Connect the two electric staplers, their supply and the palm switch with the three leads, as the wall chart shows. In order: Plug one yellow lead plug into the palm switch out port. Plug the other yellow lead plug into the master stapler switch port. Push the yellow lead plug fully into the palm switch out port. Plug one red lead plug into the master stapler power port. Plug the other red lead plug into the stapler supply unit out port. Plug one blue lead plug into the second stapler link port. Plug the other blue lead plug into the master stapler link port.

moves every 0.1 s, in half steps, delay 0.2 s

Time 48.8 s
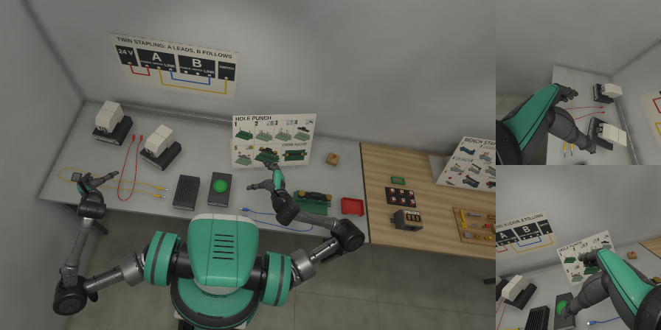C562 R526734360438565544554494584096t515488623i521606624m504606625r487607622l472604602e612754312 L385747361525551582593462495096t515512623i521394624m504394625r487393622l472396602e374772263

hold
R500494497 L500494497e504490490
R498482496e496488502 L500482497e509466473
R500464494e494474497 L500466494503500500500e513442463
R500452494503500500500e495462493 L500452494e510428463
R500446494e493458493 L500446494e506422473
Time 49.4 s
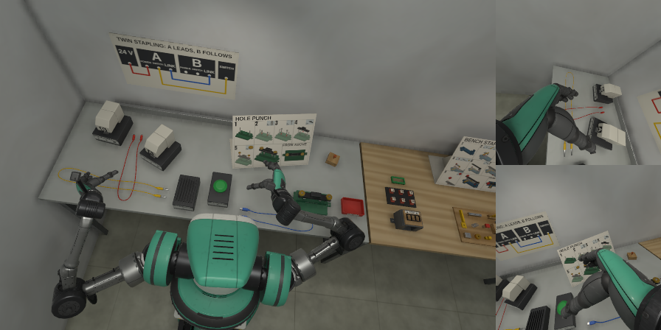C562 R526731359438565544554494584096t515488623i521606624m504606625r487607622l472604602e611753313 L385744361525551583593462495096t515512623i521394624m504394625r487393622l472396602e375769261

R499454499e494460492 L499452499e502430480
R500458503e495460490 L499456501e501434482
R500458503e497460489 L500458503e499434483
R500454500e498458487 L501456501e501432484
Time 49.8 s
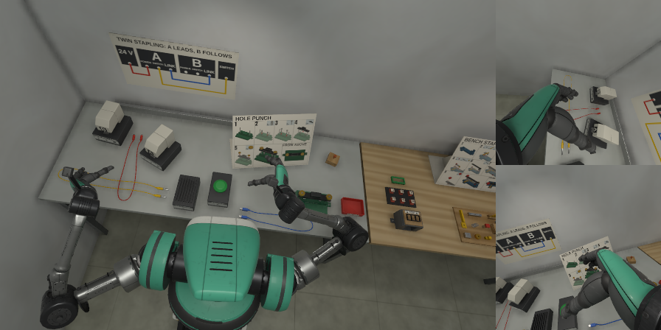C562 R526720358438564545554493584096t515488623i521606624m504606625r487607622l472604602e610745311 L385733360525550583592462495096t515512623i521394624m504394625r487393622l472396602e376753254

R501460501e498460487 L500458500e499436486
R501460501e498460487 L500458500e501436487
R500460503e498460487 L500460503e501436487
R502462504e498460490 L500462503e502434486
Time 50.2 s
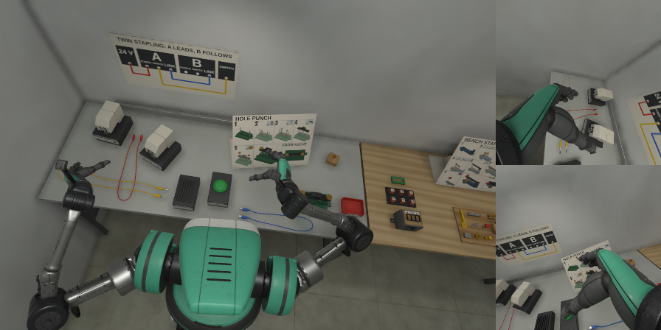C562 R526711359438564545554493584096t515488623i521606624m504606625r487607622l472604602e609736309 L385724360525550583592462495096t515512623i521394624m504394625r487393622l472396602e376739251

R502470504497500500500e501464487 L502468504499500501500e504436484
R500482503e500476492 L501480501e505448486
R500494503e499494499 L501494501e507472490
R500500503
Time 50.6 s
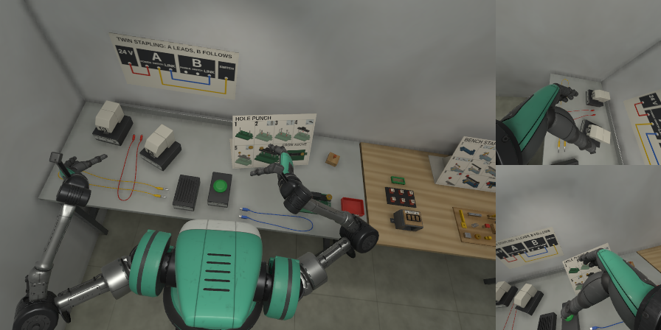C562 R526703359438565544554494584096t515488623i521606624m504606625r487607622l472604602e609727306 L385716361525550583593463495096t515512623i521394624m504394625r487393622l472396602e377725248

L500500503499500499500
hold
hold
R500498497
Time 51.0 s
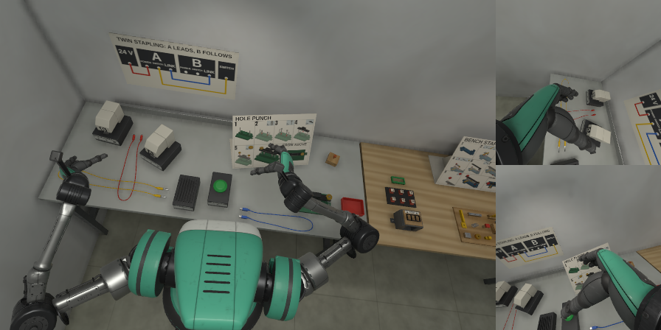C562 R526703360438565544554494584096t515488623i521606624m504606625r487607622l472604602e609727306 L385716361525551582593462495096t515512623i521394624m504394625r487393622l472396602e378722247

R498498496499500501500
R496500496497498506500
R491504498493496513500
R487506493489492517500e505504491
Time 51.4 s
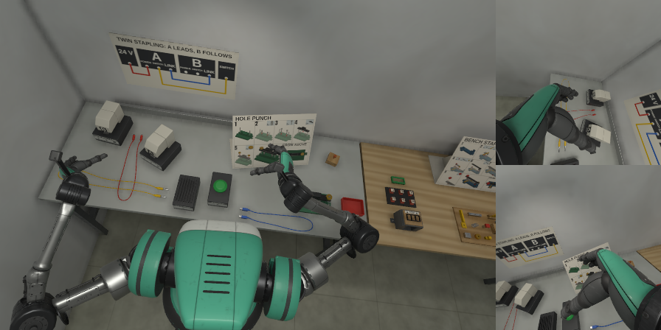C562 R526703359437565544554495584096t515488623i521606624m504606625r487607622l472604602e609727306 L385716361525551582593462495096t515512623i521394624m504394625r487393622l472396602e377722247

R483504489487490523500e507502487
R478502485483490530500e509508487
R475500483477488536500e508512488
R474496478472488542500e509512487
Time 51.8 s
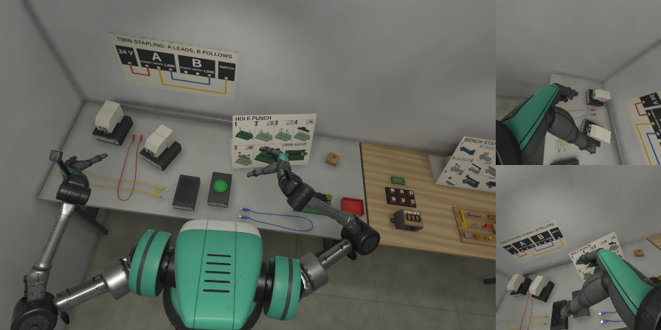C562 R522704357426558534548510587096t515488623i521606624m504606625r487607622l472604602e610728304 L385716361525551582592462495096t515512623i521394624m504394625r487393622l472396602e377722247

R472492474468488549500e511514483
R473486470464488554500e513518480
R476472467459486560500e513516477
R480462468453488566500e513518477
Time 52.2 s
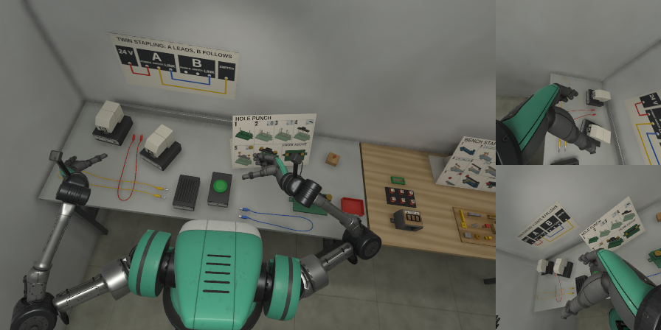C562 R516702352408535517532543585096t515488623i521606624m504606625r487607622l472604602e612731302 L385716361525551582592462495096t515512623i521394624m504394625r487393622l472396602e377722247

R484450467449488570500e512516475
R490440466445486572500e512516475
R494430468442484575500e508514480
R499422469439480575500e508520486
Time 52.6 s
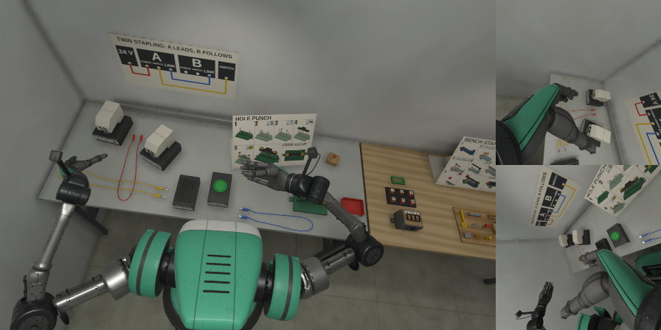C562 R511692344400490503494577563096t515488623i521606624m504606625r487607622l472604602e615734297 L385716361525551582592462495096t515512623i521394624m504394625r487393622l472396602e377722247

R506416473438478576500e505516488
R516416482435478576500e502516491
R527418497431478575500e504518493
R539422514428478575500e504512490
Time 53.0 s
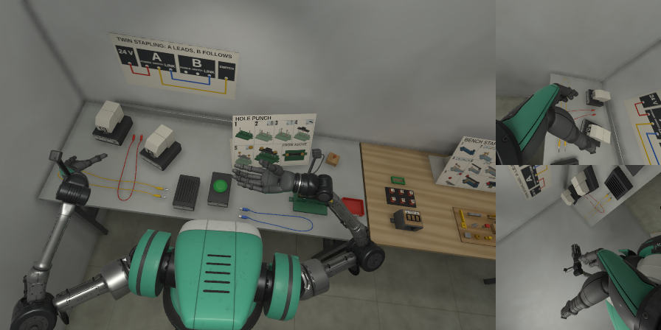C562 R513673338420441506443579521096t515488623i521606624m504606625r487607622l472604602e616737293 L385716361525551582592462495096t515512623i521394624m504394625r487393622l472396602e377722247

R549436532424480574500e502514491
R552454547421482571500e500516497
R543474556421482566500e497518506
R522496556425480558500e494516516
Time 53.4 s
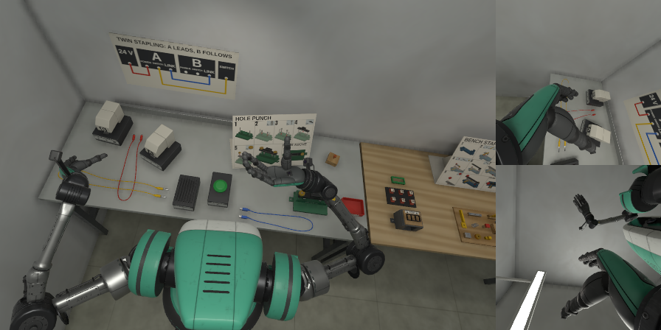C562 R523657344457419538410536475096t515488623i521606624m504606625r487607622l472604602e617739291 L385716361525551582592462495096t515512623i521394624m504394625r487393622l472396602e377722247

R494520548427480547500
R461544540429480533500
R436560525433480520500e479520546
R420580510434478507500e475520548
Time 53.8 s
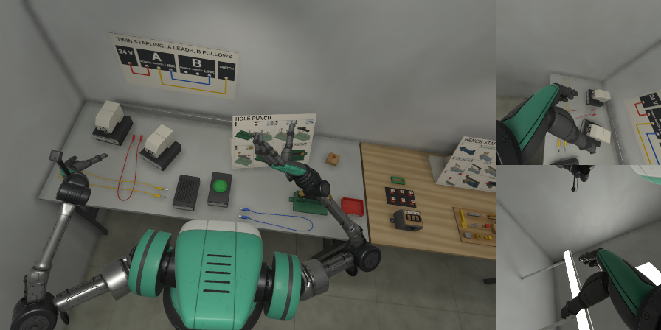C562 R526659357477440576412480458096t515488623i521606624m504606625r487607622l472604602e616743293 L385716361525551582593462495096t515512623i521394624m504394625r487393622l472396602e377722247

R412596498436476496500e475516542
R422610493437480486500e482516532
R448624504435488476500e485518522
R489644530434498469500e494524503
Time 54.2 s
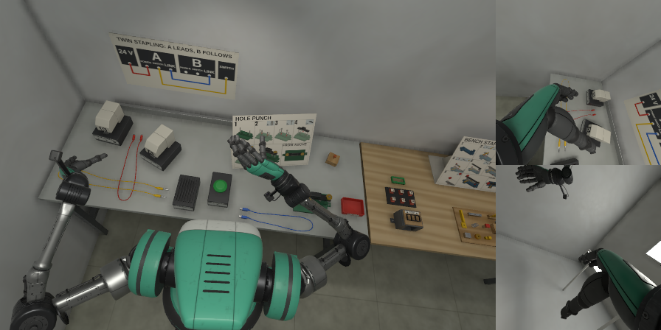C562 R509679359465481592419457460096t515488623i521606624m504606625r487607622l472604602e611747303 L385716361525551582592462495096t515512623i521394624m504394625r487393622l472396602e377722247

R539656558433510466500e505528480
R584664569436518463500e514530461
R604662558440518461500e518526454
R608654537442514463500e517520455
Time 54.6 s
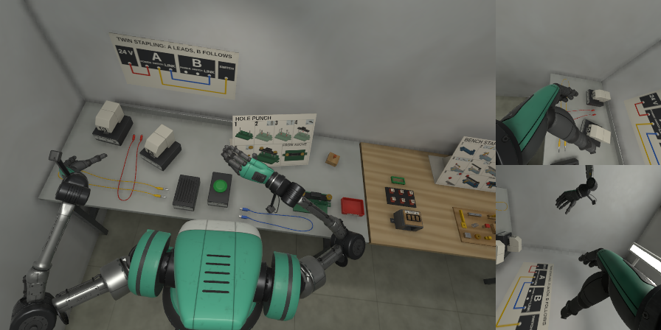C562 R510713367469533589409463482096t515488623i521606624m504606625r487607622l472604602e609752304 L385716361525551582592462495096t515512623i521394624m504394625r487393622l472396602e377722247

R600638513446508467500e514514458
R587622494452502472500e514510461
R576602480458498478500e511510464
R564584475462496482500e509504473
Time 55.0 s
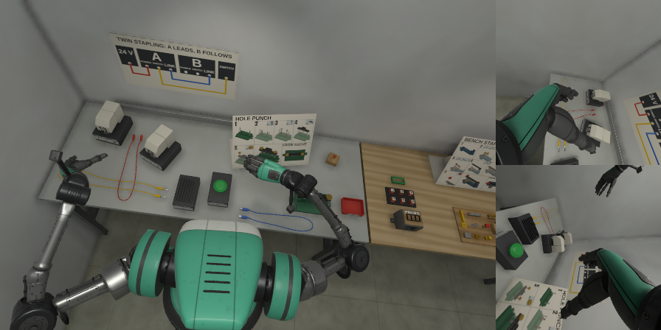C562 R533746373489571569401484500096t515488623i521606624m504606625r487607622l472604602e613757294 L385716361525551582593462495096t515512623i521394624m504394625r487393622l472396602e377722247

R553564472470496486500e507500474
R540550474475496488500e505502483
R529534480483496492500
R519522488488498495500
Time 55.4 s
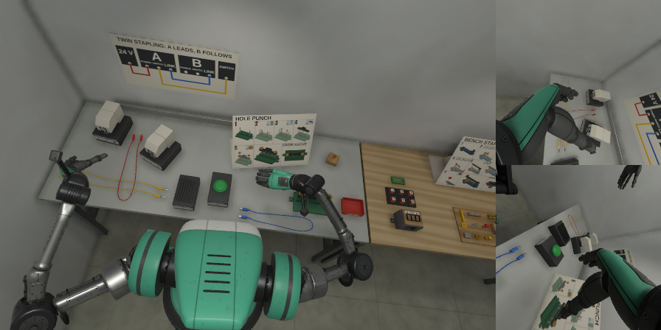C562 R547764367497587549400497500096t515488623i521606624m504606625r487607622l472604602e615758287 L385716361525551582592462495096t515512623i521394624m504394625r487393622l472396602e377722247

R510510493494498497500
hold
R500500500499500499500
hold
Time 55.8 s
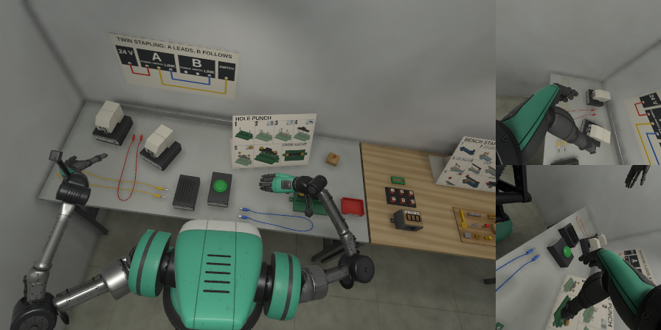C562 R550768364499590543400500497096t515488623i521606624m504606625r487607622l472604602e616758284 L385716361525551582592462495096t515512623i521394624m504394625r487393622l472396602e377722247

hold
hold
L506502503500502497500
L519506509500508494500e499498504
L533510517500514489500e496496507
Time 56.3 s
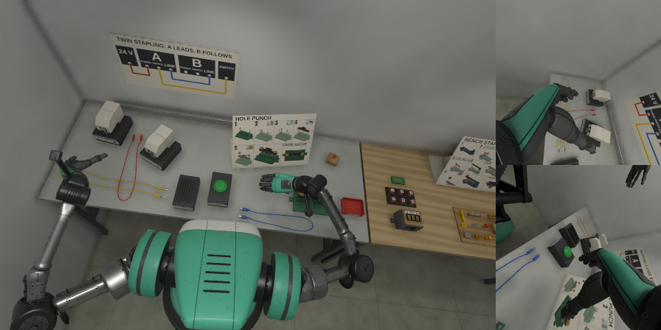C562 R550768364499591542400500498096t515488623i521606624m504606625r487607622l472604602e616758285 L385716361525551582592462495096t515512623i521394624m504394625r487393622l472396602e377722247

L546514524499518483500e493494513
L559516527499522477500e491494519
R500500500 L573518530499528472500e490496523
L588514529498532463500e487496529
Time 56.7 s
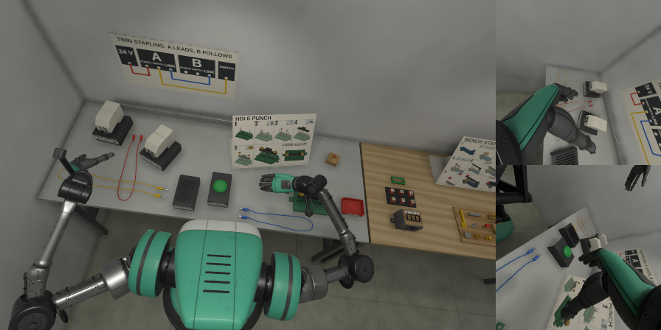C562 R550768364499591542400500498096t515488623i521606624m504606625r487607622l472604602e616758285 L392718364536549580588455487096t515512623i521394624m504394625r487393622l472396602e377721249

L599512528498534458500e486496533
L607506525499534450500e486496536
L611498524498534443500e483498539
L610488520496532436500e483500545
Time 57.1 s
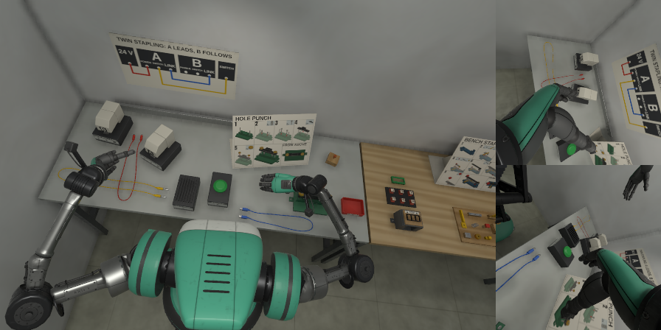C562 R550768364499591542400500498096t515488623i521606624m504606625r487607622l472604602e616758285 L412721370564536568569434470096t515512623i521394624m504394625r487393622l472396602e374720255

L605478518493528431500e484502550
L598468520490522425500e484504553
L584462523487516420500e487506553
L566460531481508414500e488510554
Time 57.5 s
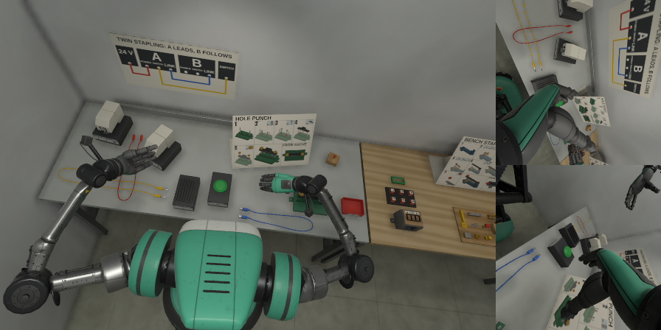C562 R550768364499591542400500498096t515488623i521606624m504606625r487607622l472604602e616758285 L436718374586503550525411462096t515512623i521394624m504394625r487393622l472396602e370719265

L546462542475500415500e488516557
L525470556468494414500e490518558
L508490568460486417500e493520558
L493514578450480421500e495524558
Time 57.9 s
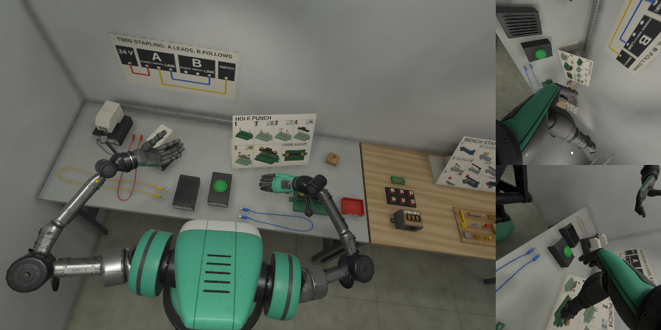C562 R550768364499591542400500498096t515488623i521606624m504606625r487607622l472604602e616758285 L451708381577458548466409474096t515512623i521394624m504394625r487393622l472396602e368721277

L485540584443474426500e497530557
L479566584438470432500e500536557
L479584579432468441500e501536552
L484592567428466448500e505536554
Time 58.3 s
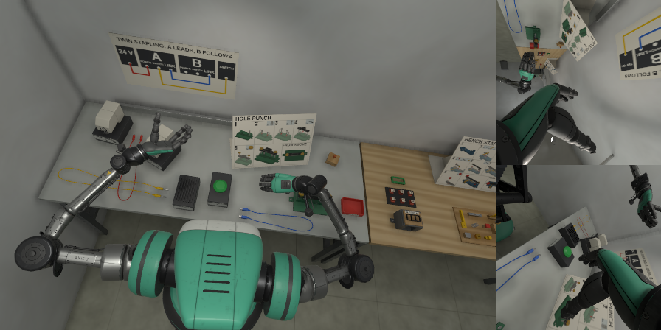C562 R550768364499591542400500498096t515488623i521606624m504606625r487607622l472604602e616758285 L449709398537445575422438493096t515512623i521394624m504394625r487393622l472396602e366726289

L492594550427468455500e508542553
L501588531429472462500
L516590509427478470500
L528586488425486478500
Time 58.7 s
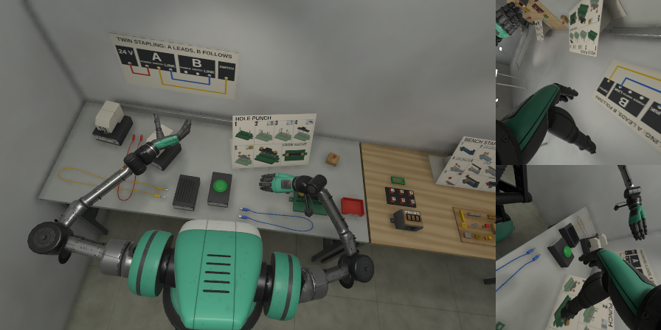C562 R550768364499591542400500498096t515488623i521606624m504606625r487607622l472604602e616758285 L444730413500483598405471495096t515512623i521394624m504394625r487393622l472396602e367735301

L538582467429496483500e519542545
L543576450433504487500e518544536
L545566436435510491500e520542535
L544552429440514494500e520534532
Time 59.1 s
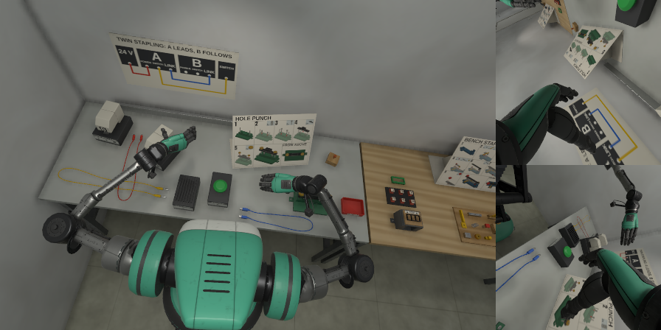C562 R550768364499591542400500498096t515488623i521606624m504606625r487607622l472604602e616758285 L449750411491536593401485496096t515512623i521394624m504394625r487393622l472396602e370743311

L542542427446518497500e520532529
L537530428452520496500e519530523
L530518432459520497500e518528519
L522514438466520499500e515522516
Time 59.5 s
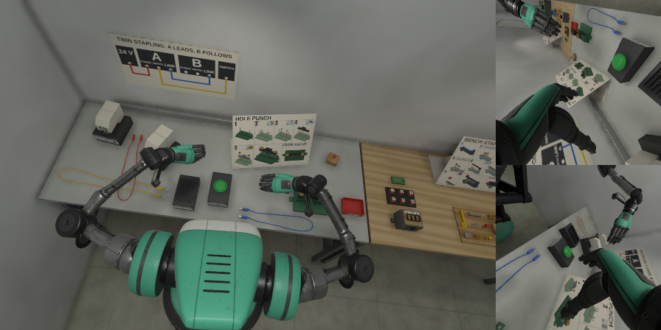C562 R550768364499591542400500498096t515488623i521606624m504606625r487607622l472604602e616758285 L459764396502573568401491511096t515512623i521394624m504394625r487393622l472396602e374751317

L516508450473518500500e512518514
L511502461480514501500e510514512
L509500473486510501500e506508508
L504502484e504506504
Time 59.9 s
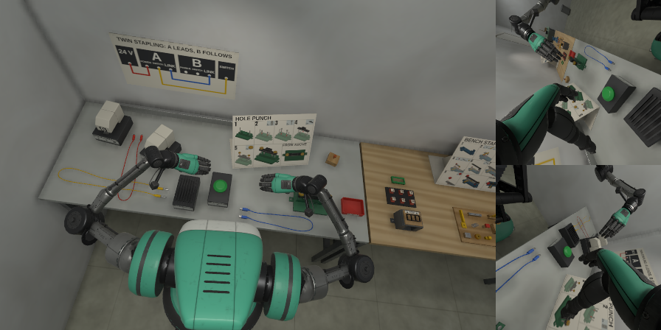C562 R550768364499591542400500498096t515488623i521606624m504606625r487607622l472604602e616758285 L465768381511588547404498527096t515512623i521394624m504394625r487393622l472396602e377756320

L500500494497502500500
hold
hold
hold
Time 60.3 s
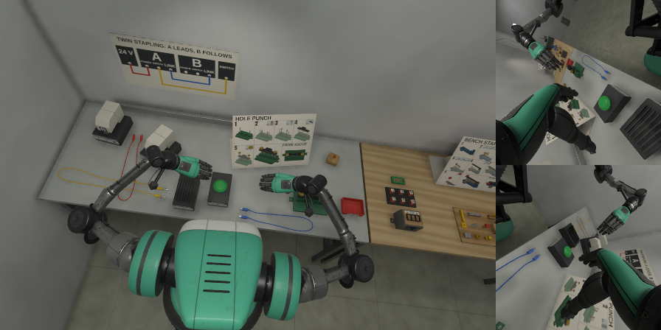C562 R550768364499591542400500498096t515488623i521606624m504606625r487607622l472604602e616758285 L466768377513591540405500532096t515512623i521394624m504394625r487393622l472396602e378757322

Lm500501500
Li498500500m500515500r500508501l500502501
Li496500500m500547485r500538496l502520507
Li495500500m501555465r502563471l505552498
Lm502542453r502554450l507562471
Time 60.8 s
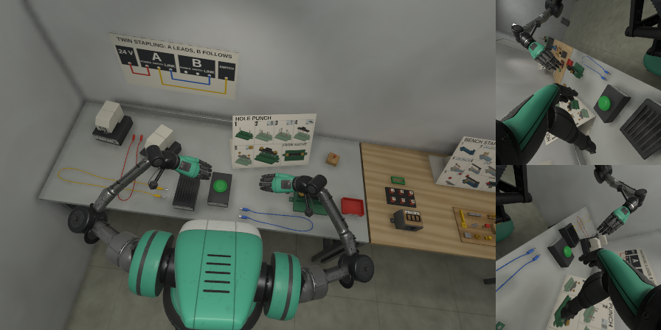C562 R550768364499591542400500498096t515488623i521606624m504606625r487607622l472604602e616758285 L466768377513591540405500532096t515512623i520394624m504403625r487399622l472397603e378757322

Li498500500m502518464r502527451l505541452
Lr501505473l502513464
Ll500500482
Lr500499497l501500497
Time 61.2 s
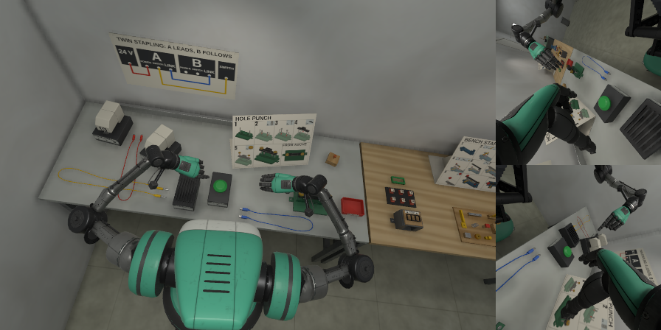C562 R550768364499591542400500498096t515488623i521606624m504606625r487607622l472604602e616758285 L466768377513591540405500532071t515512623i516395624m506456577r489460571l479462570e378757322

Rm500499500 Ll501500498
Ri498500500m500485500r500492501l500498501 Ll500500498
Ri496500500m500453485r500462496l502480507 Ll500500498
Ri495500500m501445465r502437471l505449498
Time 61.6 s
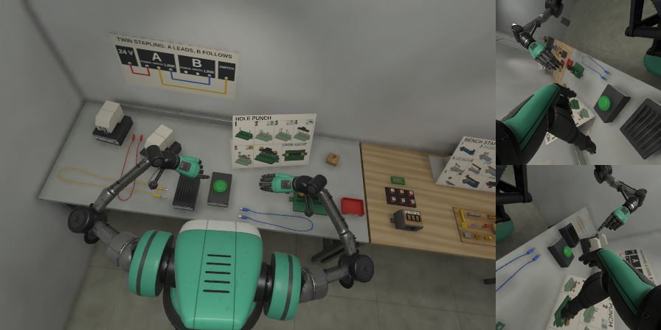C562 R550768364499591542400500498096t515488623i521606624m504606625r487607622l472604602e616758285 L466768377513591540405500532072t515512623i515394624m506457575r490460566l479461562e378757322

Rm502458453r502446450l507438471
Ri498500500m502482464r502474451l505459452
Rr501495473l502485463
hold
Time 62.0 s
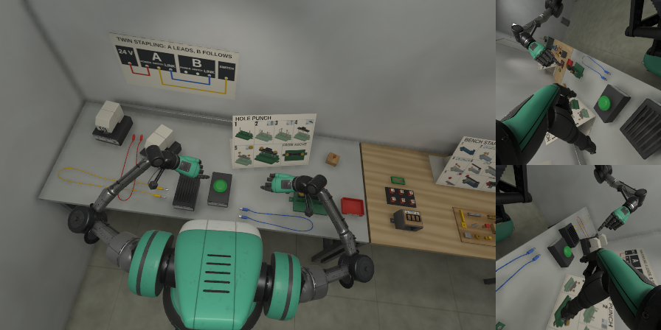C562 R550768364499591542400500498072t515488623i516604624m505546585r489541584l478543589e616758285 L466768377513591540405500532072t515512623i515394624m506457575r490460566l479462560e378757322

Rr501500498l501500498
Rr500500498l501500498 B500502500
B500508500
Rr500500499 B500516499
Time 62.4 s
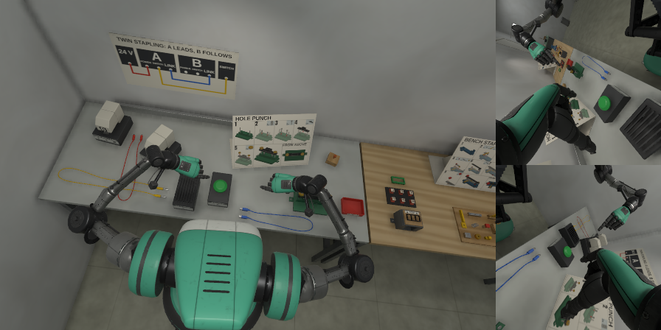C562 R550768364499591542400500498072t515488623i515606624m506543575r490540567l479538563e616758285 L466768377513591540405500532072t515512623i515394624m506457575r490460566l479462560e378757322

R494498500500500500500l500500499 L494500500 B500525499
B499534498
Rl500501499 B499541498
B499546498
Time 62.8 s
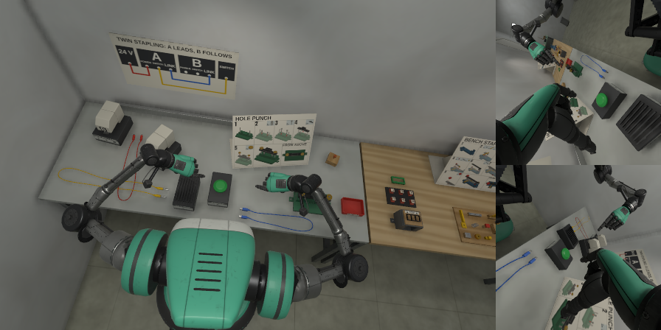C562 R543768365499591542400500498072t515488623i515606624m506543575r490540566l479538561e610758285 L459768378513591540405499532072t515512623i515394624m506457575r490460566l479462560e372757323

Rl500501499 B500551498
B499555497
B499557497
B499557497
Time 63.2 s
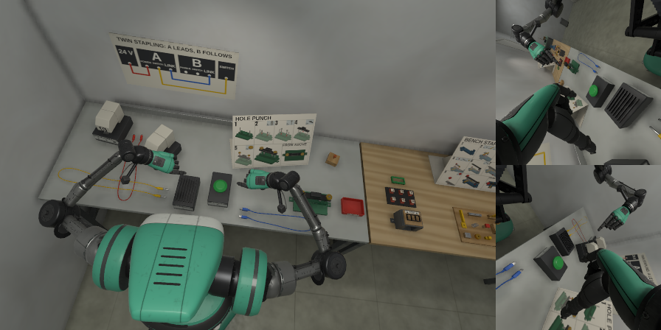C562 R523768368499591542400500499072t515488623i515606624m506543575r490540566l479539560e591758287 L439768381513591540406499533072t515512623i515394624m506457575r490460566l479462560e353757326

B500557497
B499555497
B499552498
B499547498
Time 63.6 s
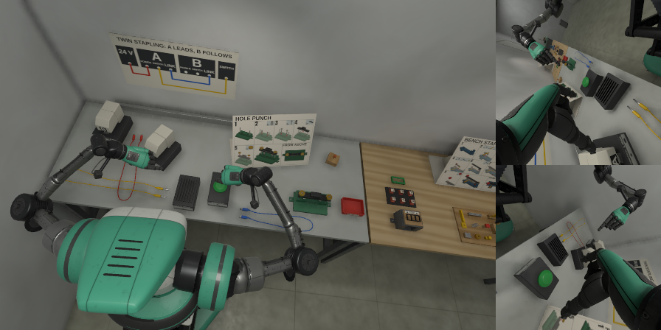C562 R499768371500591542400500499072t515488623i515606624m506543575r490540566l479539560e567758290 L415768386514591540406500534072t515512623i515394624m506457575r490460566l479462560e330757331

B500542498
R503500500 Ll500499500 B500535498
L506500500500500500500 B500527499
B499518499
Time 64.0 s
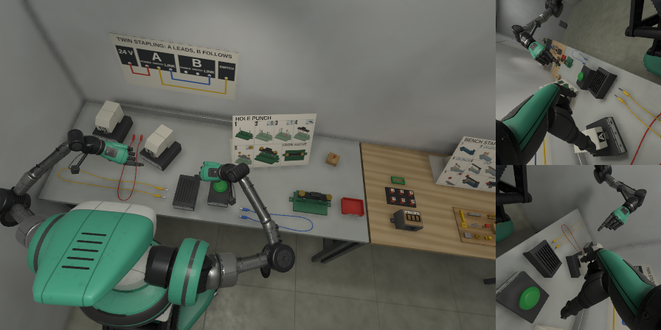C562 R480768374500591542400500500072t515488623i515606624m506543575r490540566l479539560e546758293 L396768389514591540406500534072t515512623i515394624m506457575r490460566l479462560e310757335

B500510500
hold
hold
hold
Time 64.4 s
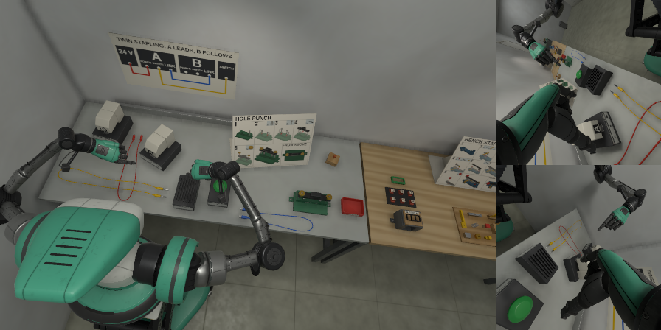C562 R473768375500591542400500500072t515488623i515606624m506543575r490540566l479539560e538758294 L389768390515591540406500535072t515512623i515394624m506457575r490459566l478461560e301758337

hold
hold
R490504507501506499500t500503501i500498501 Lt500497501i500502501
R484510518503512497500t500508502i500492502 Lt500492502i500508502
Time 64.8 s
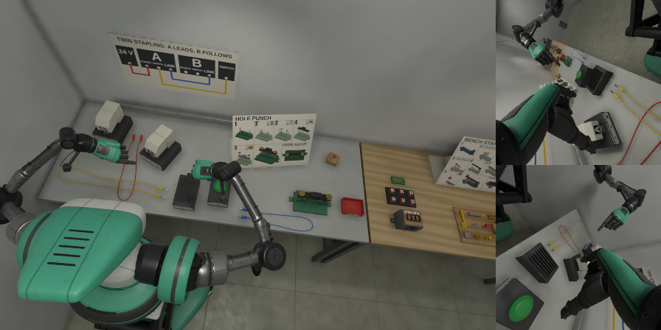C562 R474768375500591542400500500072t515488623i515606624m506543575r490540566l479539560e538758294 L390768390514591540406500535072t515512623i515394624m506457575r490459566l478461560e301758337

R473520532503518497500t500511501i500488501 Lt500489501i500512501
R462526544506526497500t500512500i500489500 Lt500488500i500511500
R453530552508532494500t500509498i500493498 Lt500491498i500507498
R450532552508534494500t500509493i500492490 L499500499t500491493i500508490
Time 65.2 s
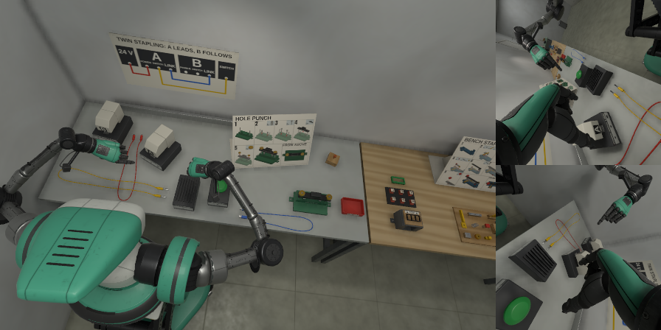C562 R470771380506590543401502511057t515497625i515594627m506543575r490540566l479539560e536760298 L390768390514591540406500535056t515503625i515406627m506457575r490459566l478461560e301758337

R448532542508534494500t500512486i500488483 Lt500488486i500512483
R446532529508534494500t500511484i500489484 Lt500489484i500511484
R444532516508534494500t501510488i501490491 Lt501490488i501510491
R444532508508534494500t501511495i501490498 Lt501489495i501510498
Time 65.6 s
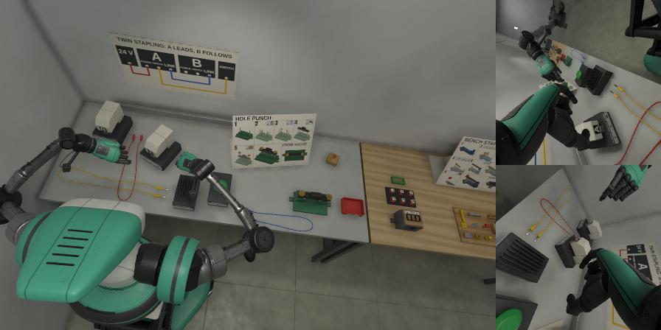C562 R460778390521587544407505535035t516512615i516580613m506543575r490540566l479539560e530766309 L390768390514591540406500535034t516488615i516420613m506457575r490459566l478461560e301757337

R444532505508534494500t501510499i501495500 Lt501490499i501505500
R445534504508534494500t500503500i500495500 L500500497t500497500i500505500
R445534504508534494500i500497500 Li500503500
R445532504508534494500t500499500 Lt500501500
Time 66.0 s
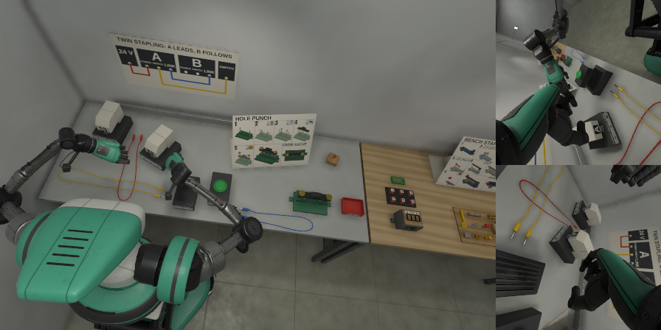C562 R449785392536584542419506558018t517524607i517570608m506543575r490540566l479539560e520772318 L390768390514591540406500535018t517476607i517430608m506457575r490459566l478461560e301757337

R444532505508534494500t500502500i500499500 Lt500498500i500501500
R443534502507534493500t500502499i500498499 Lt500498499i500502499l501500499
R445534495507532493500t501506497i501493497m500500497r500501498l500500498 L499498499t501494497i501507497m500500497r500500498l501500498
R444532484510532493500t500501499i500499499m500501500r500501500l500500499 Lt500499499i500501499m500499500r501500500l501500500
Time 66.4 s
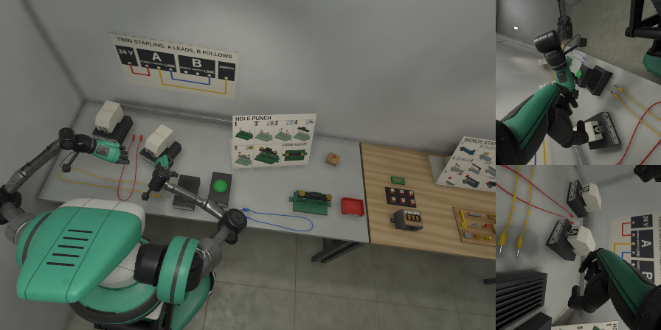C562 R437793393549580535437505577016t517524607i517568608m506543575r490540566l479539560e506778327 L390768390514591540406500535016t517476607i517432608m506457575r490459566l478461560e301757337

R442532471508534494500t501500501i500502501m500500501 Lt501500501i500498501r500500501
R442532463508534494500r500500501l500500501 Lr500500501l500500501
R447532460508530494500t500500501 Lt500500501
R452532464507524495500e420538481
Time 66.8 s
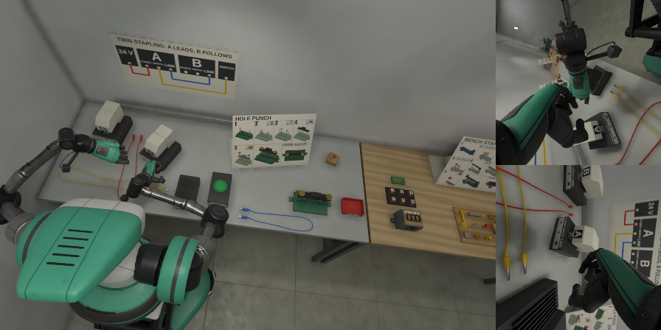C562 R426800389561575525458503591014t517526606i518566607m506543574r490541566l478539559e488783333 L390768390514591540406500535014t517474606i518434607m506456574r490460566l479461560e301757337

R462542470504520496500e426556456 L501500499
R474558476501516496500e450540462
R485558484501510499500e480516484
R494546495
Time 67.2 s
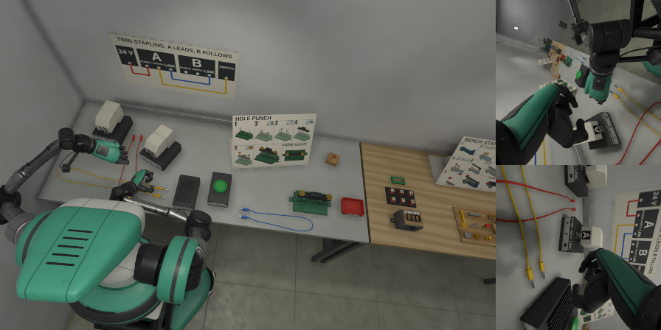C562 R416808381567572517475500597014t517527607i518567608m506543575r490540566l478539560e471791329 L390768390515591540406500535014t517473607i518433608m506456574r490460566l479461560e301757337

R500530500
hold
hold
hold
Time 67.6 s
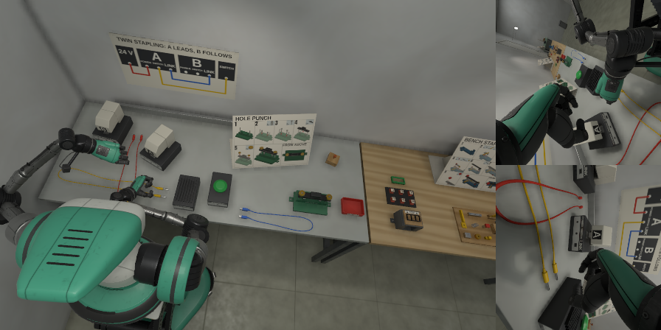C562 R415817380568572515478500598014t517527607i518567608m506543575r490540566l478539560e469793326 L390768390514591540406500535014t517473607i518433608m506456574r490460566l479461560e301757337

hold
hold
R501498501
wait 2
R500500500
R503508500
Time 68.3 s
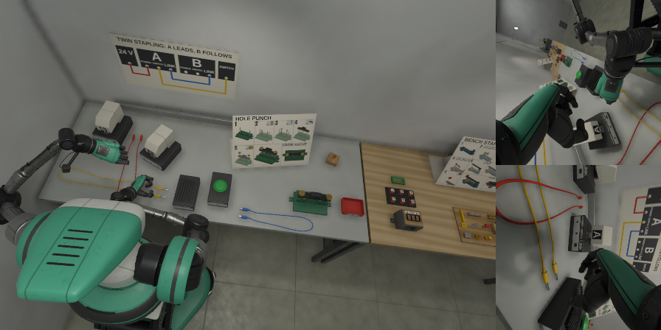C562 R415817380568572515478500598014t517527607i518567608m506543575r490540566l478539560e469793326 L390768390515591540406500535014t517473607i518433608m506456574r490460566l479461560e301757337

R504520501
R507536501500498500500
R509548502500496500500
R510554504500496500500
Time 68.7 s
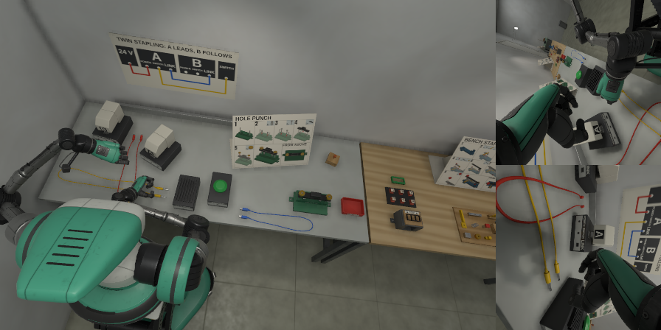C562 R416820380568572515478500598014t517527607i518567608m506543575r490540566l478539560e469794326 L390768390515591540406500535014t517473607i518433608m506456574r490460566l479461560e301757337

R510552504500496500500
R509542502
R504528501500498500500
R503512500
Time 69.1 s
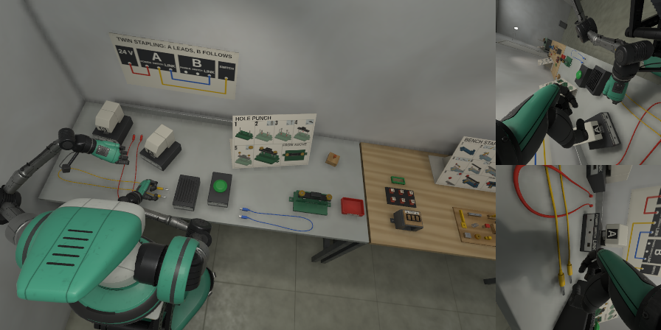C562 R418831381567572517475500597014t517527607i518567608m506543575r490540566l478539560e472796323 L390768390515591540406500535014t517473607i518433608m506456574r490460566l479461560e301757337

hold
R500500500
hold
R500500500
R501506501
R503516503500498500500
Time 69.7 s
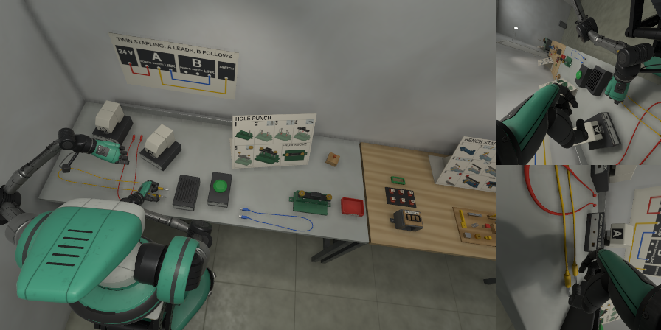C562 R419833381567572518475500597014t517527607i518567608m506543575r490540566l478539560e473797322 L390768390515591540406500535014t517473607i518433608m506456574r490460566l479461560e301757337

R504522501
R503522500500498500500
R501520501
R503524500i500501501
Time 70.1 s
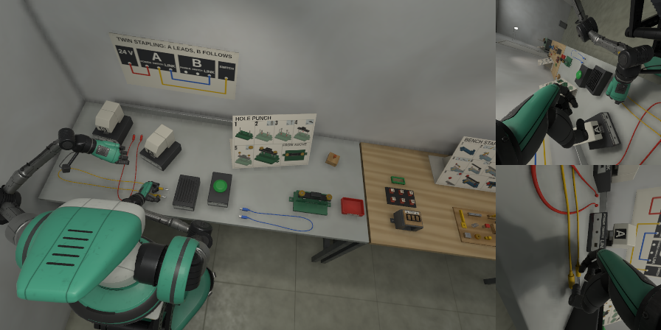C562 R419836382567572518474500597014t517527607i518567608m506543575r490540566l478539560e473797321 L390768390515591540406500535014t517473607i518433608m506456574r490460566l479461560e301757337

R506526500
R510526501i499503503
Ri499502502
R506514500t502499501i499503503
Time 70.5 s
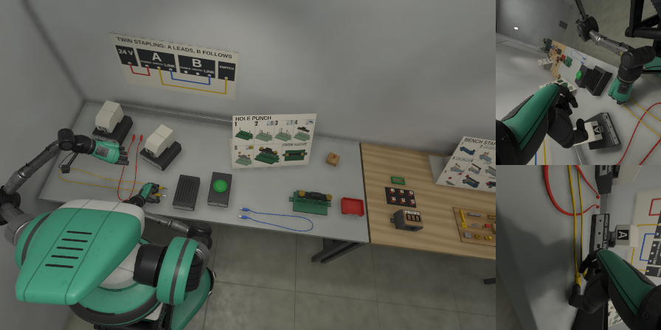C562 R418839382567572520473499596013t516527606i517566607m506543575r490540566l478539560e473798320 L390768389515591540406500535014t517473607i518433608m506456574r490460566l479461560e301757336

Ri499504503
Rt503498501
Rt503502501i500500503
Rt502504501i500497502
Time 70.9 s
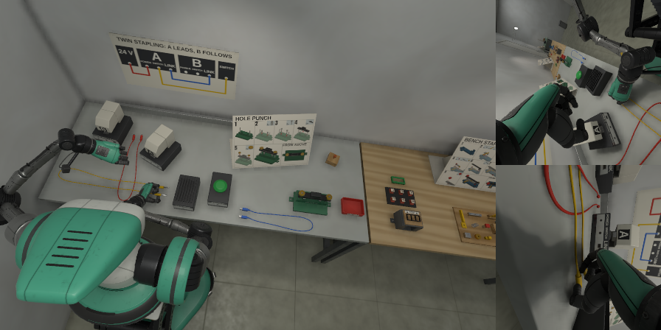C562 R418839382566572520473499596012t516527606i518566606m506543575r490540566l478539560e473798320 L390768389515591540406500535014t517473607i518433608m506456574r490460566l479461560e301757337

hold
Rt502504500i500496501
Rt502503500
Ri500496501
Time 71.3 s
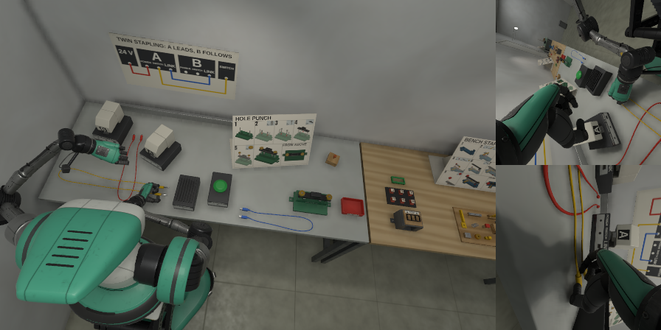C562 R418839382566572520473499596010t516529606i518565607m506543575r490540566l478539560e473798320 L390768389515591540406500535014t517473607i518433608m506456574r490460566l479461560e301757337

Rt501503500
hold
Rt501503501i500496501
hold
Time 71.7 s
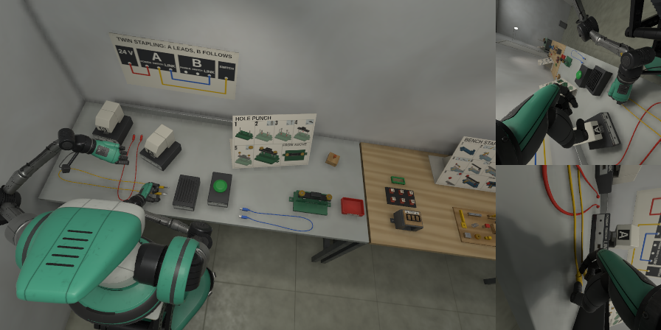C562 R418839382566572520473499596007t516532606i518564607m506543575r490540566l478539560e473798320 L390768389515591540406500535014t517473607i518433608m506456574r490460566l479461560e301757337

Ri500501501
Rt502502500
hold
Rt502502501i500501502
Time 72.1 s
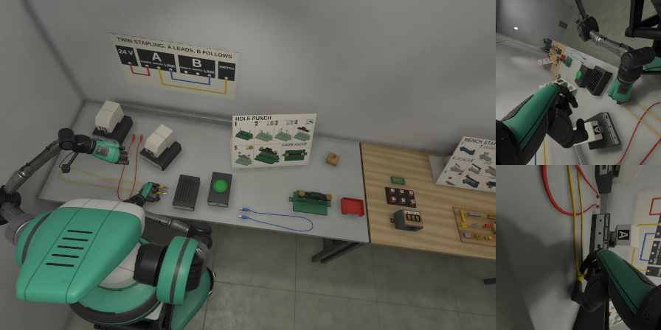C562 R418839382566572520473498596004t516534606i518563607m506543575r490540566l478539560e473798320 L390768389515591540406500535014t517473607i518433608m506456574r490460566l479461560e301757337

Ri500501502
hold
hold
Rt502498500i500500501m500500499
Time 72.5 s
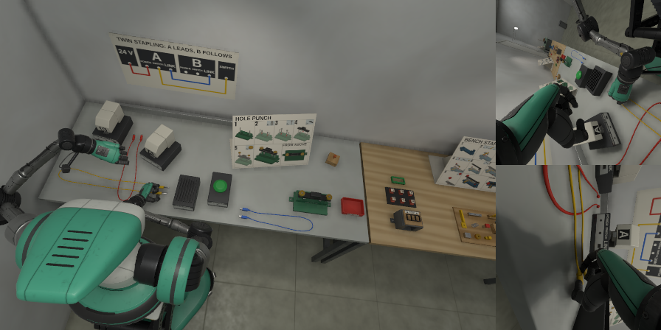C562 R418839382566572520473499596004t516536606i518565606m506543575r490540566l478539560e473798320 L390768389515591540406500535014t517473607i518433608m506456574r490460566l479461560e301757337

Rt502500499i500497500m500500497r500500498l501500498
Rt502503498i501495499r500500497
Rm500500497l501501497
Rm500500497r500500497
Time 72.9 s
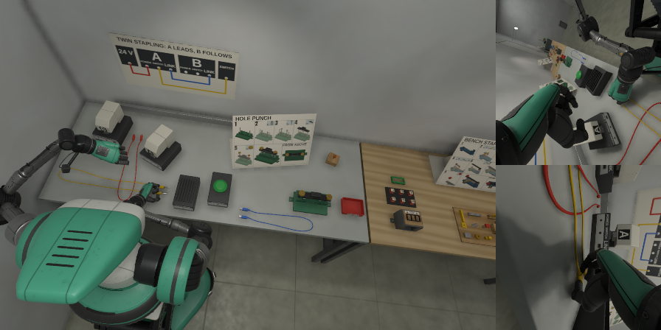C562 R419839382566572519473499596004t516535605i518565606m506543574r490540566l478539559e473798320 L390768389515591540406500535014t517473607i518433608m506456574r490460566l479461560e301757337

Rm500500497r500500497l501500498
Rm500500497l500500498
Rm500500497r500500497l500500498 L500500500
R504512496t502503499i501495500m500500497l500500498
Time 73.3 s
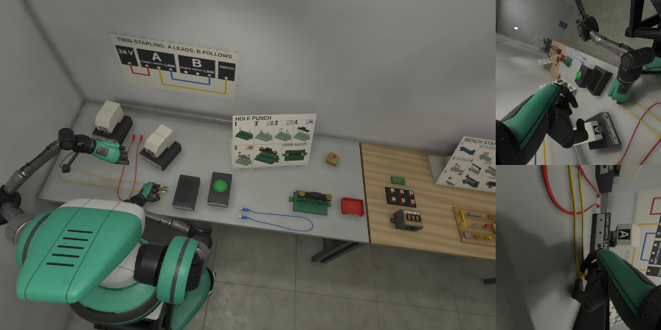C562 R419839382566572519473499596001t517538604i518564605m506543570r490540562l479540556e473798320 L390768389515591540406500535014t517473607i518433608m506456574r490460566l479461560e301757337

R504502496t502507497i501491498m500500497r500500497l500501498e504496504
R504492496t502508497i501490498m500500497r499501498l500501498e506494508
R504474498t502509496i502490497m500501498l500501498
R500458500t501509496i502492497m500501498r500501499
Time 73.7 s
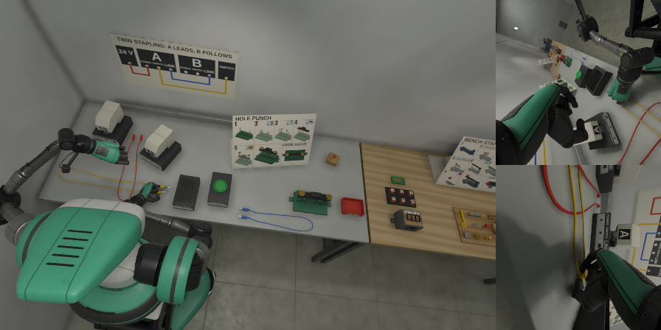C562 R419839382567572519473499596000t517538604i518563605m506543566r491540559l479540553e473798321 L390768389515591540406500535014t517473607i518433608m506456574r490460566l479461560e301757336

R500452500t500505497i501495498r500501498l500501499
R500456500t500504498i500497499m500501499l500501499
R500472500r500501499
Ri500496498r500501499
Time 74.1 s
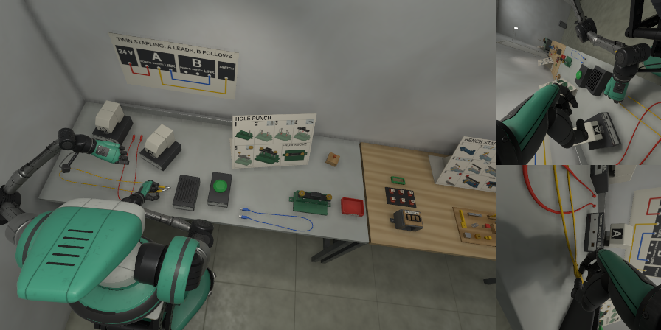C562 R419832382567572519473500596000t518538605i519562607m506544563r490541557l478541552e474796322 L390768389515591540406500535014t517473607i518433608m506456574r490460566l479461560e301757337

hold
hold
hold
hold
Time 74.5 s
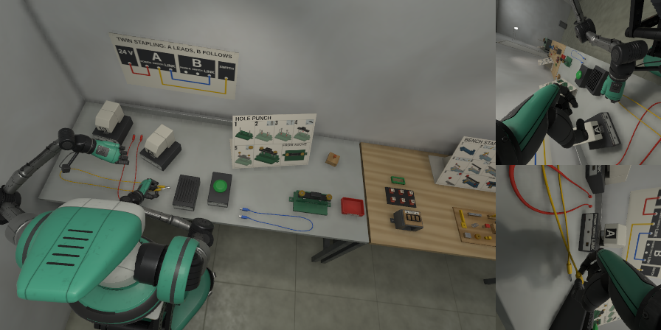C562 R419828382567572518473500596001t518537605i518562607m506545563r490543556l478542551e474796323 L390768389515591540406500535014t517473607i518433608m506456574r490460566l479461560e301757336

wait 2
R500488500
R500470500
R503446500500498500500
R507426498501494499500
R515410498504486498500e531476523
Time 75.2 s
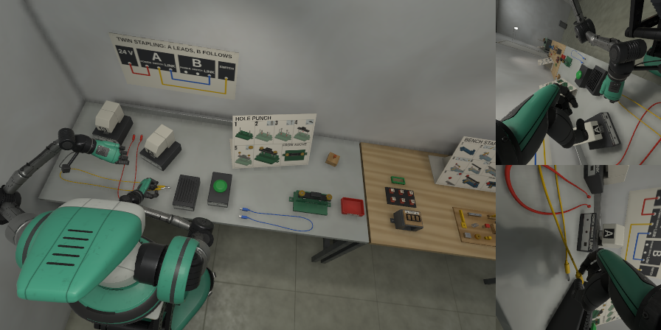C562 R419826382567572519473500596001t518537605i518562607m506545563r490543556l478542551e474795324 L390768389515591540406500535014t517473607i518433608m506456574r490460566l479461560e301757337

R527402497506480497500e546470524
R535400497505474494500t500505498i501495498e556468519
R539400496505470494500t500506497i501494497e560468514
R541398497507470495500t500508496i501493496e561466510
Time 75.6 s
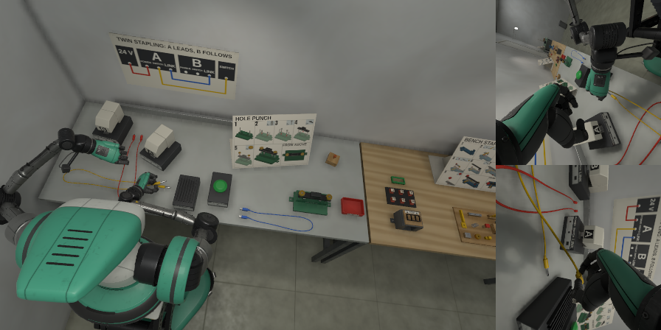C562 R422807382566571527464498593001t518537605i518562607m506545563r490543556l478542551e480791328 L390768389515591540406500535014t517473607i518433608m506456574r490460566l479461560e301757336

R541398500508470494500t500506497i501494497e561462507
R539400508508470494500t500505498i501495498
R538404518507470495500t501504498i501496498
R539406531507470495500t501505498i501495498
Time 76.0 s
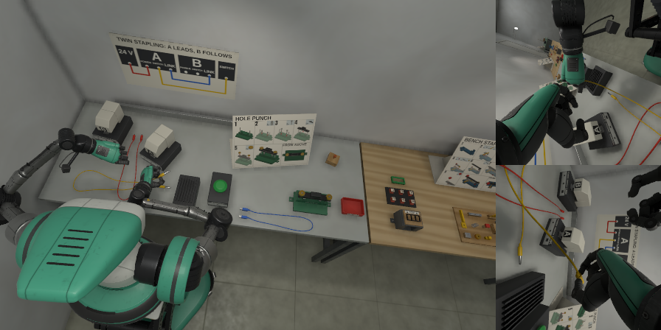C562 R431785382560566545444495582001t517537605i518562607m506545563r490543556l478542551e494783330 L390768389515591540406500535014t517473607i518433608m506456574r490460566l479461560e301757336

R541408541508470494500t501506497i501494497
R544410541508470494500t500508496i501493496
R548410531507470495500t501509495i502491496
R556412516507470495500t501510494i502490495
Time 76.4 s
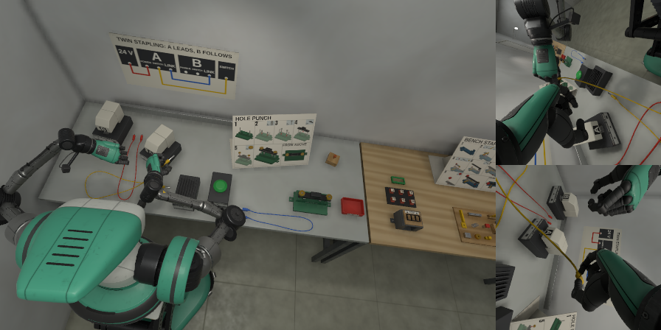C562 R438765388550561561426494567001t517537606i518561607m506545563r490543556l478542551e505775330 L390768389515591540406500535014t517473607i518433608m506456574r490460566l479461560e300757336

R565414503507470495500t501511493i502489494
R568416494507470495500
R566414487507470495500
R553408481507470495500
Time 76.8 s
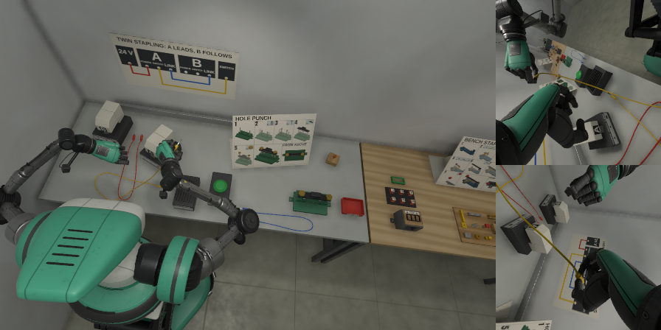C562 R450745393537555574413494548001t517537605i518561607m506545563r490543555l478542551e518766325 L390768389515591540406500535014t517473607i518433608m506456574r490460566l479461560e300757336

R537404474507470495500
R521402471506472497500
R513398468506474497500t502510495i502491495
R510396466507474495500t502511494i502489494
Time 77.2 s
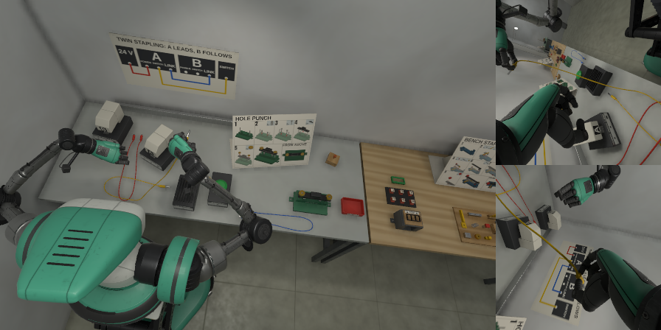C562 R461726389521550584404495527001t517537605i518561607m506545563r490543555l478542551e527758318 L390768389515591540406500535014t517473607i518433608m506456574r490460566l479461560e300757336

R511398464507472495500t502512494
R511402467506474497500t501510495i501491495
R510410471504476496500t501511494i502489495
R506430479504482496500t501510494i502490495
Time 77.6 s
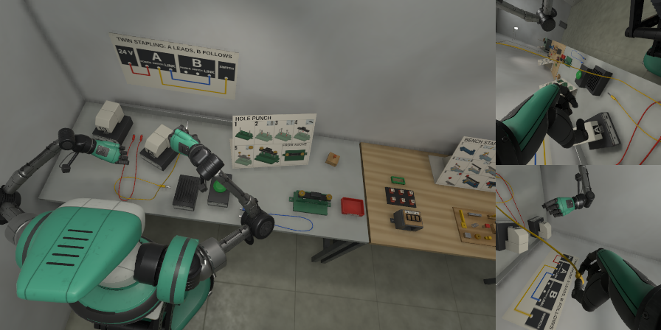C562 R463703382505545589400497507001t517537606i518561607m506545563r490543555l478542551e527748321 L390768389515591540406500535014t517473607i518433608m506456574r490460566l479461560e301757336

R504454484503488497500t501506497i501494497
R501478493t501505498i501495498
hold
hold
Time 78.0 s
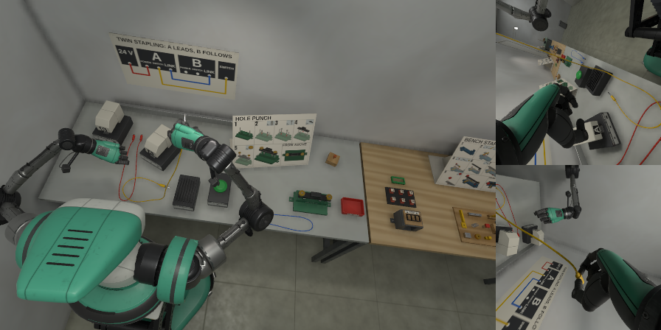C562 R464688377494542590400500493001t517537606i518561607m506545563r490543555l478542551e525739326 L390768389515591540406500535014t517473607i518433608m506456574r490460566l479461560e301757336

hold
hold
hold
hold
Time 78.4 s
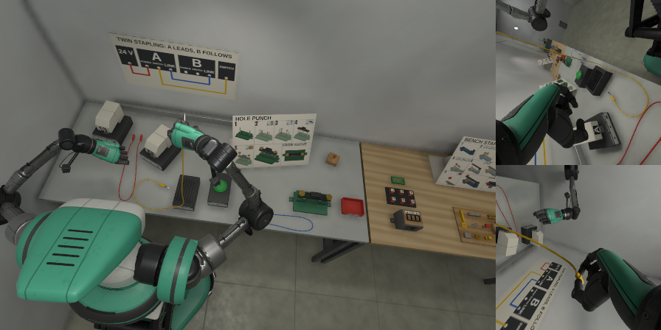C562 R464687377493542590400500492001t517537606i518561607m506545563r490543555l478542551e524739326 L390768389515591540406500535014t517473607i518433608m506456574r490460566l479461560e301757336

hold
hold
hold
hold
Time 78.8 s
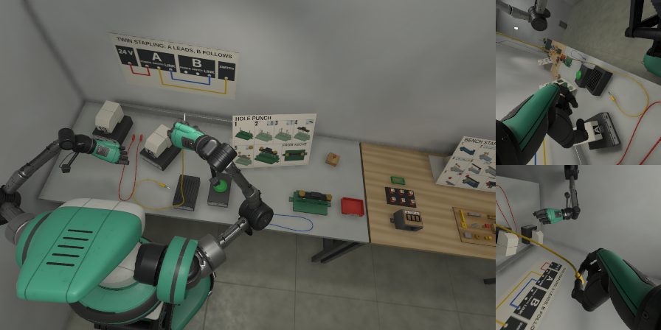C562 R464687377493542590400500492001t517537606i518561607m506545563r490543555l478542551e524739326 L390768389515591540406500535014t517473607i518433608m506456574r490460566l479461560e301757336

hold
hold
hold
hold
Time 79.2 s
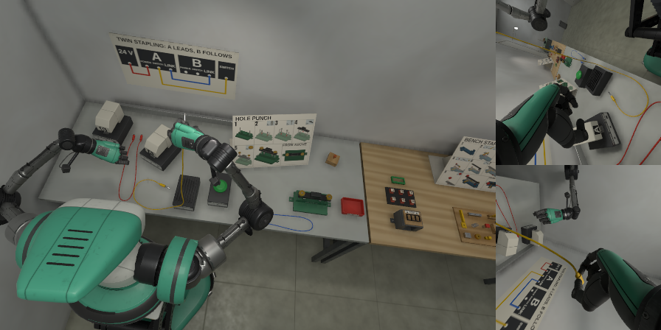C562 R464687377493542590400500492001t517537606i518561607m506545563r490543555l478542551e524739326 L390768389515591540406500535014t517473607i518433608m506456574r490460566l479461560e301757336

hold
hold
hold
hold
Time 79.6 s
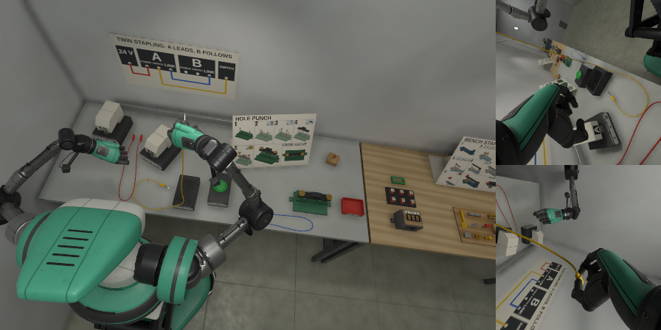C562 R464687377493542590400500492001t517537606i518561607m506545563r490543555l478542551e524739326 L390768389515591540406500535014t517473607i518433608m506456574r490460566l479461560e301757336

L504506501500506497500
L510512501501512496500
L520524502504520496500
L527532503505528494500
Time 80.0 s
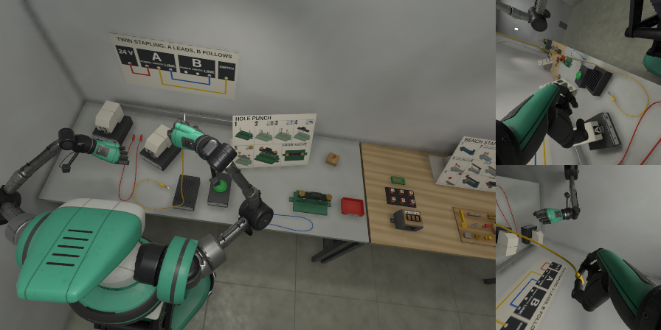C562 R464687377493542590400500492001t517537606i518561607m506545563r490543555l478542551e524739326 L390769389516590540407501536014t517473607i518433608m506456574r490460566l479461560e301758337

L530538503505534491500
L531540504505534491500
L531542504507536493500
L531542504508536491500
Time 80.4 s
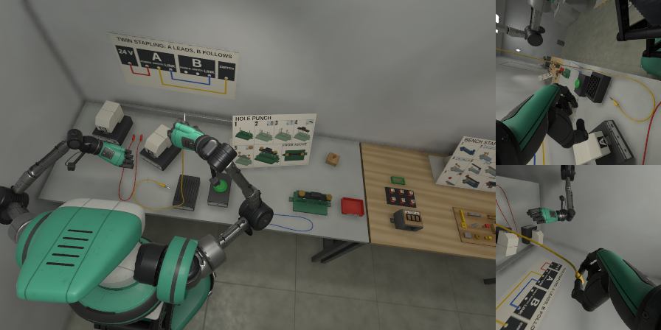C562 R464687377493542590400500493001t517537606i518561607m506545563r490543555l478542551e524739326 L396775390528588538416503553014t517473607i518433608m506456574r490460566l479461560e304763339

L533540506507536490500
L533540506505536491500
L533540506507536493500
L533542506507534493500
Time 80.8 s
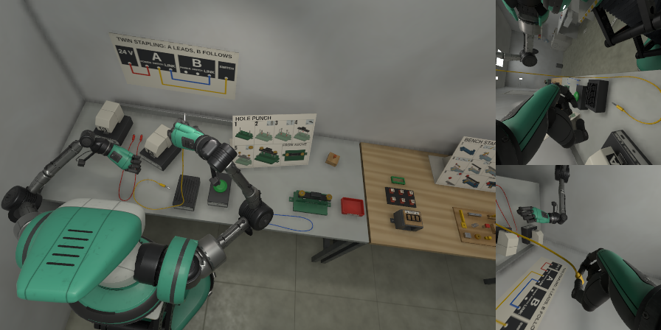C562 R464687377493542590400500493001t517537606i518561607m506545563r490543555l478542551e524739326 L403784391543584533433505574014t517473607i518433608m506456574r490460566l479461560e312771342

L533542506507534493500
L533540506508536491500
L533540506508536491500
L533542506507534493500
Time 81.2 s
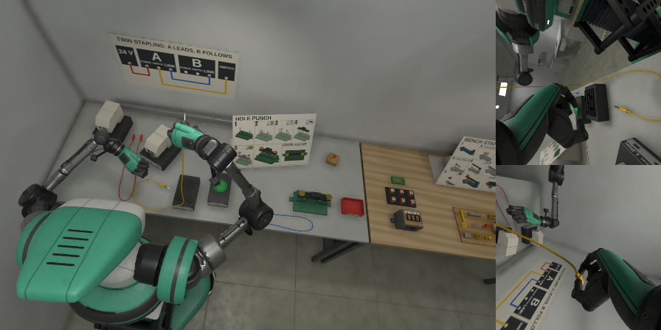C562 R464687377493542590400500493001t517537606i518561607m506545563r490543555l478542551e524739326 L411793392556579524455505589014t517473607i518433608m506456574r490460566l479461560e321777347

L531542507507534493500
L530546506507532493500
L523556505505524494500
L514564502503516497500
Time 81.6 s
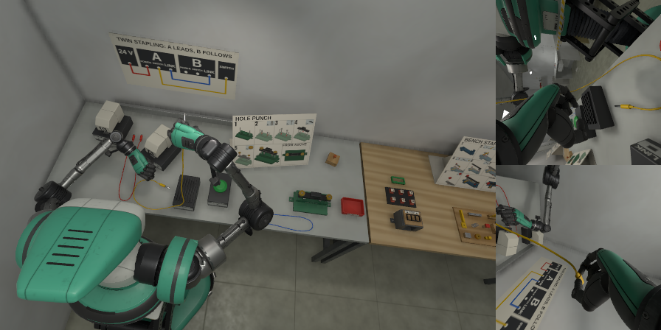C562 R464687377493542590400500493001t517537606i518561607m506545563r490543555l478542551e524739326 L419802393566574511480502598014t517473607i518433608m506456574r490460566l479461560e332780352

L507558501
L503542500
L500522500
hold
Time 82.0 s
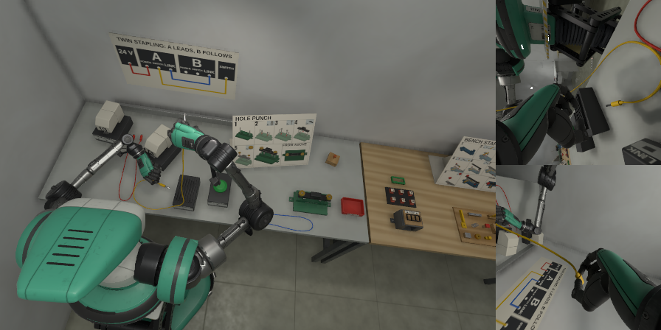C562 R464687377493542590400500493001t517537606i518561607m506545563r490543555l478542551e524739326 L422814393569572504494501600014t517473607i518433608m506456574r490460566l479461560e339782353

hold
hold
hold
L500508497
L501520496500502500500e499500499
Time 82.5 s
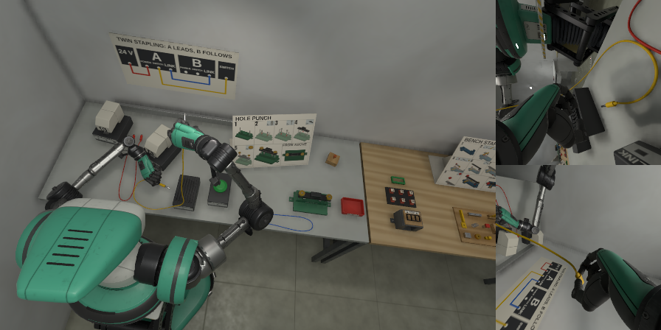C562 R464687377493542590400500492001t517537606i518561607m506545563r490543555l478542551e524739326 L422817393569572504493500600014t517473607i518433608m506456574r490460566l479461560e339783352

L501536493
L501548493
L504554490500502500500
L504552490
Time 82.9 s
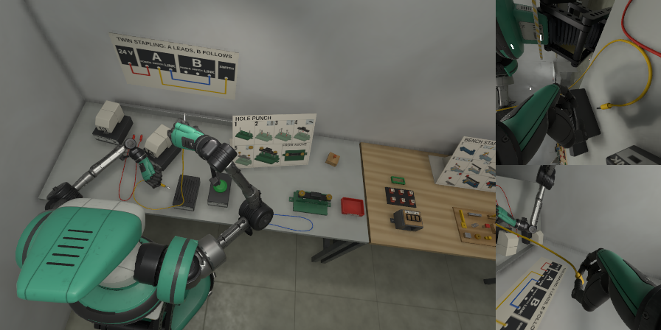C562 R464687377493542590400500492001t517537606i518561607m506545563r490543555l478542551e524739326 L423823392569572504494501600014t517473607i518433608m506456574r490460566l479461560e339783352

R501498499 L501540493
L501528496
hold
L501502499
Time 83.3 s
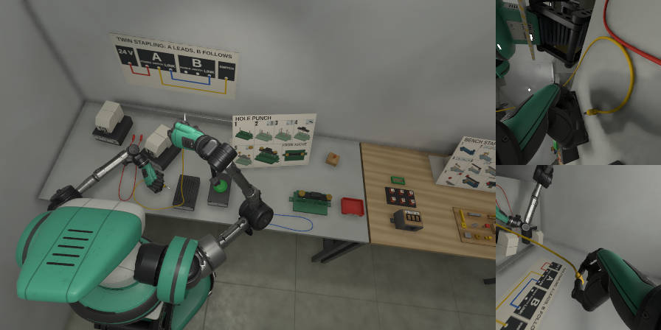C562 R464687377493542590400500492001t517537606i518561607m506545563r490543555l478542551e524739326 L423833391569572503495501600014t517473607i518433608m506456574r490460566l479461560e341786350

hold
hold
L500508500
L500518500
L500524500500498500500
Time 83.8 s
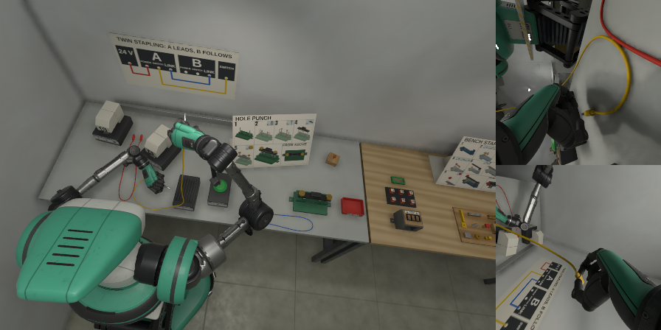C562 R464687377493542590400500492001t517537606i518561607m506545563r490543555l478542551e525739326 L424834390569572503495500600014t517473607i518433608m506456574r490460566l479461560e342787350

L500524500
L499520499
L499518499
L500514500
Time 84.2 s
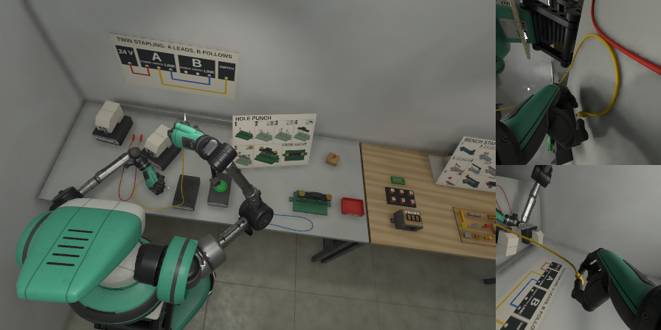C562 R464687377493542590400500492001t517537606i518561607m506545563r490543555l478542551e525739326 L424838391569572504494501600014t517473607i518433608m506456574r490460566l479461560e343788349

L500514500
L500514500t501501500i500500501
hold
Lt502501501
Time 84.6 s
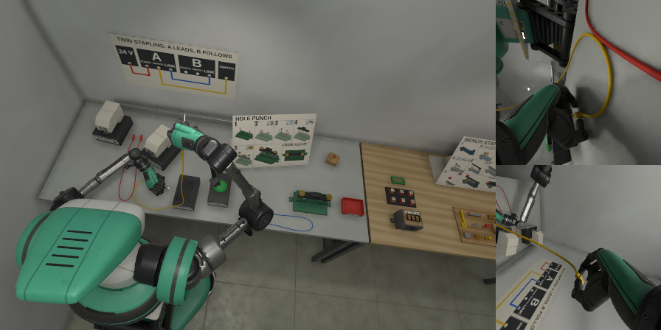C562 R464687376493542590400500492001t517537606i518561607m506545563r490543555l478542551e525739326 L424840390570572504494500600014t516473606i517433607m506456574r490460566l479461560e344788349

Lt502501501
Lt502498501i500501502
Lt501496501i500504502
hold
hold
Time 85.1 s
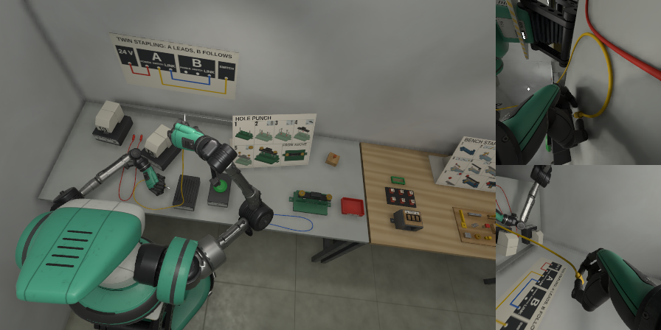C562 R464687376493542590400500492001t517537606i518561607m506545563r490543555l478542551e525739326 L424840390570572504494501600014t516473606i517433607m506456574r490460566l479461560e344788349

Lt501497500i500504501
Li500504501
Lt501503500
Li500504501
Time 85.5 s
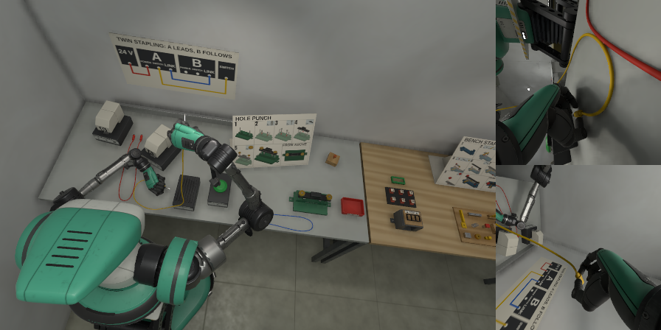C562 R464687376493542590400500492001t517537606i518561607m506545563r490543555l478542551e525739326 L424840390570572503494501600009t516469606i517434607m506456574r490460566l479461560e344788349

hold
Li501504501
Li500500501
Lt501498500i500502500m500501499r500500499l500500499
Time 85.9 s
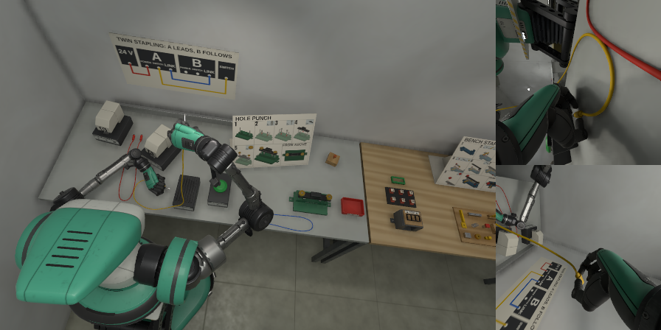C562 R464687376493542590400500492001t517537606i518561607m506545563r490543555l478542551e525739326 L424840390570572503494501600011t517472606i518435607m506456574r490460566l479461560e344788349

Lt501496499i501504499m500500497r500500497l500500497
Lt501495499i501506499l501500497
Lm500500497r500500497
Lt501497499m500500497r500500497l501499498
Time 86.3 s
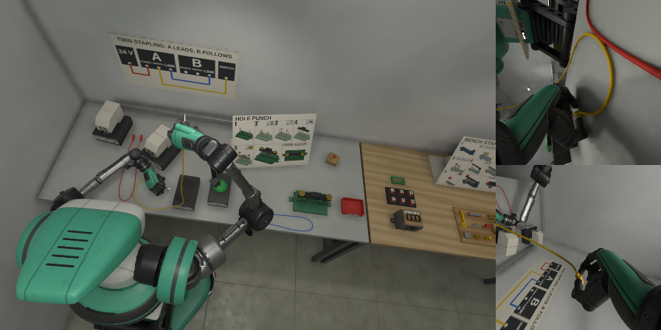C562 R464687376493542590400500492001t517537606i518561607m506545563r490543555l478542551e525739326 L424840390570572503494501600009t517470605i518435606m506456572r490460564l478461558e344788349

Li501505500m500500497l501500498
Lt501498500m500500497r500500497l500500498
Lt501498500i501505500m500500497l500500498
Lt501498500m500500497r500499497l500500498
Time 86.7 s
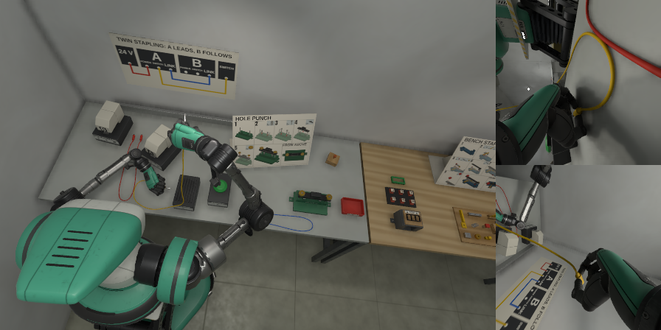C562 R464687376493542590400500492001t517537606i518561607m506545563r490543555l478542551e525739326 L424840390570572503494501600004t517466604i518438605m506456569r490460561l479460555e344788349

L496508502t501495498i501508498m500500497l500499498
L496496502t502492497i502510497m500500497r500499498l500499498
L497478503t501492497m500499498r500499498
R499500501 L499456501t501489496i502511495m500499498l500499499
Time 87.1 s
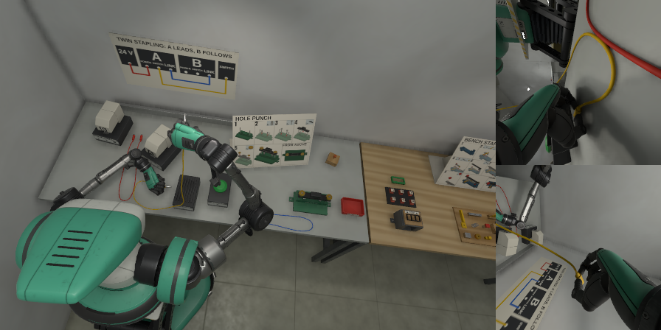C562 R464687376493542590400500492001t517537606i518561607m506545563r490543555l478542551e525739326 L424840390569572504494501600002t518465604i518440606m506456565r490459558l479460553e344788349

L500444500t500492497i501508497r499499499l500499499
L500442497t499496498i500505498r499499499e482484508
L501456499
L500480500t500496498r500499499
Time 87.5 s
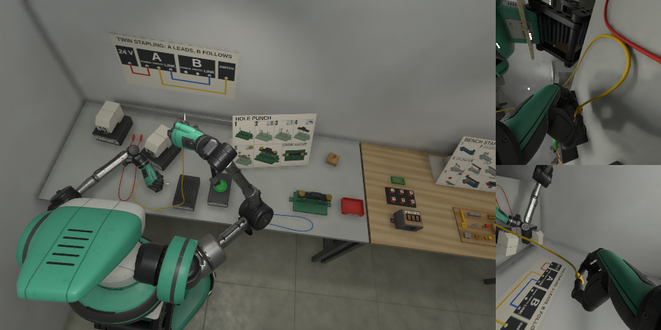C562 R464687377493542590400500492001t517537606i518561607m506545563r490543555l478542551e524739326 L423831391569572504494500600002t518465605i519441607m506455563r490458556l478458551e341787350

hold
Rt500504498i501495497 L500500500t500495498i501506497
hold
hold
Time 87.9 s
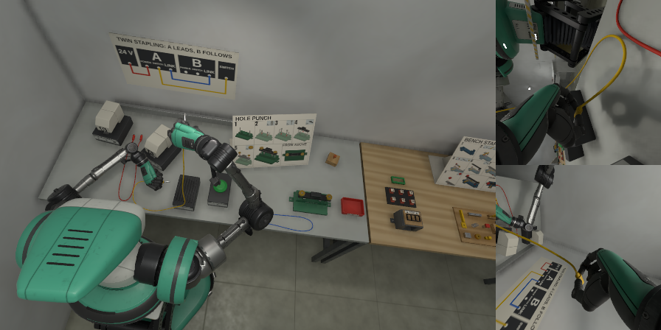C562 R464687377493542590400500492001t517537606i518561607m506545563r490543555l478542551e524739326 L423827390569572504494500600002t518465605i518441607m506455563r490457556l478458551e339785351

hold
hold
hold
hold
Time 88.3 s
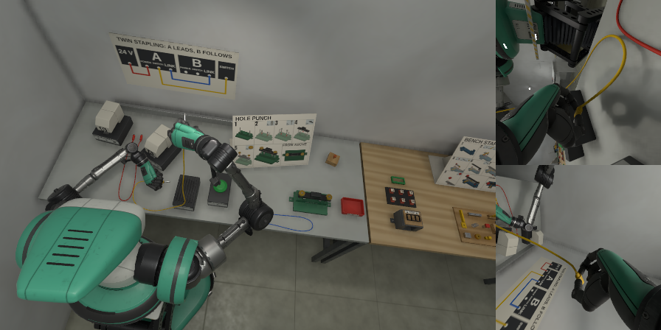C562 R464687377493542590400500492001t517537606i518561607m506545563r490543555l478542551e525739326 L424826390569572504494500600002t518465605i518441607m506455563r490457556l478458551e340785351

hold
hold
hold
R497514506500500503500 L496498502500496500500
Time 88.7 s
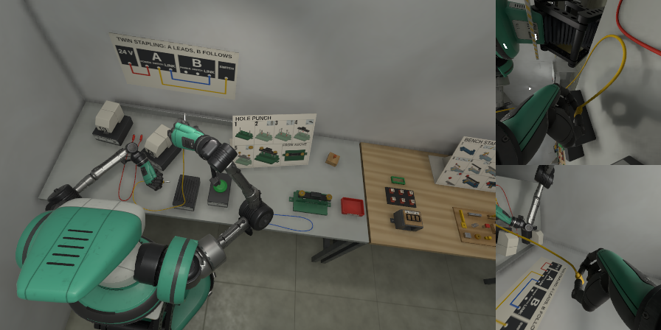C562 R464687377493542590400500492001t517537606i518561607m506545563r490543555l478542551e525739326 L424827390569572504494500600002t518465605i518441607m506455563r490457556l478458551e340785351

R495532512499502504500 L492496503500492500500
R491558519496506507500 L486496503500486500500
R487580526493508510500 L482494505500482500500
R484594529493508513500 L478492507499480501500
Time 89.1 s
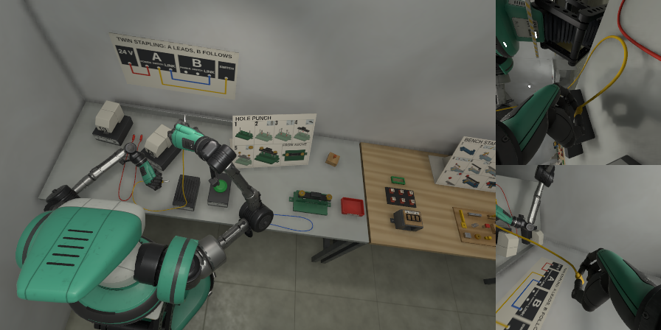C562 R463692379493543590400498494001t517537606i518561607m506545563r490543555l478542551e525742325 L422826391569572506490500600002t517465605i518441607m506455563r490457556l478458551e338785350

R484598532493508513500 L475492507499478501500
R486600533493508513500 L476492508499478501500
R484600532493508513500 L476494508499478501500
R484600532495508512500 L478492507500478500500
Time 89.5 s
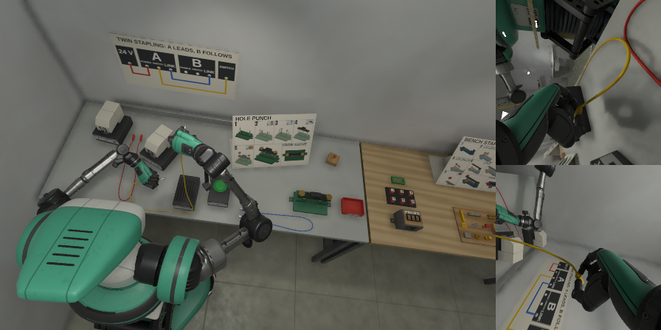C562 R460713385495547588401488500001t517537606i518561607m506545563r490543555l478542551e526756320 L417825393566573517475501597002t517465605i518441607m506455563r490457556l478458551e332786346

R484600532493508510500 L476492505500478500500
R484600532492508512500 L475492507499478501500
R483600533493508513500 L476494508499478501500
R484600535493510513500 L479492508500478500500
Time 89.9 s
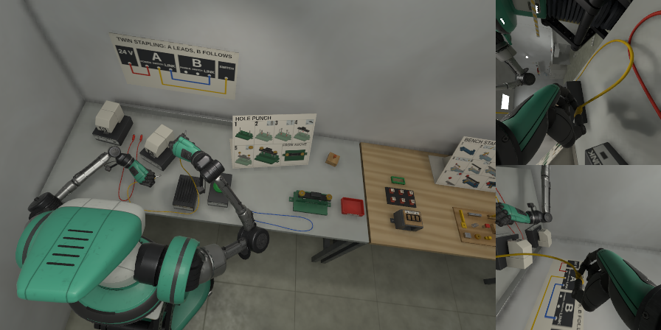C562 R457734392496551586402480507001t517537606i518561607m506545563r490543555l478542551e526770312 L412823395562574527459501591002t517465605i518441607m506455563r490457556l478458551e325786342

R486600533493510513500 L478492507500478500500
R484600532493508513500t500505497i501494497 L476492508500478503500
R484602532493508510500i501495497e466550475 L478494507499478501500
R484600532493508510500 L478492507499478501500
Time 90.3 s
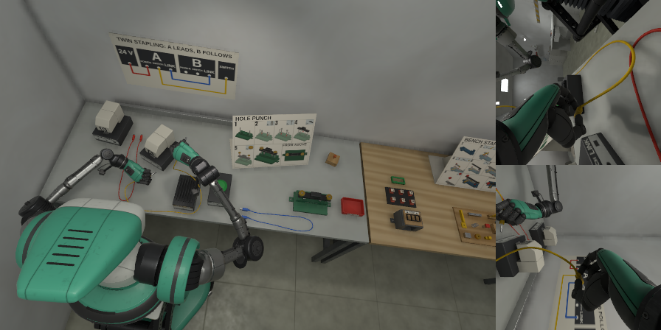C562 R453756400496555584406471515001t517537606i518561607m506545563r490543555l478542551e522781305 L407822397556574536444501583002t517465605i518441607m506455563r490457556l478458551e319784337

R484600532493508513500 L476492508500478500500
R484600532493510513500 L478492507500478500500
R486600533493510513500 L478492507499478501500
R486600533495508512500t501507497i501493497 L476492508500478503500
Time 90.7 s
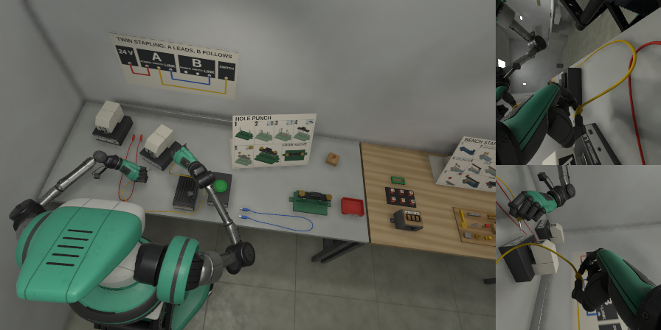C562 R450778407495559581410463522001t516537606i518561607m506545563r490543555l478542551e515791300 L402820399549575545431501573002t517465605i518441607m506455563r490457556l478458551e313782333

R484600532495508512500t501508496i501492496 L478494509500478503500e474480487
R483596530495508512500t501510495i501491495 L480494506500478500500
R486586527493508510500t501511494i502490494 L482494505500480500500t500496499i501507496
R491564522495506509500t501512493i502489493 L485494505500484500500
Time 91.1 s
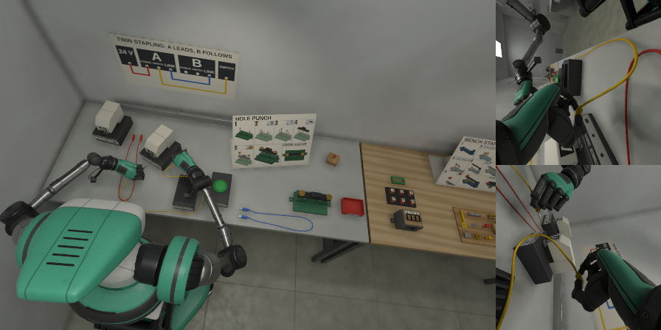C562 R447800414495562578415456529001t516537606i518561607m506545563r490543555l478542551e507797297 L397819401539576552420500560002t517465605i518441607m506455563r490457556l478458551e308779329

R493544513497504506500i502489494 L490496505500490500500
R497522506t501510495i502490495
R499506501t501506497i501494497 L500498500
Rt501505498i501495498
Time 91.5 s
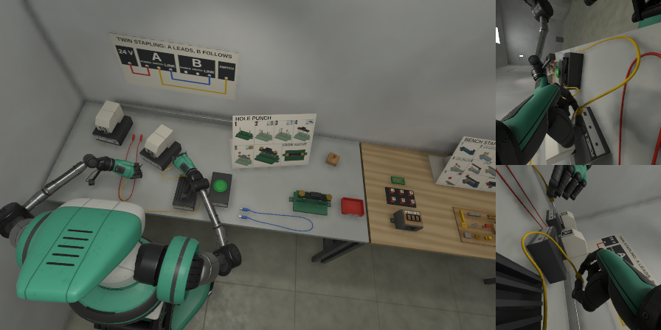C562 R445813418495564577419452534001t516537606i518561607m506545563r490543555l478542551e502800299 L394818402534576555414500552002t517466606i518442607m506455563r490457556l478458551e305777327

hold
hold
hold
L500508503499500501500t501494497i501505497
L502520507
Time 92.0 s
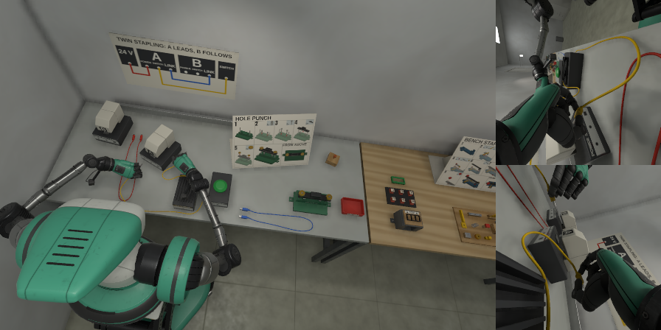C562 R444813419495564577419452534001t516537606i518561607m506545563r490543555l478542551e502800299 L394818402534576555414500552002t517466606i518442607m506455563r490457556l478458551e305777327

L506534514497500503500
L506546520497500503500
L511550524496500502500
L512544525
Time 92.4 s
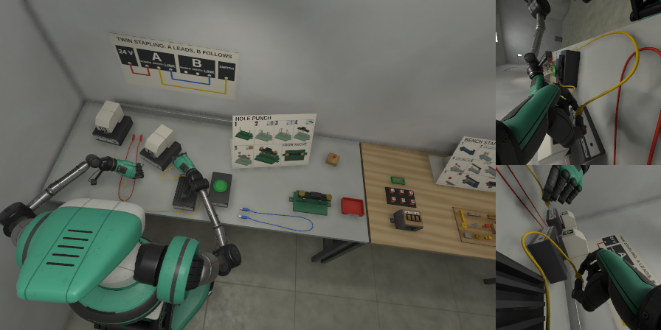C562 R445813418495564577419453534001t516537606i518561607m506545563r490543555l478542551e502800299 L395824404533578554415500552002t518466606i518442607m506455563r490457556l478458551e307779328

L511532521t500493497i501506497
L508520515t500494497i501505497
L506508508
L501502501
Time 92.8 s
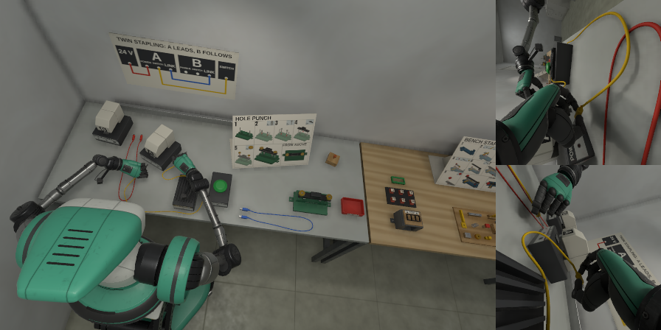C562 R445813419495564577419453534001t516537606i518561607m506545563r490543555l478542551e502800299 L397832409532579553415500552002t518466606i518442607m506455563r490457556l478458551e313784331

hold
hold
L503500503500502500500
L506500508500504500500
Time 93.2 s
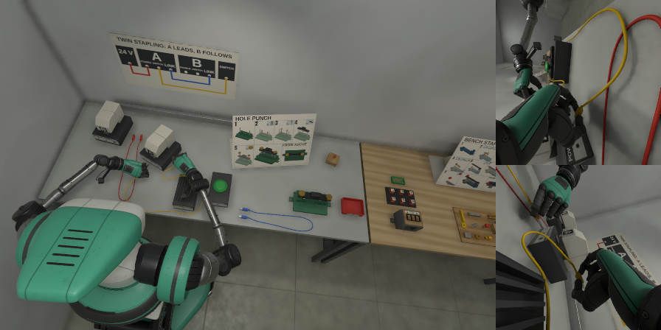C562 R445813419495564577419452534001t516537606i518561607m506545563r490543555l478542551e502800299 L397833410532579553415500552002t518466606i518442607m506455563r490457556l478458551e315785332

L506498511501504499500
L507498510501504499500
hold
L501500501
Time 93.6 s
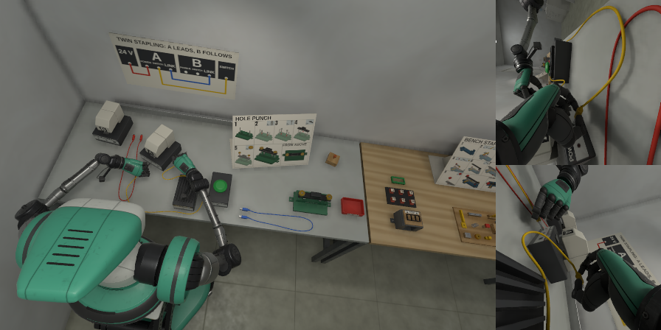C562 R445813419495564577419453534001t516537606i518561607m506545563r490543555l478542551e502800299 L398833411534578552416501554002t518466606i518442607m506455563r490457556l478458551e316785333

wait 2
L500498503
L502498504
L505500507
L506500508
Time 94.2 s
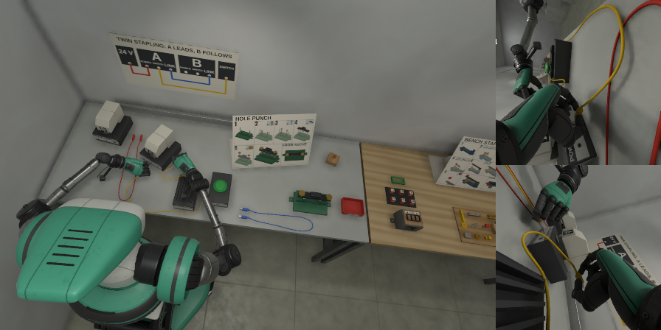C562 R445813419495564577419452534001t516537606i518561607m506545563r490543555l478542551e502800299 L399833412535578552416501555002t518466606i518442607m506455563r490457556l478458551e317786334

L506500508
L503500506
hold
hold
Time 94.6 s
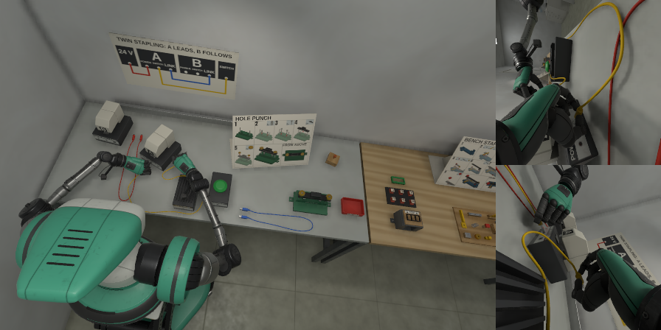C562 R445813419495564577419452534001t516537606i518561607m506545563r490543555l478542551e502800299 L400833414535578552416501555002t518466606i518442607m506455563r490457556l478458551e319786335

hold
L502498504t501491495i501508496
L505498507t501489495i502509496
L503498506i502509495
hold
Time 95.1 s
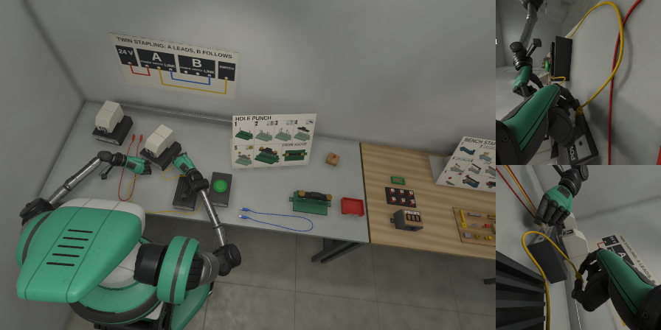C562 R445813419495564577419452534001t516537606i518561607m506545563r490543555l478542551e502800299 L400833414535578552416501555002t518465606i518442607m506455563r490457556l478458551e319786336

Li501510495
hold
hold
L502500504t501489494
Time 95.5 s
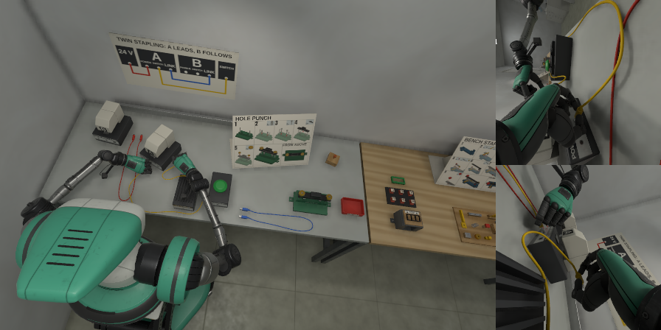C562 R444813419495564577419452534001t516537606i518561607m506545563r490543555l478542551e502800299 L400833415535578552416501555002t518465606i519441607m506455563r490457556l478458551e320786336

L502500507
Lt501487493i502512493
L502500504t502485491i503514491
Lt502483490i504516490
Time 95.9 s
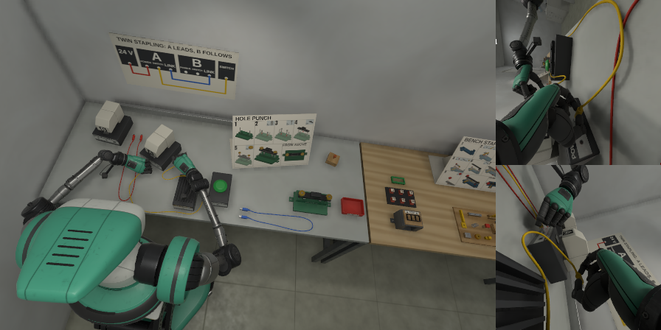C562 R444813418495564577419452534001t516537606i518561607m506545563r490543555l478542551e502800299 L401833415535578552416501555002t518465606i518441608m506455563r490457556l478458551e320786337

Lt502481488i504518489
Lt502478485i504520486
L503500503
L506500500
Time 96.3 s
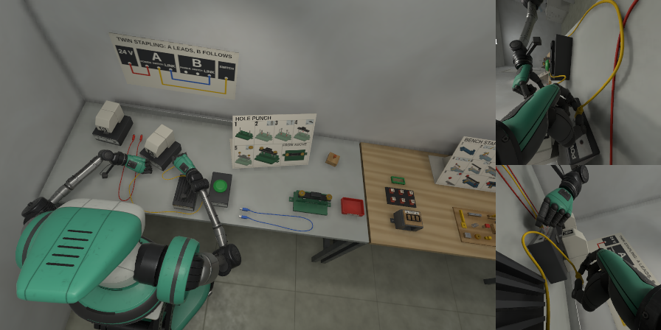C562 R444813418495564577419452534001t516537606i518561607m506545563r490543555l478542551e502800299 L401833415535578552416501555002t518465606i518441607m506455563r490457556l478458551e321786337

Li504520486
hold
L503500500500502500500
hold
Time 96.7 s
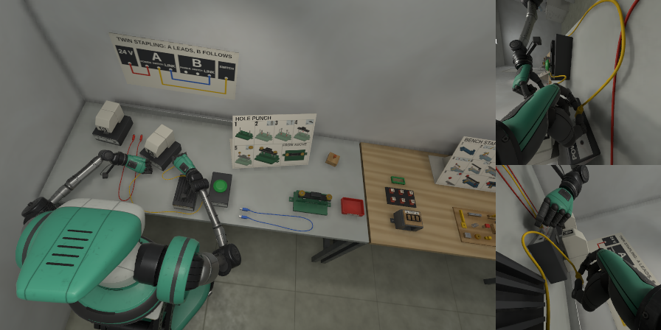C562 R444813418495564577419453534001t516537606i518561607m506545563r490543555l478542551e502800299 L401833415534578552416500555001t519465606i519441608m506455563r490457556l478458551e321786337

hold
L500498503
L499496504
L499496504
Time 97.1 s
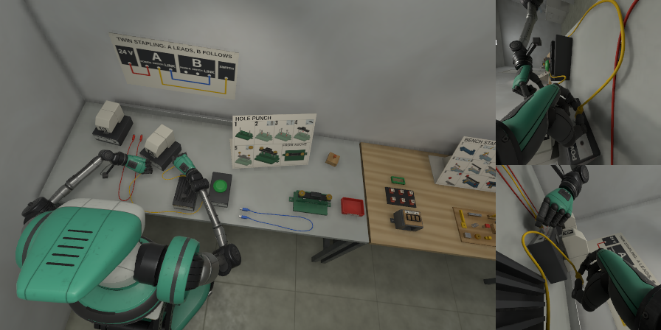C562 R444813419495564577419453534001t516537606i518561607m506545563r490543555l478542551e502800299 L401833415535578552417500555001t519465606i518441607m506455563r490457556l478458551e321786337

hold
hold
L496500504
L495502506
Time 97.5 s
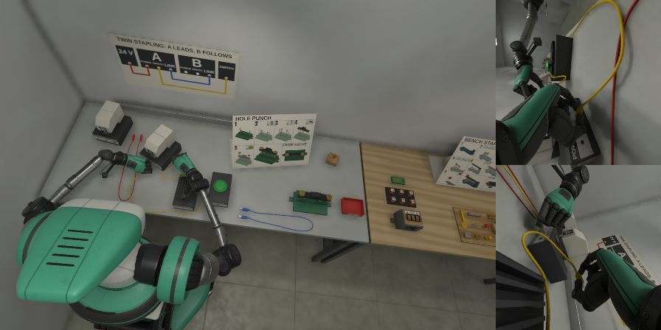C562 R445813418495564577419452534001t516537606i518561607m506545563r490543555l478542551e502800299 L401833415535578552417501555001t519465606i518441607m506455563r490457556l478458551e321786337

hold
hold
L499502504
L501504501
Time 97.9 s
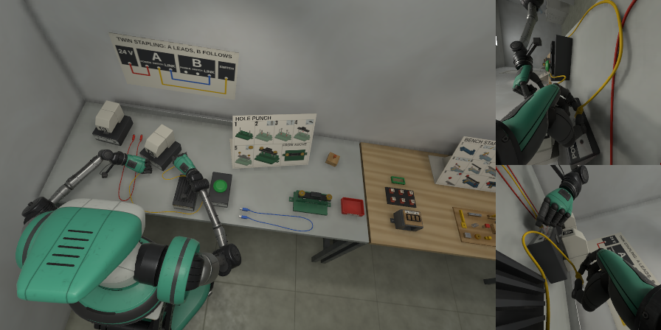C562 R445813418495564577419452534001t516537606i518561607m506545563r490543555l478542551e502800299 L401833415535578552417501556001t518465607i518441607m506455563r490457556l478458551e321786337

L501504501
hold
hold
L499500501t500488493i502511494
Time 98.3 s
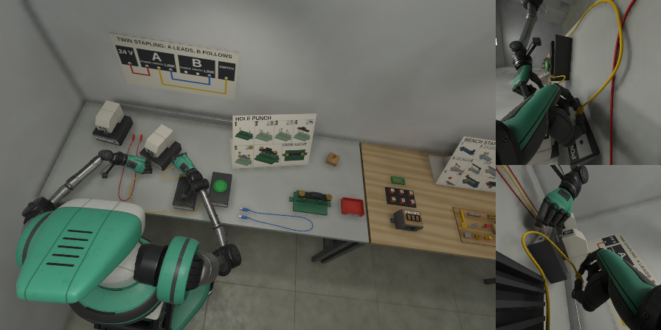C562 R444813418495564577419452534001t516537606i518561607m506545563r490543555l478542551e502800299 L401833415535578552417500555001t519465607i518441607m506455563r490457556l478458551e321786337

L497498500t500499500i500501500
Lt500501500i500499500
Lt500502500i500498500
L497500497t500503500i500498500
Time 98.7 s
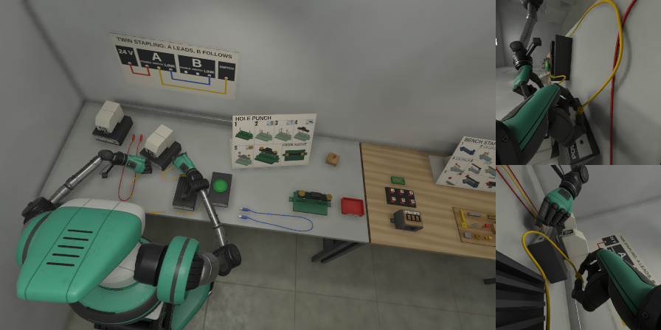C562 R445813419495564577419452534001t516537606i518561607m506545563r490543555l478542551e502800299 L401833415535578552417500555002t518465607i518441608m506455563r490457556l478458551e320786337

L495502493t500503500i499497500
L494502489
L494502486
L492502485t500501500m500501504r500501504l501502502
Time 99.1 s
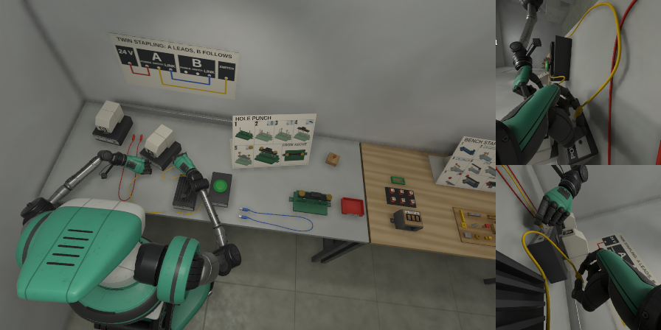C562 R445813419495564577419452534001t516537606i518561607m506545563r490543555l478542551e502800299 L400833414535578552417500555006t518468607i518438608m506455563r490457556l478458551e320786336

L492504485m500501506l501503503
L492502488t499501500m500500506r500502507l500502505
L495502490m500500506l500501504
L498502493m500500505r500500504
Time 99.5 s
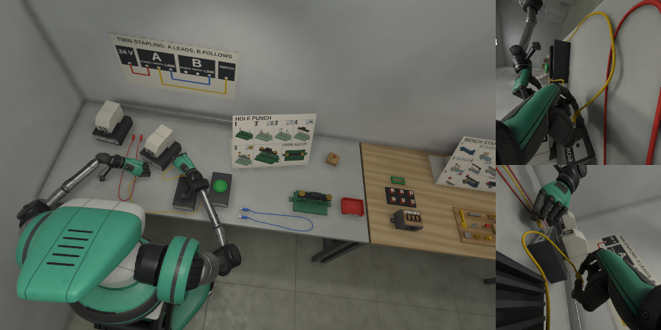C562 R445813419495564577419452534001t516537606i518561607m506545563r490543555l478542551e502800299 L398834411535578552417500555007t518469607i518437608m506456567r490458559l479461553e317786334

Lm500501504r500500502l501500502
Lm500500502r500500502l501500502
Lm500500502
Lt500497500i500503500r500501502l500500502
Lt500495500i501505500
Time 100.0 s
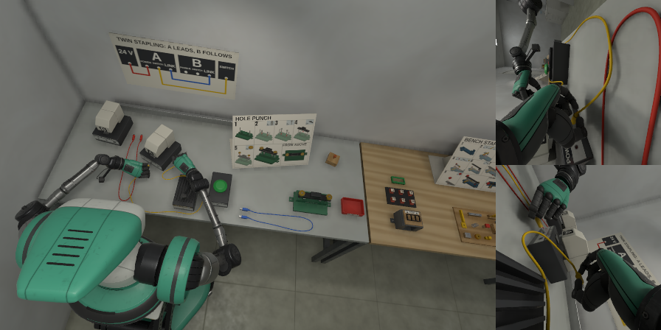C562 R445813419495564577419452534001t516537606i518561607m506545563r490543555l478542551e502800299 L398834410535578552417500555008t517469607i518437608m506456573r490459565l479461558e316786333

Li501505500
Li501505500
Li500505500
Lt500499500i500505500
Lt500498500i500505500
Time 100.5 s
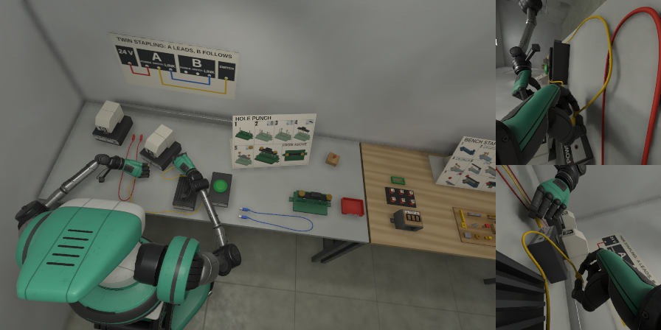C562 R445813419495564577419452534001t516537606i518561607m506545563r490543555l478542551e502800299 L398834410535578552417500555001t517465607i519442608m506456574r490460566l478461560e316786333

Lt500499500i500500499
Lt501498498i501504498m500500499r500500499l500500499
Lt501494496i502507496m500500497r500500497l501500498
Lt501492495i502509495l501499497
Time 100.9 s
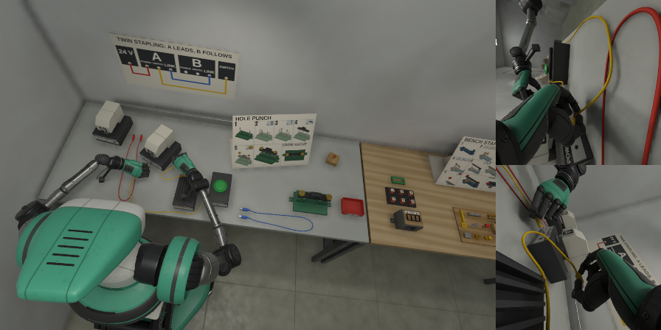C562 R445813419495564577419452534001t516537606i518561607m506545563r490543555l478542551e502800299 L398834410535578552417501555000t517464607i519446609m507456574r490460566l478461560e316786333

Lm500500497r500500497
Li501508495m500500497r500500497l501499497
Lm500500497r500500497
Lm500500497r500500497l500500498
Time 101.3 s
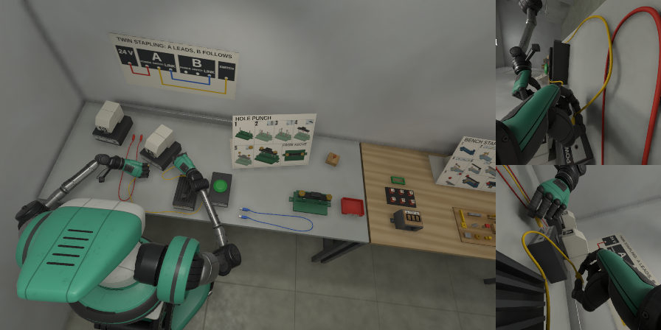C562 R445813419495564577419452534001t516537606i518561607m506545563r490543555l478542551e502800299 L398834410535578552417500555000t518463606i520447607m507456571r490460563l479460557e316786333

Lt500494498i495504498m500500497r500500497l500500498
L500498500t500496499i495502499m500500497l500500498
L500496500m500500497r500499497l500499498
Li500505497m500500497l500499498
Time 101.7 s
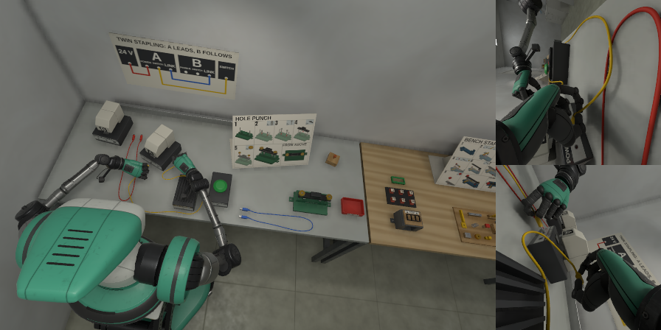C562 R445813419495564577419452534001t516537606i518561607m506545563r490543555l478542551e502800299 L398834410535578552417501555000t518463605i523448607m507456567r490460560l479460554e316786333

hold
Lm500499498r500499499l500499499
L500498500
hold
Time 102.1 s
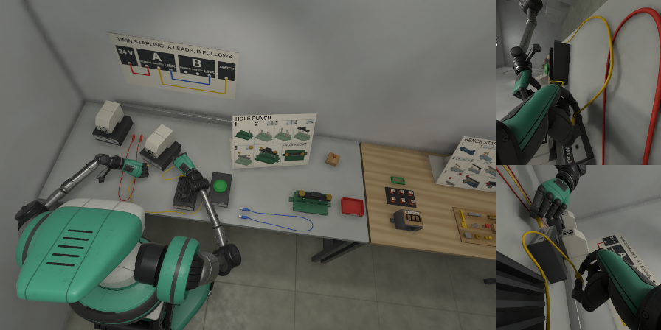C562 R445813419495564577419452534001t516537606i518561607m506545563r490543555l478542551e502800299 L398834410535578552417501555000t517463606i519447608m507456564r490459557l478459551e316786333

L500498503r499498499
L502498507
L503498508
Lt501494498i501506497
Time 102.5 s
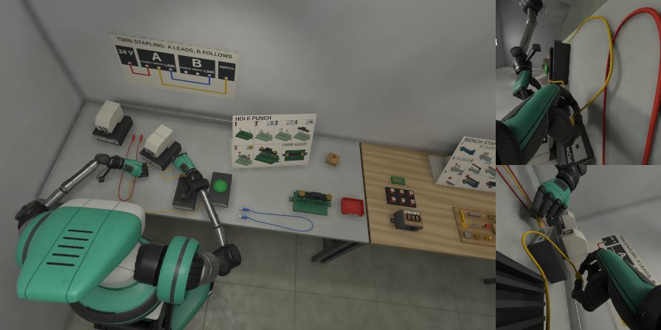C562 R445813418495564577419452534001t516537606i518561607m506545563r490543555l478542551e502800299 L398834411535578552417500555000t517463606i519447608m507455563r490458556l478458551e316786333

Li501507497
L504498504t501492497i501508496
Lt501491496i502509495
Lt501490495i502510494
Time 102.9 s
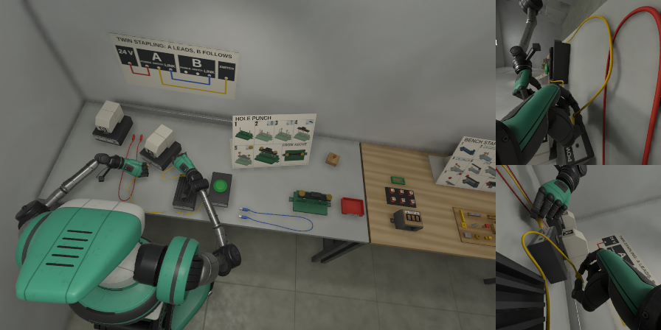C562 R444813418495564577419453534001t516537606i518561607m506545563r490543555l478542551e502800299 L398834411535578552417500555000t517463605i519447607m507455563r490457556l478458551e317786333

L503502506
hold
hold
hold
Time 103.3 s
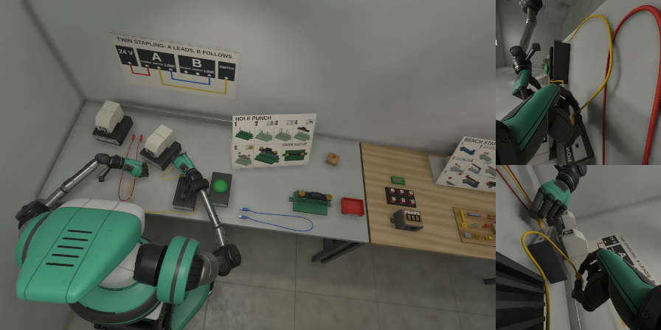C562 R444813418495564577419452534001t516537606i518561607m506545563r490543555l478542551e502800299 L398834411535578552417500555000t517462604i520448607m507455563r490457556l478458551e317786333

L503500503
L503502503
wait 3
L506498503
L507498501
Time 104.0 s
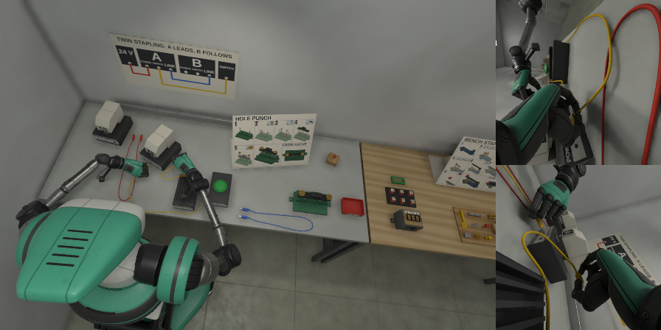C562 R444813418495564577419452534001t516537606i518561607m506545563r490543555l478542551e502800299 L398835411535578552417500555000t517462604i520448607m507455563r490457556l478458551e317786333

hold
Rt502505497i501496498
hold
hold
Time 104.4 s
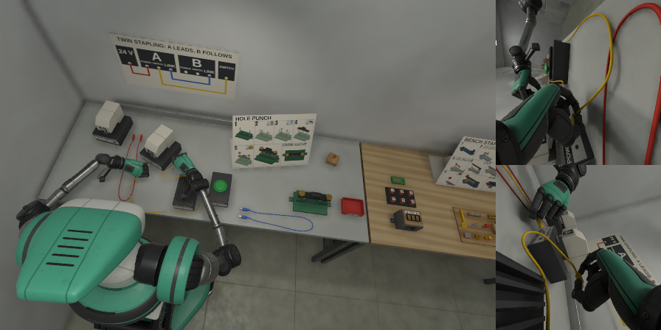C562 R444813418495564577419452534001t517537606i518561607m506545563r490543555l478542551e502800299 L398834411535578552417500555000t517462604i520448607m507455563r490457556l478458551e317786333

L504498501
L506500500
L506500500
hold
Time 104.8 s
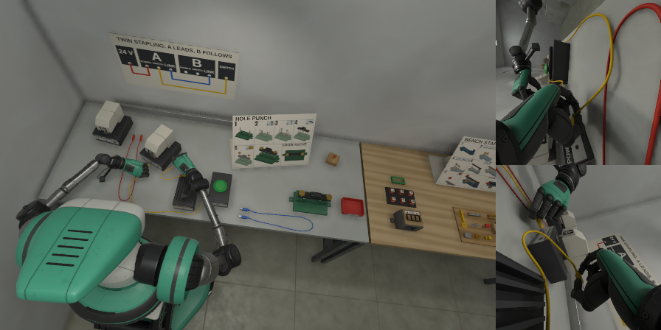C562 R444813418495564577419453534001t518537606i519561607m506545563r490543555l478542551e502800299 L398834411535578552417500555000t517462604i520448607m507455563r490457556l478458551e317786333

hold
hold
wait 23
Rt499505498
hold
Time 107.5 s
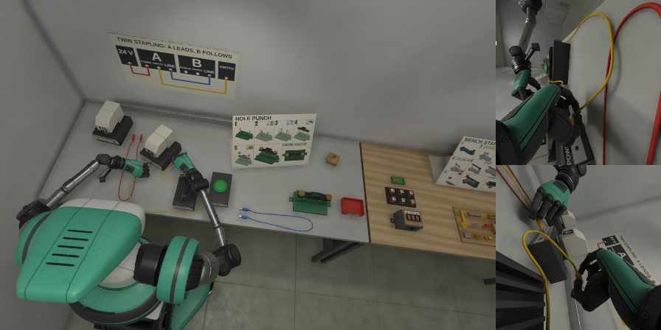C562 R444813418495564577419453534001t518537606i519561607m506545563r490543555l478542551e502800299 L399834411535578552417500555000t517462604i520448607m507455563r490457556l478458551e317786333

hold
L504496504
L506496505
hold
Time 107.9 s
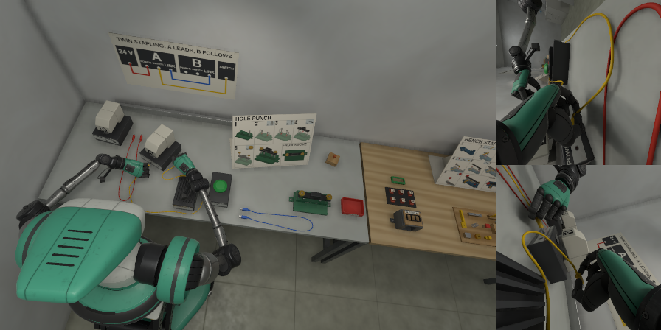C562 R444813418495564577419452534001t517537606i519561607m506545563r490543555l478542551e502800299 L399834411535578552417500555000t517462604i520448607m507455563r490457556l478458551e317786333

L506498505
hold
hold
L505496507
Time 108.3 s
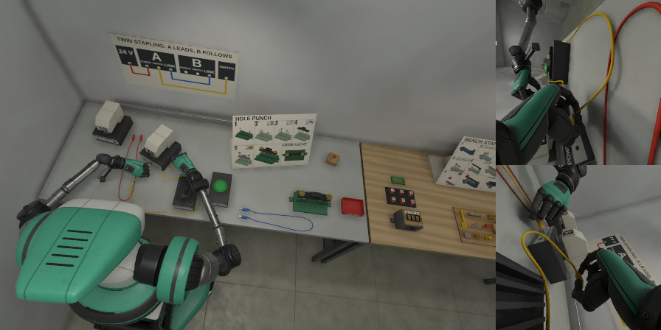C562 R444813418495564577419453534001t516537606i519561607m506545563r490543555l478542551e502800299 L399834411535578552417500555000t517462604i520448607m507455563r490457556l478458551e317786334

hold
L505496507
hold
hold
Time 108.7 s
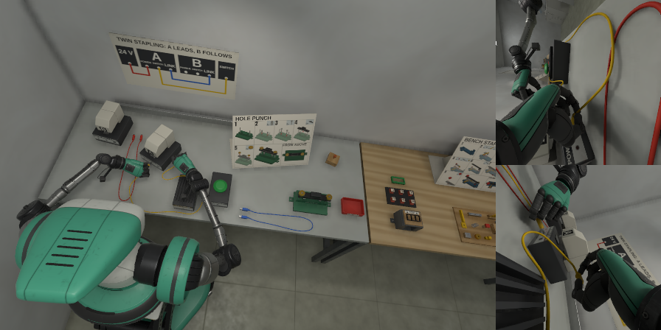C562 R444813418495564577419453534001t516537606i519561607m506545563r490543555l478542551e502800299 L399834411535578552417500555000t517462604i520448607m507455563r490457556l478458551e318786334

L506496508
hold
L506496508
hold
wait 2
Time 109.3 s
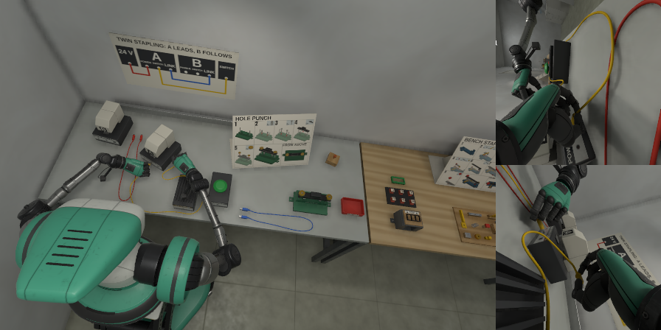C562 R444813418495564577419453534001t516537606i519561607m506545563r490543555l478542551e502800299 L399834412535578552417500555000t517462604i520448607m507455563r490457556l478458551e318786334

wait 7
L501496501
hold
Rt502505498
hold
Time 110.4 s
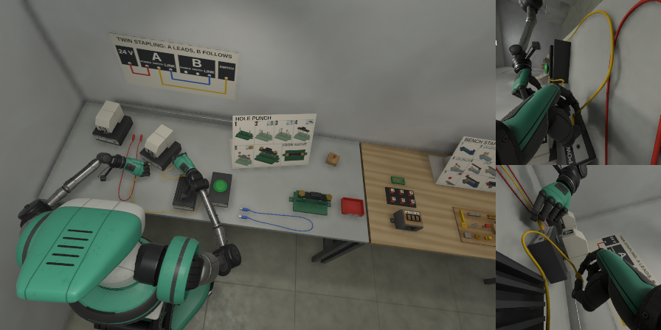C562 R444813419495564577419453534001t516537606i519561607m506545563r490543555l478542551e502800299 L399834412535578552417500555000t517462605i520448607m507455563r490457556l478458551e318786334

hold
hold
L506496505
L509494508
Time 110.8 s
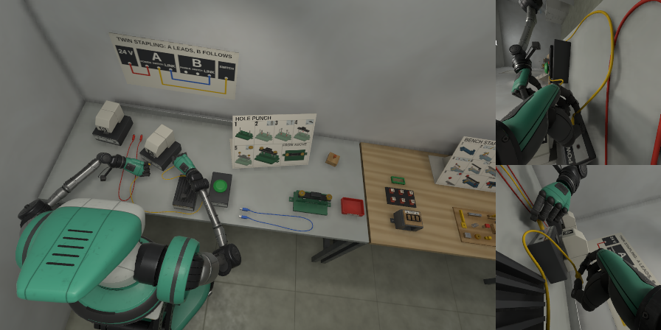C562 R444813419495564577419453534001t517537606i519561607m506545563r490543555l478542551e502800299 L399834412535578552417500555000t517462605i520448607m507455563r490457556l478458551e318786334

hold
hold
hold
L507494510
hold
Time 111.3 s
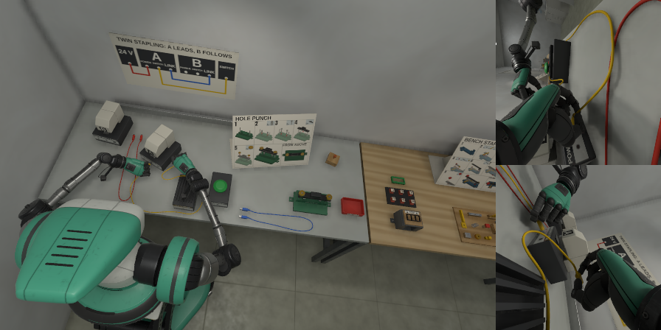C562 R444813418495564577419453534001t517537606i519561607m506545563r490543555l478542551e502800299 L399834412535578552417500555000t517462604i520448607m507455563r490457556l478458551e319786335

hold
L506496511
hold
hold
hold
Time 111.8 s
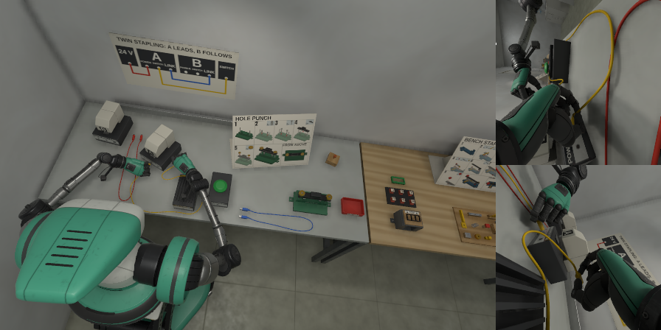C562 R444813418495564577419453534001t517537606i519561607m506545563r490543555l478542551e502800299 L399834412535578552417500555000t518462604i520448607m507455563r490457556l478458551e319787335

L505496510
L503496511
hold
hold
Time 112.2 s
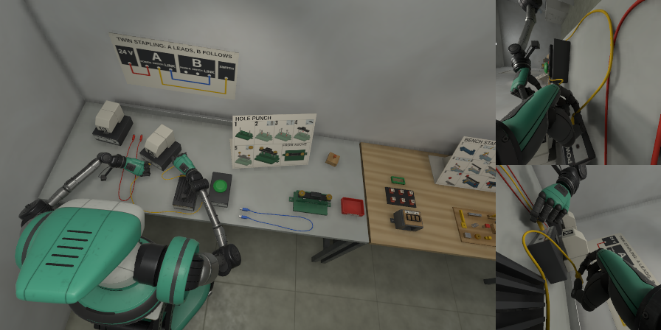C562 R444813418495564577419453534001t517537606i519561607m506545563r490543555l478542551e502800299 L399834412535578552417500555000t518462604i520448606m507455563r490457556l478458551e319787335

L506496511
L506496514
hold
hold
L506496514
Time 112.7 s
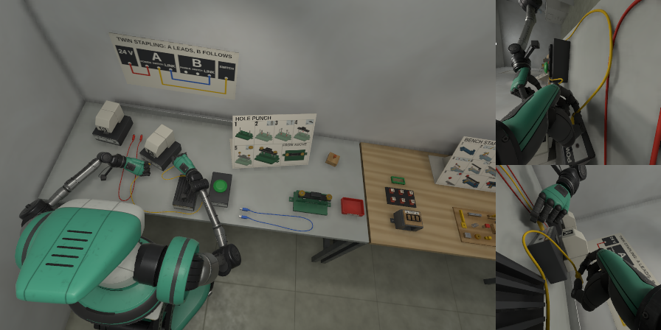C562 R444813418495564577419453534001t517537606i519561607m506545563r490543555l478542551e502800299 L399835413535578552417500556000t518462604i520448606m507455563r490457556l478458551e319787335

L508496515
L508496515
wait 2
L508496515
L508496518
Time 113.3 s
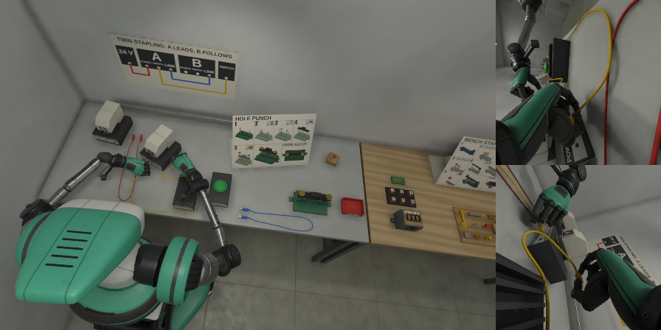C562 R444813418495564577419453534001t517537606i519561607m506545563r490543555l478542551e502800299 L399835413535578552417500556000t518462604i520448606m507455563r490457556l478458551e320787335

hold
hold
hold
L509494517
L509494519
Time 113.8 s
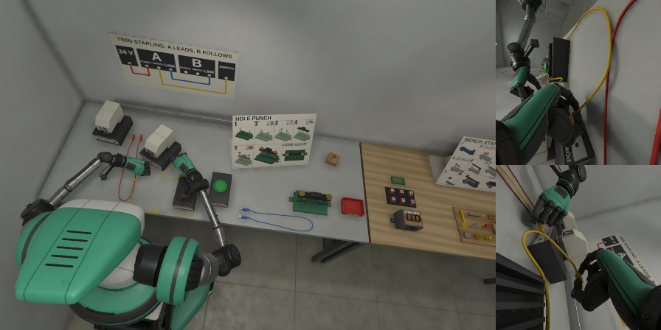C562 R444813418495564577419453534001t517537606i519561607m506545563r490543555l478542551e502800299 L399835413535578552417500556000t518462603i520448606m507455563r490457556l478458551e320787336

L509494519
hold
hold
hold
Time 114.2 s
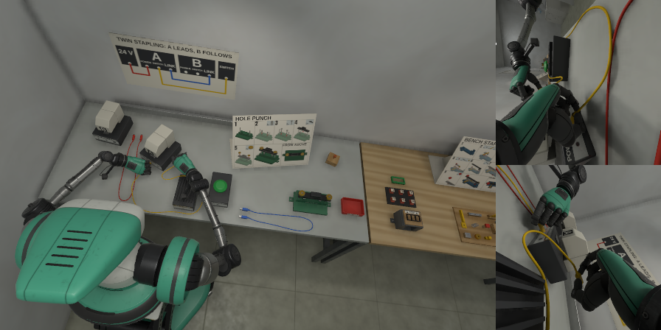C562 R444813418495564577419453534001t517537606i519561607m506545563r490543555l478542551e502800299 L400835415535578552417500555000t518462603i520448606m507455563r490457556l478458551e321787336

L506496514
L508496515
hold
hold
hold
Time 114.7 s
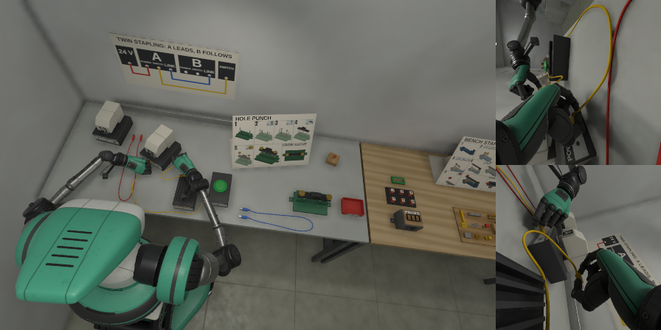C562 R444813418495564577419452534001t517537606i519561607m506545563r490543555l478542551e502800299 L401835415535578552417500555000t518462604i520448606m507455563r490457556l478458551e321787337

Rt500505497 L506496514
L508496515
hold
hold
L508496515
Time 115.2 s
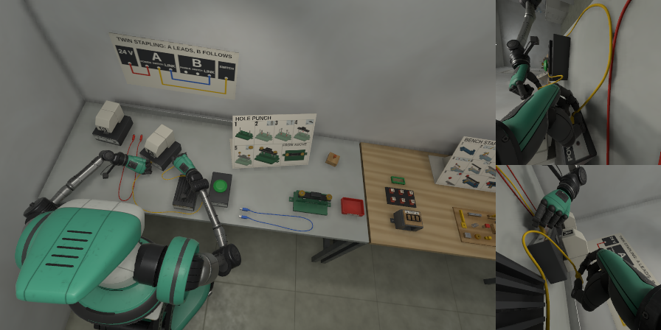C562 R444813418495564577419452534001t517537606i519561607m506545563r490543555l478542551e502800299 L401835415535578552417500555000t518461603i520448606m507455563r490457556l478458551e322787337

L508496518
hold
L509494517
hold
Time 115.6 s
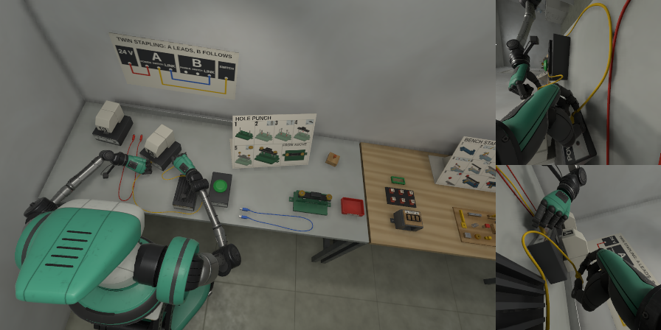C562 R444813418495564577419453534001t517537606i519561607m506545563r490543555l478542551e502800299 L401835416535578552417500555000t518461603i520448606m507455563r490457556l478458551e322787337

hold
L509494519
L509496522
hold
hold
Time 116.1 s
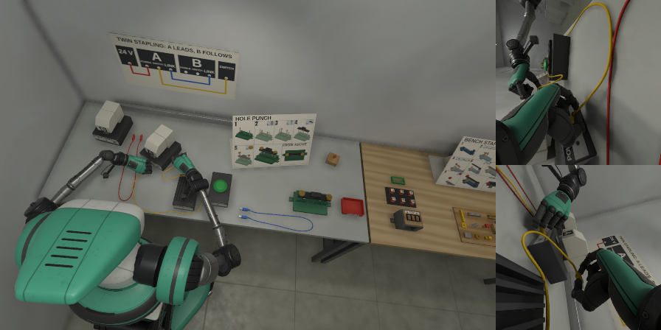C562 R444812418495564577419453534001t517537606i519561607m506545563r490543555l478542551e502800299 L401835416535578552417500556000t519461602i520448606m507455563r490457556l478458551e322787338

hold
L506494517
L505496513
L502496510
L499498504
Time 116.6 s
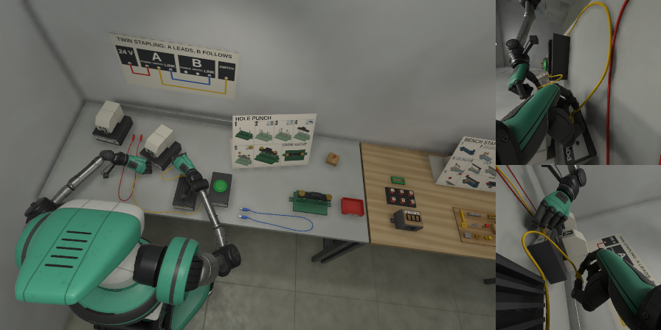C562 R444812418495564577419453534001t517537606i519561607m506545563r490543555l478542551e502800299 L401835416535578552417500556000t519461602i520448605m507455563r490457556l478458551e323787338

L499498501
L499500499
Lt501492498
hold
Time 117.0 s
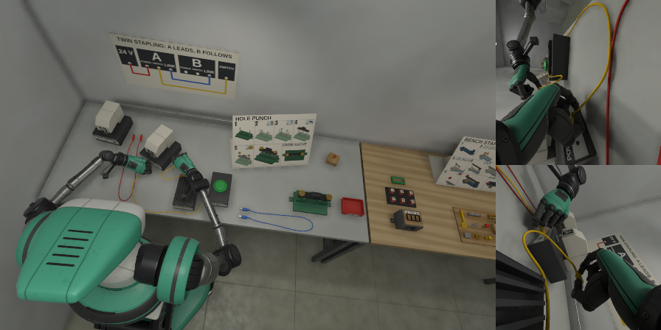C562 R445813418495564577419452534001t517537606i519561607m506545563r490543555l478542551e502800299 L401835416535578552417500555000t518461603i520448607m507455563r490457556l478458551e322787337

Lt501493498i501509495
Lt501492497i501510494
L499500501t501493497
L497500500t500497499i500504496m500500503r500501502l500501501
Lt500506502i498494500m500501506r500501503l500501503
L497500500t500511502i498486500m500501510r500502508l501502507
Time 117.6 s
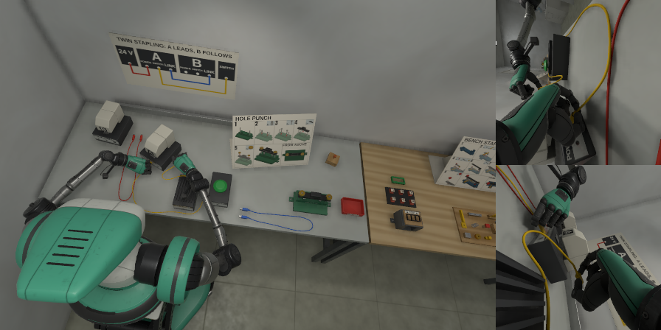C562 R445813418495564577419452534001t517537606i519561607m506545563r490543555l478542551e502800299 L400835415535578552417500555000t518460604i520448607m507455563r490457556l478458551e321787337

Lt500514504i498485501r500501505l501501504
Lt500509503
Lt499504500i499496500m500500502r500500502l500500502
L500496497t500501499
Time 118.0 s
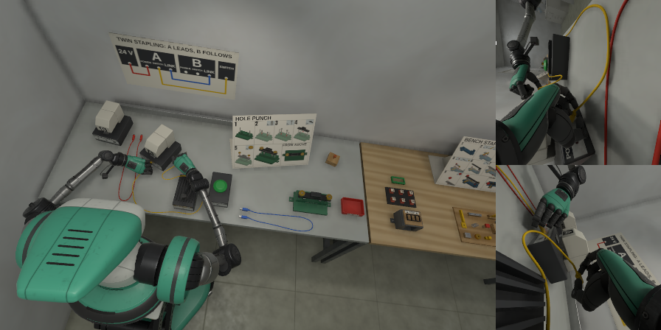C562 R444813419495564577419453534001t517537606i519561607m506545563r490543555l478542551e502800299 L400835416535578552417500555012t518472607i518434607m507456573r490459563l479460557e321787336

L497492494i500501500r500500502
L494486492r500500502l501500501
L491480489
L494472489r500501501e479484497
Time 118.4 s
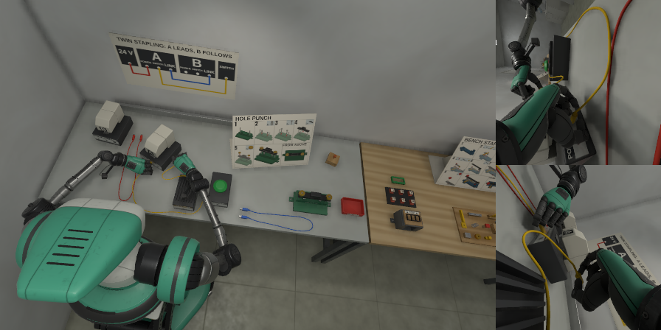C562 R445813419495564577419452534001t517537606i519561607m506545563r490543555l478542551e502800299 L400834415535578552417500555014t517474606i517432607m507457574r490459565l478460558e320787336

L497466492l500501501
L498454496500498500500
L501444499501498499500
L506440500501498499500
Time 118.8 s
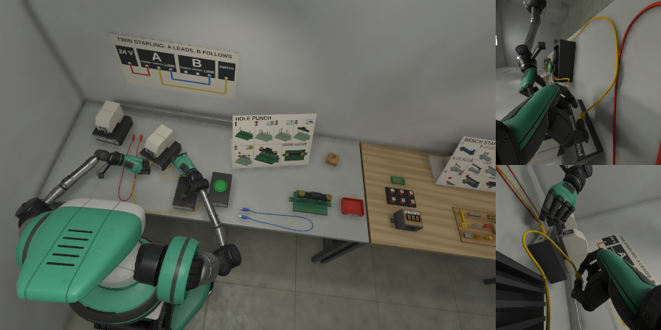C562 R445813419495564577419452534001t517537606i519561607m506545563r490543555l478542551e502800299 L399828413535578552417500555014t517474606i517433608m507457574r490460566l479461559e317784335

L506440500501496499500
L504442501
L504446501501498499500
L504458501
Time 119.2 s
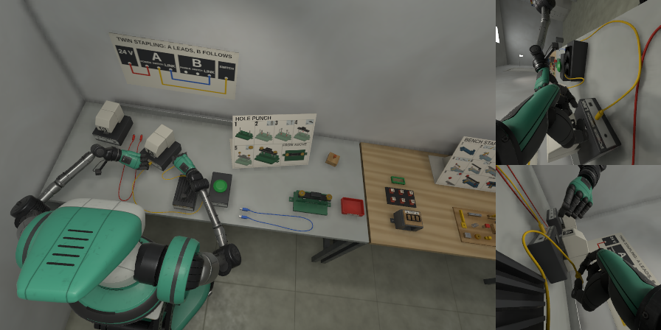C562 R445813419495564577419452534001t517537606i519561607m506545563r490543555l478542551e502800299 L399815413534577554415500553014t517474606i517433608m507457574r490460566l478461560e314781336

L503472500500498500500
hold
L500496500
hold
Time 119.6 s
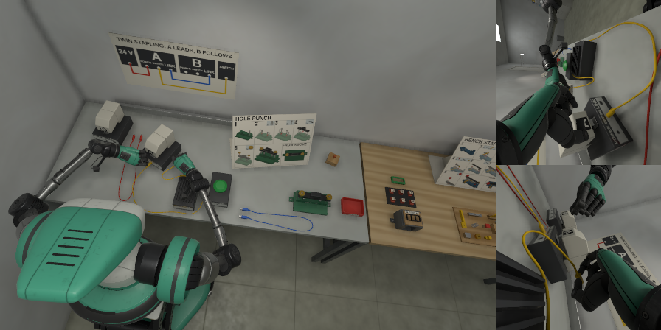C562 R445813419495564577419452534001t517537606i519561607m506545563r490543555l478542551e502800299 L400807413533577555414500552014t517474606i517433608m507457574r490460566l478461560e313779338

hold
R500482500 L504498498503498497500
R500462500e490504502 L507498495504494493500
R501436499 L511498494504490487500
R503416494499498499500 L512498492505488480500
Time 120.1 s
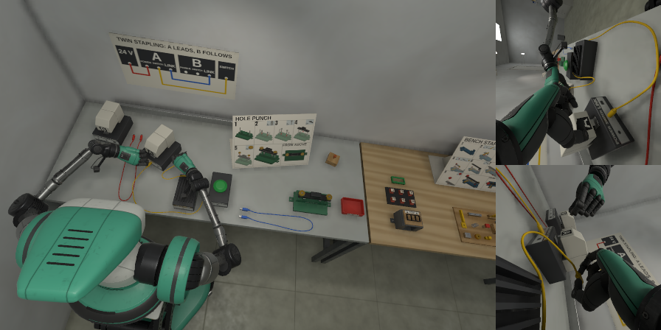C562 R445810419494564577419452534001t517537606i519561607m506545563r490543555l478542551e502800299 L400807413534576556414501551014t517474606i517433608m507457574r490460566l478461560e313779337

R506404484500492494500 L517498491508486477500
R510406471498486490500 L519498491508484477500
R515412454495480485500t501506497i501495498 L524496489506482476500
R519416441495474479500t501507496i501494497e558452510 L526496489506482476500
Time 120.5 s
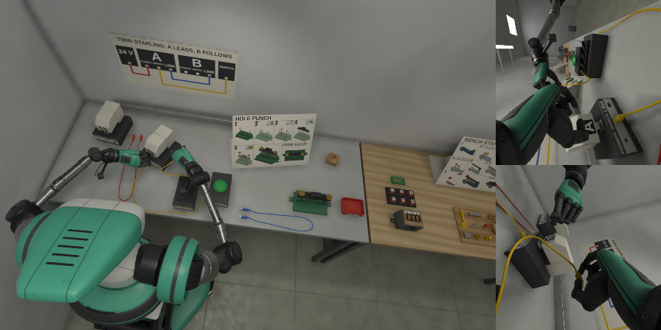C562 R445793416494564576416455531001t517537606i519561607m506545563r490543555l478542551e503799301 L404807412538568562410512542014t517474606i517433608m507457574r490460566l478461560e311781332

R520418434496470478500t501509495i501492496 L528496488508484477500
R520420434495470479500t501510494i501491495 L529496486508484477500
R520422434493470478500t501511494i501490495 L533496484508482477500
R520420434495468476500t502512492i502489494 L536496484508482477500
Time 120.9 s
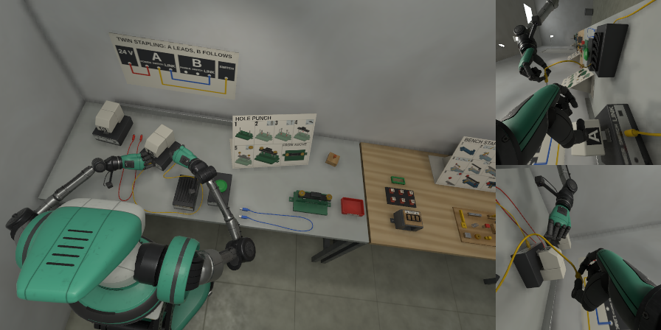C562 R449775403490568573406469515001t517538606i519561607m506545563r490543555l478542551e515789304 L409805410541558570409526531014t517474606i517433608m507457574r490460566l478461560e311786325

R520418434493468478500 L536494484509484476500
R520420434493470478500 L538494483508484477500
R519424436495470479500 L543494483506486479500
R516430441495472482500 L547492481505488480500
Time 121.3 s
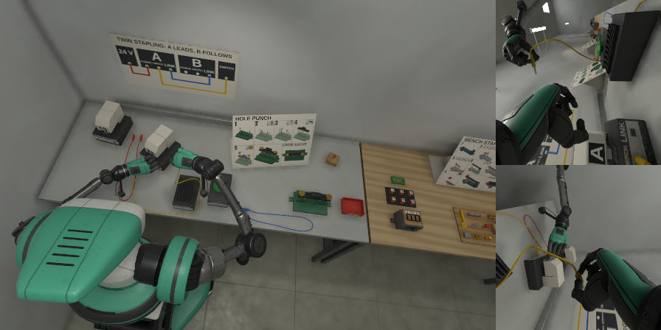C562 R453758388486573567401486494001t517538606i519561607m506545563r490543555l478542551e524777307 L417804407540547579411541521014t517474606i517433608m507457574r490460566l478461560e315792319

R514446456495480485500 L540492483504490487500
R510464471497486489500 L529492489504494493500
R504480487t501510494i501490495 L515496495
R500492497t501506496i500494497
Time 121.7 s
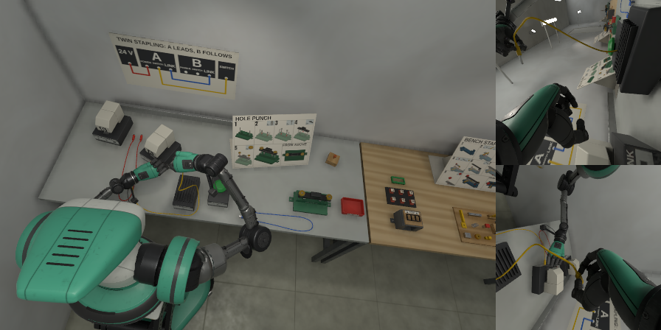C562 R457746377485576563402499478000t517538606i519561607m506545563r490543555l478542551e527767312 L426802404539540583415551515014t517474606i517433608m507457574r490460566l478461560e325801311

Rt501505497i500495498 L500500500
hold
hold
B500499497
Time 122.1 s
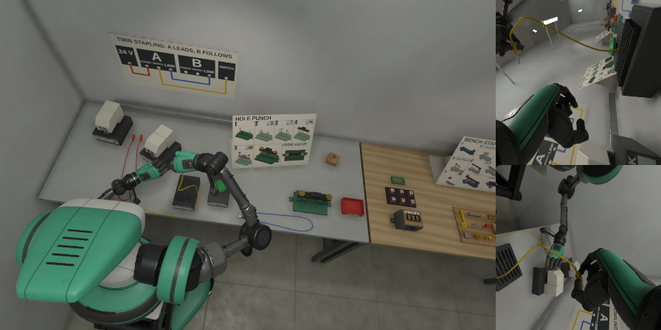C562 R457744376485577562403500476001t517537606i518561607m506545563r490543555l478542551e527765314 L427802403539539584415551516014t517474606i517433608m507457574r490460566l478461560e327802310

B499499485
B498498469
B497497453
B496496441
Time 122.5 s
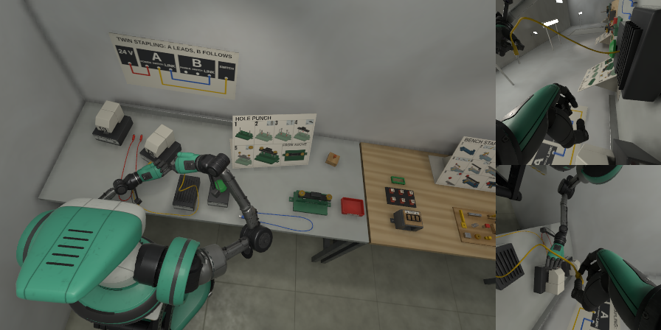C562 R460744375487577563402500479001t517537606i518561607m506545563r490543555l478542551e528765311 L431802403541539583416551518014t517474606i517433608m507457574r490460566l478461560e328802312

B495496434
B495496433
B495496437
B496497446
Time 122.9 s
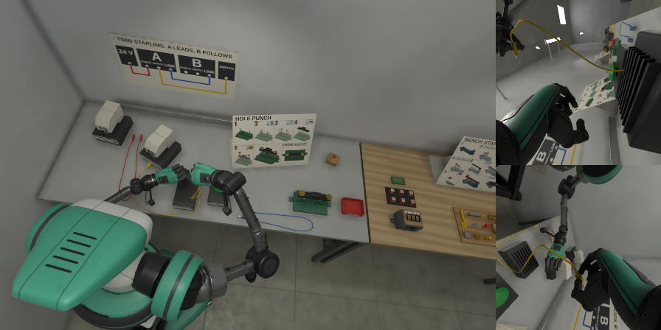C562 R477744363498577564400500497001t517537606i518561607m506545563r490543555l478542551e533765290 L454802395555539574420551533014t517474606i517433608m507457574r490460566l478461560e336802323

B497498459
B498499475
hold
hold
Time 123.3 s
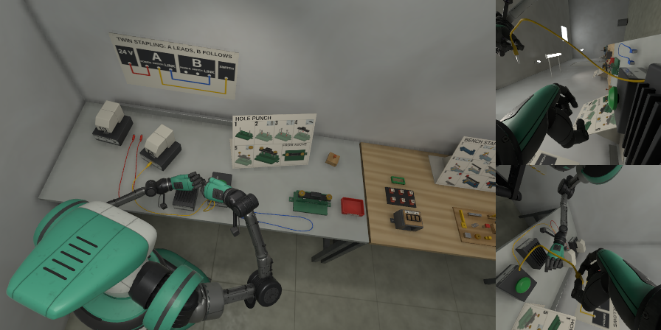C562 R489744350507576564401500511001t517537606i518561607m506545563r490543555l478542551e534765269 L471801386565539565426551544014t517474606i517433608m507457574r490460566l478461560e345802333

hold
hold
hold
hold
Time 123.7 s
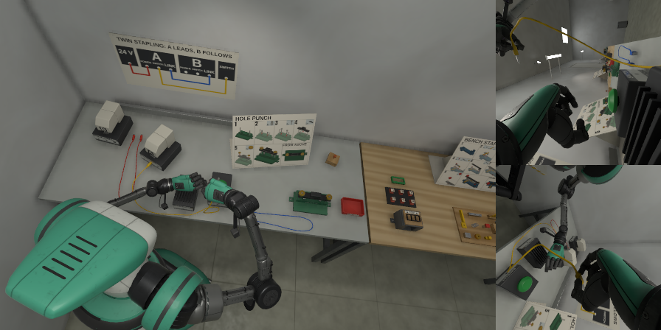C562 R490744350508577564401500512001t517537606i518561607m506545563r490543555l478542551e533765266 L471802386566539565426551544014t517474606i517433608m507457574r490460566l478461560e345802334

hold
hold
hold
hold
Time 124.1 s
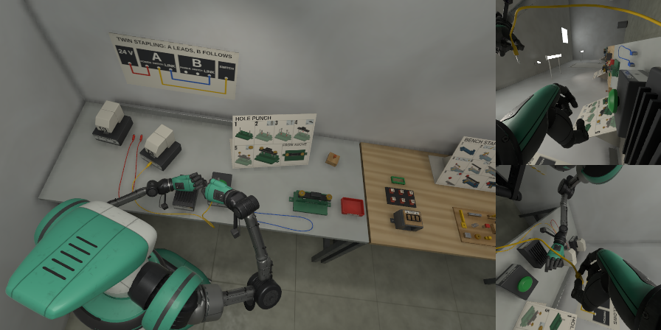C562 R490744350508577564401500512001t517537606i518561607m506545563r490543555l478542551e533765266 L472802386566539565426551545014t517474606i517433608m507457574r490460566l478461560e345802334

R501514499
R503534497
R503562494
R502582491t500505497i501495497 L501502499
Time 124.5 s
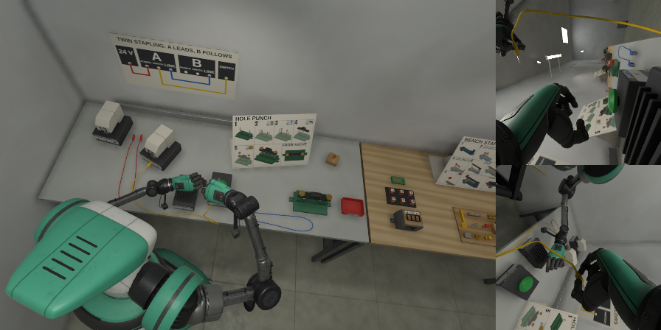C562 R490747350508577564401500512001t517537606i518561607m506545563r490543555l478542551e533766266 L472802386566539565426551544014t517474606i517433608m507457574r490460566l478461560e345802334

R501596490
R500602492
R498606493 L500502500
R498606493 L501502501
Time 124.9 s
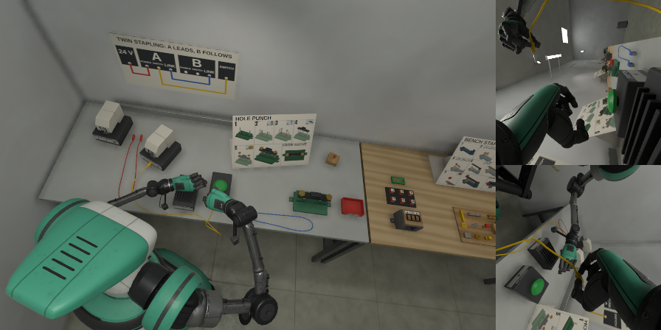C562 R490765348507577564401500512001t517537606i518561607m506545563r490543555l478542551e531773255 L472802386566539565426551544014t517474606i517433608m507457574r490460566l478461560e345802334

R500606492 L503502500
R500606492t500505498
R500604492 L501502499
R498604490t500506497i501494497
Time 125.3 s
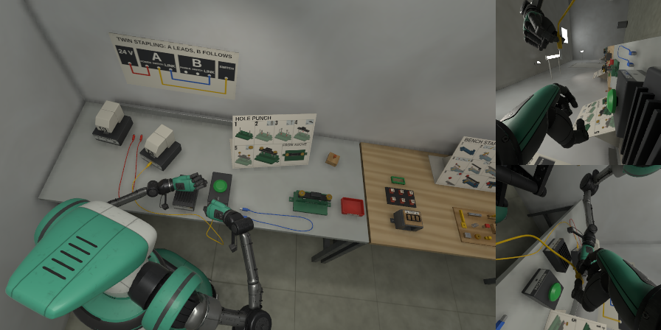C562 R490788347507577564401500512001t517537606i518561607m506545563r490543555l478542551e526779242 L472802386566539565426551545014t517474606i517433608m507457574r490460566l478461560e346802335

R498600490t500508496i501493496
R498592493t500506497i501494497 L500500500
R498570496t501505498i501495498
R498546496 L500502500
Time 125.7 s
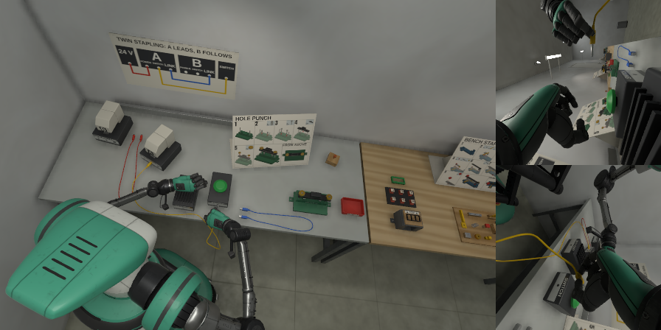C562 R490810345507577564401499512001t516537606i518561607m506545563r490543555l478542551e521783234 L472803386566539565426551545014t517474606i517433608m507457574r490460566l478461560e346802335

R500522497
L500500500
R500498500499500499500
hold
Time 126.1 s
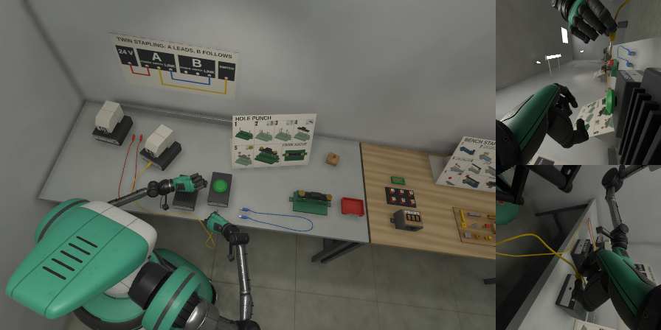C562 R490818345507576564401499512001t517537606i518561607m506545563r490543555l478542551e518785231 L472803386566539565426551545014t517474606i517433608m507457574r490460566l478461560e346802335

hold
hold
hold
hold
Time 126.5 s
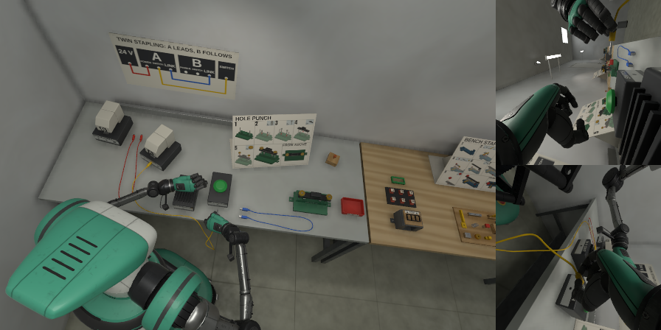C562 R490818345507577564401500512001t517537606i518561607m506545563r490543555l478542551e518785232 L472803386566539565426551545014t517474606i517433608m507457574r490460566l478461560e346802335

hold
hold
hold
hold
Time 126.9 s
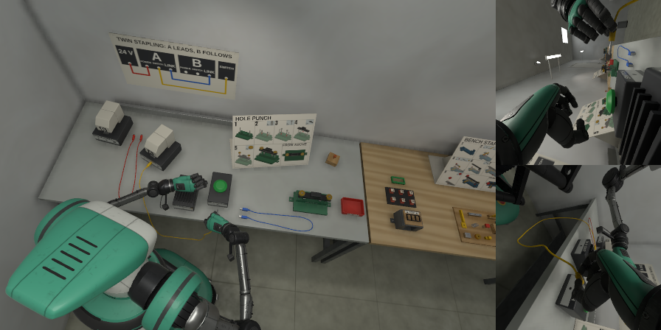C562 R490818345508577564401500512001t517537606i518561607m506545563r490543555l478542551e518785232 L472803386566539565426551544014t517474606i517433608m507457574r490460566l478461560e346802335

hold
hold
hold
hold
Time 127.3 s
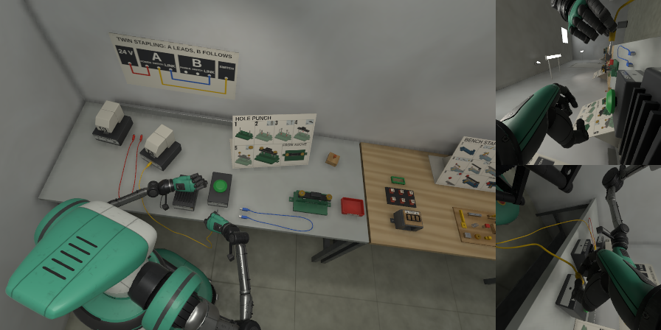C562 R490818345508577564401500512001t517537606i518561607m506545563r490543555l478542551e518785232 L472803386566539565426551544014t517474606i517433608m507457574r490460566l478461560e346802335

hold
hold
hold
hold
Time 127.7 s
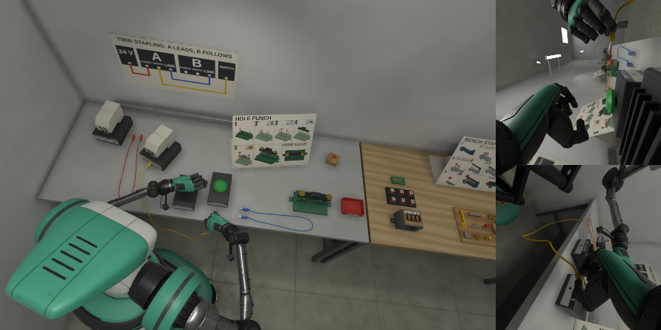C562 R490818345508577564401500512001t517537606i518561607m506545563r490543555l478542551e518785232 L472803386566539565426551544014t517474606i517433608m507457574r490460566l478461560e346802335

hold
hold
hold
hold
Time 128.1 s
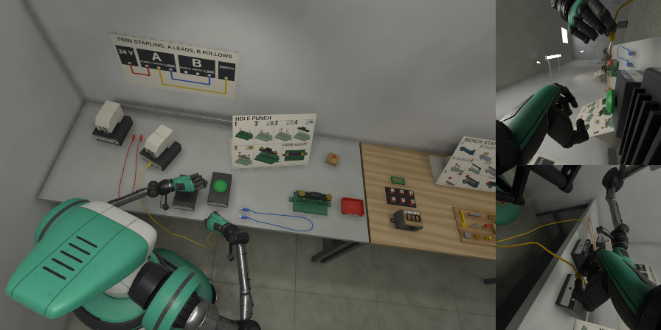C562 R490818345508577564401500512001t517537606i518561607m506545563r490543555l478542551e518785232 L472803386566539565426551544014t517474606i517433608m507457574r490460566l478461560e346802335

hold
hold
hold
hold
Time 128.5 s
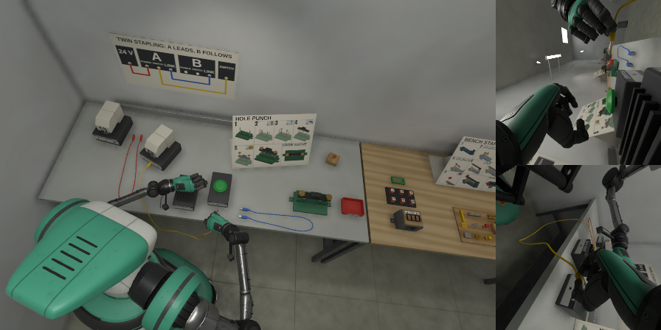C562 R490818345508577564401500512001t517537606i518561607m506545563r490543555l478542551e518785232 L472803386566539565426551544014t517474606i517433608m507457574r490460566l478461560e346802335

hold
hold
hold
hold
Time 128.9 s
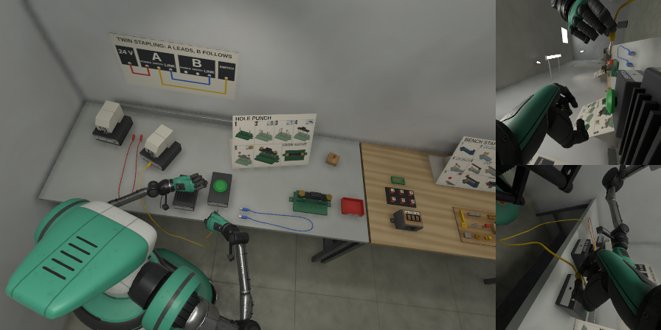C562 R490818345508577564401500512001t517537606i518561607m506545563r490543555l478542551e518785232 L472803386566539565426551544014t517474606i517433608m507457574r490460566l478461560e346802335

hold
hold
hold
hold
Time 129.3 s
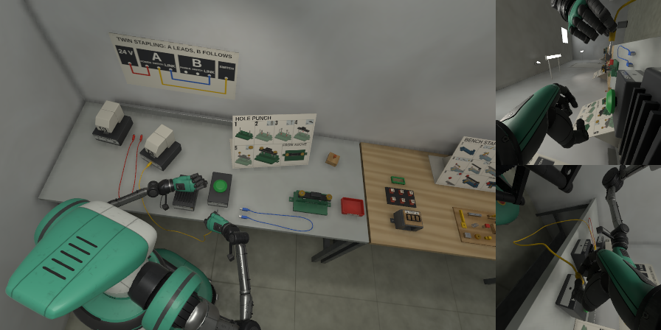C562 R490818345508577564401500512001t517537606i518561607m506545563r490543555l478542551e518785232 L472803386566539565426551544014t517474606i517433608m507457574r490460566l478461560e346802335

hold
hold
hold
hold
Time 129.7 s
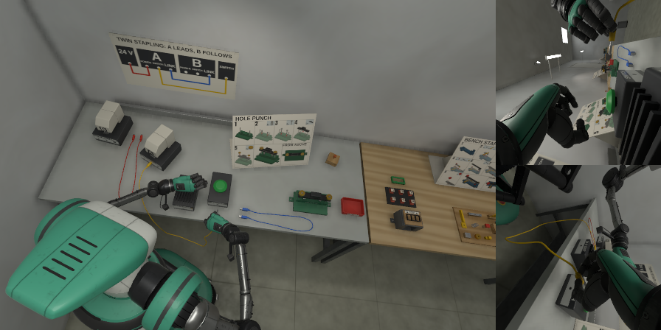C562 R490818345508577564401500512001t517537606i518561607m506545563r490543555l478542551e518785232 L472803386566539565426551544014t517474606i517433608m507457574r490460566l478461560e346802335

R497506503
R496516507497498500500
R496532513494496500500
R498542517493496502500
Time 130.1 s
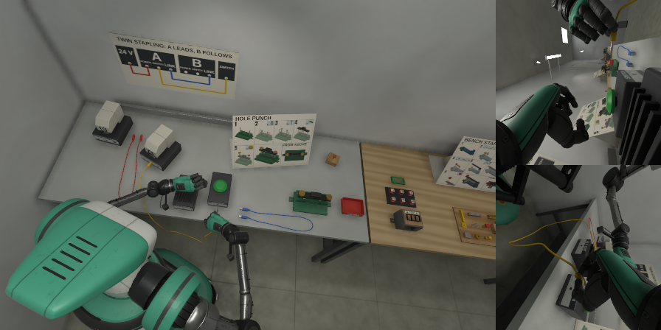C562 R490819345507577563401500511001t517537606i518561607m506545563r490543555l478542551e518785232 L472803386566539565426551545014t517474606i517433608m507457574r490460566l478461560e346802335

R498546523493498502500
R498540526494500500500
R499528521
R499518516t501507496i501494497
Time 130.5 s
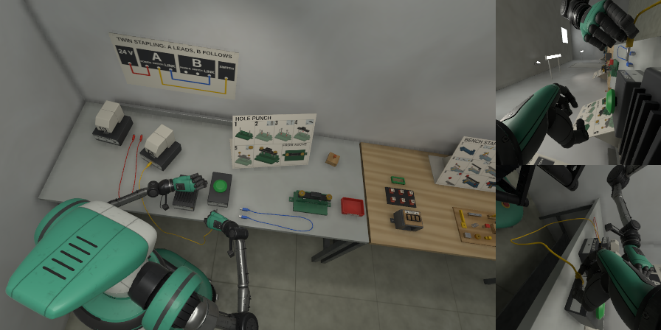C562 R489828349505580560400500509001t517537606i518561607m506545563r490543555l478542551e516789238 L472803386566539565426551544014t517474606i517433608m507457574r490460566l478461560e346802335

R500508508t501505497i501495498
hold
hold
hold
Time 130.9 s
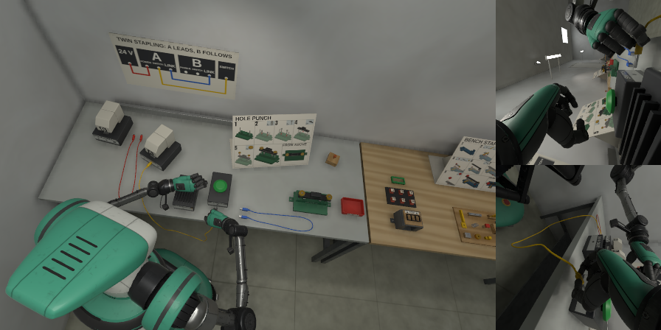C562 R489832352506580559400500509001t517537606i518561607m506545563r490543555l478542551e515792242 L472803386566539565426551544014t517474606i517433608m507457574r490460566l478461560e346802335

hold
hold
hold
hold
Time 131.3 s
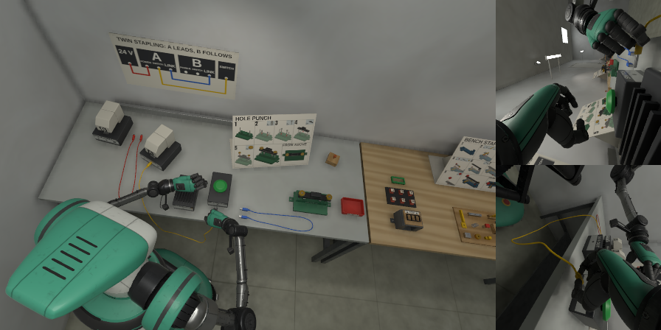C562 R489832352506580559400500510001t517537606i518561607m506545563r490543555l478542551e515792242 L472803386566539565426551544014t517474606i517433608m507457574r490460566l478461560e346802335

hold
hold
hold
hold
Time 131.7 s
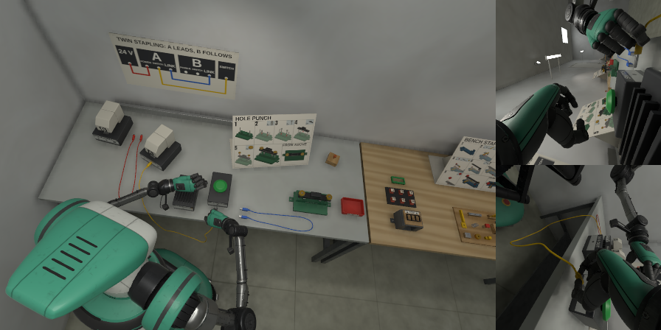C562 R489832352506580559400500510001t517537606i518561607m506545563r490543555l478542551e515792242 L472803386566539565426551545014t517474606i517433608m507457574r490460566l478461560e346802335

hold
hold
hold
hold
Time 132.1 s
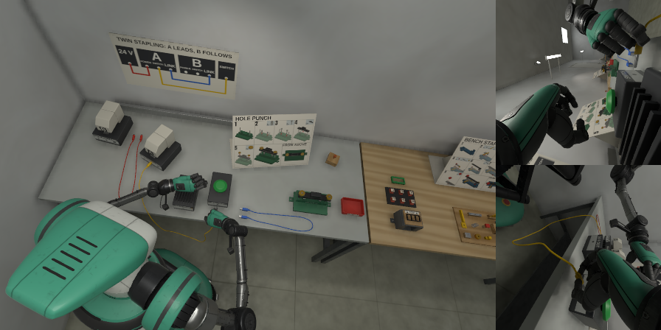C562 R489832352506580559400500510001t517537606i518561607m506545563r490543555l478542551e515792242 L472803386566539565426551545014t517474606i517433608m507457574r490460566l478461560e346802335

hold
hold
R500500506500496500500
R500500511500492500500
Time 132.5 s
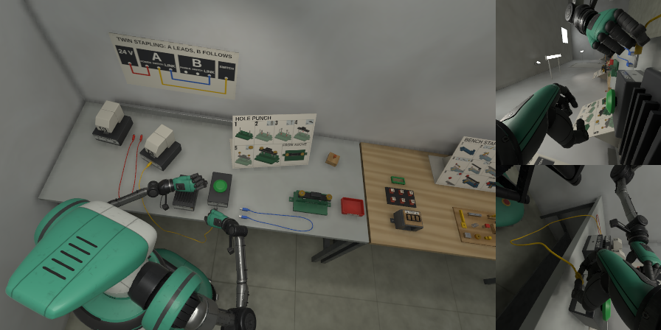C562 R489832352506580559400500510001t517537606i518561607m506545563r490543555l478542551e515792242 L472803386566539565426551544014t517474606i517433608m507457574r490460566l478461560e346802335

R501502514501492501500
R502502513501494501500
R502500507
hold
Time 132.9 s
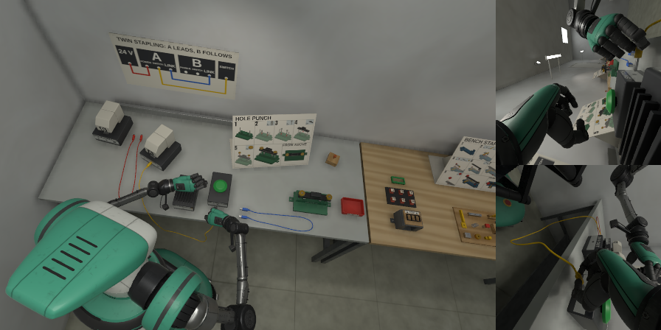C562 R489832355502580560400499505001t517537606i518561607m506545563r490543555l478542551e515792244 L472803386566539565426551544014t517474606i517433608m507457574r490460566l478461560e346802335

hold
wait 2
R500500503
R502500504501504499500
R502500507
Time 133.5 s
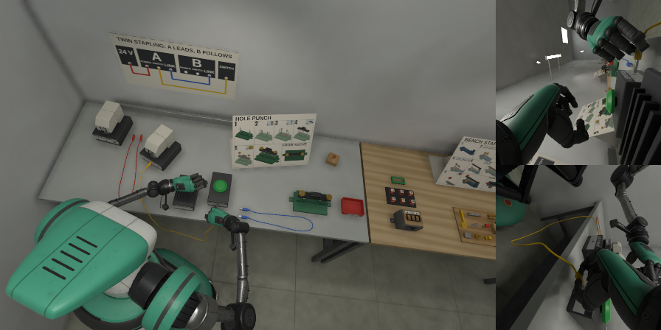C562 R489832355502580560400500504001t517537606i518561607m506545563r490543555l478542551e515793245 L472803386566539565426551544014t517474606i517433608m507457574r490460566l478461560e346802335

R502500510
R500498511
hold
R500500503
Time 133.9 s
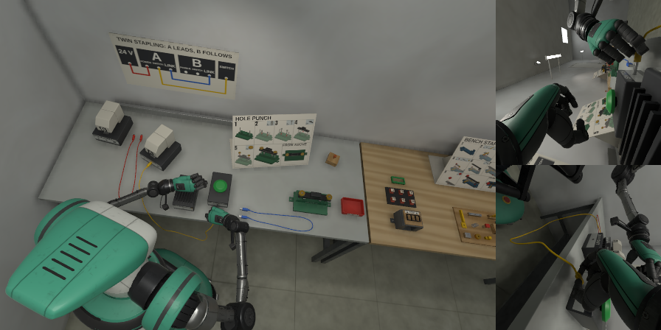C562 R490832357504580560400500506001t517537606i518561607m506545563r490543555l478542551e514793246 L472803386566539565426551545014t517474606i517433608m507457574r490460566l478461560e346802335

hold
hold
hold
R501498501t501506497i501494497
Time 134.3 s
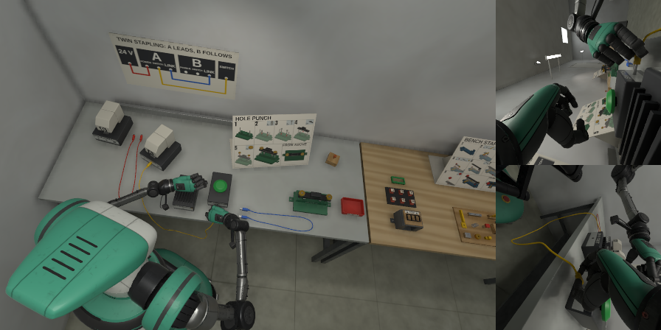C562 R490832358504580560400500506001t517537606i518561607m506545563r490543555l478542551e514793247 L472803386566539565426551544014t517474606i517433608m507457574r490460566l478461560e346802335

R502498504t501507496i501493496
R502500504
hold
Rt501508496
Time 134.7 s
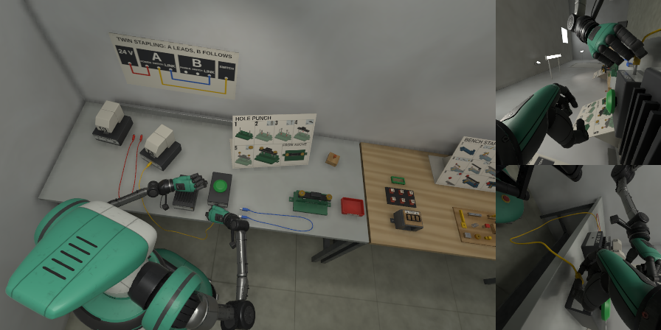C562 R490832358504580560400500506001t517537606i518561607m506545563r490543555l478542551e514793248 L472803386566539565426551544014t517474606i517433608m507457574r490460566l478461560e346802335

R500498500
hold
hold
R499500504
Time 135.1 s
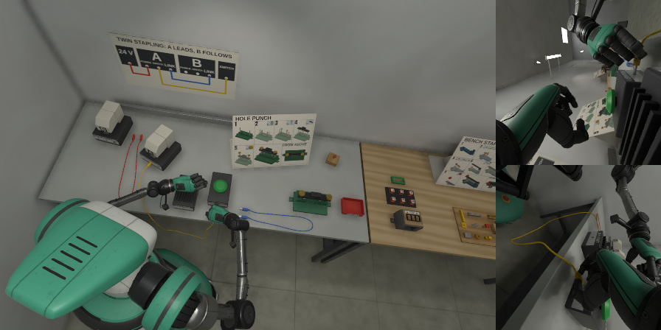C562 R490832358504580560400500506001t517537606i518561607m506545563r490543555l478542551e514793248 L472803386566539565426551544014t517474606i517433608m507457574r490460566l478461560e346802335

R500500506
hold
Rt500509495
Rt500508496
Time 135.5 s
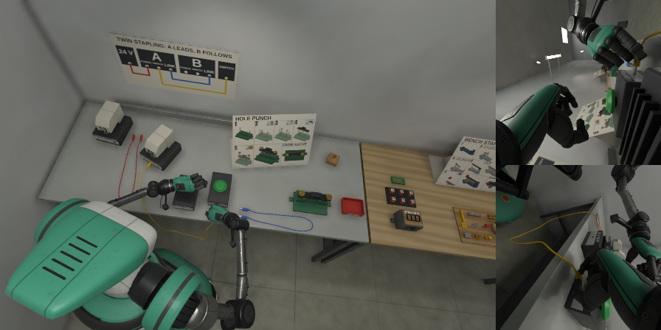C562 R490832359504580560400500506001t517537606i518561607m506545563r490543555l478542551e514793249 L472803386566539565426551545014t517474606i517433608m507457574r490460566l478461560e346802335

Rt501510495i502492496
R500500503t501511494i502490495
Rt501513492i502488493
R500502506t500511494i501490495
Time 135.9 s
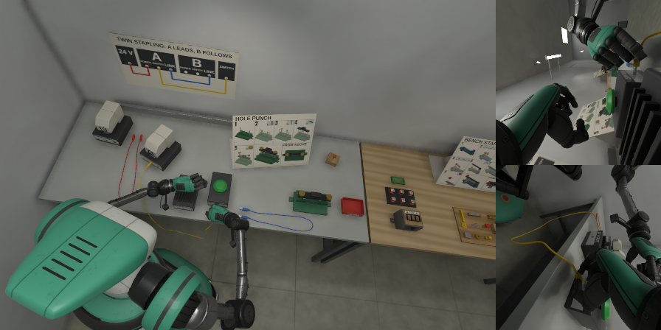C562 R490832359504580560400500506001t517537606i518561607m506545563r490543555l478542551e514793249 L472803386566539565426551545014t517474606i517433608m507457574r490460566l478461560e346802335

Rt501513493i502488494
Rt502515491i503487492
Rt502516490i503485491
Rt501517489i502484490
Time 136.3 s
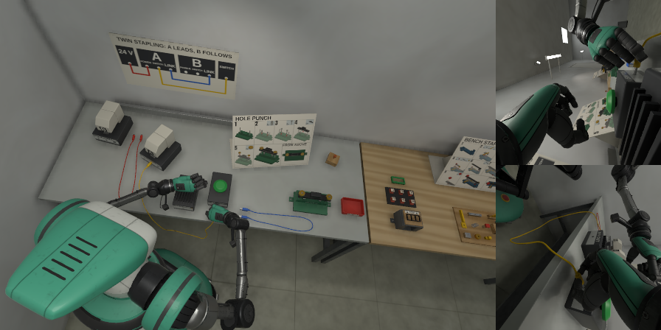C562 R490832359503580560400500506001t517537606i518561607m506545563r490543555l478542551e514794249 L472803386566539565426551545014t517474606i517433608m507457574r490460566l478461560e346802335

hold
hold
R499500504
hold
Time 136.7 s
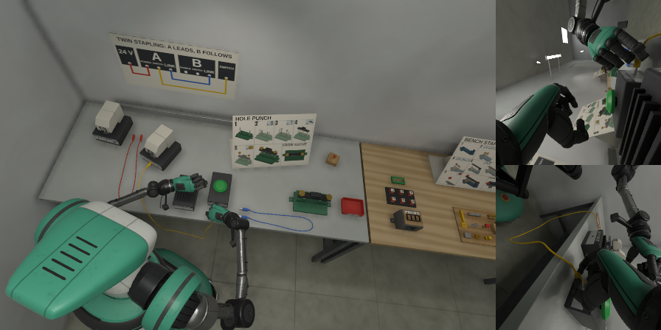C562 R490832359504579561400500506000t518538606i520561607m506545563r490543555l478542551e514794249 L472803386566539565426551545014t517474606i517433608m507457574r490460566l478461560e346802335

hold
hold
R499500504
hold
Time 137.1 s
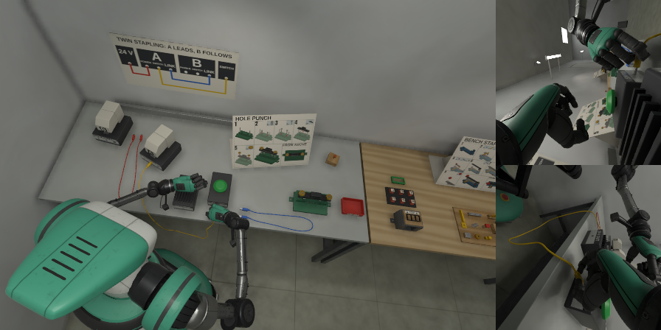C562 R490832360504580560400500506000t517538606i521561607m506545563r490543555l478542551e514794249 L472803386566539565426551545014t517474606i517433608m507457574r490460566l478461560e346802335

R499500504500500500500
hold
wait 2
R500498506
R502498507t503517490
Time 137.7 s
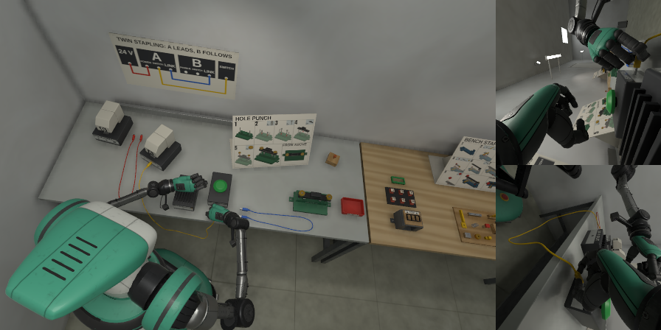C562 R490832360504580560400500506000t517538606i521561607m506545563r490543555l478542551e514794249 L472803386566539565426551545014t517474606i517433608m507457574r490460566l478461560e346802335

hold
hold
hold
R502500504
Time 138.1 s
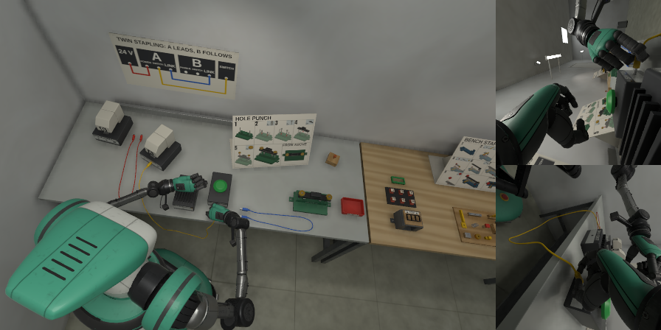C562 R490832360504580560400500506000t517538606i521561607m506545563r490543555l478542551e514794250 L472803386566539565426551545014t517474606i517433608m507457574r490460566l478461560e346802335

R503500506
hold
hold
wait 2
R502498504
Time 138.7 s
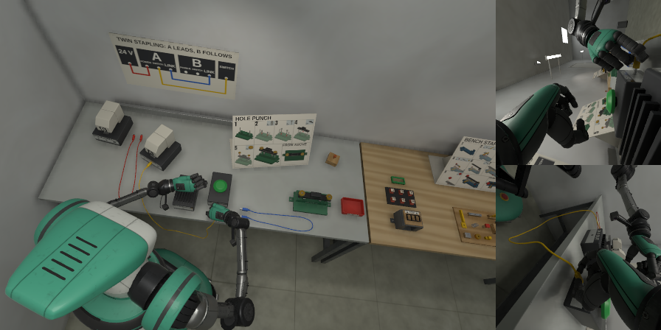C562 R491832360504580560400500506000t517538606i521561607m506545563r490543555l478542551e514794250 L472803386566539565426551545014t517474606i517433608m507457574r490460566l478461560e346802335

hold
Rt503517489i500484491
hold
hold
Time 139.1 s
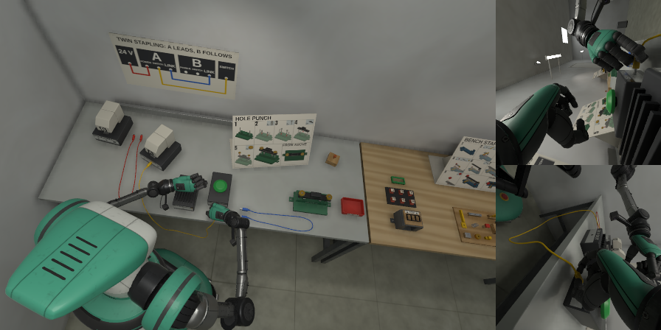C562 R491832361504580560400500506000t517538606i521561607m506545563r490543555l478542551e514794250 L472803386566539565426551545014t517474606i517433608m507457574r490460566l478461560e346802335

R500500506
R500502506
hold
hold
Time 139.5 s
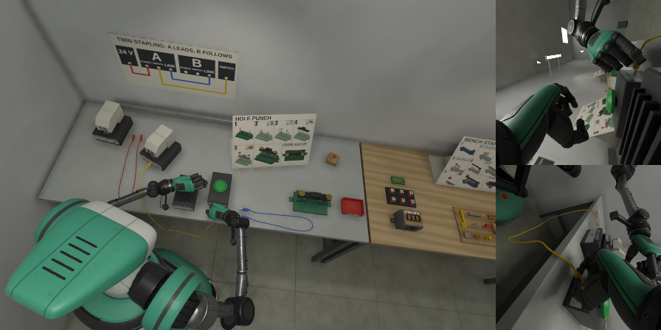C562 R490832361504580560400500506000t519538606i519561607m506545563r490543555l478542551e514794251 L472803386566539565426551545014t517474606i517433608m507457574r490460566l478461560e346802335

hold
Lt500501502i500497502m499500501
Lt500511511i499483507m499495512r500500504l501500501
Lt500532515i500461507m498475534r498490529l501500515
Lt498551505i503448499m498436538r496455548l497479540
Lt497548492i505456492m499422521r497418535l490439539
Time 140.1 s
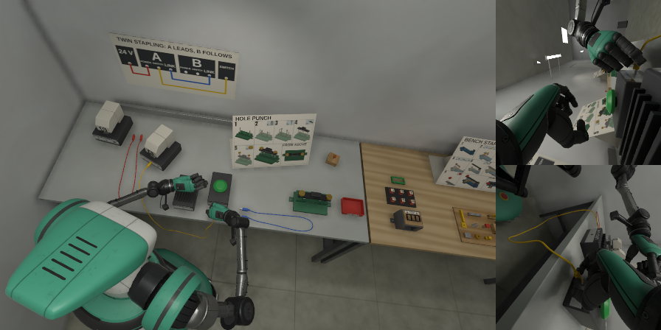C562 R490832361504580560400500506000t519538606i519561607m506545563r490543555l478542551e514794251 L472803386566539565426551545020t518476610i517428611m506456577r490460567l479461560e346802335

Lt498532485m500442501r498426512l490416508
Lm500473493r502452491l492438487
Lm500489495r501481491l499471480
Ll501492491
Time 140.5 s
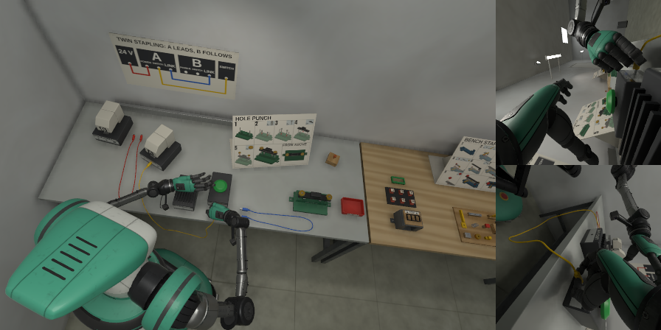C562 R490832361504580560400500506000t519538606i519561607m506545563r490543555l478542551e514794251 L472803386566539565426551545096t515532612i521372608m504380613r486388614l470405605e346802335

L495500506497498503500t500495505i500506505m500503504r500504504l503503503
L486502515493498507500t500489509i500511509m500510509r500505504
L476504526488498513500t500496504i500502501m500501500r500505504l501502503
L462506544482496519500t500501500i500501501m500502501l501502502
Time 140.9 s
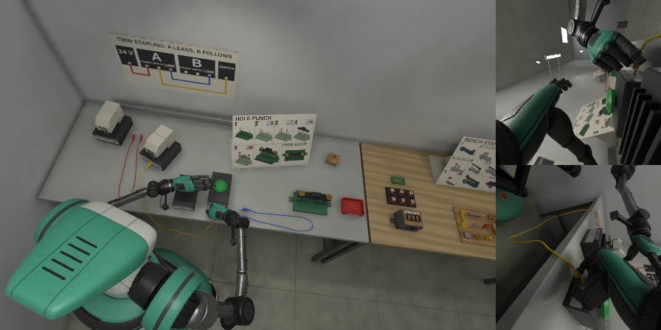C562 R490832361504580560400500506000t519538606i519561607m506545563r490543555l478542551e514794251 L472803386565539565426551544096t515535608i521372608m504371609r487371606l470378587e346803334

L460508550478494524500t500499500i500503502m500504502r500505504l500501501
L468510547477494525500t500498501i500504503m500505504
L489512536476494526500t500496502i500504503m500504503
L508512524476494529500
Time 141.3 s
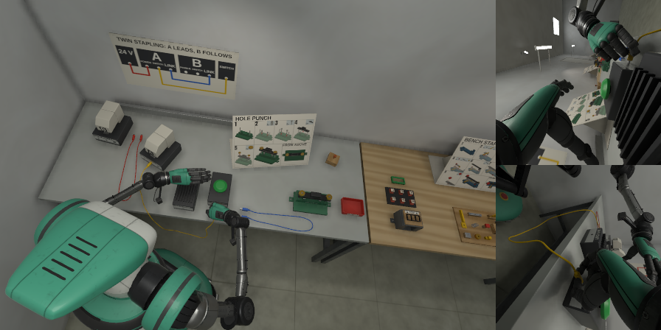C562 R490832361504580560400500506000t519538606i519561607m506545563r490543555l478542551e514794251 L465805394557555561419545536096t515531612i521377613m504377614r487377611l472383593e346803334

L522510515476494529500t500498501m500501501
L527510512476494526500t500499501e567500534
L530512511476494526500
L534512507476494526500
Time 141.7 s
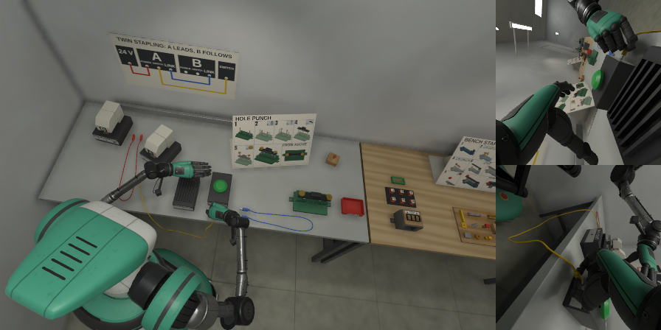C562 R490832361504580560400500506000t519538606i519561607m506545563r490543555l478542551e514794251 L464808399542575551409533525096t515527614i521381616m504380617r487380614l471384593e355803341

L547510499477494528500i500503502m500501501
L565512489477494528500t500492503i500506503m500503501
L580510478477494525500t500499500i500499500m500499500
L588510469480496522500t500501500i500498499m500499500e588460537
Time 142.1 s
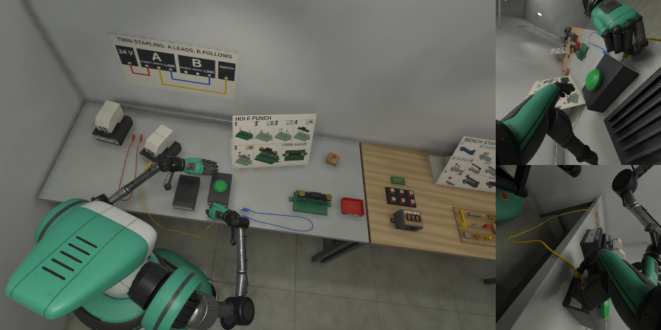C562 R490832361504580560400500506000t519538606i519561607m506545563r490543555l478542551e514794251 L471812400523590537403518517096t515526615i521382616m504381617r487380614l471384593e370801349

L578508471484496518500m500498499e565452541
L556506481489496512500i500499499e544458535
L532502489495498506500e525474520
L513502495e509490508
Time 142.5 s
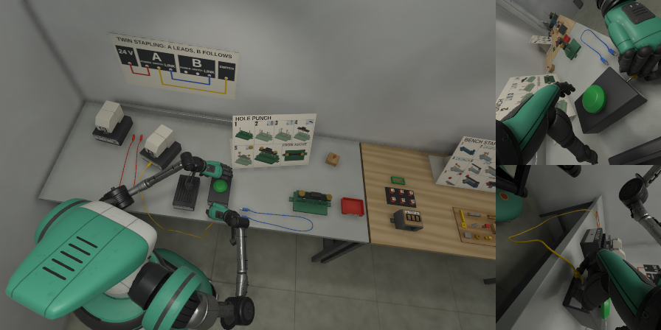C562 R490832361504580560400500506000t519538606i519561607m506545563r490543555l478542551e514794251 L488814394505597524401502512096t515525616i521382617m504381618r487380614l471384593e389793357

L503500500499500499500
hold
hold
hold
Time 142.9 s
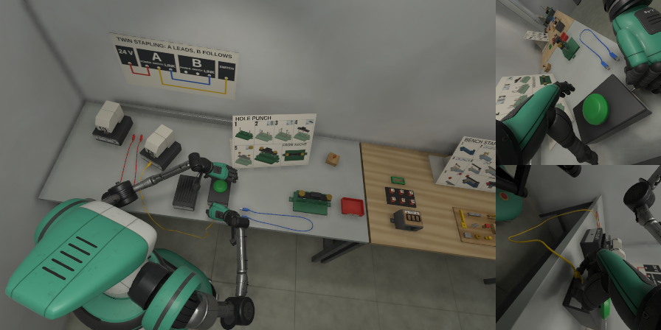C562 R490832361504580560400500506000t519538606i519561607m506545563r490543555l478542551e514794251 L492815392502598521401500510096t515525616i521381616m504380617r487380614l471384593e392789360

L503506500
L504512498e496494507
Rt501516490i503484490 L507522498e492490514
L506530500e492490514
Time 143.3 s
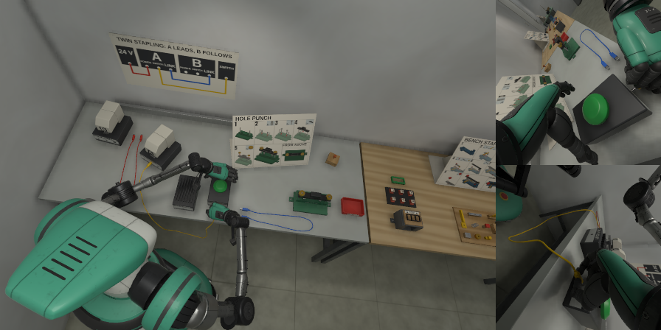C562 R490832361504580560400500506000t519538606i519561607m506545563r490543555l478542551e514794251 L493816392502598521401500511096t515525616i521381616m504380617r487380614l471384593e392789360

L507536498e492494512
L503538500e494498503
L501538499e497506494
L500536500
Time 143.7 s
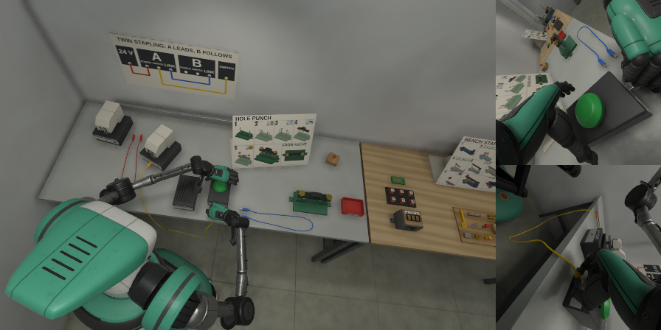C562 R490832361504580560400500506000t518538606i518561607m506545563r490543555l478542551e514794251 L494822392502598521401500511096t515525616i521381616m504380617r487380614l471384593e390787362

L500530500
L501518501
hold
hold
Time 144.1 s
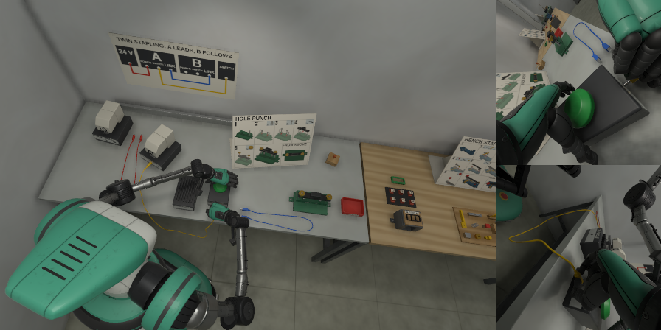C562 R490832361504580560400500506001t518538606i518561607m506545563r490543555l478542551e514794251 L494829392502598521401500510096t515525616i521381616m504380617r487380614l471384593e390789361

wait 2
L500500500t500498501i500502502m500503502r500503502l500503503
Lt500495503i500505503m500505503r500505503l500505504
Li500505504m500505504r500505503
Li500506503m500505503r500504503l500505504
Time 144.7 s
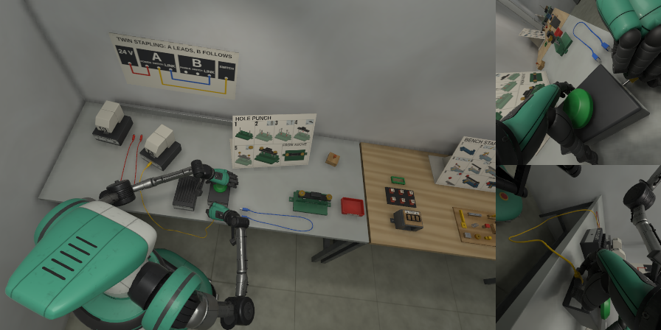C562 R490832361504580560400500506000t518538606i518561607m506545563r490543555l478542551e514794251 L494830392502598521401500511096t515524616i521382617m504382618r487382615l471385595e390789361

Lt500501499i500505503m500505503r500504503l500505504
Lt500503498i500506504m500505503r500504503
Lm500505503r500505503l501505504
Li500506503m500505503r500506503l501506504
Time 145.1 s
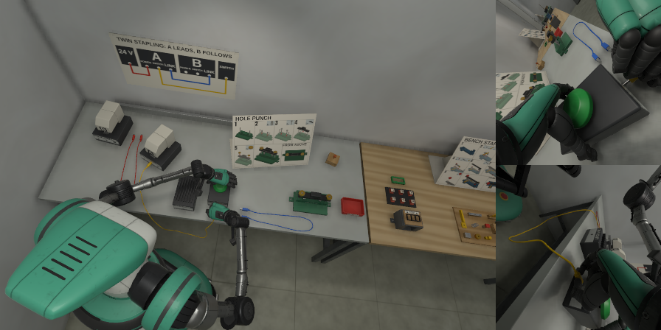C562 R490832361504580560400500506000t518538606i518561607m506545563r490543555l478542551e514794251 L494830392502598521401500511096t515522618i521389621m504388622r487387619l471392600e390789361

Lt500501499i500502500m500505501r500506502
Rt500516489i504484489 Lm500505500r500506501l500502501
Lm500505500r500505500
Lm500506500r500504500
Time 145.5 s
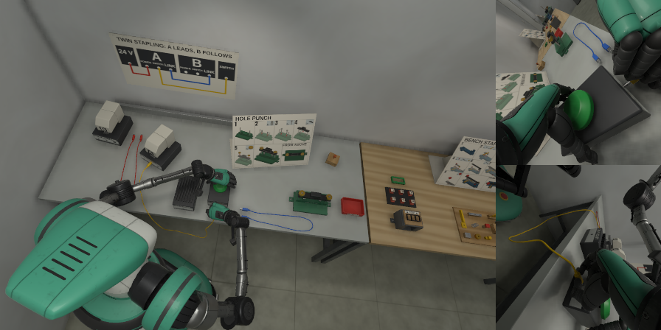C562 R490832361504580560400500506001t518538606i518561607m506545563r490543555l478542551e514794251 L495829392503598521401500511096t515524616i521390623m504395625r487394622l472398604e390789361

Lm500506501r500504500
Lt500501499m500506500r500504500l500499500
Rt499513492i503487492 Lt500502499m500505500r500504500
Rt498508495i502491495m500500499r499501499l500500499 Lt500502499m500505500r500504500
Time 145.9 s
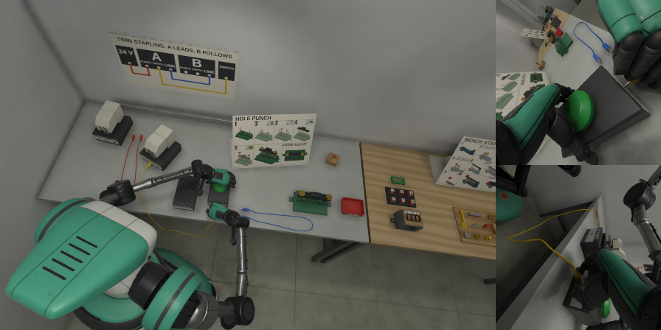C562 R491832361504580560400500506001t518538606i518561607m506545563r490543555l478542551e514794251 L495829392502598521401500510096t515527615i520391623m504402625r487400622l472398603e390789361

Rt498507496i502492496r499501500 Lt500492504i501507503m500502500r500501500l500504502
Ri501492495 Lt501474511i500518505m500507500l500506503
Rl500500501 Lt502456514i500527506m500512500
Rm500500501 Lt503453513i500528505m500515499r500501500
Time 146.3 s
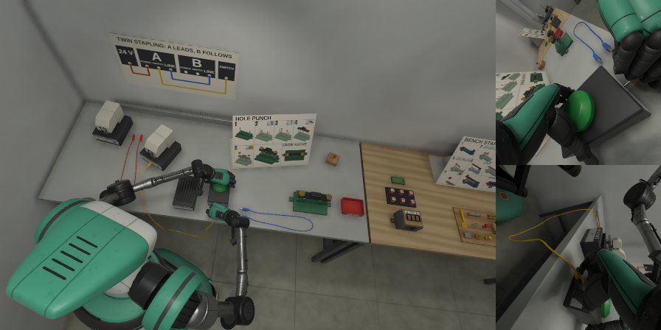C562 R491832361504580560400500506001t516537606i519561607m506545562r490543555l478542550e514794251 L494829392502598521401500510096t515530613i520393624m504404625r487403622l472399604e390789361

Li500528505m500516499r500509501
Li500530505m500517499r500510501
Lt504461507m500518499r500510501
Rt501508496l501500500
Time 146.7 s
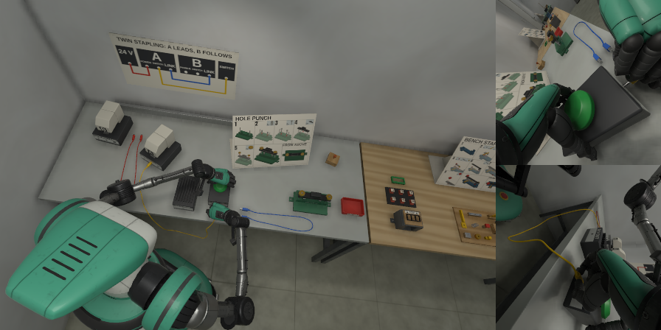C562 R491832361504580560400500506001t516537606i518561607m506545563r489543556l477542551e514794251 L495829392502598521401499510096t515519620i520395624m504403625r487403622l472403606e391788361

Rt501510495i502490495
Rt501513493i502489494
Rt502515491i503488493
Rt502517490i503487492 Lt503465505i499533505m500520498
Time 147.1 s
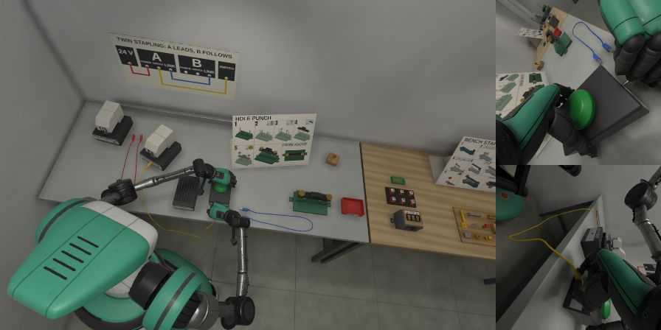C562 R491832361504580560400500506002t516536606i518560606m506545563r489543556l478542551e514794251 L495829392501598521401498511096t515517621i521394624m504402626r487403622l472403606e392788361

Rt502519488i502486491
Ri499487492
hold
Rt502518489 Lt502466505m500521499
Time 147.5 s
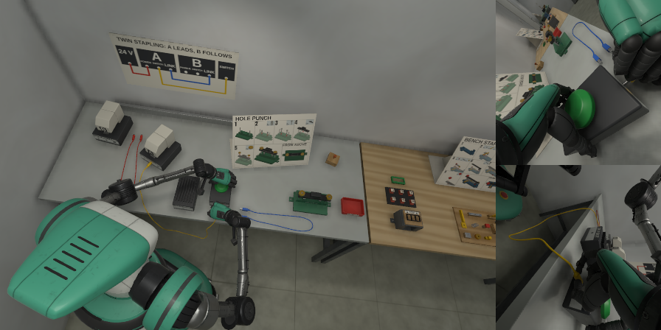C562 R492832362504579561400500507001t517536606i524559606m506545563r489543556l478542551e514794251 L496829392501598521401498512096t515517621i520394624m504402626r487402622l472403606e392788361

hold
Lt502467505r501511501
hold
Rt501514492i496489493 Lt502469505
R496500499500496500500t500505497i498497498
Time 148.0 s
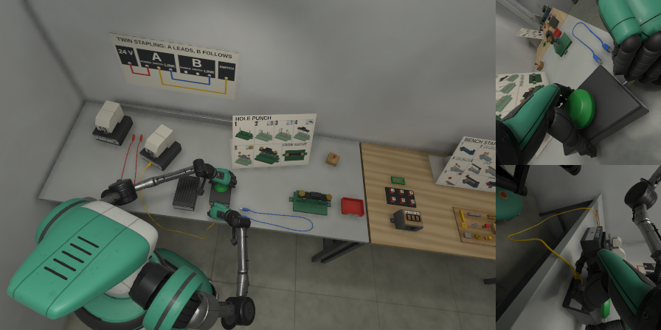C562 R492832362504579561400500507001t517536606i525559606m506545563r489543556l478542551e514794251 L496829392501598521401498512096t515517621i520395624m504402626r488402622l472403606e392788361

R500498500500494500500t500499500i501500500
R501498501t501499500i505501500
Rt501498500i503502500
R498500496
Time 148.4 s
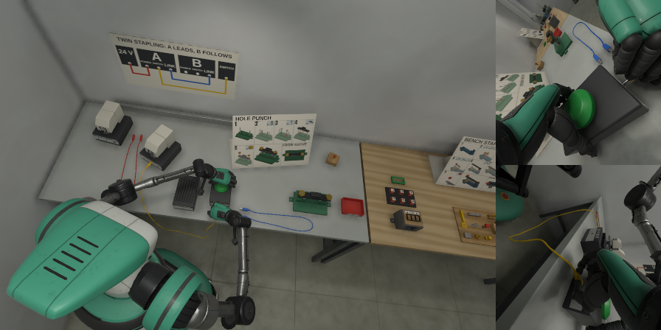C562 R492832362503579561400500505003t517535607i523559606m506545563r489543556l478542551e514794251 L495828392501598521401499511096t516517621i520394624m504402626r488402622l472403606e392788361

R498502490t500498501i499502501m500499503r500498502l500499502
R497502486t500498500i497501501m500499505r500498503l501498503
R495502482i498501501m500499504
R496502483t500499499r500500502 Lt498469505i501533505
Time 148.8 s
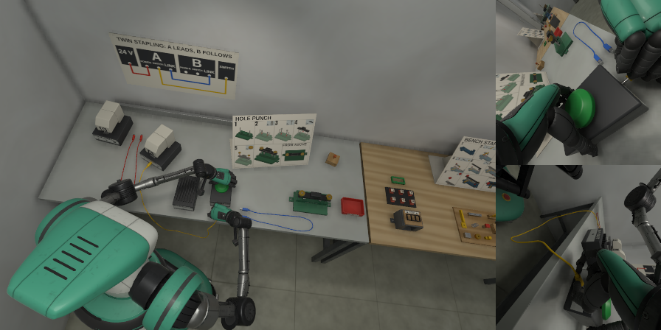C562 R492832360502580561400500504006t517532607i524561607m506544564r489542557l478541552e514793251 L496828392501598521401499510096t517516621i520394624m504402626r487403622l472403606e392788361

R497502489l500500501
R497500494
Ri498501500m500500502r500500502l500500502 Lt496469505i501534505r501511501
Rm500500504r500498503l501499503
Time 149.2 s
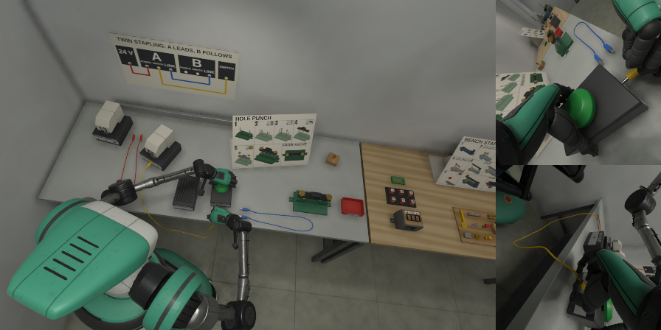C562 R492833357502579561400500504007t517531606i523562607m506544567r490542559l478540554e514793247 L496828392501598521401499510096t518516621i520394624m504402626r487403622l472403606e392788361

Ri498501500m500500505r501498503
Ri498500500m500500503r500499503 Lt495469505
Rl500500501
R494498500l500500501
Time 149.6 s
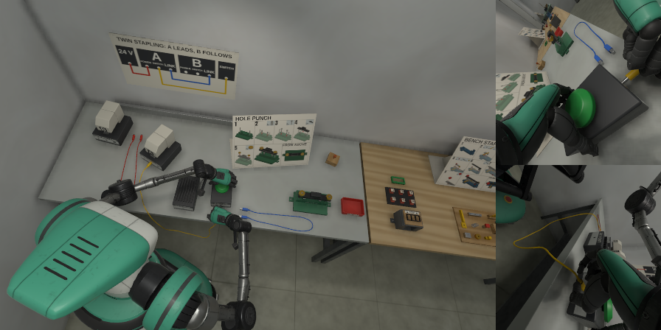C562 R492833357502579561400500504008t517531606i520563607m506544572r490540563l478539557e514793247 L496828391501598521400499510096t518516621i520394624m504402626r487403622l472403606e392788361

Lt494469505
R494500500
Rt500501500
hold
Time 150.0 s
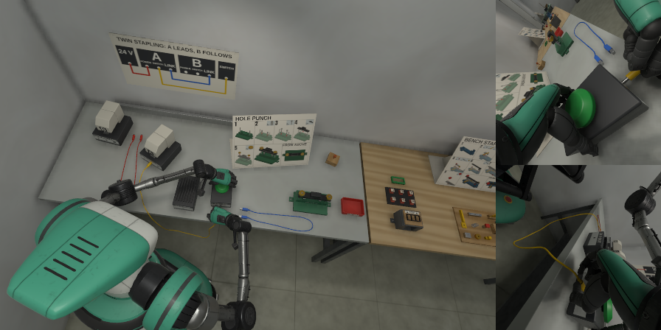C562 R492833357502579561400500504008t517531606i519563607m506544572r490540564l478539558e514793247 L496828391501598521400499510096t518516621i520394624m504402626r487403622l472403606e392788361

Lt493468505i501533505
Rt501500500i499496500m500500502r500500502l501500502
Rt500499500
Ri500496500
Ri501495500
hold
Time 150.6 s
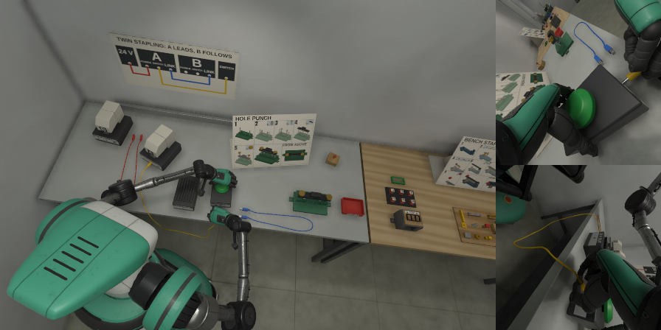C562 R492833357502579561400500504006t518531606i518559608m506544574r490540566l479539560e514793247 L496828391501598521400499510096t517516621i520394624m504402626r488403622l472403606e392788361

Ri500495500
Ri500495500
Rt500501500i499500500
Rt500505498i500498498m500500499r500500499l500500499
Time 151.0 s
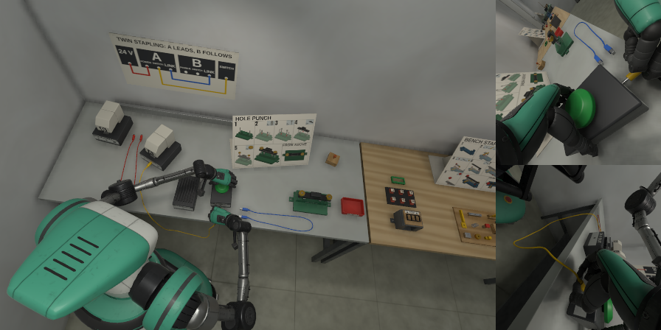C562 R492833357502579561400500504004t518530606i519554608m506544574r490540566l479539560e514793247 L496828391501598521400499510096t517516621i520394624m504402626r488403622l472403606e392788361

Rt500509497i501495496m500500497r500500497l500500497
Rt501512495i502491495l501500497
Rt501509497m500500497r500500497
Rt501505499i501496499m500500497r500500497l501501497
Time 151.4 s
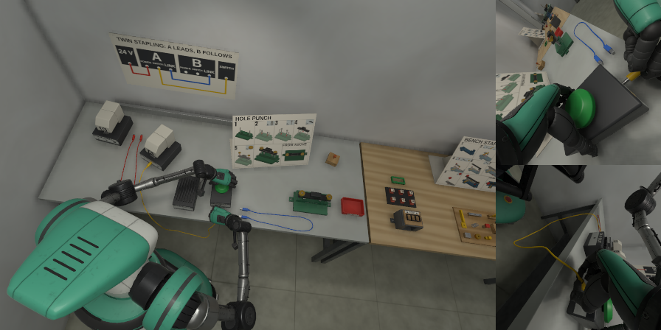C562 R492833357502579561400500504000t518535605i519551606m507544572r490540564l479539558e514793247 L496828391501598521400499510096t517517621i521394624m504402626r488403622l472403606e392788361

Rm500500497
Rt500506498i500495498m500500497r500500497l500500498
Ri500494497m500500497r500501497l500500498
Rt500507497i501494497m500500497l500500498
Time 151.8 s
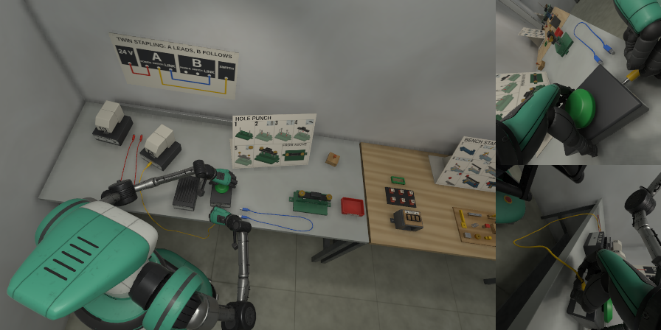C562 R492833357502579561400500504000t518535606i520551607m507544568r490540561l479540555e514793247 L496828391501598521400499510096t517517621i521394624m504402626r488403622l472403606e392788361

Rm500500497r500501497l500501498
Ri501493497m500500497l500501498
Rt500508496m500501498r500501498
Rt501508496i502493496l500501499
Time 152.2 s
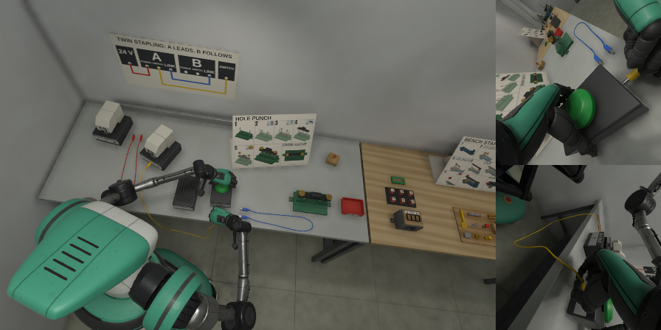C562 R492833357502579561400500504000t518535606i519551607m507544565r490541558l478540552e514793247 L496828391501598521400499510096t516517621i521394624m504402626r488403622l472403606e392788361

Rt501509496m500501499r500501499
Ri502492495r500502499
Rt501509496
hold
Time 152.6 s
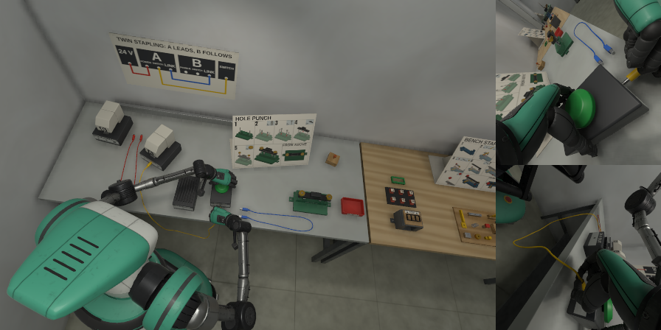C562 R492833357502579561400500504000t518536606i519550607m507545563r490543556l478542551e514793247 L496828391501598521400499510096t516516621i521394624m504402626r488403622l472403606e392788361

R497498506t501510496
R499498510
R499498510t501510495i502491494
Rt501511495i502490494
hold
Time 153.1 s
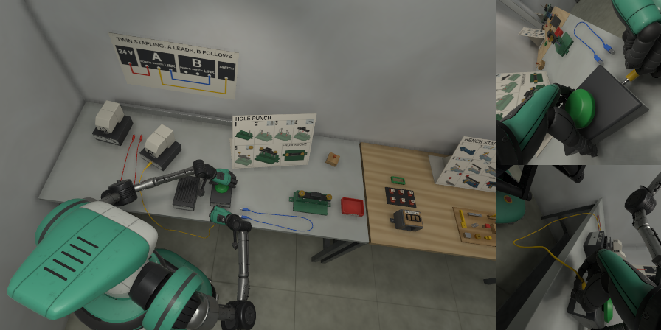C562 R492833358502580561400500504000t518536606i519550607m507545562r490543556l478542551e514793248 L496828391501598521400499510096t516517621i521394624m504402626r488403622l472403606e392788361

hold
Rt501511495i502491494
R496494507 Lt497468505i500534505m501520499r500510501
R496492513 L486510501
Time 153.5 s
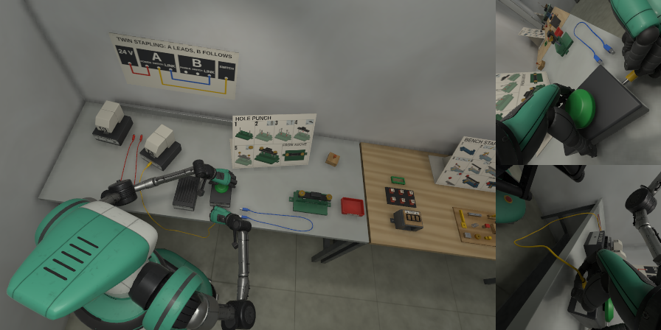C562 R492834358502580560400500504000t518538605i520548606m507545562r490543556l478542551e514793248 L496828391501598521400499510096t516517621i521395624m504402626r488403622l472403606e392788361

R495492514 L486512498
hold
hold
L489510498
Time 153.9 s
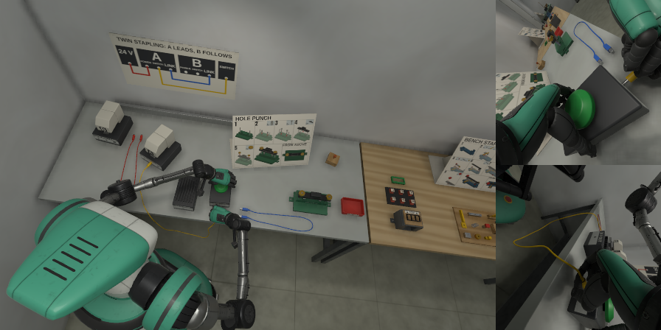C562 R491834358502580560400500504000t518538606i520548607m507545562r490543556l478542551e514793249 L495828391501598521400499510096t514516621i521394624m505402626r487403622l472403606e391788361

R500492511
hold
hold
R499494510 L488512495t500468505i500536505m500520499
R498496511 L487512491
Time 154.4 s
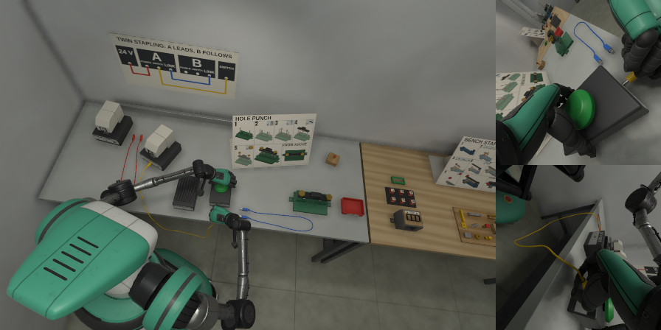C562 R492834358502580560400500504000t518538606i520548607m507545562r490543556l478542551e514793249 L495828391501598521400499510096t514517621i521394624m505402626r487402622l472403606e391788361

hold
Lt505459505i500531505m500517499r501506500
L488510492
hold
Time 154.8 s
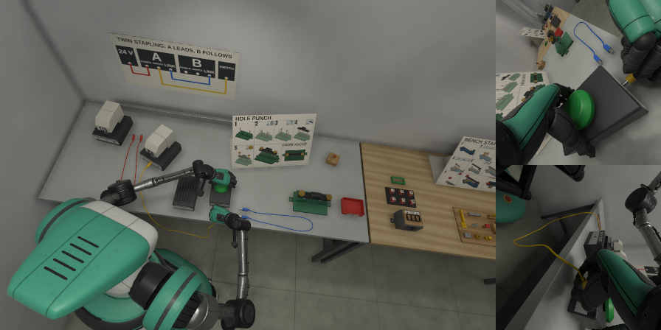C562 R491834359502580560400500504000t519538605i520548606m507545562r490543556l478542551e514794249 L495828391501598521400499510096t513516621i520394624m504402626r487402622l472403606e391788361

hold
R499496510
R499498510 Ll500499500
hold
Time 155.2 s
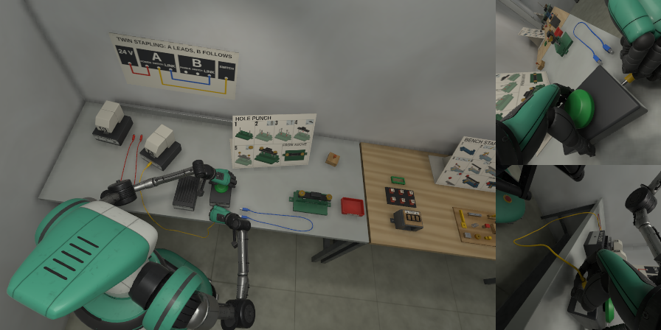C562 R492834359502580560400500504000t519538605i520548606m507545562r490543556l478542551e514794249 L495828391501598521400499510096t513515622i519393623m504401626r487401621l472402606e391788361

hold
Ll501503501
hold
Ri502490493
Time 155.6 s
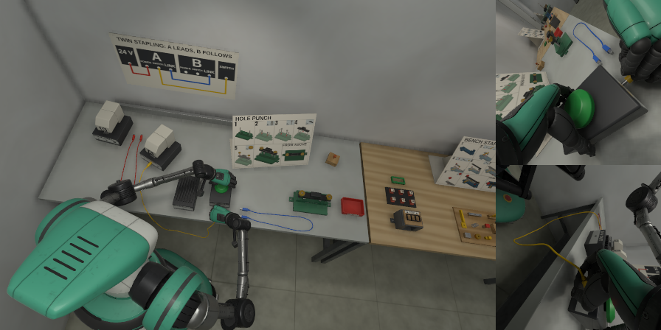C562 R492835359502580561400500504000t518538606i520548607m507545562r490543556l478542551e514794249 L495828391501598521401499510096t513515622i520393623m504401626r487401621l472402606e391788361

R497494506 L489512503t503459504r500508501l499499499
R498496509 L491512510
R498496509 L489512515
Lt499460504
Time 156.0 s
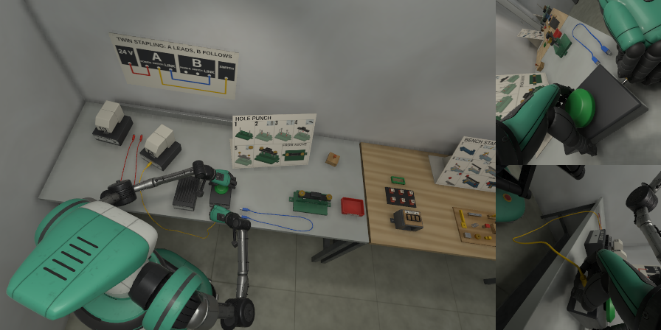C562 R492835360502579561400500504000t519538606i520548607m507545562r490543556l478542551e514794250 L495828390501598521401499511096t516515622i520393624m504401626r488401621l473404606e391788361

Rt500512494
Lt496460504
hold
R495498506
R498500509
Lt495460504m500519499r501508501l500498499
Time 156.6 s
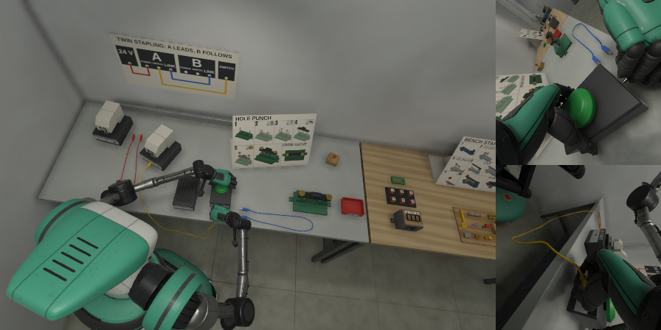C562 R492835360502579561400500504000t518538606i520548607m507545562r490543556l478542551e514794250 L496828390501598521401499511096t517515622i521393623m505401626r488401621l473404606e391788361

R497498506
Rt500509495i501494495
Rt501512494i502490493m500500501r499500500 Lt494460504l499500500
R497498503t500510495i501494495
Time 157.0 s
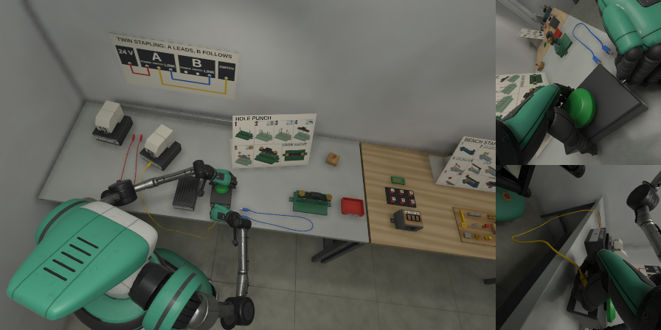C562 R492835361502579561400500504000t518538606i520548607m507545562r490543556l478542551e513794251 L496828391501598521401499511096t517515622i521393623m505401626r488401621l473403606e392788361

Rt501511494i502490493
hold
Rm500500499
hold
Rt500506496i501496496m500500502r500499502l500499501 L486510506
R497500500t499498499i499507499m500500505r501498505l501499503 L486508503t494460504l500499500
Rt499491502i498515501m499499510r501496507l501497506
Rt499491501i498515501m499499505r500498507l501498507 L486508503l501501501
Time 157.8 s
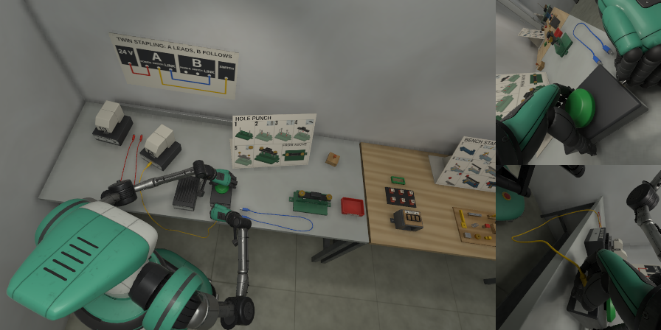C562 R492835361502579561400500504000t518539606i520549607m507545564r490543557l478541552e513794251 L496828391501598521401499510096t515515622i520393623m505401626r488401621l473403606e391788361

Rt500491500m500500504 Ll501501500
Rt500497499m500500504r500501503
R497500494m500500505r500500502
R498498490m500500506 Ll500499499
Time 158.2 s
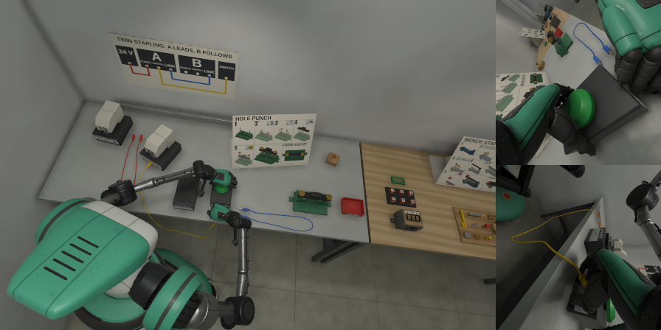C562 R492835361502579561400500504011t517529606i518565608m506544570r490540565l479539559e513794251 L496828391501598521400499510096t514515622i520393623m504400626r488401621l473403606e391788361

R497498486m500500506 Lt495465504i500530506m500518499r501508501
R498496485
R498492485m500500502
R498490487m500500501 Lt495466504r501507501l499498499
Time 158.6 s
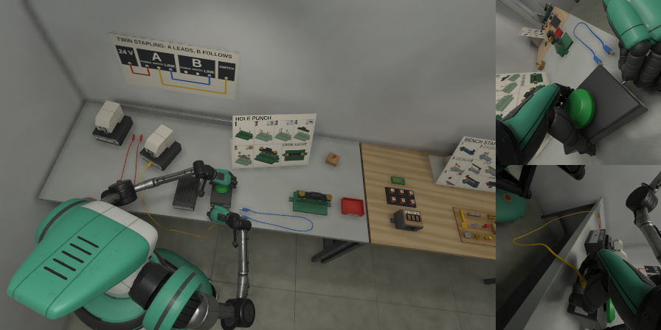C562 R492835359502580561400500504011t518529606i518565608m506544577r490540566l479539559e514794249 L496828391501598521400499510096t514514622i520391623m504400625r488401622l473403606e391788361

R497492489m500499499
R497492492m500499498
hold
Rm500500498
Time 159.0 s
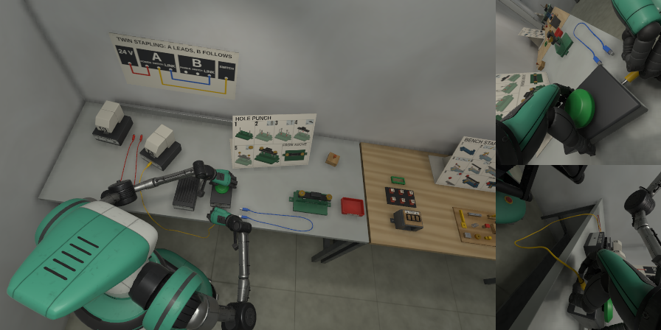C562 R492833356502579561400500504010t518529606i518565608m506543578r490540566l479539559e515793246 L496828390501598521400499510096t514515622i520391623m504400625r488400622l473403606e391788361

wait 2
R496498502t500505500i501495500m500501499
hold
R496498502i500495500
Ri500495500
Rt500501500i500495500
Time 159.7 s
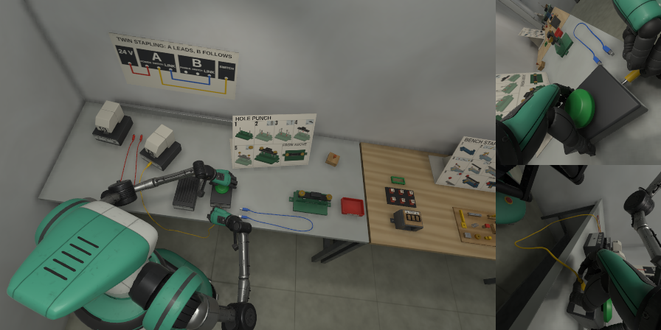C562 R492833356502579561400500504005t517532606i518562608m506543575r490540566l479539559e515792246 L496828390501598521400499510096t514515622i520391623m504400625r488400622l473403606e391788361

Rt500501500i501495500 Lt496467504i500533506m501518499l499499500
Rt500503500i501495500
Rt500503500i501495500 Lt497467504l499501500
Rt500501500i500496500
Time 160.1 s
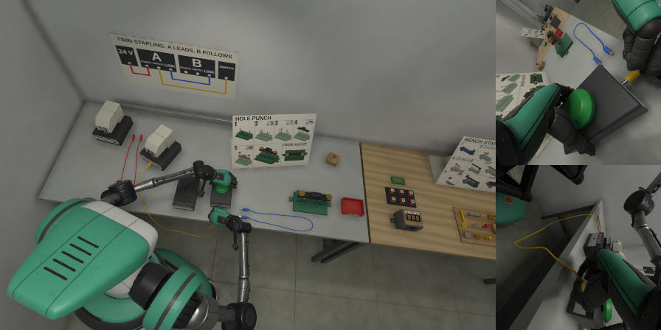C562 R492833356502579561400500504000t518534606i519556608m506544575r490540566l479539559e515792246 L496828390501598521400499510096t514515622i520391623m504400625r488400622l473403606e391788361

R497498503t500501499i500498499m500500499 Li500530505l500499499
R497498506t501507496i501494496m500500497r500501498l500501498 Ll500492496
R498498509t501511494i502490493r500500497l501500497
R497498506t501512494i502490494m500500497r500500497l501501497 Lt497466504m500519499l500496498
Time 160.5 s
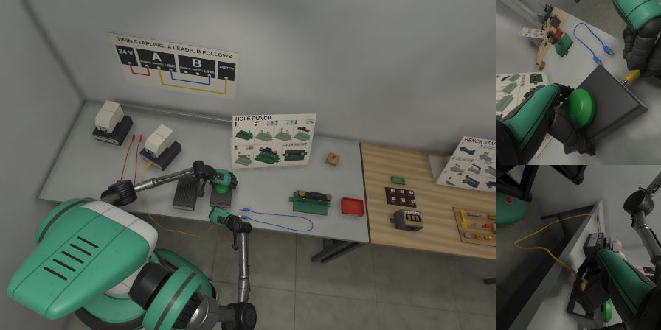C562 R492832356502579561400500504000t518535607i519553608m506544574r490540566l479539559e515792246 L496828390501598521400499510096t514514622i520393623m505400625r488400622l472402605e391788361

Rt501511495m500500497r500500497l501501497 Lt497465504r501508501l500501501
Rm500500497r500500497
Rm500500497r500500497l500500498 Lt498463504i500531505m500520499l500502501
Rm500500497r500500497l500500498 Lt498461504r501509501l500503502
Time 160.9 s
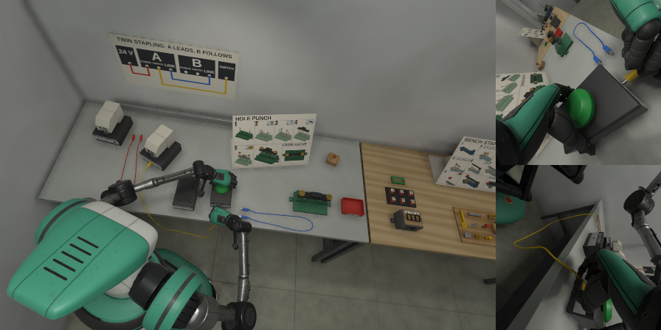C562 R492833356502580561400500504000t518537605i519552607m506544571r490540563l479540556e515793247 L496828390501598521400499510096t514514622i520394624m505400625r488400621l472396602e391788361

R497498506m500500497l500500498 L486508501
R498498509m500500497r500501497l500501498 L486508498m500521499l500503502
R498498509
R498498509m500500497l500501499
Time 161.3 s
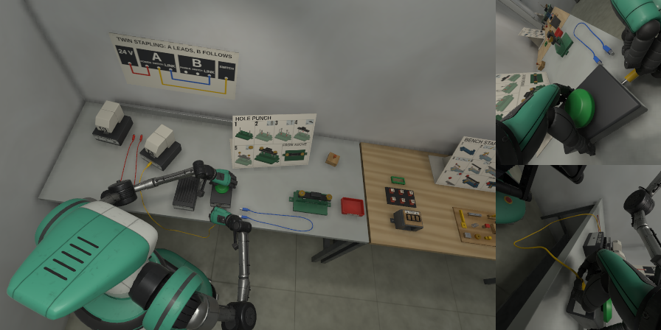C562 R492833357502580561400500504000t518537605i519552607m507544567r490540559l479540553e515793247 L496828391501598521400499510096t513514622i520394624m504400625r488400621l472400605e391788361

Lt501461504i500531505l500503501
Rm500501498r500501499l500501499
hold
R499498510 L487508493t501467504i500529505m501519499l500499500
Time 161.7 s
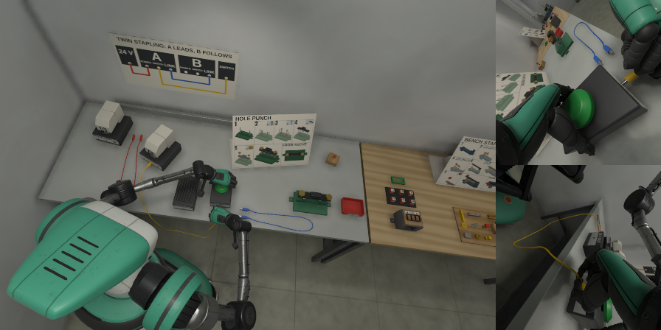C562 R492833357502580560400500504000t518537605i519552607m507544563r490541557l478541552e515793247 L496828391501598521400499509096t512514622i520394624m504400625r488400621l473403606e391788361

R499498513r499501499 L487508491t500473504i500525505m501518499r501508501
Lt503478504i501521505m500515500r500506501l500501500
Lt504480504m500514500l500503501
L490508491
Lt503483503i502520506m501513500r501505501l501500500
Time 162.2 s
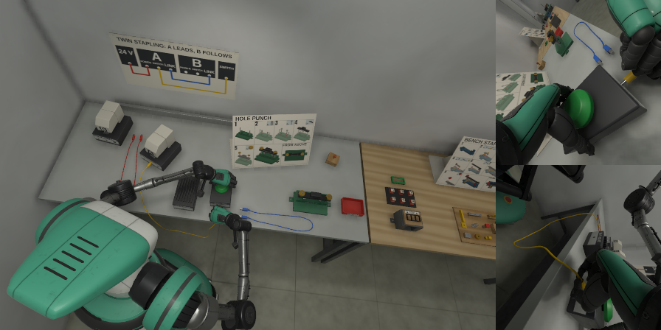C562 R492833358502580560400500504000t519537605i519552607m507545562r490542556l478542551e514793248 L495828391501598521400499509096t512514622i519393623m504400625r487400621l472402606e391789361

hold
R498496511 L488508489
R498496514 L490508488t503488502i502521506r501504501l500501501
Lt503494501i502518506m501511500r501503501
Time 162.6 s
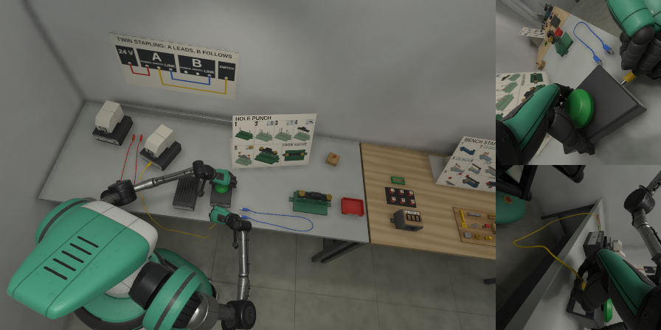C562 R492833358502580560400500504000t519537605i519552607m507545562r490542556l478542551e514793248 L495828391501598521400499509096t513512622i519389622m503399625r487399622l472403606e391788361

Lt502500499i502515505m501510500r501503500
L488508489r501502500l501500500
R499496507 Lt503501499i502513505m501507500l500499499
Li502513504m501506500r500502500
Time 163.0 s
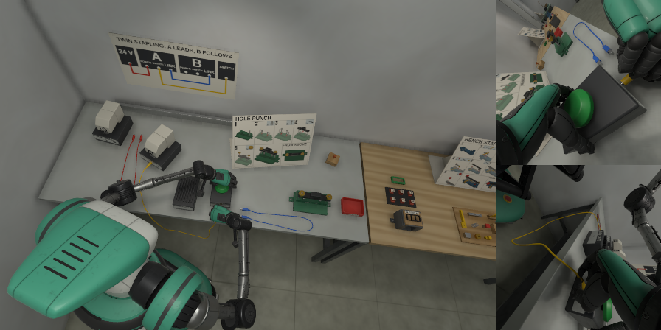C562 R492833359502580560400500504000t518537605i519552607m507545562r490542556l478542551e514793249 L495828390501598521400499509096t512512622i519389622m503400625r487399622l472402606e391789361

R500496508 Lt502497501m501506500l500501501
R500496511 L490506496t502496501m501507500
R499496513 Lt502495502r500503500
Lt502494502i502510503m501508500
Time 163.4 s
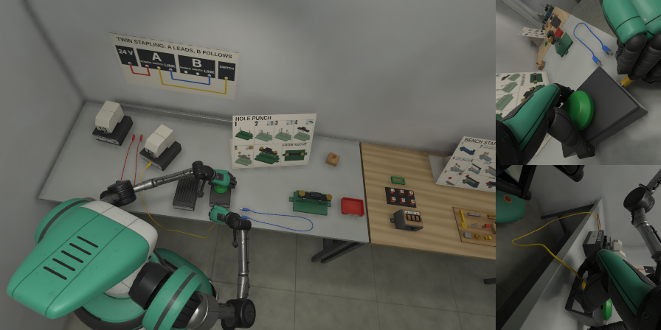C562 R492833359502580560400500504000t518537605i519552607m507545562r490542556l478542551e514793249 L495829390502598521400500509096t513515620i518395624m503403625r487402622l472404607e390789361

Lt502493502r500503500l500499499
Lt502492502i502511503m501509500r500504501
Lt502491502i502513504m501510500l500499500
Li502514504
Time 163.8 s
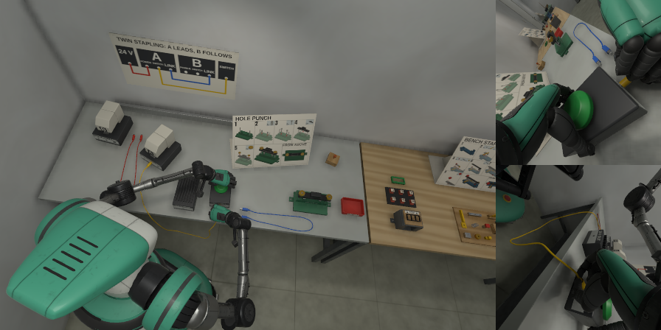C562 R492833359502580560400500504000t518537605i519552607m507545562r490542556l478542551e514793250 L495829390502598521400500509096t513513621i518394624m503402625r487402621l472403606e390789361

Lt501490503i502516505m501511500l500496498
Li502519505l500499500
Lt501488503i502519505m501512500
Lt502485503r501504500l500496498
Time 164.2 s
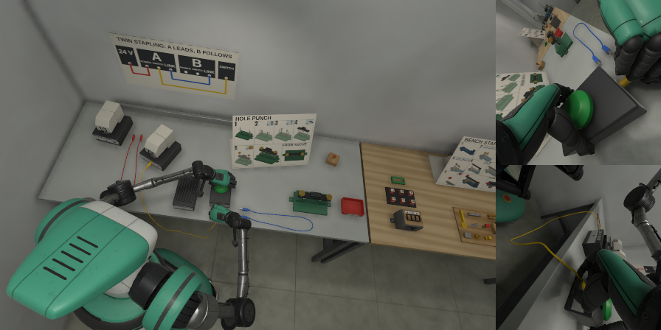C562 R492833360502580560400500504000t518537605i519552607m507545562r490542556l478542551e514793250 L495828390502598521400500510096t513512622i518392623m503401625r487402622l472402605e391789361

L491506495
R500496508 Lt502483504i502519505m501513500l501500500
R500496511 Li502521505m501515499r500506501l500501501
Lt503482503i502522505r500507501
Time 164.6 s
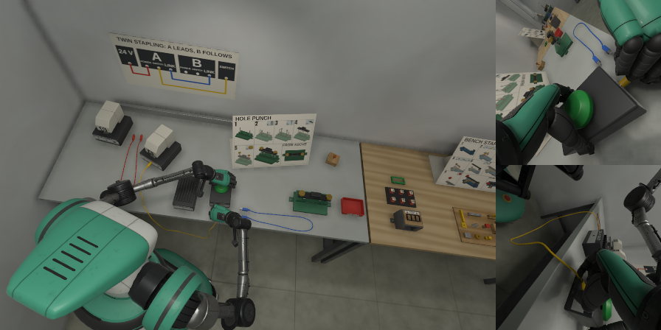C562 R492833360502580560400500504000t518537605i519552607m507545562r490542556l478542551e514793250 L495828390501598521400499510096t512512622i518393623m503401625r488401621l472397603e391789361

Lt503480504i502523506l500502501
R498496509 Lt503479504m501516500l500502501
Lt503479504i502524506m501517500l500503501
Lt504477504i502528507l500503501
Lt504475504
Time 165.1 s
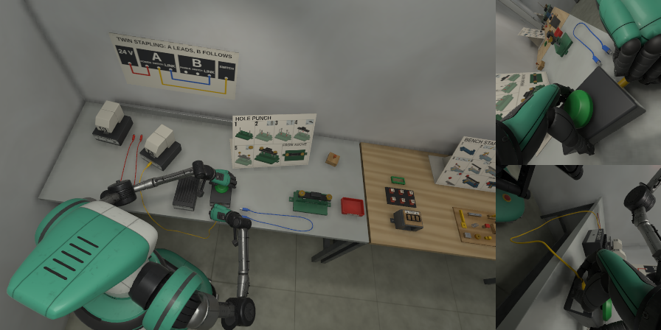C562 R492833360502580560400500504000t519537605i519552607m507545562r490542556l478542551e514793250 L495828390501598521400499510096t512513622i518390622m503400625r487400621l473402605e391789361

R500496511 Ll499498499
L490508491t504477504i502525506m501515499r500506501
R499496513 Lt504484503i502522506m501513500r500505501
L490508491t504490502i502519506m501511500r500504501
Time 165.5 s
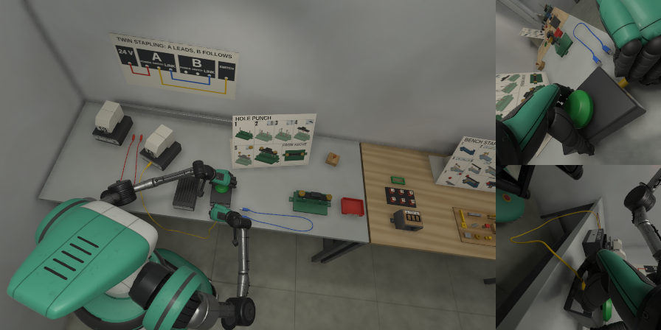C562 R492833360502580560400500504000t519537605i519552607m507545562r490542556l478542551e514794251 L495828390501598521400499510096t512513622i518390622m503400626r487400621l473406607e391789361

Lt504496500i502517506m501509500r500503500
Lt504502498i502513505m501508500r500502500
Lt503505497i503511504m501507500
R502494513 L488508489t503505498i503510504r501502500
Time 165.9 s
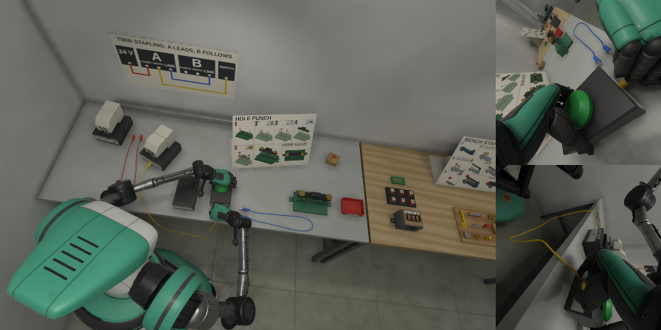C562 R492833361502580560400500504000t519537605i519552606m507545562r490542556l478542551e514794251 L495828391501598521400499510096t511512622i518390622m503400626r487400622l473405607e391789361

R503494514 L488508492t501502499i503509503
Lt501499500i503510503m501506500r500502500l500498499
Lt500497501i503511504r500503500
L488508495t500496502
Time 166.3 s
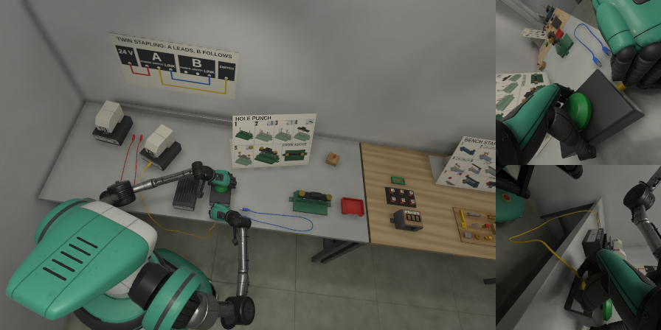C562 R492833361502580560400500504000t519537605i519552607m507545562r490542556l478542551e514794251 L495828389503598521400501509096t515518619i518393623m504402625r488402621l472406607e390789360

Lt500496502i503510503m500505500r500503500
R502494513 Lt501495502i503510503
R501494514 Li503511503m501507500
R499494516 L493508496t501494502
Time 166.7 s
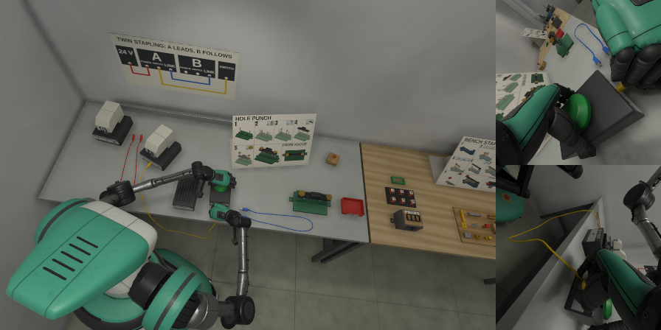C562 R492833361502580560400500504000t519537605i519552607m507545562r490542556l478542551e514794252 L495828390502598521400501509096t515515620i517395624m504404625r487404621l473406607e390789360

Lt501493502i503511503m501508500
Lt501492502
Lt501492502i502512503m501509500r500504501
Lt501491502m501510500
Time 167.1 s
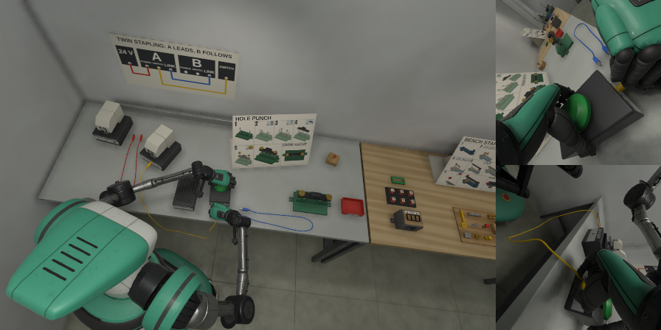C562 R492833362502580560400500504000t519537605i519552607m507545562r490542556l478542551e514794252 L495828390502598521400500509096t514514621i518397625m503403625r487403621l473406607e390789361

L493508493t502490503i502514504r501506501
R500496506 L491508495
R499498501 L489508498t502488502i502517504m501512499
R497500497 L487510499
R497500494 L487510502t502486503i502520505
Li502520505m501514500r500507501
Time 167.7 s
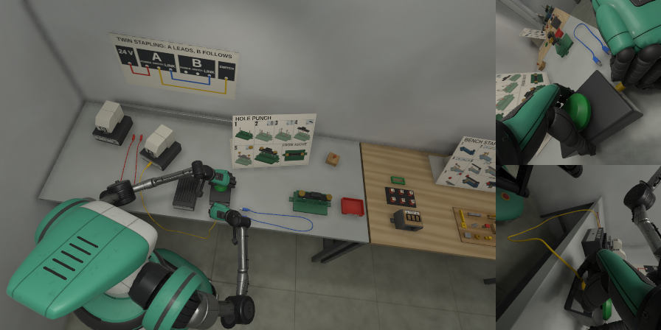C562 R492833362502579561400500504000t518537605i519552607m507545562r490542556l478542551e514794252 L495828390502598521400500510096t515514622i518394624m503402626r488403622l473406607e390789361

Lt500486503i501522505m501515500
hold
R496500499 Lt499483503i501524505
Rt501510495m500500501r500501500 L489508500t500487503i501514504m500509500r500504501l500499499
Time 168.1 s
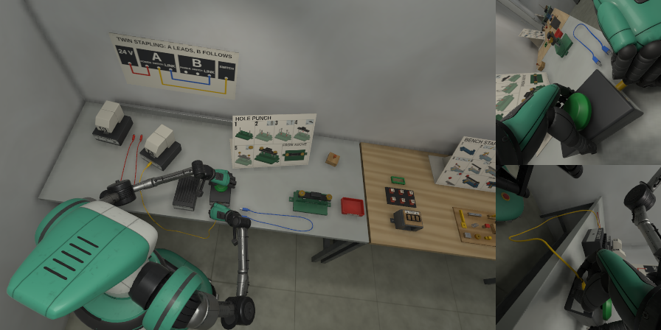C562 R492833361502579561400500504000t518537606i519552607m507545562r490542556l478542551e514794251 L495828390502598521401500510096t516513622i518394624m504402626r488402622l473406607e390789361

R497498500t500503499i500499498m500499504r500500503l501498502 L494504500500500500500t500498501i500502501m500502500r500501500l500499500
Rt499494500i499510500m500498508r500499504l501498507 L499500501t500501500i500499500m500499500r500499500
R500498500t499490500i498515500m500499507r500498508l501498505 L499500501t500501499i500500499m500499500r500499500l500497499
Rt499489501i498514500r500499504l500499503 Lt501500499i500499499m500499500r500498500l500498499
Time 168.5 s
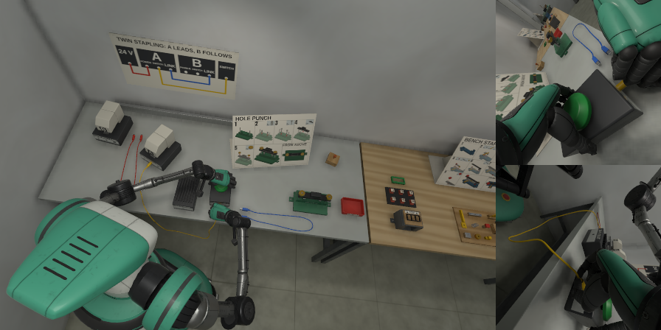C562 R491833361502580560400500504000t518536606i519553607m507544565r490542557l478541552e514794251 L495828390501598521401499510096t516515622i519391623m504401625r488401622l473406607e391789361

Rt500493501i499507500m500501505l500500502 Lt500501498i500499499m500498500r500498500l500497499
R500498500t500498500r500500502l500500502 L497496500t500506496i501494495m500490497r500490498l499493496
R498494496 L497488500t497513492i502486490m500482492r500485494l499485491
R498488493t500501500r500500502l500500502 L497476500t497510494i502487490r500487494l499483488
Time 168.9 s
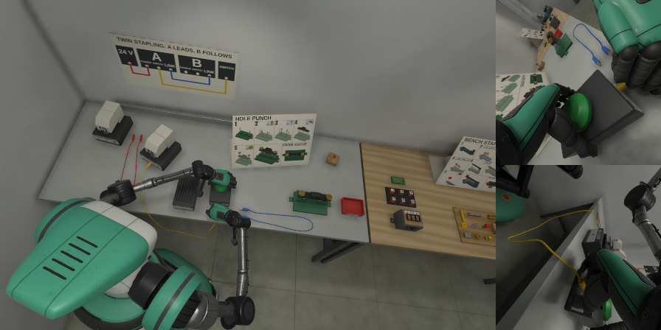C562 R492833361502580561400500504015t517526606i517568607m507544573r490541563l478540557e514794251 L495828390501598521401499510096t517517620i519390622m504398625r488399622l473403606e391789361

R500480489r500500502 L500460500t499504498i502495497r500489494
R501472487 L500448500t501498501i501502501m500497498l500493494
R498458490501500501500r500499501 L499442501i500503503l500497498
R498446496503500500500 L497440506500498500500i500502501
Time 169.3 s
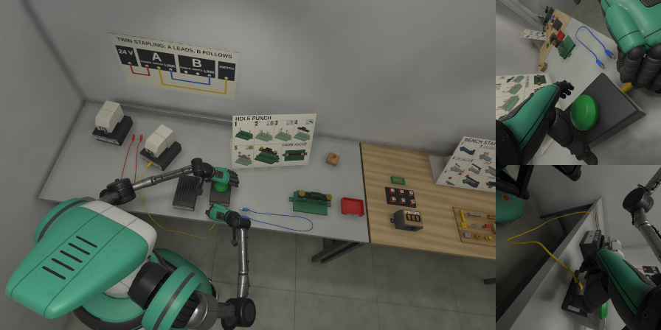C562 R491830359503579561400500504015t517526606i517568607m507544574r490541566l478539559e515793250 L495821390502598521401500510096t514527614i521378614m504382618r488382615l472386594e391788362

R497436503504500498500 L495442509500496500500
R499430507 L493442510500494500500
R499432507504500501500 L493444510500494500500
R499440507 L495452512500496500500
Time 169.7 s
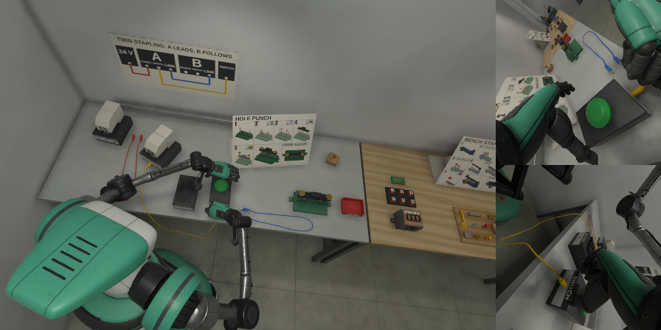C562 R491818359503578562400500505014t517527606i517568607m507544574r490540566l478540559e517790248 L494809392502598521400500508096t515525615i521381616m504381617r488380614l472384593e391784365

R497456506503500500500 L498466509500496500500
R497472503 L497478506
L499488501
R500496500
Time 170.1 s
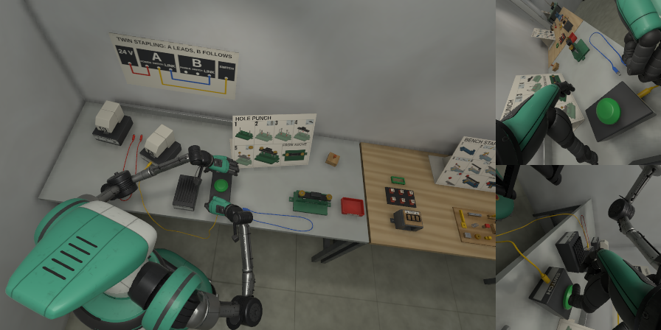C562 R491806360503577564400500505014t517527606i517568607m507544574r490540566l478540559e520788251 L493800394501598521400500505096t515525615i521381616m504381617r488380614l472384593e392781367

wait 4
R501500499
hold
hold
R500500500
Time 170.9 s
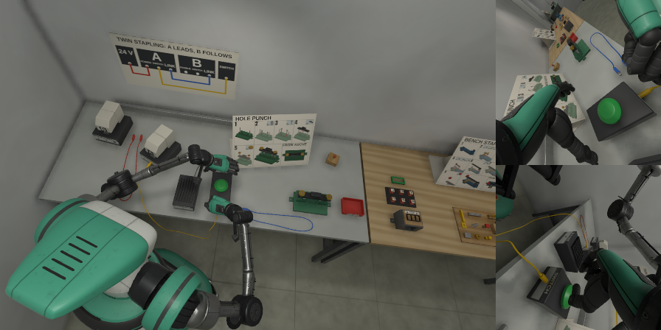C562 R491805360503577564400500505014t517527606i517568607m507544574r490540566l478540559e520788251 L493799394501598521400500505096t515525615i521381616m504381617r488380614l472384593e392780368

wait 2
Lt500499501i500501501m500504501r500501500
Lt500496503i498505504m500529502r499514504l500505504
Lt500491506i496509507m500561486r500555498l502533514
Lt501489506i495511506m501564466r501572473l506566500
Lt502491505i496509504m502542460r502559450l507569469
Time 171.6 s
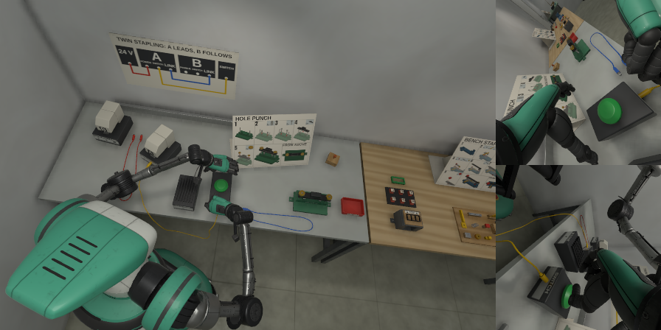C562 R491806360503577564400500505014t517527606i517568607m507544574r490540566l478540559e520788251 L493799394501598521400500505096t515524616i521383617m504390619r488384615l472385594e392780367

Lt500494502m502517471r502526459l505542457
Lr501506478l502512469
Lm501502495l501500487
Lr500500497
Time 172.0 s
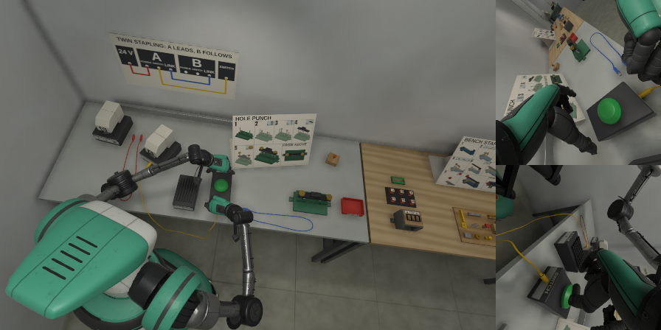C562 R491806360503577564400500505014t517527606i517568607m507544574r490540566l478540559e520788251 L493799394501598521400500505073t517513623i515394623m506455580r489459574l478461574e392780367

Lm500500499r500500498l500499497
Ll500500498
R500500500
hold
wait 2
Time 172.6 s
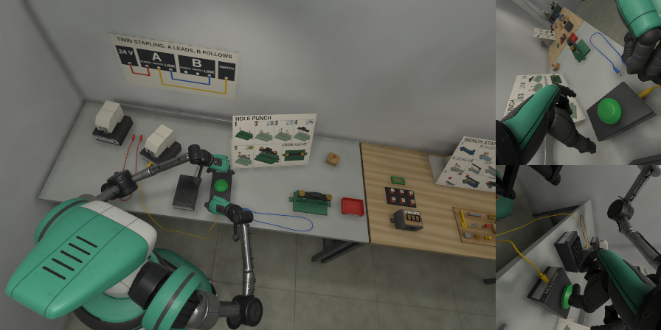C562 R491806360503577564400500505014t517527606i517568607m507544574r490540566l478540559e520788251 L493799394501598521400500505071t516512623i515394623m506456575r490460566l479461560e392780367

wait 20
B500500502
B502501511
B505503528
B508505545
B509506557
L497502503499500499500 B510507563
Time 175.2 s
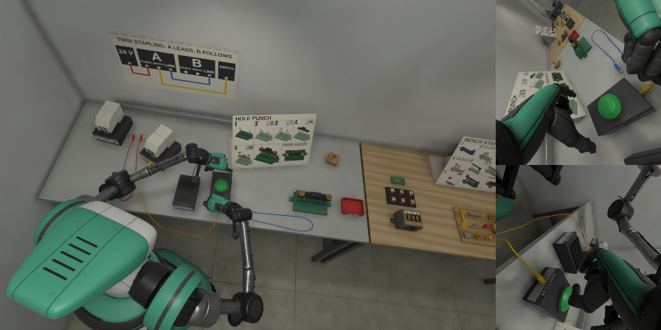C562 R488805363500576564400500501014t517527606i517568607m507544574r490540566l478540559e521788256 L488799397500598522400500501071t516512623i515394623m506456575r490460566l479461560e389780368

B510507563
B509506556
B507504544
L501498499 B505502527
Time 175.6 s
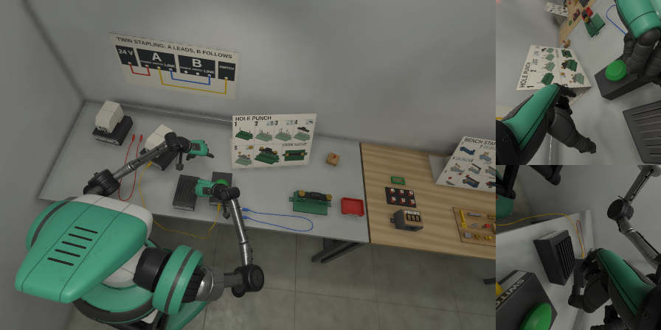C562 R470806381489577563401500483014t517527606i517568607m507544574r490540566l478540559e522788281 L465799414497598521401500483071t516512623i515394623m506456575r490460566l479461560e372780366

hold
hold
hold
hold
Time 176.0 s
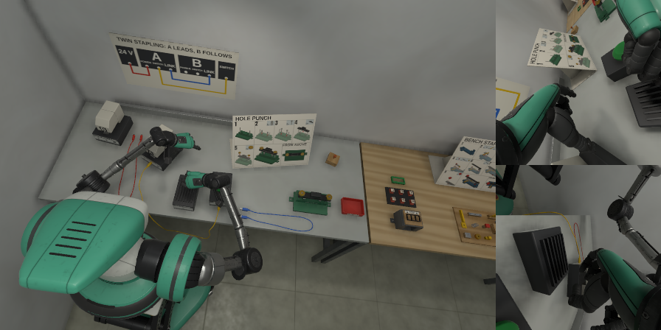C562 R461806388484577562403500474014t517527606i517568607m507544574r490540566l478540559e522788293 L452799421495598520403500475071t516512623i515394623m506456575r490460566l479461560e365780365

hold
hold
hold
hold
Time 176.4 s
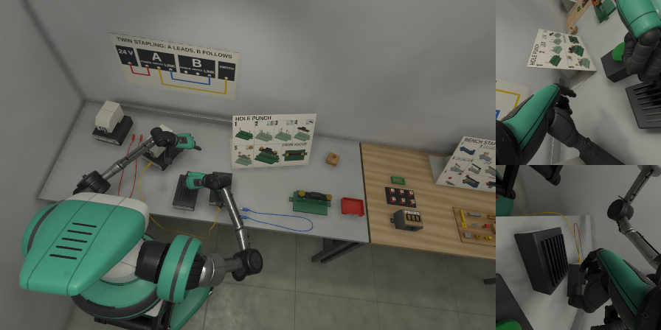C562 R461806387484577562403500474014t517527606i517568607m507544574r490540566l478540559e522788292 L453799420495598520403500475071t516512623i515394623m506456575r490460566l479461560e365780365

hold
hold
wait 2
R503494497 L489492506501498501500t500496501i500504501
R507486495497502500500 L474484514506498503500t500487502i500513502
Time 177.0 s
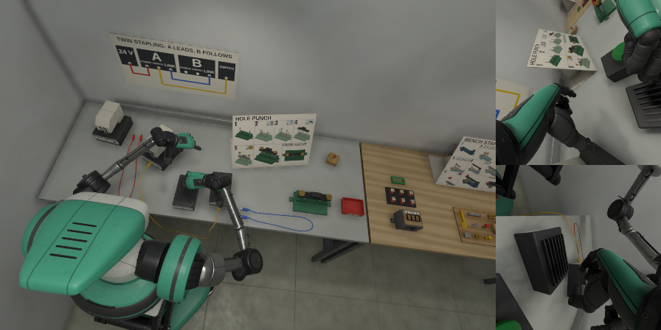C562 R461806388484577562403500474014t517527606i517568607m507544574r490540566l478540559e522788292 L453799420495598520403500475071t516512623i515394623m506456575r490460566l479461560e365780365

R510478493496506499500 L451472523510496504500t500484500i500518497
R512470492493508499500 L433464534513494504500t500485494i500515494
R517464491493508499500 L422462540514492505500t499487487i500512486
R517462491493508499500 L418468542516492506500t500489484i501511486
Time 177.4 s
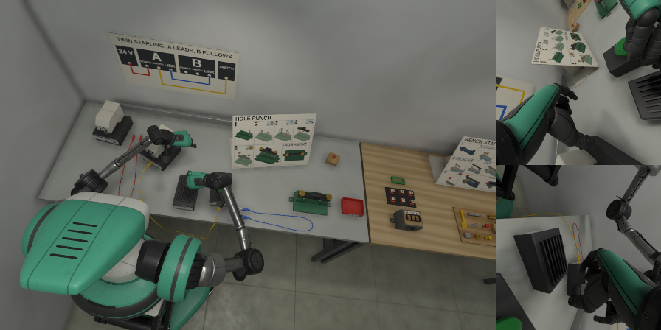C562 R462803387485578561403500476014t517527606i517568607m507544574r490540566l478540559e523787292 L447796423493597524404499473054t516501624i515408625m506456575r490460566l479461560e361780366

R518462489493510499500 L414478543517492508500t501490488i501510490
R518462489492510500500 L413492545517492508500t502488494i502510496
R516462488492508500500 L411502546517492508500t501490498i501506499
R517462491493508499500 L410506548517492508500t500496500i500505500
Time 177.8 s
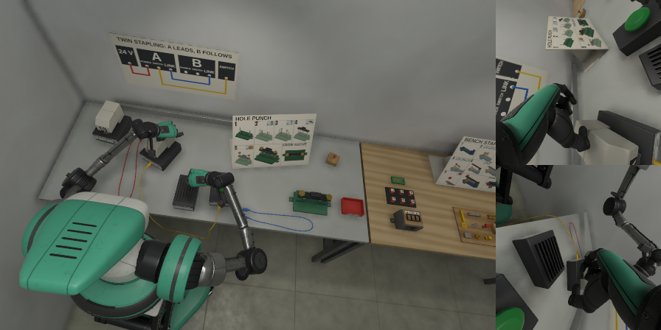C562 R466795384490581558401500483014t517527606i517568607m507544574r490540566l478540559e526783292 L429789432487593535405499468029t516485608i516424609m506456575r490460566l479461560e350777366

R516464488493508499500 L408506546517490508500i500503500
R516462488493510499500 L408508546517490508500t500501500
R518462489493510499500 L411514546517492508500t500499500
R517462491492508500500 L414520546516492506500t500499499i500503499
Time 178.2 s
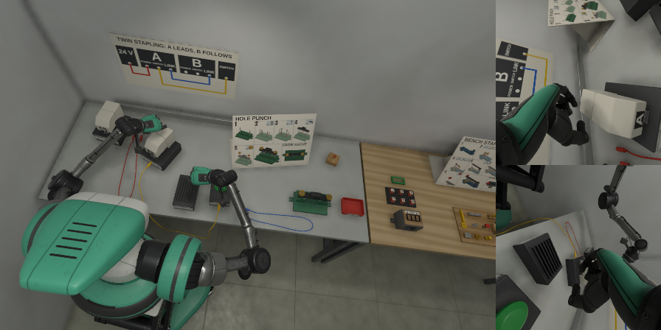C562 R470788382493584554401499489014t517527606i517568607m507544574r490540566l478540559e528780293 L410790443480587545408498461018t517477607i517431608m506456575r490460566l479461560e338777362

R517462491492508500500 L417532543516492506500t501493498i502508497m500500497r500499498l500500498
R518464489493508499500 L420544543516492506500t500499500i500501500m500500499r500499500l500500499
R518464489493508499500 L427554538516492506500t500499500i499498501
R518462489493510499500 L433560534513494507500t500501501m500500502r500500501l501500501
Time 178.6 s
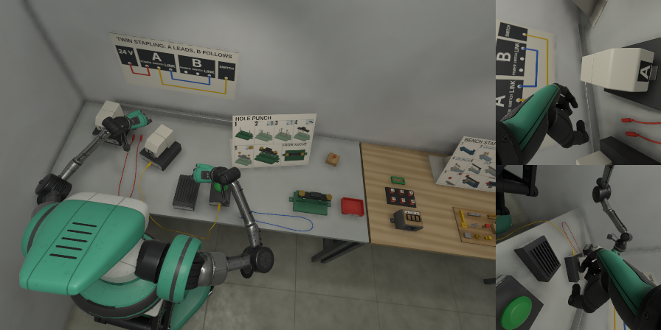C562 R474780379497587549400499496014t517527606i517568607m507544574r490540566l478540559e531776294 L391794453472580554410499455014t517475606i518435607m506456574r490460566l479461560e329777358

R517464491493510499500 L449568526510496504500m500500501
R517468491493508499500 L465570517507496504500i500499500
R512474492494506500500 L485560508
R508482494 L497542503
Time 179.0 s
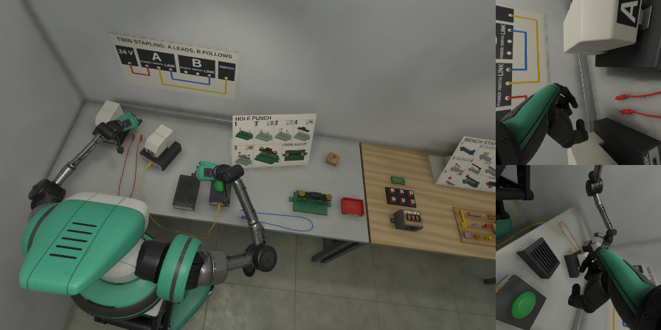C562 R478772377501589545400500503014t517527606i517568607m507544574r490540566l478540559e533772295 L376807461467573559413500451014t517474607i517433608m506457574r490459566l479461559e325779353

L501522499
hold
hold
hold
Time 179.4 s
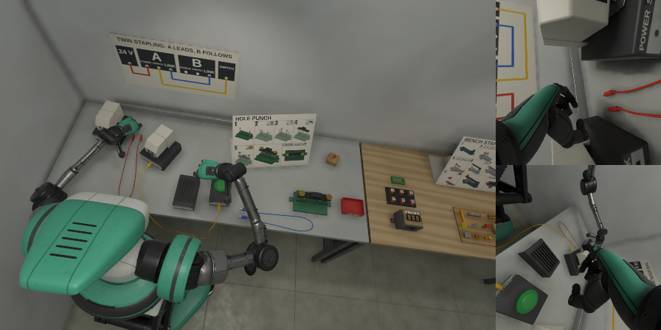C562 R480768376502591542400500505014t517527606i517568607m507544574r490540566l478540559e533770296 L374817462465572560413499450014t517474607i517432608m506457574r490459566l479461560e326782351

L499508501
L499520501
L497536503
L494548503
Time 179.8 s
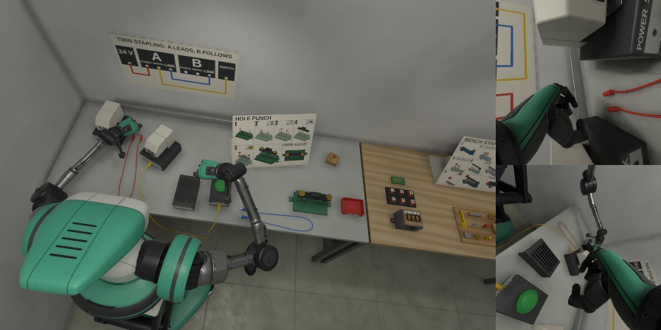C562 R480768376502591542400500505014t517527606i517568607m507544574r490540566l478540559e533770296 L374818462465572560413499450014t517474607i517432608m506457574r490459566l479461560e326782351

L494554503
L496552502
R500498500 L496540502
L499528501
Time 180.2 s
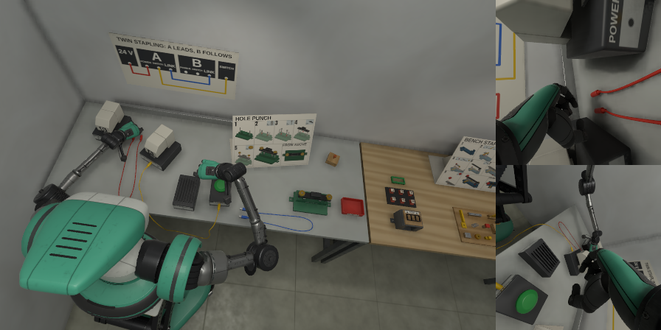C562 R480768376502591542400500505014t517527606i517568607m507544574r490540566l478540559e533770296 L373829463465572560413499450014t517474607i517432608m506457574r490459566l479461560e328784350

hold
L500504500
hold
hold
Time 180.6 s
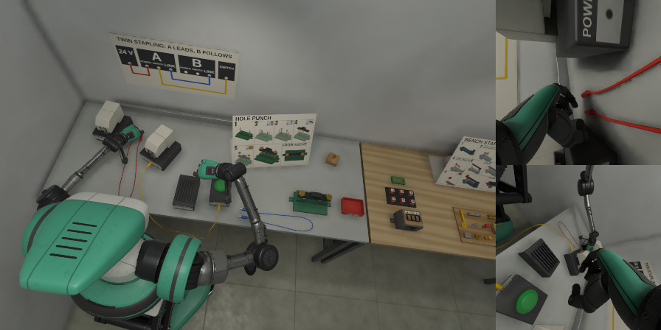C562 R480768376502591542400500505014t517527606i517568607m507544574r490540566l478540559e533770296 L373834463465572560413500450014t517474607i517432608m506457574r490459566l479461560e329786350

L500506500501502499500t500499500
L499516499t500496499i500504499m500500499r500500499l500500499
R500500500 L499524499t500498500i500502500m499500500r500501500l500499500
L500526500t501496498i501504498m500500499r500500499l500500499
L500522500t500501500i500499500m500500501r500500501l500500501
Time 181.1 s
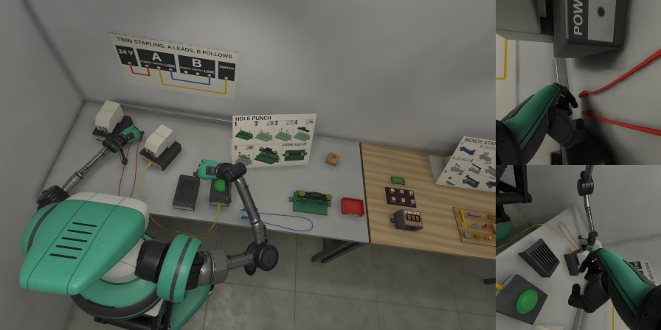C562 R480768376502591542400500505014t517527606i517568607m507544574r490540566l478540559e533770296 L373836463466572561413500451011t517472606i517434607m506457574r490460566l479461559e329786350

L500518500
L500518497499502501500t500502501
L500520497i499498502
L501522499497500503500
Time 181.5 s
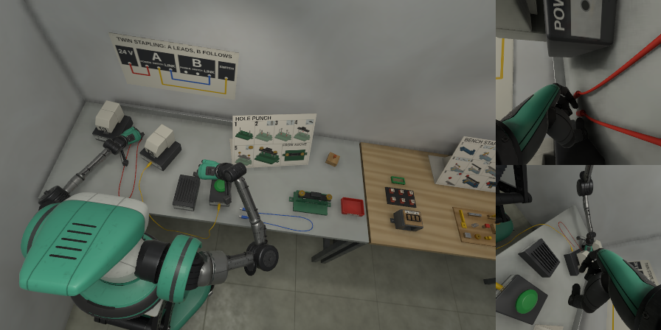C562 R480768375502590543400500505014t517527606i517568607m507544574r490540566l478540559e533770296 L373839463467572562413502451010t517472606i518435607m506457574r490460566l479461560e331787350

L501520499
hold
hold
L503510497t500499500i500499501
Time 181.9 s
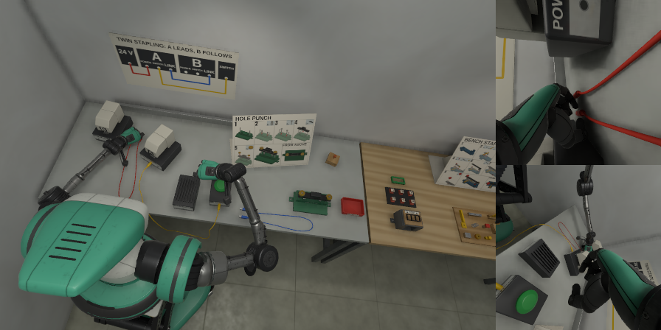C562 R479768375502590543400500505014t517527606i517568607m507544574r490540566l478540559e533770296 L372839463468572562413503451011t517472606i517435607m506457574r490460566l479461560e331787350

L503502497t500496499i500503499m500500499r500500499l500500499
L501502499t500492497i501507497m500500497r500500497l501500497
Lt501488495i502512495
L497504497t500502501i500498501m500500501r500500501l500500501
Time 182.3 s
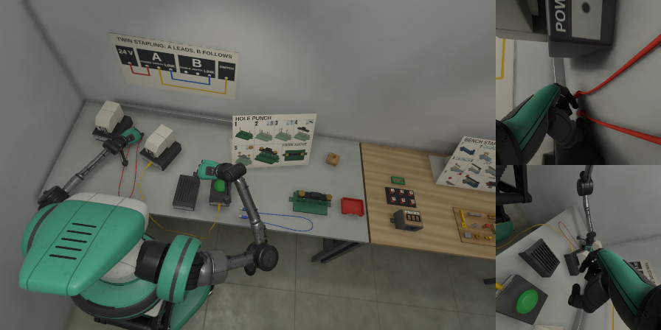C562 R480768376502591542400500505014t517527606i517568607m507544574r490540566l478540559e533770296 L373839463467572561413502451008t517470606i518436607m506457574r490460566l478461559e330787349

L496504496i499494503l500500502
L491506495t500507503i499493503
L493510496t500503501
L496512499
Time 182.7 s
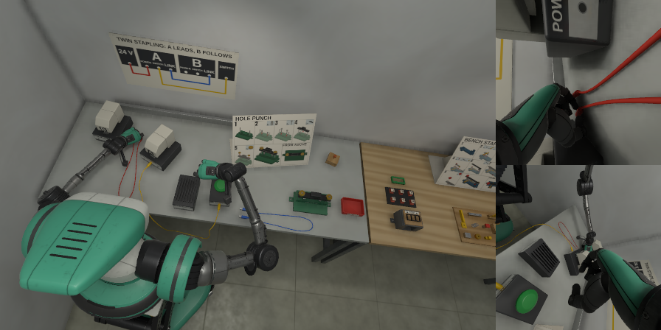C562 R480768376502590542400500505014t517527606i517568607m507544574r490540566l478540559e533770296 L372839462467572561413501452007t518469606i518437607m506457574r490460566l479461559e330787349

L499514499
hold
Lt500499500
hold
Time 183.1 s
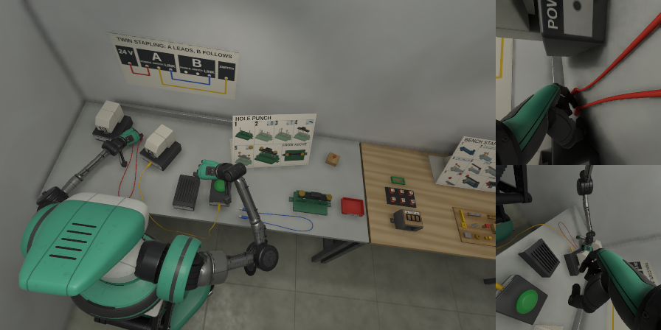C562 R480768375502590543400500505014t517527606i517568607m507544574r490540566l478540559e533770296 L371840462467572561413501451010t517471606i517434608m506457574r490460566l479461560e329787349

Li500500501
Lt501498500i501503500
Lt501496500i501505500
Li501506499
L499512499
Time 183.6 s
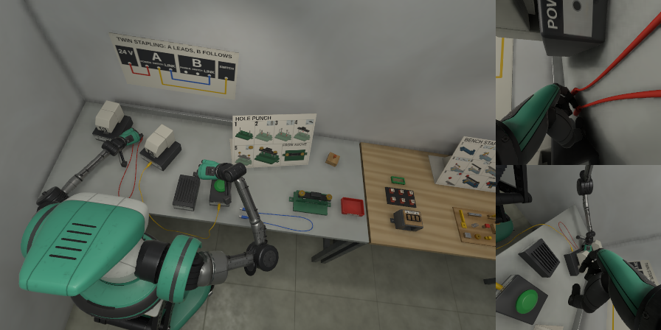C562 R480768375502590543400500505014t517527606i517568607m507544574r490540566l478540559e533770296 L371840462467572561413502451009t517470606i517435608m506457574r490460566l479461560e329787349

Li501506500
Lt500499500
Lt501498500i501505500
Lt500501500i500501499
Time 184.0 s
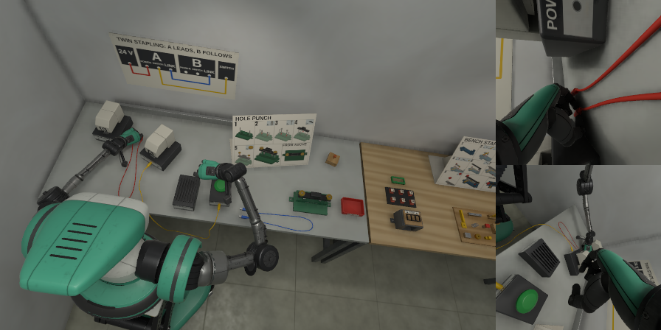C562 R480768375502590543400500505014t517527606i517568607m507544574r490540566l478540559e533770296 L372840462467572561413501452004t517466606i518439608m506457574r490460566l479461560e330787349

Lt501499499i501503498m500500499r500500499l500500499
Lt501497498i501506497m500500497r500500497l501500497
Lt501496498
Li501506498m500500497r500500497
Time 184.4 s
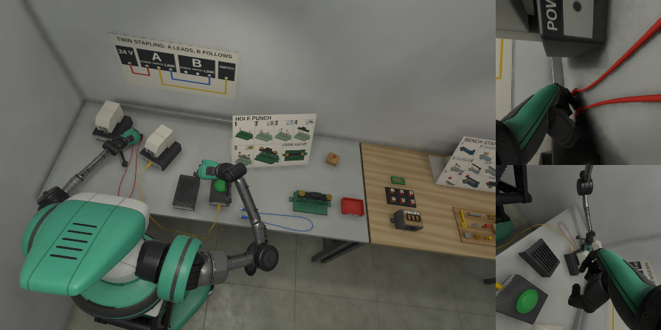C562 R480768375502590543400500505014t517527606i517568607m507544574r490540566l478540559e533770296 L372840462467572561413501452003t517466606i518439608m506457574r490460566l479461559e330787349

Lm500500497r500500497l501500497
Lm500500497
Lt500496499i501506498m500500497r500500497
L497510497t500495498i501507497m500500497r500500497l500500498
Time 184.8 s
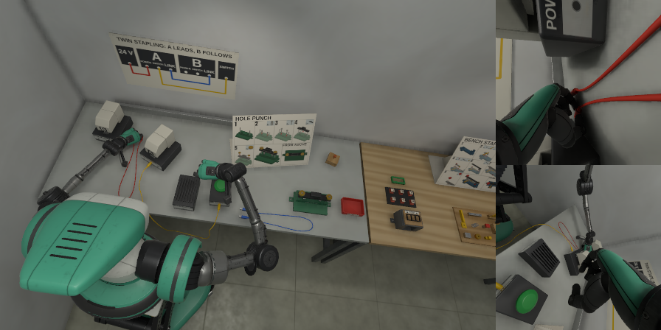C562 R480768376502590542400500505014t517527606i517568607m507544574r490540566l478540559e533770296 L372840462467572561413501452001t518465605i518441607m506457570r490460562l479461556e330787349

L497500497t501491496i502511495m500500497
L497490497t501490495i502512494m500500497r500499498l500499498
L497472500t501489495i502513494m500499498r500499498
L499456501t501492497i502509496m500499498
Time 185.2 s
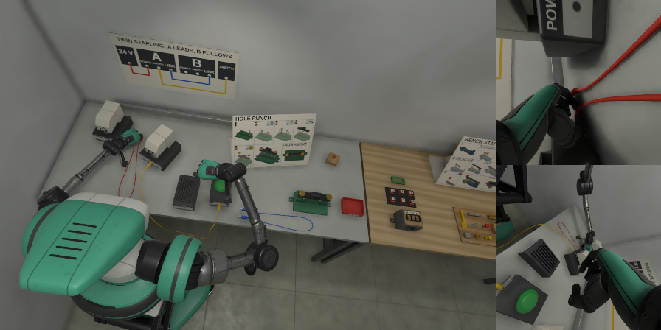C562 R480768376502591542400500505014t517527606i517568607m507544574r490540566l478540559e533770296 L372840462467572561413500451001t518465605i518441607m506457566r490460559l479461553e330787349

L500450500t500496498i501506497r500499498l500499499
L501456499m500499499
L500472500m500499499r499499499
Lr499498499l500499499
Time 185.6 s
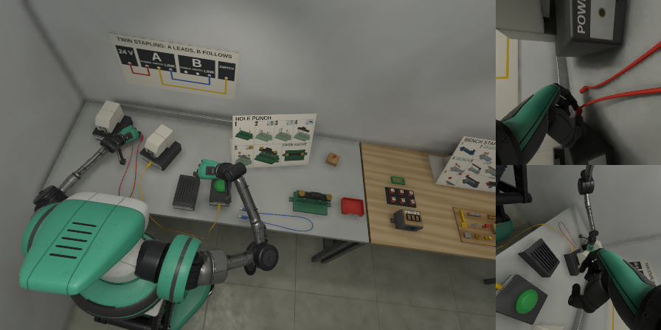C562 R480768376502591542400500505014t517527606i517568607m507544574r490540566l478540559e533770296 L371833462466572561413500452001t518465606i518442608m506456563r490459557l479460552e327785349

hold
hold
L501486499
L504468498
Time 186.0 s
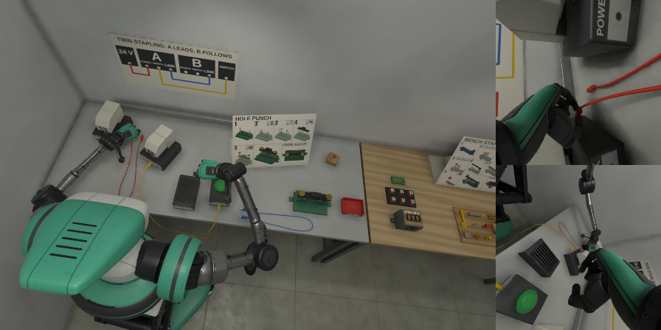C562 R480768376502591542400500505014t517527606i517568607m507544574r490540566l478540559e533770296 L371829462466572561413500451002t517465606i518442608m506455563r490457556l478458551e326784349

L508444500
L510424498503502500500
L513406498507506501500
L513398498510508501500
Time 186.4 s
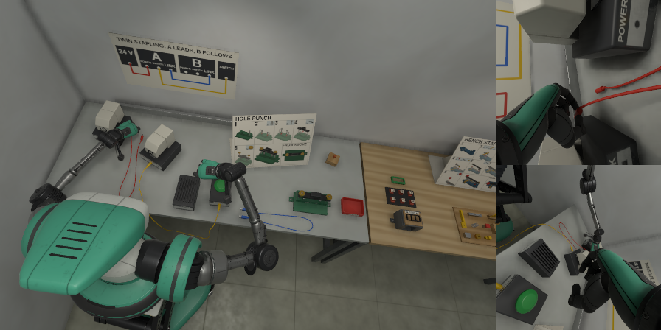C562 R480768376502591542400500505014t517527606i517568607m507544574r490540566l478540559e533770296 L373821462466572561412500452002t517465606i518442608m506455562r490457556l478458550e325783350

L513392498511510500500
L511392497514512499500
L511390497516514501500
L513390498516514501500
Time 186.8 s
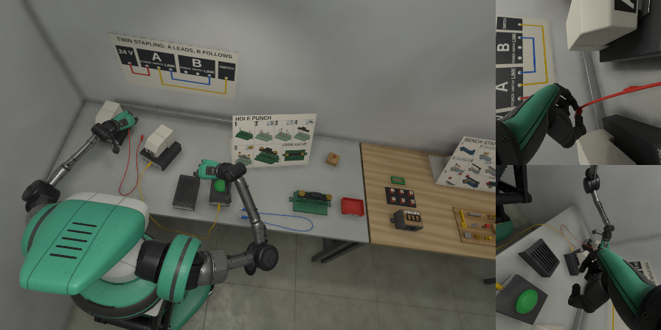C562 R480768376502591542400500505014t517527606i517568607m507544574r490540566l478540559e533770296 L375798462470566569409503458002t517465606i518442608m506455562r490457556l478458550e321777351

L511390500514512499500
L511392500513512501500
L513390498516512501500
L514390497516514501500
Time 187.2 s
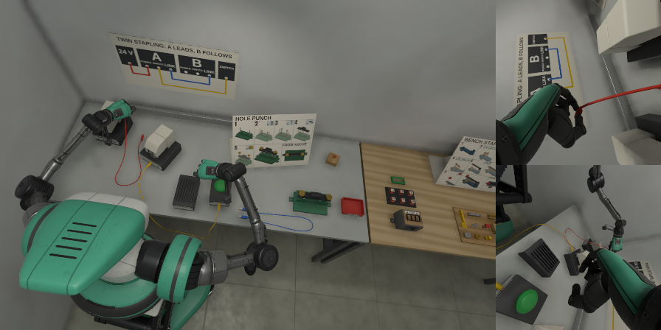C562 R480768376502591542400500505014t517527606i517568607m507544574r490540566l478540559e533770296 L378774462477558578406507467002t518465606i518442608m506455562r490457556l478458550e317771353

L515390498516514501500
L514392499516514501500t500494498i501506497
L515394498517514499500t500495498
L515392498517514499500
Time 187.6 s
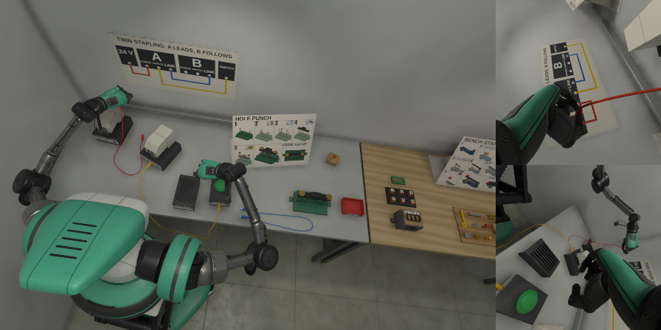C562 R480768376502591542400500505014t517527606i517568607m507544574r490540566l478540559e533770296 L382750462485548586403510478002t517465606i518442608m506455562r490457556l478458550e317764357

L515390498517514499500t501495498
L514390499518514501500
L514392499518514501500t501494497i502507496
L514392499518514501500t500495498i501506497
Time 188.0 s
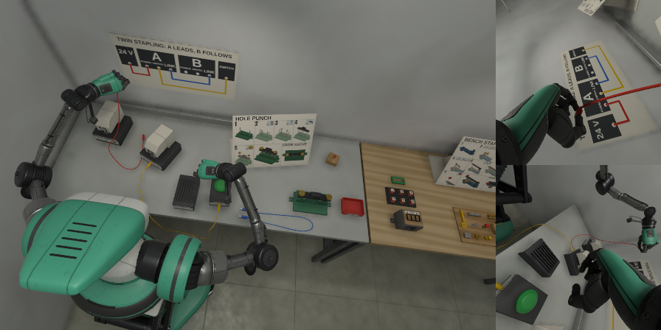C562 R480768376502591542400500505014t517527606i517568607m507544574r490540566l478540559e533770296 L385727462495537593401512490002t518465606i518442608m506455562r490457556l478458550e320758362

L511392500518516501500
L507392498518516501500
L504392498518516501500
L504390498520516499500
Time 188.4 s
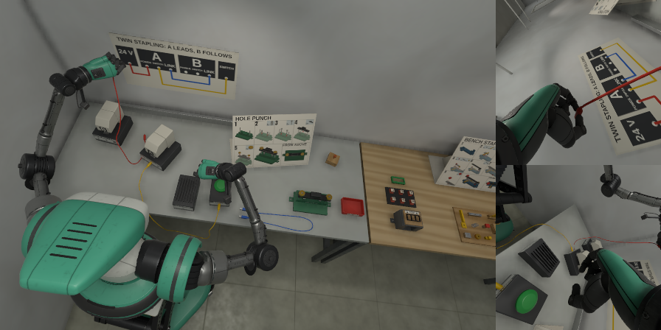C562 R480768376502591542400500505014t517527606i517568607m507544574r490540566l478540559e533770296 L389703462505524597401511503002t518466606i518442608m506455562r490457556l478458550e326750368

L501392499521516501500
L501394499521516501500
L501402499517514499500
L501412499513512501500
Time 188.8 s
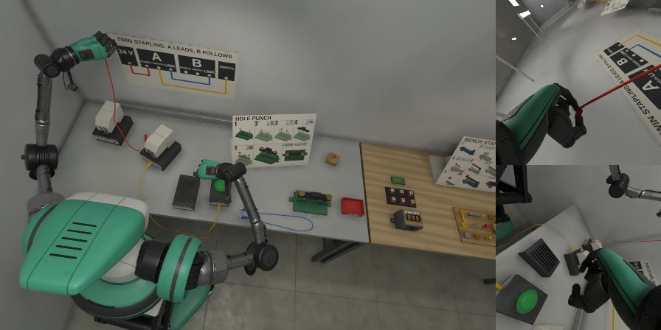C562 R480768376502591542400500505014t517527606i517568607m507544574r490540566l478540559e533770296 L390679462517510598402509516002t518466606i518442608m506455562r490457556l478458550e333739373

L500430500508506500500
L500442500506502500500
L500450500
L499452499500500500500
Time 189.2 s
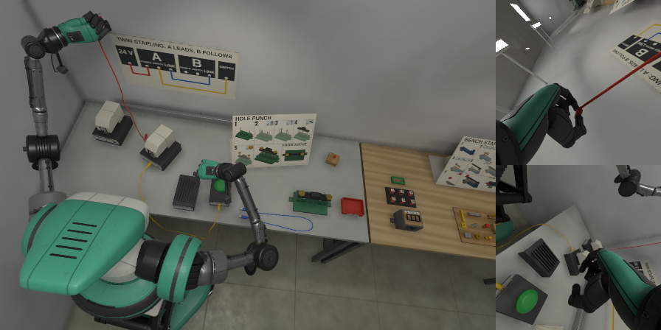C562 R480768376502591542400500505014t517527606i517568607m507544574r490540566l478540559e533770296 L390661462524502597403508524002t518466606i518442608m506455562r490457556l478458550e341727374

L499456499
L500456497
L501456499
L500458500
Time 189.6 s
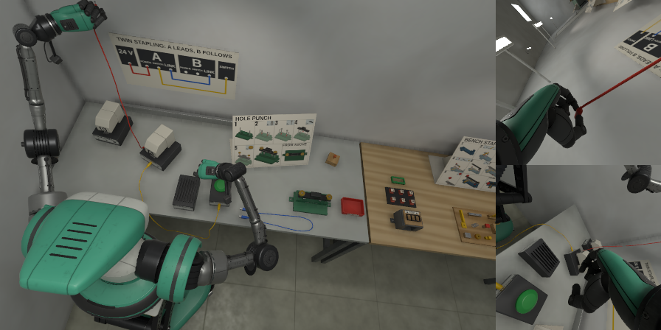C562 R480768376502591542400500505014t517527606i517568607m507544574r490540566l478540559e533770296 L390651462525501597403507524002t518466606i518442608m506455562r490457556l478458550e345716373

L500468500
L501476493
L517472461503502500500
L535462426506504500500
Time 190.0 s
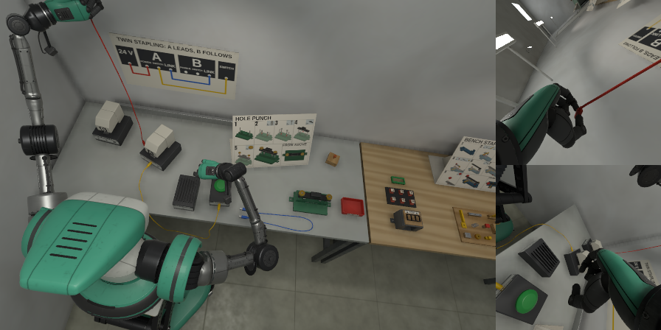C562 R480768376502591542400500505014t517527606i517568607m507544574r490540566l478540559e533770296 L391644462525501597403507524002t518466606i518442608m506455562r490457556l478458550e350706370

L546456409507506501500
L547456405507506501500
L548456406506506500500e496496496
L547458407507506498500e494488495
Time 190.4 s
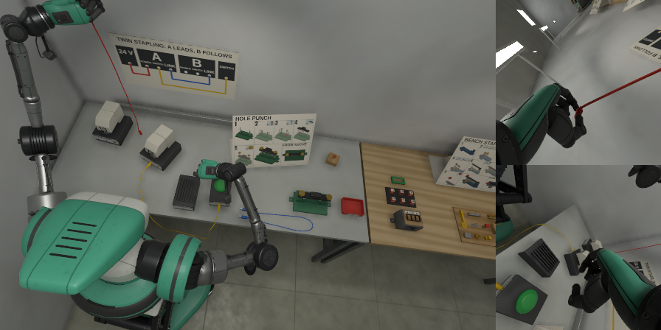C562 R480768376502591542400500505014t517527606i517568607m507544574r490540566l478540559e533770296 L398636447527498596404506528002t518466606i518442608m506455562r490457556l478458550e349707371

L544456408508506500500
L544456408507506501500
L547456407506508500500
L547456407506508500500
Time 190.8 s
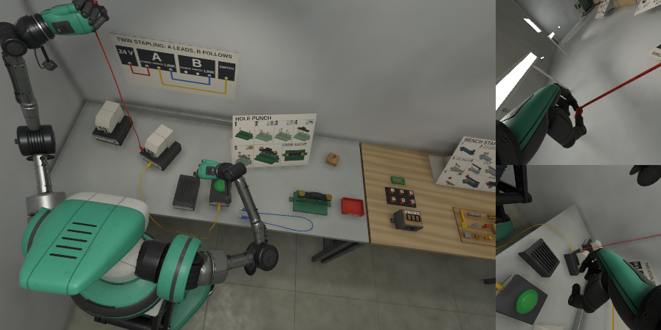C562 R480768376502591542400500505014t517527606i517568607m507544574r490540566l478540559e533770296 L408626427531492595405504531002t518466606i518442608m506455562r490457556l478458550e348705370

L547458407507506501500
L546458409507506501500
L546458409507506501500
L546456409507506501500
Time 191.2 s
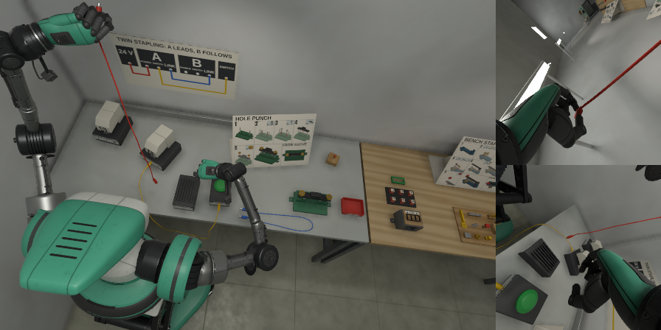C562 R480768376502591542400500505014t517527606i517568607m507544574r490540566l478540559e533770296 L419617407535488593407502536002t518466606i518442608m506455562r490457556l478458550e352699367

L546456406507506498500
L542460413507506498500
L526474445
hold
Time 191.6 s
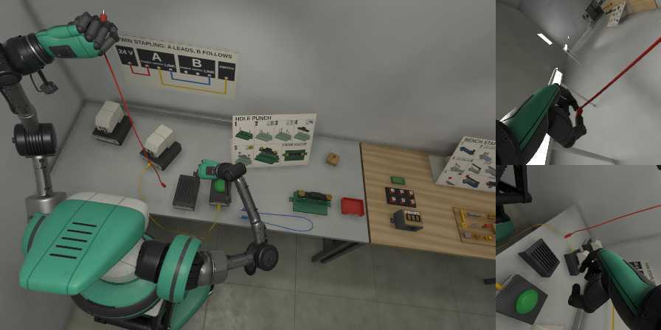C562 R480768376502591542400500505014t517527606i517568607m507544574r490540566l478540559e533770296 L429608387539483590408501540002t518466606i518442608m506455562r490457556l478458550e358691361

hold
hold
hold
hold
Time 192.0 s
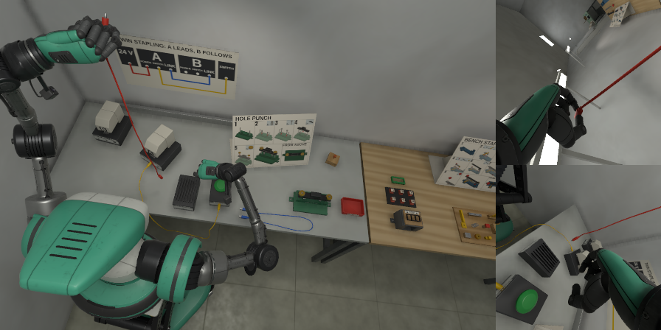C562 R480768376502591542400500505014t517527606i517568607m507544574r490540566l478540559e533770296 L431605383540482590409500541002t518466606i518442608m506455562r490457556l478458550e360687359

L501498496
hold
L501498499
hold
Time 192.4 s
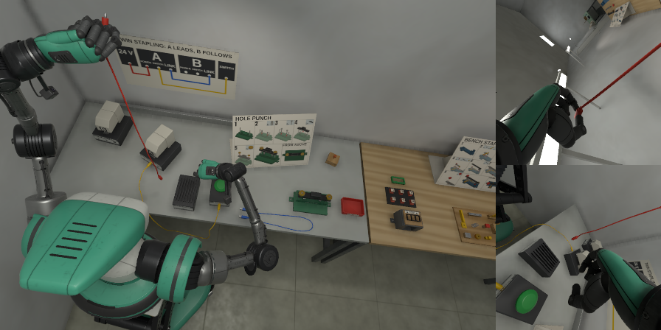C562 R480768376502591542400500505014t517527606i517568607m507544574r490540566l478540559e533770296 L431605383540482590409500541002t518466606i518442608m506455562r490457556l478458550e360687359

hold
hold
hold
B496499500
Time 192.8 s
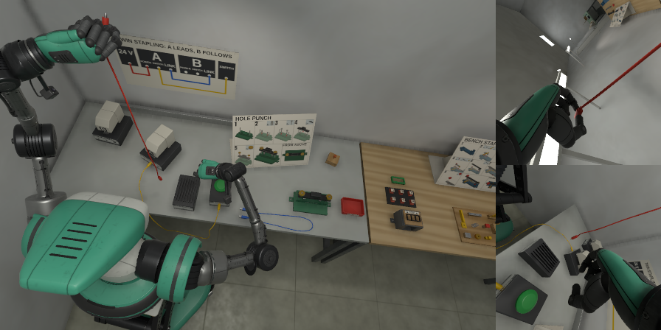C562 R480768376502591542400500505014t517527606i517568607m507544574r490540566l478540559e533770296 L431605383540482590409500541002t518466606i518442608m506455562r490457556l478458550e360687358

B484498500
B468496500
B455494500
L494492468 B451493500
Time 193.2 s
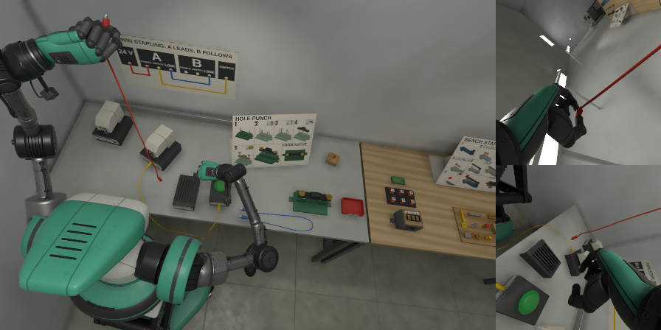C562 R479769373502591542400500505014t517527606i517568607m507544574r490540566l478540559e533770293 L431606382540483590409500541002t518466606i518442608m506455562r490457556l478458550e360687356

B456494500
B469496500
B486498500
hold
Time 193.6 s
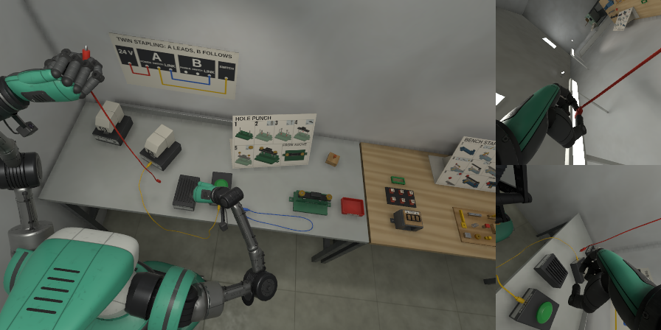C562 R477767349502590543400500505014t517527606i517568607m507544574r490540566l478540559e531770274 L428604354540481590409500541002t518466606i518442608m506455562r490457556l478458550e358687336

hold
hold
hold
hold
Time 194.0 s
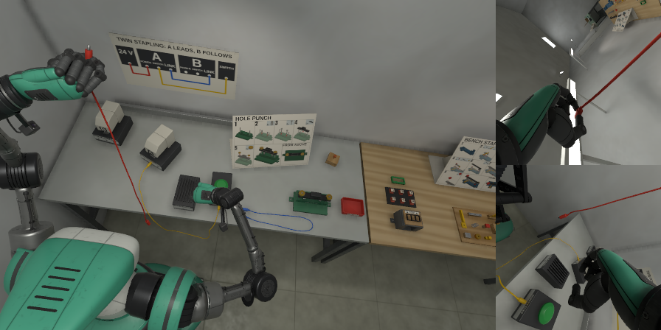C562 R477769352502591542400500505014t517527606i517568607m507544574r490540566l478540559e531770270 L429606360540483590409500541002t518466606i518442608m506455562r490457556l478458550e358687333

hold
hold
hold
hold
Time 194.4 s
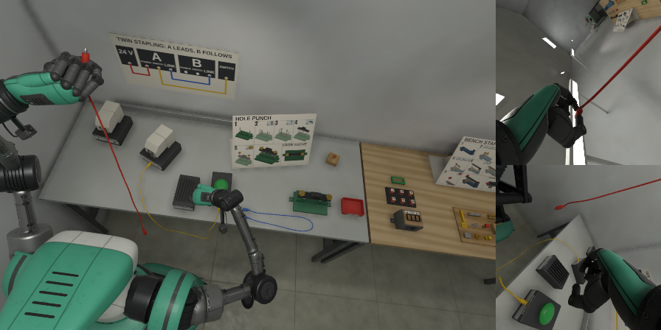C562 R477768349502590543400500505014t517527606i517568607m507544574r490540566l478540559e531770270 L428605356540482590409500541002t518466606i518442608m506455562r490457556l478458550e358687333

hold
hold
hold
R497502500497504503500
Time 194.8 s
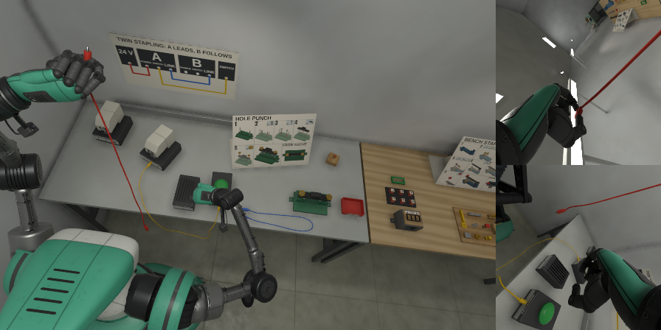C562 R477768350502591542400500505014t517527606i517568607m507544574r490540566l478540559e531770270 L429605357540482590409500541002t518466606i518442608m506455562r490457556l478458550e358687333

R497506500493508507500
R496512502489514512500
R494516500485520516500
R493520499482524519500
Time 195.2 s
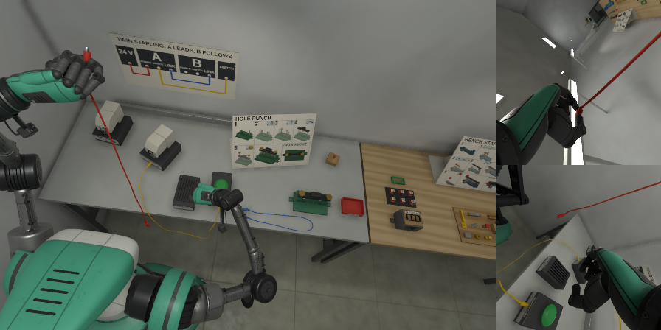C562 R476769350501592539400497509014t517527606i517568607m507544574r490540566l478540559e531770270 L429605357540482590409500541002t518466606i518442608m506455562r490457556l478458550e358687333

R493520499484526520500
R492520500484526520500
R492520500481526521500
R493520499481526521500
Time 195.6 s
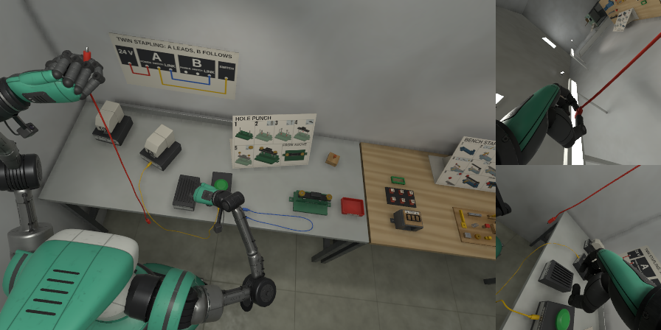C562 R475774350493596528405485528014t517527606i517568607m507544574r490540566l478540559e530772267 L429605357540482590409500541002t518466606i518442608m506455562r490457556l478458550e358687333

R493522499483526522500
R493522499483526522500
R494520500481526521500
R494520500482524519500
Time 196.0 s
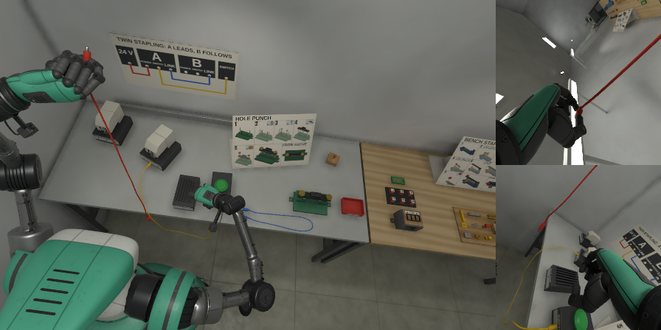C562 R473778349482597517416476548014t517527606i517568607m507544574r490540566l478540559e529775263 L429605357540482590409500541002t518466606i518442608m506455562r490457556l478458550e358687333

R493522499482524519500
R493522499481526521500
R493522499481526521500
R493522499484526520500
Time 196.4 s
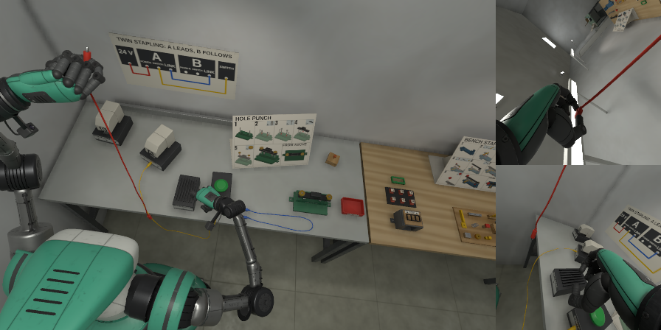C562 R471783349470595508431473567014t517527606i517568607m507544574r490540566l478540559e529777259 L429605357540482590409500541002t518466606i518442608m506455562r490457556l478458550e358687333

R493522499484526520500
R494522497481526521500
R494522497481526521500
R493522496482526519500
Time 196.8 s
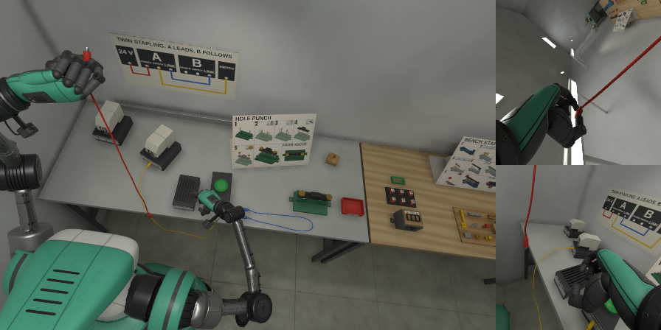C562 R469788349456590502450473582014t517527606i517568607m507544574r490540566l478540559e527779254 L429605357540482590409500541002t518466606i518442608m506455562r490457556l478458550e358687333

R491524498482526519500
R493524499483524522500
R494522497483524522500
R494522497482526519500
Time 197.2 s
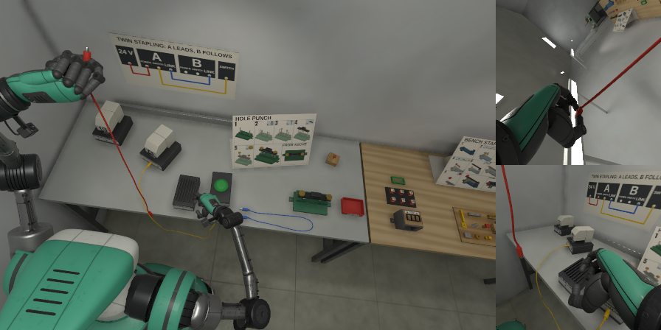C562 R467792348443582500470480593014t517527606i517568607m507544574r490540566l478540559e526781249 L429605357540482590409500541002t518466606i518442608m506455562r490457556l478458550e358687333

R493524496482526519500
R490522496481526521500
R489522498482524519500
R477518498485520516500
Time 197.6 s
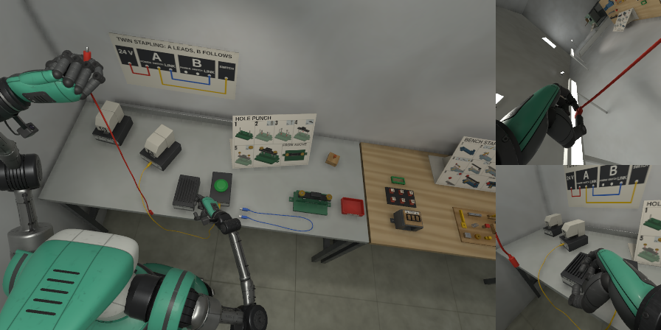C562 R465797347431573501491490599014t517527606i517568607m507544574r490540566l478540559e523784244 L429605357540482590409500541002t518466606i518442608m506455562r490457556l478458550e358687333

R466514499489516512500
R463508502493510507500
R469504501
R480500501
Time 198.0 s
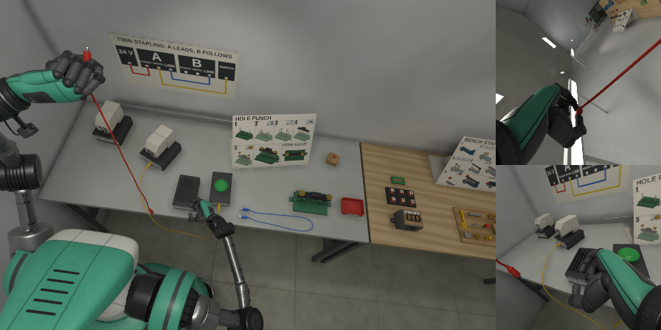C562 R459800347424565505506500600014t517527606i517568607m507544574r490540566l478540559e520787241 L429605357540482590409500541002t518466606i518442608m506455562r490457556l478458550e358687333

hold
hold
hold
hold
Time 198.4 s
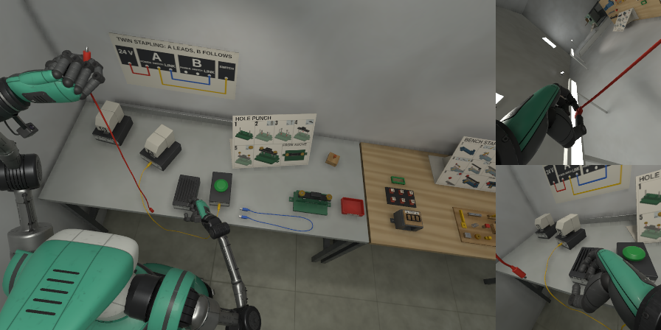C562 R456801348424564505507500600014t517527606i517568607m507544574r490540566l478540559e519789242 L428605357540482590409500541002t518466606i518442608m506455562r490457556l478458550e358687333

hold
Lt499496498i501506496
hold
hold
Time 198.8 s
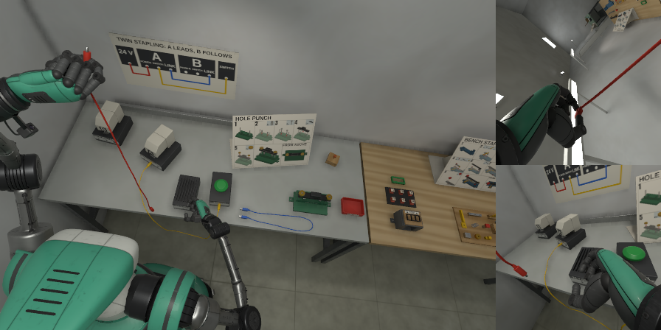C562 R456801348424564505507500600014t517527606i517568607m507544574r490540566l478540559e519789242 L429605357540482590409500541002t518466606i518442608m506455562r490457556l478458550e358687333

hold
hold
hold
hold
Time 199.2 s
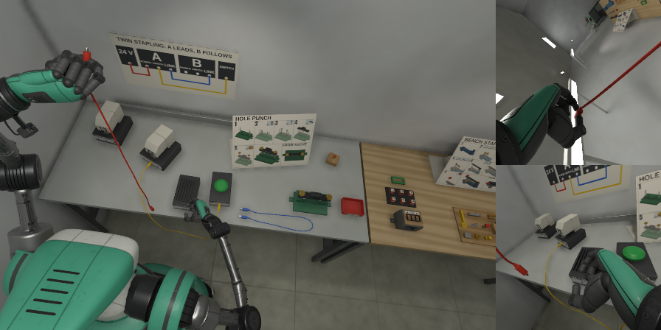C562 R456801348424565505507500600014t517527606i517568607m507544574r490540566l478540559e519789242 L429605357540482590409500541002t517466606i518442608m506455562r490457556l478458550e358687333

hold
hold
hold
hold
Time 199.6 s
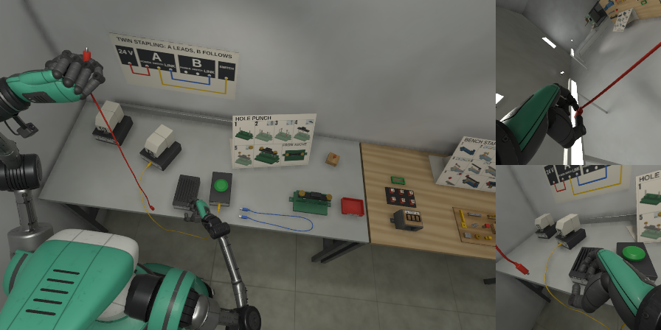C562 R456801348424565505507500600014t517527606i517568607m507544574r490540566l478540559e519789242 L429605357540482590409500541002t517466606i518442608m506455562r490457556l478458550e358687333

hold
hold
hold
hold
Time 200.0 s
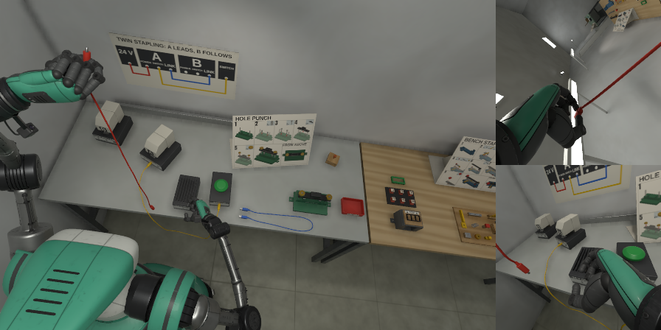C562 R456801348424565505507500600014t517527606i517568607m507544574r490540566l478540559e519789242 L429605357540482590409500541002t517466606i518442608m506455562r490457556l478458550e358687333

R492494500
R482486502501500499500
R466476504501500496500
R452470505501500493500
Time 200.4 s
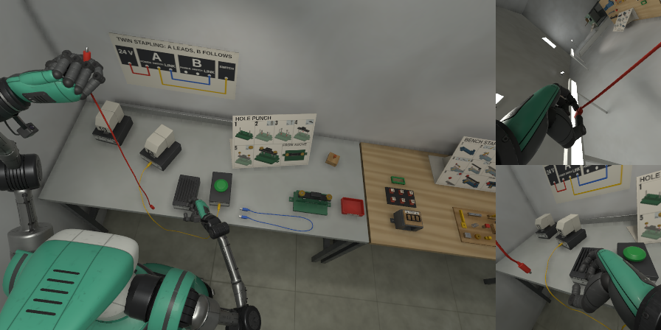C562 R455800348424565505506500600014t517527606i517568607m507544574r490540566l478540559e518789242 L429605357540482590409500541002t517466606i518442608m506455562r490457556l478458550e358687333

R444468505
R441472505501500496500
R441482505501500496500
R444492505
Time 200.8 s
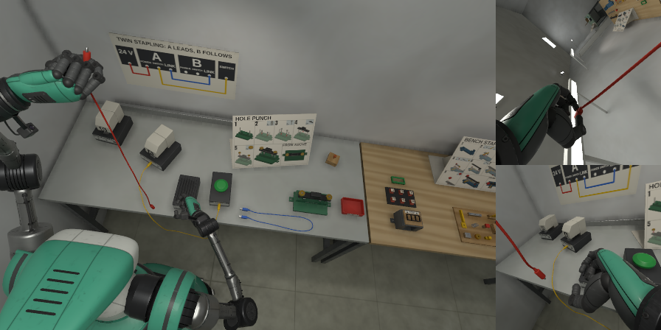C562 R445794349426567505507499600014t517527606i517568607m507544574r490540566l478540559e516792249 L429605357540482590409500541002t517466606i518442608m506455562r490457556l478458550e358687333

R456498503
R470500503
R484500499
hold
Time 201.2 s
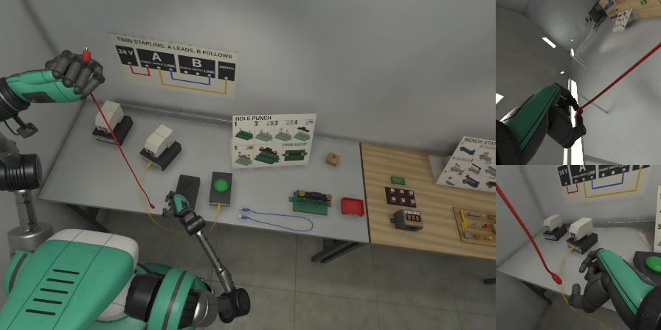C562 R434793350427569506507499600014t517527606i517568607m507544574r490540566l478540559e510797257 L428605357540482590409500541002t517466606i518442608m506455562r490457556l478458550e358687333

hold
hold
hold
R493500502500500497500
R485502502500500494500
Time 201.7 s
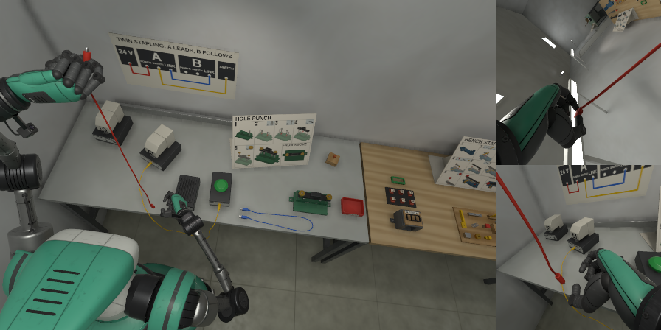C562 R433793349427569506507499600014t517527606i517568607m507544574r490540566l478540559e509798258 L429605357540482590409500541002t517466606i518442608m506455562r490457556l478458550e358687333

R473504503500500492500
R466506501501500490500
R466504501502500491500
R470504503
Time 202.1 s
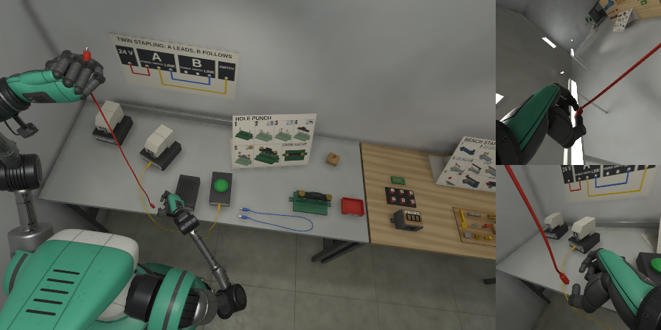C562 R429794350431572506507498600014t517527606i517568607m507544574r490540566l478540559e507799261 L429605357540482590409500541002t517466606i518442608m506455562r490457556l478458550e358687333

R476504502500500497500
R477502501
R483502501
R487502499
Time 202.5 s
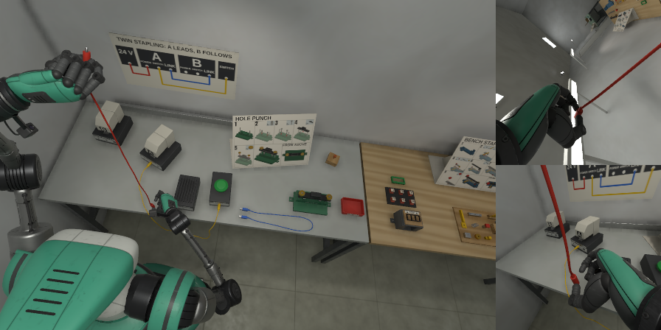C562 R423795351433574506507497600014t517527606i517568607m507544574r490540566l478540559e503801265 L428605357540482590409500541002t517466606i518442608m506455562r490457556l478458550e358687333

R493500499
hold
hold
hold
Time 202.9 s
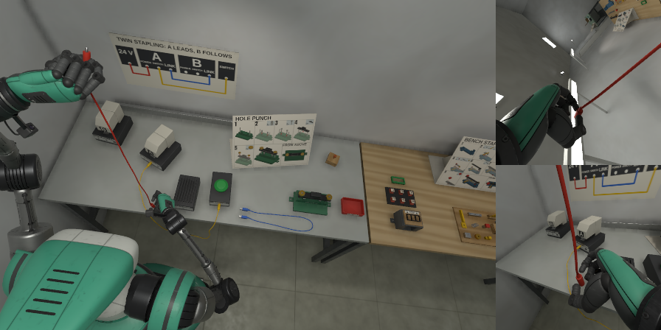C562 R421795350433574506507497600014t517527606i517568607m507544574r490540566l478540559e500802266 L428605357540482590409500541002t517466606i518442608m506455562r490457556l478458550e358687333

Rt500505500i500496501
hold
Ri500495500
Ri501494500
Rt500501500
Rt500501500i501495500
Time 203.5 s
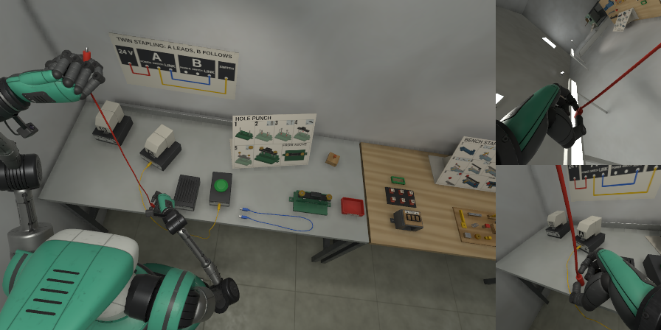C562 R421795351433574506507497600008t517531607i518564608m507544574r490540566l478540559e500802266 L429605357540482590409500541002t517466606i518442608m506455562r490457556l478458550e358687333

Rt500502500i500495500
Rt500503500i500495500
Rt500500499i500499499
Rt501502498i501498497m500500499r500500499l501500499
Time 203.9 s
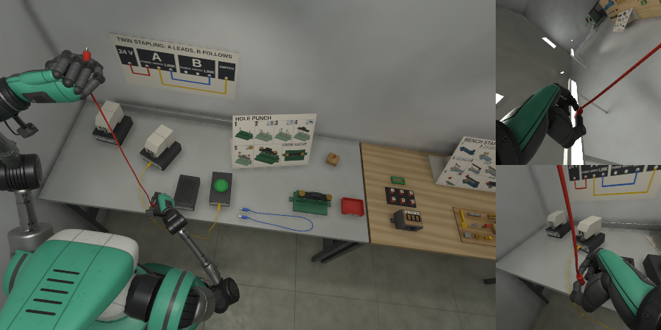C562 R421795351433574506507497600004t517532607i518558608m507544574r490540566l478540559e500802266 L429605357540482590409500541002t517466606i518442608m506455562r490457556l478458550e358687333

Rt501503498i501497497m500500497r500500497l501500497
hold
Rt500503499i500496499m500500497r500500497
Rm500500497r500500497l500500498 Lt501495498
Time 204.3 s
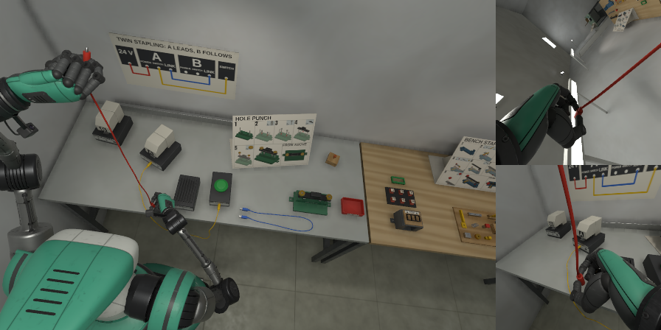C562 R421795351433574506507497600002t518534606i519557607m507544573r490540565l479540558e500802266 L429605357540482590409500541002t517466606i518442608m506455562r490457556l478458550e358687333

Rm500500497l500500498
Rm500500497r500500497l500501498
hold
Rt500502499i501497499m500500498l501500499
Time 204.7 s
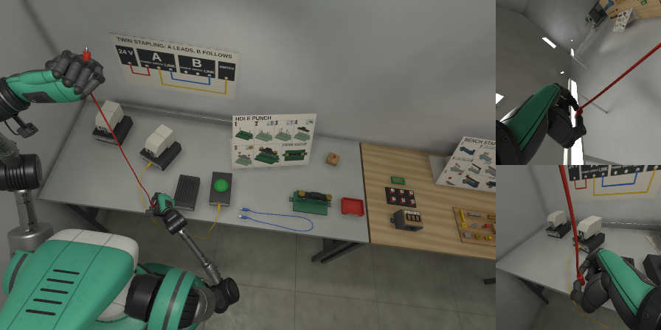C562 R421795351433574506507497600001t518534606i519556608m507544569r490540561l479540555e500802266 L429605357540482590409500541002t518466606i518442608m506455562r490457556l478458550e358687333

Rt500501500i500499500m500500501r500500501l500499500
Rt500499500i500501500l500499501
Rt500498500
Rt500498500i500502499
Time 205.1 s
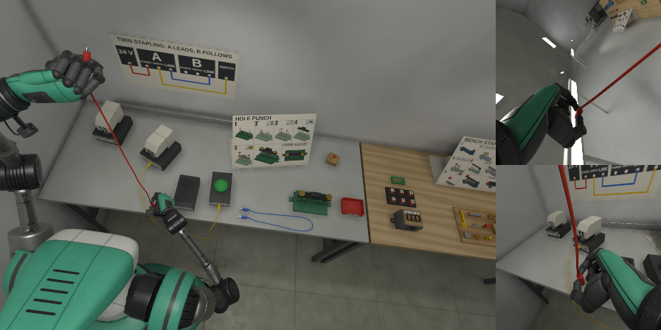C562 R421795351433574506507497600002t518534606i519557608m507544567r490540560l479540554e500802266 L429605357540482590409500541002t518466606i518442607m506455562r490457556l478458550e358687333

Rt500497500i500502499
Rt500495500i499507500m500500501r500500501l500500501
Rm500500503r500500502l500500502
Rt499498500i499505500m500500504r500501503l501500503
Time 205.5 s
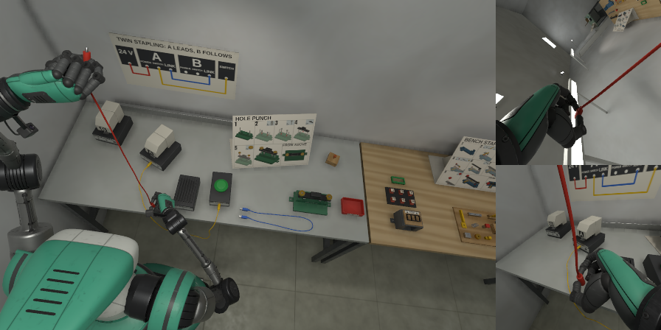C562 R421795351433574506507497600005t518531606i518559608m507544569r490540561l478539555e500802266 L429605357540482590409500541002t518466606i518442607m506455562r490457556l478458550e358687333

Rm499500504r500501503l501499502
Rt500501500r500500502l500500502
Rr500500502l500500502
Rm500500501
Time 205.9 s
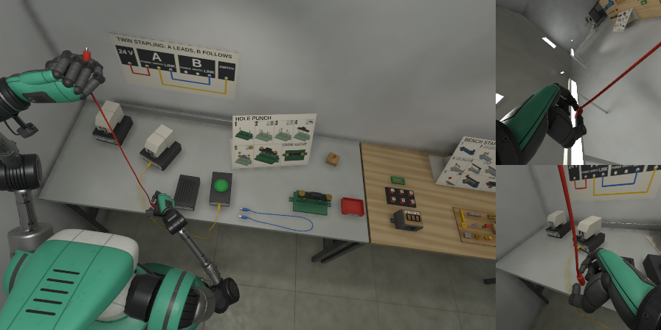C562 R421795351433574506507497600012t517528606i517565608m507544572r490540564l479539558e500802266 L429605357540482590409500541002t518466606i518442607m506455562r490457556l478458550e358687333

R503498500
R503496500
R503496500
R503496500
hold
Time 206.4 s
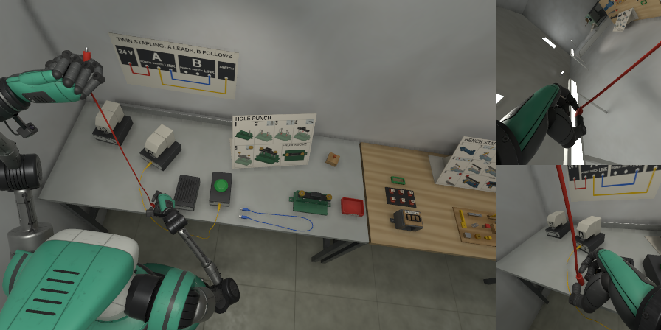C562 R421795351433574506507497600012t518528606i517566608m506544574r490540566l478539560e501802266 L429605357540482590409500541002t518466606i518442607m506455562r490457556l478458550e358687333

hold
hold
Rt500505500i501495500
hold
Ri501495500
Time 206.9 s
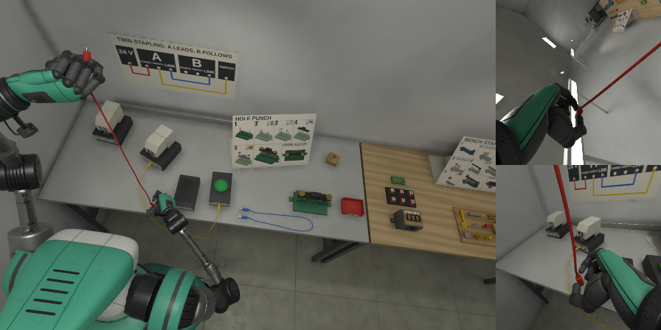C562 R421794351433574506507497600012t518528606i517566608m506544574r490540566l478539560e501802266 L429605357540482590409500541002t518466606i518442607m506455562r490457556l478458550e358687333

Ri500495500
Rt500501500i500495500
Rt500502500i500495500
Rt500499499i500499499
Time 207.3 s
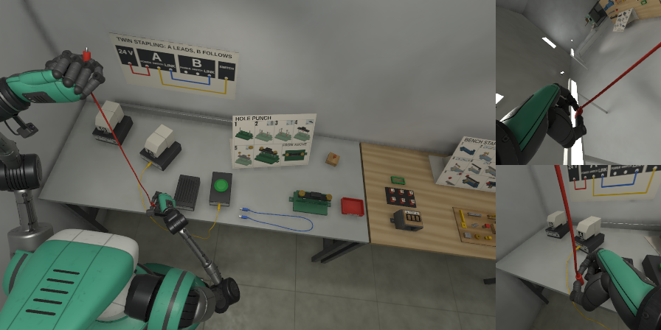C562 R421794351433574506507497600004t518533606i518559608m506544574r490540566l478539560e501802266 L429605357540482590409500541002t518466606i518442607m506455562r490457556l478458550e358687333

Rt500502498i500498498m500500498r500500498l501500498
Rm500500497r500500497
Rt501504499i501496499m500500497l501500497
Rm500500497r500500497
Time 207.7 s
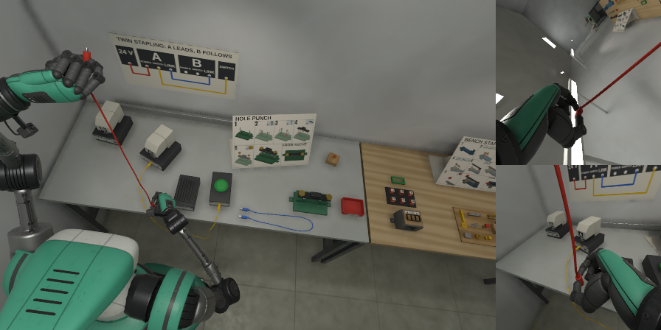C562 R421794351433574506507497600003t517533606i518558608m506544573r490540565l479539559e501802266 L429605357540482590409500541002t518466606i518442607m506455562r490457556l478458550e358687333

Rt500503499i501496498m500500497r500500497l500500498
Ri500496498m500500497r500500497l500500498
Rm500500497r500500497l500500498 B500500499
B500501490
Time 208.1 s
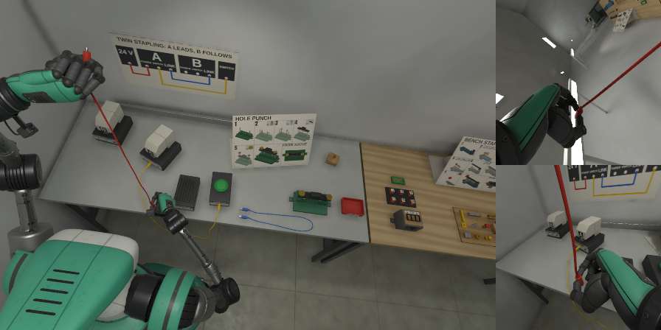C562 R421794351433574506507497600002t518534606i519557608m506544569r490540561l479539556e501802266 L429605357540482590409500541002t518466606i518442607m506455562r490457556l478458550e358687333

Ri501496498m500500497r500501498l500501498 B502504474
B504507457
B506509444
Rm500501499r499501499l500501499 B506509437
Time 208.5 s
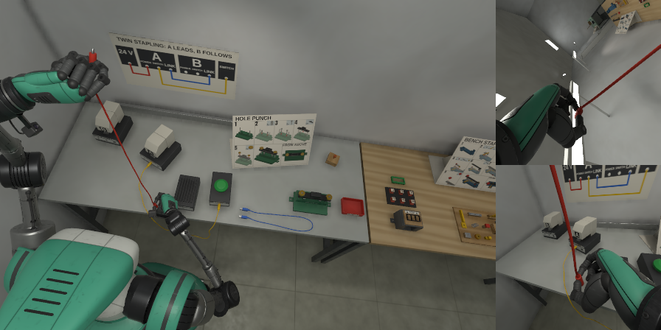C562 R425794350434574510512497599002t518534606i518557608m506544566r490541559l479540553e501802263 L433605356545482588411500545002t518466606i518442607m506455562r490457556l478458550e360687335

B506509438
B505508445
B504507457
B502504473
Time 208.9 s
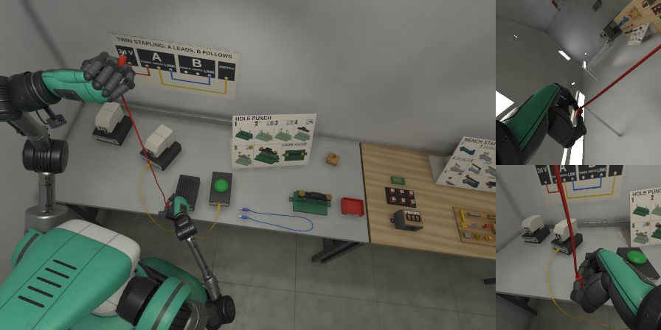C562 R438794350436574521529497596002t518534606i519557608m506545564r490542558l478541552e497802251 L447605355560482578421500561002t518466606i518442607m506455562r490457556l478458550e371687347

hold
hold
hold
Lt499494498i501505498
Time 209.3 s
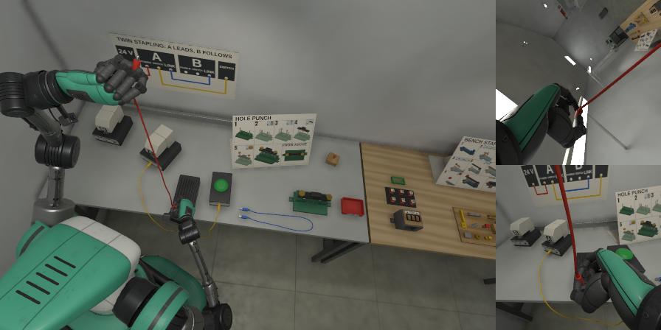C562 R443794349438574526536497593002t518534606i519557608m506545564r490542558l478541552e494802245 L452605354565482574425500566002t518466606i518442607m506455562r490457556l478458550e377687351

hold
hold
hold
hold
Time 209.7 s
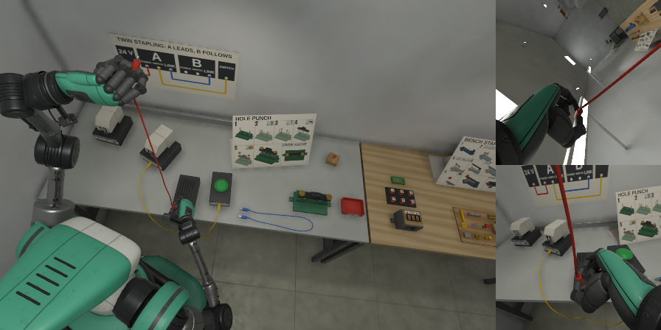C562 R443794349438574526536497593002t518534606i519557608m506545564r490542558l478541552e494802245 L452605353565482574425500566002t517465606i518442608m506455562r490457556l478458550e377687351

hold
R499500504501498499500 L494514503499500501500
R498502511504498496500t501507497i501493496m500500501r500501500 L489532509496500502500
R497502519508496491500t501511495i502489494 L481558518492500503500
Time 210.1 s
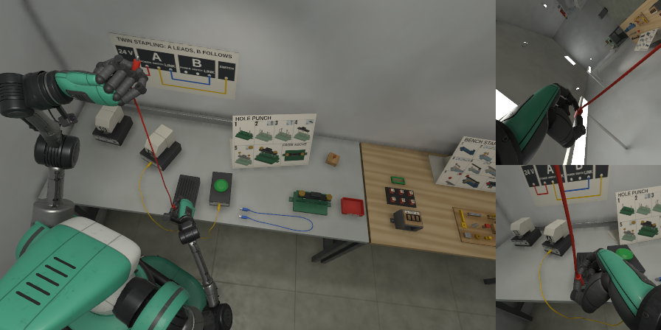C562 R443794349438574526535497593002t518534606i519557608m506545564r490542558l478541552e494802245 L452606353565482574425500566002t517465606i518442608m506455562r490457556l478458550e377687351

R494504524511494488500t502513494i503487492m500500499r500501499 L473578524487500505500t501495497i501506496
R493506529512494487500 L468592525486500506500
R493506531514494485500i503487492l500501499 L468596525486502506500t501493496i501508495
R494504530514492485500m500500499r500501499 L468598525485502505500t501491496i502509495
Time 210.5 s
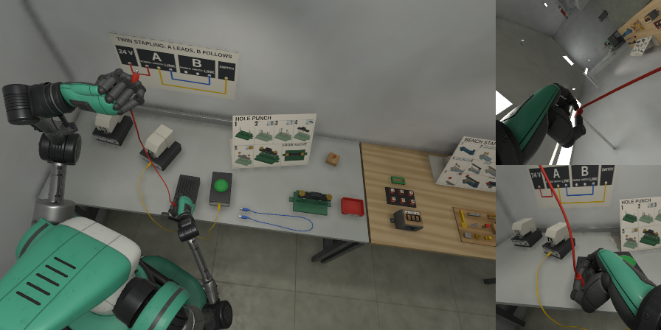C562 R442795354442577528532489594001t518535606i518557608m506545564r490542557l478541552e494801247 L447620357565489575425503566002t517465606i518442608m506455562r490457556l478458550e373696359

R494504530514492485500 L468598525485500505500t501490495i502510494
R494504530514494485500 L468598525486500506500t501489495i502511494
R494506530514494485500 L467598527485500508500t501487494i502512493
R494506530515492487500 L469598528485500508500
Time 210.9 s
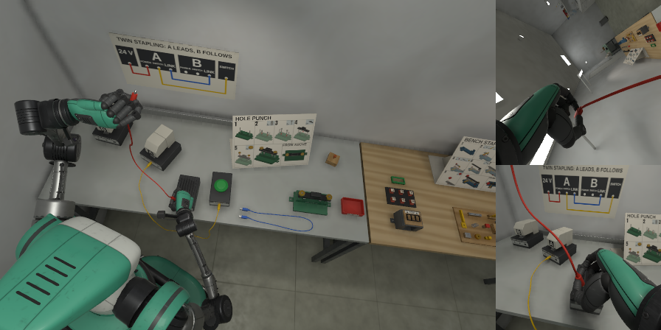C562 R441797361449580533524477594001t518535606i518557608m506545563r490543556l478542551e494801252 L440641362566498575425507566002t517466606i518442608m506455562r490457556l478458550e365712368

R494506530515492487500 L470596527486502506500t502487493i503513492
R494504530514494485500 L468596525486502506500e439580501
R494504530514494485500 L468598525485500508500e436576493
R493506529514494485500 L468598525485500508500
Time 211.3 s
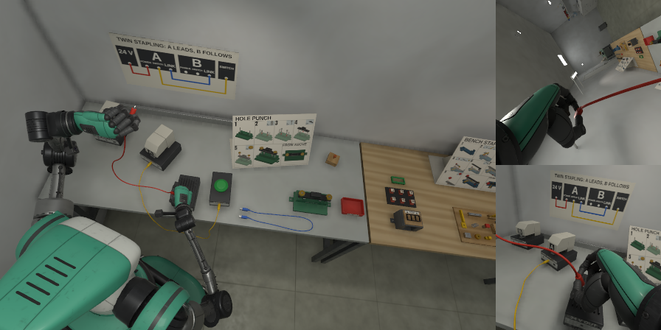C562 R440798368456581539516465592001t518535606i518557608m506545563r490543556l478542551e494801255 L433663368566509574425511565002t517465606i518442608m506455562r490457556l478458550e354729372

R493506529514494485500 L470598527486500506500
R494506530515492487500 L470598527486500506500
R494506530515492487500 L469598528483500506500
R494506530514494485500 L469598528483500506500
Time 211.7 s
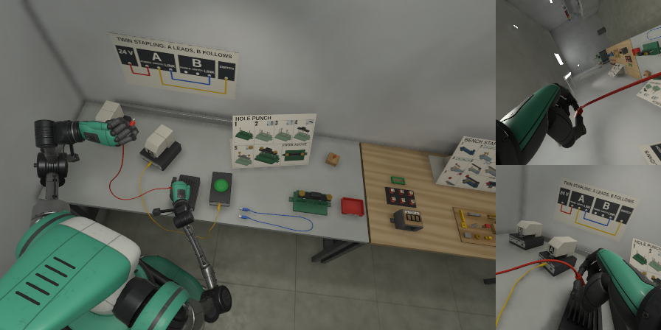C562 R439799374463581545507454589001t518535606i518557608m506545563r490543556l478542551e493800259 L426685374566519573425515564002t517465606i518442608m506455562r490457556l478458550e340747369

R494506530514494485500 L469600528486500506500
R494504530514492485500 L469600528486500506500e485586454
R494506530514492485500 L470600527485502508500
R496506528514494485500 L470600527485500508500
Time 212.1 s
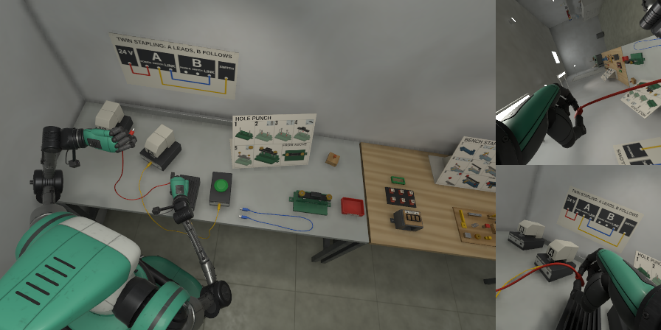C562 R438801381469580551497445584001t518535606i518557608m506545563r490543556l478542551e493799263 L419706379565529570424519563002t517465606i518442608m506455562r490457556l478458550e331764360

R496506528514494485500 L469600528485500508500
R494506530515492487500 L469598528485500508500
R494506530515492487500 L469598528486500506500
R494508530514494485500 L469600528486500506500
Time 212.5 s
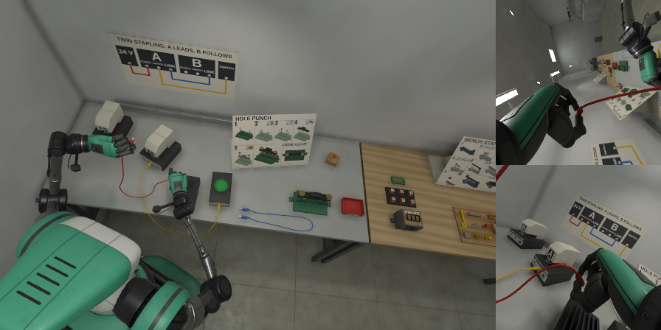C562 R437802388475578558486438577001t518535606i518557608m506545563r490543556l478542551e493798268 L412728385565539566424523561002t517465606i518442608m506455562r490457556l478458550e330782348

R496508528514494485500 L469600528485500508500
R494506530514492485500 L467598527485500508500
R494506530514492485500 L467598527486500506500
R494506530514494485500 L469598528486500506500
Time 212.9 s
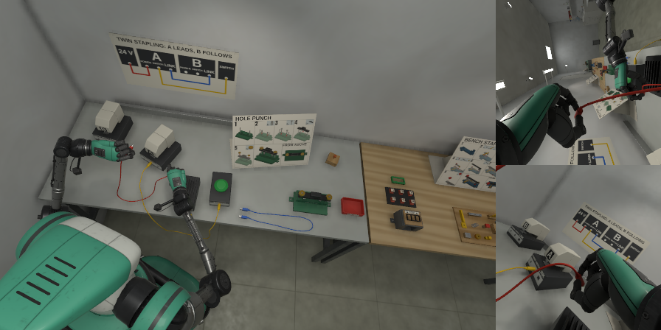C562 R436803395479574565475432569001t518535606i518557608m506545563r490543556l478542551e492796273 L405750391563548561423526559002t517465606i518442608m506455562r490457556l478458550e330793335

R496506528514494485500 L469598528486500506500
R496506528514492485500 L467598527486500506500
R494508530512492487500 L468598525486500506500
R494506530514492488500 L470598527483500506500t501488494i502511493
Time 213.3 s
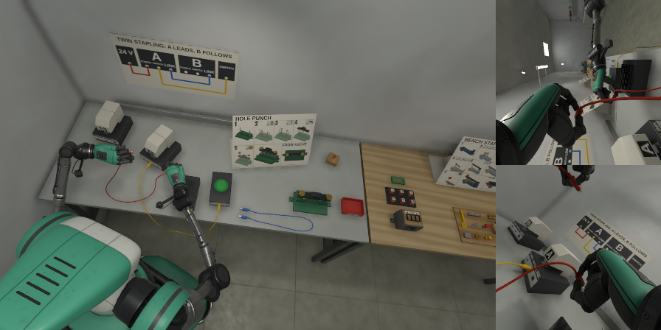C562 R435805402484569571464429561001t518535606i518557608m506545563r490543556l478542551e491794278 L398772396561556556423529556002t517465606i518442608m506455562r490457556l478458550e330798325

R494506530514492485500 L469598528483500506500i502513493
R494506530514494485500 L469598528486500506500i502511493
R496508528514494485500 L467596527489500506500t501487493i502513492
R496508528514492485500 L468594525487500505500i503513492
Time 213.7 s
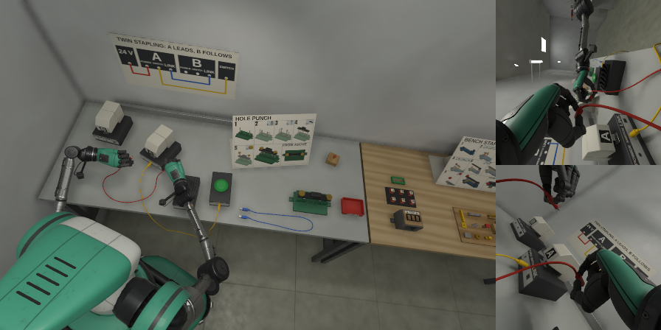C562 R434806409486563576453428551001t518535606i518557608m506545563r490543556l478542551e489791283 L391794402559564548422532553002t517465606i518442608m506455562r490457556l478458550e330800320

R497506527512494487500 L471586525487500505500
R498504520508496491500 L480564519490500505500t503488494
R498504511505496494500 L486542512493500505500i501513491
R499500504 L493520505t504490495i502511493
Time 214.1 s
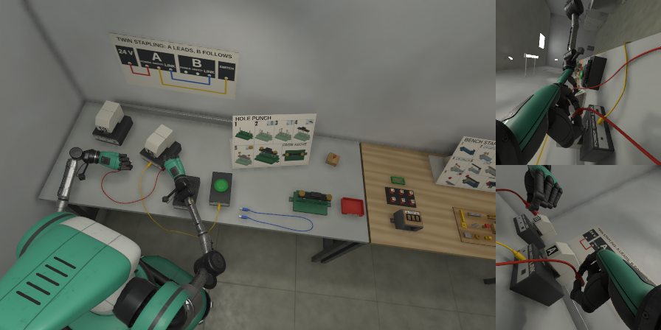C562 R433807415489557581444429542001t518535606i518557608m506545563r490543556l478542551e486788289 L385813407558570542421535551001t515464605i519442608m506455562r490457556l478458550e330799322

Lt503494498i502508496
R500498500 Lt502495498i501506496
hold
hold
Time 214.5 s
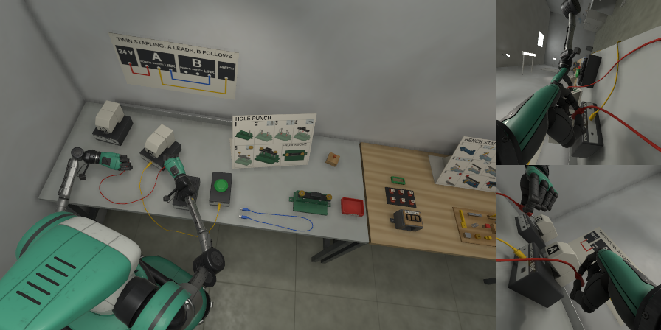C562 R433808416489556582442429540001t518535606i518557608m506545563r490543556l478542551e485787290 L383817408557572540421535550001t517465606i519442608m506455562r490457556l478458550e330799323

hold
hold
L499500501
hold
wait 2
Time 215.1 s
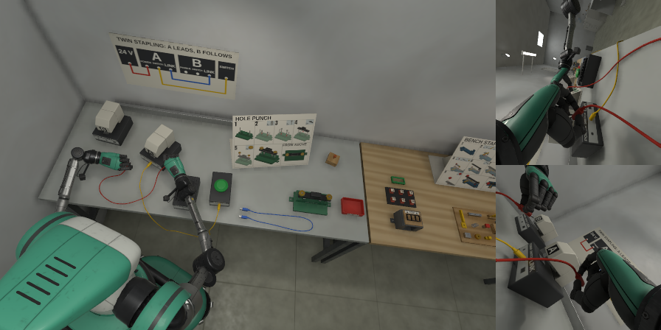C562 R433808416489556582442429540001t518535606i518557608m506545563r490543556l478542551e485787291 L383818408557572541420535550001t517465606i518442608m506455562r490457556l478458550e330799323

L504504504496502504500
Rt500512494i503486491 L507510510492504509500
L511520518485506513500
L515530525478508518500
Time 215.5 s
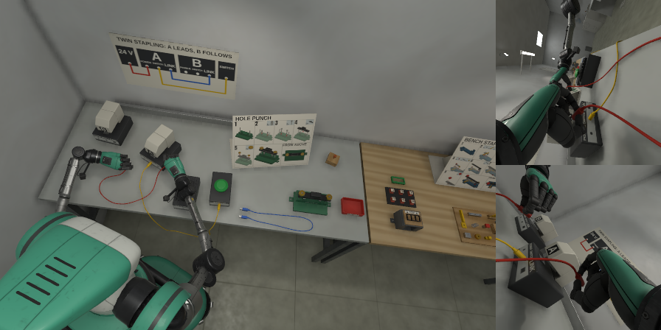C562 R433808416489556582442429540001t518535606i519557608m506545563r490543556l478542551e485787291 L384818409556574539420534550001t517465606i518442608m506455562r490457556l478458550e330799324

L518536530474510522500
L518536530476510524500t501493497i501508496
L518534530480508519500t502492496i502509495
L518532530484506515500t502490495i502510494
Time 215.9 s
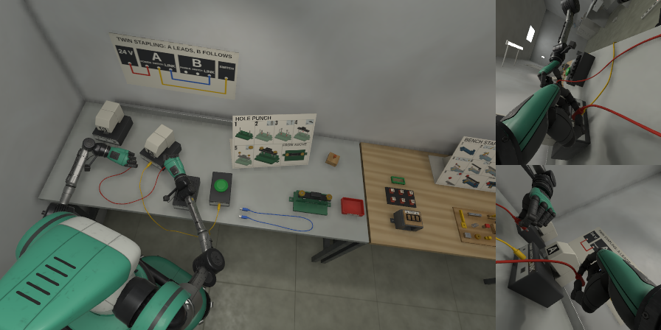C562 R433808416489556582442429540001t517535606i519557608m506545563r490543556l478542551e485787291 L387826414547586522419531550001t517465606i518442608m506455562r490457556l478458550e333794336

L515524525492504509500t502489495i503511494
L511516515497500506500t502488494i503512493
L505508507t501489495
Lt501494497i496508495
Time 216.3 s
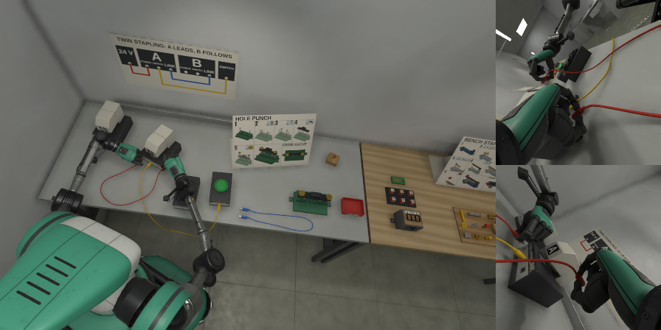C562 R433808416489556582442429540001t517535606i519557608m506545563r490543556l478542551e485787291 L390832419539591511419529551001t518464606i521443608m506455562r490457556l478458550e341788348

L500498500501500499500t503495498i493505496
Li494506496
Li499506496
Li500506497
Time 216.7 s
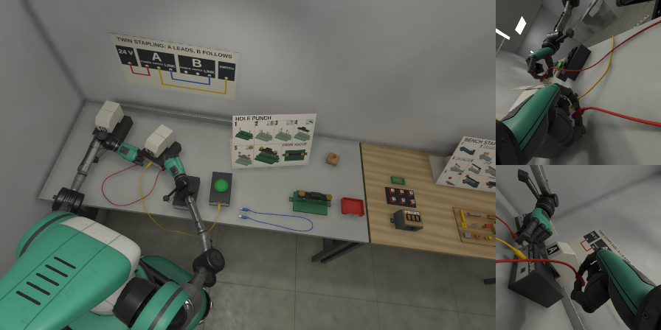C562 R433808416489556582442429540001t517535606i519557608m506545563r490543556l478542551e485787291 L390833420539592511418528550001t517465606i520443608m506455562r490457556l478458550e342787349

hold
hold
hold
hold
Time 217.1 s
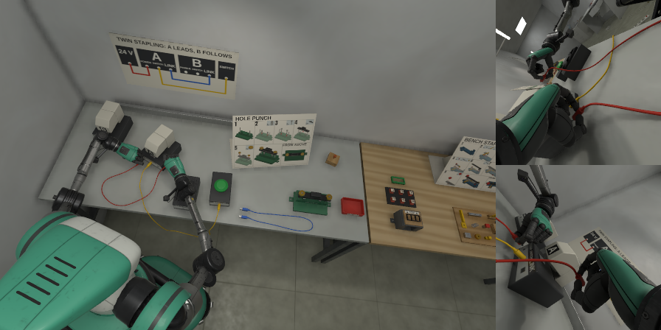C562 R433808416489556582442429540001t517535606i519557608m506545563r490543556l478542551e485787291 L390833420539592511418528550001t518465606i518442608m506455562r490457556l478458550e342787349

L503500503500502500500
L506502505501504499500
L507502507503506500500
L507502504503506500500
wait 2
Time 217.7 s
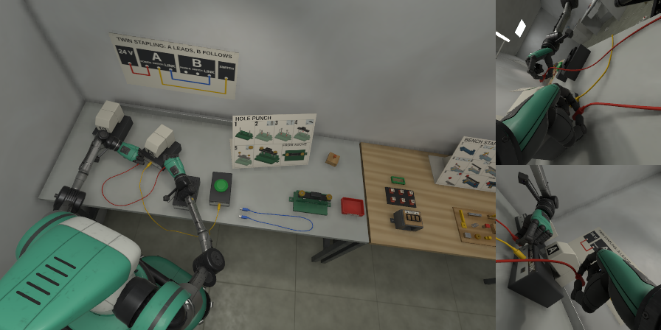C562 R433808416489556582442429540001t517535606i519557608m506545563r490543556l478542551e485787291 L391833421539591511420528553001t518465606i518442608m506455562r490457556l478458550e343786351

L500500500
hold
Rt502512495 L500500500
hold
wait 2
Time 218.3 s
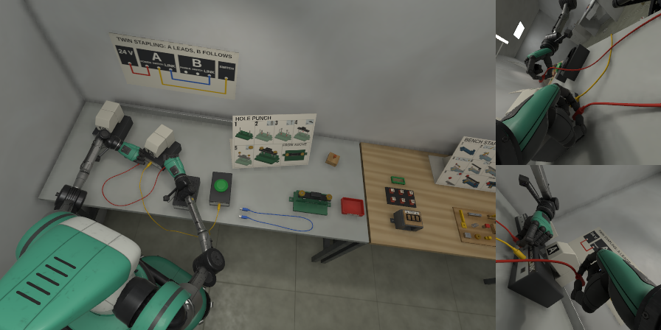C562 R433808416489556582442429540001t517535606i519557608m506545563r490543556l478542551e485787291 L392834421540591511421528554001t518465606i518442608m506455562r490457556l478458550e344786352

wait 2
L501500501500502500500
L503498503501502499500
L504498504
L503498506
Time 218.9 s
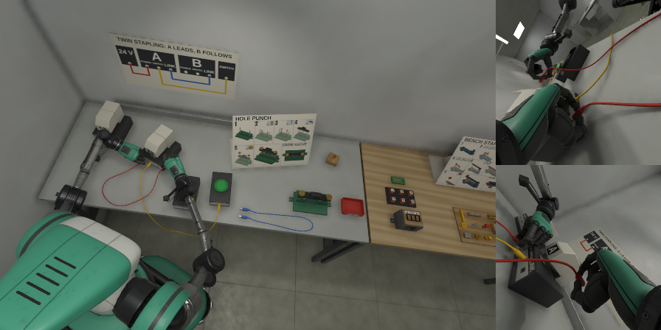C562 R433808416489556582442429540001t517535606i519557608m506545563r490543556l478542551e485787291 L392834421540591511421528554001t518465606i518442608m506455562r490457556l478458550e344786352

L503498506
L503500506t500493497i501507496
Lt500492496i502508495
Lt500490496i502509495
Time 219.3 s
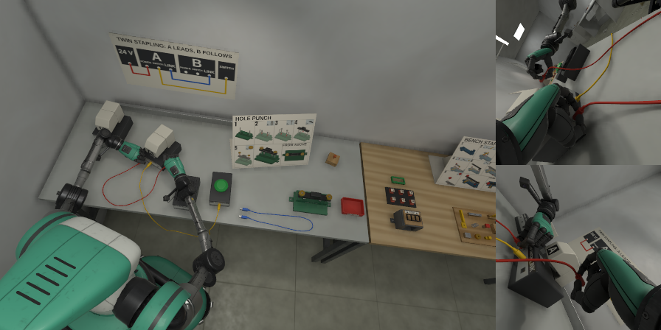C562 R433808416489556582442429540001t517535606i519557608m506545563r490543556l478542551e485787291 L393833422540591511421528555001t519465606i518442608m506455562r490457556l478458550e345785353

Lt500489495i502510494
Lt500488494i502512493
Lt500487493i502513492
hold
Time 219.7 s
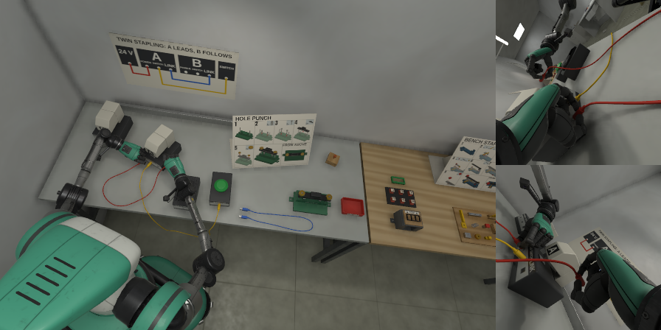C562 R433808416489556582442429540001t517535606i519557608m506545563r490543556l478542551e485787291 L393834422540591511421528555001t519465606i519442608m506455562r490457556l478458550e346785353

hold
hold
hold
hold
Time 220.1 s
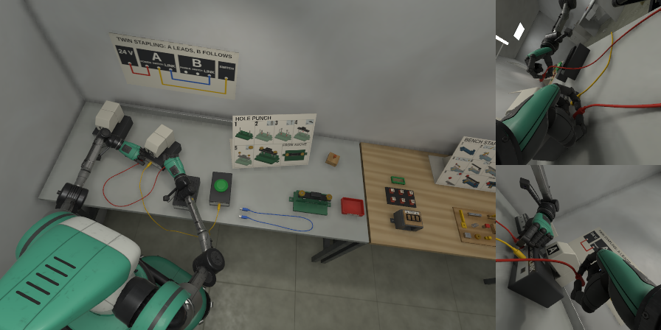C562 R433808416489556582442429540001t517535606i519557608m506545563r490543556l478542551e485787291 L392834423540591512421528555001t519465606i523444608m506455562r490457556l478458550e346785353

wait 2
L506498500t501482490i499515490
L507496501t501481489i499516489
Lt502481489
hold
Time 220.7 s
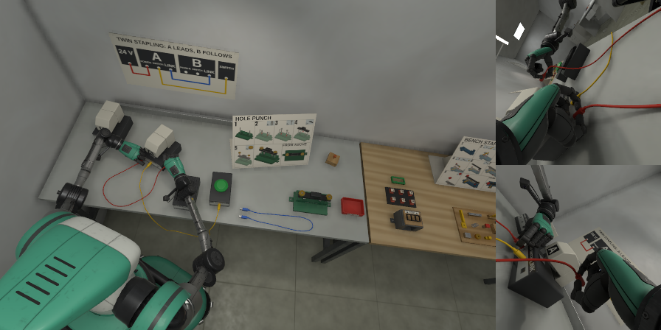C562 R433808416489556582442429540001t517535606i519557608m506545563r490543556l478542551e485787291 L392834423540591512421528555001t519465606i522443608m506455562r490457556l478458550e346785353

hold
L502498504
hold
hold
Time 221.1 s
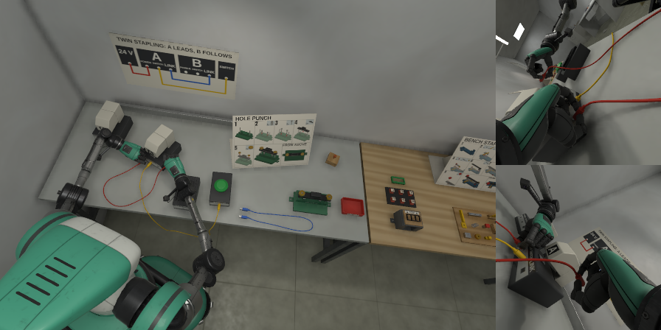C562 R433808416489556582442429540001t517535606i519557608m506545563r490543556l478542551e485787291 L393834422540591511421528555001t520465606i519443608m506455562r490457556l478458550e346785353

hold
hold
L500498503506500497500t500484490i502515490
L501500501508498494500t500486492i502513492
L500500500510496493500t499488494i501511494
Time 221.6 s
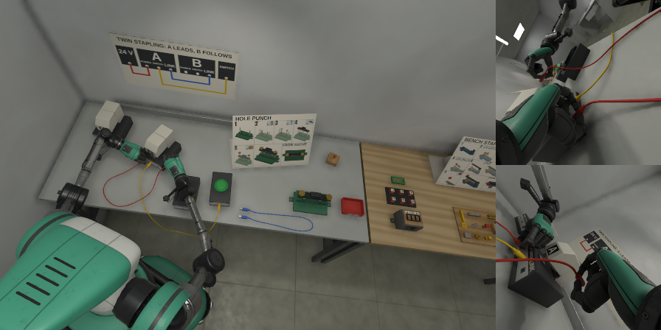C562 R433808416489556582442429540001t517535606i519557608m506545563r490543556l478542551e485787291 L393834422540591512421528555001t520465606i519443608m506455562r490457556l478458550e346785353

L499498501512496492500t499490495i501509495
L500498503512496492500t500491495i502508495
L500496503510496493500t500492495
L500496503t499492496i501508496
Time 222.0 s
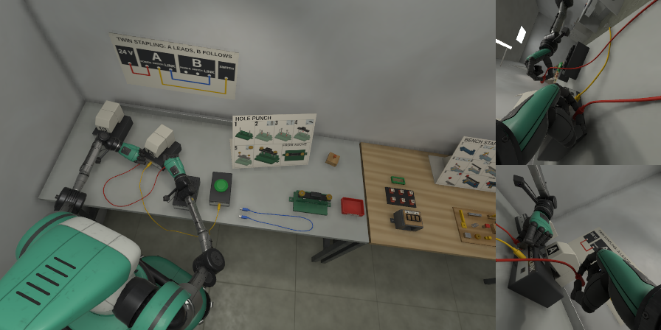C562 R433808416489556582442429540001t517535606i519557608m506545563r490543556l478542551e485787291 L393834422544587520422527556001t519465607i518443608m506455562r490457556l478458550e344788350

Lt499493496i501507496
hold
hold
Lt499493497
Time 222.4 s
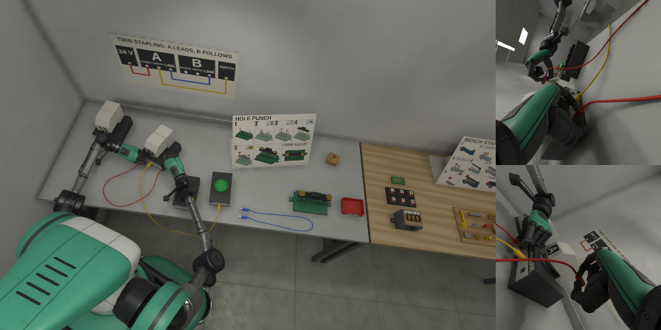C562 R433808416489556582442429540001t517535606i519557608m506545563r490543556l478542551e485787291 L393834423546586523421528555001t519465606i519442608m506455562r490457556l478458550e342789348

hold
Li501506497
hold
Lt499488494i501510494m500500501r500500501l500500501
L503498506t500484491i502514491
hold
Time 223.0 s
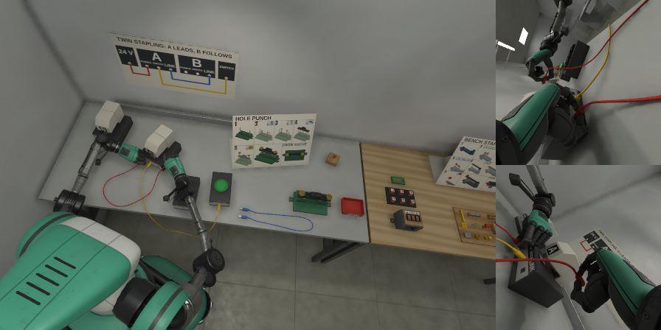C562 R433808416489556582442429540001t517535606i519557608m506545563r490543556l478542551e485787291 L393834423546586523421528555002t519465606i519443608m506455563r490457556l478458550e342789348

L503498506i503515491r500500499
Lm500500499
hold
Rt503511495
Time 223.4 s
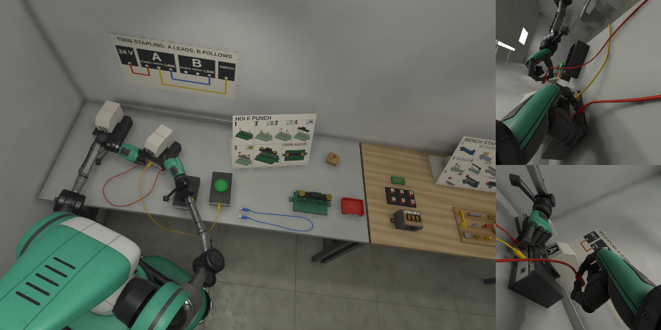C562 R433808416489556582442429540001t517535606i519557608m506545563r490543556l478542551e485787291 L393834423546586523421528555001t520465606i520442608m506455563r490457556l478458551e343789348

hold
L503498506
L505498507
hold
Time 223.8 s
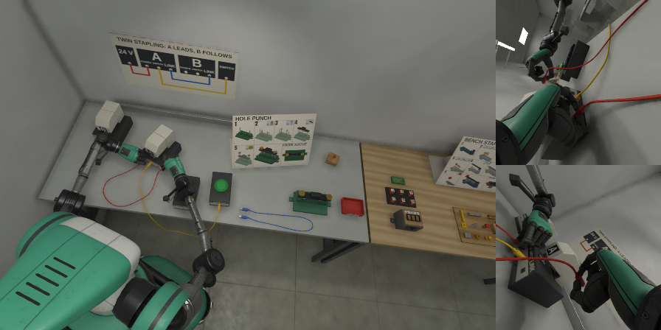C562 R433808416489556582442429540001t519535606i519556608m506545563r490543556l478542551e485787291 L393834423546586523422528555001t520465606i519442608m506455562r490457556l478458551e343789348

hold
hold
hold
hold
hold
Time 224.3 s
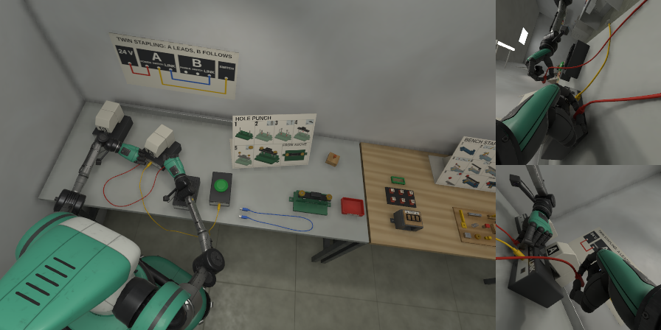C562 R433807416489556582442429540001t519535606i519556608m506545563r490543556l478542551e485787291 L393834423546586523422528555001t520465606i519442608m506455562r490457556l478458551e343789348

L503496508
hold
hold
hold
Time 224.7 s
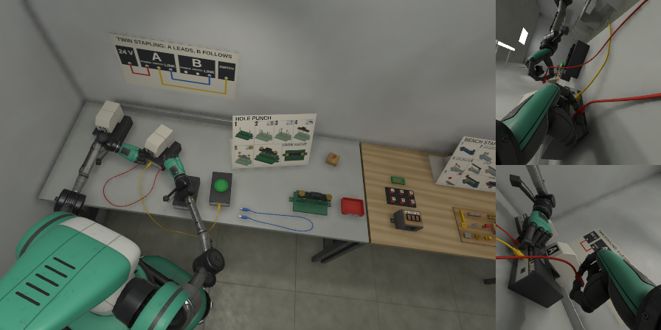C562 R433807416489556582442429540001t519535606i519556608m506545563r490543556l478542551e485787291 L393834423546586522422528555001t520465606i519442608m506455562r490457556l478458551e343789349

L503496508
L505496510
hold
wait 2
Rt500512495
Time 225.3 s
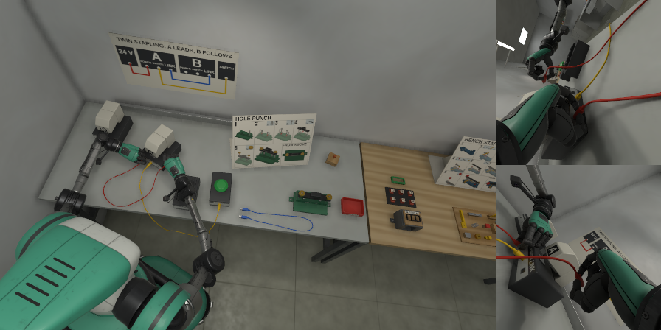C562 R433807416489556582442429540001t519535606i519556608m506545563r490543556l478542551e485787291 L393834423546586522422528555001t520465606i519442608m506455562r490457556l478458551e343789349

Lt499482489i503517489
L506496511t499479486i503520486
Lt500478485i504521485
L505494513
Lt499478485
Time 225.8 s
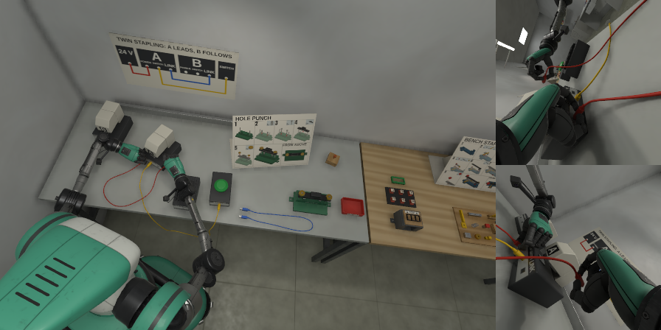C562 R433807416489556582442429540001t519535606i519556608m506545563r490543556l478542551e485787291 L394834423546586522422528555001t520464606i519442608m506455562r490457556l478458551e344788349

hold
hold
hold
hold
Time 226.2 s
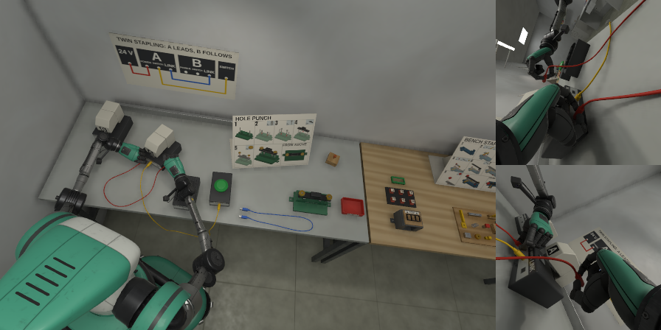C562 R433808416489556582442429540001t519535606i519556608m506545563r490543556l478542551e485787291 L394834424546586522421528555000t520464606i519442608m506455562r490457556l478458551e344788350

hold
hold
L504496501t498480487i504520487l500500499
L501496499501500499500t497484490i503516490
L500498497506498497500t497488492i503513492
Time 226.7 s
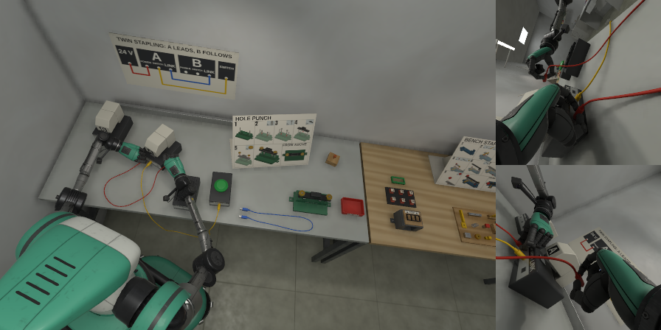C562 R433808416489556582442429540001t519535606i519556608m506545563r490543556l478542551e485787291 L394834425546586523421528555001t520464606i519442608m506455562r490457556l478458551e344788350

L499498499511496494500t497490494i502511494
L499496499515496489500t497491495i502509495l501500500
L499496499516494488500t498492496i502508496
L501496499516494488500t497493496i501507496
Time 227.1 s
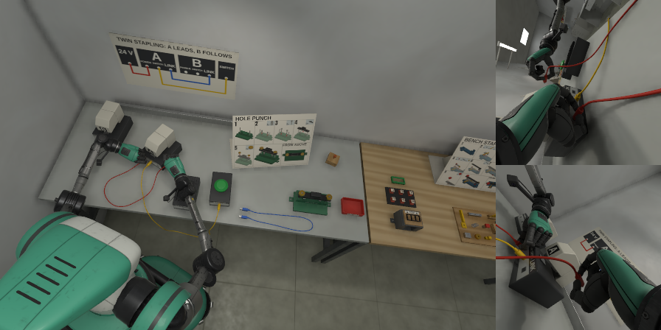C562 R433808416489556582442429540001t519535606i519556608m506545563r490543556l478542551e485787291 L394834424549583528421527555001t518465606i518443608m506455562r490457556l478458550e343790348

L501498499515496489500
L501498499510498493500t498493496i501506496
Li501506497
Lt499494497
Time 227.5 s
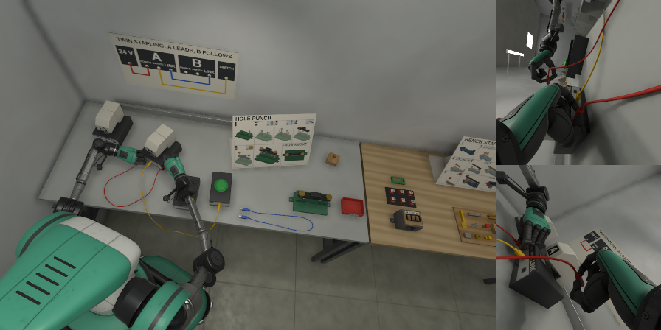C562 R433808416489556582442429540001t519535606i519556608m506545563r490543556l478542551e485787291 L393834425554575539421528555002t517466607i518443608m506455562r490457556l478458550e341794342

Li501505497
Lt499491495i501507496m500500501r500500501l500500501
L503498503t500485492i502512493m500501502l501501502
L504496504t502479487i504517488l501501501
Li504518488m500500501
Lm500499499l500499499
Lr500500499
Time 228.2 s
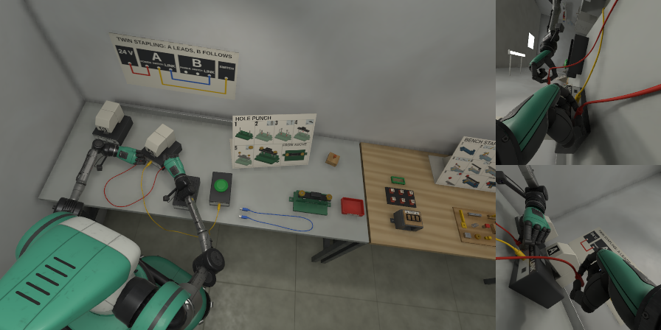C562 R433808416489556582442429540001t519535606i519556608m506545563r490543556l478542551e485787291 L394833425554574539422528555002t517466607i518443608m506456564r490457557l478459552e341794342

hold
hold
L504498504
L506498505
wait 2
L506498508
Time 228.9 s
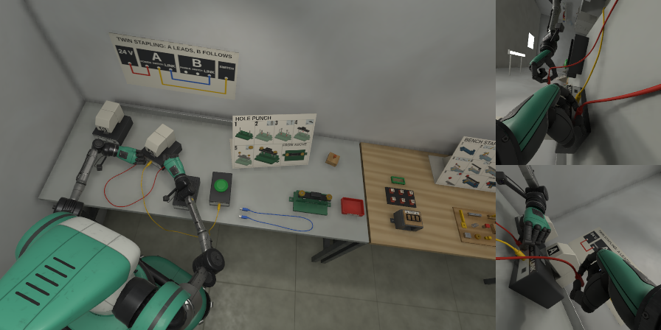C562 R433807416489556582442429540001t519535606i519556608m506545563r490543556l478542551e485787291 L394833425554574539422528555002t518466607i519443608m506455563r490457556l478458551e341794342

hold
hold
L506498505
Rt499512495i503486490
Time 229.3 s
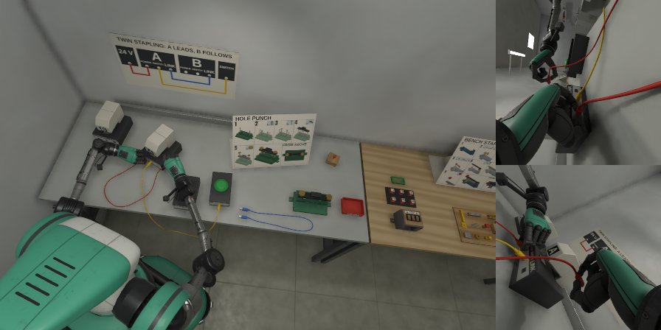C562 R433807416489556582442429540001t519535606i519556608m506545563r490543556l478542551e485787291 L394833425554574539422528555002t519466606i519443608m506455563r490457556l478458551e341793342

hold
Lt500476484i504520486
L506500508t501474481i505522483
Lt501473481i505523483r500499500
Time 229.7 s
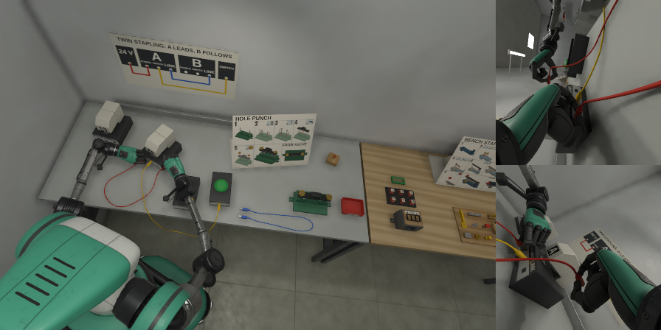C562 R433807416489556582442429540001t517535606i519556608m506545563r490543556l478542551e485787291 L394833425554574539422528555002t519466606i519443608m506455563r490457556l478458551e341794342

L506500508
hold
hold
L507500510
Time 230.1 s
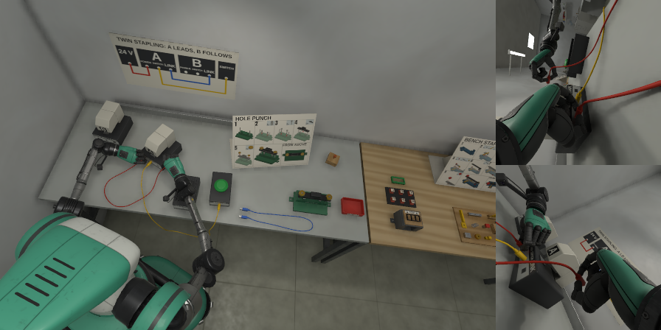C562 R433807416489556582442429540001t516535606i519556608m506545563r490543556l478542551e485787291 L394833425554574539422528555002t519465606i519443608m506455563r490457556l478458551e342793343

L509500511
hold
hold
Rt503512495
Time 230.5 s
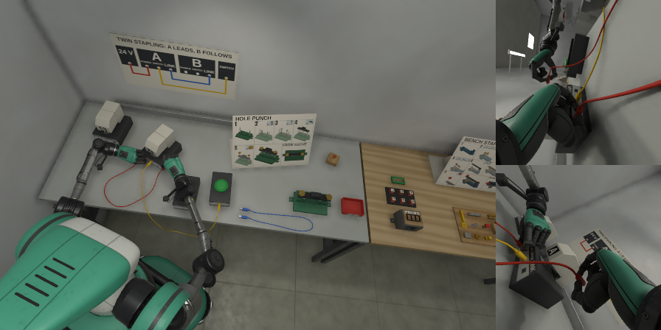C562 R433807416489556582442429540001t516535606i519556608m506545563r490543556l478542551e485787291 L394833425554574539422528555002t519465606i519442608m506455563r490457556l478458551e342793343

hold
L509500514
hold
L510498512t502474482i505524482
L507496510
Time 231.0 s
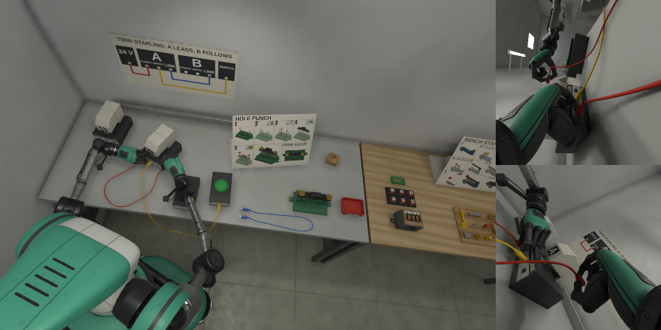C562 R433807416489556582442429540001t517535606i519556608m506545563r490543556l478542551e485787291 L394833426554574539422528555002t519465606i519442608m506455563r490457556l478458551e342793343

hold
hold
hold
hold
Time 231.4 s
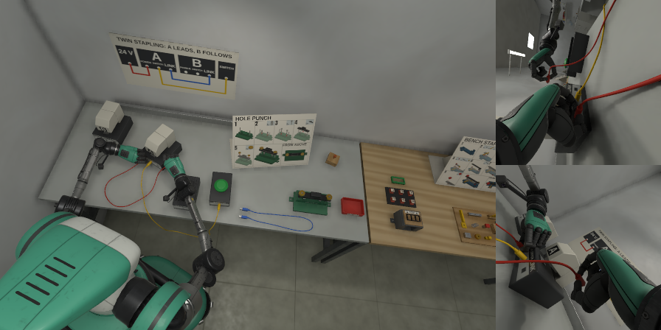C562 R433807416489556582442429540001t517535606i519556608m506545563r490543556l478542551e485787291 L395834426554574539422528555001t520465606i519443608m506455563r490457556l478458551e342793344

hold
hold
L506496508
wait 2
L505498507
L503498503
L501498501
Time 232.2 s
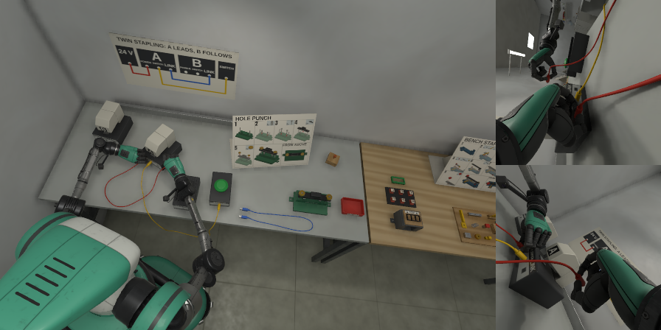C562 R433807416489556582442429540001t517535606i519556608m506545563r490543556l478542551e485787291 L395834427554574539422528555001t520465606i519443608m506455563r490457556l478458551e343793344

L501498499
hold
L501500499
hold
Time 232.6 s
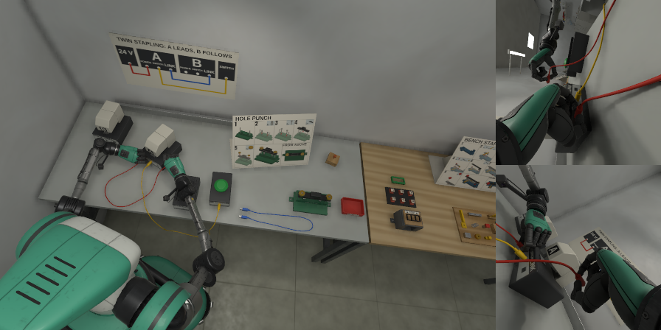C562 R433808416489556582442429540001t517535606i519556608m506545563r490543556l478542551e485787291 L395834426554574539422528555001t519465606i519443608m506455563r490457556l478458551e342793343

hold
L500498500t500486492i502514491
L500498503t501500500i500501500
Lt500501500i499499500
Lt500502500i499498500
Lt499502500i499498500
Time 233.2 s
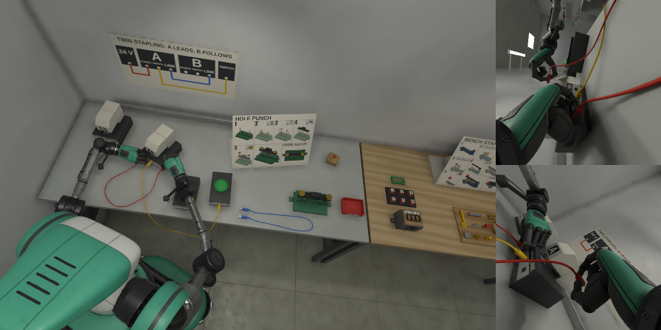C562 R433808416489556582442429540001t517535606i519556608m506545563r490543556l478542551e485787291 L395834427554574539422528555001t520465606i520443608m506455563r490457556l478458551e342793343

L500498500t500503500i500498500
L497496497t498508500i498491499m500501504r500502503l501502502
Rt503512494i503487491 L494492495t498508501m500500506r500501503l500501502
L491484492t498504500i499494499m500500506r500502506l501502506
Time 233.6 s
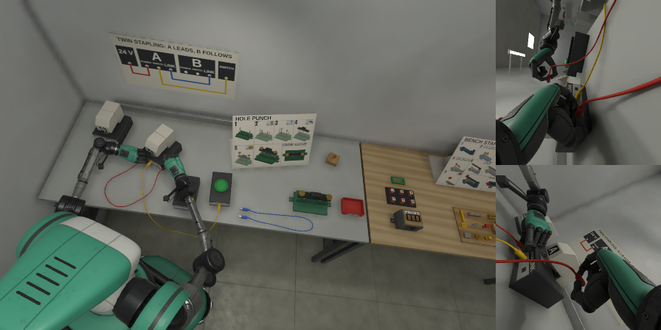C562 R433808416489556582442429540001t517535606i519556608m506545563r490543556l478542551e485787291 L395833427554574539422528555006t520468607i519440609m506455563r490457556l478458551e342793344

L487476491m500500506l500500504
L487464488m500501505l500501502
L491452486501498499500m500501504r500500502l500500502
L494438486t500499500r500500502
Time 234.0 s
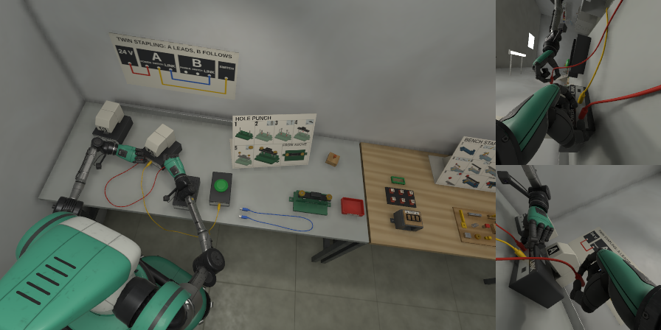C562 R433808416489556582442429540001t519535606i519556608m506545563r490543556l478542551e485787291 L393830425554574539422528555016t518475607i517432608m506455570r490459562l479460556e340793342

L497432486500498500500
L498432487500496500500r500500502l500500502
L498436490
L500450492501498499500
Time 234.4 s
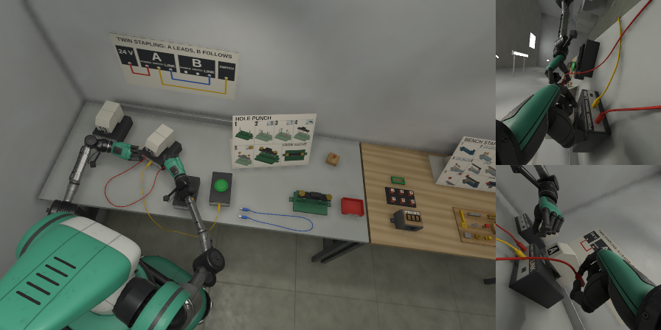C562 R433808416489556582442429540001t519534606i519556608m506545563r490543556l478542551e485787291 L391818423554574540421528554015t517474607i517432608m506456574r490459564l478460558e336794339

L500468494r500501501l501501501
L500486497
hold
L500498500
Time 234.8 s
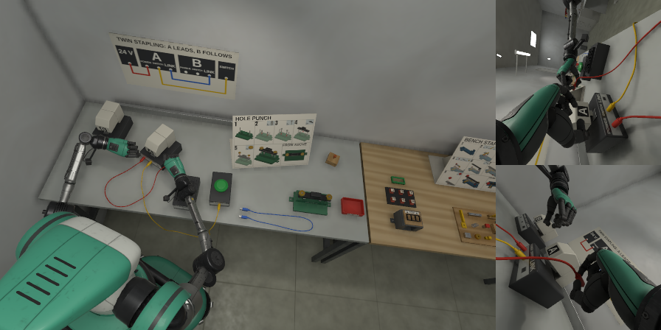C562 R433808416489556582442429540001t519534606i519556608m506545563r490543556l478542551e485787291 L391807421553574542420528553014t518474607i517432608m506456574r490459566l478461560e333793337

hold
R500498497 L503500497
R501500484500500497500 L511500491499498499500
R501502466500498494500 L525502482498496496500
R503504440497494492500 L547506470498494493500
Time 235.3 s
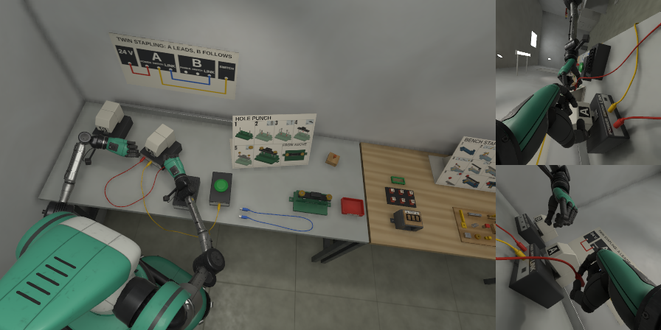C562 R433808416489556582442429540001t519534606i519556608m506545563r490543556l478542551e485787290 L391807421553573542420528553014t518473607i517432608m506456574r490460566l479461560e333793337

R505502418497492489500 L563508458497492489500
R504506404495492487500 L574508449497492486500
R504506398495490485500 L578510447498490485500
R506506396494490483500 L577512449496488483500
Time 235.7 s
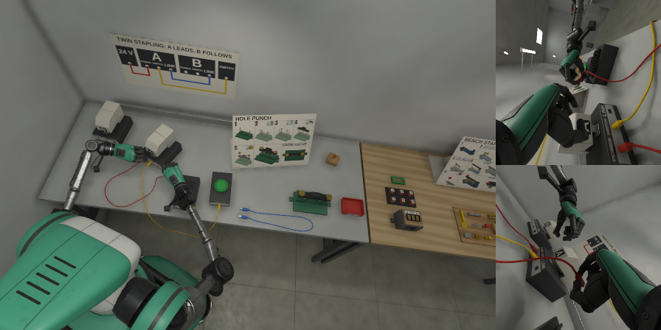C562 R434808402490558581436434539001t519534606i519556608m506545563r490543556l478542551e494789282 L402808414556571543419534548014t518473607i517432608m506456574r490460566l479461560e336798332

R507508398492488482500 L573512450495488482500
R510510398492486479500 L567514451494488480500
R513510398492486476500 L562516454493486478500
R514512399489484474500 L559518457493484475500e528518431
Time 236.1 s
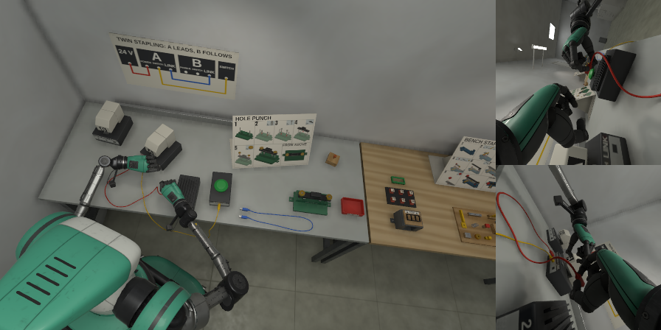C562 R435810379491563577425445536001t519534606i519556607m506545563r490543556l478542551e507786269 L419810403560565546420545540014t518473607i517432608m506456574r490460566l479461560e342805320

R517512399489482471500 L556518457493482472500e513510436
R520512402489482471500 L553518457493482472500e502504442
R519514406489482471500 L549520461492482473500e502502448
R521514418489482471500 L536520470492482473500e509502451
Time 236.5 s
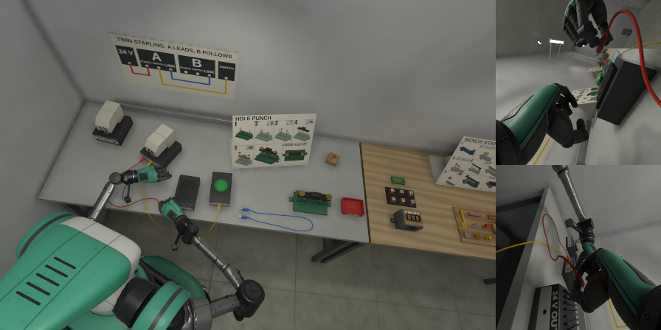C562 R439813357496569573412464530001t519534606i519556607m506545563r490543556l478542551e520773260 L432814394566556551426562527014t518473607i517432608m506456574r490460566l479461560e348809306

R523514437489484471500 L515520481493482475500e515502454
R524512462488484472500 L494520495493482475500e515502460
R523512481489484474500t500512494 L480518504493484475500e514500470
R519510491491488478500 L479514508495488482500e509500481
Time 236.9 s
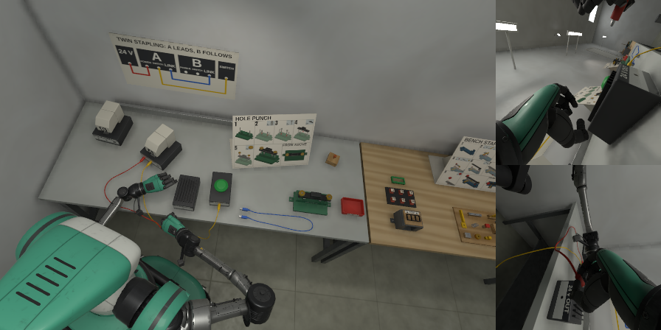C562 R443816341503574567403485520001t519534606i519556607m506545563r490543556l478542551e528758256 L438817388568546557437576514014t518473607i517432608m506456574r490460566l479461560e349810295

R514506497492492485500 L486508506497492489500e505500488
R507502498 L493502502e503500494
L497500500e501498499
hold
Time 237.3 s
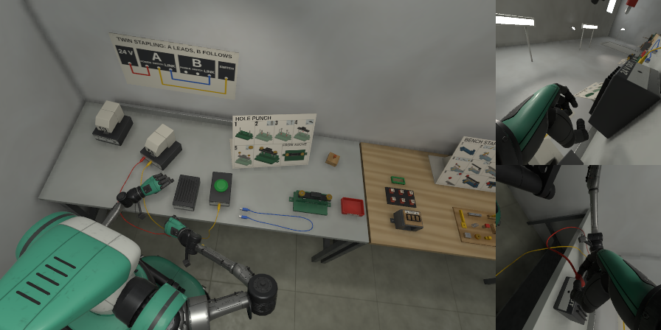C562 R447818339508577564401499513001t518535606i519556608m506545563r490543556l478542551e529745262 L434820390568540561446584506014t518473607i517432608m506456574r490460566l479461560e351810290

hold
hold
hold
hold
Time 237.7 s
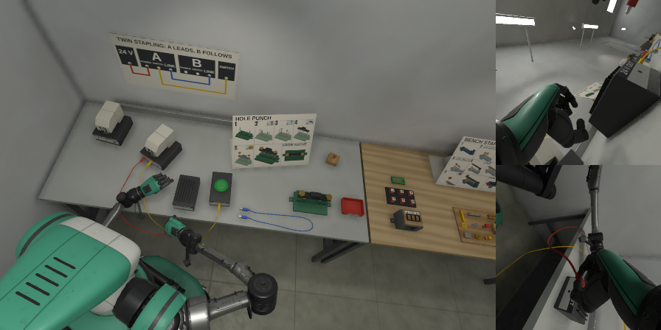C562 R447818339508577563401499513001t518535606i519556608m506545563r490543556l478542551e529744262 L434820390568540561446584506014t518473607i517432608m506456574r490460566l479461560e352809290

R500500500
hold
hold
hold
hold
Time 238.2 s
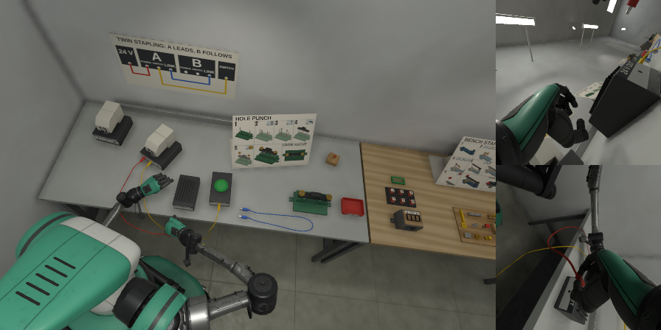C562 R447818339508577563401499513001t518535606i519556608m506545563r490543556l478542551e529744262 L434820390568540561446584506014t518473607i517432608m506456574r490460566l479461560e352809290

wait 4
R500504506499498499500
R500512511496498499500
R501524520492496500500
R501532528489494503500
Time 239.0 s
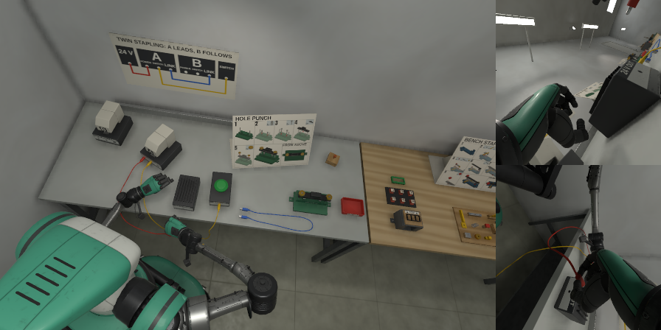C562 R447819340508577563401500513001t518535606i519556608m506545563r490543556l478542551e529744263 L434820390568540561446584506014t518473607i517432608m506456574r490460566l479461560e352809290

R503538532487494502500
R503538535486494501500
R503536535489494500500
R504532534492496500500
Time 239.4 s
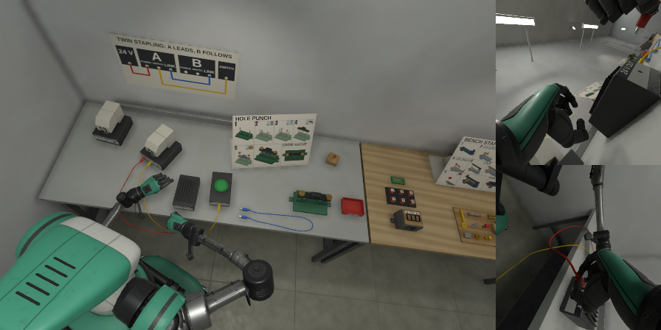C562 R448825345505582557400500509001t518535606i519556608m506545563r490543556l478542551e525740274 L434820390568540561446584506014t518473607i517432608m506456574r490460566l479461560e352809290

R504524525
R502514518
hold
hold
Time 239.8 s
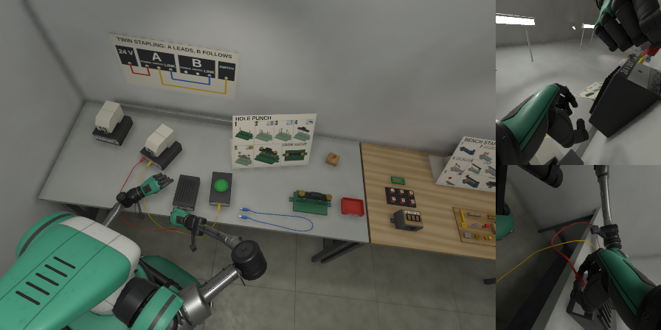C562 R448832352503585552400500506001t518535606i519556608m506545563r490543556l478542551e517734286 L434820390568540561446584506014t518473607i517432608m506456574r490460566l479461560e352809290

hold
hold
hold
hold
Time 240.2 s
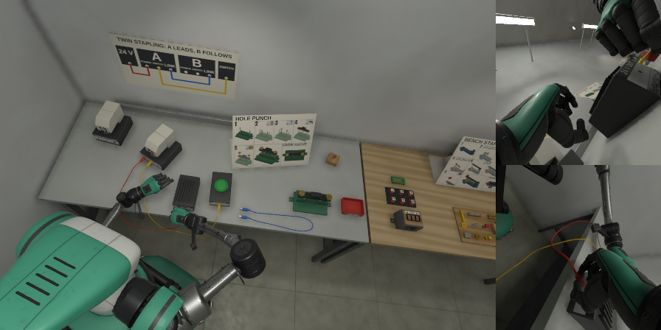C562 R448833353503585552400500506001t518535606i519556608m506545563r490543556l478542551e517735287 L434820390568540561446584506014t518473607i517432608m506456574r490460566l479461560e352809290

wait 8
R502500504499500501500
R502500510
R502500513
R500500511497500500500
hold
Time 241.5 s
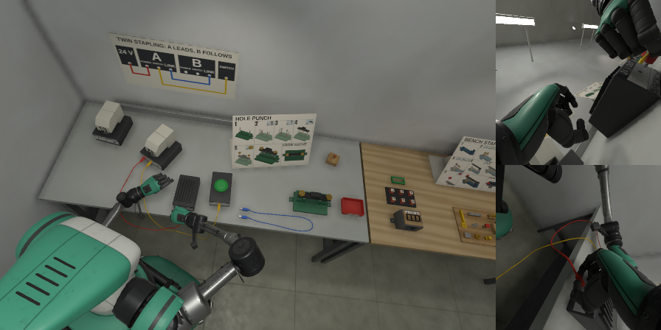C562 R449833354502586552400499506001t518535606i519556608m506545563r490543556l478542551e516734288 L434820390568540561446584506014t518473607i517432608m506456574r490460566l479461560e352809290

R499498501
hold
hold
hold
hold
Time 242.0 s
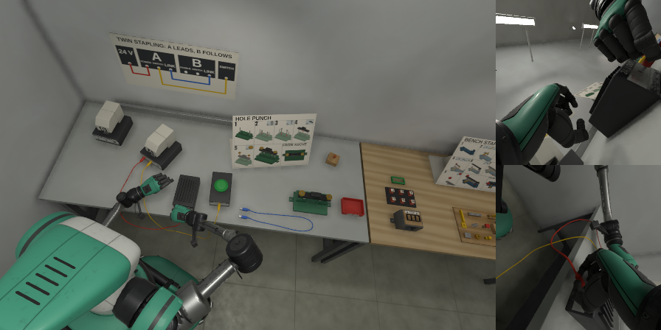C562 R449833355503586550400499506001t518535606i519556608m506545563r490543556l478542551e514732290 L434820390568540561446584506014t518473607i517432608m506456574r490460566l479461560e352809290

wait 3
R501500501500502500500
R502500504
R500498506501502499500
R499498507
R500500506
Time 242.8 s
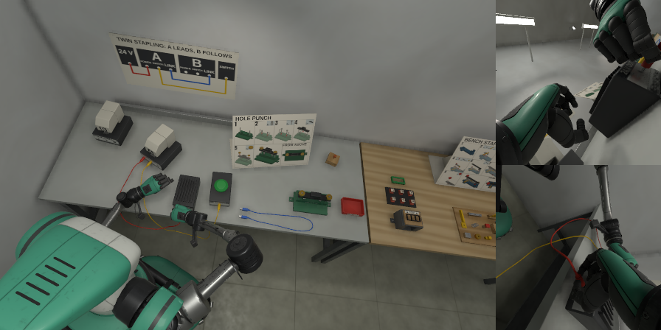C562 R449833356503586551400499507001t518535606i519556608m506545563r490543556l478542551e514732290 L434820390568540561446584506014t518473607i517432608m506456574r490460566l479461560e352809290

R502500507
hold
hold
hold
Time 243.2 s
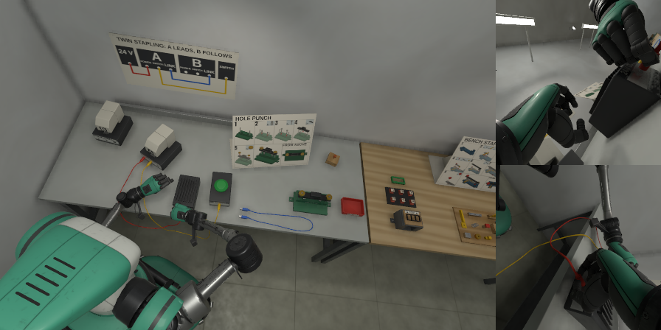C562 R449833357504586551400500508001t518535606i519556607m506545563r490543556l478542551e514732291 L434820390568540561446584506014t518473607i517432608m506456574r490460566l479461560e352809290

R500500503504500501500t500509497i503488493
R499500501508500500500t500507498i502490494
R499500501514500499500t499506498i502491494
R500500500517500499500t499505498i502492495
R500500500517500499500
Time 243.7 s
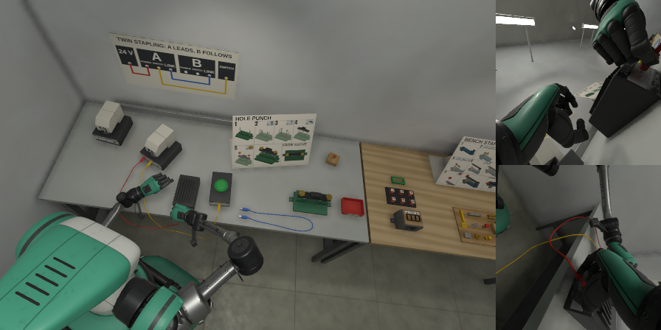C562 R449833357504584553400500508002t518534606i519556608m506545563r490543556l478542551e516736289 L434820390568540561446584506014t518473607i517432608m506456574r490460566l479461560e352809290

R501500501514500499500t499505499i501493496
Rt499504499
Ri501494496
hold
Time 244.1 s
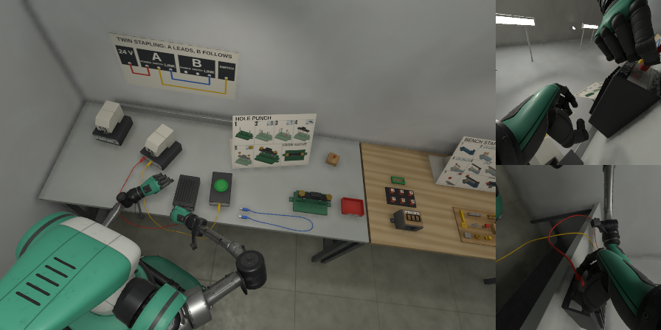C562 R449833357504578563400499508002t518534606i519556608m506545563r490543556l478542551e521747280 L434820390568540561446584506014t518473607i517432608m506456574r490460566l479461560e352809290

hold
Rt500508497i502491495
R499498504t500512495i502488493
hold
Rt501512495
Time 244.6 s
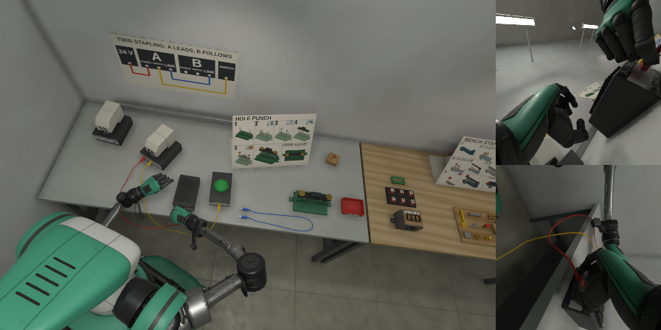C562 R449833357504577564400499508002t517533607i519556607m506545563r490543556l478542551e521748279 L434820390568540561446584506014t518473607i517432608m506456574r490460566l479461560e352809290

hold
hold
R496500502500506500500
R494500503500510500500
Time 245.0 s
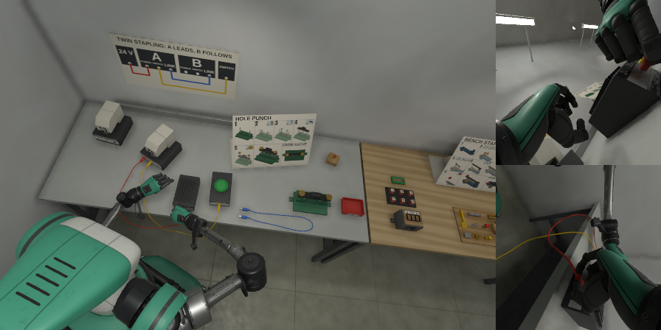C562 R449833358504577564400499508002t518534607i522555607m506545563r490543556l478542551e521748279 L434820390568540561446584506014t518473607i517432608m506456574r490460566l479461560e352809290

R494500503499512499500
R494500503497512500500
R497500503499508501500
R497498503
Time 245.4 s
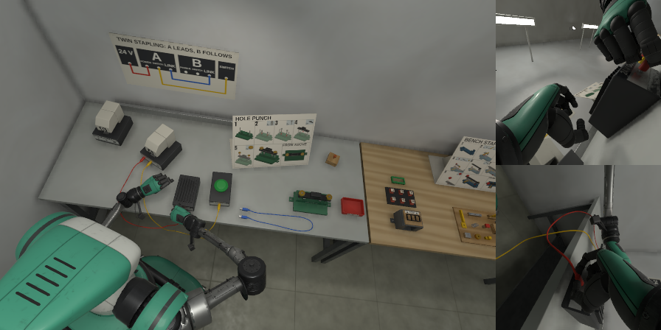C562 R449833358509577563401500514002t518534607i522555607m506545563r490543556l478542551e522753276 L434820390568540561446584506014t518473607i517432608m506456574r490460566l479461560e352809290

hold
hold
hold
Lt500505505i499492504m500499505r500500501
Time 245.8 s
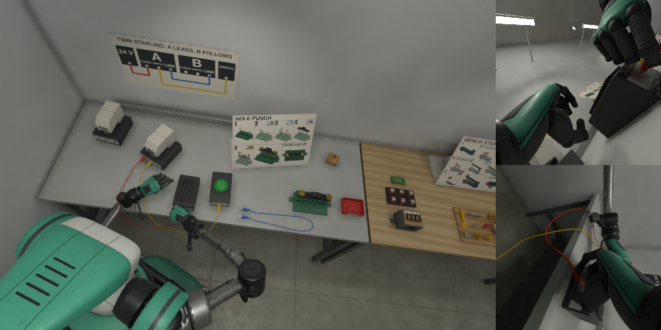C562 R449833358511577562402499518002t518534607i522555607m506545563r490543556l478542551e522755275 L434820390568540561446584506014t518473607i517432608m506456574r490460566l479461560e352809290

Lt500522514i499473508m498488524r499499514l500501506
Lt499543512i501457505m497454540r497477541l499494528
Rt501512494 Lt496553497i504450496m498423530r496434545l494460544
Lt496541486i505465491m500426508r497414522l491420522
Lt496522486i503482492r500439500l490425498
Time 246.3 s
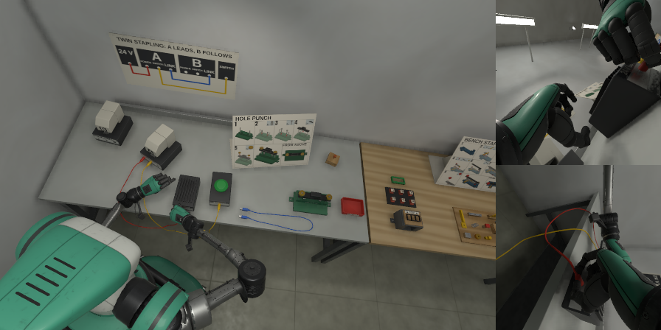C562 R449833358511577562402499518002t518534607i522555607m506545563r490543556l478542551e522756275 L434820390568540561446584506055t518495620i516406616m504444600r489458584l479463570e352809290

Lt500507492r502474492l496455482
Lr501488494
Lt502498502i500502503m500503503r500497501l503501501
L503496500499500504500t501492507i500508507m500509507r500502503l502503503e482498508
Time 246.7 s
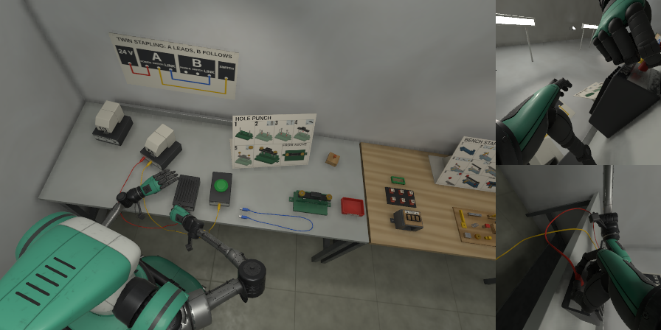C562 R449833358511577562402499518001t519534606i522555607m506545563r490543556l478542551e522756275 L434820390568540561446584506096t513536607i521371607m504371609r487378609l469382591e352809290

L507494498498502511500t500491508i500503503m500502501r500504503l500500501e461496519
L514488497498504520500t500487508i500508504m500504501r500504503l500500501
Rt502512495 L520484494497504527500t500499501i501504503m500503503r500504503l501503503
R499500501 L521480492494504530500t500501499m500503503r500504503l501503503
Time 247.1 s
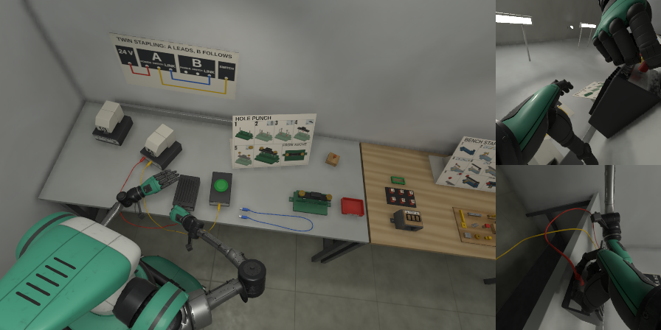C562 R449833358511577562402499518001t519534606i522555607m506545563r490543556l478542551e522756275 L435819389567543561442582506096t515530612i521376612m504376613r488376610l471381590e348809292

L519480491494506530500t500503499i500501502m500503503e416460594
L521478489494508530500i500502502m500503503e458472573
L522478491496506531500t500499501e509498535
L522480493494504533500t500498501
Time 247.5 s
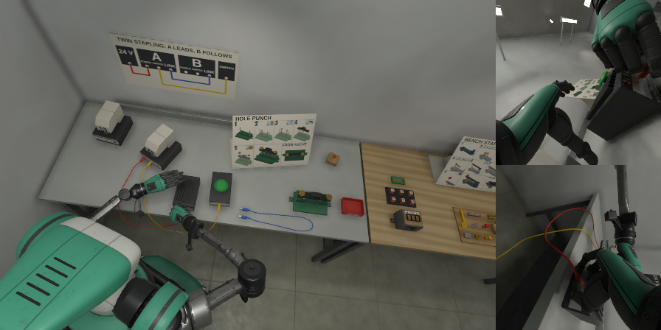C562 R449833358511577563402499518001t519534606i522556607m506545563r490543556l478542551e522756275 L439816388558559556426567506096t515527614i521380615m504378615r488380613l472383593e331803307

L522482493493504534500t500487505i500508503m500505501
L522482493493506534500t500501500i500499500m500500499
L522482493494506536500t500502499i500498499m500499499
L524482492494506536500
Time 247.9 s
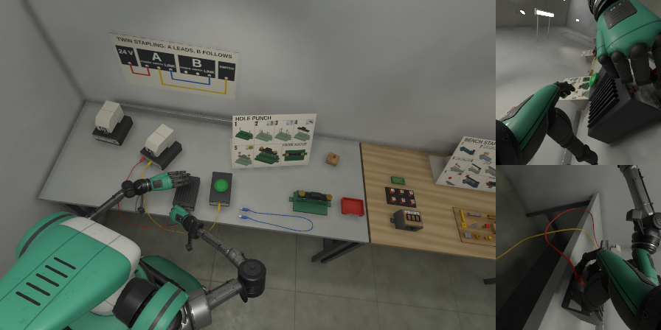C562 R449833358510577562402499518002t520534606i522556607m506545563r490543556l478542551e522756275 L443813385544573551413548507096t515523616i521383617m504382618r488380613l472383593e337805313

L525482493493504534500m500499500
L525482493493504534500
L524484492494506533500
L519496491496506528500
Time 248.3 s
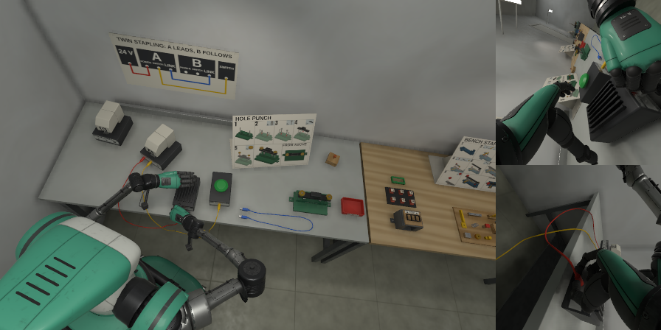C562 R449833358511577562402499518002t520534606i522556607m506545563r490543556l478542551e522755275 L447810384526585546403524509096t515525615i521381616m504381617r488380613l472383593e347805324

L515514492495504523500
L510524495498502514500
L504528498499502507500
L501522499
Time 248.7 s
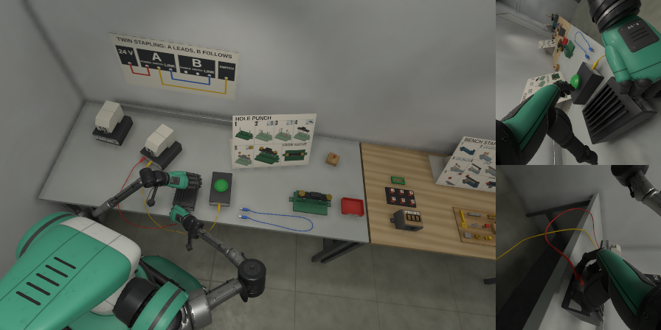C562 R449833358510577562402499518002t520534606i522556607m506545563r490543556l478542551e522755275 L451809382508590543401503512096t515525615i521381616m504381617r488380613l472383593e357802334

Rt502512494
hold
hold
L500504500
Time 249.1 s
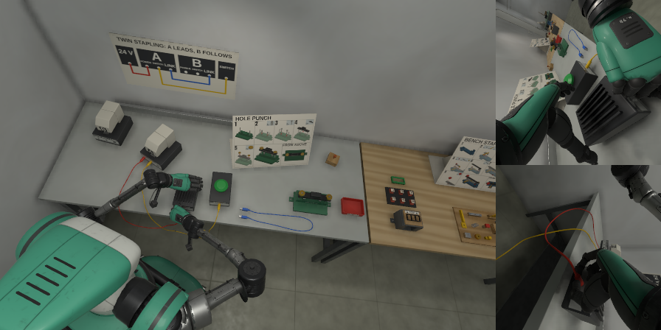C562 R449833358510577562402499518002t520534606i522555607m506545563r490543556l478542551e522755275 L452814382505591542401500513096t515525615i521381616m504381617r488380613l472383593e357802334

L501512499
L503524497
L504532496e499508483
L504536496e499510480
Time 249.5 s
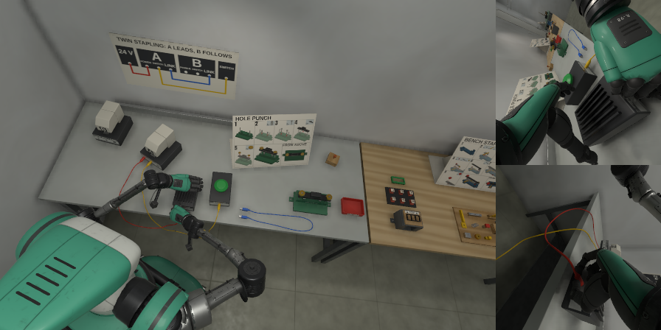C562 R449833358510578562402499518002t520534606i522556607m506545563r490543556l478542551e522755275 L452815381506591542401500513096t515525615i521381616m504381617r488380613l472383593e357802334

L503536497
L501538499
L500536500
L499526501
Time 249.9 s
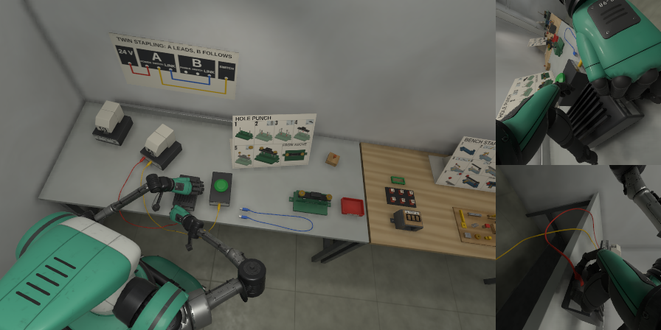C562 R449833358510578562402499518002t520534606i522556607m506545563r490543556l478542551e522755275 L453823381505591542401500513096t515525615i521381616m504381617r488380613l472383593e356804330

L499516499
L499508499
hold
hold
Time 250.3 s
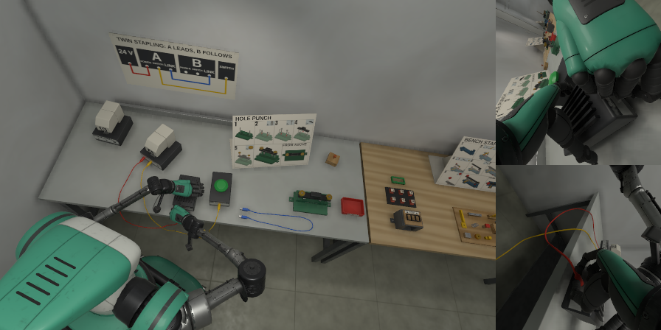C562 R449833358510578562402499517002t520534606i522556607m506545563r490543556l478542551e522755275 L453828380506591542401500513096t515525615i521381616m504381617r488380613l472383593e355805329

hold
Lt500496502i500505503m500504503r500504503l500505504
Lt500495503
Lt500496503i500504503m500505503r500504503l500505504
Li500503502m500505503r500505503l500505504
Rt503513494i499489494 Lt500499501i500504503m500505503r500505503l500505504
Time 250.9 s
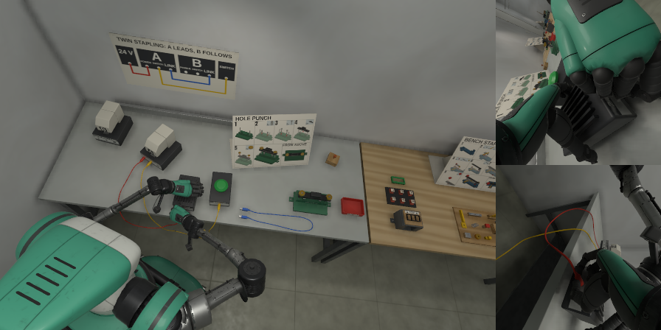C562 R449833358510578562402499518002t520534606i522556607m506545563r490543556l478542551e522755275 L453828381506591542401500513096t515522617i521385618m504383619r488383615l472387596e355805329

Lt500498501i500505503m500504503r500505503l500505503
Lt500497501i500505503m500504503r500504503l500505504
Ri501490494 Lt500496502i500505502m500505502r500505503l500504503
Lt500496503i500501500m500506502r500505502l500502501
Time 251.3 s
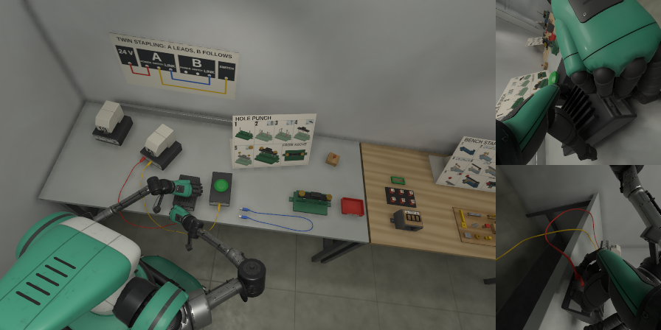C562 R448833358510578562402499517002t520534606i519556608m506545563r490543556l478542551e522755275 L453828381506591542401500513096t515520619i521389621m504389623r488389619l472393601e355805329

Lt500496503m500505501r500506501l500502501
Lt500499500m500504500r500505500l500504502
Lt501499500m500505500r500504500l500505503
Lt501495502i499500500m499500500r500499500l500499500
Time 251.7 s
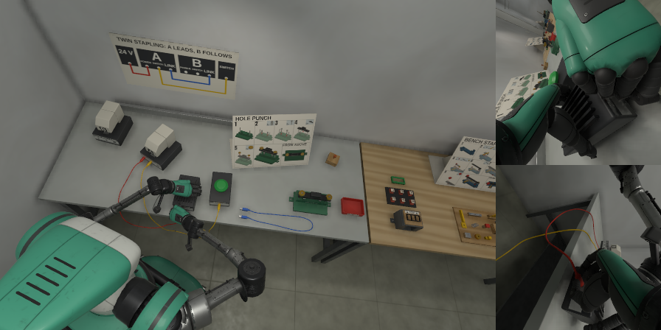C562 R448833358510578562401499517001t520534606i518557608m506545563r490543556l478542551e522755275 L452828381505591542401500513096t515519621i521390622m504395625r488395622l472399604e355805329

Lt501469509i500509503m500504501r500502500l500496498
Lt502449509i500519505m500510501r500505501
Lt503435504i500528506m500517501r500508502
Rt501512494 Lt503439502i499528505m500519500r500510502
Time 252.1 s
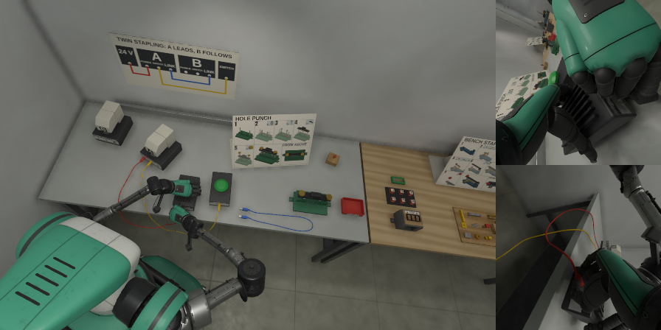C562 R448833358510578562401499517001t521534606i518557608m506545563r490543556l478542551e522755275 L452828381505591542401500513096t514520619i521390622m504396625r488396622l472402605e355805329

Li499529505m500520500r500512502
hold
Li500527505
hold
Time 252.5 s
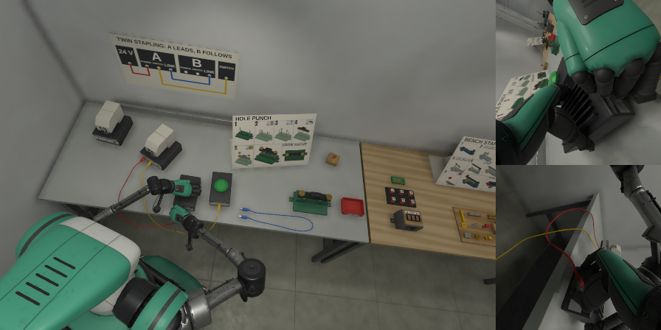C562 R449833358510578562402499517001t521534606i518556608m506545563r490543556l478542551e522755275 L453828381505591542401500513096t514509624i520393622m504396625r488396621l472400605e355805329

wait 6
Lt503447500m500520501r500512502
Rt500512494
hold
hold
R500500500
R503500500
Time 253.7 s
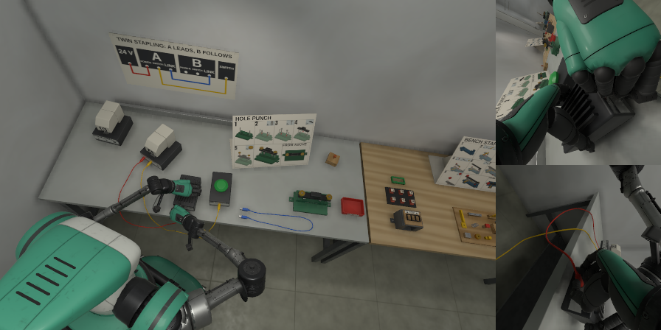C562 R449833358510578562402499517001t520534606i519556608m506545563r490543556l478542551e522755275 L453828381506591542401500514096t514510623i520393622m504396626r488396621l472400605e355805329

R504500501
Lt503448500m500521500r500513502
R503498503
hold
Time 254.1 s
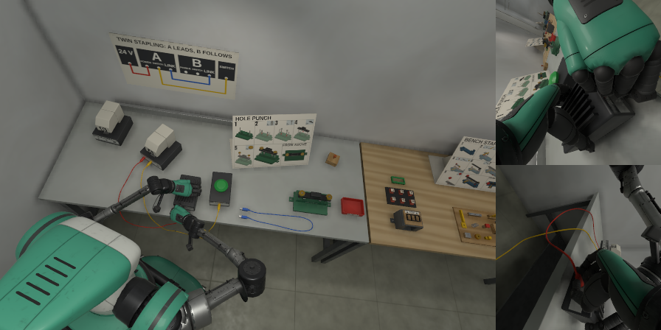C562 R449833358510578562402499517001t520535606i518556608m506545563r490543556l478542551e522755275 L453828381506591542401500514096t514510623i520393622m504396626r487396621l472400605e355805329

hold
R501500501500496500500
R503500503500490500500
R503500503500488500500 Lt502449501i501527505
R503498503500490500500
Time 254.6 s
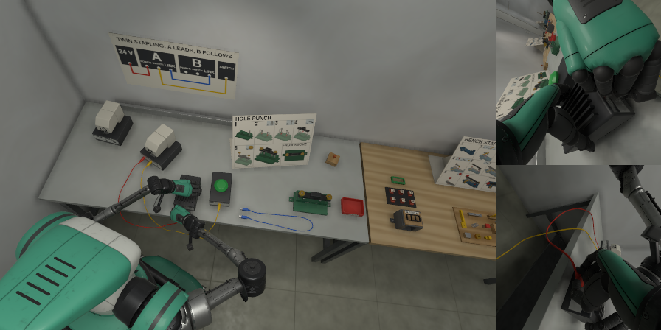C562 R449833358509578562401499516001t520535606i519557608m506545563r490543556l478542551e522754276 L453828381506591542401500513096t514510623i520393622m504396625r487396622l472400605e355805329

R503498503501494499500
Lt502450501
hold
hold
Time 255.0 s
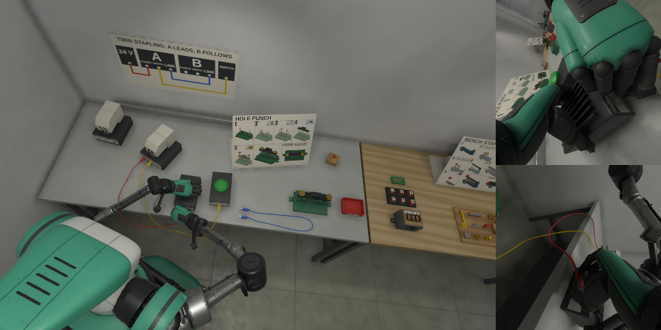C562 R450833358505577563400499509001t520535606i519557608m506545563r490543556l478542551e521748279 L453828381505591542401500513096t514510623i520393622m504396625r487396622l472400605e356805329

R500500503t500517490i503484490 L497504494t501455502i501524505m501519501
R500500506t500519489i504483488 Lt501459503i501522505m501518501r500512502
Ri504482488 Lt501462504i501521505
Lt501464504i501520505m501517501r500511502
Lt501466504m501516501
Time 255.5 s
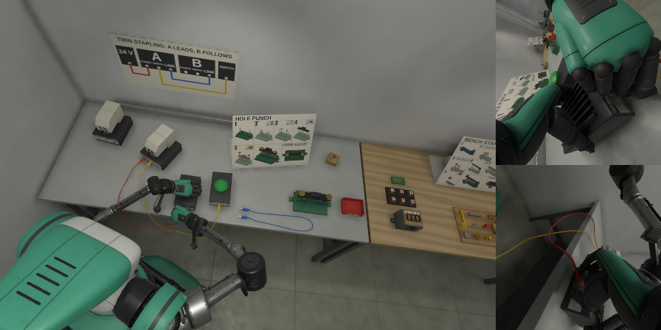C562 R450833358505577563400499509001t520535606i519556608m506545563r490543556l478542551e521748279 L453828381506591542401500513096t513511623i520393622m504396626r487396622l472400605e356805329

Lt501466505i502519505
Lt501468505
R502498507 L497502492
R503498508 Lt502468505m500514500r501509502
Li502518504
hold
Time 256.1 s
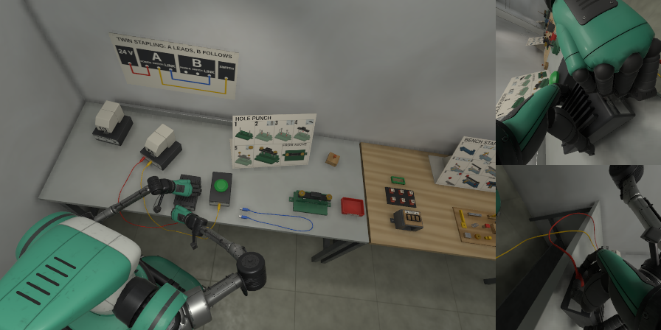C562 R449833359505577563400499509000t520535606i519556608m506545563r490543556l478542551e521748279 L453828381506591542401500512096t512514622i520393622m504397626r487397622l472400605e355805329

hold
R503496508 L498504490
R503496511
hold
R505496510500500500500
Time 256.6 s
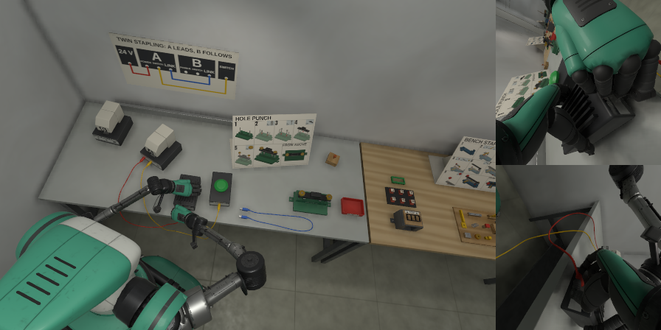C562 R449833359505577563400499509000t520535606i519556608m506545563r490543556l478542551e521748280 L453828381506591542401500512096t512513622i520394622m503397626r487397622l472400605e355805329

Lt504469505i501516504m501514501r500509502
L500502489
hold
hold
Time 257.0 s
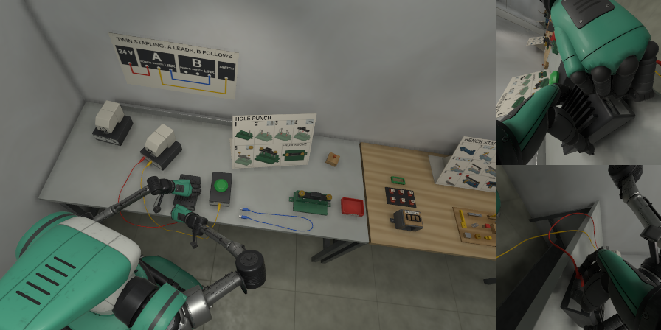C562 R449833359504578563400499508000t520535606i519556608m506545563r490543556l478542551e521747281 L453828381506591542401501512096t512513622i520394622m503397626r487397622l472400605e355805329

R503498511
R505498513 L498502487
R505498513
hold
Lt505469505r501508501
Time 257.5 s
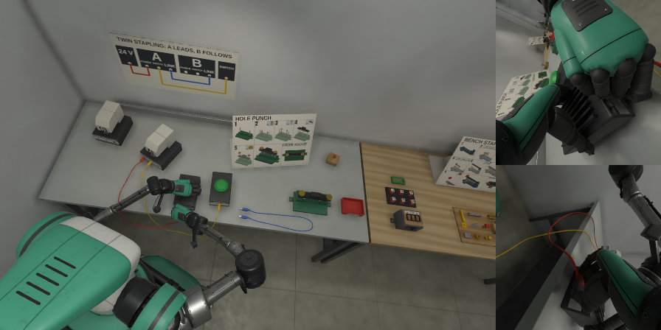C562 R449833360504578563400499508000t520535605i519556608m506545563r490543556l478542551e520747281 L453828381506591542401501512096t512513622i519394622m503397626r486397623l472400605e355805328

L501502487
hold
R505496510t499518490i504481487 L501502484
R505496513
hold
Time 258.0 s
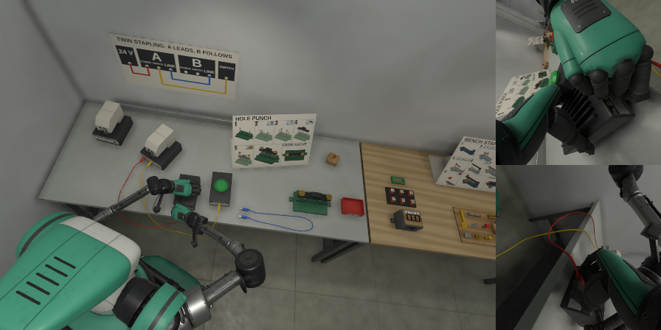C562 R449833360504578563400499508000t520536605i519556608m506545563r490543556l478542551e520747281 L452828381506591542401500512096t512513622i519394622m503397626r486397622l472400605e355805328

hold
R505498515
R506498517 L502502483
Rt499517492 Lt504459504i501515504m501510500r501503500
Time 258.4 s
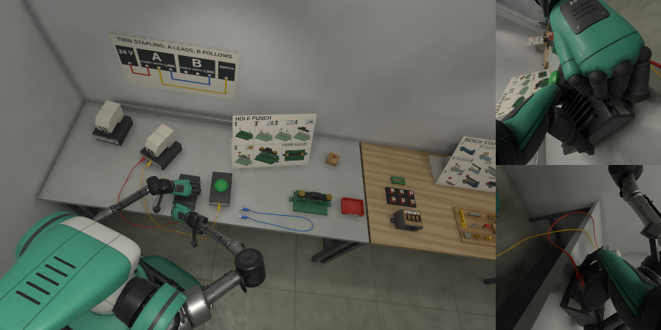C562 R449833360504578563400499508000t520536605i519556607m506545563r490543556l478542551e520747282 L452828381506591542401501512096t512513622i519394622m503397626r486397622l472400605e355805328

hold
R506496514
L503502481
hold
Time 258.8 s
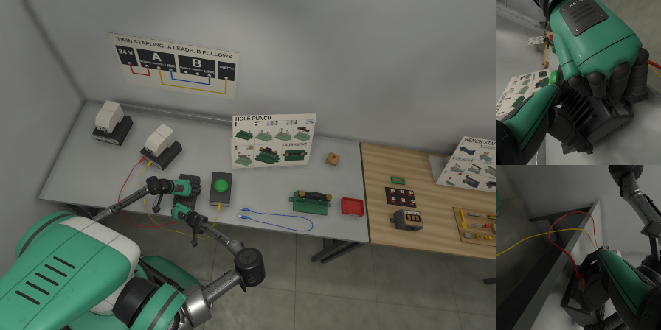C562 R449833361504578563400499508000t519536605i519556607m506545563r490543556l478542551e520747282 L452828381506591542401501512096t510511623i518392622m502396626r486396622l472400605e355805328

R508496515
R508496518 L505502480
Rt501518491i504482489
hold
L506500479
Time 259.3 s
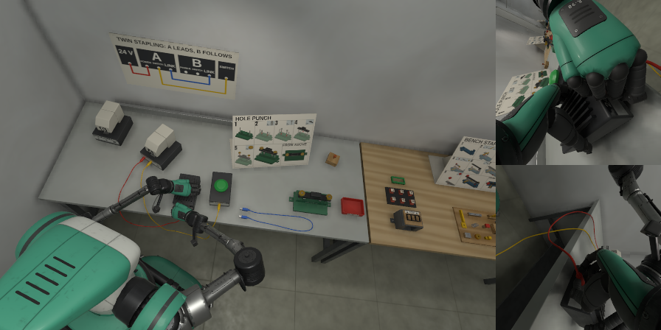C562 R449833361504578563400499508000t519536605i519556607m506545563r490543556l478542551e519746283 L452828381506591542401501512096t508510623i518392622m502395625r486395621l472400605e354805328

R508496515
hold
R506498508 L506500481
R504498504 L505500486
R503500497 L505500488
R501500496 L505500491
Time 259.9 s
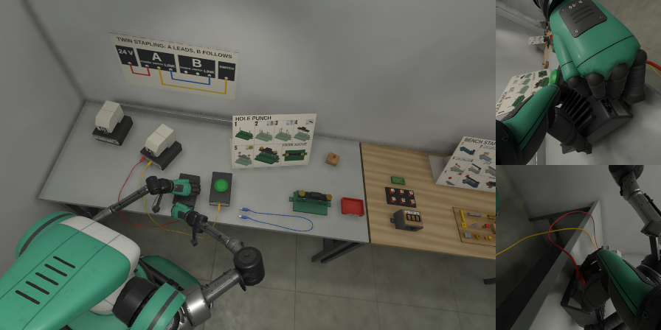C562 R449833361504578563400499508000t520536604i519557608m506545563r490543556l478542551e519747282 L452828381506591542401501512096t508510623i518392622m502396625r486395621l472400605e354805328

R501500496 L504502493
L504502493t503461504r501506501
Rt501514493i503485491m500500499r500500499l500500499
Rt500509496i502489494m500501499
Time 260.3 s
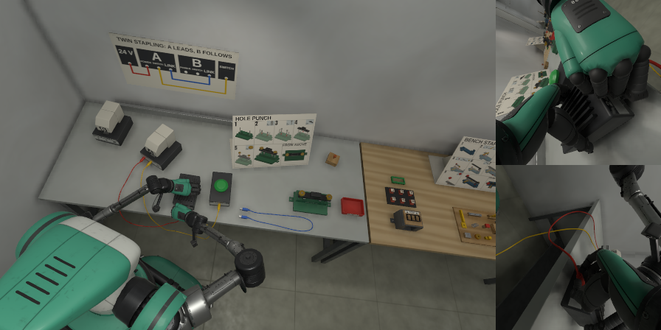C562 R449833361505577563400499508000t519536605i518557608m506545563r490543556l478542551e520747281 L452828382506591542401501513096t511510623i519392622m503396625r487395621l472400605e355805329

Rt500507497i502490495
hold
Rt500504498i501495497 L501500496t501481504i501509503m501506501r500503501
Rt500501500i500499500m500499500 L500498500500500500500t500501500i500500501m500501500r500501500
Rt500499500i500501500 L500498503t500501500i500499500m500499500r500499500
Ri500501500 Lt500501500i500500499m500498499r500498500l500498499
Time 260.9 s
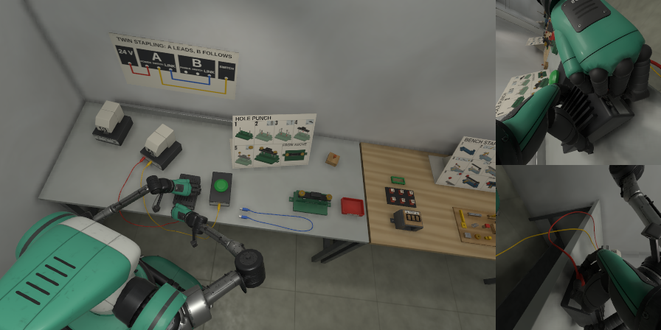C562 R449833360505578563400499509002t518535605i518557608m506546562r490543555l478542550e520747281 L452828382506591542401500513096t511512623i519391621m503395626r487395621l472400605e355804329

Rt500498499i500501499 Li500501499m500498499r500497500
R497500500t500497500i499502499 Lt500499500i500499498m500497498r500497499l500497498
R499498499t500490501i499510499m500499505r500498503l500499501 L500494500t501506496i500490493m500492495r500492495l500490493
R498494496t499491501i499509499m500498507r500498506l501498505 L500486500t502513491i501486490m501488493r501491494l499485489
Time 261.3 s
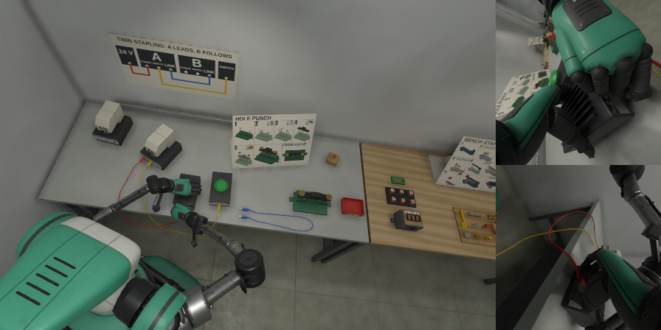C562 R449833360505578563400499509004t518533605i518559608m506545562r490543555l478542550e520747281 L452828382506591542401500513096t511516621i519389620m503393625r487392621l472398604e355804329

R500486492t499495501i499506500m500498508r500499505l501498507 L500474500t506511493i501489493r500490494
R499478486t499501500i500501500m500500506r500498504 L499460499t504505497i501496498
R499468483m500501505r500499505 L497450500t501500501i501502502r500497498l500498498
R498458485500502500500t500501500l500500502 L490448502i501504504
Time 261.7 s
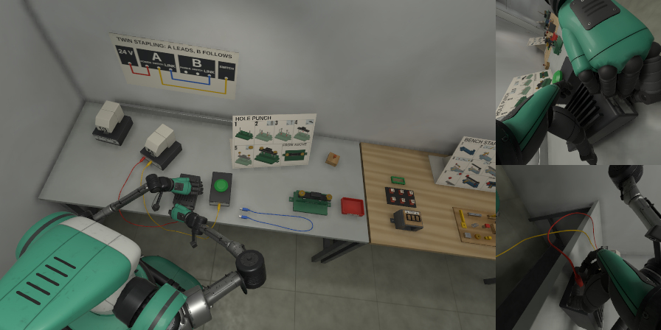C562 R449832359505577563400499509016t518525606i517568608m506543570r490541561l478540556e521747281 L452824382506591542401500513096t516527614i520376611m504381618r487382615l472385594e355804330

R498444487500504500500m500500502 L482454505i501504504
R498434490r500500502 L472460507t499499499i500503503
R497430492501504499500m500500501r500500501l501500501 L472468507t500499499
R497432492501504499500 L476478505e493498502
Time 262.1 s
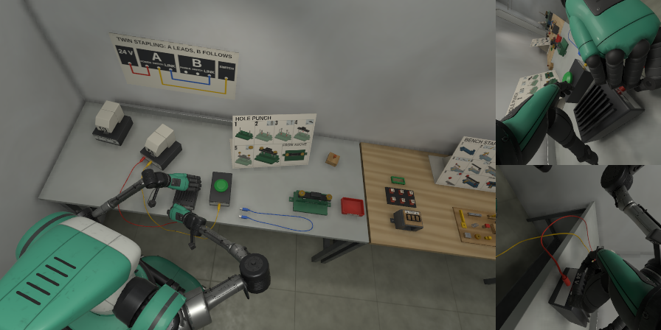C562 R449821356506577563401499510015t517526606i517568608m506543574r490540565l478540558e523742277 L449814383506591542401500513096t515526616i521379615m504380617r487380613l472384593e355802333

R497444492l501499501 L486488503
R500460494500502500500
R500478497
R500490500
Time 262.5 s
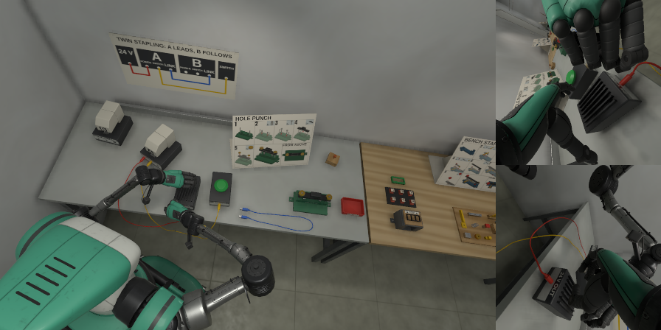C562 R448808354508577564401500512015t517526606i517568608m506544574r490540566l479539559e525732274 L445810384506591542401500513096t515525615i521381616m504380617r487380613l472384593e353802334

Lt500501500
hold
hold
Li500501500m500501500
Lt500497503i498504503m500517503r500509503l500501501
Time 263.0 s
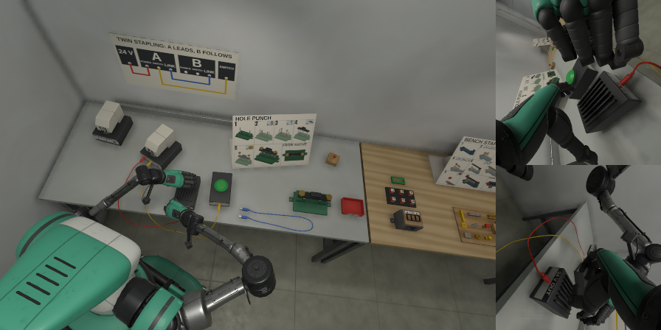C562 R448806354508577564401500513015t517526606i517568608m506544574r490540566l479539560e525730273 L445810384506591542401500513096t515525615i521381616m504380617r487380613l472384593e353802334

Lt500493505i496508505m500554493r500543503l501518511
Lt502489506i495511506m501568471r501573478l504558508
Lt501490505i496510505m502553457r502565453l507573480
Lm502524469l505553458
Lt499496502m501506487r501508477l502520460
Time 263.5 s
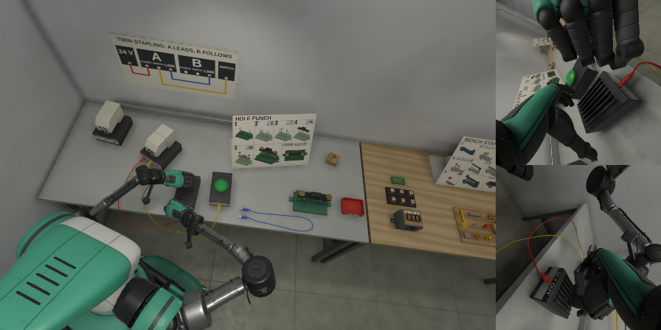C562 R448806354508577564401500513015t517526606i517568608m506544574r490540566l479539560e525730273 L445810384506591542401500513094t515519620i517388621m504433610r489425615l473408605e353802334

Lm501502493r501501491l501503484
Lt499499500l501500497
Lr501500498l501500498 B500499500
Lm500500499r500500498l500499497 B500494500
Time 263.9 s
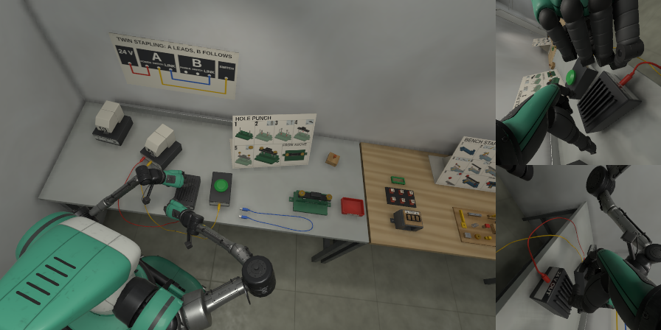C562 R448806354508577564401500513015t517526606i517568608m506544574r490540566l479539560e525730273 L445810384506591542401500513072t515512623i515394624m506456578r490460570l478461563e353802334

Ll500500498 B501488500
L503498497l500500498 B501481500
B501475500
B501469500
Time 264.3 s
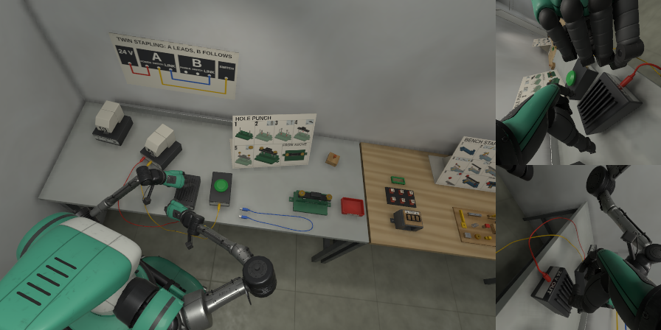C562 R450806353508577564401500513015t517526606i517568608m506544574r490540566l479539560e527730272 L446810383506591542401501513071t515512623i515394624m507457574r490460566l478461561e355802333

B502464499
B502459499
B502454500
B502449500
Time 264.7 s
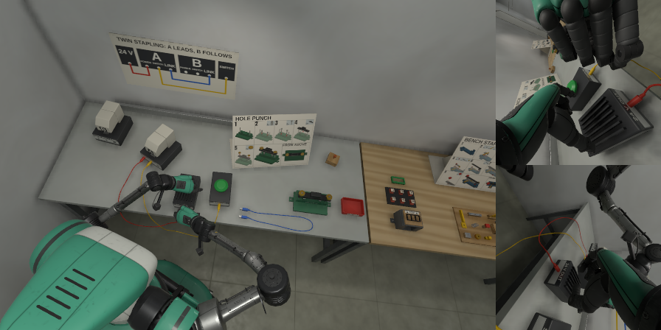C562 R461806347508577564401500513015t517526606i517568608m506544574r490540566l479539560e538730266 L458810376506591542401500513071t515512623i515394624m506457574r490460566l478461559e366802327

B503445500
B503442499
B503440499
B503438499
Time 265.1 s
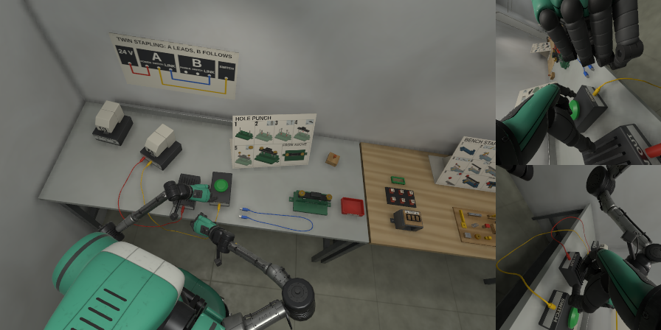C562 R480806337508577564401500513015t517526606i517568608m506544574r490540566l479539560e557730256 L477810366506591542401500513071t515512623i515394624m506457574r490460566l478461559e385802317

B503436500
B503435500
B503435500
B503435499
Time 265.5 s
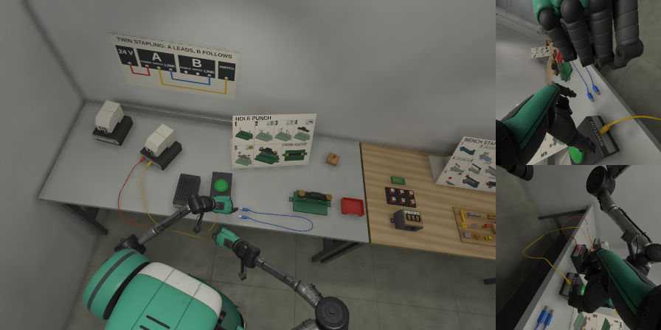C562 R504806324508577564401500513015t517526606i517568608m506544574r490540566l479539560e581730243 L501810354506591542401500513071t515512623i515394624m506457574r490460566l478461559e409802304

B503436499
B503438499
B503441500
B502444500
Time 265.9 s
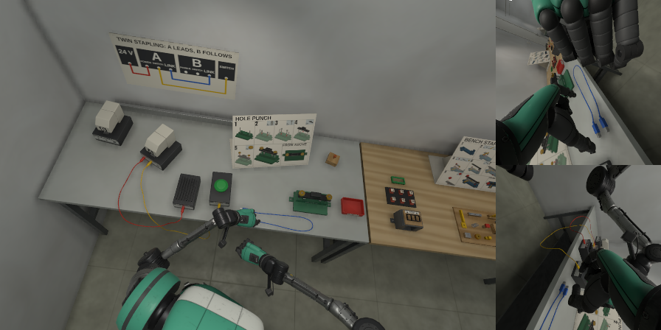C562 R529806310508577564401500513015t517526606i517568608m506544574r490540566l479539560e605730229 L526810340506591542401500513071t515512623i515394624m506457574r490460566l478461559e434802291

B502447500
B502451499
B502455499
B502460500
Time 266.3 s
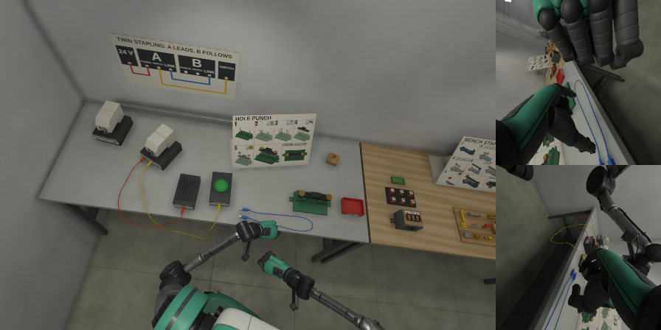C562 R551806298508577564401500513015t517526606i517568608m506544574r490540566l479539560e627730217 L548810328506591542401500513071t515512623i515394624m506457574r490460566l478461559e455802279

B502466500
B502472500
B501478500
B501484500
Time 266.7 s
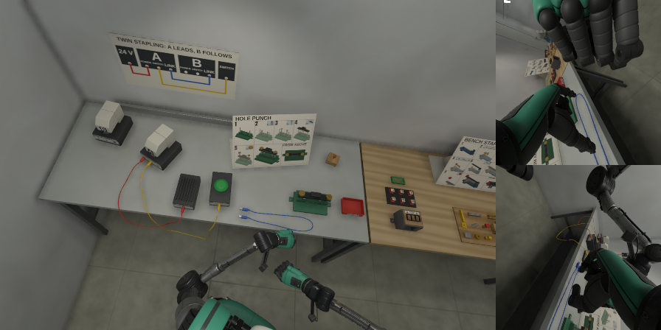C562 R567806290508577564401499513015t517526606i517568608m506544574r490540566l479539560e642730209 L564810319506591542401500514071t515512623i515394624m506457574r490460566l478461559e471802271

B500490499
hold
hold
hold
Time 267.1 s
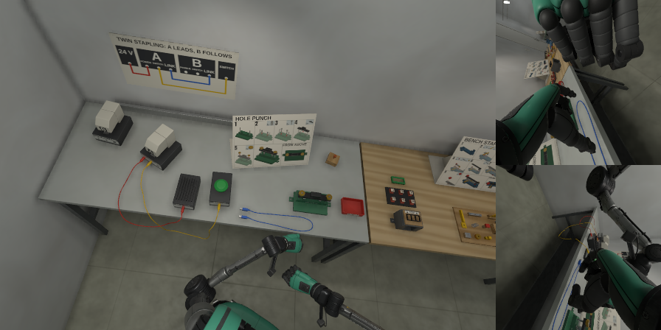C562 R573806286508577564401499514015t517526606i517568608m506544574r490540566l479539560e649730205 L570810316506591542401500514071t515512623i515394624m506457574r490460566l478461559e477802268

hold
hold
hold
hold
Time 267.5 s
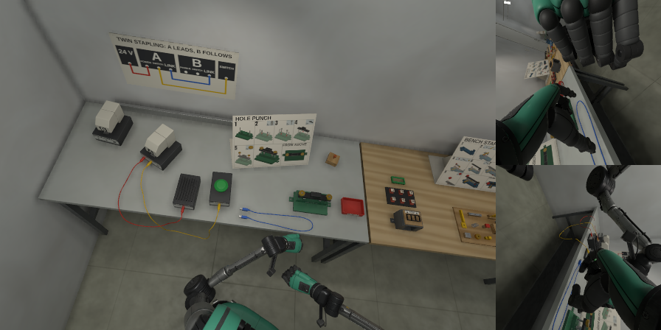C562 R573806287509577564401500514015t517526606i517568608m506544574r490540566l479539560e649730205 L570810316506591542401500514071t515512623i515394624m506457574r490460566l478461559e477802267

hold
hold
hold
hold
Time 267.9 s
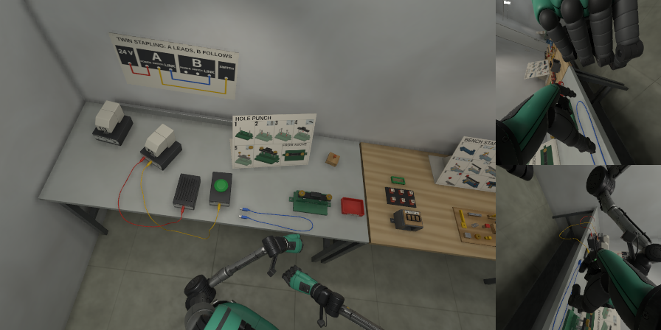C562 R573806286508577564401500514015t517526606i517568608m506544574r490540566l479539560e649730205 L570810316506591542401500514071t515512623i515394624m506457574r490460566l478461559e477802267

hold
Re507526490
Re512548481
R500500500e512560475
Re509562476
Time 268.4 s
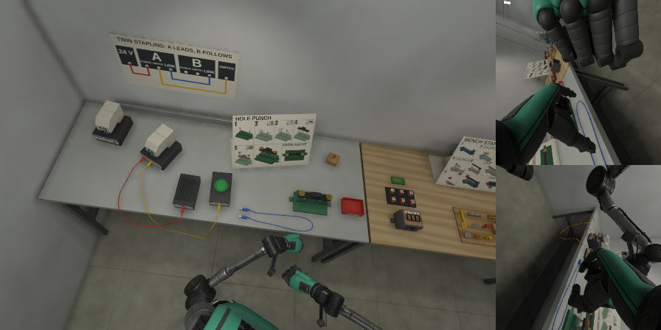C562 R573806286508577563401500514015t517526606i517568608m506544574r490540566l479539560e649732204 L570810316506591542401500514071t515512623i515394624m506457574r490460566l478461559e477802267

Re505566474
Re500572473
Re497570473
Re492570476
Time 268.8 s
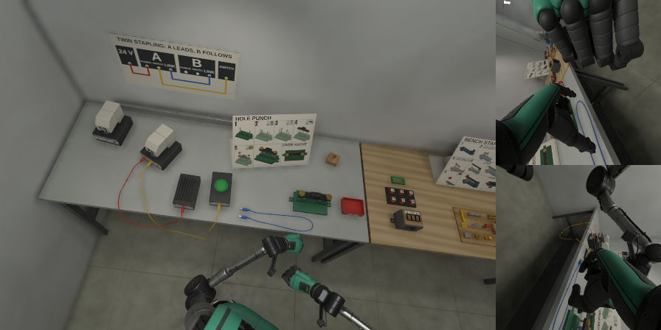C562 R573806286508577563401500513015t517526606i517568608m506544574r490540566l479539560e651745199 L570810316506591542401500514071t515512623i515394624m506457574r490460566l478461559e477802268

Re488570475
Re482568475
Re476570478
Re472572480
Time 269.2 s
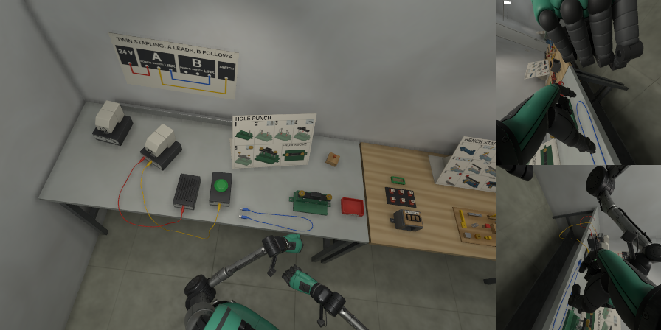C562 R573806286508577563401500513015t517526606i517568608m506544574r490540566l479539560e650760194 L570810316506591542401500514071t515512623i515394624m506457574r490460566l478461559e477802268

Re467570480
Re461570480
Re454570482
R499500499500502500500e447572484
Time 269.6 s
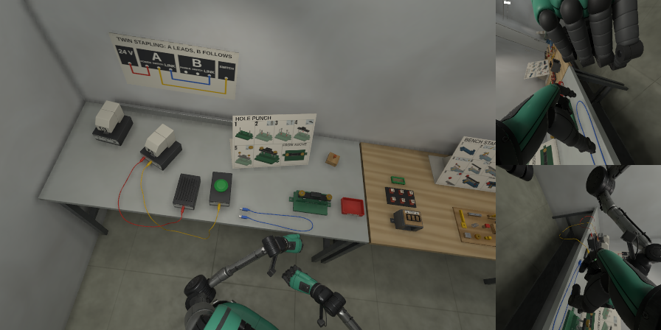C562 R573806286508577563401500513015t517526606i517568608m506544574r490540566l479539560e644775189 L570810316506591542401500514071t515512623i515394624m506457574r490460566l478461559e477802267

Re438570484
Re430568487
Re426562489
Re447540495
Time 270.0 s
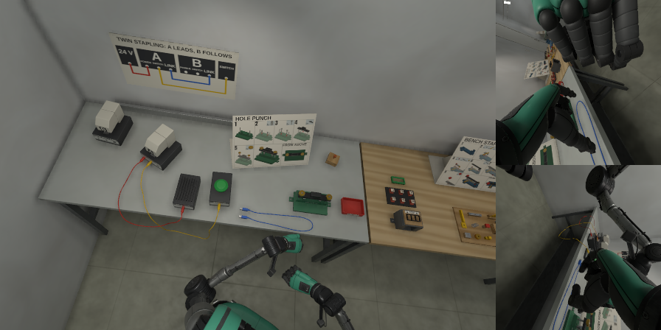C562 R573806286508577563401499513015t517526606i517568608m506544574r490540566l479539560e633790185 L570810316506591542401500514071t515512623i515394624m506457574r490460566l478461559e477802267

hold
hold
hold
hold
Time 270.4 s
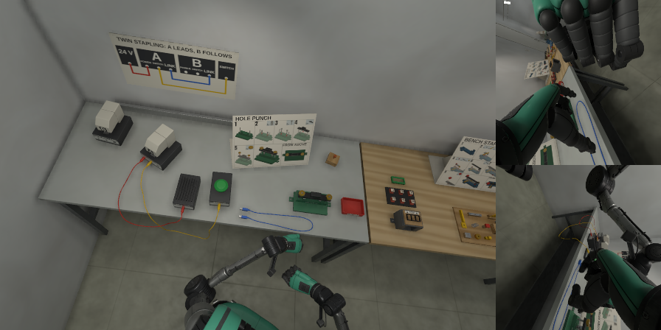C562 R573806286508577564401500513015t517526606i517568608m506544574r490540566l479539560e622799184 L570810316506591542401500514071t515512623i515394624m506457574r490460566l478461559e477802267

hold
R500500500
hold
Lt500498501i500501500
R504496498 L497498503500496500500t500488502i500506502
R510492495499502501500 L490498507501492501500t500485501i500511502
R518484492497502500500 L481498515504484501500t500487499i500515500
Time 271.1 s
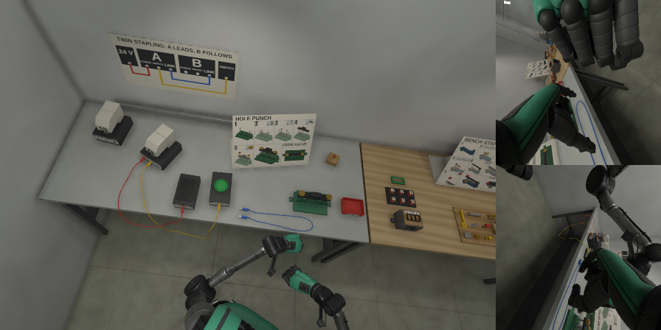C562 R573806286509577564401500514015t517526606i517568608m506544574r490540566l479539560e622799184 L570810316506591542401500514071t515512623i515395624m506457574r490460566l478461559e477802267

R528478488496504502500 L473496524507474504500t500491494i500512497
R535472486496506502500 L467496530507468504500t500490487i500510490
R538470483493506502500 L463496531506466505500t501489484i501511483
R539466481493504502500 L463496531509464505500t501491488i501510486
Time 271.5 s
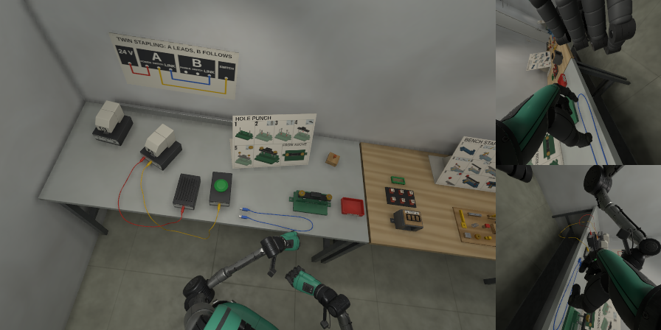C562 R577803285509578562401499515015t517526606i517568608m506544574r490540566l479539560e625797183 L566809319500589545400499502046t515495623i515411624m506457574r490460566l478461559e476802267

R540468483493504502500 L465496533509464505500t501489493i501510492
R539468484494506500500 L463496534509464505500t501490498i501510498
R539468484494506500500 L463496534509464505500t501495499i501505499
R540470483493506502500e514488494 L463496534507464507500i500505500
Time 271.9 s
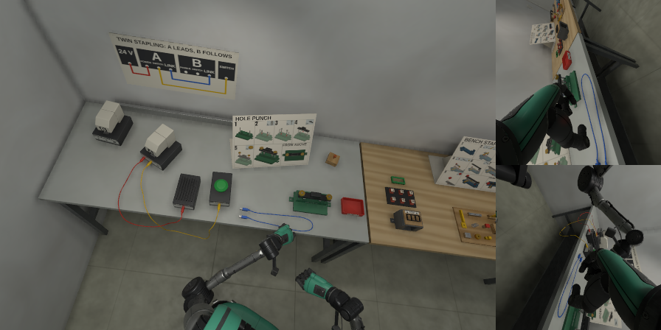C562 R585797281510581558402499519015t517526606i517568608m506544574r490540566l479539560e629794181 L558809326484587547403496476026t516482607i516424608m506457574r490460566l478461559e476802266

R540468483494506503500 L463496534507464507500i500502500
R539468484494506503500 L463496534509464505500
R540468483494506500500 L463496534509464505500t500499500
R540468483494504500500 L463496534509464505500t500495499i501506498m500500499r500500499l501500499
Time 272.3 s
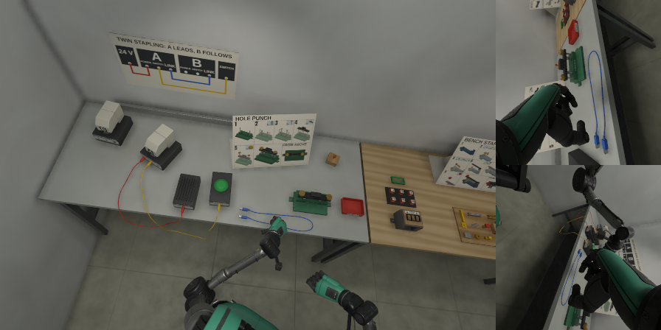C562 R594790277512583554403498523015t517526606i517568608m506544574r490540566l479539560e633791179 L549808334468583545413494450017t517477606i517432608m506457574r490460566l478461559e477802266

R539470484493504502500 L463496534509464505500t500498500i500501500m499500500r500499500l501500500
R539470484493506502500 L462496536509464505500t500496499i500503499
R540468483494506500500 L463496537507466507500t500500501i499497501m500500501r500500501
R540468483493506502500 L462496536507466507500
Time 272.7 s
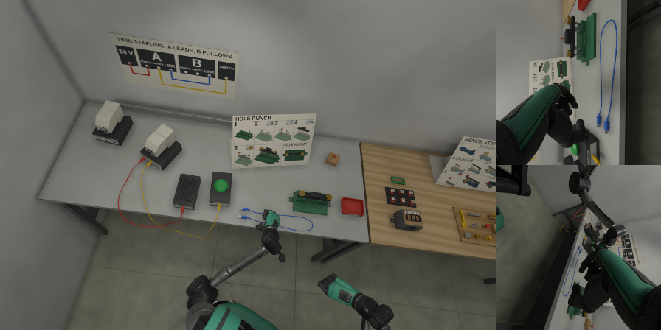C562 R602783273513586550404499527015t517526606i517568608m506544574r490540566l479539560e637787178 L540807341454579539430495429013t517474606i518435607m506457574r490460565l479461559e480802267

R539468484493506502500 L462496536509464505500
R539468484494506500500 L462498536509464505500i500499500
R540470483494504500500 L466504534507466504500
R540470483493504502500 L471518528507474504500
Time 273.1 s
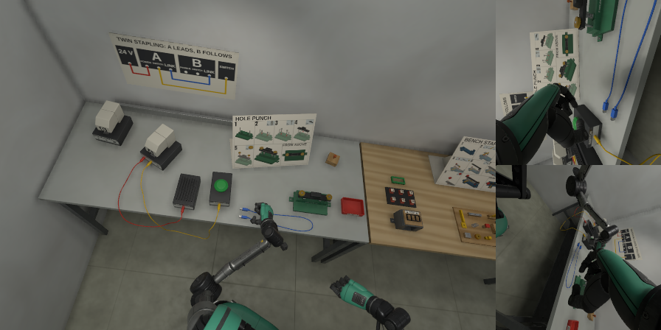C562 R611777269514588546405499531015t517526606i517568608m506544574r490540566l479539560e640782177 L531806349441575530452497413014t517473607i517433608m506457574r490460566l479461559e483801270

R536472484493506502500 L480538519504482504500
R528476488 L488546510503490503500
R519482491497502500500 L496542504501496501500
R513490495497502500500 L499528501
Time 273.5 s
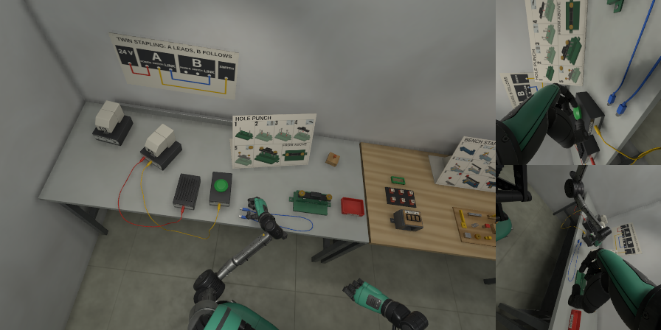C562 R619770266515590541406500535015t517526606i517568608m506544574r490540566l479539560e643778177 L525810354434572520470499404014t517474607i517432608m506457575r490460566l479461559e486800272

R504496498 L500512500
hold
L499500499
hold
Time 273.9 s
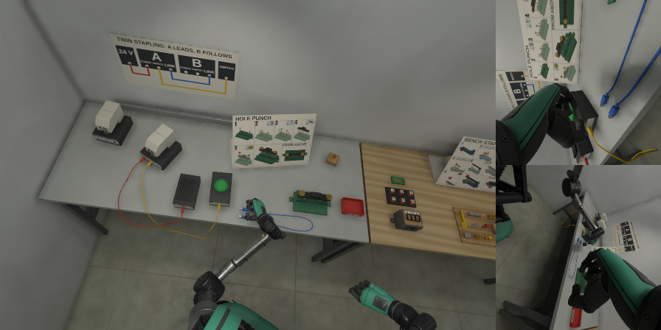C562 R623768264515591539407500536015t517526606i517568608m506544574r490540566l479539560e644776177 L524817355433572519472500404014t517474607i517432608m506457575r490460566l479461559e486801271

L499504499
L497514500500502500500
L496530502500504500500
L493544502500506500500
L492552500500508500500
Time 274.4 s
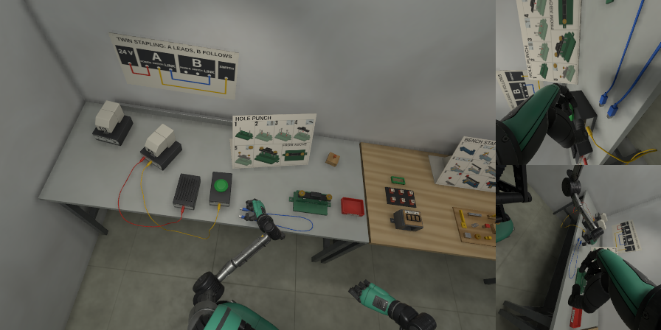C562 R622768264515591539407500536015t517526606i517568608m506544574r490540566l479539560e644776177 L524818355433572520472500404014t517474607i517432607m506457575r490460566l479461559e485801270

L492554500500508500500
L493546499500506500500
L494532500501504499500
L496518499
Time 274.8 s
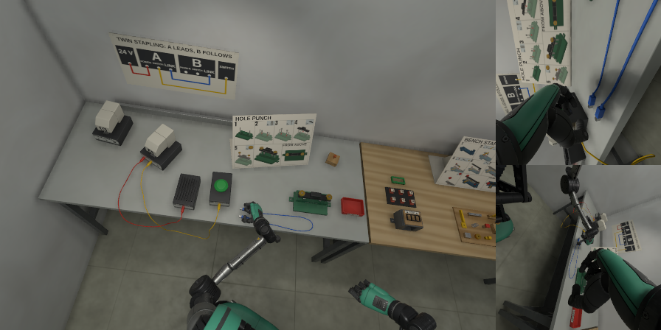C562 R622768264515591539407500536015t517526606i517568608m506544574r490540566l479539560e644776177 L522829355434571523467500406014t517474607i517432608m506457575r490460566l479461559e482803267

L499506499500502500500
L500500500
hold
hold
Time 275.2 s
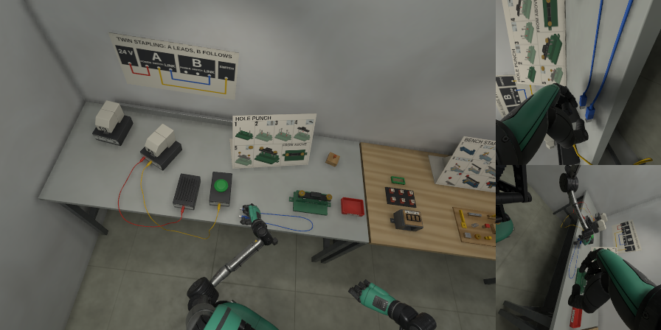C562 R622768264515591539407500536015t517526606i517568608m506544574r490540566l479539560e644776177 L522833355435572525465500406014t517474607i517432608m506457575r490460566l479461559e480803265

L500504500
L500514500
L500522500
L503524500
L503522500
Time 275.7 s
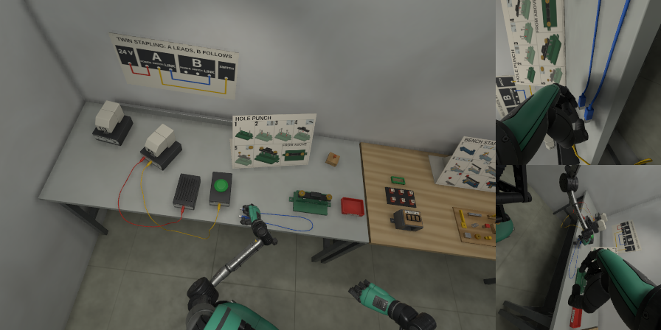C562 R622768264515591539407500536015t517526606i517568608m506544574r490540566l479539560e644776177 L522835355435572525465500406014t517474607i517432608m506457575r490460566l479461559e480803265

L501522499
L500528497497500500500
L500530497i500499502
L500532497
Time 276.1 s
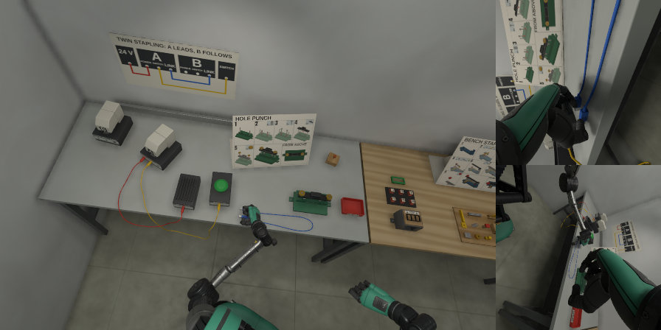C562 R622768264515591540407500536015t517526606i517568608m506544574r490540566l479539560e644776177 L522837355435571526465502406014t517474607i517433606m506457575r490460566l479461559e481803265

hold
Li499499504
hold
R502500507 L499530499t500499500i499498504
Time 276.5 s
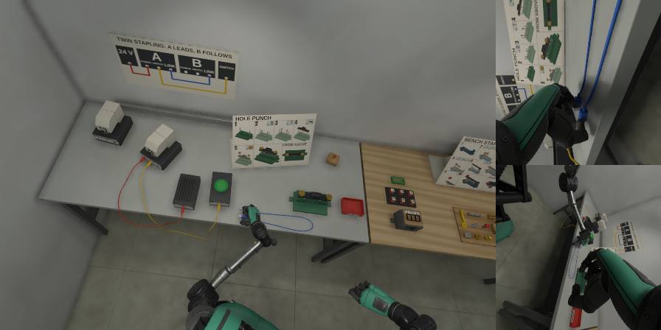C562 R622768263515591540407500536015t517526606i517568608m506544574r490540566l479539560e644776177 L522838356436572527465504406013t517474607i517433606m506457575r490460566l479461559e481804264

L499522499i500499501
L499508499t501494498i501504499m500500498r500500498l500500499
L497504500t501487495i502511496m500500497r500500497l500500498
L497502500t502482491i503516492m500500497r500500497l500500497
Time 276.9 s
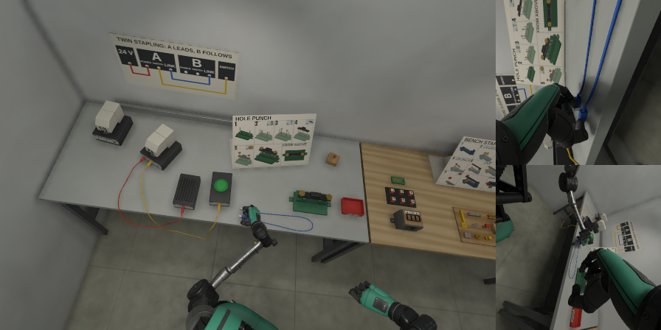C562 R622768264515591540407500536015t517526606i517568608m506544574r490540566l479539560e644776177 L522837355436572527465503406013t517473607i517434607m506457574r490460566l479461559e481804264

L497504497t502484493i503514494m500500497r500500497
L495508493t500507502i499495504m500500502r500500502l500500502
L495514490t500509503i499495503r500500502l500500502
L495522490t499512505i498494503m500500503
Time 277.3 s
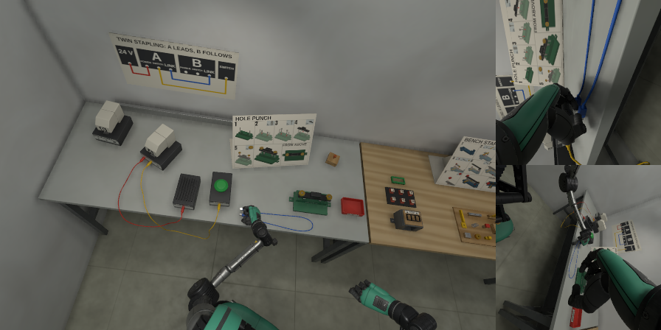C562 R623768264515591539407500536015t517526606i517568608m506544574r490540566l479539560e645776177 L522837355435572525465501406000t518462602i519439606m506457571r490460563l479461557e481804265

L494524495t499504503i499496502r500500501l500500501
L496528496
L496530499t500498500
Li499500501
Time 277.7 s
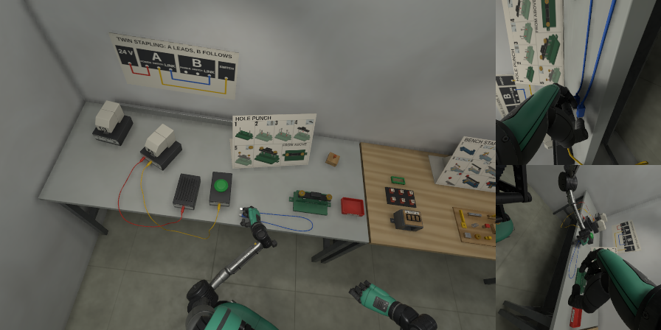C562 R623768264515591540407500536015t517526606i517568608m506544574r490540566l479539560e644776177 L522838354436572526465503406011t517472607i517434608m506457574r490460565l478461559e480804264

hold
Li500500502
Lt500501500i499498502
L496518499t500503500i499497502
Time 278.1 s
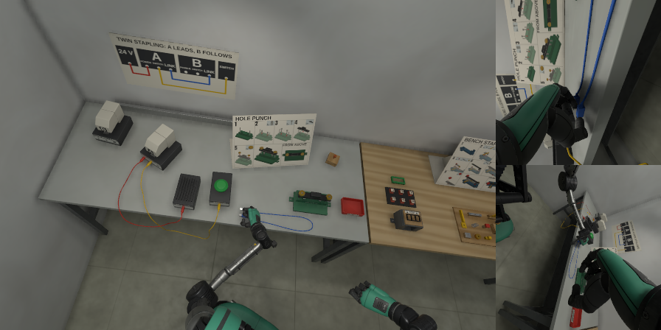C562 R622768263515591540407500536015t517526606i517568608m506544574r490540566l479539560e644776177 L522838354436572527465504406010t517470607i517435607m506457574r490460566l478461559e480804263

L500500500
L502488504
L502478510i500498500
L502478507i500500499
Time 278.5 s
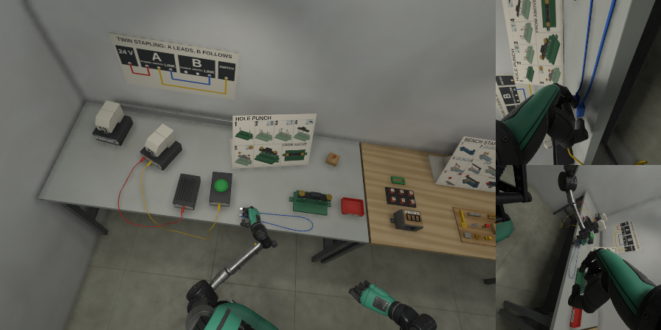C562 R622768264515591539407500536015t517526606i517568608m506544574r490540566l479539560e644777177 L522837354436572526465502406013t517473607i517432609m506457574r490460566l478461559e480804263

L501488501i500501499
Li500502499
hold
L500500500
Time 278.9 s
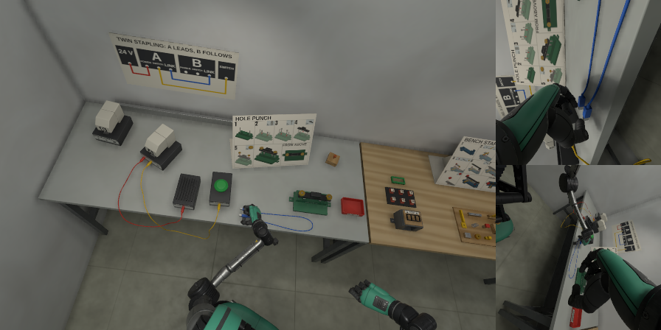C562 R622768264515591539407500536015t517526606i517568608m506544574r490540566l479539560e645776177 L522834355435572524465500406014t517473607i517432608m506457574r490460566l478461559e481803265

hold
L500500500500502500500
L503500500500508500500t500497499i501503499
L506500500500514500500t500500499i500501500
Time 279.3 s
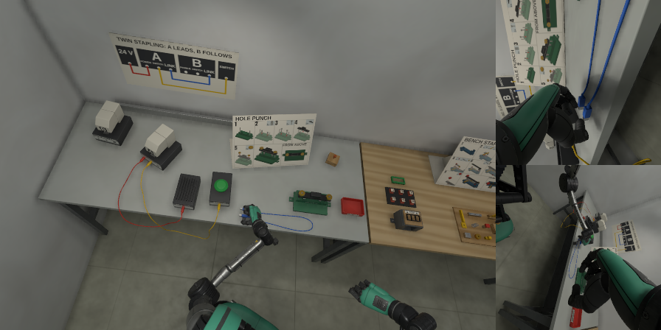C562 R622768264515591539407500536015t517526606i517568608m506544574r490540566l479539560e644776177 L522834355435572524465500406013t518473607i517433608m506457574r490460566l478461559e481803265

L508504500500520500500t500499500
L507508501500524500500
L506514500500518500500
L503518500500508500500
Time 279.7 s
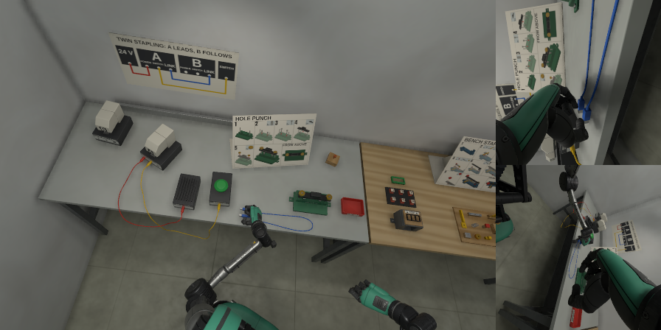C562 R622768264515591539407500536015t517526606i517568608m506544574r490540566l479539560e644776177 L524835355438572532454500411012t517472606i517434608m506457574r490460566l478461559e478803264

L501518501
L500516500
L500512500
L500508500
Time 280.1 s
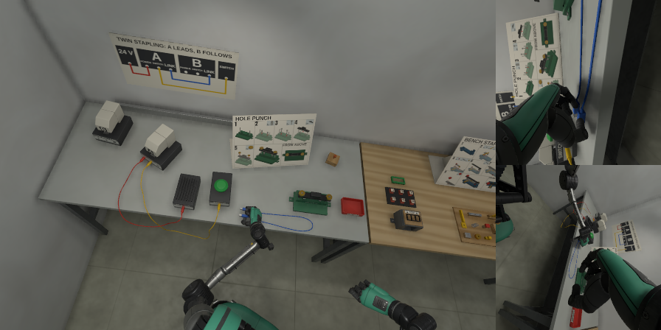C562 R622768264515591539407500536015t517526606i517568608m506544574r490540566l479539560e644776177 L525838356440572536449500414012t517472607i517434608m506457574r490460566l478461559e476803264

hold
hold
hold
hold
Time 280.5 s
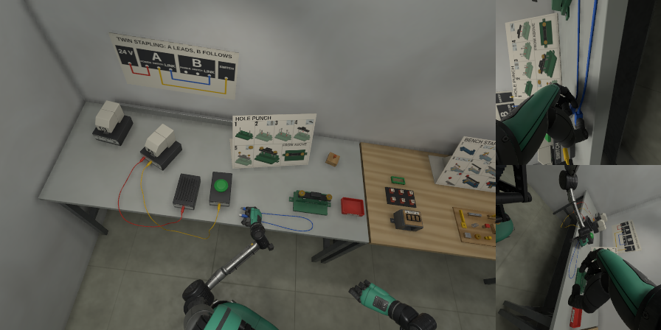C562 R622768264515591539407500536015t517526606i517568608m506544574r490540566l479539560e644776177 L525839356440572536449500414012t517472607i517434608m506457574r490460566l478461559e476803263

L497502500
L496502502500498500500
L493502502500494500500
L490502502499490501500i500500499
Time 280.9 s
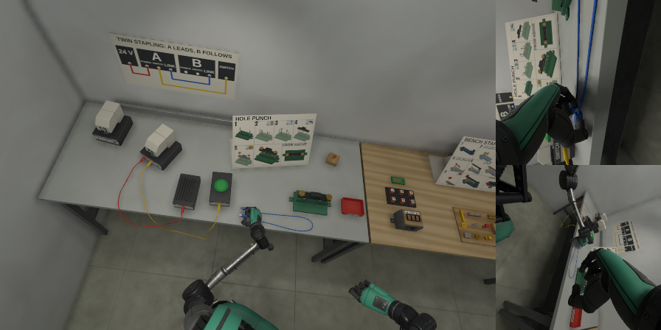C562 R623768264515591539407500536015t517526606i517568608m506544574r490540566l479539560e644776177 L525839356440572536449500414012t517472607i517434608m506457574r490460566l478461559e476804263

L490502502499488501500
L492502503500488500500
L492502503500490500500i500501500
hold
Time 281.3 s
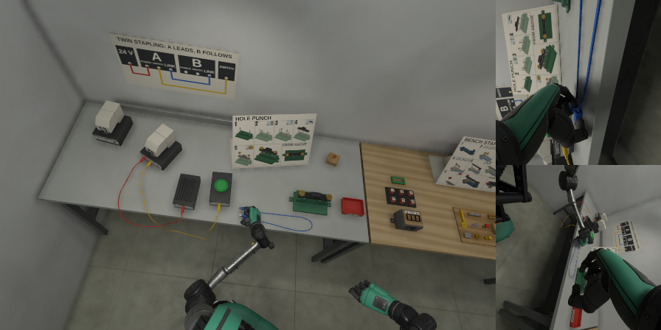C562 R623768264515591539407500536015t517526606i517568608m506544574r490540566l479539560e644776177 L523840356438572532455500411012t517472607i517433607m506457574r490460566l478461559e477804264

hold
hold
Lt500495500i500504501
L499504501
Li501505501
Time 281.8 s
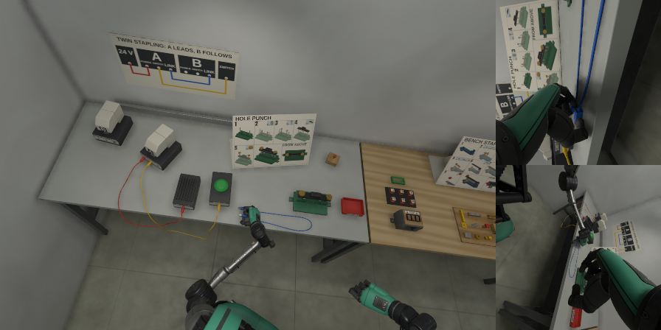C562 R623768264515591539407500536015t517526606i517568608m506544574r490540566l479539560e644776177 L523840356437572530458501409011t517472607i517434607m506457574r490460566l478461559e479804264

Li501505500
Li501505500
Lt500499500i500505500
Lt500498500i500505500
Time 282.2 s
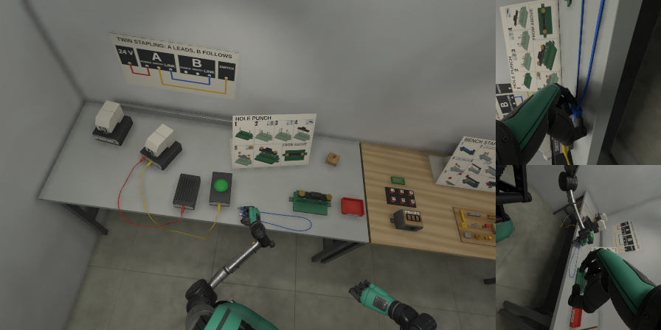C562 R622768264515591539407500536015t517526606i517568608m506544574r490540566l479539560e644776177 L523840356437572530458501409004t517467607i518439608m506457574r490460566l478461559e479804264

L499498499t500500499i500501499
L499490499t501495497i501506497m500500499r500499499l501500499
L499476499t502490494i502510494m500500497r500500497l501500497
L500462500t501492496i501508496e493494510
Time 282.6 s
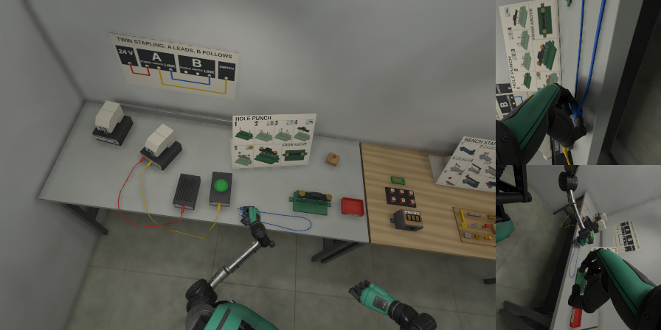C562 R623768264515591539407500536015t517526606i517568608m506544574r490540566l479539560e644776177 L522839356437572529458500409002t517467606i518442608m506457574r490460566l478461559e479804264

L500454500t501495498i501505498m500500497r500500497
L500452500m500500497r500500497l501499497
L500460500m500500497
Lm500500497r500500497
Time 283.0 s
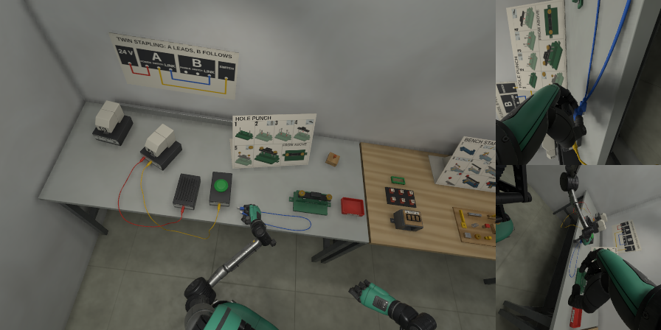C562 R622768264515591539407500536015t517526606i517568608m506544574r490540566l479539560e644776177 L522831356437572530458500409001t518466606i519443607m507457570r490460562l479461556e478803265

L500496500m500500497r500499497l500500498
hold
Lm500500497r500499498l500500498
L500492500
L500480500
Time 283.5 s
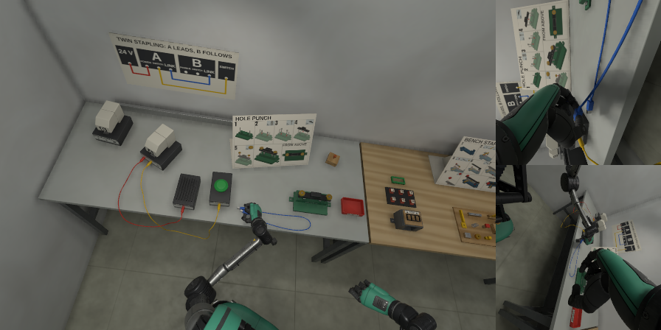C562 R622768264515591539407500536015t517526606i517568608m506544574r490540566l479539560e644776177 L522828356437572530458500409001t518466606i519443608m507457566r490459558l479460553e478802266

L500460500m500499499r499499499l500499499
L499438499
L500420500
L500412500m500499499r500499499l500499499
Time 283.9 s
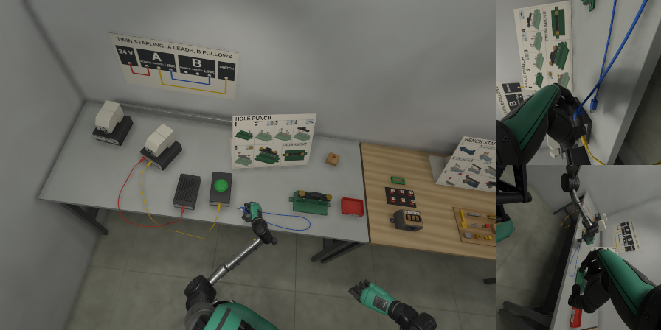C562 R622768264515591539407500536015t517526606i517568608m506544574r490540566l479539560e644776177 L522823356437572530458500409001t518466606i519443608m507456564r490459557l479460552e478802267

L501408501503506500500
L501404501507512501500
L503402503513520504500
L502400504517526505500
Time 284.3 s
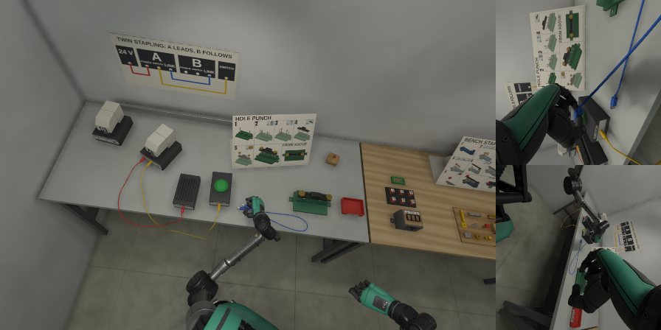C562 R623768264515591539407500536015t517526606i517568608m506544574r490540566l479539560e644776177 L523805356438571532456501410002t518466606i519443608m507455563r490458556l478458551e479800272

L503398506520530505500e468476523
L503398506520530505500e467474524
L503398506520530505500
L502400507520532505500
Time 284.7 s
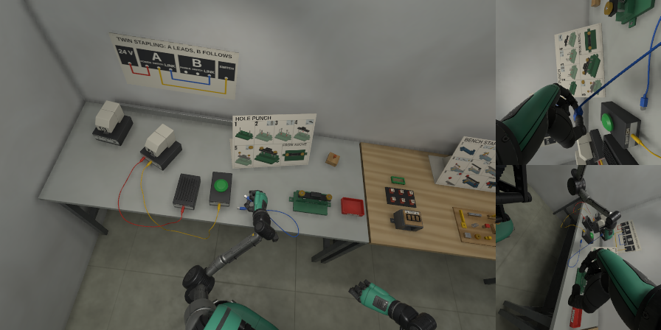C562 R622768264515591539407500536015t517526606i517568608m506544574r490540566l479539560e644776177 L523784358443565551440510420002t518466606i519443608m507455563r490458556l478458551e475795276

L502400507521532503500t500494497i501506497r500499500
L502402507520532502500t500493496i501507496
L500404508519530503500t501491495i502508495
L502406510520530505500t501490495i502509495
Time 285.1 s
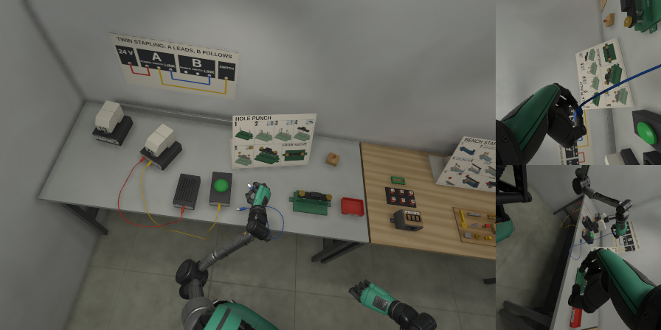C562 R623768264515591539407500536015t517526606i517568608m506544574r490540566l479539560e644776177 L525761360455554572423518439002t518466606i519443608m507455563r490457556l478458550e469790281

L503408511521532503500t502489494i502511494
L502410513521532503500t502488493i502512493
L500412511521532503500
L500410511521532503500
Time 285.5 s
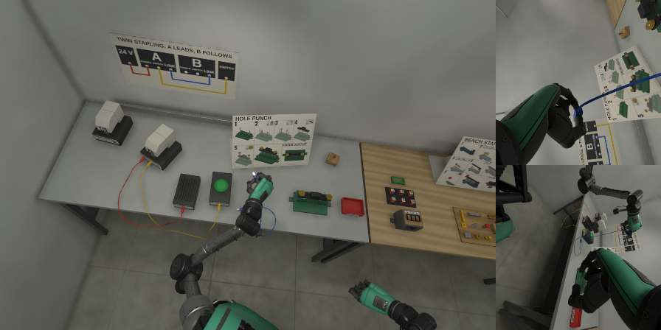C562 R622768264515591539407500536015t517526606i517568608m506544574r490540566l479539560e644776177 L526741363473541587411523461002t517466606i519443607m507455563r490457556l478458550e464783286

L500412511520532505500
L500414511520532505500
L500416511521532503500e488462516
L500416511521532503500e495462517
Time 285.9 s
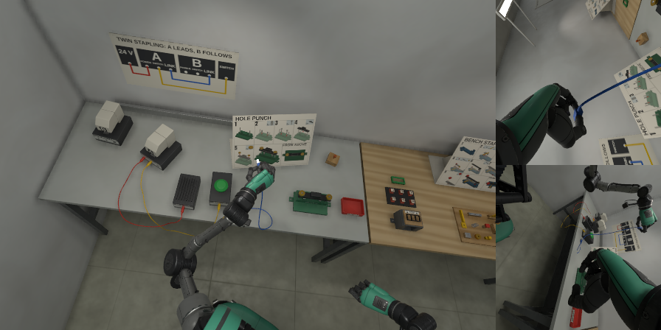C562 R622768264515591539407500536015t517526606i517568608m506544574r490540566l479539560e644776177 L527721366493526596404524487002t518466606i518443608m507455563r490457556l478458550e459774290

L502418510519532503500e498458520
L500422508520532505500e501458520
L498426509521532503500e509464519
L496428507521532503500e519466520
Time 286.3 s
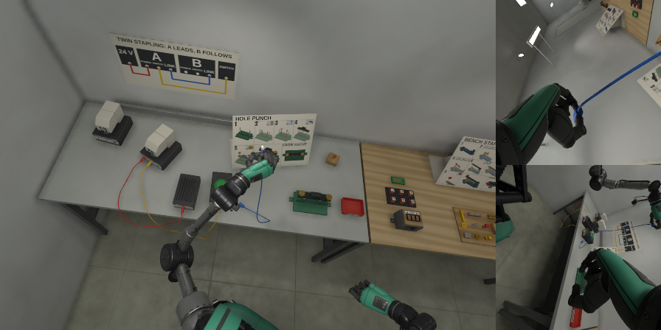C562 R622768264515591539407500536015t517526606i517568608m506544574r490540566l479539560e644776177 L528702368516512598403521513002t518466606i519443608m507455563r490457556l478458550e457765294

L496430504520532505500t501489494i502510494
L497430503520532505500t500493496i501507496
L499430504521532503500t500495497i501505497
L497430506521532503500
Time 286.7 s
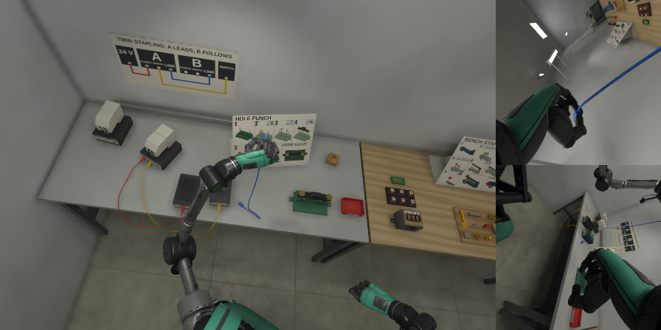C562 R622768264515591539407500536015t517526606i517568608m506544574r490540566l479539560e644776177 L528686370538498592409514538002t518466606i519443608m507455563r490457556l478458550e461756298

L497432506519528503500
L497436503516522504500
L499442501511516502500
L500448500507508501500
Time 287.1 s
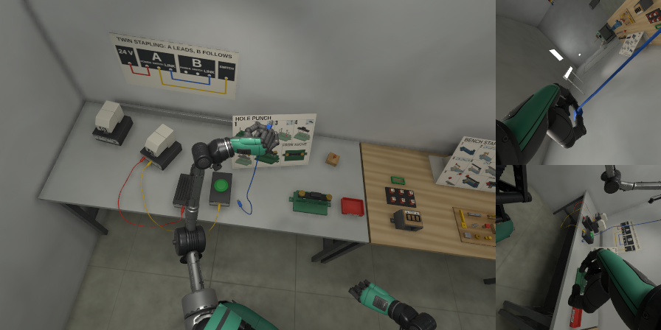C562 R622768264515591539407500536015t517526606i517568608m506544574r490540566l479539560e644776177 L529671371558486580420505559002t517466606i519443607m507455563r490457556l478458550e470744304

L499450499503504500500
L497452500
L500454500
L500456500
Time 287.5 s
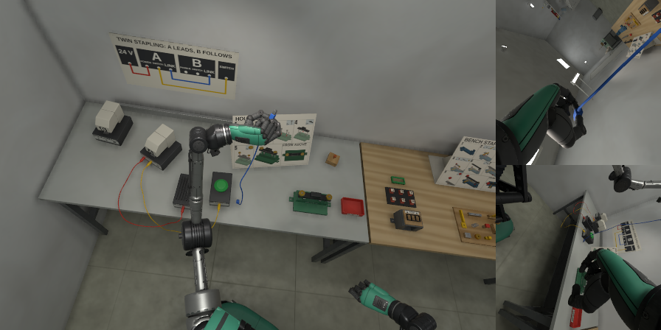C562 R622768264515591539407500536015t517526606i517568608m506544574r490540566l479539560e644776177 L529659371565482574425500566002t517466606i519443607m507455563r490457556l478458550e475731305

L499456499
L499456499
L500462500
L500474500
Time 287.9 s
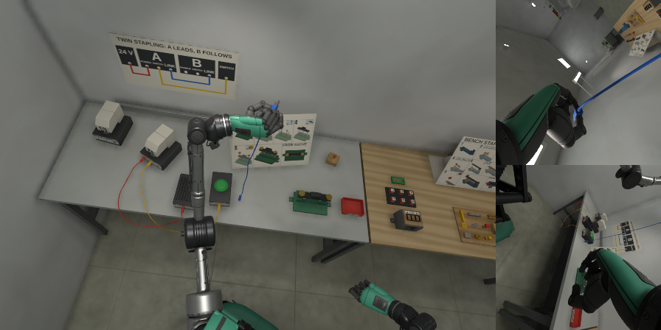C562 R622768264515591539407500536015t517526606i517568608m506544574r490540566l479539560e644776177 L529649371565482574425500566002t517466606i519443607m507455563r490457556l478458550e478721304

L504480490
L516480471
L524478457
L528478449
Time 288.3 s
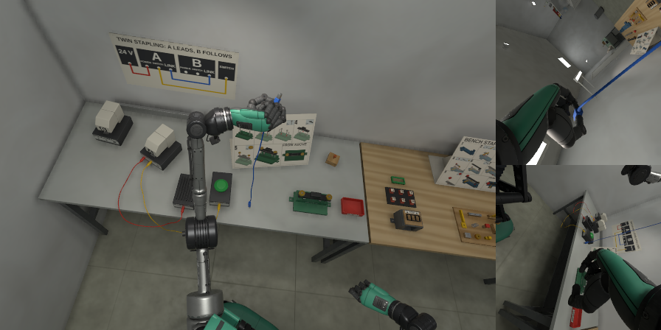C562 R622768264515591539407500536015t517526606i517568608m506544574r490540566l479539560e644776177 L529643370565482574425500566002t517466606i519443607m507455563r490457556l478458550e480714302

L528476449
L529476451
L529478451
L526478451
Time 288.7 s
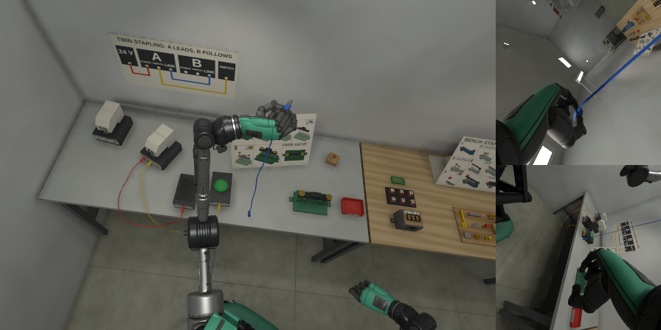C562 R622768264515591539407500536015t517526606i517568608m506544574r490540566l479539560e644776177 L535638360565483574425500566002t517466606i519443607m507455563r490457556l478458550e481716303

L526478451
L528476449e500490497
L528476449e506490497
L525476449e508490497
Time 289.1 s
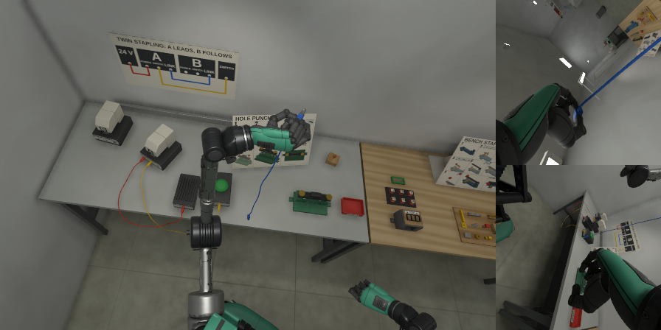C562 R622768264515591539407500536015t517526606i517568608m506544574r490540566l479539560e644776177 L541634350565483574425500566002t517466606i519443607m507455563r490457556l478458550e483716303

L526478451
L528478452
L529478451
L528478449
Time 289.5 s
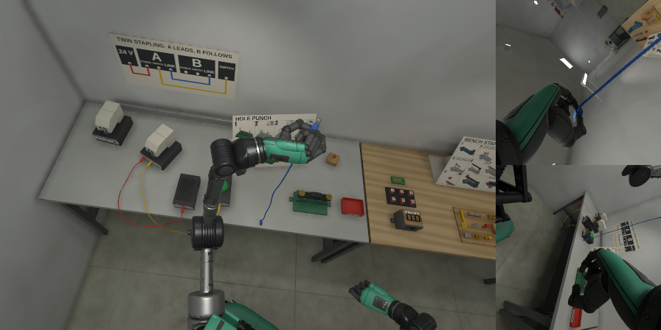C562 R622768264515591539407500536015t517526606i517568608m506544574r490540566l479539560e644776177 L547629339565483574425500566002t517466606i519443607m507455563r490457556l478458550e484713302

L526478451
L526476451
L526478451
L528478449
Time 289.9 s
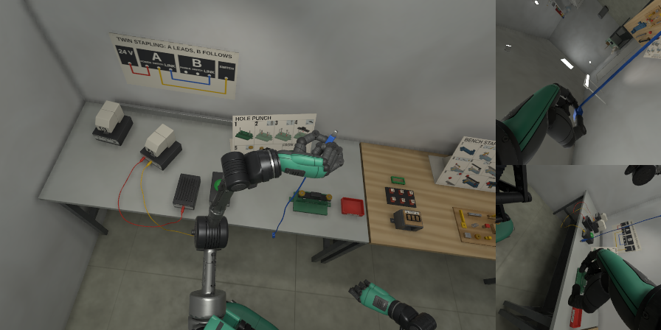C562 R623768264515591539407500536015t517526606i517568608m506544574r490540566l479539560e644776177 L553624329565483574425500566002t517466606i519443607m507455563r490457556l478458550e487710301

L529478451
L528476449
L526478451
L526478451
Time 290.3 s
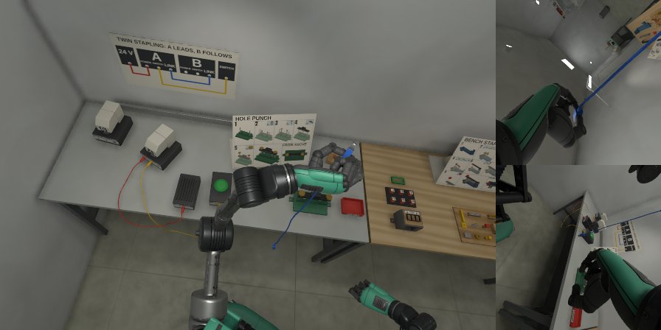C562 R622768264515591539407500536015t517526606i517568608m506544574r490540566l479539560e644776177 L559620318565483574425500566002t517466606i519443607m507455563r490457556l478458550e491705298

L526476451
L526478451
L526478451
L526478451
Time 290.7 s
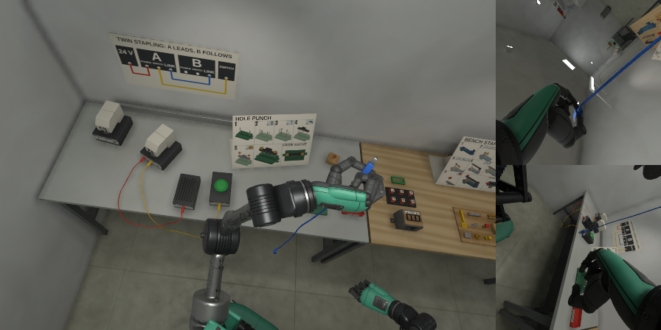C562 R622768264515591539407500536015t517526606i517568608m506544574r490540566l479539560e644776177 L565615307565483574425500566002t517466606i519443607m507455563r490457556l478458550e495699295

L528478449
L526476451
L526476451
L528478449
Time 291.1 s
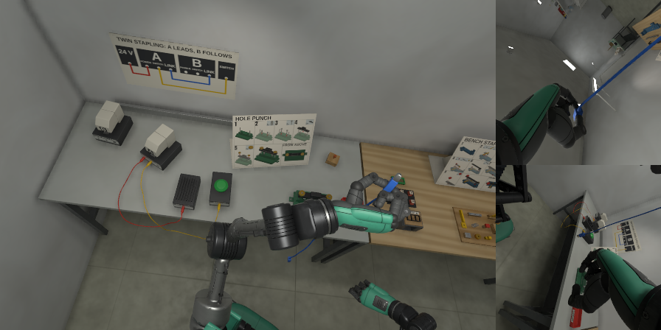C562 R622768264515591539407500536015t517526606i517568608m506544574r490540566l479539560e644776177 L571610297565483574425500566002t517466606i519443607m507455563r490457556l478458550e499693290

L522482461
L512490478
hold
hold
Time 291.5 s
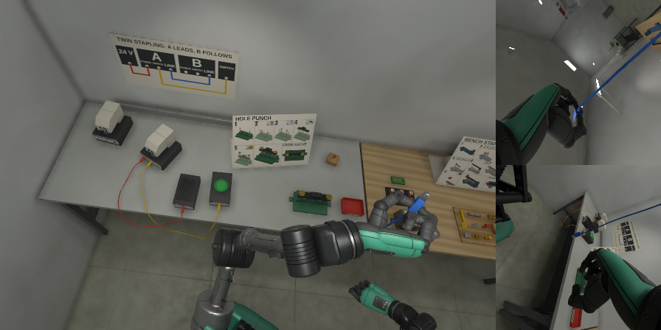C562 R623768264515591539407500536015t517526606i517568608m506544574r490540566l479539560e644776177 L577606287565483574425500566002t517466606i519443607m507455563r490457556l478458550e503688285

hold
hold
hold
hold
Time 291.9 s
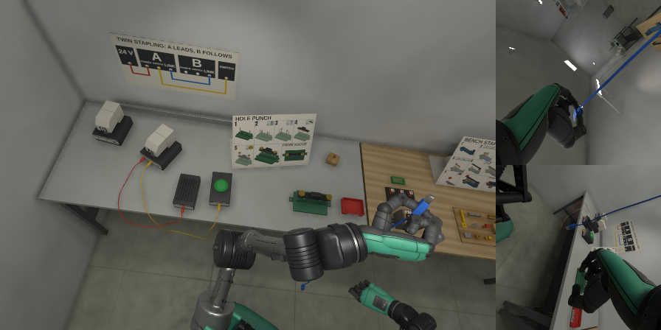C562 R622768264515591539407500536015t517526606i517568608m506544574r490540566l479539560e644776177 L577605286565483574425500566002t517466606i519443607m507455563r490457556l478458550e503687284

hold
R497502500499504504500 L499500501
R496506502498508509500
R496510502494514516500
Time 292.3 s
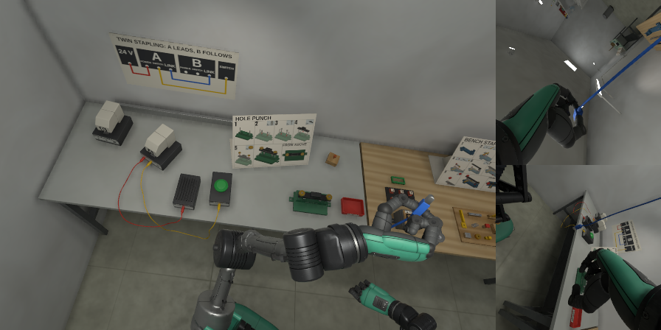C562 R623768264515591539407500536015t517526606i517568608m506544574r490540566l479539560e644776177 L577605286565482574425500566002t517466606i519443607m507455563r490457556l478458550e503687284

R493514502491518522500
R493518502490520523500e487520496
R492518503490522523500
R492518503488524525500
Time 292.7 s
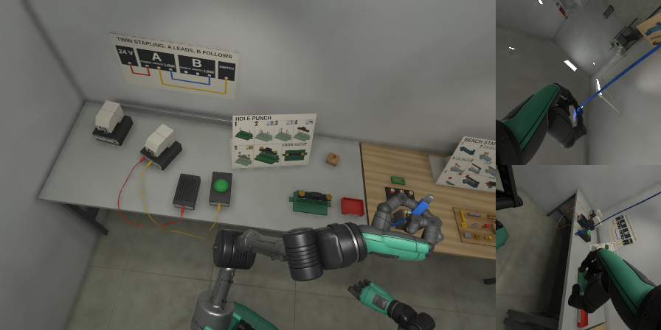C562 R621770264509594534411492545015t517526606i517568608m506544574r490540566l479539560e643778176 L577605286565482574425500566002t517466606i519443607m507455563r490457556l478458550e503688284

R492518503490524526500
R493520502490524526500
R493520502488522525500
R493518502488522525500
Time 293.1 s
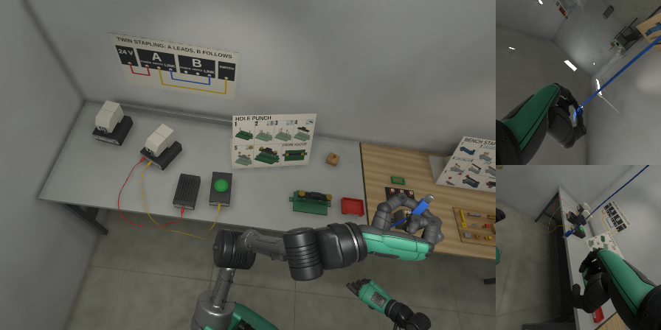C562 R619774265496596526423481560015t517526606i517568608m506544574r490540566l479539560e640782174 L577605287565482574425500566002t517466606i519443607m507455563r490457556l478458550e503688284

R492520503490524526500
R492520503490524526500
R492520500488522525500
R492520500488522525500
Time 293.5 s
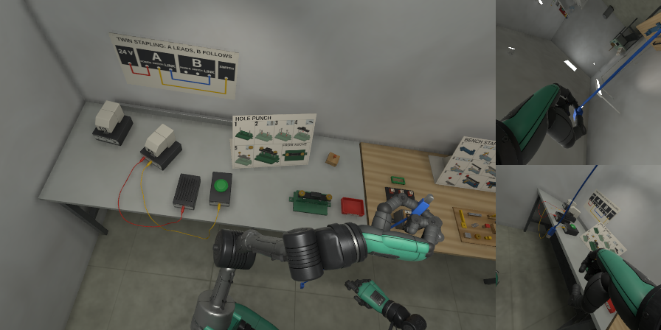C562 R617779265481596520439473574015t517526606i517568608m506544574r490540566l479539560e637786171 L577605286565482574425500566002t517466606i519443607m507455563r490457556l478458550e503688284

R492520500490524526500
R493520502491524524500
R493520502490522523500
R492520500488522525500
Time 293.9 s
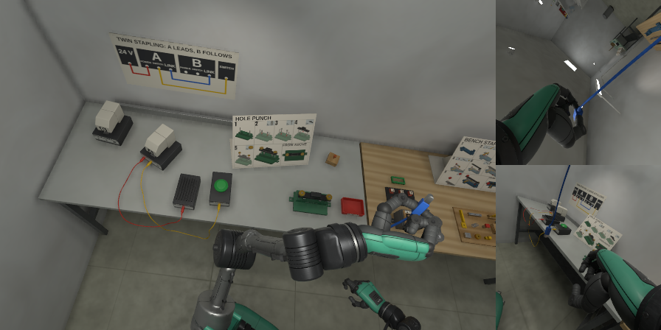C562 R614783265466593516458470586015t517526606i517568608m506544574r490540566l479539560e634789167 L577605286565482574425500566002t517466606i519443607m507455563r490457556l478458550e503688284

R492520500490524526500
R492522500490524526500
R492522500488522525500
R492520500488522525500
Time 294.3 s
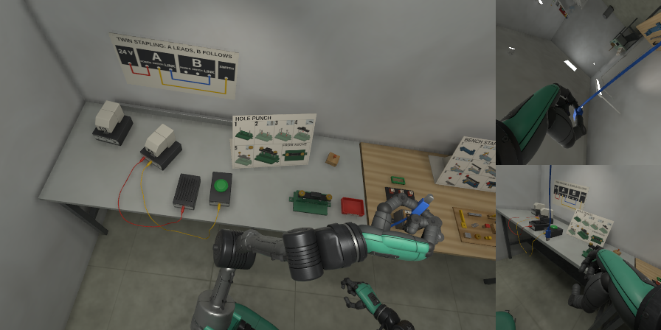C562 R612787266452586516480471594015t517526606i517568608m506544574r490540566l479539560e629793163 L577605286565482574425500566002t517466606i519443607m507455563r490457556l478458550e503688284

R492520500490524526500
R492522500490524526500
R490522499488522525500
R490522499488522525500
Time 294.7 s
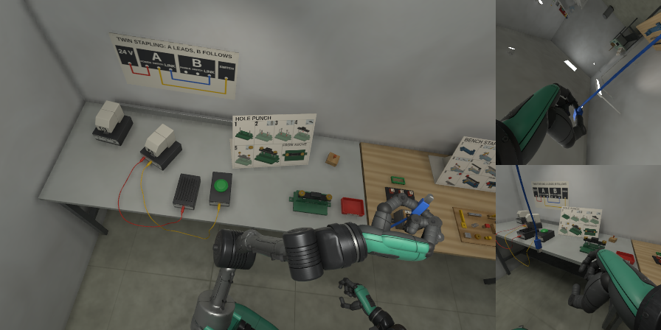C562 R610792266439577518501478597015t517526606i517568608m506544574r490540566l479539560e624796159 L577605286565482574425500566002t517466606i519443607m507455563r490457556l478458550e503688284

R490522499488522525500
R492522500490524523500
R487520502491522524500
R476516505492518520500
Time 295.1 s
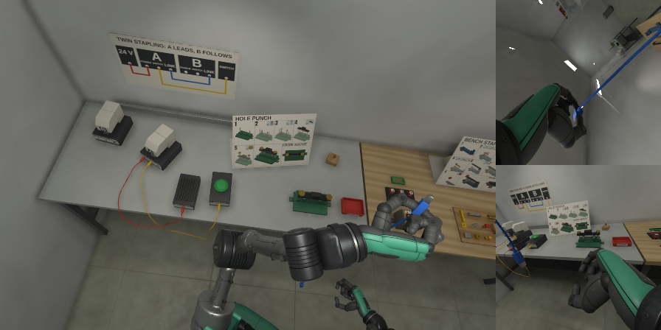C562 R608796266429567523521488597015t517526606i517568608m506544574r490540566l479539560e618798155 L577605286565482574425500566002t517466606i519443607m507455563r490457556l478458550e503688284

R466512510494514516500
R465508511495508509500
R471504511
R483500506
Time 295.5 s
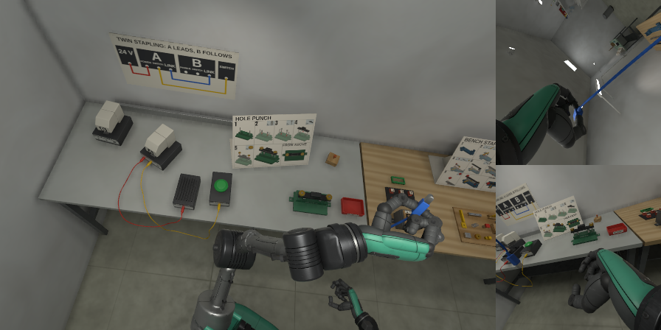C562 R603799268423557530535498594015t517526606i517568608m506544574r490540566l479539560e611801152 L577605286565482574425500566002t517466606i519443607m507455563r490457556l478458550e503688284

hold
hold
R500498500
hold
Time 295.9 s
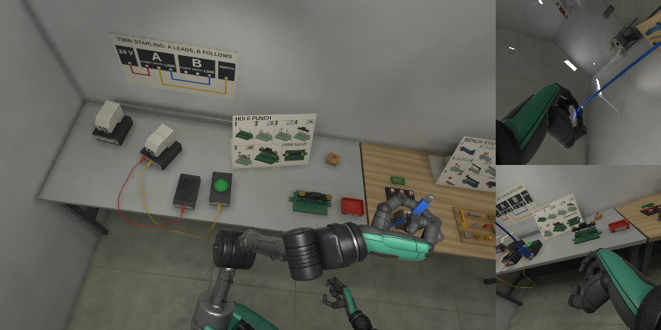C562 R599800269423556530536500593015t517526606i517568608m506544574r490540566l479539560e610802153 L577605286565482574425500566002t517466606i519443607m507455563r490457556l478458550e503688284

hold
hold
hold
hold
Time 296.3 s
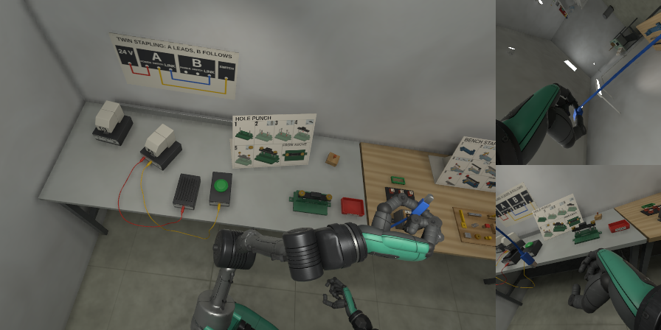C562 R599800269423556530536500593015t517526606i517568608m506544574r490540566l479539560e610802153 L577605286565482574425500566002t517466606i519443607m507455563r490457556l478458550e503688284

hold
hold
hold
hold
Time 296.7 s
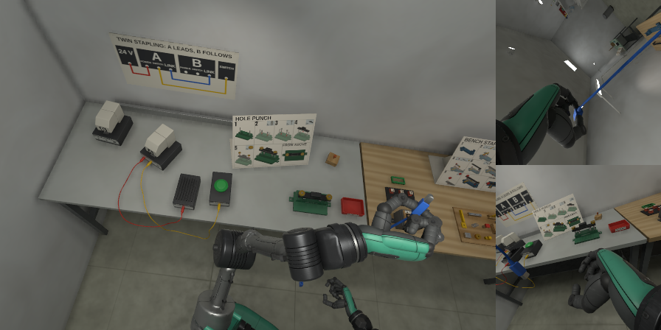C562 R599800269423556530536500593015t517526606i517568608m506544574r490540566l479539560e610802153 L577605286565482574425500566002t517466606i519443607m507455563r490457556l478458550e503688284

hold
hold
hold
hold
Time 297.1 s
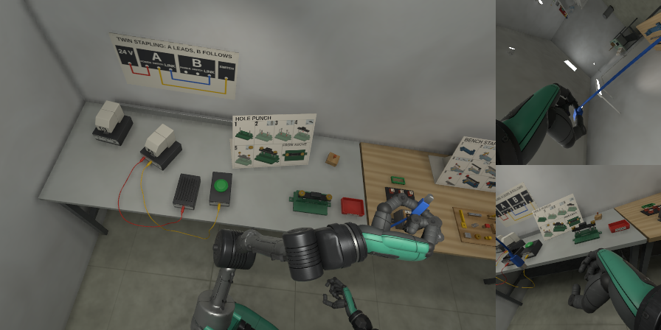C562 R599800269423556530536500593015t517526606i517568608m506544574r490540566l479539560e610802153 L577605286565482574425500566002t517466606i519443607m507455563r490457556l478458550e503688284

hold
hold
hold
hold
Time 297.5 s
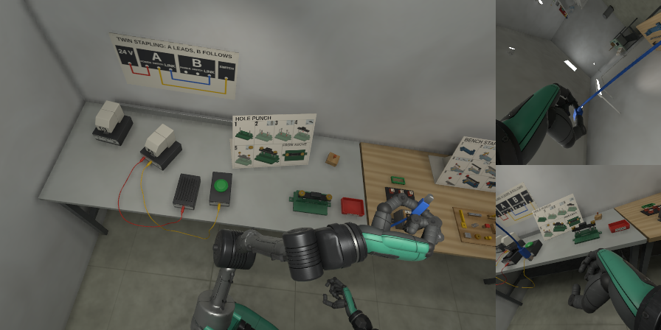C562 R599800269423556530536500593015t517526606i517568608m506544574r490540566l479539560e610802153 L577605286565482574425500566002t517466606i519443607m507455563r490457556l478458550e503688284

hold
hold
hold
hold
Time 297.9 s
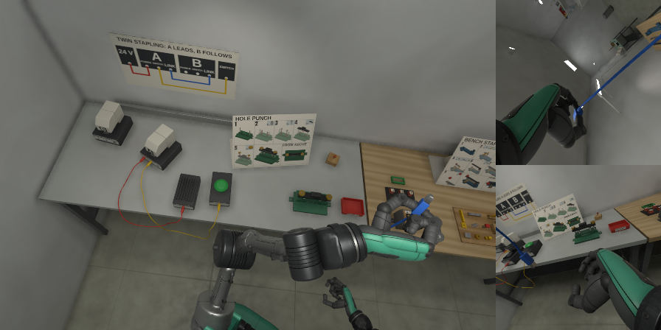C562 R599800269423556530536500593015t517526606i517568608m506544574r490540566l479539560e610802153 L577605286565482574425500566002t517466606i519443607m507455563r490457556l478458550e503688284

hold
hold
hold
hold
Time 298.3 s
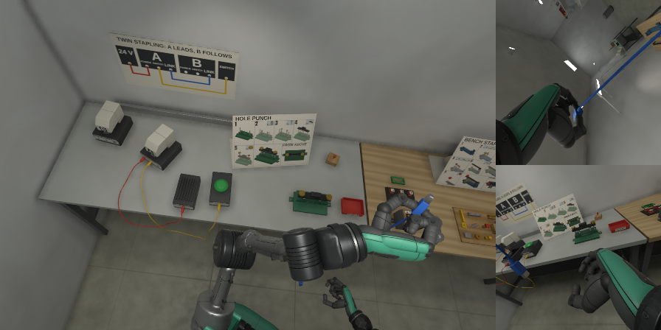C562 R599800269423556530536500593015t517526606i517568608m506544574r490540566l479539560e610802153 L577605286565482574425500566002t517466606i519443607m507455563r490457556l478458550e503688284

hold
hold
hold
hold
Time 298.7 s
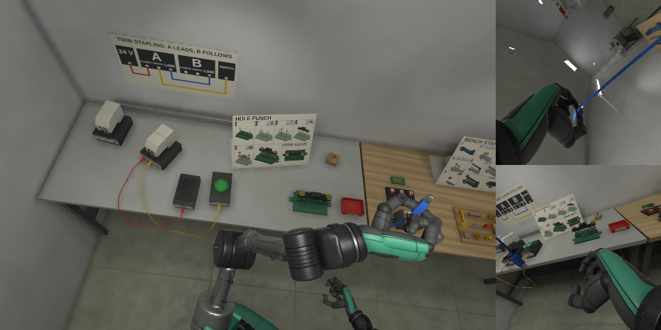C562 R599800269423556530536500593015t517526606i517568608m506544574r490540566l479539560e610802153 L577605286565482574425500566002t517466606i519443607m507455563r490457556l478458550e503688284

hold
hold
hold
hold
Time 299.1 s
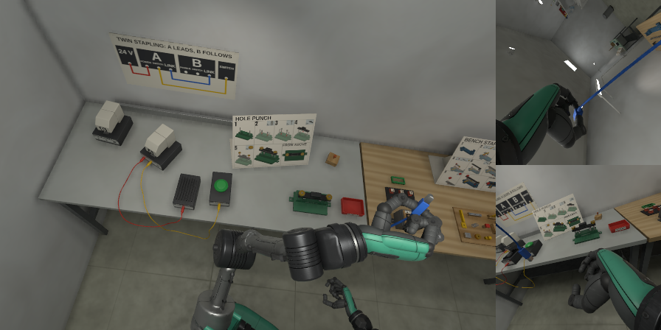C562 R599800269423556530536500593015t517526606i517568608m506544574r490540566l479539560e610802153 L577605286565482574425500566002t517466606i519443607m507455563r490457556l478458550e503688284

hold
hold
hold
hold
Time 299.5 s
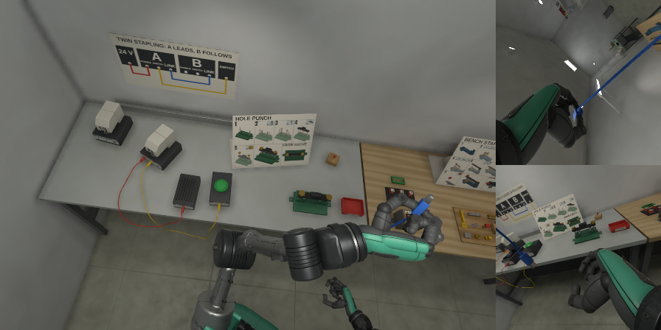C562 R599800269423556530536500593015t517526606i517568608m506544574r490540566l479539560e610802153 L577605286565482574425500566002t517466606i519443607m507455563r490457556l478458550e503688284

hold
hold
hold
hold
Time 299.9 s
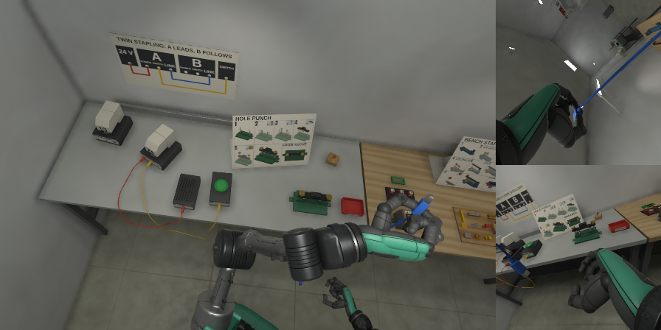C562 R599800269423556530536500593015t517526606i517568608m506544574r490540566l479539560e610802153 L577605286565482574425500566002t517466606i519443607m507455563r490457556l478458550e503688284

hold
L497500500
L494500503
L495500509
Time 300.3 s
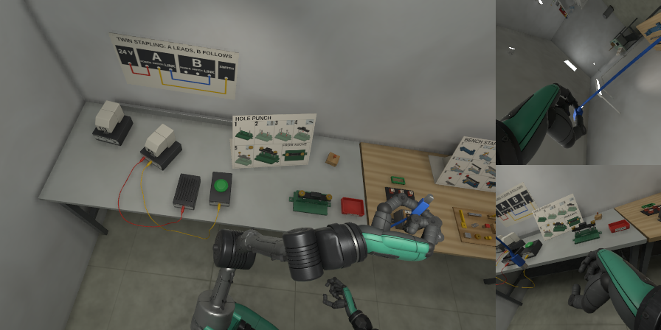C562 R599800269423556530536500593015t517526606i517568608m506544574r490540566l479539560e610802153 L577605286565482574425500566002t517466606i519443607m507455563r490457556l478458550e503688284

L496498510
L500498508
L504498504
L511500497
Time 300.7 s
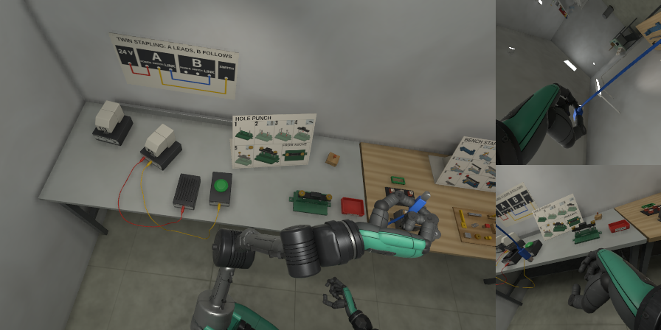C562 R599800269423556530536500593015t517526606i517568608m506544574r490540566l479539560e610802153 L576605288565482574425500566002t517466606i519443607m507455563r490457556l478458550e503688285

L512500490
R496492502 L509500484
R489482506499500499500 L505500480
R479468511497500494500 L501500482
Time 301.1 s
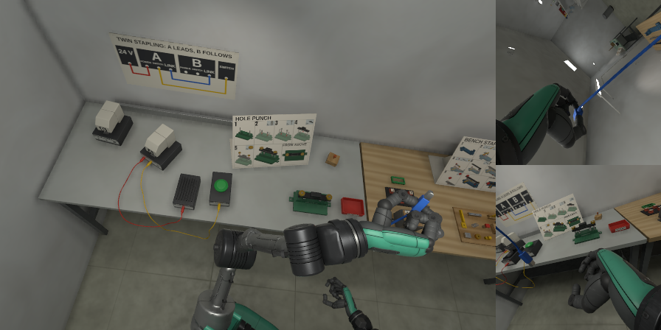C562 R599800269423556530536500593015t517526606i517568608m506544574r490540566l479539560e610802153 L578605288565482574425500566002t517466606i519443607m507455563r490457556l478458550e504688284

R474456514495500493500 L495498487e491496498
R469448515494500492500 L491498498
R468448517494500492500 L489498506
R464454518494500492500e515504555 L491500510
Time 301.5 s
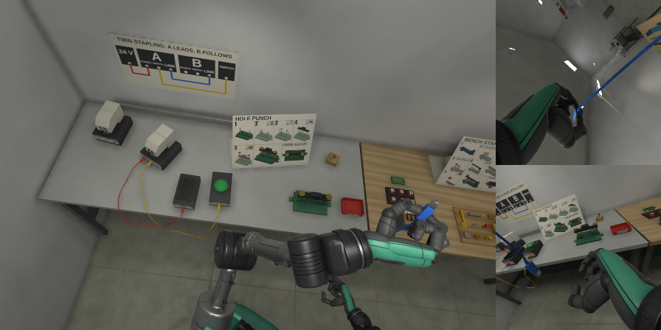C562 R595794271425559529536501593015t517526606i517568608m506544574r490540566l479539560e613802157 L578606284565482574425500566002t517466606i519443607m507455563r490457556l478458550e503687283

R458464519495500493500 L495500512
R454478520 L500500508
R454490517
R462498514
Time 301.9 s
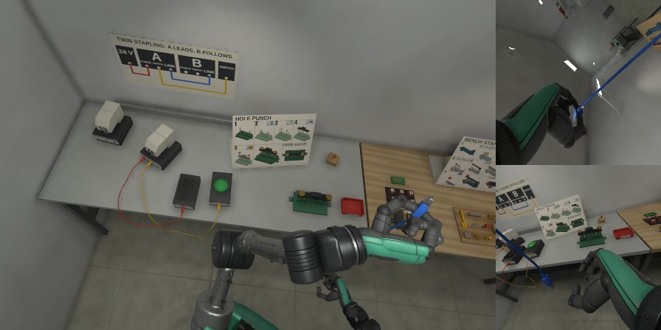C562 R587784275429565527537503593015t517526606i517568608m506544574r490540566l479539560e616802169 L577606286565482574425500566002t517466606i519443607m507455563r490457556l478458550e502687284

R475500510
R487500505
hold
hold
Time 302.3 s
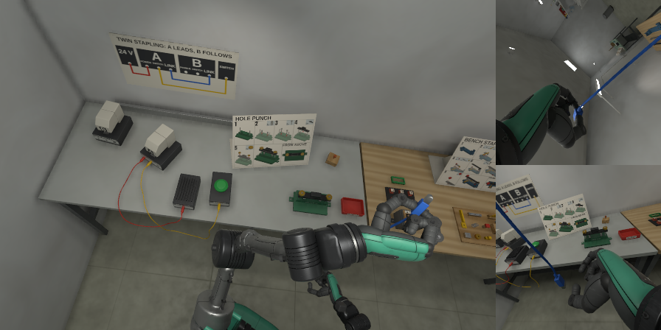C562 R580784278429565527537503593015t517526606i517568608m506544574r490540566l479539560e615804174 L577606286565482574425500566002t517466606i519443607m507455563r490457556l478458550e502687284

hold
L500498500
R499500501499498499500
R496500504497492500500
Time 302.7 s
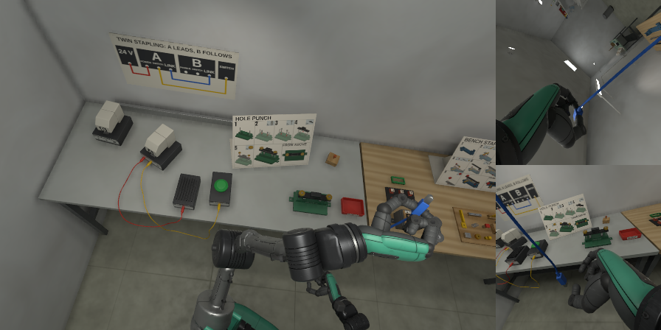C562 R579784278429565527537502593015t517526606i517568608m506544574r490540566l479539560e614804174 L577606286565482574425500566002t517466606i519443607m507455563r490457556l478458550e502687284

R490502507497482500500 L500500500t502495498
R485502513494472500500
R481502518493466502500
R479502516493470502500
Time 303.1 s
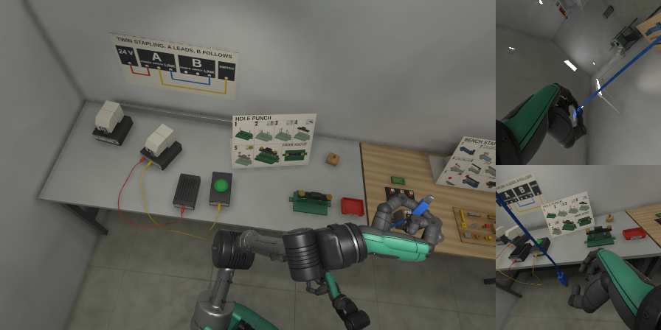C562 R578784279427565521531504595015t517526606i517568608m506544574r490540566l479539560e616803177 L577605286565482574425500566002t518466606i519443607m507455563r490457556l478458550e502687284

R478502512494476500500
R475502507497486500500
R475502504
R479502502
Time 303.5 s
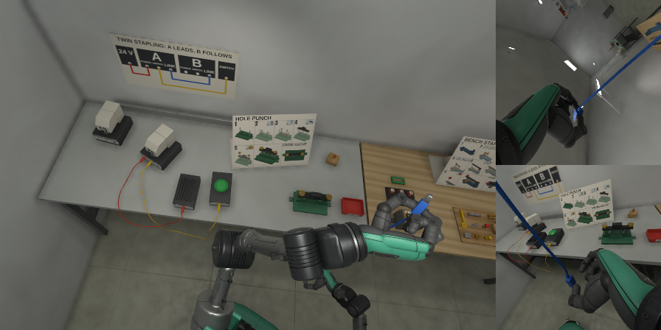C562 R574785281425566501509509599015t517526606i517568608m506544574r490540566l479539560e618800187 L577606287565483574425500566002t519466606i519443607m507455563r490457556l478458550e502687284

R484500499
R492500500
hold
hold
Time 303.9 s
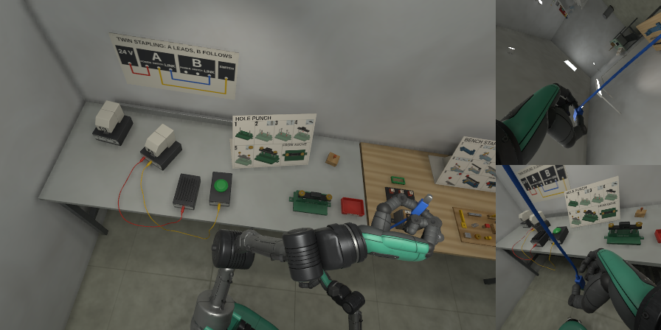C562 R569785282424565499507509599015t517526606i517568608m506544574r490540566l479539560e617801189 L577605286565482574425500566002t519466606i519443607m507455563r490457556l478458550e502687284

hold
hold
hold
Lt500495498
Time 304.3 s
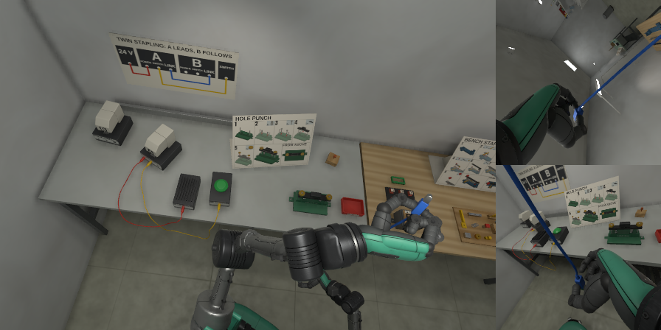C562 R569785282424565499507509599015t517526606i517568608m506544574r490540566l479539560e617801189 L577605286565482574425500566002t519466606i519443607m507455563r490457556l478458550e502687284

hold
hold
hold
hold
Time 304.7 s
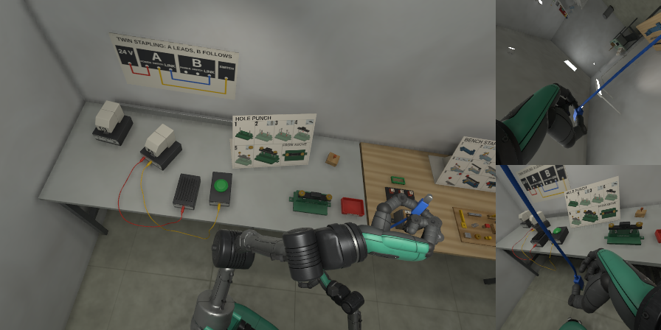C562 R569785282424565499507509599015t517526606i517568608m506544574r490540566l479539560e617801189 L577605286565482574425500566002t518466606i519443607m507455563r490457556l478458550e502687284

hold
hold
R501500499
R501498496
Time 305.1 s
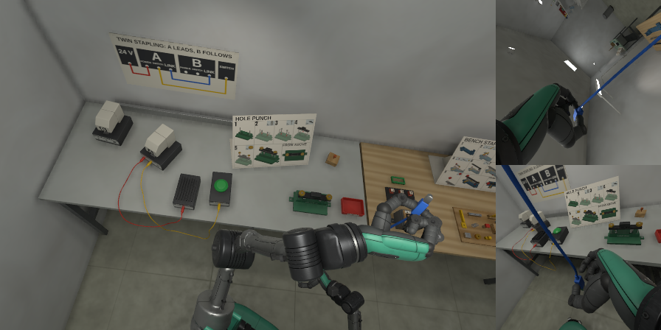C562 R569785282424565499507509599015t517526606i517568608m506544574r490540566l479539560e617801189 L577605286565482574425500566002t518466606i519443607m507455563r490457556l478458550e502687284

R501498496
hold
hold
Rt500503500i500497500
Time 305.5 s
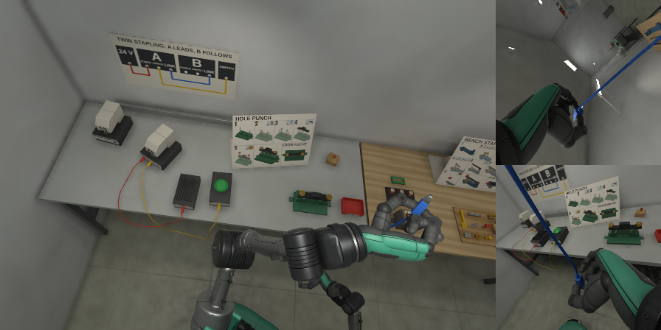C562 R569785281424565500507509599015t517526606i517568608m506544574r490540566l479539560e617801188 L577605286565482574425500566002t518466606i519443607m507455563r490457556l478458550e502687284

Rt500505500i500495500
hold
Ri501495500
Ri501495500 Lt500495497i501505498
Rt500501500i501495500
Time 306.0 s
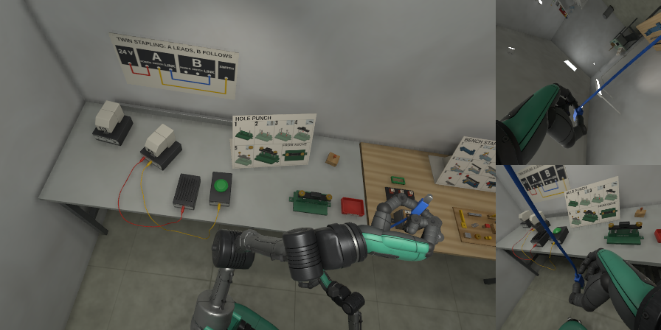C562 R569785281424565499507509599009t517530606i518564608m506544574r490540566l479539560e617801188 L577605286565482574425500566002t518466606i519443607m507455563r490457556l478458550e502687284

Rt500502500i500495500
Rt501500500i500499500
Rt500502499i500498498m500500499r500500499l500500499
Rt501503498i501497497m500500497r500500497l500500497
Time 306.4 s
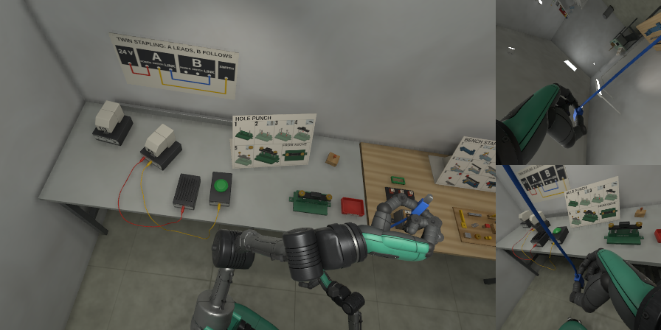C562 R569785281424565499507509599005t517531607i518559608m506544574r490540566l479539560e617801188 L577605286565482574425500566002t518466606i519443607m507455563r490457556l478458550e502687284

Rt500503498
Rt500503499i501495499m500500497r500500497l501500497
Rm500500497r500500497l501501497
Rm500500497r500500497
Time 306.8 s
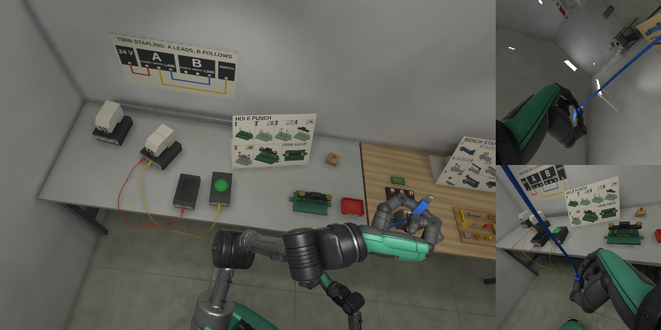C562 R569785281424565499507509599004t518533606i519559607m506544572r490540564l479539557e617801188 L577605286565482574425500566002t518466606i519443607m507455563r490457556l478458550e502687284

Ri501495497m500500497r500500497l500500498
Rt500503498m500500497l500501498
Rt500502499i500497498
Rt500501500i500499500m500500501r500500501l500500501
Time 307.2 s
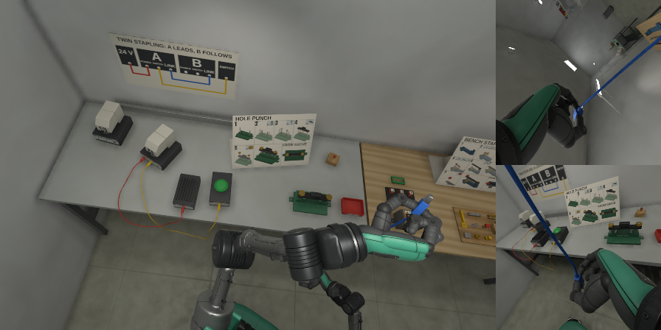C562 R569785281424565499507509599004t518533607i519558609m506544568r490540560l479540554e617801188 L577605286565482574425500566002t518466606i519443607m507455563r490457556l478458550e502687284

Rt500499500i500501500m500500502
Rt500498500i500501500
Rt500497500i500502500
Rt500497501i500502500
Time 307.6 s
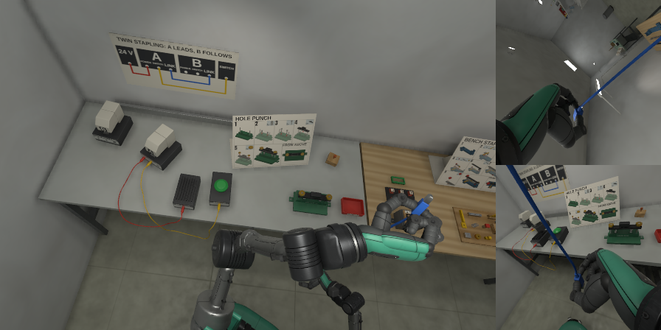C562 R569785281424565499507509599004t518532607i518560609m506544568r490540560l479540554e617801188 L577605286565482574425500566002t518466606i519443607m507455563r490457556l478458550e502687284

Rt500495500i500506500m500500502r500500501l501500501
Rt500498499i499505499m500500503r500500502l500500502
Rt500500499i499503499m500500504
Rm500500503r500500502l500500502
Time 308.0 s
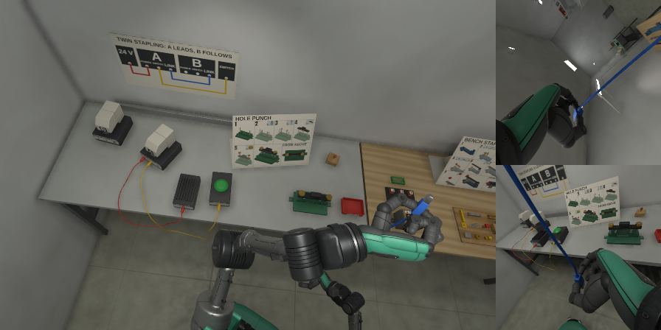C562 R569785281424565499507509599010t518528607i518563609m506544569r490540561l479540555e617801188 L577605286565482574425500566002t518466606i519443607m507455563r490457556l478458550e502687284

Rm500500503r500500502l500500502
Rr500500502
R500500500r500500502l500500502
R500502500
R500504500r500501501
R499504499l500499501
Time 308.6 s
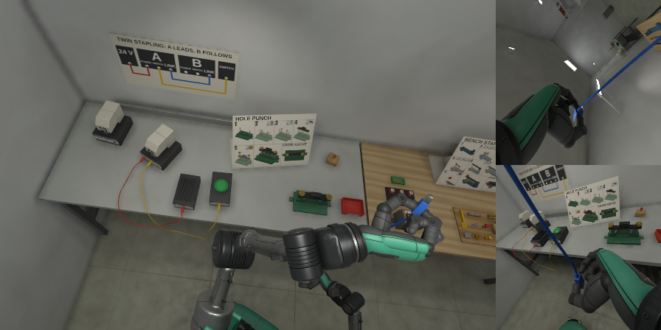C562 R569785281424565500507509599011t518528606i517566608m506543574r490540565l478540558e617801188 L577605286565482574425500566002t518466606i519443607m507455563r490457556l478458550e502687284

R499504499
hold
hold
Ri500499500
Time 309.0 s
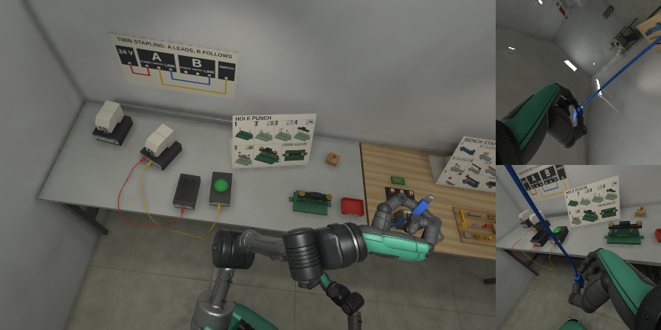C562 R569786281424565500507509599011t518529606i517566608m506543574r491540566l478539560e617801188 L577605286565482574425500566002t518466606i519443607m507455563r490457556l478458550e502687284

Rt500505500i501495500
hold
Ri501495500
Ri500495500
Rt500498500i500499500
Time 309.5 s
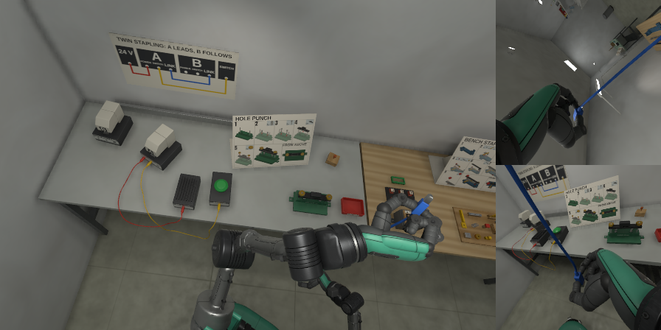C562 R569786281424565499507509599005t518532606i518562608m506544574r490540566l478539560e617801188 L577605286565482574425500566002t518466606i519443607m507455563r490457556l478458550e502687284

Rt500499499i500498498m500500499r500500499l501500499
Rt500502498i500498498m500500497r500500497l501500497
hold
Rt500504499i500497499m500500497r500500497l501500497
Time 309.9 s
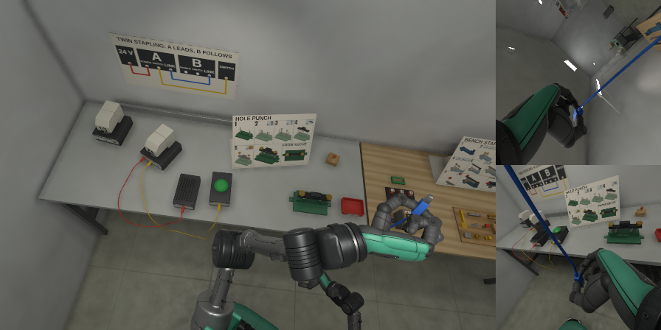C562 R569786281424565499507509599005t518531606i518559607m506544574r491540565l479539559e617801188 L577605286565482574425500566002t518466606i519443607m507455563r490457556l478458550e502687284

Ri501496499m500500497r499500497l501500497
Rm500500497
Rm500500497r500500497l500500498
Rm500500497l500501498
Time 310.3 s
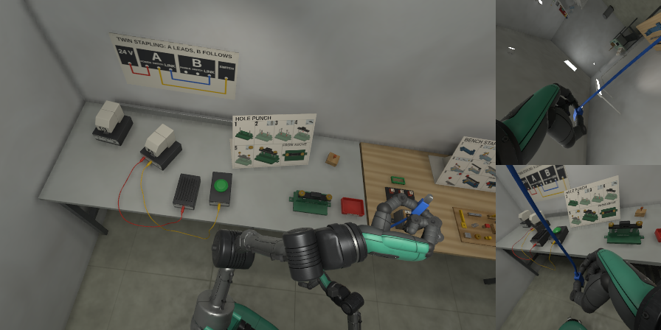C562 R569786281424565499507509599004t518533606i518559608m507544570r490540561l479539555e617801188 L577605286565482574425500566002t518466606i519443607m507455563r490457556l478458550e502687284

hold
Rm500500497r500501499
hold
R500494500503498497500t501506497i501492496m500501499r499502499l500501499 L494506503496500499500
R501484499507498495500t501511495i502488494 L485518508490500499500
R504468498512496492500t501512494i502487493m500501499r499501499 L471538517483498501500
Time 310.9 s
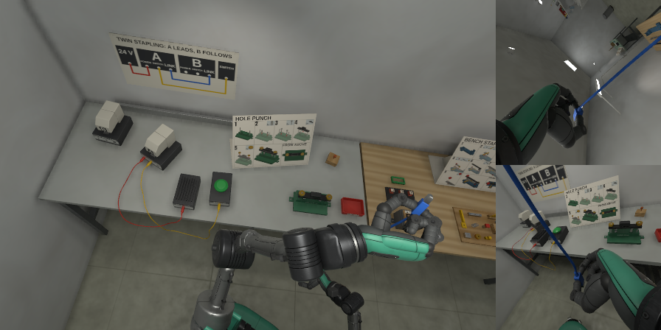C562 R569786281424565499507509599003t518533606i519559608m507544565r491541559l479540553e617801188 L577605286565482574425500566002t518466606i519443607m507455563r490457556l478458550e502687284

R504452498519492488500t501513493i502486492r500501498l500501499 L457558526475496501500
R504442498523490483500 L449572532467494500500t500494497i501506497
R504438498526490481500m500500499l500501499 L443578535465494500500t500493496i501507496
R504436498528490482500 L443578535462494500500t500491496i501508496
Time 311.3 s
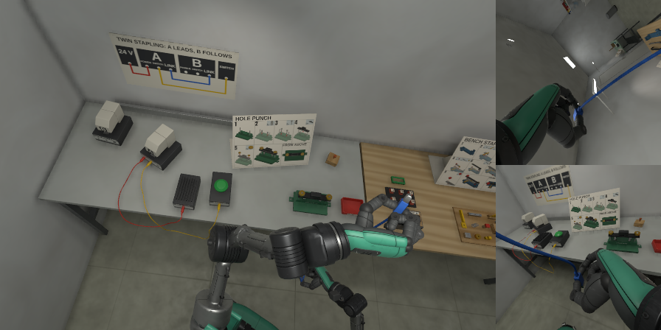C562 R570780281428570503504500600004t518533606i520559608m507545564r490542557l478541552e619800190 L571614290564491577424508564002t518466606i519443607m507455563r490457556l478458550e498693290

R506436497528490482500 L443578535462492500500t500490495i501509495
R507434495528490482500t505512494 L443580535463492502500t501489494i502511494
R508434497526490483500 L443580535463494502500t501488493i502512493
R506436497526490483500t506511495i494488492 L449580532462494500500
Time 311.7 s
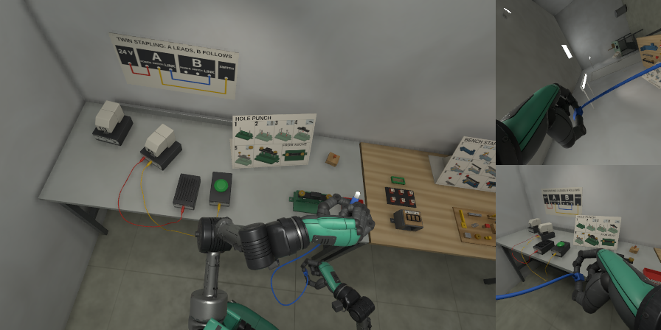C562 R571767281438578513495480598000t515535605i528556608m507545563r490543556l478542551e623795194 L559631297560512579421525556002t517466606i518443608m507455563r490457556l478458550e489705298

R506438497528490482500e512478528 L457580526462494500500t501486493i499512493e452552513
R506438497528490482500e511478529 L472580518463494502500t503486493
R506436497528490482500t504512494i503487492e512474528 L486580509463494502500
R507436495528490482500e514470526 L496580504462492500500
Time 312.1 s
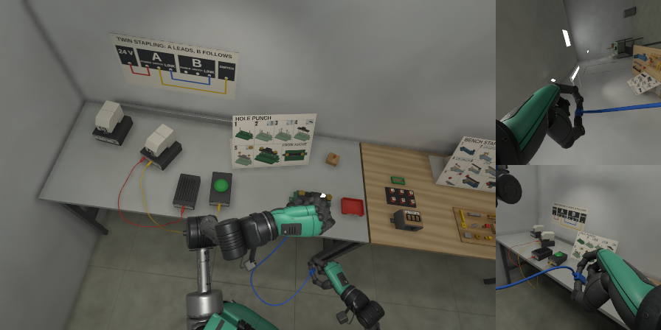C562 R573753281448582525484462591002t518534606i519558609m507545563r490543556l478542551e627790200 L548650304556533576419539543000t515465606i526445607m507455563r490457556l478458550e479717303

R507438495526490483500e514470523 L501580501462492500500
R507438495526490483500e511470524 L504582501462494500500t505487493i499513492
R507438498528490482500 L501582501463494502500
R507438498528490482500 L500582503463494502500
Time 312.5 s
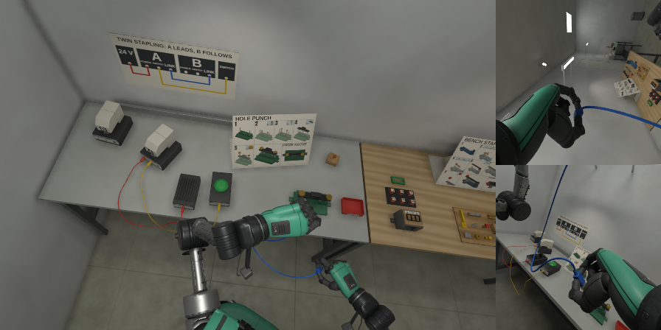C562 R575740280457582538471448580003t521534606i518558608m507545563r490543556l478542551e630784206 L546668305553552567417549526001t516465606i522444608m507455563r490457556l478458550e472728304

R506440497526490481500 L501582501462494500500
R507440495526490481500t500512494 L503582503462494500500
R507438495528490482500 L503582503462494500500
R507438495526490483500 L503582503462494500500t501488493i502511493
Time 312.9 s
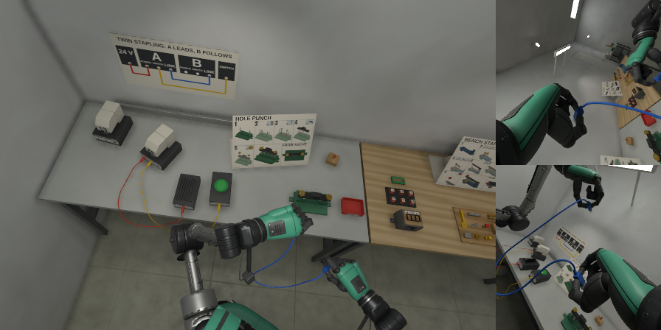C562 R576727280465579551458438566003t521534606i518558608m507545563r490543556l478542551e633778211 L546687305550569552417554508001t519466607i518443608m507455563r490457556l478458550e467739303

R506440497526490483500 L501582501463494502500t501492496i502507496
R507440498528490482500 L500582503463494502500t500493497i501506497
R508440497528490482500 L502584504463492502500i501507496
R508440497528490482500 L502584504462492500500i501506496
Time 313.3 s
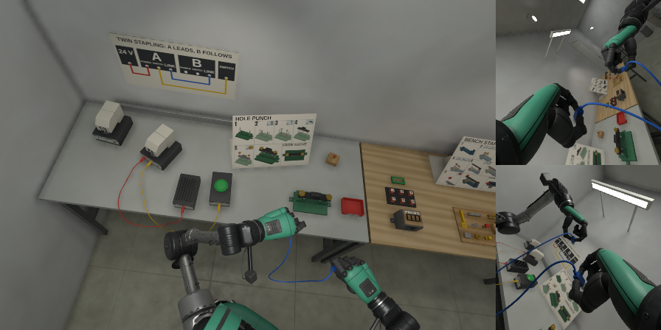C562 R578713280470571563445433550003t521534606i518558608m507545563r490543556l478542551e635770215 L546705304548581533417554489002t519466607i518443608m507455563r490457556l478458550e461751300

R508440497528490482500e498470523 L500584503463494499500
R507440498528490482500t499512494 L501584501465494500500
R507440498528490482500 L503586503463494502500
R508440497528490482500 L510586498463494502500
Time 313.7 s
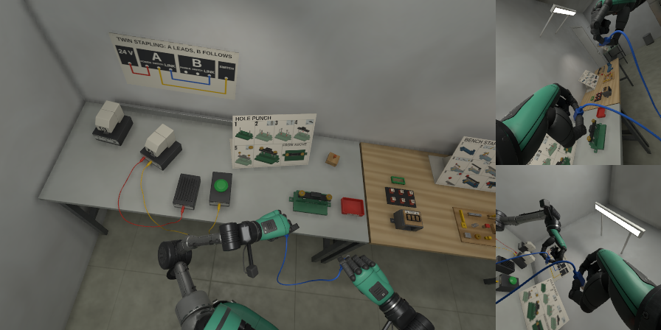C562 R580700280474561575432434531003t521534606i518558608m507545563r490543556l478542551e635763219 L546724304548587512418549470002t518466607i518443608m507455563r490457556l478458550e455763294

R508440497525490482500 L522586491465494500500e503556464
R508440497526490483500 L536584482465494500500
R508442497528490482500 L550584472465494500500
R508442497528490482500 L557584468465492500500
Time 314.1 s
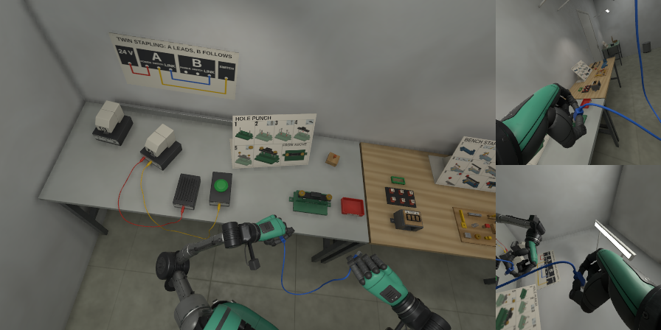C562 R582686280476549584421439512003t520534606i518558608m507545563r490543556l478542551e635755223 L549743303548587491420539454002t518466607i518443608m507455563r490457556l478458550e454775286

R507440498528490482500 L560584468465492500500t501493496i501507496
R508440500528490482500 L558586466465494500500t501491495i502508495
R510442498528490482500 L558586466465494500500t501490495i502510495
R510442498528490482500 L557584468466492499500t501489494i502511494
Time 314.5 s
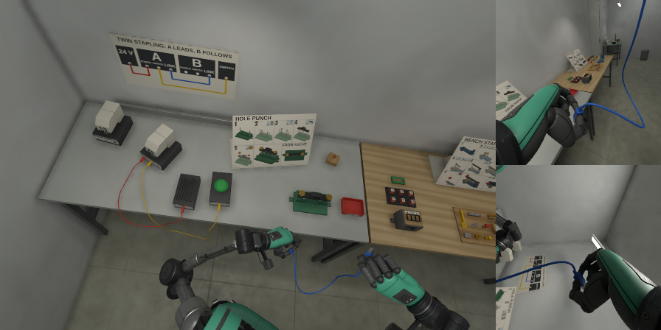C562 R583673279474534590414450494003t520534606i518558608m507545563r490543556l478542551e634747226 L560761296549582470423525441002t518466607i518443608m507455563r490457556l478458550e457784280

R508442500528490482500 L558584466466492499500t501487494i502512493
R508440500528492482500e503450497 L557586465469494498500t502486493i503513492
R507440498528492482500t499512495i503487491e501450496 L555586461476496500500
R510440498528490482500e494446500 L551586457486498501500
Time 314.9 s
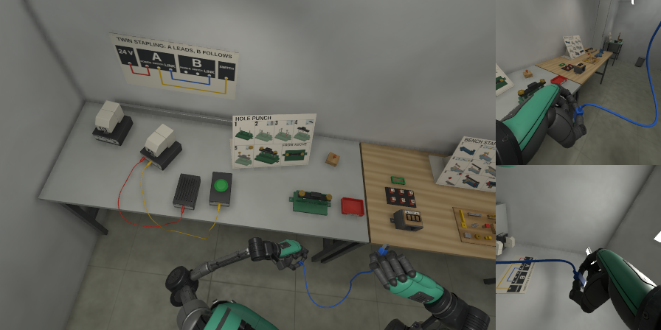C562 R585660279471519594409465479003t520534606i518558608m507545563r490543556l478542551e632738229 L573779288551571452426508433002t518466607i518443608m507455563r490457556l478458550e462793273

R510442498528490482500e492446500 L548584454494498500500
R508444500525490482500e497444492 L545582454
R508444500523492483500e493444490 L542576454e521524454
R508454500521494486500e490458493 L535566462
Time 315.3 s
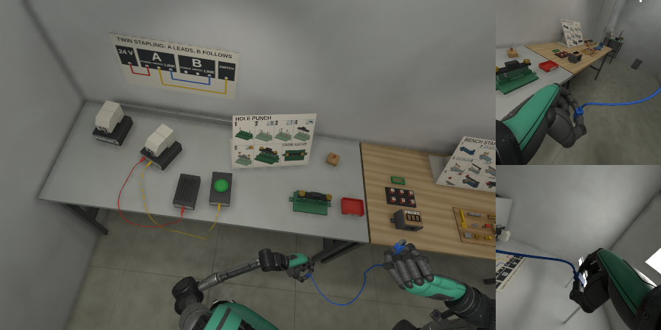C562 R587647279466504594407483467003t519534606i518558608m507545563r490543556l478542551e632727228 L584797279552564444427500431002t518466607i518443608m507455563r490457556l478458550e467801264

R503464497517494491500e494466492 L526542472t501488493i502512492
R501488501508498494500 L511528483t501486493i503513492e505504486
R501490501504500498500 L504506496t501490495i500510494
Lt502494497i497506496
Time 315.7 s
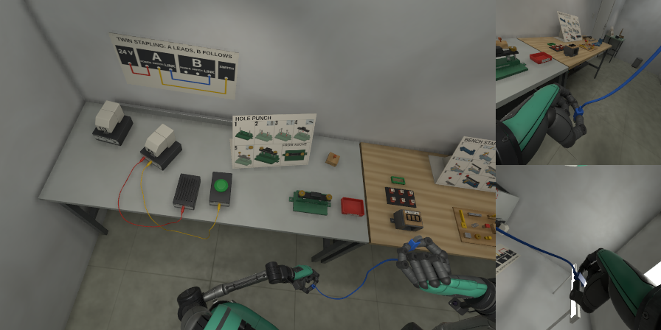C562 R588637279460494591408498460003t519534606i518558608m507545563r490543556l478542551e630717226 L592811270553565445427500431001t518466607i520443608m507455563r490457556l478458550e471806257

hold
Li501506496
R500500500
hold
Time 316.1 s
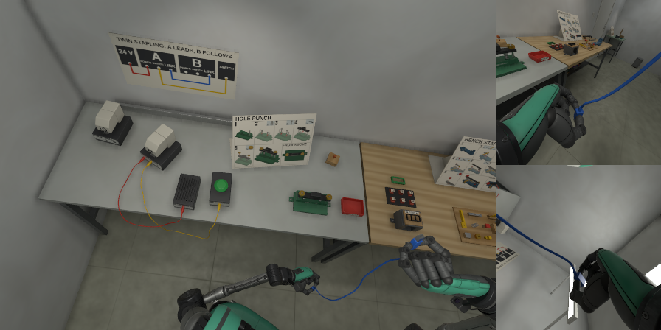C562 R588636279460493591408500460003t519534606i518558608m507545563r490543556l478542551e630716226 L593812270553564445428500431002t518466607i519443608m507455563r490457556l478458550e471805256

Lt500497499i501503499
Lt500501500i501500500
Li501499500
Lt500502500i500498500
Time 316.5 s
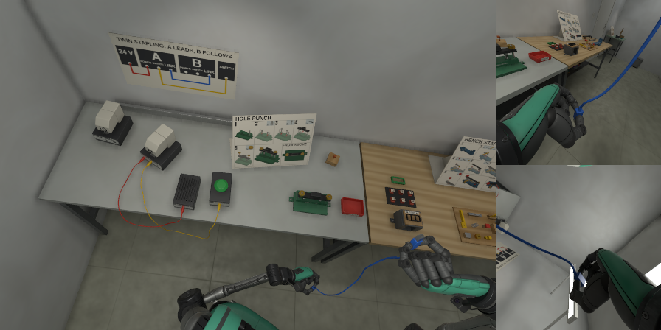C562 R588636279460493591408500460003t519534606i518558608m507545563r490543556l478542551e630716226 L593812270553565445428500431002t518466607i518443608m507455563r490457556l478458550e471805256

Lt500502500i500498500
Lt500504500i500496500
Lt499508501i499491500m500501505r500502503l500501503
Lm500501506r500501503
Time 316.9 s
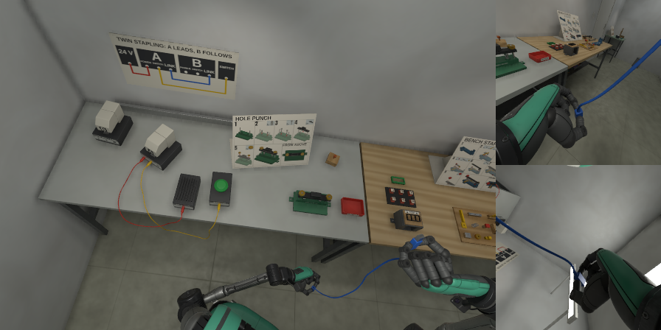C562 R588636279460493591408500460003t519534606i518558608m507545563r490543556l478542551e630716226 L593812270553565445428500431005t518468607i519441608m507455563r490457556l478458550e471805256

Lt499503499i498495499m500500506r500502506l501502506
Lt500499499m500500503l500501503
Lm500500505
Lm500501505r500500502l500500502
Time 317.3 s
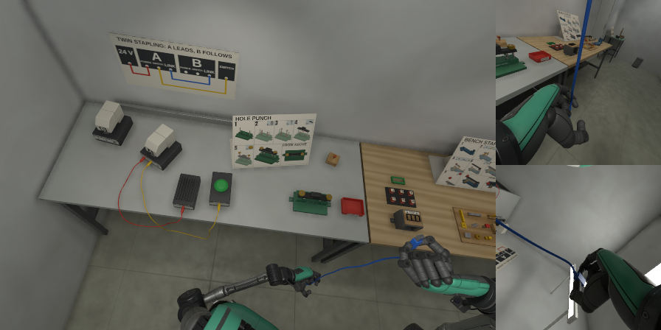C562 R588636279460493591408500460003t519534606i518558608m507545563r490543556l478542551e630716226 L593812270553565445428500431016t517476607i518433608m507456568r490458560l478460554e471805256

Lr500500502
Lr500500502
L497500503r500500502l501500502
L492500509
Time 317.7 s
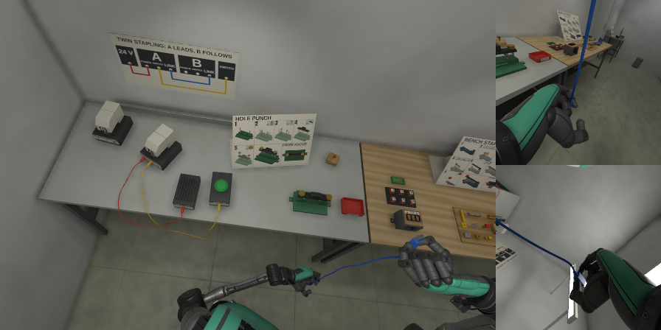C562 R588636279460493591408500460003t519534606i518558608m507545563r490543556l478542551e630716226 L593812270553565445428500431014t517474607i517432607m507457574r490459564l478460557e471805256

L484500518
L474500525r500501501
L467510532
L466524537
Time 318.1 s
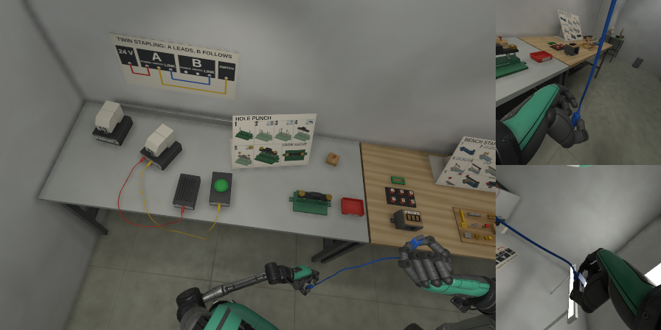C562 R588636279460493591408500460003t519534606i518558608m507545563r490543556l478542551e630716226 L591812272553565445428500431014t517474607i517432607m507457574r490459565l479460559e469805257

L462542541
L458556543
L457560544
L461560543
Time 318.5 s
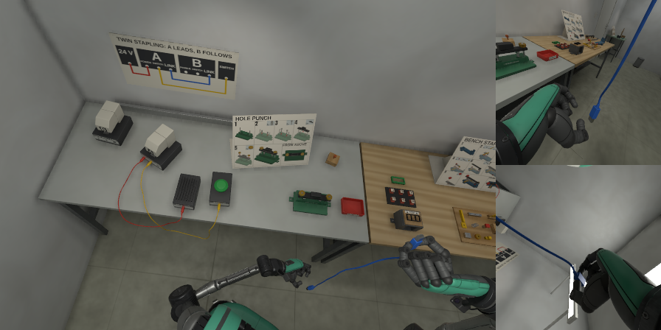C562 R588636279460493591408500460003t519534606i518558608m507545563r490543556l478542551e630716226 L584817279553565445428500431014t517474607i517432607m507457574r490460566l479460559e462802259

L467550535
Rt499512495i503486491 L477534525
L488518513
hold
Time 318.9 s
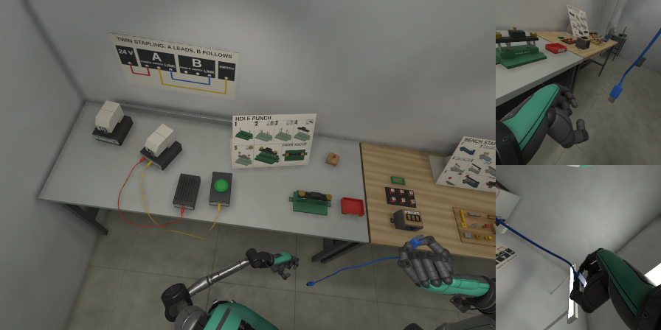C562 R588636279460493591408500460003t519534606i518558608m507545563r490543556l478542551e630716226 L575830288553564445428500431014t517474607i517432607m507457574r490460566l479460559e457799260

hold
hold
hold
hold
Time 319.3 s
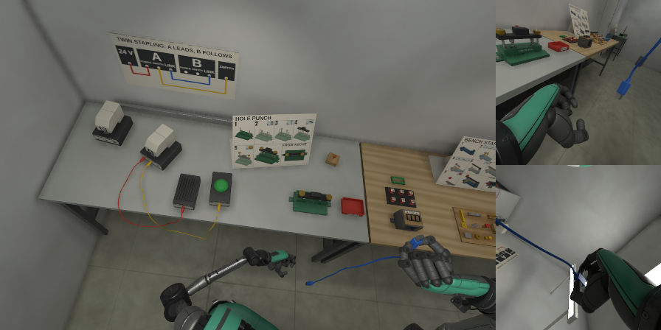C562 R588636279460493591408500460003t517534606i518558608m507545563r490543556l478542551e630716226 L574832290553564445428500431014t517474607i517432607m507457574r490460566l479460559e456798260

hold
hold
hold
hold
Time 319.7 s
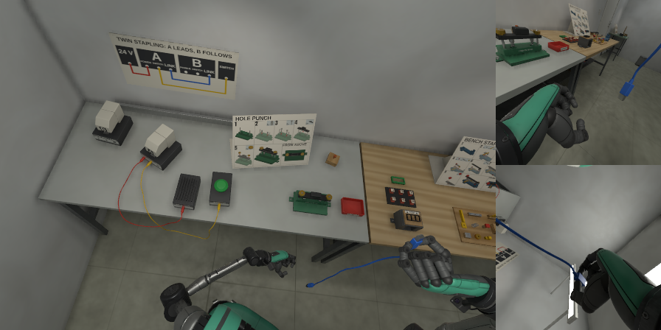C562 R588636279460493591408500460003t517534606i518558608m507545563r490543556l478542551e630716226 L574832290553565445428500431014t517474607i517432607m507457574r490460566l479460559e456798260

hold
hold
hold
hold
hold
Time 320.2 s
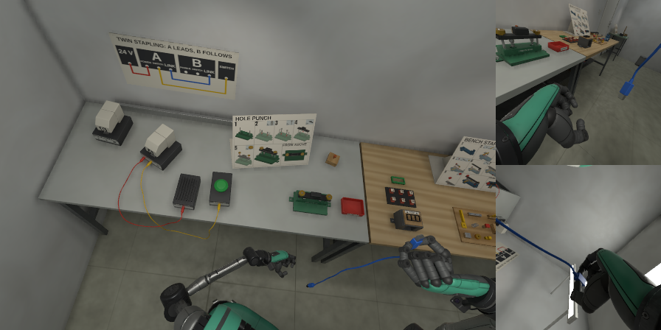C562 R588636279460493591408500460003t517534606i518558608m507545563r490543556l478542551e630716226 L574832290553564445428500431014t517474607i517432607m507457574r490460566l479460559e456798260

L503492497499500501500
L507482498500500503500
L514466497500500506500
L518454495500500508500
L521448492500500511500
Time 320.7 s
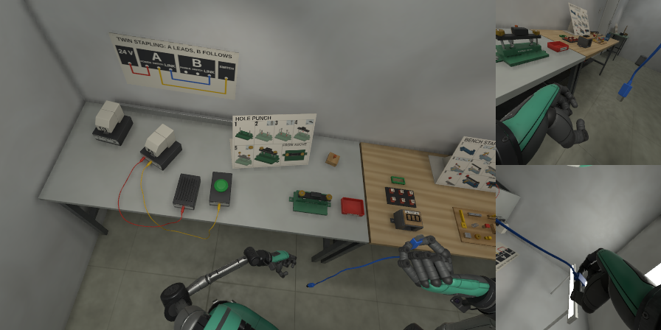C562 R588636279460493591408500460003t517534606i518558608m507545563r490543556l478542551e630716226 L574830290552565445428499431014t517474607i517432607m507457574r490460566l479460559e457798260

L524446492499500510500
L525454488500500508500
L528466482499500507500
L531480472499500504500
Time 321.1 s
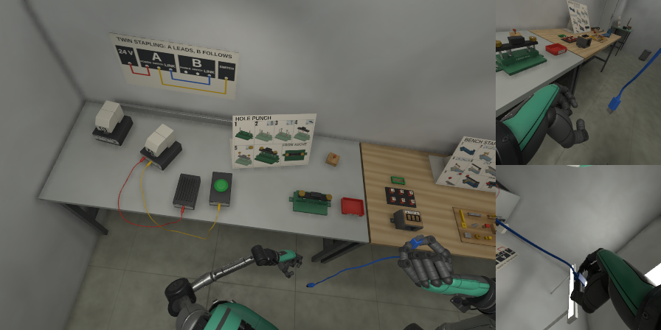C562 R588636279460493591408500460003t517534606i518558608m507545563r490543556l478542551e630716226 L579820288547568445428494431014t517474607i517432607m507457574r490460566l479460559e461798265

L533492468
L526498472
L516500482
L508500491
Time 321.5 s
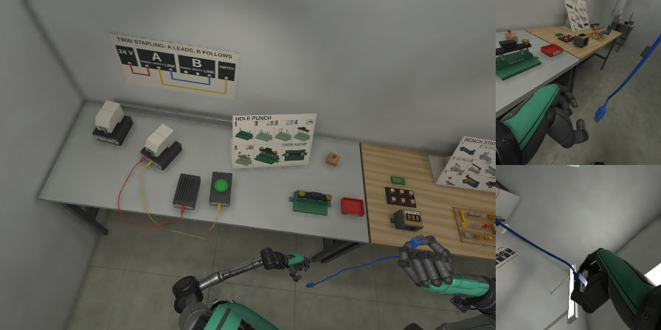C562 R588636279460493591408500460003t517534606i518558608m507545563r490543556l478542551e630716226 L585816283545570444428491431014t517474607i517432607m507457574r490460566l479460559e467800266

L503500497
hold
hold
Rt502512495
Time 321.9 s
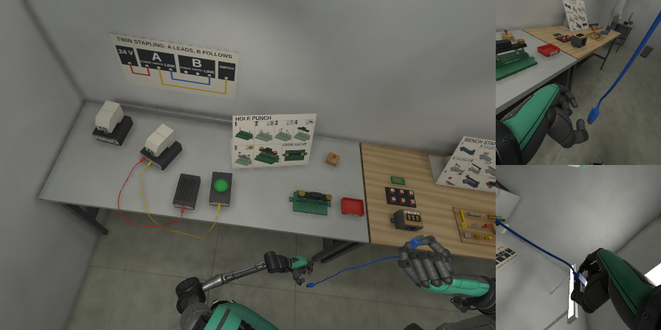C562 R588636279460493591408500460003t517534606i518558608m507545563r490543556l478542551e630716226 L587816281545570444428491431014t517474607i517432607m507457574r490460566l479460559e469801265

hold
L497500500
hold
hold
L500500500
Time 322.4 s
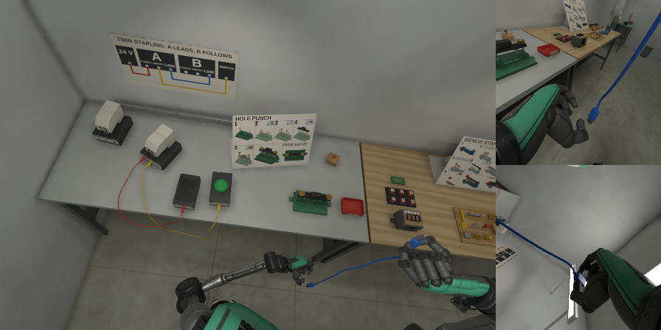C562 R588636279460493591408500460003t518533606i518558608m507545563r490543556l478542551e630716226 L587816281545570444428491431014t517474607i517432607m507457574r490460566l479460559e469801265

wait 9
L506500497500506503500
L511500491499512507500
L516500488499518510500
L522502485499520510500
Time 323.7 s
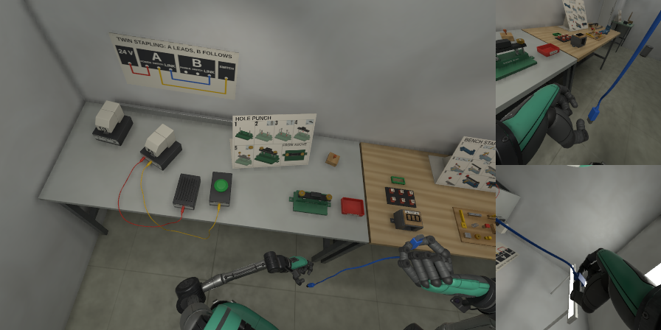C562 R588636279460493591408500460003t518533606i518558608m507545563r490543556l478542551e630716226 L587816280544570444427491432014t517474607i517432607m507457574r490460566l479460559e469801266

L521500484499516507500
L516500482499508504500
L512502481
L511502483
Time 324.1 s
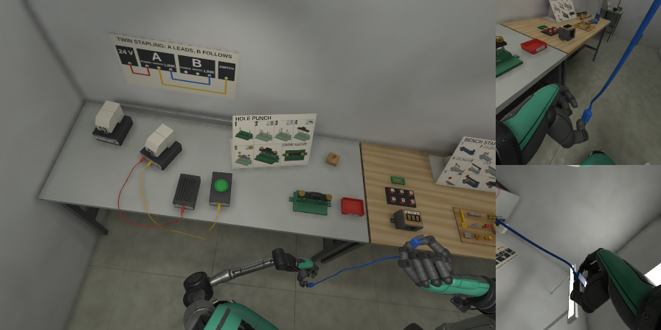C562 R588636279460493591408500460003t518533606i518558608m507545563r490543556l478542551e630716226 L591816277531572438420485442014t517474607i517432607m507457574r490460566l479460559e477800271

L508502486500500500500
L507500490
L505500494
hold
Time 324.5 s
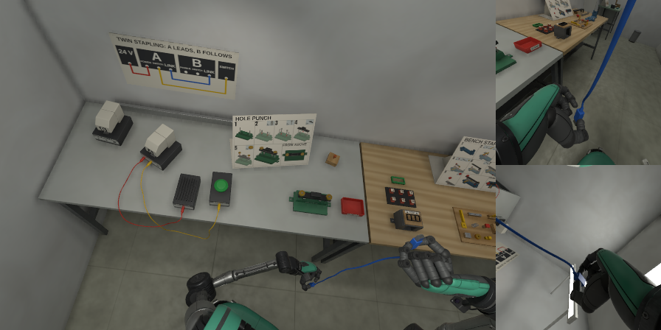C562 R588636279460493591408500460003t518533606i518558608m507545563r490543556l478542551e630716226 L593817274530572438419484443014t517474607i517432607m507457574r490460566l479460559e479801270

hold
hold
hold
hold
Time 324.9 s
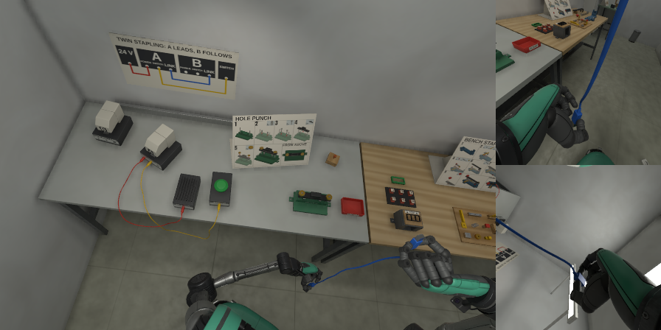C562 R588636279460493591408500460003t518533606i518558608m507545563r490543556l478542551e630716226 L594817273530572437419484443014t517474607i517432607m507457574r490460566l479460559e479801270

hold
hold
hold
hold
hold
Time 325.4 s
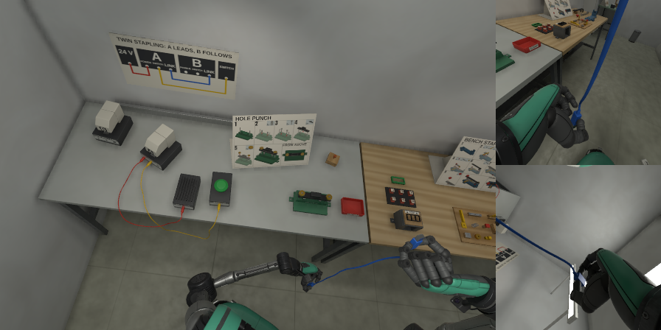C562 R588636279460493591408500460003t518533606i518558608m507545563r490543556l478542551e630716226 L594817273530572437419484443014t517474607i517432607m507457574r490460566l479460559e479801270

Lt500495500i500504500
hold
Li500505500
Li500505500
Lt500499500i500505500
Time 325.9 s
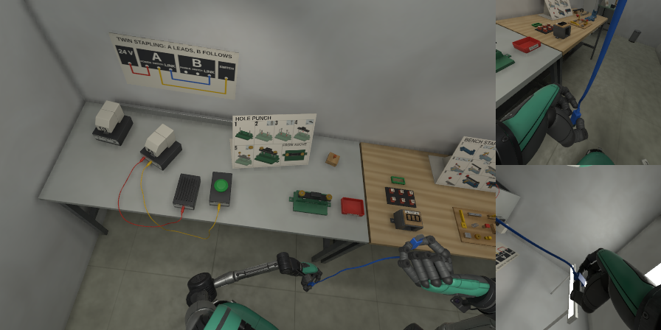C562 R588636279460493591408500460003t518533606i518558608m507545563r490543556l478542551e630716226 L594817273530572437419484443010t517471607i517435608m507457574r490460566l479460559e479801270

Lt500498500i500505500
Lt500497500i500505500
Lt500500499i500501499
Lt501498498i501503498m500500498r500499498l500500499
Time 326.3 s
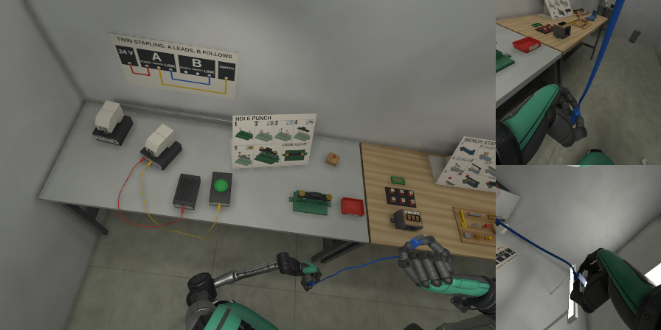C562 R588636279460493591408500460003t518533606i518558608m507545563r490543556l478542551e630716226 L594817273530572437419484443005t517469607i518440608m507457574r490460566l479460559e479801270

Lm500500497r500500497l500500497
Lt501496498i501504498m500500497r500500497
Lm500500497r500500497
Lt500497499m500500497r500500497l501499498
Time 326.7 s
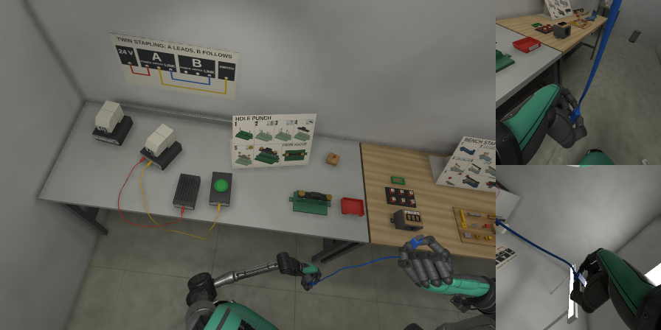C562 R588636279460493591408500460003t518533606i518558608m507545563r490543556l478542551e630716226 L594817273530572437419484443004t518468606i519441608m507457572r490460565l479460558e479801270

Lm500500497r500500497l501499498
Li500505498m500500497r500500497l500499498
hold
Lt500498499i500503499l500500499
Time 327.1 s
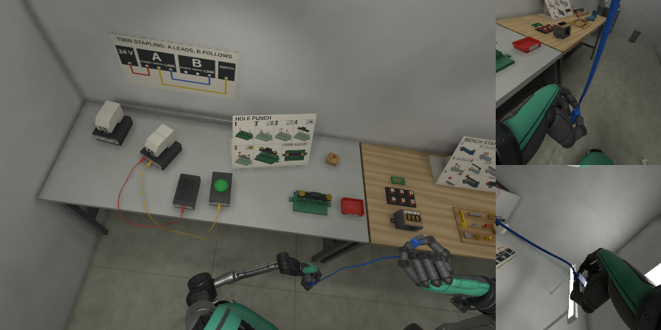C562 R588636279460493591408500460003t518533606i518558608m507545563r490543556l478542551e630716226 L594817273530572437419484443003t518467606i519441608m507457568r490460561l479460555e479801270

Lt500499500i500501500m500500501r500500501l501500500
Lt500501500i500499500l501500501
Lt500502500i500499500
Lt500503500i500498499
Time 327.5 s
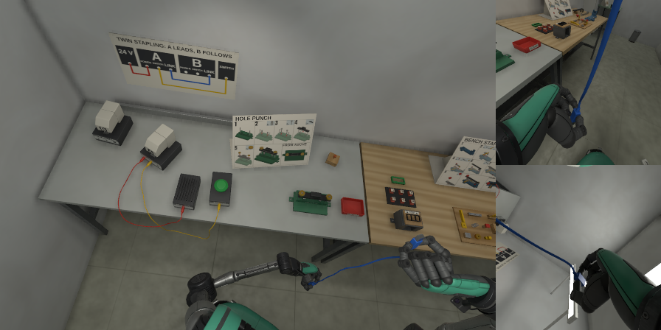C562 R588636279460493591408500460003t518533606i518558608m507545563r490543556l478542551e630716226 L594817273530572437419484443003t518467606i518441608m507457567r490460559l479459554e479801270

Lt500503500i500497499
Lt500504500i500496500
Lt500502500i500496500m500500503r500500502l500501502
Lm500500505
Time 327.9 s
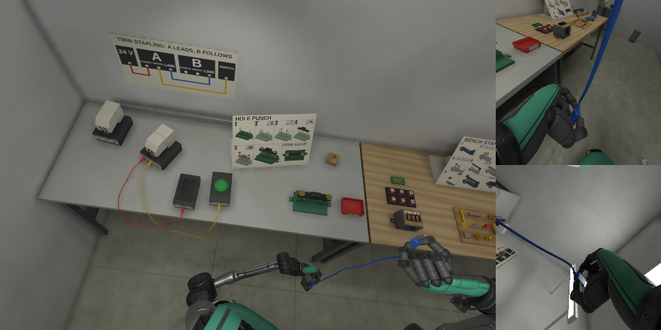C562 R588636279460493591408500460003t518533606i518558608m507545563r490543556l478542551e630716226 L594817273530572437419484443008t518470606i518438608m507457568r491460561l479459555e479801270

hold
Lm500500503r500500502l500500502
hold
Lm500500501r500500502l500500502
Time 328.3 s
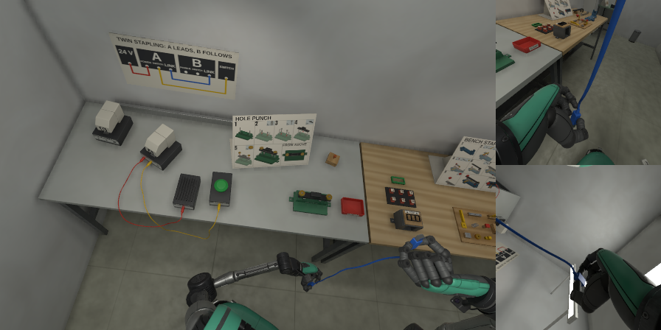C562 R588636279460493591408500460003t518533606i518558608m507545563r490543556l478542551e630716226 L594817273530572437419484443011t518472607i518434608m507457572r491460562l479460556e479801270

L497500500i499500500r499500502
L496500502
L497500503m500500501l500501501
Lr500500501
hold
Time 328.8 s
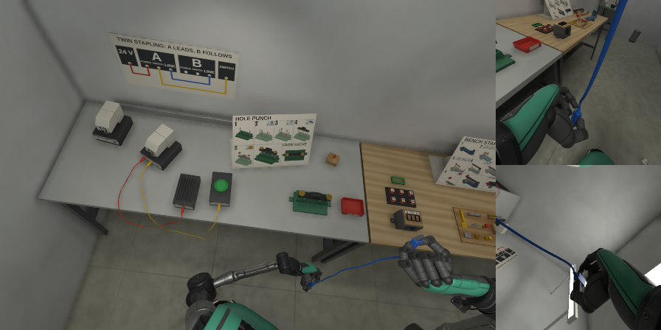C562 R588636279460493591408500460003t518533606i518558608m507545563r490543556l478542551e630716226 L594817273530572438419484443011t518472607i517434608m507457574r490460565l479460559e479801270

L500498500
hold
hold
Lt500496500i501504500
Lt500495500i501505500
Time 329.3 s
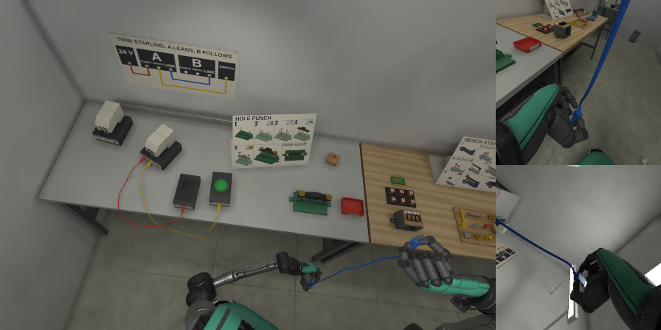C562 R588636279460493591408500460003t518533606i518558608m507545563r490543556l478542551e630716226 L594817273530572437419484443011t518472607i517434608m507457574r490460566l478461560e479801270

hold
Lt500497500i500505500
Li500505500
Lt500502499i500501499
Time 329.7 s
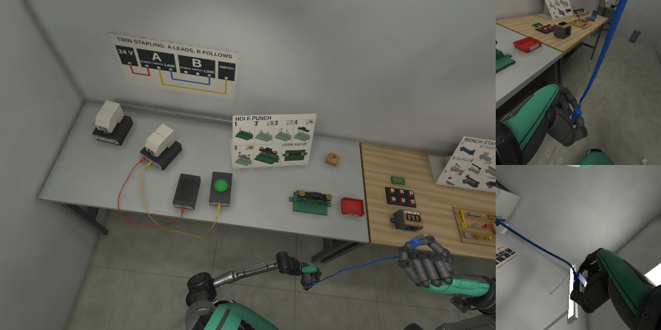C562 R588636279460493591408500460003t518533606i518558608m507545563r490543556l478542551e630716226 L594817273530572437419484443005t518468607i518439608m507457574r490460566l478461560e479801270

Lt500499498i500502498m500500497r500499498l501499498
Lr500500497
Lt500496499i500503499m500500497r500500497l501500497
Lm500500497r500500497l500500498
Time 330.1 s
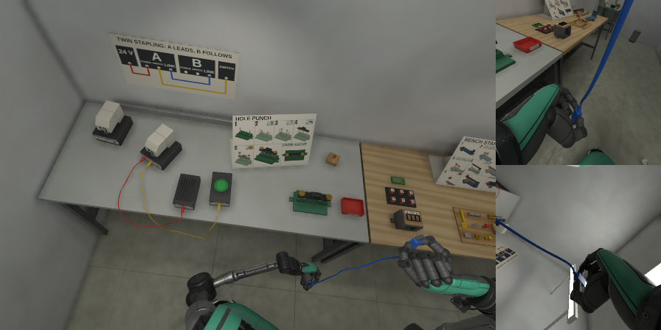C562 R588636279460493591408500460003t518533606i518558608m507545563r490543556l478542551e630716226 L594817273530572437419484443005t518469606i518441607m507457574r490460566l479461559e479801270

Li501504499m500500497r500500497l500500498
Lt501497499m500500497r500500497l500500498
Lm500500497r500500497l500499498
Lm500500497l500499498
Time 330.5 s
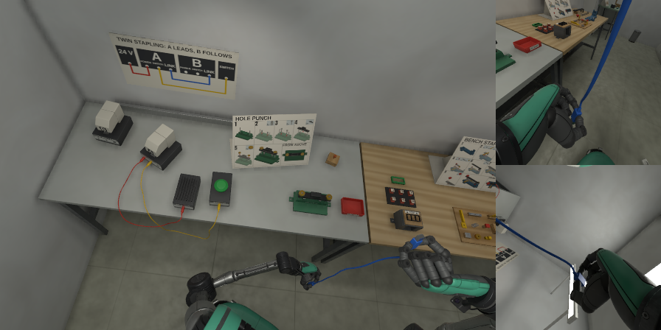C562 R588636279460493591408500460003t518533606i518558608m507545563r490543556l478542551e630716226 L594817273530572437419484443003t517467606i518441608m507457569r490460562l479460556e479801270

hold
Li500504498m500499498r500499499l500499498
hold
hold
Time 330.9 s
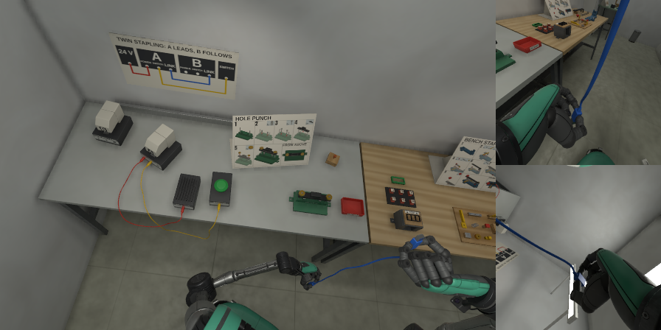C562 R588636279460493591408500460003t518533606i518558608m507545563r490543556l478542551e630716226 L594817273530572437419484443003t518467606i519441608m507457566r490460559l478459554e479801270

Lt500497498r500499499
hold
hold
hold
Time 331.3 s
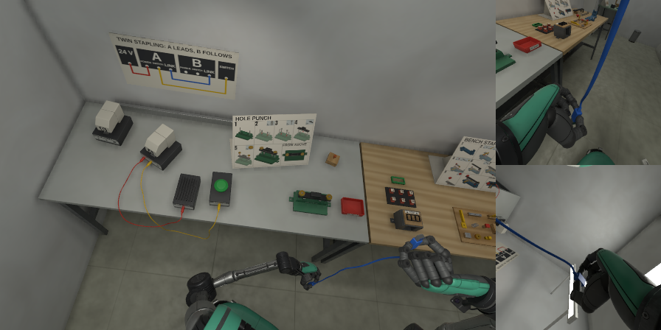C562 R588636279460493591408500460003t518533606i518558608m507545563r490543556l478542551e630716226 L594817273530572437419484443004t518467606i518441608m507456565r490459558l478459552e479801270

hold
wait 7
R500506500497502500500 L496490504504504498500t500496498i501506497r500499500
R500514503494504500500 L491478510510506498500t501491496i502509495
R500528508492506500500 L485462519518510498500t501487494i503513493
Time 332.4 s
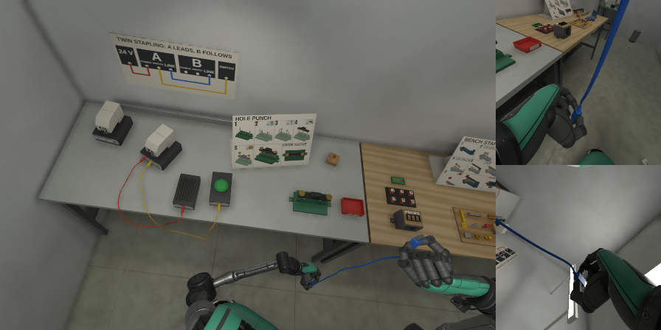C562 R588636279460493591408500460003t518533606i518558608m507545563r490543556l478542551e630716226 L593817273530572438419484443004t518467606i518441608m507456565r490458558l478459552e479801270

R502538510490510499500 L478452526525516499500m500500499r499499499
R503544514487512499500 L477442531530518497500l500500499
R503544514484512499500 L476438532530520497500i497512493m500499498r500499498
R502546513484512499500 L474436531531520496500t504488494
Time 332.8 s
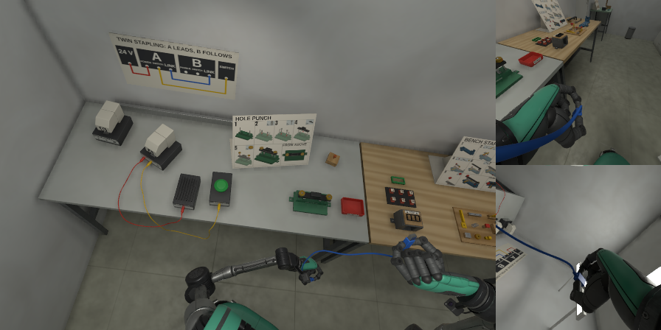C562 R589643281466499594406497466003t518533606i518558608m507545563r490543556l478542551e632720226 L590809278526581447414494449002t516466606i525443608m507456564r490457557l478459552e478797274

R500546511484512499500 L474438531531520496500
R502546513484512499500 L473438532531518496500t505488494i493512492
R503546514486512501500 L473438532531518496500
R503546514486512501500 L473438529530520497500
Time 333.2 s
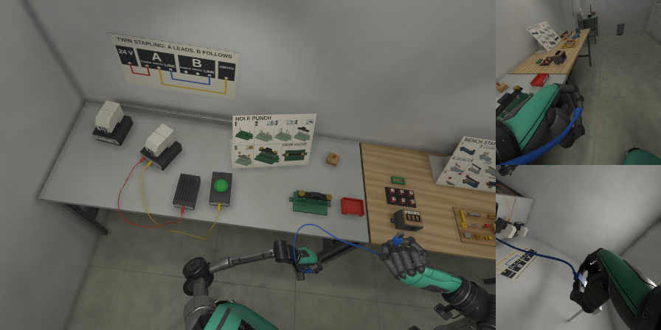C562 R590653284475510596403494475003t518533606i518558608m507545563r490543556l478542551e635725224 L584796286522590463408507462001t516465606i528444608m507455563r490457556l478459551e475791282

R502546513484512499500 L474438531530520497500
R502546513486512498500 L474438531531520496500t505488493
R502546513486512498500 L472440531531520496500
R502546513484514499500 L473440529531518496500
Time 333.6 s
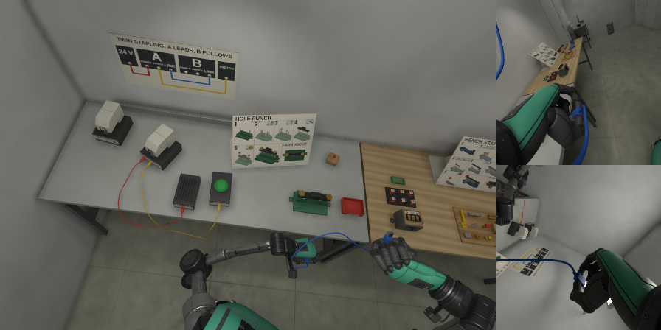C562 R591664287483521596401492485003t518533606i518558608m507545563r490543556l478542551e638730222 L578783293520596482404516479002t517466606i524442608m507455563r490457556l478459551e473784288

R501546514484514499500 L474440531531518496500
R502546515486512501500 L473440532531520496500
R503546514486512501500 L472440531531520496500t504487493i498514490
R503546514484512499500 L472442531531518496500t501486493i498514492
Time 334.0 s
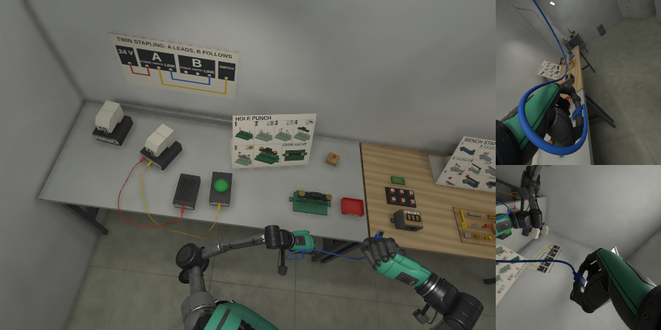C562 R592674290493531595400492496003t518533606i518558608m507545563r490543556l478542551e640733220 L572770301522597502403522497003t518466606i524442608m507455563r490457556l478459551e470777292

R501546514484512499500e509508487 L473442529530518497500
R501546514486512501500 L472440531530518497500
R503546514487512499500 L472440531531520496500
R503548514484514499500 L472444531531520496500
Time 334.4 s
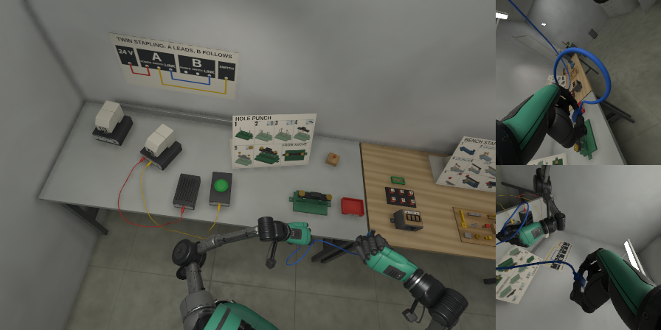C562 R592685294502541591401491506003t518533606i518558608m507545563r490543556l478542551e641736219 L567757308527594521404523517004t519467607i518442609m507455563r490457556l478459551e467770295

R502546515484514499500 L473442532531518496500
R502546515484512499500 L473442532531518496500
R502546515486512501500 L472442531531518496500
R501546514486512501500 L470442532531518496500
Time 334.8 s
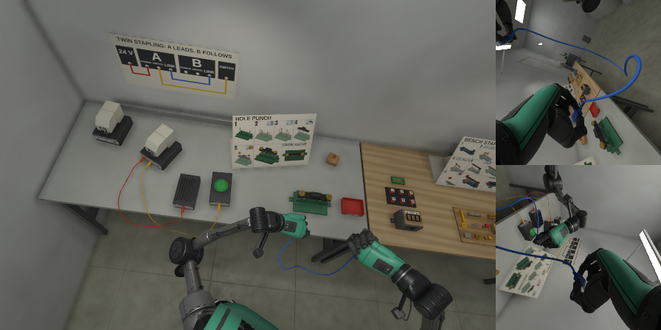C562 R594696297511551585402493517003t518533606i518558608m507545563r490543556l478542551e642738217 L561744316534586538409520535004t519467607i518442609m507455563r490457556l478459551e465765297

R502546515486512498500 L470444532531520496500
R503546514486512498500 L470444532531520496500
R502546515486512501500 L472444534530518497500
R502544515486512501500 L473446532530516497500
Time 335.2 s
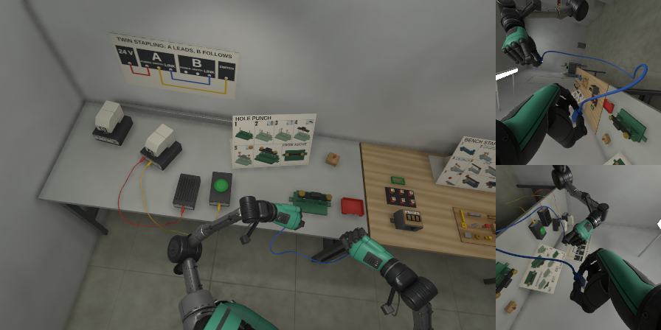C562 R594706300519560578404496526003t518533606i518558608m507545563r490543556l478542551e642740217 L555732324543575551416513552004t519467607i518442609m507455563r490457556l478459551e464761298

R502542513487512499500 L476450529528516496500
R502532510490510499500 L481462521521512498500
R500520506494506500500 L488474513514508499500
R500510503 L495486506508504500500
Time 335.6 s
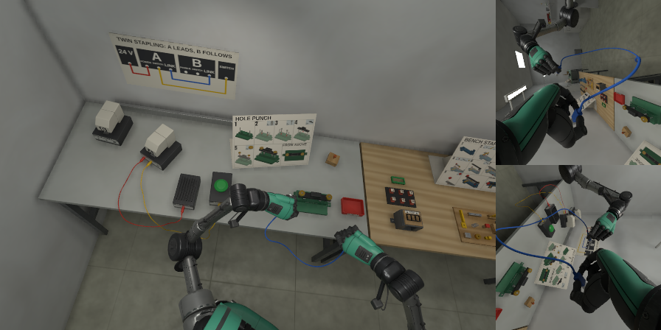C562 R595716303525567570406499535003t518533606i518558608m507545563r490543556l478542551e642741218 L550720331552562559423503564004t519467607i518442609m507455563r490457556l478459551e464756300

hold
hold
hold
hold
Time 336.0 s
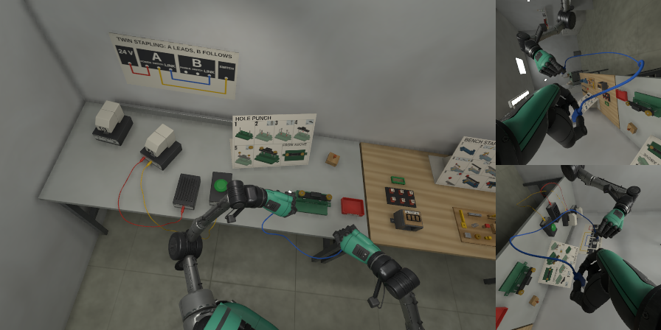C562 R595718304526568568407499537003t518533606i518558608m507545563r490543556l478542551e642742218 L549718332554558561425500566004t519467607i518442609m507455563r490457556l478459551e465755300

hold
hold
B500502501
B501506503
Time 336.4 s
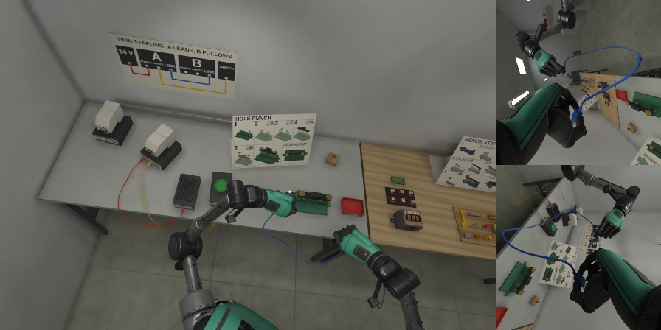C562 R595718304526568568407499536003t518533606i518558608m507545563r490543556l478542551e642742218 L549718332553558561425500566004t519467607i518442609m507455563r490457556l478459551e465755300

B503513506
B505521509
B506529513
B507536516
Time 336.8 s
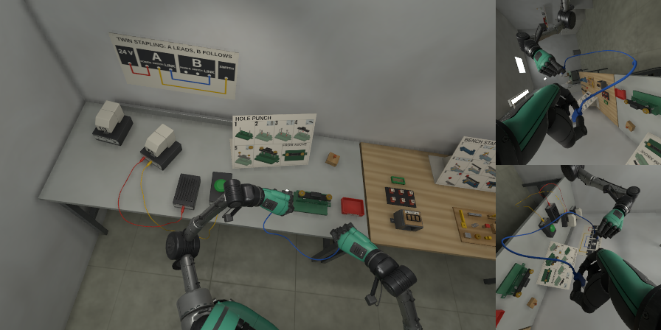C562 R592718306525568569406499535003t518533606i518558608m507545563r490543556l478542551e640742221 L545717334552558562424499565004t519467607i518442609m507455563r490457556l478459551e462755301

B508542519
B509548522
B510553524
L496500502 B511558526
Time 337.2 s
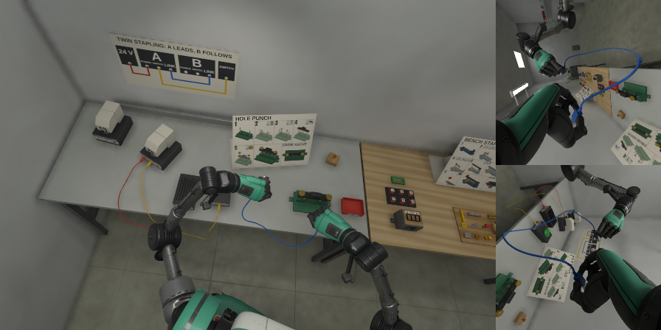C562 R574718321522568570405499530003t518533606i518558608m507545563r490543556l478542551e627742236 L525718346549559564421500561004t519467607i518442609m507455563r490457556l478459551e446755308

B512561528
B512564529
B512567530
B512569531
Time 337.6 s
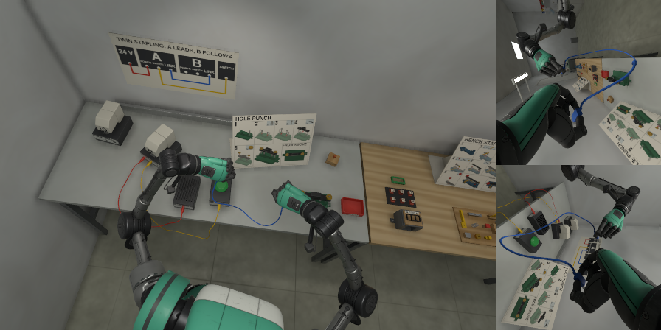C562 R544718341516568572403499523003t518533606i518558608m507545563r490543556l478542551e605742260 L494718363544559568416500554004t519467607i518442609m507455563r490457556l478459551e419755318

B513569532
B513568531
B512567530
B512565529
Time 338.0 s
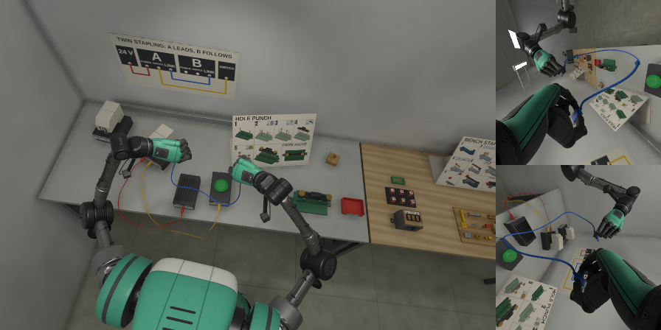C562 R507718361510568573401500513003t518533606i518558608m507545563r490543556l478542551e576742286 L455718378538558572411500546004t519467607i518442609m507455563r490457556l478459551e385755326

B512562528
B511558527
B510553525
L503498497 B509548522
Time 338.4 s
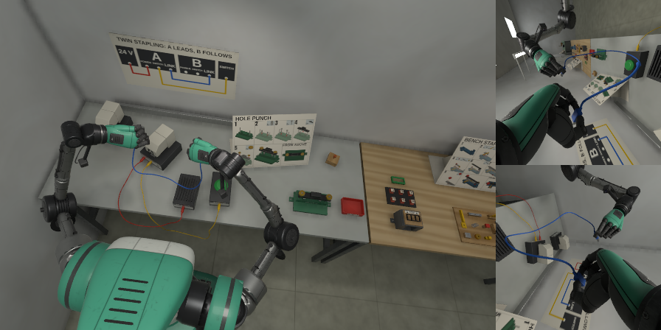C562 R472718377503568573400500505003t518533606i518558608m507545563r490543556l478542551e547742308 L419718389531559575408500539004t519467607i518442609m507455563r490457556l478459551e353755332

B508543519
B507536516
B506529513
B505522510
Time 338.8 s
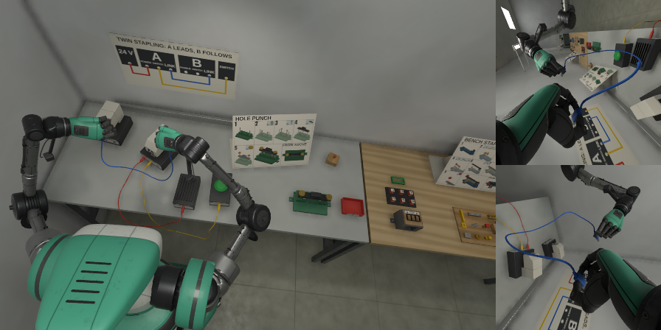C562 R445718387499568573400500499003t518533606i518558608m507545563r490543556l478542551e523742323 L391718395527559577405500533004t519467607i518442609m507455563r490457556l478459551e328755334

B503515507
B502507504
hold
hold
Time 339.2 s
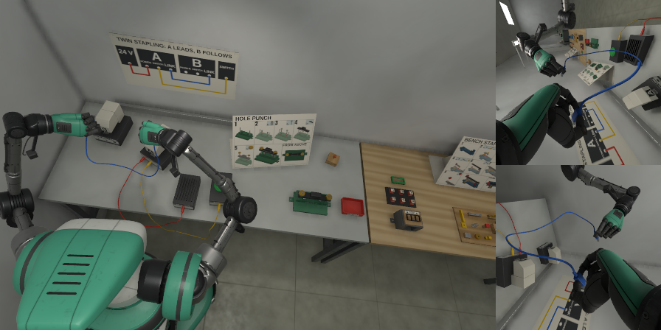C562 R433718390497568573400500496003t518533606i518558608m507545563r490543556l478542551e511742330 L379718398524559577405500530004t519467607i518442609m507455563r490457556l478459551e316755334

hold
hold
hold
hold
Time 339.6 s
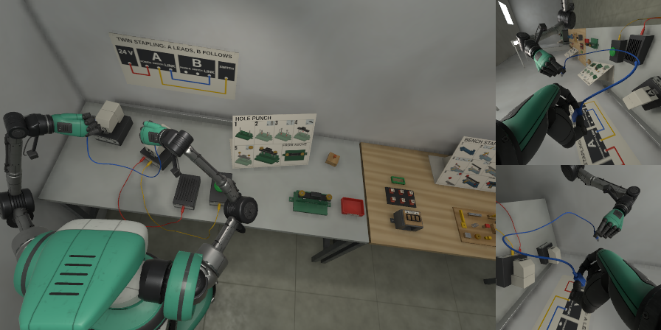C562 R435718390496568573400499496003t518533606i518558608m507545563r490543556l478542551e511742330 L380718397524559577405500530004t519467607i518442609m507455563r490457556l478459551e316755334

hold
hold
hold
hold
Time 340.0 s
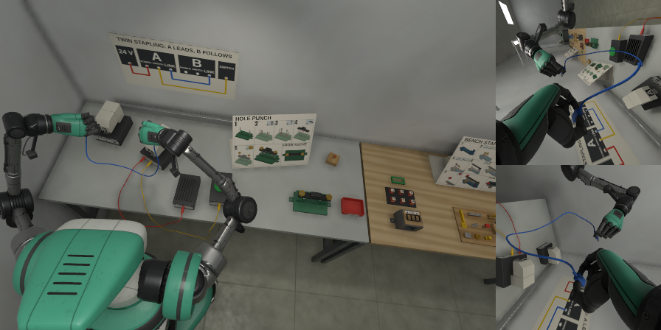C562 R434718390497568573400499496003t518533606i518558608m507545563r490543556l478542551e511742330 L380718397524558577405500530004t519467607i518442609m507455563r490457556l478459551e316755334

hold
hold
hold
hold
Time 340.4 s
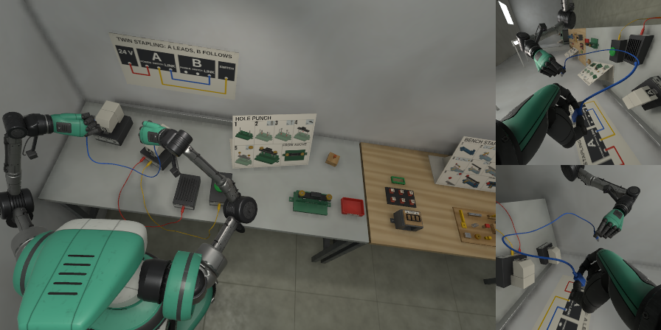C562 R434718390497568573400499496003t518533606i518558608m507545563r490543556l478542551e511742330 L380718397524559577405500530004t519467607i518442609m507455563r490457556l478459551e316755334

hold
hold
R500504500 L500504500
R501514501e497518506 L500514500e502516504
R501526501e496534510 L500526503e503530508
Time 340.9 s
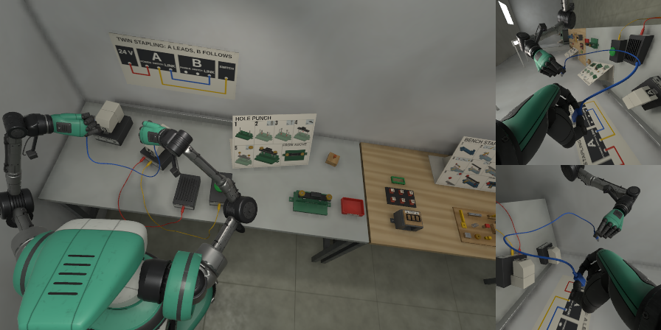C562 R434718390496568573400499496003t518533606i518558608m507545563r490543556l478542551e511742330 L380718397524558577405500530004t519467607i518442609m507455563r490457556l478459551e316755334

R500540503e495548514 L502540504e503542511
R499546504500500500500e498552514 L502546504e500548508
R500558503e500560511 L501558501497500500500e497556506
R500550500e502554513 L500550500e497552506
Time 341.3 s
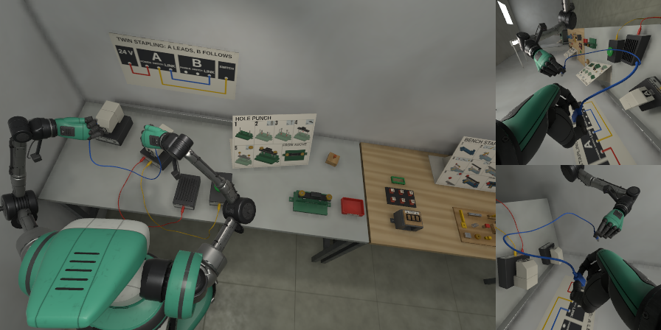C562 R434725391496568573400499496003t518533606i518558608m507545563r490543556l478542551e510749332 L380725398524559577405500530004t519467607i518442609m507455563r490457556l478459551e316761335

R501542499499500501500e501546514 L499542499e499546510
R500538500e499546516 L500540497e500546511
R500540500e499546516 L500542500e499546510
R500538500e499544516 L501538501e499542513
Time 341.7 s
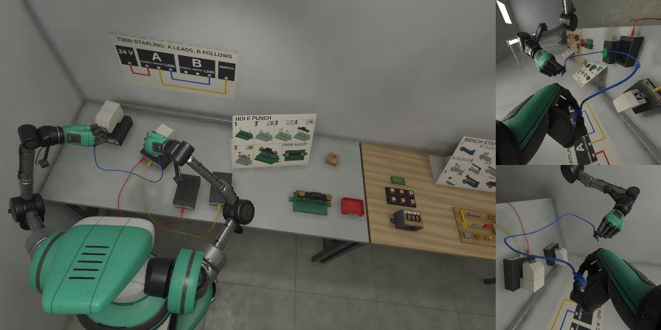C562 R434736391496569573400499496003t518533606i518558608m507545563r490543556l478542551e511761335 L380736398524559577405500530004t519467607i518442609m507455563r490457556l478459551e315772337

R500538500e501544517 L500538500e499544513
R500540500e499544518 L500540500e499546513
R500542500499500499500e499548518 L500542500e499548513
R499540499e498546520 L500540500e498546514
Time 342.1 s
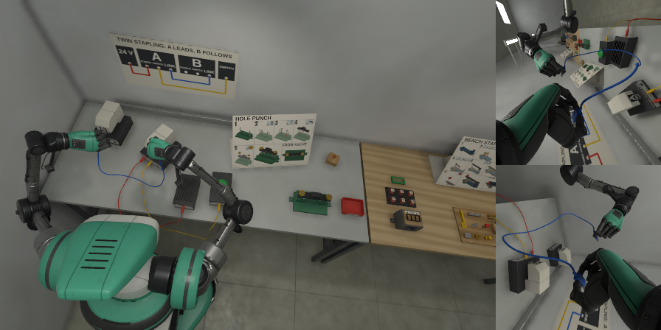C562 R434745391496569573400499496003t518533606i518558608m507545563r490543556l478542551e511771338 L380745398524559577405500530004t519467607i518442609m507455563r490457556l478459551e315782339

R500540497e499548518 L500540497e498546514
R500536497e501546520 L500536497e499544516
R500534497e501544520 L500536497e499544516
R500532497e499540521 L500532497e499540518
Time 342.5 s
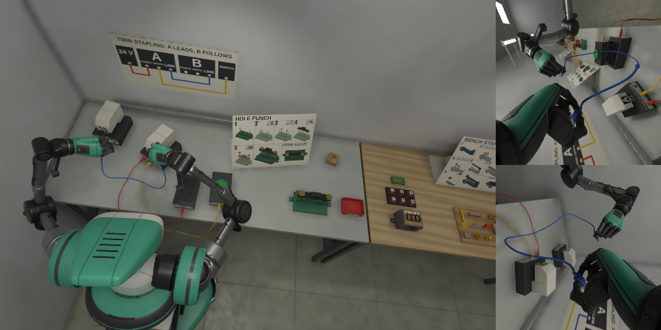C562 R434754391497569572400499496003t518533606i518558608m507545563r490543556l478542551e511781342 L380754398524560577405500530004t519467607i518442609m507455563r490457556l478459551e315792342

R498522496503500500500e497534524 L500522494e501534523
R500506494e496518516 L500506494503500500500e501518517
R500498494
L500494494
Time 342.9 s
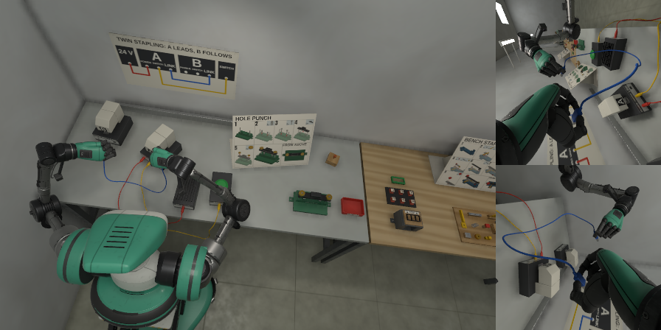C562 R434760391497568573400499496003t518533606i518558608m507545563r490543556l478542551e510790347 L380760398524559577405500530004t519467607i518442609m507455563r490457556l478459551e315801346

hold
hold
hold
hold
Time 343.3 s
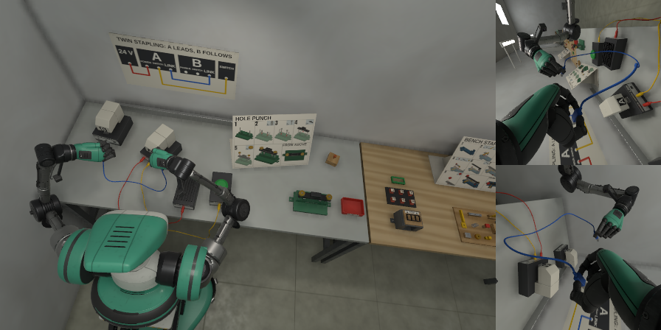C562 R434759390497568573400499496003t518533606i518558608m507545563r490543556l478542551e510790347 L380759397524558578405500530004t519467607i518442609m507455563r490457556l478459551e315801347

hold
hold
hold
hold
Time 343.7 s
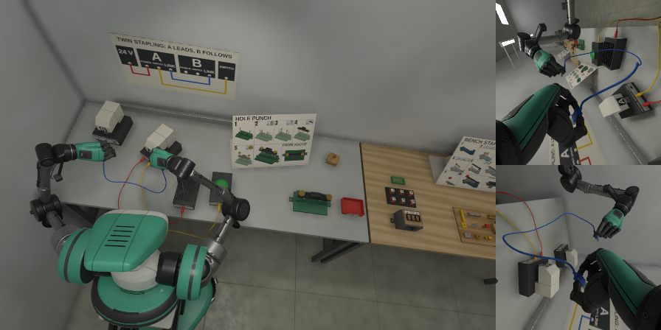C562 R434760390497568573400499496003t518533606i518558608m507545563r490543556l478542551e510790347 L380759397524558578405500530004t519467607i518442609m507455563r490457556l478459551e315801347

hold
Re510492495
Re531474485 L500500500
Re541460476
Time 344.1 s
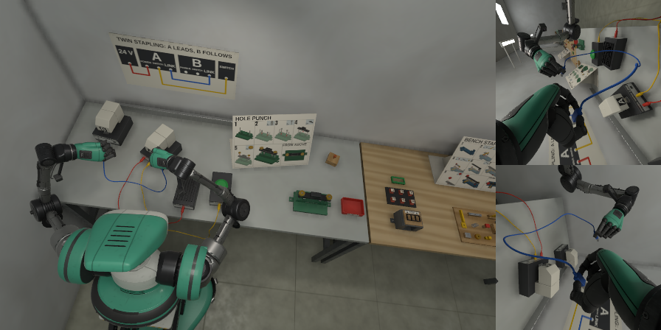C562 R434760390496568573400499496003t518533606i518558608m507545563r490543556l478542551e510790347 L380760397524558578405500530004t519467607i518442609m507455563r490457556l478459551e315801347

Re543456471
Ri503486490e538454470
hold
Re511488491
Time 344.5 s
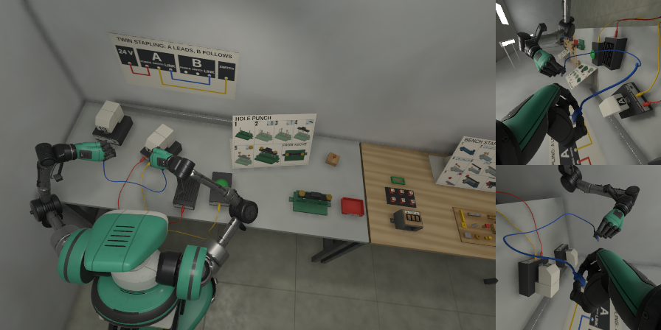C562 R434760390497568573400500496003t518533606i518558608m507545563r490543556l478542551e517782343 L380759397524558578405500530004t519467607i518442609m507455563r490457556l478459551e315801347

R500500500
hold
hold
hold
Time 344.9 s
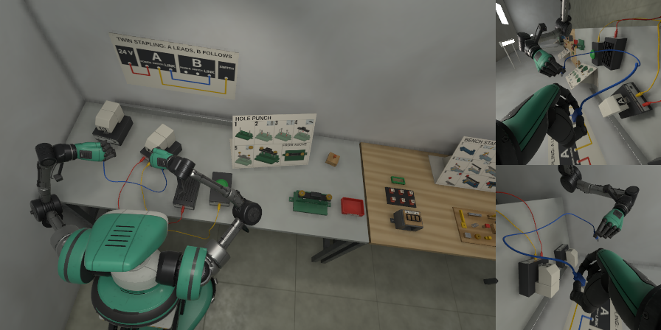C562 R434760390497568573400499496003t518533606i519558608m507545563r490543556l478542551e521778340 L380760397524558577405500530004t519467607i518442609m507455563r490457556l478459551e315801347

R500500500
hold
L500502500
R490506493504498501500 L496508504
R478514485510496501500 L489518509497500500500
R458528475516494501500 L480534519493500502500
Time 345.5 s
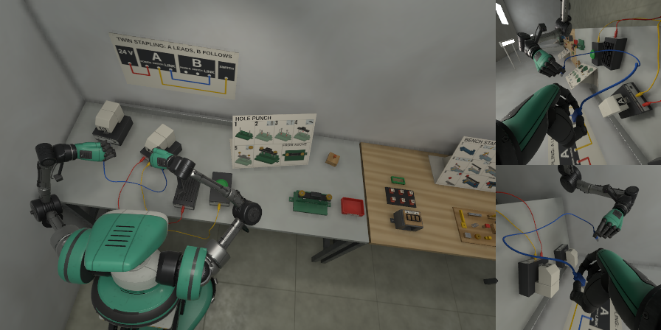C562 R434760390496568573400499496003t518533607i519558608m507545563r490543556l478542551e521778340 L380760397524558578405500530004t519467607i518442609m507455563r490457556l478459551e315802347

R441538467521490501500 L473548527492498503500
R429546470526488502500 L467558532489498503500
R426550483527486503500 L466562534489498503500
R427554503528486502500 L465562535489498503500
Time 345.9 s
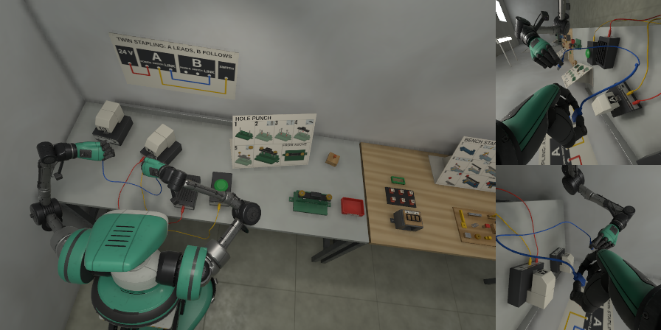C562 R424766385492558581401500490003t518533607i519558608m507545563r490543556l478542551e520782341 L375768402523562575404500529004t519467607i518442609m507455563r490457556l478459551e313805344

R429554521530486503500 L465562535489496503500
R428554534530486503500 L466562537489496503500
R430554541530486503500 L467562535490498505500
R430554544530486503500 L466562534490498505500
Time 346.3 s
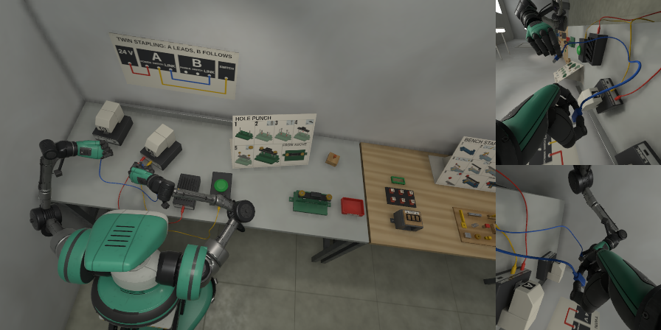C562 R407777387482539590402501480003t518533607i519558608m507545563r490543556l478542551e515790344 L367782409520569569404501527004t519467607i518442609m507455563r490457556l478459551e312810340

R433556547530486503500 L466562534489498503500
R437552554528488502500 L466562534489498503500
R445546563526490502500 L466562534489498503500
R454542574523490502500 L465562535489498503500
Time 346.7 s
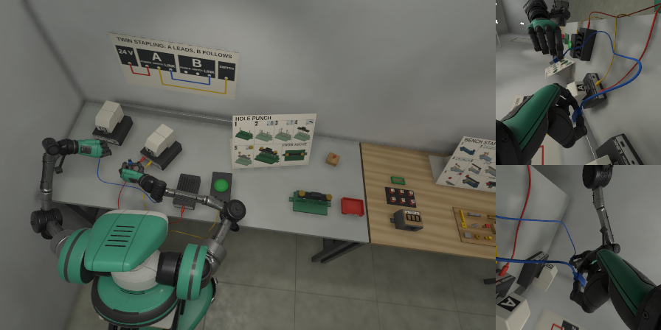C562 R392788397472519594404504471003t518533607i519558608m507545563r490543556l478542551e507801347 L360796417518575564404501526004t519467607i518442609m507455563r490457556l478459551e312813337

R460538582521490501500 L465560535490496505500
R464536584520492502500 L469558534490496505500
R468532579517492502500 L470554530492498503500
R476526562513494501500 L476542524493498502500
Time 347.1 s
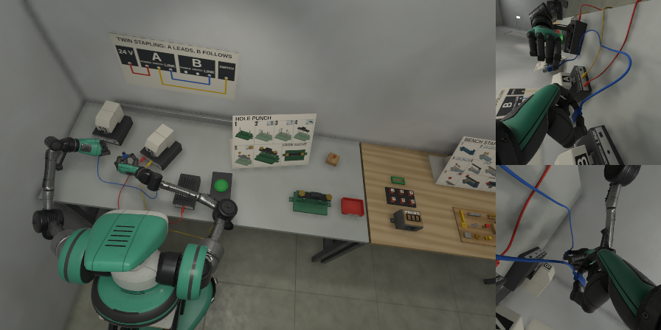C562 R381795413465503594407509465003t518533607i519558608m507545563r490543556l478542551e499806349 L352810424515580558403500524004t519467607i518442609m507455563r490457556l478459551e313815338

R485514543510496501500 L484528515496498502500
R495506523 L493514507
hold
hold
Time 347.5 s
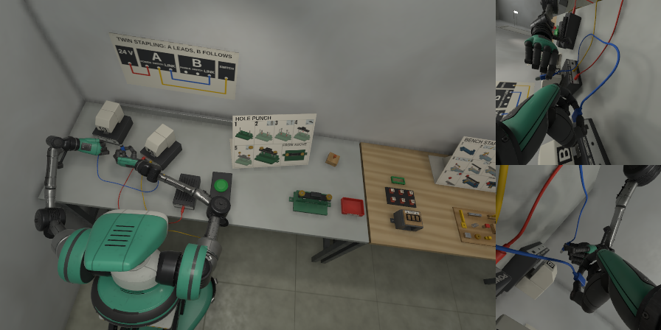C562 R376800424461494592408511462003t518533607i519558608m507545563r490543556l478542551e491805351 L348819428513583554403500523004t519467607i518442609m507455563r490457556l478459551e314815339

hold
hold
hold
L501498499
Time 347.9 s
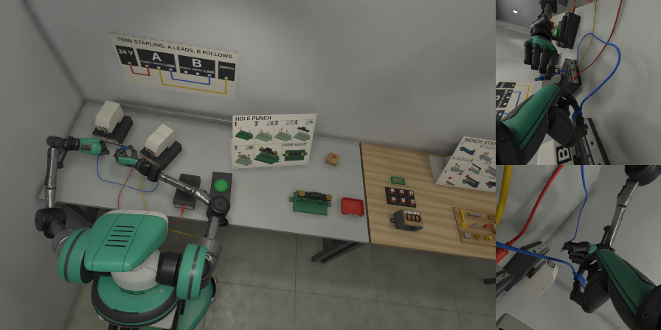C562 R376800424461494592408511462003t518533607i519558608m507545563r490543556l478542551e491805352 L348819429513583554403500523004t519467607i518442609m507455563r490457556l478459551e314815339

hold
hold
L500498500
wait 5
L503506503500502500500
L503514508499504501500
L505526515497506500500
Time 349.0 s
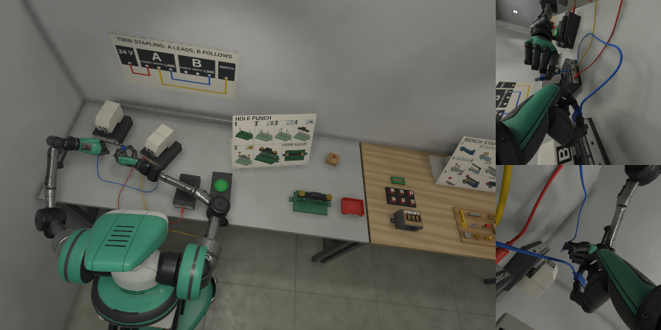C562 R376800425461495592408511462003t518533607i519558608m507545563r490543556l478542551e491805352 L348819429513583554403500523004t519467607i518442609m507455563r490457556l478459551e314815339

L507534522497508500500
L507540525497508500500
L508542527499508501500
L510540528499508501500
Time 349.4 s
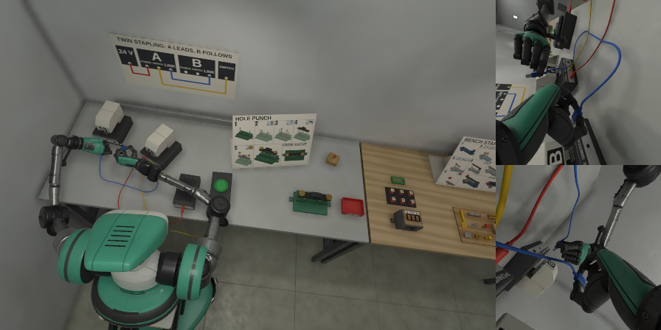C562 R376800425461495592408511462003t518533607i519558608m507545563r490543556l478542551e491805352 L349825433516584552404501528004t519467607i518442609m507455563r490457556l478459551e317816342

L508534527
L507524522499502501500
L505514515
L502504507
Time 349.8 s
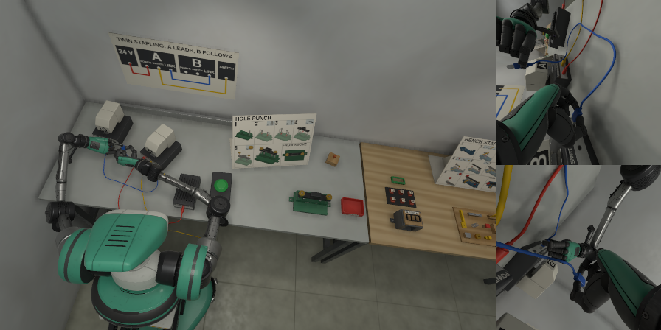C562 R376800425461495592408511462003t518533607i519558608m507545563r490543556l478542551e491805352 L351833438518585550405500532004t519467607i518442609m507455563r490457556l478459551e322816347

hold
hold
hold
L500500500
hold
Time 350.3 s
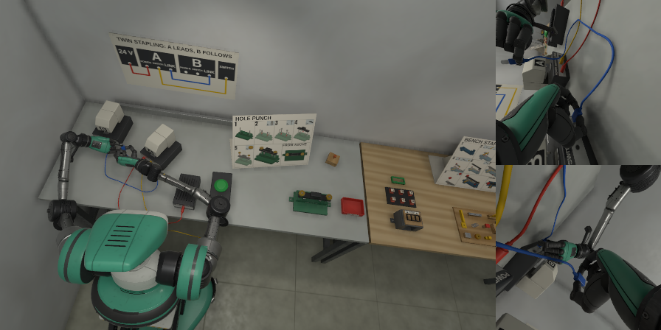C562 R376800425461495592408511462003t518533607i519558608m507545563r490543556l478542551e491805352 L351834440517585550405500533004t519467607i518442609m507455563r490457556l478459551e323815349

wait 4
L500498503
L502498507500498500500
L502498510
L503498508497498500500
hold
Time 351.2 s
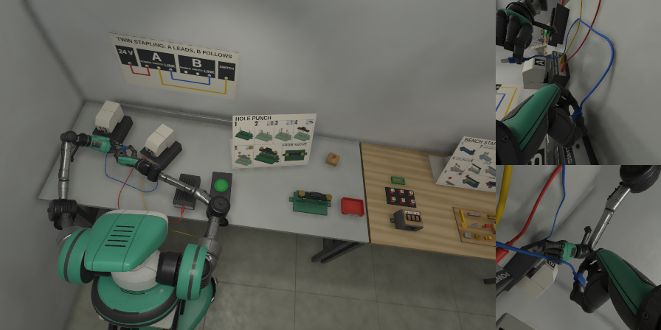C562 R376800425461495592408511462003t518533607i519558608m507545563r490543556l478542551e491805352 L351834441517585550405500532004t519467607i518442609m507455563r490457556l478459551e324815349

hold
hold
hold
hold
hold
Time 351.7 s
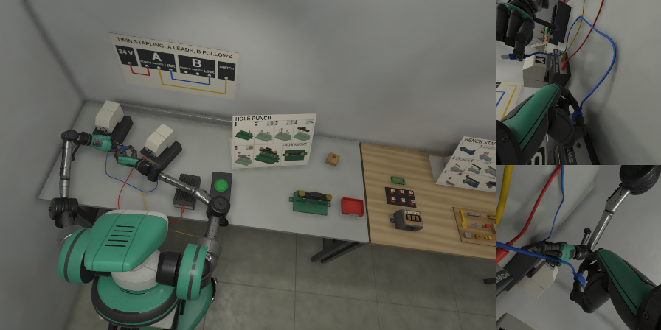C562 R376800425461495592408511462003t518533607i519558608m507545563r490543556l478542551e491805352 L352834442517586549405501531004t519467607i518442609m507455563r490457556l478459551e325814351

hold
L500500503
L500500506
L502500507
L503500508
L503498508
L502498510
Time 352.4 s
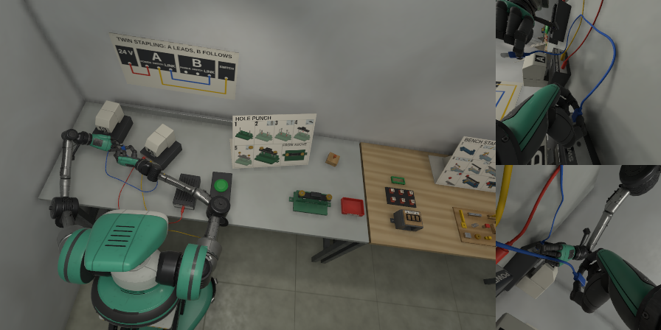C562 R376800425461495592408511462003t518533607i519558608m507545563r490543556l478542551e491805352 L352835443517586549405501531004t519467607i518442609m507455563r490457556l478459551e326814351

R501500501
hold
hold
hold
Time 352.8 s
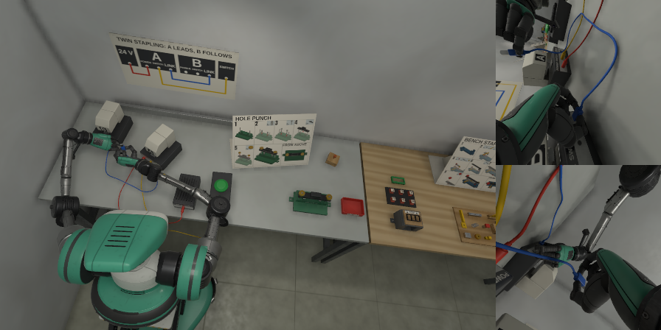C562 R376800424461494592408511462003t518533607i519558608m507545563r490543556l478542551e491805352 L352834444517586549405500531004t520467607i518442609m507455563r490457556l478459551e326813352

hold
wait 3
L503500500
L500500497
L500498497
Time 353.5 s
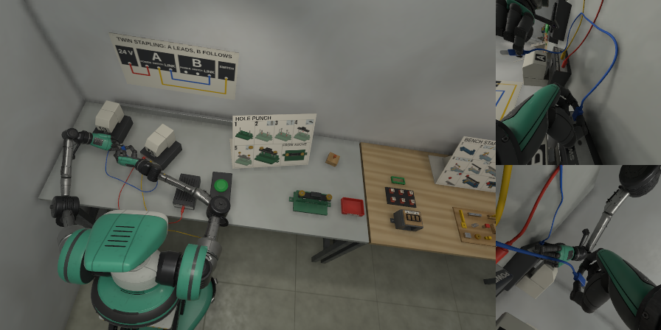C562 R376800424461494592408511462003t518533607i519558608m507545563r490543556l478542551e491805352 L352834444516586549405500531004t520467607i518442609m507455563r490457556l478459551e326813352

L500496494
Rt502512495i502487491
hold
hold
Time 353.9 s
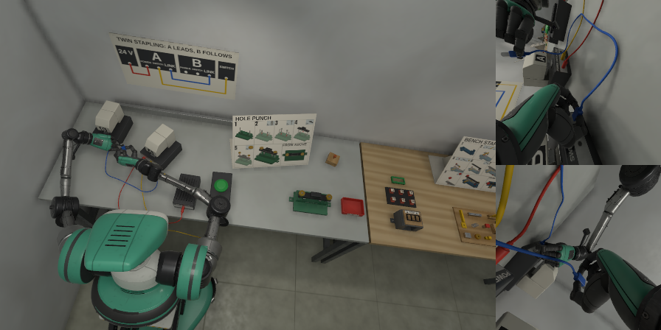C562 R376800425461495592408511462003t518533607i519558608m507545563r490543556l478542551e491805352 L352834443517586549405500531004t519467607i518442609m507455563r490457556l478459551e326813352

hold
hold
hold
hold
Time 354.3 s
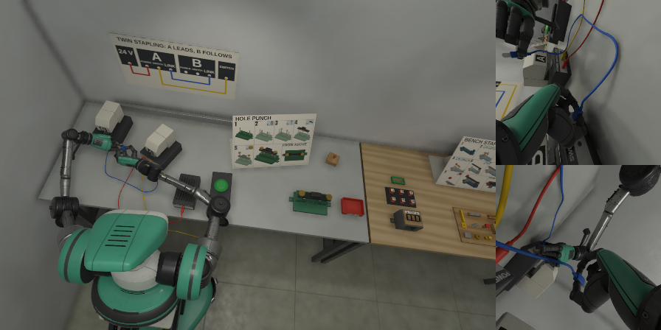C562 R376800425461495592408511462003t518533607i522558608m507545563r490543556l478542551e491805352 L352834443517586549405500531004t519467607i518442609m507455563r490457556l478459551e326814352

L500498503
L502498507
L503500506
L502500504
Rt503512494i500487491
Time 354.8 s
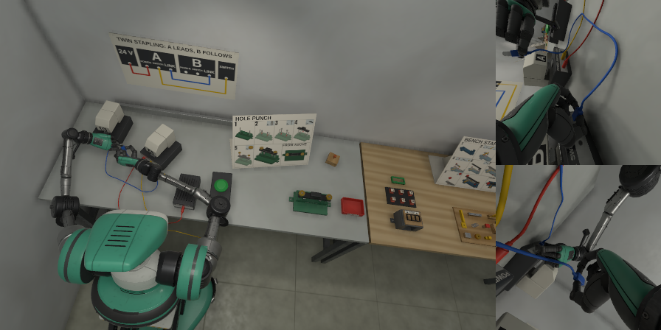C562 R376800425461494592408511462003t518533607i522558608m507545563r490543556l478542551e491805352 L352834444517586549405501531004t519467607i518442609m507455563r490457556l478459551e326813352

hold
hold
L502500504
L502500507
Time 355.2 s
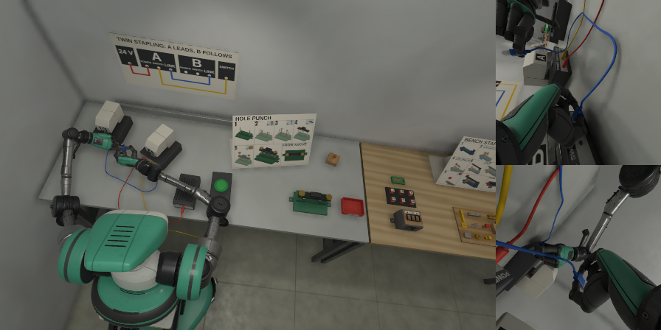C562 R376800425461494592408511462003t520533606i518557607m507545563r490543556l478542551e491805352 L352834444517586549405500531004t519467607i518442609m507455563r490457556l478459551e327813353

hold
L502498504
hold
hold
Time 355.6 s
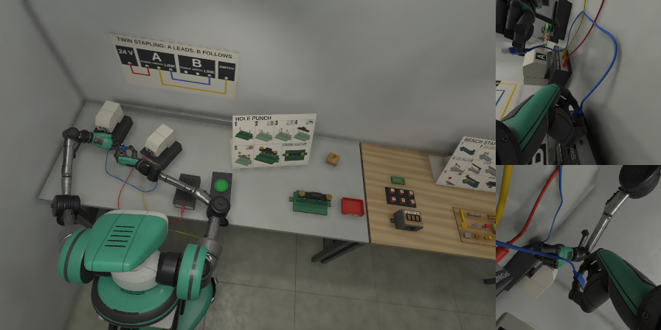C562 R376800425461494592408511462003t521533606i518557607m507545563r490543556l478542551e491805352 L352834445517586549405501531004t519467607i518442609m507455563r490457556l478459551e327812353

Rt500513494i503488492 Li503515490
Lt501483491i503517489
L502500504t502478487i505521484
L502500507
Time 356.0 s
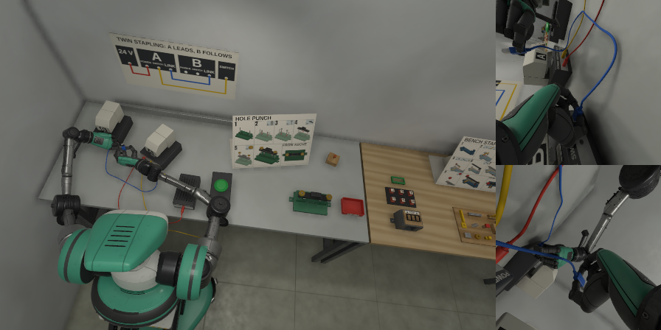C562 R376800425461494592408511462003t520533606i518558607m507545563r490543556l478542551e491805352 L352834445517586549405500531004t519467607i519442609m507455563r490457556l478459551e327812353

hold
Li505522484
hold
hold
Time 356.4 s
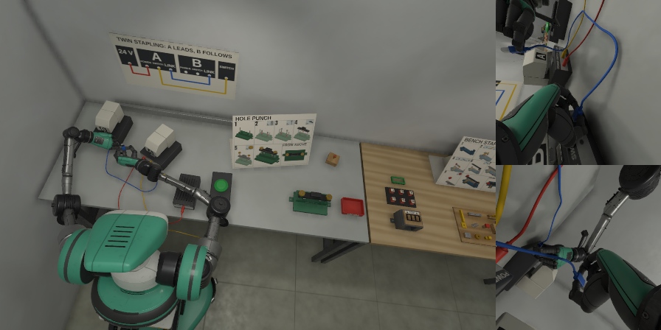C562 R376800424461494592408511462003t520533606i518558608m507545563r490543556l478542551e491805352 L353834445517586549405500532004t519467607i518442609m507455563r490457556l478459551e328812354

L500498503t500488494i502512493
Lt499500500i500501500
L500498503t500501500i500499500
L500498500t500502500i500498500
L500500494t500502500i500498500
L497502489503500500500t500503501i500497500
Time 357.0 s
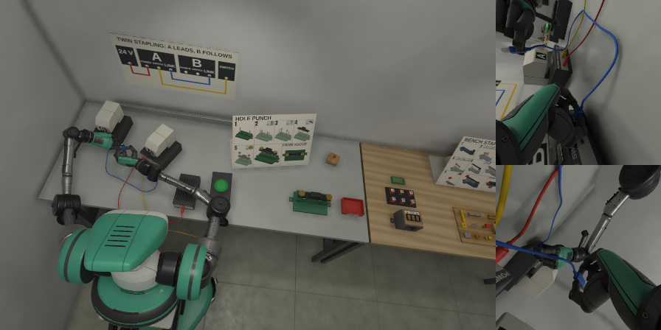C562 R376800425461494592408511462003t520533606i518558608m507545563r490543556l478542551e491805352 L353834446517585549405500531005t519468607i518441609m507455563r490457556l478459551e328812354

Rt499513494i503487492 L495502482507500498500t500503500
L493504478508500497500t500501499i500497499m500501503r500501502l500500501
L494502480506500497500t499498499m500501506r500502505l501502503
L495502485504500498500i500499499r500501504l501502505
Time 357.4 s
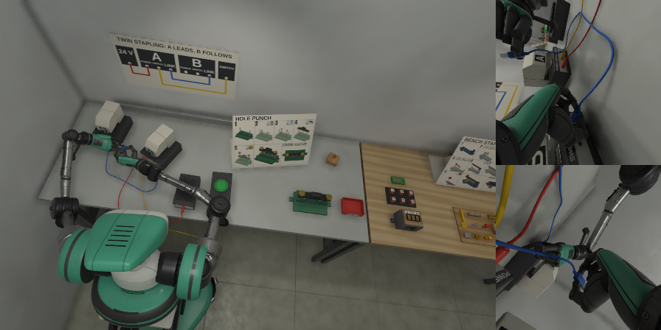C562 R376800425461495592408511462003t520533606i518558608m507545563r490543556l478542551e491805352 L352834443517584552405500531010t519471608i518438609m507455563r490457556l478459551e326814351

Lt499498500m499500506r500503504l500501503
L501500496t499499500m499500505r500502504l500500502
Lm500501505l500500502
Li500501500m500500502
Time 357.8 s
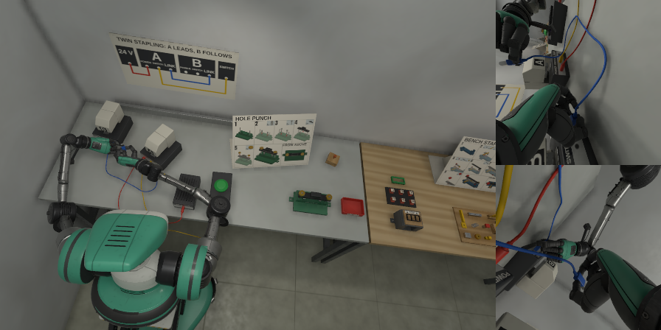C562 R376800425461495592408511462003t519533606i518558608m507545563r490543556l478542551e491805352 L351835441518582554405500531008t518469607i518436608m506456570r490460561l478460555e323817347

Lt500498499i500503500m500500502r500499503l501501504
Lt499496499i500505500
Li500505500
Lt500497500i501505500
Li500505500
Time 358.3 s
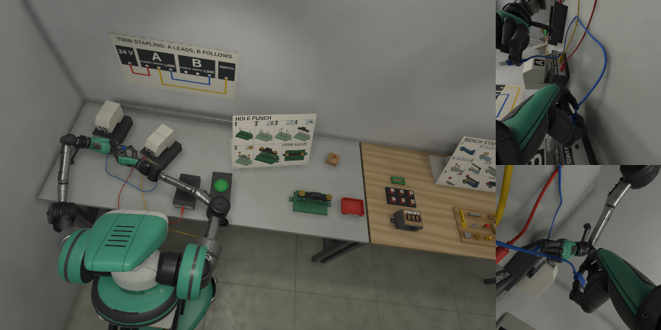C562 R376800425461495592408511462003t519533606i518558608m507545563r490543556l478542551e491805352 L351835440518582554405500531005t518467606i518439608m506456574r490460566l479461559e323817347

Lt500498500i500505500
Lt500498500i501505500
Lt500497500i501505499
Lt500497500
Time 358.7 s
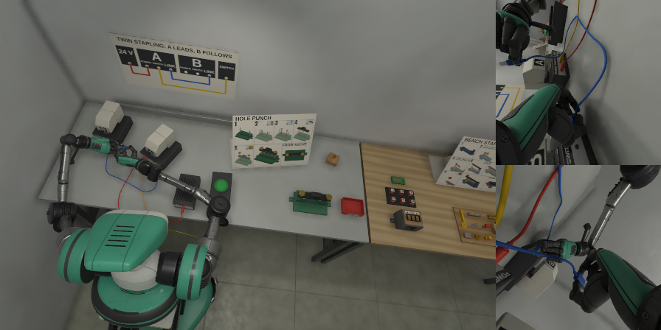C562 R376800425461495592408511462003t519533606i518558608m507545563r490543556l478542551e491805352 L351835440518582554405500531000t518464606i519444608m506456574r490459566l479461560e323817347

Lt500500499i500502499
Lt501495497i501506496m500500498r500500498l500499498
Lt501492495i502510494m500500497r500500497l501500497
Lt501490495i502510494m500500497l501500497
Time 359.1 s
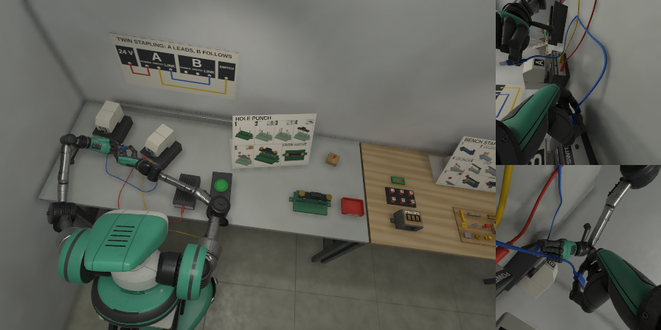C562 R376800425461495592408511462003t519533606i518558608m507545563r490543556l478542551e491805352 L351835440518582554405500531000t518463606i519447608m506456574r490459566l479461560e323817347

Li502508495m500500497r500500497l501500497
Lt500494497i501505497m500500497r500500497
Lt500496498i501504498m500500497l500500497
Lm500500497r500500497
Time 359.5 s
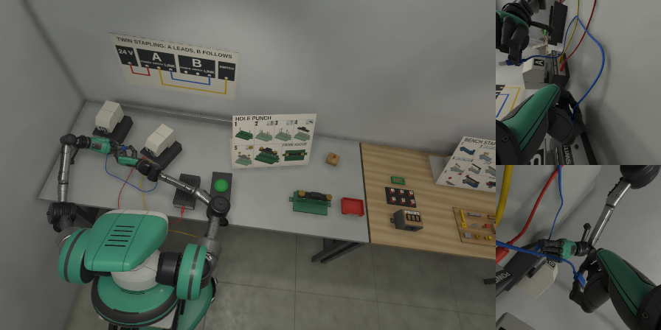C562 R376800425461495592408511462003t519533606i518558608m507545563r490543556l478542551e491805352 L351835440518582554405500531000t518461606i520451606m506456570r490460562l480461556e323818347

Lm500500497l500500498
L500496500m500500497r499500497l500499498
Rt499512494 Lm500500497
Lr500499498
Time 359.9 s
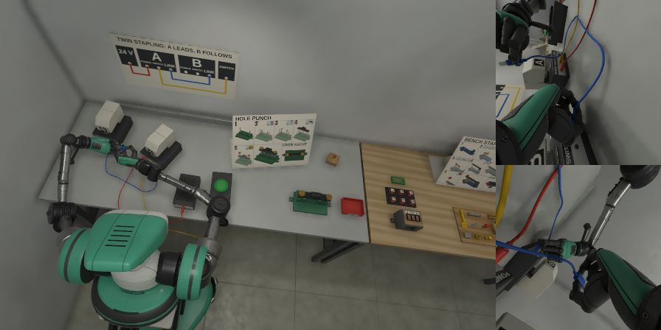C562 R376800425461495592408511462003t519533606i518558608m507545563r490543556l478542551e491805352 L351835440518582554405500531000t518461606i520451607m506456566r491460559l479461553e323818347

Lm500499498l500499499
hold
Lr499499499l500499499
hold
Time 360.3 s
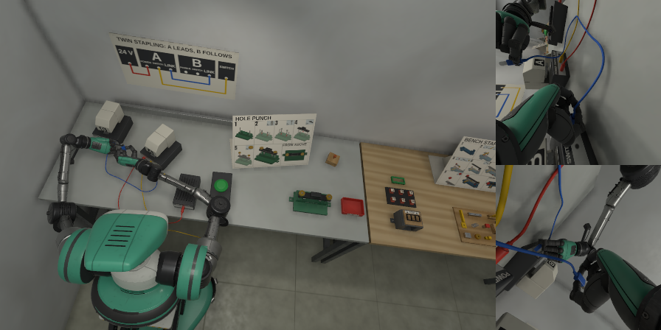C562 R376800425461495592408511462003t518533606i518558608m507545563r490543556l478542551e491805352 L351835440518582554405500531000t518461606i520451607m506455563r490459557l479459552e323817347

Lt500498499i499501499m500500502r500500501l500500501
Lt500503500i499493500m500501507r500501506l500501503
Lt500507502i498488501m500501507r500501505l501502507
Lt499509502i498487501l500501504
Lt500506500m500500502r500500502
Lt500502499i499497500m500500502r500500502l500500502
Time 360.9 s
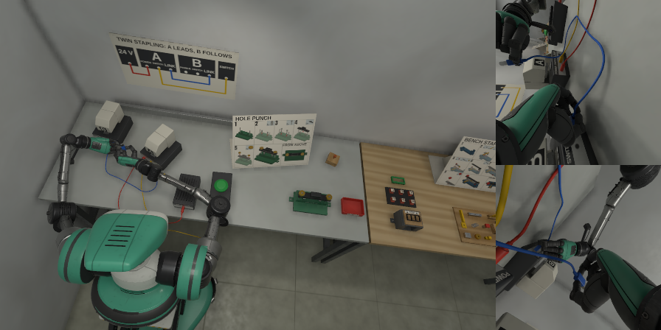C562 R376800425461495592408511462003t518533606i518558608m507545563r490543556l478542551e491805352 L351835441518582554405500531000t518464606i519444607m506456569r490459561l478460555e323817347

Lm500500502r500500502
Li500501500m500500502r500500502
Lm500500502r500500502l501500501
Lm500500502l501500501
L501496501m500500502
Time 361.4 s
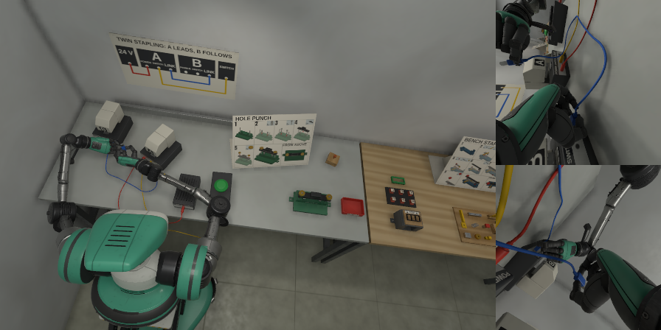C562 R376800425461495592408511462003t518533606i518558608m507545563r490543556l478542551e491805352 L351835440518582554405500531007t518469606i518437608m506457573r490459565l478461559e323817347

L503496503r500500501
L503496506
L503498506
hold
hold
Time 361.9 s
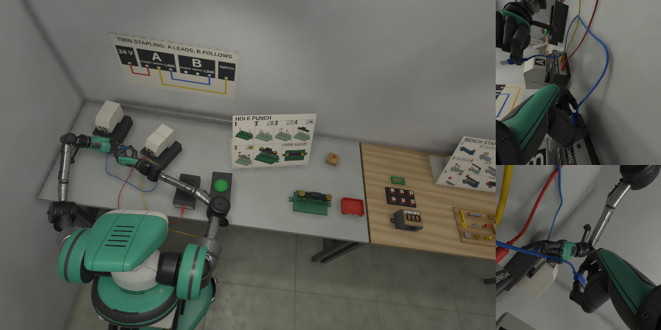C562 R376800425461495592408511462003t518533606i518558608m507545563r490543556l478542551e491805352 L352834441518582554405500531007t518469606i518437608m506457574r490459566l479461559e323817348

hold
Lt500495500i501505500
L501498499
Li501505500
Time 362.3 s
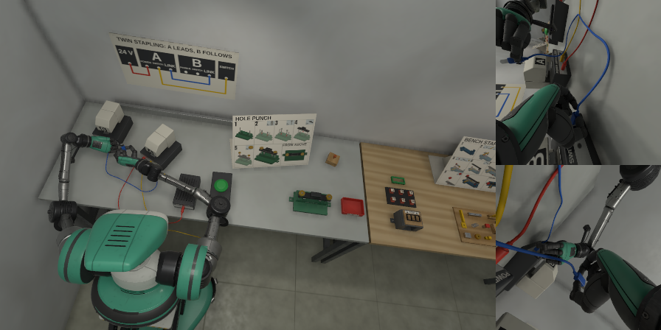C562 R376800425461495592408511462003t518533606i518558608m507545563r490543556l478542551e491805352 L352834442518582554405500531007t518469606i518437608m506457574r490459566l479461559e324817348

Lt500501499i500502498
Lt501496497i501506496m500500498r500500498l500500499
Lt501492495i502509494m500500497r500500497l500500497
Lt501489495i502510495m500500497
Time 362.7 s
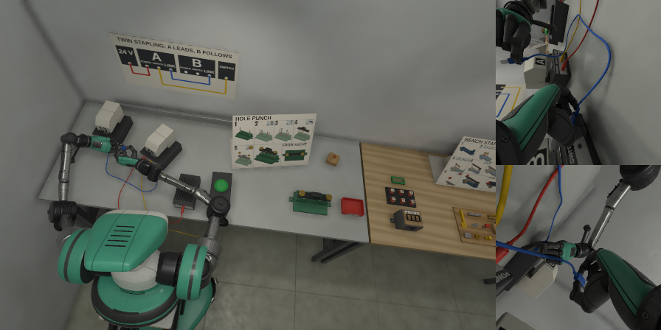C562 R376800425461495592408511462003t518533606i518558608m507545563r490543556l478542551e491805352 L352834442518582554405500531003t518467607i518441608m506457574r490459566l479461559e324817348

Lt500492496i501507496l501500499
Lt500498499i500503499m500500501r500500501l500500501
Lt500501500i500499500m500500502r500500502l500500502
Lt500502500i500498500
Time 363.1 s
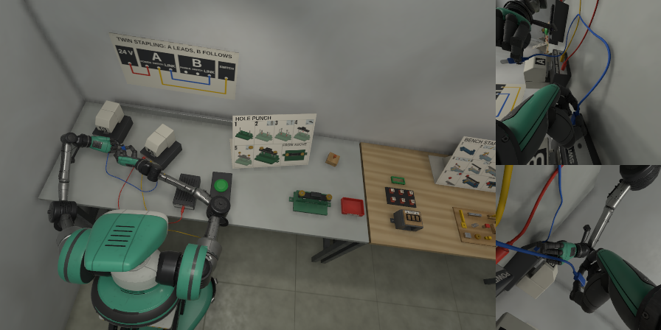C562 R376800425461495592408511462003t518533606i518558608m507545563r490543556l478542551e491805352 L352834442518582554405500531003t518467606i519441608m506457571r490460563l479461557e324817348

Lt500503500
Lt500502500
Lt499500500i499498500
L498498496t500499500m500500501r500500501l500500501
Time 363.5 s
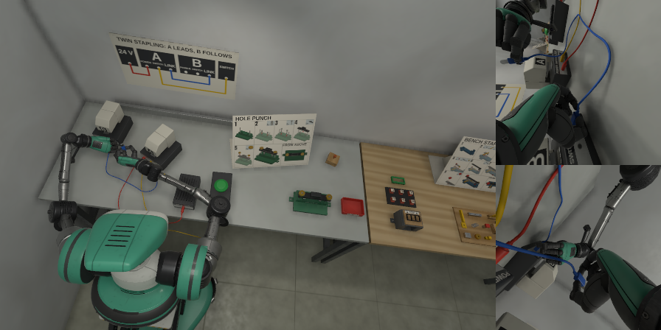C562 R376800425461495592408511462003t518533606i518558608m507545563r490543556l478542551e491805352 L352834442518582554405500531006t518469606i519439608m506457573r490460565l479461559e324817348

L498498493t500499500
hold
hold
hold
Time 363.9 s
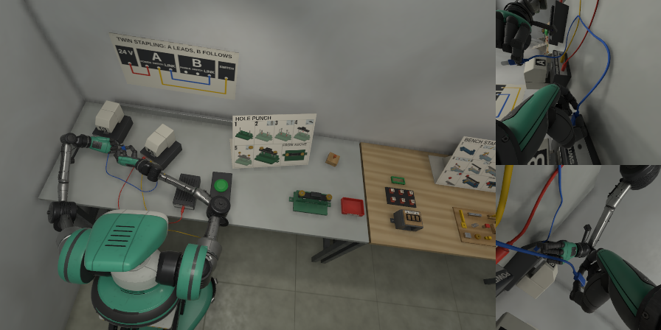C562 R376800425461495592408511462003t518533606i518558608m507545563r490543556l478542551e491805352 L352834441518582554405500531006t518469606i518438608m506457574r490460566l478461560e323817347

Lt500495500i501505500
hold
Li501505500
Lt500503500i500505500
Lt500500498i500503498
Lt500494497i501507496m500500498r500500497l501500498
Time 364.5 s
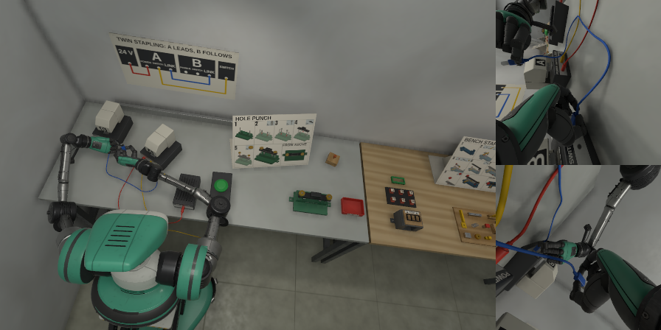C562 R376800425461495592408511462003t518533606i518558608m507545563r490543556l478542551e491805352 L352834441518582554405500531001t518465607i519441608m506457574r490460566l478461560e323817347

Lt501489495i502509494m500500497
Lt501488495i502510495m500500497r500500497l501500497
Lm500500497r500500497l501500497
Lt501488494m500500497r500500497
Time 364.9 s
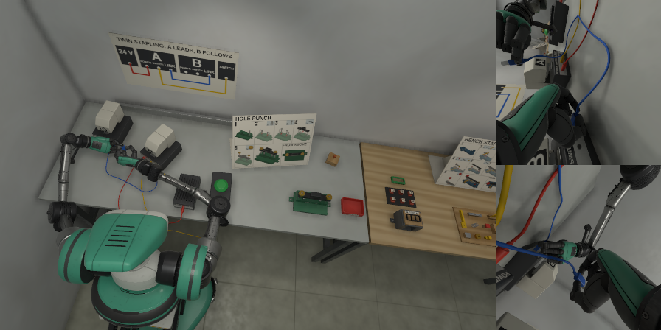C562 R376800425461495592408511462003t518533606i518558608m507545563r490543556l478542551e491805352 L352834441518582554405500531001t518466606i519444607m506457572r490460564l479461558e323817347

Li502510494m500500497r500500497l500500498
Lm500500497r500500497l500500498
Lt501487494i500510494m500500497l500500498
Lm500500497r500499497l500499498
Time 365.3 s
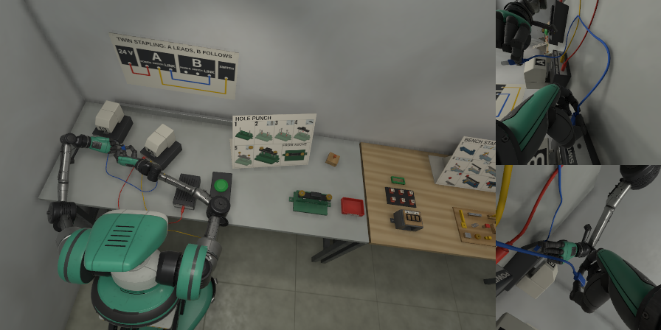C562 R376800425461495592408511462003t518533606i518558608m507545563r490543556l478542551e491805352 L352834441518582554405500531000t518466607i521445608m506456569r490460561l479461555e323817347

Li496505497m500500497l500499498
Rt499512494 Lt501491496i497504499m500499498
Lt501491496i498506498m500499498r500499499l500499499
Lt502491496i501508496m500499499l500499499
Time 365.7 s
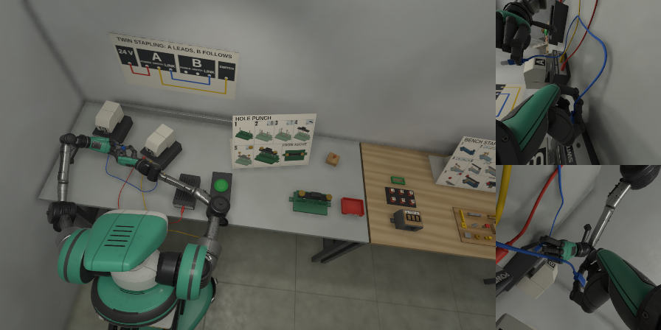C562 R376800425461495592408511462003t518533606i518558608m507545563r490543556l478542551e491805352 L351834441518582554405500531000t518461605i523451605m507456565r490459557l479460552e323817347

Lt502490495r499499499
Lt502489495i501509495r499499499l500499499
Lt502491495i501508495r500499500l500499500
Lt501497498i500501498m500500503r500501502l501501503
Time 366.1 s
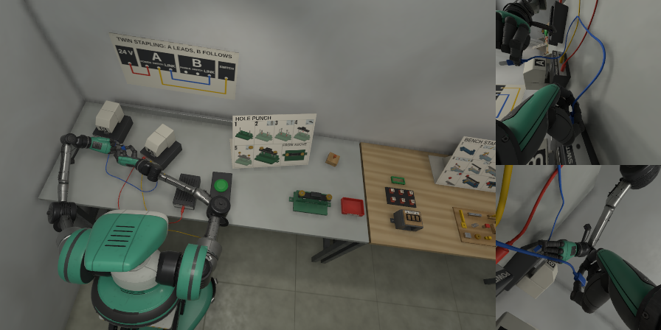C562 R376800425461494592408511462003t517534606i518558608m507545563r490543556l478542551e491805352 L352834440518582554405500531000t517460605i520450607m507455563r490458556l478459551e323817347

Lt501505500i499492500m500500506r500502507l501503507
Lt501509502i498488501m500502509r500501505l500502504
Li498488501m500501507r500501503l500501502
Lt500505501i498491501m500500505r500500502l500500502
Lt500501499i499495500
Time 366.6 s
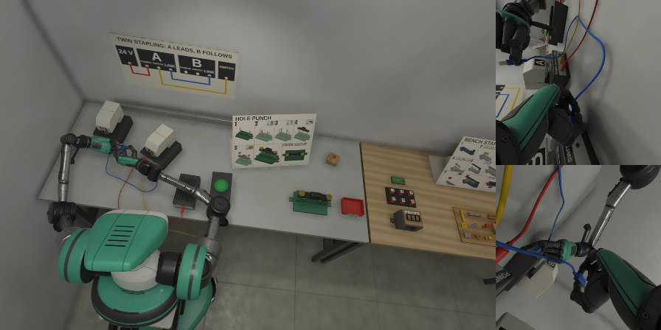C562 R376800425461495592408511462003t517534606i518558608m507545563r490543556l478542551e491805352 L352835441518582554405500531000t518463606i519444607m507456569r490459562l478461556e323817347

Lr500500502
Li500502500r500500502l501500502
Lr500500502
Li501503500r500500502
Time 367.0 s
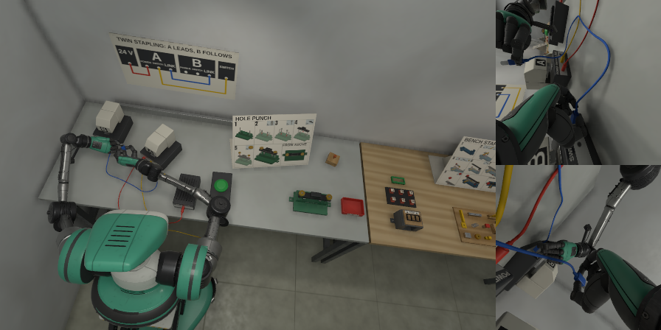C562 R376800425461494592408511462003t517534606i518558608m507545563r490543556l478542551e491805352 L352834441518582554405500531008t518468606i517434608m507456574r490460564l478461558e323817347

L501496499i500502500
hold
hold
hold
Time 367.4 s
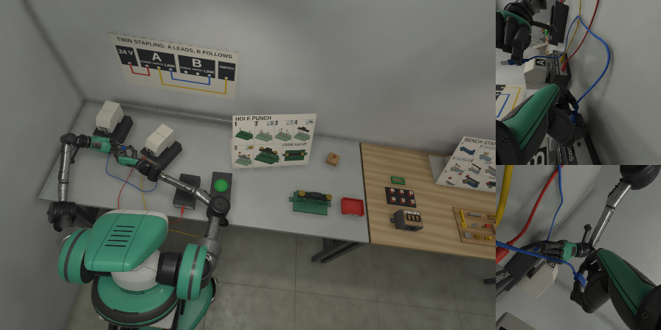C562 R376800425461495592408511462003t517534606i518558608m507545563r490543556l478542551e491805352 L352834441518582554405500531006t518468606i518437608m507456574r490460566l479461559e323817347

Lt500496500i501505500
Lt500496499i501505498r500500499
Lt499500500i500502499r500500501
Lt500500499i500502499r499500500
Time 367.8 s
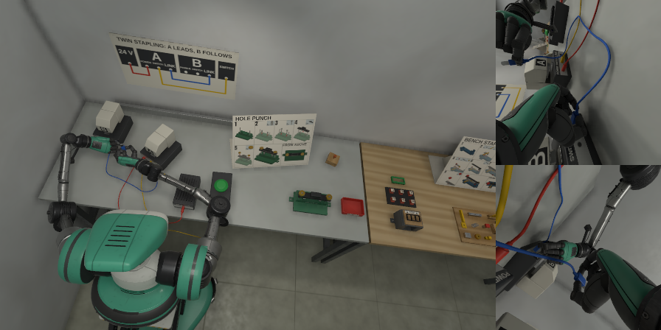C562 R376800425461495592408511462003t517534606i518558608m507545563r490543556l478542551e491805352 L352834441518582554405500531003t518466606i518440608m507456574r490460566l479461559e323817347

Lt501492495i502510495m500500498r500500498l500500498
Lt502483490i503517490m500500497r500500497l500500497
Lt502481489i504518489m500500497r500500497
Lt502483491i503516491m500500497r500500497l501499497
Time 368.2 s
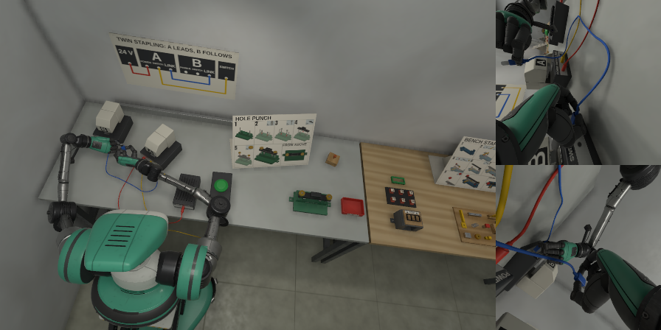C562 R376800425461495592408511462003t517534606i518558608m507545563r490543556l478542551e491805352 L352834441518582554405500531000t518465605i519443607m507456573r490460565l479461558e323817347

Lt502485492i502513492m500500497r500500497
Lt502488494i502511494m500500497r500500497l501499498
Lt502491496i502508496m500500497r500500497l500500498
Lt501493497i501506497m500500497l500500498
Lt501495498i501504498m500500497r500499497l500500498
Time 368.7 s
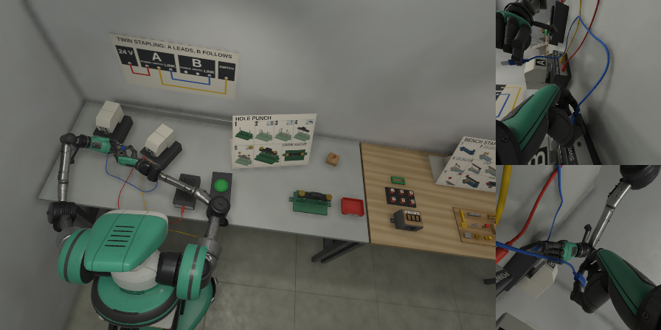C562 R376800425461494592408511462003t517534606i518558608m507545563r490543556l478542551e491805352 L352834440518582554405500531000t517465606i519444608m507456568r490460561l479460555e323817347

Lt500496498i500503498l500499498
Lt500497499i500503499r500498499l500499500
L503498503i500502499m500500502r500499501l500500501
L504500504t500498499m500500503r500500503l501501503
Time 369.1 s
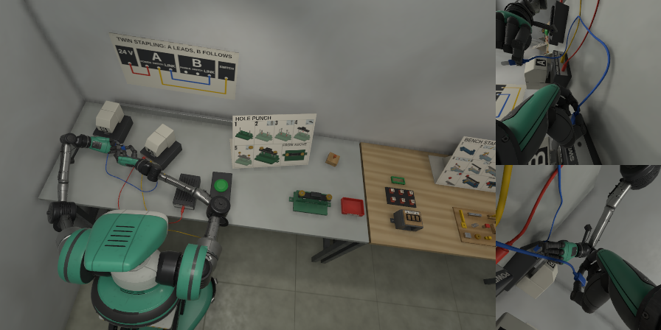C562 R376800425461494592408511462003t517534606i518558608m507545563r490543556l478542551e491805352 L352834441518582554405500531000t518465606i519444608m507456565r490459557l479459552e323817347

L505500507m500500504r500501503
L503500508t500498499i500501500m500500504r500501503l500501503
Lr500500503
Lm500500502l500500502
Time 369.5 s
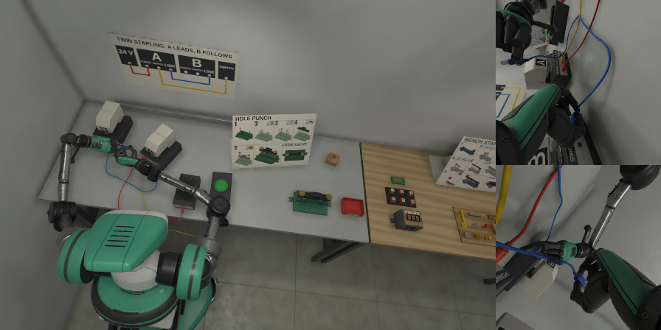C562 R376800424461494592408511462003t517534606i518558608m507545563r490543556l478542551e491805352 L352834441518582554405500531001t518466607i519444607m507456567r490459560l479460554e323817348

Lm500500502r500500502
hold
Ll500500501
L503500506r500500501
L505502507
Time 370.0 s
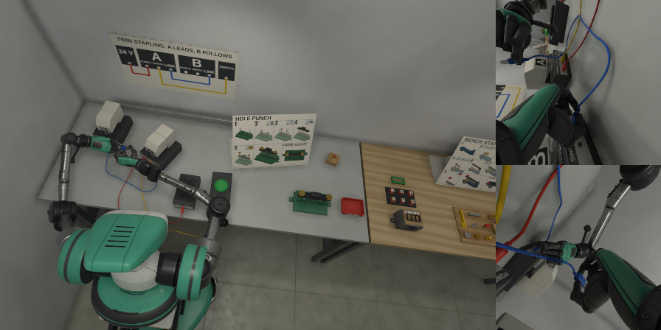C562 R376800424461494592408511462003t517534606i518558608m507545563r490543556l478542551e491805352 L352834441518582554405500531001t518466607i519444607m507456571r490459563l479460557e324817348

Lm500500501
L503502506
hold
hold
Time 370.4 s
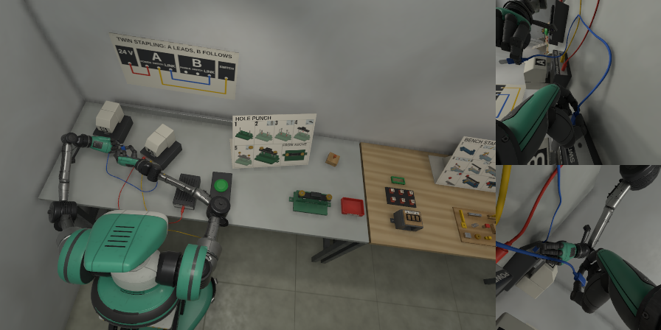C562 R376800424461494592408511462003t517534606i518558608m507545563r490543556l478542551e491805352 L353834441518582554405500531001t518466607i519444607m507456572r490459564l478460558e324817348

L503500508
hold
L503500508
hold
hold
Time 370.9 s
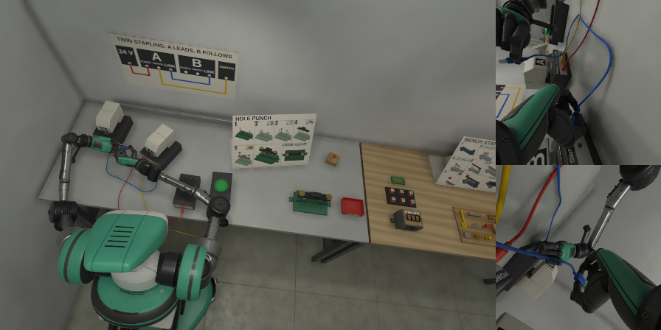C562 R376800424461494592408511462003t517534606i518558608m507545563r490543556l478542551e491805352 L353834441518582554405500531001t518466607i519444607m507456572r490459564l478460558e324817348

L502500510m500500499r500500499
L503500511l501500499
L503500511t500497499m500500498
Lt500496498i500502500r500500499
Li500503500m500500498r500500498l500500498
Lt500495498m500500497r499500497
Lt500494498i500504500l500500498
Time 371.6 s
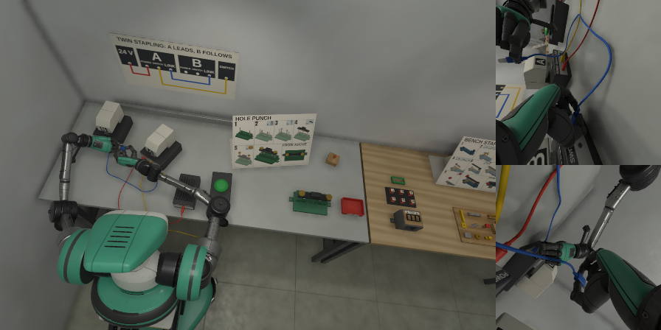C562 R376800424461494592408511462003t517534606i518558608m507545563r490543556l478542551e491805352 L353834442518582554405500532001t518466607i519444606m507456570r490459563l479460557e324817348

L502500513m500500497r500500497l500499498
L503500514m500500497l500499498
Lr500499498l500499498
Lt500495498i500503500
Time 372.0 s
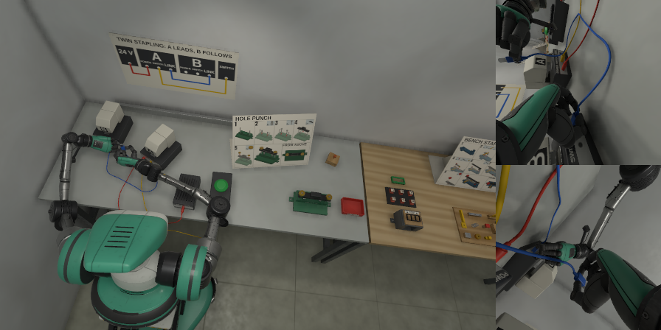C562 R376800424461494592408511462003t517534606i518558608m507545563r490543556l478542551e491805352 L353834442518582554405500532001t518466607i519444607m507456567r490459560l478460554e324817349

Lt500496498i500502500m500500501r500499500l501500500
Lm500500502r500500501l501501501
Lt500497498i500501500r500500502
L502500507t500499499i500498501m500500502l500500502
Lt500504500i499492501m499500505r500501504l500501504
Lt499507500i498489501m499500506r500501505
Lt499508501i498488502m500500506r500501505l500500503
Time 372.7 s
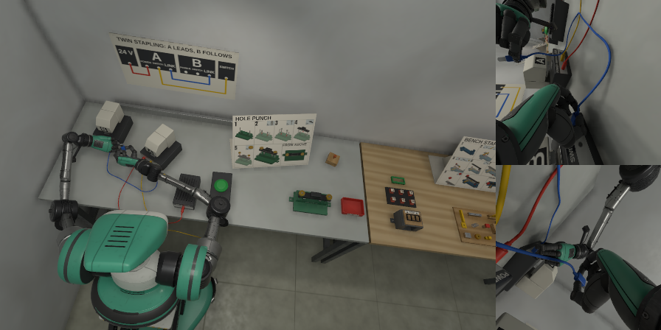C562 R376800424461494592408511462003t517534606i518558608m507545563r490543556l478542551e491805352 L353834443518582554405500532001t518466607i519444606m507456567r490459560l479460554e325816349

L503500503t500504500i498489503m500500502r500500502l500500502
Li499495501m500500501r500500502
L498496496t500500499i499500500
L498490493i500502500l501500501
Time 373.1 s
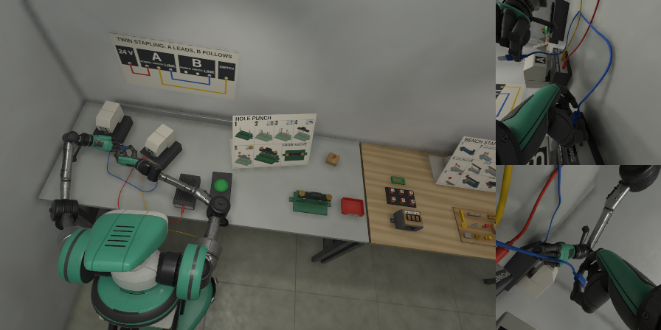C562 R376800425462495592408511462003t517534606i518558608m507545563r490543556l478542551e491805352 L354834443518582554405500531015t517474607i517432608m506456574r490460565l478460558e325816350

L497482489
L495476487
Rt501512495 L497464489497498500500
L498452493
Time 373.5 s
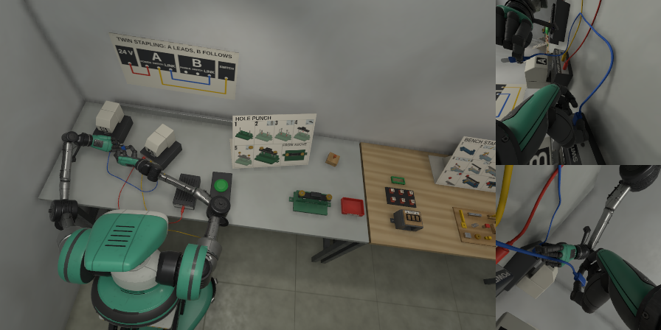C562 R376800425461495592408511462003t517534606i518558608m507545563r490543556l478542551e491805352 L353833442518582554405500531015t517474606i517432608m506456574r490460566l479461559e324816349

L500440497500496500500
L501434501500492500500
L501432501500492500500
L501438501499494501500
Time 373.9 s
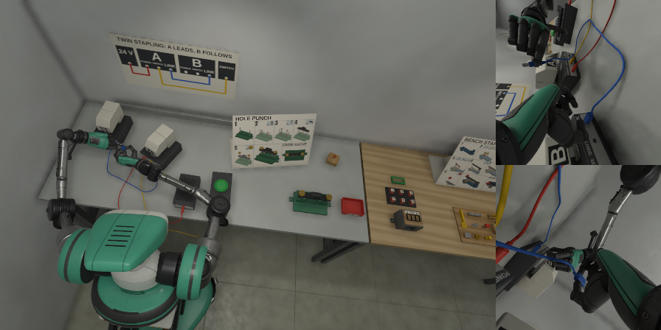C562 R376800425461494592408511462003t518534606i518558608m507545563r490543556l478542551e491805352 L353823441517583554404500530015t517474606i517432608m506456574r490460566l479461560e323813350

L501452501499496501500
L501468501500496500500
L500484500
L500494500
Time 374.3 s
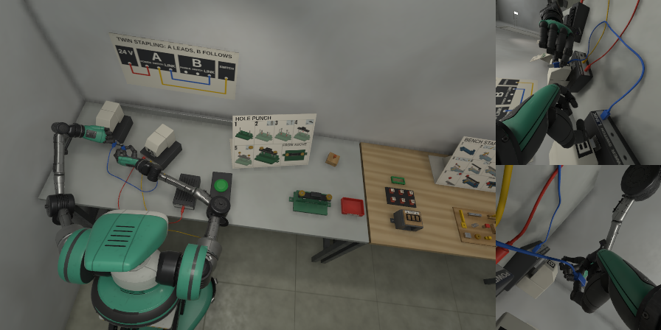C562 R376800425461494592408511462003t518534606i518558608m507545563r490543556l478542551e491805352 L353810441514583554403500525015t517474606i517432608m506456574r490460566l479461560e324808353

hold
hold
hold
R513492495497502500500 L504500498501502499500
R529482489493506502500 L508500500504504501500
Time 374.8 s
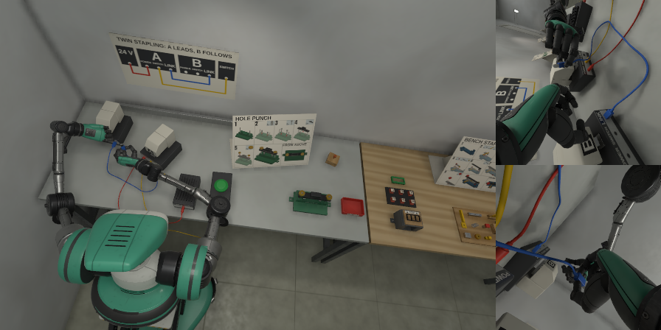C562 R376800425461495592408511462003t518534606i518558608m507545563r490543556l478542551e491805352 L353808441513583554403500524015t517474606i517432608m506456574r490460566l479461560e324807353

R552470482486512503500 L517500502507508501500
R571462476480516504500 L523500502513510501500e500504497
R582454473476518505500 L527502503514512499500e498508496
R585450470475520504500 L526502502516512501500e503510497
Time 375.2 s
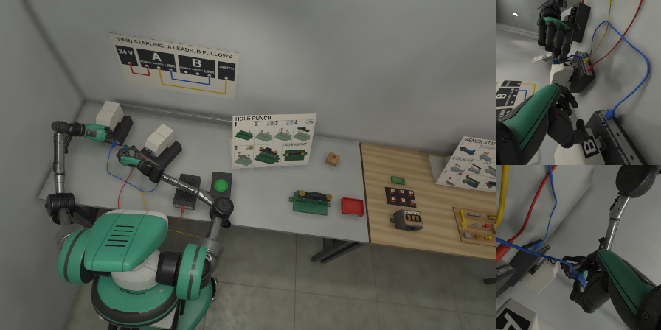C562 R382797422466499594406508466003t518534606i518558608m507545563r490543556l478542551e496805350 L355809442515581556404499527015t517474606i517432608m506456574r490460566l479461560e324808353

R581456471475520504500 L528504502516514501500e506512500
R571462473473520505500 L527500503516514501500
R556480475472522504500 L527504503513512501500
R540492477472522504500 L527502503514512499500
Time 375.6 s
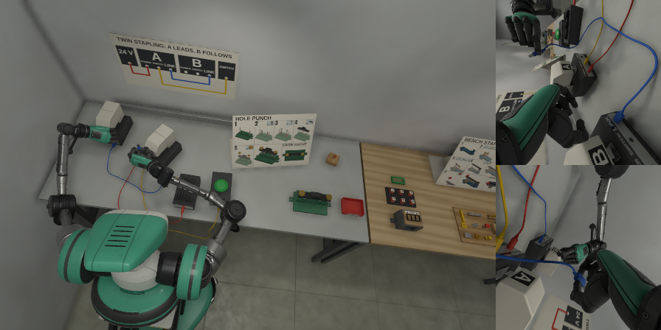C562 R400788416479515596402500478003t518534606i518558608m507545563r490543556l478542551e509802346 L361809443520575563407495535015t517474606i517432608m506456574r490460566l479461560e325810352

R526502478471522505500 L527502503516514501500
R520508478471522505500e496490504 L527502503516514501500
R517510478472522504500e493488507 L527502503516512501500
R517510478472522504500e490490507 L527502503514512502500
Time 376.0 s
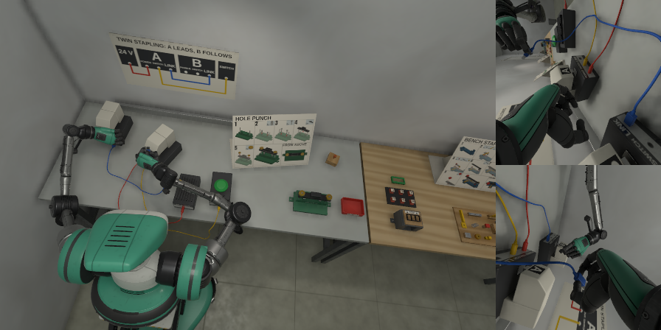C562 R411787411493535593400493495003t518534606i518558608m507545563r490543556l478542551e512800344 L367809444526568569411490544015t517474606i517432608m506456574r490460566l479461560e326812353

R516510480471522505500e489492509 L527504503513512501500
R518508481471522505500 L526502505514514499500
R518512481472522504500 L526504505516514501500
R513514480472522504500 L527502503516512501500
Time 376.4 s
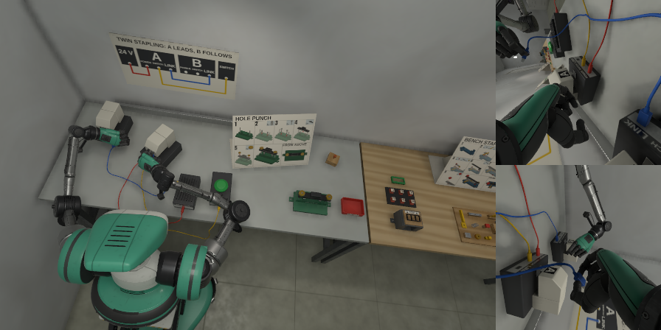C562 R415790406505554584401490513003t518534606i518558608m507545563r490543556l478542551e511798346 L373810445532560573415485550015t517474606i517432608m506456574r490460566l479461560e328814353

R498526482471524505500 L528502502514512499500
R481540485471524505500 L527502503514514499500
R461558489472522504500 L526504505514514502500
R447572492472522504500 L526504505514512502500
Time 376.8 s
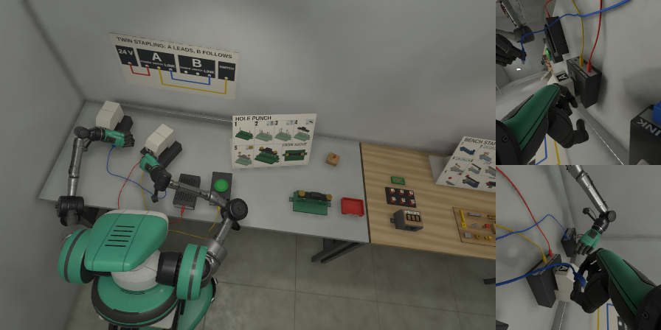C562 R418794402516571569405491531003t518534606i518558608m507545563r490543556l478542551e507797348 L379810446539552576420479556015t517474606i517432608m506456574r490460566l479461560e330816354

R442574493473520505500 L526502505514512499500
R444570492476518505500 L523502502513512501500
R457552493480514504500 L517500502510508501500
R473534494487510502500 L513498501507506501500
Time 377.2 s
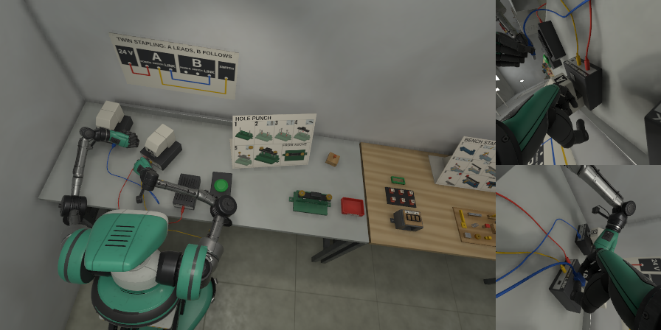C562 R408809399523584549412496547003t518534606i518558608m507545563r490543556l478542551e495801352 L385811447547544577426472561015t517474606i517432608m506456574r490460566l479461560e333817354

R487516496
hold
L500500500
hold
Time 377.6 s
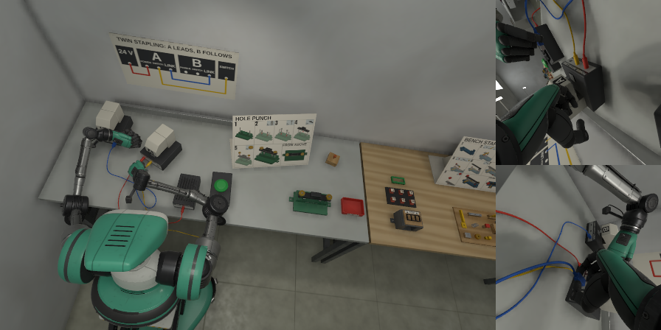C562 R402818398525589538416500555003t518534606i518558608m507545563r490543556l478542551e488803353 L388811447550540577429468563015t517474606i517432608m506456574r490460566l479461560e334817355

hold
hold
Re507482501
Re514462505
Re519452506
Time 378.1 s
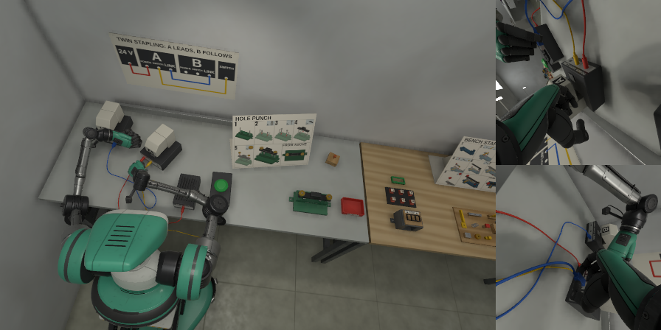C562 R402818398525589538416500554003t518534606i518558608m507545563r490543556l478542551e488804353 L388811447550541577429468563015t517474606i517432608m506456574r490460566l479461560e334817355

Re517452505
R500498500499500501500
hold
hold
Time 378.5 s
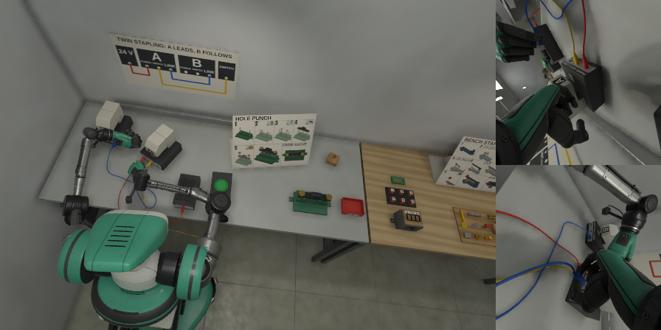C562 R402818398525589538416500554003t518534606i518558608m507545563r490543556l478542551e491794354 L388811447550541577429468563015t517474606i517432608m506456574r490460566l479461560e334817355

hold
R503506506
R508514512499498501500
R514526523496498502500
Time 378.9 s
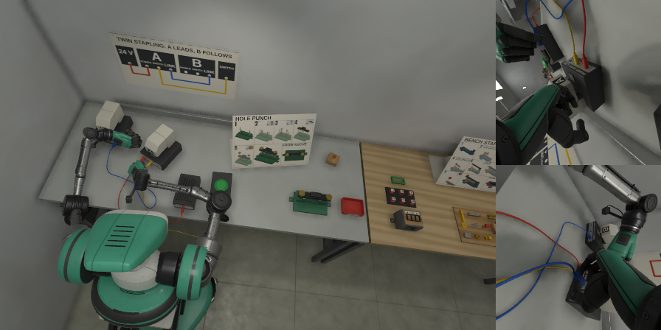C562 R402818398524589538416500554003t518534606i518558608m507545563r490543556l478542551e491794354 L388811447550541577429468563015t517474606i517432608m506456574r490460566l479461560e334817355

R518534533494496503500
R521542539493496505500
R521542539493496505500e518516492
R520542537496498504500
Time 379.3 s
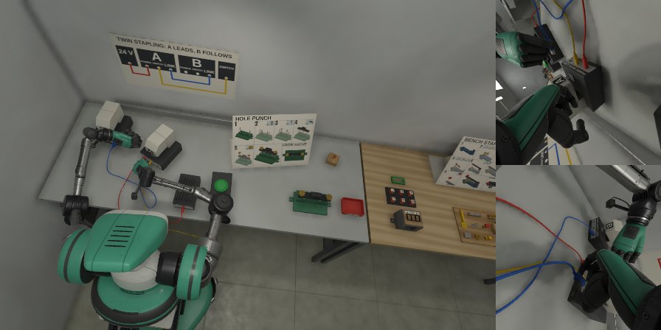C562 R405824404522591535415500553003t518534606i518558608m507545563r490543556l478542551e494797353 L388811447550541577429468563015t517474606i517432608m506456574r490460566l479461560e334817355

R521536536497498503500
R517528526
R512518516
R506508508
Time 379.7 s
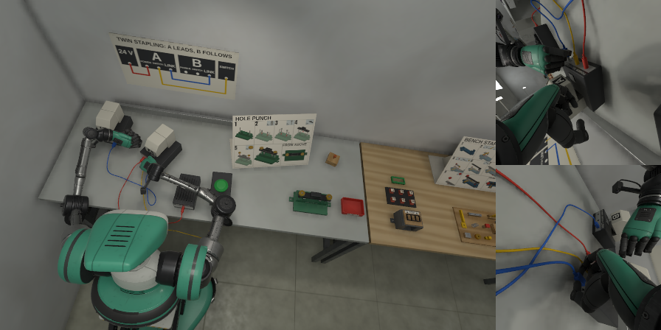C562 R409833411519593532414500551003t518534606i518558608m507545563r490543556l478542551e497800351 L388811447550541577429468563015t517474606i517432608m506456574r490460566l479461560e334817355

hold
hold
hold
hold
R506502508
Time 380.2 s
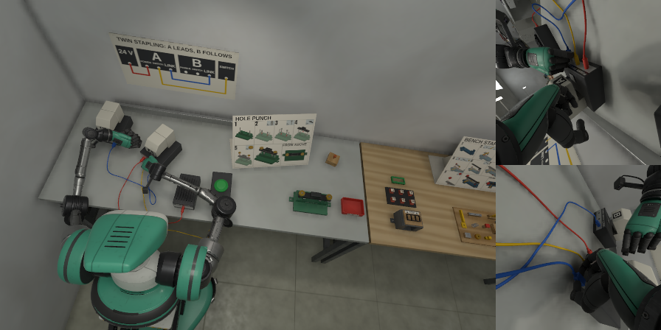C562 R409834412519593533414500550003t518533606i518558608m507545563r490543556l478542551e497801351 L388811447550540577429468563015t517474606i517432608m506456574r490460566l479461560e334817355

hold
R507502510
hold
hold
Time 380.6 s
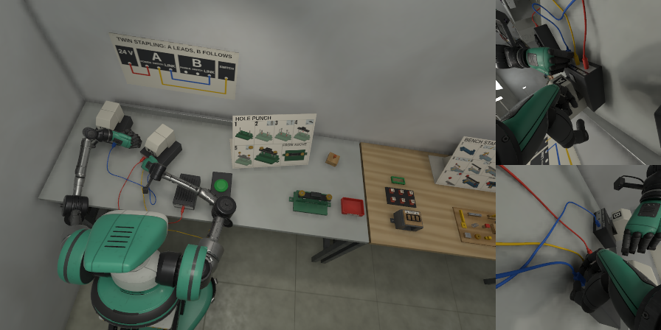C562 R409834412519593533413500550003t518533606i519558608m507545563r490543556l478542551e497801351 L388811447550540577429468563015t517474606i517432608m506456574r490460566l479461560e334817355

hold
R506502508501502499500t501510496i502489493
R506502508504502496500t501508497i502490494
R506502508508502494500t501507498i502492495
R507502507510502493500t500506498
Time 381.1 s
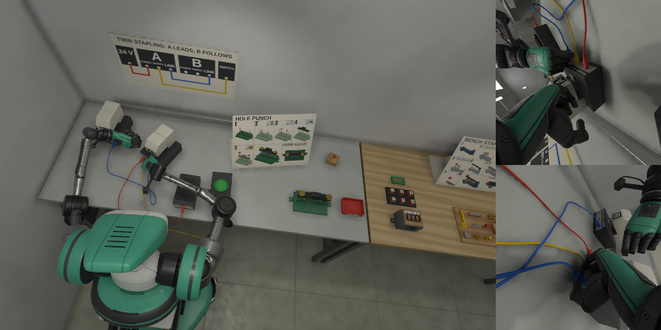C562 R409834413519592534413499550003t518533606i518558608m507545563r490543556l478542551e497801351 L388811447550540577429468563015t517474606i517432608m506456574r490460566l479461560e334817355

R506502505510502493500i501493496
R504500504508502494500t499505498i500494496
R504500504506502497500
hold
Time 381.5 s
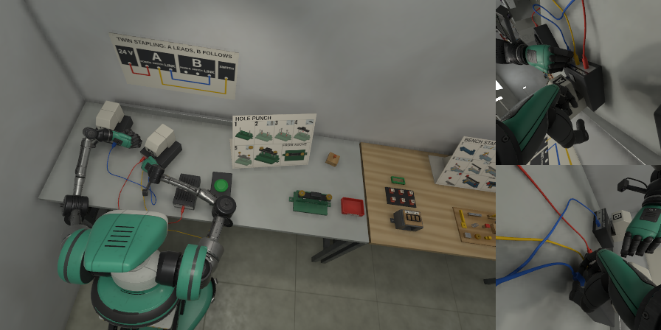C562 R410834413523588541413500550004t519532607i520557608m507545563r490543556l478542551e497801351 L388811447550540577429468563015t517474606i517432608m506456574r490460566l479461560e334817355

Ri501494497
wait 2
R505500507
R505502507
R506502508i500495497
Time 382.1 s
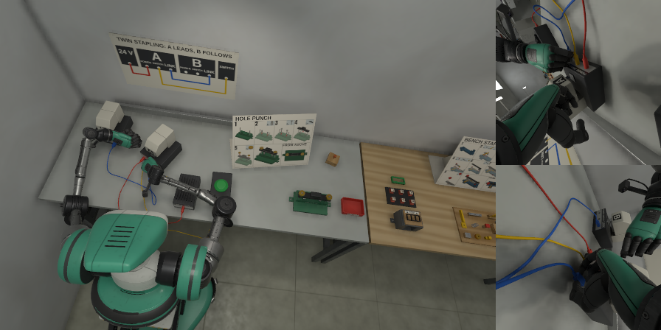C562 R410834413524588542413499550004t519532607i519558607m507545563r490543556l478542551e498801351 L388811447550540577429468563015t517474606i517432608m506456574r490460566l479461560e334817355

R506504508
hold
hold
R505500510
Rt500504498i501496498
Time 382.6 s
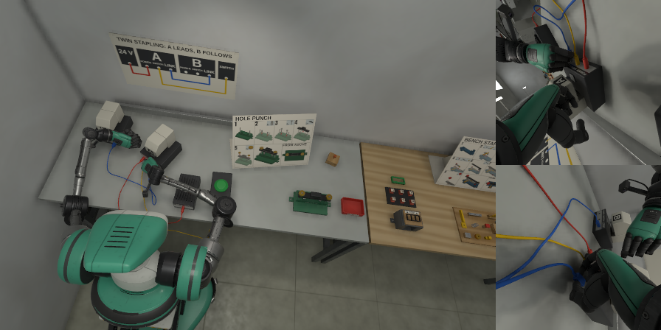C562 R410834413523587543413499549004t519532607i518558607m507545563r490543556l478542551e498801351 L388811447550540577429468563015t517474606i517432608m506456574r490460566l479461560e334817355

R506498508m500500501r500500501
R506496508t500503498l501499501
Rm500500502
R505496507t499503499r500499501l501499502
Ri500497499m500499502r500499501
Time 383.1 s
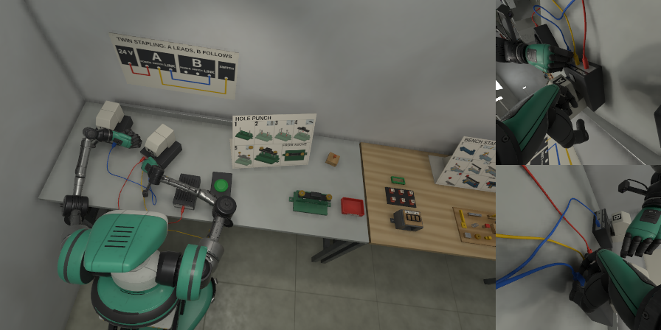C562 R410834413524588542413499549004t519532607i519558607m507545564r490543557l478541552e498801351 L388811447550540577429468563015t517474606i517432608m506456574r490460566l479461560e334817355

Rr500500501
Rr500500501
Rm500500501
hold
R505496507
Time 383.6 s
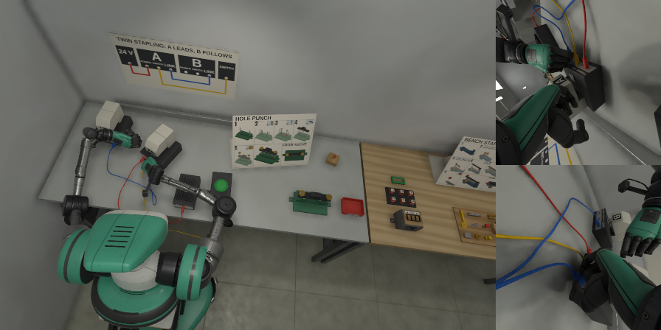C562 R410834413524588542413500550004t519532607i519558608m507544566r490542558l479541553e498801351 L388811447550540577429468563015t517474606i517432608m506456574r490460566l479461560e334817355

hold
R505496507
R503496506
hold
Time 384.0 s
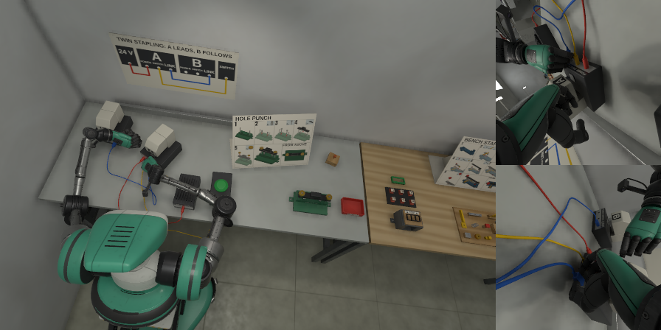C562 R410833413524588542413500550004t519532607i519558608m507544567r490542559l479541553e498801351 L388811447550540577429468563015t517474606i517432608m506456574r490460566l479461560e334817355

hold
hold
hold
Rt499502499i500498499
R503500503t500501500i500499500
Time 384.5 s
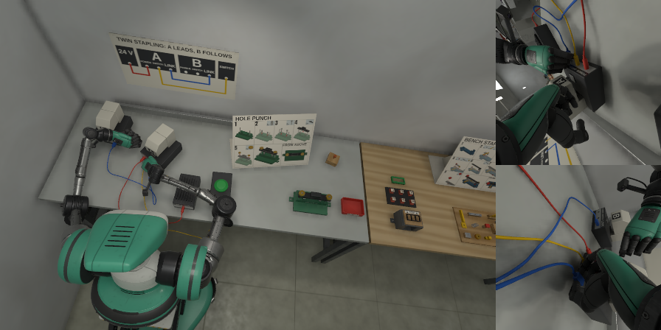C562 R410833414524588542414500550004t519532607i519558608m507544567r490542559l479541553e497801351 L388811447550541577429468563015t517474606i517432608m506456574r490460566l479461560e334817355

Rt500499500i500501500
R503500503501502499500t500498500i500502500
R499500499503502497500t500498500i500502500
R495500493504500496500
R491498489506500497500t500499500i500502500
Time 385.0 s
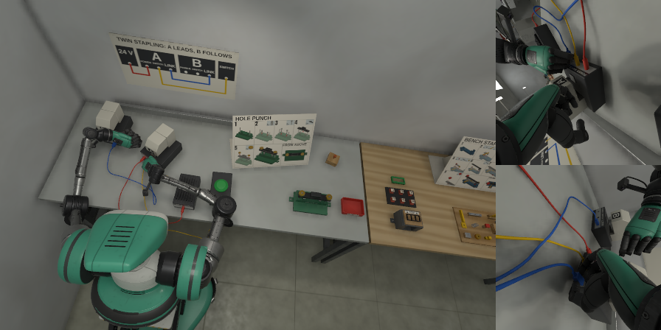C562 R411833414525587542414500551006t519530607i518559608m507544567r490542559l479541553e498801351 L388811447550541577429468563015t517474606i517432608m506456574r490460566l479461560e334817355

R489496485508500497500
R491498483508500494500t500501500i500502500m500500502r500500501l500500501
R489498485508500494500t499502499m500500504r500499504l500498503
R491498489507500495500m500500505r500499505
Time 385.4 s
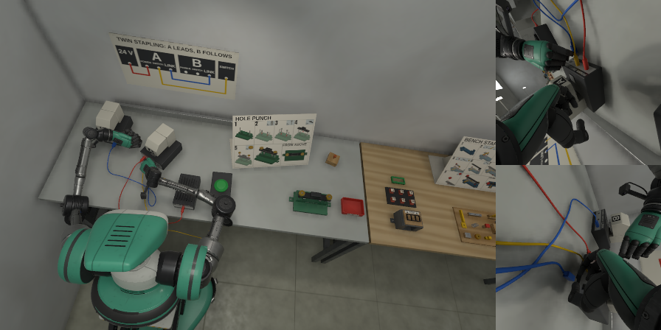C562 R409833412527584547414500551008t519529607i518561608m507544567r490542559l479541553e497801351 L388811447550541577429468563015t517474606i517432608m506456574r490460566l479461560e334817355

R494498489506500497500m500500505r500499505l501498503
Rt499501500r500499503l500500502e499492501
R498500496t499501500r500500502l500500502
Rm500500501
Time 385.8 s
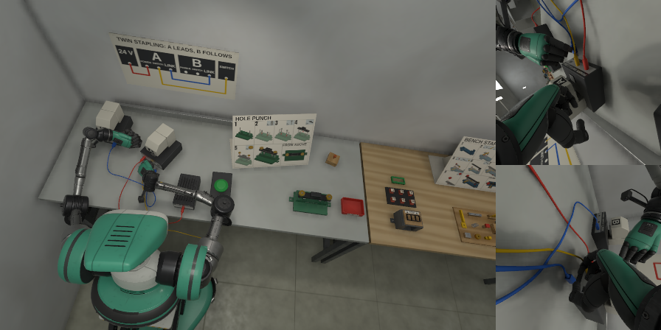C562 R408833409530581551414500551007t518531607i518562608m507544573r490540564l479538557e496801351 L388811447550541577429468563015t517474606i517432608m506456574r490460566l479461560e334817355

Rl500500502
R500500503501498499500t500498500i499502500
R505506507504488498500
R509512511506478497500
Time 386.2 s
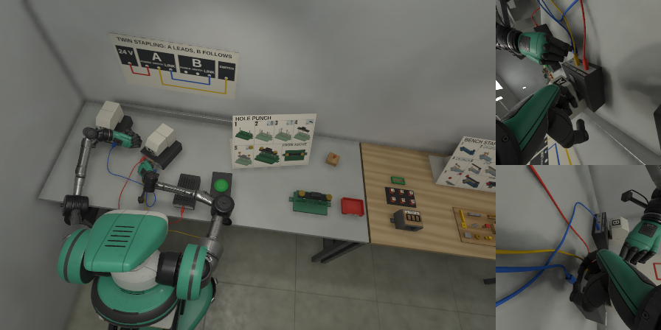C562 R408833409530581551414500551007t518532607i518562608m507544574r490541566l478538559e496800351 L388811447550541577429468563015t517474606i517432608m506456574r490460566l479461560e334817355

R507516507504482498500
R503516503
R500512500500498500500
R500508500
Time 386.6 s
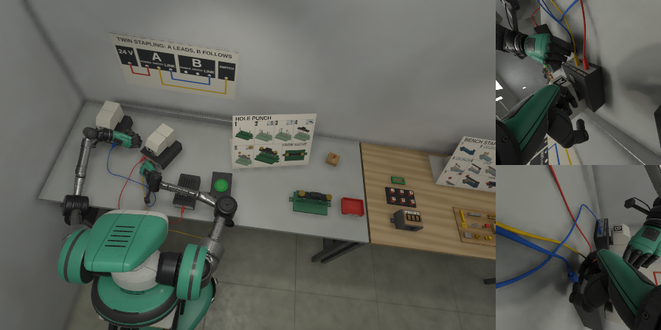C562 R408835411525579556409500540009t518530607i517564608m507544574r490541566l478539560e499801350 L388811447550541577429468563015t517474606i517432608m506456574r490460566l479461560e334817355

R503502497
R506498497
R508492497
R508488497
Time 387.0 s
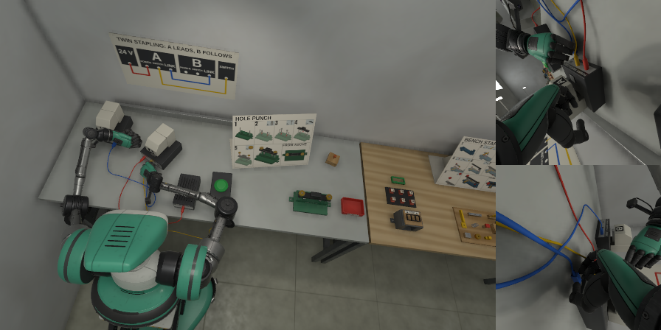C562 R409837411524579556408500540009t518530607i517564608m507544574r490541566l478539560e499802350 L388811447550541577429468563015t517474606i517432608m506456574r490460566l479461560e334817355

R508488497
R510492495
R510494495
R510496495
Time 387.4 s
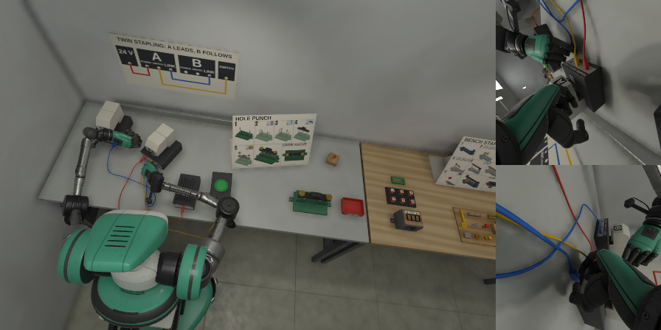C562 R411835410524579556408500540009t518530607i517564608m507544574r490541566l478539560e501801349 L388811447550541577429468563015t517474606i517432608m506456574r490460566l479461560e334817355

R510496495
R507498495
hold
R501500499
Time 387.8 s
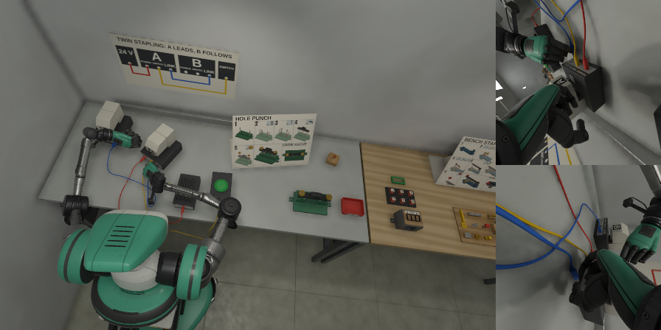C562 R413834410524579556408500540009t518530607i517564608m507544574r490541566l478539560e503801349 L388811447550541577429468563015t517474606i517432608m506456574r490460566l479461560e334817355

hold
hold
hold
R503500497
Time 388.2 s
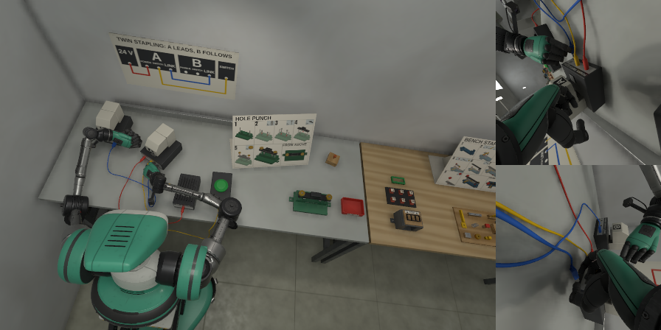C562 R413834409525579556408500540009t518530607i517564608m507544574r490541566l478539560e504801348 L388811447550541577429468563015t517474606i517432608m506456574r490460566l479461560e334817355

R507502495
R508504494
R508504494
R507504493
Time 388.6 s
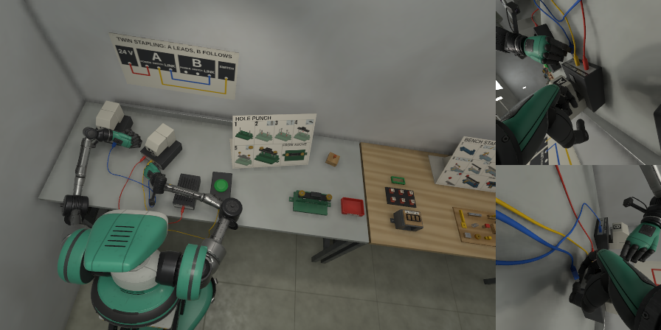C562 R414835409525579556408500540009t518530607i517564608m507544574r490541566l478539560e504801348 L388811447550541577429468563015t517474606i517432608m506456574r490460566l479461560e334817355

R505504494
hold
hold
hold
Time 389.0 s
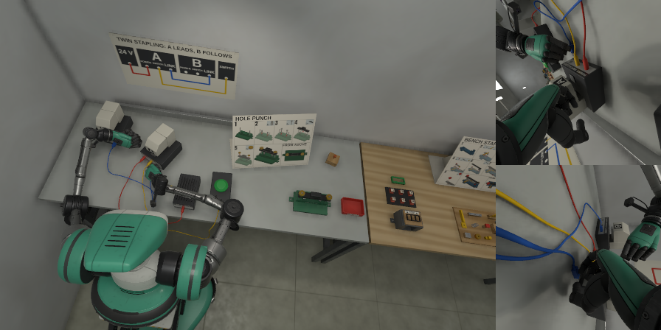C562 R415836408525579556408500540009t518530607i517564608m507544574r490541566l478539560e506802347 L388811447550541577429468563015t517474606i517432608m506456574r490460566l479461560e334817355

hold
hold
R500494500501502499500t500496500i500503500
R500490500504504498500
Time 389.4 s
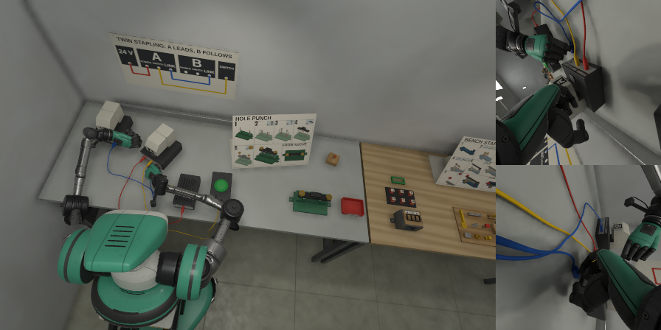C562 R415836408525579556408500540009t518530607i517564608m507544574r490541566l478539560e506802347 L388811447550541577429468563015t517474606i517432608m506456574r490460566l479461560e334817355

R490492502507510495500
R483496504510514495500
R479500505511514494500
R480504506510512495500
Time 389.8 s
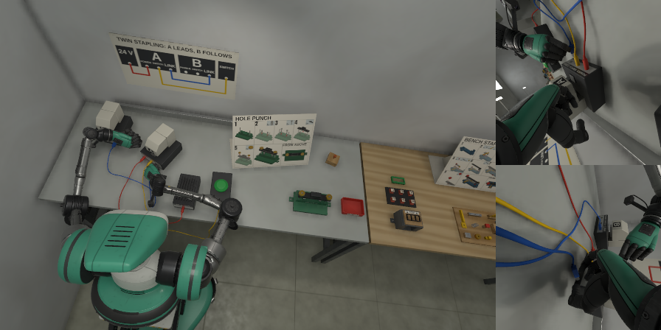C562 R414834408529576558411500545015t518526607i517567608m507544574r490541566l478539560e504801348 L388811447550541577429468563015t517474606i517432608m506456574r490460566l479461560e334817355

R489502503506508497500
R497500500
hold
hold
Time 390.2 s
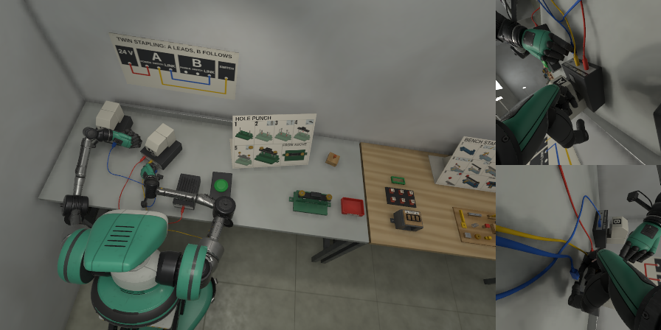C562 R411835409536572559414500551015t518526607i517567608m507544574r490541566l478539560e498802350 L388811447550541577429468563015t517474606i517432608m506456574r490460566l479461560e334817355

hold
R497496500499494501500e504490501
R494492503499490501500
R490494505499492501500
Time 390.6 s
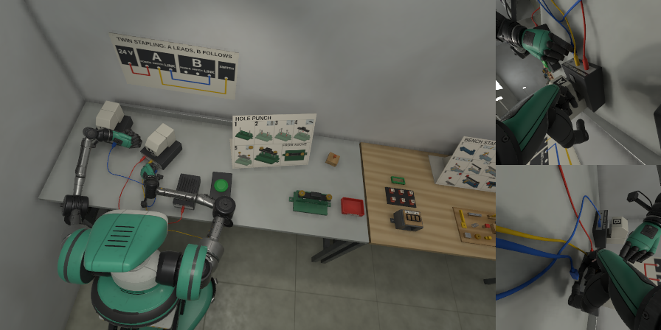C562 R411835409535572559414500551015t518526607i517567608m507544574r490541566l478539560e497802350 L388811447550541577429468563015t517474606i517432608m506456574r490460566l479461560e334817355

R489500506
R490508505
R494514500
R499516499
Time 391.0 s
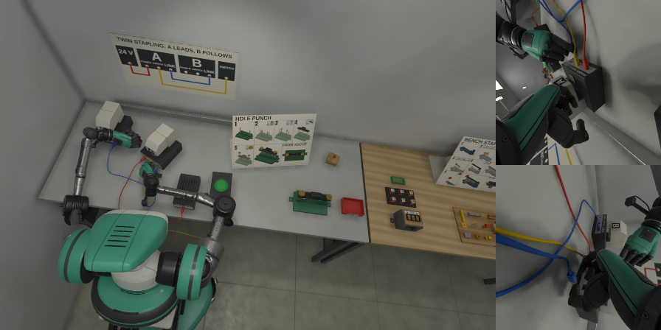C562 R409834410532573560412500547015t518526607i517567608m507544574r490541566l478539560e498801351 L388811447550541577429468563015t517474606i517432608m506456574r490460566l479461560e334817355

R503516497
R508510494
R512504492
R515502489
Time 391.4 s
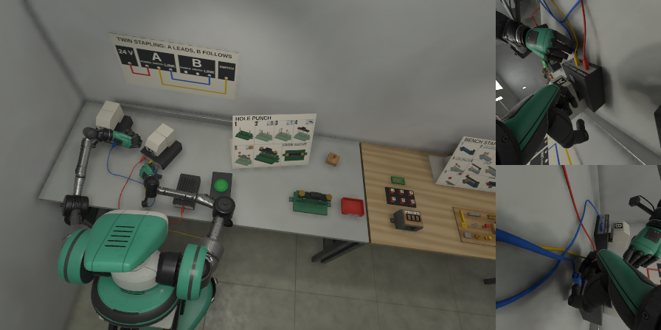C562 R409837410532573560412500547015t518526607i517567608m507544574r490541566l478539560e497802350 L388811447550541577429468563015t517474606i517432608m506456574r490460566l479461560e334817355

R518500489
R519498488
R516498488
hold
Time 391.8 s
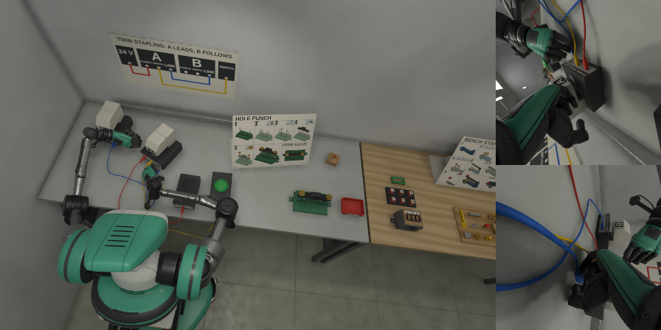C562 R413838408532573560412500547015t518526607i517567608m507544574r490541566l478539560e500803349 L388811447550541577429468563015t517474606i517432608m506456574r490460566l479461560e334817355

hold
R500500500
hold
hold
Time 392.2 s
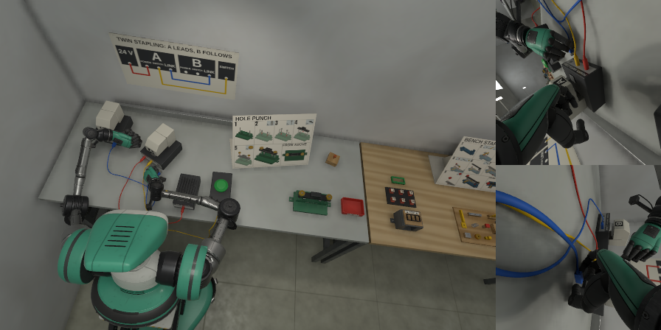C562 R414838407532573560412500547015t518526607i517567608m507544574r490541566l478539560e503803348 L388811447550541577429468563015t517474606i517432608m506456574r490460566l479461560e334817355

hold
R494494503500504500500
R489490506500506500500
R486490509
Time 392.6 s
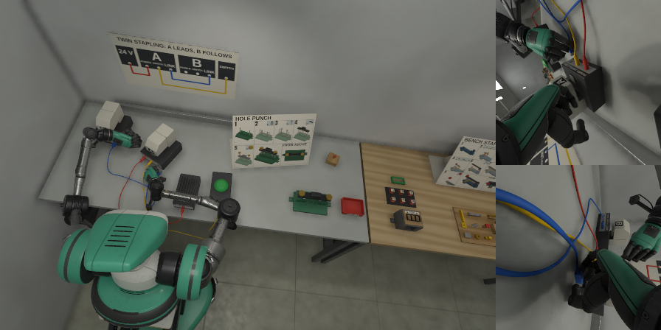C562 R414838407532573560412500547015t518526607i517567608m507544574r490541566l478539560e503803348 L388811447550541577429468563015t517474606i517432608m506456574r490460566l479461560e334817355

R486494509500502500500
R489494506
R493492505
R493492505
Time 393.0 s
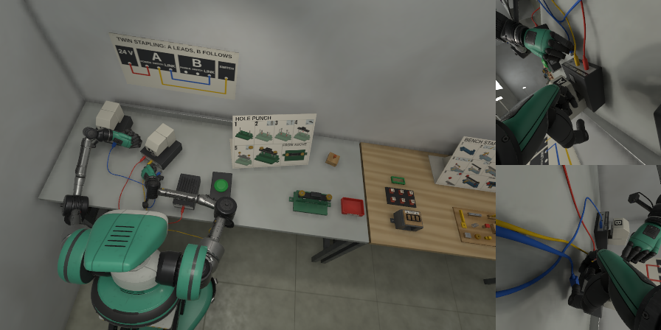C562 R411836409534573559413500550015t518526607i517567608m507544574r490541566l478539560e499803350 L388811447550541577429468563015t517474606i517432608m506456574r490460566l479461560e334817355

R492494503
R493496502
R494498503
R497498503
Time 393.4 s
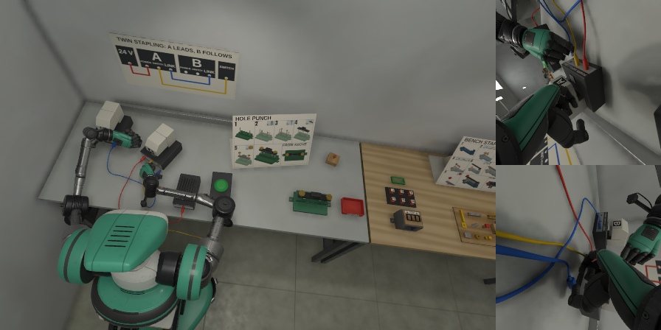C562 R410835410534573559413500550015t518526607i517567608m507544574r490541566l478539560e497802351 L388811447550541577429468563015t517474606i517432608m506456574r490460566l479461560e334817355

hold
hold
hold
R500486497 Lt500499500i500501499
R498472496 L500498497t500494498i501506497m500500499r500500498l500500499
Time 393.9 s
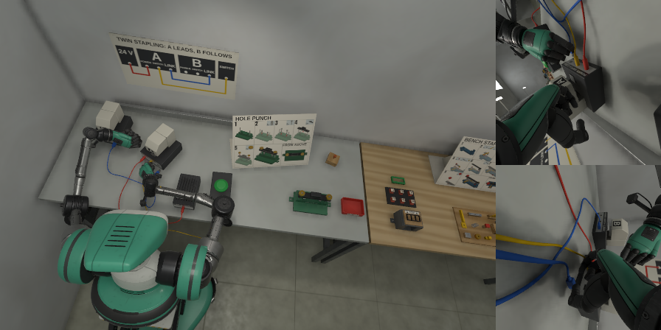C562 R409835410534573559413500550015t518526607i517567608m507544574r490541566l478539560e496802351 L388811447550541577429468563015t517474606i517432608m506456574r490460566l479461560e334817355

R501454493497502503500e502476504 L500494489497498500500t500498500i500503500m500500501r500500499l500501500
R505444491495504509500e507474504 L498490479492494500500t500496499i500504499m500500499
R514444491492508514500e514482499 L497482465482490502500t501489496i502510496m500500498r500499498l500500498
R522452493487512520500e521492495 L498476452475486504500t500501500i500502500m500500501r500500501l500499500
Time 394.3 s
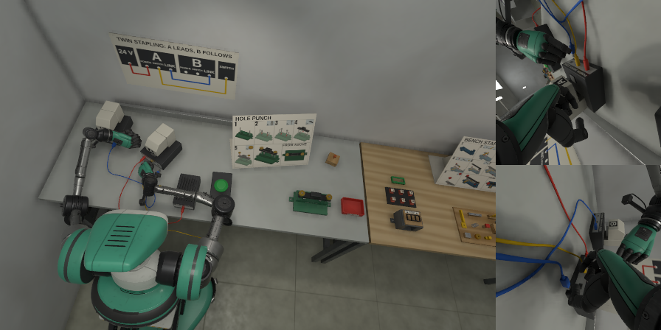C562 R409829409533574558413500550015t518526607i517567608m507544574r490541566l478539560e496799351 L388810446549541577429468563009t517471605i518436606m506457574r490460565l479461559e334817354

R528456493484514526500 L498470443473484505500t500503502i499497502l500500501
R531460493483516528500 L497470438471482505500m500500502
R531462493483516528500 L500474438471482505500
R531462493483516528500 L506480435471482505500
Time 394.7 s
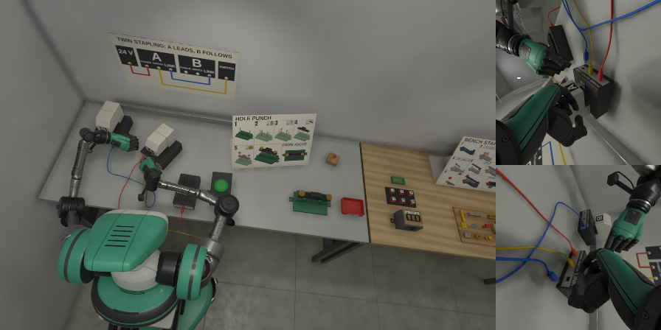C562 R413819407526583549418492557015t518526607i517567608m507544574r490541566l478539560e501797350 L387806437541554573424476560005t518468605i518439607m506457574r490460566l479461559e330817353

R531464493483516528500 L516492433469482504500i500499500
R529464495483516528500 L524500432469482504500
R528468496483516528500 L528506431469484504500
R527472497483516528500 L532508429469484504500
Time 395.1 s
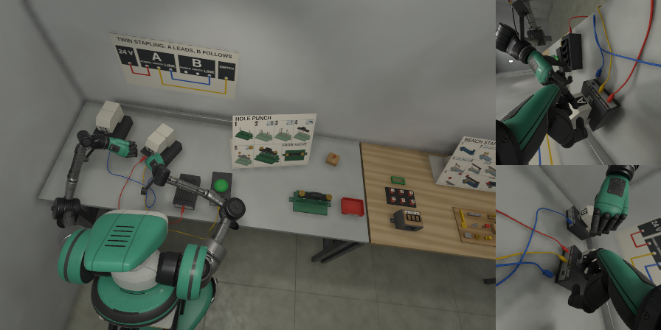C562 R419811405513593536428484568015t518526607i517567608m507544574r490541566l478539560e507798348 L388803423529571564416486553009t517471607i518436608m506457575r490460566l479461560e327815351

R523478499483516528500 L534510428469482504500
R520482502483516528500 L534510431469482504500
R518484501483516528500 L533512432471482505500
R518486501483516528500 L534516431471484505500
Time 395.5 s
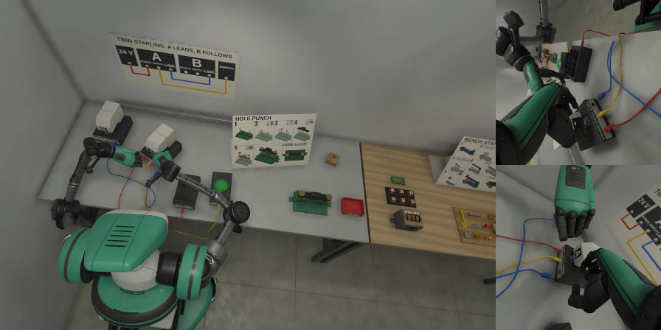C562 R424805404496597523441479578015t518526607i517567608m507544574r490541566l478539560e512800345 L394805407518585550410493544009t517471607i518435608m506457575r490460566l479461560e326816350

R517486502483514528500e518508487 L534524431472484504500
R517486502483514528500 L534532433475484504500
R518486501483516528500 L533542438478488504500
R518488501483516528500 L530552444482490502500
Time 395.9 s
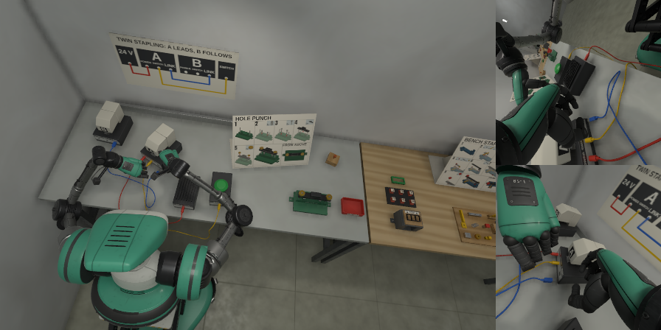C562 R427802404478597511454479587015t518526607i517567608m507544574r490541566l478539560e515802342 L401809391509594533406498533009t517471607i518435608m506457575r490460566l479461560e327818349

R518486501484516526500 L524562459486492501500
R518486501484516526500 L515564475492494500500
R516488501483514528500 L505554488494498500500
R517488502483514528500 L501538496
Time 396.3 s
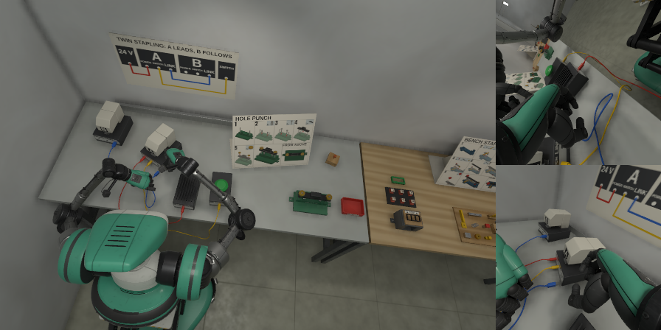C562 R430799404459591503469483594015t518526607i517567608m507544574r490541566l478539560e518805339 L407820379505598520403500525009t517471607i518435608m506457575r490460566l479461560e327824345

R518488501483516528500 L500518500
R518488501484516529500
R515488498486514527500 L500500500
R515490498485514525500
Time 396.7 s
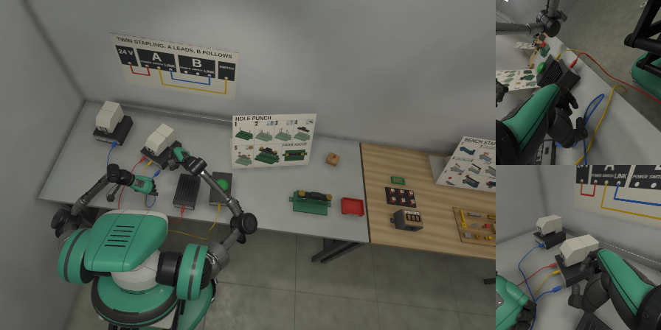C562 R434796404441581498483490598015t518526607i517567608m507544574r490541566l478539560e520809336 L408829378505598517403500524009t517471607i518435608m506457575r490460566l479461560e325827341

R511492500488510519500
R507494501492506512500
hold
R501498499499502501500
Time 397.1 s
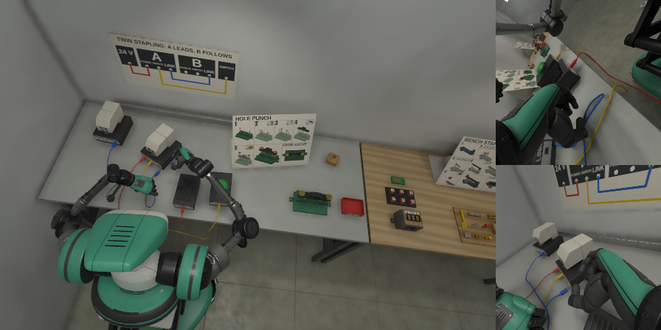C562 R436794404427569496493498600015t518526607i517567608m507544574r490541566l478539560e522812332 L408829378505598518403500524009t517471607i518435608m506457575r490460566l479461560e325827341

hold
hold
R500500500 L499508499500498500500
L499520499
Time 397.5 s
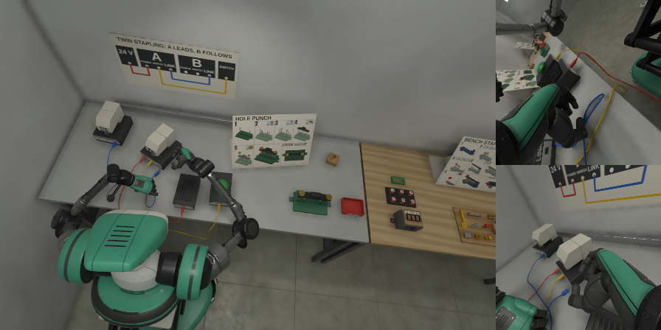C562 R436793404426567496495500600015t518526607i517567608m507544574r490541566l478539560e522812332 L408829378505598518403500524009t517471607i518435608m506457575r490460566l479461560e325827341

L497532497501496501500
L497540497501494501500
L496536499500494500500
L499526499500496500500
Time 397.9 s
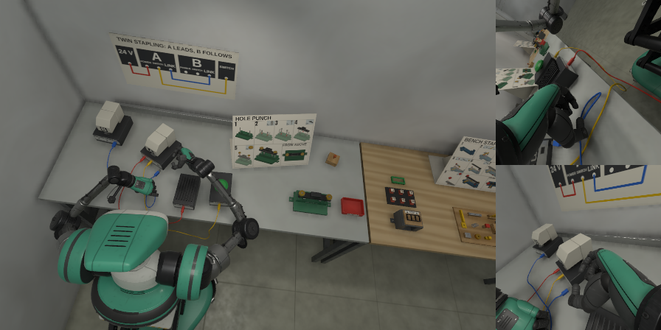C562 R436793404426567496495500600015t518526607i517567608m507544574r490541566l478539560e522812332 L407833377504598518403500523009t517471607i518435608m506457575r490460566l479461560e324828338

L499514499
hold
hold
hold
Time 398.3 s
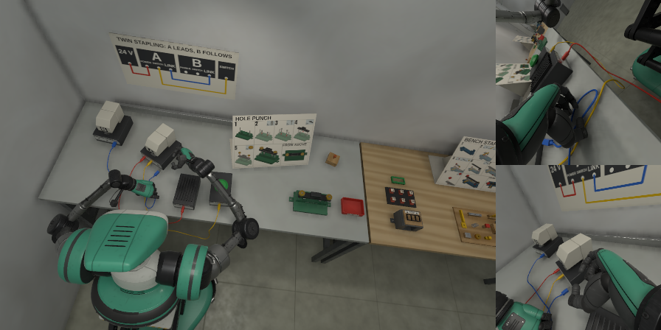C562 R436793404426567496495500600015t518526607i517567608m507544574r490541566l478539560e522812332 L407839377503598518402500520010t517471607i518435608m506457575r490460566l479461560e322830335

Lt500495500i500505500
hold
Li501505500
Lt500498500i501505500
Li501505500
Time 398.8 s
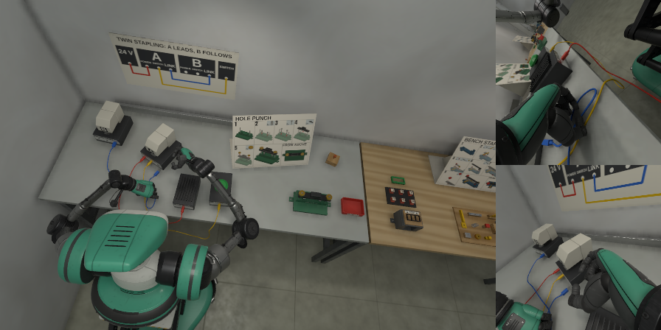C562 R436793404426567496495500600015t518526607i517567608m507544574r490541566l478539560e522812332 L407839377503598518402500520003t517467607i518439608m506457574r490460566l479461560e322830335

Lt500499500i500505500
Lt500498500i500505500
Lt500497500i500505500
Lt500496500i501505499
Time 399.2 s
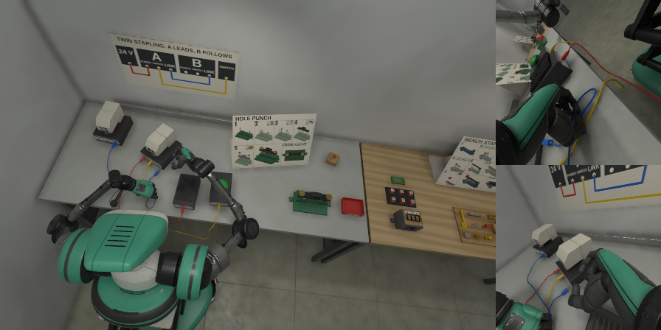C562 R436793404426567496495500600015t518526607i517567608m507544574r490541566l478539560e522812332 L407839377503598518402500520000t517465607i519445608m506457574r490460566l479461560e322830335

Li501505499
Lt500496500i501504499
Lt500495499
Li500503498
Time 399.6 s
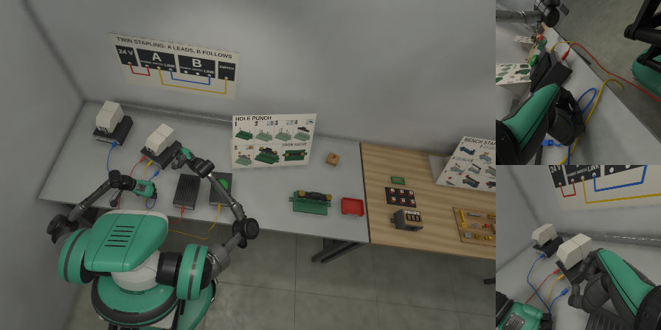C562 R436793404426567496495500600015t518526607i517567608m507544574r490541566l478539560e522812332 L407839377503598518402500520000t517462607i519449608m506457574r490460566l479461560e322830335

Lt500497498
Lt501495496i501506495m500500498r500500498l500499498
Lt501492495i502509494m500500497r500500497l501500497
L501494501t501490494i502509493m500500497l501500497
L500488503500498497500i502509494m500500497r500500497l501499497
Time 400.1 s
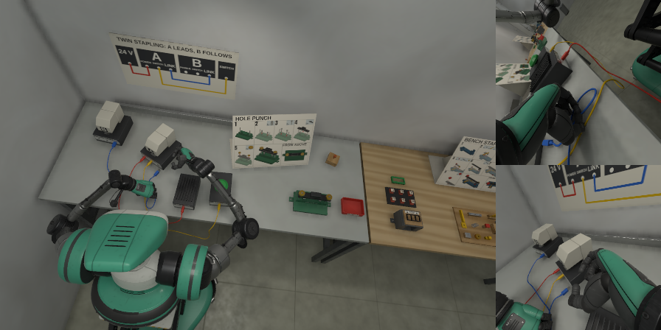C562 R436793404426567496495500600015t518526607i517567608m507544574r490541566l478539560e522812332 L407839377503598518402500520000t517461607i519449609m506457574r490460566l479461559e322830335

L500478506m500500497r500500497l501500497
L500466508500498497500m500500497l500500498
L501454514501496496500m500500497r500500497l500500498
L501446520501494493500m500500497l500500498
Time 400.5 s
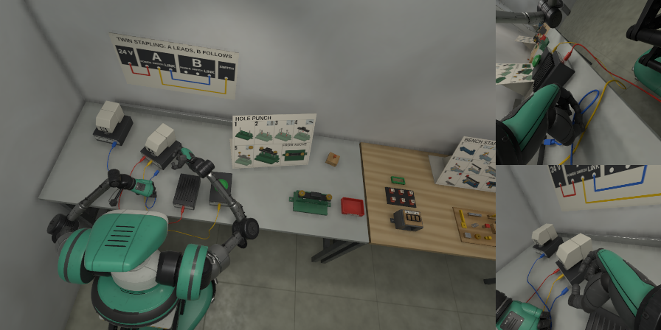C562 R436793404426567496495500600015t518526607i517567608m507544574r490541566l478539560e522812332 L407837378504598518402501519000t517461607i519449609m506457570r491460562l479460555e322829335

L503440527501494493500m500500497r499500497l500499498
L503436530501494493500m500500497r499499498l500499498
L502452524m500500497r500499498
L502478510500498497500m500499498l500499499
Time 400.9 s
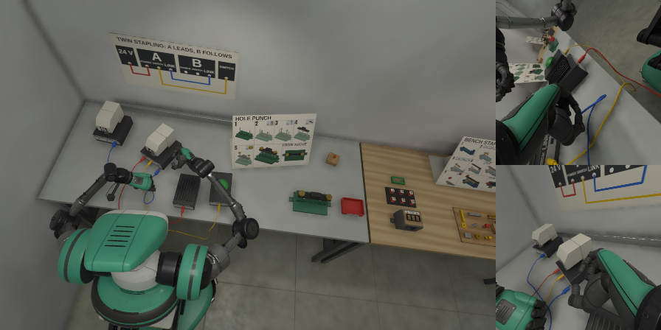C562 R436793404426567496495500600015t518526607i517567608m507544574r490541566l478539560e522812332 L407826382508598519401505515000t517461607i519449608m507456566r490460559l479460553e324827341

Lr500499499l500499499
L499500499m500499499
Lr499499499
L500500500r500499499
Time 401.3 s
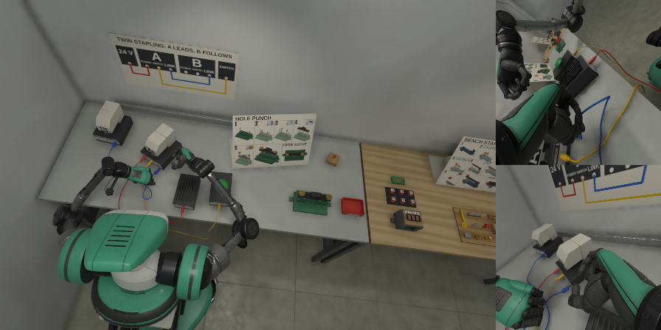C562 R436793404426567496495500600015t518526607i517567608m507544574r490541566l478539560e522812332 L408820385510598519401507513000t517461607i519449608m507456563r490459557l478459551e326825344

Lr500498499
L500502500
hold
hold
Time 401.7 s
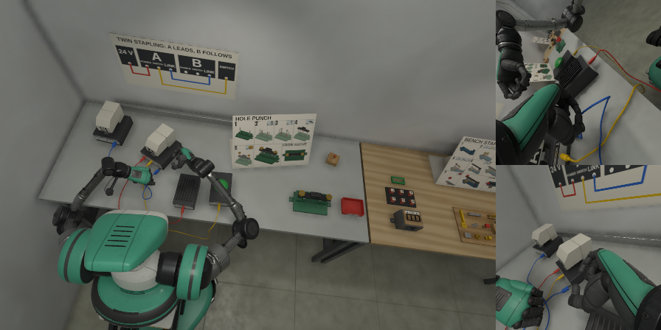C562 R436793404426567496495500600015t518526607i517567608m507544574r490541566l478539560e522812332 L408820385510598519401507513000t517461607i519449608m507455563r490458556l478459551e326825344

L500498500
L500492503501500499500
L502486507
L502478513500498497500
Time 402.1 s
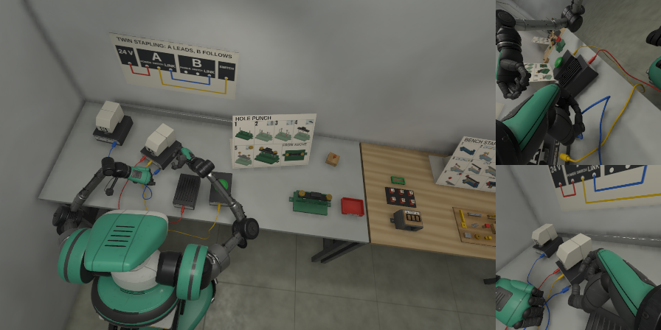C562 R436793404426567496495500600015t518526607i517567608m507544574r490541566l478539560e522812332 L408820386510598519401507513000t517461607i519449608m507455563r490457556l478459551e326825344

L504470517501496496500
L504458522501494493500
L505450527502494491500
L507444528502494491500
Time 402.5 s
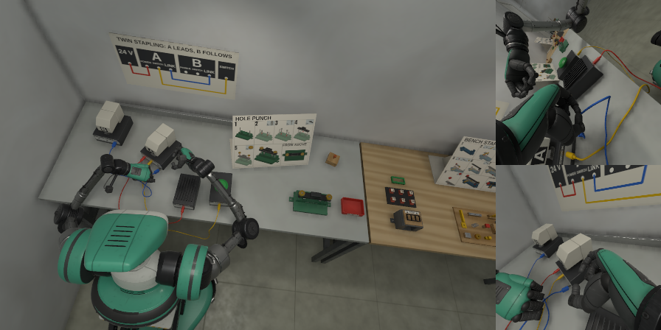C562 R436793404426567496495500600015t518526607i517567608m507544574r490541566l478539560e522812332 L408816388512597520401509512000t517461607i519449608m507455563r490457556l478459551e328823347

L508442527501492490500
L509440522501492490500
L511438518502494491500
L510438512501494493500
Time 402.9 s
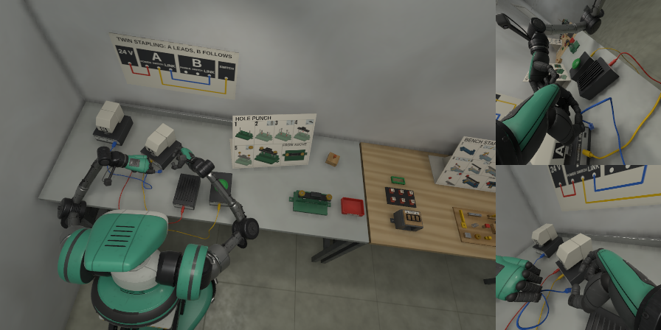C562 R436793404426567496495500600015t518526607i517567608m507544574r490541566l478539560e522812332 L410804394517596522401516507000t517461607i519449609m507455563r490457556l478459551e331819352

L510438507501494493500
L511436502501494493500
L511434500501494493500
L511434500501494493500
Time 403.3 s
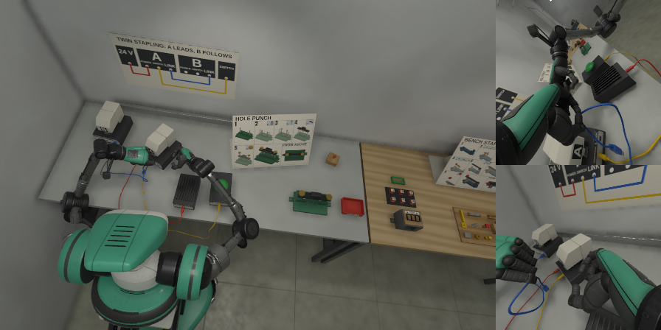C562 R436793404426567496495500600015t518526607i517567608m507544574r490541566l478539560e522812332 L412791397521595523402521503000t517461607i519449609m507455563r490457556l478459551e335813358

L511436500502494491500
L511438500502494491500
L510440498501496493500
L508448500501496496500
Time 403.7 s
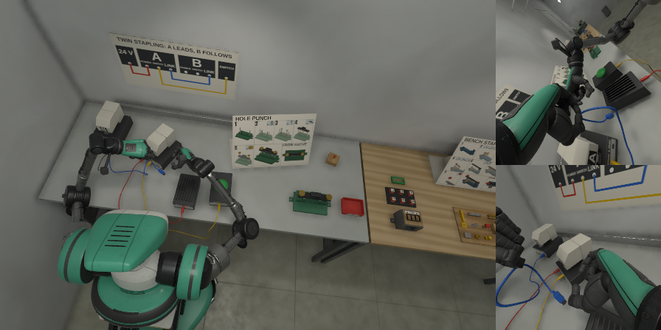C562 R436793404426567496495500600015t518526607i517567608m507544574r490541566l478539560e522812332 L415777398525593525404526499000t517461607i519449609m507455563r490457556l478459551e339805362

L506460500501496496500
L504472498
L503480500
L503488500
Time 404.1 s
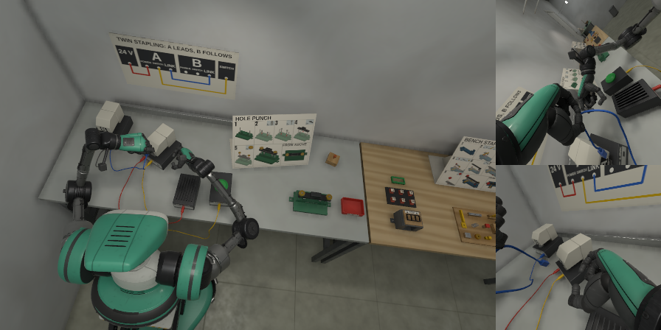C562 R437793404426567496495500600015t518526607i517567608m507544574r490541566l478539560e522812332 L417766398528592527405530496000t517461607i519449609m507455563r490457556l478459551e342799365

hold
hold
L499500499
hold
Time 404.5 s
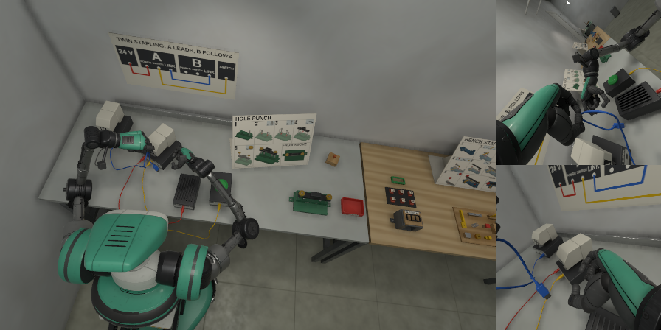C562 R436793404426567496495500600015t518526607i517567608m507544574r490541566l478539560e522812332 L417763398528592527405531496000t517461607i519449609m507455563r490457556l478459551e343797366

hold
hold
hold
hold
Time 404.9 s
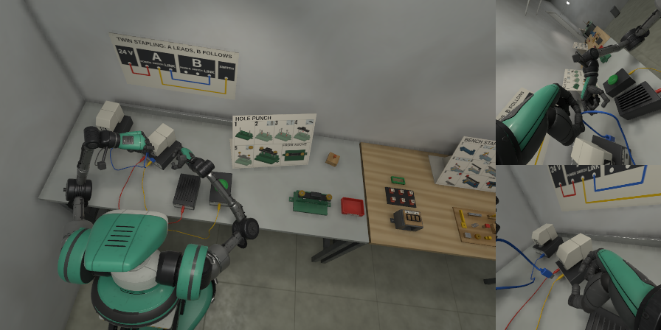C562 R436793404426567496495500600015t518526607i517567608m507544574r490541566l478539560e522812332 L417763398528592527405531496000t517461607i519449609m507455563r490457556l478459551e343797366

L499498499
hold
hold
hold
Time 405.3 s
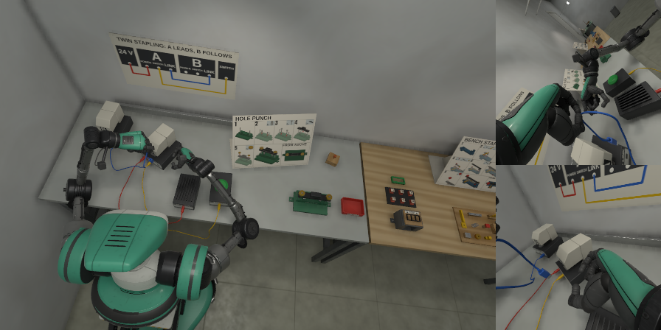C562 R436793404426567496495500600015t518526607i517567608m507544574r490541566l478539560e522812332 L417763398528592527405531496000t517461607i519449609m507455563r490457556l478459551e343797366

hold
hold
hold
hold
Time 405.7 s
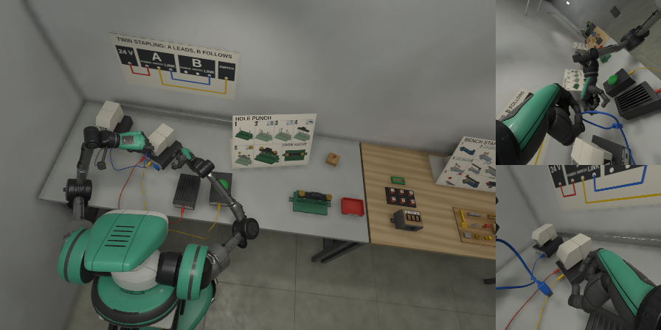C562 R436793404426567496495500600015t518526607i517567608m507544574r490541566l478539560e522812332 L417763398528592527405531496000t517461607i519449609m507455563r490457556l478459551e343797366

hold
hold
hold
hold
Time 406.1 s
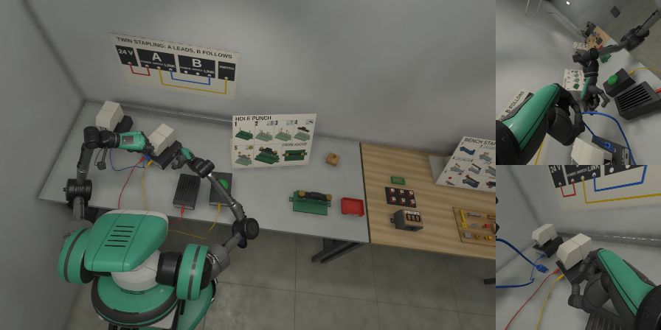C562 R436793404426567496495500600015t518526607i517567608m507544574r490541566l478539560e522812332 L417763398528592527405531496000t517461607i519449609m507455563r490457556l478459551e343797366

hold
hold
hold
hold
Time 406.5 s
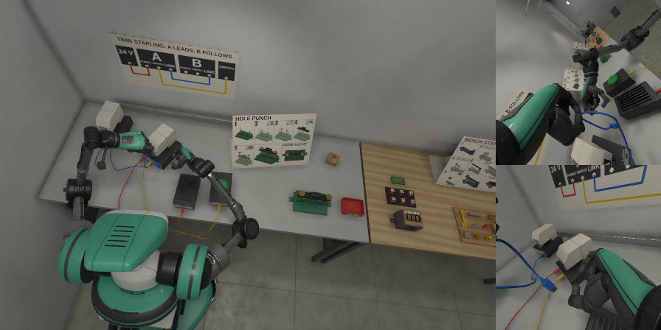C562 R436793404426567496495500600015t518526607i517567608m507544574r490541566l478539560e522812332 L417763398528592527405531496000t517461607i519449609m507455563r490457556l478459551e343797366

hold
hold
hold
hold
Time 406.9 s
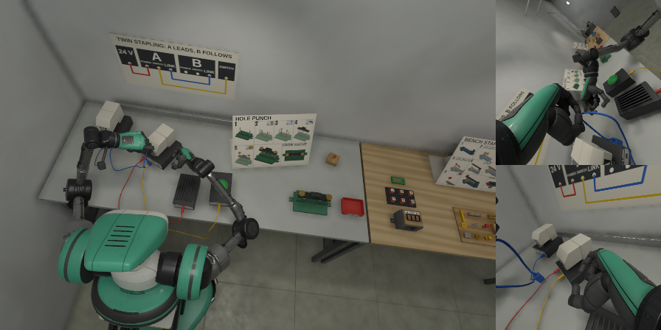C562 R436793404426567496495500600015t518526607i517567608m507544574r490541566l478539560e522812332 L417763398528592527405531496000t517461607i519449609m507455563r490457556l478459551e343797366

hold
hold
hold
hold
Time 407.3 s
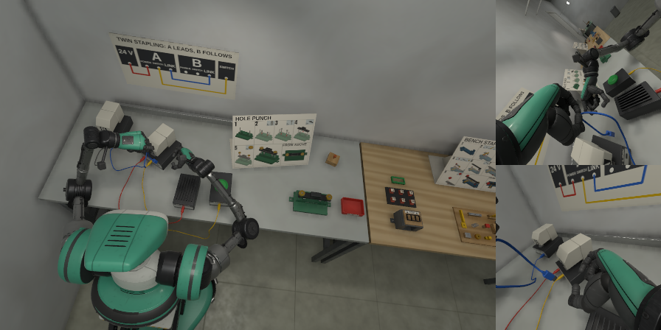C562 R436793404426567496495500600015t518526607i517567608m507544574r490541566l478539560e522812332 L417763398528592527405531496000t517461607i519449609m507455563r490457556l478459551e343797366

hold
hold
hold
hold
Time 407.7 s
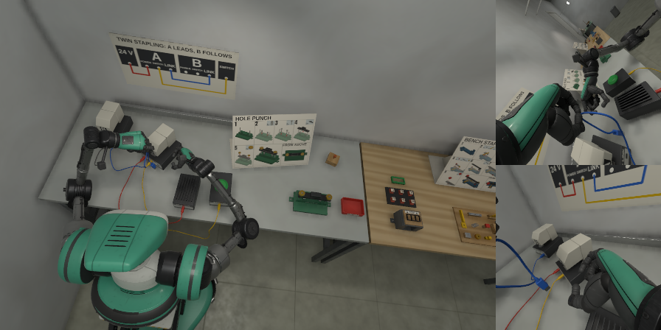C562 R436793404426567496495500600015t518526607i517567608m507544574r490541566l478539560e522812332 L417763398528592527405531496000t517461607i519449609m507455563r490457556l478459551e343797366

hold
hold
hold
hold
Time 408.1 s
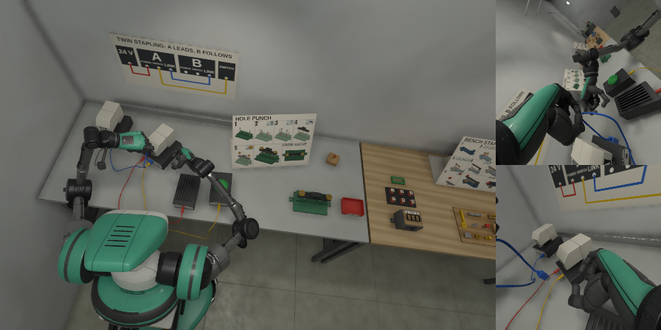C562 R436793404426567496495500600015t518526607i517567608m507544574r490541566l478539560e522812332 L417763398528592527405531496000t517461607i519449609m507455563r490457556l478459551e343797366

hold
hold
hold
hold
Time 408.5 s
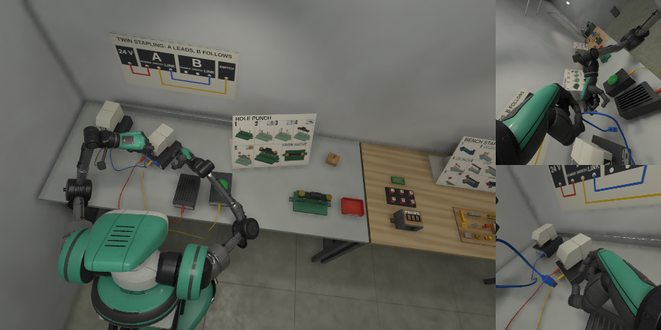C562 R436793404426567496495500600015t518526607i517567608m507544574r490541566l478539560e522812332 L417763398528592527405531496000t517461607i519449609m507455563r490457556l478459551e343797366

hold
hold
hold
hold
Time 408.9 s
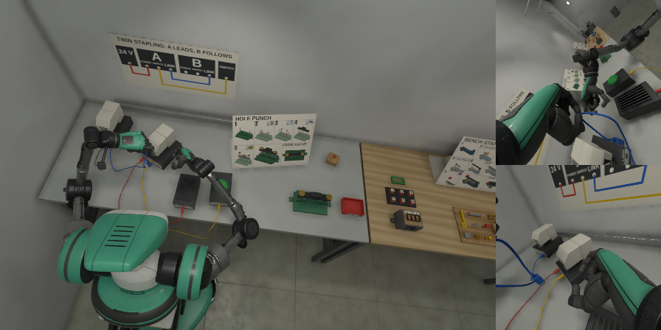C562 R436793404426567496495500600015t518526607i517567608m507544574r490541566l478539560e522812332 L417763398528592527405531496000t517461607i519449609m507455563r490457556l478459551e343797366

hold
hold
hold
hold
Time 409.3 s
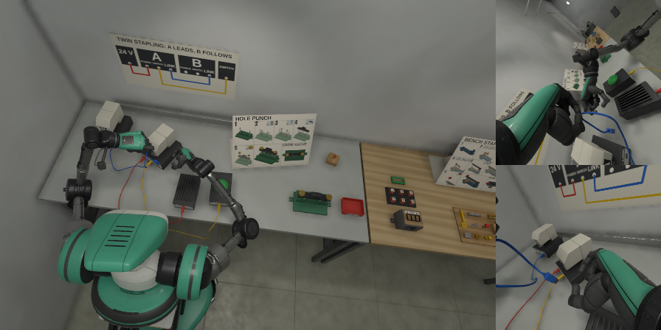C562 R436793404426567496495500600015t518526607i517567608m507544574r490541566l478539560e522812332 L417763398528592527405531496000t517461607i519449609m507455563r490457556l478459551e343797366

hold
hold
hold
hold
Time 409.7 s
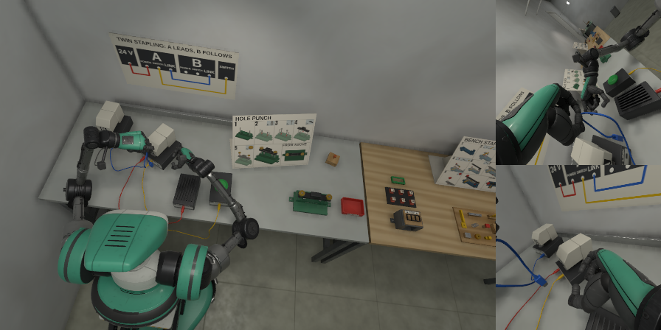C562 R436793404426567496495500600015t518526607i517567608m507544574r490541566l478539560e522812332 L417763398528592527405531496000t517461607i519449609m507455563r490457556l478459551e343797366

hold
hold
hold
hold
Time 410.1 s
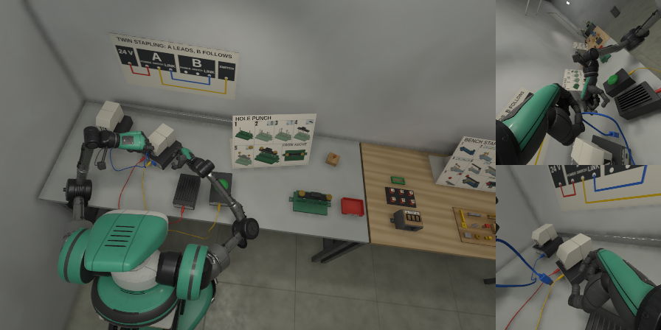C562 R436793404426567496495500600015t518526607i517567608m507544574r490541566l478539560e522812332 L417763398528592527405531496000t517461607i519449609m507455563r490457556l478459551e343797366

hold
hold
hold
hold
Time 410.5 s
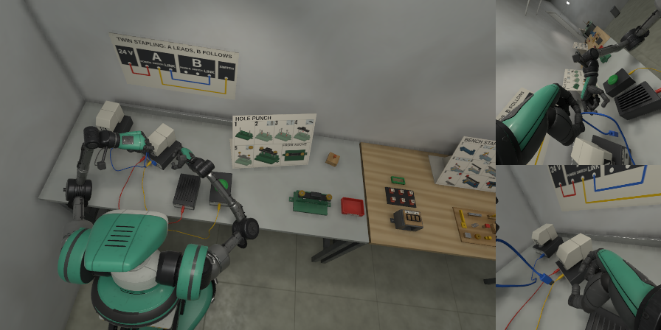C562 R436793404426567496495500600015t518526607i517567608m507544574r490541566l478539560e522812332 L417763398528592527405531496000t517461607i519449609m507455563r490457556l478459551e343797366

hold
hold
hold
hold
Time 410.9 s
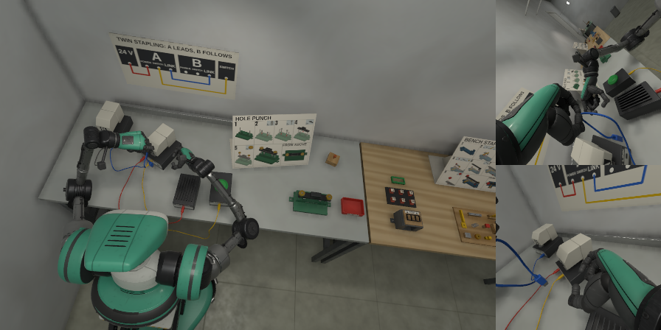C562 R436793404426567496495500600015t518526607i517567608m507544574r490541566l478539560e522812332 L417763398528592527405531496000t517461607i519449609m507455563r490457556l478459551e343797366

hold
hold
hold
hold
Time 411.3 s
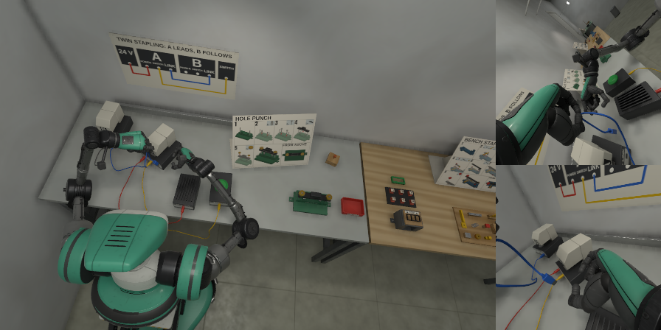C562 R436793404426567496495500600015t518526607i517567608m507544574r490541566l478539560e522812332 L417763398528592527405531496000t517461607i519449609m507455563r490457556l478459551e343797366

hold
hold
hold
hold
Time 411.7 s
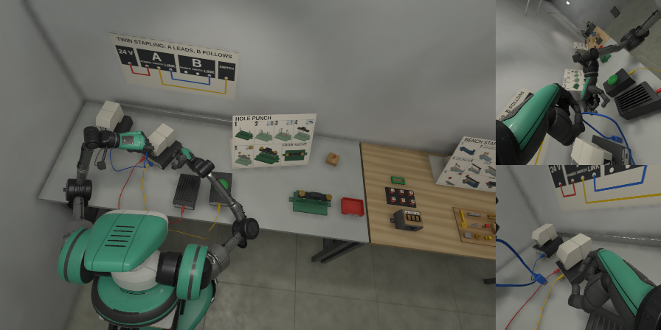C562 R436793404426567496495500600015t518526607i517567608m507544574r490541566l478539560e522812332 L417763398528592527405531496000t517461607i519449609m507455563r490457556l478459551e343797366

hold
hold
hold
hold
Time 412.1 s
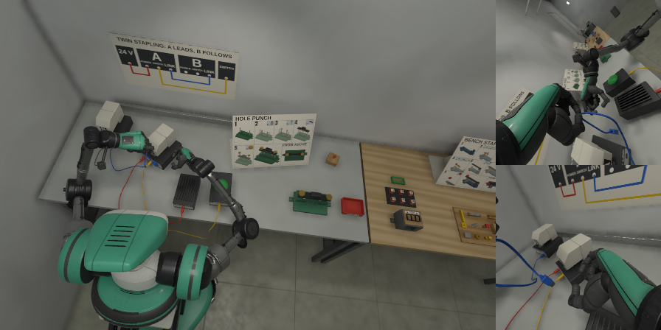C562 R436793404426567496495500600015t518526607i517567608m507544574r490541566l478539560e522812332 L417763398528592527405531496000t517461607i519449609m507455563r490457556l478459551e343797366

hold
hold
hold
hold
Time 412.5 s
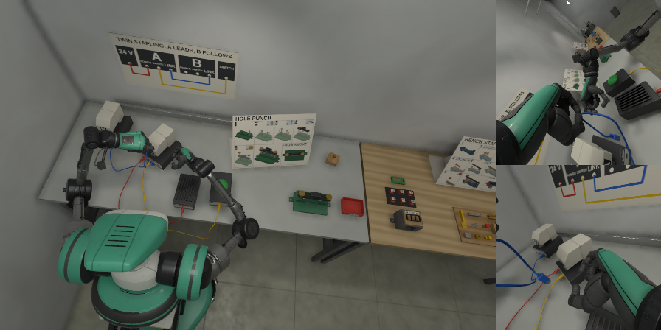C562 R436793404426567496495500600015t518526607i517567608m507544574r490541566l478539560e522812332 L417763398528592527405531496000t517461607i519449609m507455563r490457556l478459551e343797366

hold
hold
hold
R493500496501504499500
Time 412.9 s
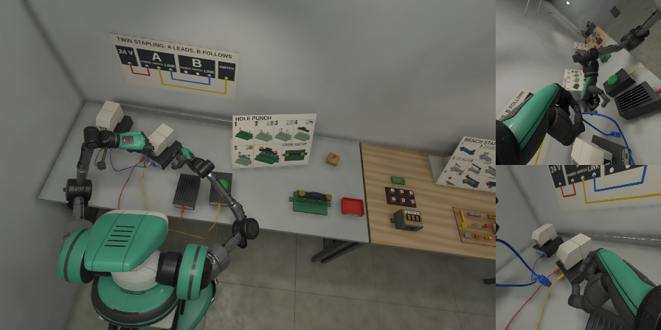C562 R436793404426567496495500600015t518526607i517567608m507544574r490541566l478539560e522812332 L417763398528592527405531496000t517461607i519449609m507455563r490457556l478459551e343797366

R486500492501510499500
R474500487503518497500
R465502484505526494500
R460502482508532494500
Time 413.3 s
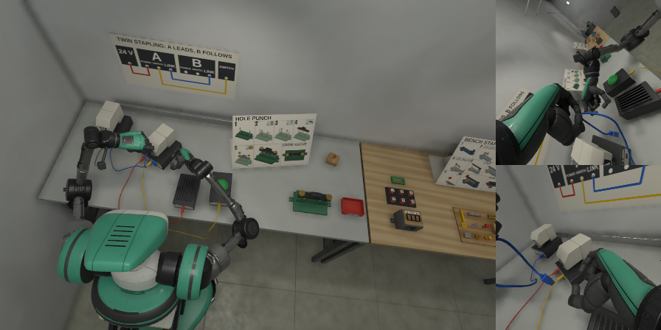C562 R435794404426567499499500600015t518526607i517567608m507544574r490541566l478539560e522812332 L417763398528592527405531496000t517461607i519449609m507455563r490457556l478459551e343797366

R458504481507532495500
R458502481507532495500
R461502483505530494500e465488533
R470502489504522496500
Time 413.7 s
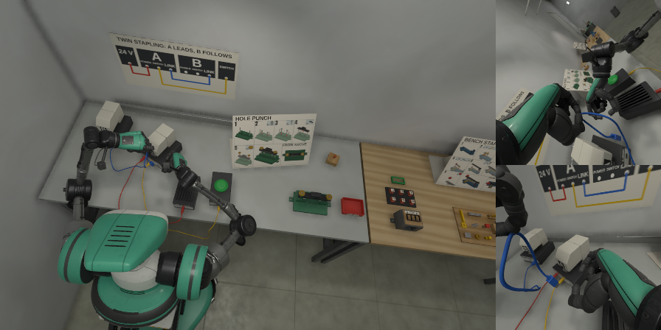C562 R427794401430569518520495598015t518526607i517567608m507544574r490541566l478539560e518812336 L417763398528592527405531496000t517461607i519449609m507455563r490457556l478459551e343797366

R480500492503514497500
R491500495
R497500497500502500500
hold
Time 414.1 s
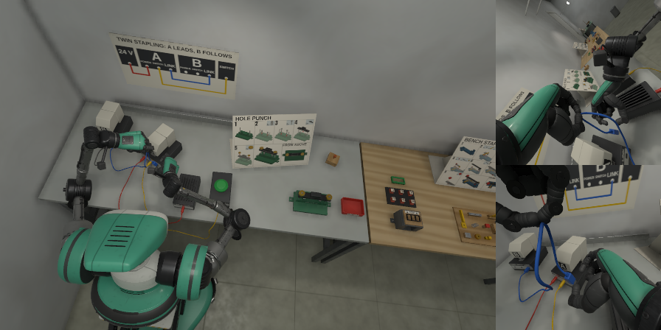C562 R421795399437571532536491593015t518526607i517567608m507544574r490541566l478539560e512811341 L417763398528592527405531496000t517461607i519449609m507455563r490457556l478459551e343797366

hold
hold
hold
hold
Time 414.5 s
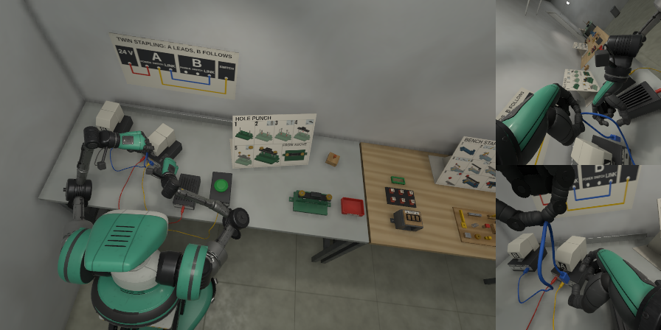C562 R421795398437570533537491592015t518526607i517567608m507544574r490541566l478539560e511811341 L417763398528592527405531496000t517461607i519449609m507455563r490457556l478459551e343797366

hold
hold
hold
hold
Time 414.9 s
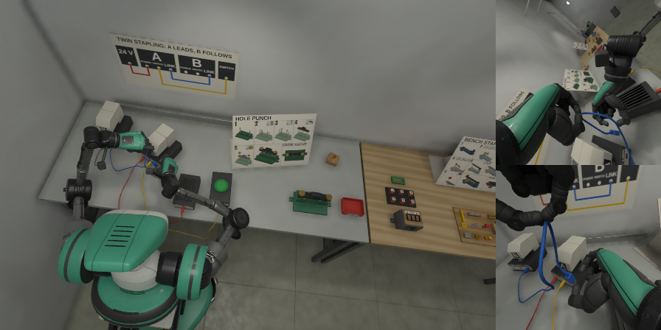C562 R421795398437571532537491592015t518526607i517567608m507544574r490541566l478539560e511811341 L417763398528592527405531496000t517461607i519449609m507455563r490457556l478459551e343797366

hold
hold
hold
hold
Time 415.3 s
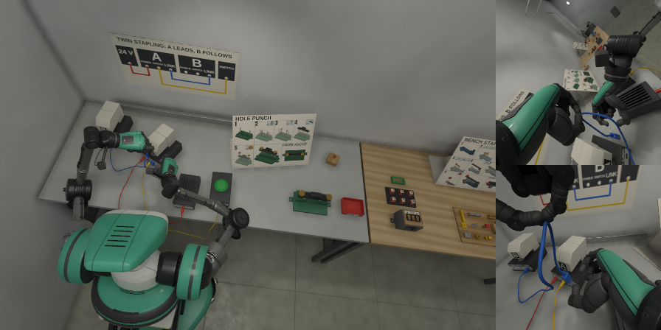C562 R421795398437571532537491592015t518526607i517567608m507544574r490541566l478539560e511811341 L417763398528592527405531496000t517461607i519449609m507455563r490457556l478459551e343797366

hold
hold
hold
hold
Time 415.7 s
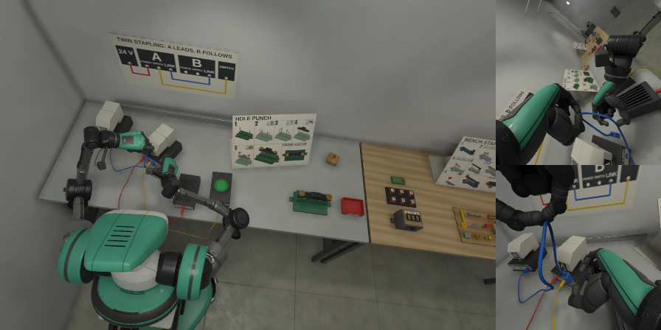C562 R421795398437571532537491592015t518526607i517567608m507544574r490541566l478539560e511811341 L417763398528592527405531496000t517461607i519449609m507455563r490457556l478459551e343797366

hold
hold
hold
R497498500501502499500
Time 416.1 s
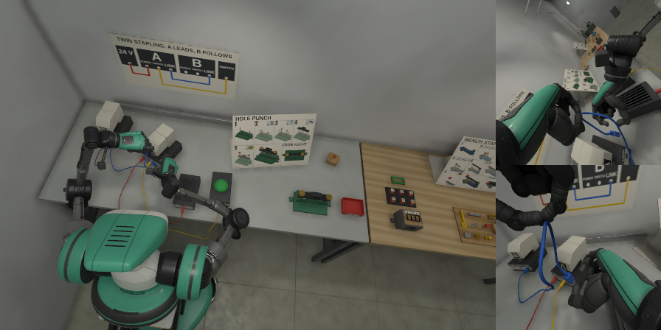C562 R421795398437571532537491592015t518526607i517567608m507544574r490541566l478539560e511811341 L417763398528592527405531496000t517461607i519449609m507455563r490457556l478459551e343797366

R493498502503504497500
R487498505503506497500
R480496506504508496500
R479496505504508496500
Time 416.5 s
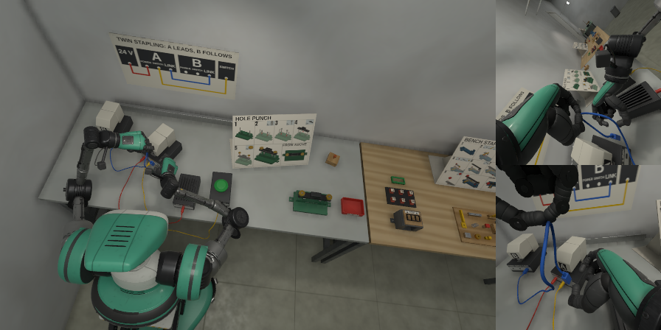C562 R420795399438571534538489592015t518526607i517567608m507544574r490541566l478539560e510810342 L417763398528592527405531496000t517461607i519449609m507455563r490457556l478459551e343797366

R482498502504506496500
R486498501503504497500
R489500500
R489500500
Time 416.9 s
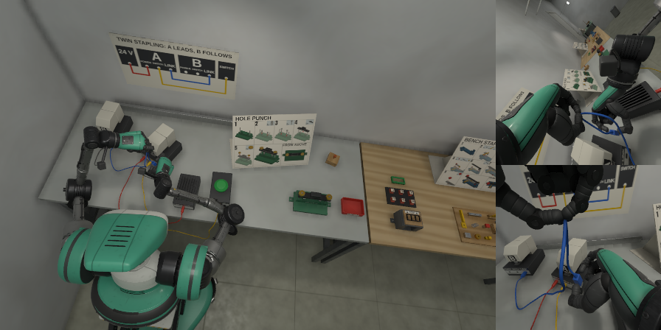C562 R416795400442572539543486589015t518526607i517567608m507544574r490541566l478539560e505809345 L417763398528592527405531496000t517461607i519449609m507455563r490457556l478459551e343797366

R490500499
R490500499
R491502498
R490500496
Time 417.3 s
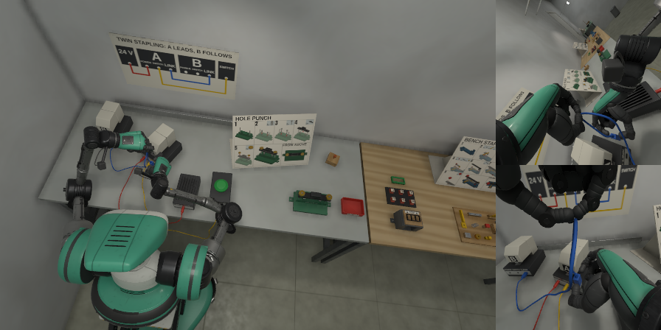C562 R414795400443572540543485589015t518526607i517567608m507544574r490541566l478539560e503808347 L417763398528592527405531496000t517461607i519449609m507455563r490457556l478459551e343797366

R491500498
R493500499
R496500499
hold
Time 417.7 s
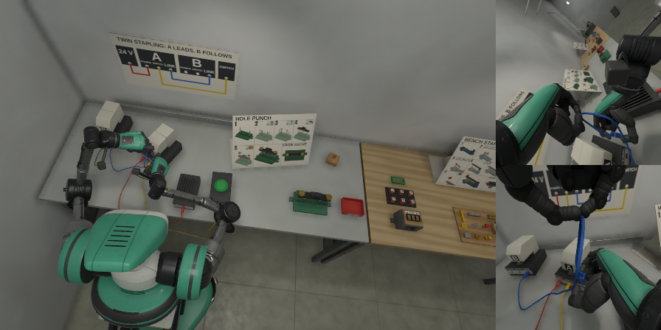C562 R412795400443572540543485589015t518526607i517567608m507544574r490541566l478539560e501808347 L417763398528592527405531496000t517461607i519449609m507455563r490457556l478459551e343797366

hold
hold
hold
hold
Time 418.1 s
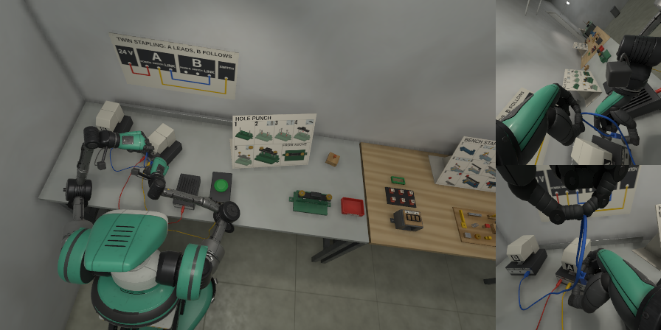C562 R411795400443572540543485589015t518526607i517567608m507544574r490541566l478539560e501808347 L417763398528592527405531496000t517461607i519449609m507455563r490457556l478459551e343797366

hold
R501500501
R504498501
R504498501
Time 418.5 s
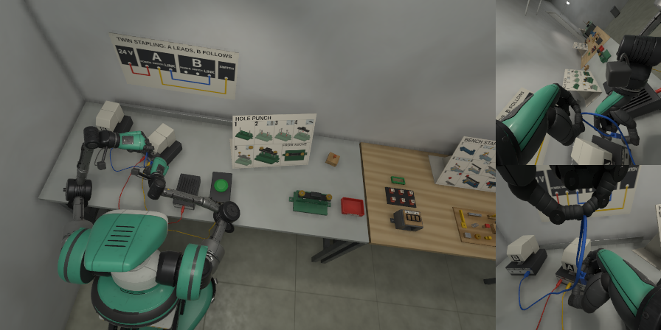C562 R411795400443572540543485589015t518526607i517567608m507544574r490541566l478539560e501808347 L417763398528592527405531496000t517461607i519449609m507455563r490457556l478459551e343797366

R503498500
R503500500
R506500500
R506498500
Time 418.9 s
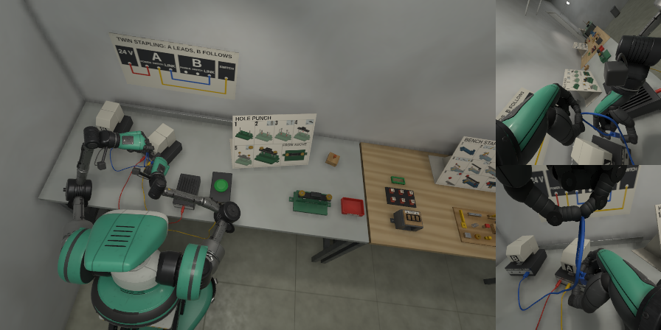C562 R412795400443572540543485589015t518526607i517567608m507544574r490541566l478539560e501808347 L417763398528592527405531496000t517461607i519449609m507455563r490457556l478459551e343797366

R504498501
R504498501
hold
R504498501
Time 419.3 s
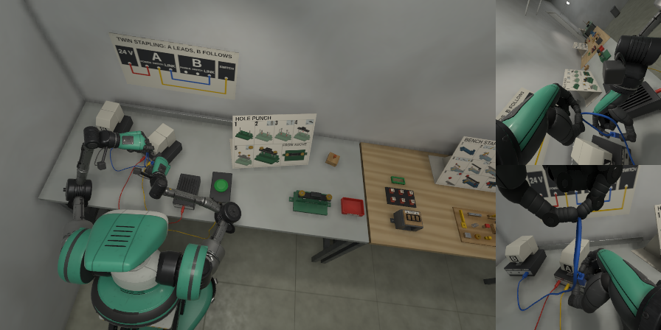C562 R413795400443572540543485589015t518526607i517567608m507544574r490541566l478539560e502809347 L417763398528592527405531496000t517461607i519449609m507455563r490457556l478459551e343797366

R504498501e507492498
R507498501e508494500
R506498500e506498500
R503500500
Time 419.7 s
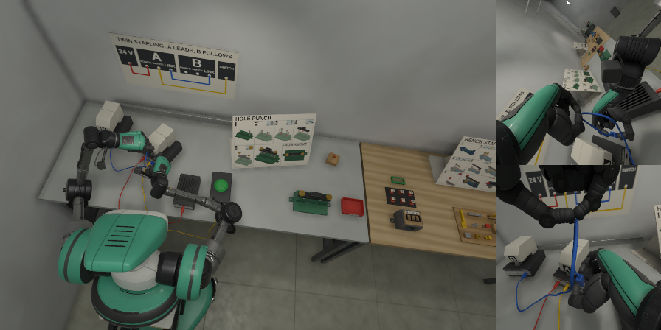C562 R414794401443572540543485589015t518526607i517567608m507544574r490541566l478539560e503808347 L417763398528592527405531496000t517461607i519449609m507455563r490457556l478459551e343797366

R501498501
hold
hold
hold
hold
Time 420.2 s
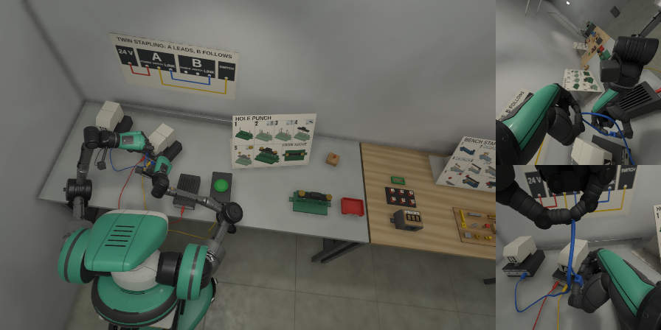C562 R415795401443572540543485589015t518526607i517567608m507544574r490541566l478539560e504808346 L417763398528592527405531496000t517461607i519449609m507455563r490457556l478459551e343797366

R499500499
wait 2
R500500500
hold
Rt500503500i500497500
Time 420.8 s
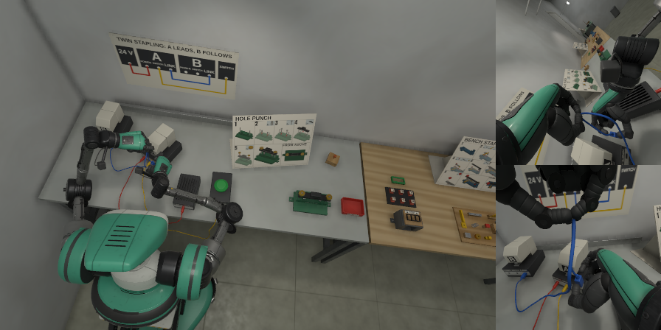C562 R415795401443572540543485589015t518526607i517567608m507544574r490541566l478539560e504808346 L417763398528592527405531496000t517461607i519449609m507455563r490457556l478459551e343797366

Rt500505500i500495500
Ri501495500
Ri501495500
Rt500502500i501495500
Rt500502500i500495500
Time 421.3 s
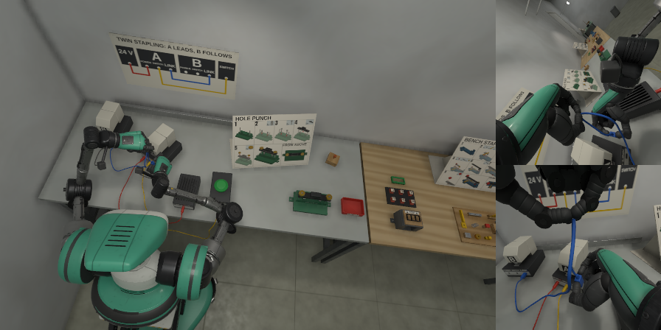C562 R415795401443572540543485589008t518530607i518563608m507544574r490541566l478539560e504808346 L417763398528592527405531496000t517461607i519449609m507455563r490457556l478459551e343797366

Rt500503500i500495500
Rt500500499i500498499
Rt501502497i501497497m500500498r500500498l501501498
Rt501503497i501496496m500500497r500500497l501501497
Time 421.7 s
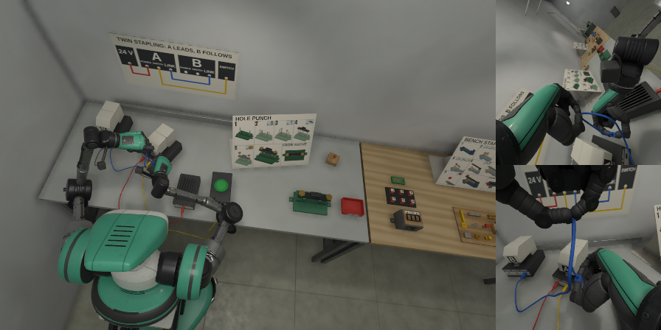C562 R415795401443572540543485589005t517532607i518559609m507544574r490541566l478539560e504808346 L417763398528592527405531496000t517461607i519449609m507455563r490457556l478459551e343797366

Rt500505498i501495498m500500497
Rm500500497r500500497l501500497
Ri501494498m500500497r500500497
Rm500500497l500500498
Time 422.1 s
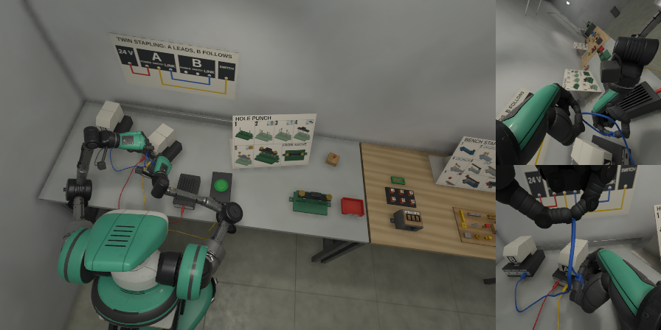C562 R415795401443572540543485589004t518533606i518559608m507544571r490541563l479540557e504808346 L417763398528592527405531496000t517461607i519449609m507455563r490457556l478459551e343797366

Ri501494497m500500497r500500497l500500498
Rt500505498i501493496m500500497l500500498 Lt501491495
Rt501509496i502489494m500500497r499501498l500501498 L494502500t501497497i501502496m500500502r500501502l500501501
Rt501512494i503486492m500500497r499501498 L489506500t500507500i499489499m500500505r500501503l501501503
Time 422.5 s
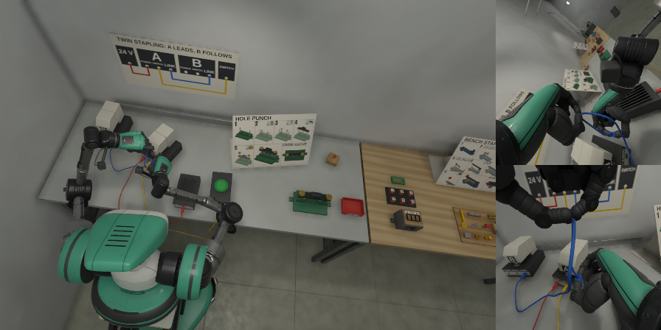C562 R415795401443572540543485589004t518533606i518559609m507544567r491540560l479539554e504808346 L417763398528592527405531496000t517461607i519449609m507455563r490457556l478459551e343797366

Rm500501498l500501499 L479512502t500515499i498480499m500502508r500502508l501502507
Rt501513493i503485491m500501498r500501498l500501499 L469516504t499516501i497481501m500501509r500501505l500501505
Rt501514493l500501499 L465518506
Rr500501499l500501499 L463520507r500500502l500500502
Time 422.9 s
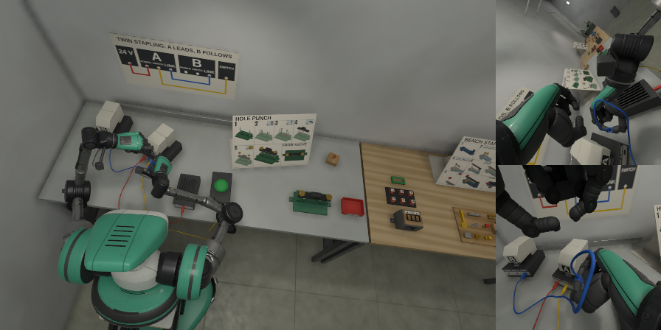C562 R415795401443572540543485589004t518533607i518558609m507545564r490541557l478541552e504808346 L414765398529592527405531496009t517471606i518435607m507457569r490459561l479460556e341798365

L465518506
L463514507r500500502
L464506510r500500502l501500501
L464498516
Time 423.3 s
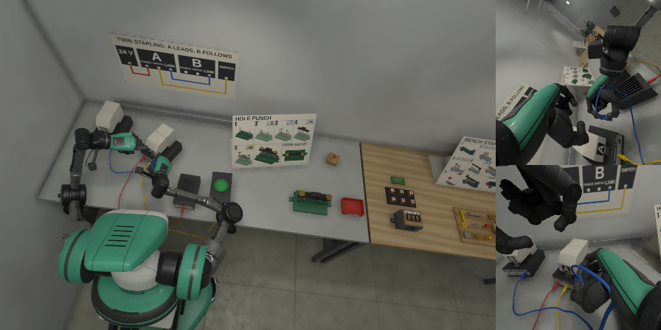C562 R415795401443572540543485589004t518533607i520558609m507545563r490542556l478542551e504808346 L406769399529592527405531496020t517477607i517429608m507456574r490459564l478461558e336802362

L465490517500500500500r500501501
L467486518
L467484518
L470486518
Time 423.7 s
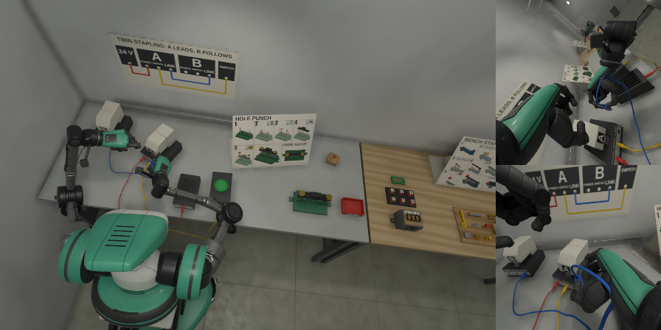C562 R415795401443572540543485589004t518533607i520558609m507545563r490542556l478542551e504808346 L398769403529592527405531496020t517478607i517429608m507456574r490459566l479461559e333803361

L477490514
L485492508
hold
hold
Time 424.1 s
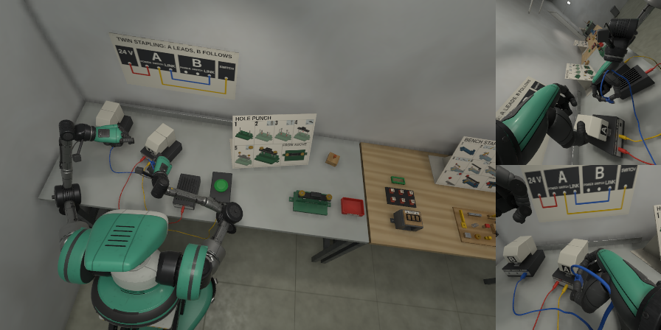C562 R415795401443572540543485589004t518533607i520558609m507545563r490542556l478542551e504808346 L393766406529592527405531496020t517478607i517429608m507456574r490460566l479461559e332800361

L500500500
hold
hold
hold
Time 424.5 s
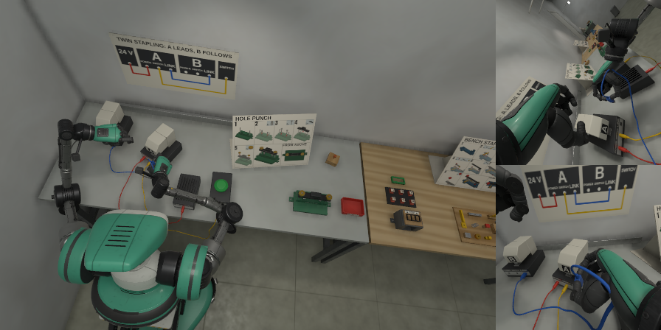C562 R415795401443572540543485589004t518533607i520558609m507545563r490542556l478542551e504808346 L392766407529592527405531496020t517478607i517429608m507456574r490460566l479461559e332799361

R497500500501498496500 L500504508503502500500t500497499i500503500
R496504499501494490500 L501508520507504501500t500498499i500502499
R494508500502486483500 L503516535511506502500t501494498i501506498m500500498r500500498l500500499
R492510500503482476500 L502522548516510504500t500499500i500501500m500500501r499500500l500500501
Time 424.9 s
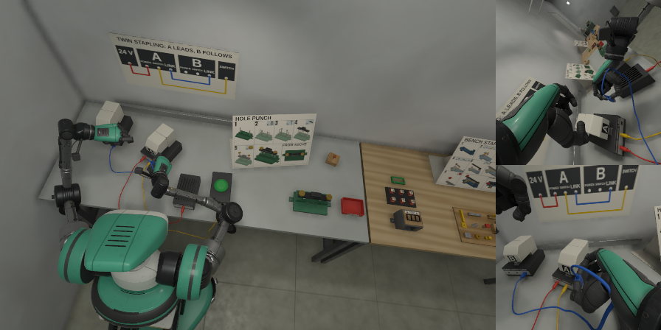C562 R414795401444573540542484589004t518533607i520558609m507545563r490542556l478542551e504808347 L392767408529592528405531497018t517476607i517430608m507456574r490460566l479461559e332800361

R490510502504480472500 L502526557517512505500t501497499i501504499m500500499r500500499l500500499
R489512500506478470500 L500528559519512506500t500501501i500499501m500500501r500500501l500500501
R487512499506478470500 L501528558520512505500t500499500i500503500
R489514500506478470500 L501528558520512505500t500501501i500499501
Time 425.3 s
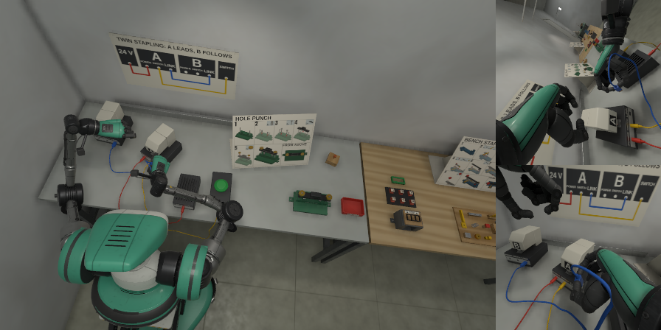C562 R413798401453581535526475593004t518533607i520558609m507545563r490542556l478542551e504805347 L392771419529589536404528507013t517473606i518434607m507456573r490460565l479461559e334800362

R487512499506476470500 L499528551521512506500
R489514498506476470500e502476504 L499528543521512506500
R489512498506478470500 L499528534520512505500
R489514498506478470500 L498528526520514505500
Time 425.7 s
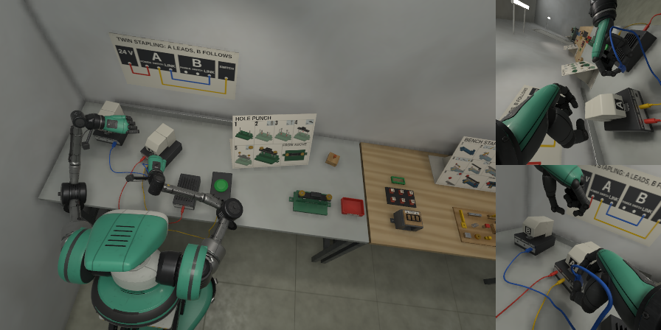C562 R411801401467589532503468595004t518533607i520558609m507545563r490542556l478542551e504801349 L392778431529584546405522520013t517473606i518433608m507456574r490460566l479461560e337800363

R487514499506478470500 L497530524520514505500
R487514499506478470500 L497528524520512505500
R487514499506478470500 L497528524520512505500
R489514498506478470500 L497528521520512505500
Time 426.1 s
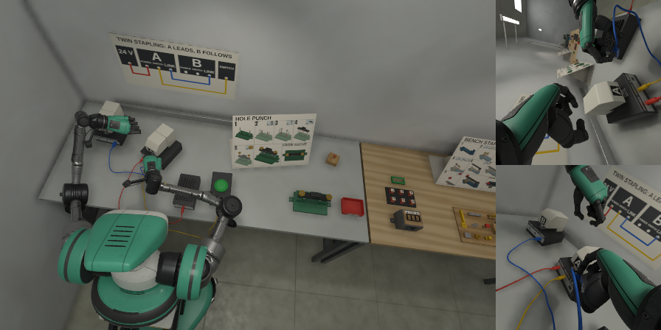C562 R409805401483593532480465592004t518533607i520558609m507545563r490542556l478542551e503797350 L392784438531578555407515533014t517474606i518433608m507456574r490460566l479461560e338802363

R489514498504478472500 L497528521520512505500
R486514498504478472500 L497530524520512505500
R486514498506478470500e488476508 L497530524519514506500
R489514498506478470500 L497530524519514506500
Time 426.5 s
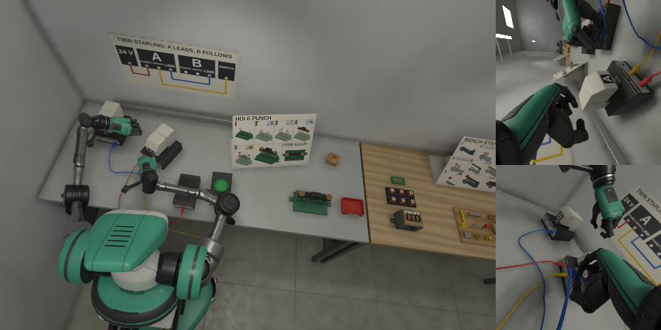C562 R407808401499594534458469585004t518533607i520558609m507545563r490542556l478542551e500793351 L391790443534570563410506543014t517474606i518433608m507456574r490460566l479461560e339804362

R489514498506478470500 L497528524520512505500
R489516498506476470500 L497528521520512505500
R489516498506476470500 L495528517520512505500
R487516496506478470500 L495530512520512505500
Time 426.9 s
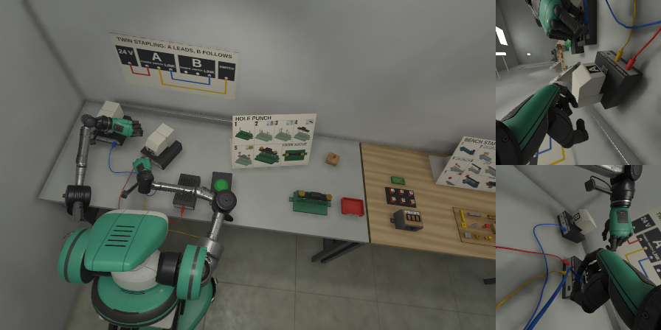C562 R405811401514591539438477575004t518533607i520558609m507545563r490542556l478542551e497789353 L391796449538562569414496551014t517474606i518433608m507456574r490460566l479461560e340806362

R487516496506478470500 L494530500519512506500
R490518499504478472500 L491528492520514508500
R496528504505482474500 L492528488520514505500
R502540510503486479500 L492530488520512505500
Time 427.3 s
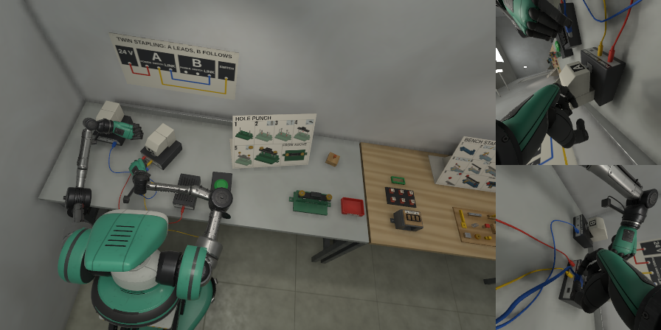C562 R403815401527585546422490562004t518533607i520558609m507545563r490542556l478542551e493786354 L390802451542553573420484558014t517474606i518433608m507456574r490460566l479461560e339809361

R509556519502490489500e504512498 L492528488519512506500
R517566529501494496500 L492526488517512505500
R519556526500498497500 L495520490513510504500
R515538519 L497514494507506501500
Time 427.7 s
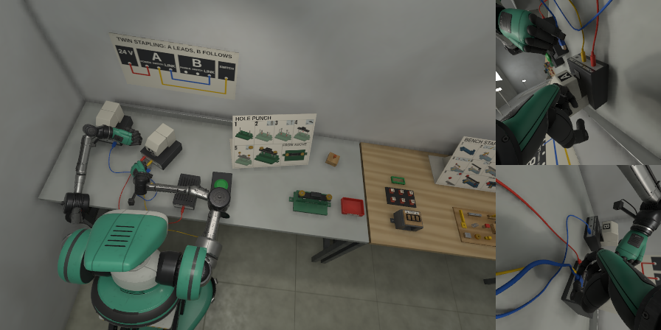C562 R404825404533580551416500555004t518533607i520558609m507545563r490542556l478542551e492786354 L388808448548544576427472562014t517474606i518433608m507456574r490460566l479461560e336815357

R507518510
hold
hold
hold
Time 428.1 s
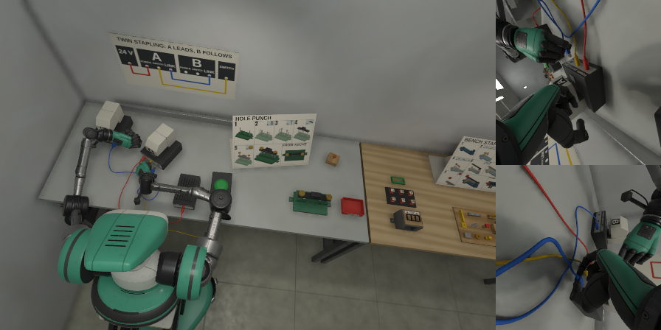C562 R406832408534579551416501554004t518533607i520558609m507545563r490542556l478542551e494790354 L388811447550540576429468563014t517474606i518433608m507456574r490460566l479461560e334817355

L500500500501500501500
R500500500
R501500501503500500500 L499500499500500500500
R503500506504500498500
R506502508506500497500
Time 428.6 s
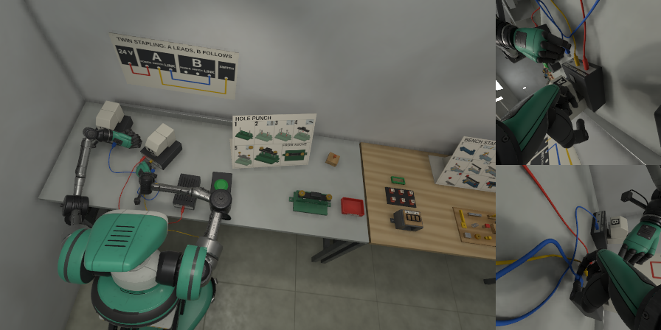C562 R406832408533579551416500554004t518533607i520558609m507545563r490542556l478542551e494790354 L388811447550540577429468563014t517474606i518433608m507456574r490460566l479461560e334817355

R509502511506502497500 L501498499
R507500510506502497500
R505500507
R502500504501500499500
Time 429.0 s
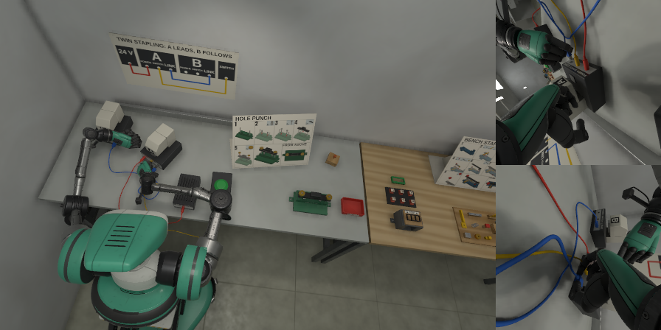C562 R408832410535577554417500555004t518533607i520558609m507545563r490542556l478542551e494790354 L388811447550540577429468563014t517474606i518433608m507456574r490460566l479461560e334817355

R501500501
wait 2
R501498501
R504496504499500501500
R506496505497500503500
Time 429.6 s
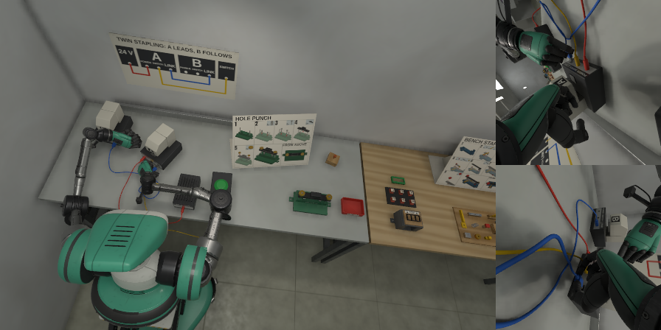C562 R408832411536576554417500555004t518533607i520558609m507545563r490542556l478542551e494790354 L388811447550540577429468563014t517474606i518433608m507456574r490460566l479461560e334817355

R507498507
R507498507
R503498506
hold
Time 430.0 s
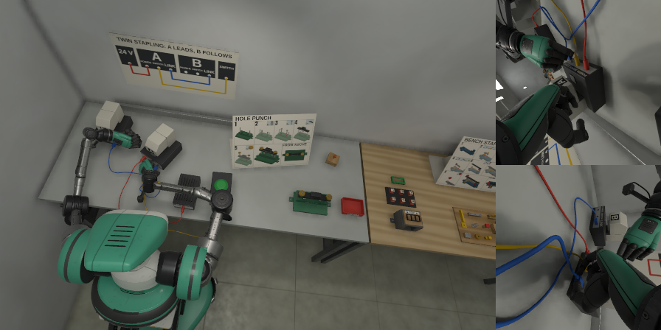C562 R409832412535577553417500555004t518533607i520558609m507545563r490542556l478542551e495790353 L388811447550540577429468563014t517474606i518433608m507456574r490460566l479461560e334817355

R503500503
hold
hold
hold
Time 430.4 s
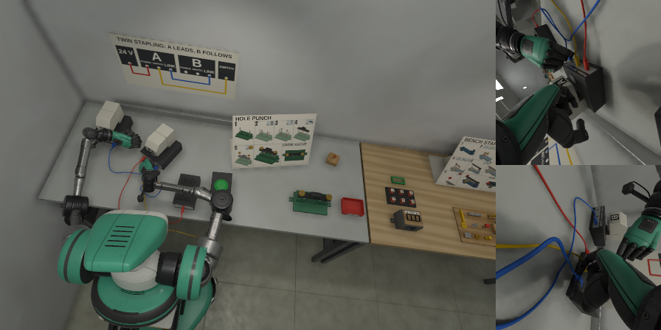C562 R409832412535577553417500555004t518533607i520558609m507545563r490542556l478542551e495790353 L388811447550540577429468563014t517474606i518433608m507456574r490460566l479461560e334817355

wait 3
R504500504
hold
R506498503
hold
hold
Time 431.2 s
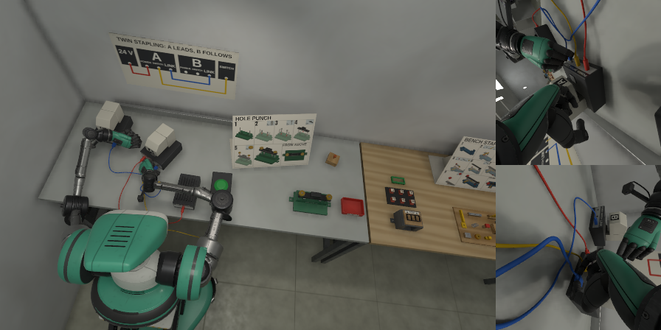C562 R409832412535577553416500555004t518533607i520558609m507545563r490542556l478542551e495790353 L388811447550540577429468563014t517474606i518433608m507456574r490460566l479461560e334817355

hold
hold
R504500504501500501500
R506500503503500506500t500511494i501487493r500501499
R506502503505500507500t500510495i501488494
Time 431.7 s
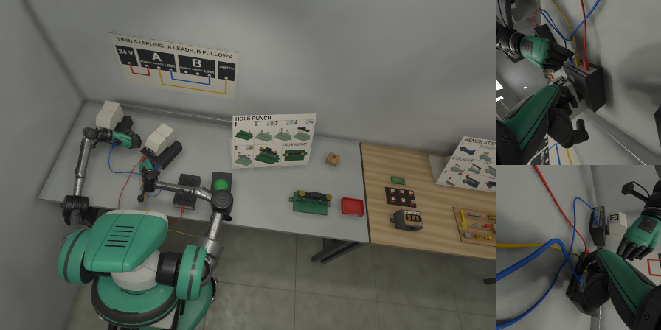C562 R409832412535577554416500555004t518533607i520558609m507545563r490542556l478542551e495790353 L388811447550540577429468563014t517474606i518433608m507456574r490460566l479461560e334817355

R506502503505500507500i501489494
R506502503503500506500t500509496
Ri502489494
R504500504t500508496i502490494
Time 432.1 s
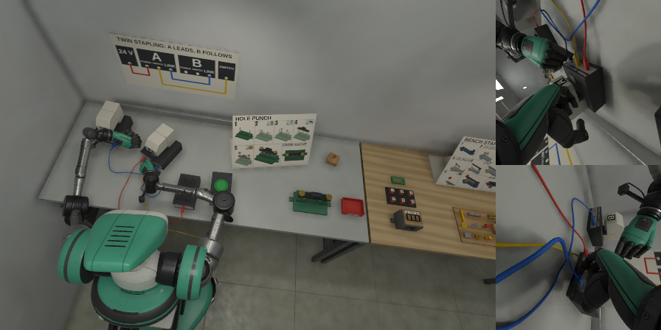C562 R410832412531577556416495554004t518533606i518558609m507545563r490543556l478542551e497792352 L388811447550540577429468563014t517474606i518433608m507456574r490460566l479461560e334817355

hold
hold
hold
R504500504498502496500t500507497
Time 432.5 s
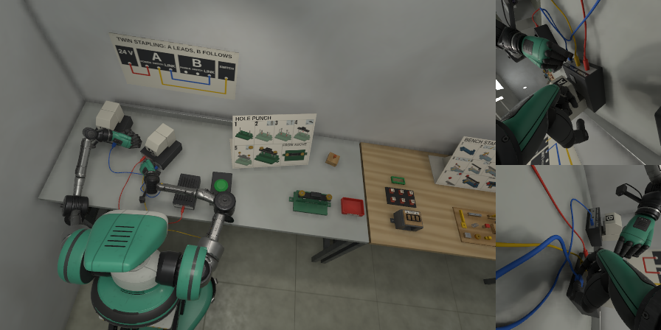C562 R410832413530577556416493554004t518533606i518559609m507545563r490543556l478542551e498792352 L388811447550540577429468563014t517474606i518433608m507456574r490460566l479461560e334817355

R506498503495502493500
R506498503495500493500e492484503
R506496503495500493500
hold
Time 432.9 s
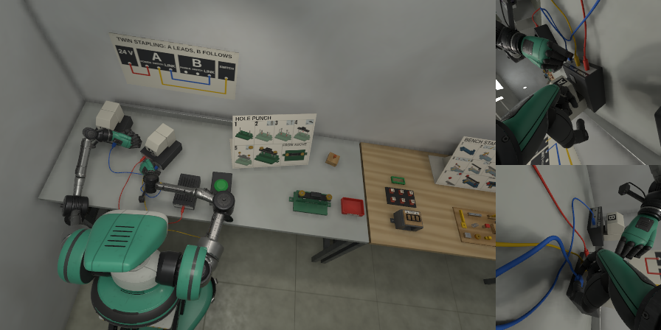C562 R410832412533577555416497554004t518533606i518559609m507545563r490543556l478542551e497792353 L388811447550540577429468563014t517474606i518433608m507456574r490460566l479461560e334817355

hold
hold
hold
R503500500
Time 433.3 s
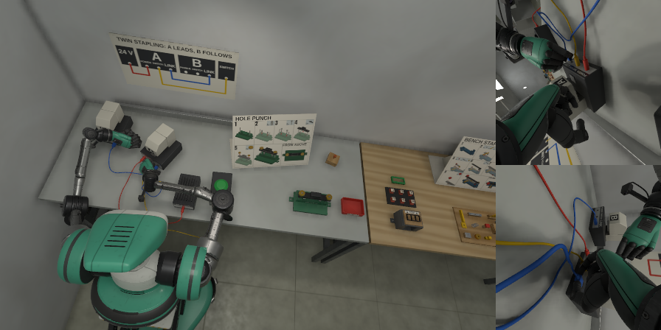C562 R410832412534577553416500554004t518533607i518559609m507545563r490543556l478542551e496789353 L388811447550540577429468563014t517474606i518433608m507456574r490460566l479461560e334817355

R501500499
R499502499
R497502500
hold
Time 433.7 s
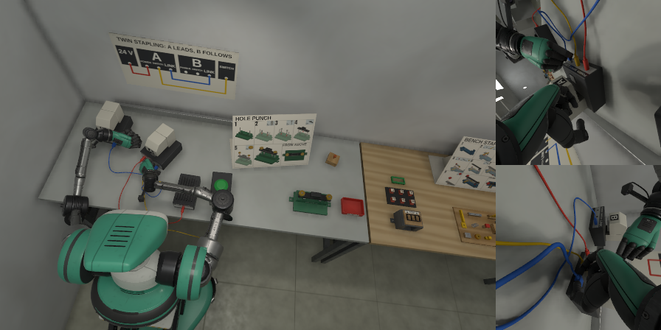C562 R410832412534577553416500554004t517533607i518559609m507545563r490543556l478542551e496790353 L388811447550540577429468563014t517474606i518433608m507456574r490460566l479461560e334817355

hold
hold
hold
hold
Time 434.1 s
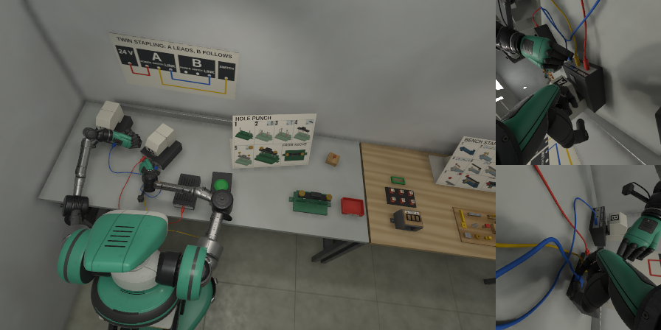C562 R409832412534577553416500555004t517533607i518558609m507545563r490543556l478542551e495790353 L388811447550540577429468563014t517474606i518433608m507456574r490460566l479461560e334817355

R500500500
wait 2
R501498499498500496500
R501496499494500492500
R501496501495500493500
hold
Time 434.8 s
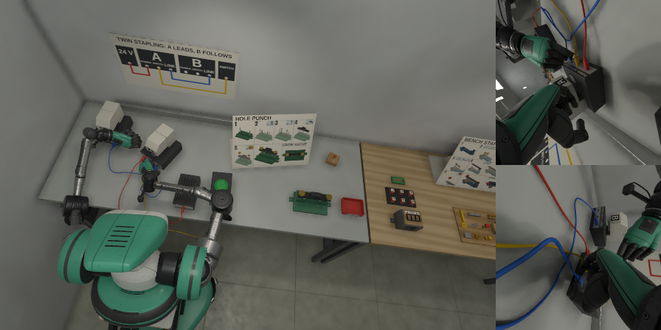C562 R409832412535577553416501555004t517533607i518558609m507545563r490543556l478542551e495790353 L388811447550540577429468563014t517474606i518433608m507456574r490460566l479461560e334817355

R503500503
R504500504
R506500505
Rt499507497
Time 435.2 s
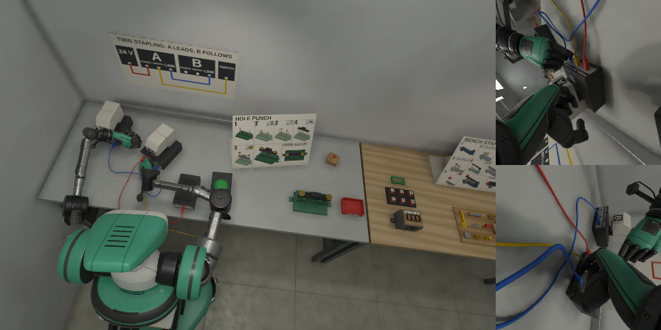C562 R409832412538577552416505554004t518533607i518558609m507545563r490543556l478542551e494789354 L388811447550540577429468563014t517474606i518433608m507456574r490460566l479461560e334817355

R506500505
hold
hold
hold
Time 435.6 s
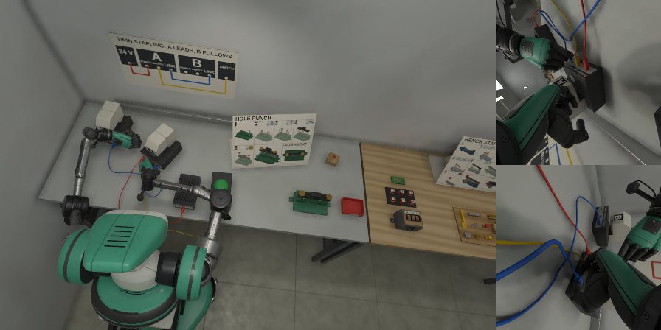C562 R410832413538577552416505554004t517533607i518558609m507545563r490543556l478542551e494789354 L388811447550540577429468563014t517474606i518433608m507456574r490460566l479461560e334817355

hold
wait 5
R503500503501502499500
R501502501506504497500
R501502501507504495500
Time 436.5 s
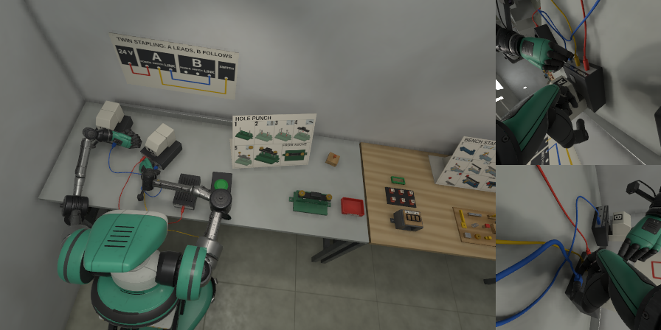C562 R410832413538577552416505554004t517533607i518558609m507545563r490543556l478542551e494789354 L388811447550540577429468563014t517474606i518433608m507456574r490460566l479461560e334817355

R500504500507504495500
R500502500507504495500
R500502500507504495500
hold
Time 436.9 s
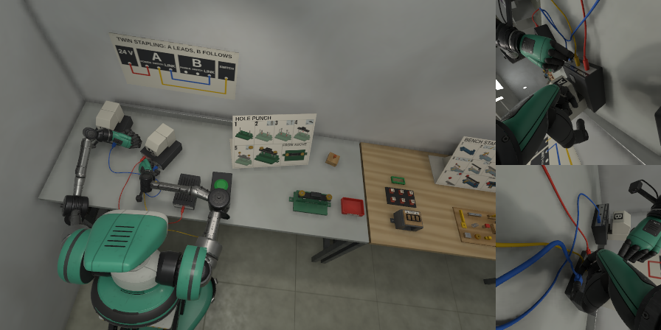C562 R410832413542573554418504557004t517533607i518558609m507545563r490543556l478542551e492789354 L388811447550540577429468563014t517474606i518433608m507456574r490460566l479461560e334817355

R501502501t499507496
hold
hold
hold
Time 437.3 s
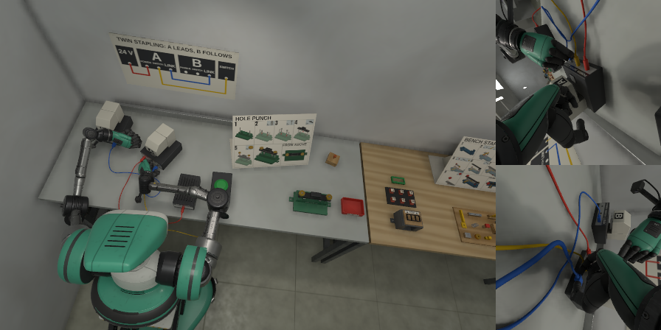C562 R410832413544571555419504558004t517533607i518558609m507545563r490543556l478542551e491789354 L388811447550540577429468563014t517474606i518433608m507456574r490460566l479461560e334817355

R503500500t499509496i502489494
Rt500513493i503485491
hold
Ri503484491
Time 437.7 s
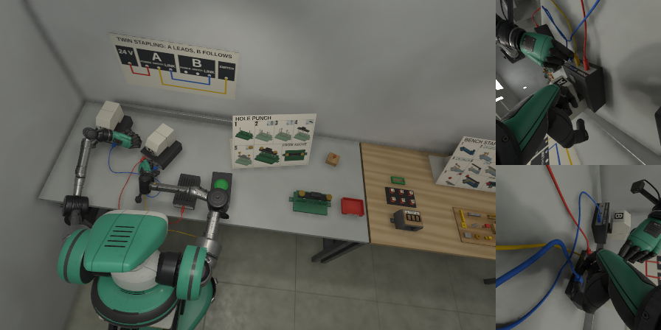C562 R410832413543571555419504558004t516533607i518558609m507545563r490543556l478542551e491789354 L388811447550540577429468563014t517474606i518433608m507456574r490460566l479461560e334817355

R503500503
hold
R505500507
hold
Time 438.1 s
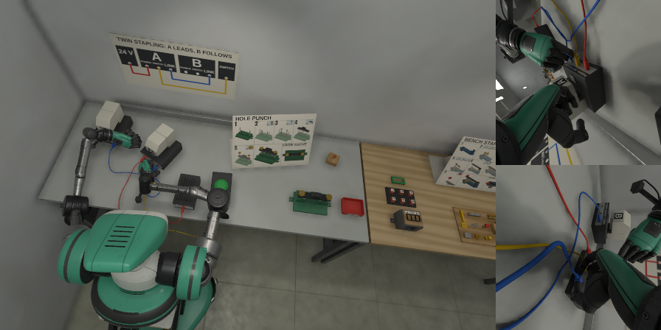C562 R410832413543571556419504558004t516533606i520558609m507545563r490543556l478542551e491789354 L388811447550540577429468563014t517474606i518433608m507456574r490460566l479461560e334817355

R505502507500502500500
R504502504
hold
hold
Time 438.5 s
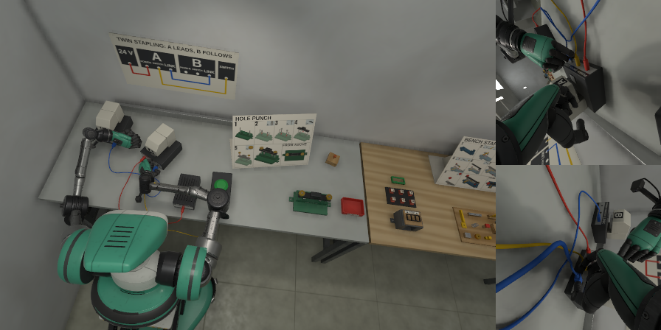C562 R410832413544571555419504558004t516533607i520558609m507545563r490543556l478542551e491789354 L388811447550540577429468563014t517474606i518433608m507456574r490460566l479461560e334817355

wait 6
R501500501
R499500499
R500502497503500506500t502513493i502485490
R500502497506500511500
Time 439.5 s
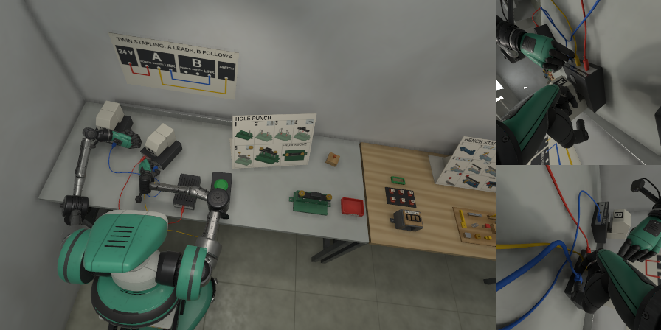C562 R410832413544571555419504559003t516533606i520558609m507545563r490543556l478542551e491789354 L388811447550540577429468563014t517474606i518433608m507456574r490460566l479461560e334817355

R501500499509500514500
R503498500509500514500
hold
R503500503
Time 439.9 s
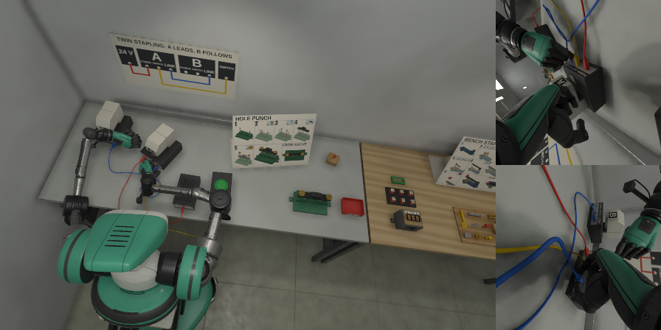C562 R410832413538571559419495559004t515533607i518558609m507545563r490543556l478542551e493791354 L388811447550540577429468563014t517474606i518433608m507456574r490460566l479461560e334817355

R504498504
R506498505
hold
hold
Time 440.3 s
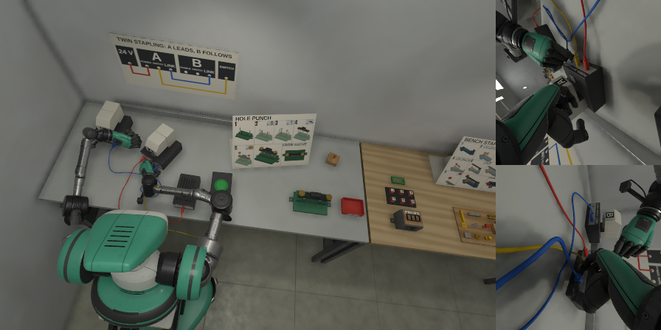C562 R410832413536571560419493558004t515533607i518558609m507545563r490543556l478542551e495792353 L388811447550540577429468563014t517474606i518433608m507456574r490460566l479461560e334817355

hold
R503500500e501494501
R501500499500500500500e501494501
R501500496500494500500e507496498
R503500497500490500500 L500498500
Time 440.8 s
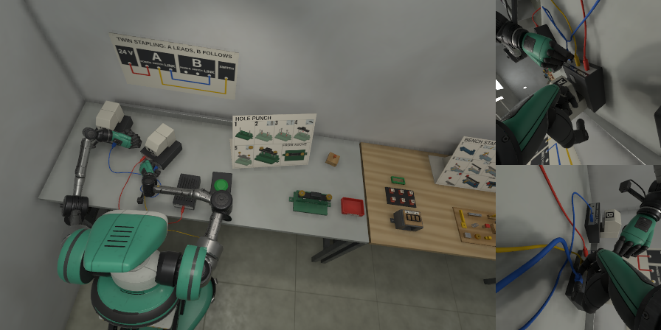C562 R410832413536571560419492558004t516533607i518558609m507545563r490543556l478542551e495791353 L388811447550540577429468563014t517474606i518433608m507456574r490460566l479461560e334817355

hold
R503500503500498500500
R504500504
R506500505
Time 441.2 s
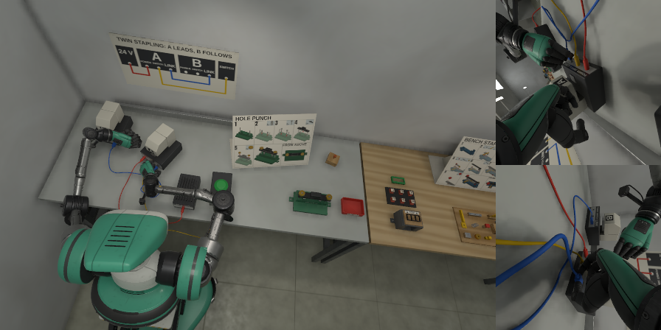C562 R410832413534571562417492555004t515533607i518558609m507545563r490543556l478542551e497791353 L388811447550540577429468563014t517474606i518433608m507456574r490460566l479461560e334817355

R506500508
R506500508
hold
hold
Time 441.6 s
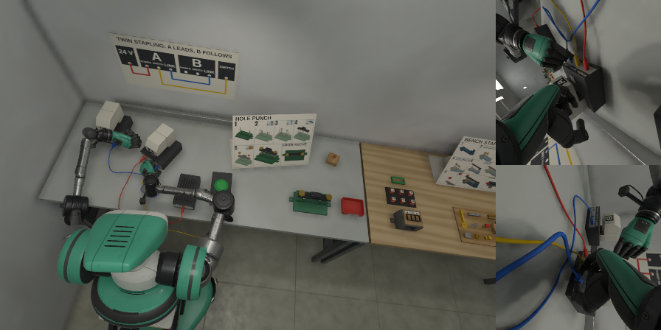C562 R410832413533571562416492554004t516533607i518558609m507545563r490543556l478542551e497791353 L388811447550540577429468563014t517474606i518433608m507456574r490460566l479461560e334817355

R509500505
hold
R509498505502500504500
R509498505505500507500
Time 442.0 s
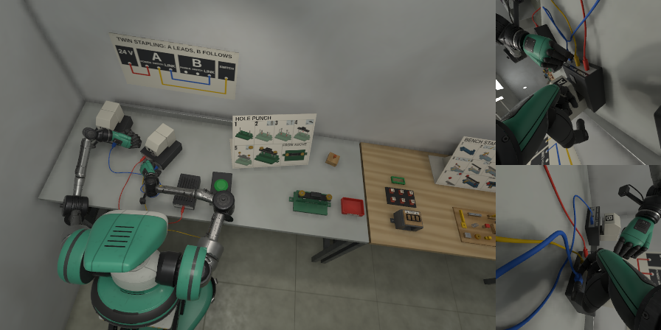C562 R410832414533571562416492554004t516533607i518558609m507545563r490543556l478542551e497791352 L388811447550540577429468563014t517474606i518433608m507456574r490460566l479461560e334817355

R506498505505502507500
R502500507
R500502506498500496500
R499502504494500492500
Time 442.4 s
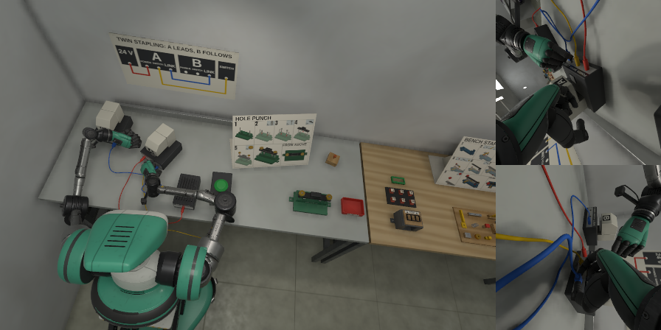C562 R410832414530571563416488554004t516533606i518558609m507545563r490543556l478542551e499792352 L388811447550540577429468563014t517474606i518433608m507456574r490460566l479461560e334817355

R500504503494500492500
R501504501494500492500
R504504501
hold
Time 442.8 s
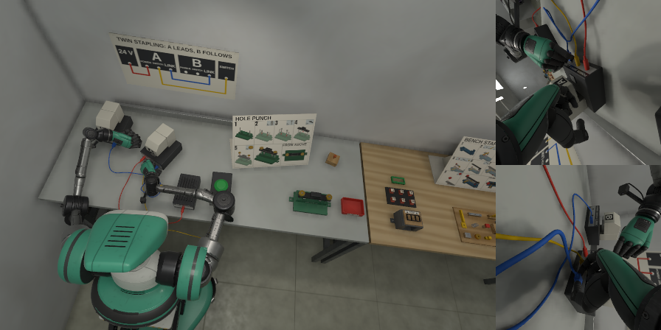C562 R411832414533571561416493554004t517533606i518558609m507545563r490543556l478542551e497791353 L388811447550540577429468563014t517474606i518433608m507456574r490460566l479461560e334817355

R504502501501500501500
R504500501503500506500
hold
hold
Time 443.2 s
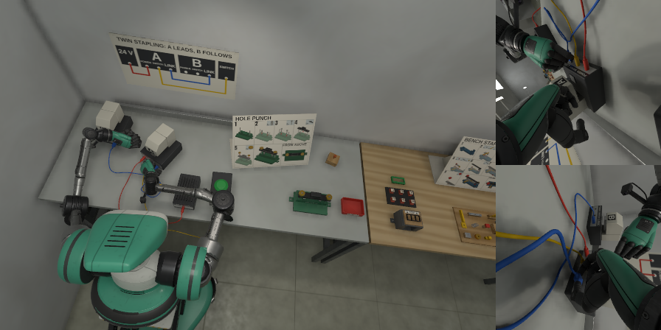C562 R411832414535571561416495554004t517533607i518558609m507545563r490543556l478542551e497790353 L388811447550540577429468563014t517474606i518433608m507456574r490460566l479461560e334817355

hold
R503500503
R504500504
R506500505501502501500
R507498504503502503500
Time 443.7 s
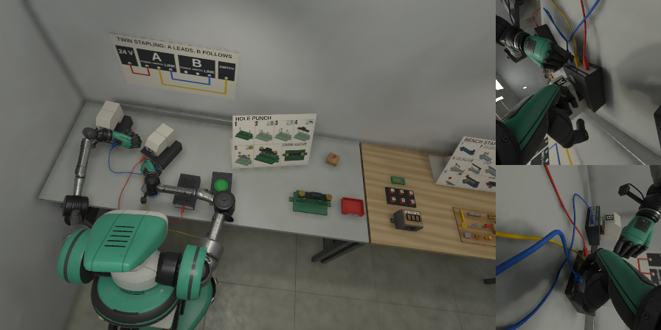C562 R411832414533572562416493554004t516533606i518558609m507545563r490543556l478542551e498791352 L388811447550540577429468563014t517474606i518433608m507456574r490460566l479461560e334817355

R506498505503502503500
R505500507
R505500507500500500500
R505502507497500497500
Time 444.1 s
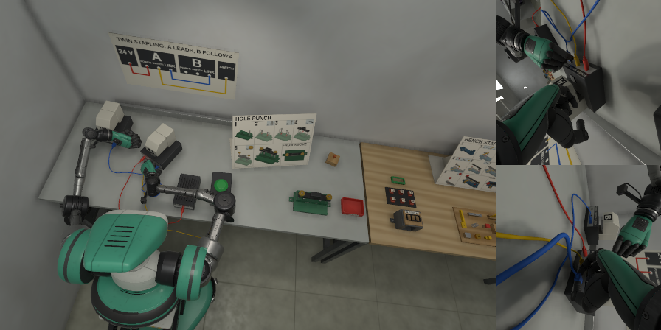C562 R411832414532571562416490554004t516533606i518558609m507545563r490543556l478542551e498791352 L388811447550540577429468563014t517474606i518433608m507456574r490460566l479461560e334817355

R505502507497502494500
R506502505
hold
R507500504501500501500
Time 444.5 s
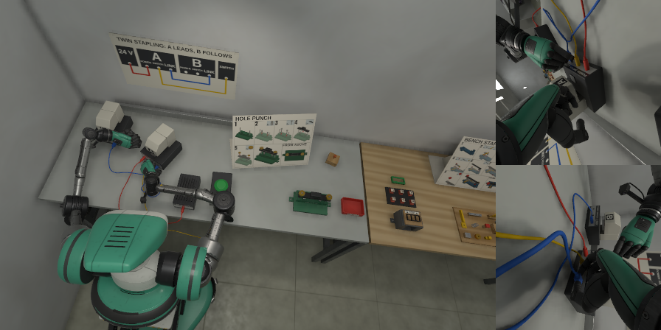C562 R411832415534571561416493554004t517533606i518558609m507545563r490543556l478542551e497791352 L388811447550540577429468563014t517474606i518433608m507456574r490460566l479461560e334817355

hold
hold
hold
R504500504 L501486501
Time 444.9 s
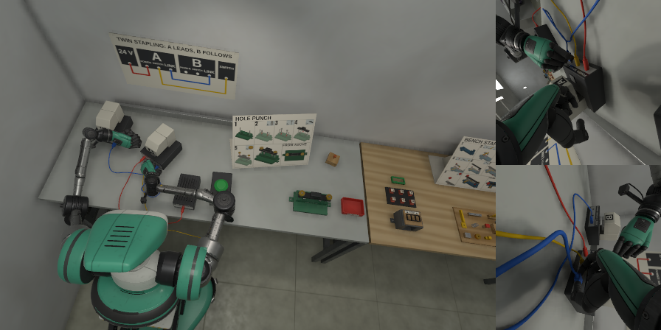C562 R411832414533571562416492554004t517533606i518558609m507545563r490543556l478542551e498791352 L388811447550540577429468563014t517474606i518433608m507456574r490460566l479461560e334817355

R504500501 L501472501
L501450499
L503434497
L510428498496498499500
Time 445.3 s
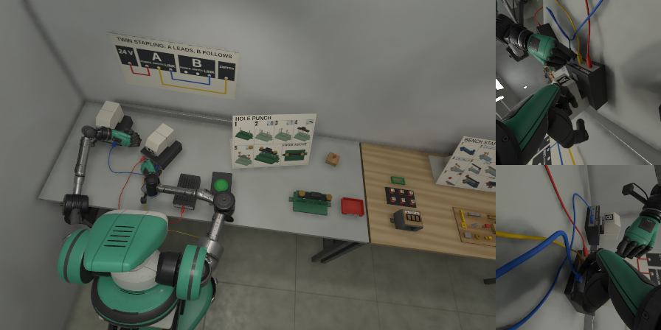C562 R411832414533571562416492554004t516533607i518558609m507545563r490543556l478542551e498791352 L388807447550540577429468563014t517474606i518433608m507456574r490460566l479461560e335816356

L520438499490496499500
L538454500483492498500
L555468496477490498500
L565478497472488498500
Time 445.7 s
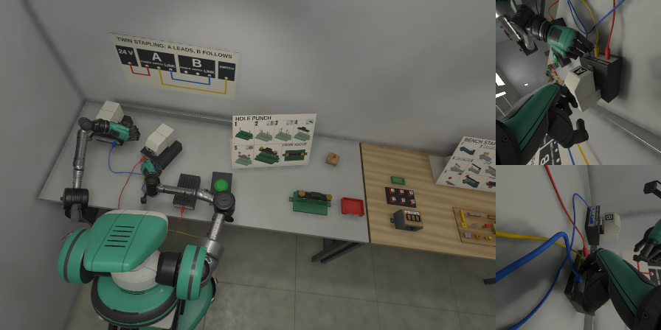C562 R411832414533571562416492554004t516533607i518558609m507545563r490543556l478542551e498791352 L390793447549544575428472563014t517474606i518433608m507456574r490460566l479461560e337809360

L568484497470486497500
L571486497469486496500
L568486497469486496500
L562494497473488497500
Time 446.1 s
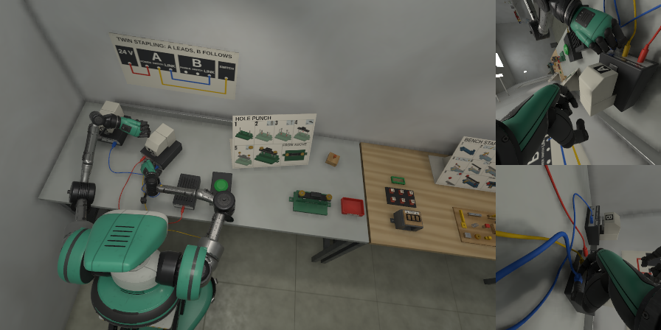C562 R411832414533571562416492554004t516533607i518558609m507545563r490543556l478542551e498791352 L404789446543558569422486561014t517474606i518433608m507456574r490460566l479461560e345803365

L551504498477490498500
L531510499487494499500
L517512499493496499500
L506508500
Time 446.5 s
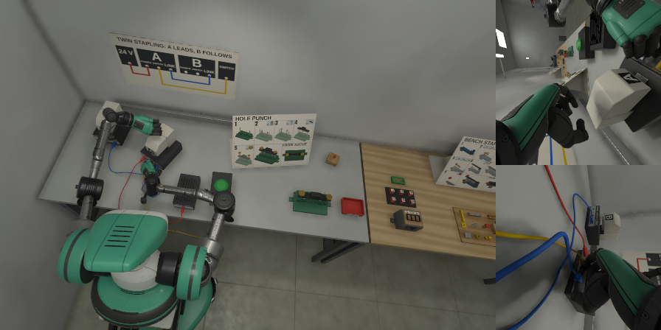C562 R411832414533571562416492554004t516533607i518558609m507545563r490543556l478542551e498791352 L416789445539570560417499555014t517474606i518433608m507456574r490460566l479461560e354798368

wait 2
L501500499
Li499499500
Lt500505505i499491504m499499505r500500501
Lt500521514i499473509m498489523r499498515l500501506
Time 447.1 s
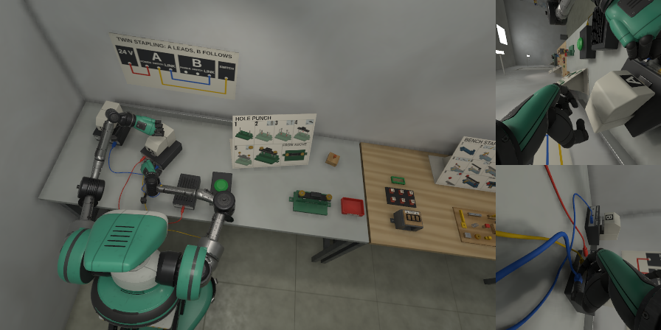C562 R411832414533571562416492554004t516533607i518558609m507545563r490543556l478542551e498791352 L417791445538571559416500554014t517474606i518433608m507456574r490460566l479461560e355799368

Lt500542512i501452504m497454540r496476541l499494528
Lt498553497i503455498m498423530r494436545l495461544
Lt497539489i505466491m499425509r496420524l488423525
Lt495522486r499434498l491422495
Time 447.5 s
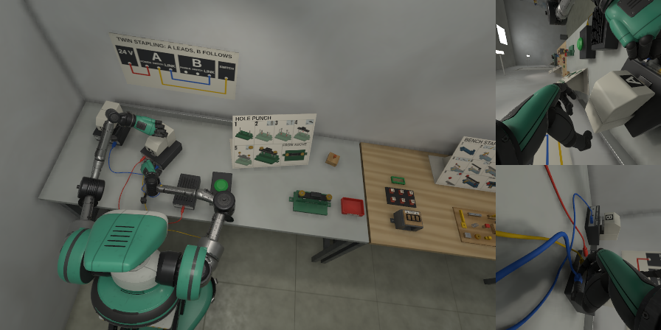C562 R411832414533571562416492554004t516533607i518558609m507545563r490543556l478542551e498791352 L417791445538571559416500554075t517504621i517395616m504431609r488450597l479460579e355799368

Lt499507493i502492496m501484494r503467490l495455482
Lt501504496r503487493l502487488
Lt502498503i500502502m500503503r502501502l503504503
L503504500t501491507i500509507m500509507r500509508l503509509
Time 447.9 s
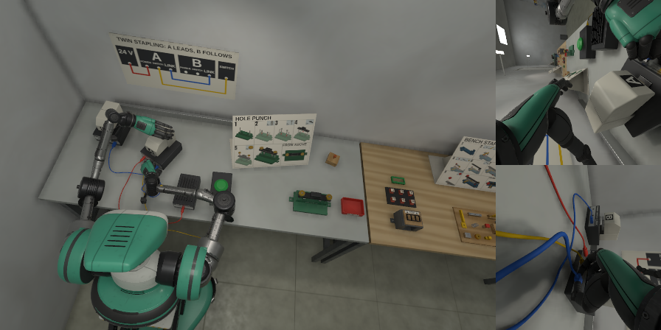C562 R411832414533571562416492554004t516533607i518558609m507545563r490543556l478542551e498791352 L417791445538571559416500554096t514535607i521371608m504370609r487372607l468379589e355799368

L508512500t500489509i500513510m500513510r500511509l501507507
L513522498t500489507i500512509m500513509r500512509l501508507
L515528498t500493505i500512508m500512508r500511507l500504504
L511536500t500495503i500505503m500505503r500506503l500505504
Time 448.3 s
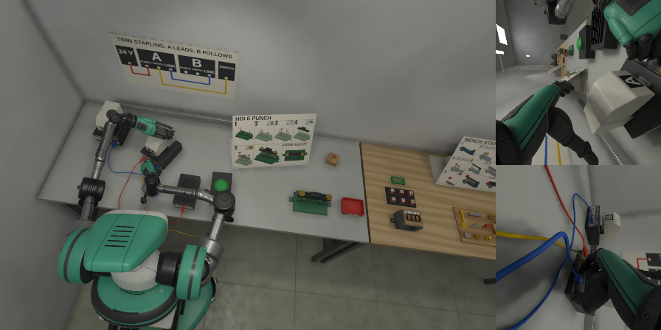C562 R411832414533571562416492554004t516533607i518558609m507545563r490543556l478542551e498791352 L418793445538571559416500554096t515527615i521381616m504380617r488380614l472387596e355800368

L508540500t500496502i500505503m500505503r500505502l500503502
L504538498t500495503i500503502r500502501
L501536499t500498501i500502501m500502501
L500528500t500495501i500506502m500504501
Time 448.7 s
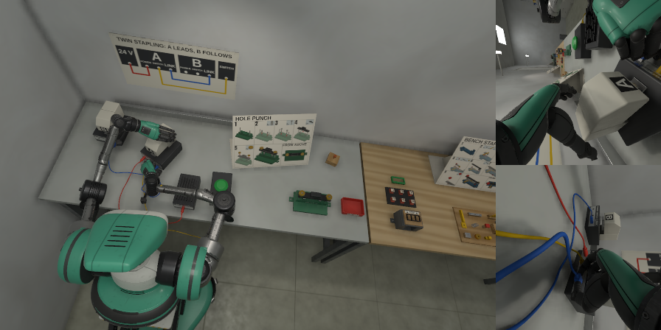C562 R411832414533571562416492554004t516533607i518558609m507545563r490543556l478542551e498791352 L420800445538571559416501554096t515519619i521389621m504389623r488389619l472394601e355804367

L500518500t500498500i500502500m500501500
L500508500t500491503i500505502m500502501
Lt500483504i500508502m500504500
Lt500477504i500511503m500506501
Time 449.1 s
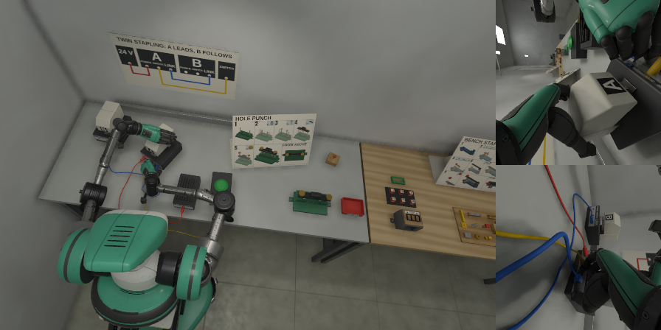C562 R411832414533571562416492554004t516533607i518558609m507545563r490543556l478542551e498791352 L420806445538571559416501554096t515515621i521394623m504392624r488390620l472395602e354808366

Lt500507498i500495498m500497499l499496498
Lt500515497
Lt501500500i500506500m500507501r500504502l500505503
Lt500504499i500508503m500503502l500505503
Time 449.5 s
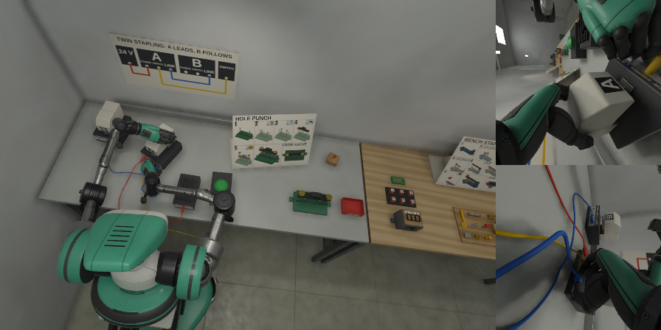C562 R411832415533571562416492554004t516533607i518558609m507545563r490543556l478542551e498791352 L420806445539571559416501554096t515507623i521397624m504394624r488390620l472393601e354808366

Lt500502499i500498501m500502501r500504501
R500500500 Li500497500m500503500r500505500l500502501
Li500505500r500505500l501500500
Li500505501m500505500r500506500
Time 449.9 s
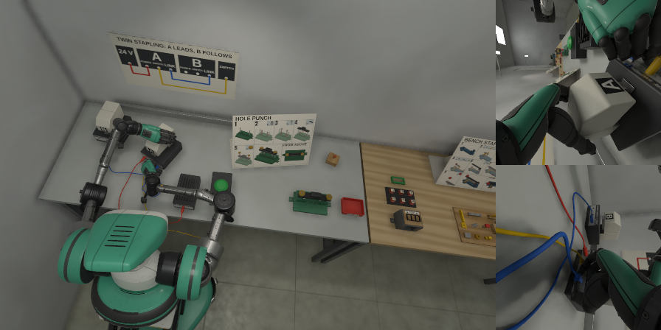C562 R411832415534571562416492554004t516533607i518558609m507545563r490543556l478542551e498791352 L420806445539571559416501554096t515514622i521397625m504396625r488395621l472398603e354808366

Li500501499m500505500r500506500
Li500502499m500505500r500506500
Lm500505500r500506500l499501500
Li500505500m500505500r500506500
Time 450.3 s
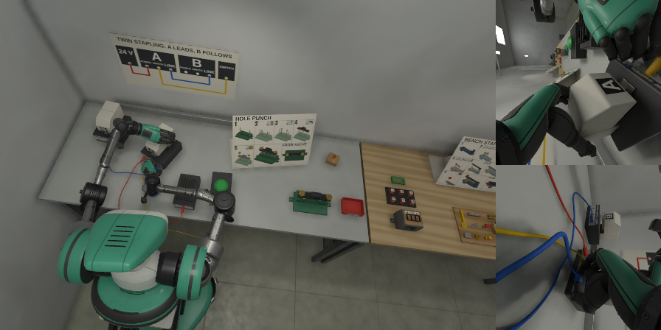C562 R411832415534571562416492554004t516533607i518558609m507545563r490543556l478542551e498791352 L420806445538571559416500554096t515516621i521402626m504403625r488402621l473398603e354808366

Li500505500m500505500r500506500l499500500
Li500505500m500505500r500506500l500498499
Li500505500m500505500r500506500l500497499
Li500505500m500505500r500505500l500495497
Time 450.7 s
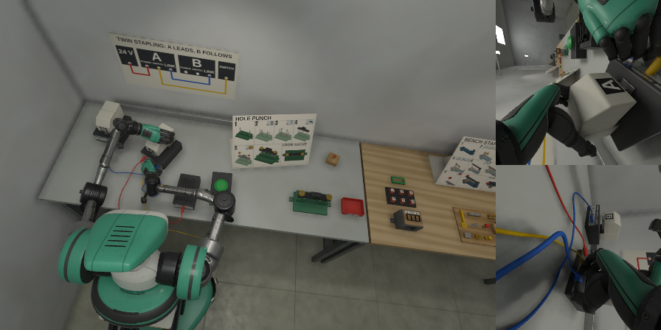C562 R411832415534571562416492554004t516533607i518558609m507545563r490543556l478542551e498791352 L420806445538571559416500554091t515516621i521409625m504410625r488410621l472398603e354808366

Li500505500m500505500r500505500
Li500505500m500505500r500505500
Li500505500m500505500r500505500
Li500505500m500505500r500505500
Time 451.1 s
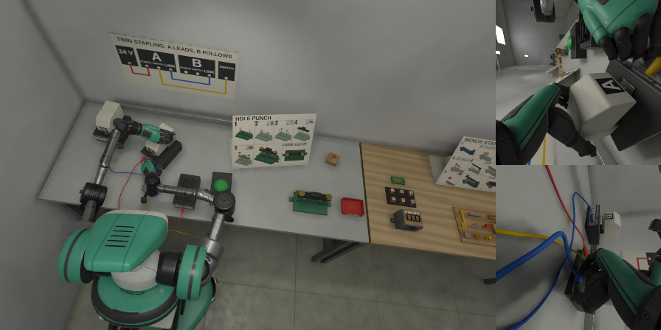C562 R411832415533571562416492554004t516533607i518558609m507545563r490543556l478542551e498791352 L420806445538571559416500554085t515516621i521415625m504416625r488416621l472395602e354808366

Li500505500m500505500r500501500
Li500505500m500499500r500499500
Lt500490503m500502500r500501500l500502501
Lt501469505i500514498m500507498r500503500
Lt502450501i500524495m500513497r500506499l500503502
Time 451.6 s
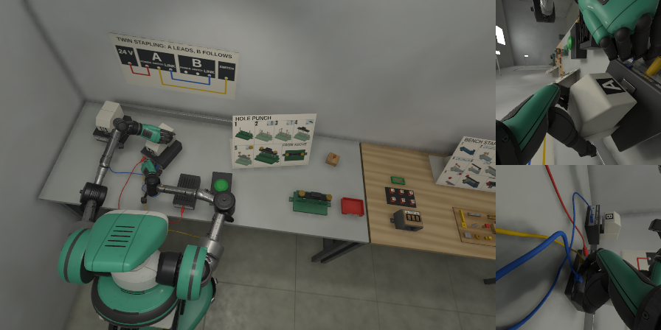C562 R411832415533571562416492554004t516533607i518558609m507545563r490543556l478542551e498791352 L420806445538571559416500554081t515516621i521420625m504420625r488419621l472395602e354808366

Lt502450498i499529493m500516496r500508499l500504502
Lr500509499
hold
hold
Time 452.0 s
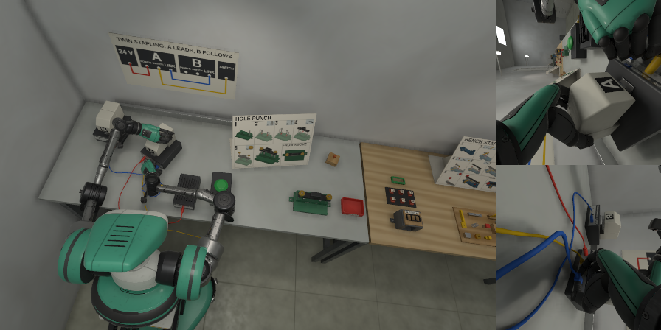C562 R411832415534571562416492554004t516533607i518558609m507545563r490543556l478542551e498791352 L420806445539571558416501555066t515501624i521420625m504420625r488419621l472401605e354808366

hold
hold
Rt502513494i503484489
hold
Lt501459497r501509499
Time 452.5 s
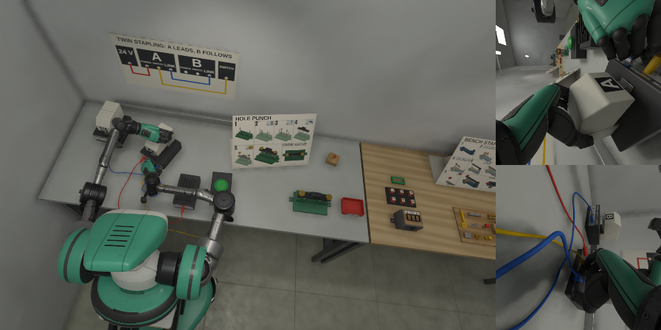C562 R411832415533571562416492554004t516533607i518558609m507545563r490543556l478542551e498791352 L419806445539571559416501555066t515501624i520420625m504420625r487420622l473403606e354808366

L510500495501500501500
hold
hold
hold
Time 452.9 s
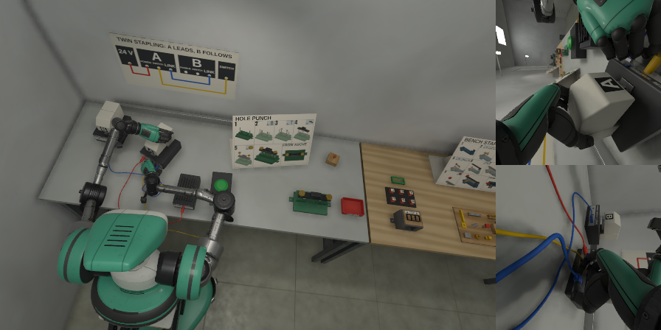C562 R411832415533571562416492554004t516533607i520558609m507545563r490543556l478542551e498791352 L419806446539571559416501555066t516502624i520421625m504421625r487421622l473403606e354808366

Lt499458498r501509499
hold
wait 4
Lt498458497
Rt503513493
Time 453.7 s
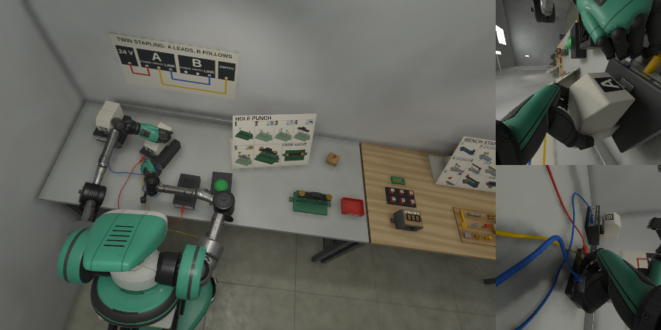C562 R411832415533571562416492554004t516533607i520558609m507545563r490543556l478542551e498791352 L418806446539571559416501554066t516503624i520422625m504422625r488422622l473403606e354808366

hold
hold
L517506494
L517510494t497459497r500509498
L518516495
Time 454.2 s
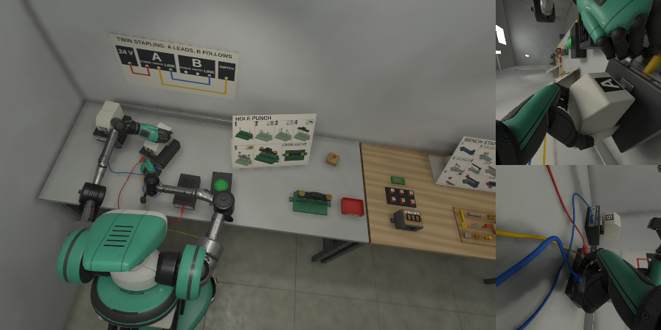C562 R410832415533571562416492554004t517533607i521558609m507545563r490543556l478542551e498791352 L418806446539571559416501554066t516503624i520422625m504422625r488422622l473403606e354808366

L518520495t502454496i501525493m501512496r500508498
hold
hold
R507500501499496501500t503516492i501483488
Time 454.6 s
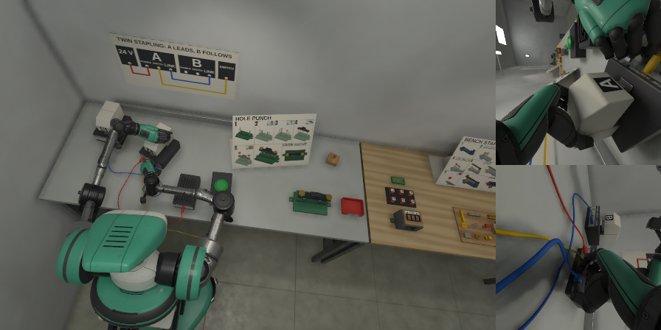C562 R410832415533571562416492554004t517533607i521558609m507545563r490543556l478542551e498791352 L418806445539570560416501554066t515503624i520422625m504422625r487422622l472403606e353809365

R507500501499492501500t504521488i502479484
R506500503500492500500t504521487i503478483e510492498
R506498503500492500500
R506498505
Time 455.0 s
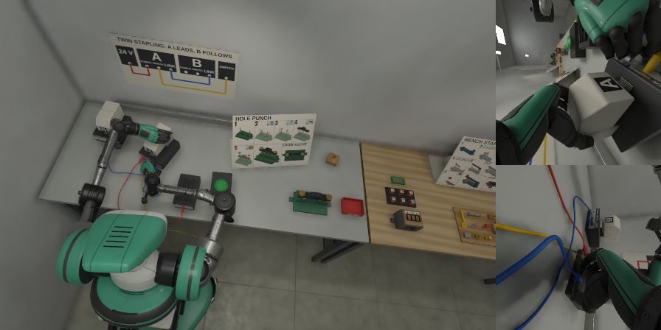C562 R410832414530572563414492550004t517533607i520558609m507545563r490543556l478542551e499791352 L418806445538570560416500554066t515503624i520422625m504422625r487422622l472403606e353809365

R509498505 L521520498
R509498505
hold
hold
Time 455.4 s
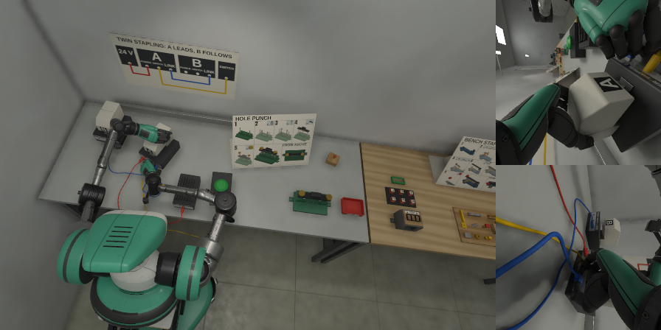C562 R410832414529572564412493548004t517533607i519558609m507545563r490543556l478542551e500790352 L417806445539570560416500554066t515503624i520422625m504422625r487422622l472403606e353809365

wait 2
R510498507
R512498511
R515498511
hold
R515498511503502503500
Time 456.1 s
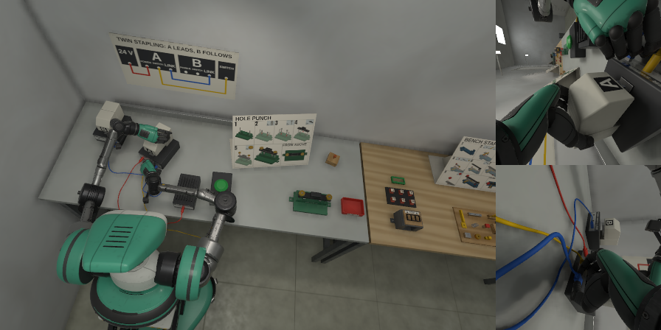C562 R410832415528572564412493547004t517533607i519558609m507545563r490543556l478542551e500790352 L417806445538570560415500553066t516503624i520422625m504422625r487422622l472403606e353809365

R515498511503502506500
R512500508
R509500508
R507502507500500497500
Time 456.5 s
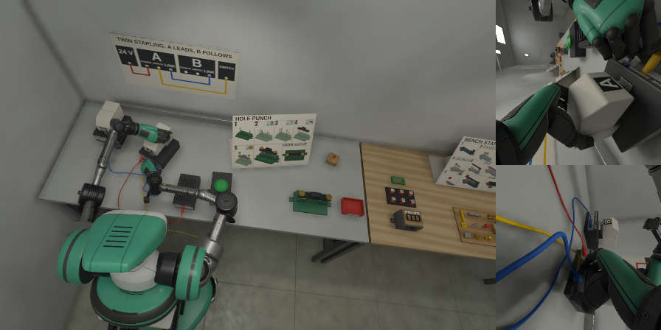C562 R410832415527571564413490547004t518533607i519558609m507545563r490543556l478542551e501791351 L417806446538570560415500553066t516503624i520422625m504422625r487422622l472403606e353809365

R507502507498500496500
R509502505497502494500
R510502504
R511502502
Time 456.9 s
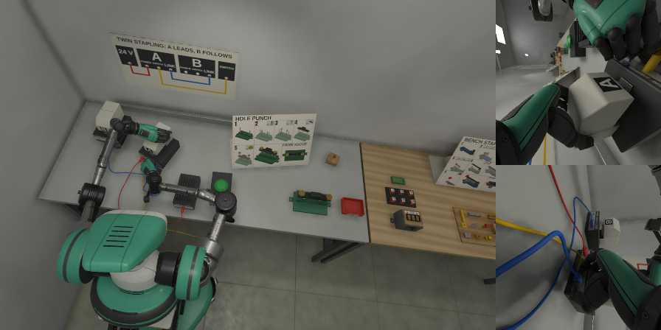C562 R410832416528571564412493547004t518533607i519558609m507545563r490543556l478542551e500790352 L417806446538570560415500553066t515503624i520422625m504422625r487422622l472403606e353809365

R513500501502500504500
hold
R511500502
hold
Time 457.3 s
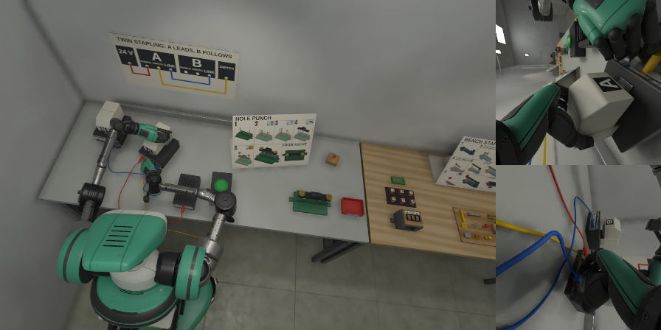C562 R410832416528571564412492547004t518533607i519558609m507545563r490543556l478542551e500790352 L417806446538570560415500553066t515503624i520422625m504422625r487422622l472403606e353809366

hold
R510500507500500500500 L528520488
R509500508500498500500 L529520486
R510498509 L528520485
R513498509
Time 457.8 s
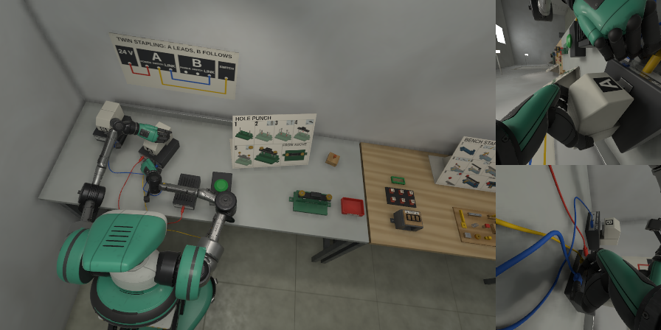C562 R410832416528572564412493546004t518533607i519558609m507545563r490543556l478542551e500790352 L417806446538570560415500553066t514503624i520422625m504422625r487422622l472403606e353809365

R514498508503502503500
R513498507503502506500
R510500507
hold
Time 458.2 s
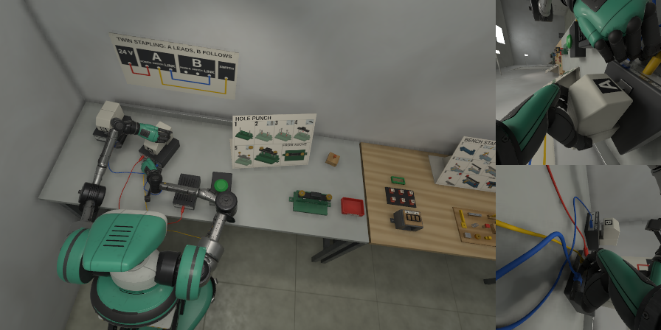C562 R410832417527571565412491546004t518533607i519558609m507545563r490543556l478542551e501790352 L418806446538571560415500553066t512503623i520422625m504422625r486422622l472403606e354808366

R509500505500502497500
R507502504498502496500
R509502502498500496500
R510502501498500496500
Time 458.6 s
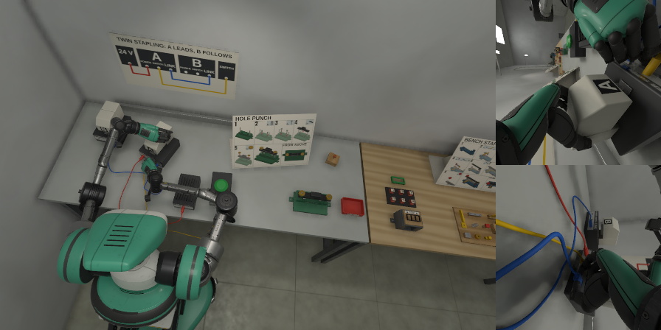C562 R410832417527571565412492546004t518533607i519558609m507545563r490543556l478542551e501791351 L418806446538571560416500554066t510503623i520422625m504422625r486422622l472403606e354808366

hold
R508500500500502503500
R507500498
hold
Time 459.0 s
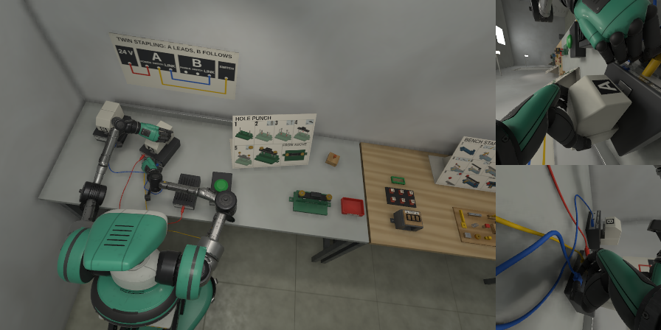C562 R411832418528571564411494546004t518533607i518558609m507545563r490543556l478542551e500790352 L418806447539571559416500554066t509503623i520422625m504422625r486422622l472403606e354808366

L517520478
hold
hold
hold
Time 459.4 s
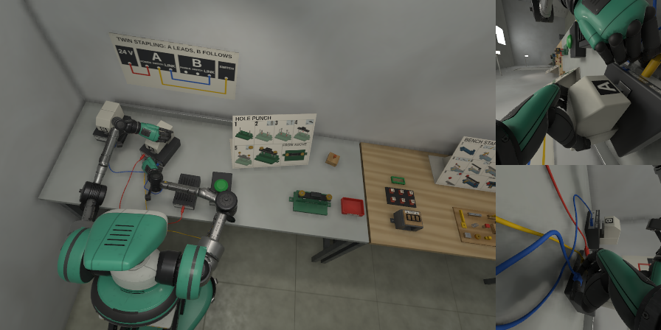C562 R411832418528572564412492546004t518533607i518558609m507545563r490543556l478542551e500790352 L419806447539571559416501554066t508504623i520423625m504422625r486422622l472403606e354808366

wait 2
Rt501522487
Rt501520488i505479484 L513518480t508458499i500522495m501511497r501507499
R503496497t501519489i505480485 L503496497500500500500t508463500i501520496m500509498r501506499
Li501520496
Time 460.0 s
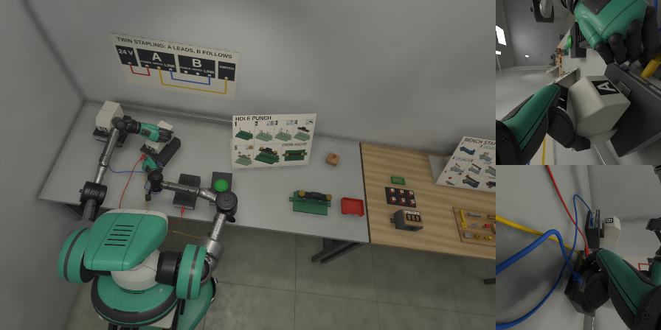C562 R411832418528572564412493547004t518533607i518558609m507545563r490543556l478542551e500790352 L419806447539571559416501555066t508504623i520422625m504422625r486422622l472403606e354808366

hold
Lt503463500
hold
Lt502464500i500519496
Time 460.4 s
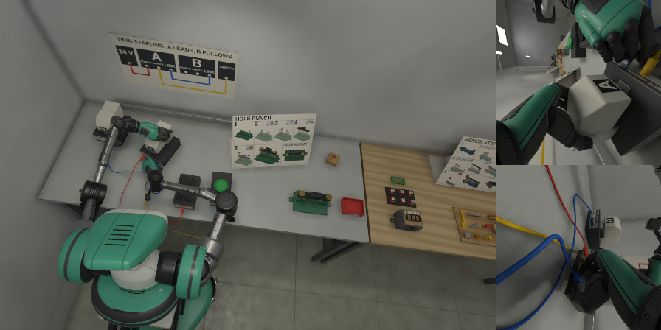C562 R411832418528572564412493547004t517533607i518558609m507545563r490543556l478542551e500790352 L417806448540571558417502555067t512504624i520422625m504422625r487423621l472403606e355807366

Rt501518490i504481486 Lt501469501i500517497m501507498l500499500
Rt501517490 Lt501472501i500516497r501504499
Rt501517491 Lt500474502i500515498m500506499
Ri504482487 Lt500475502i500514498l500502501
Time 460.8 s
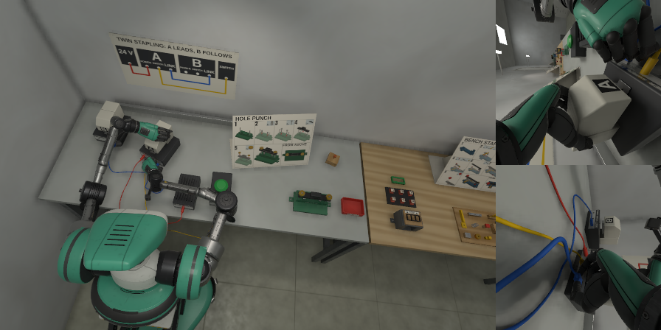C562 R411832418528572564412493547004t517533607i518558609m507545563r490543556l478542551e500790352 L417806448539571558416502554067t512505623i520422625m504423625r487423621l472403606e354807366

Rt501516491i503482487 Lt500476502i500513498m500505499r500503500l500502501
Lt500476502
L514498488t500477502l500502501
R504498498500496500500
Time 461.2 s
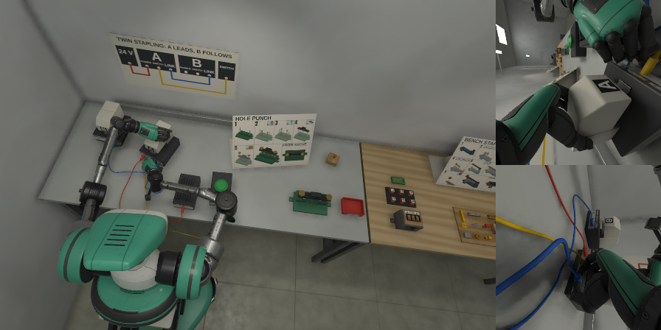C562 R411832418528572564412493547004t517533607i518558609m507545563r490543556l478542551e500790352 L417806448539571559416502554068t512505623i520422625m504423625r488423621l472404607e354807366

R504498498500494500500 Lt499477502i500512498
R506498503 Ll500502501
R506500503501498501500 Lm500504499
R507500504 Lt500477502r500503499
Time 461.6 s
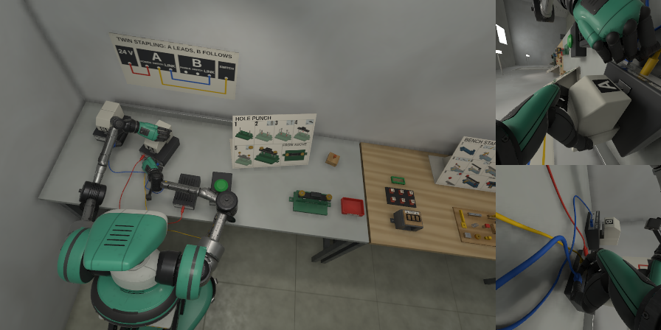C562 R411832418526572565411493544004t517533607i519558609m507545563r490543556l478542551e501790351 L417806448539571559416502554068t512506623i520423625m504423625r488423622l472406608e354807366

R509500505 Lt504477503m500505499r500504499l500502501
hold
hold
hold
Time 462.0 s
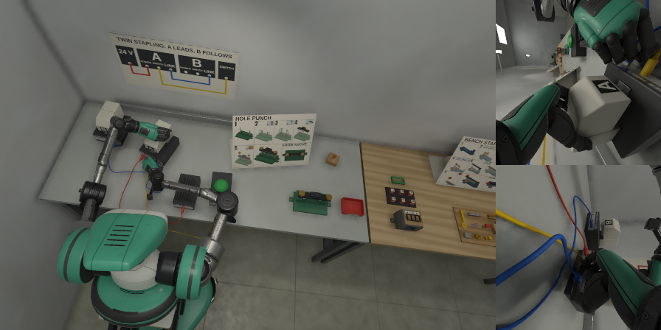C562 R411832419525571565410492543004t517533607i519558609m507545563r490543556l478542551e501790351 L417806448539571559416502554068t511506623i520423625m504423625r487424622l472408608e354807366

Lt504476503l500502500
hold
hold
Ll500502501
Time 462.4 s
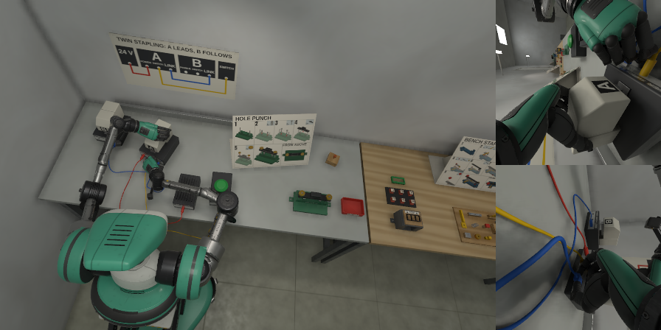C562 R411832420525571565410492543004t517533607i519558609m507545563r490543556l478542551e501790351 L417806448539571558416502555069t511508623i520424625m504424625r487425621l472410609e355806366

hold
hold
hold
Lr500501500l500499500
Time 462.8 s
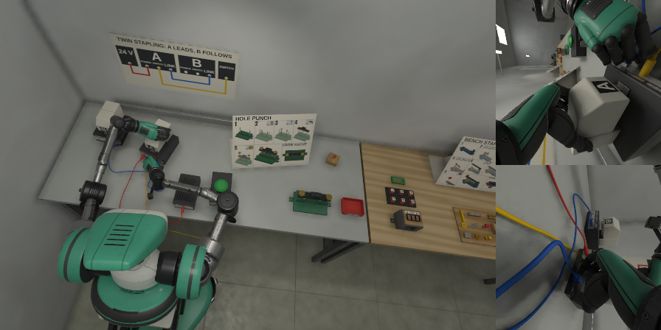C562 R412832420525571565410492543004t517533607i519558609m507545563r490543556l478542551e502790351 L417806448539571558416501555069t511508623i520424625m504425625r487425621l472412610e355806367

hold
R501498493 Lt503486502i500506499m500501499
Lt500499500i500501500m500501500r500501500l500501500
Lt500501500i500499500m500499500r500499500l500501500
Lt501501500i500498500m500498500r500498500l500499500
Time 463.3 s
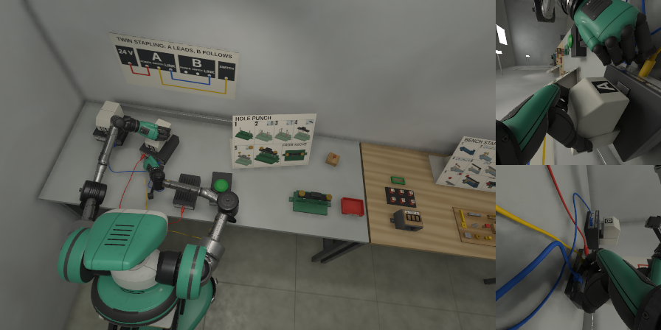C562 R412832420525571565410492544004t517533607i519558609m507545563r490543556l478542551e502790351 L417806448539571558416502555069t510509623i519424625m504424625r487425621l472412610e355806367

Lt502500501i500497500m500497500r500497500l500497499
Lt503500501i500497500m500497500r500497500l500497499
Lt506501501i501488500m500488500r500488500l500492497
Lt509501500i501478500m500478500r500481500l500488495
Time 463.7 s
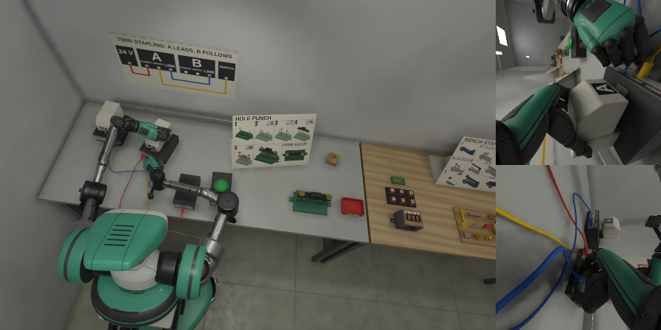C562 R412832420525571565410492544004t516533607i519558609m507545563r490543556l478542551e502790351 L417806448540571558417502555081t507518620i519422625m504422625r487423621l472411609e355806367

Lt511505497i501475498m500473499r500472500l501490495
Lt512510491i501478494m500476496r500476497l500486492
Lt509512488i501483493m500482494r501483495l501489493
Lt502509489r500489494l500490494
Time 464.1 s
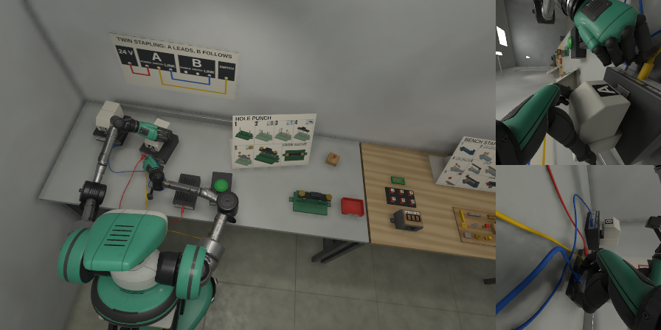C562 R411832419526571565410492544004t516533607i519558609m507545563r490543556l478542551e501790351 L417806447540571558417501555096t514527616i520397624m504397625r487398622l472400604e355806366

Lt501506490i500495497r500493496l500495496
L515502492t500501494l499496496
L514502494t500499497l499497498
L513502495t501499498
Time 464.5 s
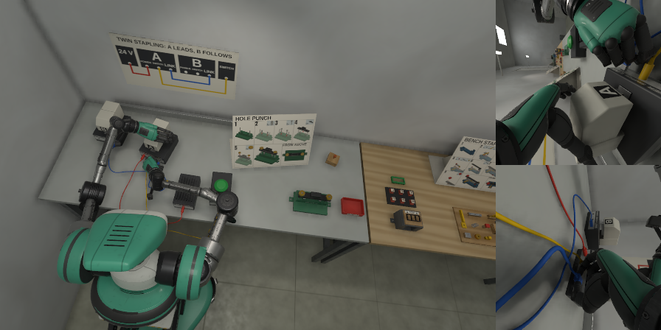C562 R411832419526571565410492544004t516533607i519558609m507545563r490543556l478542551e501790351 L417805447539571559416501555096t516538604i521384618m504384619r487384616l472388597e354807366

L511502497t502498499
L510502498t502498500
L510498498t502497501
L511490497t502496501
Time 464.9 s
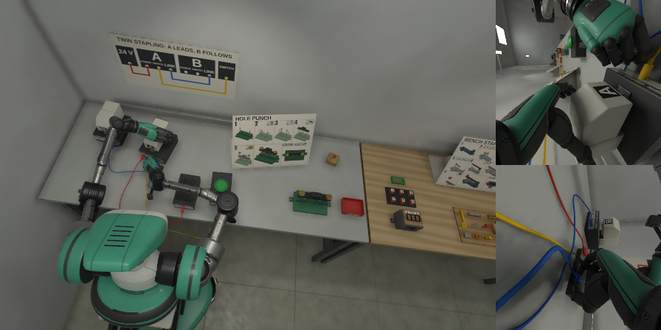C562 R412832419526571565410492544004t516533607i519558609m507545563r490543556l478542551e501790351 L416805447539571559416501554096t515537604i521384618m504383619r487383615l472386595e354807366

L511476497t501495502
L510460495t501495503
L506448497t501496502
L501444499t500500501
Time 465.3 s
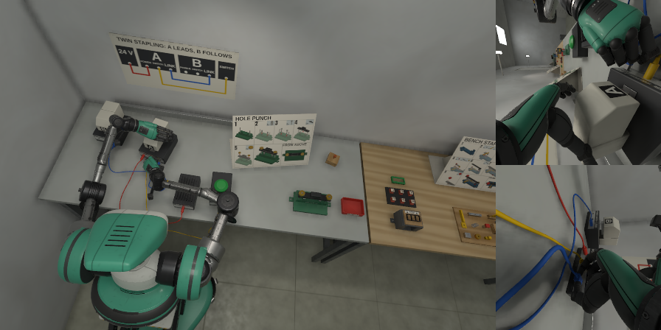C562 R412832419526571565410492544004t516533607i519558609m507545563r490543556l478542551e502790351 L417802447539571559416501555096t516533607i521384618m504383619r487383615l472386595e354805367

L499452499t499500502
L500464500t499500503
L500478500t499498503
Lt500497503
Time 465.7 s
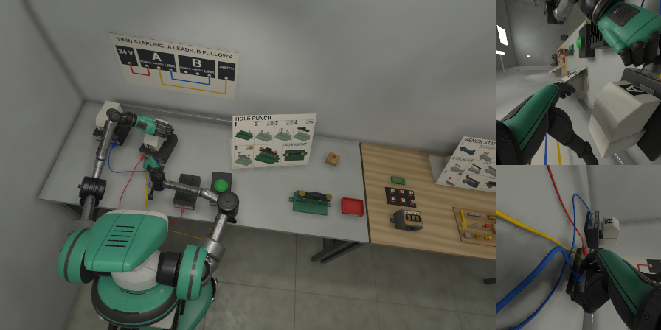C562 R412832419525571565410492544004t516533607i519558609m507545563r490543556l478542551e502790351 L417791447539571559416501555096t515531610i521384618m504383619r487383615l472386595e356799369

Lt500496503
Lt500496503
Lt503495503
Lt504496503i500498499
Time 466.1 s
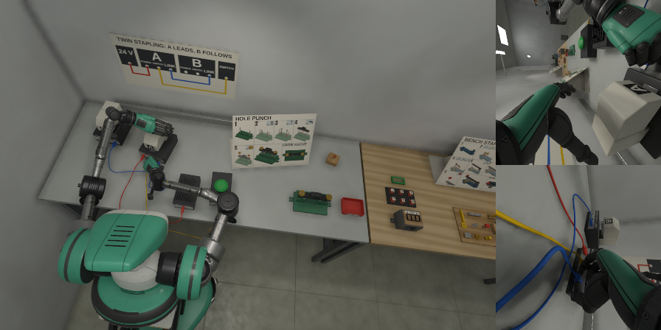C562 R412832419525571565410492544004t516533607i519558609m507545563r490543556l478542551e501790351 L417790447539571559416501555096t515527615i521384618m504383619r487383615l472386595e357797369

Lt528479506i501492496m500494499r500498499
Lt554450498i503484490m500486497r499491496l498498499
Lt558420479i505481486m500471489r497483491l495498498
Lt529405460i504485488m500472485r496482490l492495495
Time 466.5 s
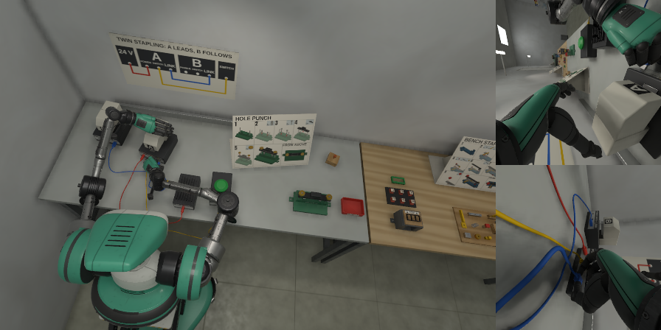C562 R412832419525571565410492544004t516533607i519558609m507545563r490543556l478542551e501790351 L417790447539571559416501555096t533514621i521379615m504380619r487382615l471386595e356797369

Lt492416456i503491492m500482488r496483487l491493492
Lt475450474i501493493r498489491
Lt483482492i500501500m501497498r499496496l496496495
Lt493500505i498538519m501519515r500507506
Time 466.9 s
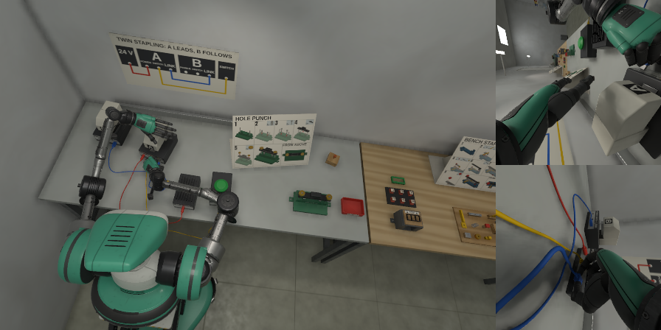C562 R412832419525571565410492544004t516533607i519558609m507545563r490543556l478542551e501790351 L417790447539571559416501555038t573409579i526360601m504350604r483360602l463382592e356797369

Lt496514515i496585507m501569522r503551522l501517511
Lt487524521i495591466m501605488r506595499l509560510
Rt503516491i503483488 Lt476531520i496558448m501586444r507592458l516580480
Lt478522512m501541441r506551442l513559453
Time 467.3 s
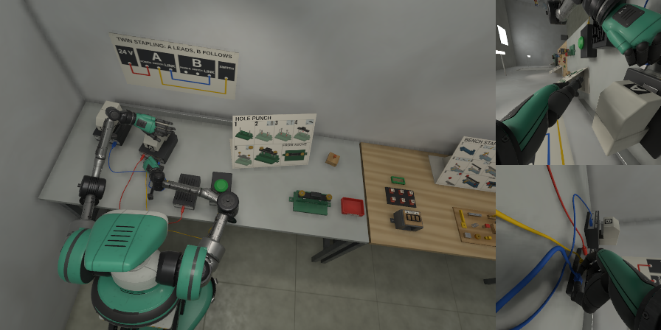C562 R412832419525571565410492544004t516533607i519558609m507545563r490543556l478542551e501790351 L417790447539571559416501555000t559408586i524423616m505395626r484388618l462391598e356797369

Lr502512459l509523459
Lt496504501i500500494m500500491l504502482
Lt499502501i500499496r500500494l501500494
R500500497 L494498503l501499496
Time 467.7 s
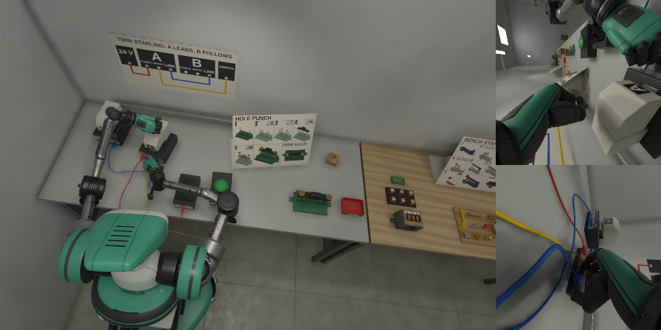C562 R412832419525571565410492544004t517533607i518558609m507545563r490543556l478542551e501790351 L417790447539571559416501555000t535433602i521459567m505460566r490462562l478464560e356797369

R500498492 L483498509t499501500l500498497
R498498482 L467496516l500499499
R496496472 L449494526l500500499
R496496466 L436496534500496500500
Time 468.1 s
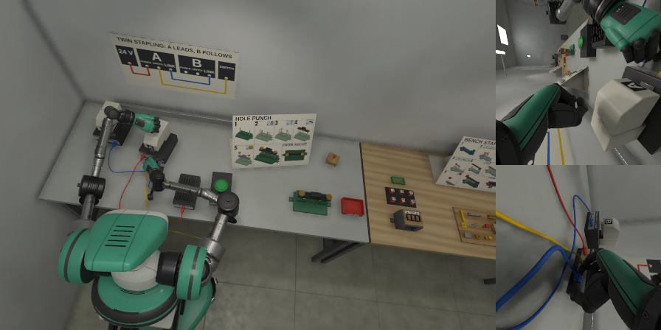C562 R412831418525571565410492544004t517533607i518558609m507545563r490543556l478542551e502790351 L415790449539571559416501555000t535435602i521458564m506460564r490462558l478463555e356796369

R494496465 L438502535499490501500
R494496468 L449508532499480501500
R498496476 L461514527499472501500
R499498486 L470522524497466503500
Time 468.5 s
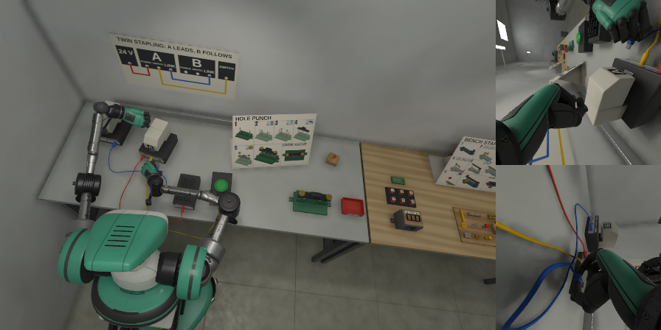C562 R411831411525571565410492544004t517533607i518558609m507545563r490543556l478542551e503791351 L402790456536572560414501550000t535435602i521458564m506460564r490462558l478463554e354790369

L474522525497464503500
L476524524497462503500
L476524524496462502500
R499498499 L474524525496462502500
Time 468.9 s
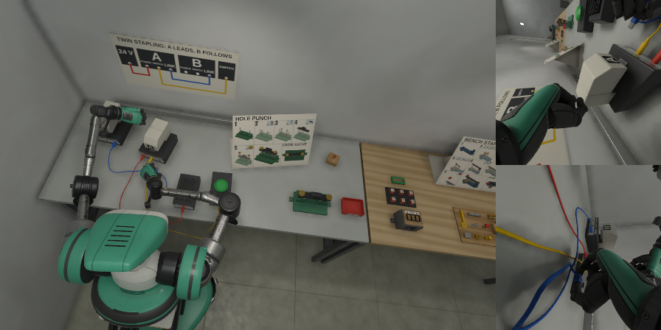C562 R411831409525571565410492544004t517533607i518558609m507545563r490543556l478542551e503791350 L395794462519573565404500527000t535435602i521458564m506460564r490462558l478463554e350794368

L474524525497462503500
L476524524497464503500
L476524524497464503500
L476524524497464503500
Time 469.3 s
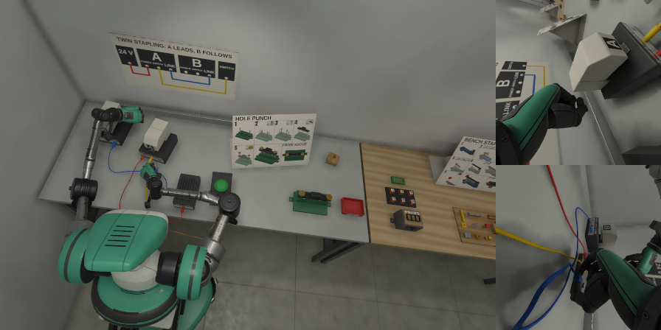C562 R411831409526571565410492544004t517533607i518558609m507545563r490543556l478542551e503791350 L389800467499576565400499499000t535435602i521458564m506460564r490462558l478463554e348799367

L478528524497466503500
L481538521497470503500
L488554513499480501500
L495570506500488500500
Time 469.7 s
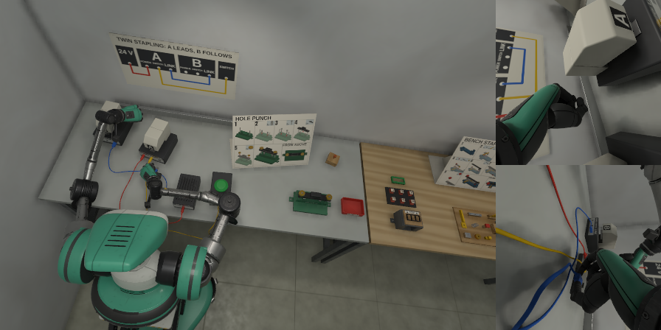C562 R411831409525571565410492544004t517533607i518558609m507545563r490543556l478542551e503791350 L383806472481577561404497474000t535435602i521458564m506460564r490462558l478463554e347800367

L500580503e488538486
Re499492501 L503586500
L503584497
L501570499
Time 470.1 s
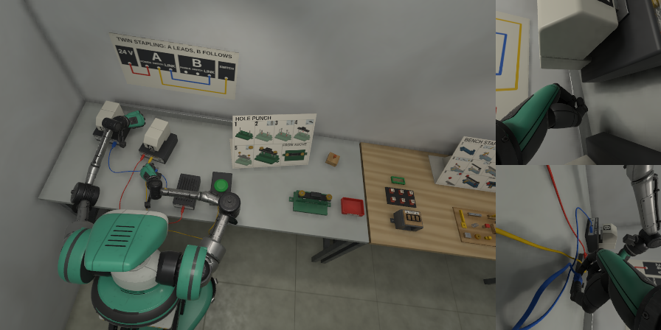C562 R411831409525571565410492544004t517533607i518558609m507545563r490543556l478542551e503791351 L382822473476577558406496466000t535435602i521458564m506460564r490462558l478463554e346807365

L500550500
L500530500
hold
hold
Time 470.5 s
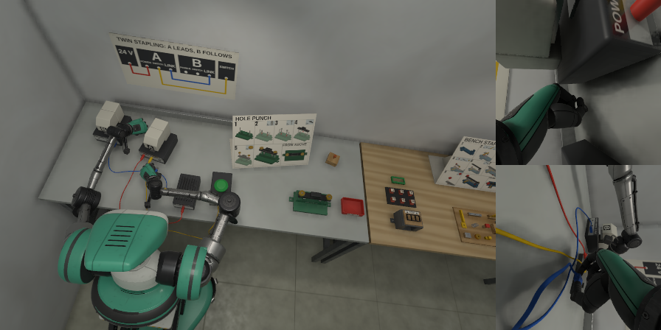C562 R411831409525571565410492544004t517533607i518558609m507545563r490543556l478542551e503790351 L382836473476577559406496466000t535435602i521458564m506460564r490462558l478463554e346813362

L501498499
hold
hold
L503498497
L508498494
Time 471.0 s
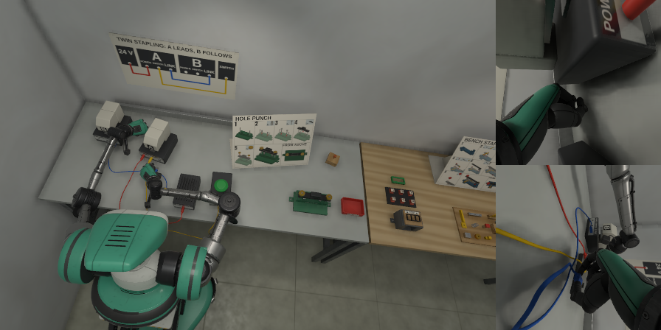C562 R411831409525571565410492544004t517533607i518558609m507545563r490543556l478542551e503790351 L382837473476577559406496466000t535435602i521458564m506460564r490462558l478463554e346814362

L514500491
L518502489
L523502486
L532502483
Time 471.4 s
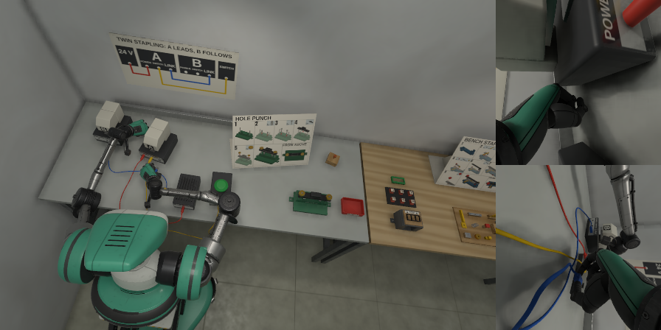C562 R410831409525571565410492544004t517533607i518558609m507545563r490543556l478542551e503790351 L383836472476577558406497466000t535435602i521458564m506460564r490462558l478463554e346815361

L537502480
L543502477
L546502477i499500500
L547502475
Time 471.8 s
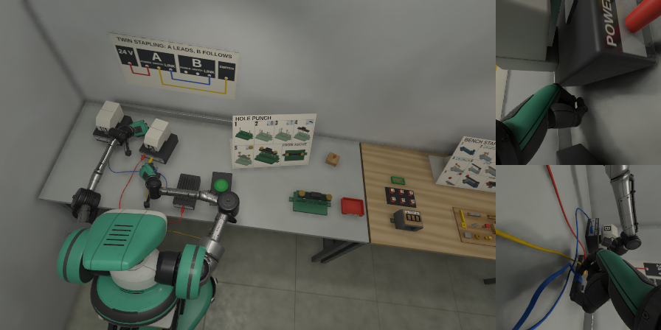C562 R409831409526571565410492543004t517533607i518558609m507545563r490543556l478542551e503790351 L384837471478579557406499465000t535435602i521458563m506460564r490462558l478463554e346815361

L546502477
L543502480
hold
Li500499501
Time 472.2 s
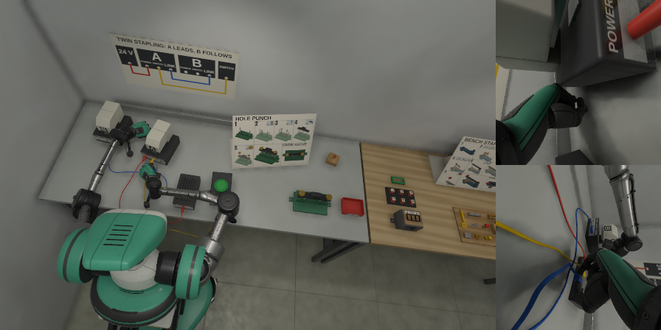C562 R410831409526571565410492544004t517533607i518558609m507545563r490543556l478542551e503790351 L387837470479580556406500465000t535435602i520458563m506460564r490462558l478463554e346816361

hold
hold
R504498498
Li501500501
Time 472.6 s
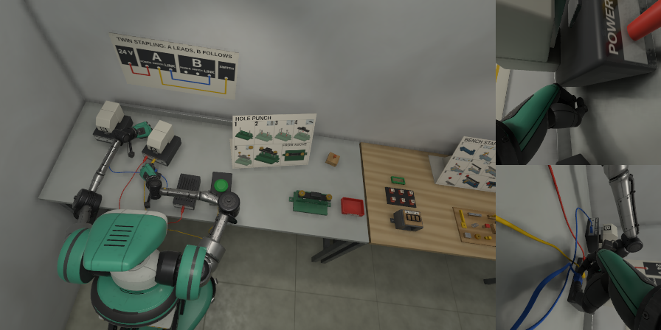C562 R410831409526571565410492544004t517533607i518558609m507545563r490543556l478542551e503790351 L389836469479580557406500466000t535435602i520458563m506460564r490462558l478463554e346816361

L515504492
L506504497
L497504500
L493502502
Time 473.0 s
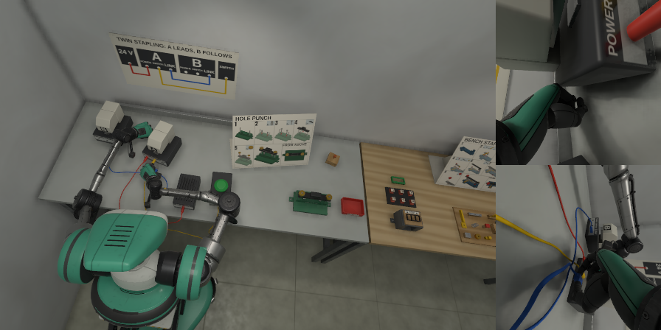C562 R411831409526571565410492544004t517533607i518558609m507545563r490543556l478542551e503790351 L390836469479579557406499466000t535435602i521458564m506460564r490462558l478463554e346817360

L487496505
L479484508
L476466505
L479450499i499500500
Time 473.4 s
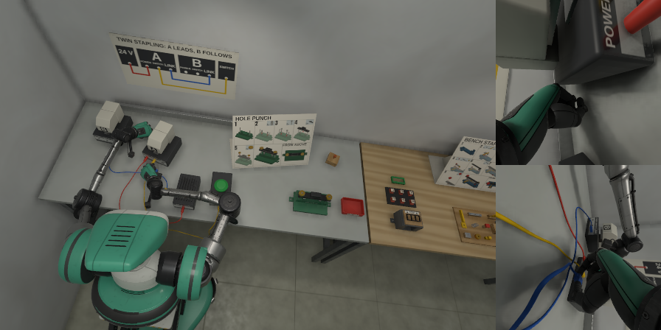C562 R411831409526571565410492544004t517533607i518558609m507545563r490543556l478542551e503790350 L388836470477578558406497467000t535435602i521458564m506460564r490462558l478463554e346816361

L484438494
L488430489
L491428489
L491430489
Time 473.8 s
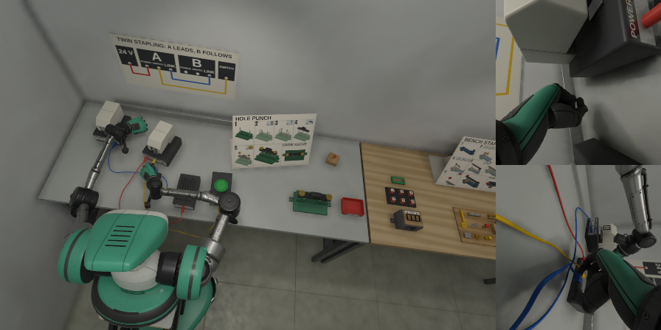C562 R411831409525571565410492544004t517533607i518558609m507545563r490543556l478542551e503790351 L383825469476577559406496466000t535435602i520458564m506460564r490462558l478463554e344812362

L493442490
L494456492
L497474494
hold
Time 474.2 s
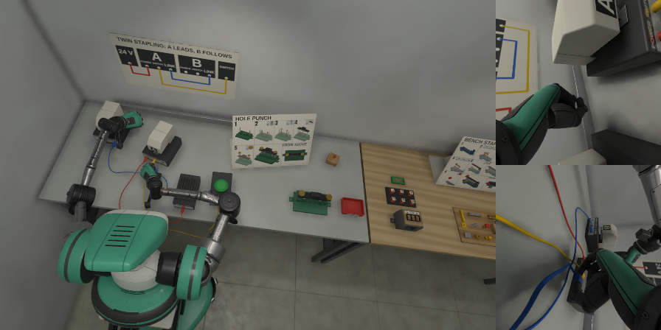C562 R411831409525571565410492544004t517533607i518558609m507545563r490543556l478542551e503790351 L381811467476577559406496466000t535435602i520458564m506460564r490462558l478463554e342807363

hold
L500500500
hold
L503500497499500499500
R503500503500498500500 L504506493497500497500
R507502507500496500500 L508512486494498495500
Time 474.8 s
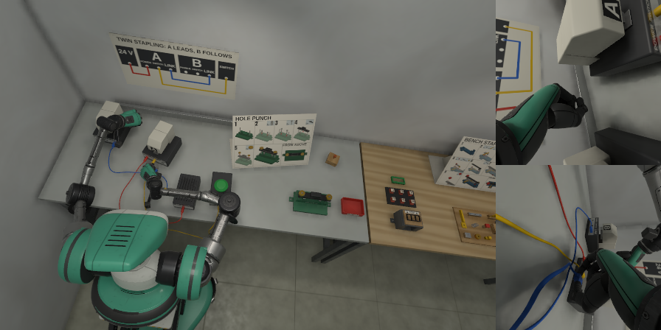C562 R411831409525571565410492544004t517533607i518558609m507545563r490543556l478542551e503790351 L381809467476577559406496466000t535435602i520458564m506460564r490462558l478463554e342806364

R510502509500494500500 L513520480488496492500
R513502512500494500500 L519524474485496489500
R515502514500494500500 L520526469485498486500
R513504515500494500500 L520528469484498485500
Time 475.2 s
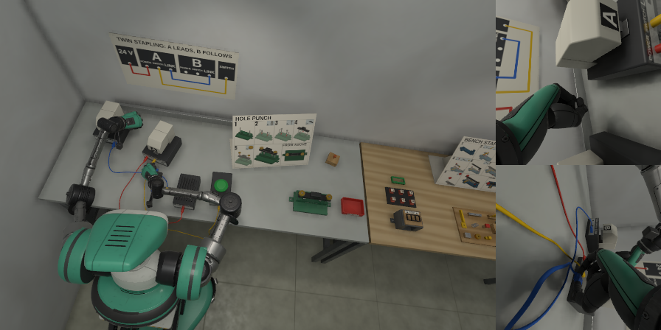C562 R412831410524571566409492541004t517533607i518558609m507545563r490543556l478542551e505790350 L383812464478581554406498465000t535435602i520458564m506460564r490462558l478463554e342807363

R511502515 L519526471485496486500
R508500515 L517524475487496488500
R506498511 L511518483490498493500
R503498506 L507510490493500496500
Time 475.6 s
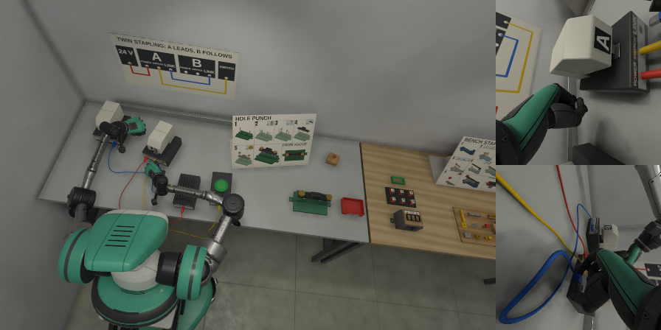C562 R414832413521571567408492538004t517533607i518558609m507545563r490543556l478542551e507790349 L388818457486588545407504463000t535435602i520458564m506460564r490462558l478463554e342812361

L503504494497500497500
R500500500
hold
L500498500
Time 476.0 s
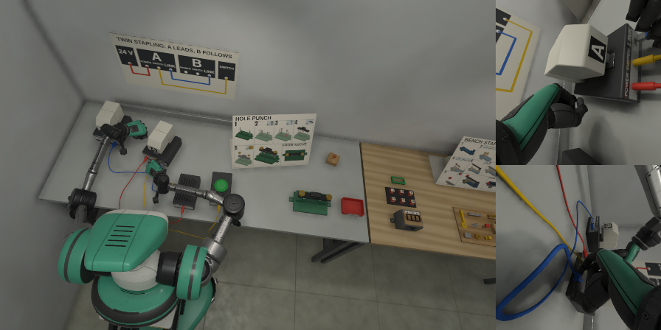C562 R415832415521571567408492538004t517533607i518558609m507545563r490543556l478542551e508790349 L389821454489591540408505462000t535435602i520458564m506460564r490462558l478463554e342814360

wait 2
R500498500497498500500
R500498503496498502500
R500498506496498502500
R502500504496498502500
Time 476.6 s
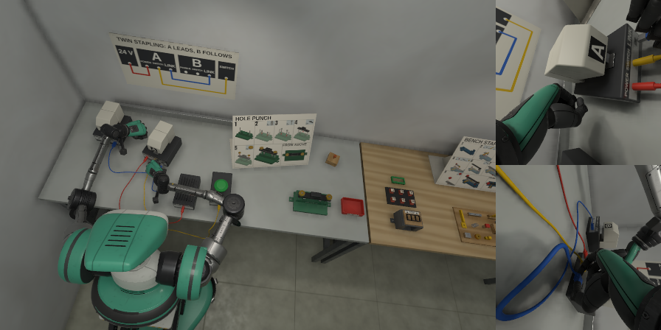C562 R415832415521572566408492537004t517533607i518558609m507545563r490543556l478542551e508790349 L389821454489591540408506462000t535435602i520458564m506460564r490462558l478463554e342814360

hold
R500500500499500501500
hold
hold
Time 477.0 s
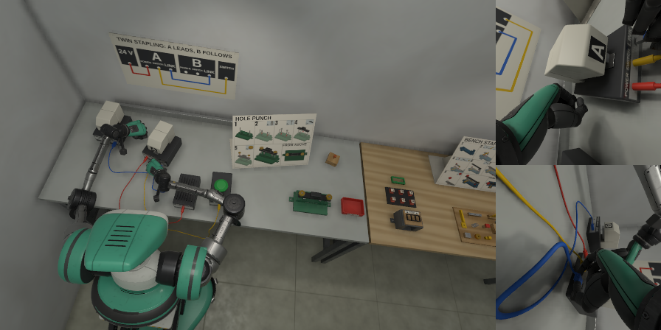C562 R415832416519574565407492537004t517533607i518558609m507545563r490543556l478542551e508789349 L389821455489591540408506462000t535435602i520458564m506460564r490462558l478463554e342814360

R501498501
R502498504
R503500506
R502500504
R503500506
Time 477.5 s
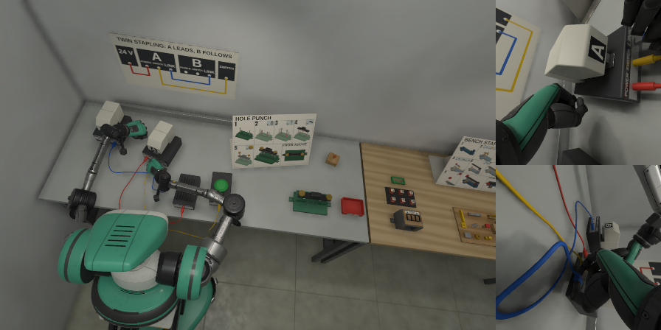C562 R415832416519574564407492537004t517533607i518558609m507545563r490543556l478542551e508790349 L389821454489591540408506462000t535435602i520458564m506460564r490462558l478463554e342814360

R503500506
hold
hold
hold
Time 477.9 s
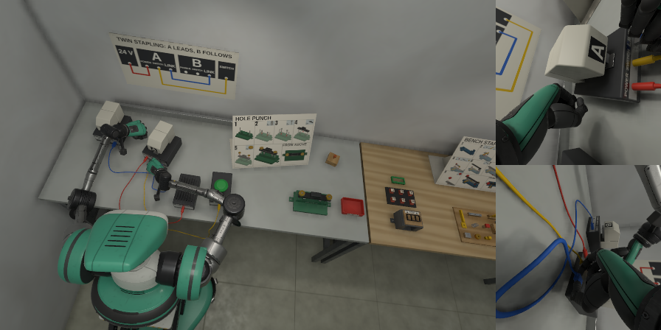C562 R415832417519574564407492536004t517533607i518558609m507545563r490543556l478542551e508790349 L389821454489591540408506462000t535435602i520458564m506460564r490462558l478463554e342814360

R504502504
R504502504500500497500
R506502505
R506502505500500500500
R506500505502500504500
R503500506502500507500
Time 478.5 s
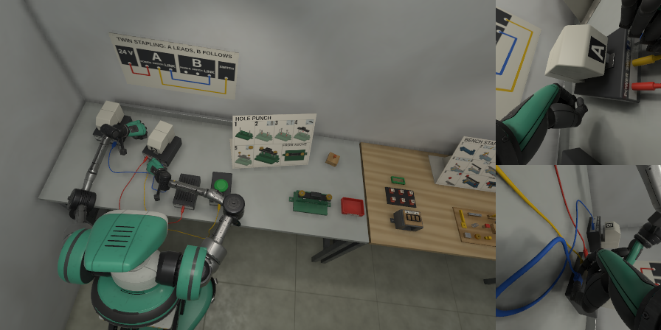C562 R415832417520574564407493536004t517533607i518558609m507545563r490543556l478542551e508789349 L389821454489591540408506462000t535435602i520458564m506460564r490462558l478463554e342814360

hold
R500502506498502496500
R500502506497502492500
R503502506498500496500
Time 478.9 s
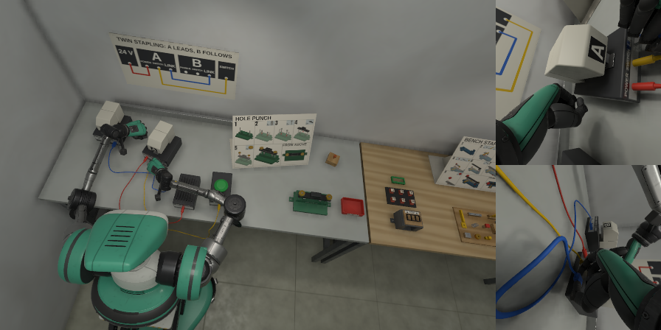C562 R416832417517574565407490536004t518533607i518558609m507545563r490543556l478542551e509790348 L389821454489591540408506462000t535435602i520458564m506460564r490462558l478463554e342814360

R504502504501500501500
hold
R504500504
hold
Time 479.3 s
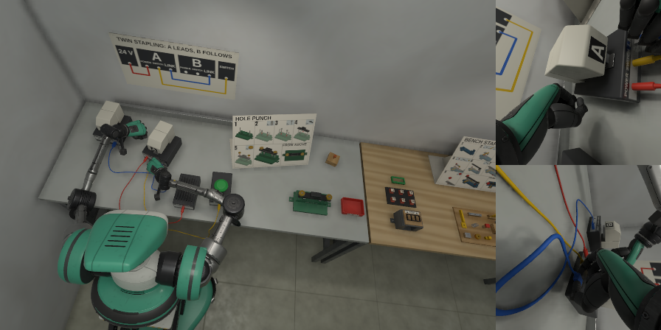C562 R416832417519574564407493536004t518533607i518558609m507545563r490543556l478542551e508790349 L389821454489591540408506462000t535435602i520458564m506460564r490462558l478463554e342814360

hold
R504500504497498497500
R504500504496496496500
R504500504494494495500t500516491
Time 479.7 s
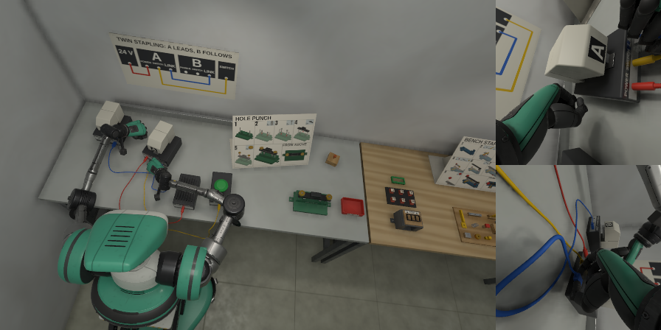C562 R416832417519574565407492536004t518533607i518558609m507545563r490543556l478542551e508790349 L389821454489591540408506462000t535435602i520458564m506460564r490462558l478463554e342814360

R504500504494494495500
R504500504494498495500
R503500506497500494500e492484503
R503500506498500493500
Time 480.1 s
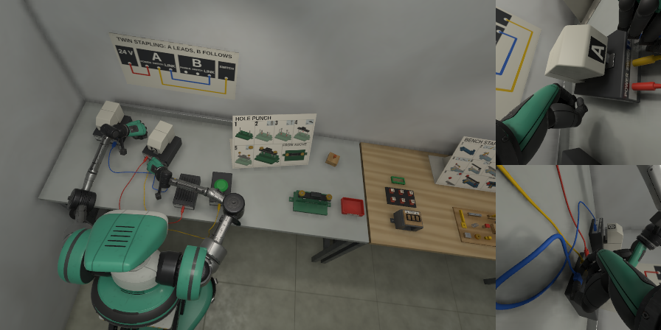C562 R416832417519576563405497533004t518533607i518558609m507545563r490543556l478542551e507788349 L389821454489591540408506462000t535435602i520458564m506460564r490462558l478463554e342814360

R503500506498500493500
hold
hold
hold
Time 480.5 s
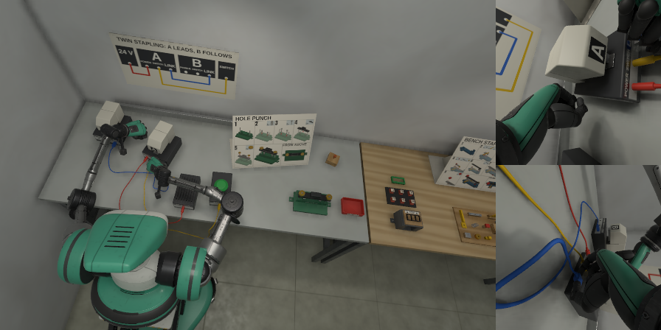C562 R416832417522576561405502532004t518533607i518558609m507545563r490543556l478542551e506785350 L389821454489591540408506462000t535435602i520458564m506460564r490462558l478463554e342813360

hold
Rt500520488i504479485
R505500507t501521487i505478484
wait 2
R507500507500496503500
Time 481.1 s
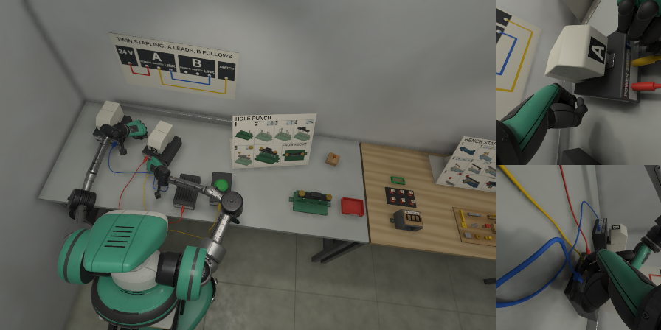C562 R416832417522576561405502532004t518533607i519558609m507545563r490543556l478542551e506785350 L389821454489591540408506462000t535435602i520458564m506460564r490462558l478463554e342813360

R507500507500492503500
R506498508496498502500
R502498507493508499500
R502500507496512496500
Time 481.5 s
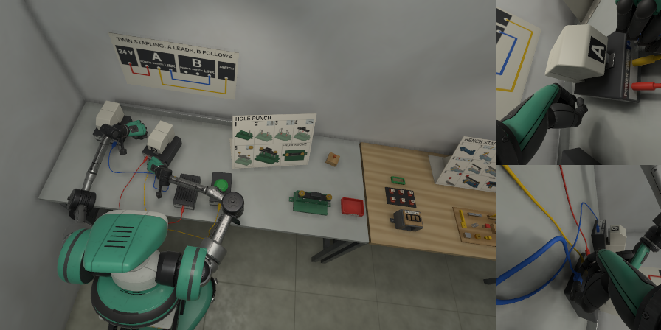C562 R416832418520576562404501529004t518533607i518558609m507545563r490543556l478542551e507785349 L389821454489591540408506462000t535435602i520458564m506460564r490462558l478463554e342813360

R500502506502510491500t500522486
R503502506508502494500
R506502505508496500500
R506500505503496503500
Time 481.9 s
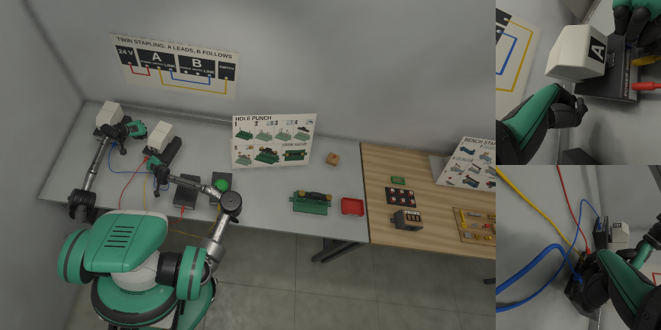C562 R416832418525577559406504535004t518533607i518558609m507545563r490543556l478542551e504784350 L389821454489591540408506462000t535435602i520458564m506460564r490462558l478463554e342813360

R506500505497498503500
R505498507
hold
hold
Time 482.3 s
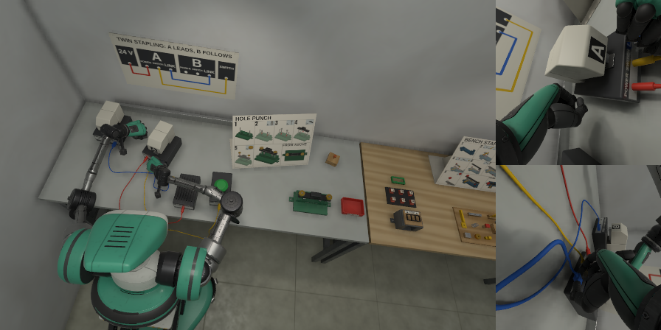C562 R416832418523576561405503532004t518533607i518558609m507545563r490543556l478542551e505785350 L389821454489591540408506462000t535435602i520458564m506460564r490462558l478463554e342813360

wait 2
R505500507t501525483i506476480
Ri506475480
R506500508500498500500
R506500508500496503500t501525482
R506500508499500501500
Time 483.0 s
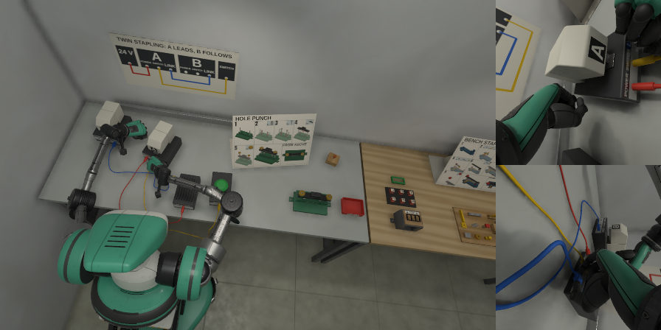C562 R416832418522576561405502532004t518533607i518558609m507545563r490543556l478542551e505785350 L389820454489591540408506462000t535435602i520458564m506460564r490462558l478463554e342813360

R505500510496504499500
R503500511498506496500
R503500511501506496500
R506502511506502497500
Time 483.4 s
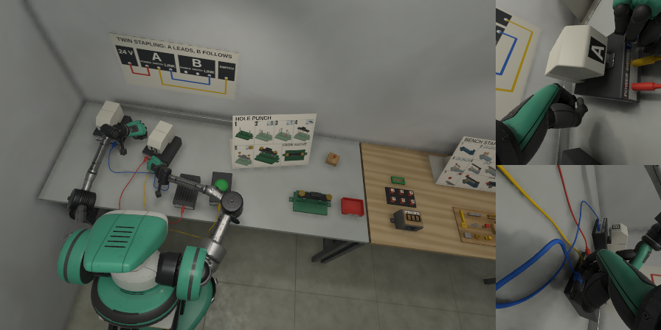C562 R416832418522577559405503532004t518533607i518558609m507545563r490543556l478542551e506785350 L389820454489591540408506462000t535435602i520458564m506460564r490462558l478463554e342813360

R507504510506498500500
R507502510
R506502511499500501500
hold
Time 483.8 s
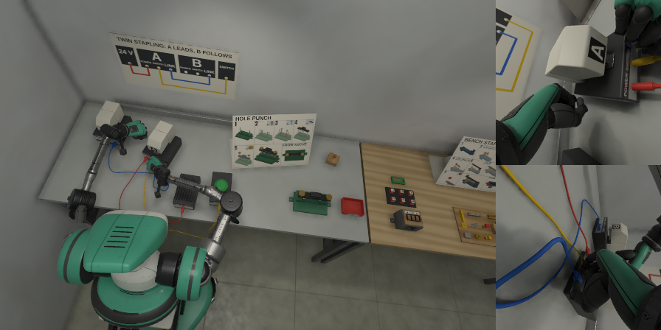C562 R416832418523575562405503532004t519533607i518558609m507545563r490543556l478542551e505785350 L389820454489591540408506462000t535435602i520458564m506460564r490462558l478463554e342813360

hold
R509502511
R510502512
hold
R511502515t499525482i506474479
R512502516
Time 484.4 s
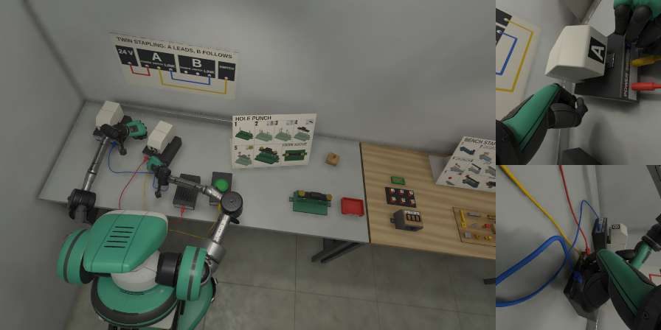C562 R416832418522576561405502532003t519533607i518558609m507545563r490543556l478542551e505785350 L389820454489591540408506462000t535435602i520458564m506460564r490462558l478463554e342813360

hold
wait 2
R513504518
hold
R515504519t503525483i506475481
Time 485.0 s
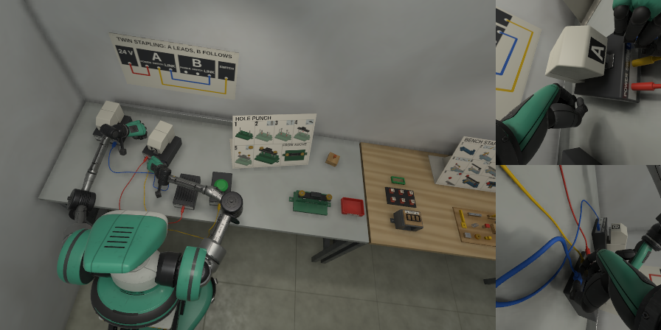C562 R416832418522576561405502532003t519533607i518558609m507545563r490543556l478542551e506785350 L389820454489591540408506462000t535435602i520458564m506460564r490462558l478463554e342813360

hold
R516504521
R512504514
R512502511
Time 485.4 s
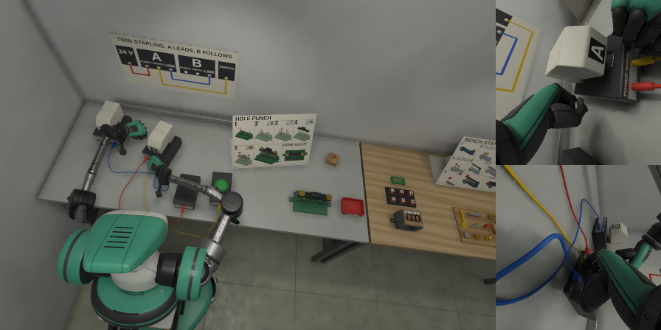C562 R417832419522576561405502532003t520533607i518558609m507545563r490543556l478542551e506785350 L389820454489591540408506462000t535435602i520458564m506460564r490462558l478463554e342813360

hold
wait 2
R506500505t499520488i504480486
R502500504t500507496i502492496e499492501
R500500503t500499500i500501500
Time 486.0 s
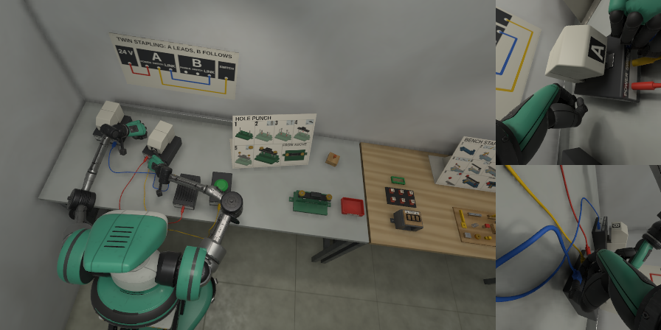C562 R417832420522576561405502532003t521533607i518558609m507545563r490543556l478542551e506785350 L389820454489591540408506462000t535435602i520458564m506460564r490462558l478463554e342813360

R501500501
Rt500498500i499502500
Rt500497500i499502500
R497500497t500496500i499503500
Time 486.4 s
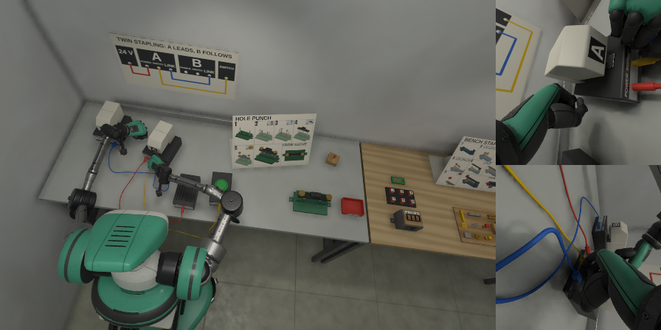C562 R417832420523576561405502532005t521532607i518559609m507545563r490543556l478542551e505784350 L389821454489591540408506462000t535435602i520458564m506460564r490462558l478463554e342813360

R495500490501502499500i500504500
R492500485503504500500t500501500
R491502483501504501500t500502500
R489502482501504501500
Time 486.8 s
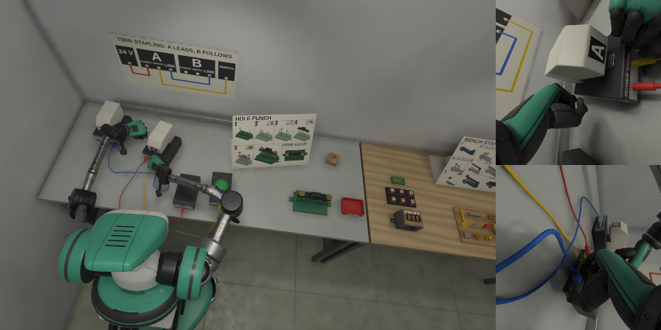C562 R417832419523575561406502533010t521529607i518561609m507545563r490543556l478542551e505784350 L389821455489591540408506462000t535435602i520458564m506460564r490462558l478463554e342813360

R489502482503504500500i499503501
R492502485503504500500
R495500487i499500500
hold
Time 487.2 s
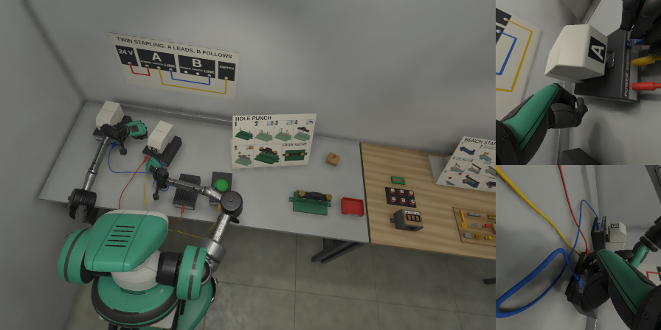C562 R415832416525575562407501536009t521530607i518564609m507545563r490543556l478542551e505785350 L389821454489591540408506462000t535435602i520458564m506460564r490462558l478463554e342814360

Rt499500500i500501500m500500502r500499501l500499501
R499500499t498500500i500499499m500499506r500499502l500500503
Rt497501500m500498507r500498506l501498505
Rm500499507r500499504l500499503
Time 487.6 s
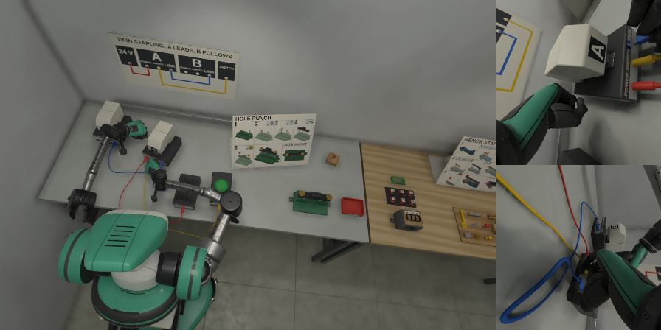C562 R415832414525574562407500537009t521530607i517564609m507545563r490543556l478542551e505786350 L389821454489591540408506462000t535435602i520458564m506460564r490462558l478463554e342813360

Rm499500505r500497504l501498505
Rt499504500i501495500m499500504r500499506l501499504
Rr500500505
hold
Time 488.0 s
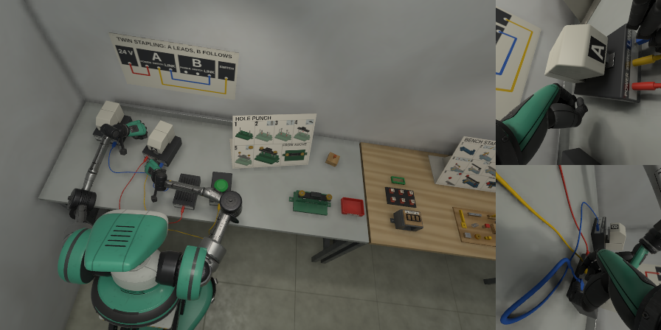C562 R414832414525574562407501537007t518531607i518563608m507543572r490540561l478540556e505786350 L389821454489591540408506462000t535435602i520458564m506460564r490462558l478463554e342813360

Rt500500499i500499499
Rt501504497i501494497m500501499r500500499l500500499
Rt501511494i502488493m500500497r500500497l500500498
Rt502517490i503483489l501500497
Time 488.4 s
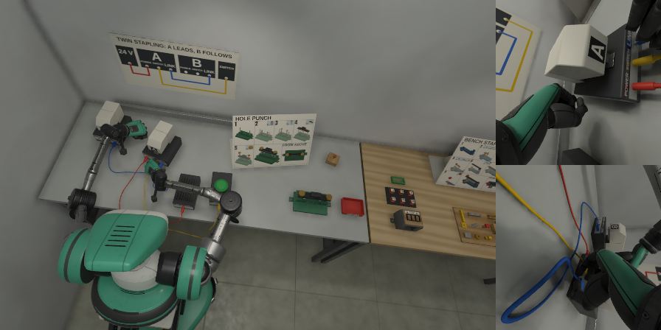C562 R414832414525574562407501537002t518535607i519559608m506543574r490540566l479539559e505786350 L389821455489591540408506462000t535435602i520458564m506460564r490462558l478463554e342813360

Rt502514492i503487492m500500497r500500497
Rt501510495i502490495m500500497r500500497l501501497
Rt500505497i501494497m501500497r500500497
Rt500502499i501497499m500500497r500500497l500500498
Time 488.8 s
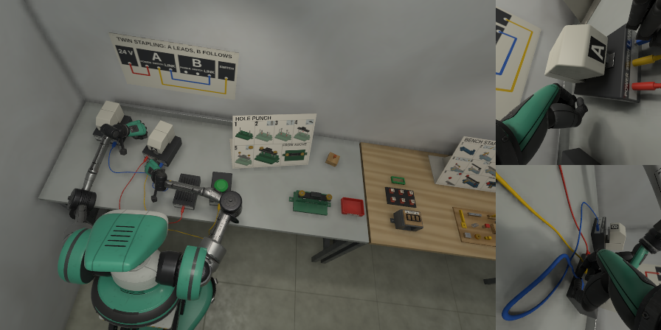C562 R414832414525574562407501537000t518537605i519555607m506543571r490540563l479539557e505786350 L389821454489591540408506462000t535435602i520458564m506460564r490462558l478463554e342813360

Rt499501499i499498499m500500497r500500497l500500498
Rt499500500i499499500m500500497r500501498
R501500501t499499500i499500500m500501499l500501499
R503500506m500501501r499501501l500501501
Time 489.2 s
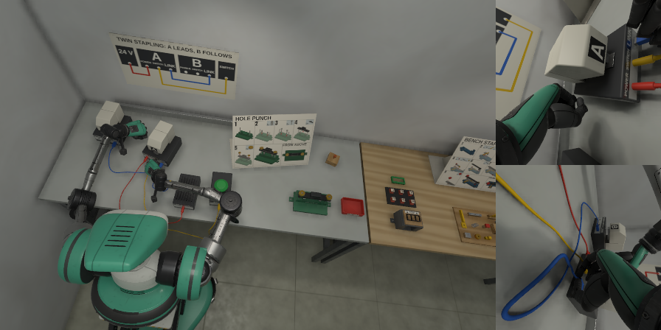C562 R414832414525574562407501537000t518536605i519555607m506543566r491540559l479540553e505786350 L389821454489591540408506462000t535435602i520458564m506460564r490462558l478463554e342813360

R505500507t500501500i500499500m500500503r499501502l500500502
R505500507t500500501i500499500m500500504r500500503l500499503
R505502510m500500504r500500503
R506502511l500499502
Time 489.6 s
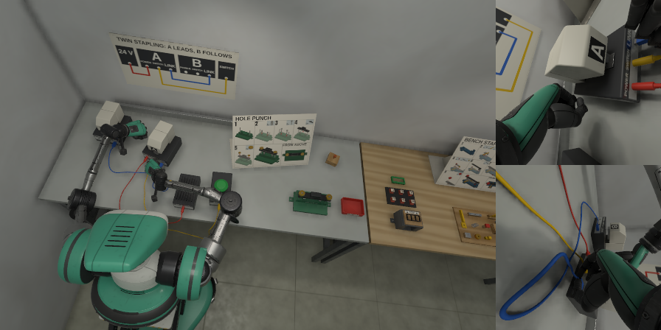C562 R415832415525574562407501537000t518536605i519555607m506544567r490541560l479540554e505786350 L389821454489591540408506462000t535435602i520458564m506460564r490462558l478463554e342813360

Rm500500502r500500502
Rm500500502l501500501
Rl501500501
Rr500500501
Rl500500501
R509502511m500500501
R512504514
R513504515
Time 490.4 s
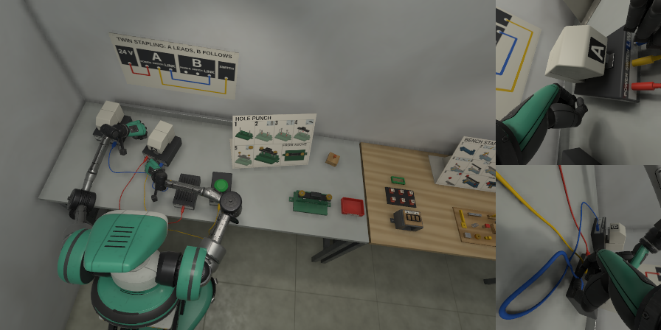C562 R414832415525574562407501537000t519536605i519555607m506544572r490541564l479539558e505786350 L389820454489591540408506462000t535435602i520458564m506460564r490462558l478463554e342813360

R513504518
R515504519
R516504521i500500501
hold
R516504521
hold
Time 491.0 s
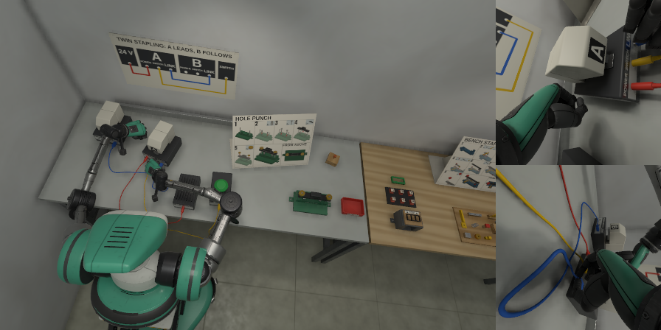C562 R415832415524574562407500536000t519536605i519555607m506544573r490541564l479539558e505786350 L389820454489591540408506462000t535435602i520458564m506460564r490462558l478463554e342813360

hold
R518506522
R518506525
Rm500500499
R518506522i499499501
Rl500500499
Ri500499501r500500499
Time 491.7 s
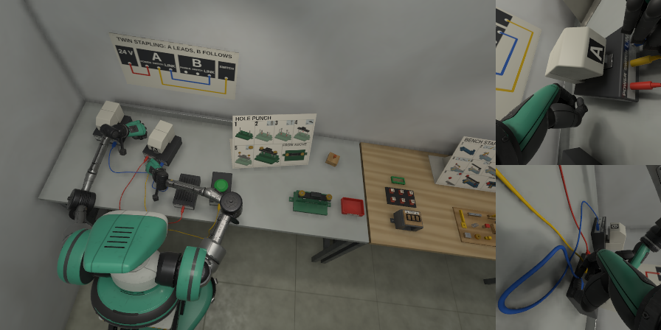C562 R415832416524574562407500536000t519536605i519555607m506544572r490541564l479539558e505786350 L389820454489591540408506462000t535435602i520458564m506460564r490462558l478463554e342813360

hold
hold
L502490504500502500500
R513504518 L500476503501506501500
R512504516 L500456503503510503500
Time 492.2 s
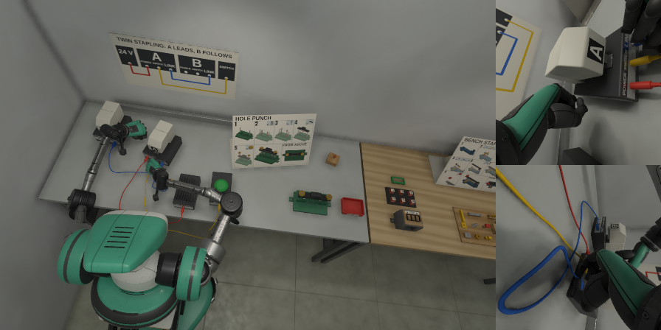C562 R415832416524574562407500536000t519536604i519555606m506544572r490541563l478539557e505786350 L389820454489591540408506462000t535435602i520458564m506460564r490462558l478463554e342813360

R511504515 L497440503506512503500
R510504512 L499430501506514503500
R509502511 L500428503506514503500
R507502510r500500501 L511434502506518503500
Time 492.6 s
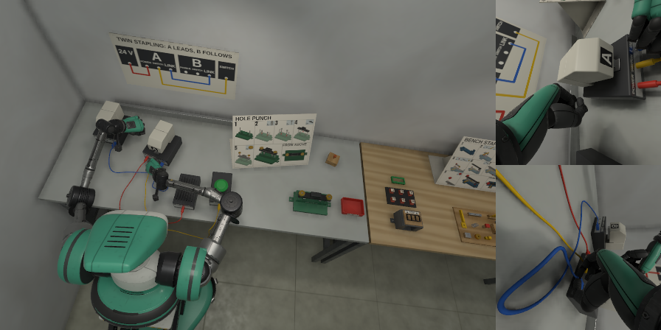C562 R415832416525574562407500536000t519536605i519555607m506544572r490541563l478539557e505786350 L389809454491589544405506469000t535435602i520458564m506460564r490462558l478463554e342809362

Rl501500501 L525444499509520502500
L544460497510524504500
Rm500500501 L561476496510526504500
L572484496510528504500
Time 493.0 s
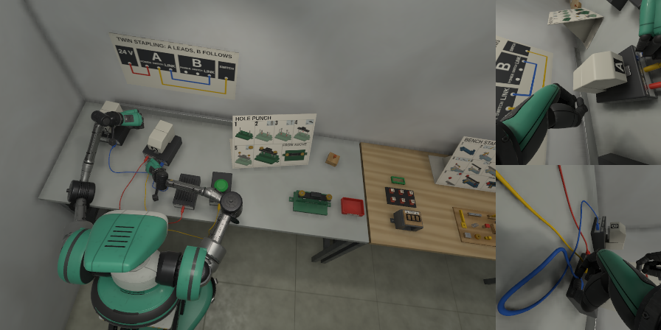C562 R415832416525574562407500536000t519536605i519555607m506544572r490541564l479539558e505786350 L392796454496587550402505483000t535435602i520458564m506460564r490462558l478463554e345801366

L575486495512528505500
L575488495513528504500
L571492497511528502500
L555500499509522502500
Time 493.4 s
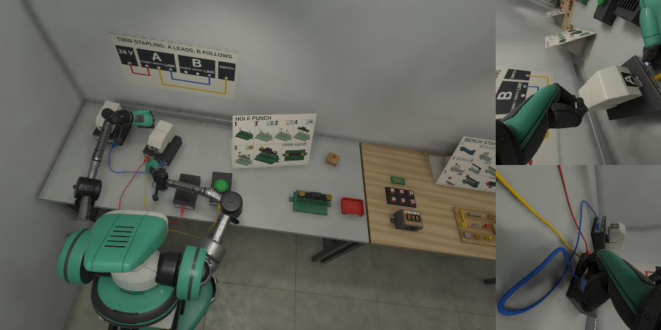C562 R415832416525574562407500536000t519536605i519555607m506544572r490541564l479539558e505786350 L408792453504582557400502504000t535435602i520458564m506460564r490462558l478463554e352798368

L538510500506514503500
L520520499504508501500
L508528500
L501526501
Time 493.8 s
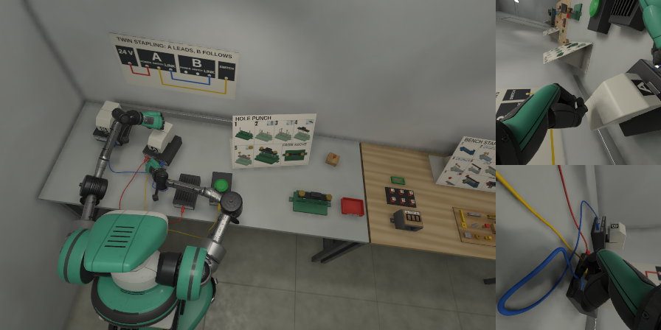C562 R415832416525574562407500536000t519536605i519555607m506544572r490541564l479539558e505786350 L418792453511579561402500518000t535435602i520458564m506460564r490462558l478463554e358796369

L500516503
L500508503
hold
hold
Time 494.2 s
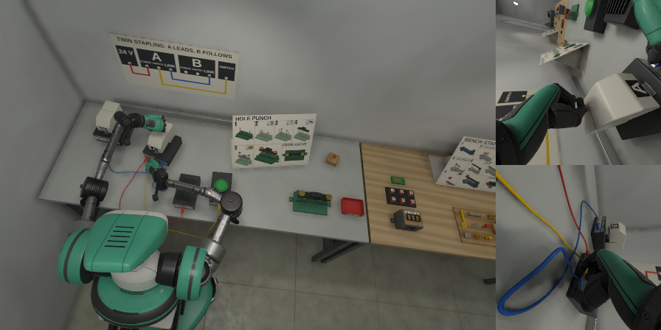C562 R415832416525574562407500536000t519536605i519555607m506544572r490541564l479539558e505786350 L419796452512578561402500519000t535435602i520458564m506460564r490462558l478463554e358800369

hold
hold
hold
L502502504
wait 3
L501506501
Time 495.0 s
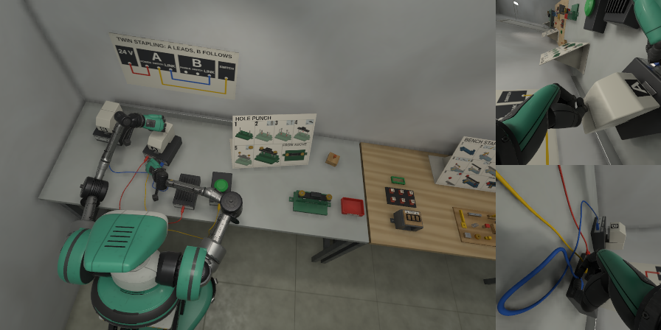C562 R415832416525574562407500536000t519536605i519555607m506544572r490541564l479539558e505786350 L419796453511578561402500519000t535435602i520458564m506460564r490462558l478463554e358800369

L501512501
L501518501
L501518501
L501516501
R507504510 L503516503
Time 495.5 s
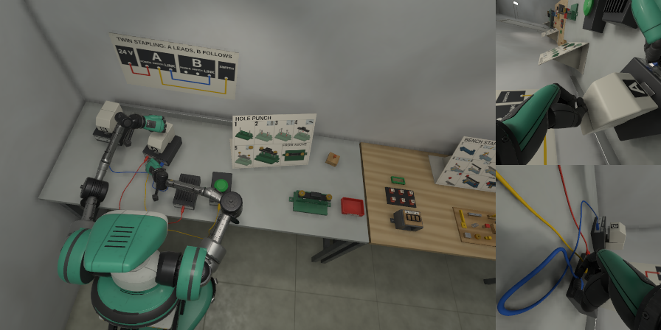C562 R415832416525574562407500536000t519536605i519555607m506544572r490541564l479539558e505786350 L419798453512578561402500519000t535435602i520458564m506460564r490462558l478463554e357801368

L503516503
R507504510500502500500
Lt502501501
Lt503501502
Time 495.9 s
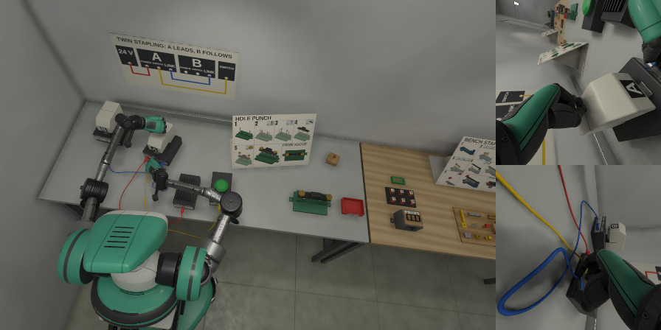C562 R415832416525574562407500537000t519536605i519555607m506544572r490541564l479539558e505786350 L419799452512578561402500519000t533434601i520458564m506460564r490462558l478463554e357802368

hold
L503520506
L503526506t503501502
L503526506t504501503
L503526506
Lt505502504
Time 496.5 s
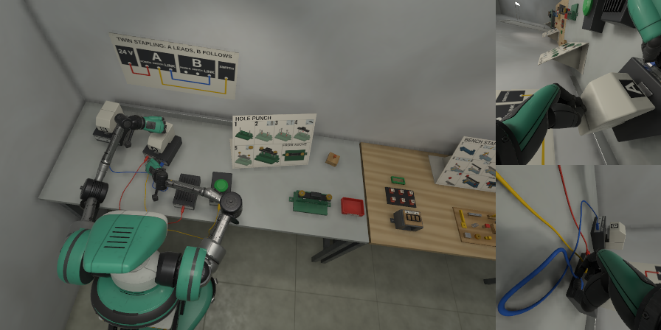C562 R415832416525574562407500537000t519536605i519555607m506544572r490541564l479539558e505786350 L419800453513578561402501519000t533434600i520458564m506460564r490462558l478463554e357802368

Lt505503504
Lt506503505
L505524507t506504505
L503522508
Lt506504506
Lt506505506
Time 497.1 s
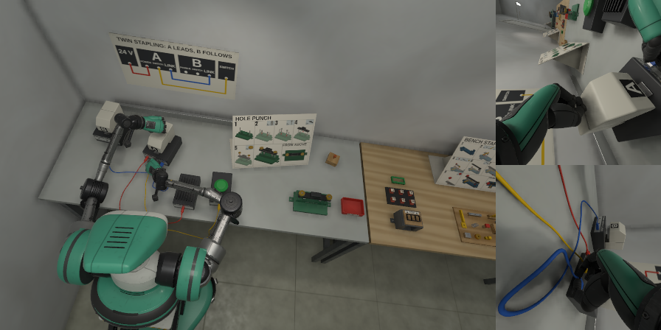C562 R415832416525574562407500537000t519536605i519555607m506544572r490541564l479539558e505786350 L419799453513578561402501519000t533433600i520457564m506460564r490462558l478463554e357802368

hold
Lt506506506
Lt506506507
R509504514 Lt506507507
R512506516
R514506521
R515506522 Lt506507507
R517508523 Lt506508507
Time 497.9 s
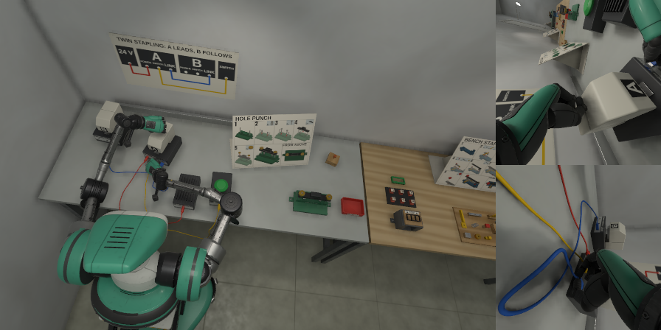C562 R415832416525574562407500537000t519536605i519555607m506544573r490541564l479539558e505786350 L419799453513578561402501519000t534433601i520457564m506460564r490462558l478463554e357802368

R519508526
hold
R520508529
Lt506508507
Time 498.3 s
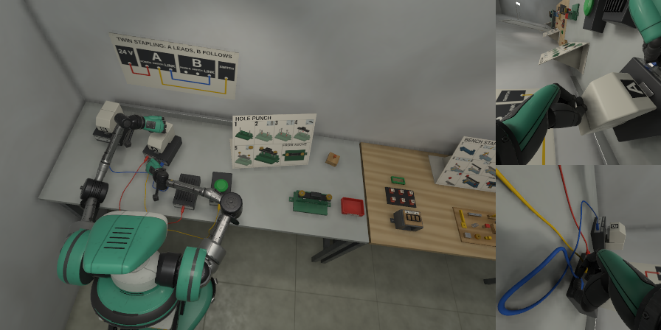C562 R415832416524574563407500536000t519536605i519555606m506544573r490541564l479539558e505786350 L419799453513578561402501519000t534434601i520457564m506460564r490462558l478463554e357802368

Rt498500501m500500499 Lt506509507
Rt498501501i499498501m500500498r500500499l500500499
Rm500500497r500500498l500501498
Ri500498501
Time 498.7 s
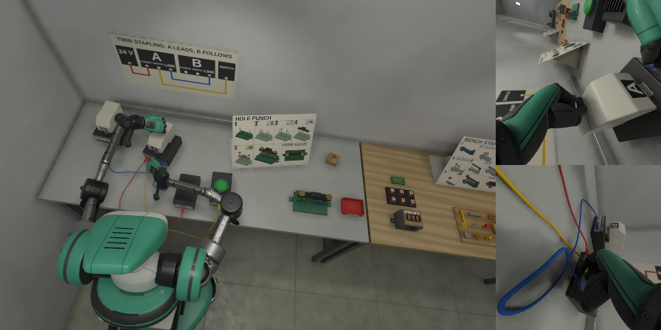C562 R416832417524574563407500536000t519536604i519555606m506544572r490541564l479539558e505786350 L419799453513578561402501519000t534434602i520457564m506460564r490462558l478463554e357802368

Rr500500498
R518510525
R519510526i500499501
R520510529 Lt505509506
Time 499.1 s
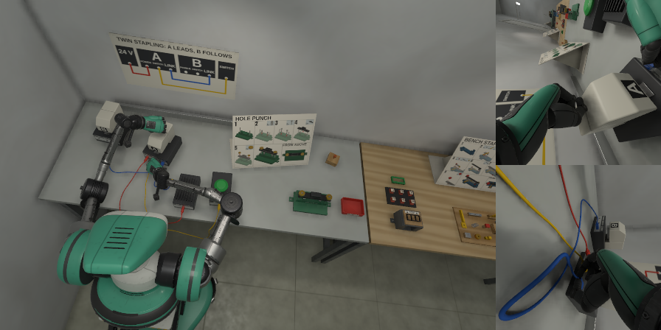C562 R416832417524574563407500536000t519536604i519555606m507544570r490541562l479540556e505786350 L419799453513578561402501519000t534434602i520458564m506460564r490462558l478463554e358802368

Rm500500501r500500501
R520512529
Rt499503501i500498501m500500499r500500499 Lt506509507
Rm500500497l500500498
Rt499504500i500497500r500500497
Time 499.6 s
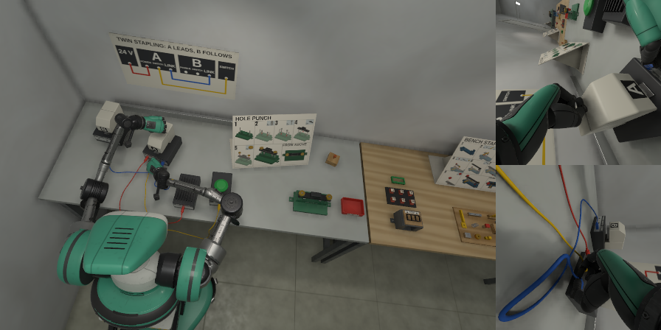C562 R416832417524574563407500536000t519536604i520555606m507544570r490541562l479540556e506786350 L419799453513578561402501519000t534435601i520458564m506460564r490462558l478463554e358802368

Rm500500497l500500498
R517510526m500500497r499501498l500501498e501494499
R514510521i500496500r499501498
R511508515t499505500m500501498r500501498l500501498
R507506510m500501498r500501498
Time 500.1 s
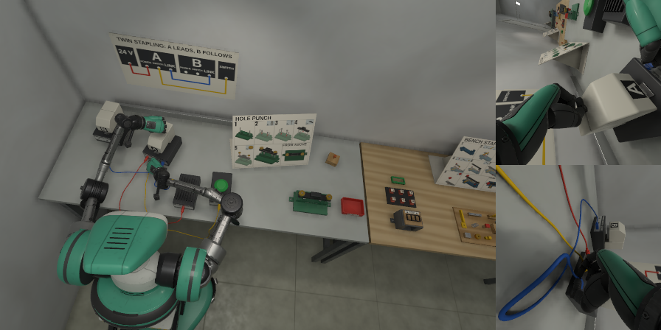C562 R416832417524574563407500536000t519536604i520555606m507544566r490541559l478540554e505786350 L419799453512578561402501519000t534435602i520458564m506460564r490462558l478463554e358802368

R503506506 Lt507508507
R501504501t499503500i500497500
R499504499t499502500m500500501r500500501l501500501 Lt506508507
R497502497t499501499i500498499m500500503r500500502l501499502
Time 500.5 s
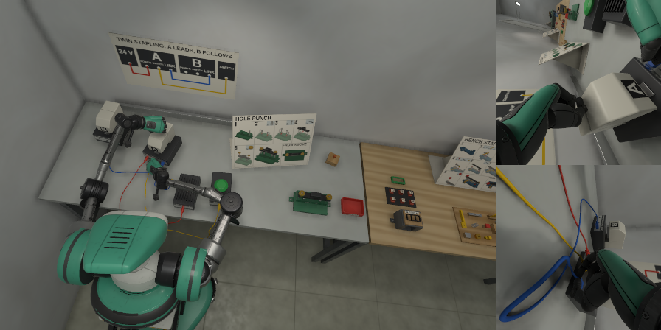C562 R416832416525574563407500537000t519537605i519555607m507545563r490542557l478541552e505786350 L419799453513578561402501519000t534435601i520458564m506460564r490462558l478463554e357802368

R497502497t500500499m500499504r500499503
R499502499i500499499m500499504r500499503l500499503
Rt501500500i500499500m500499504r500499503
Rl500499503 Lt505509508
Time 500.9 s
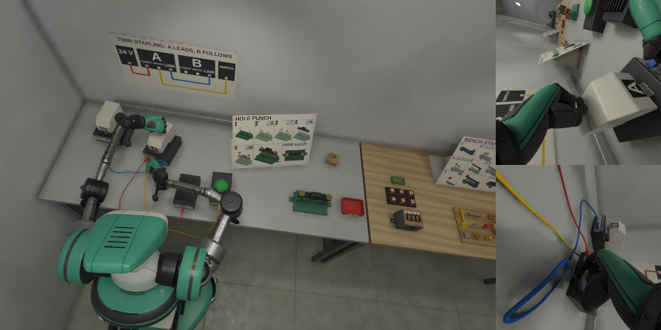C562 R416832415525574562407500537000t517537606i519555607m507544566r490542559l479541553e505786350 L419799453513579561402501519000t535434601i520458564m506460564r490462558l478463554e358801368

Rt500499501i500504501m500500505r500499505l500499504
Ri499505501m500500505
R500504506m500501503
R500506506i500501500m500501502l501500501 Lt504509508
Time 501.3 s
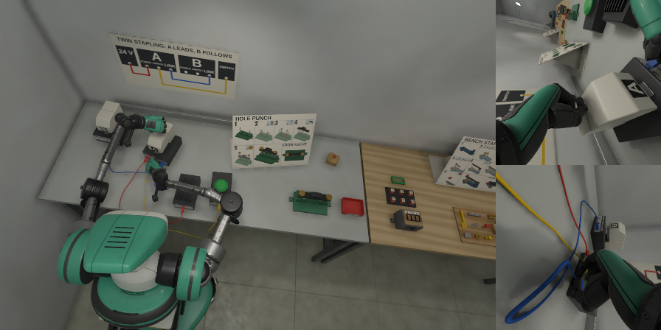C562 R416832415525574562407500537000t518537606i519556608m507543571r490540564l478539558e505786350 L419799453513579561402501519000t535434601i520458564m506460564r490462558l478463554e358801368

hold
hold
Rt500498500i500501499
Rt500492502i499506500
Rt500491502i499506500
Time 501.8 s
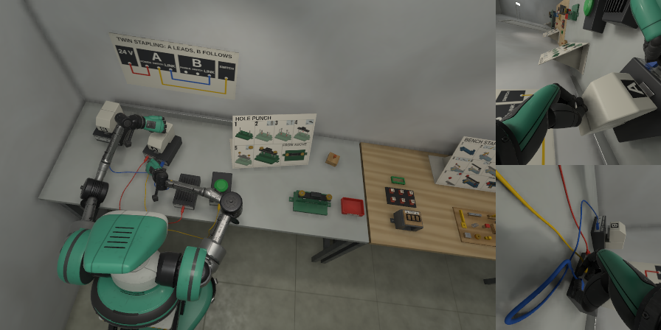C562 R416832415525574562407500537000t518536606i519559608m507544574r490540566l479539559e505786350 L419799453513579561402501519000t534434601i520458564m506460564r490462558l478463554e357801368

Rt500495500
Rt500500499
L500520506t504509508
R499502504 L502514504
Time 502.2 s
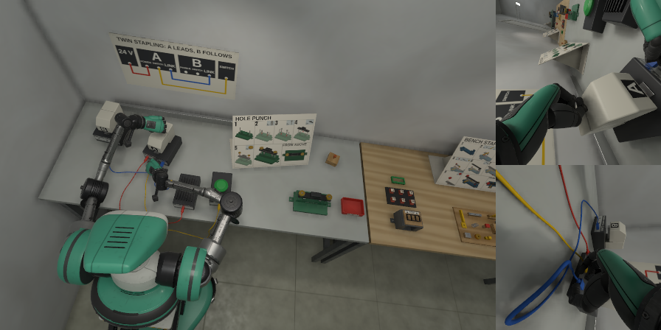C562 R416832415525574562407500537011t518528607i518564608m507544574r490540566l479539559e505786350 L419799453513579561402501519000t534434601i520458564m506460564r490462558l478463554e357801368

R499498504 L500502503
R500494503 L500492503
R500486503 L499478501
R500476500 L499464501t501505504
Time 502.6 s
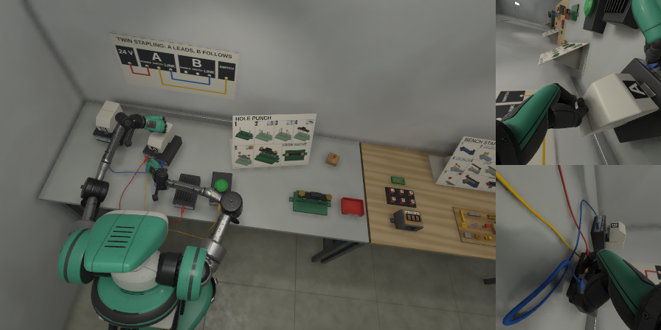C562 R416832416525574562407500537010t518530607i518564608m507544574r490540566l479539559e505786350 L419798453512579560402500519000t536437604i520458564m506460564r490462558l478463554e358801368

R500464497 L493456499t498496497
R500456494 L484456496500500500500t497493494
R498444493e501466499 L464464494t497493494
R497430492501500499500e500458497 L444468492t498496496
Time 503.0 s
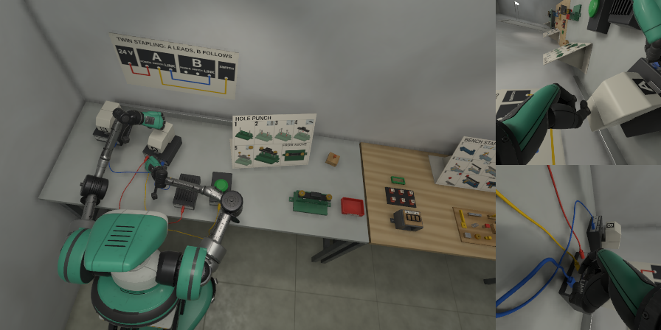C562 R416826416525574562407500537010t518530607i518565608m507544574r490540566l479539559e505783350 L418791453512579561402500519000t537441607i520458564m506460564r490462558l478463554e359796369

R495422487e501460496 L430474490t499498498
R497418486e500460494 L426474489
R498418485501498501500e501462493 L423478489
R498418485503498500500 L422476491
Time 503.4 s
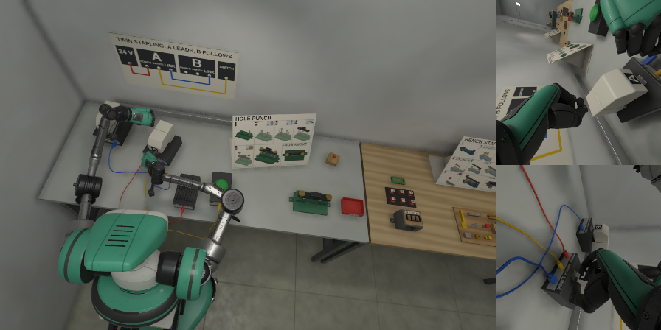C562 R415811413525573563407501537010t518530607i518565608m507544574r490540566l479539559e505776349 L406784451512579561402500519000t535435602i520458564m506460564r490462558l478463554e353794369

R498422482 L425478490
R495426482503500500500 L430480490e463486490
R497442486 L444484492
R498460490 L462488495
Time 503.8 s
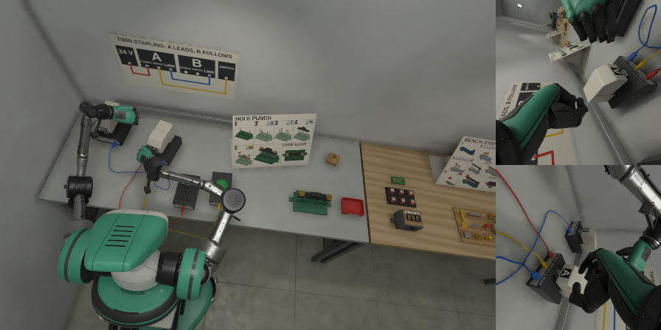C562 R414793410525573564407500536010t518530607i518565608m507544574r490540566l479539559e505768348 L390779449512578561402500519000t535435602i520458564m506460564r490462558l478463554e345792367

R501480496 L482496499
R500494500 L494498500
hold
hold
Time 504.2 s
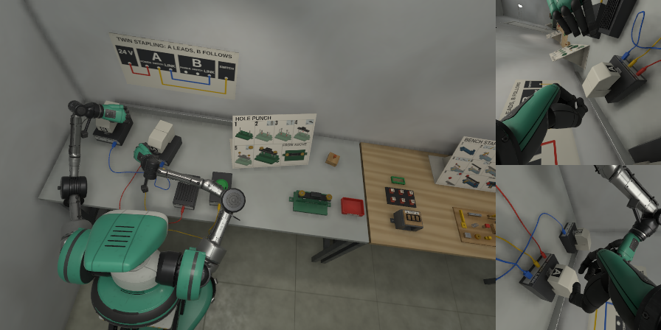C562 R414786408525572565407500536010t518530607i518565608m507544574r490540566l479539559e505764347 L383777448512579561402500519000t535435602i520458564m506460564r490462558l478463554e341790366

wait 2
R500500497
R498498496 L500500497
R500498497
hold
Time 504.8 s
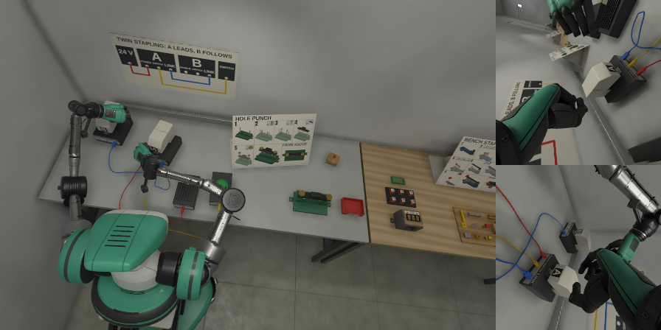C562 R414786408525572565407500536010t518530607i518565608m507544574r490540566l479539559e505764347 L383777448511579561402500519000t535435602i520458564m506460564r490462558l478463554e341790366

hold
hold
B494500500
B481500500
B465499500
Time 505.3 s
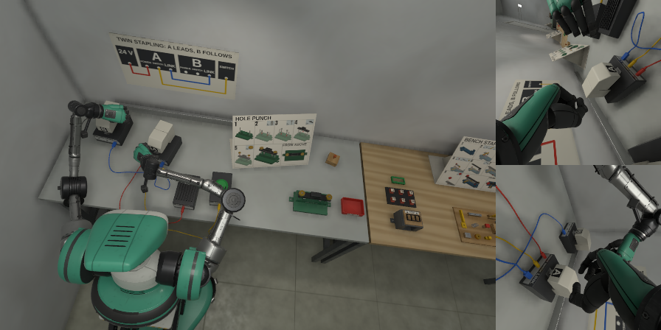C562 R414786408525572565407500536010t518530607i518565608m507544574r490540566l479539559e505763347 L382777448511579561402500519000t535435602i520458564m506460564r490462558l478463554e341791366

B453499500
B445499500
B442499500
B445498501
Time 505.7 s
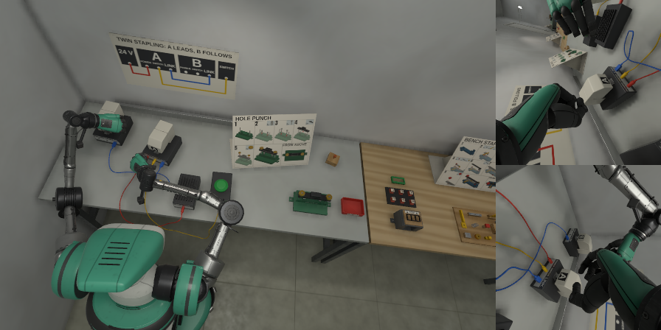C562 R412786392525572565407500536010t518530607i518565608m507544574r490540566l479539559e503763334 L381777432511579561402500519000t535435602i520458564m506460564r490462558l478463554e339790353

B453498501
B464499500
B478500500
hold
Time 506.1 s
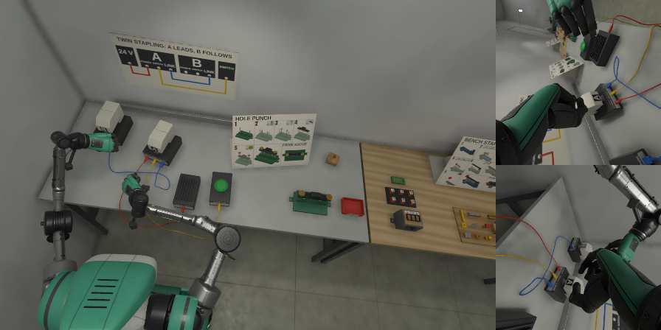C562 R409785369525572565407499536010t518530607i518565608m507544574r490540566l479539559e501763311 L378776409511578561402500519000t535435602i520458564m506460564r490462558l478463554e337791329

hold
hold
hold
hold
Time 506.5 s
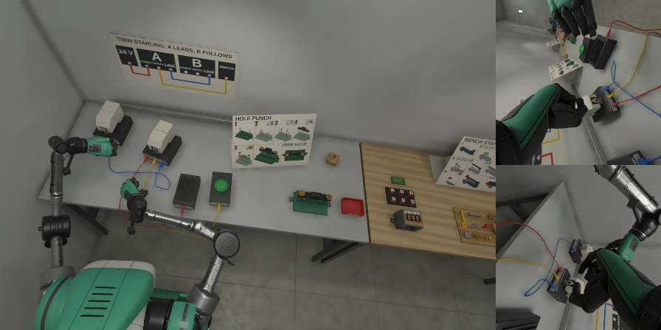C562 R409786367525572565407500536010t518530607i518565608m507544574r490540566l479539559e500764305 L377777407511579561402500519000t535435602i520458564m506460564r490462558l478463554e336791324

hold
hold
hold
hold
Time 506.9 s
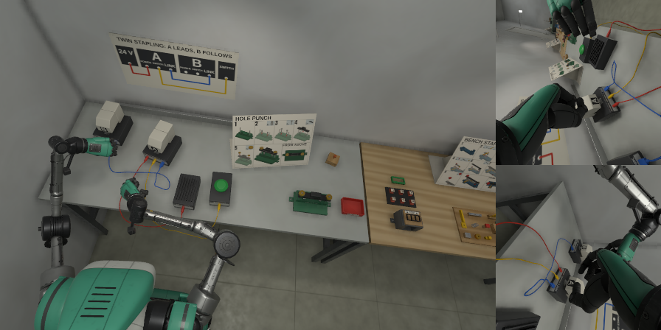C562 R409786366525572565407499536010t518530607i518565608m507544574r490540566l479539559e500763305 L378776406511579561402500519000t535435602i520458564m506460564r490462558l478463554e336791324

hold
Lt500500501i501502502
Lt499509509i500506520m500499501
Lt495534522i500493548m500499505r500500502l500499501
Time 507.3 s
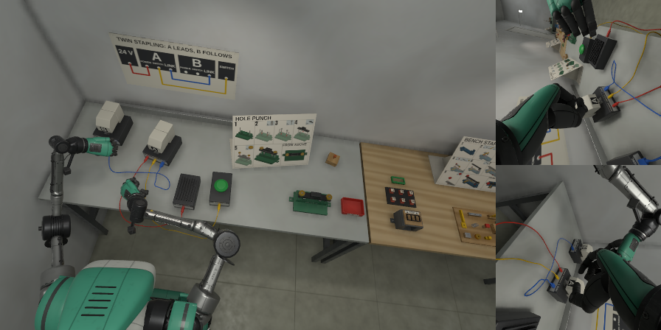C562 R409786366525572565407500536010t518530607i518565608m507544574r490540566l479539559e500764305 L378777406511579561402500519000t535435602i520458564m506460564r490462558l478463554e336791324

Lt488558522i498458559m501499506r500499505l501499502
Lt483562511i498435541m501498508l501499503
Lt486545500i495443511l501499504
Lt490524496i496470497m500498504r500500502
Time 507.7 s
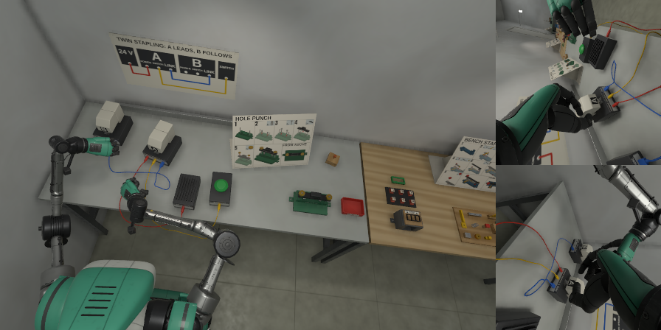C562 R409786366525572565407500536010t518530607i518565608m507544574r490540566l479539559e500764305 L378777406511579561402500519014t528478626i520438623m506459569r490462562l478462556e336791324

Lr500499502
Lt498503499
hold
Lr500499501
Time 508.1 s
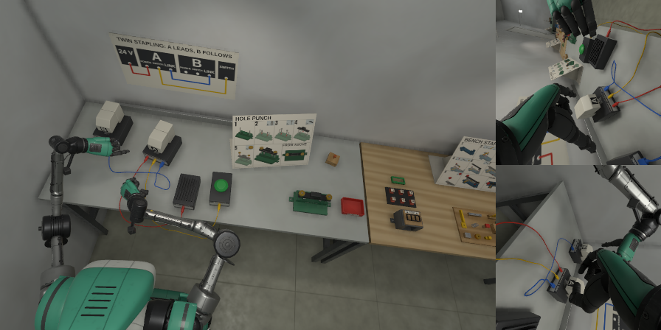C562 R409786366525572565407500536010t518530607i518565608m507544574r490540566l479539559e500764305 L378777406511579561402500519071t515512623i515394624m506457574r490461565l479461559e336791324

hold
hold
hold
hold
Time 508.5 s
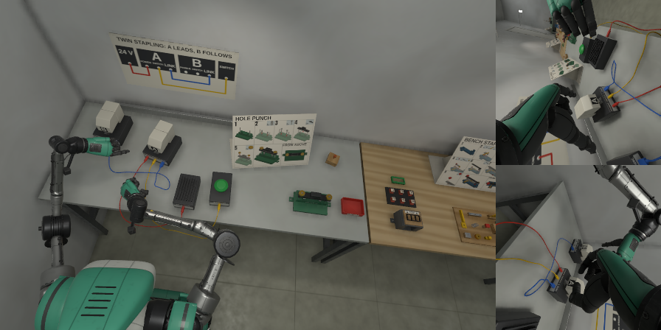C562 R409786366525572565407500536010t518530607i518565608m507544574r490540566l479539559e500764305 L378777406511579561402500519071t515512623i515394624m506457574r490460566l479461559e336791324

hold
hold
hold
hold
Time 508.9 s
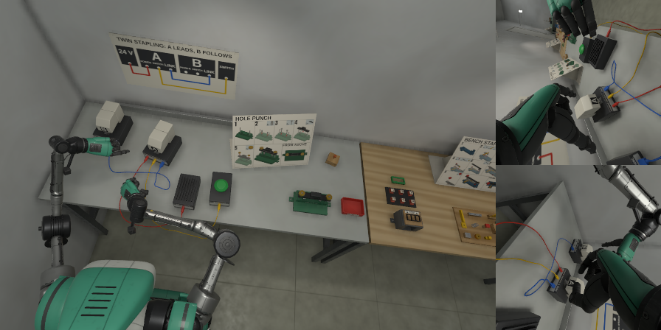C562 R409786366525572565407500536010t518530607i518565608m507544574r490540566l479539559e500764305 L378777406511579561402500519071t515512623i515394624m506457574r490460566l479461559e336791324

done
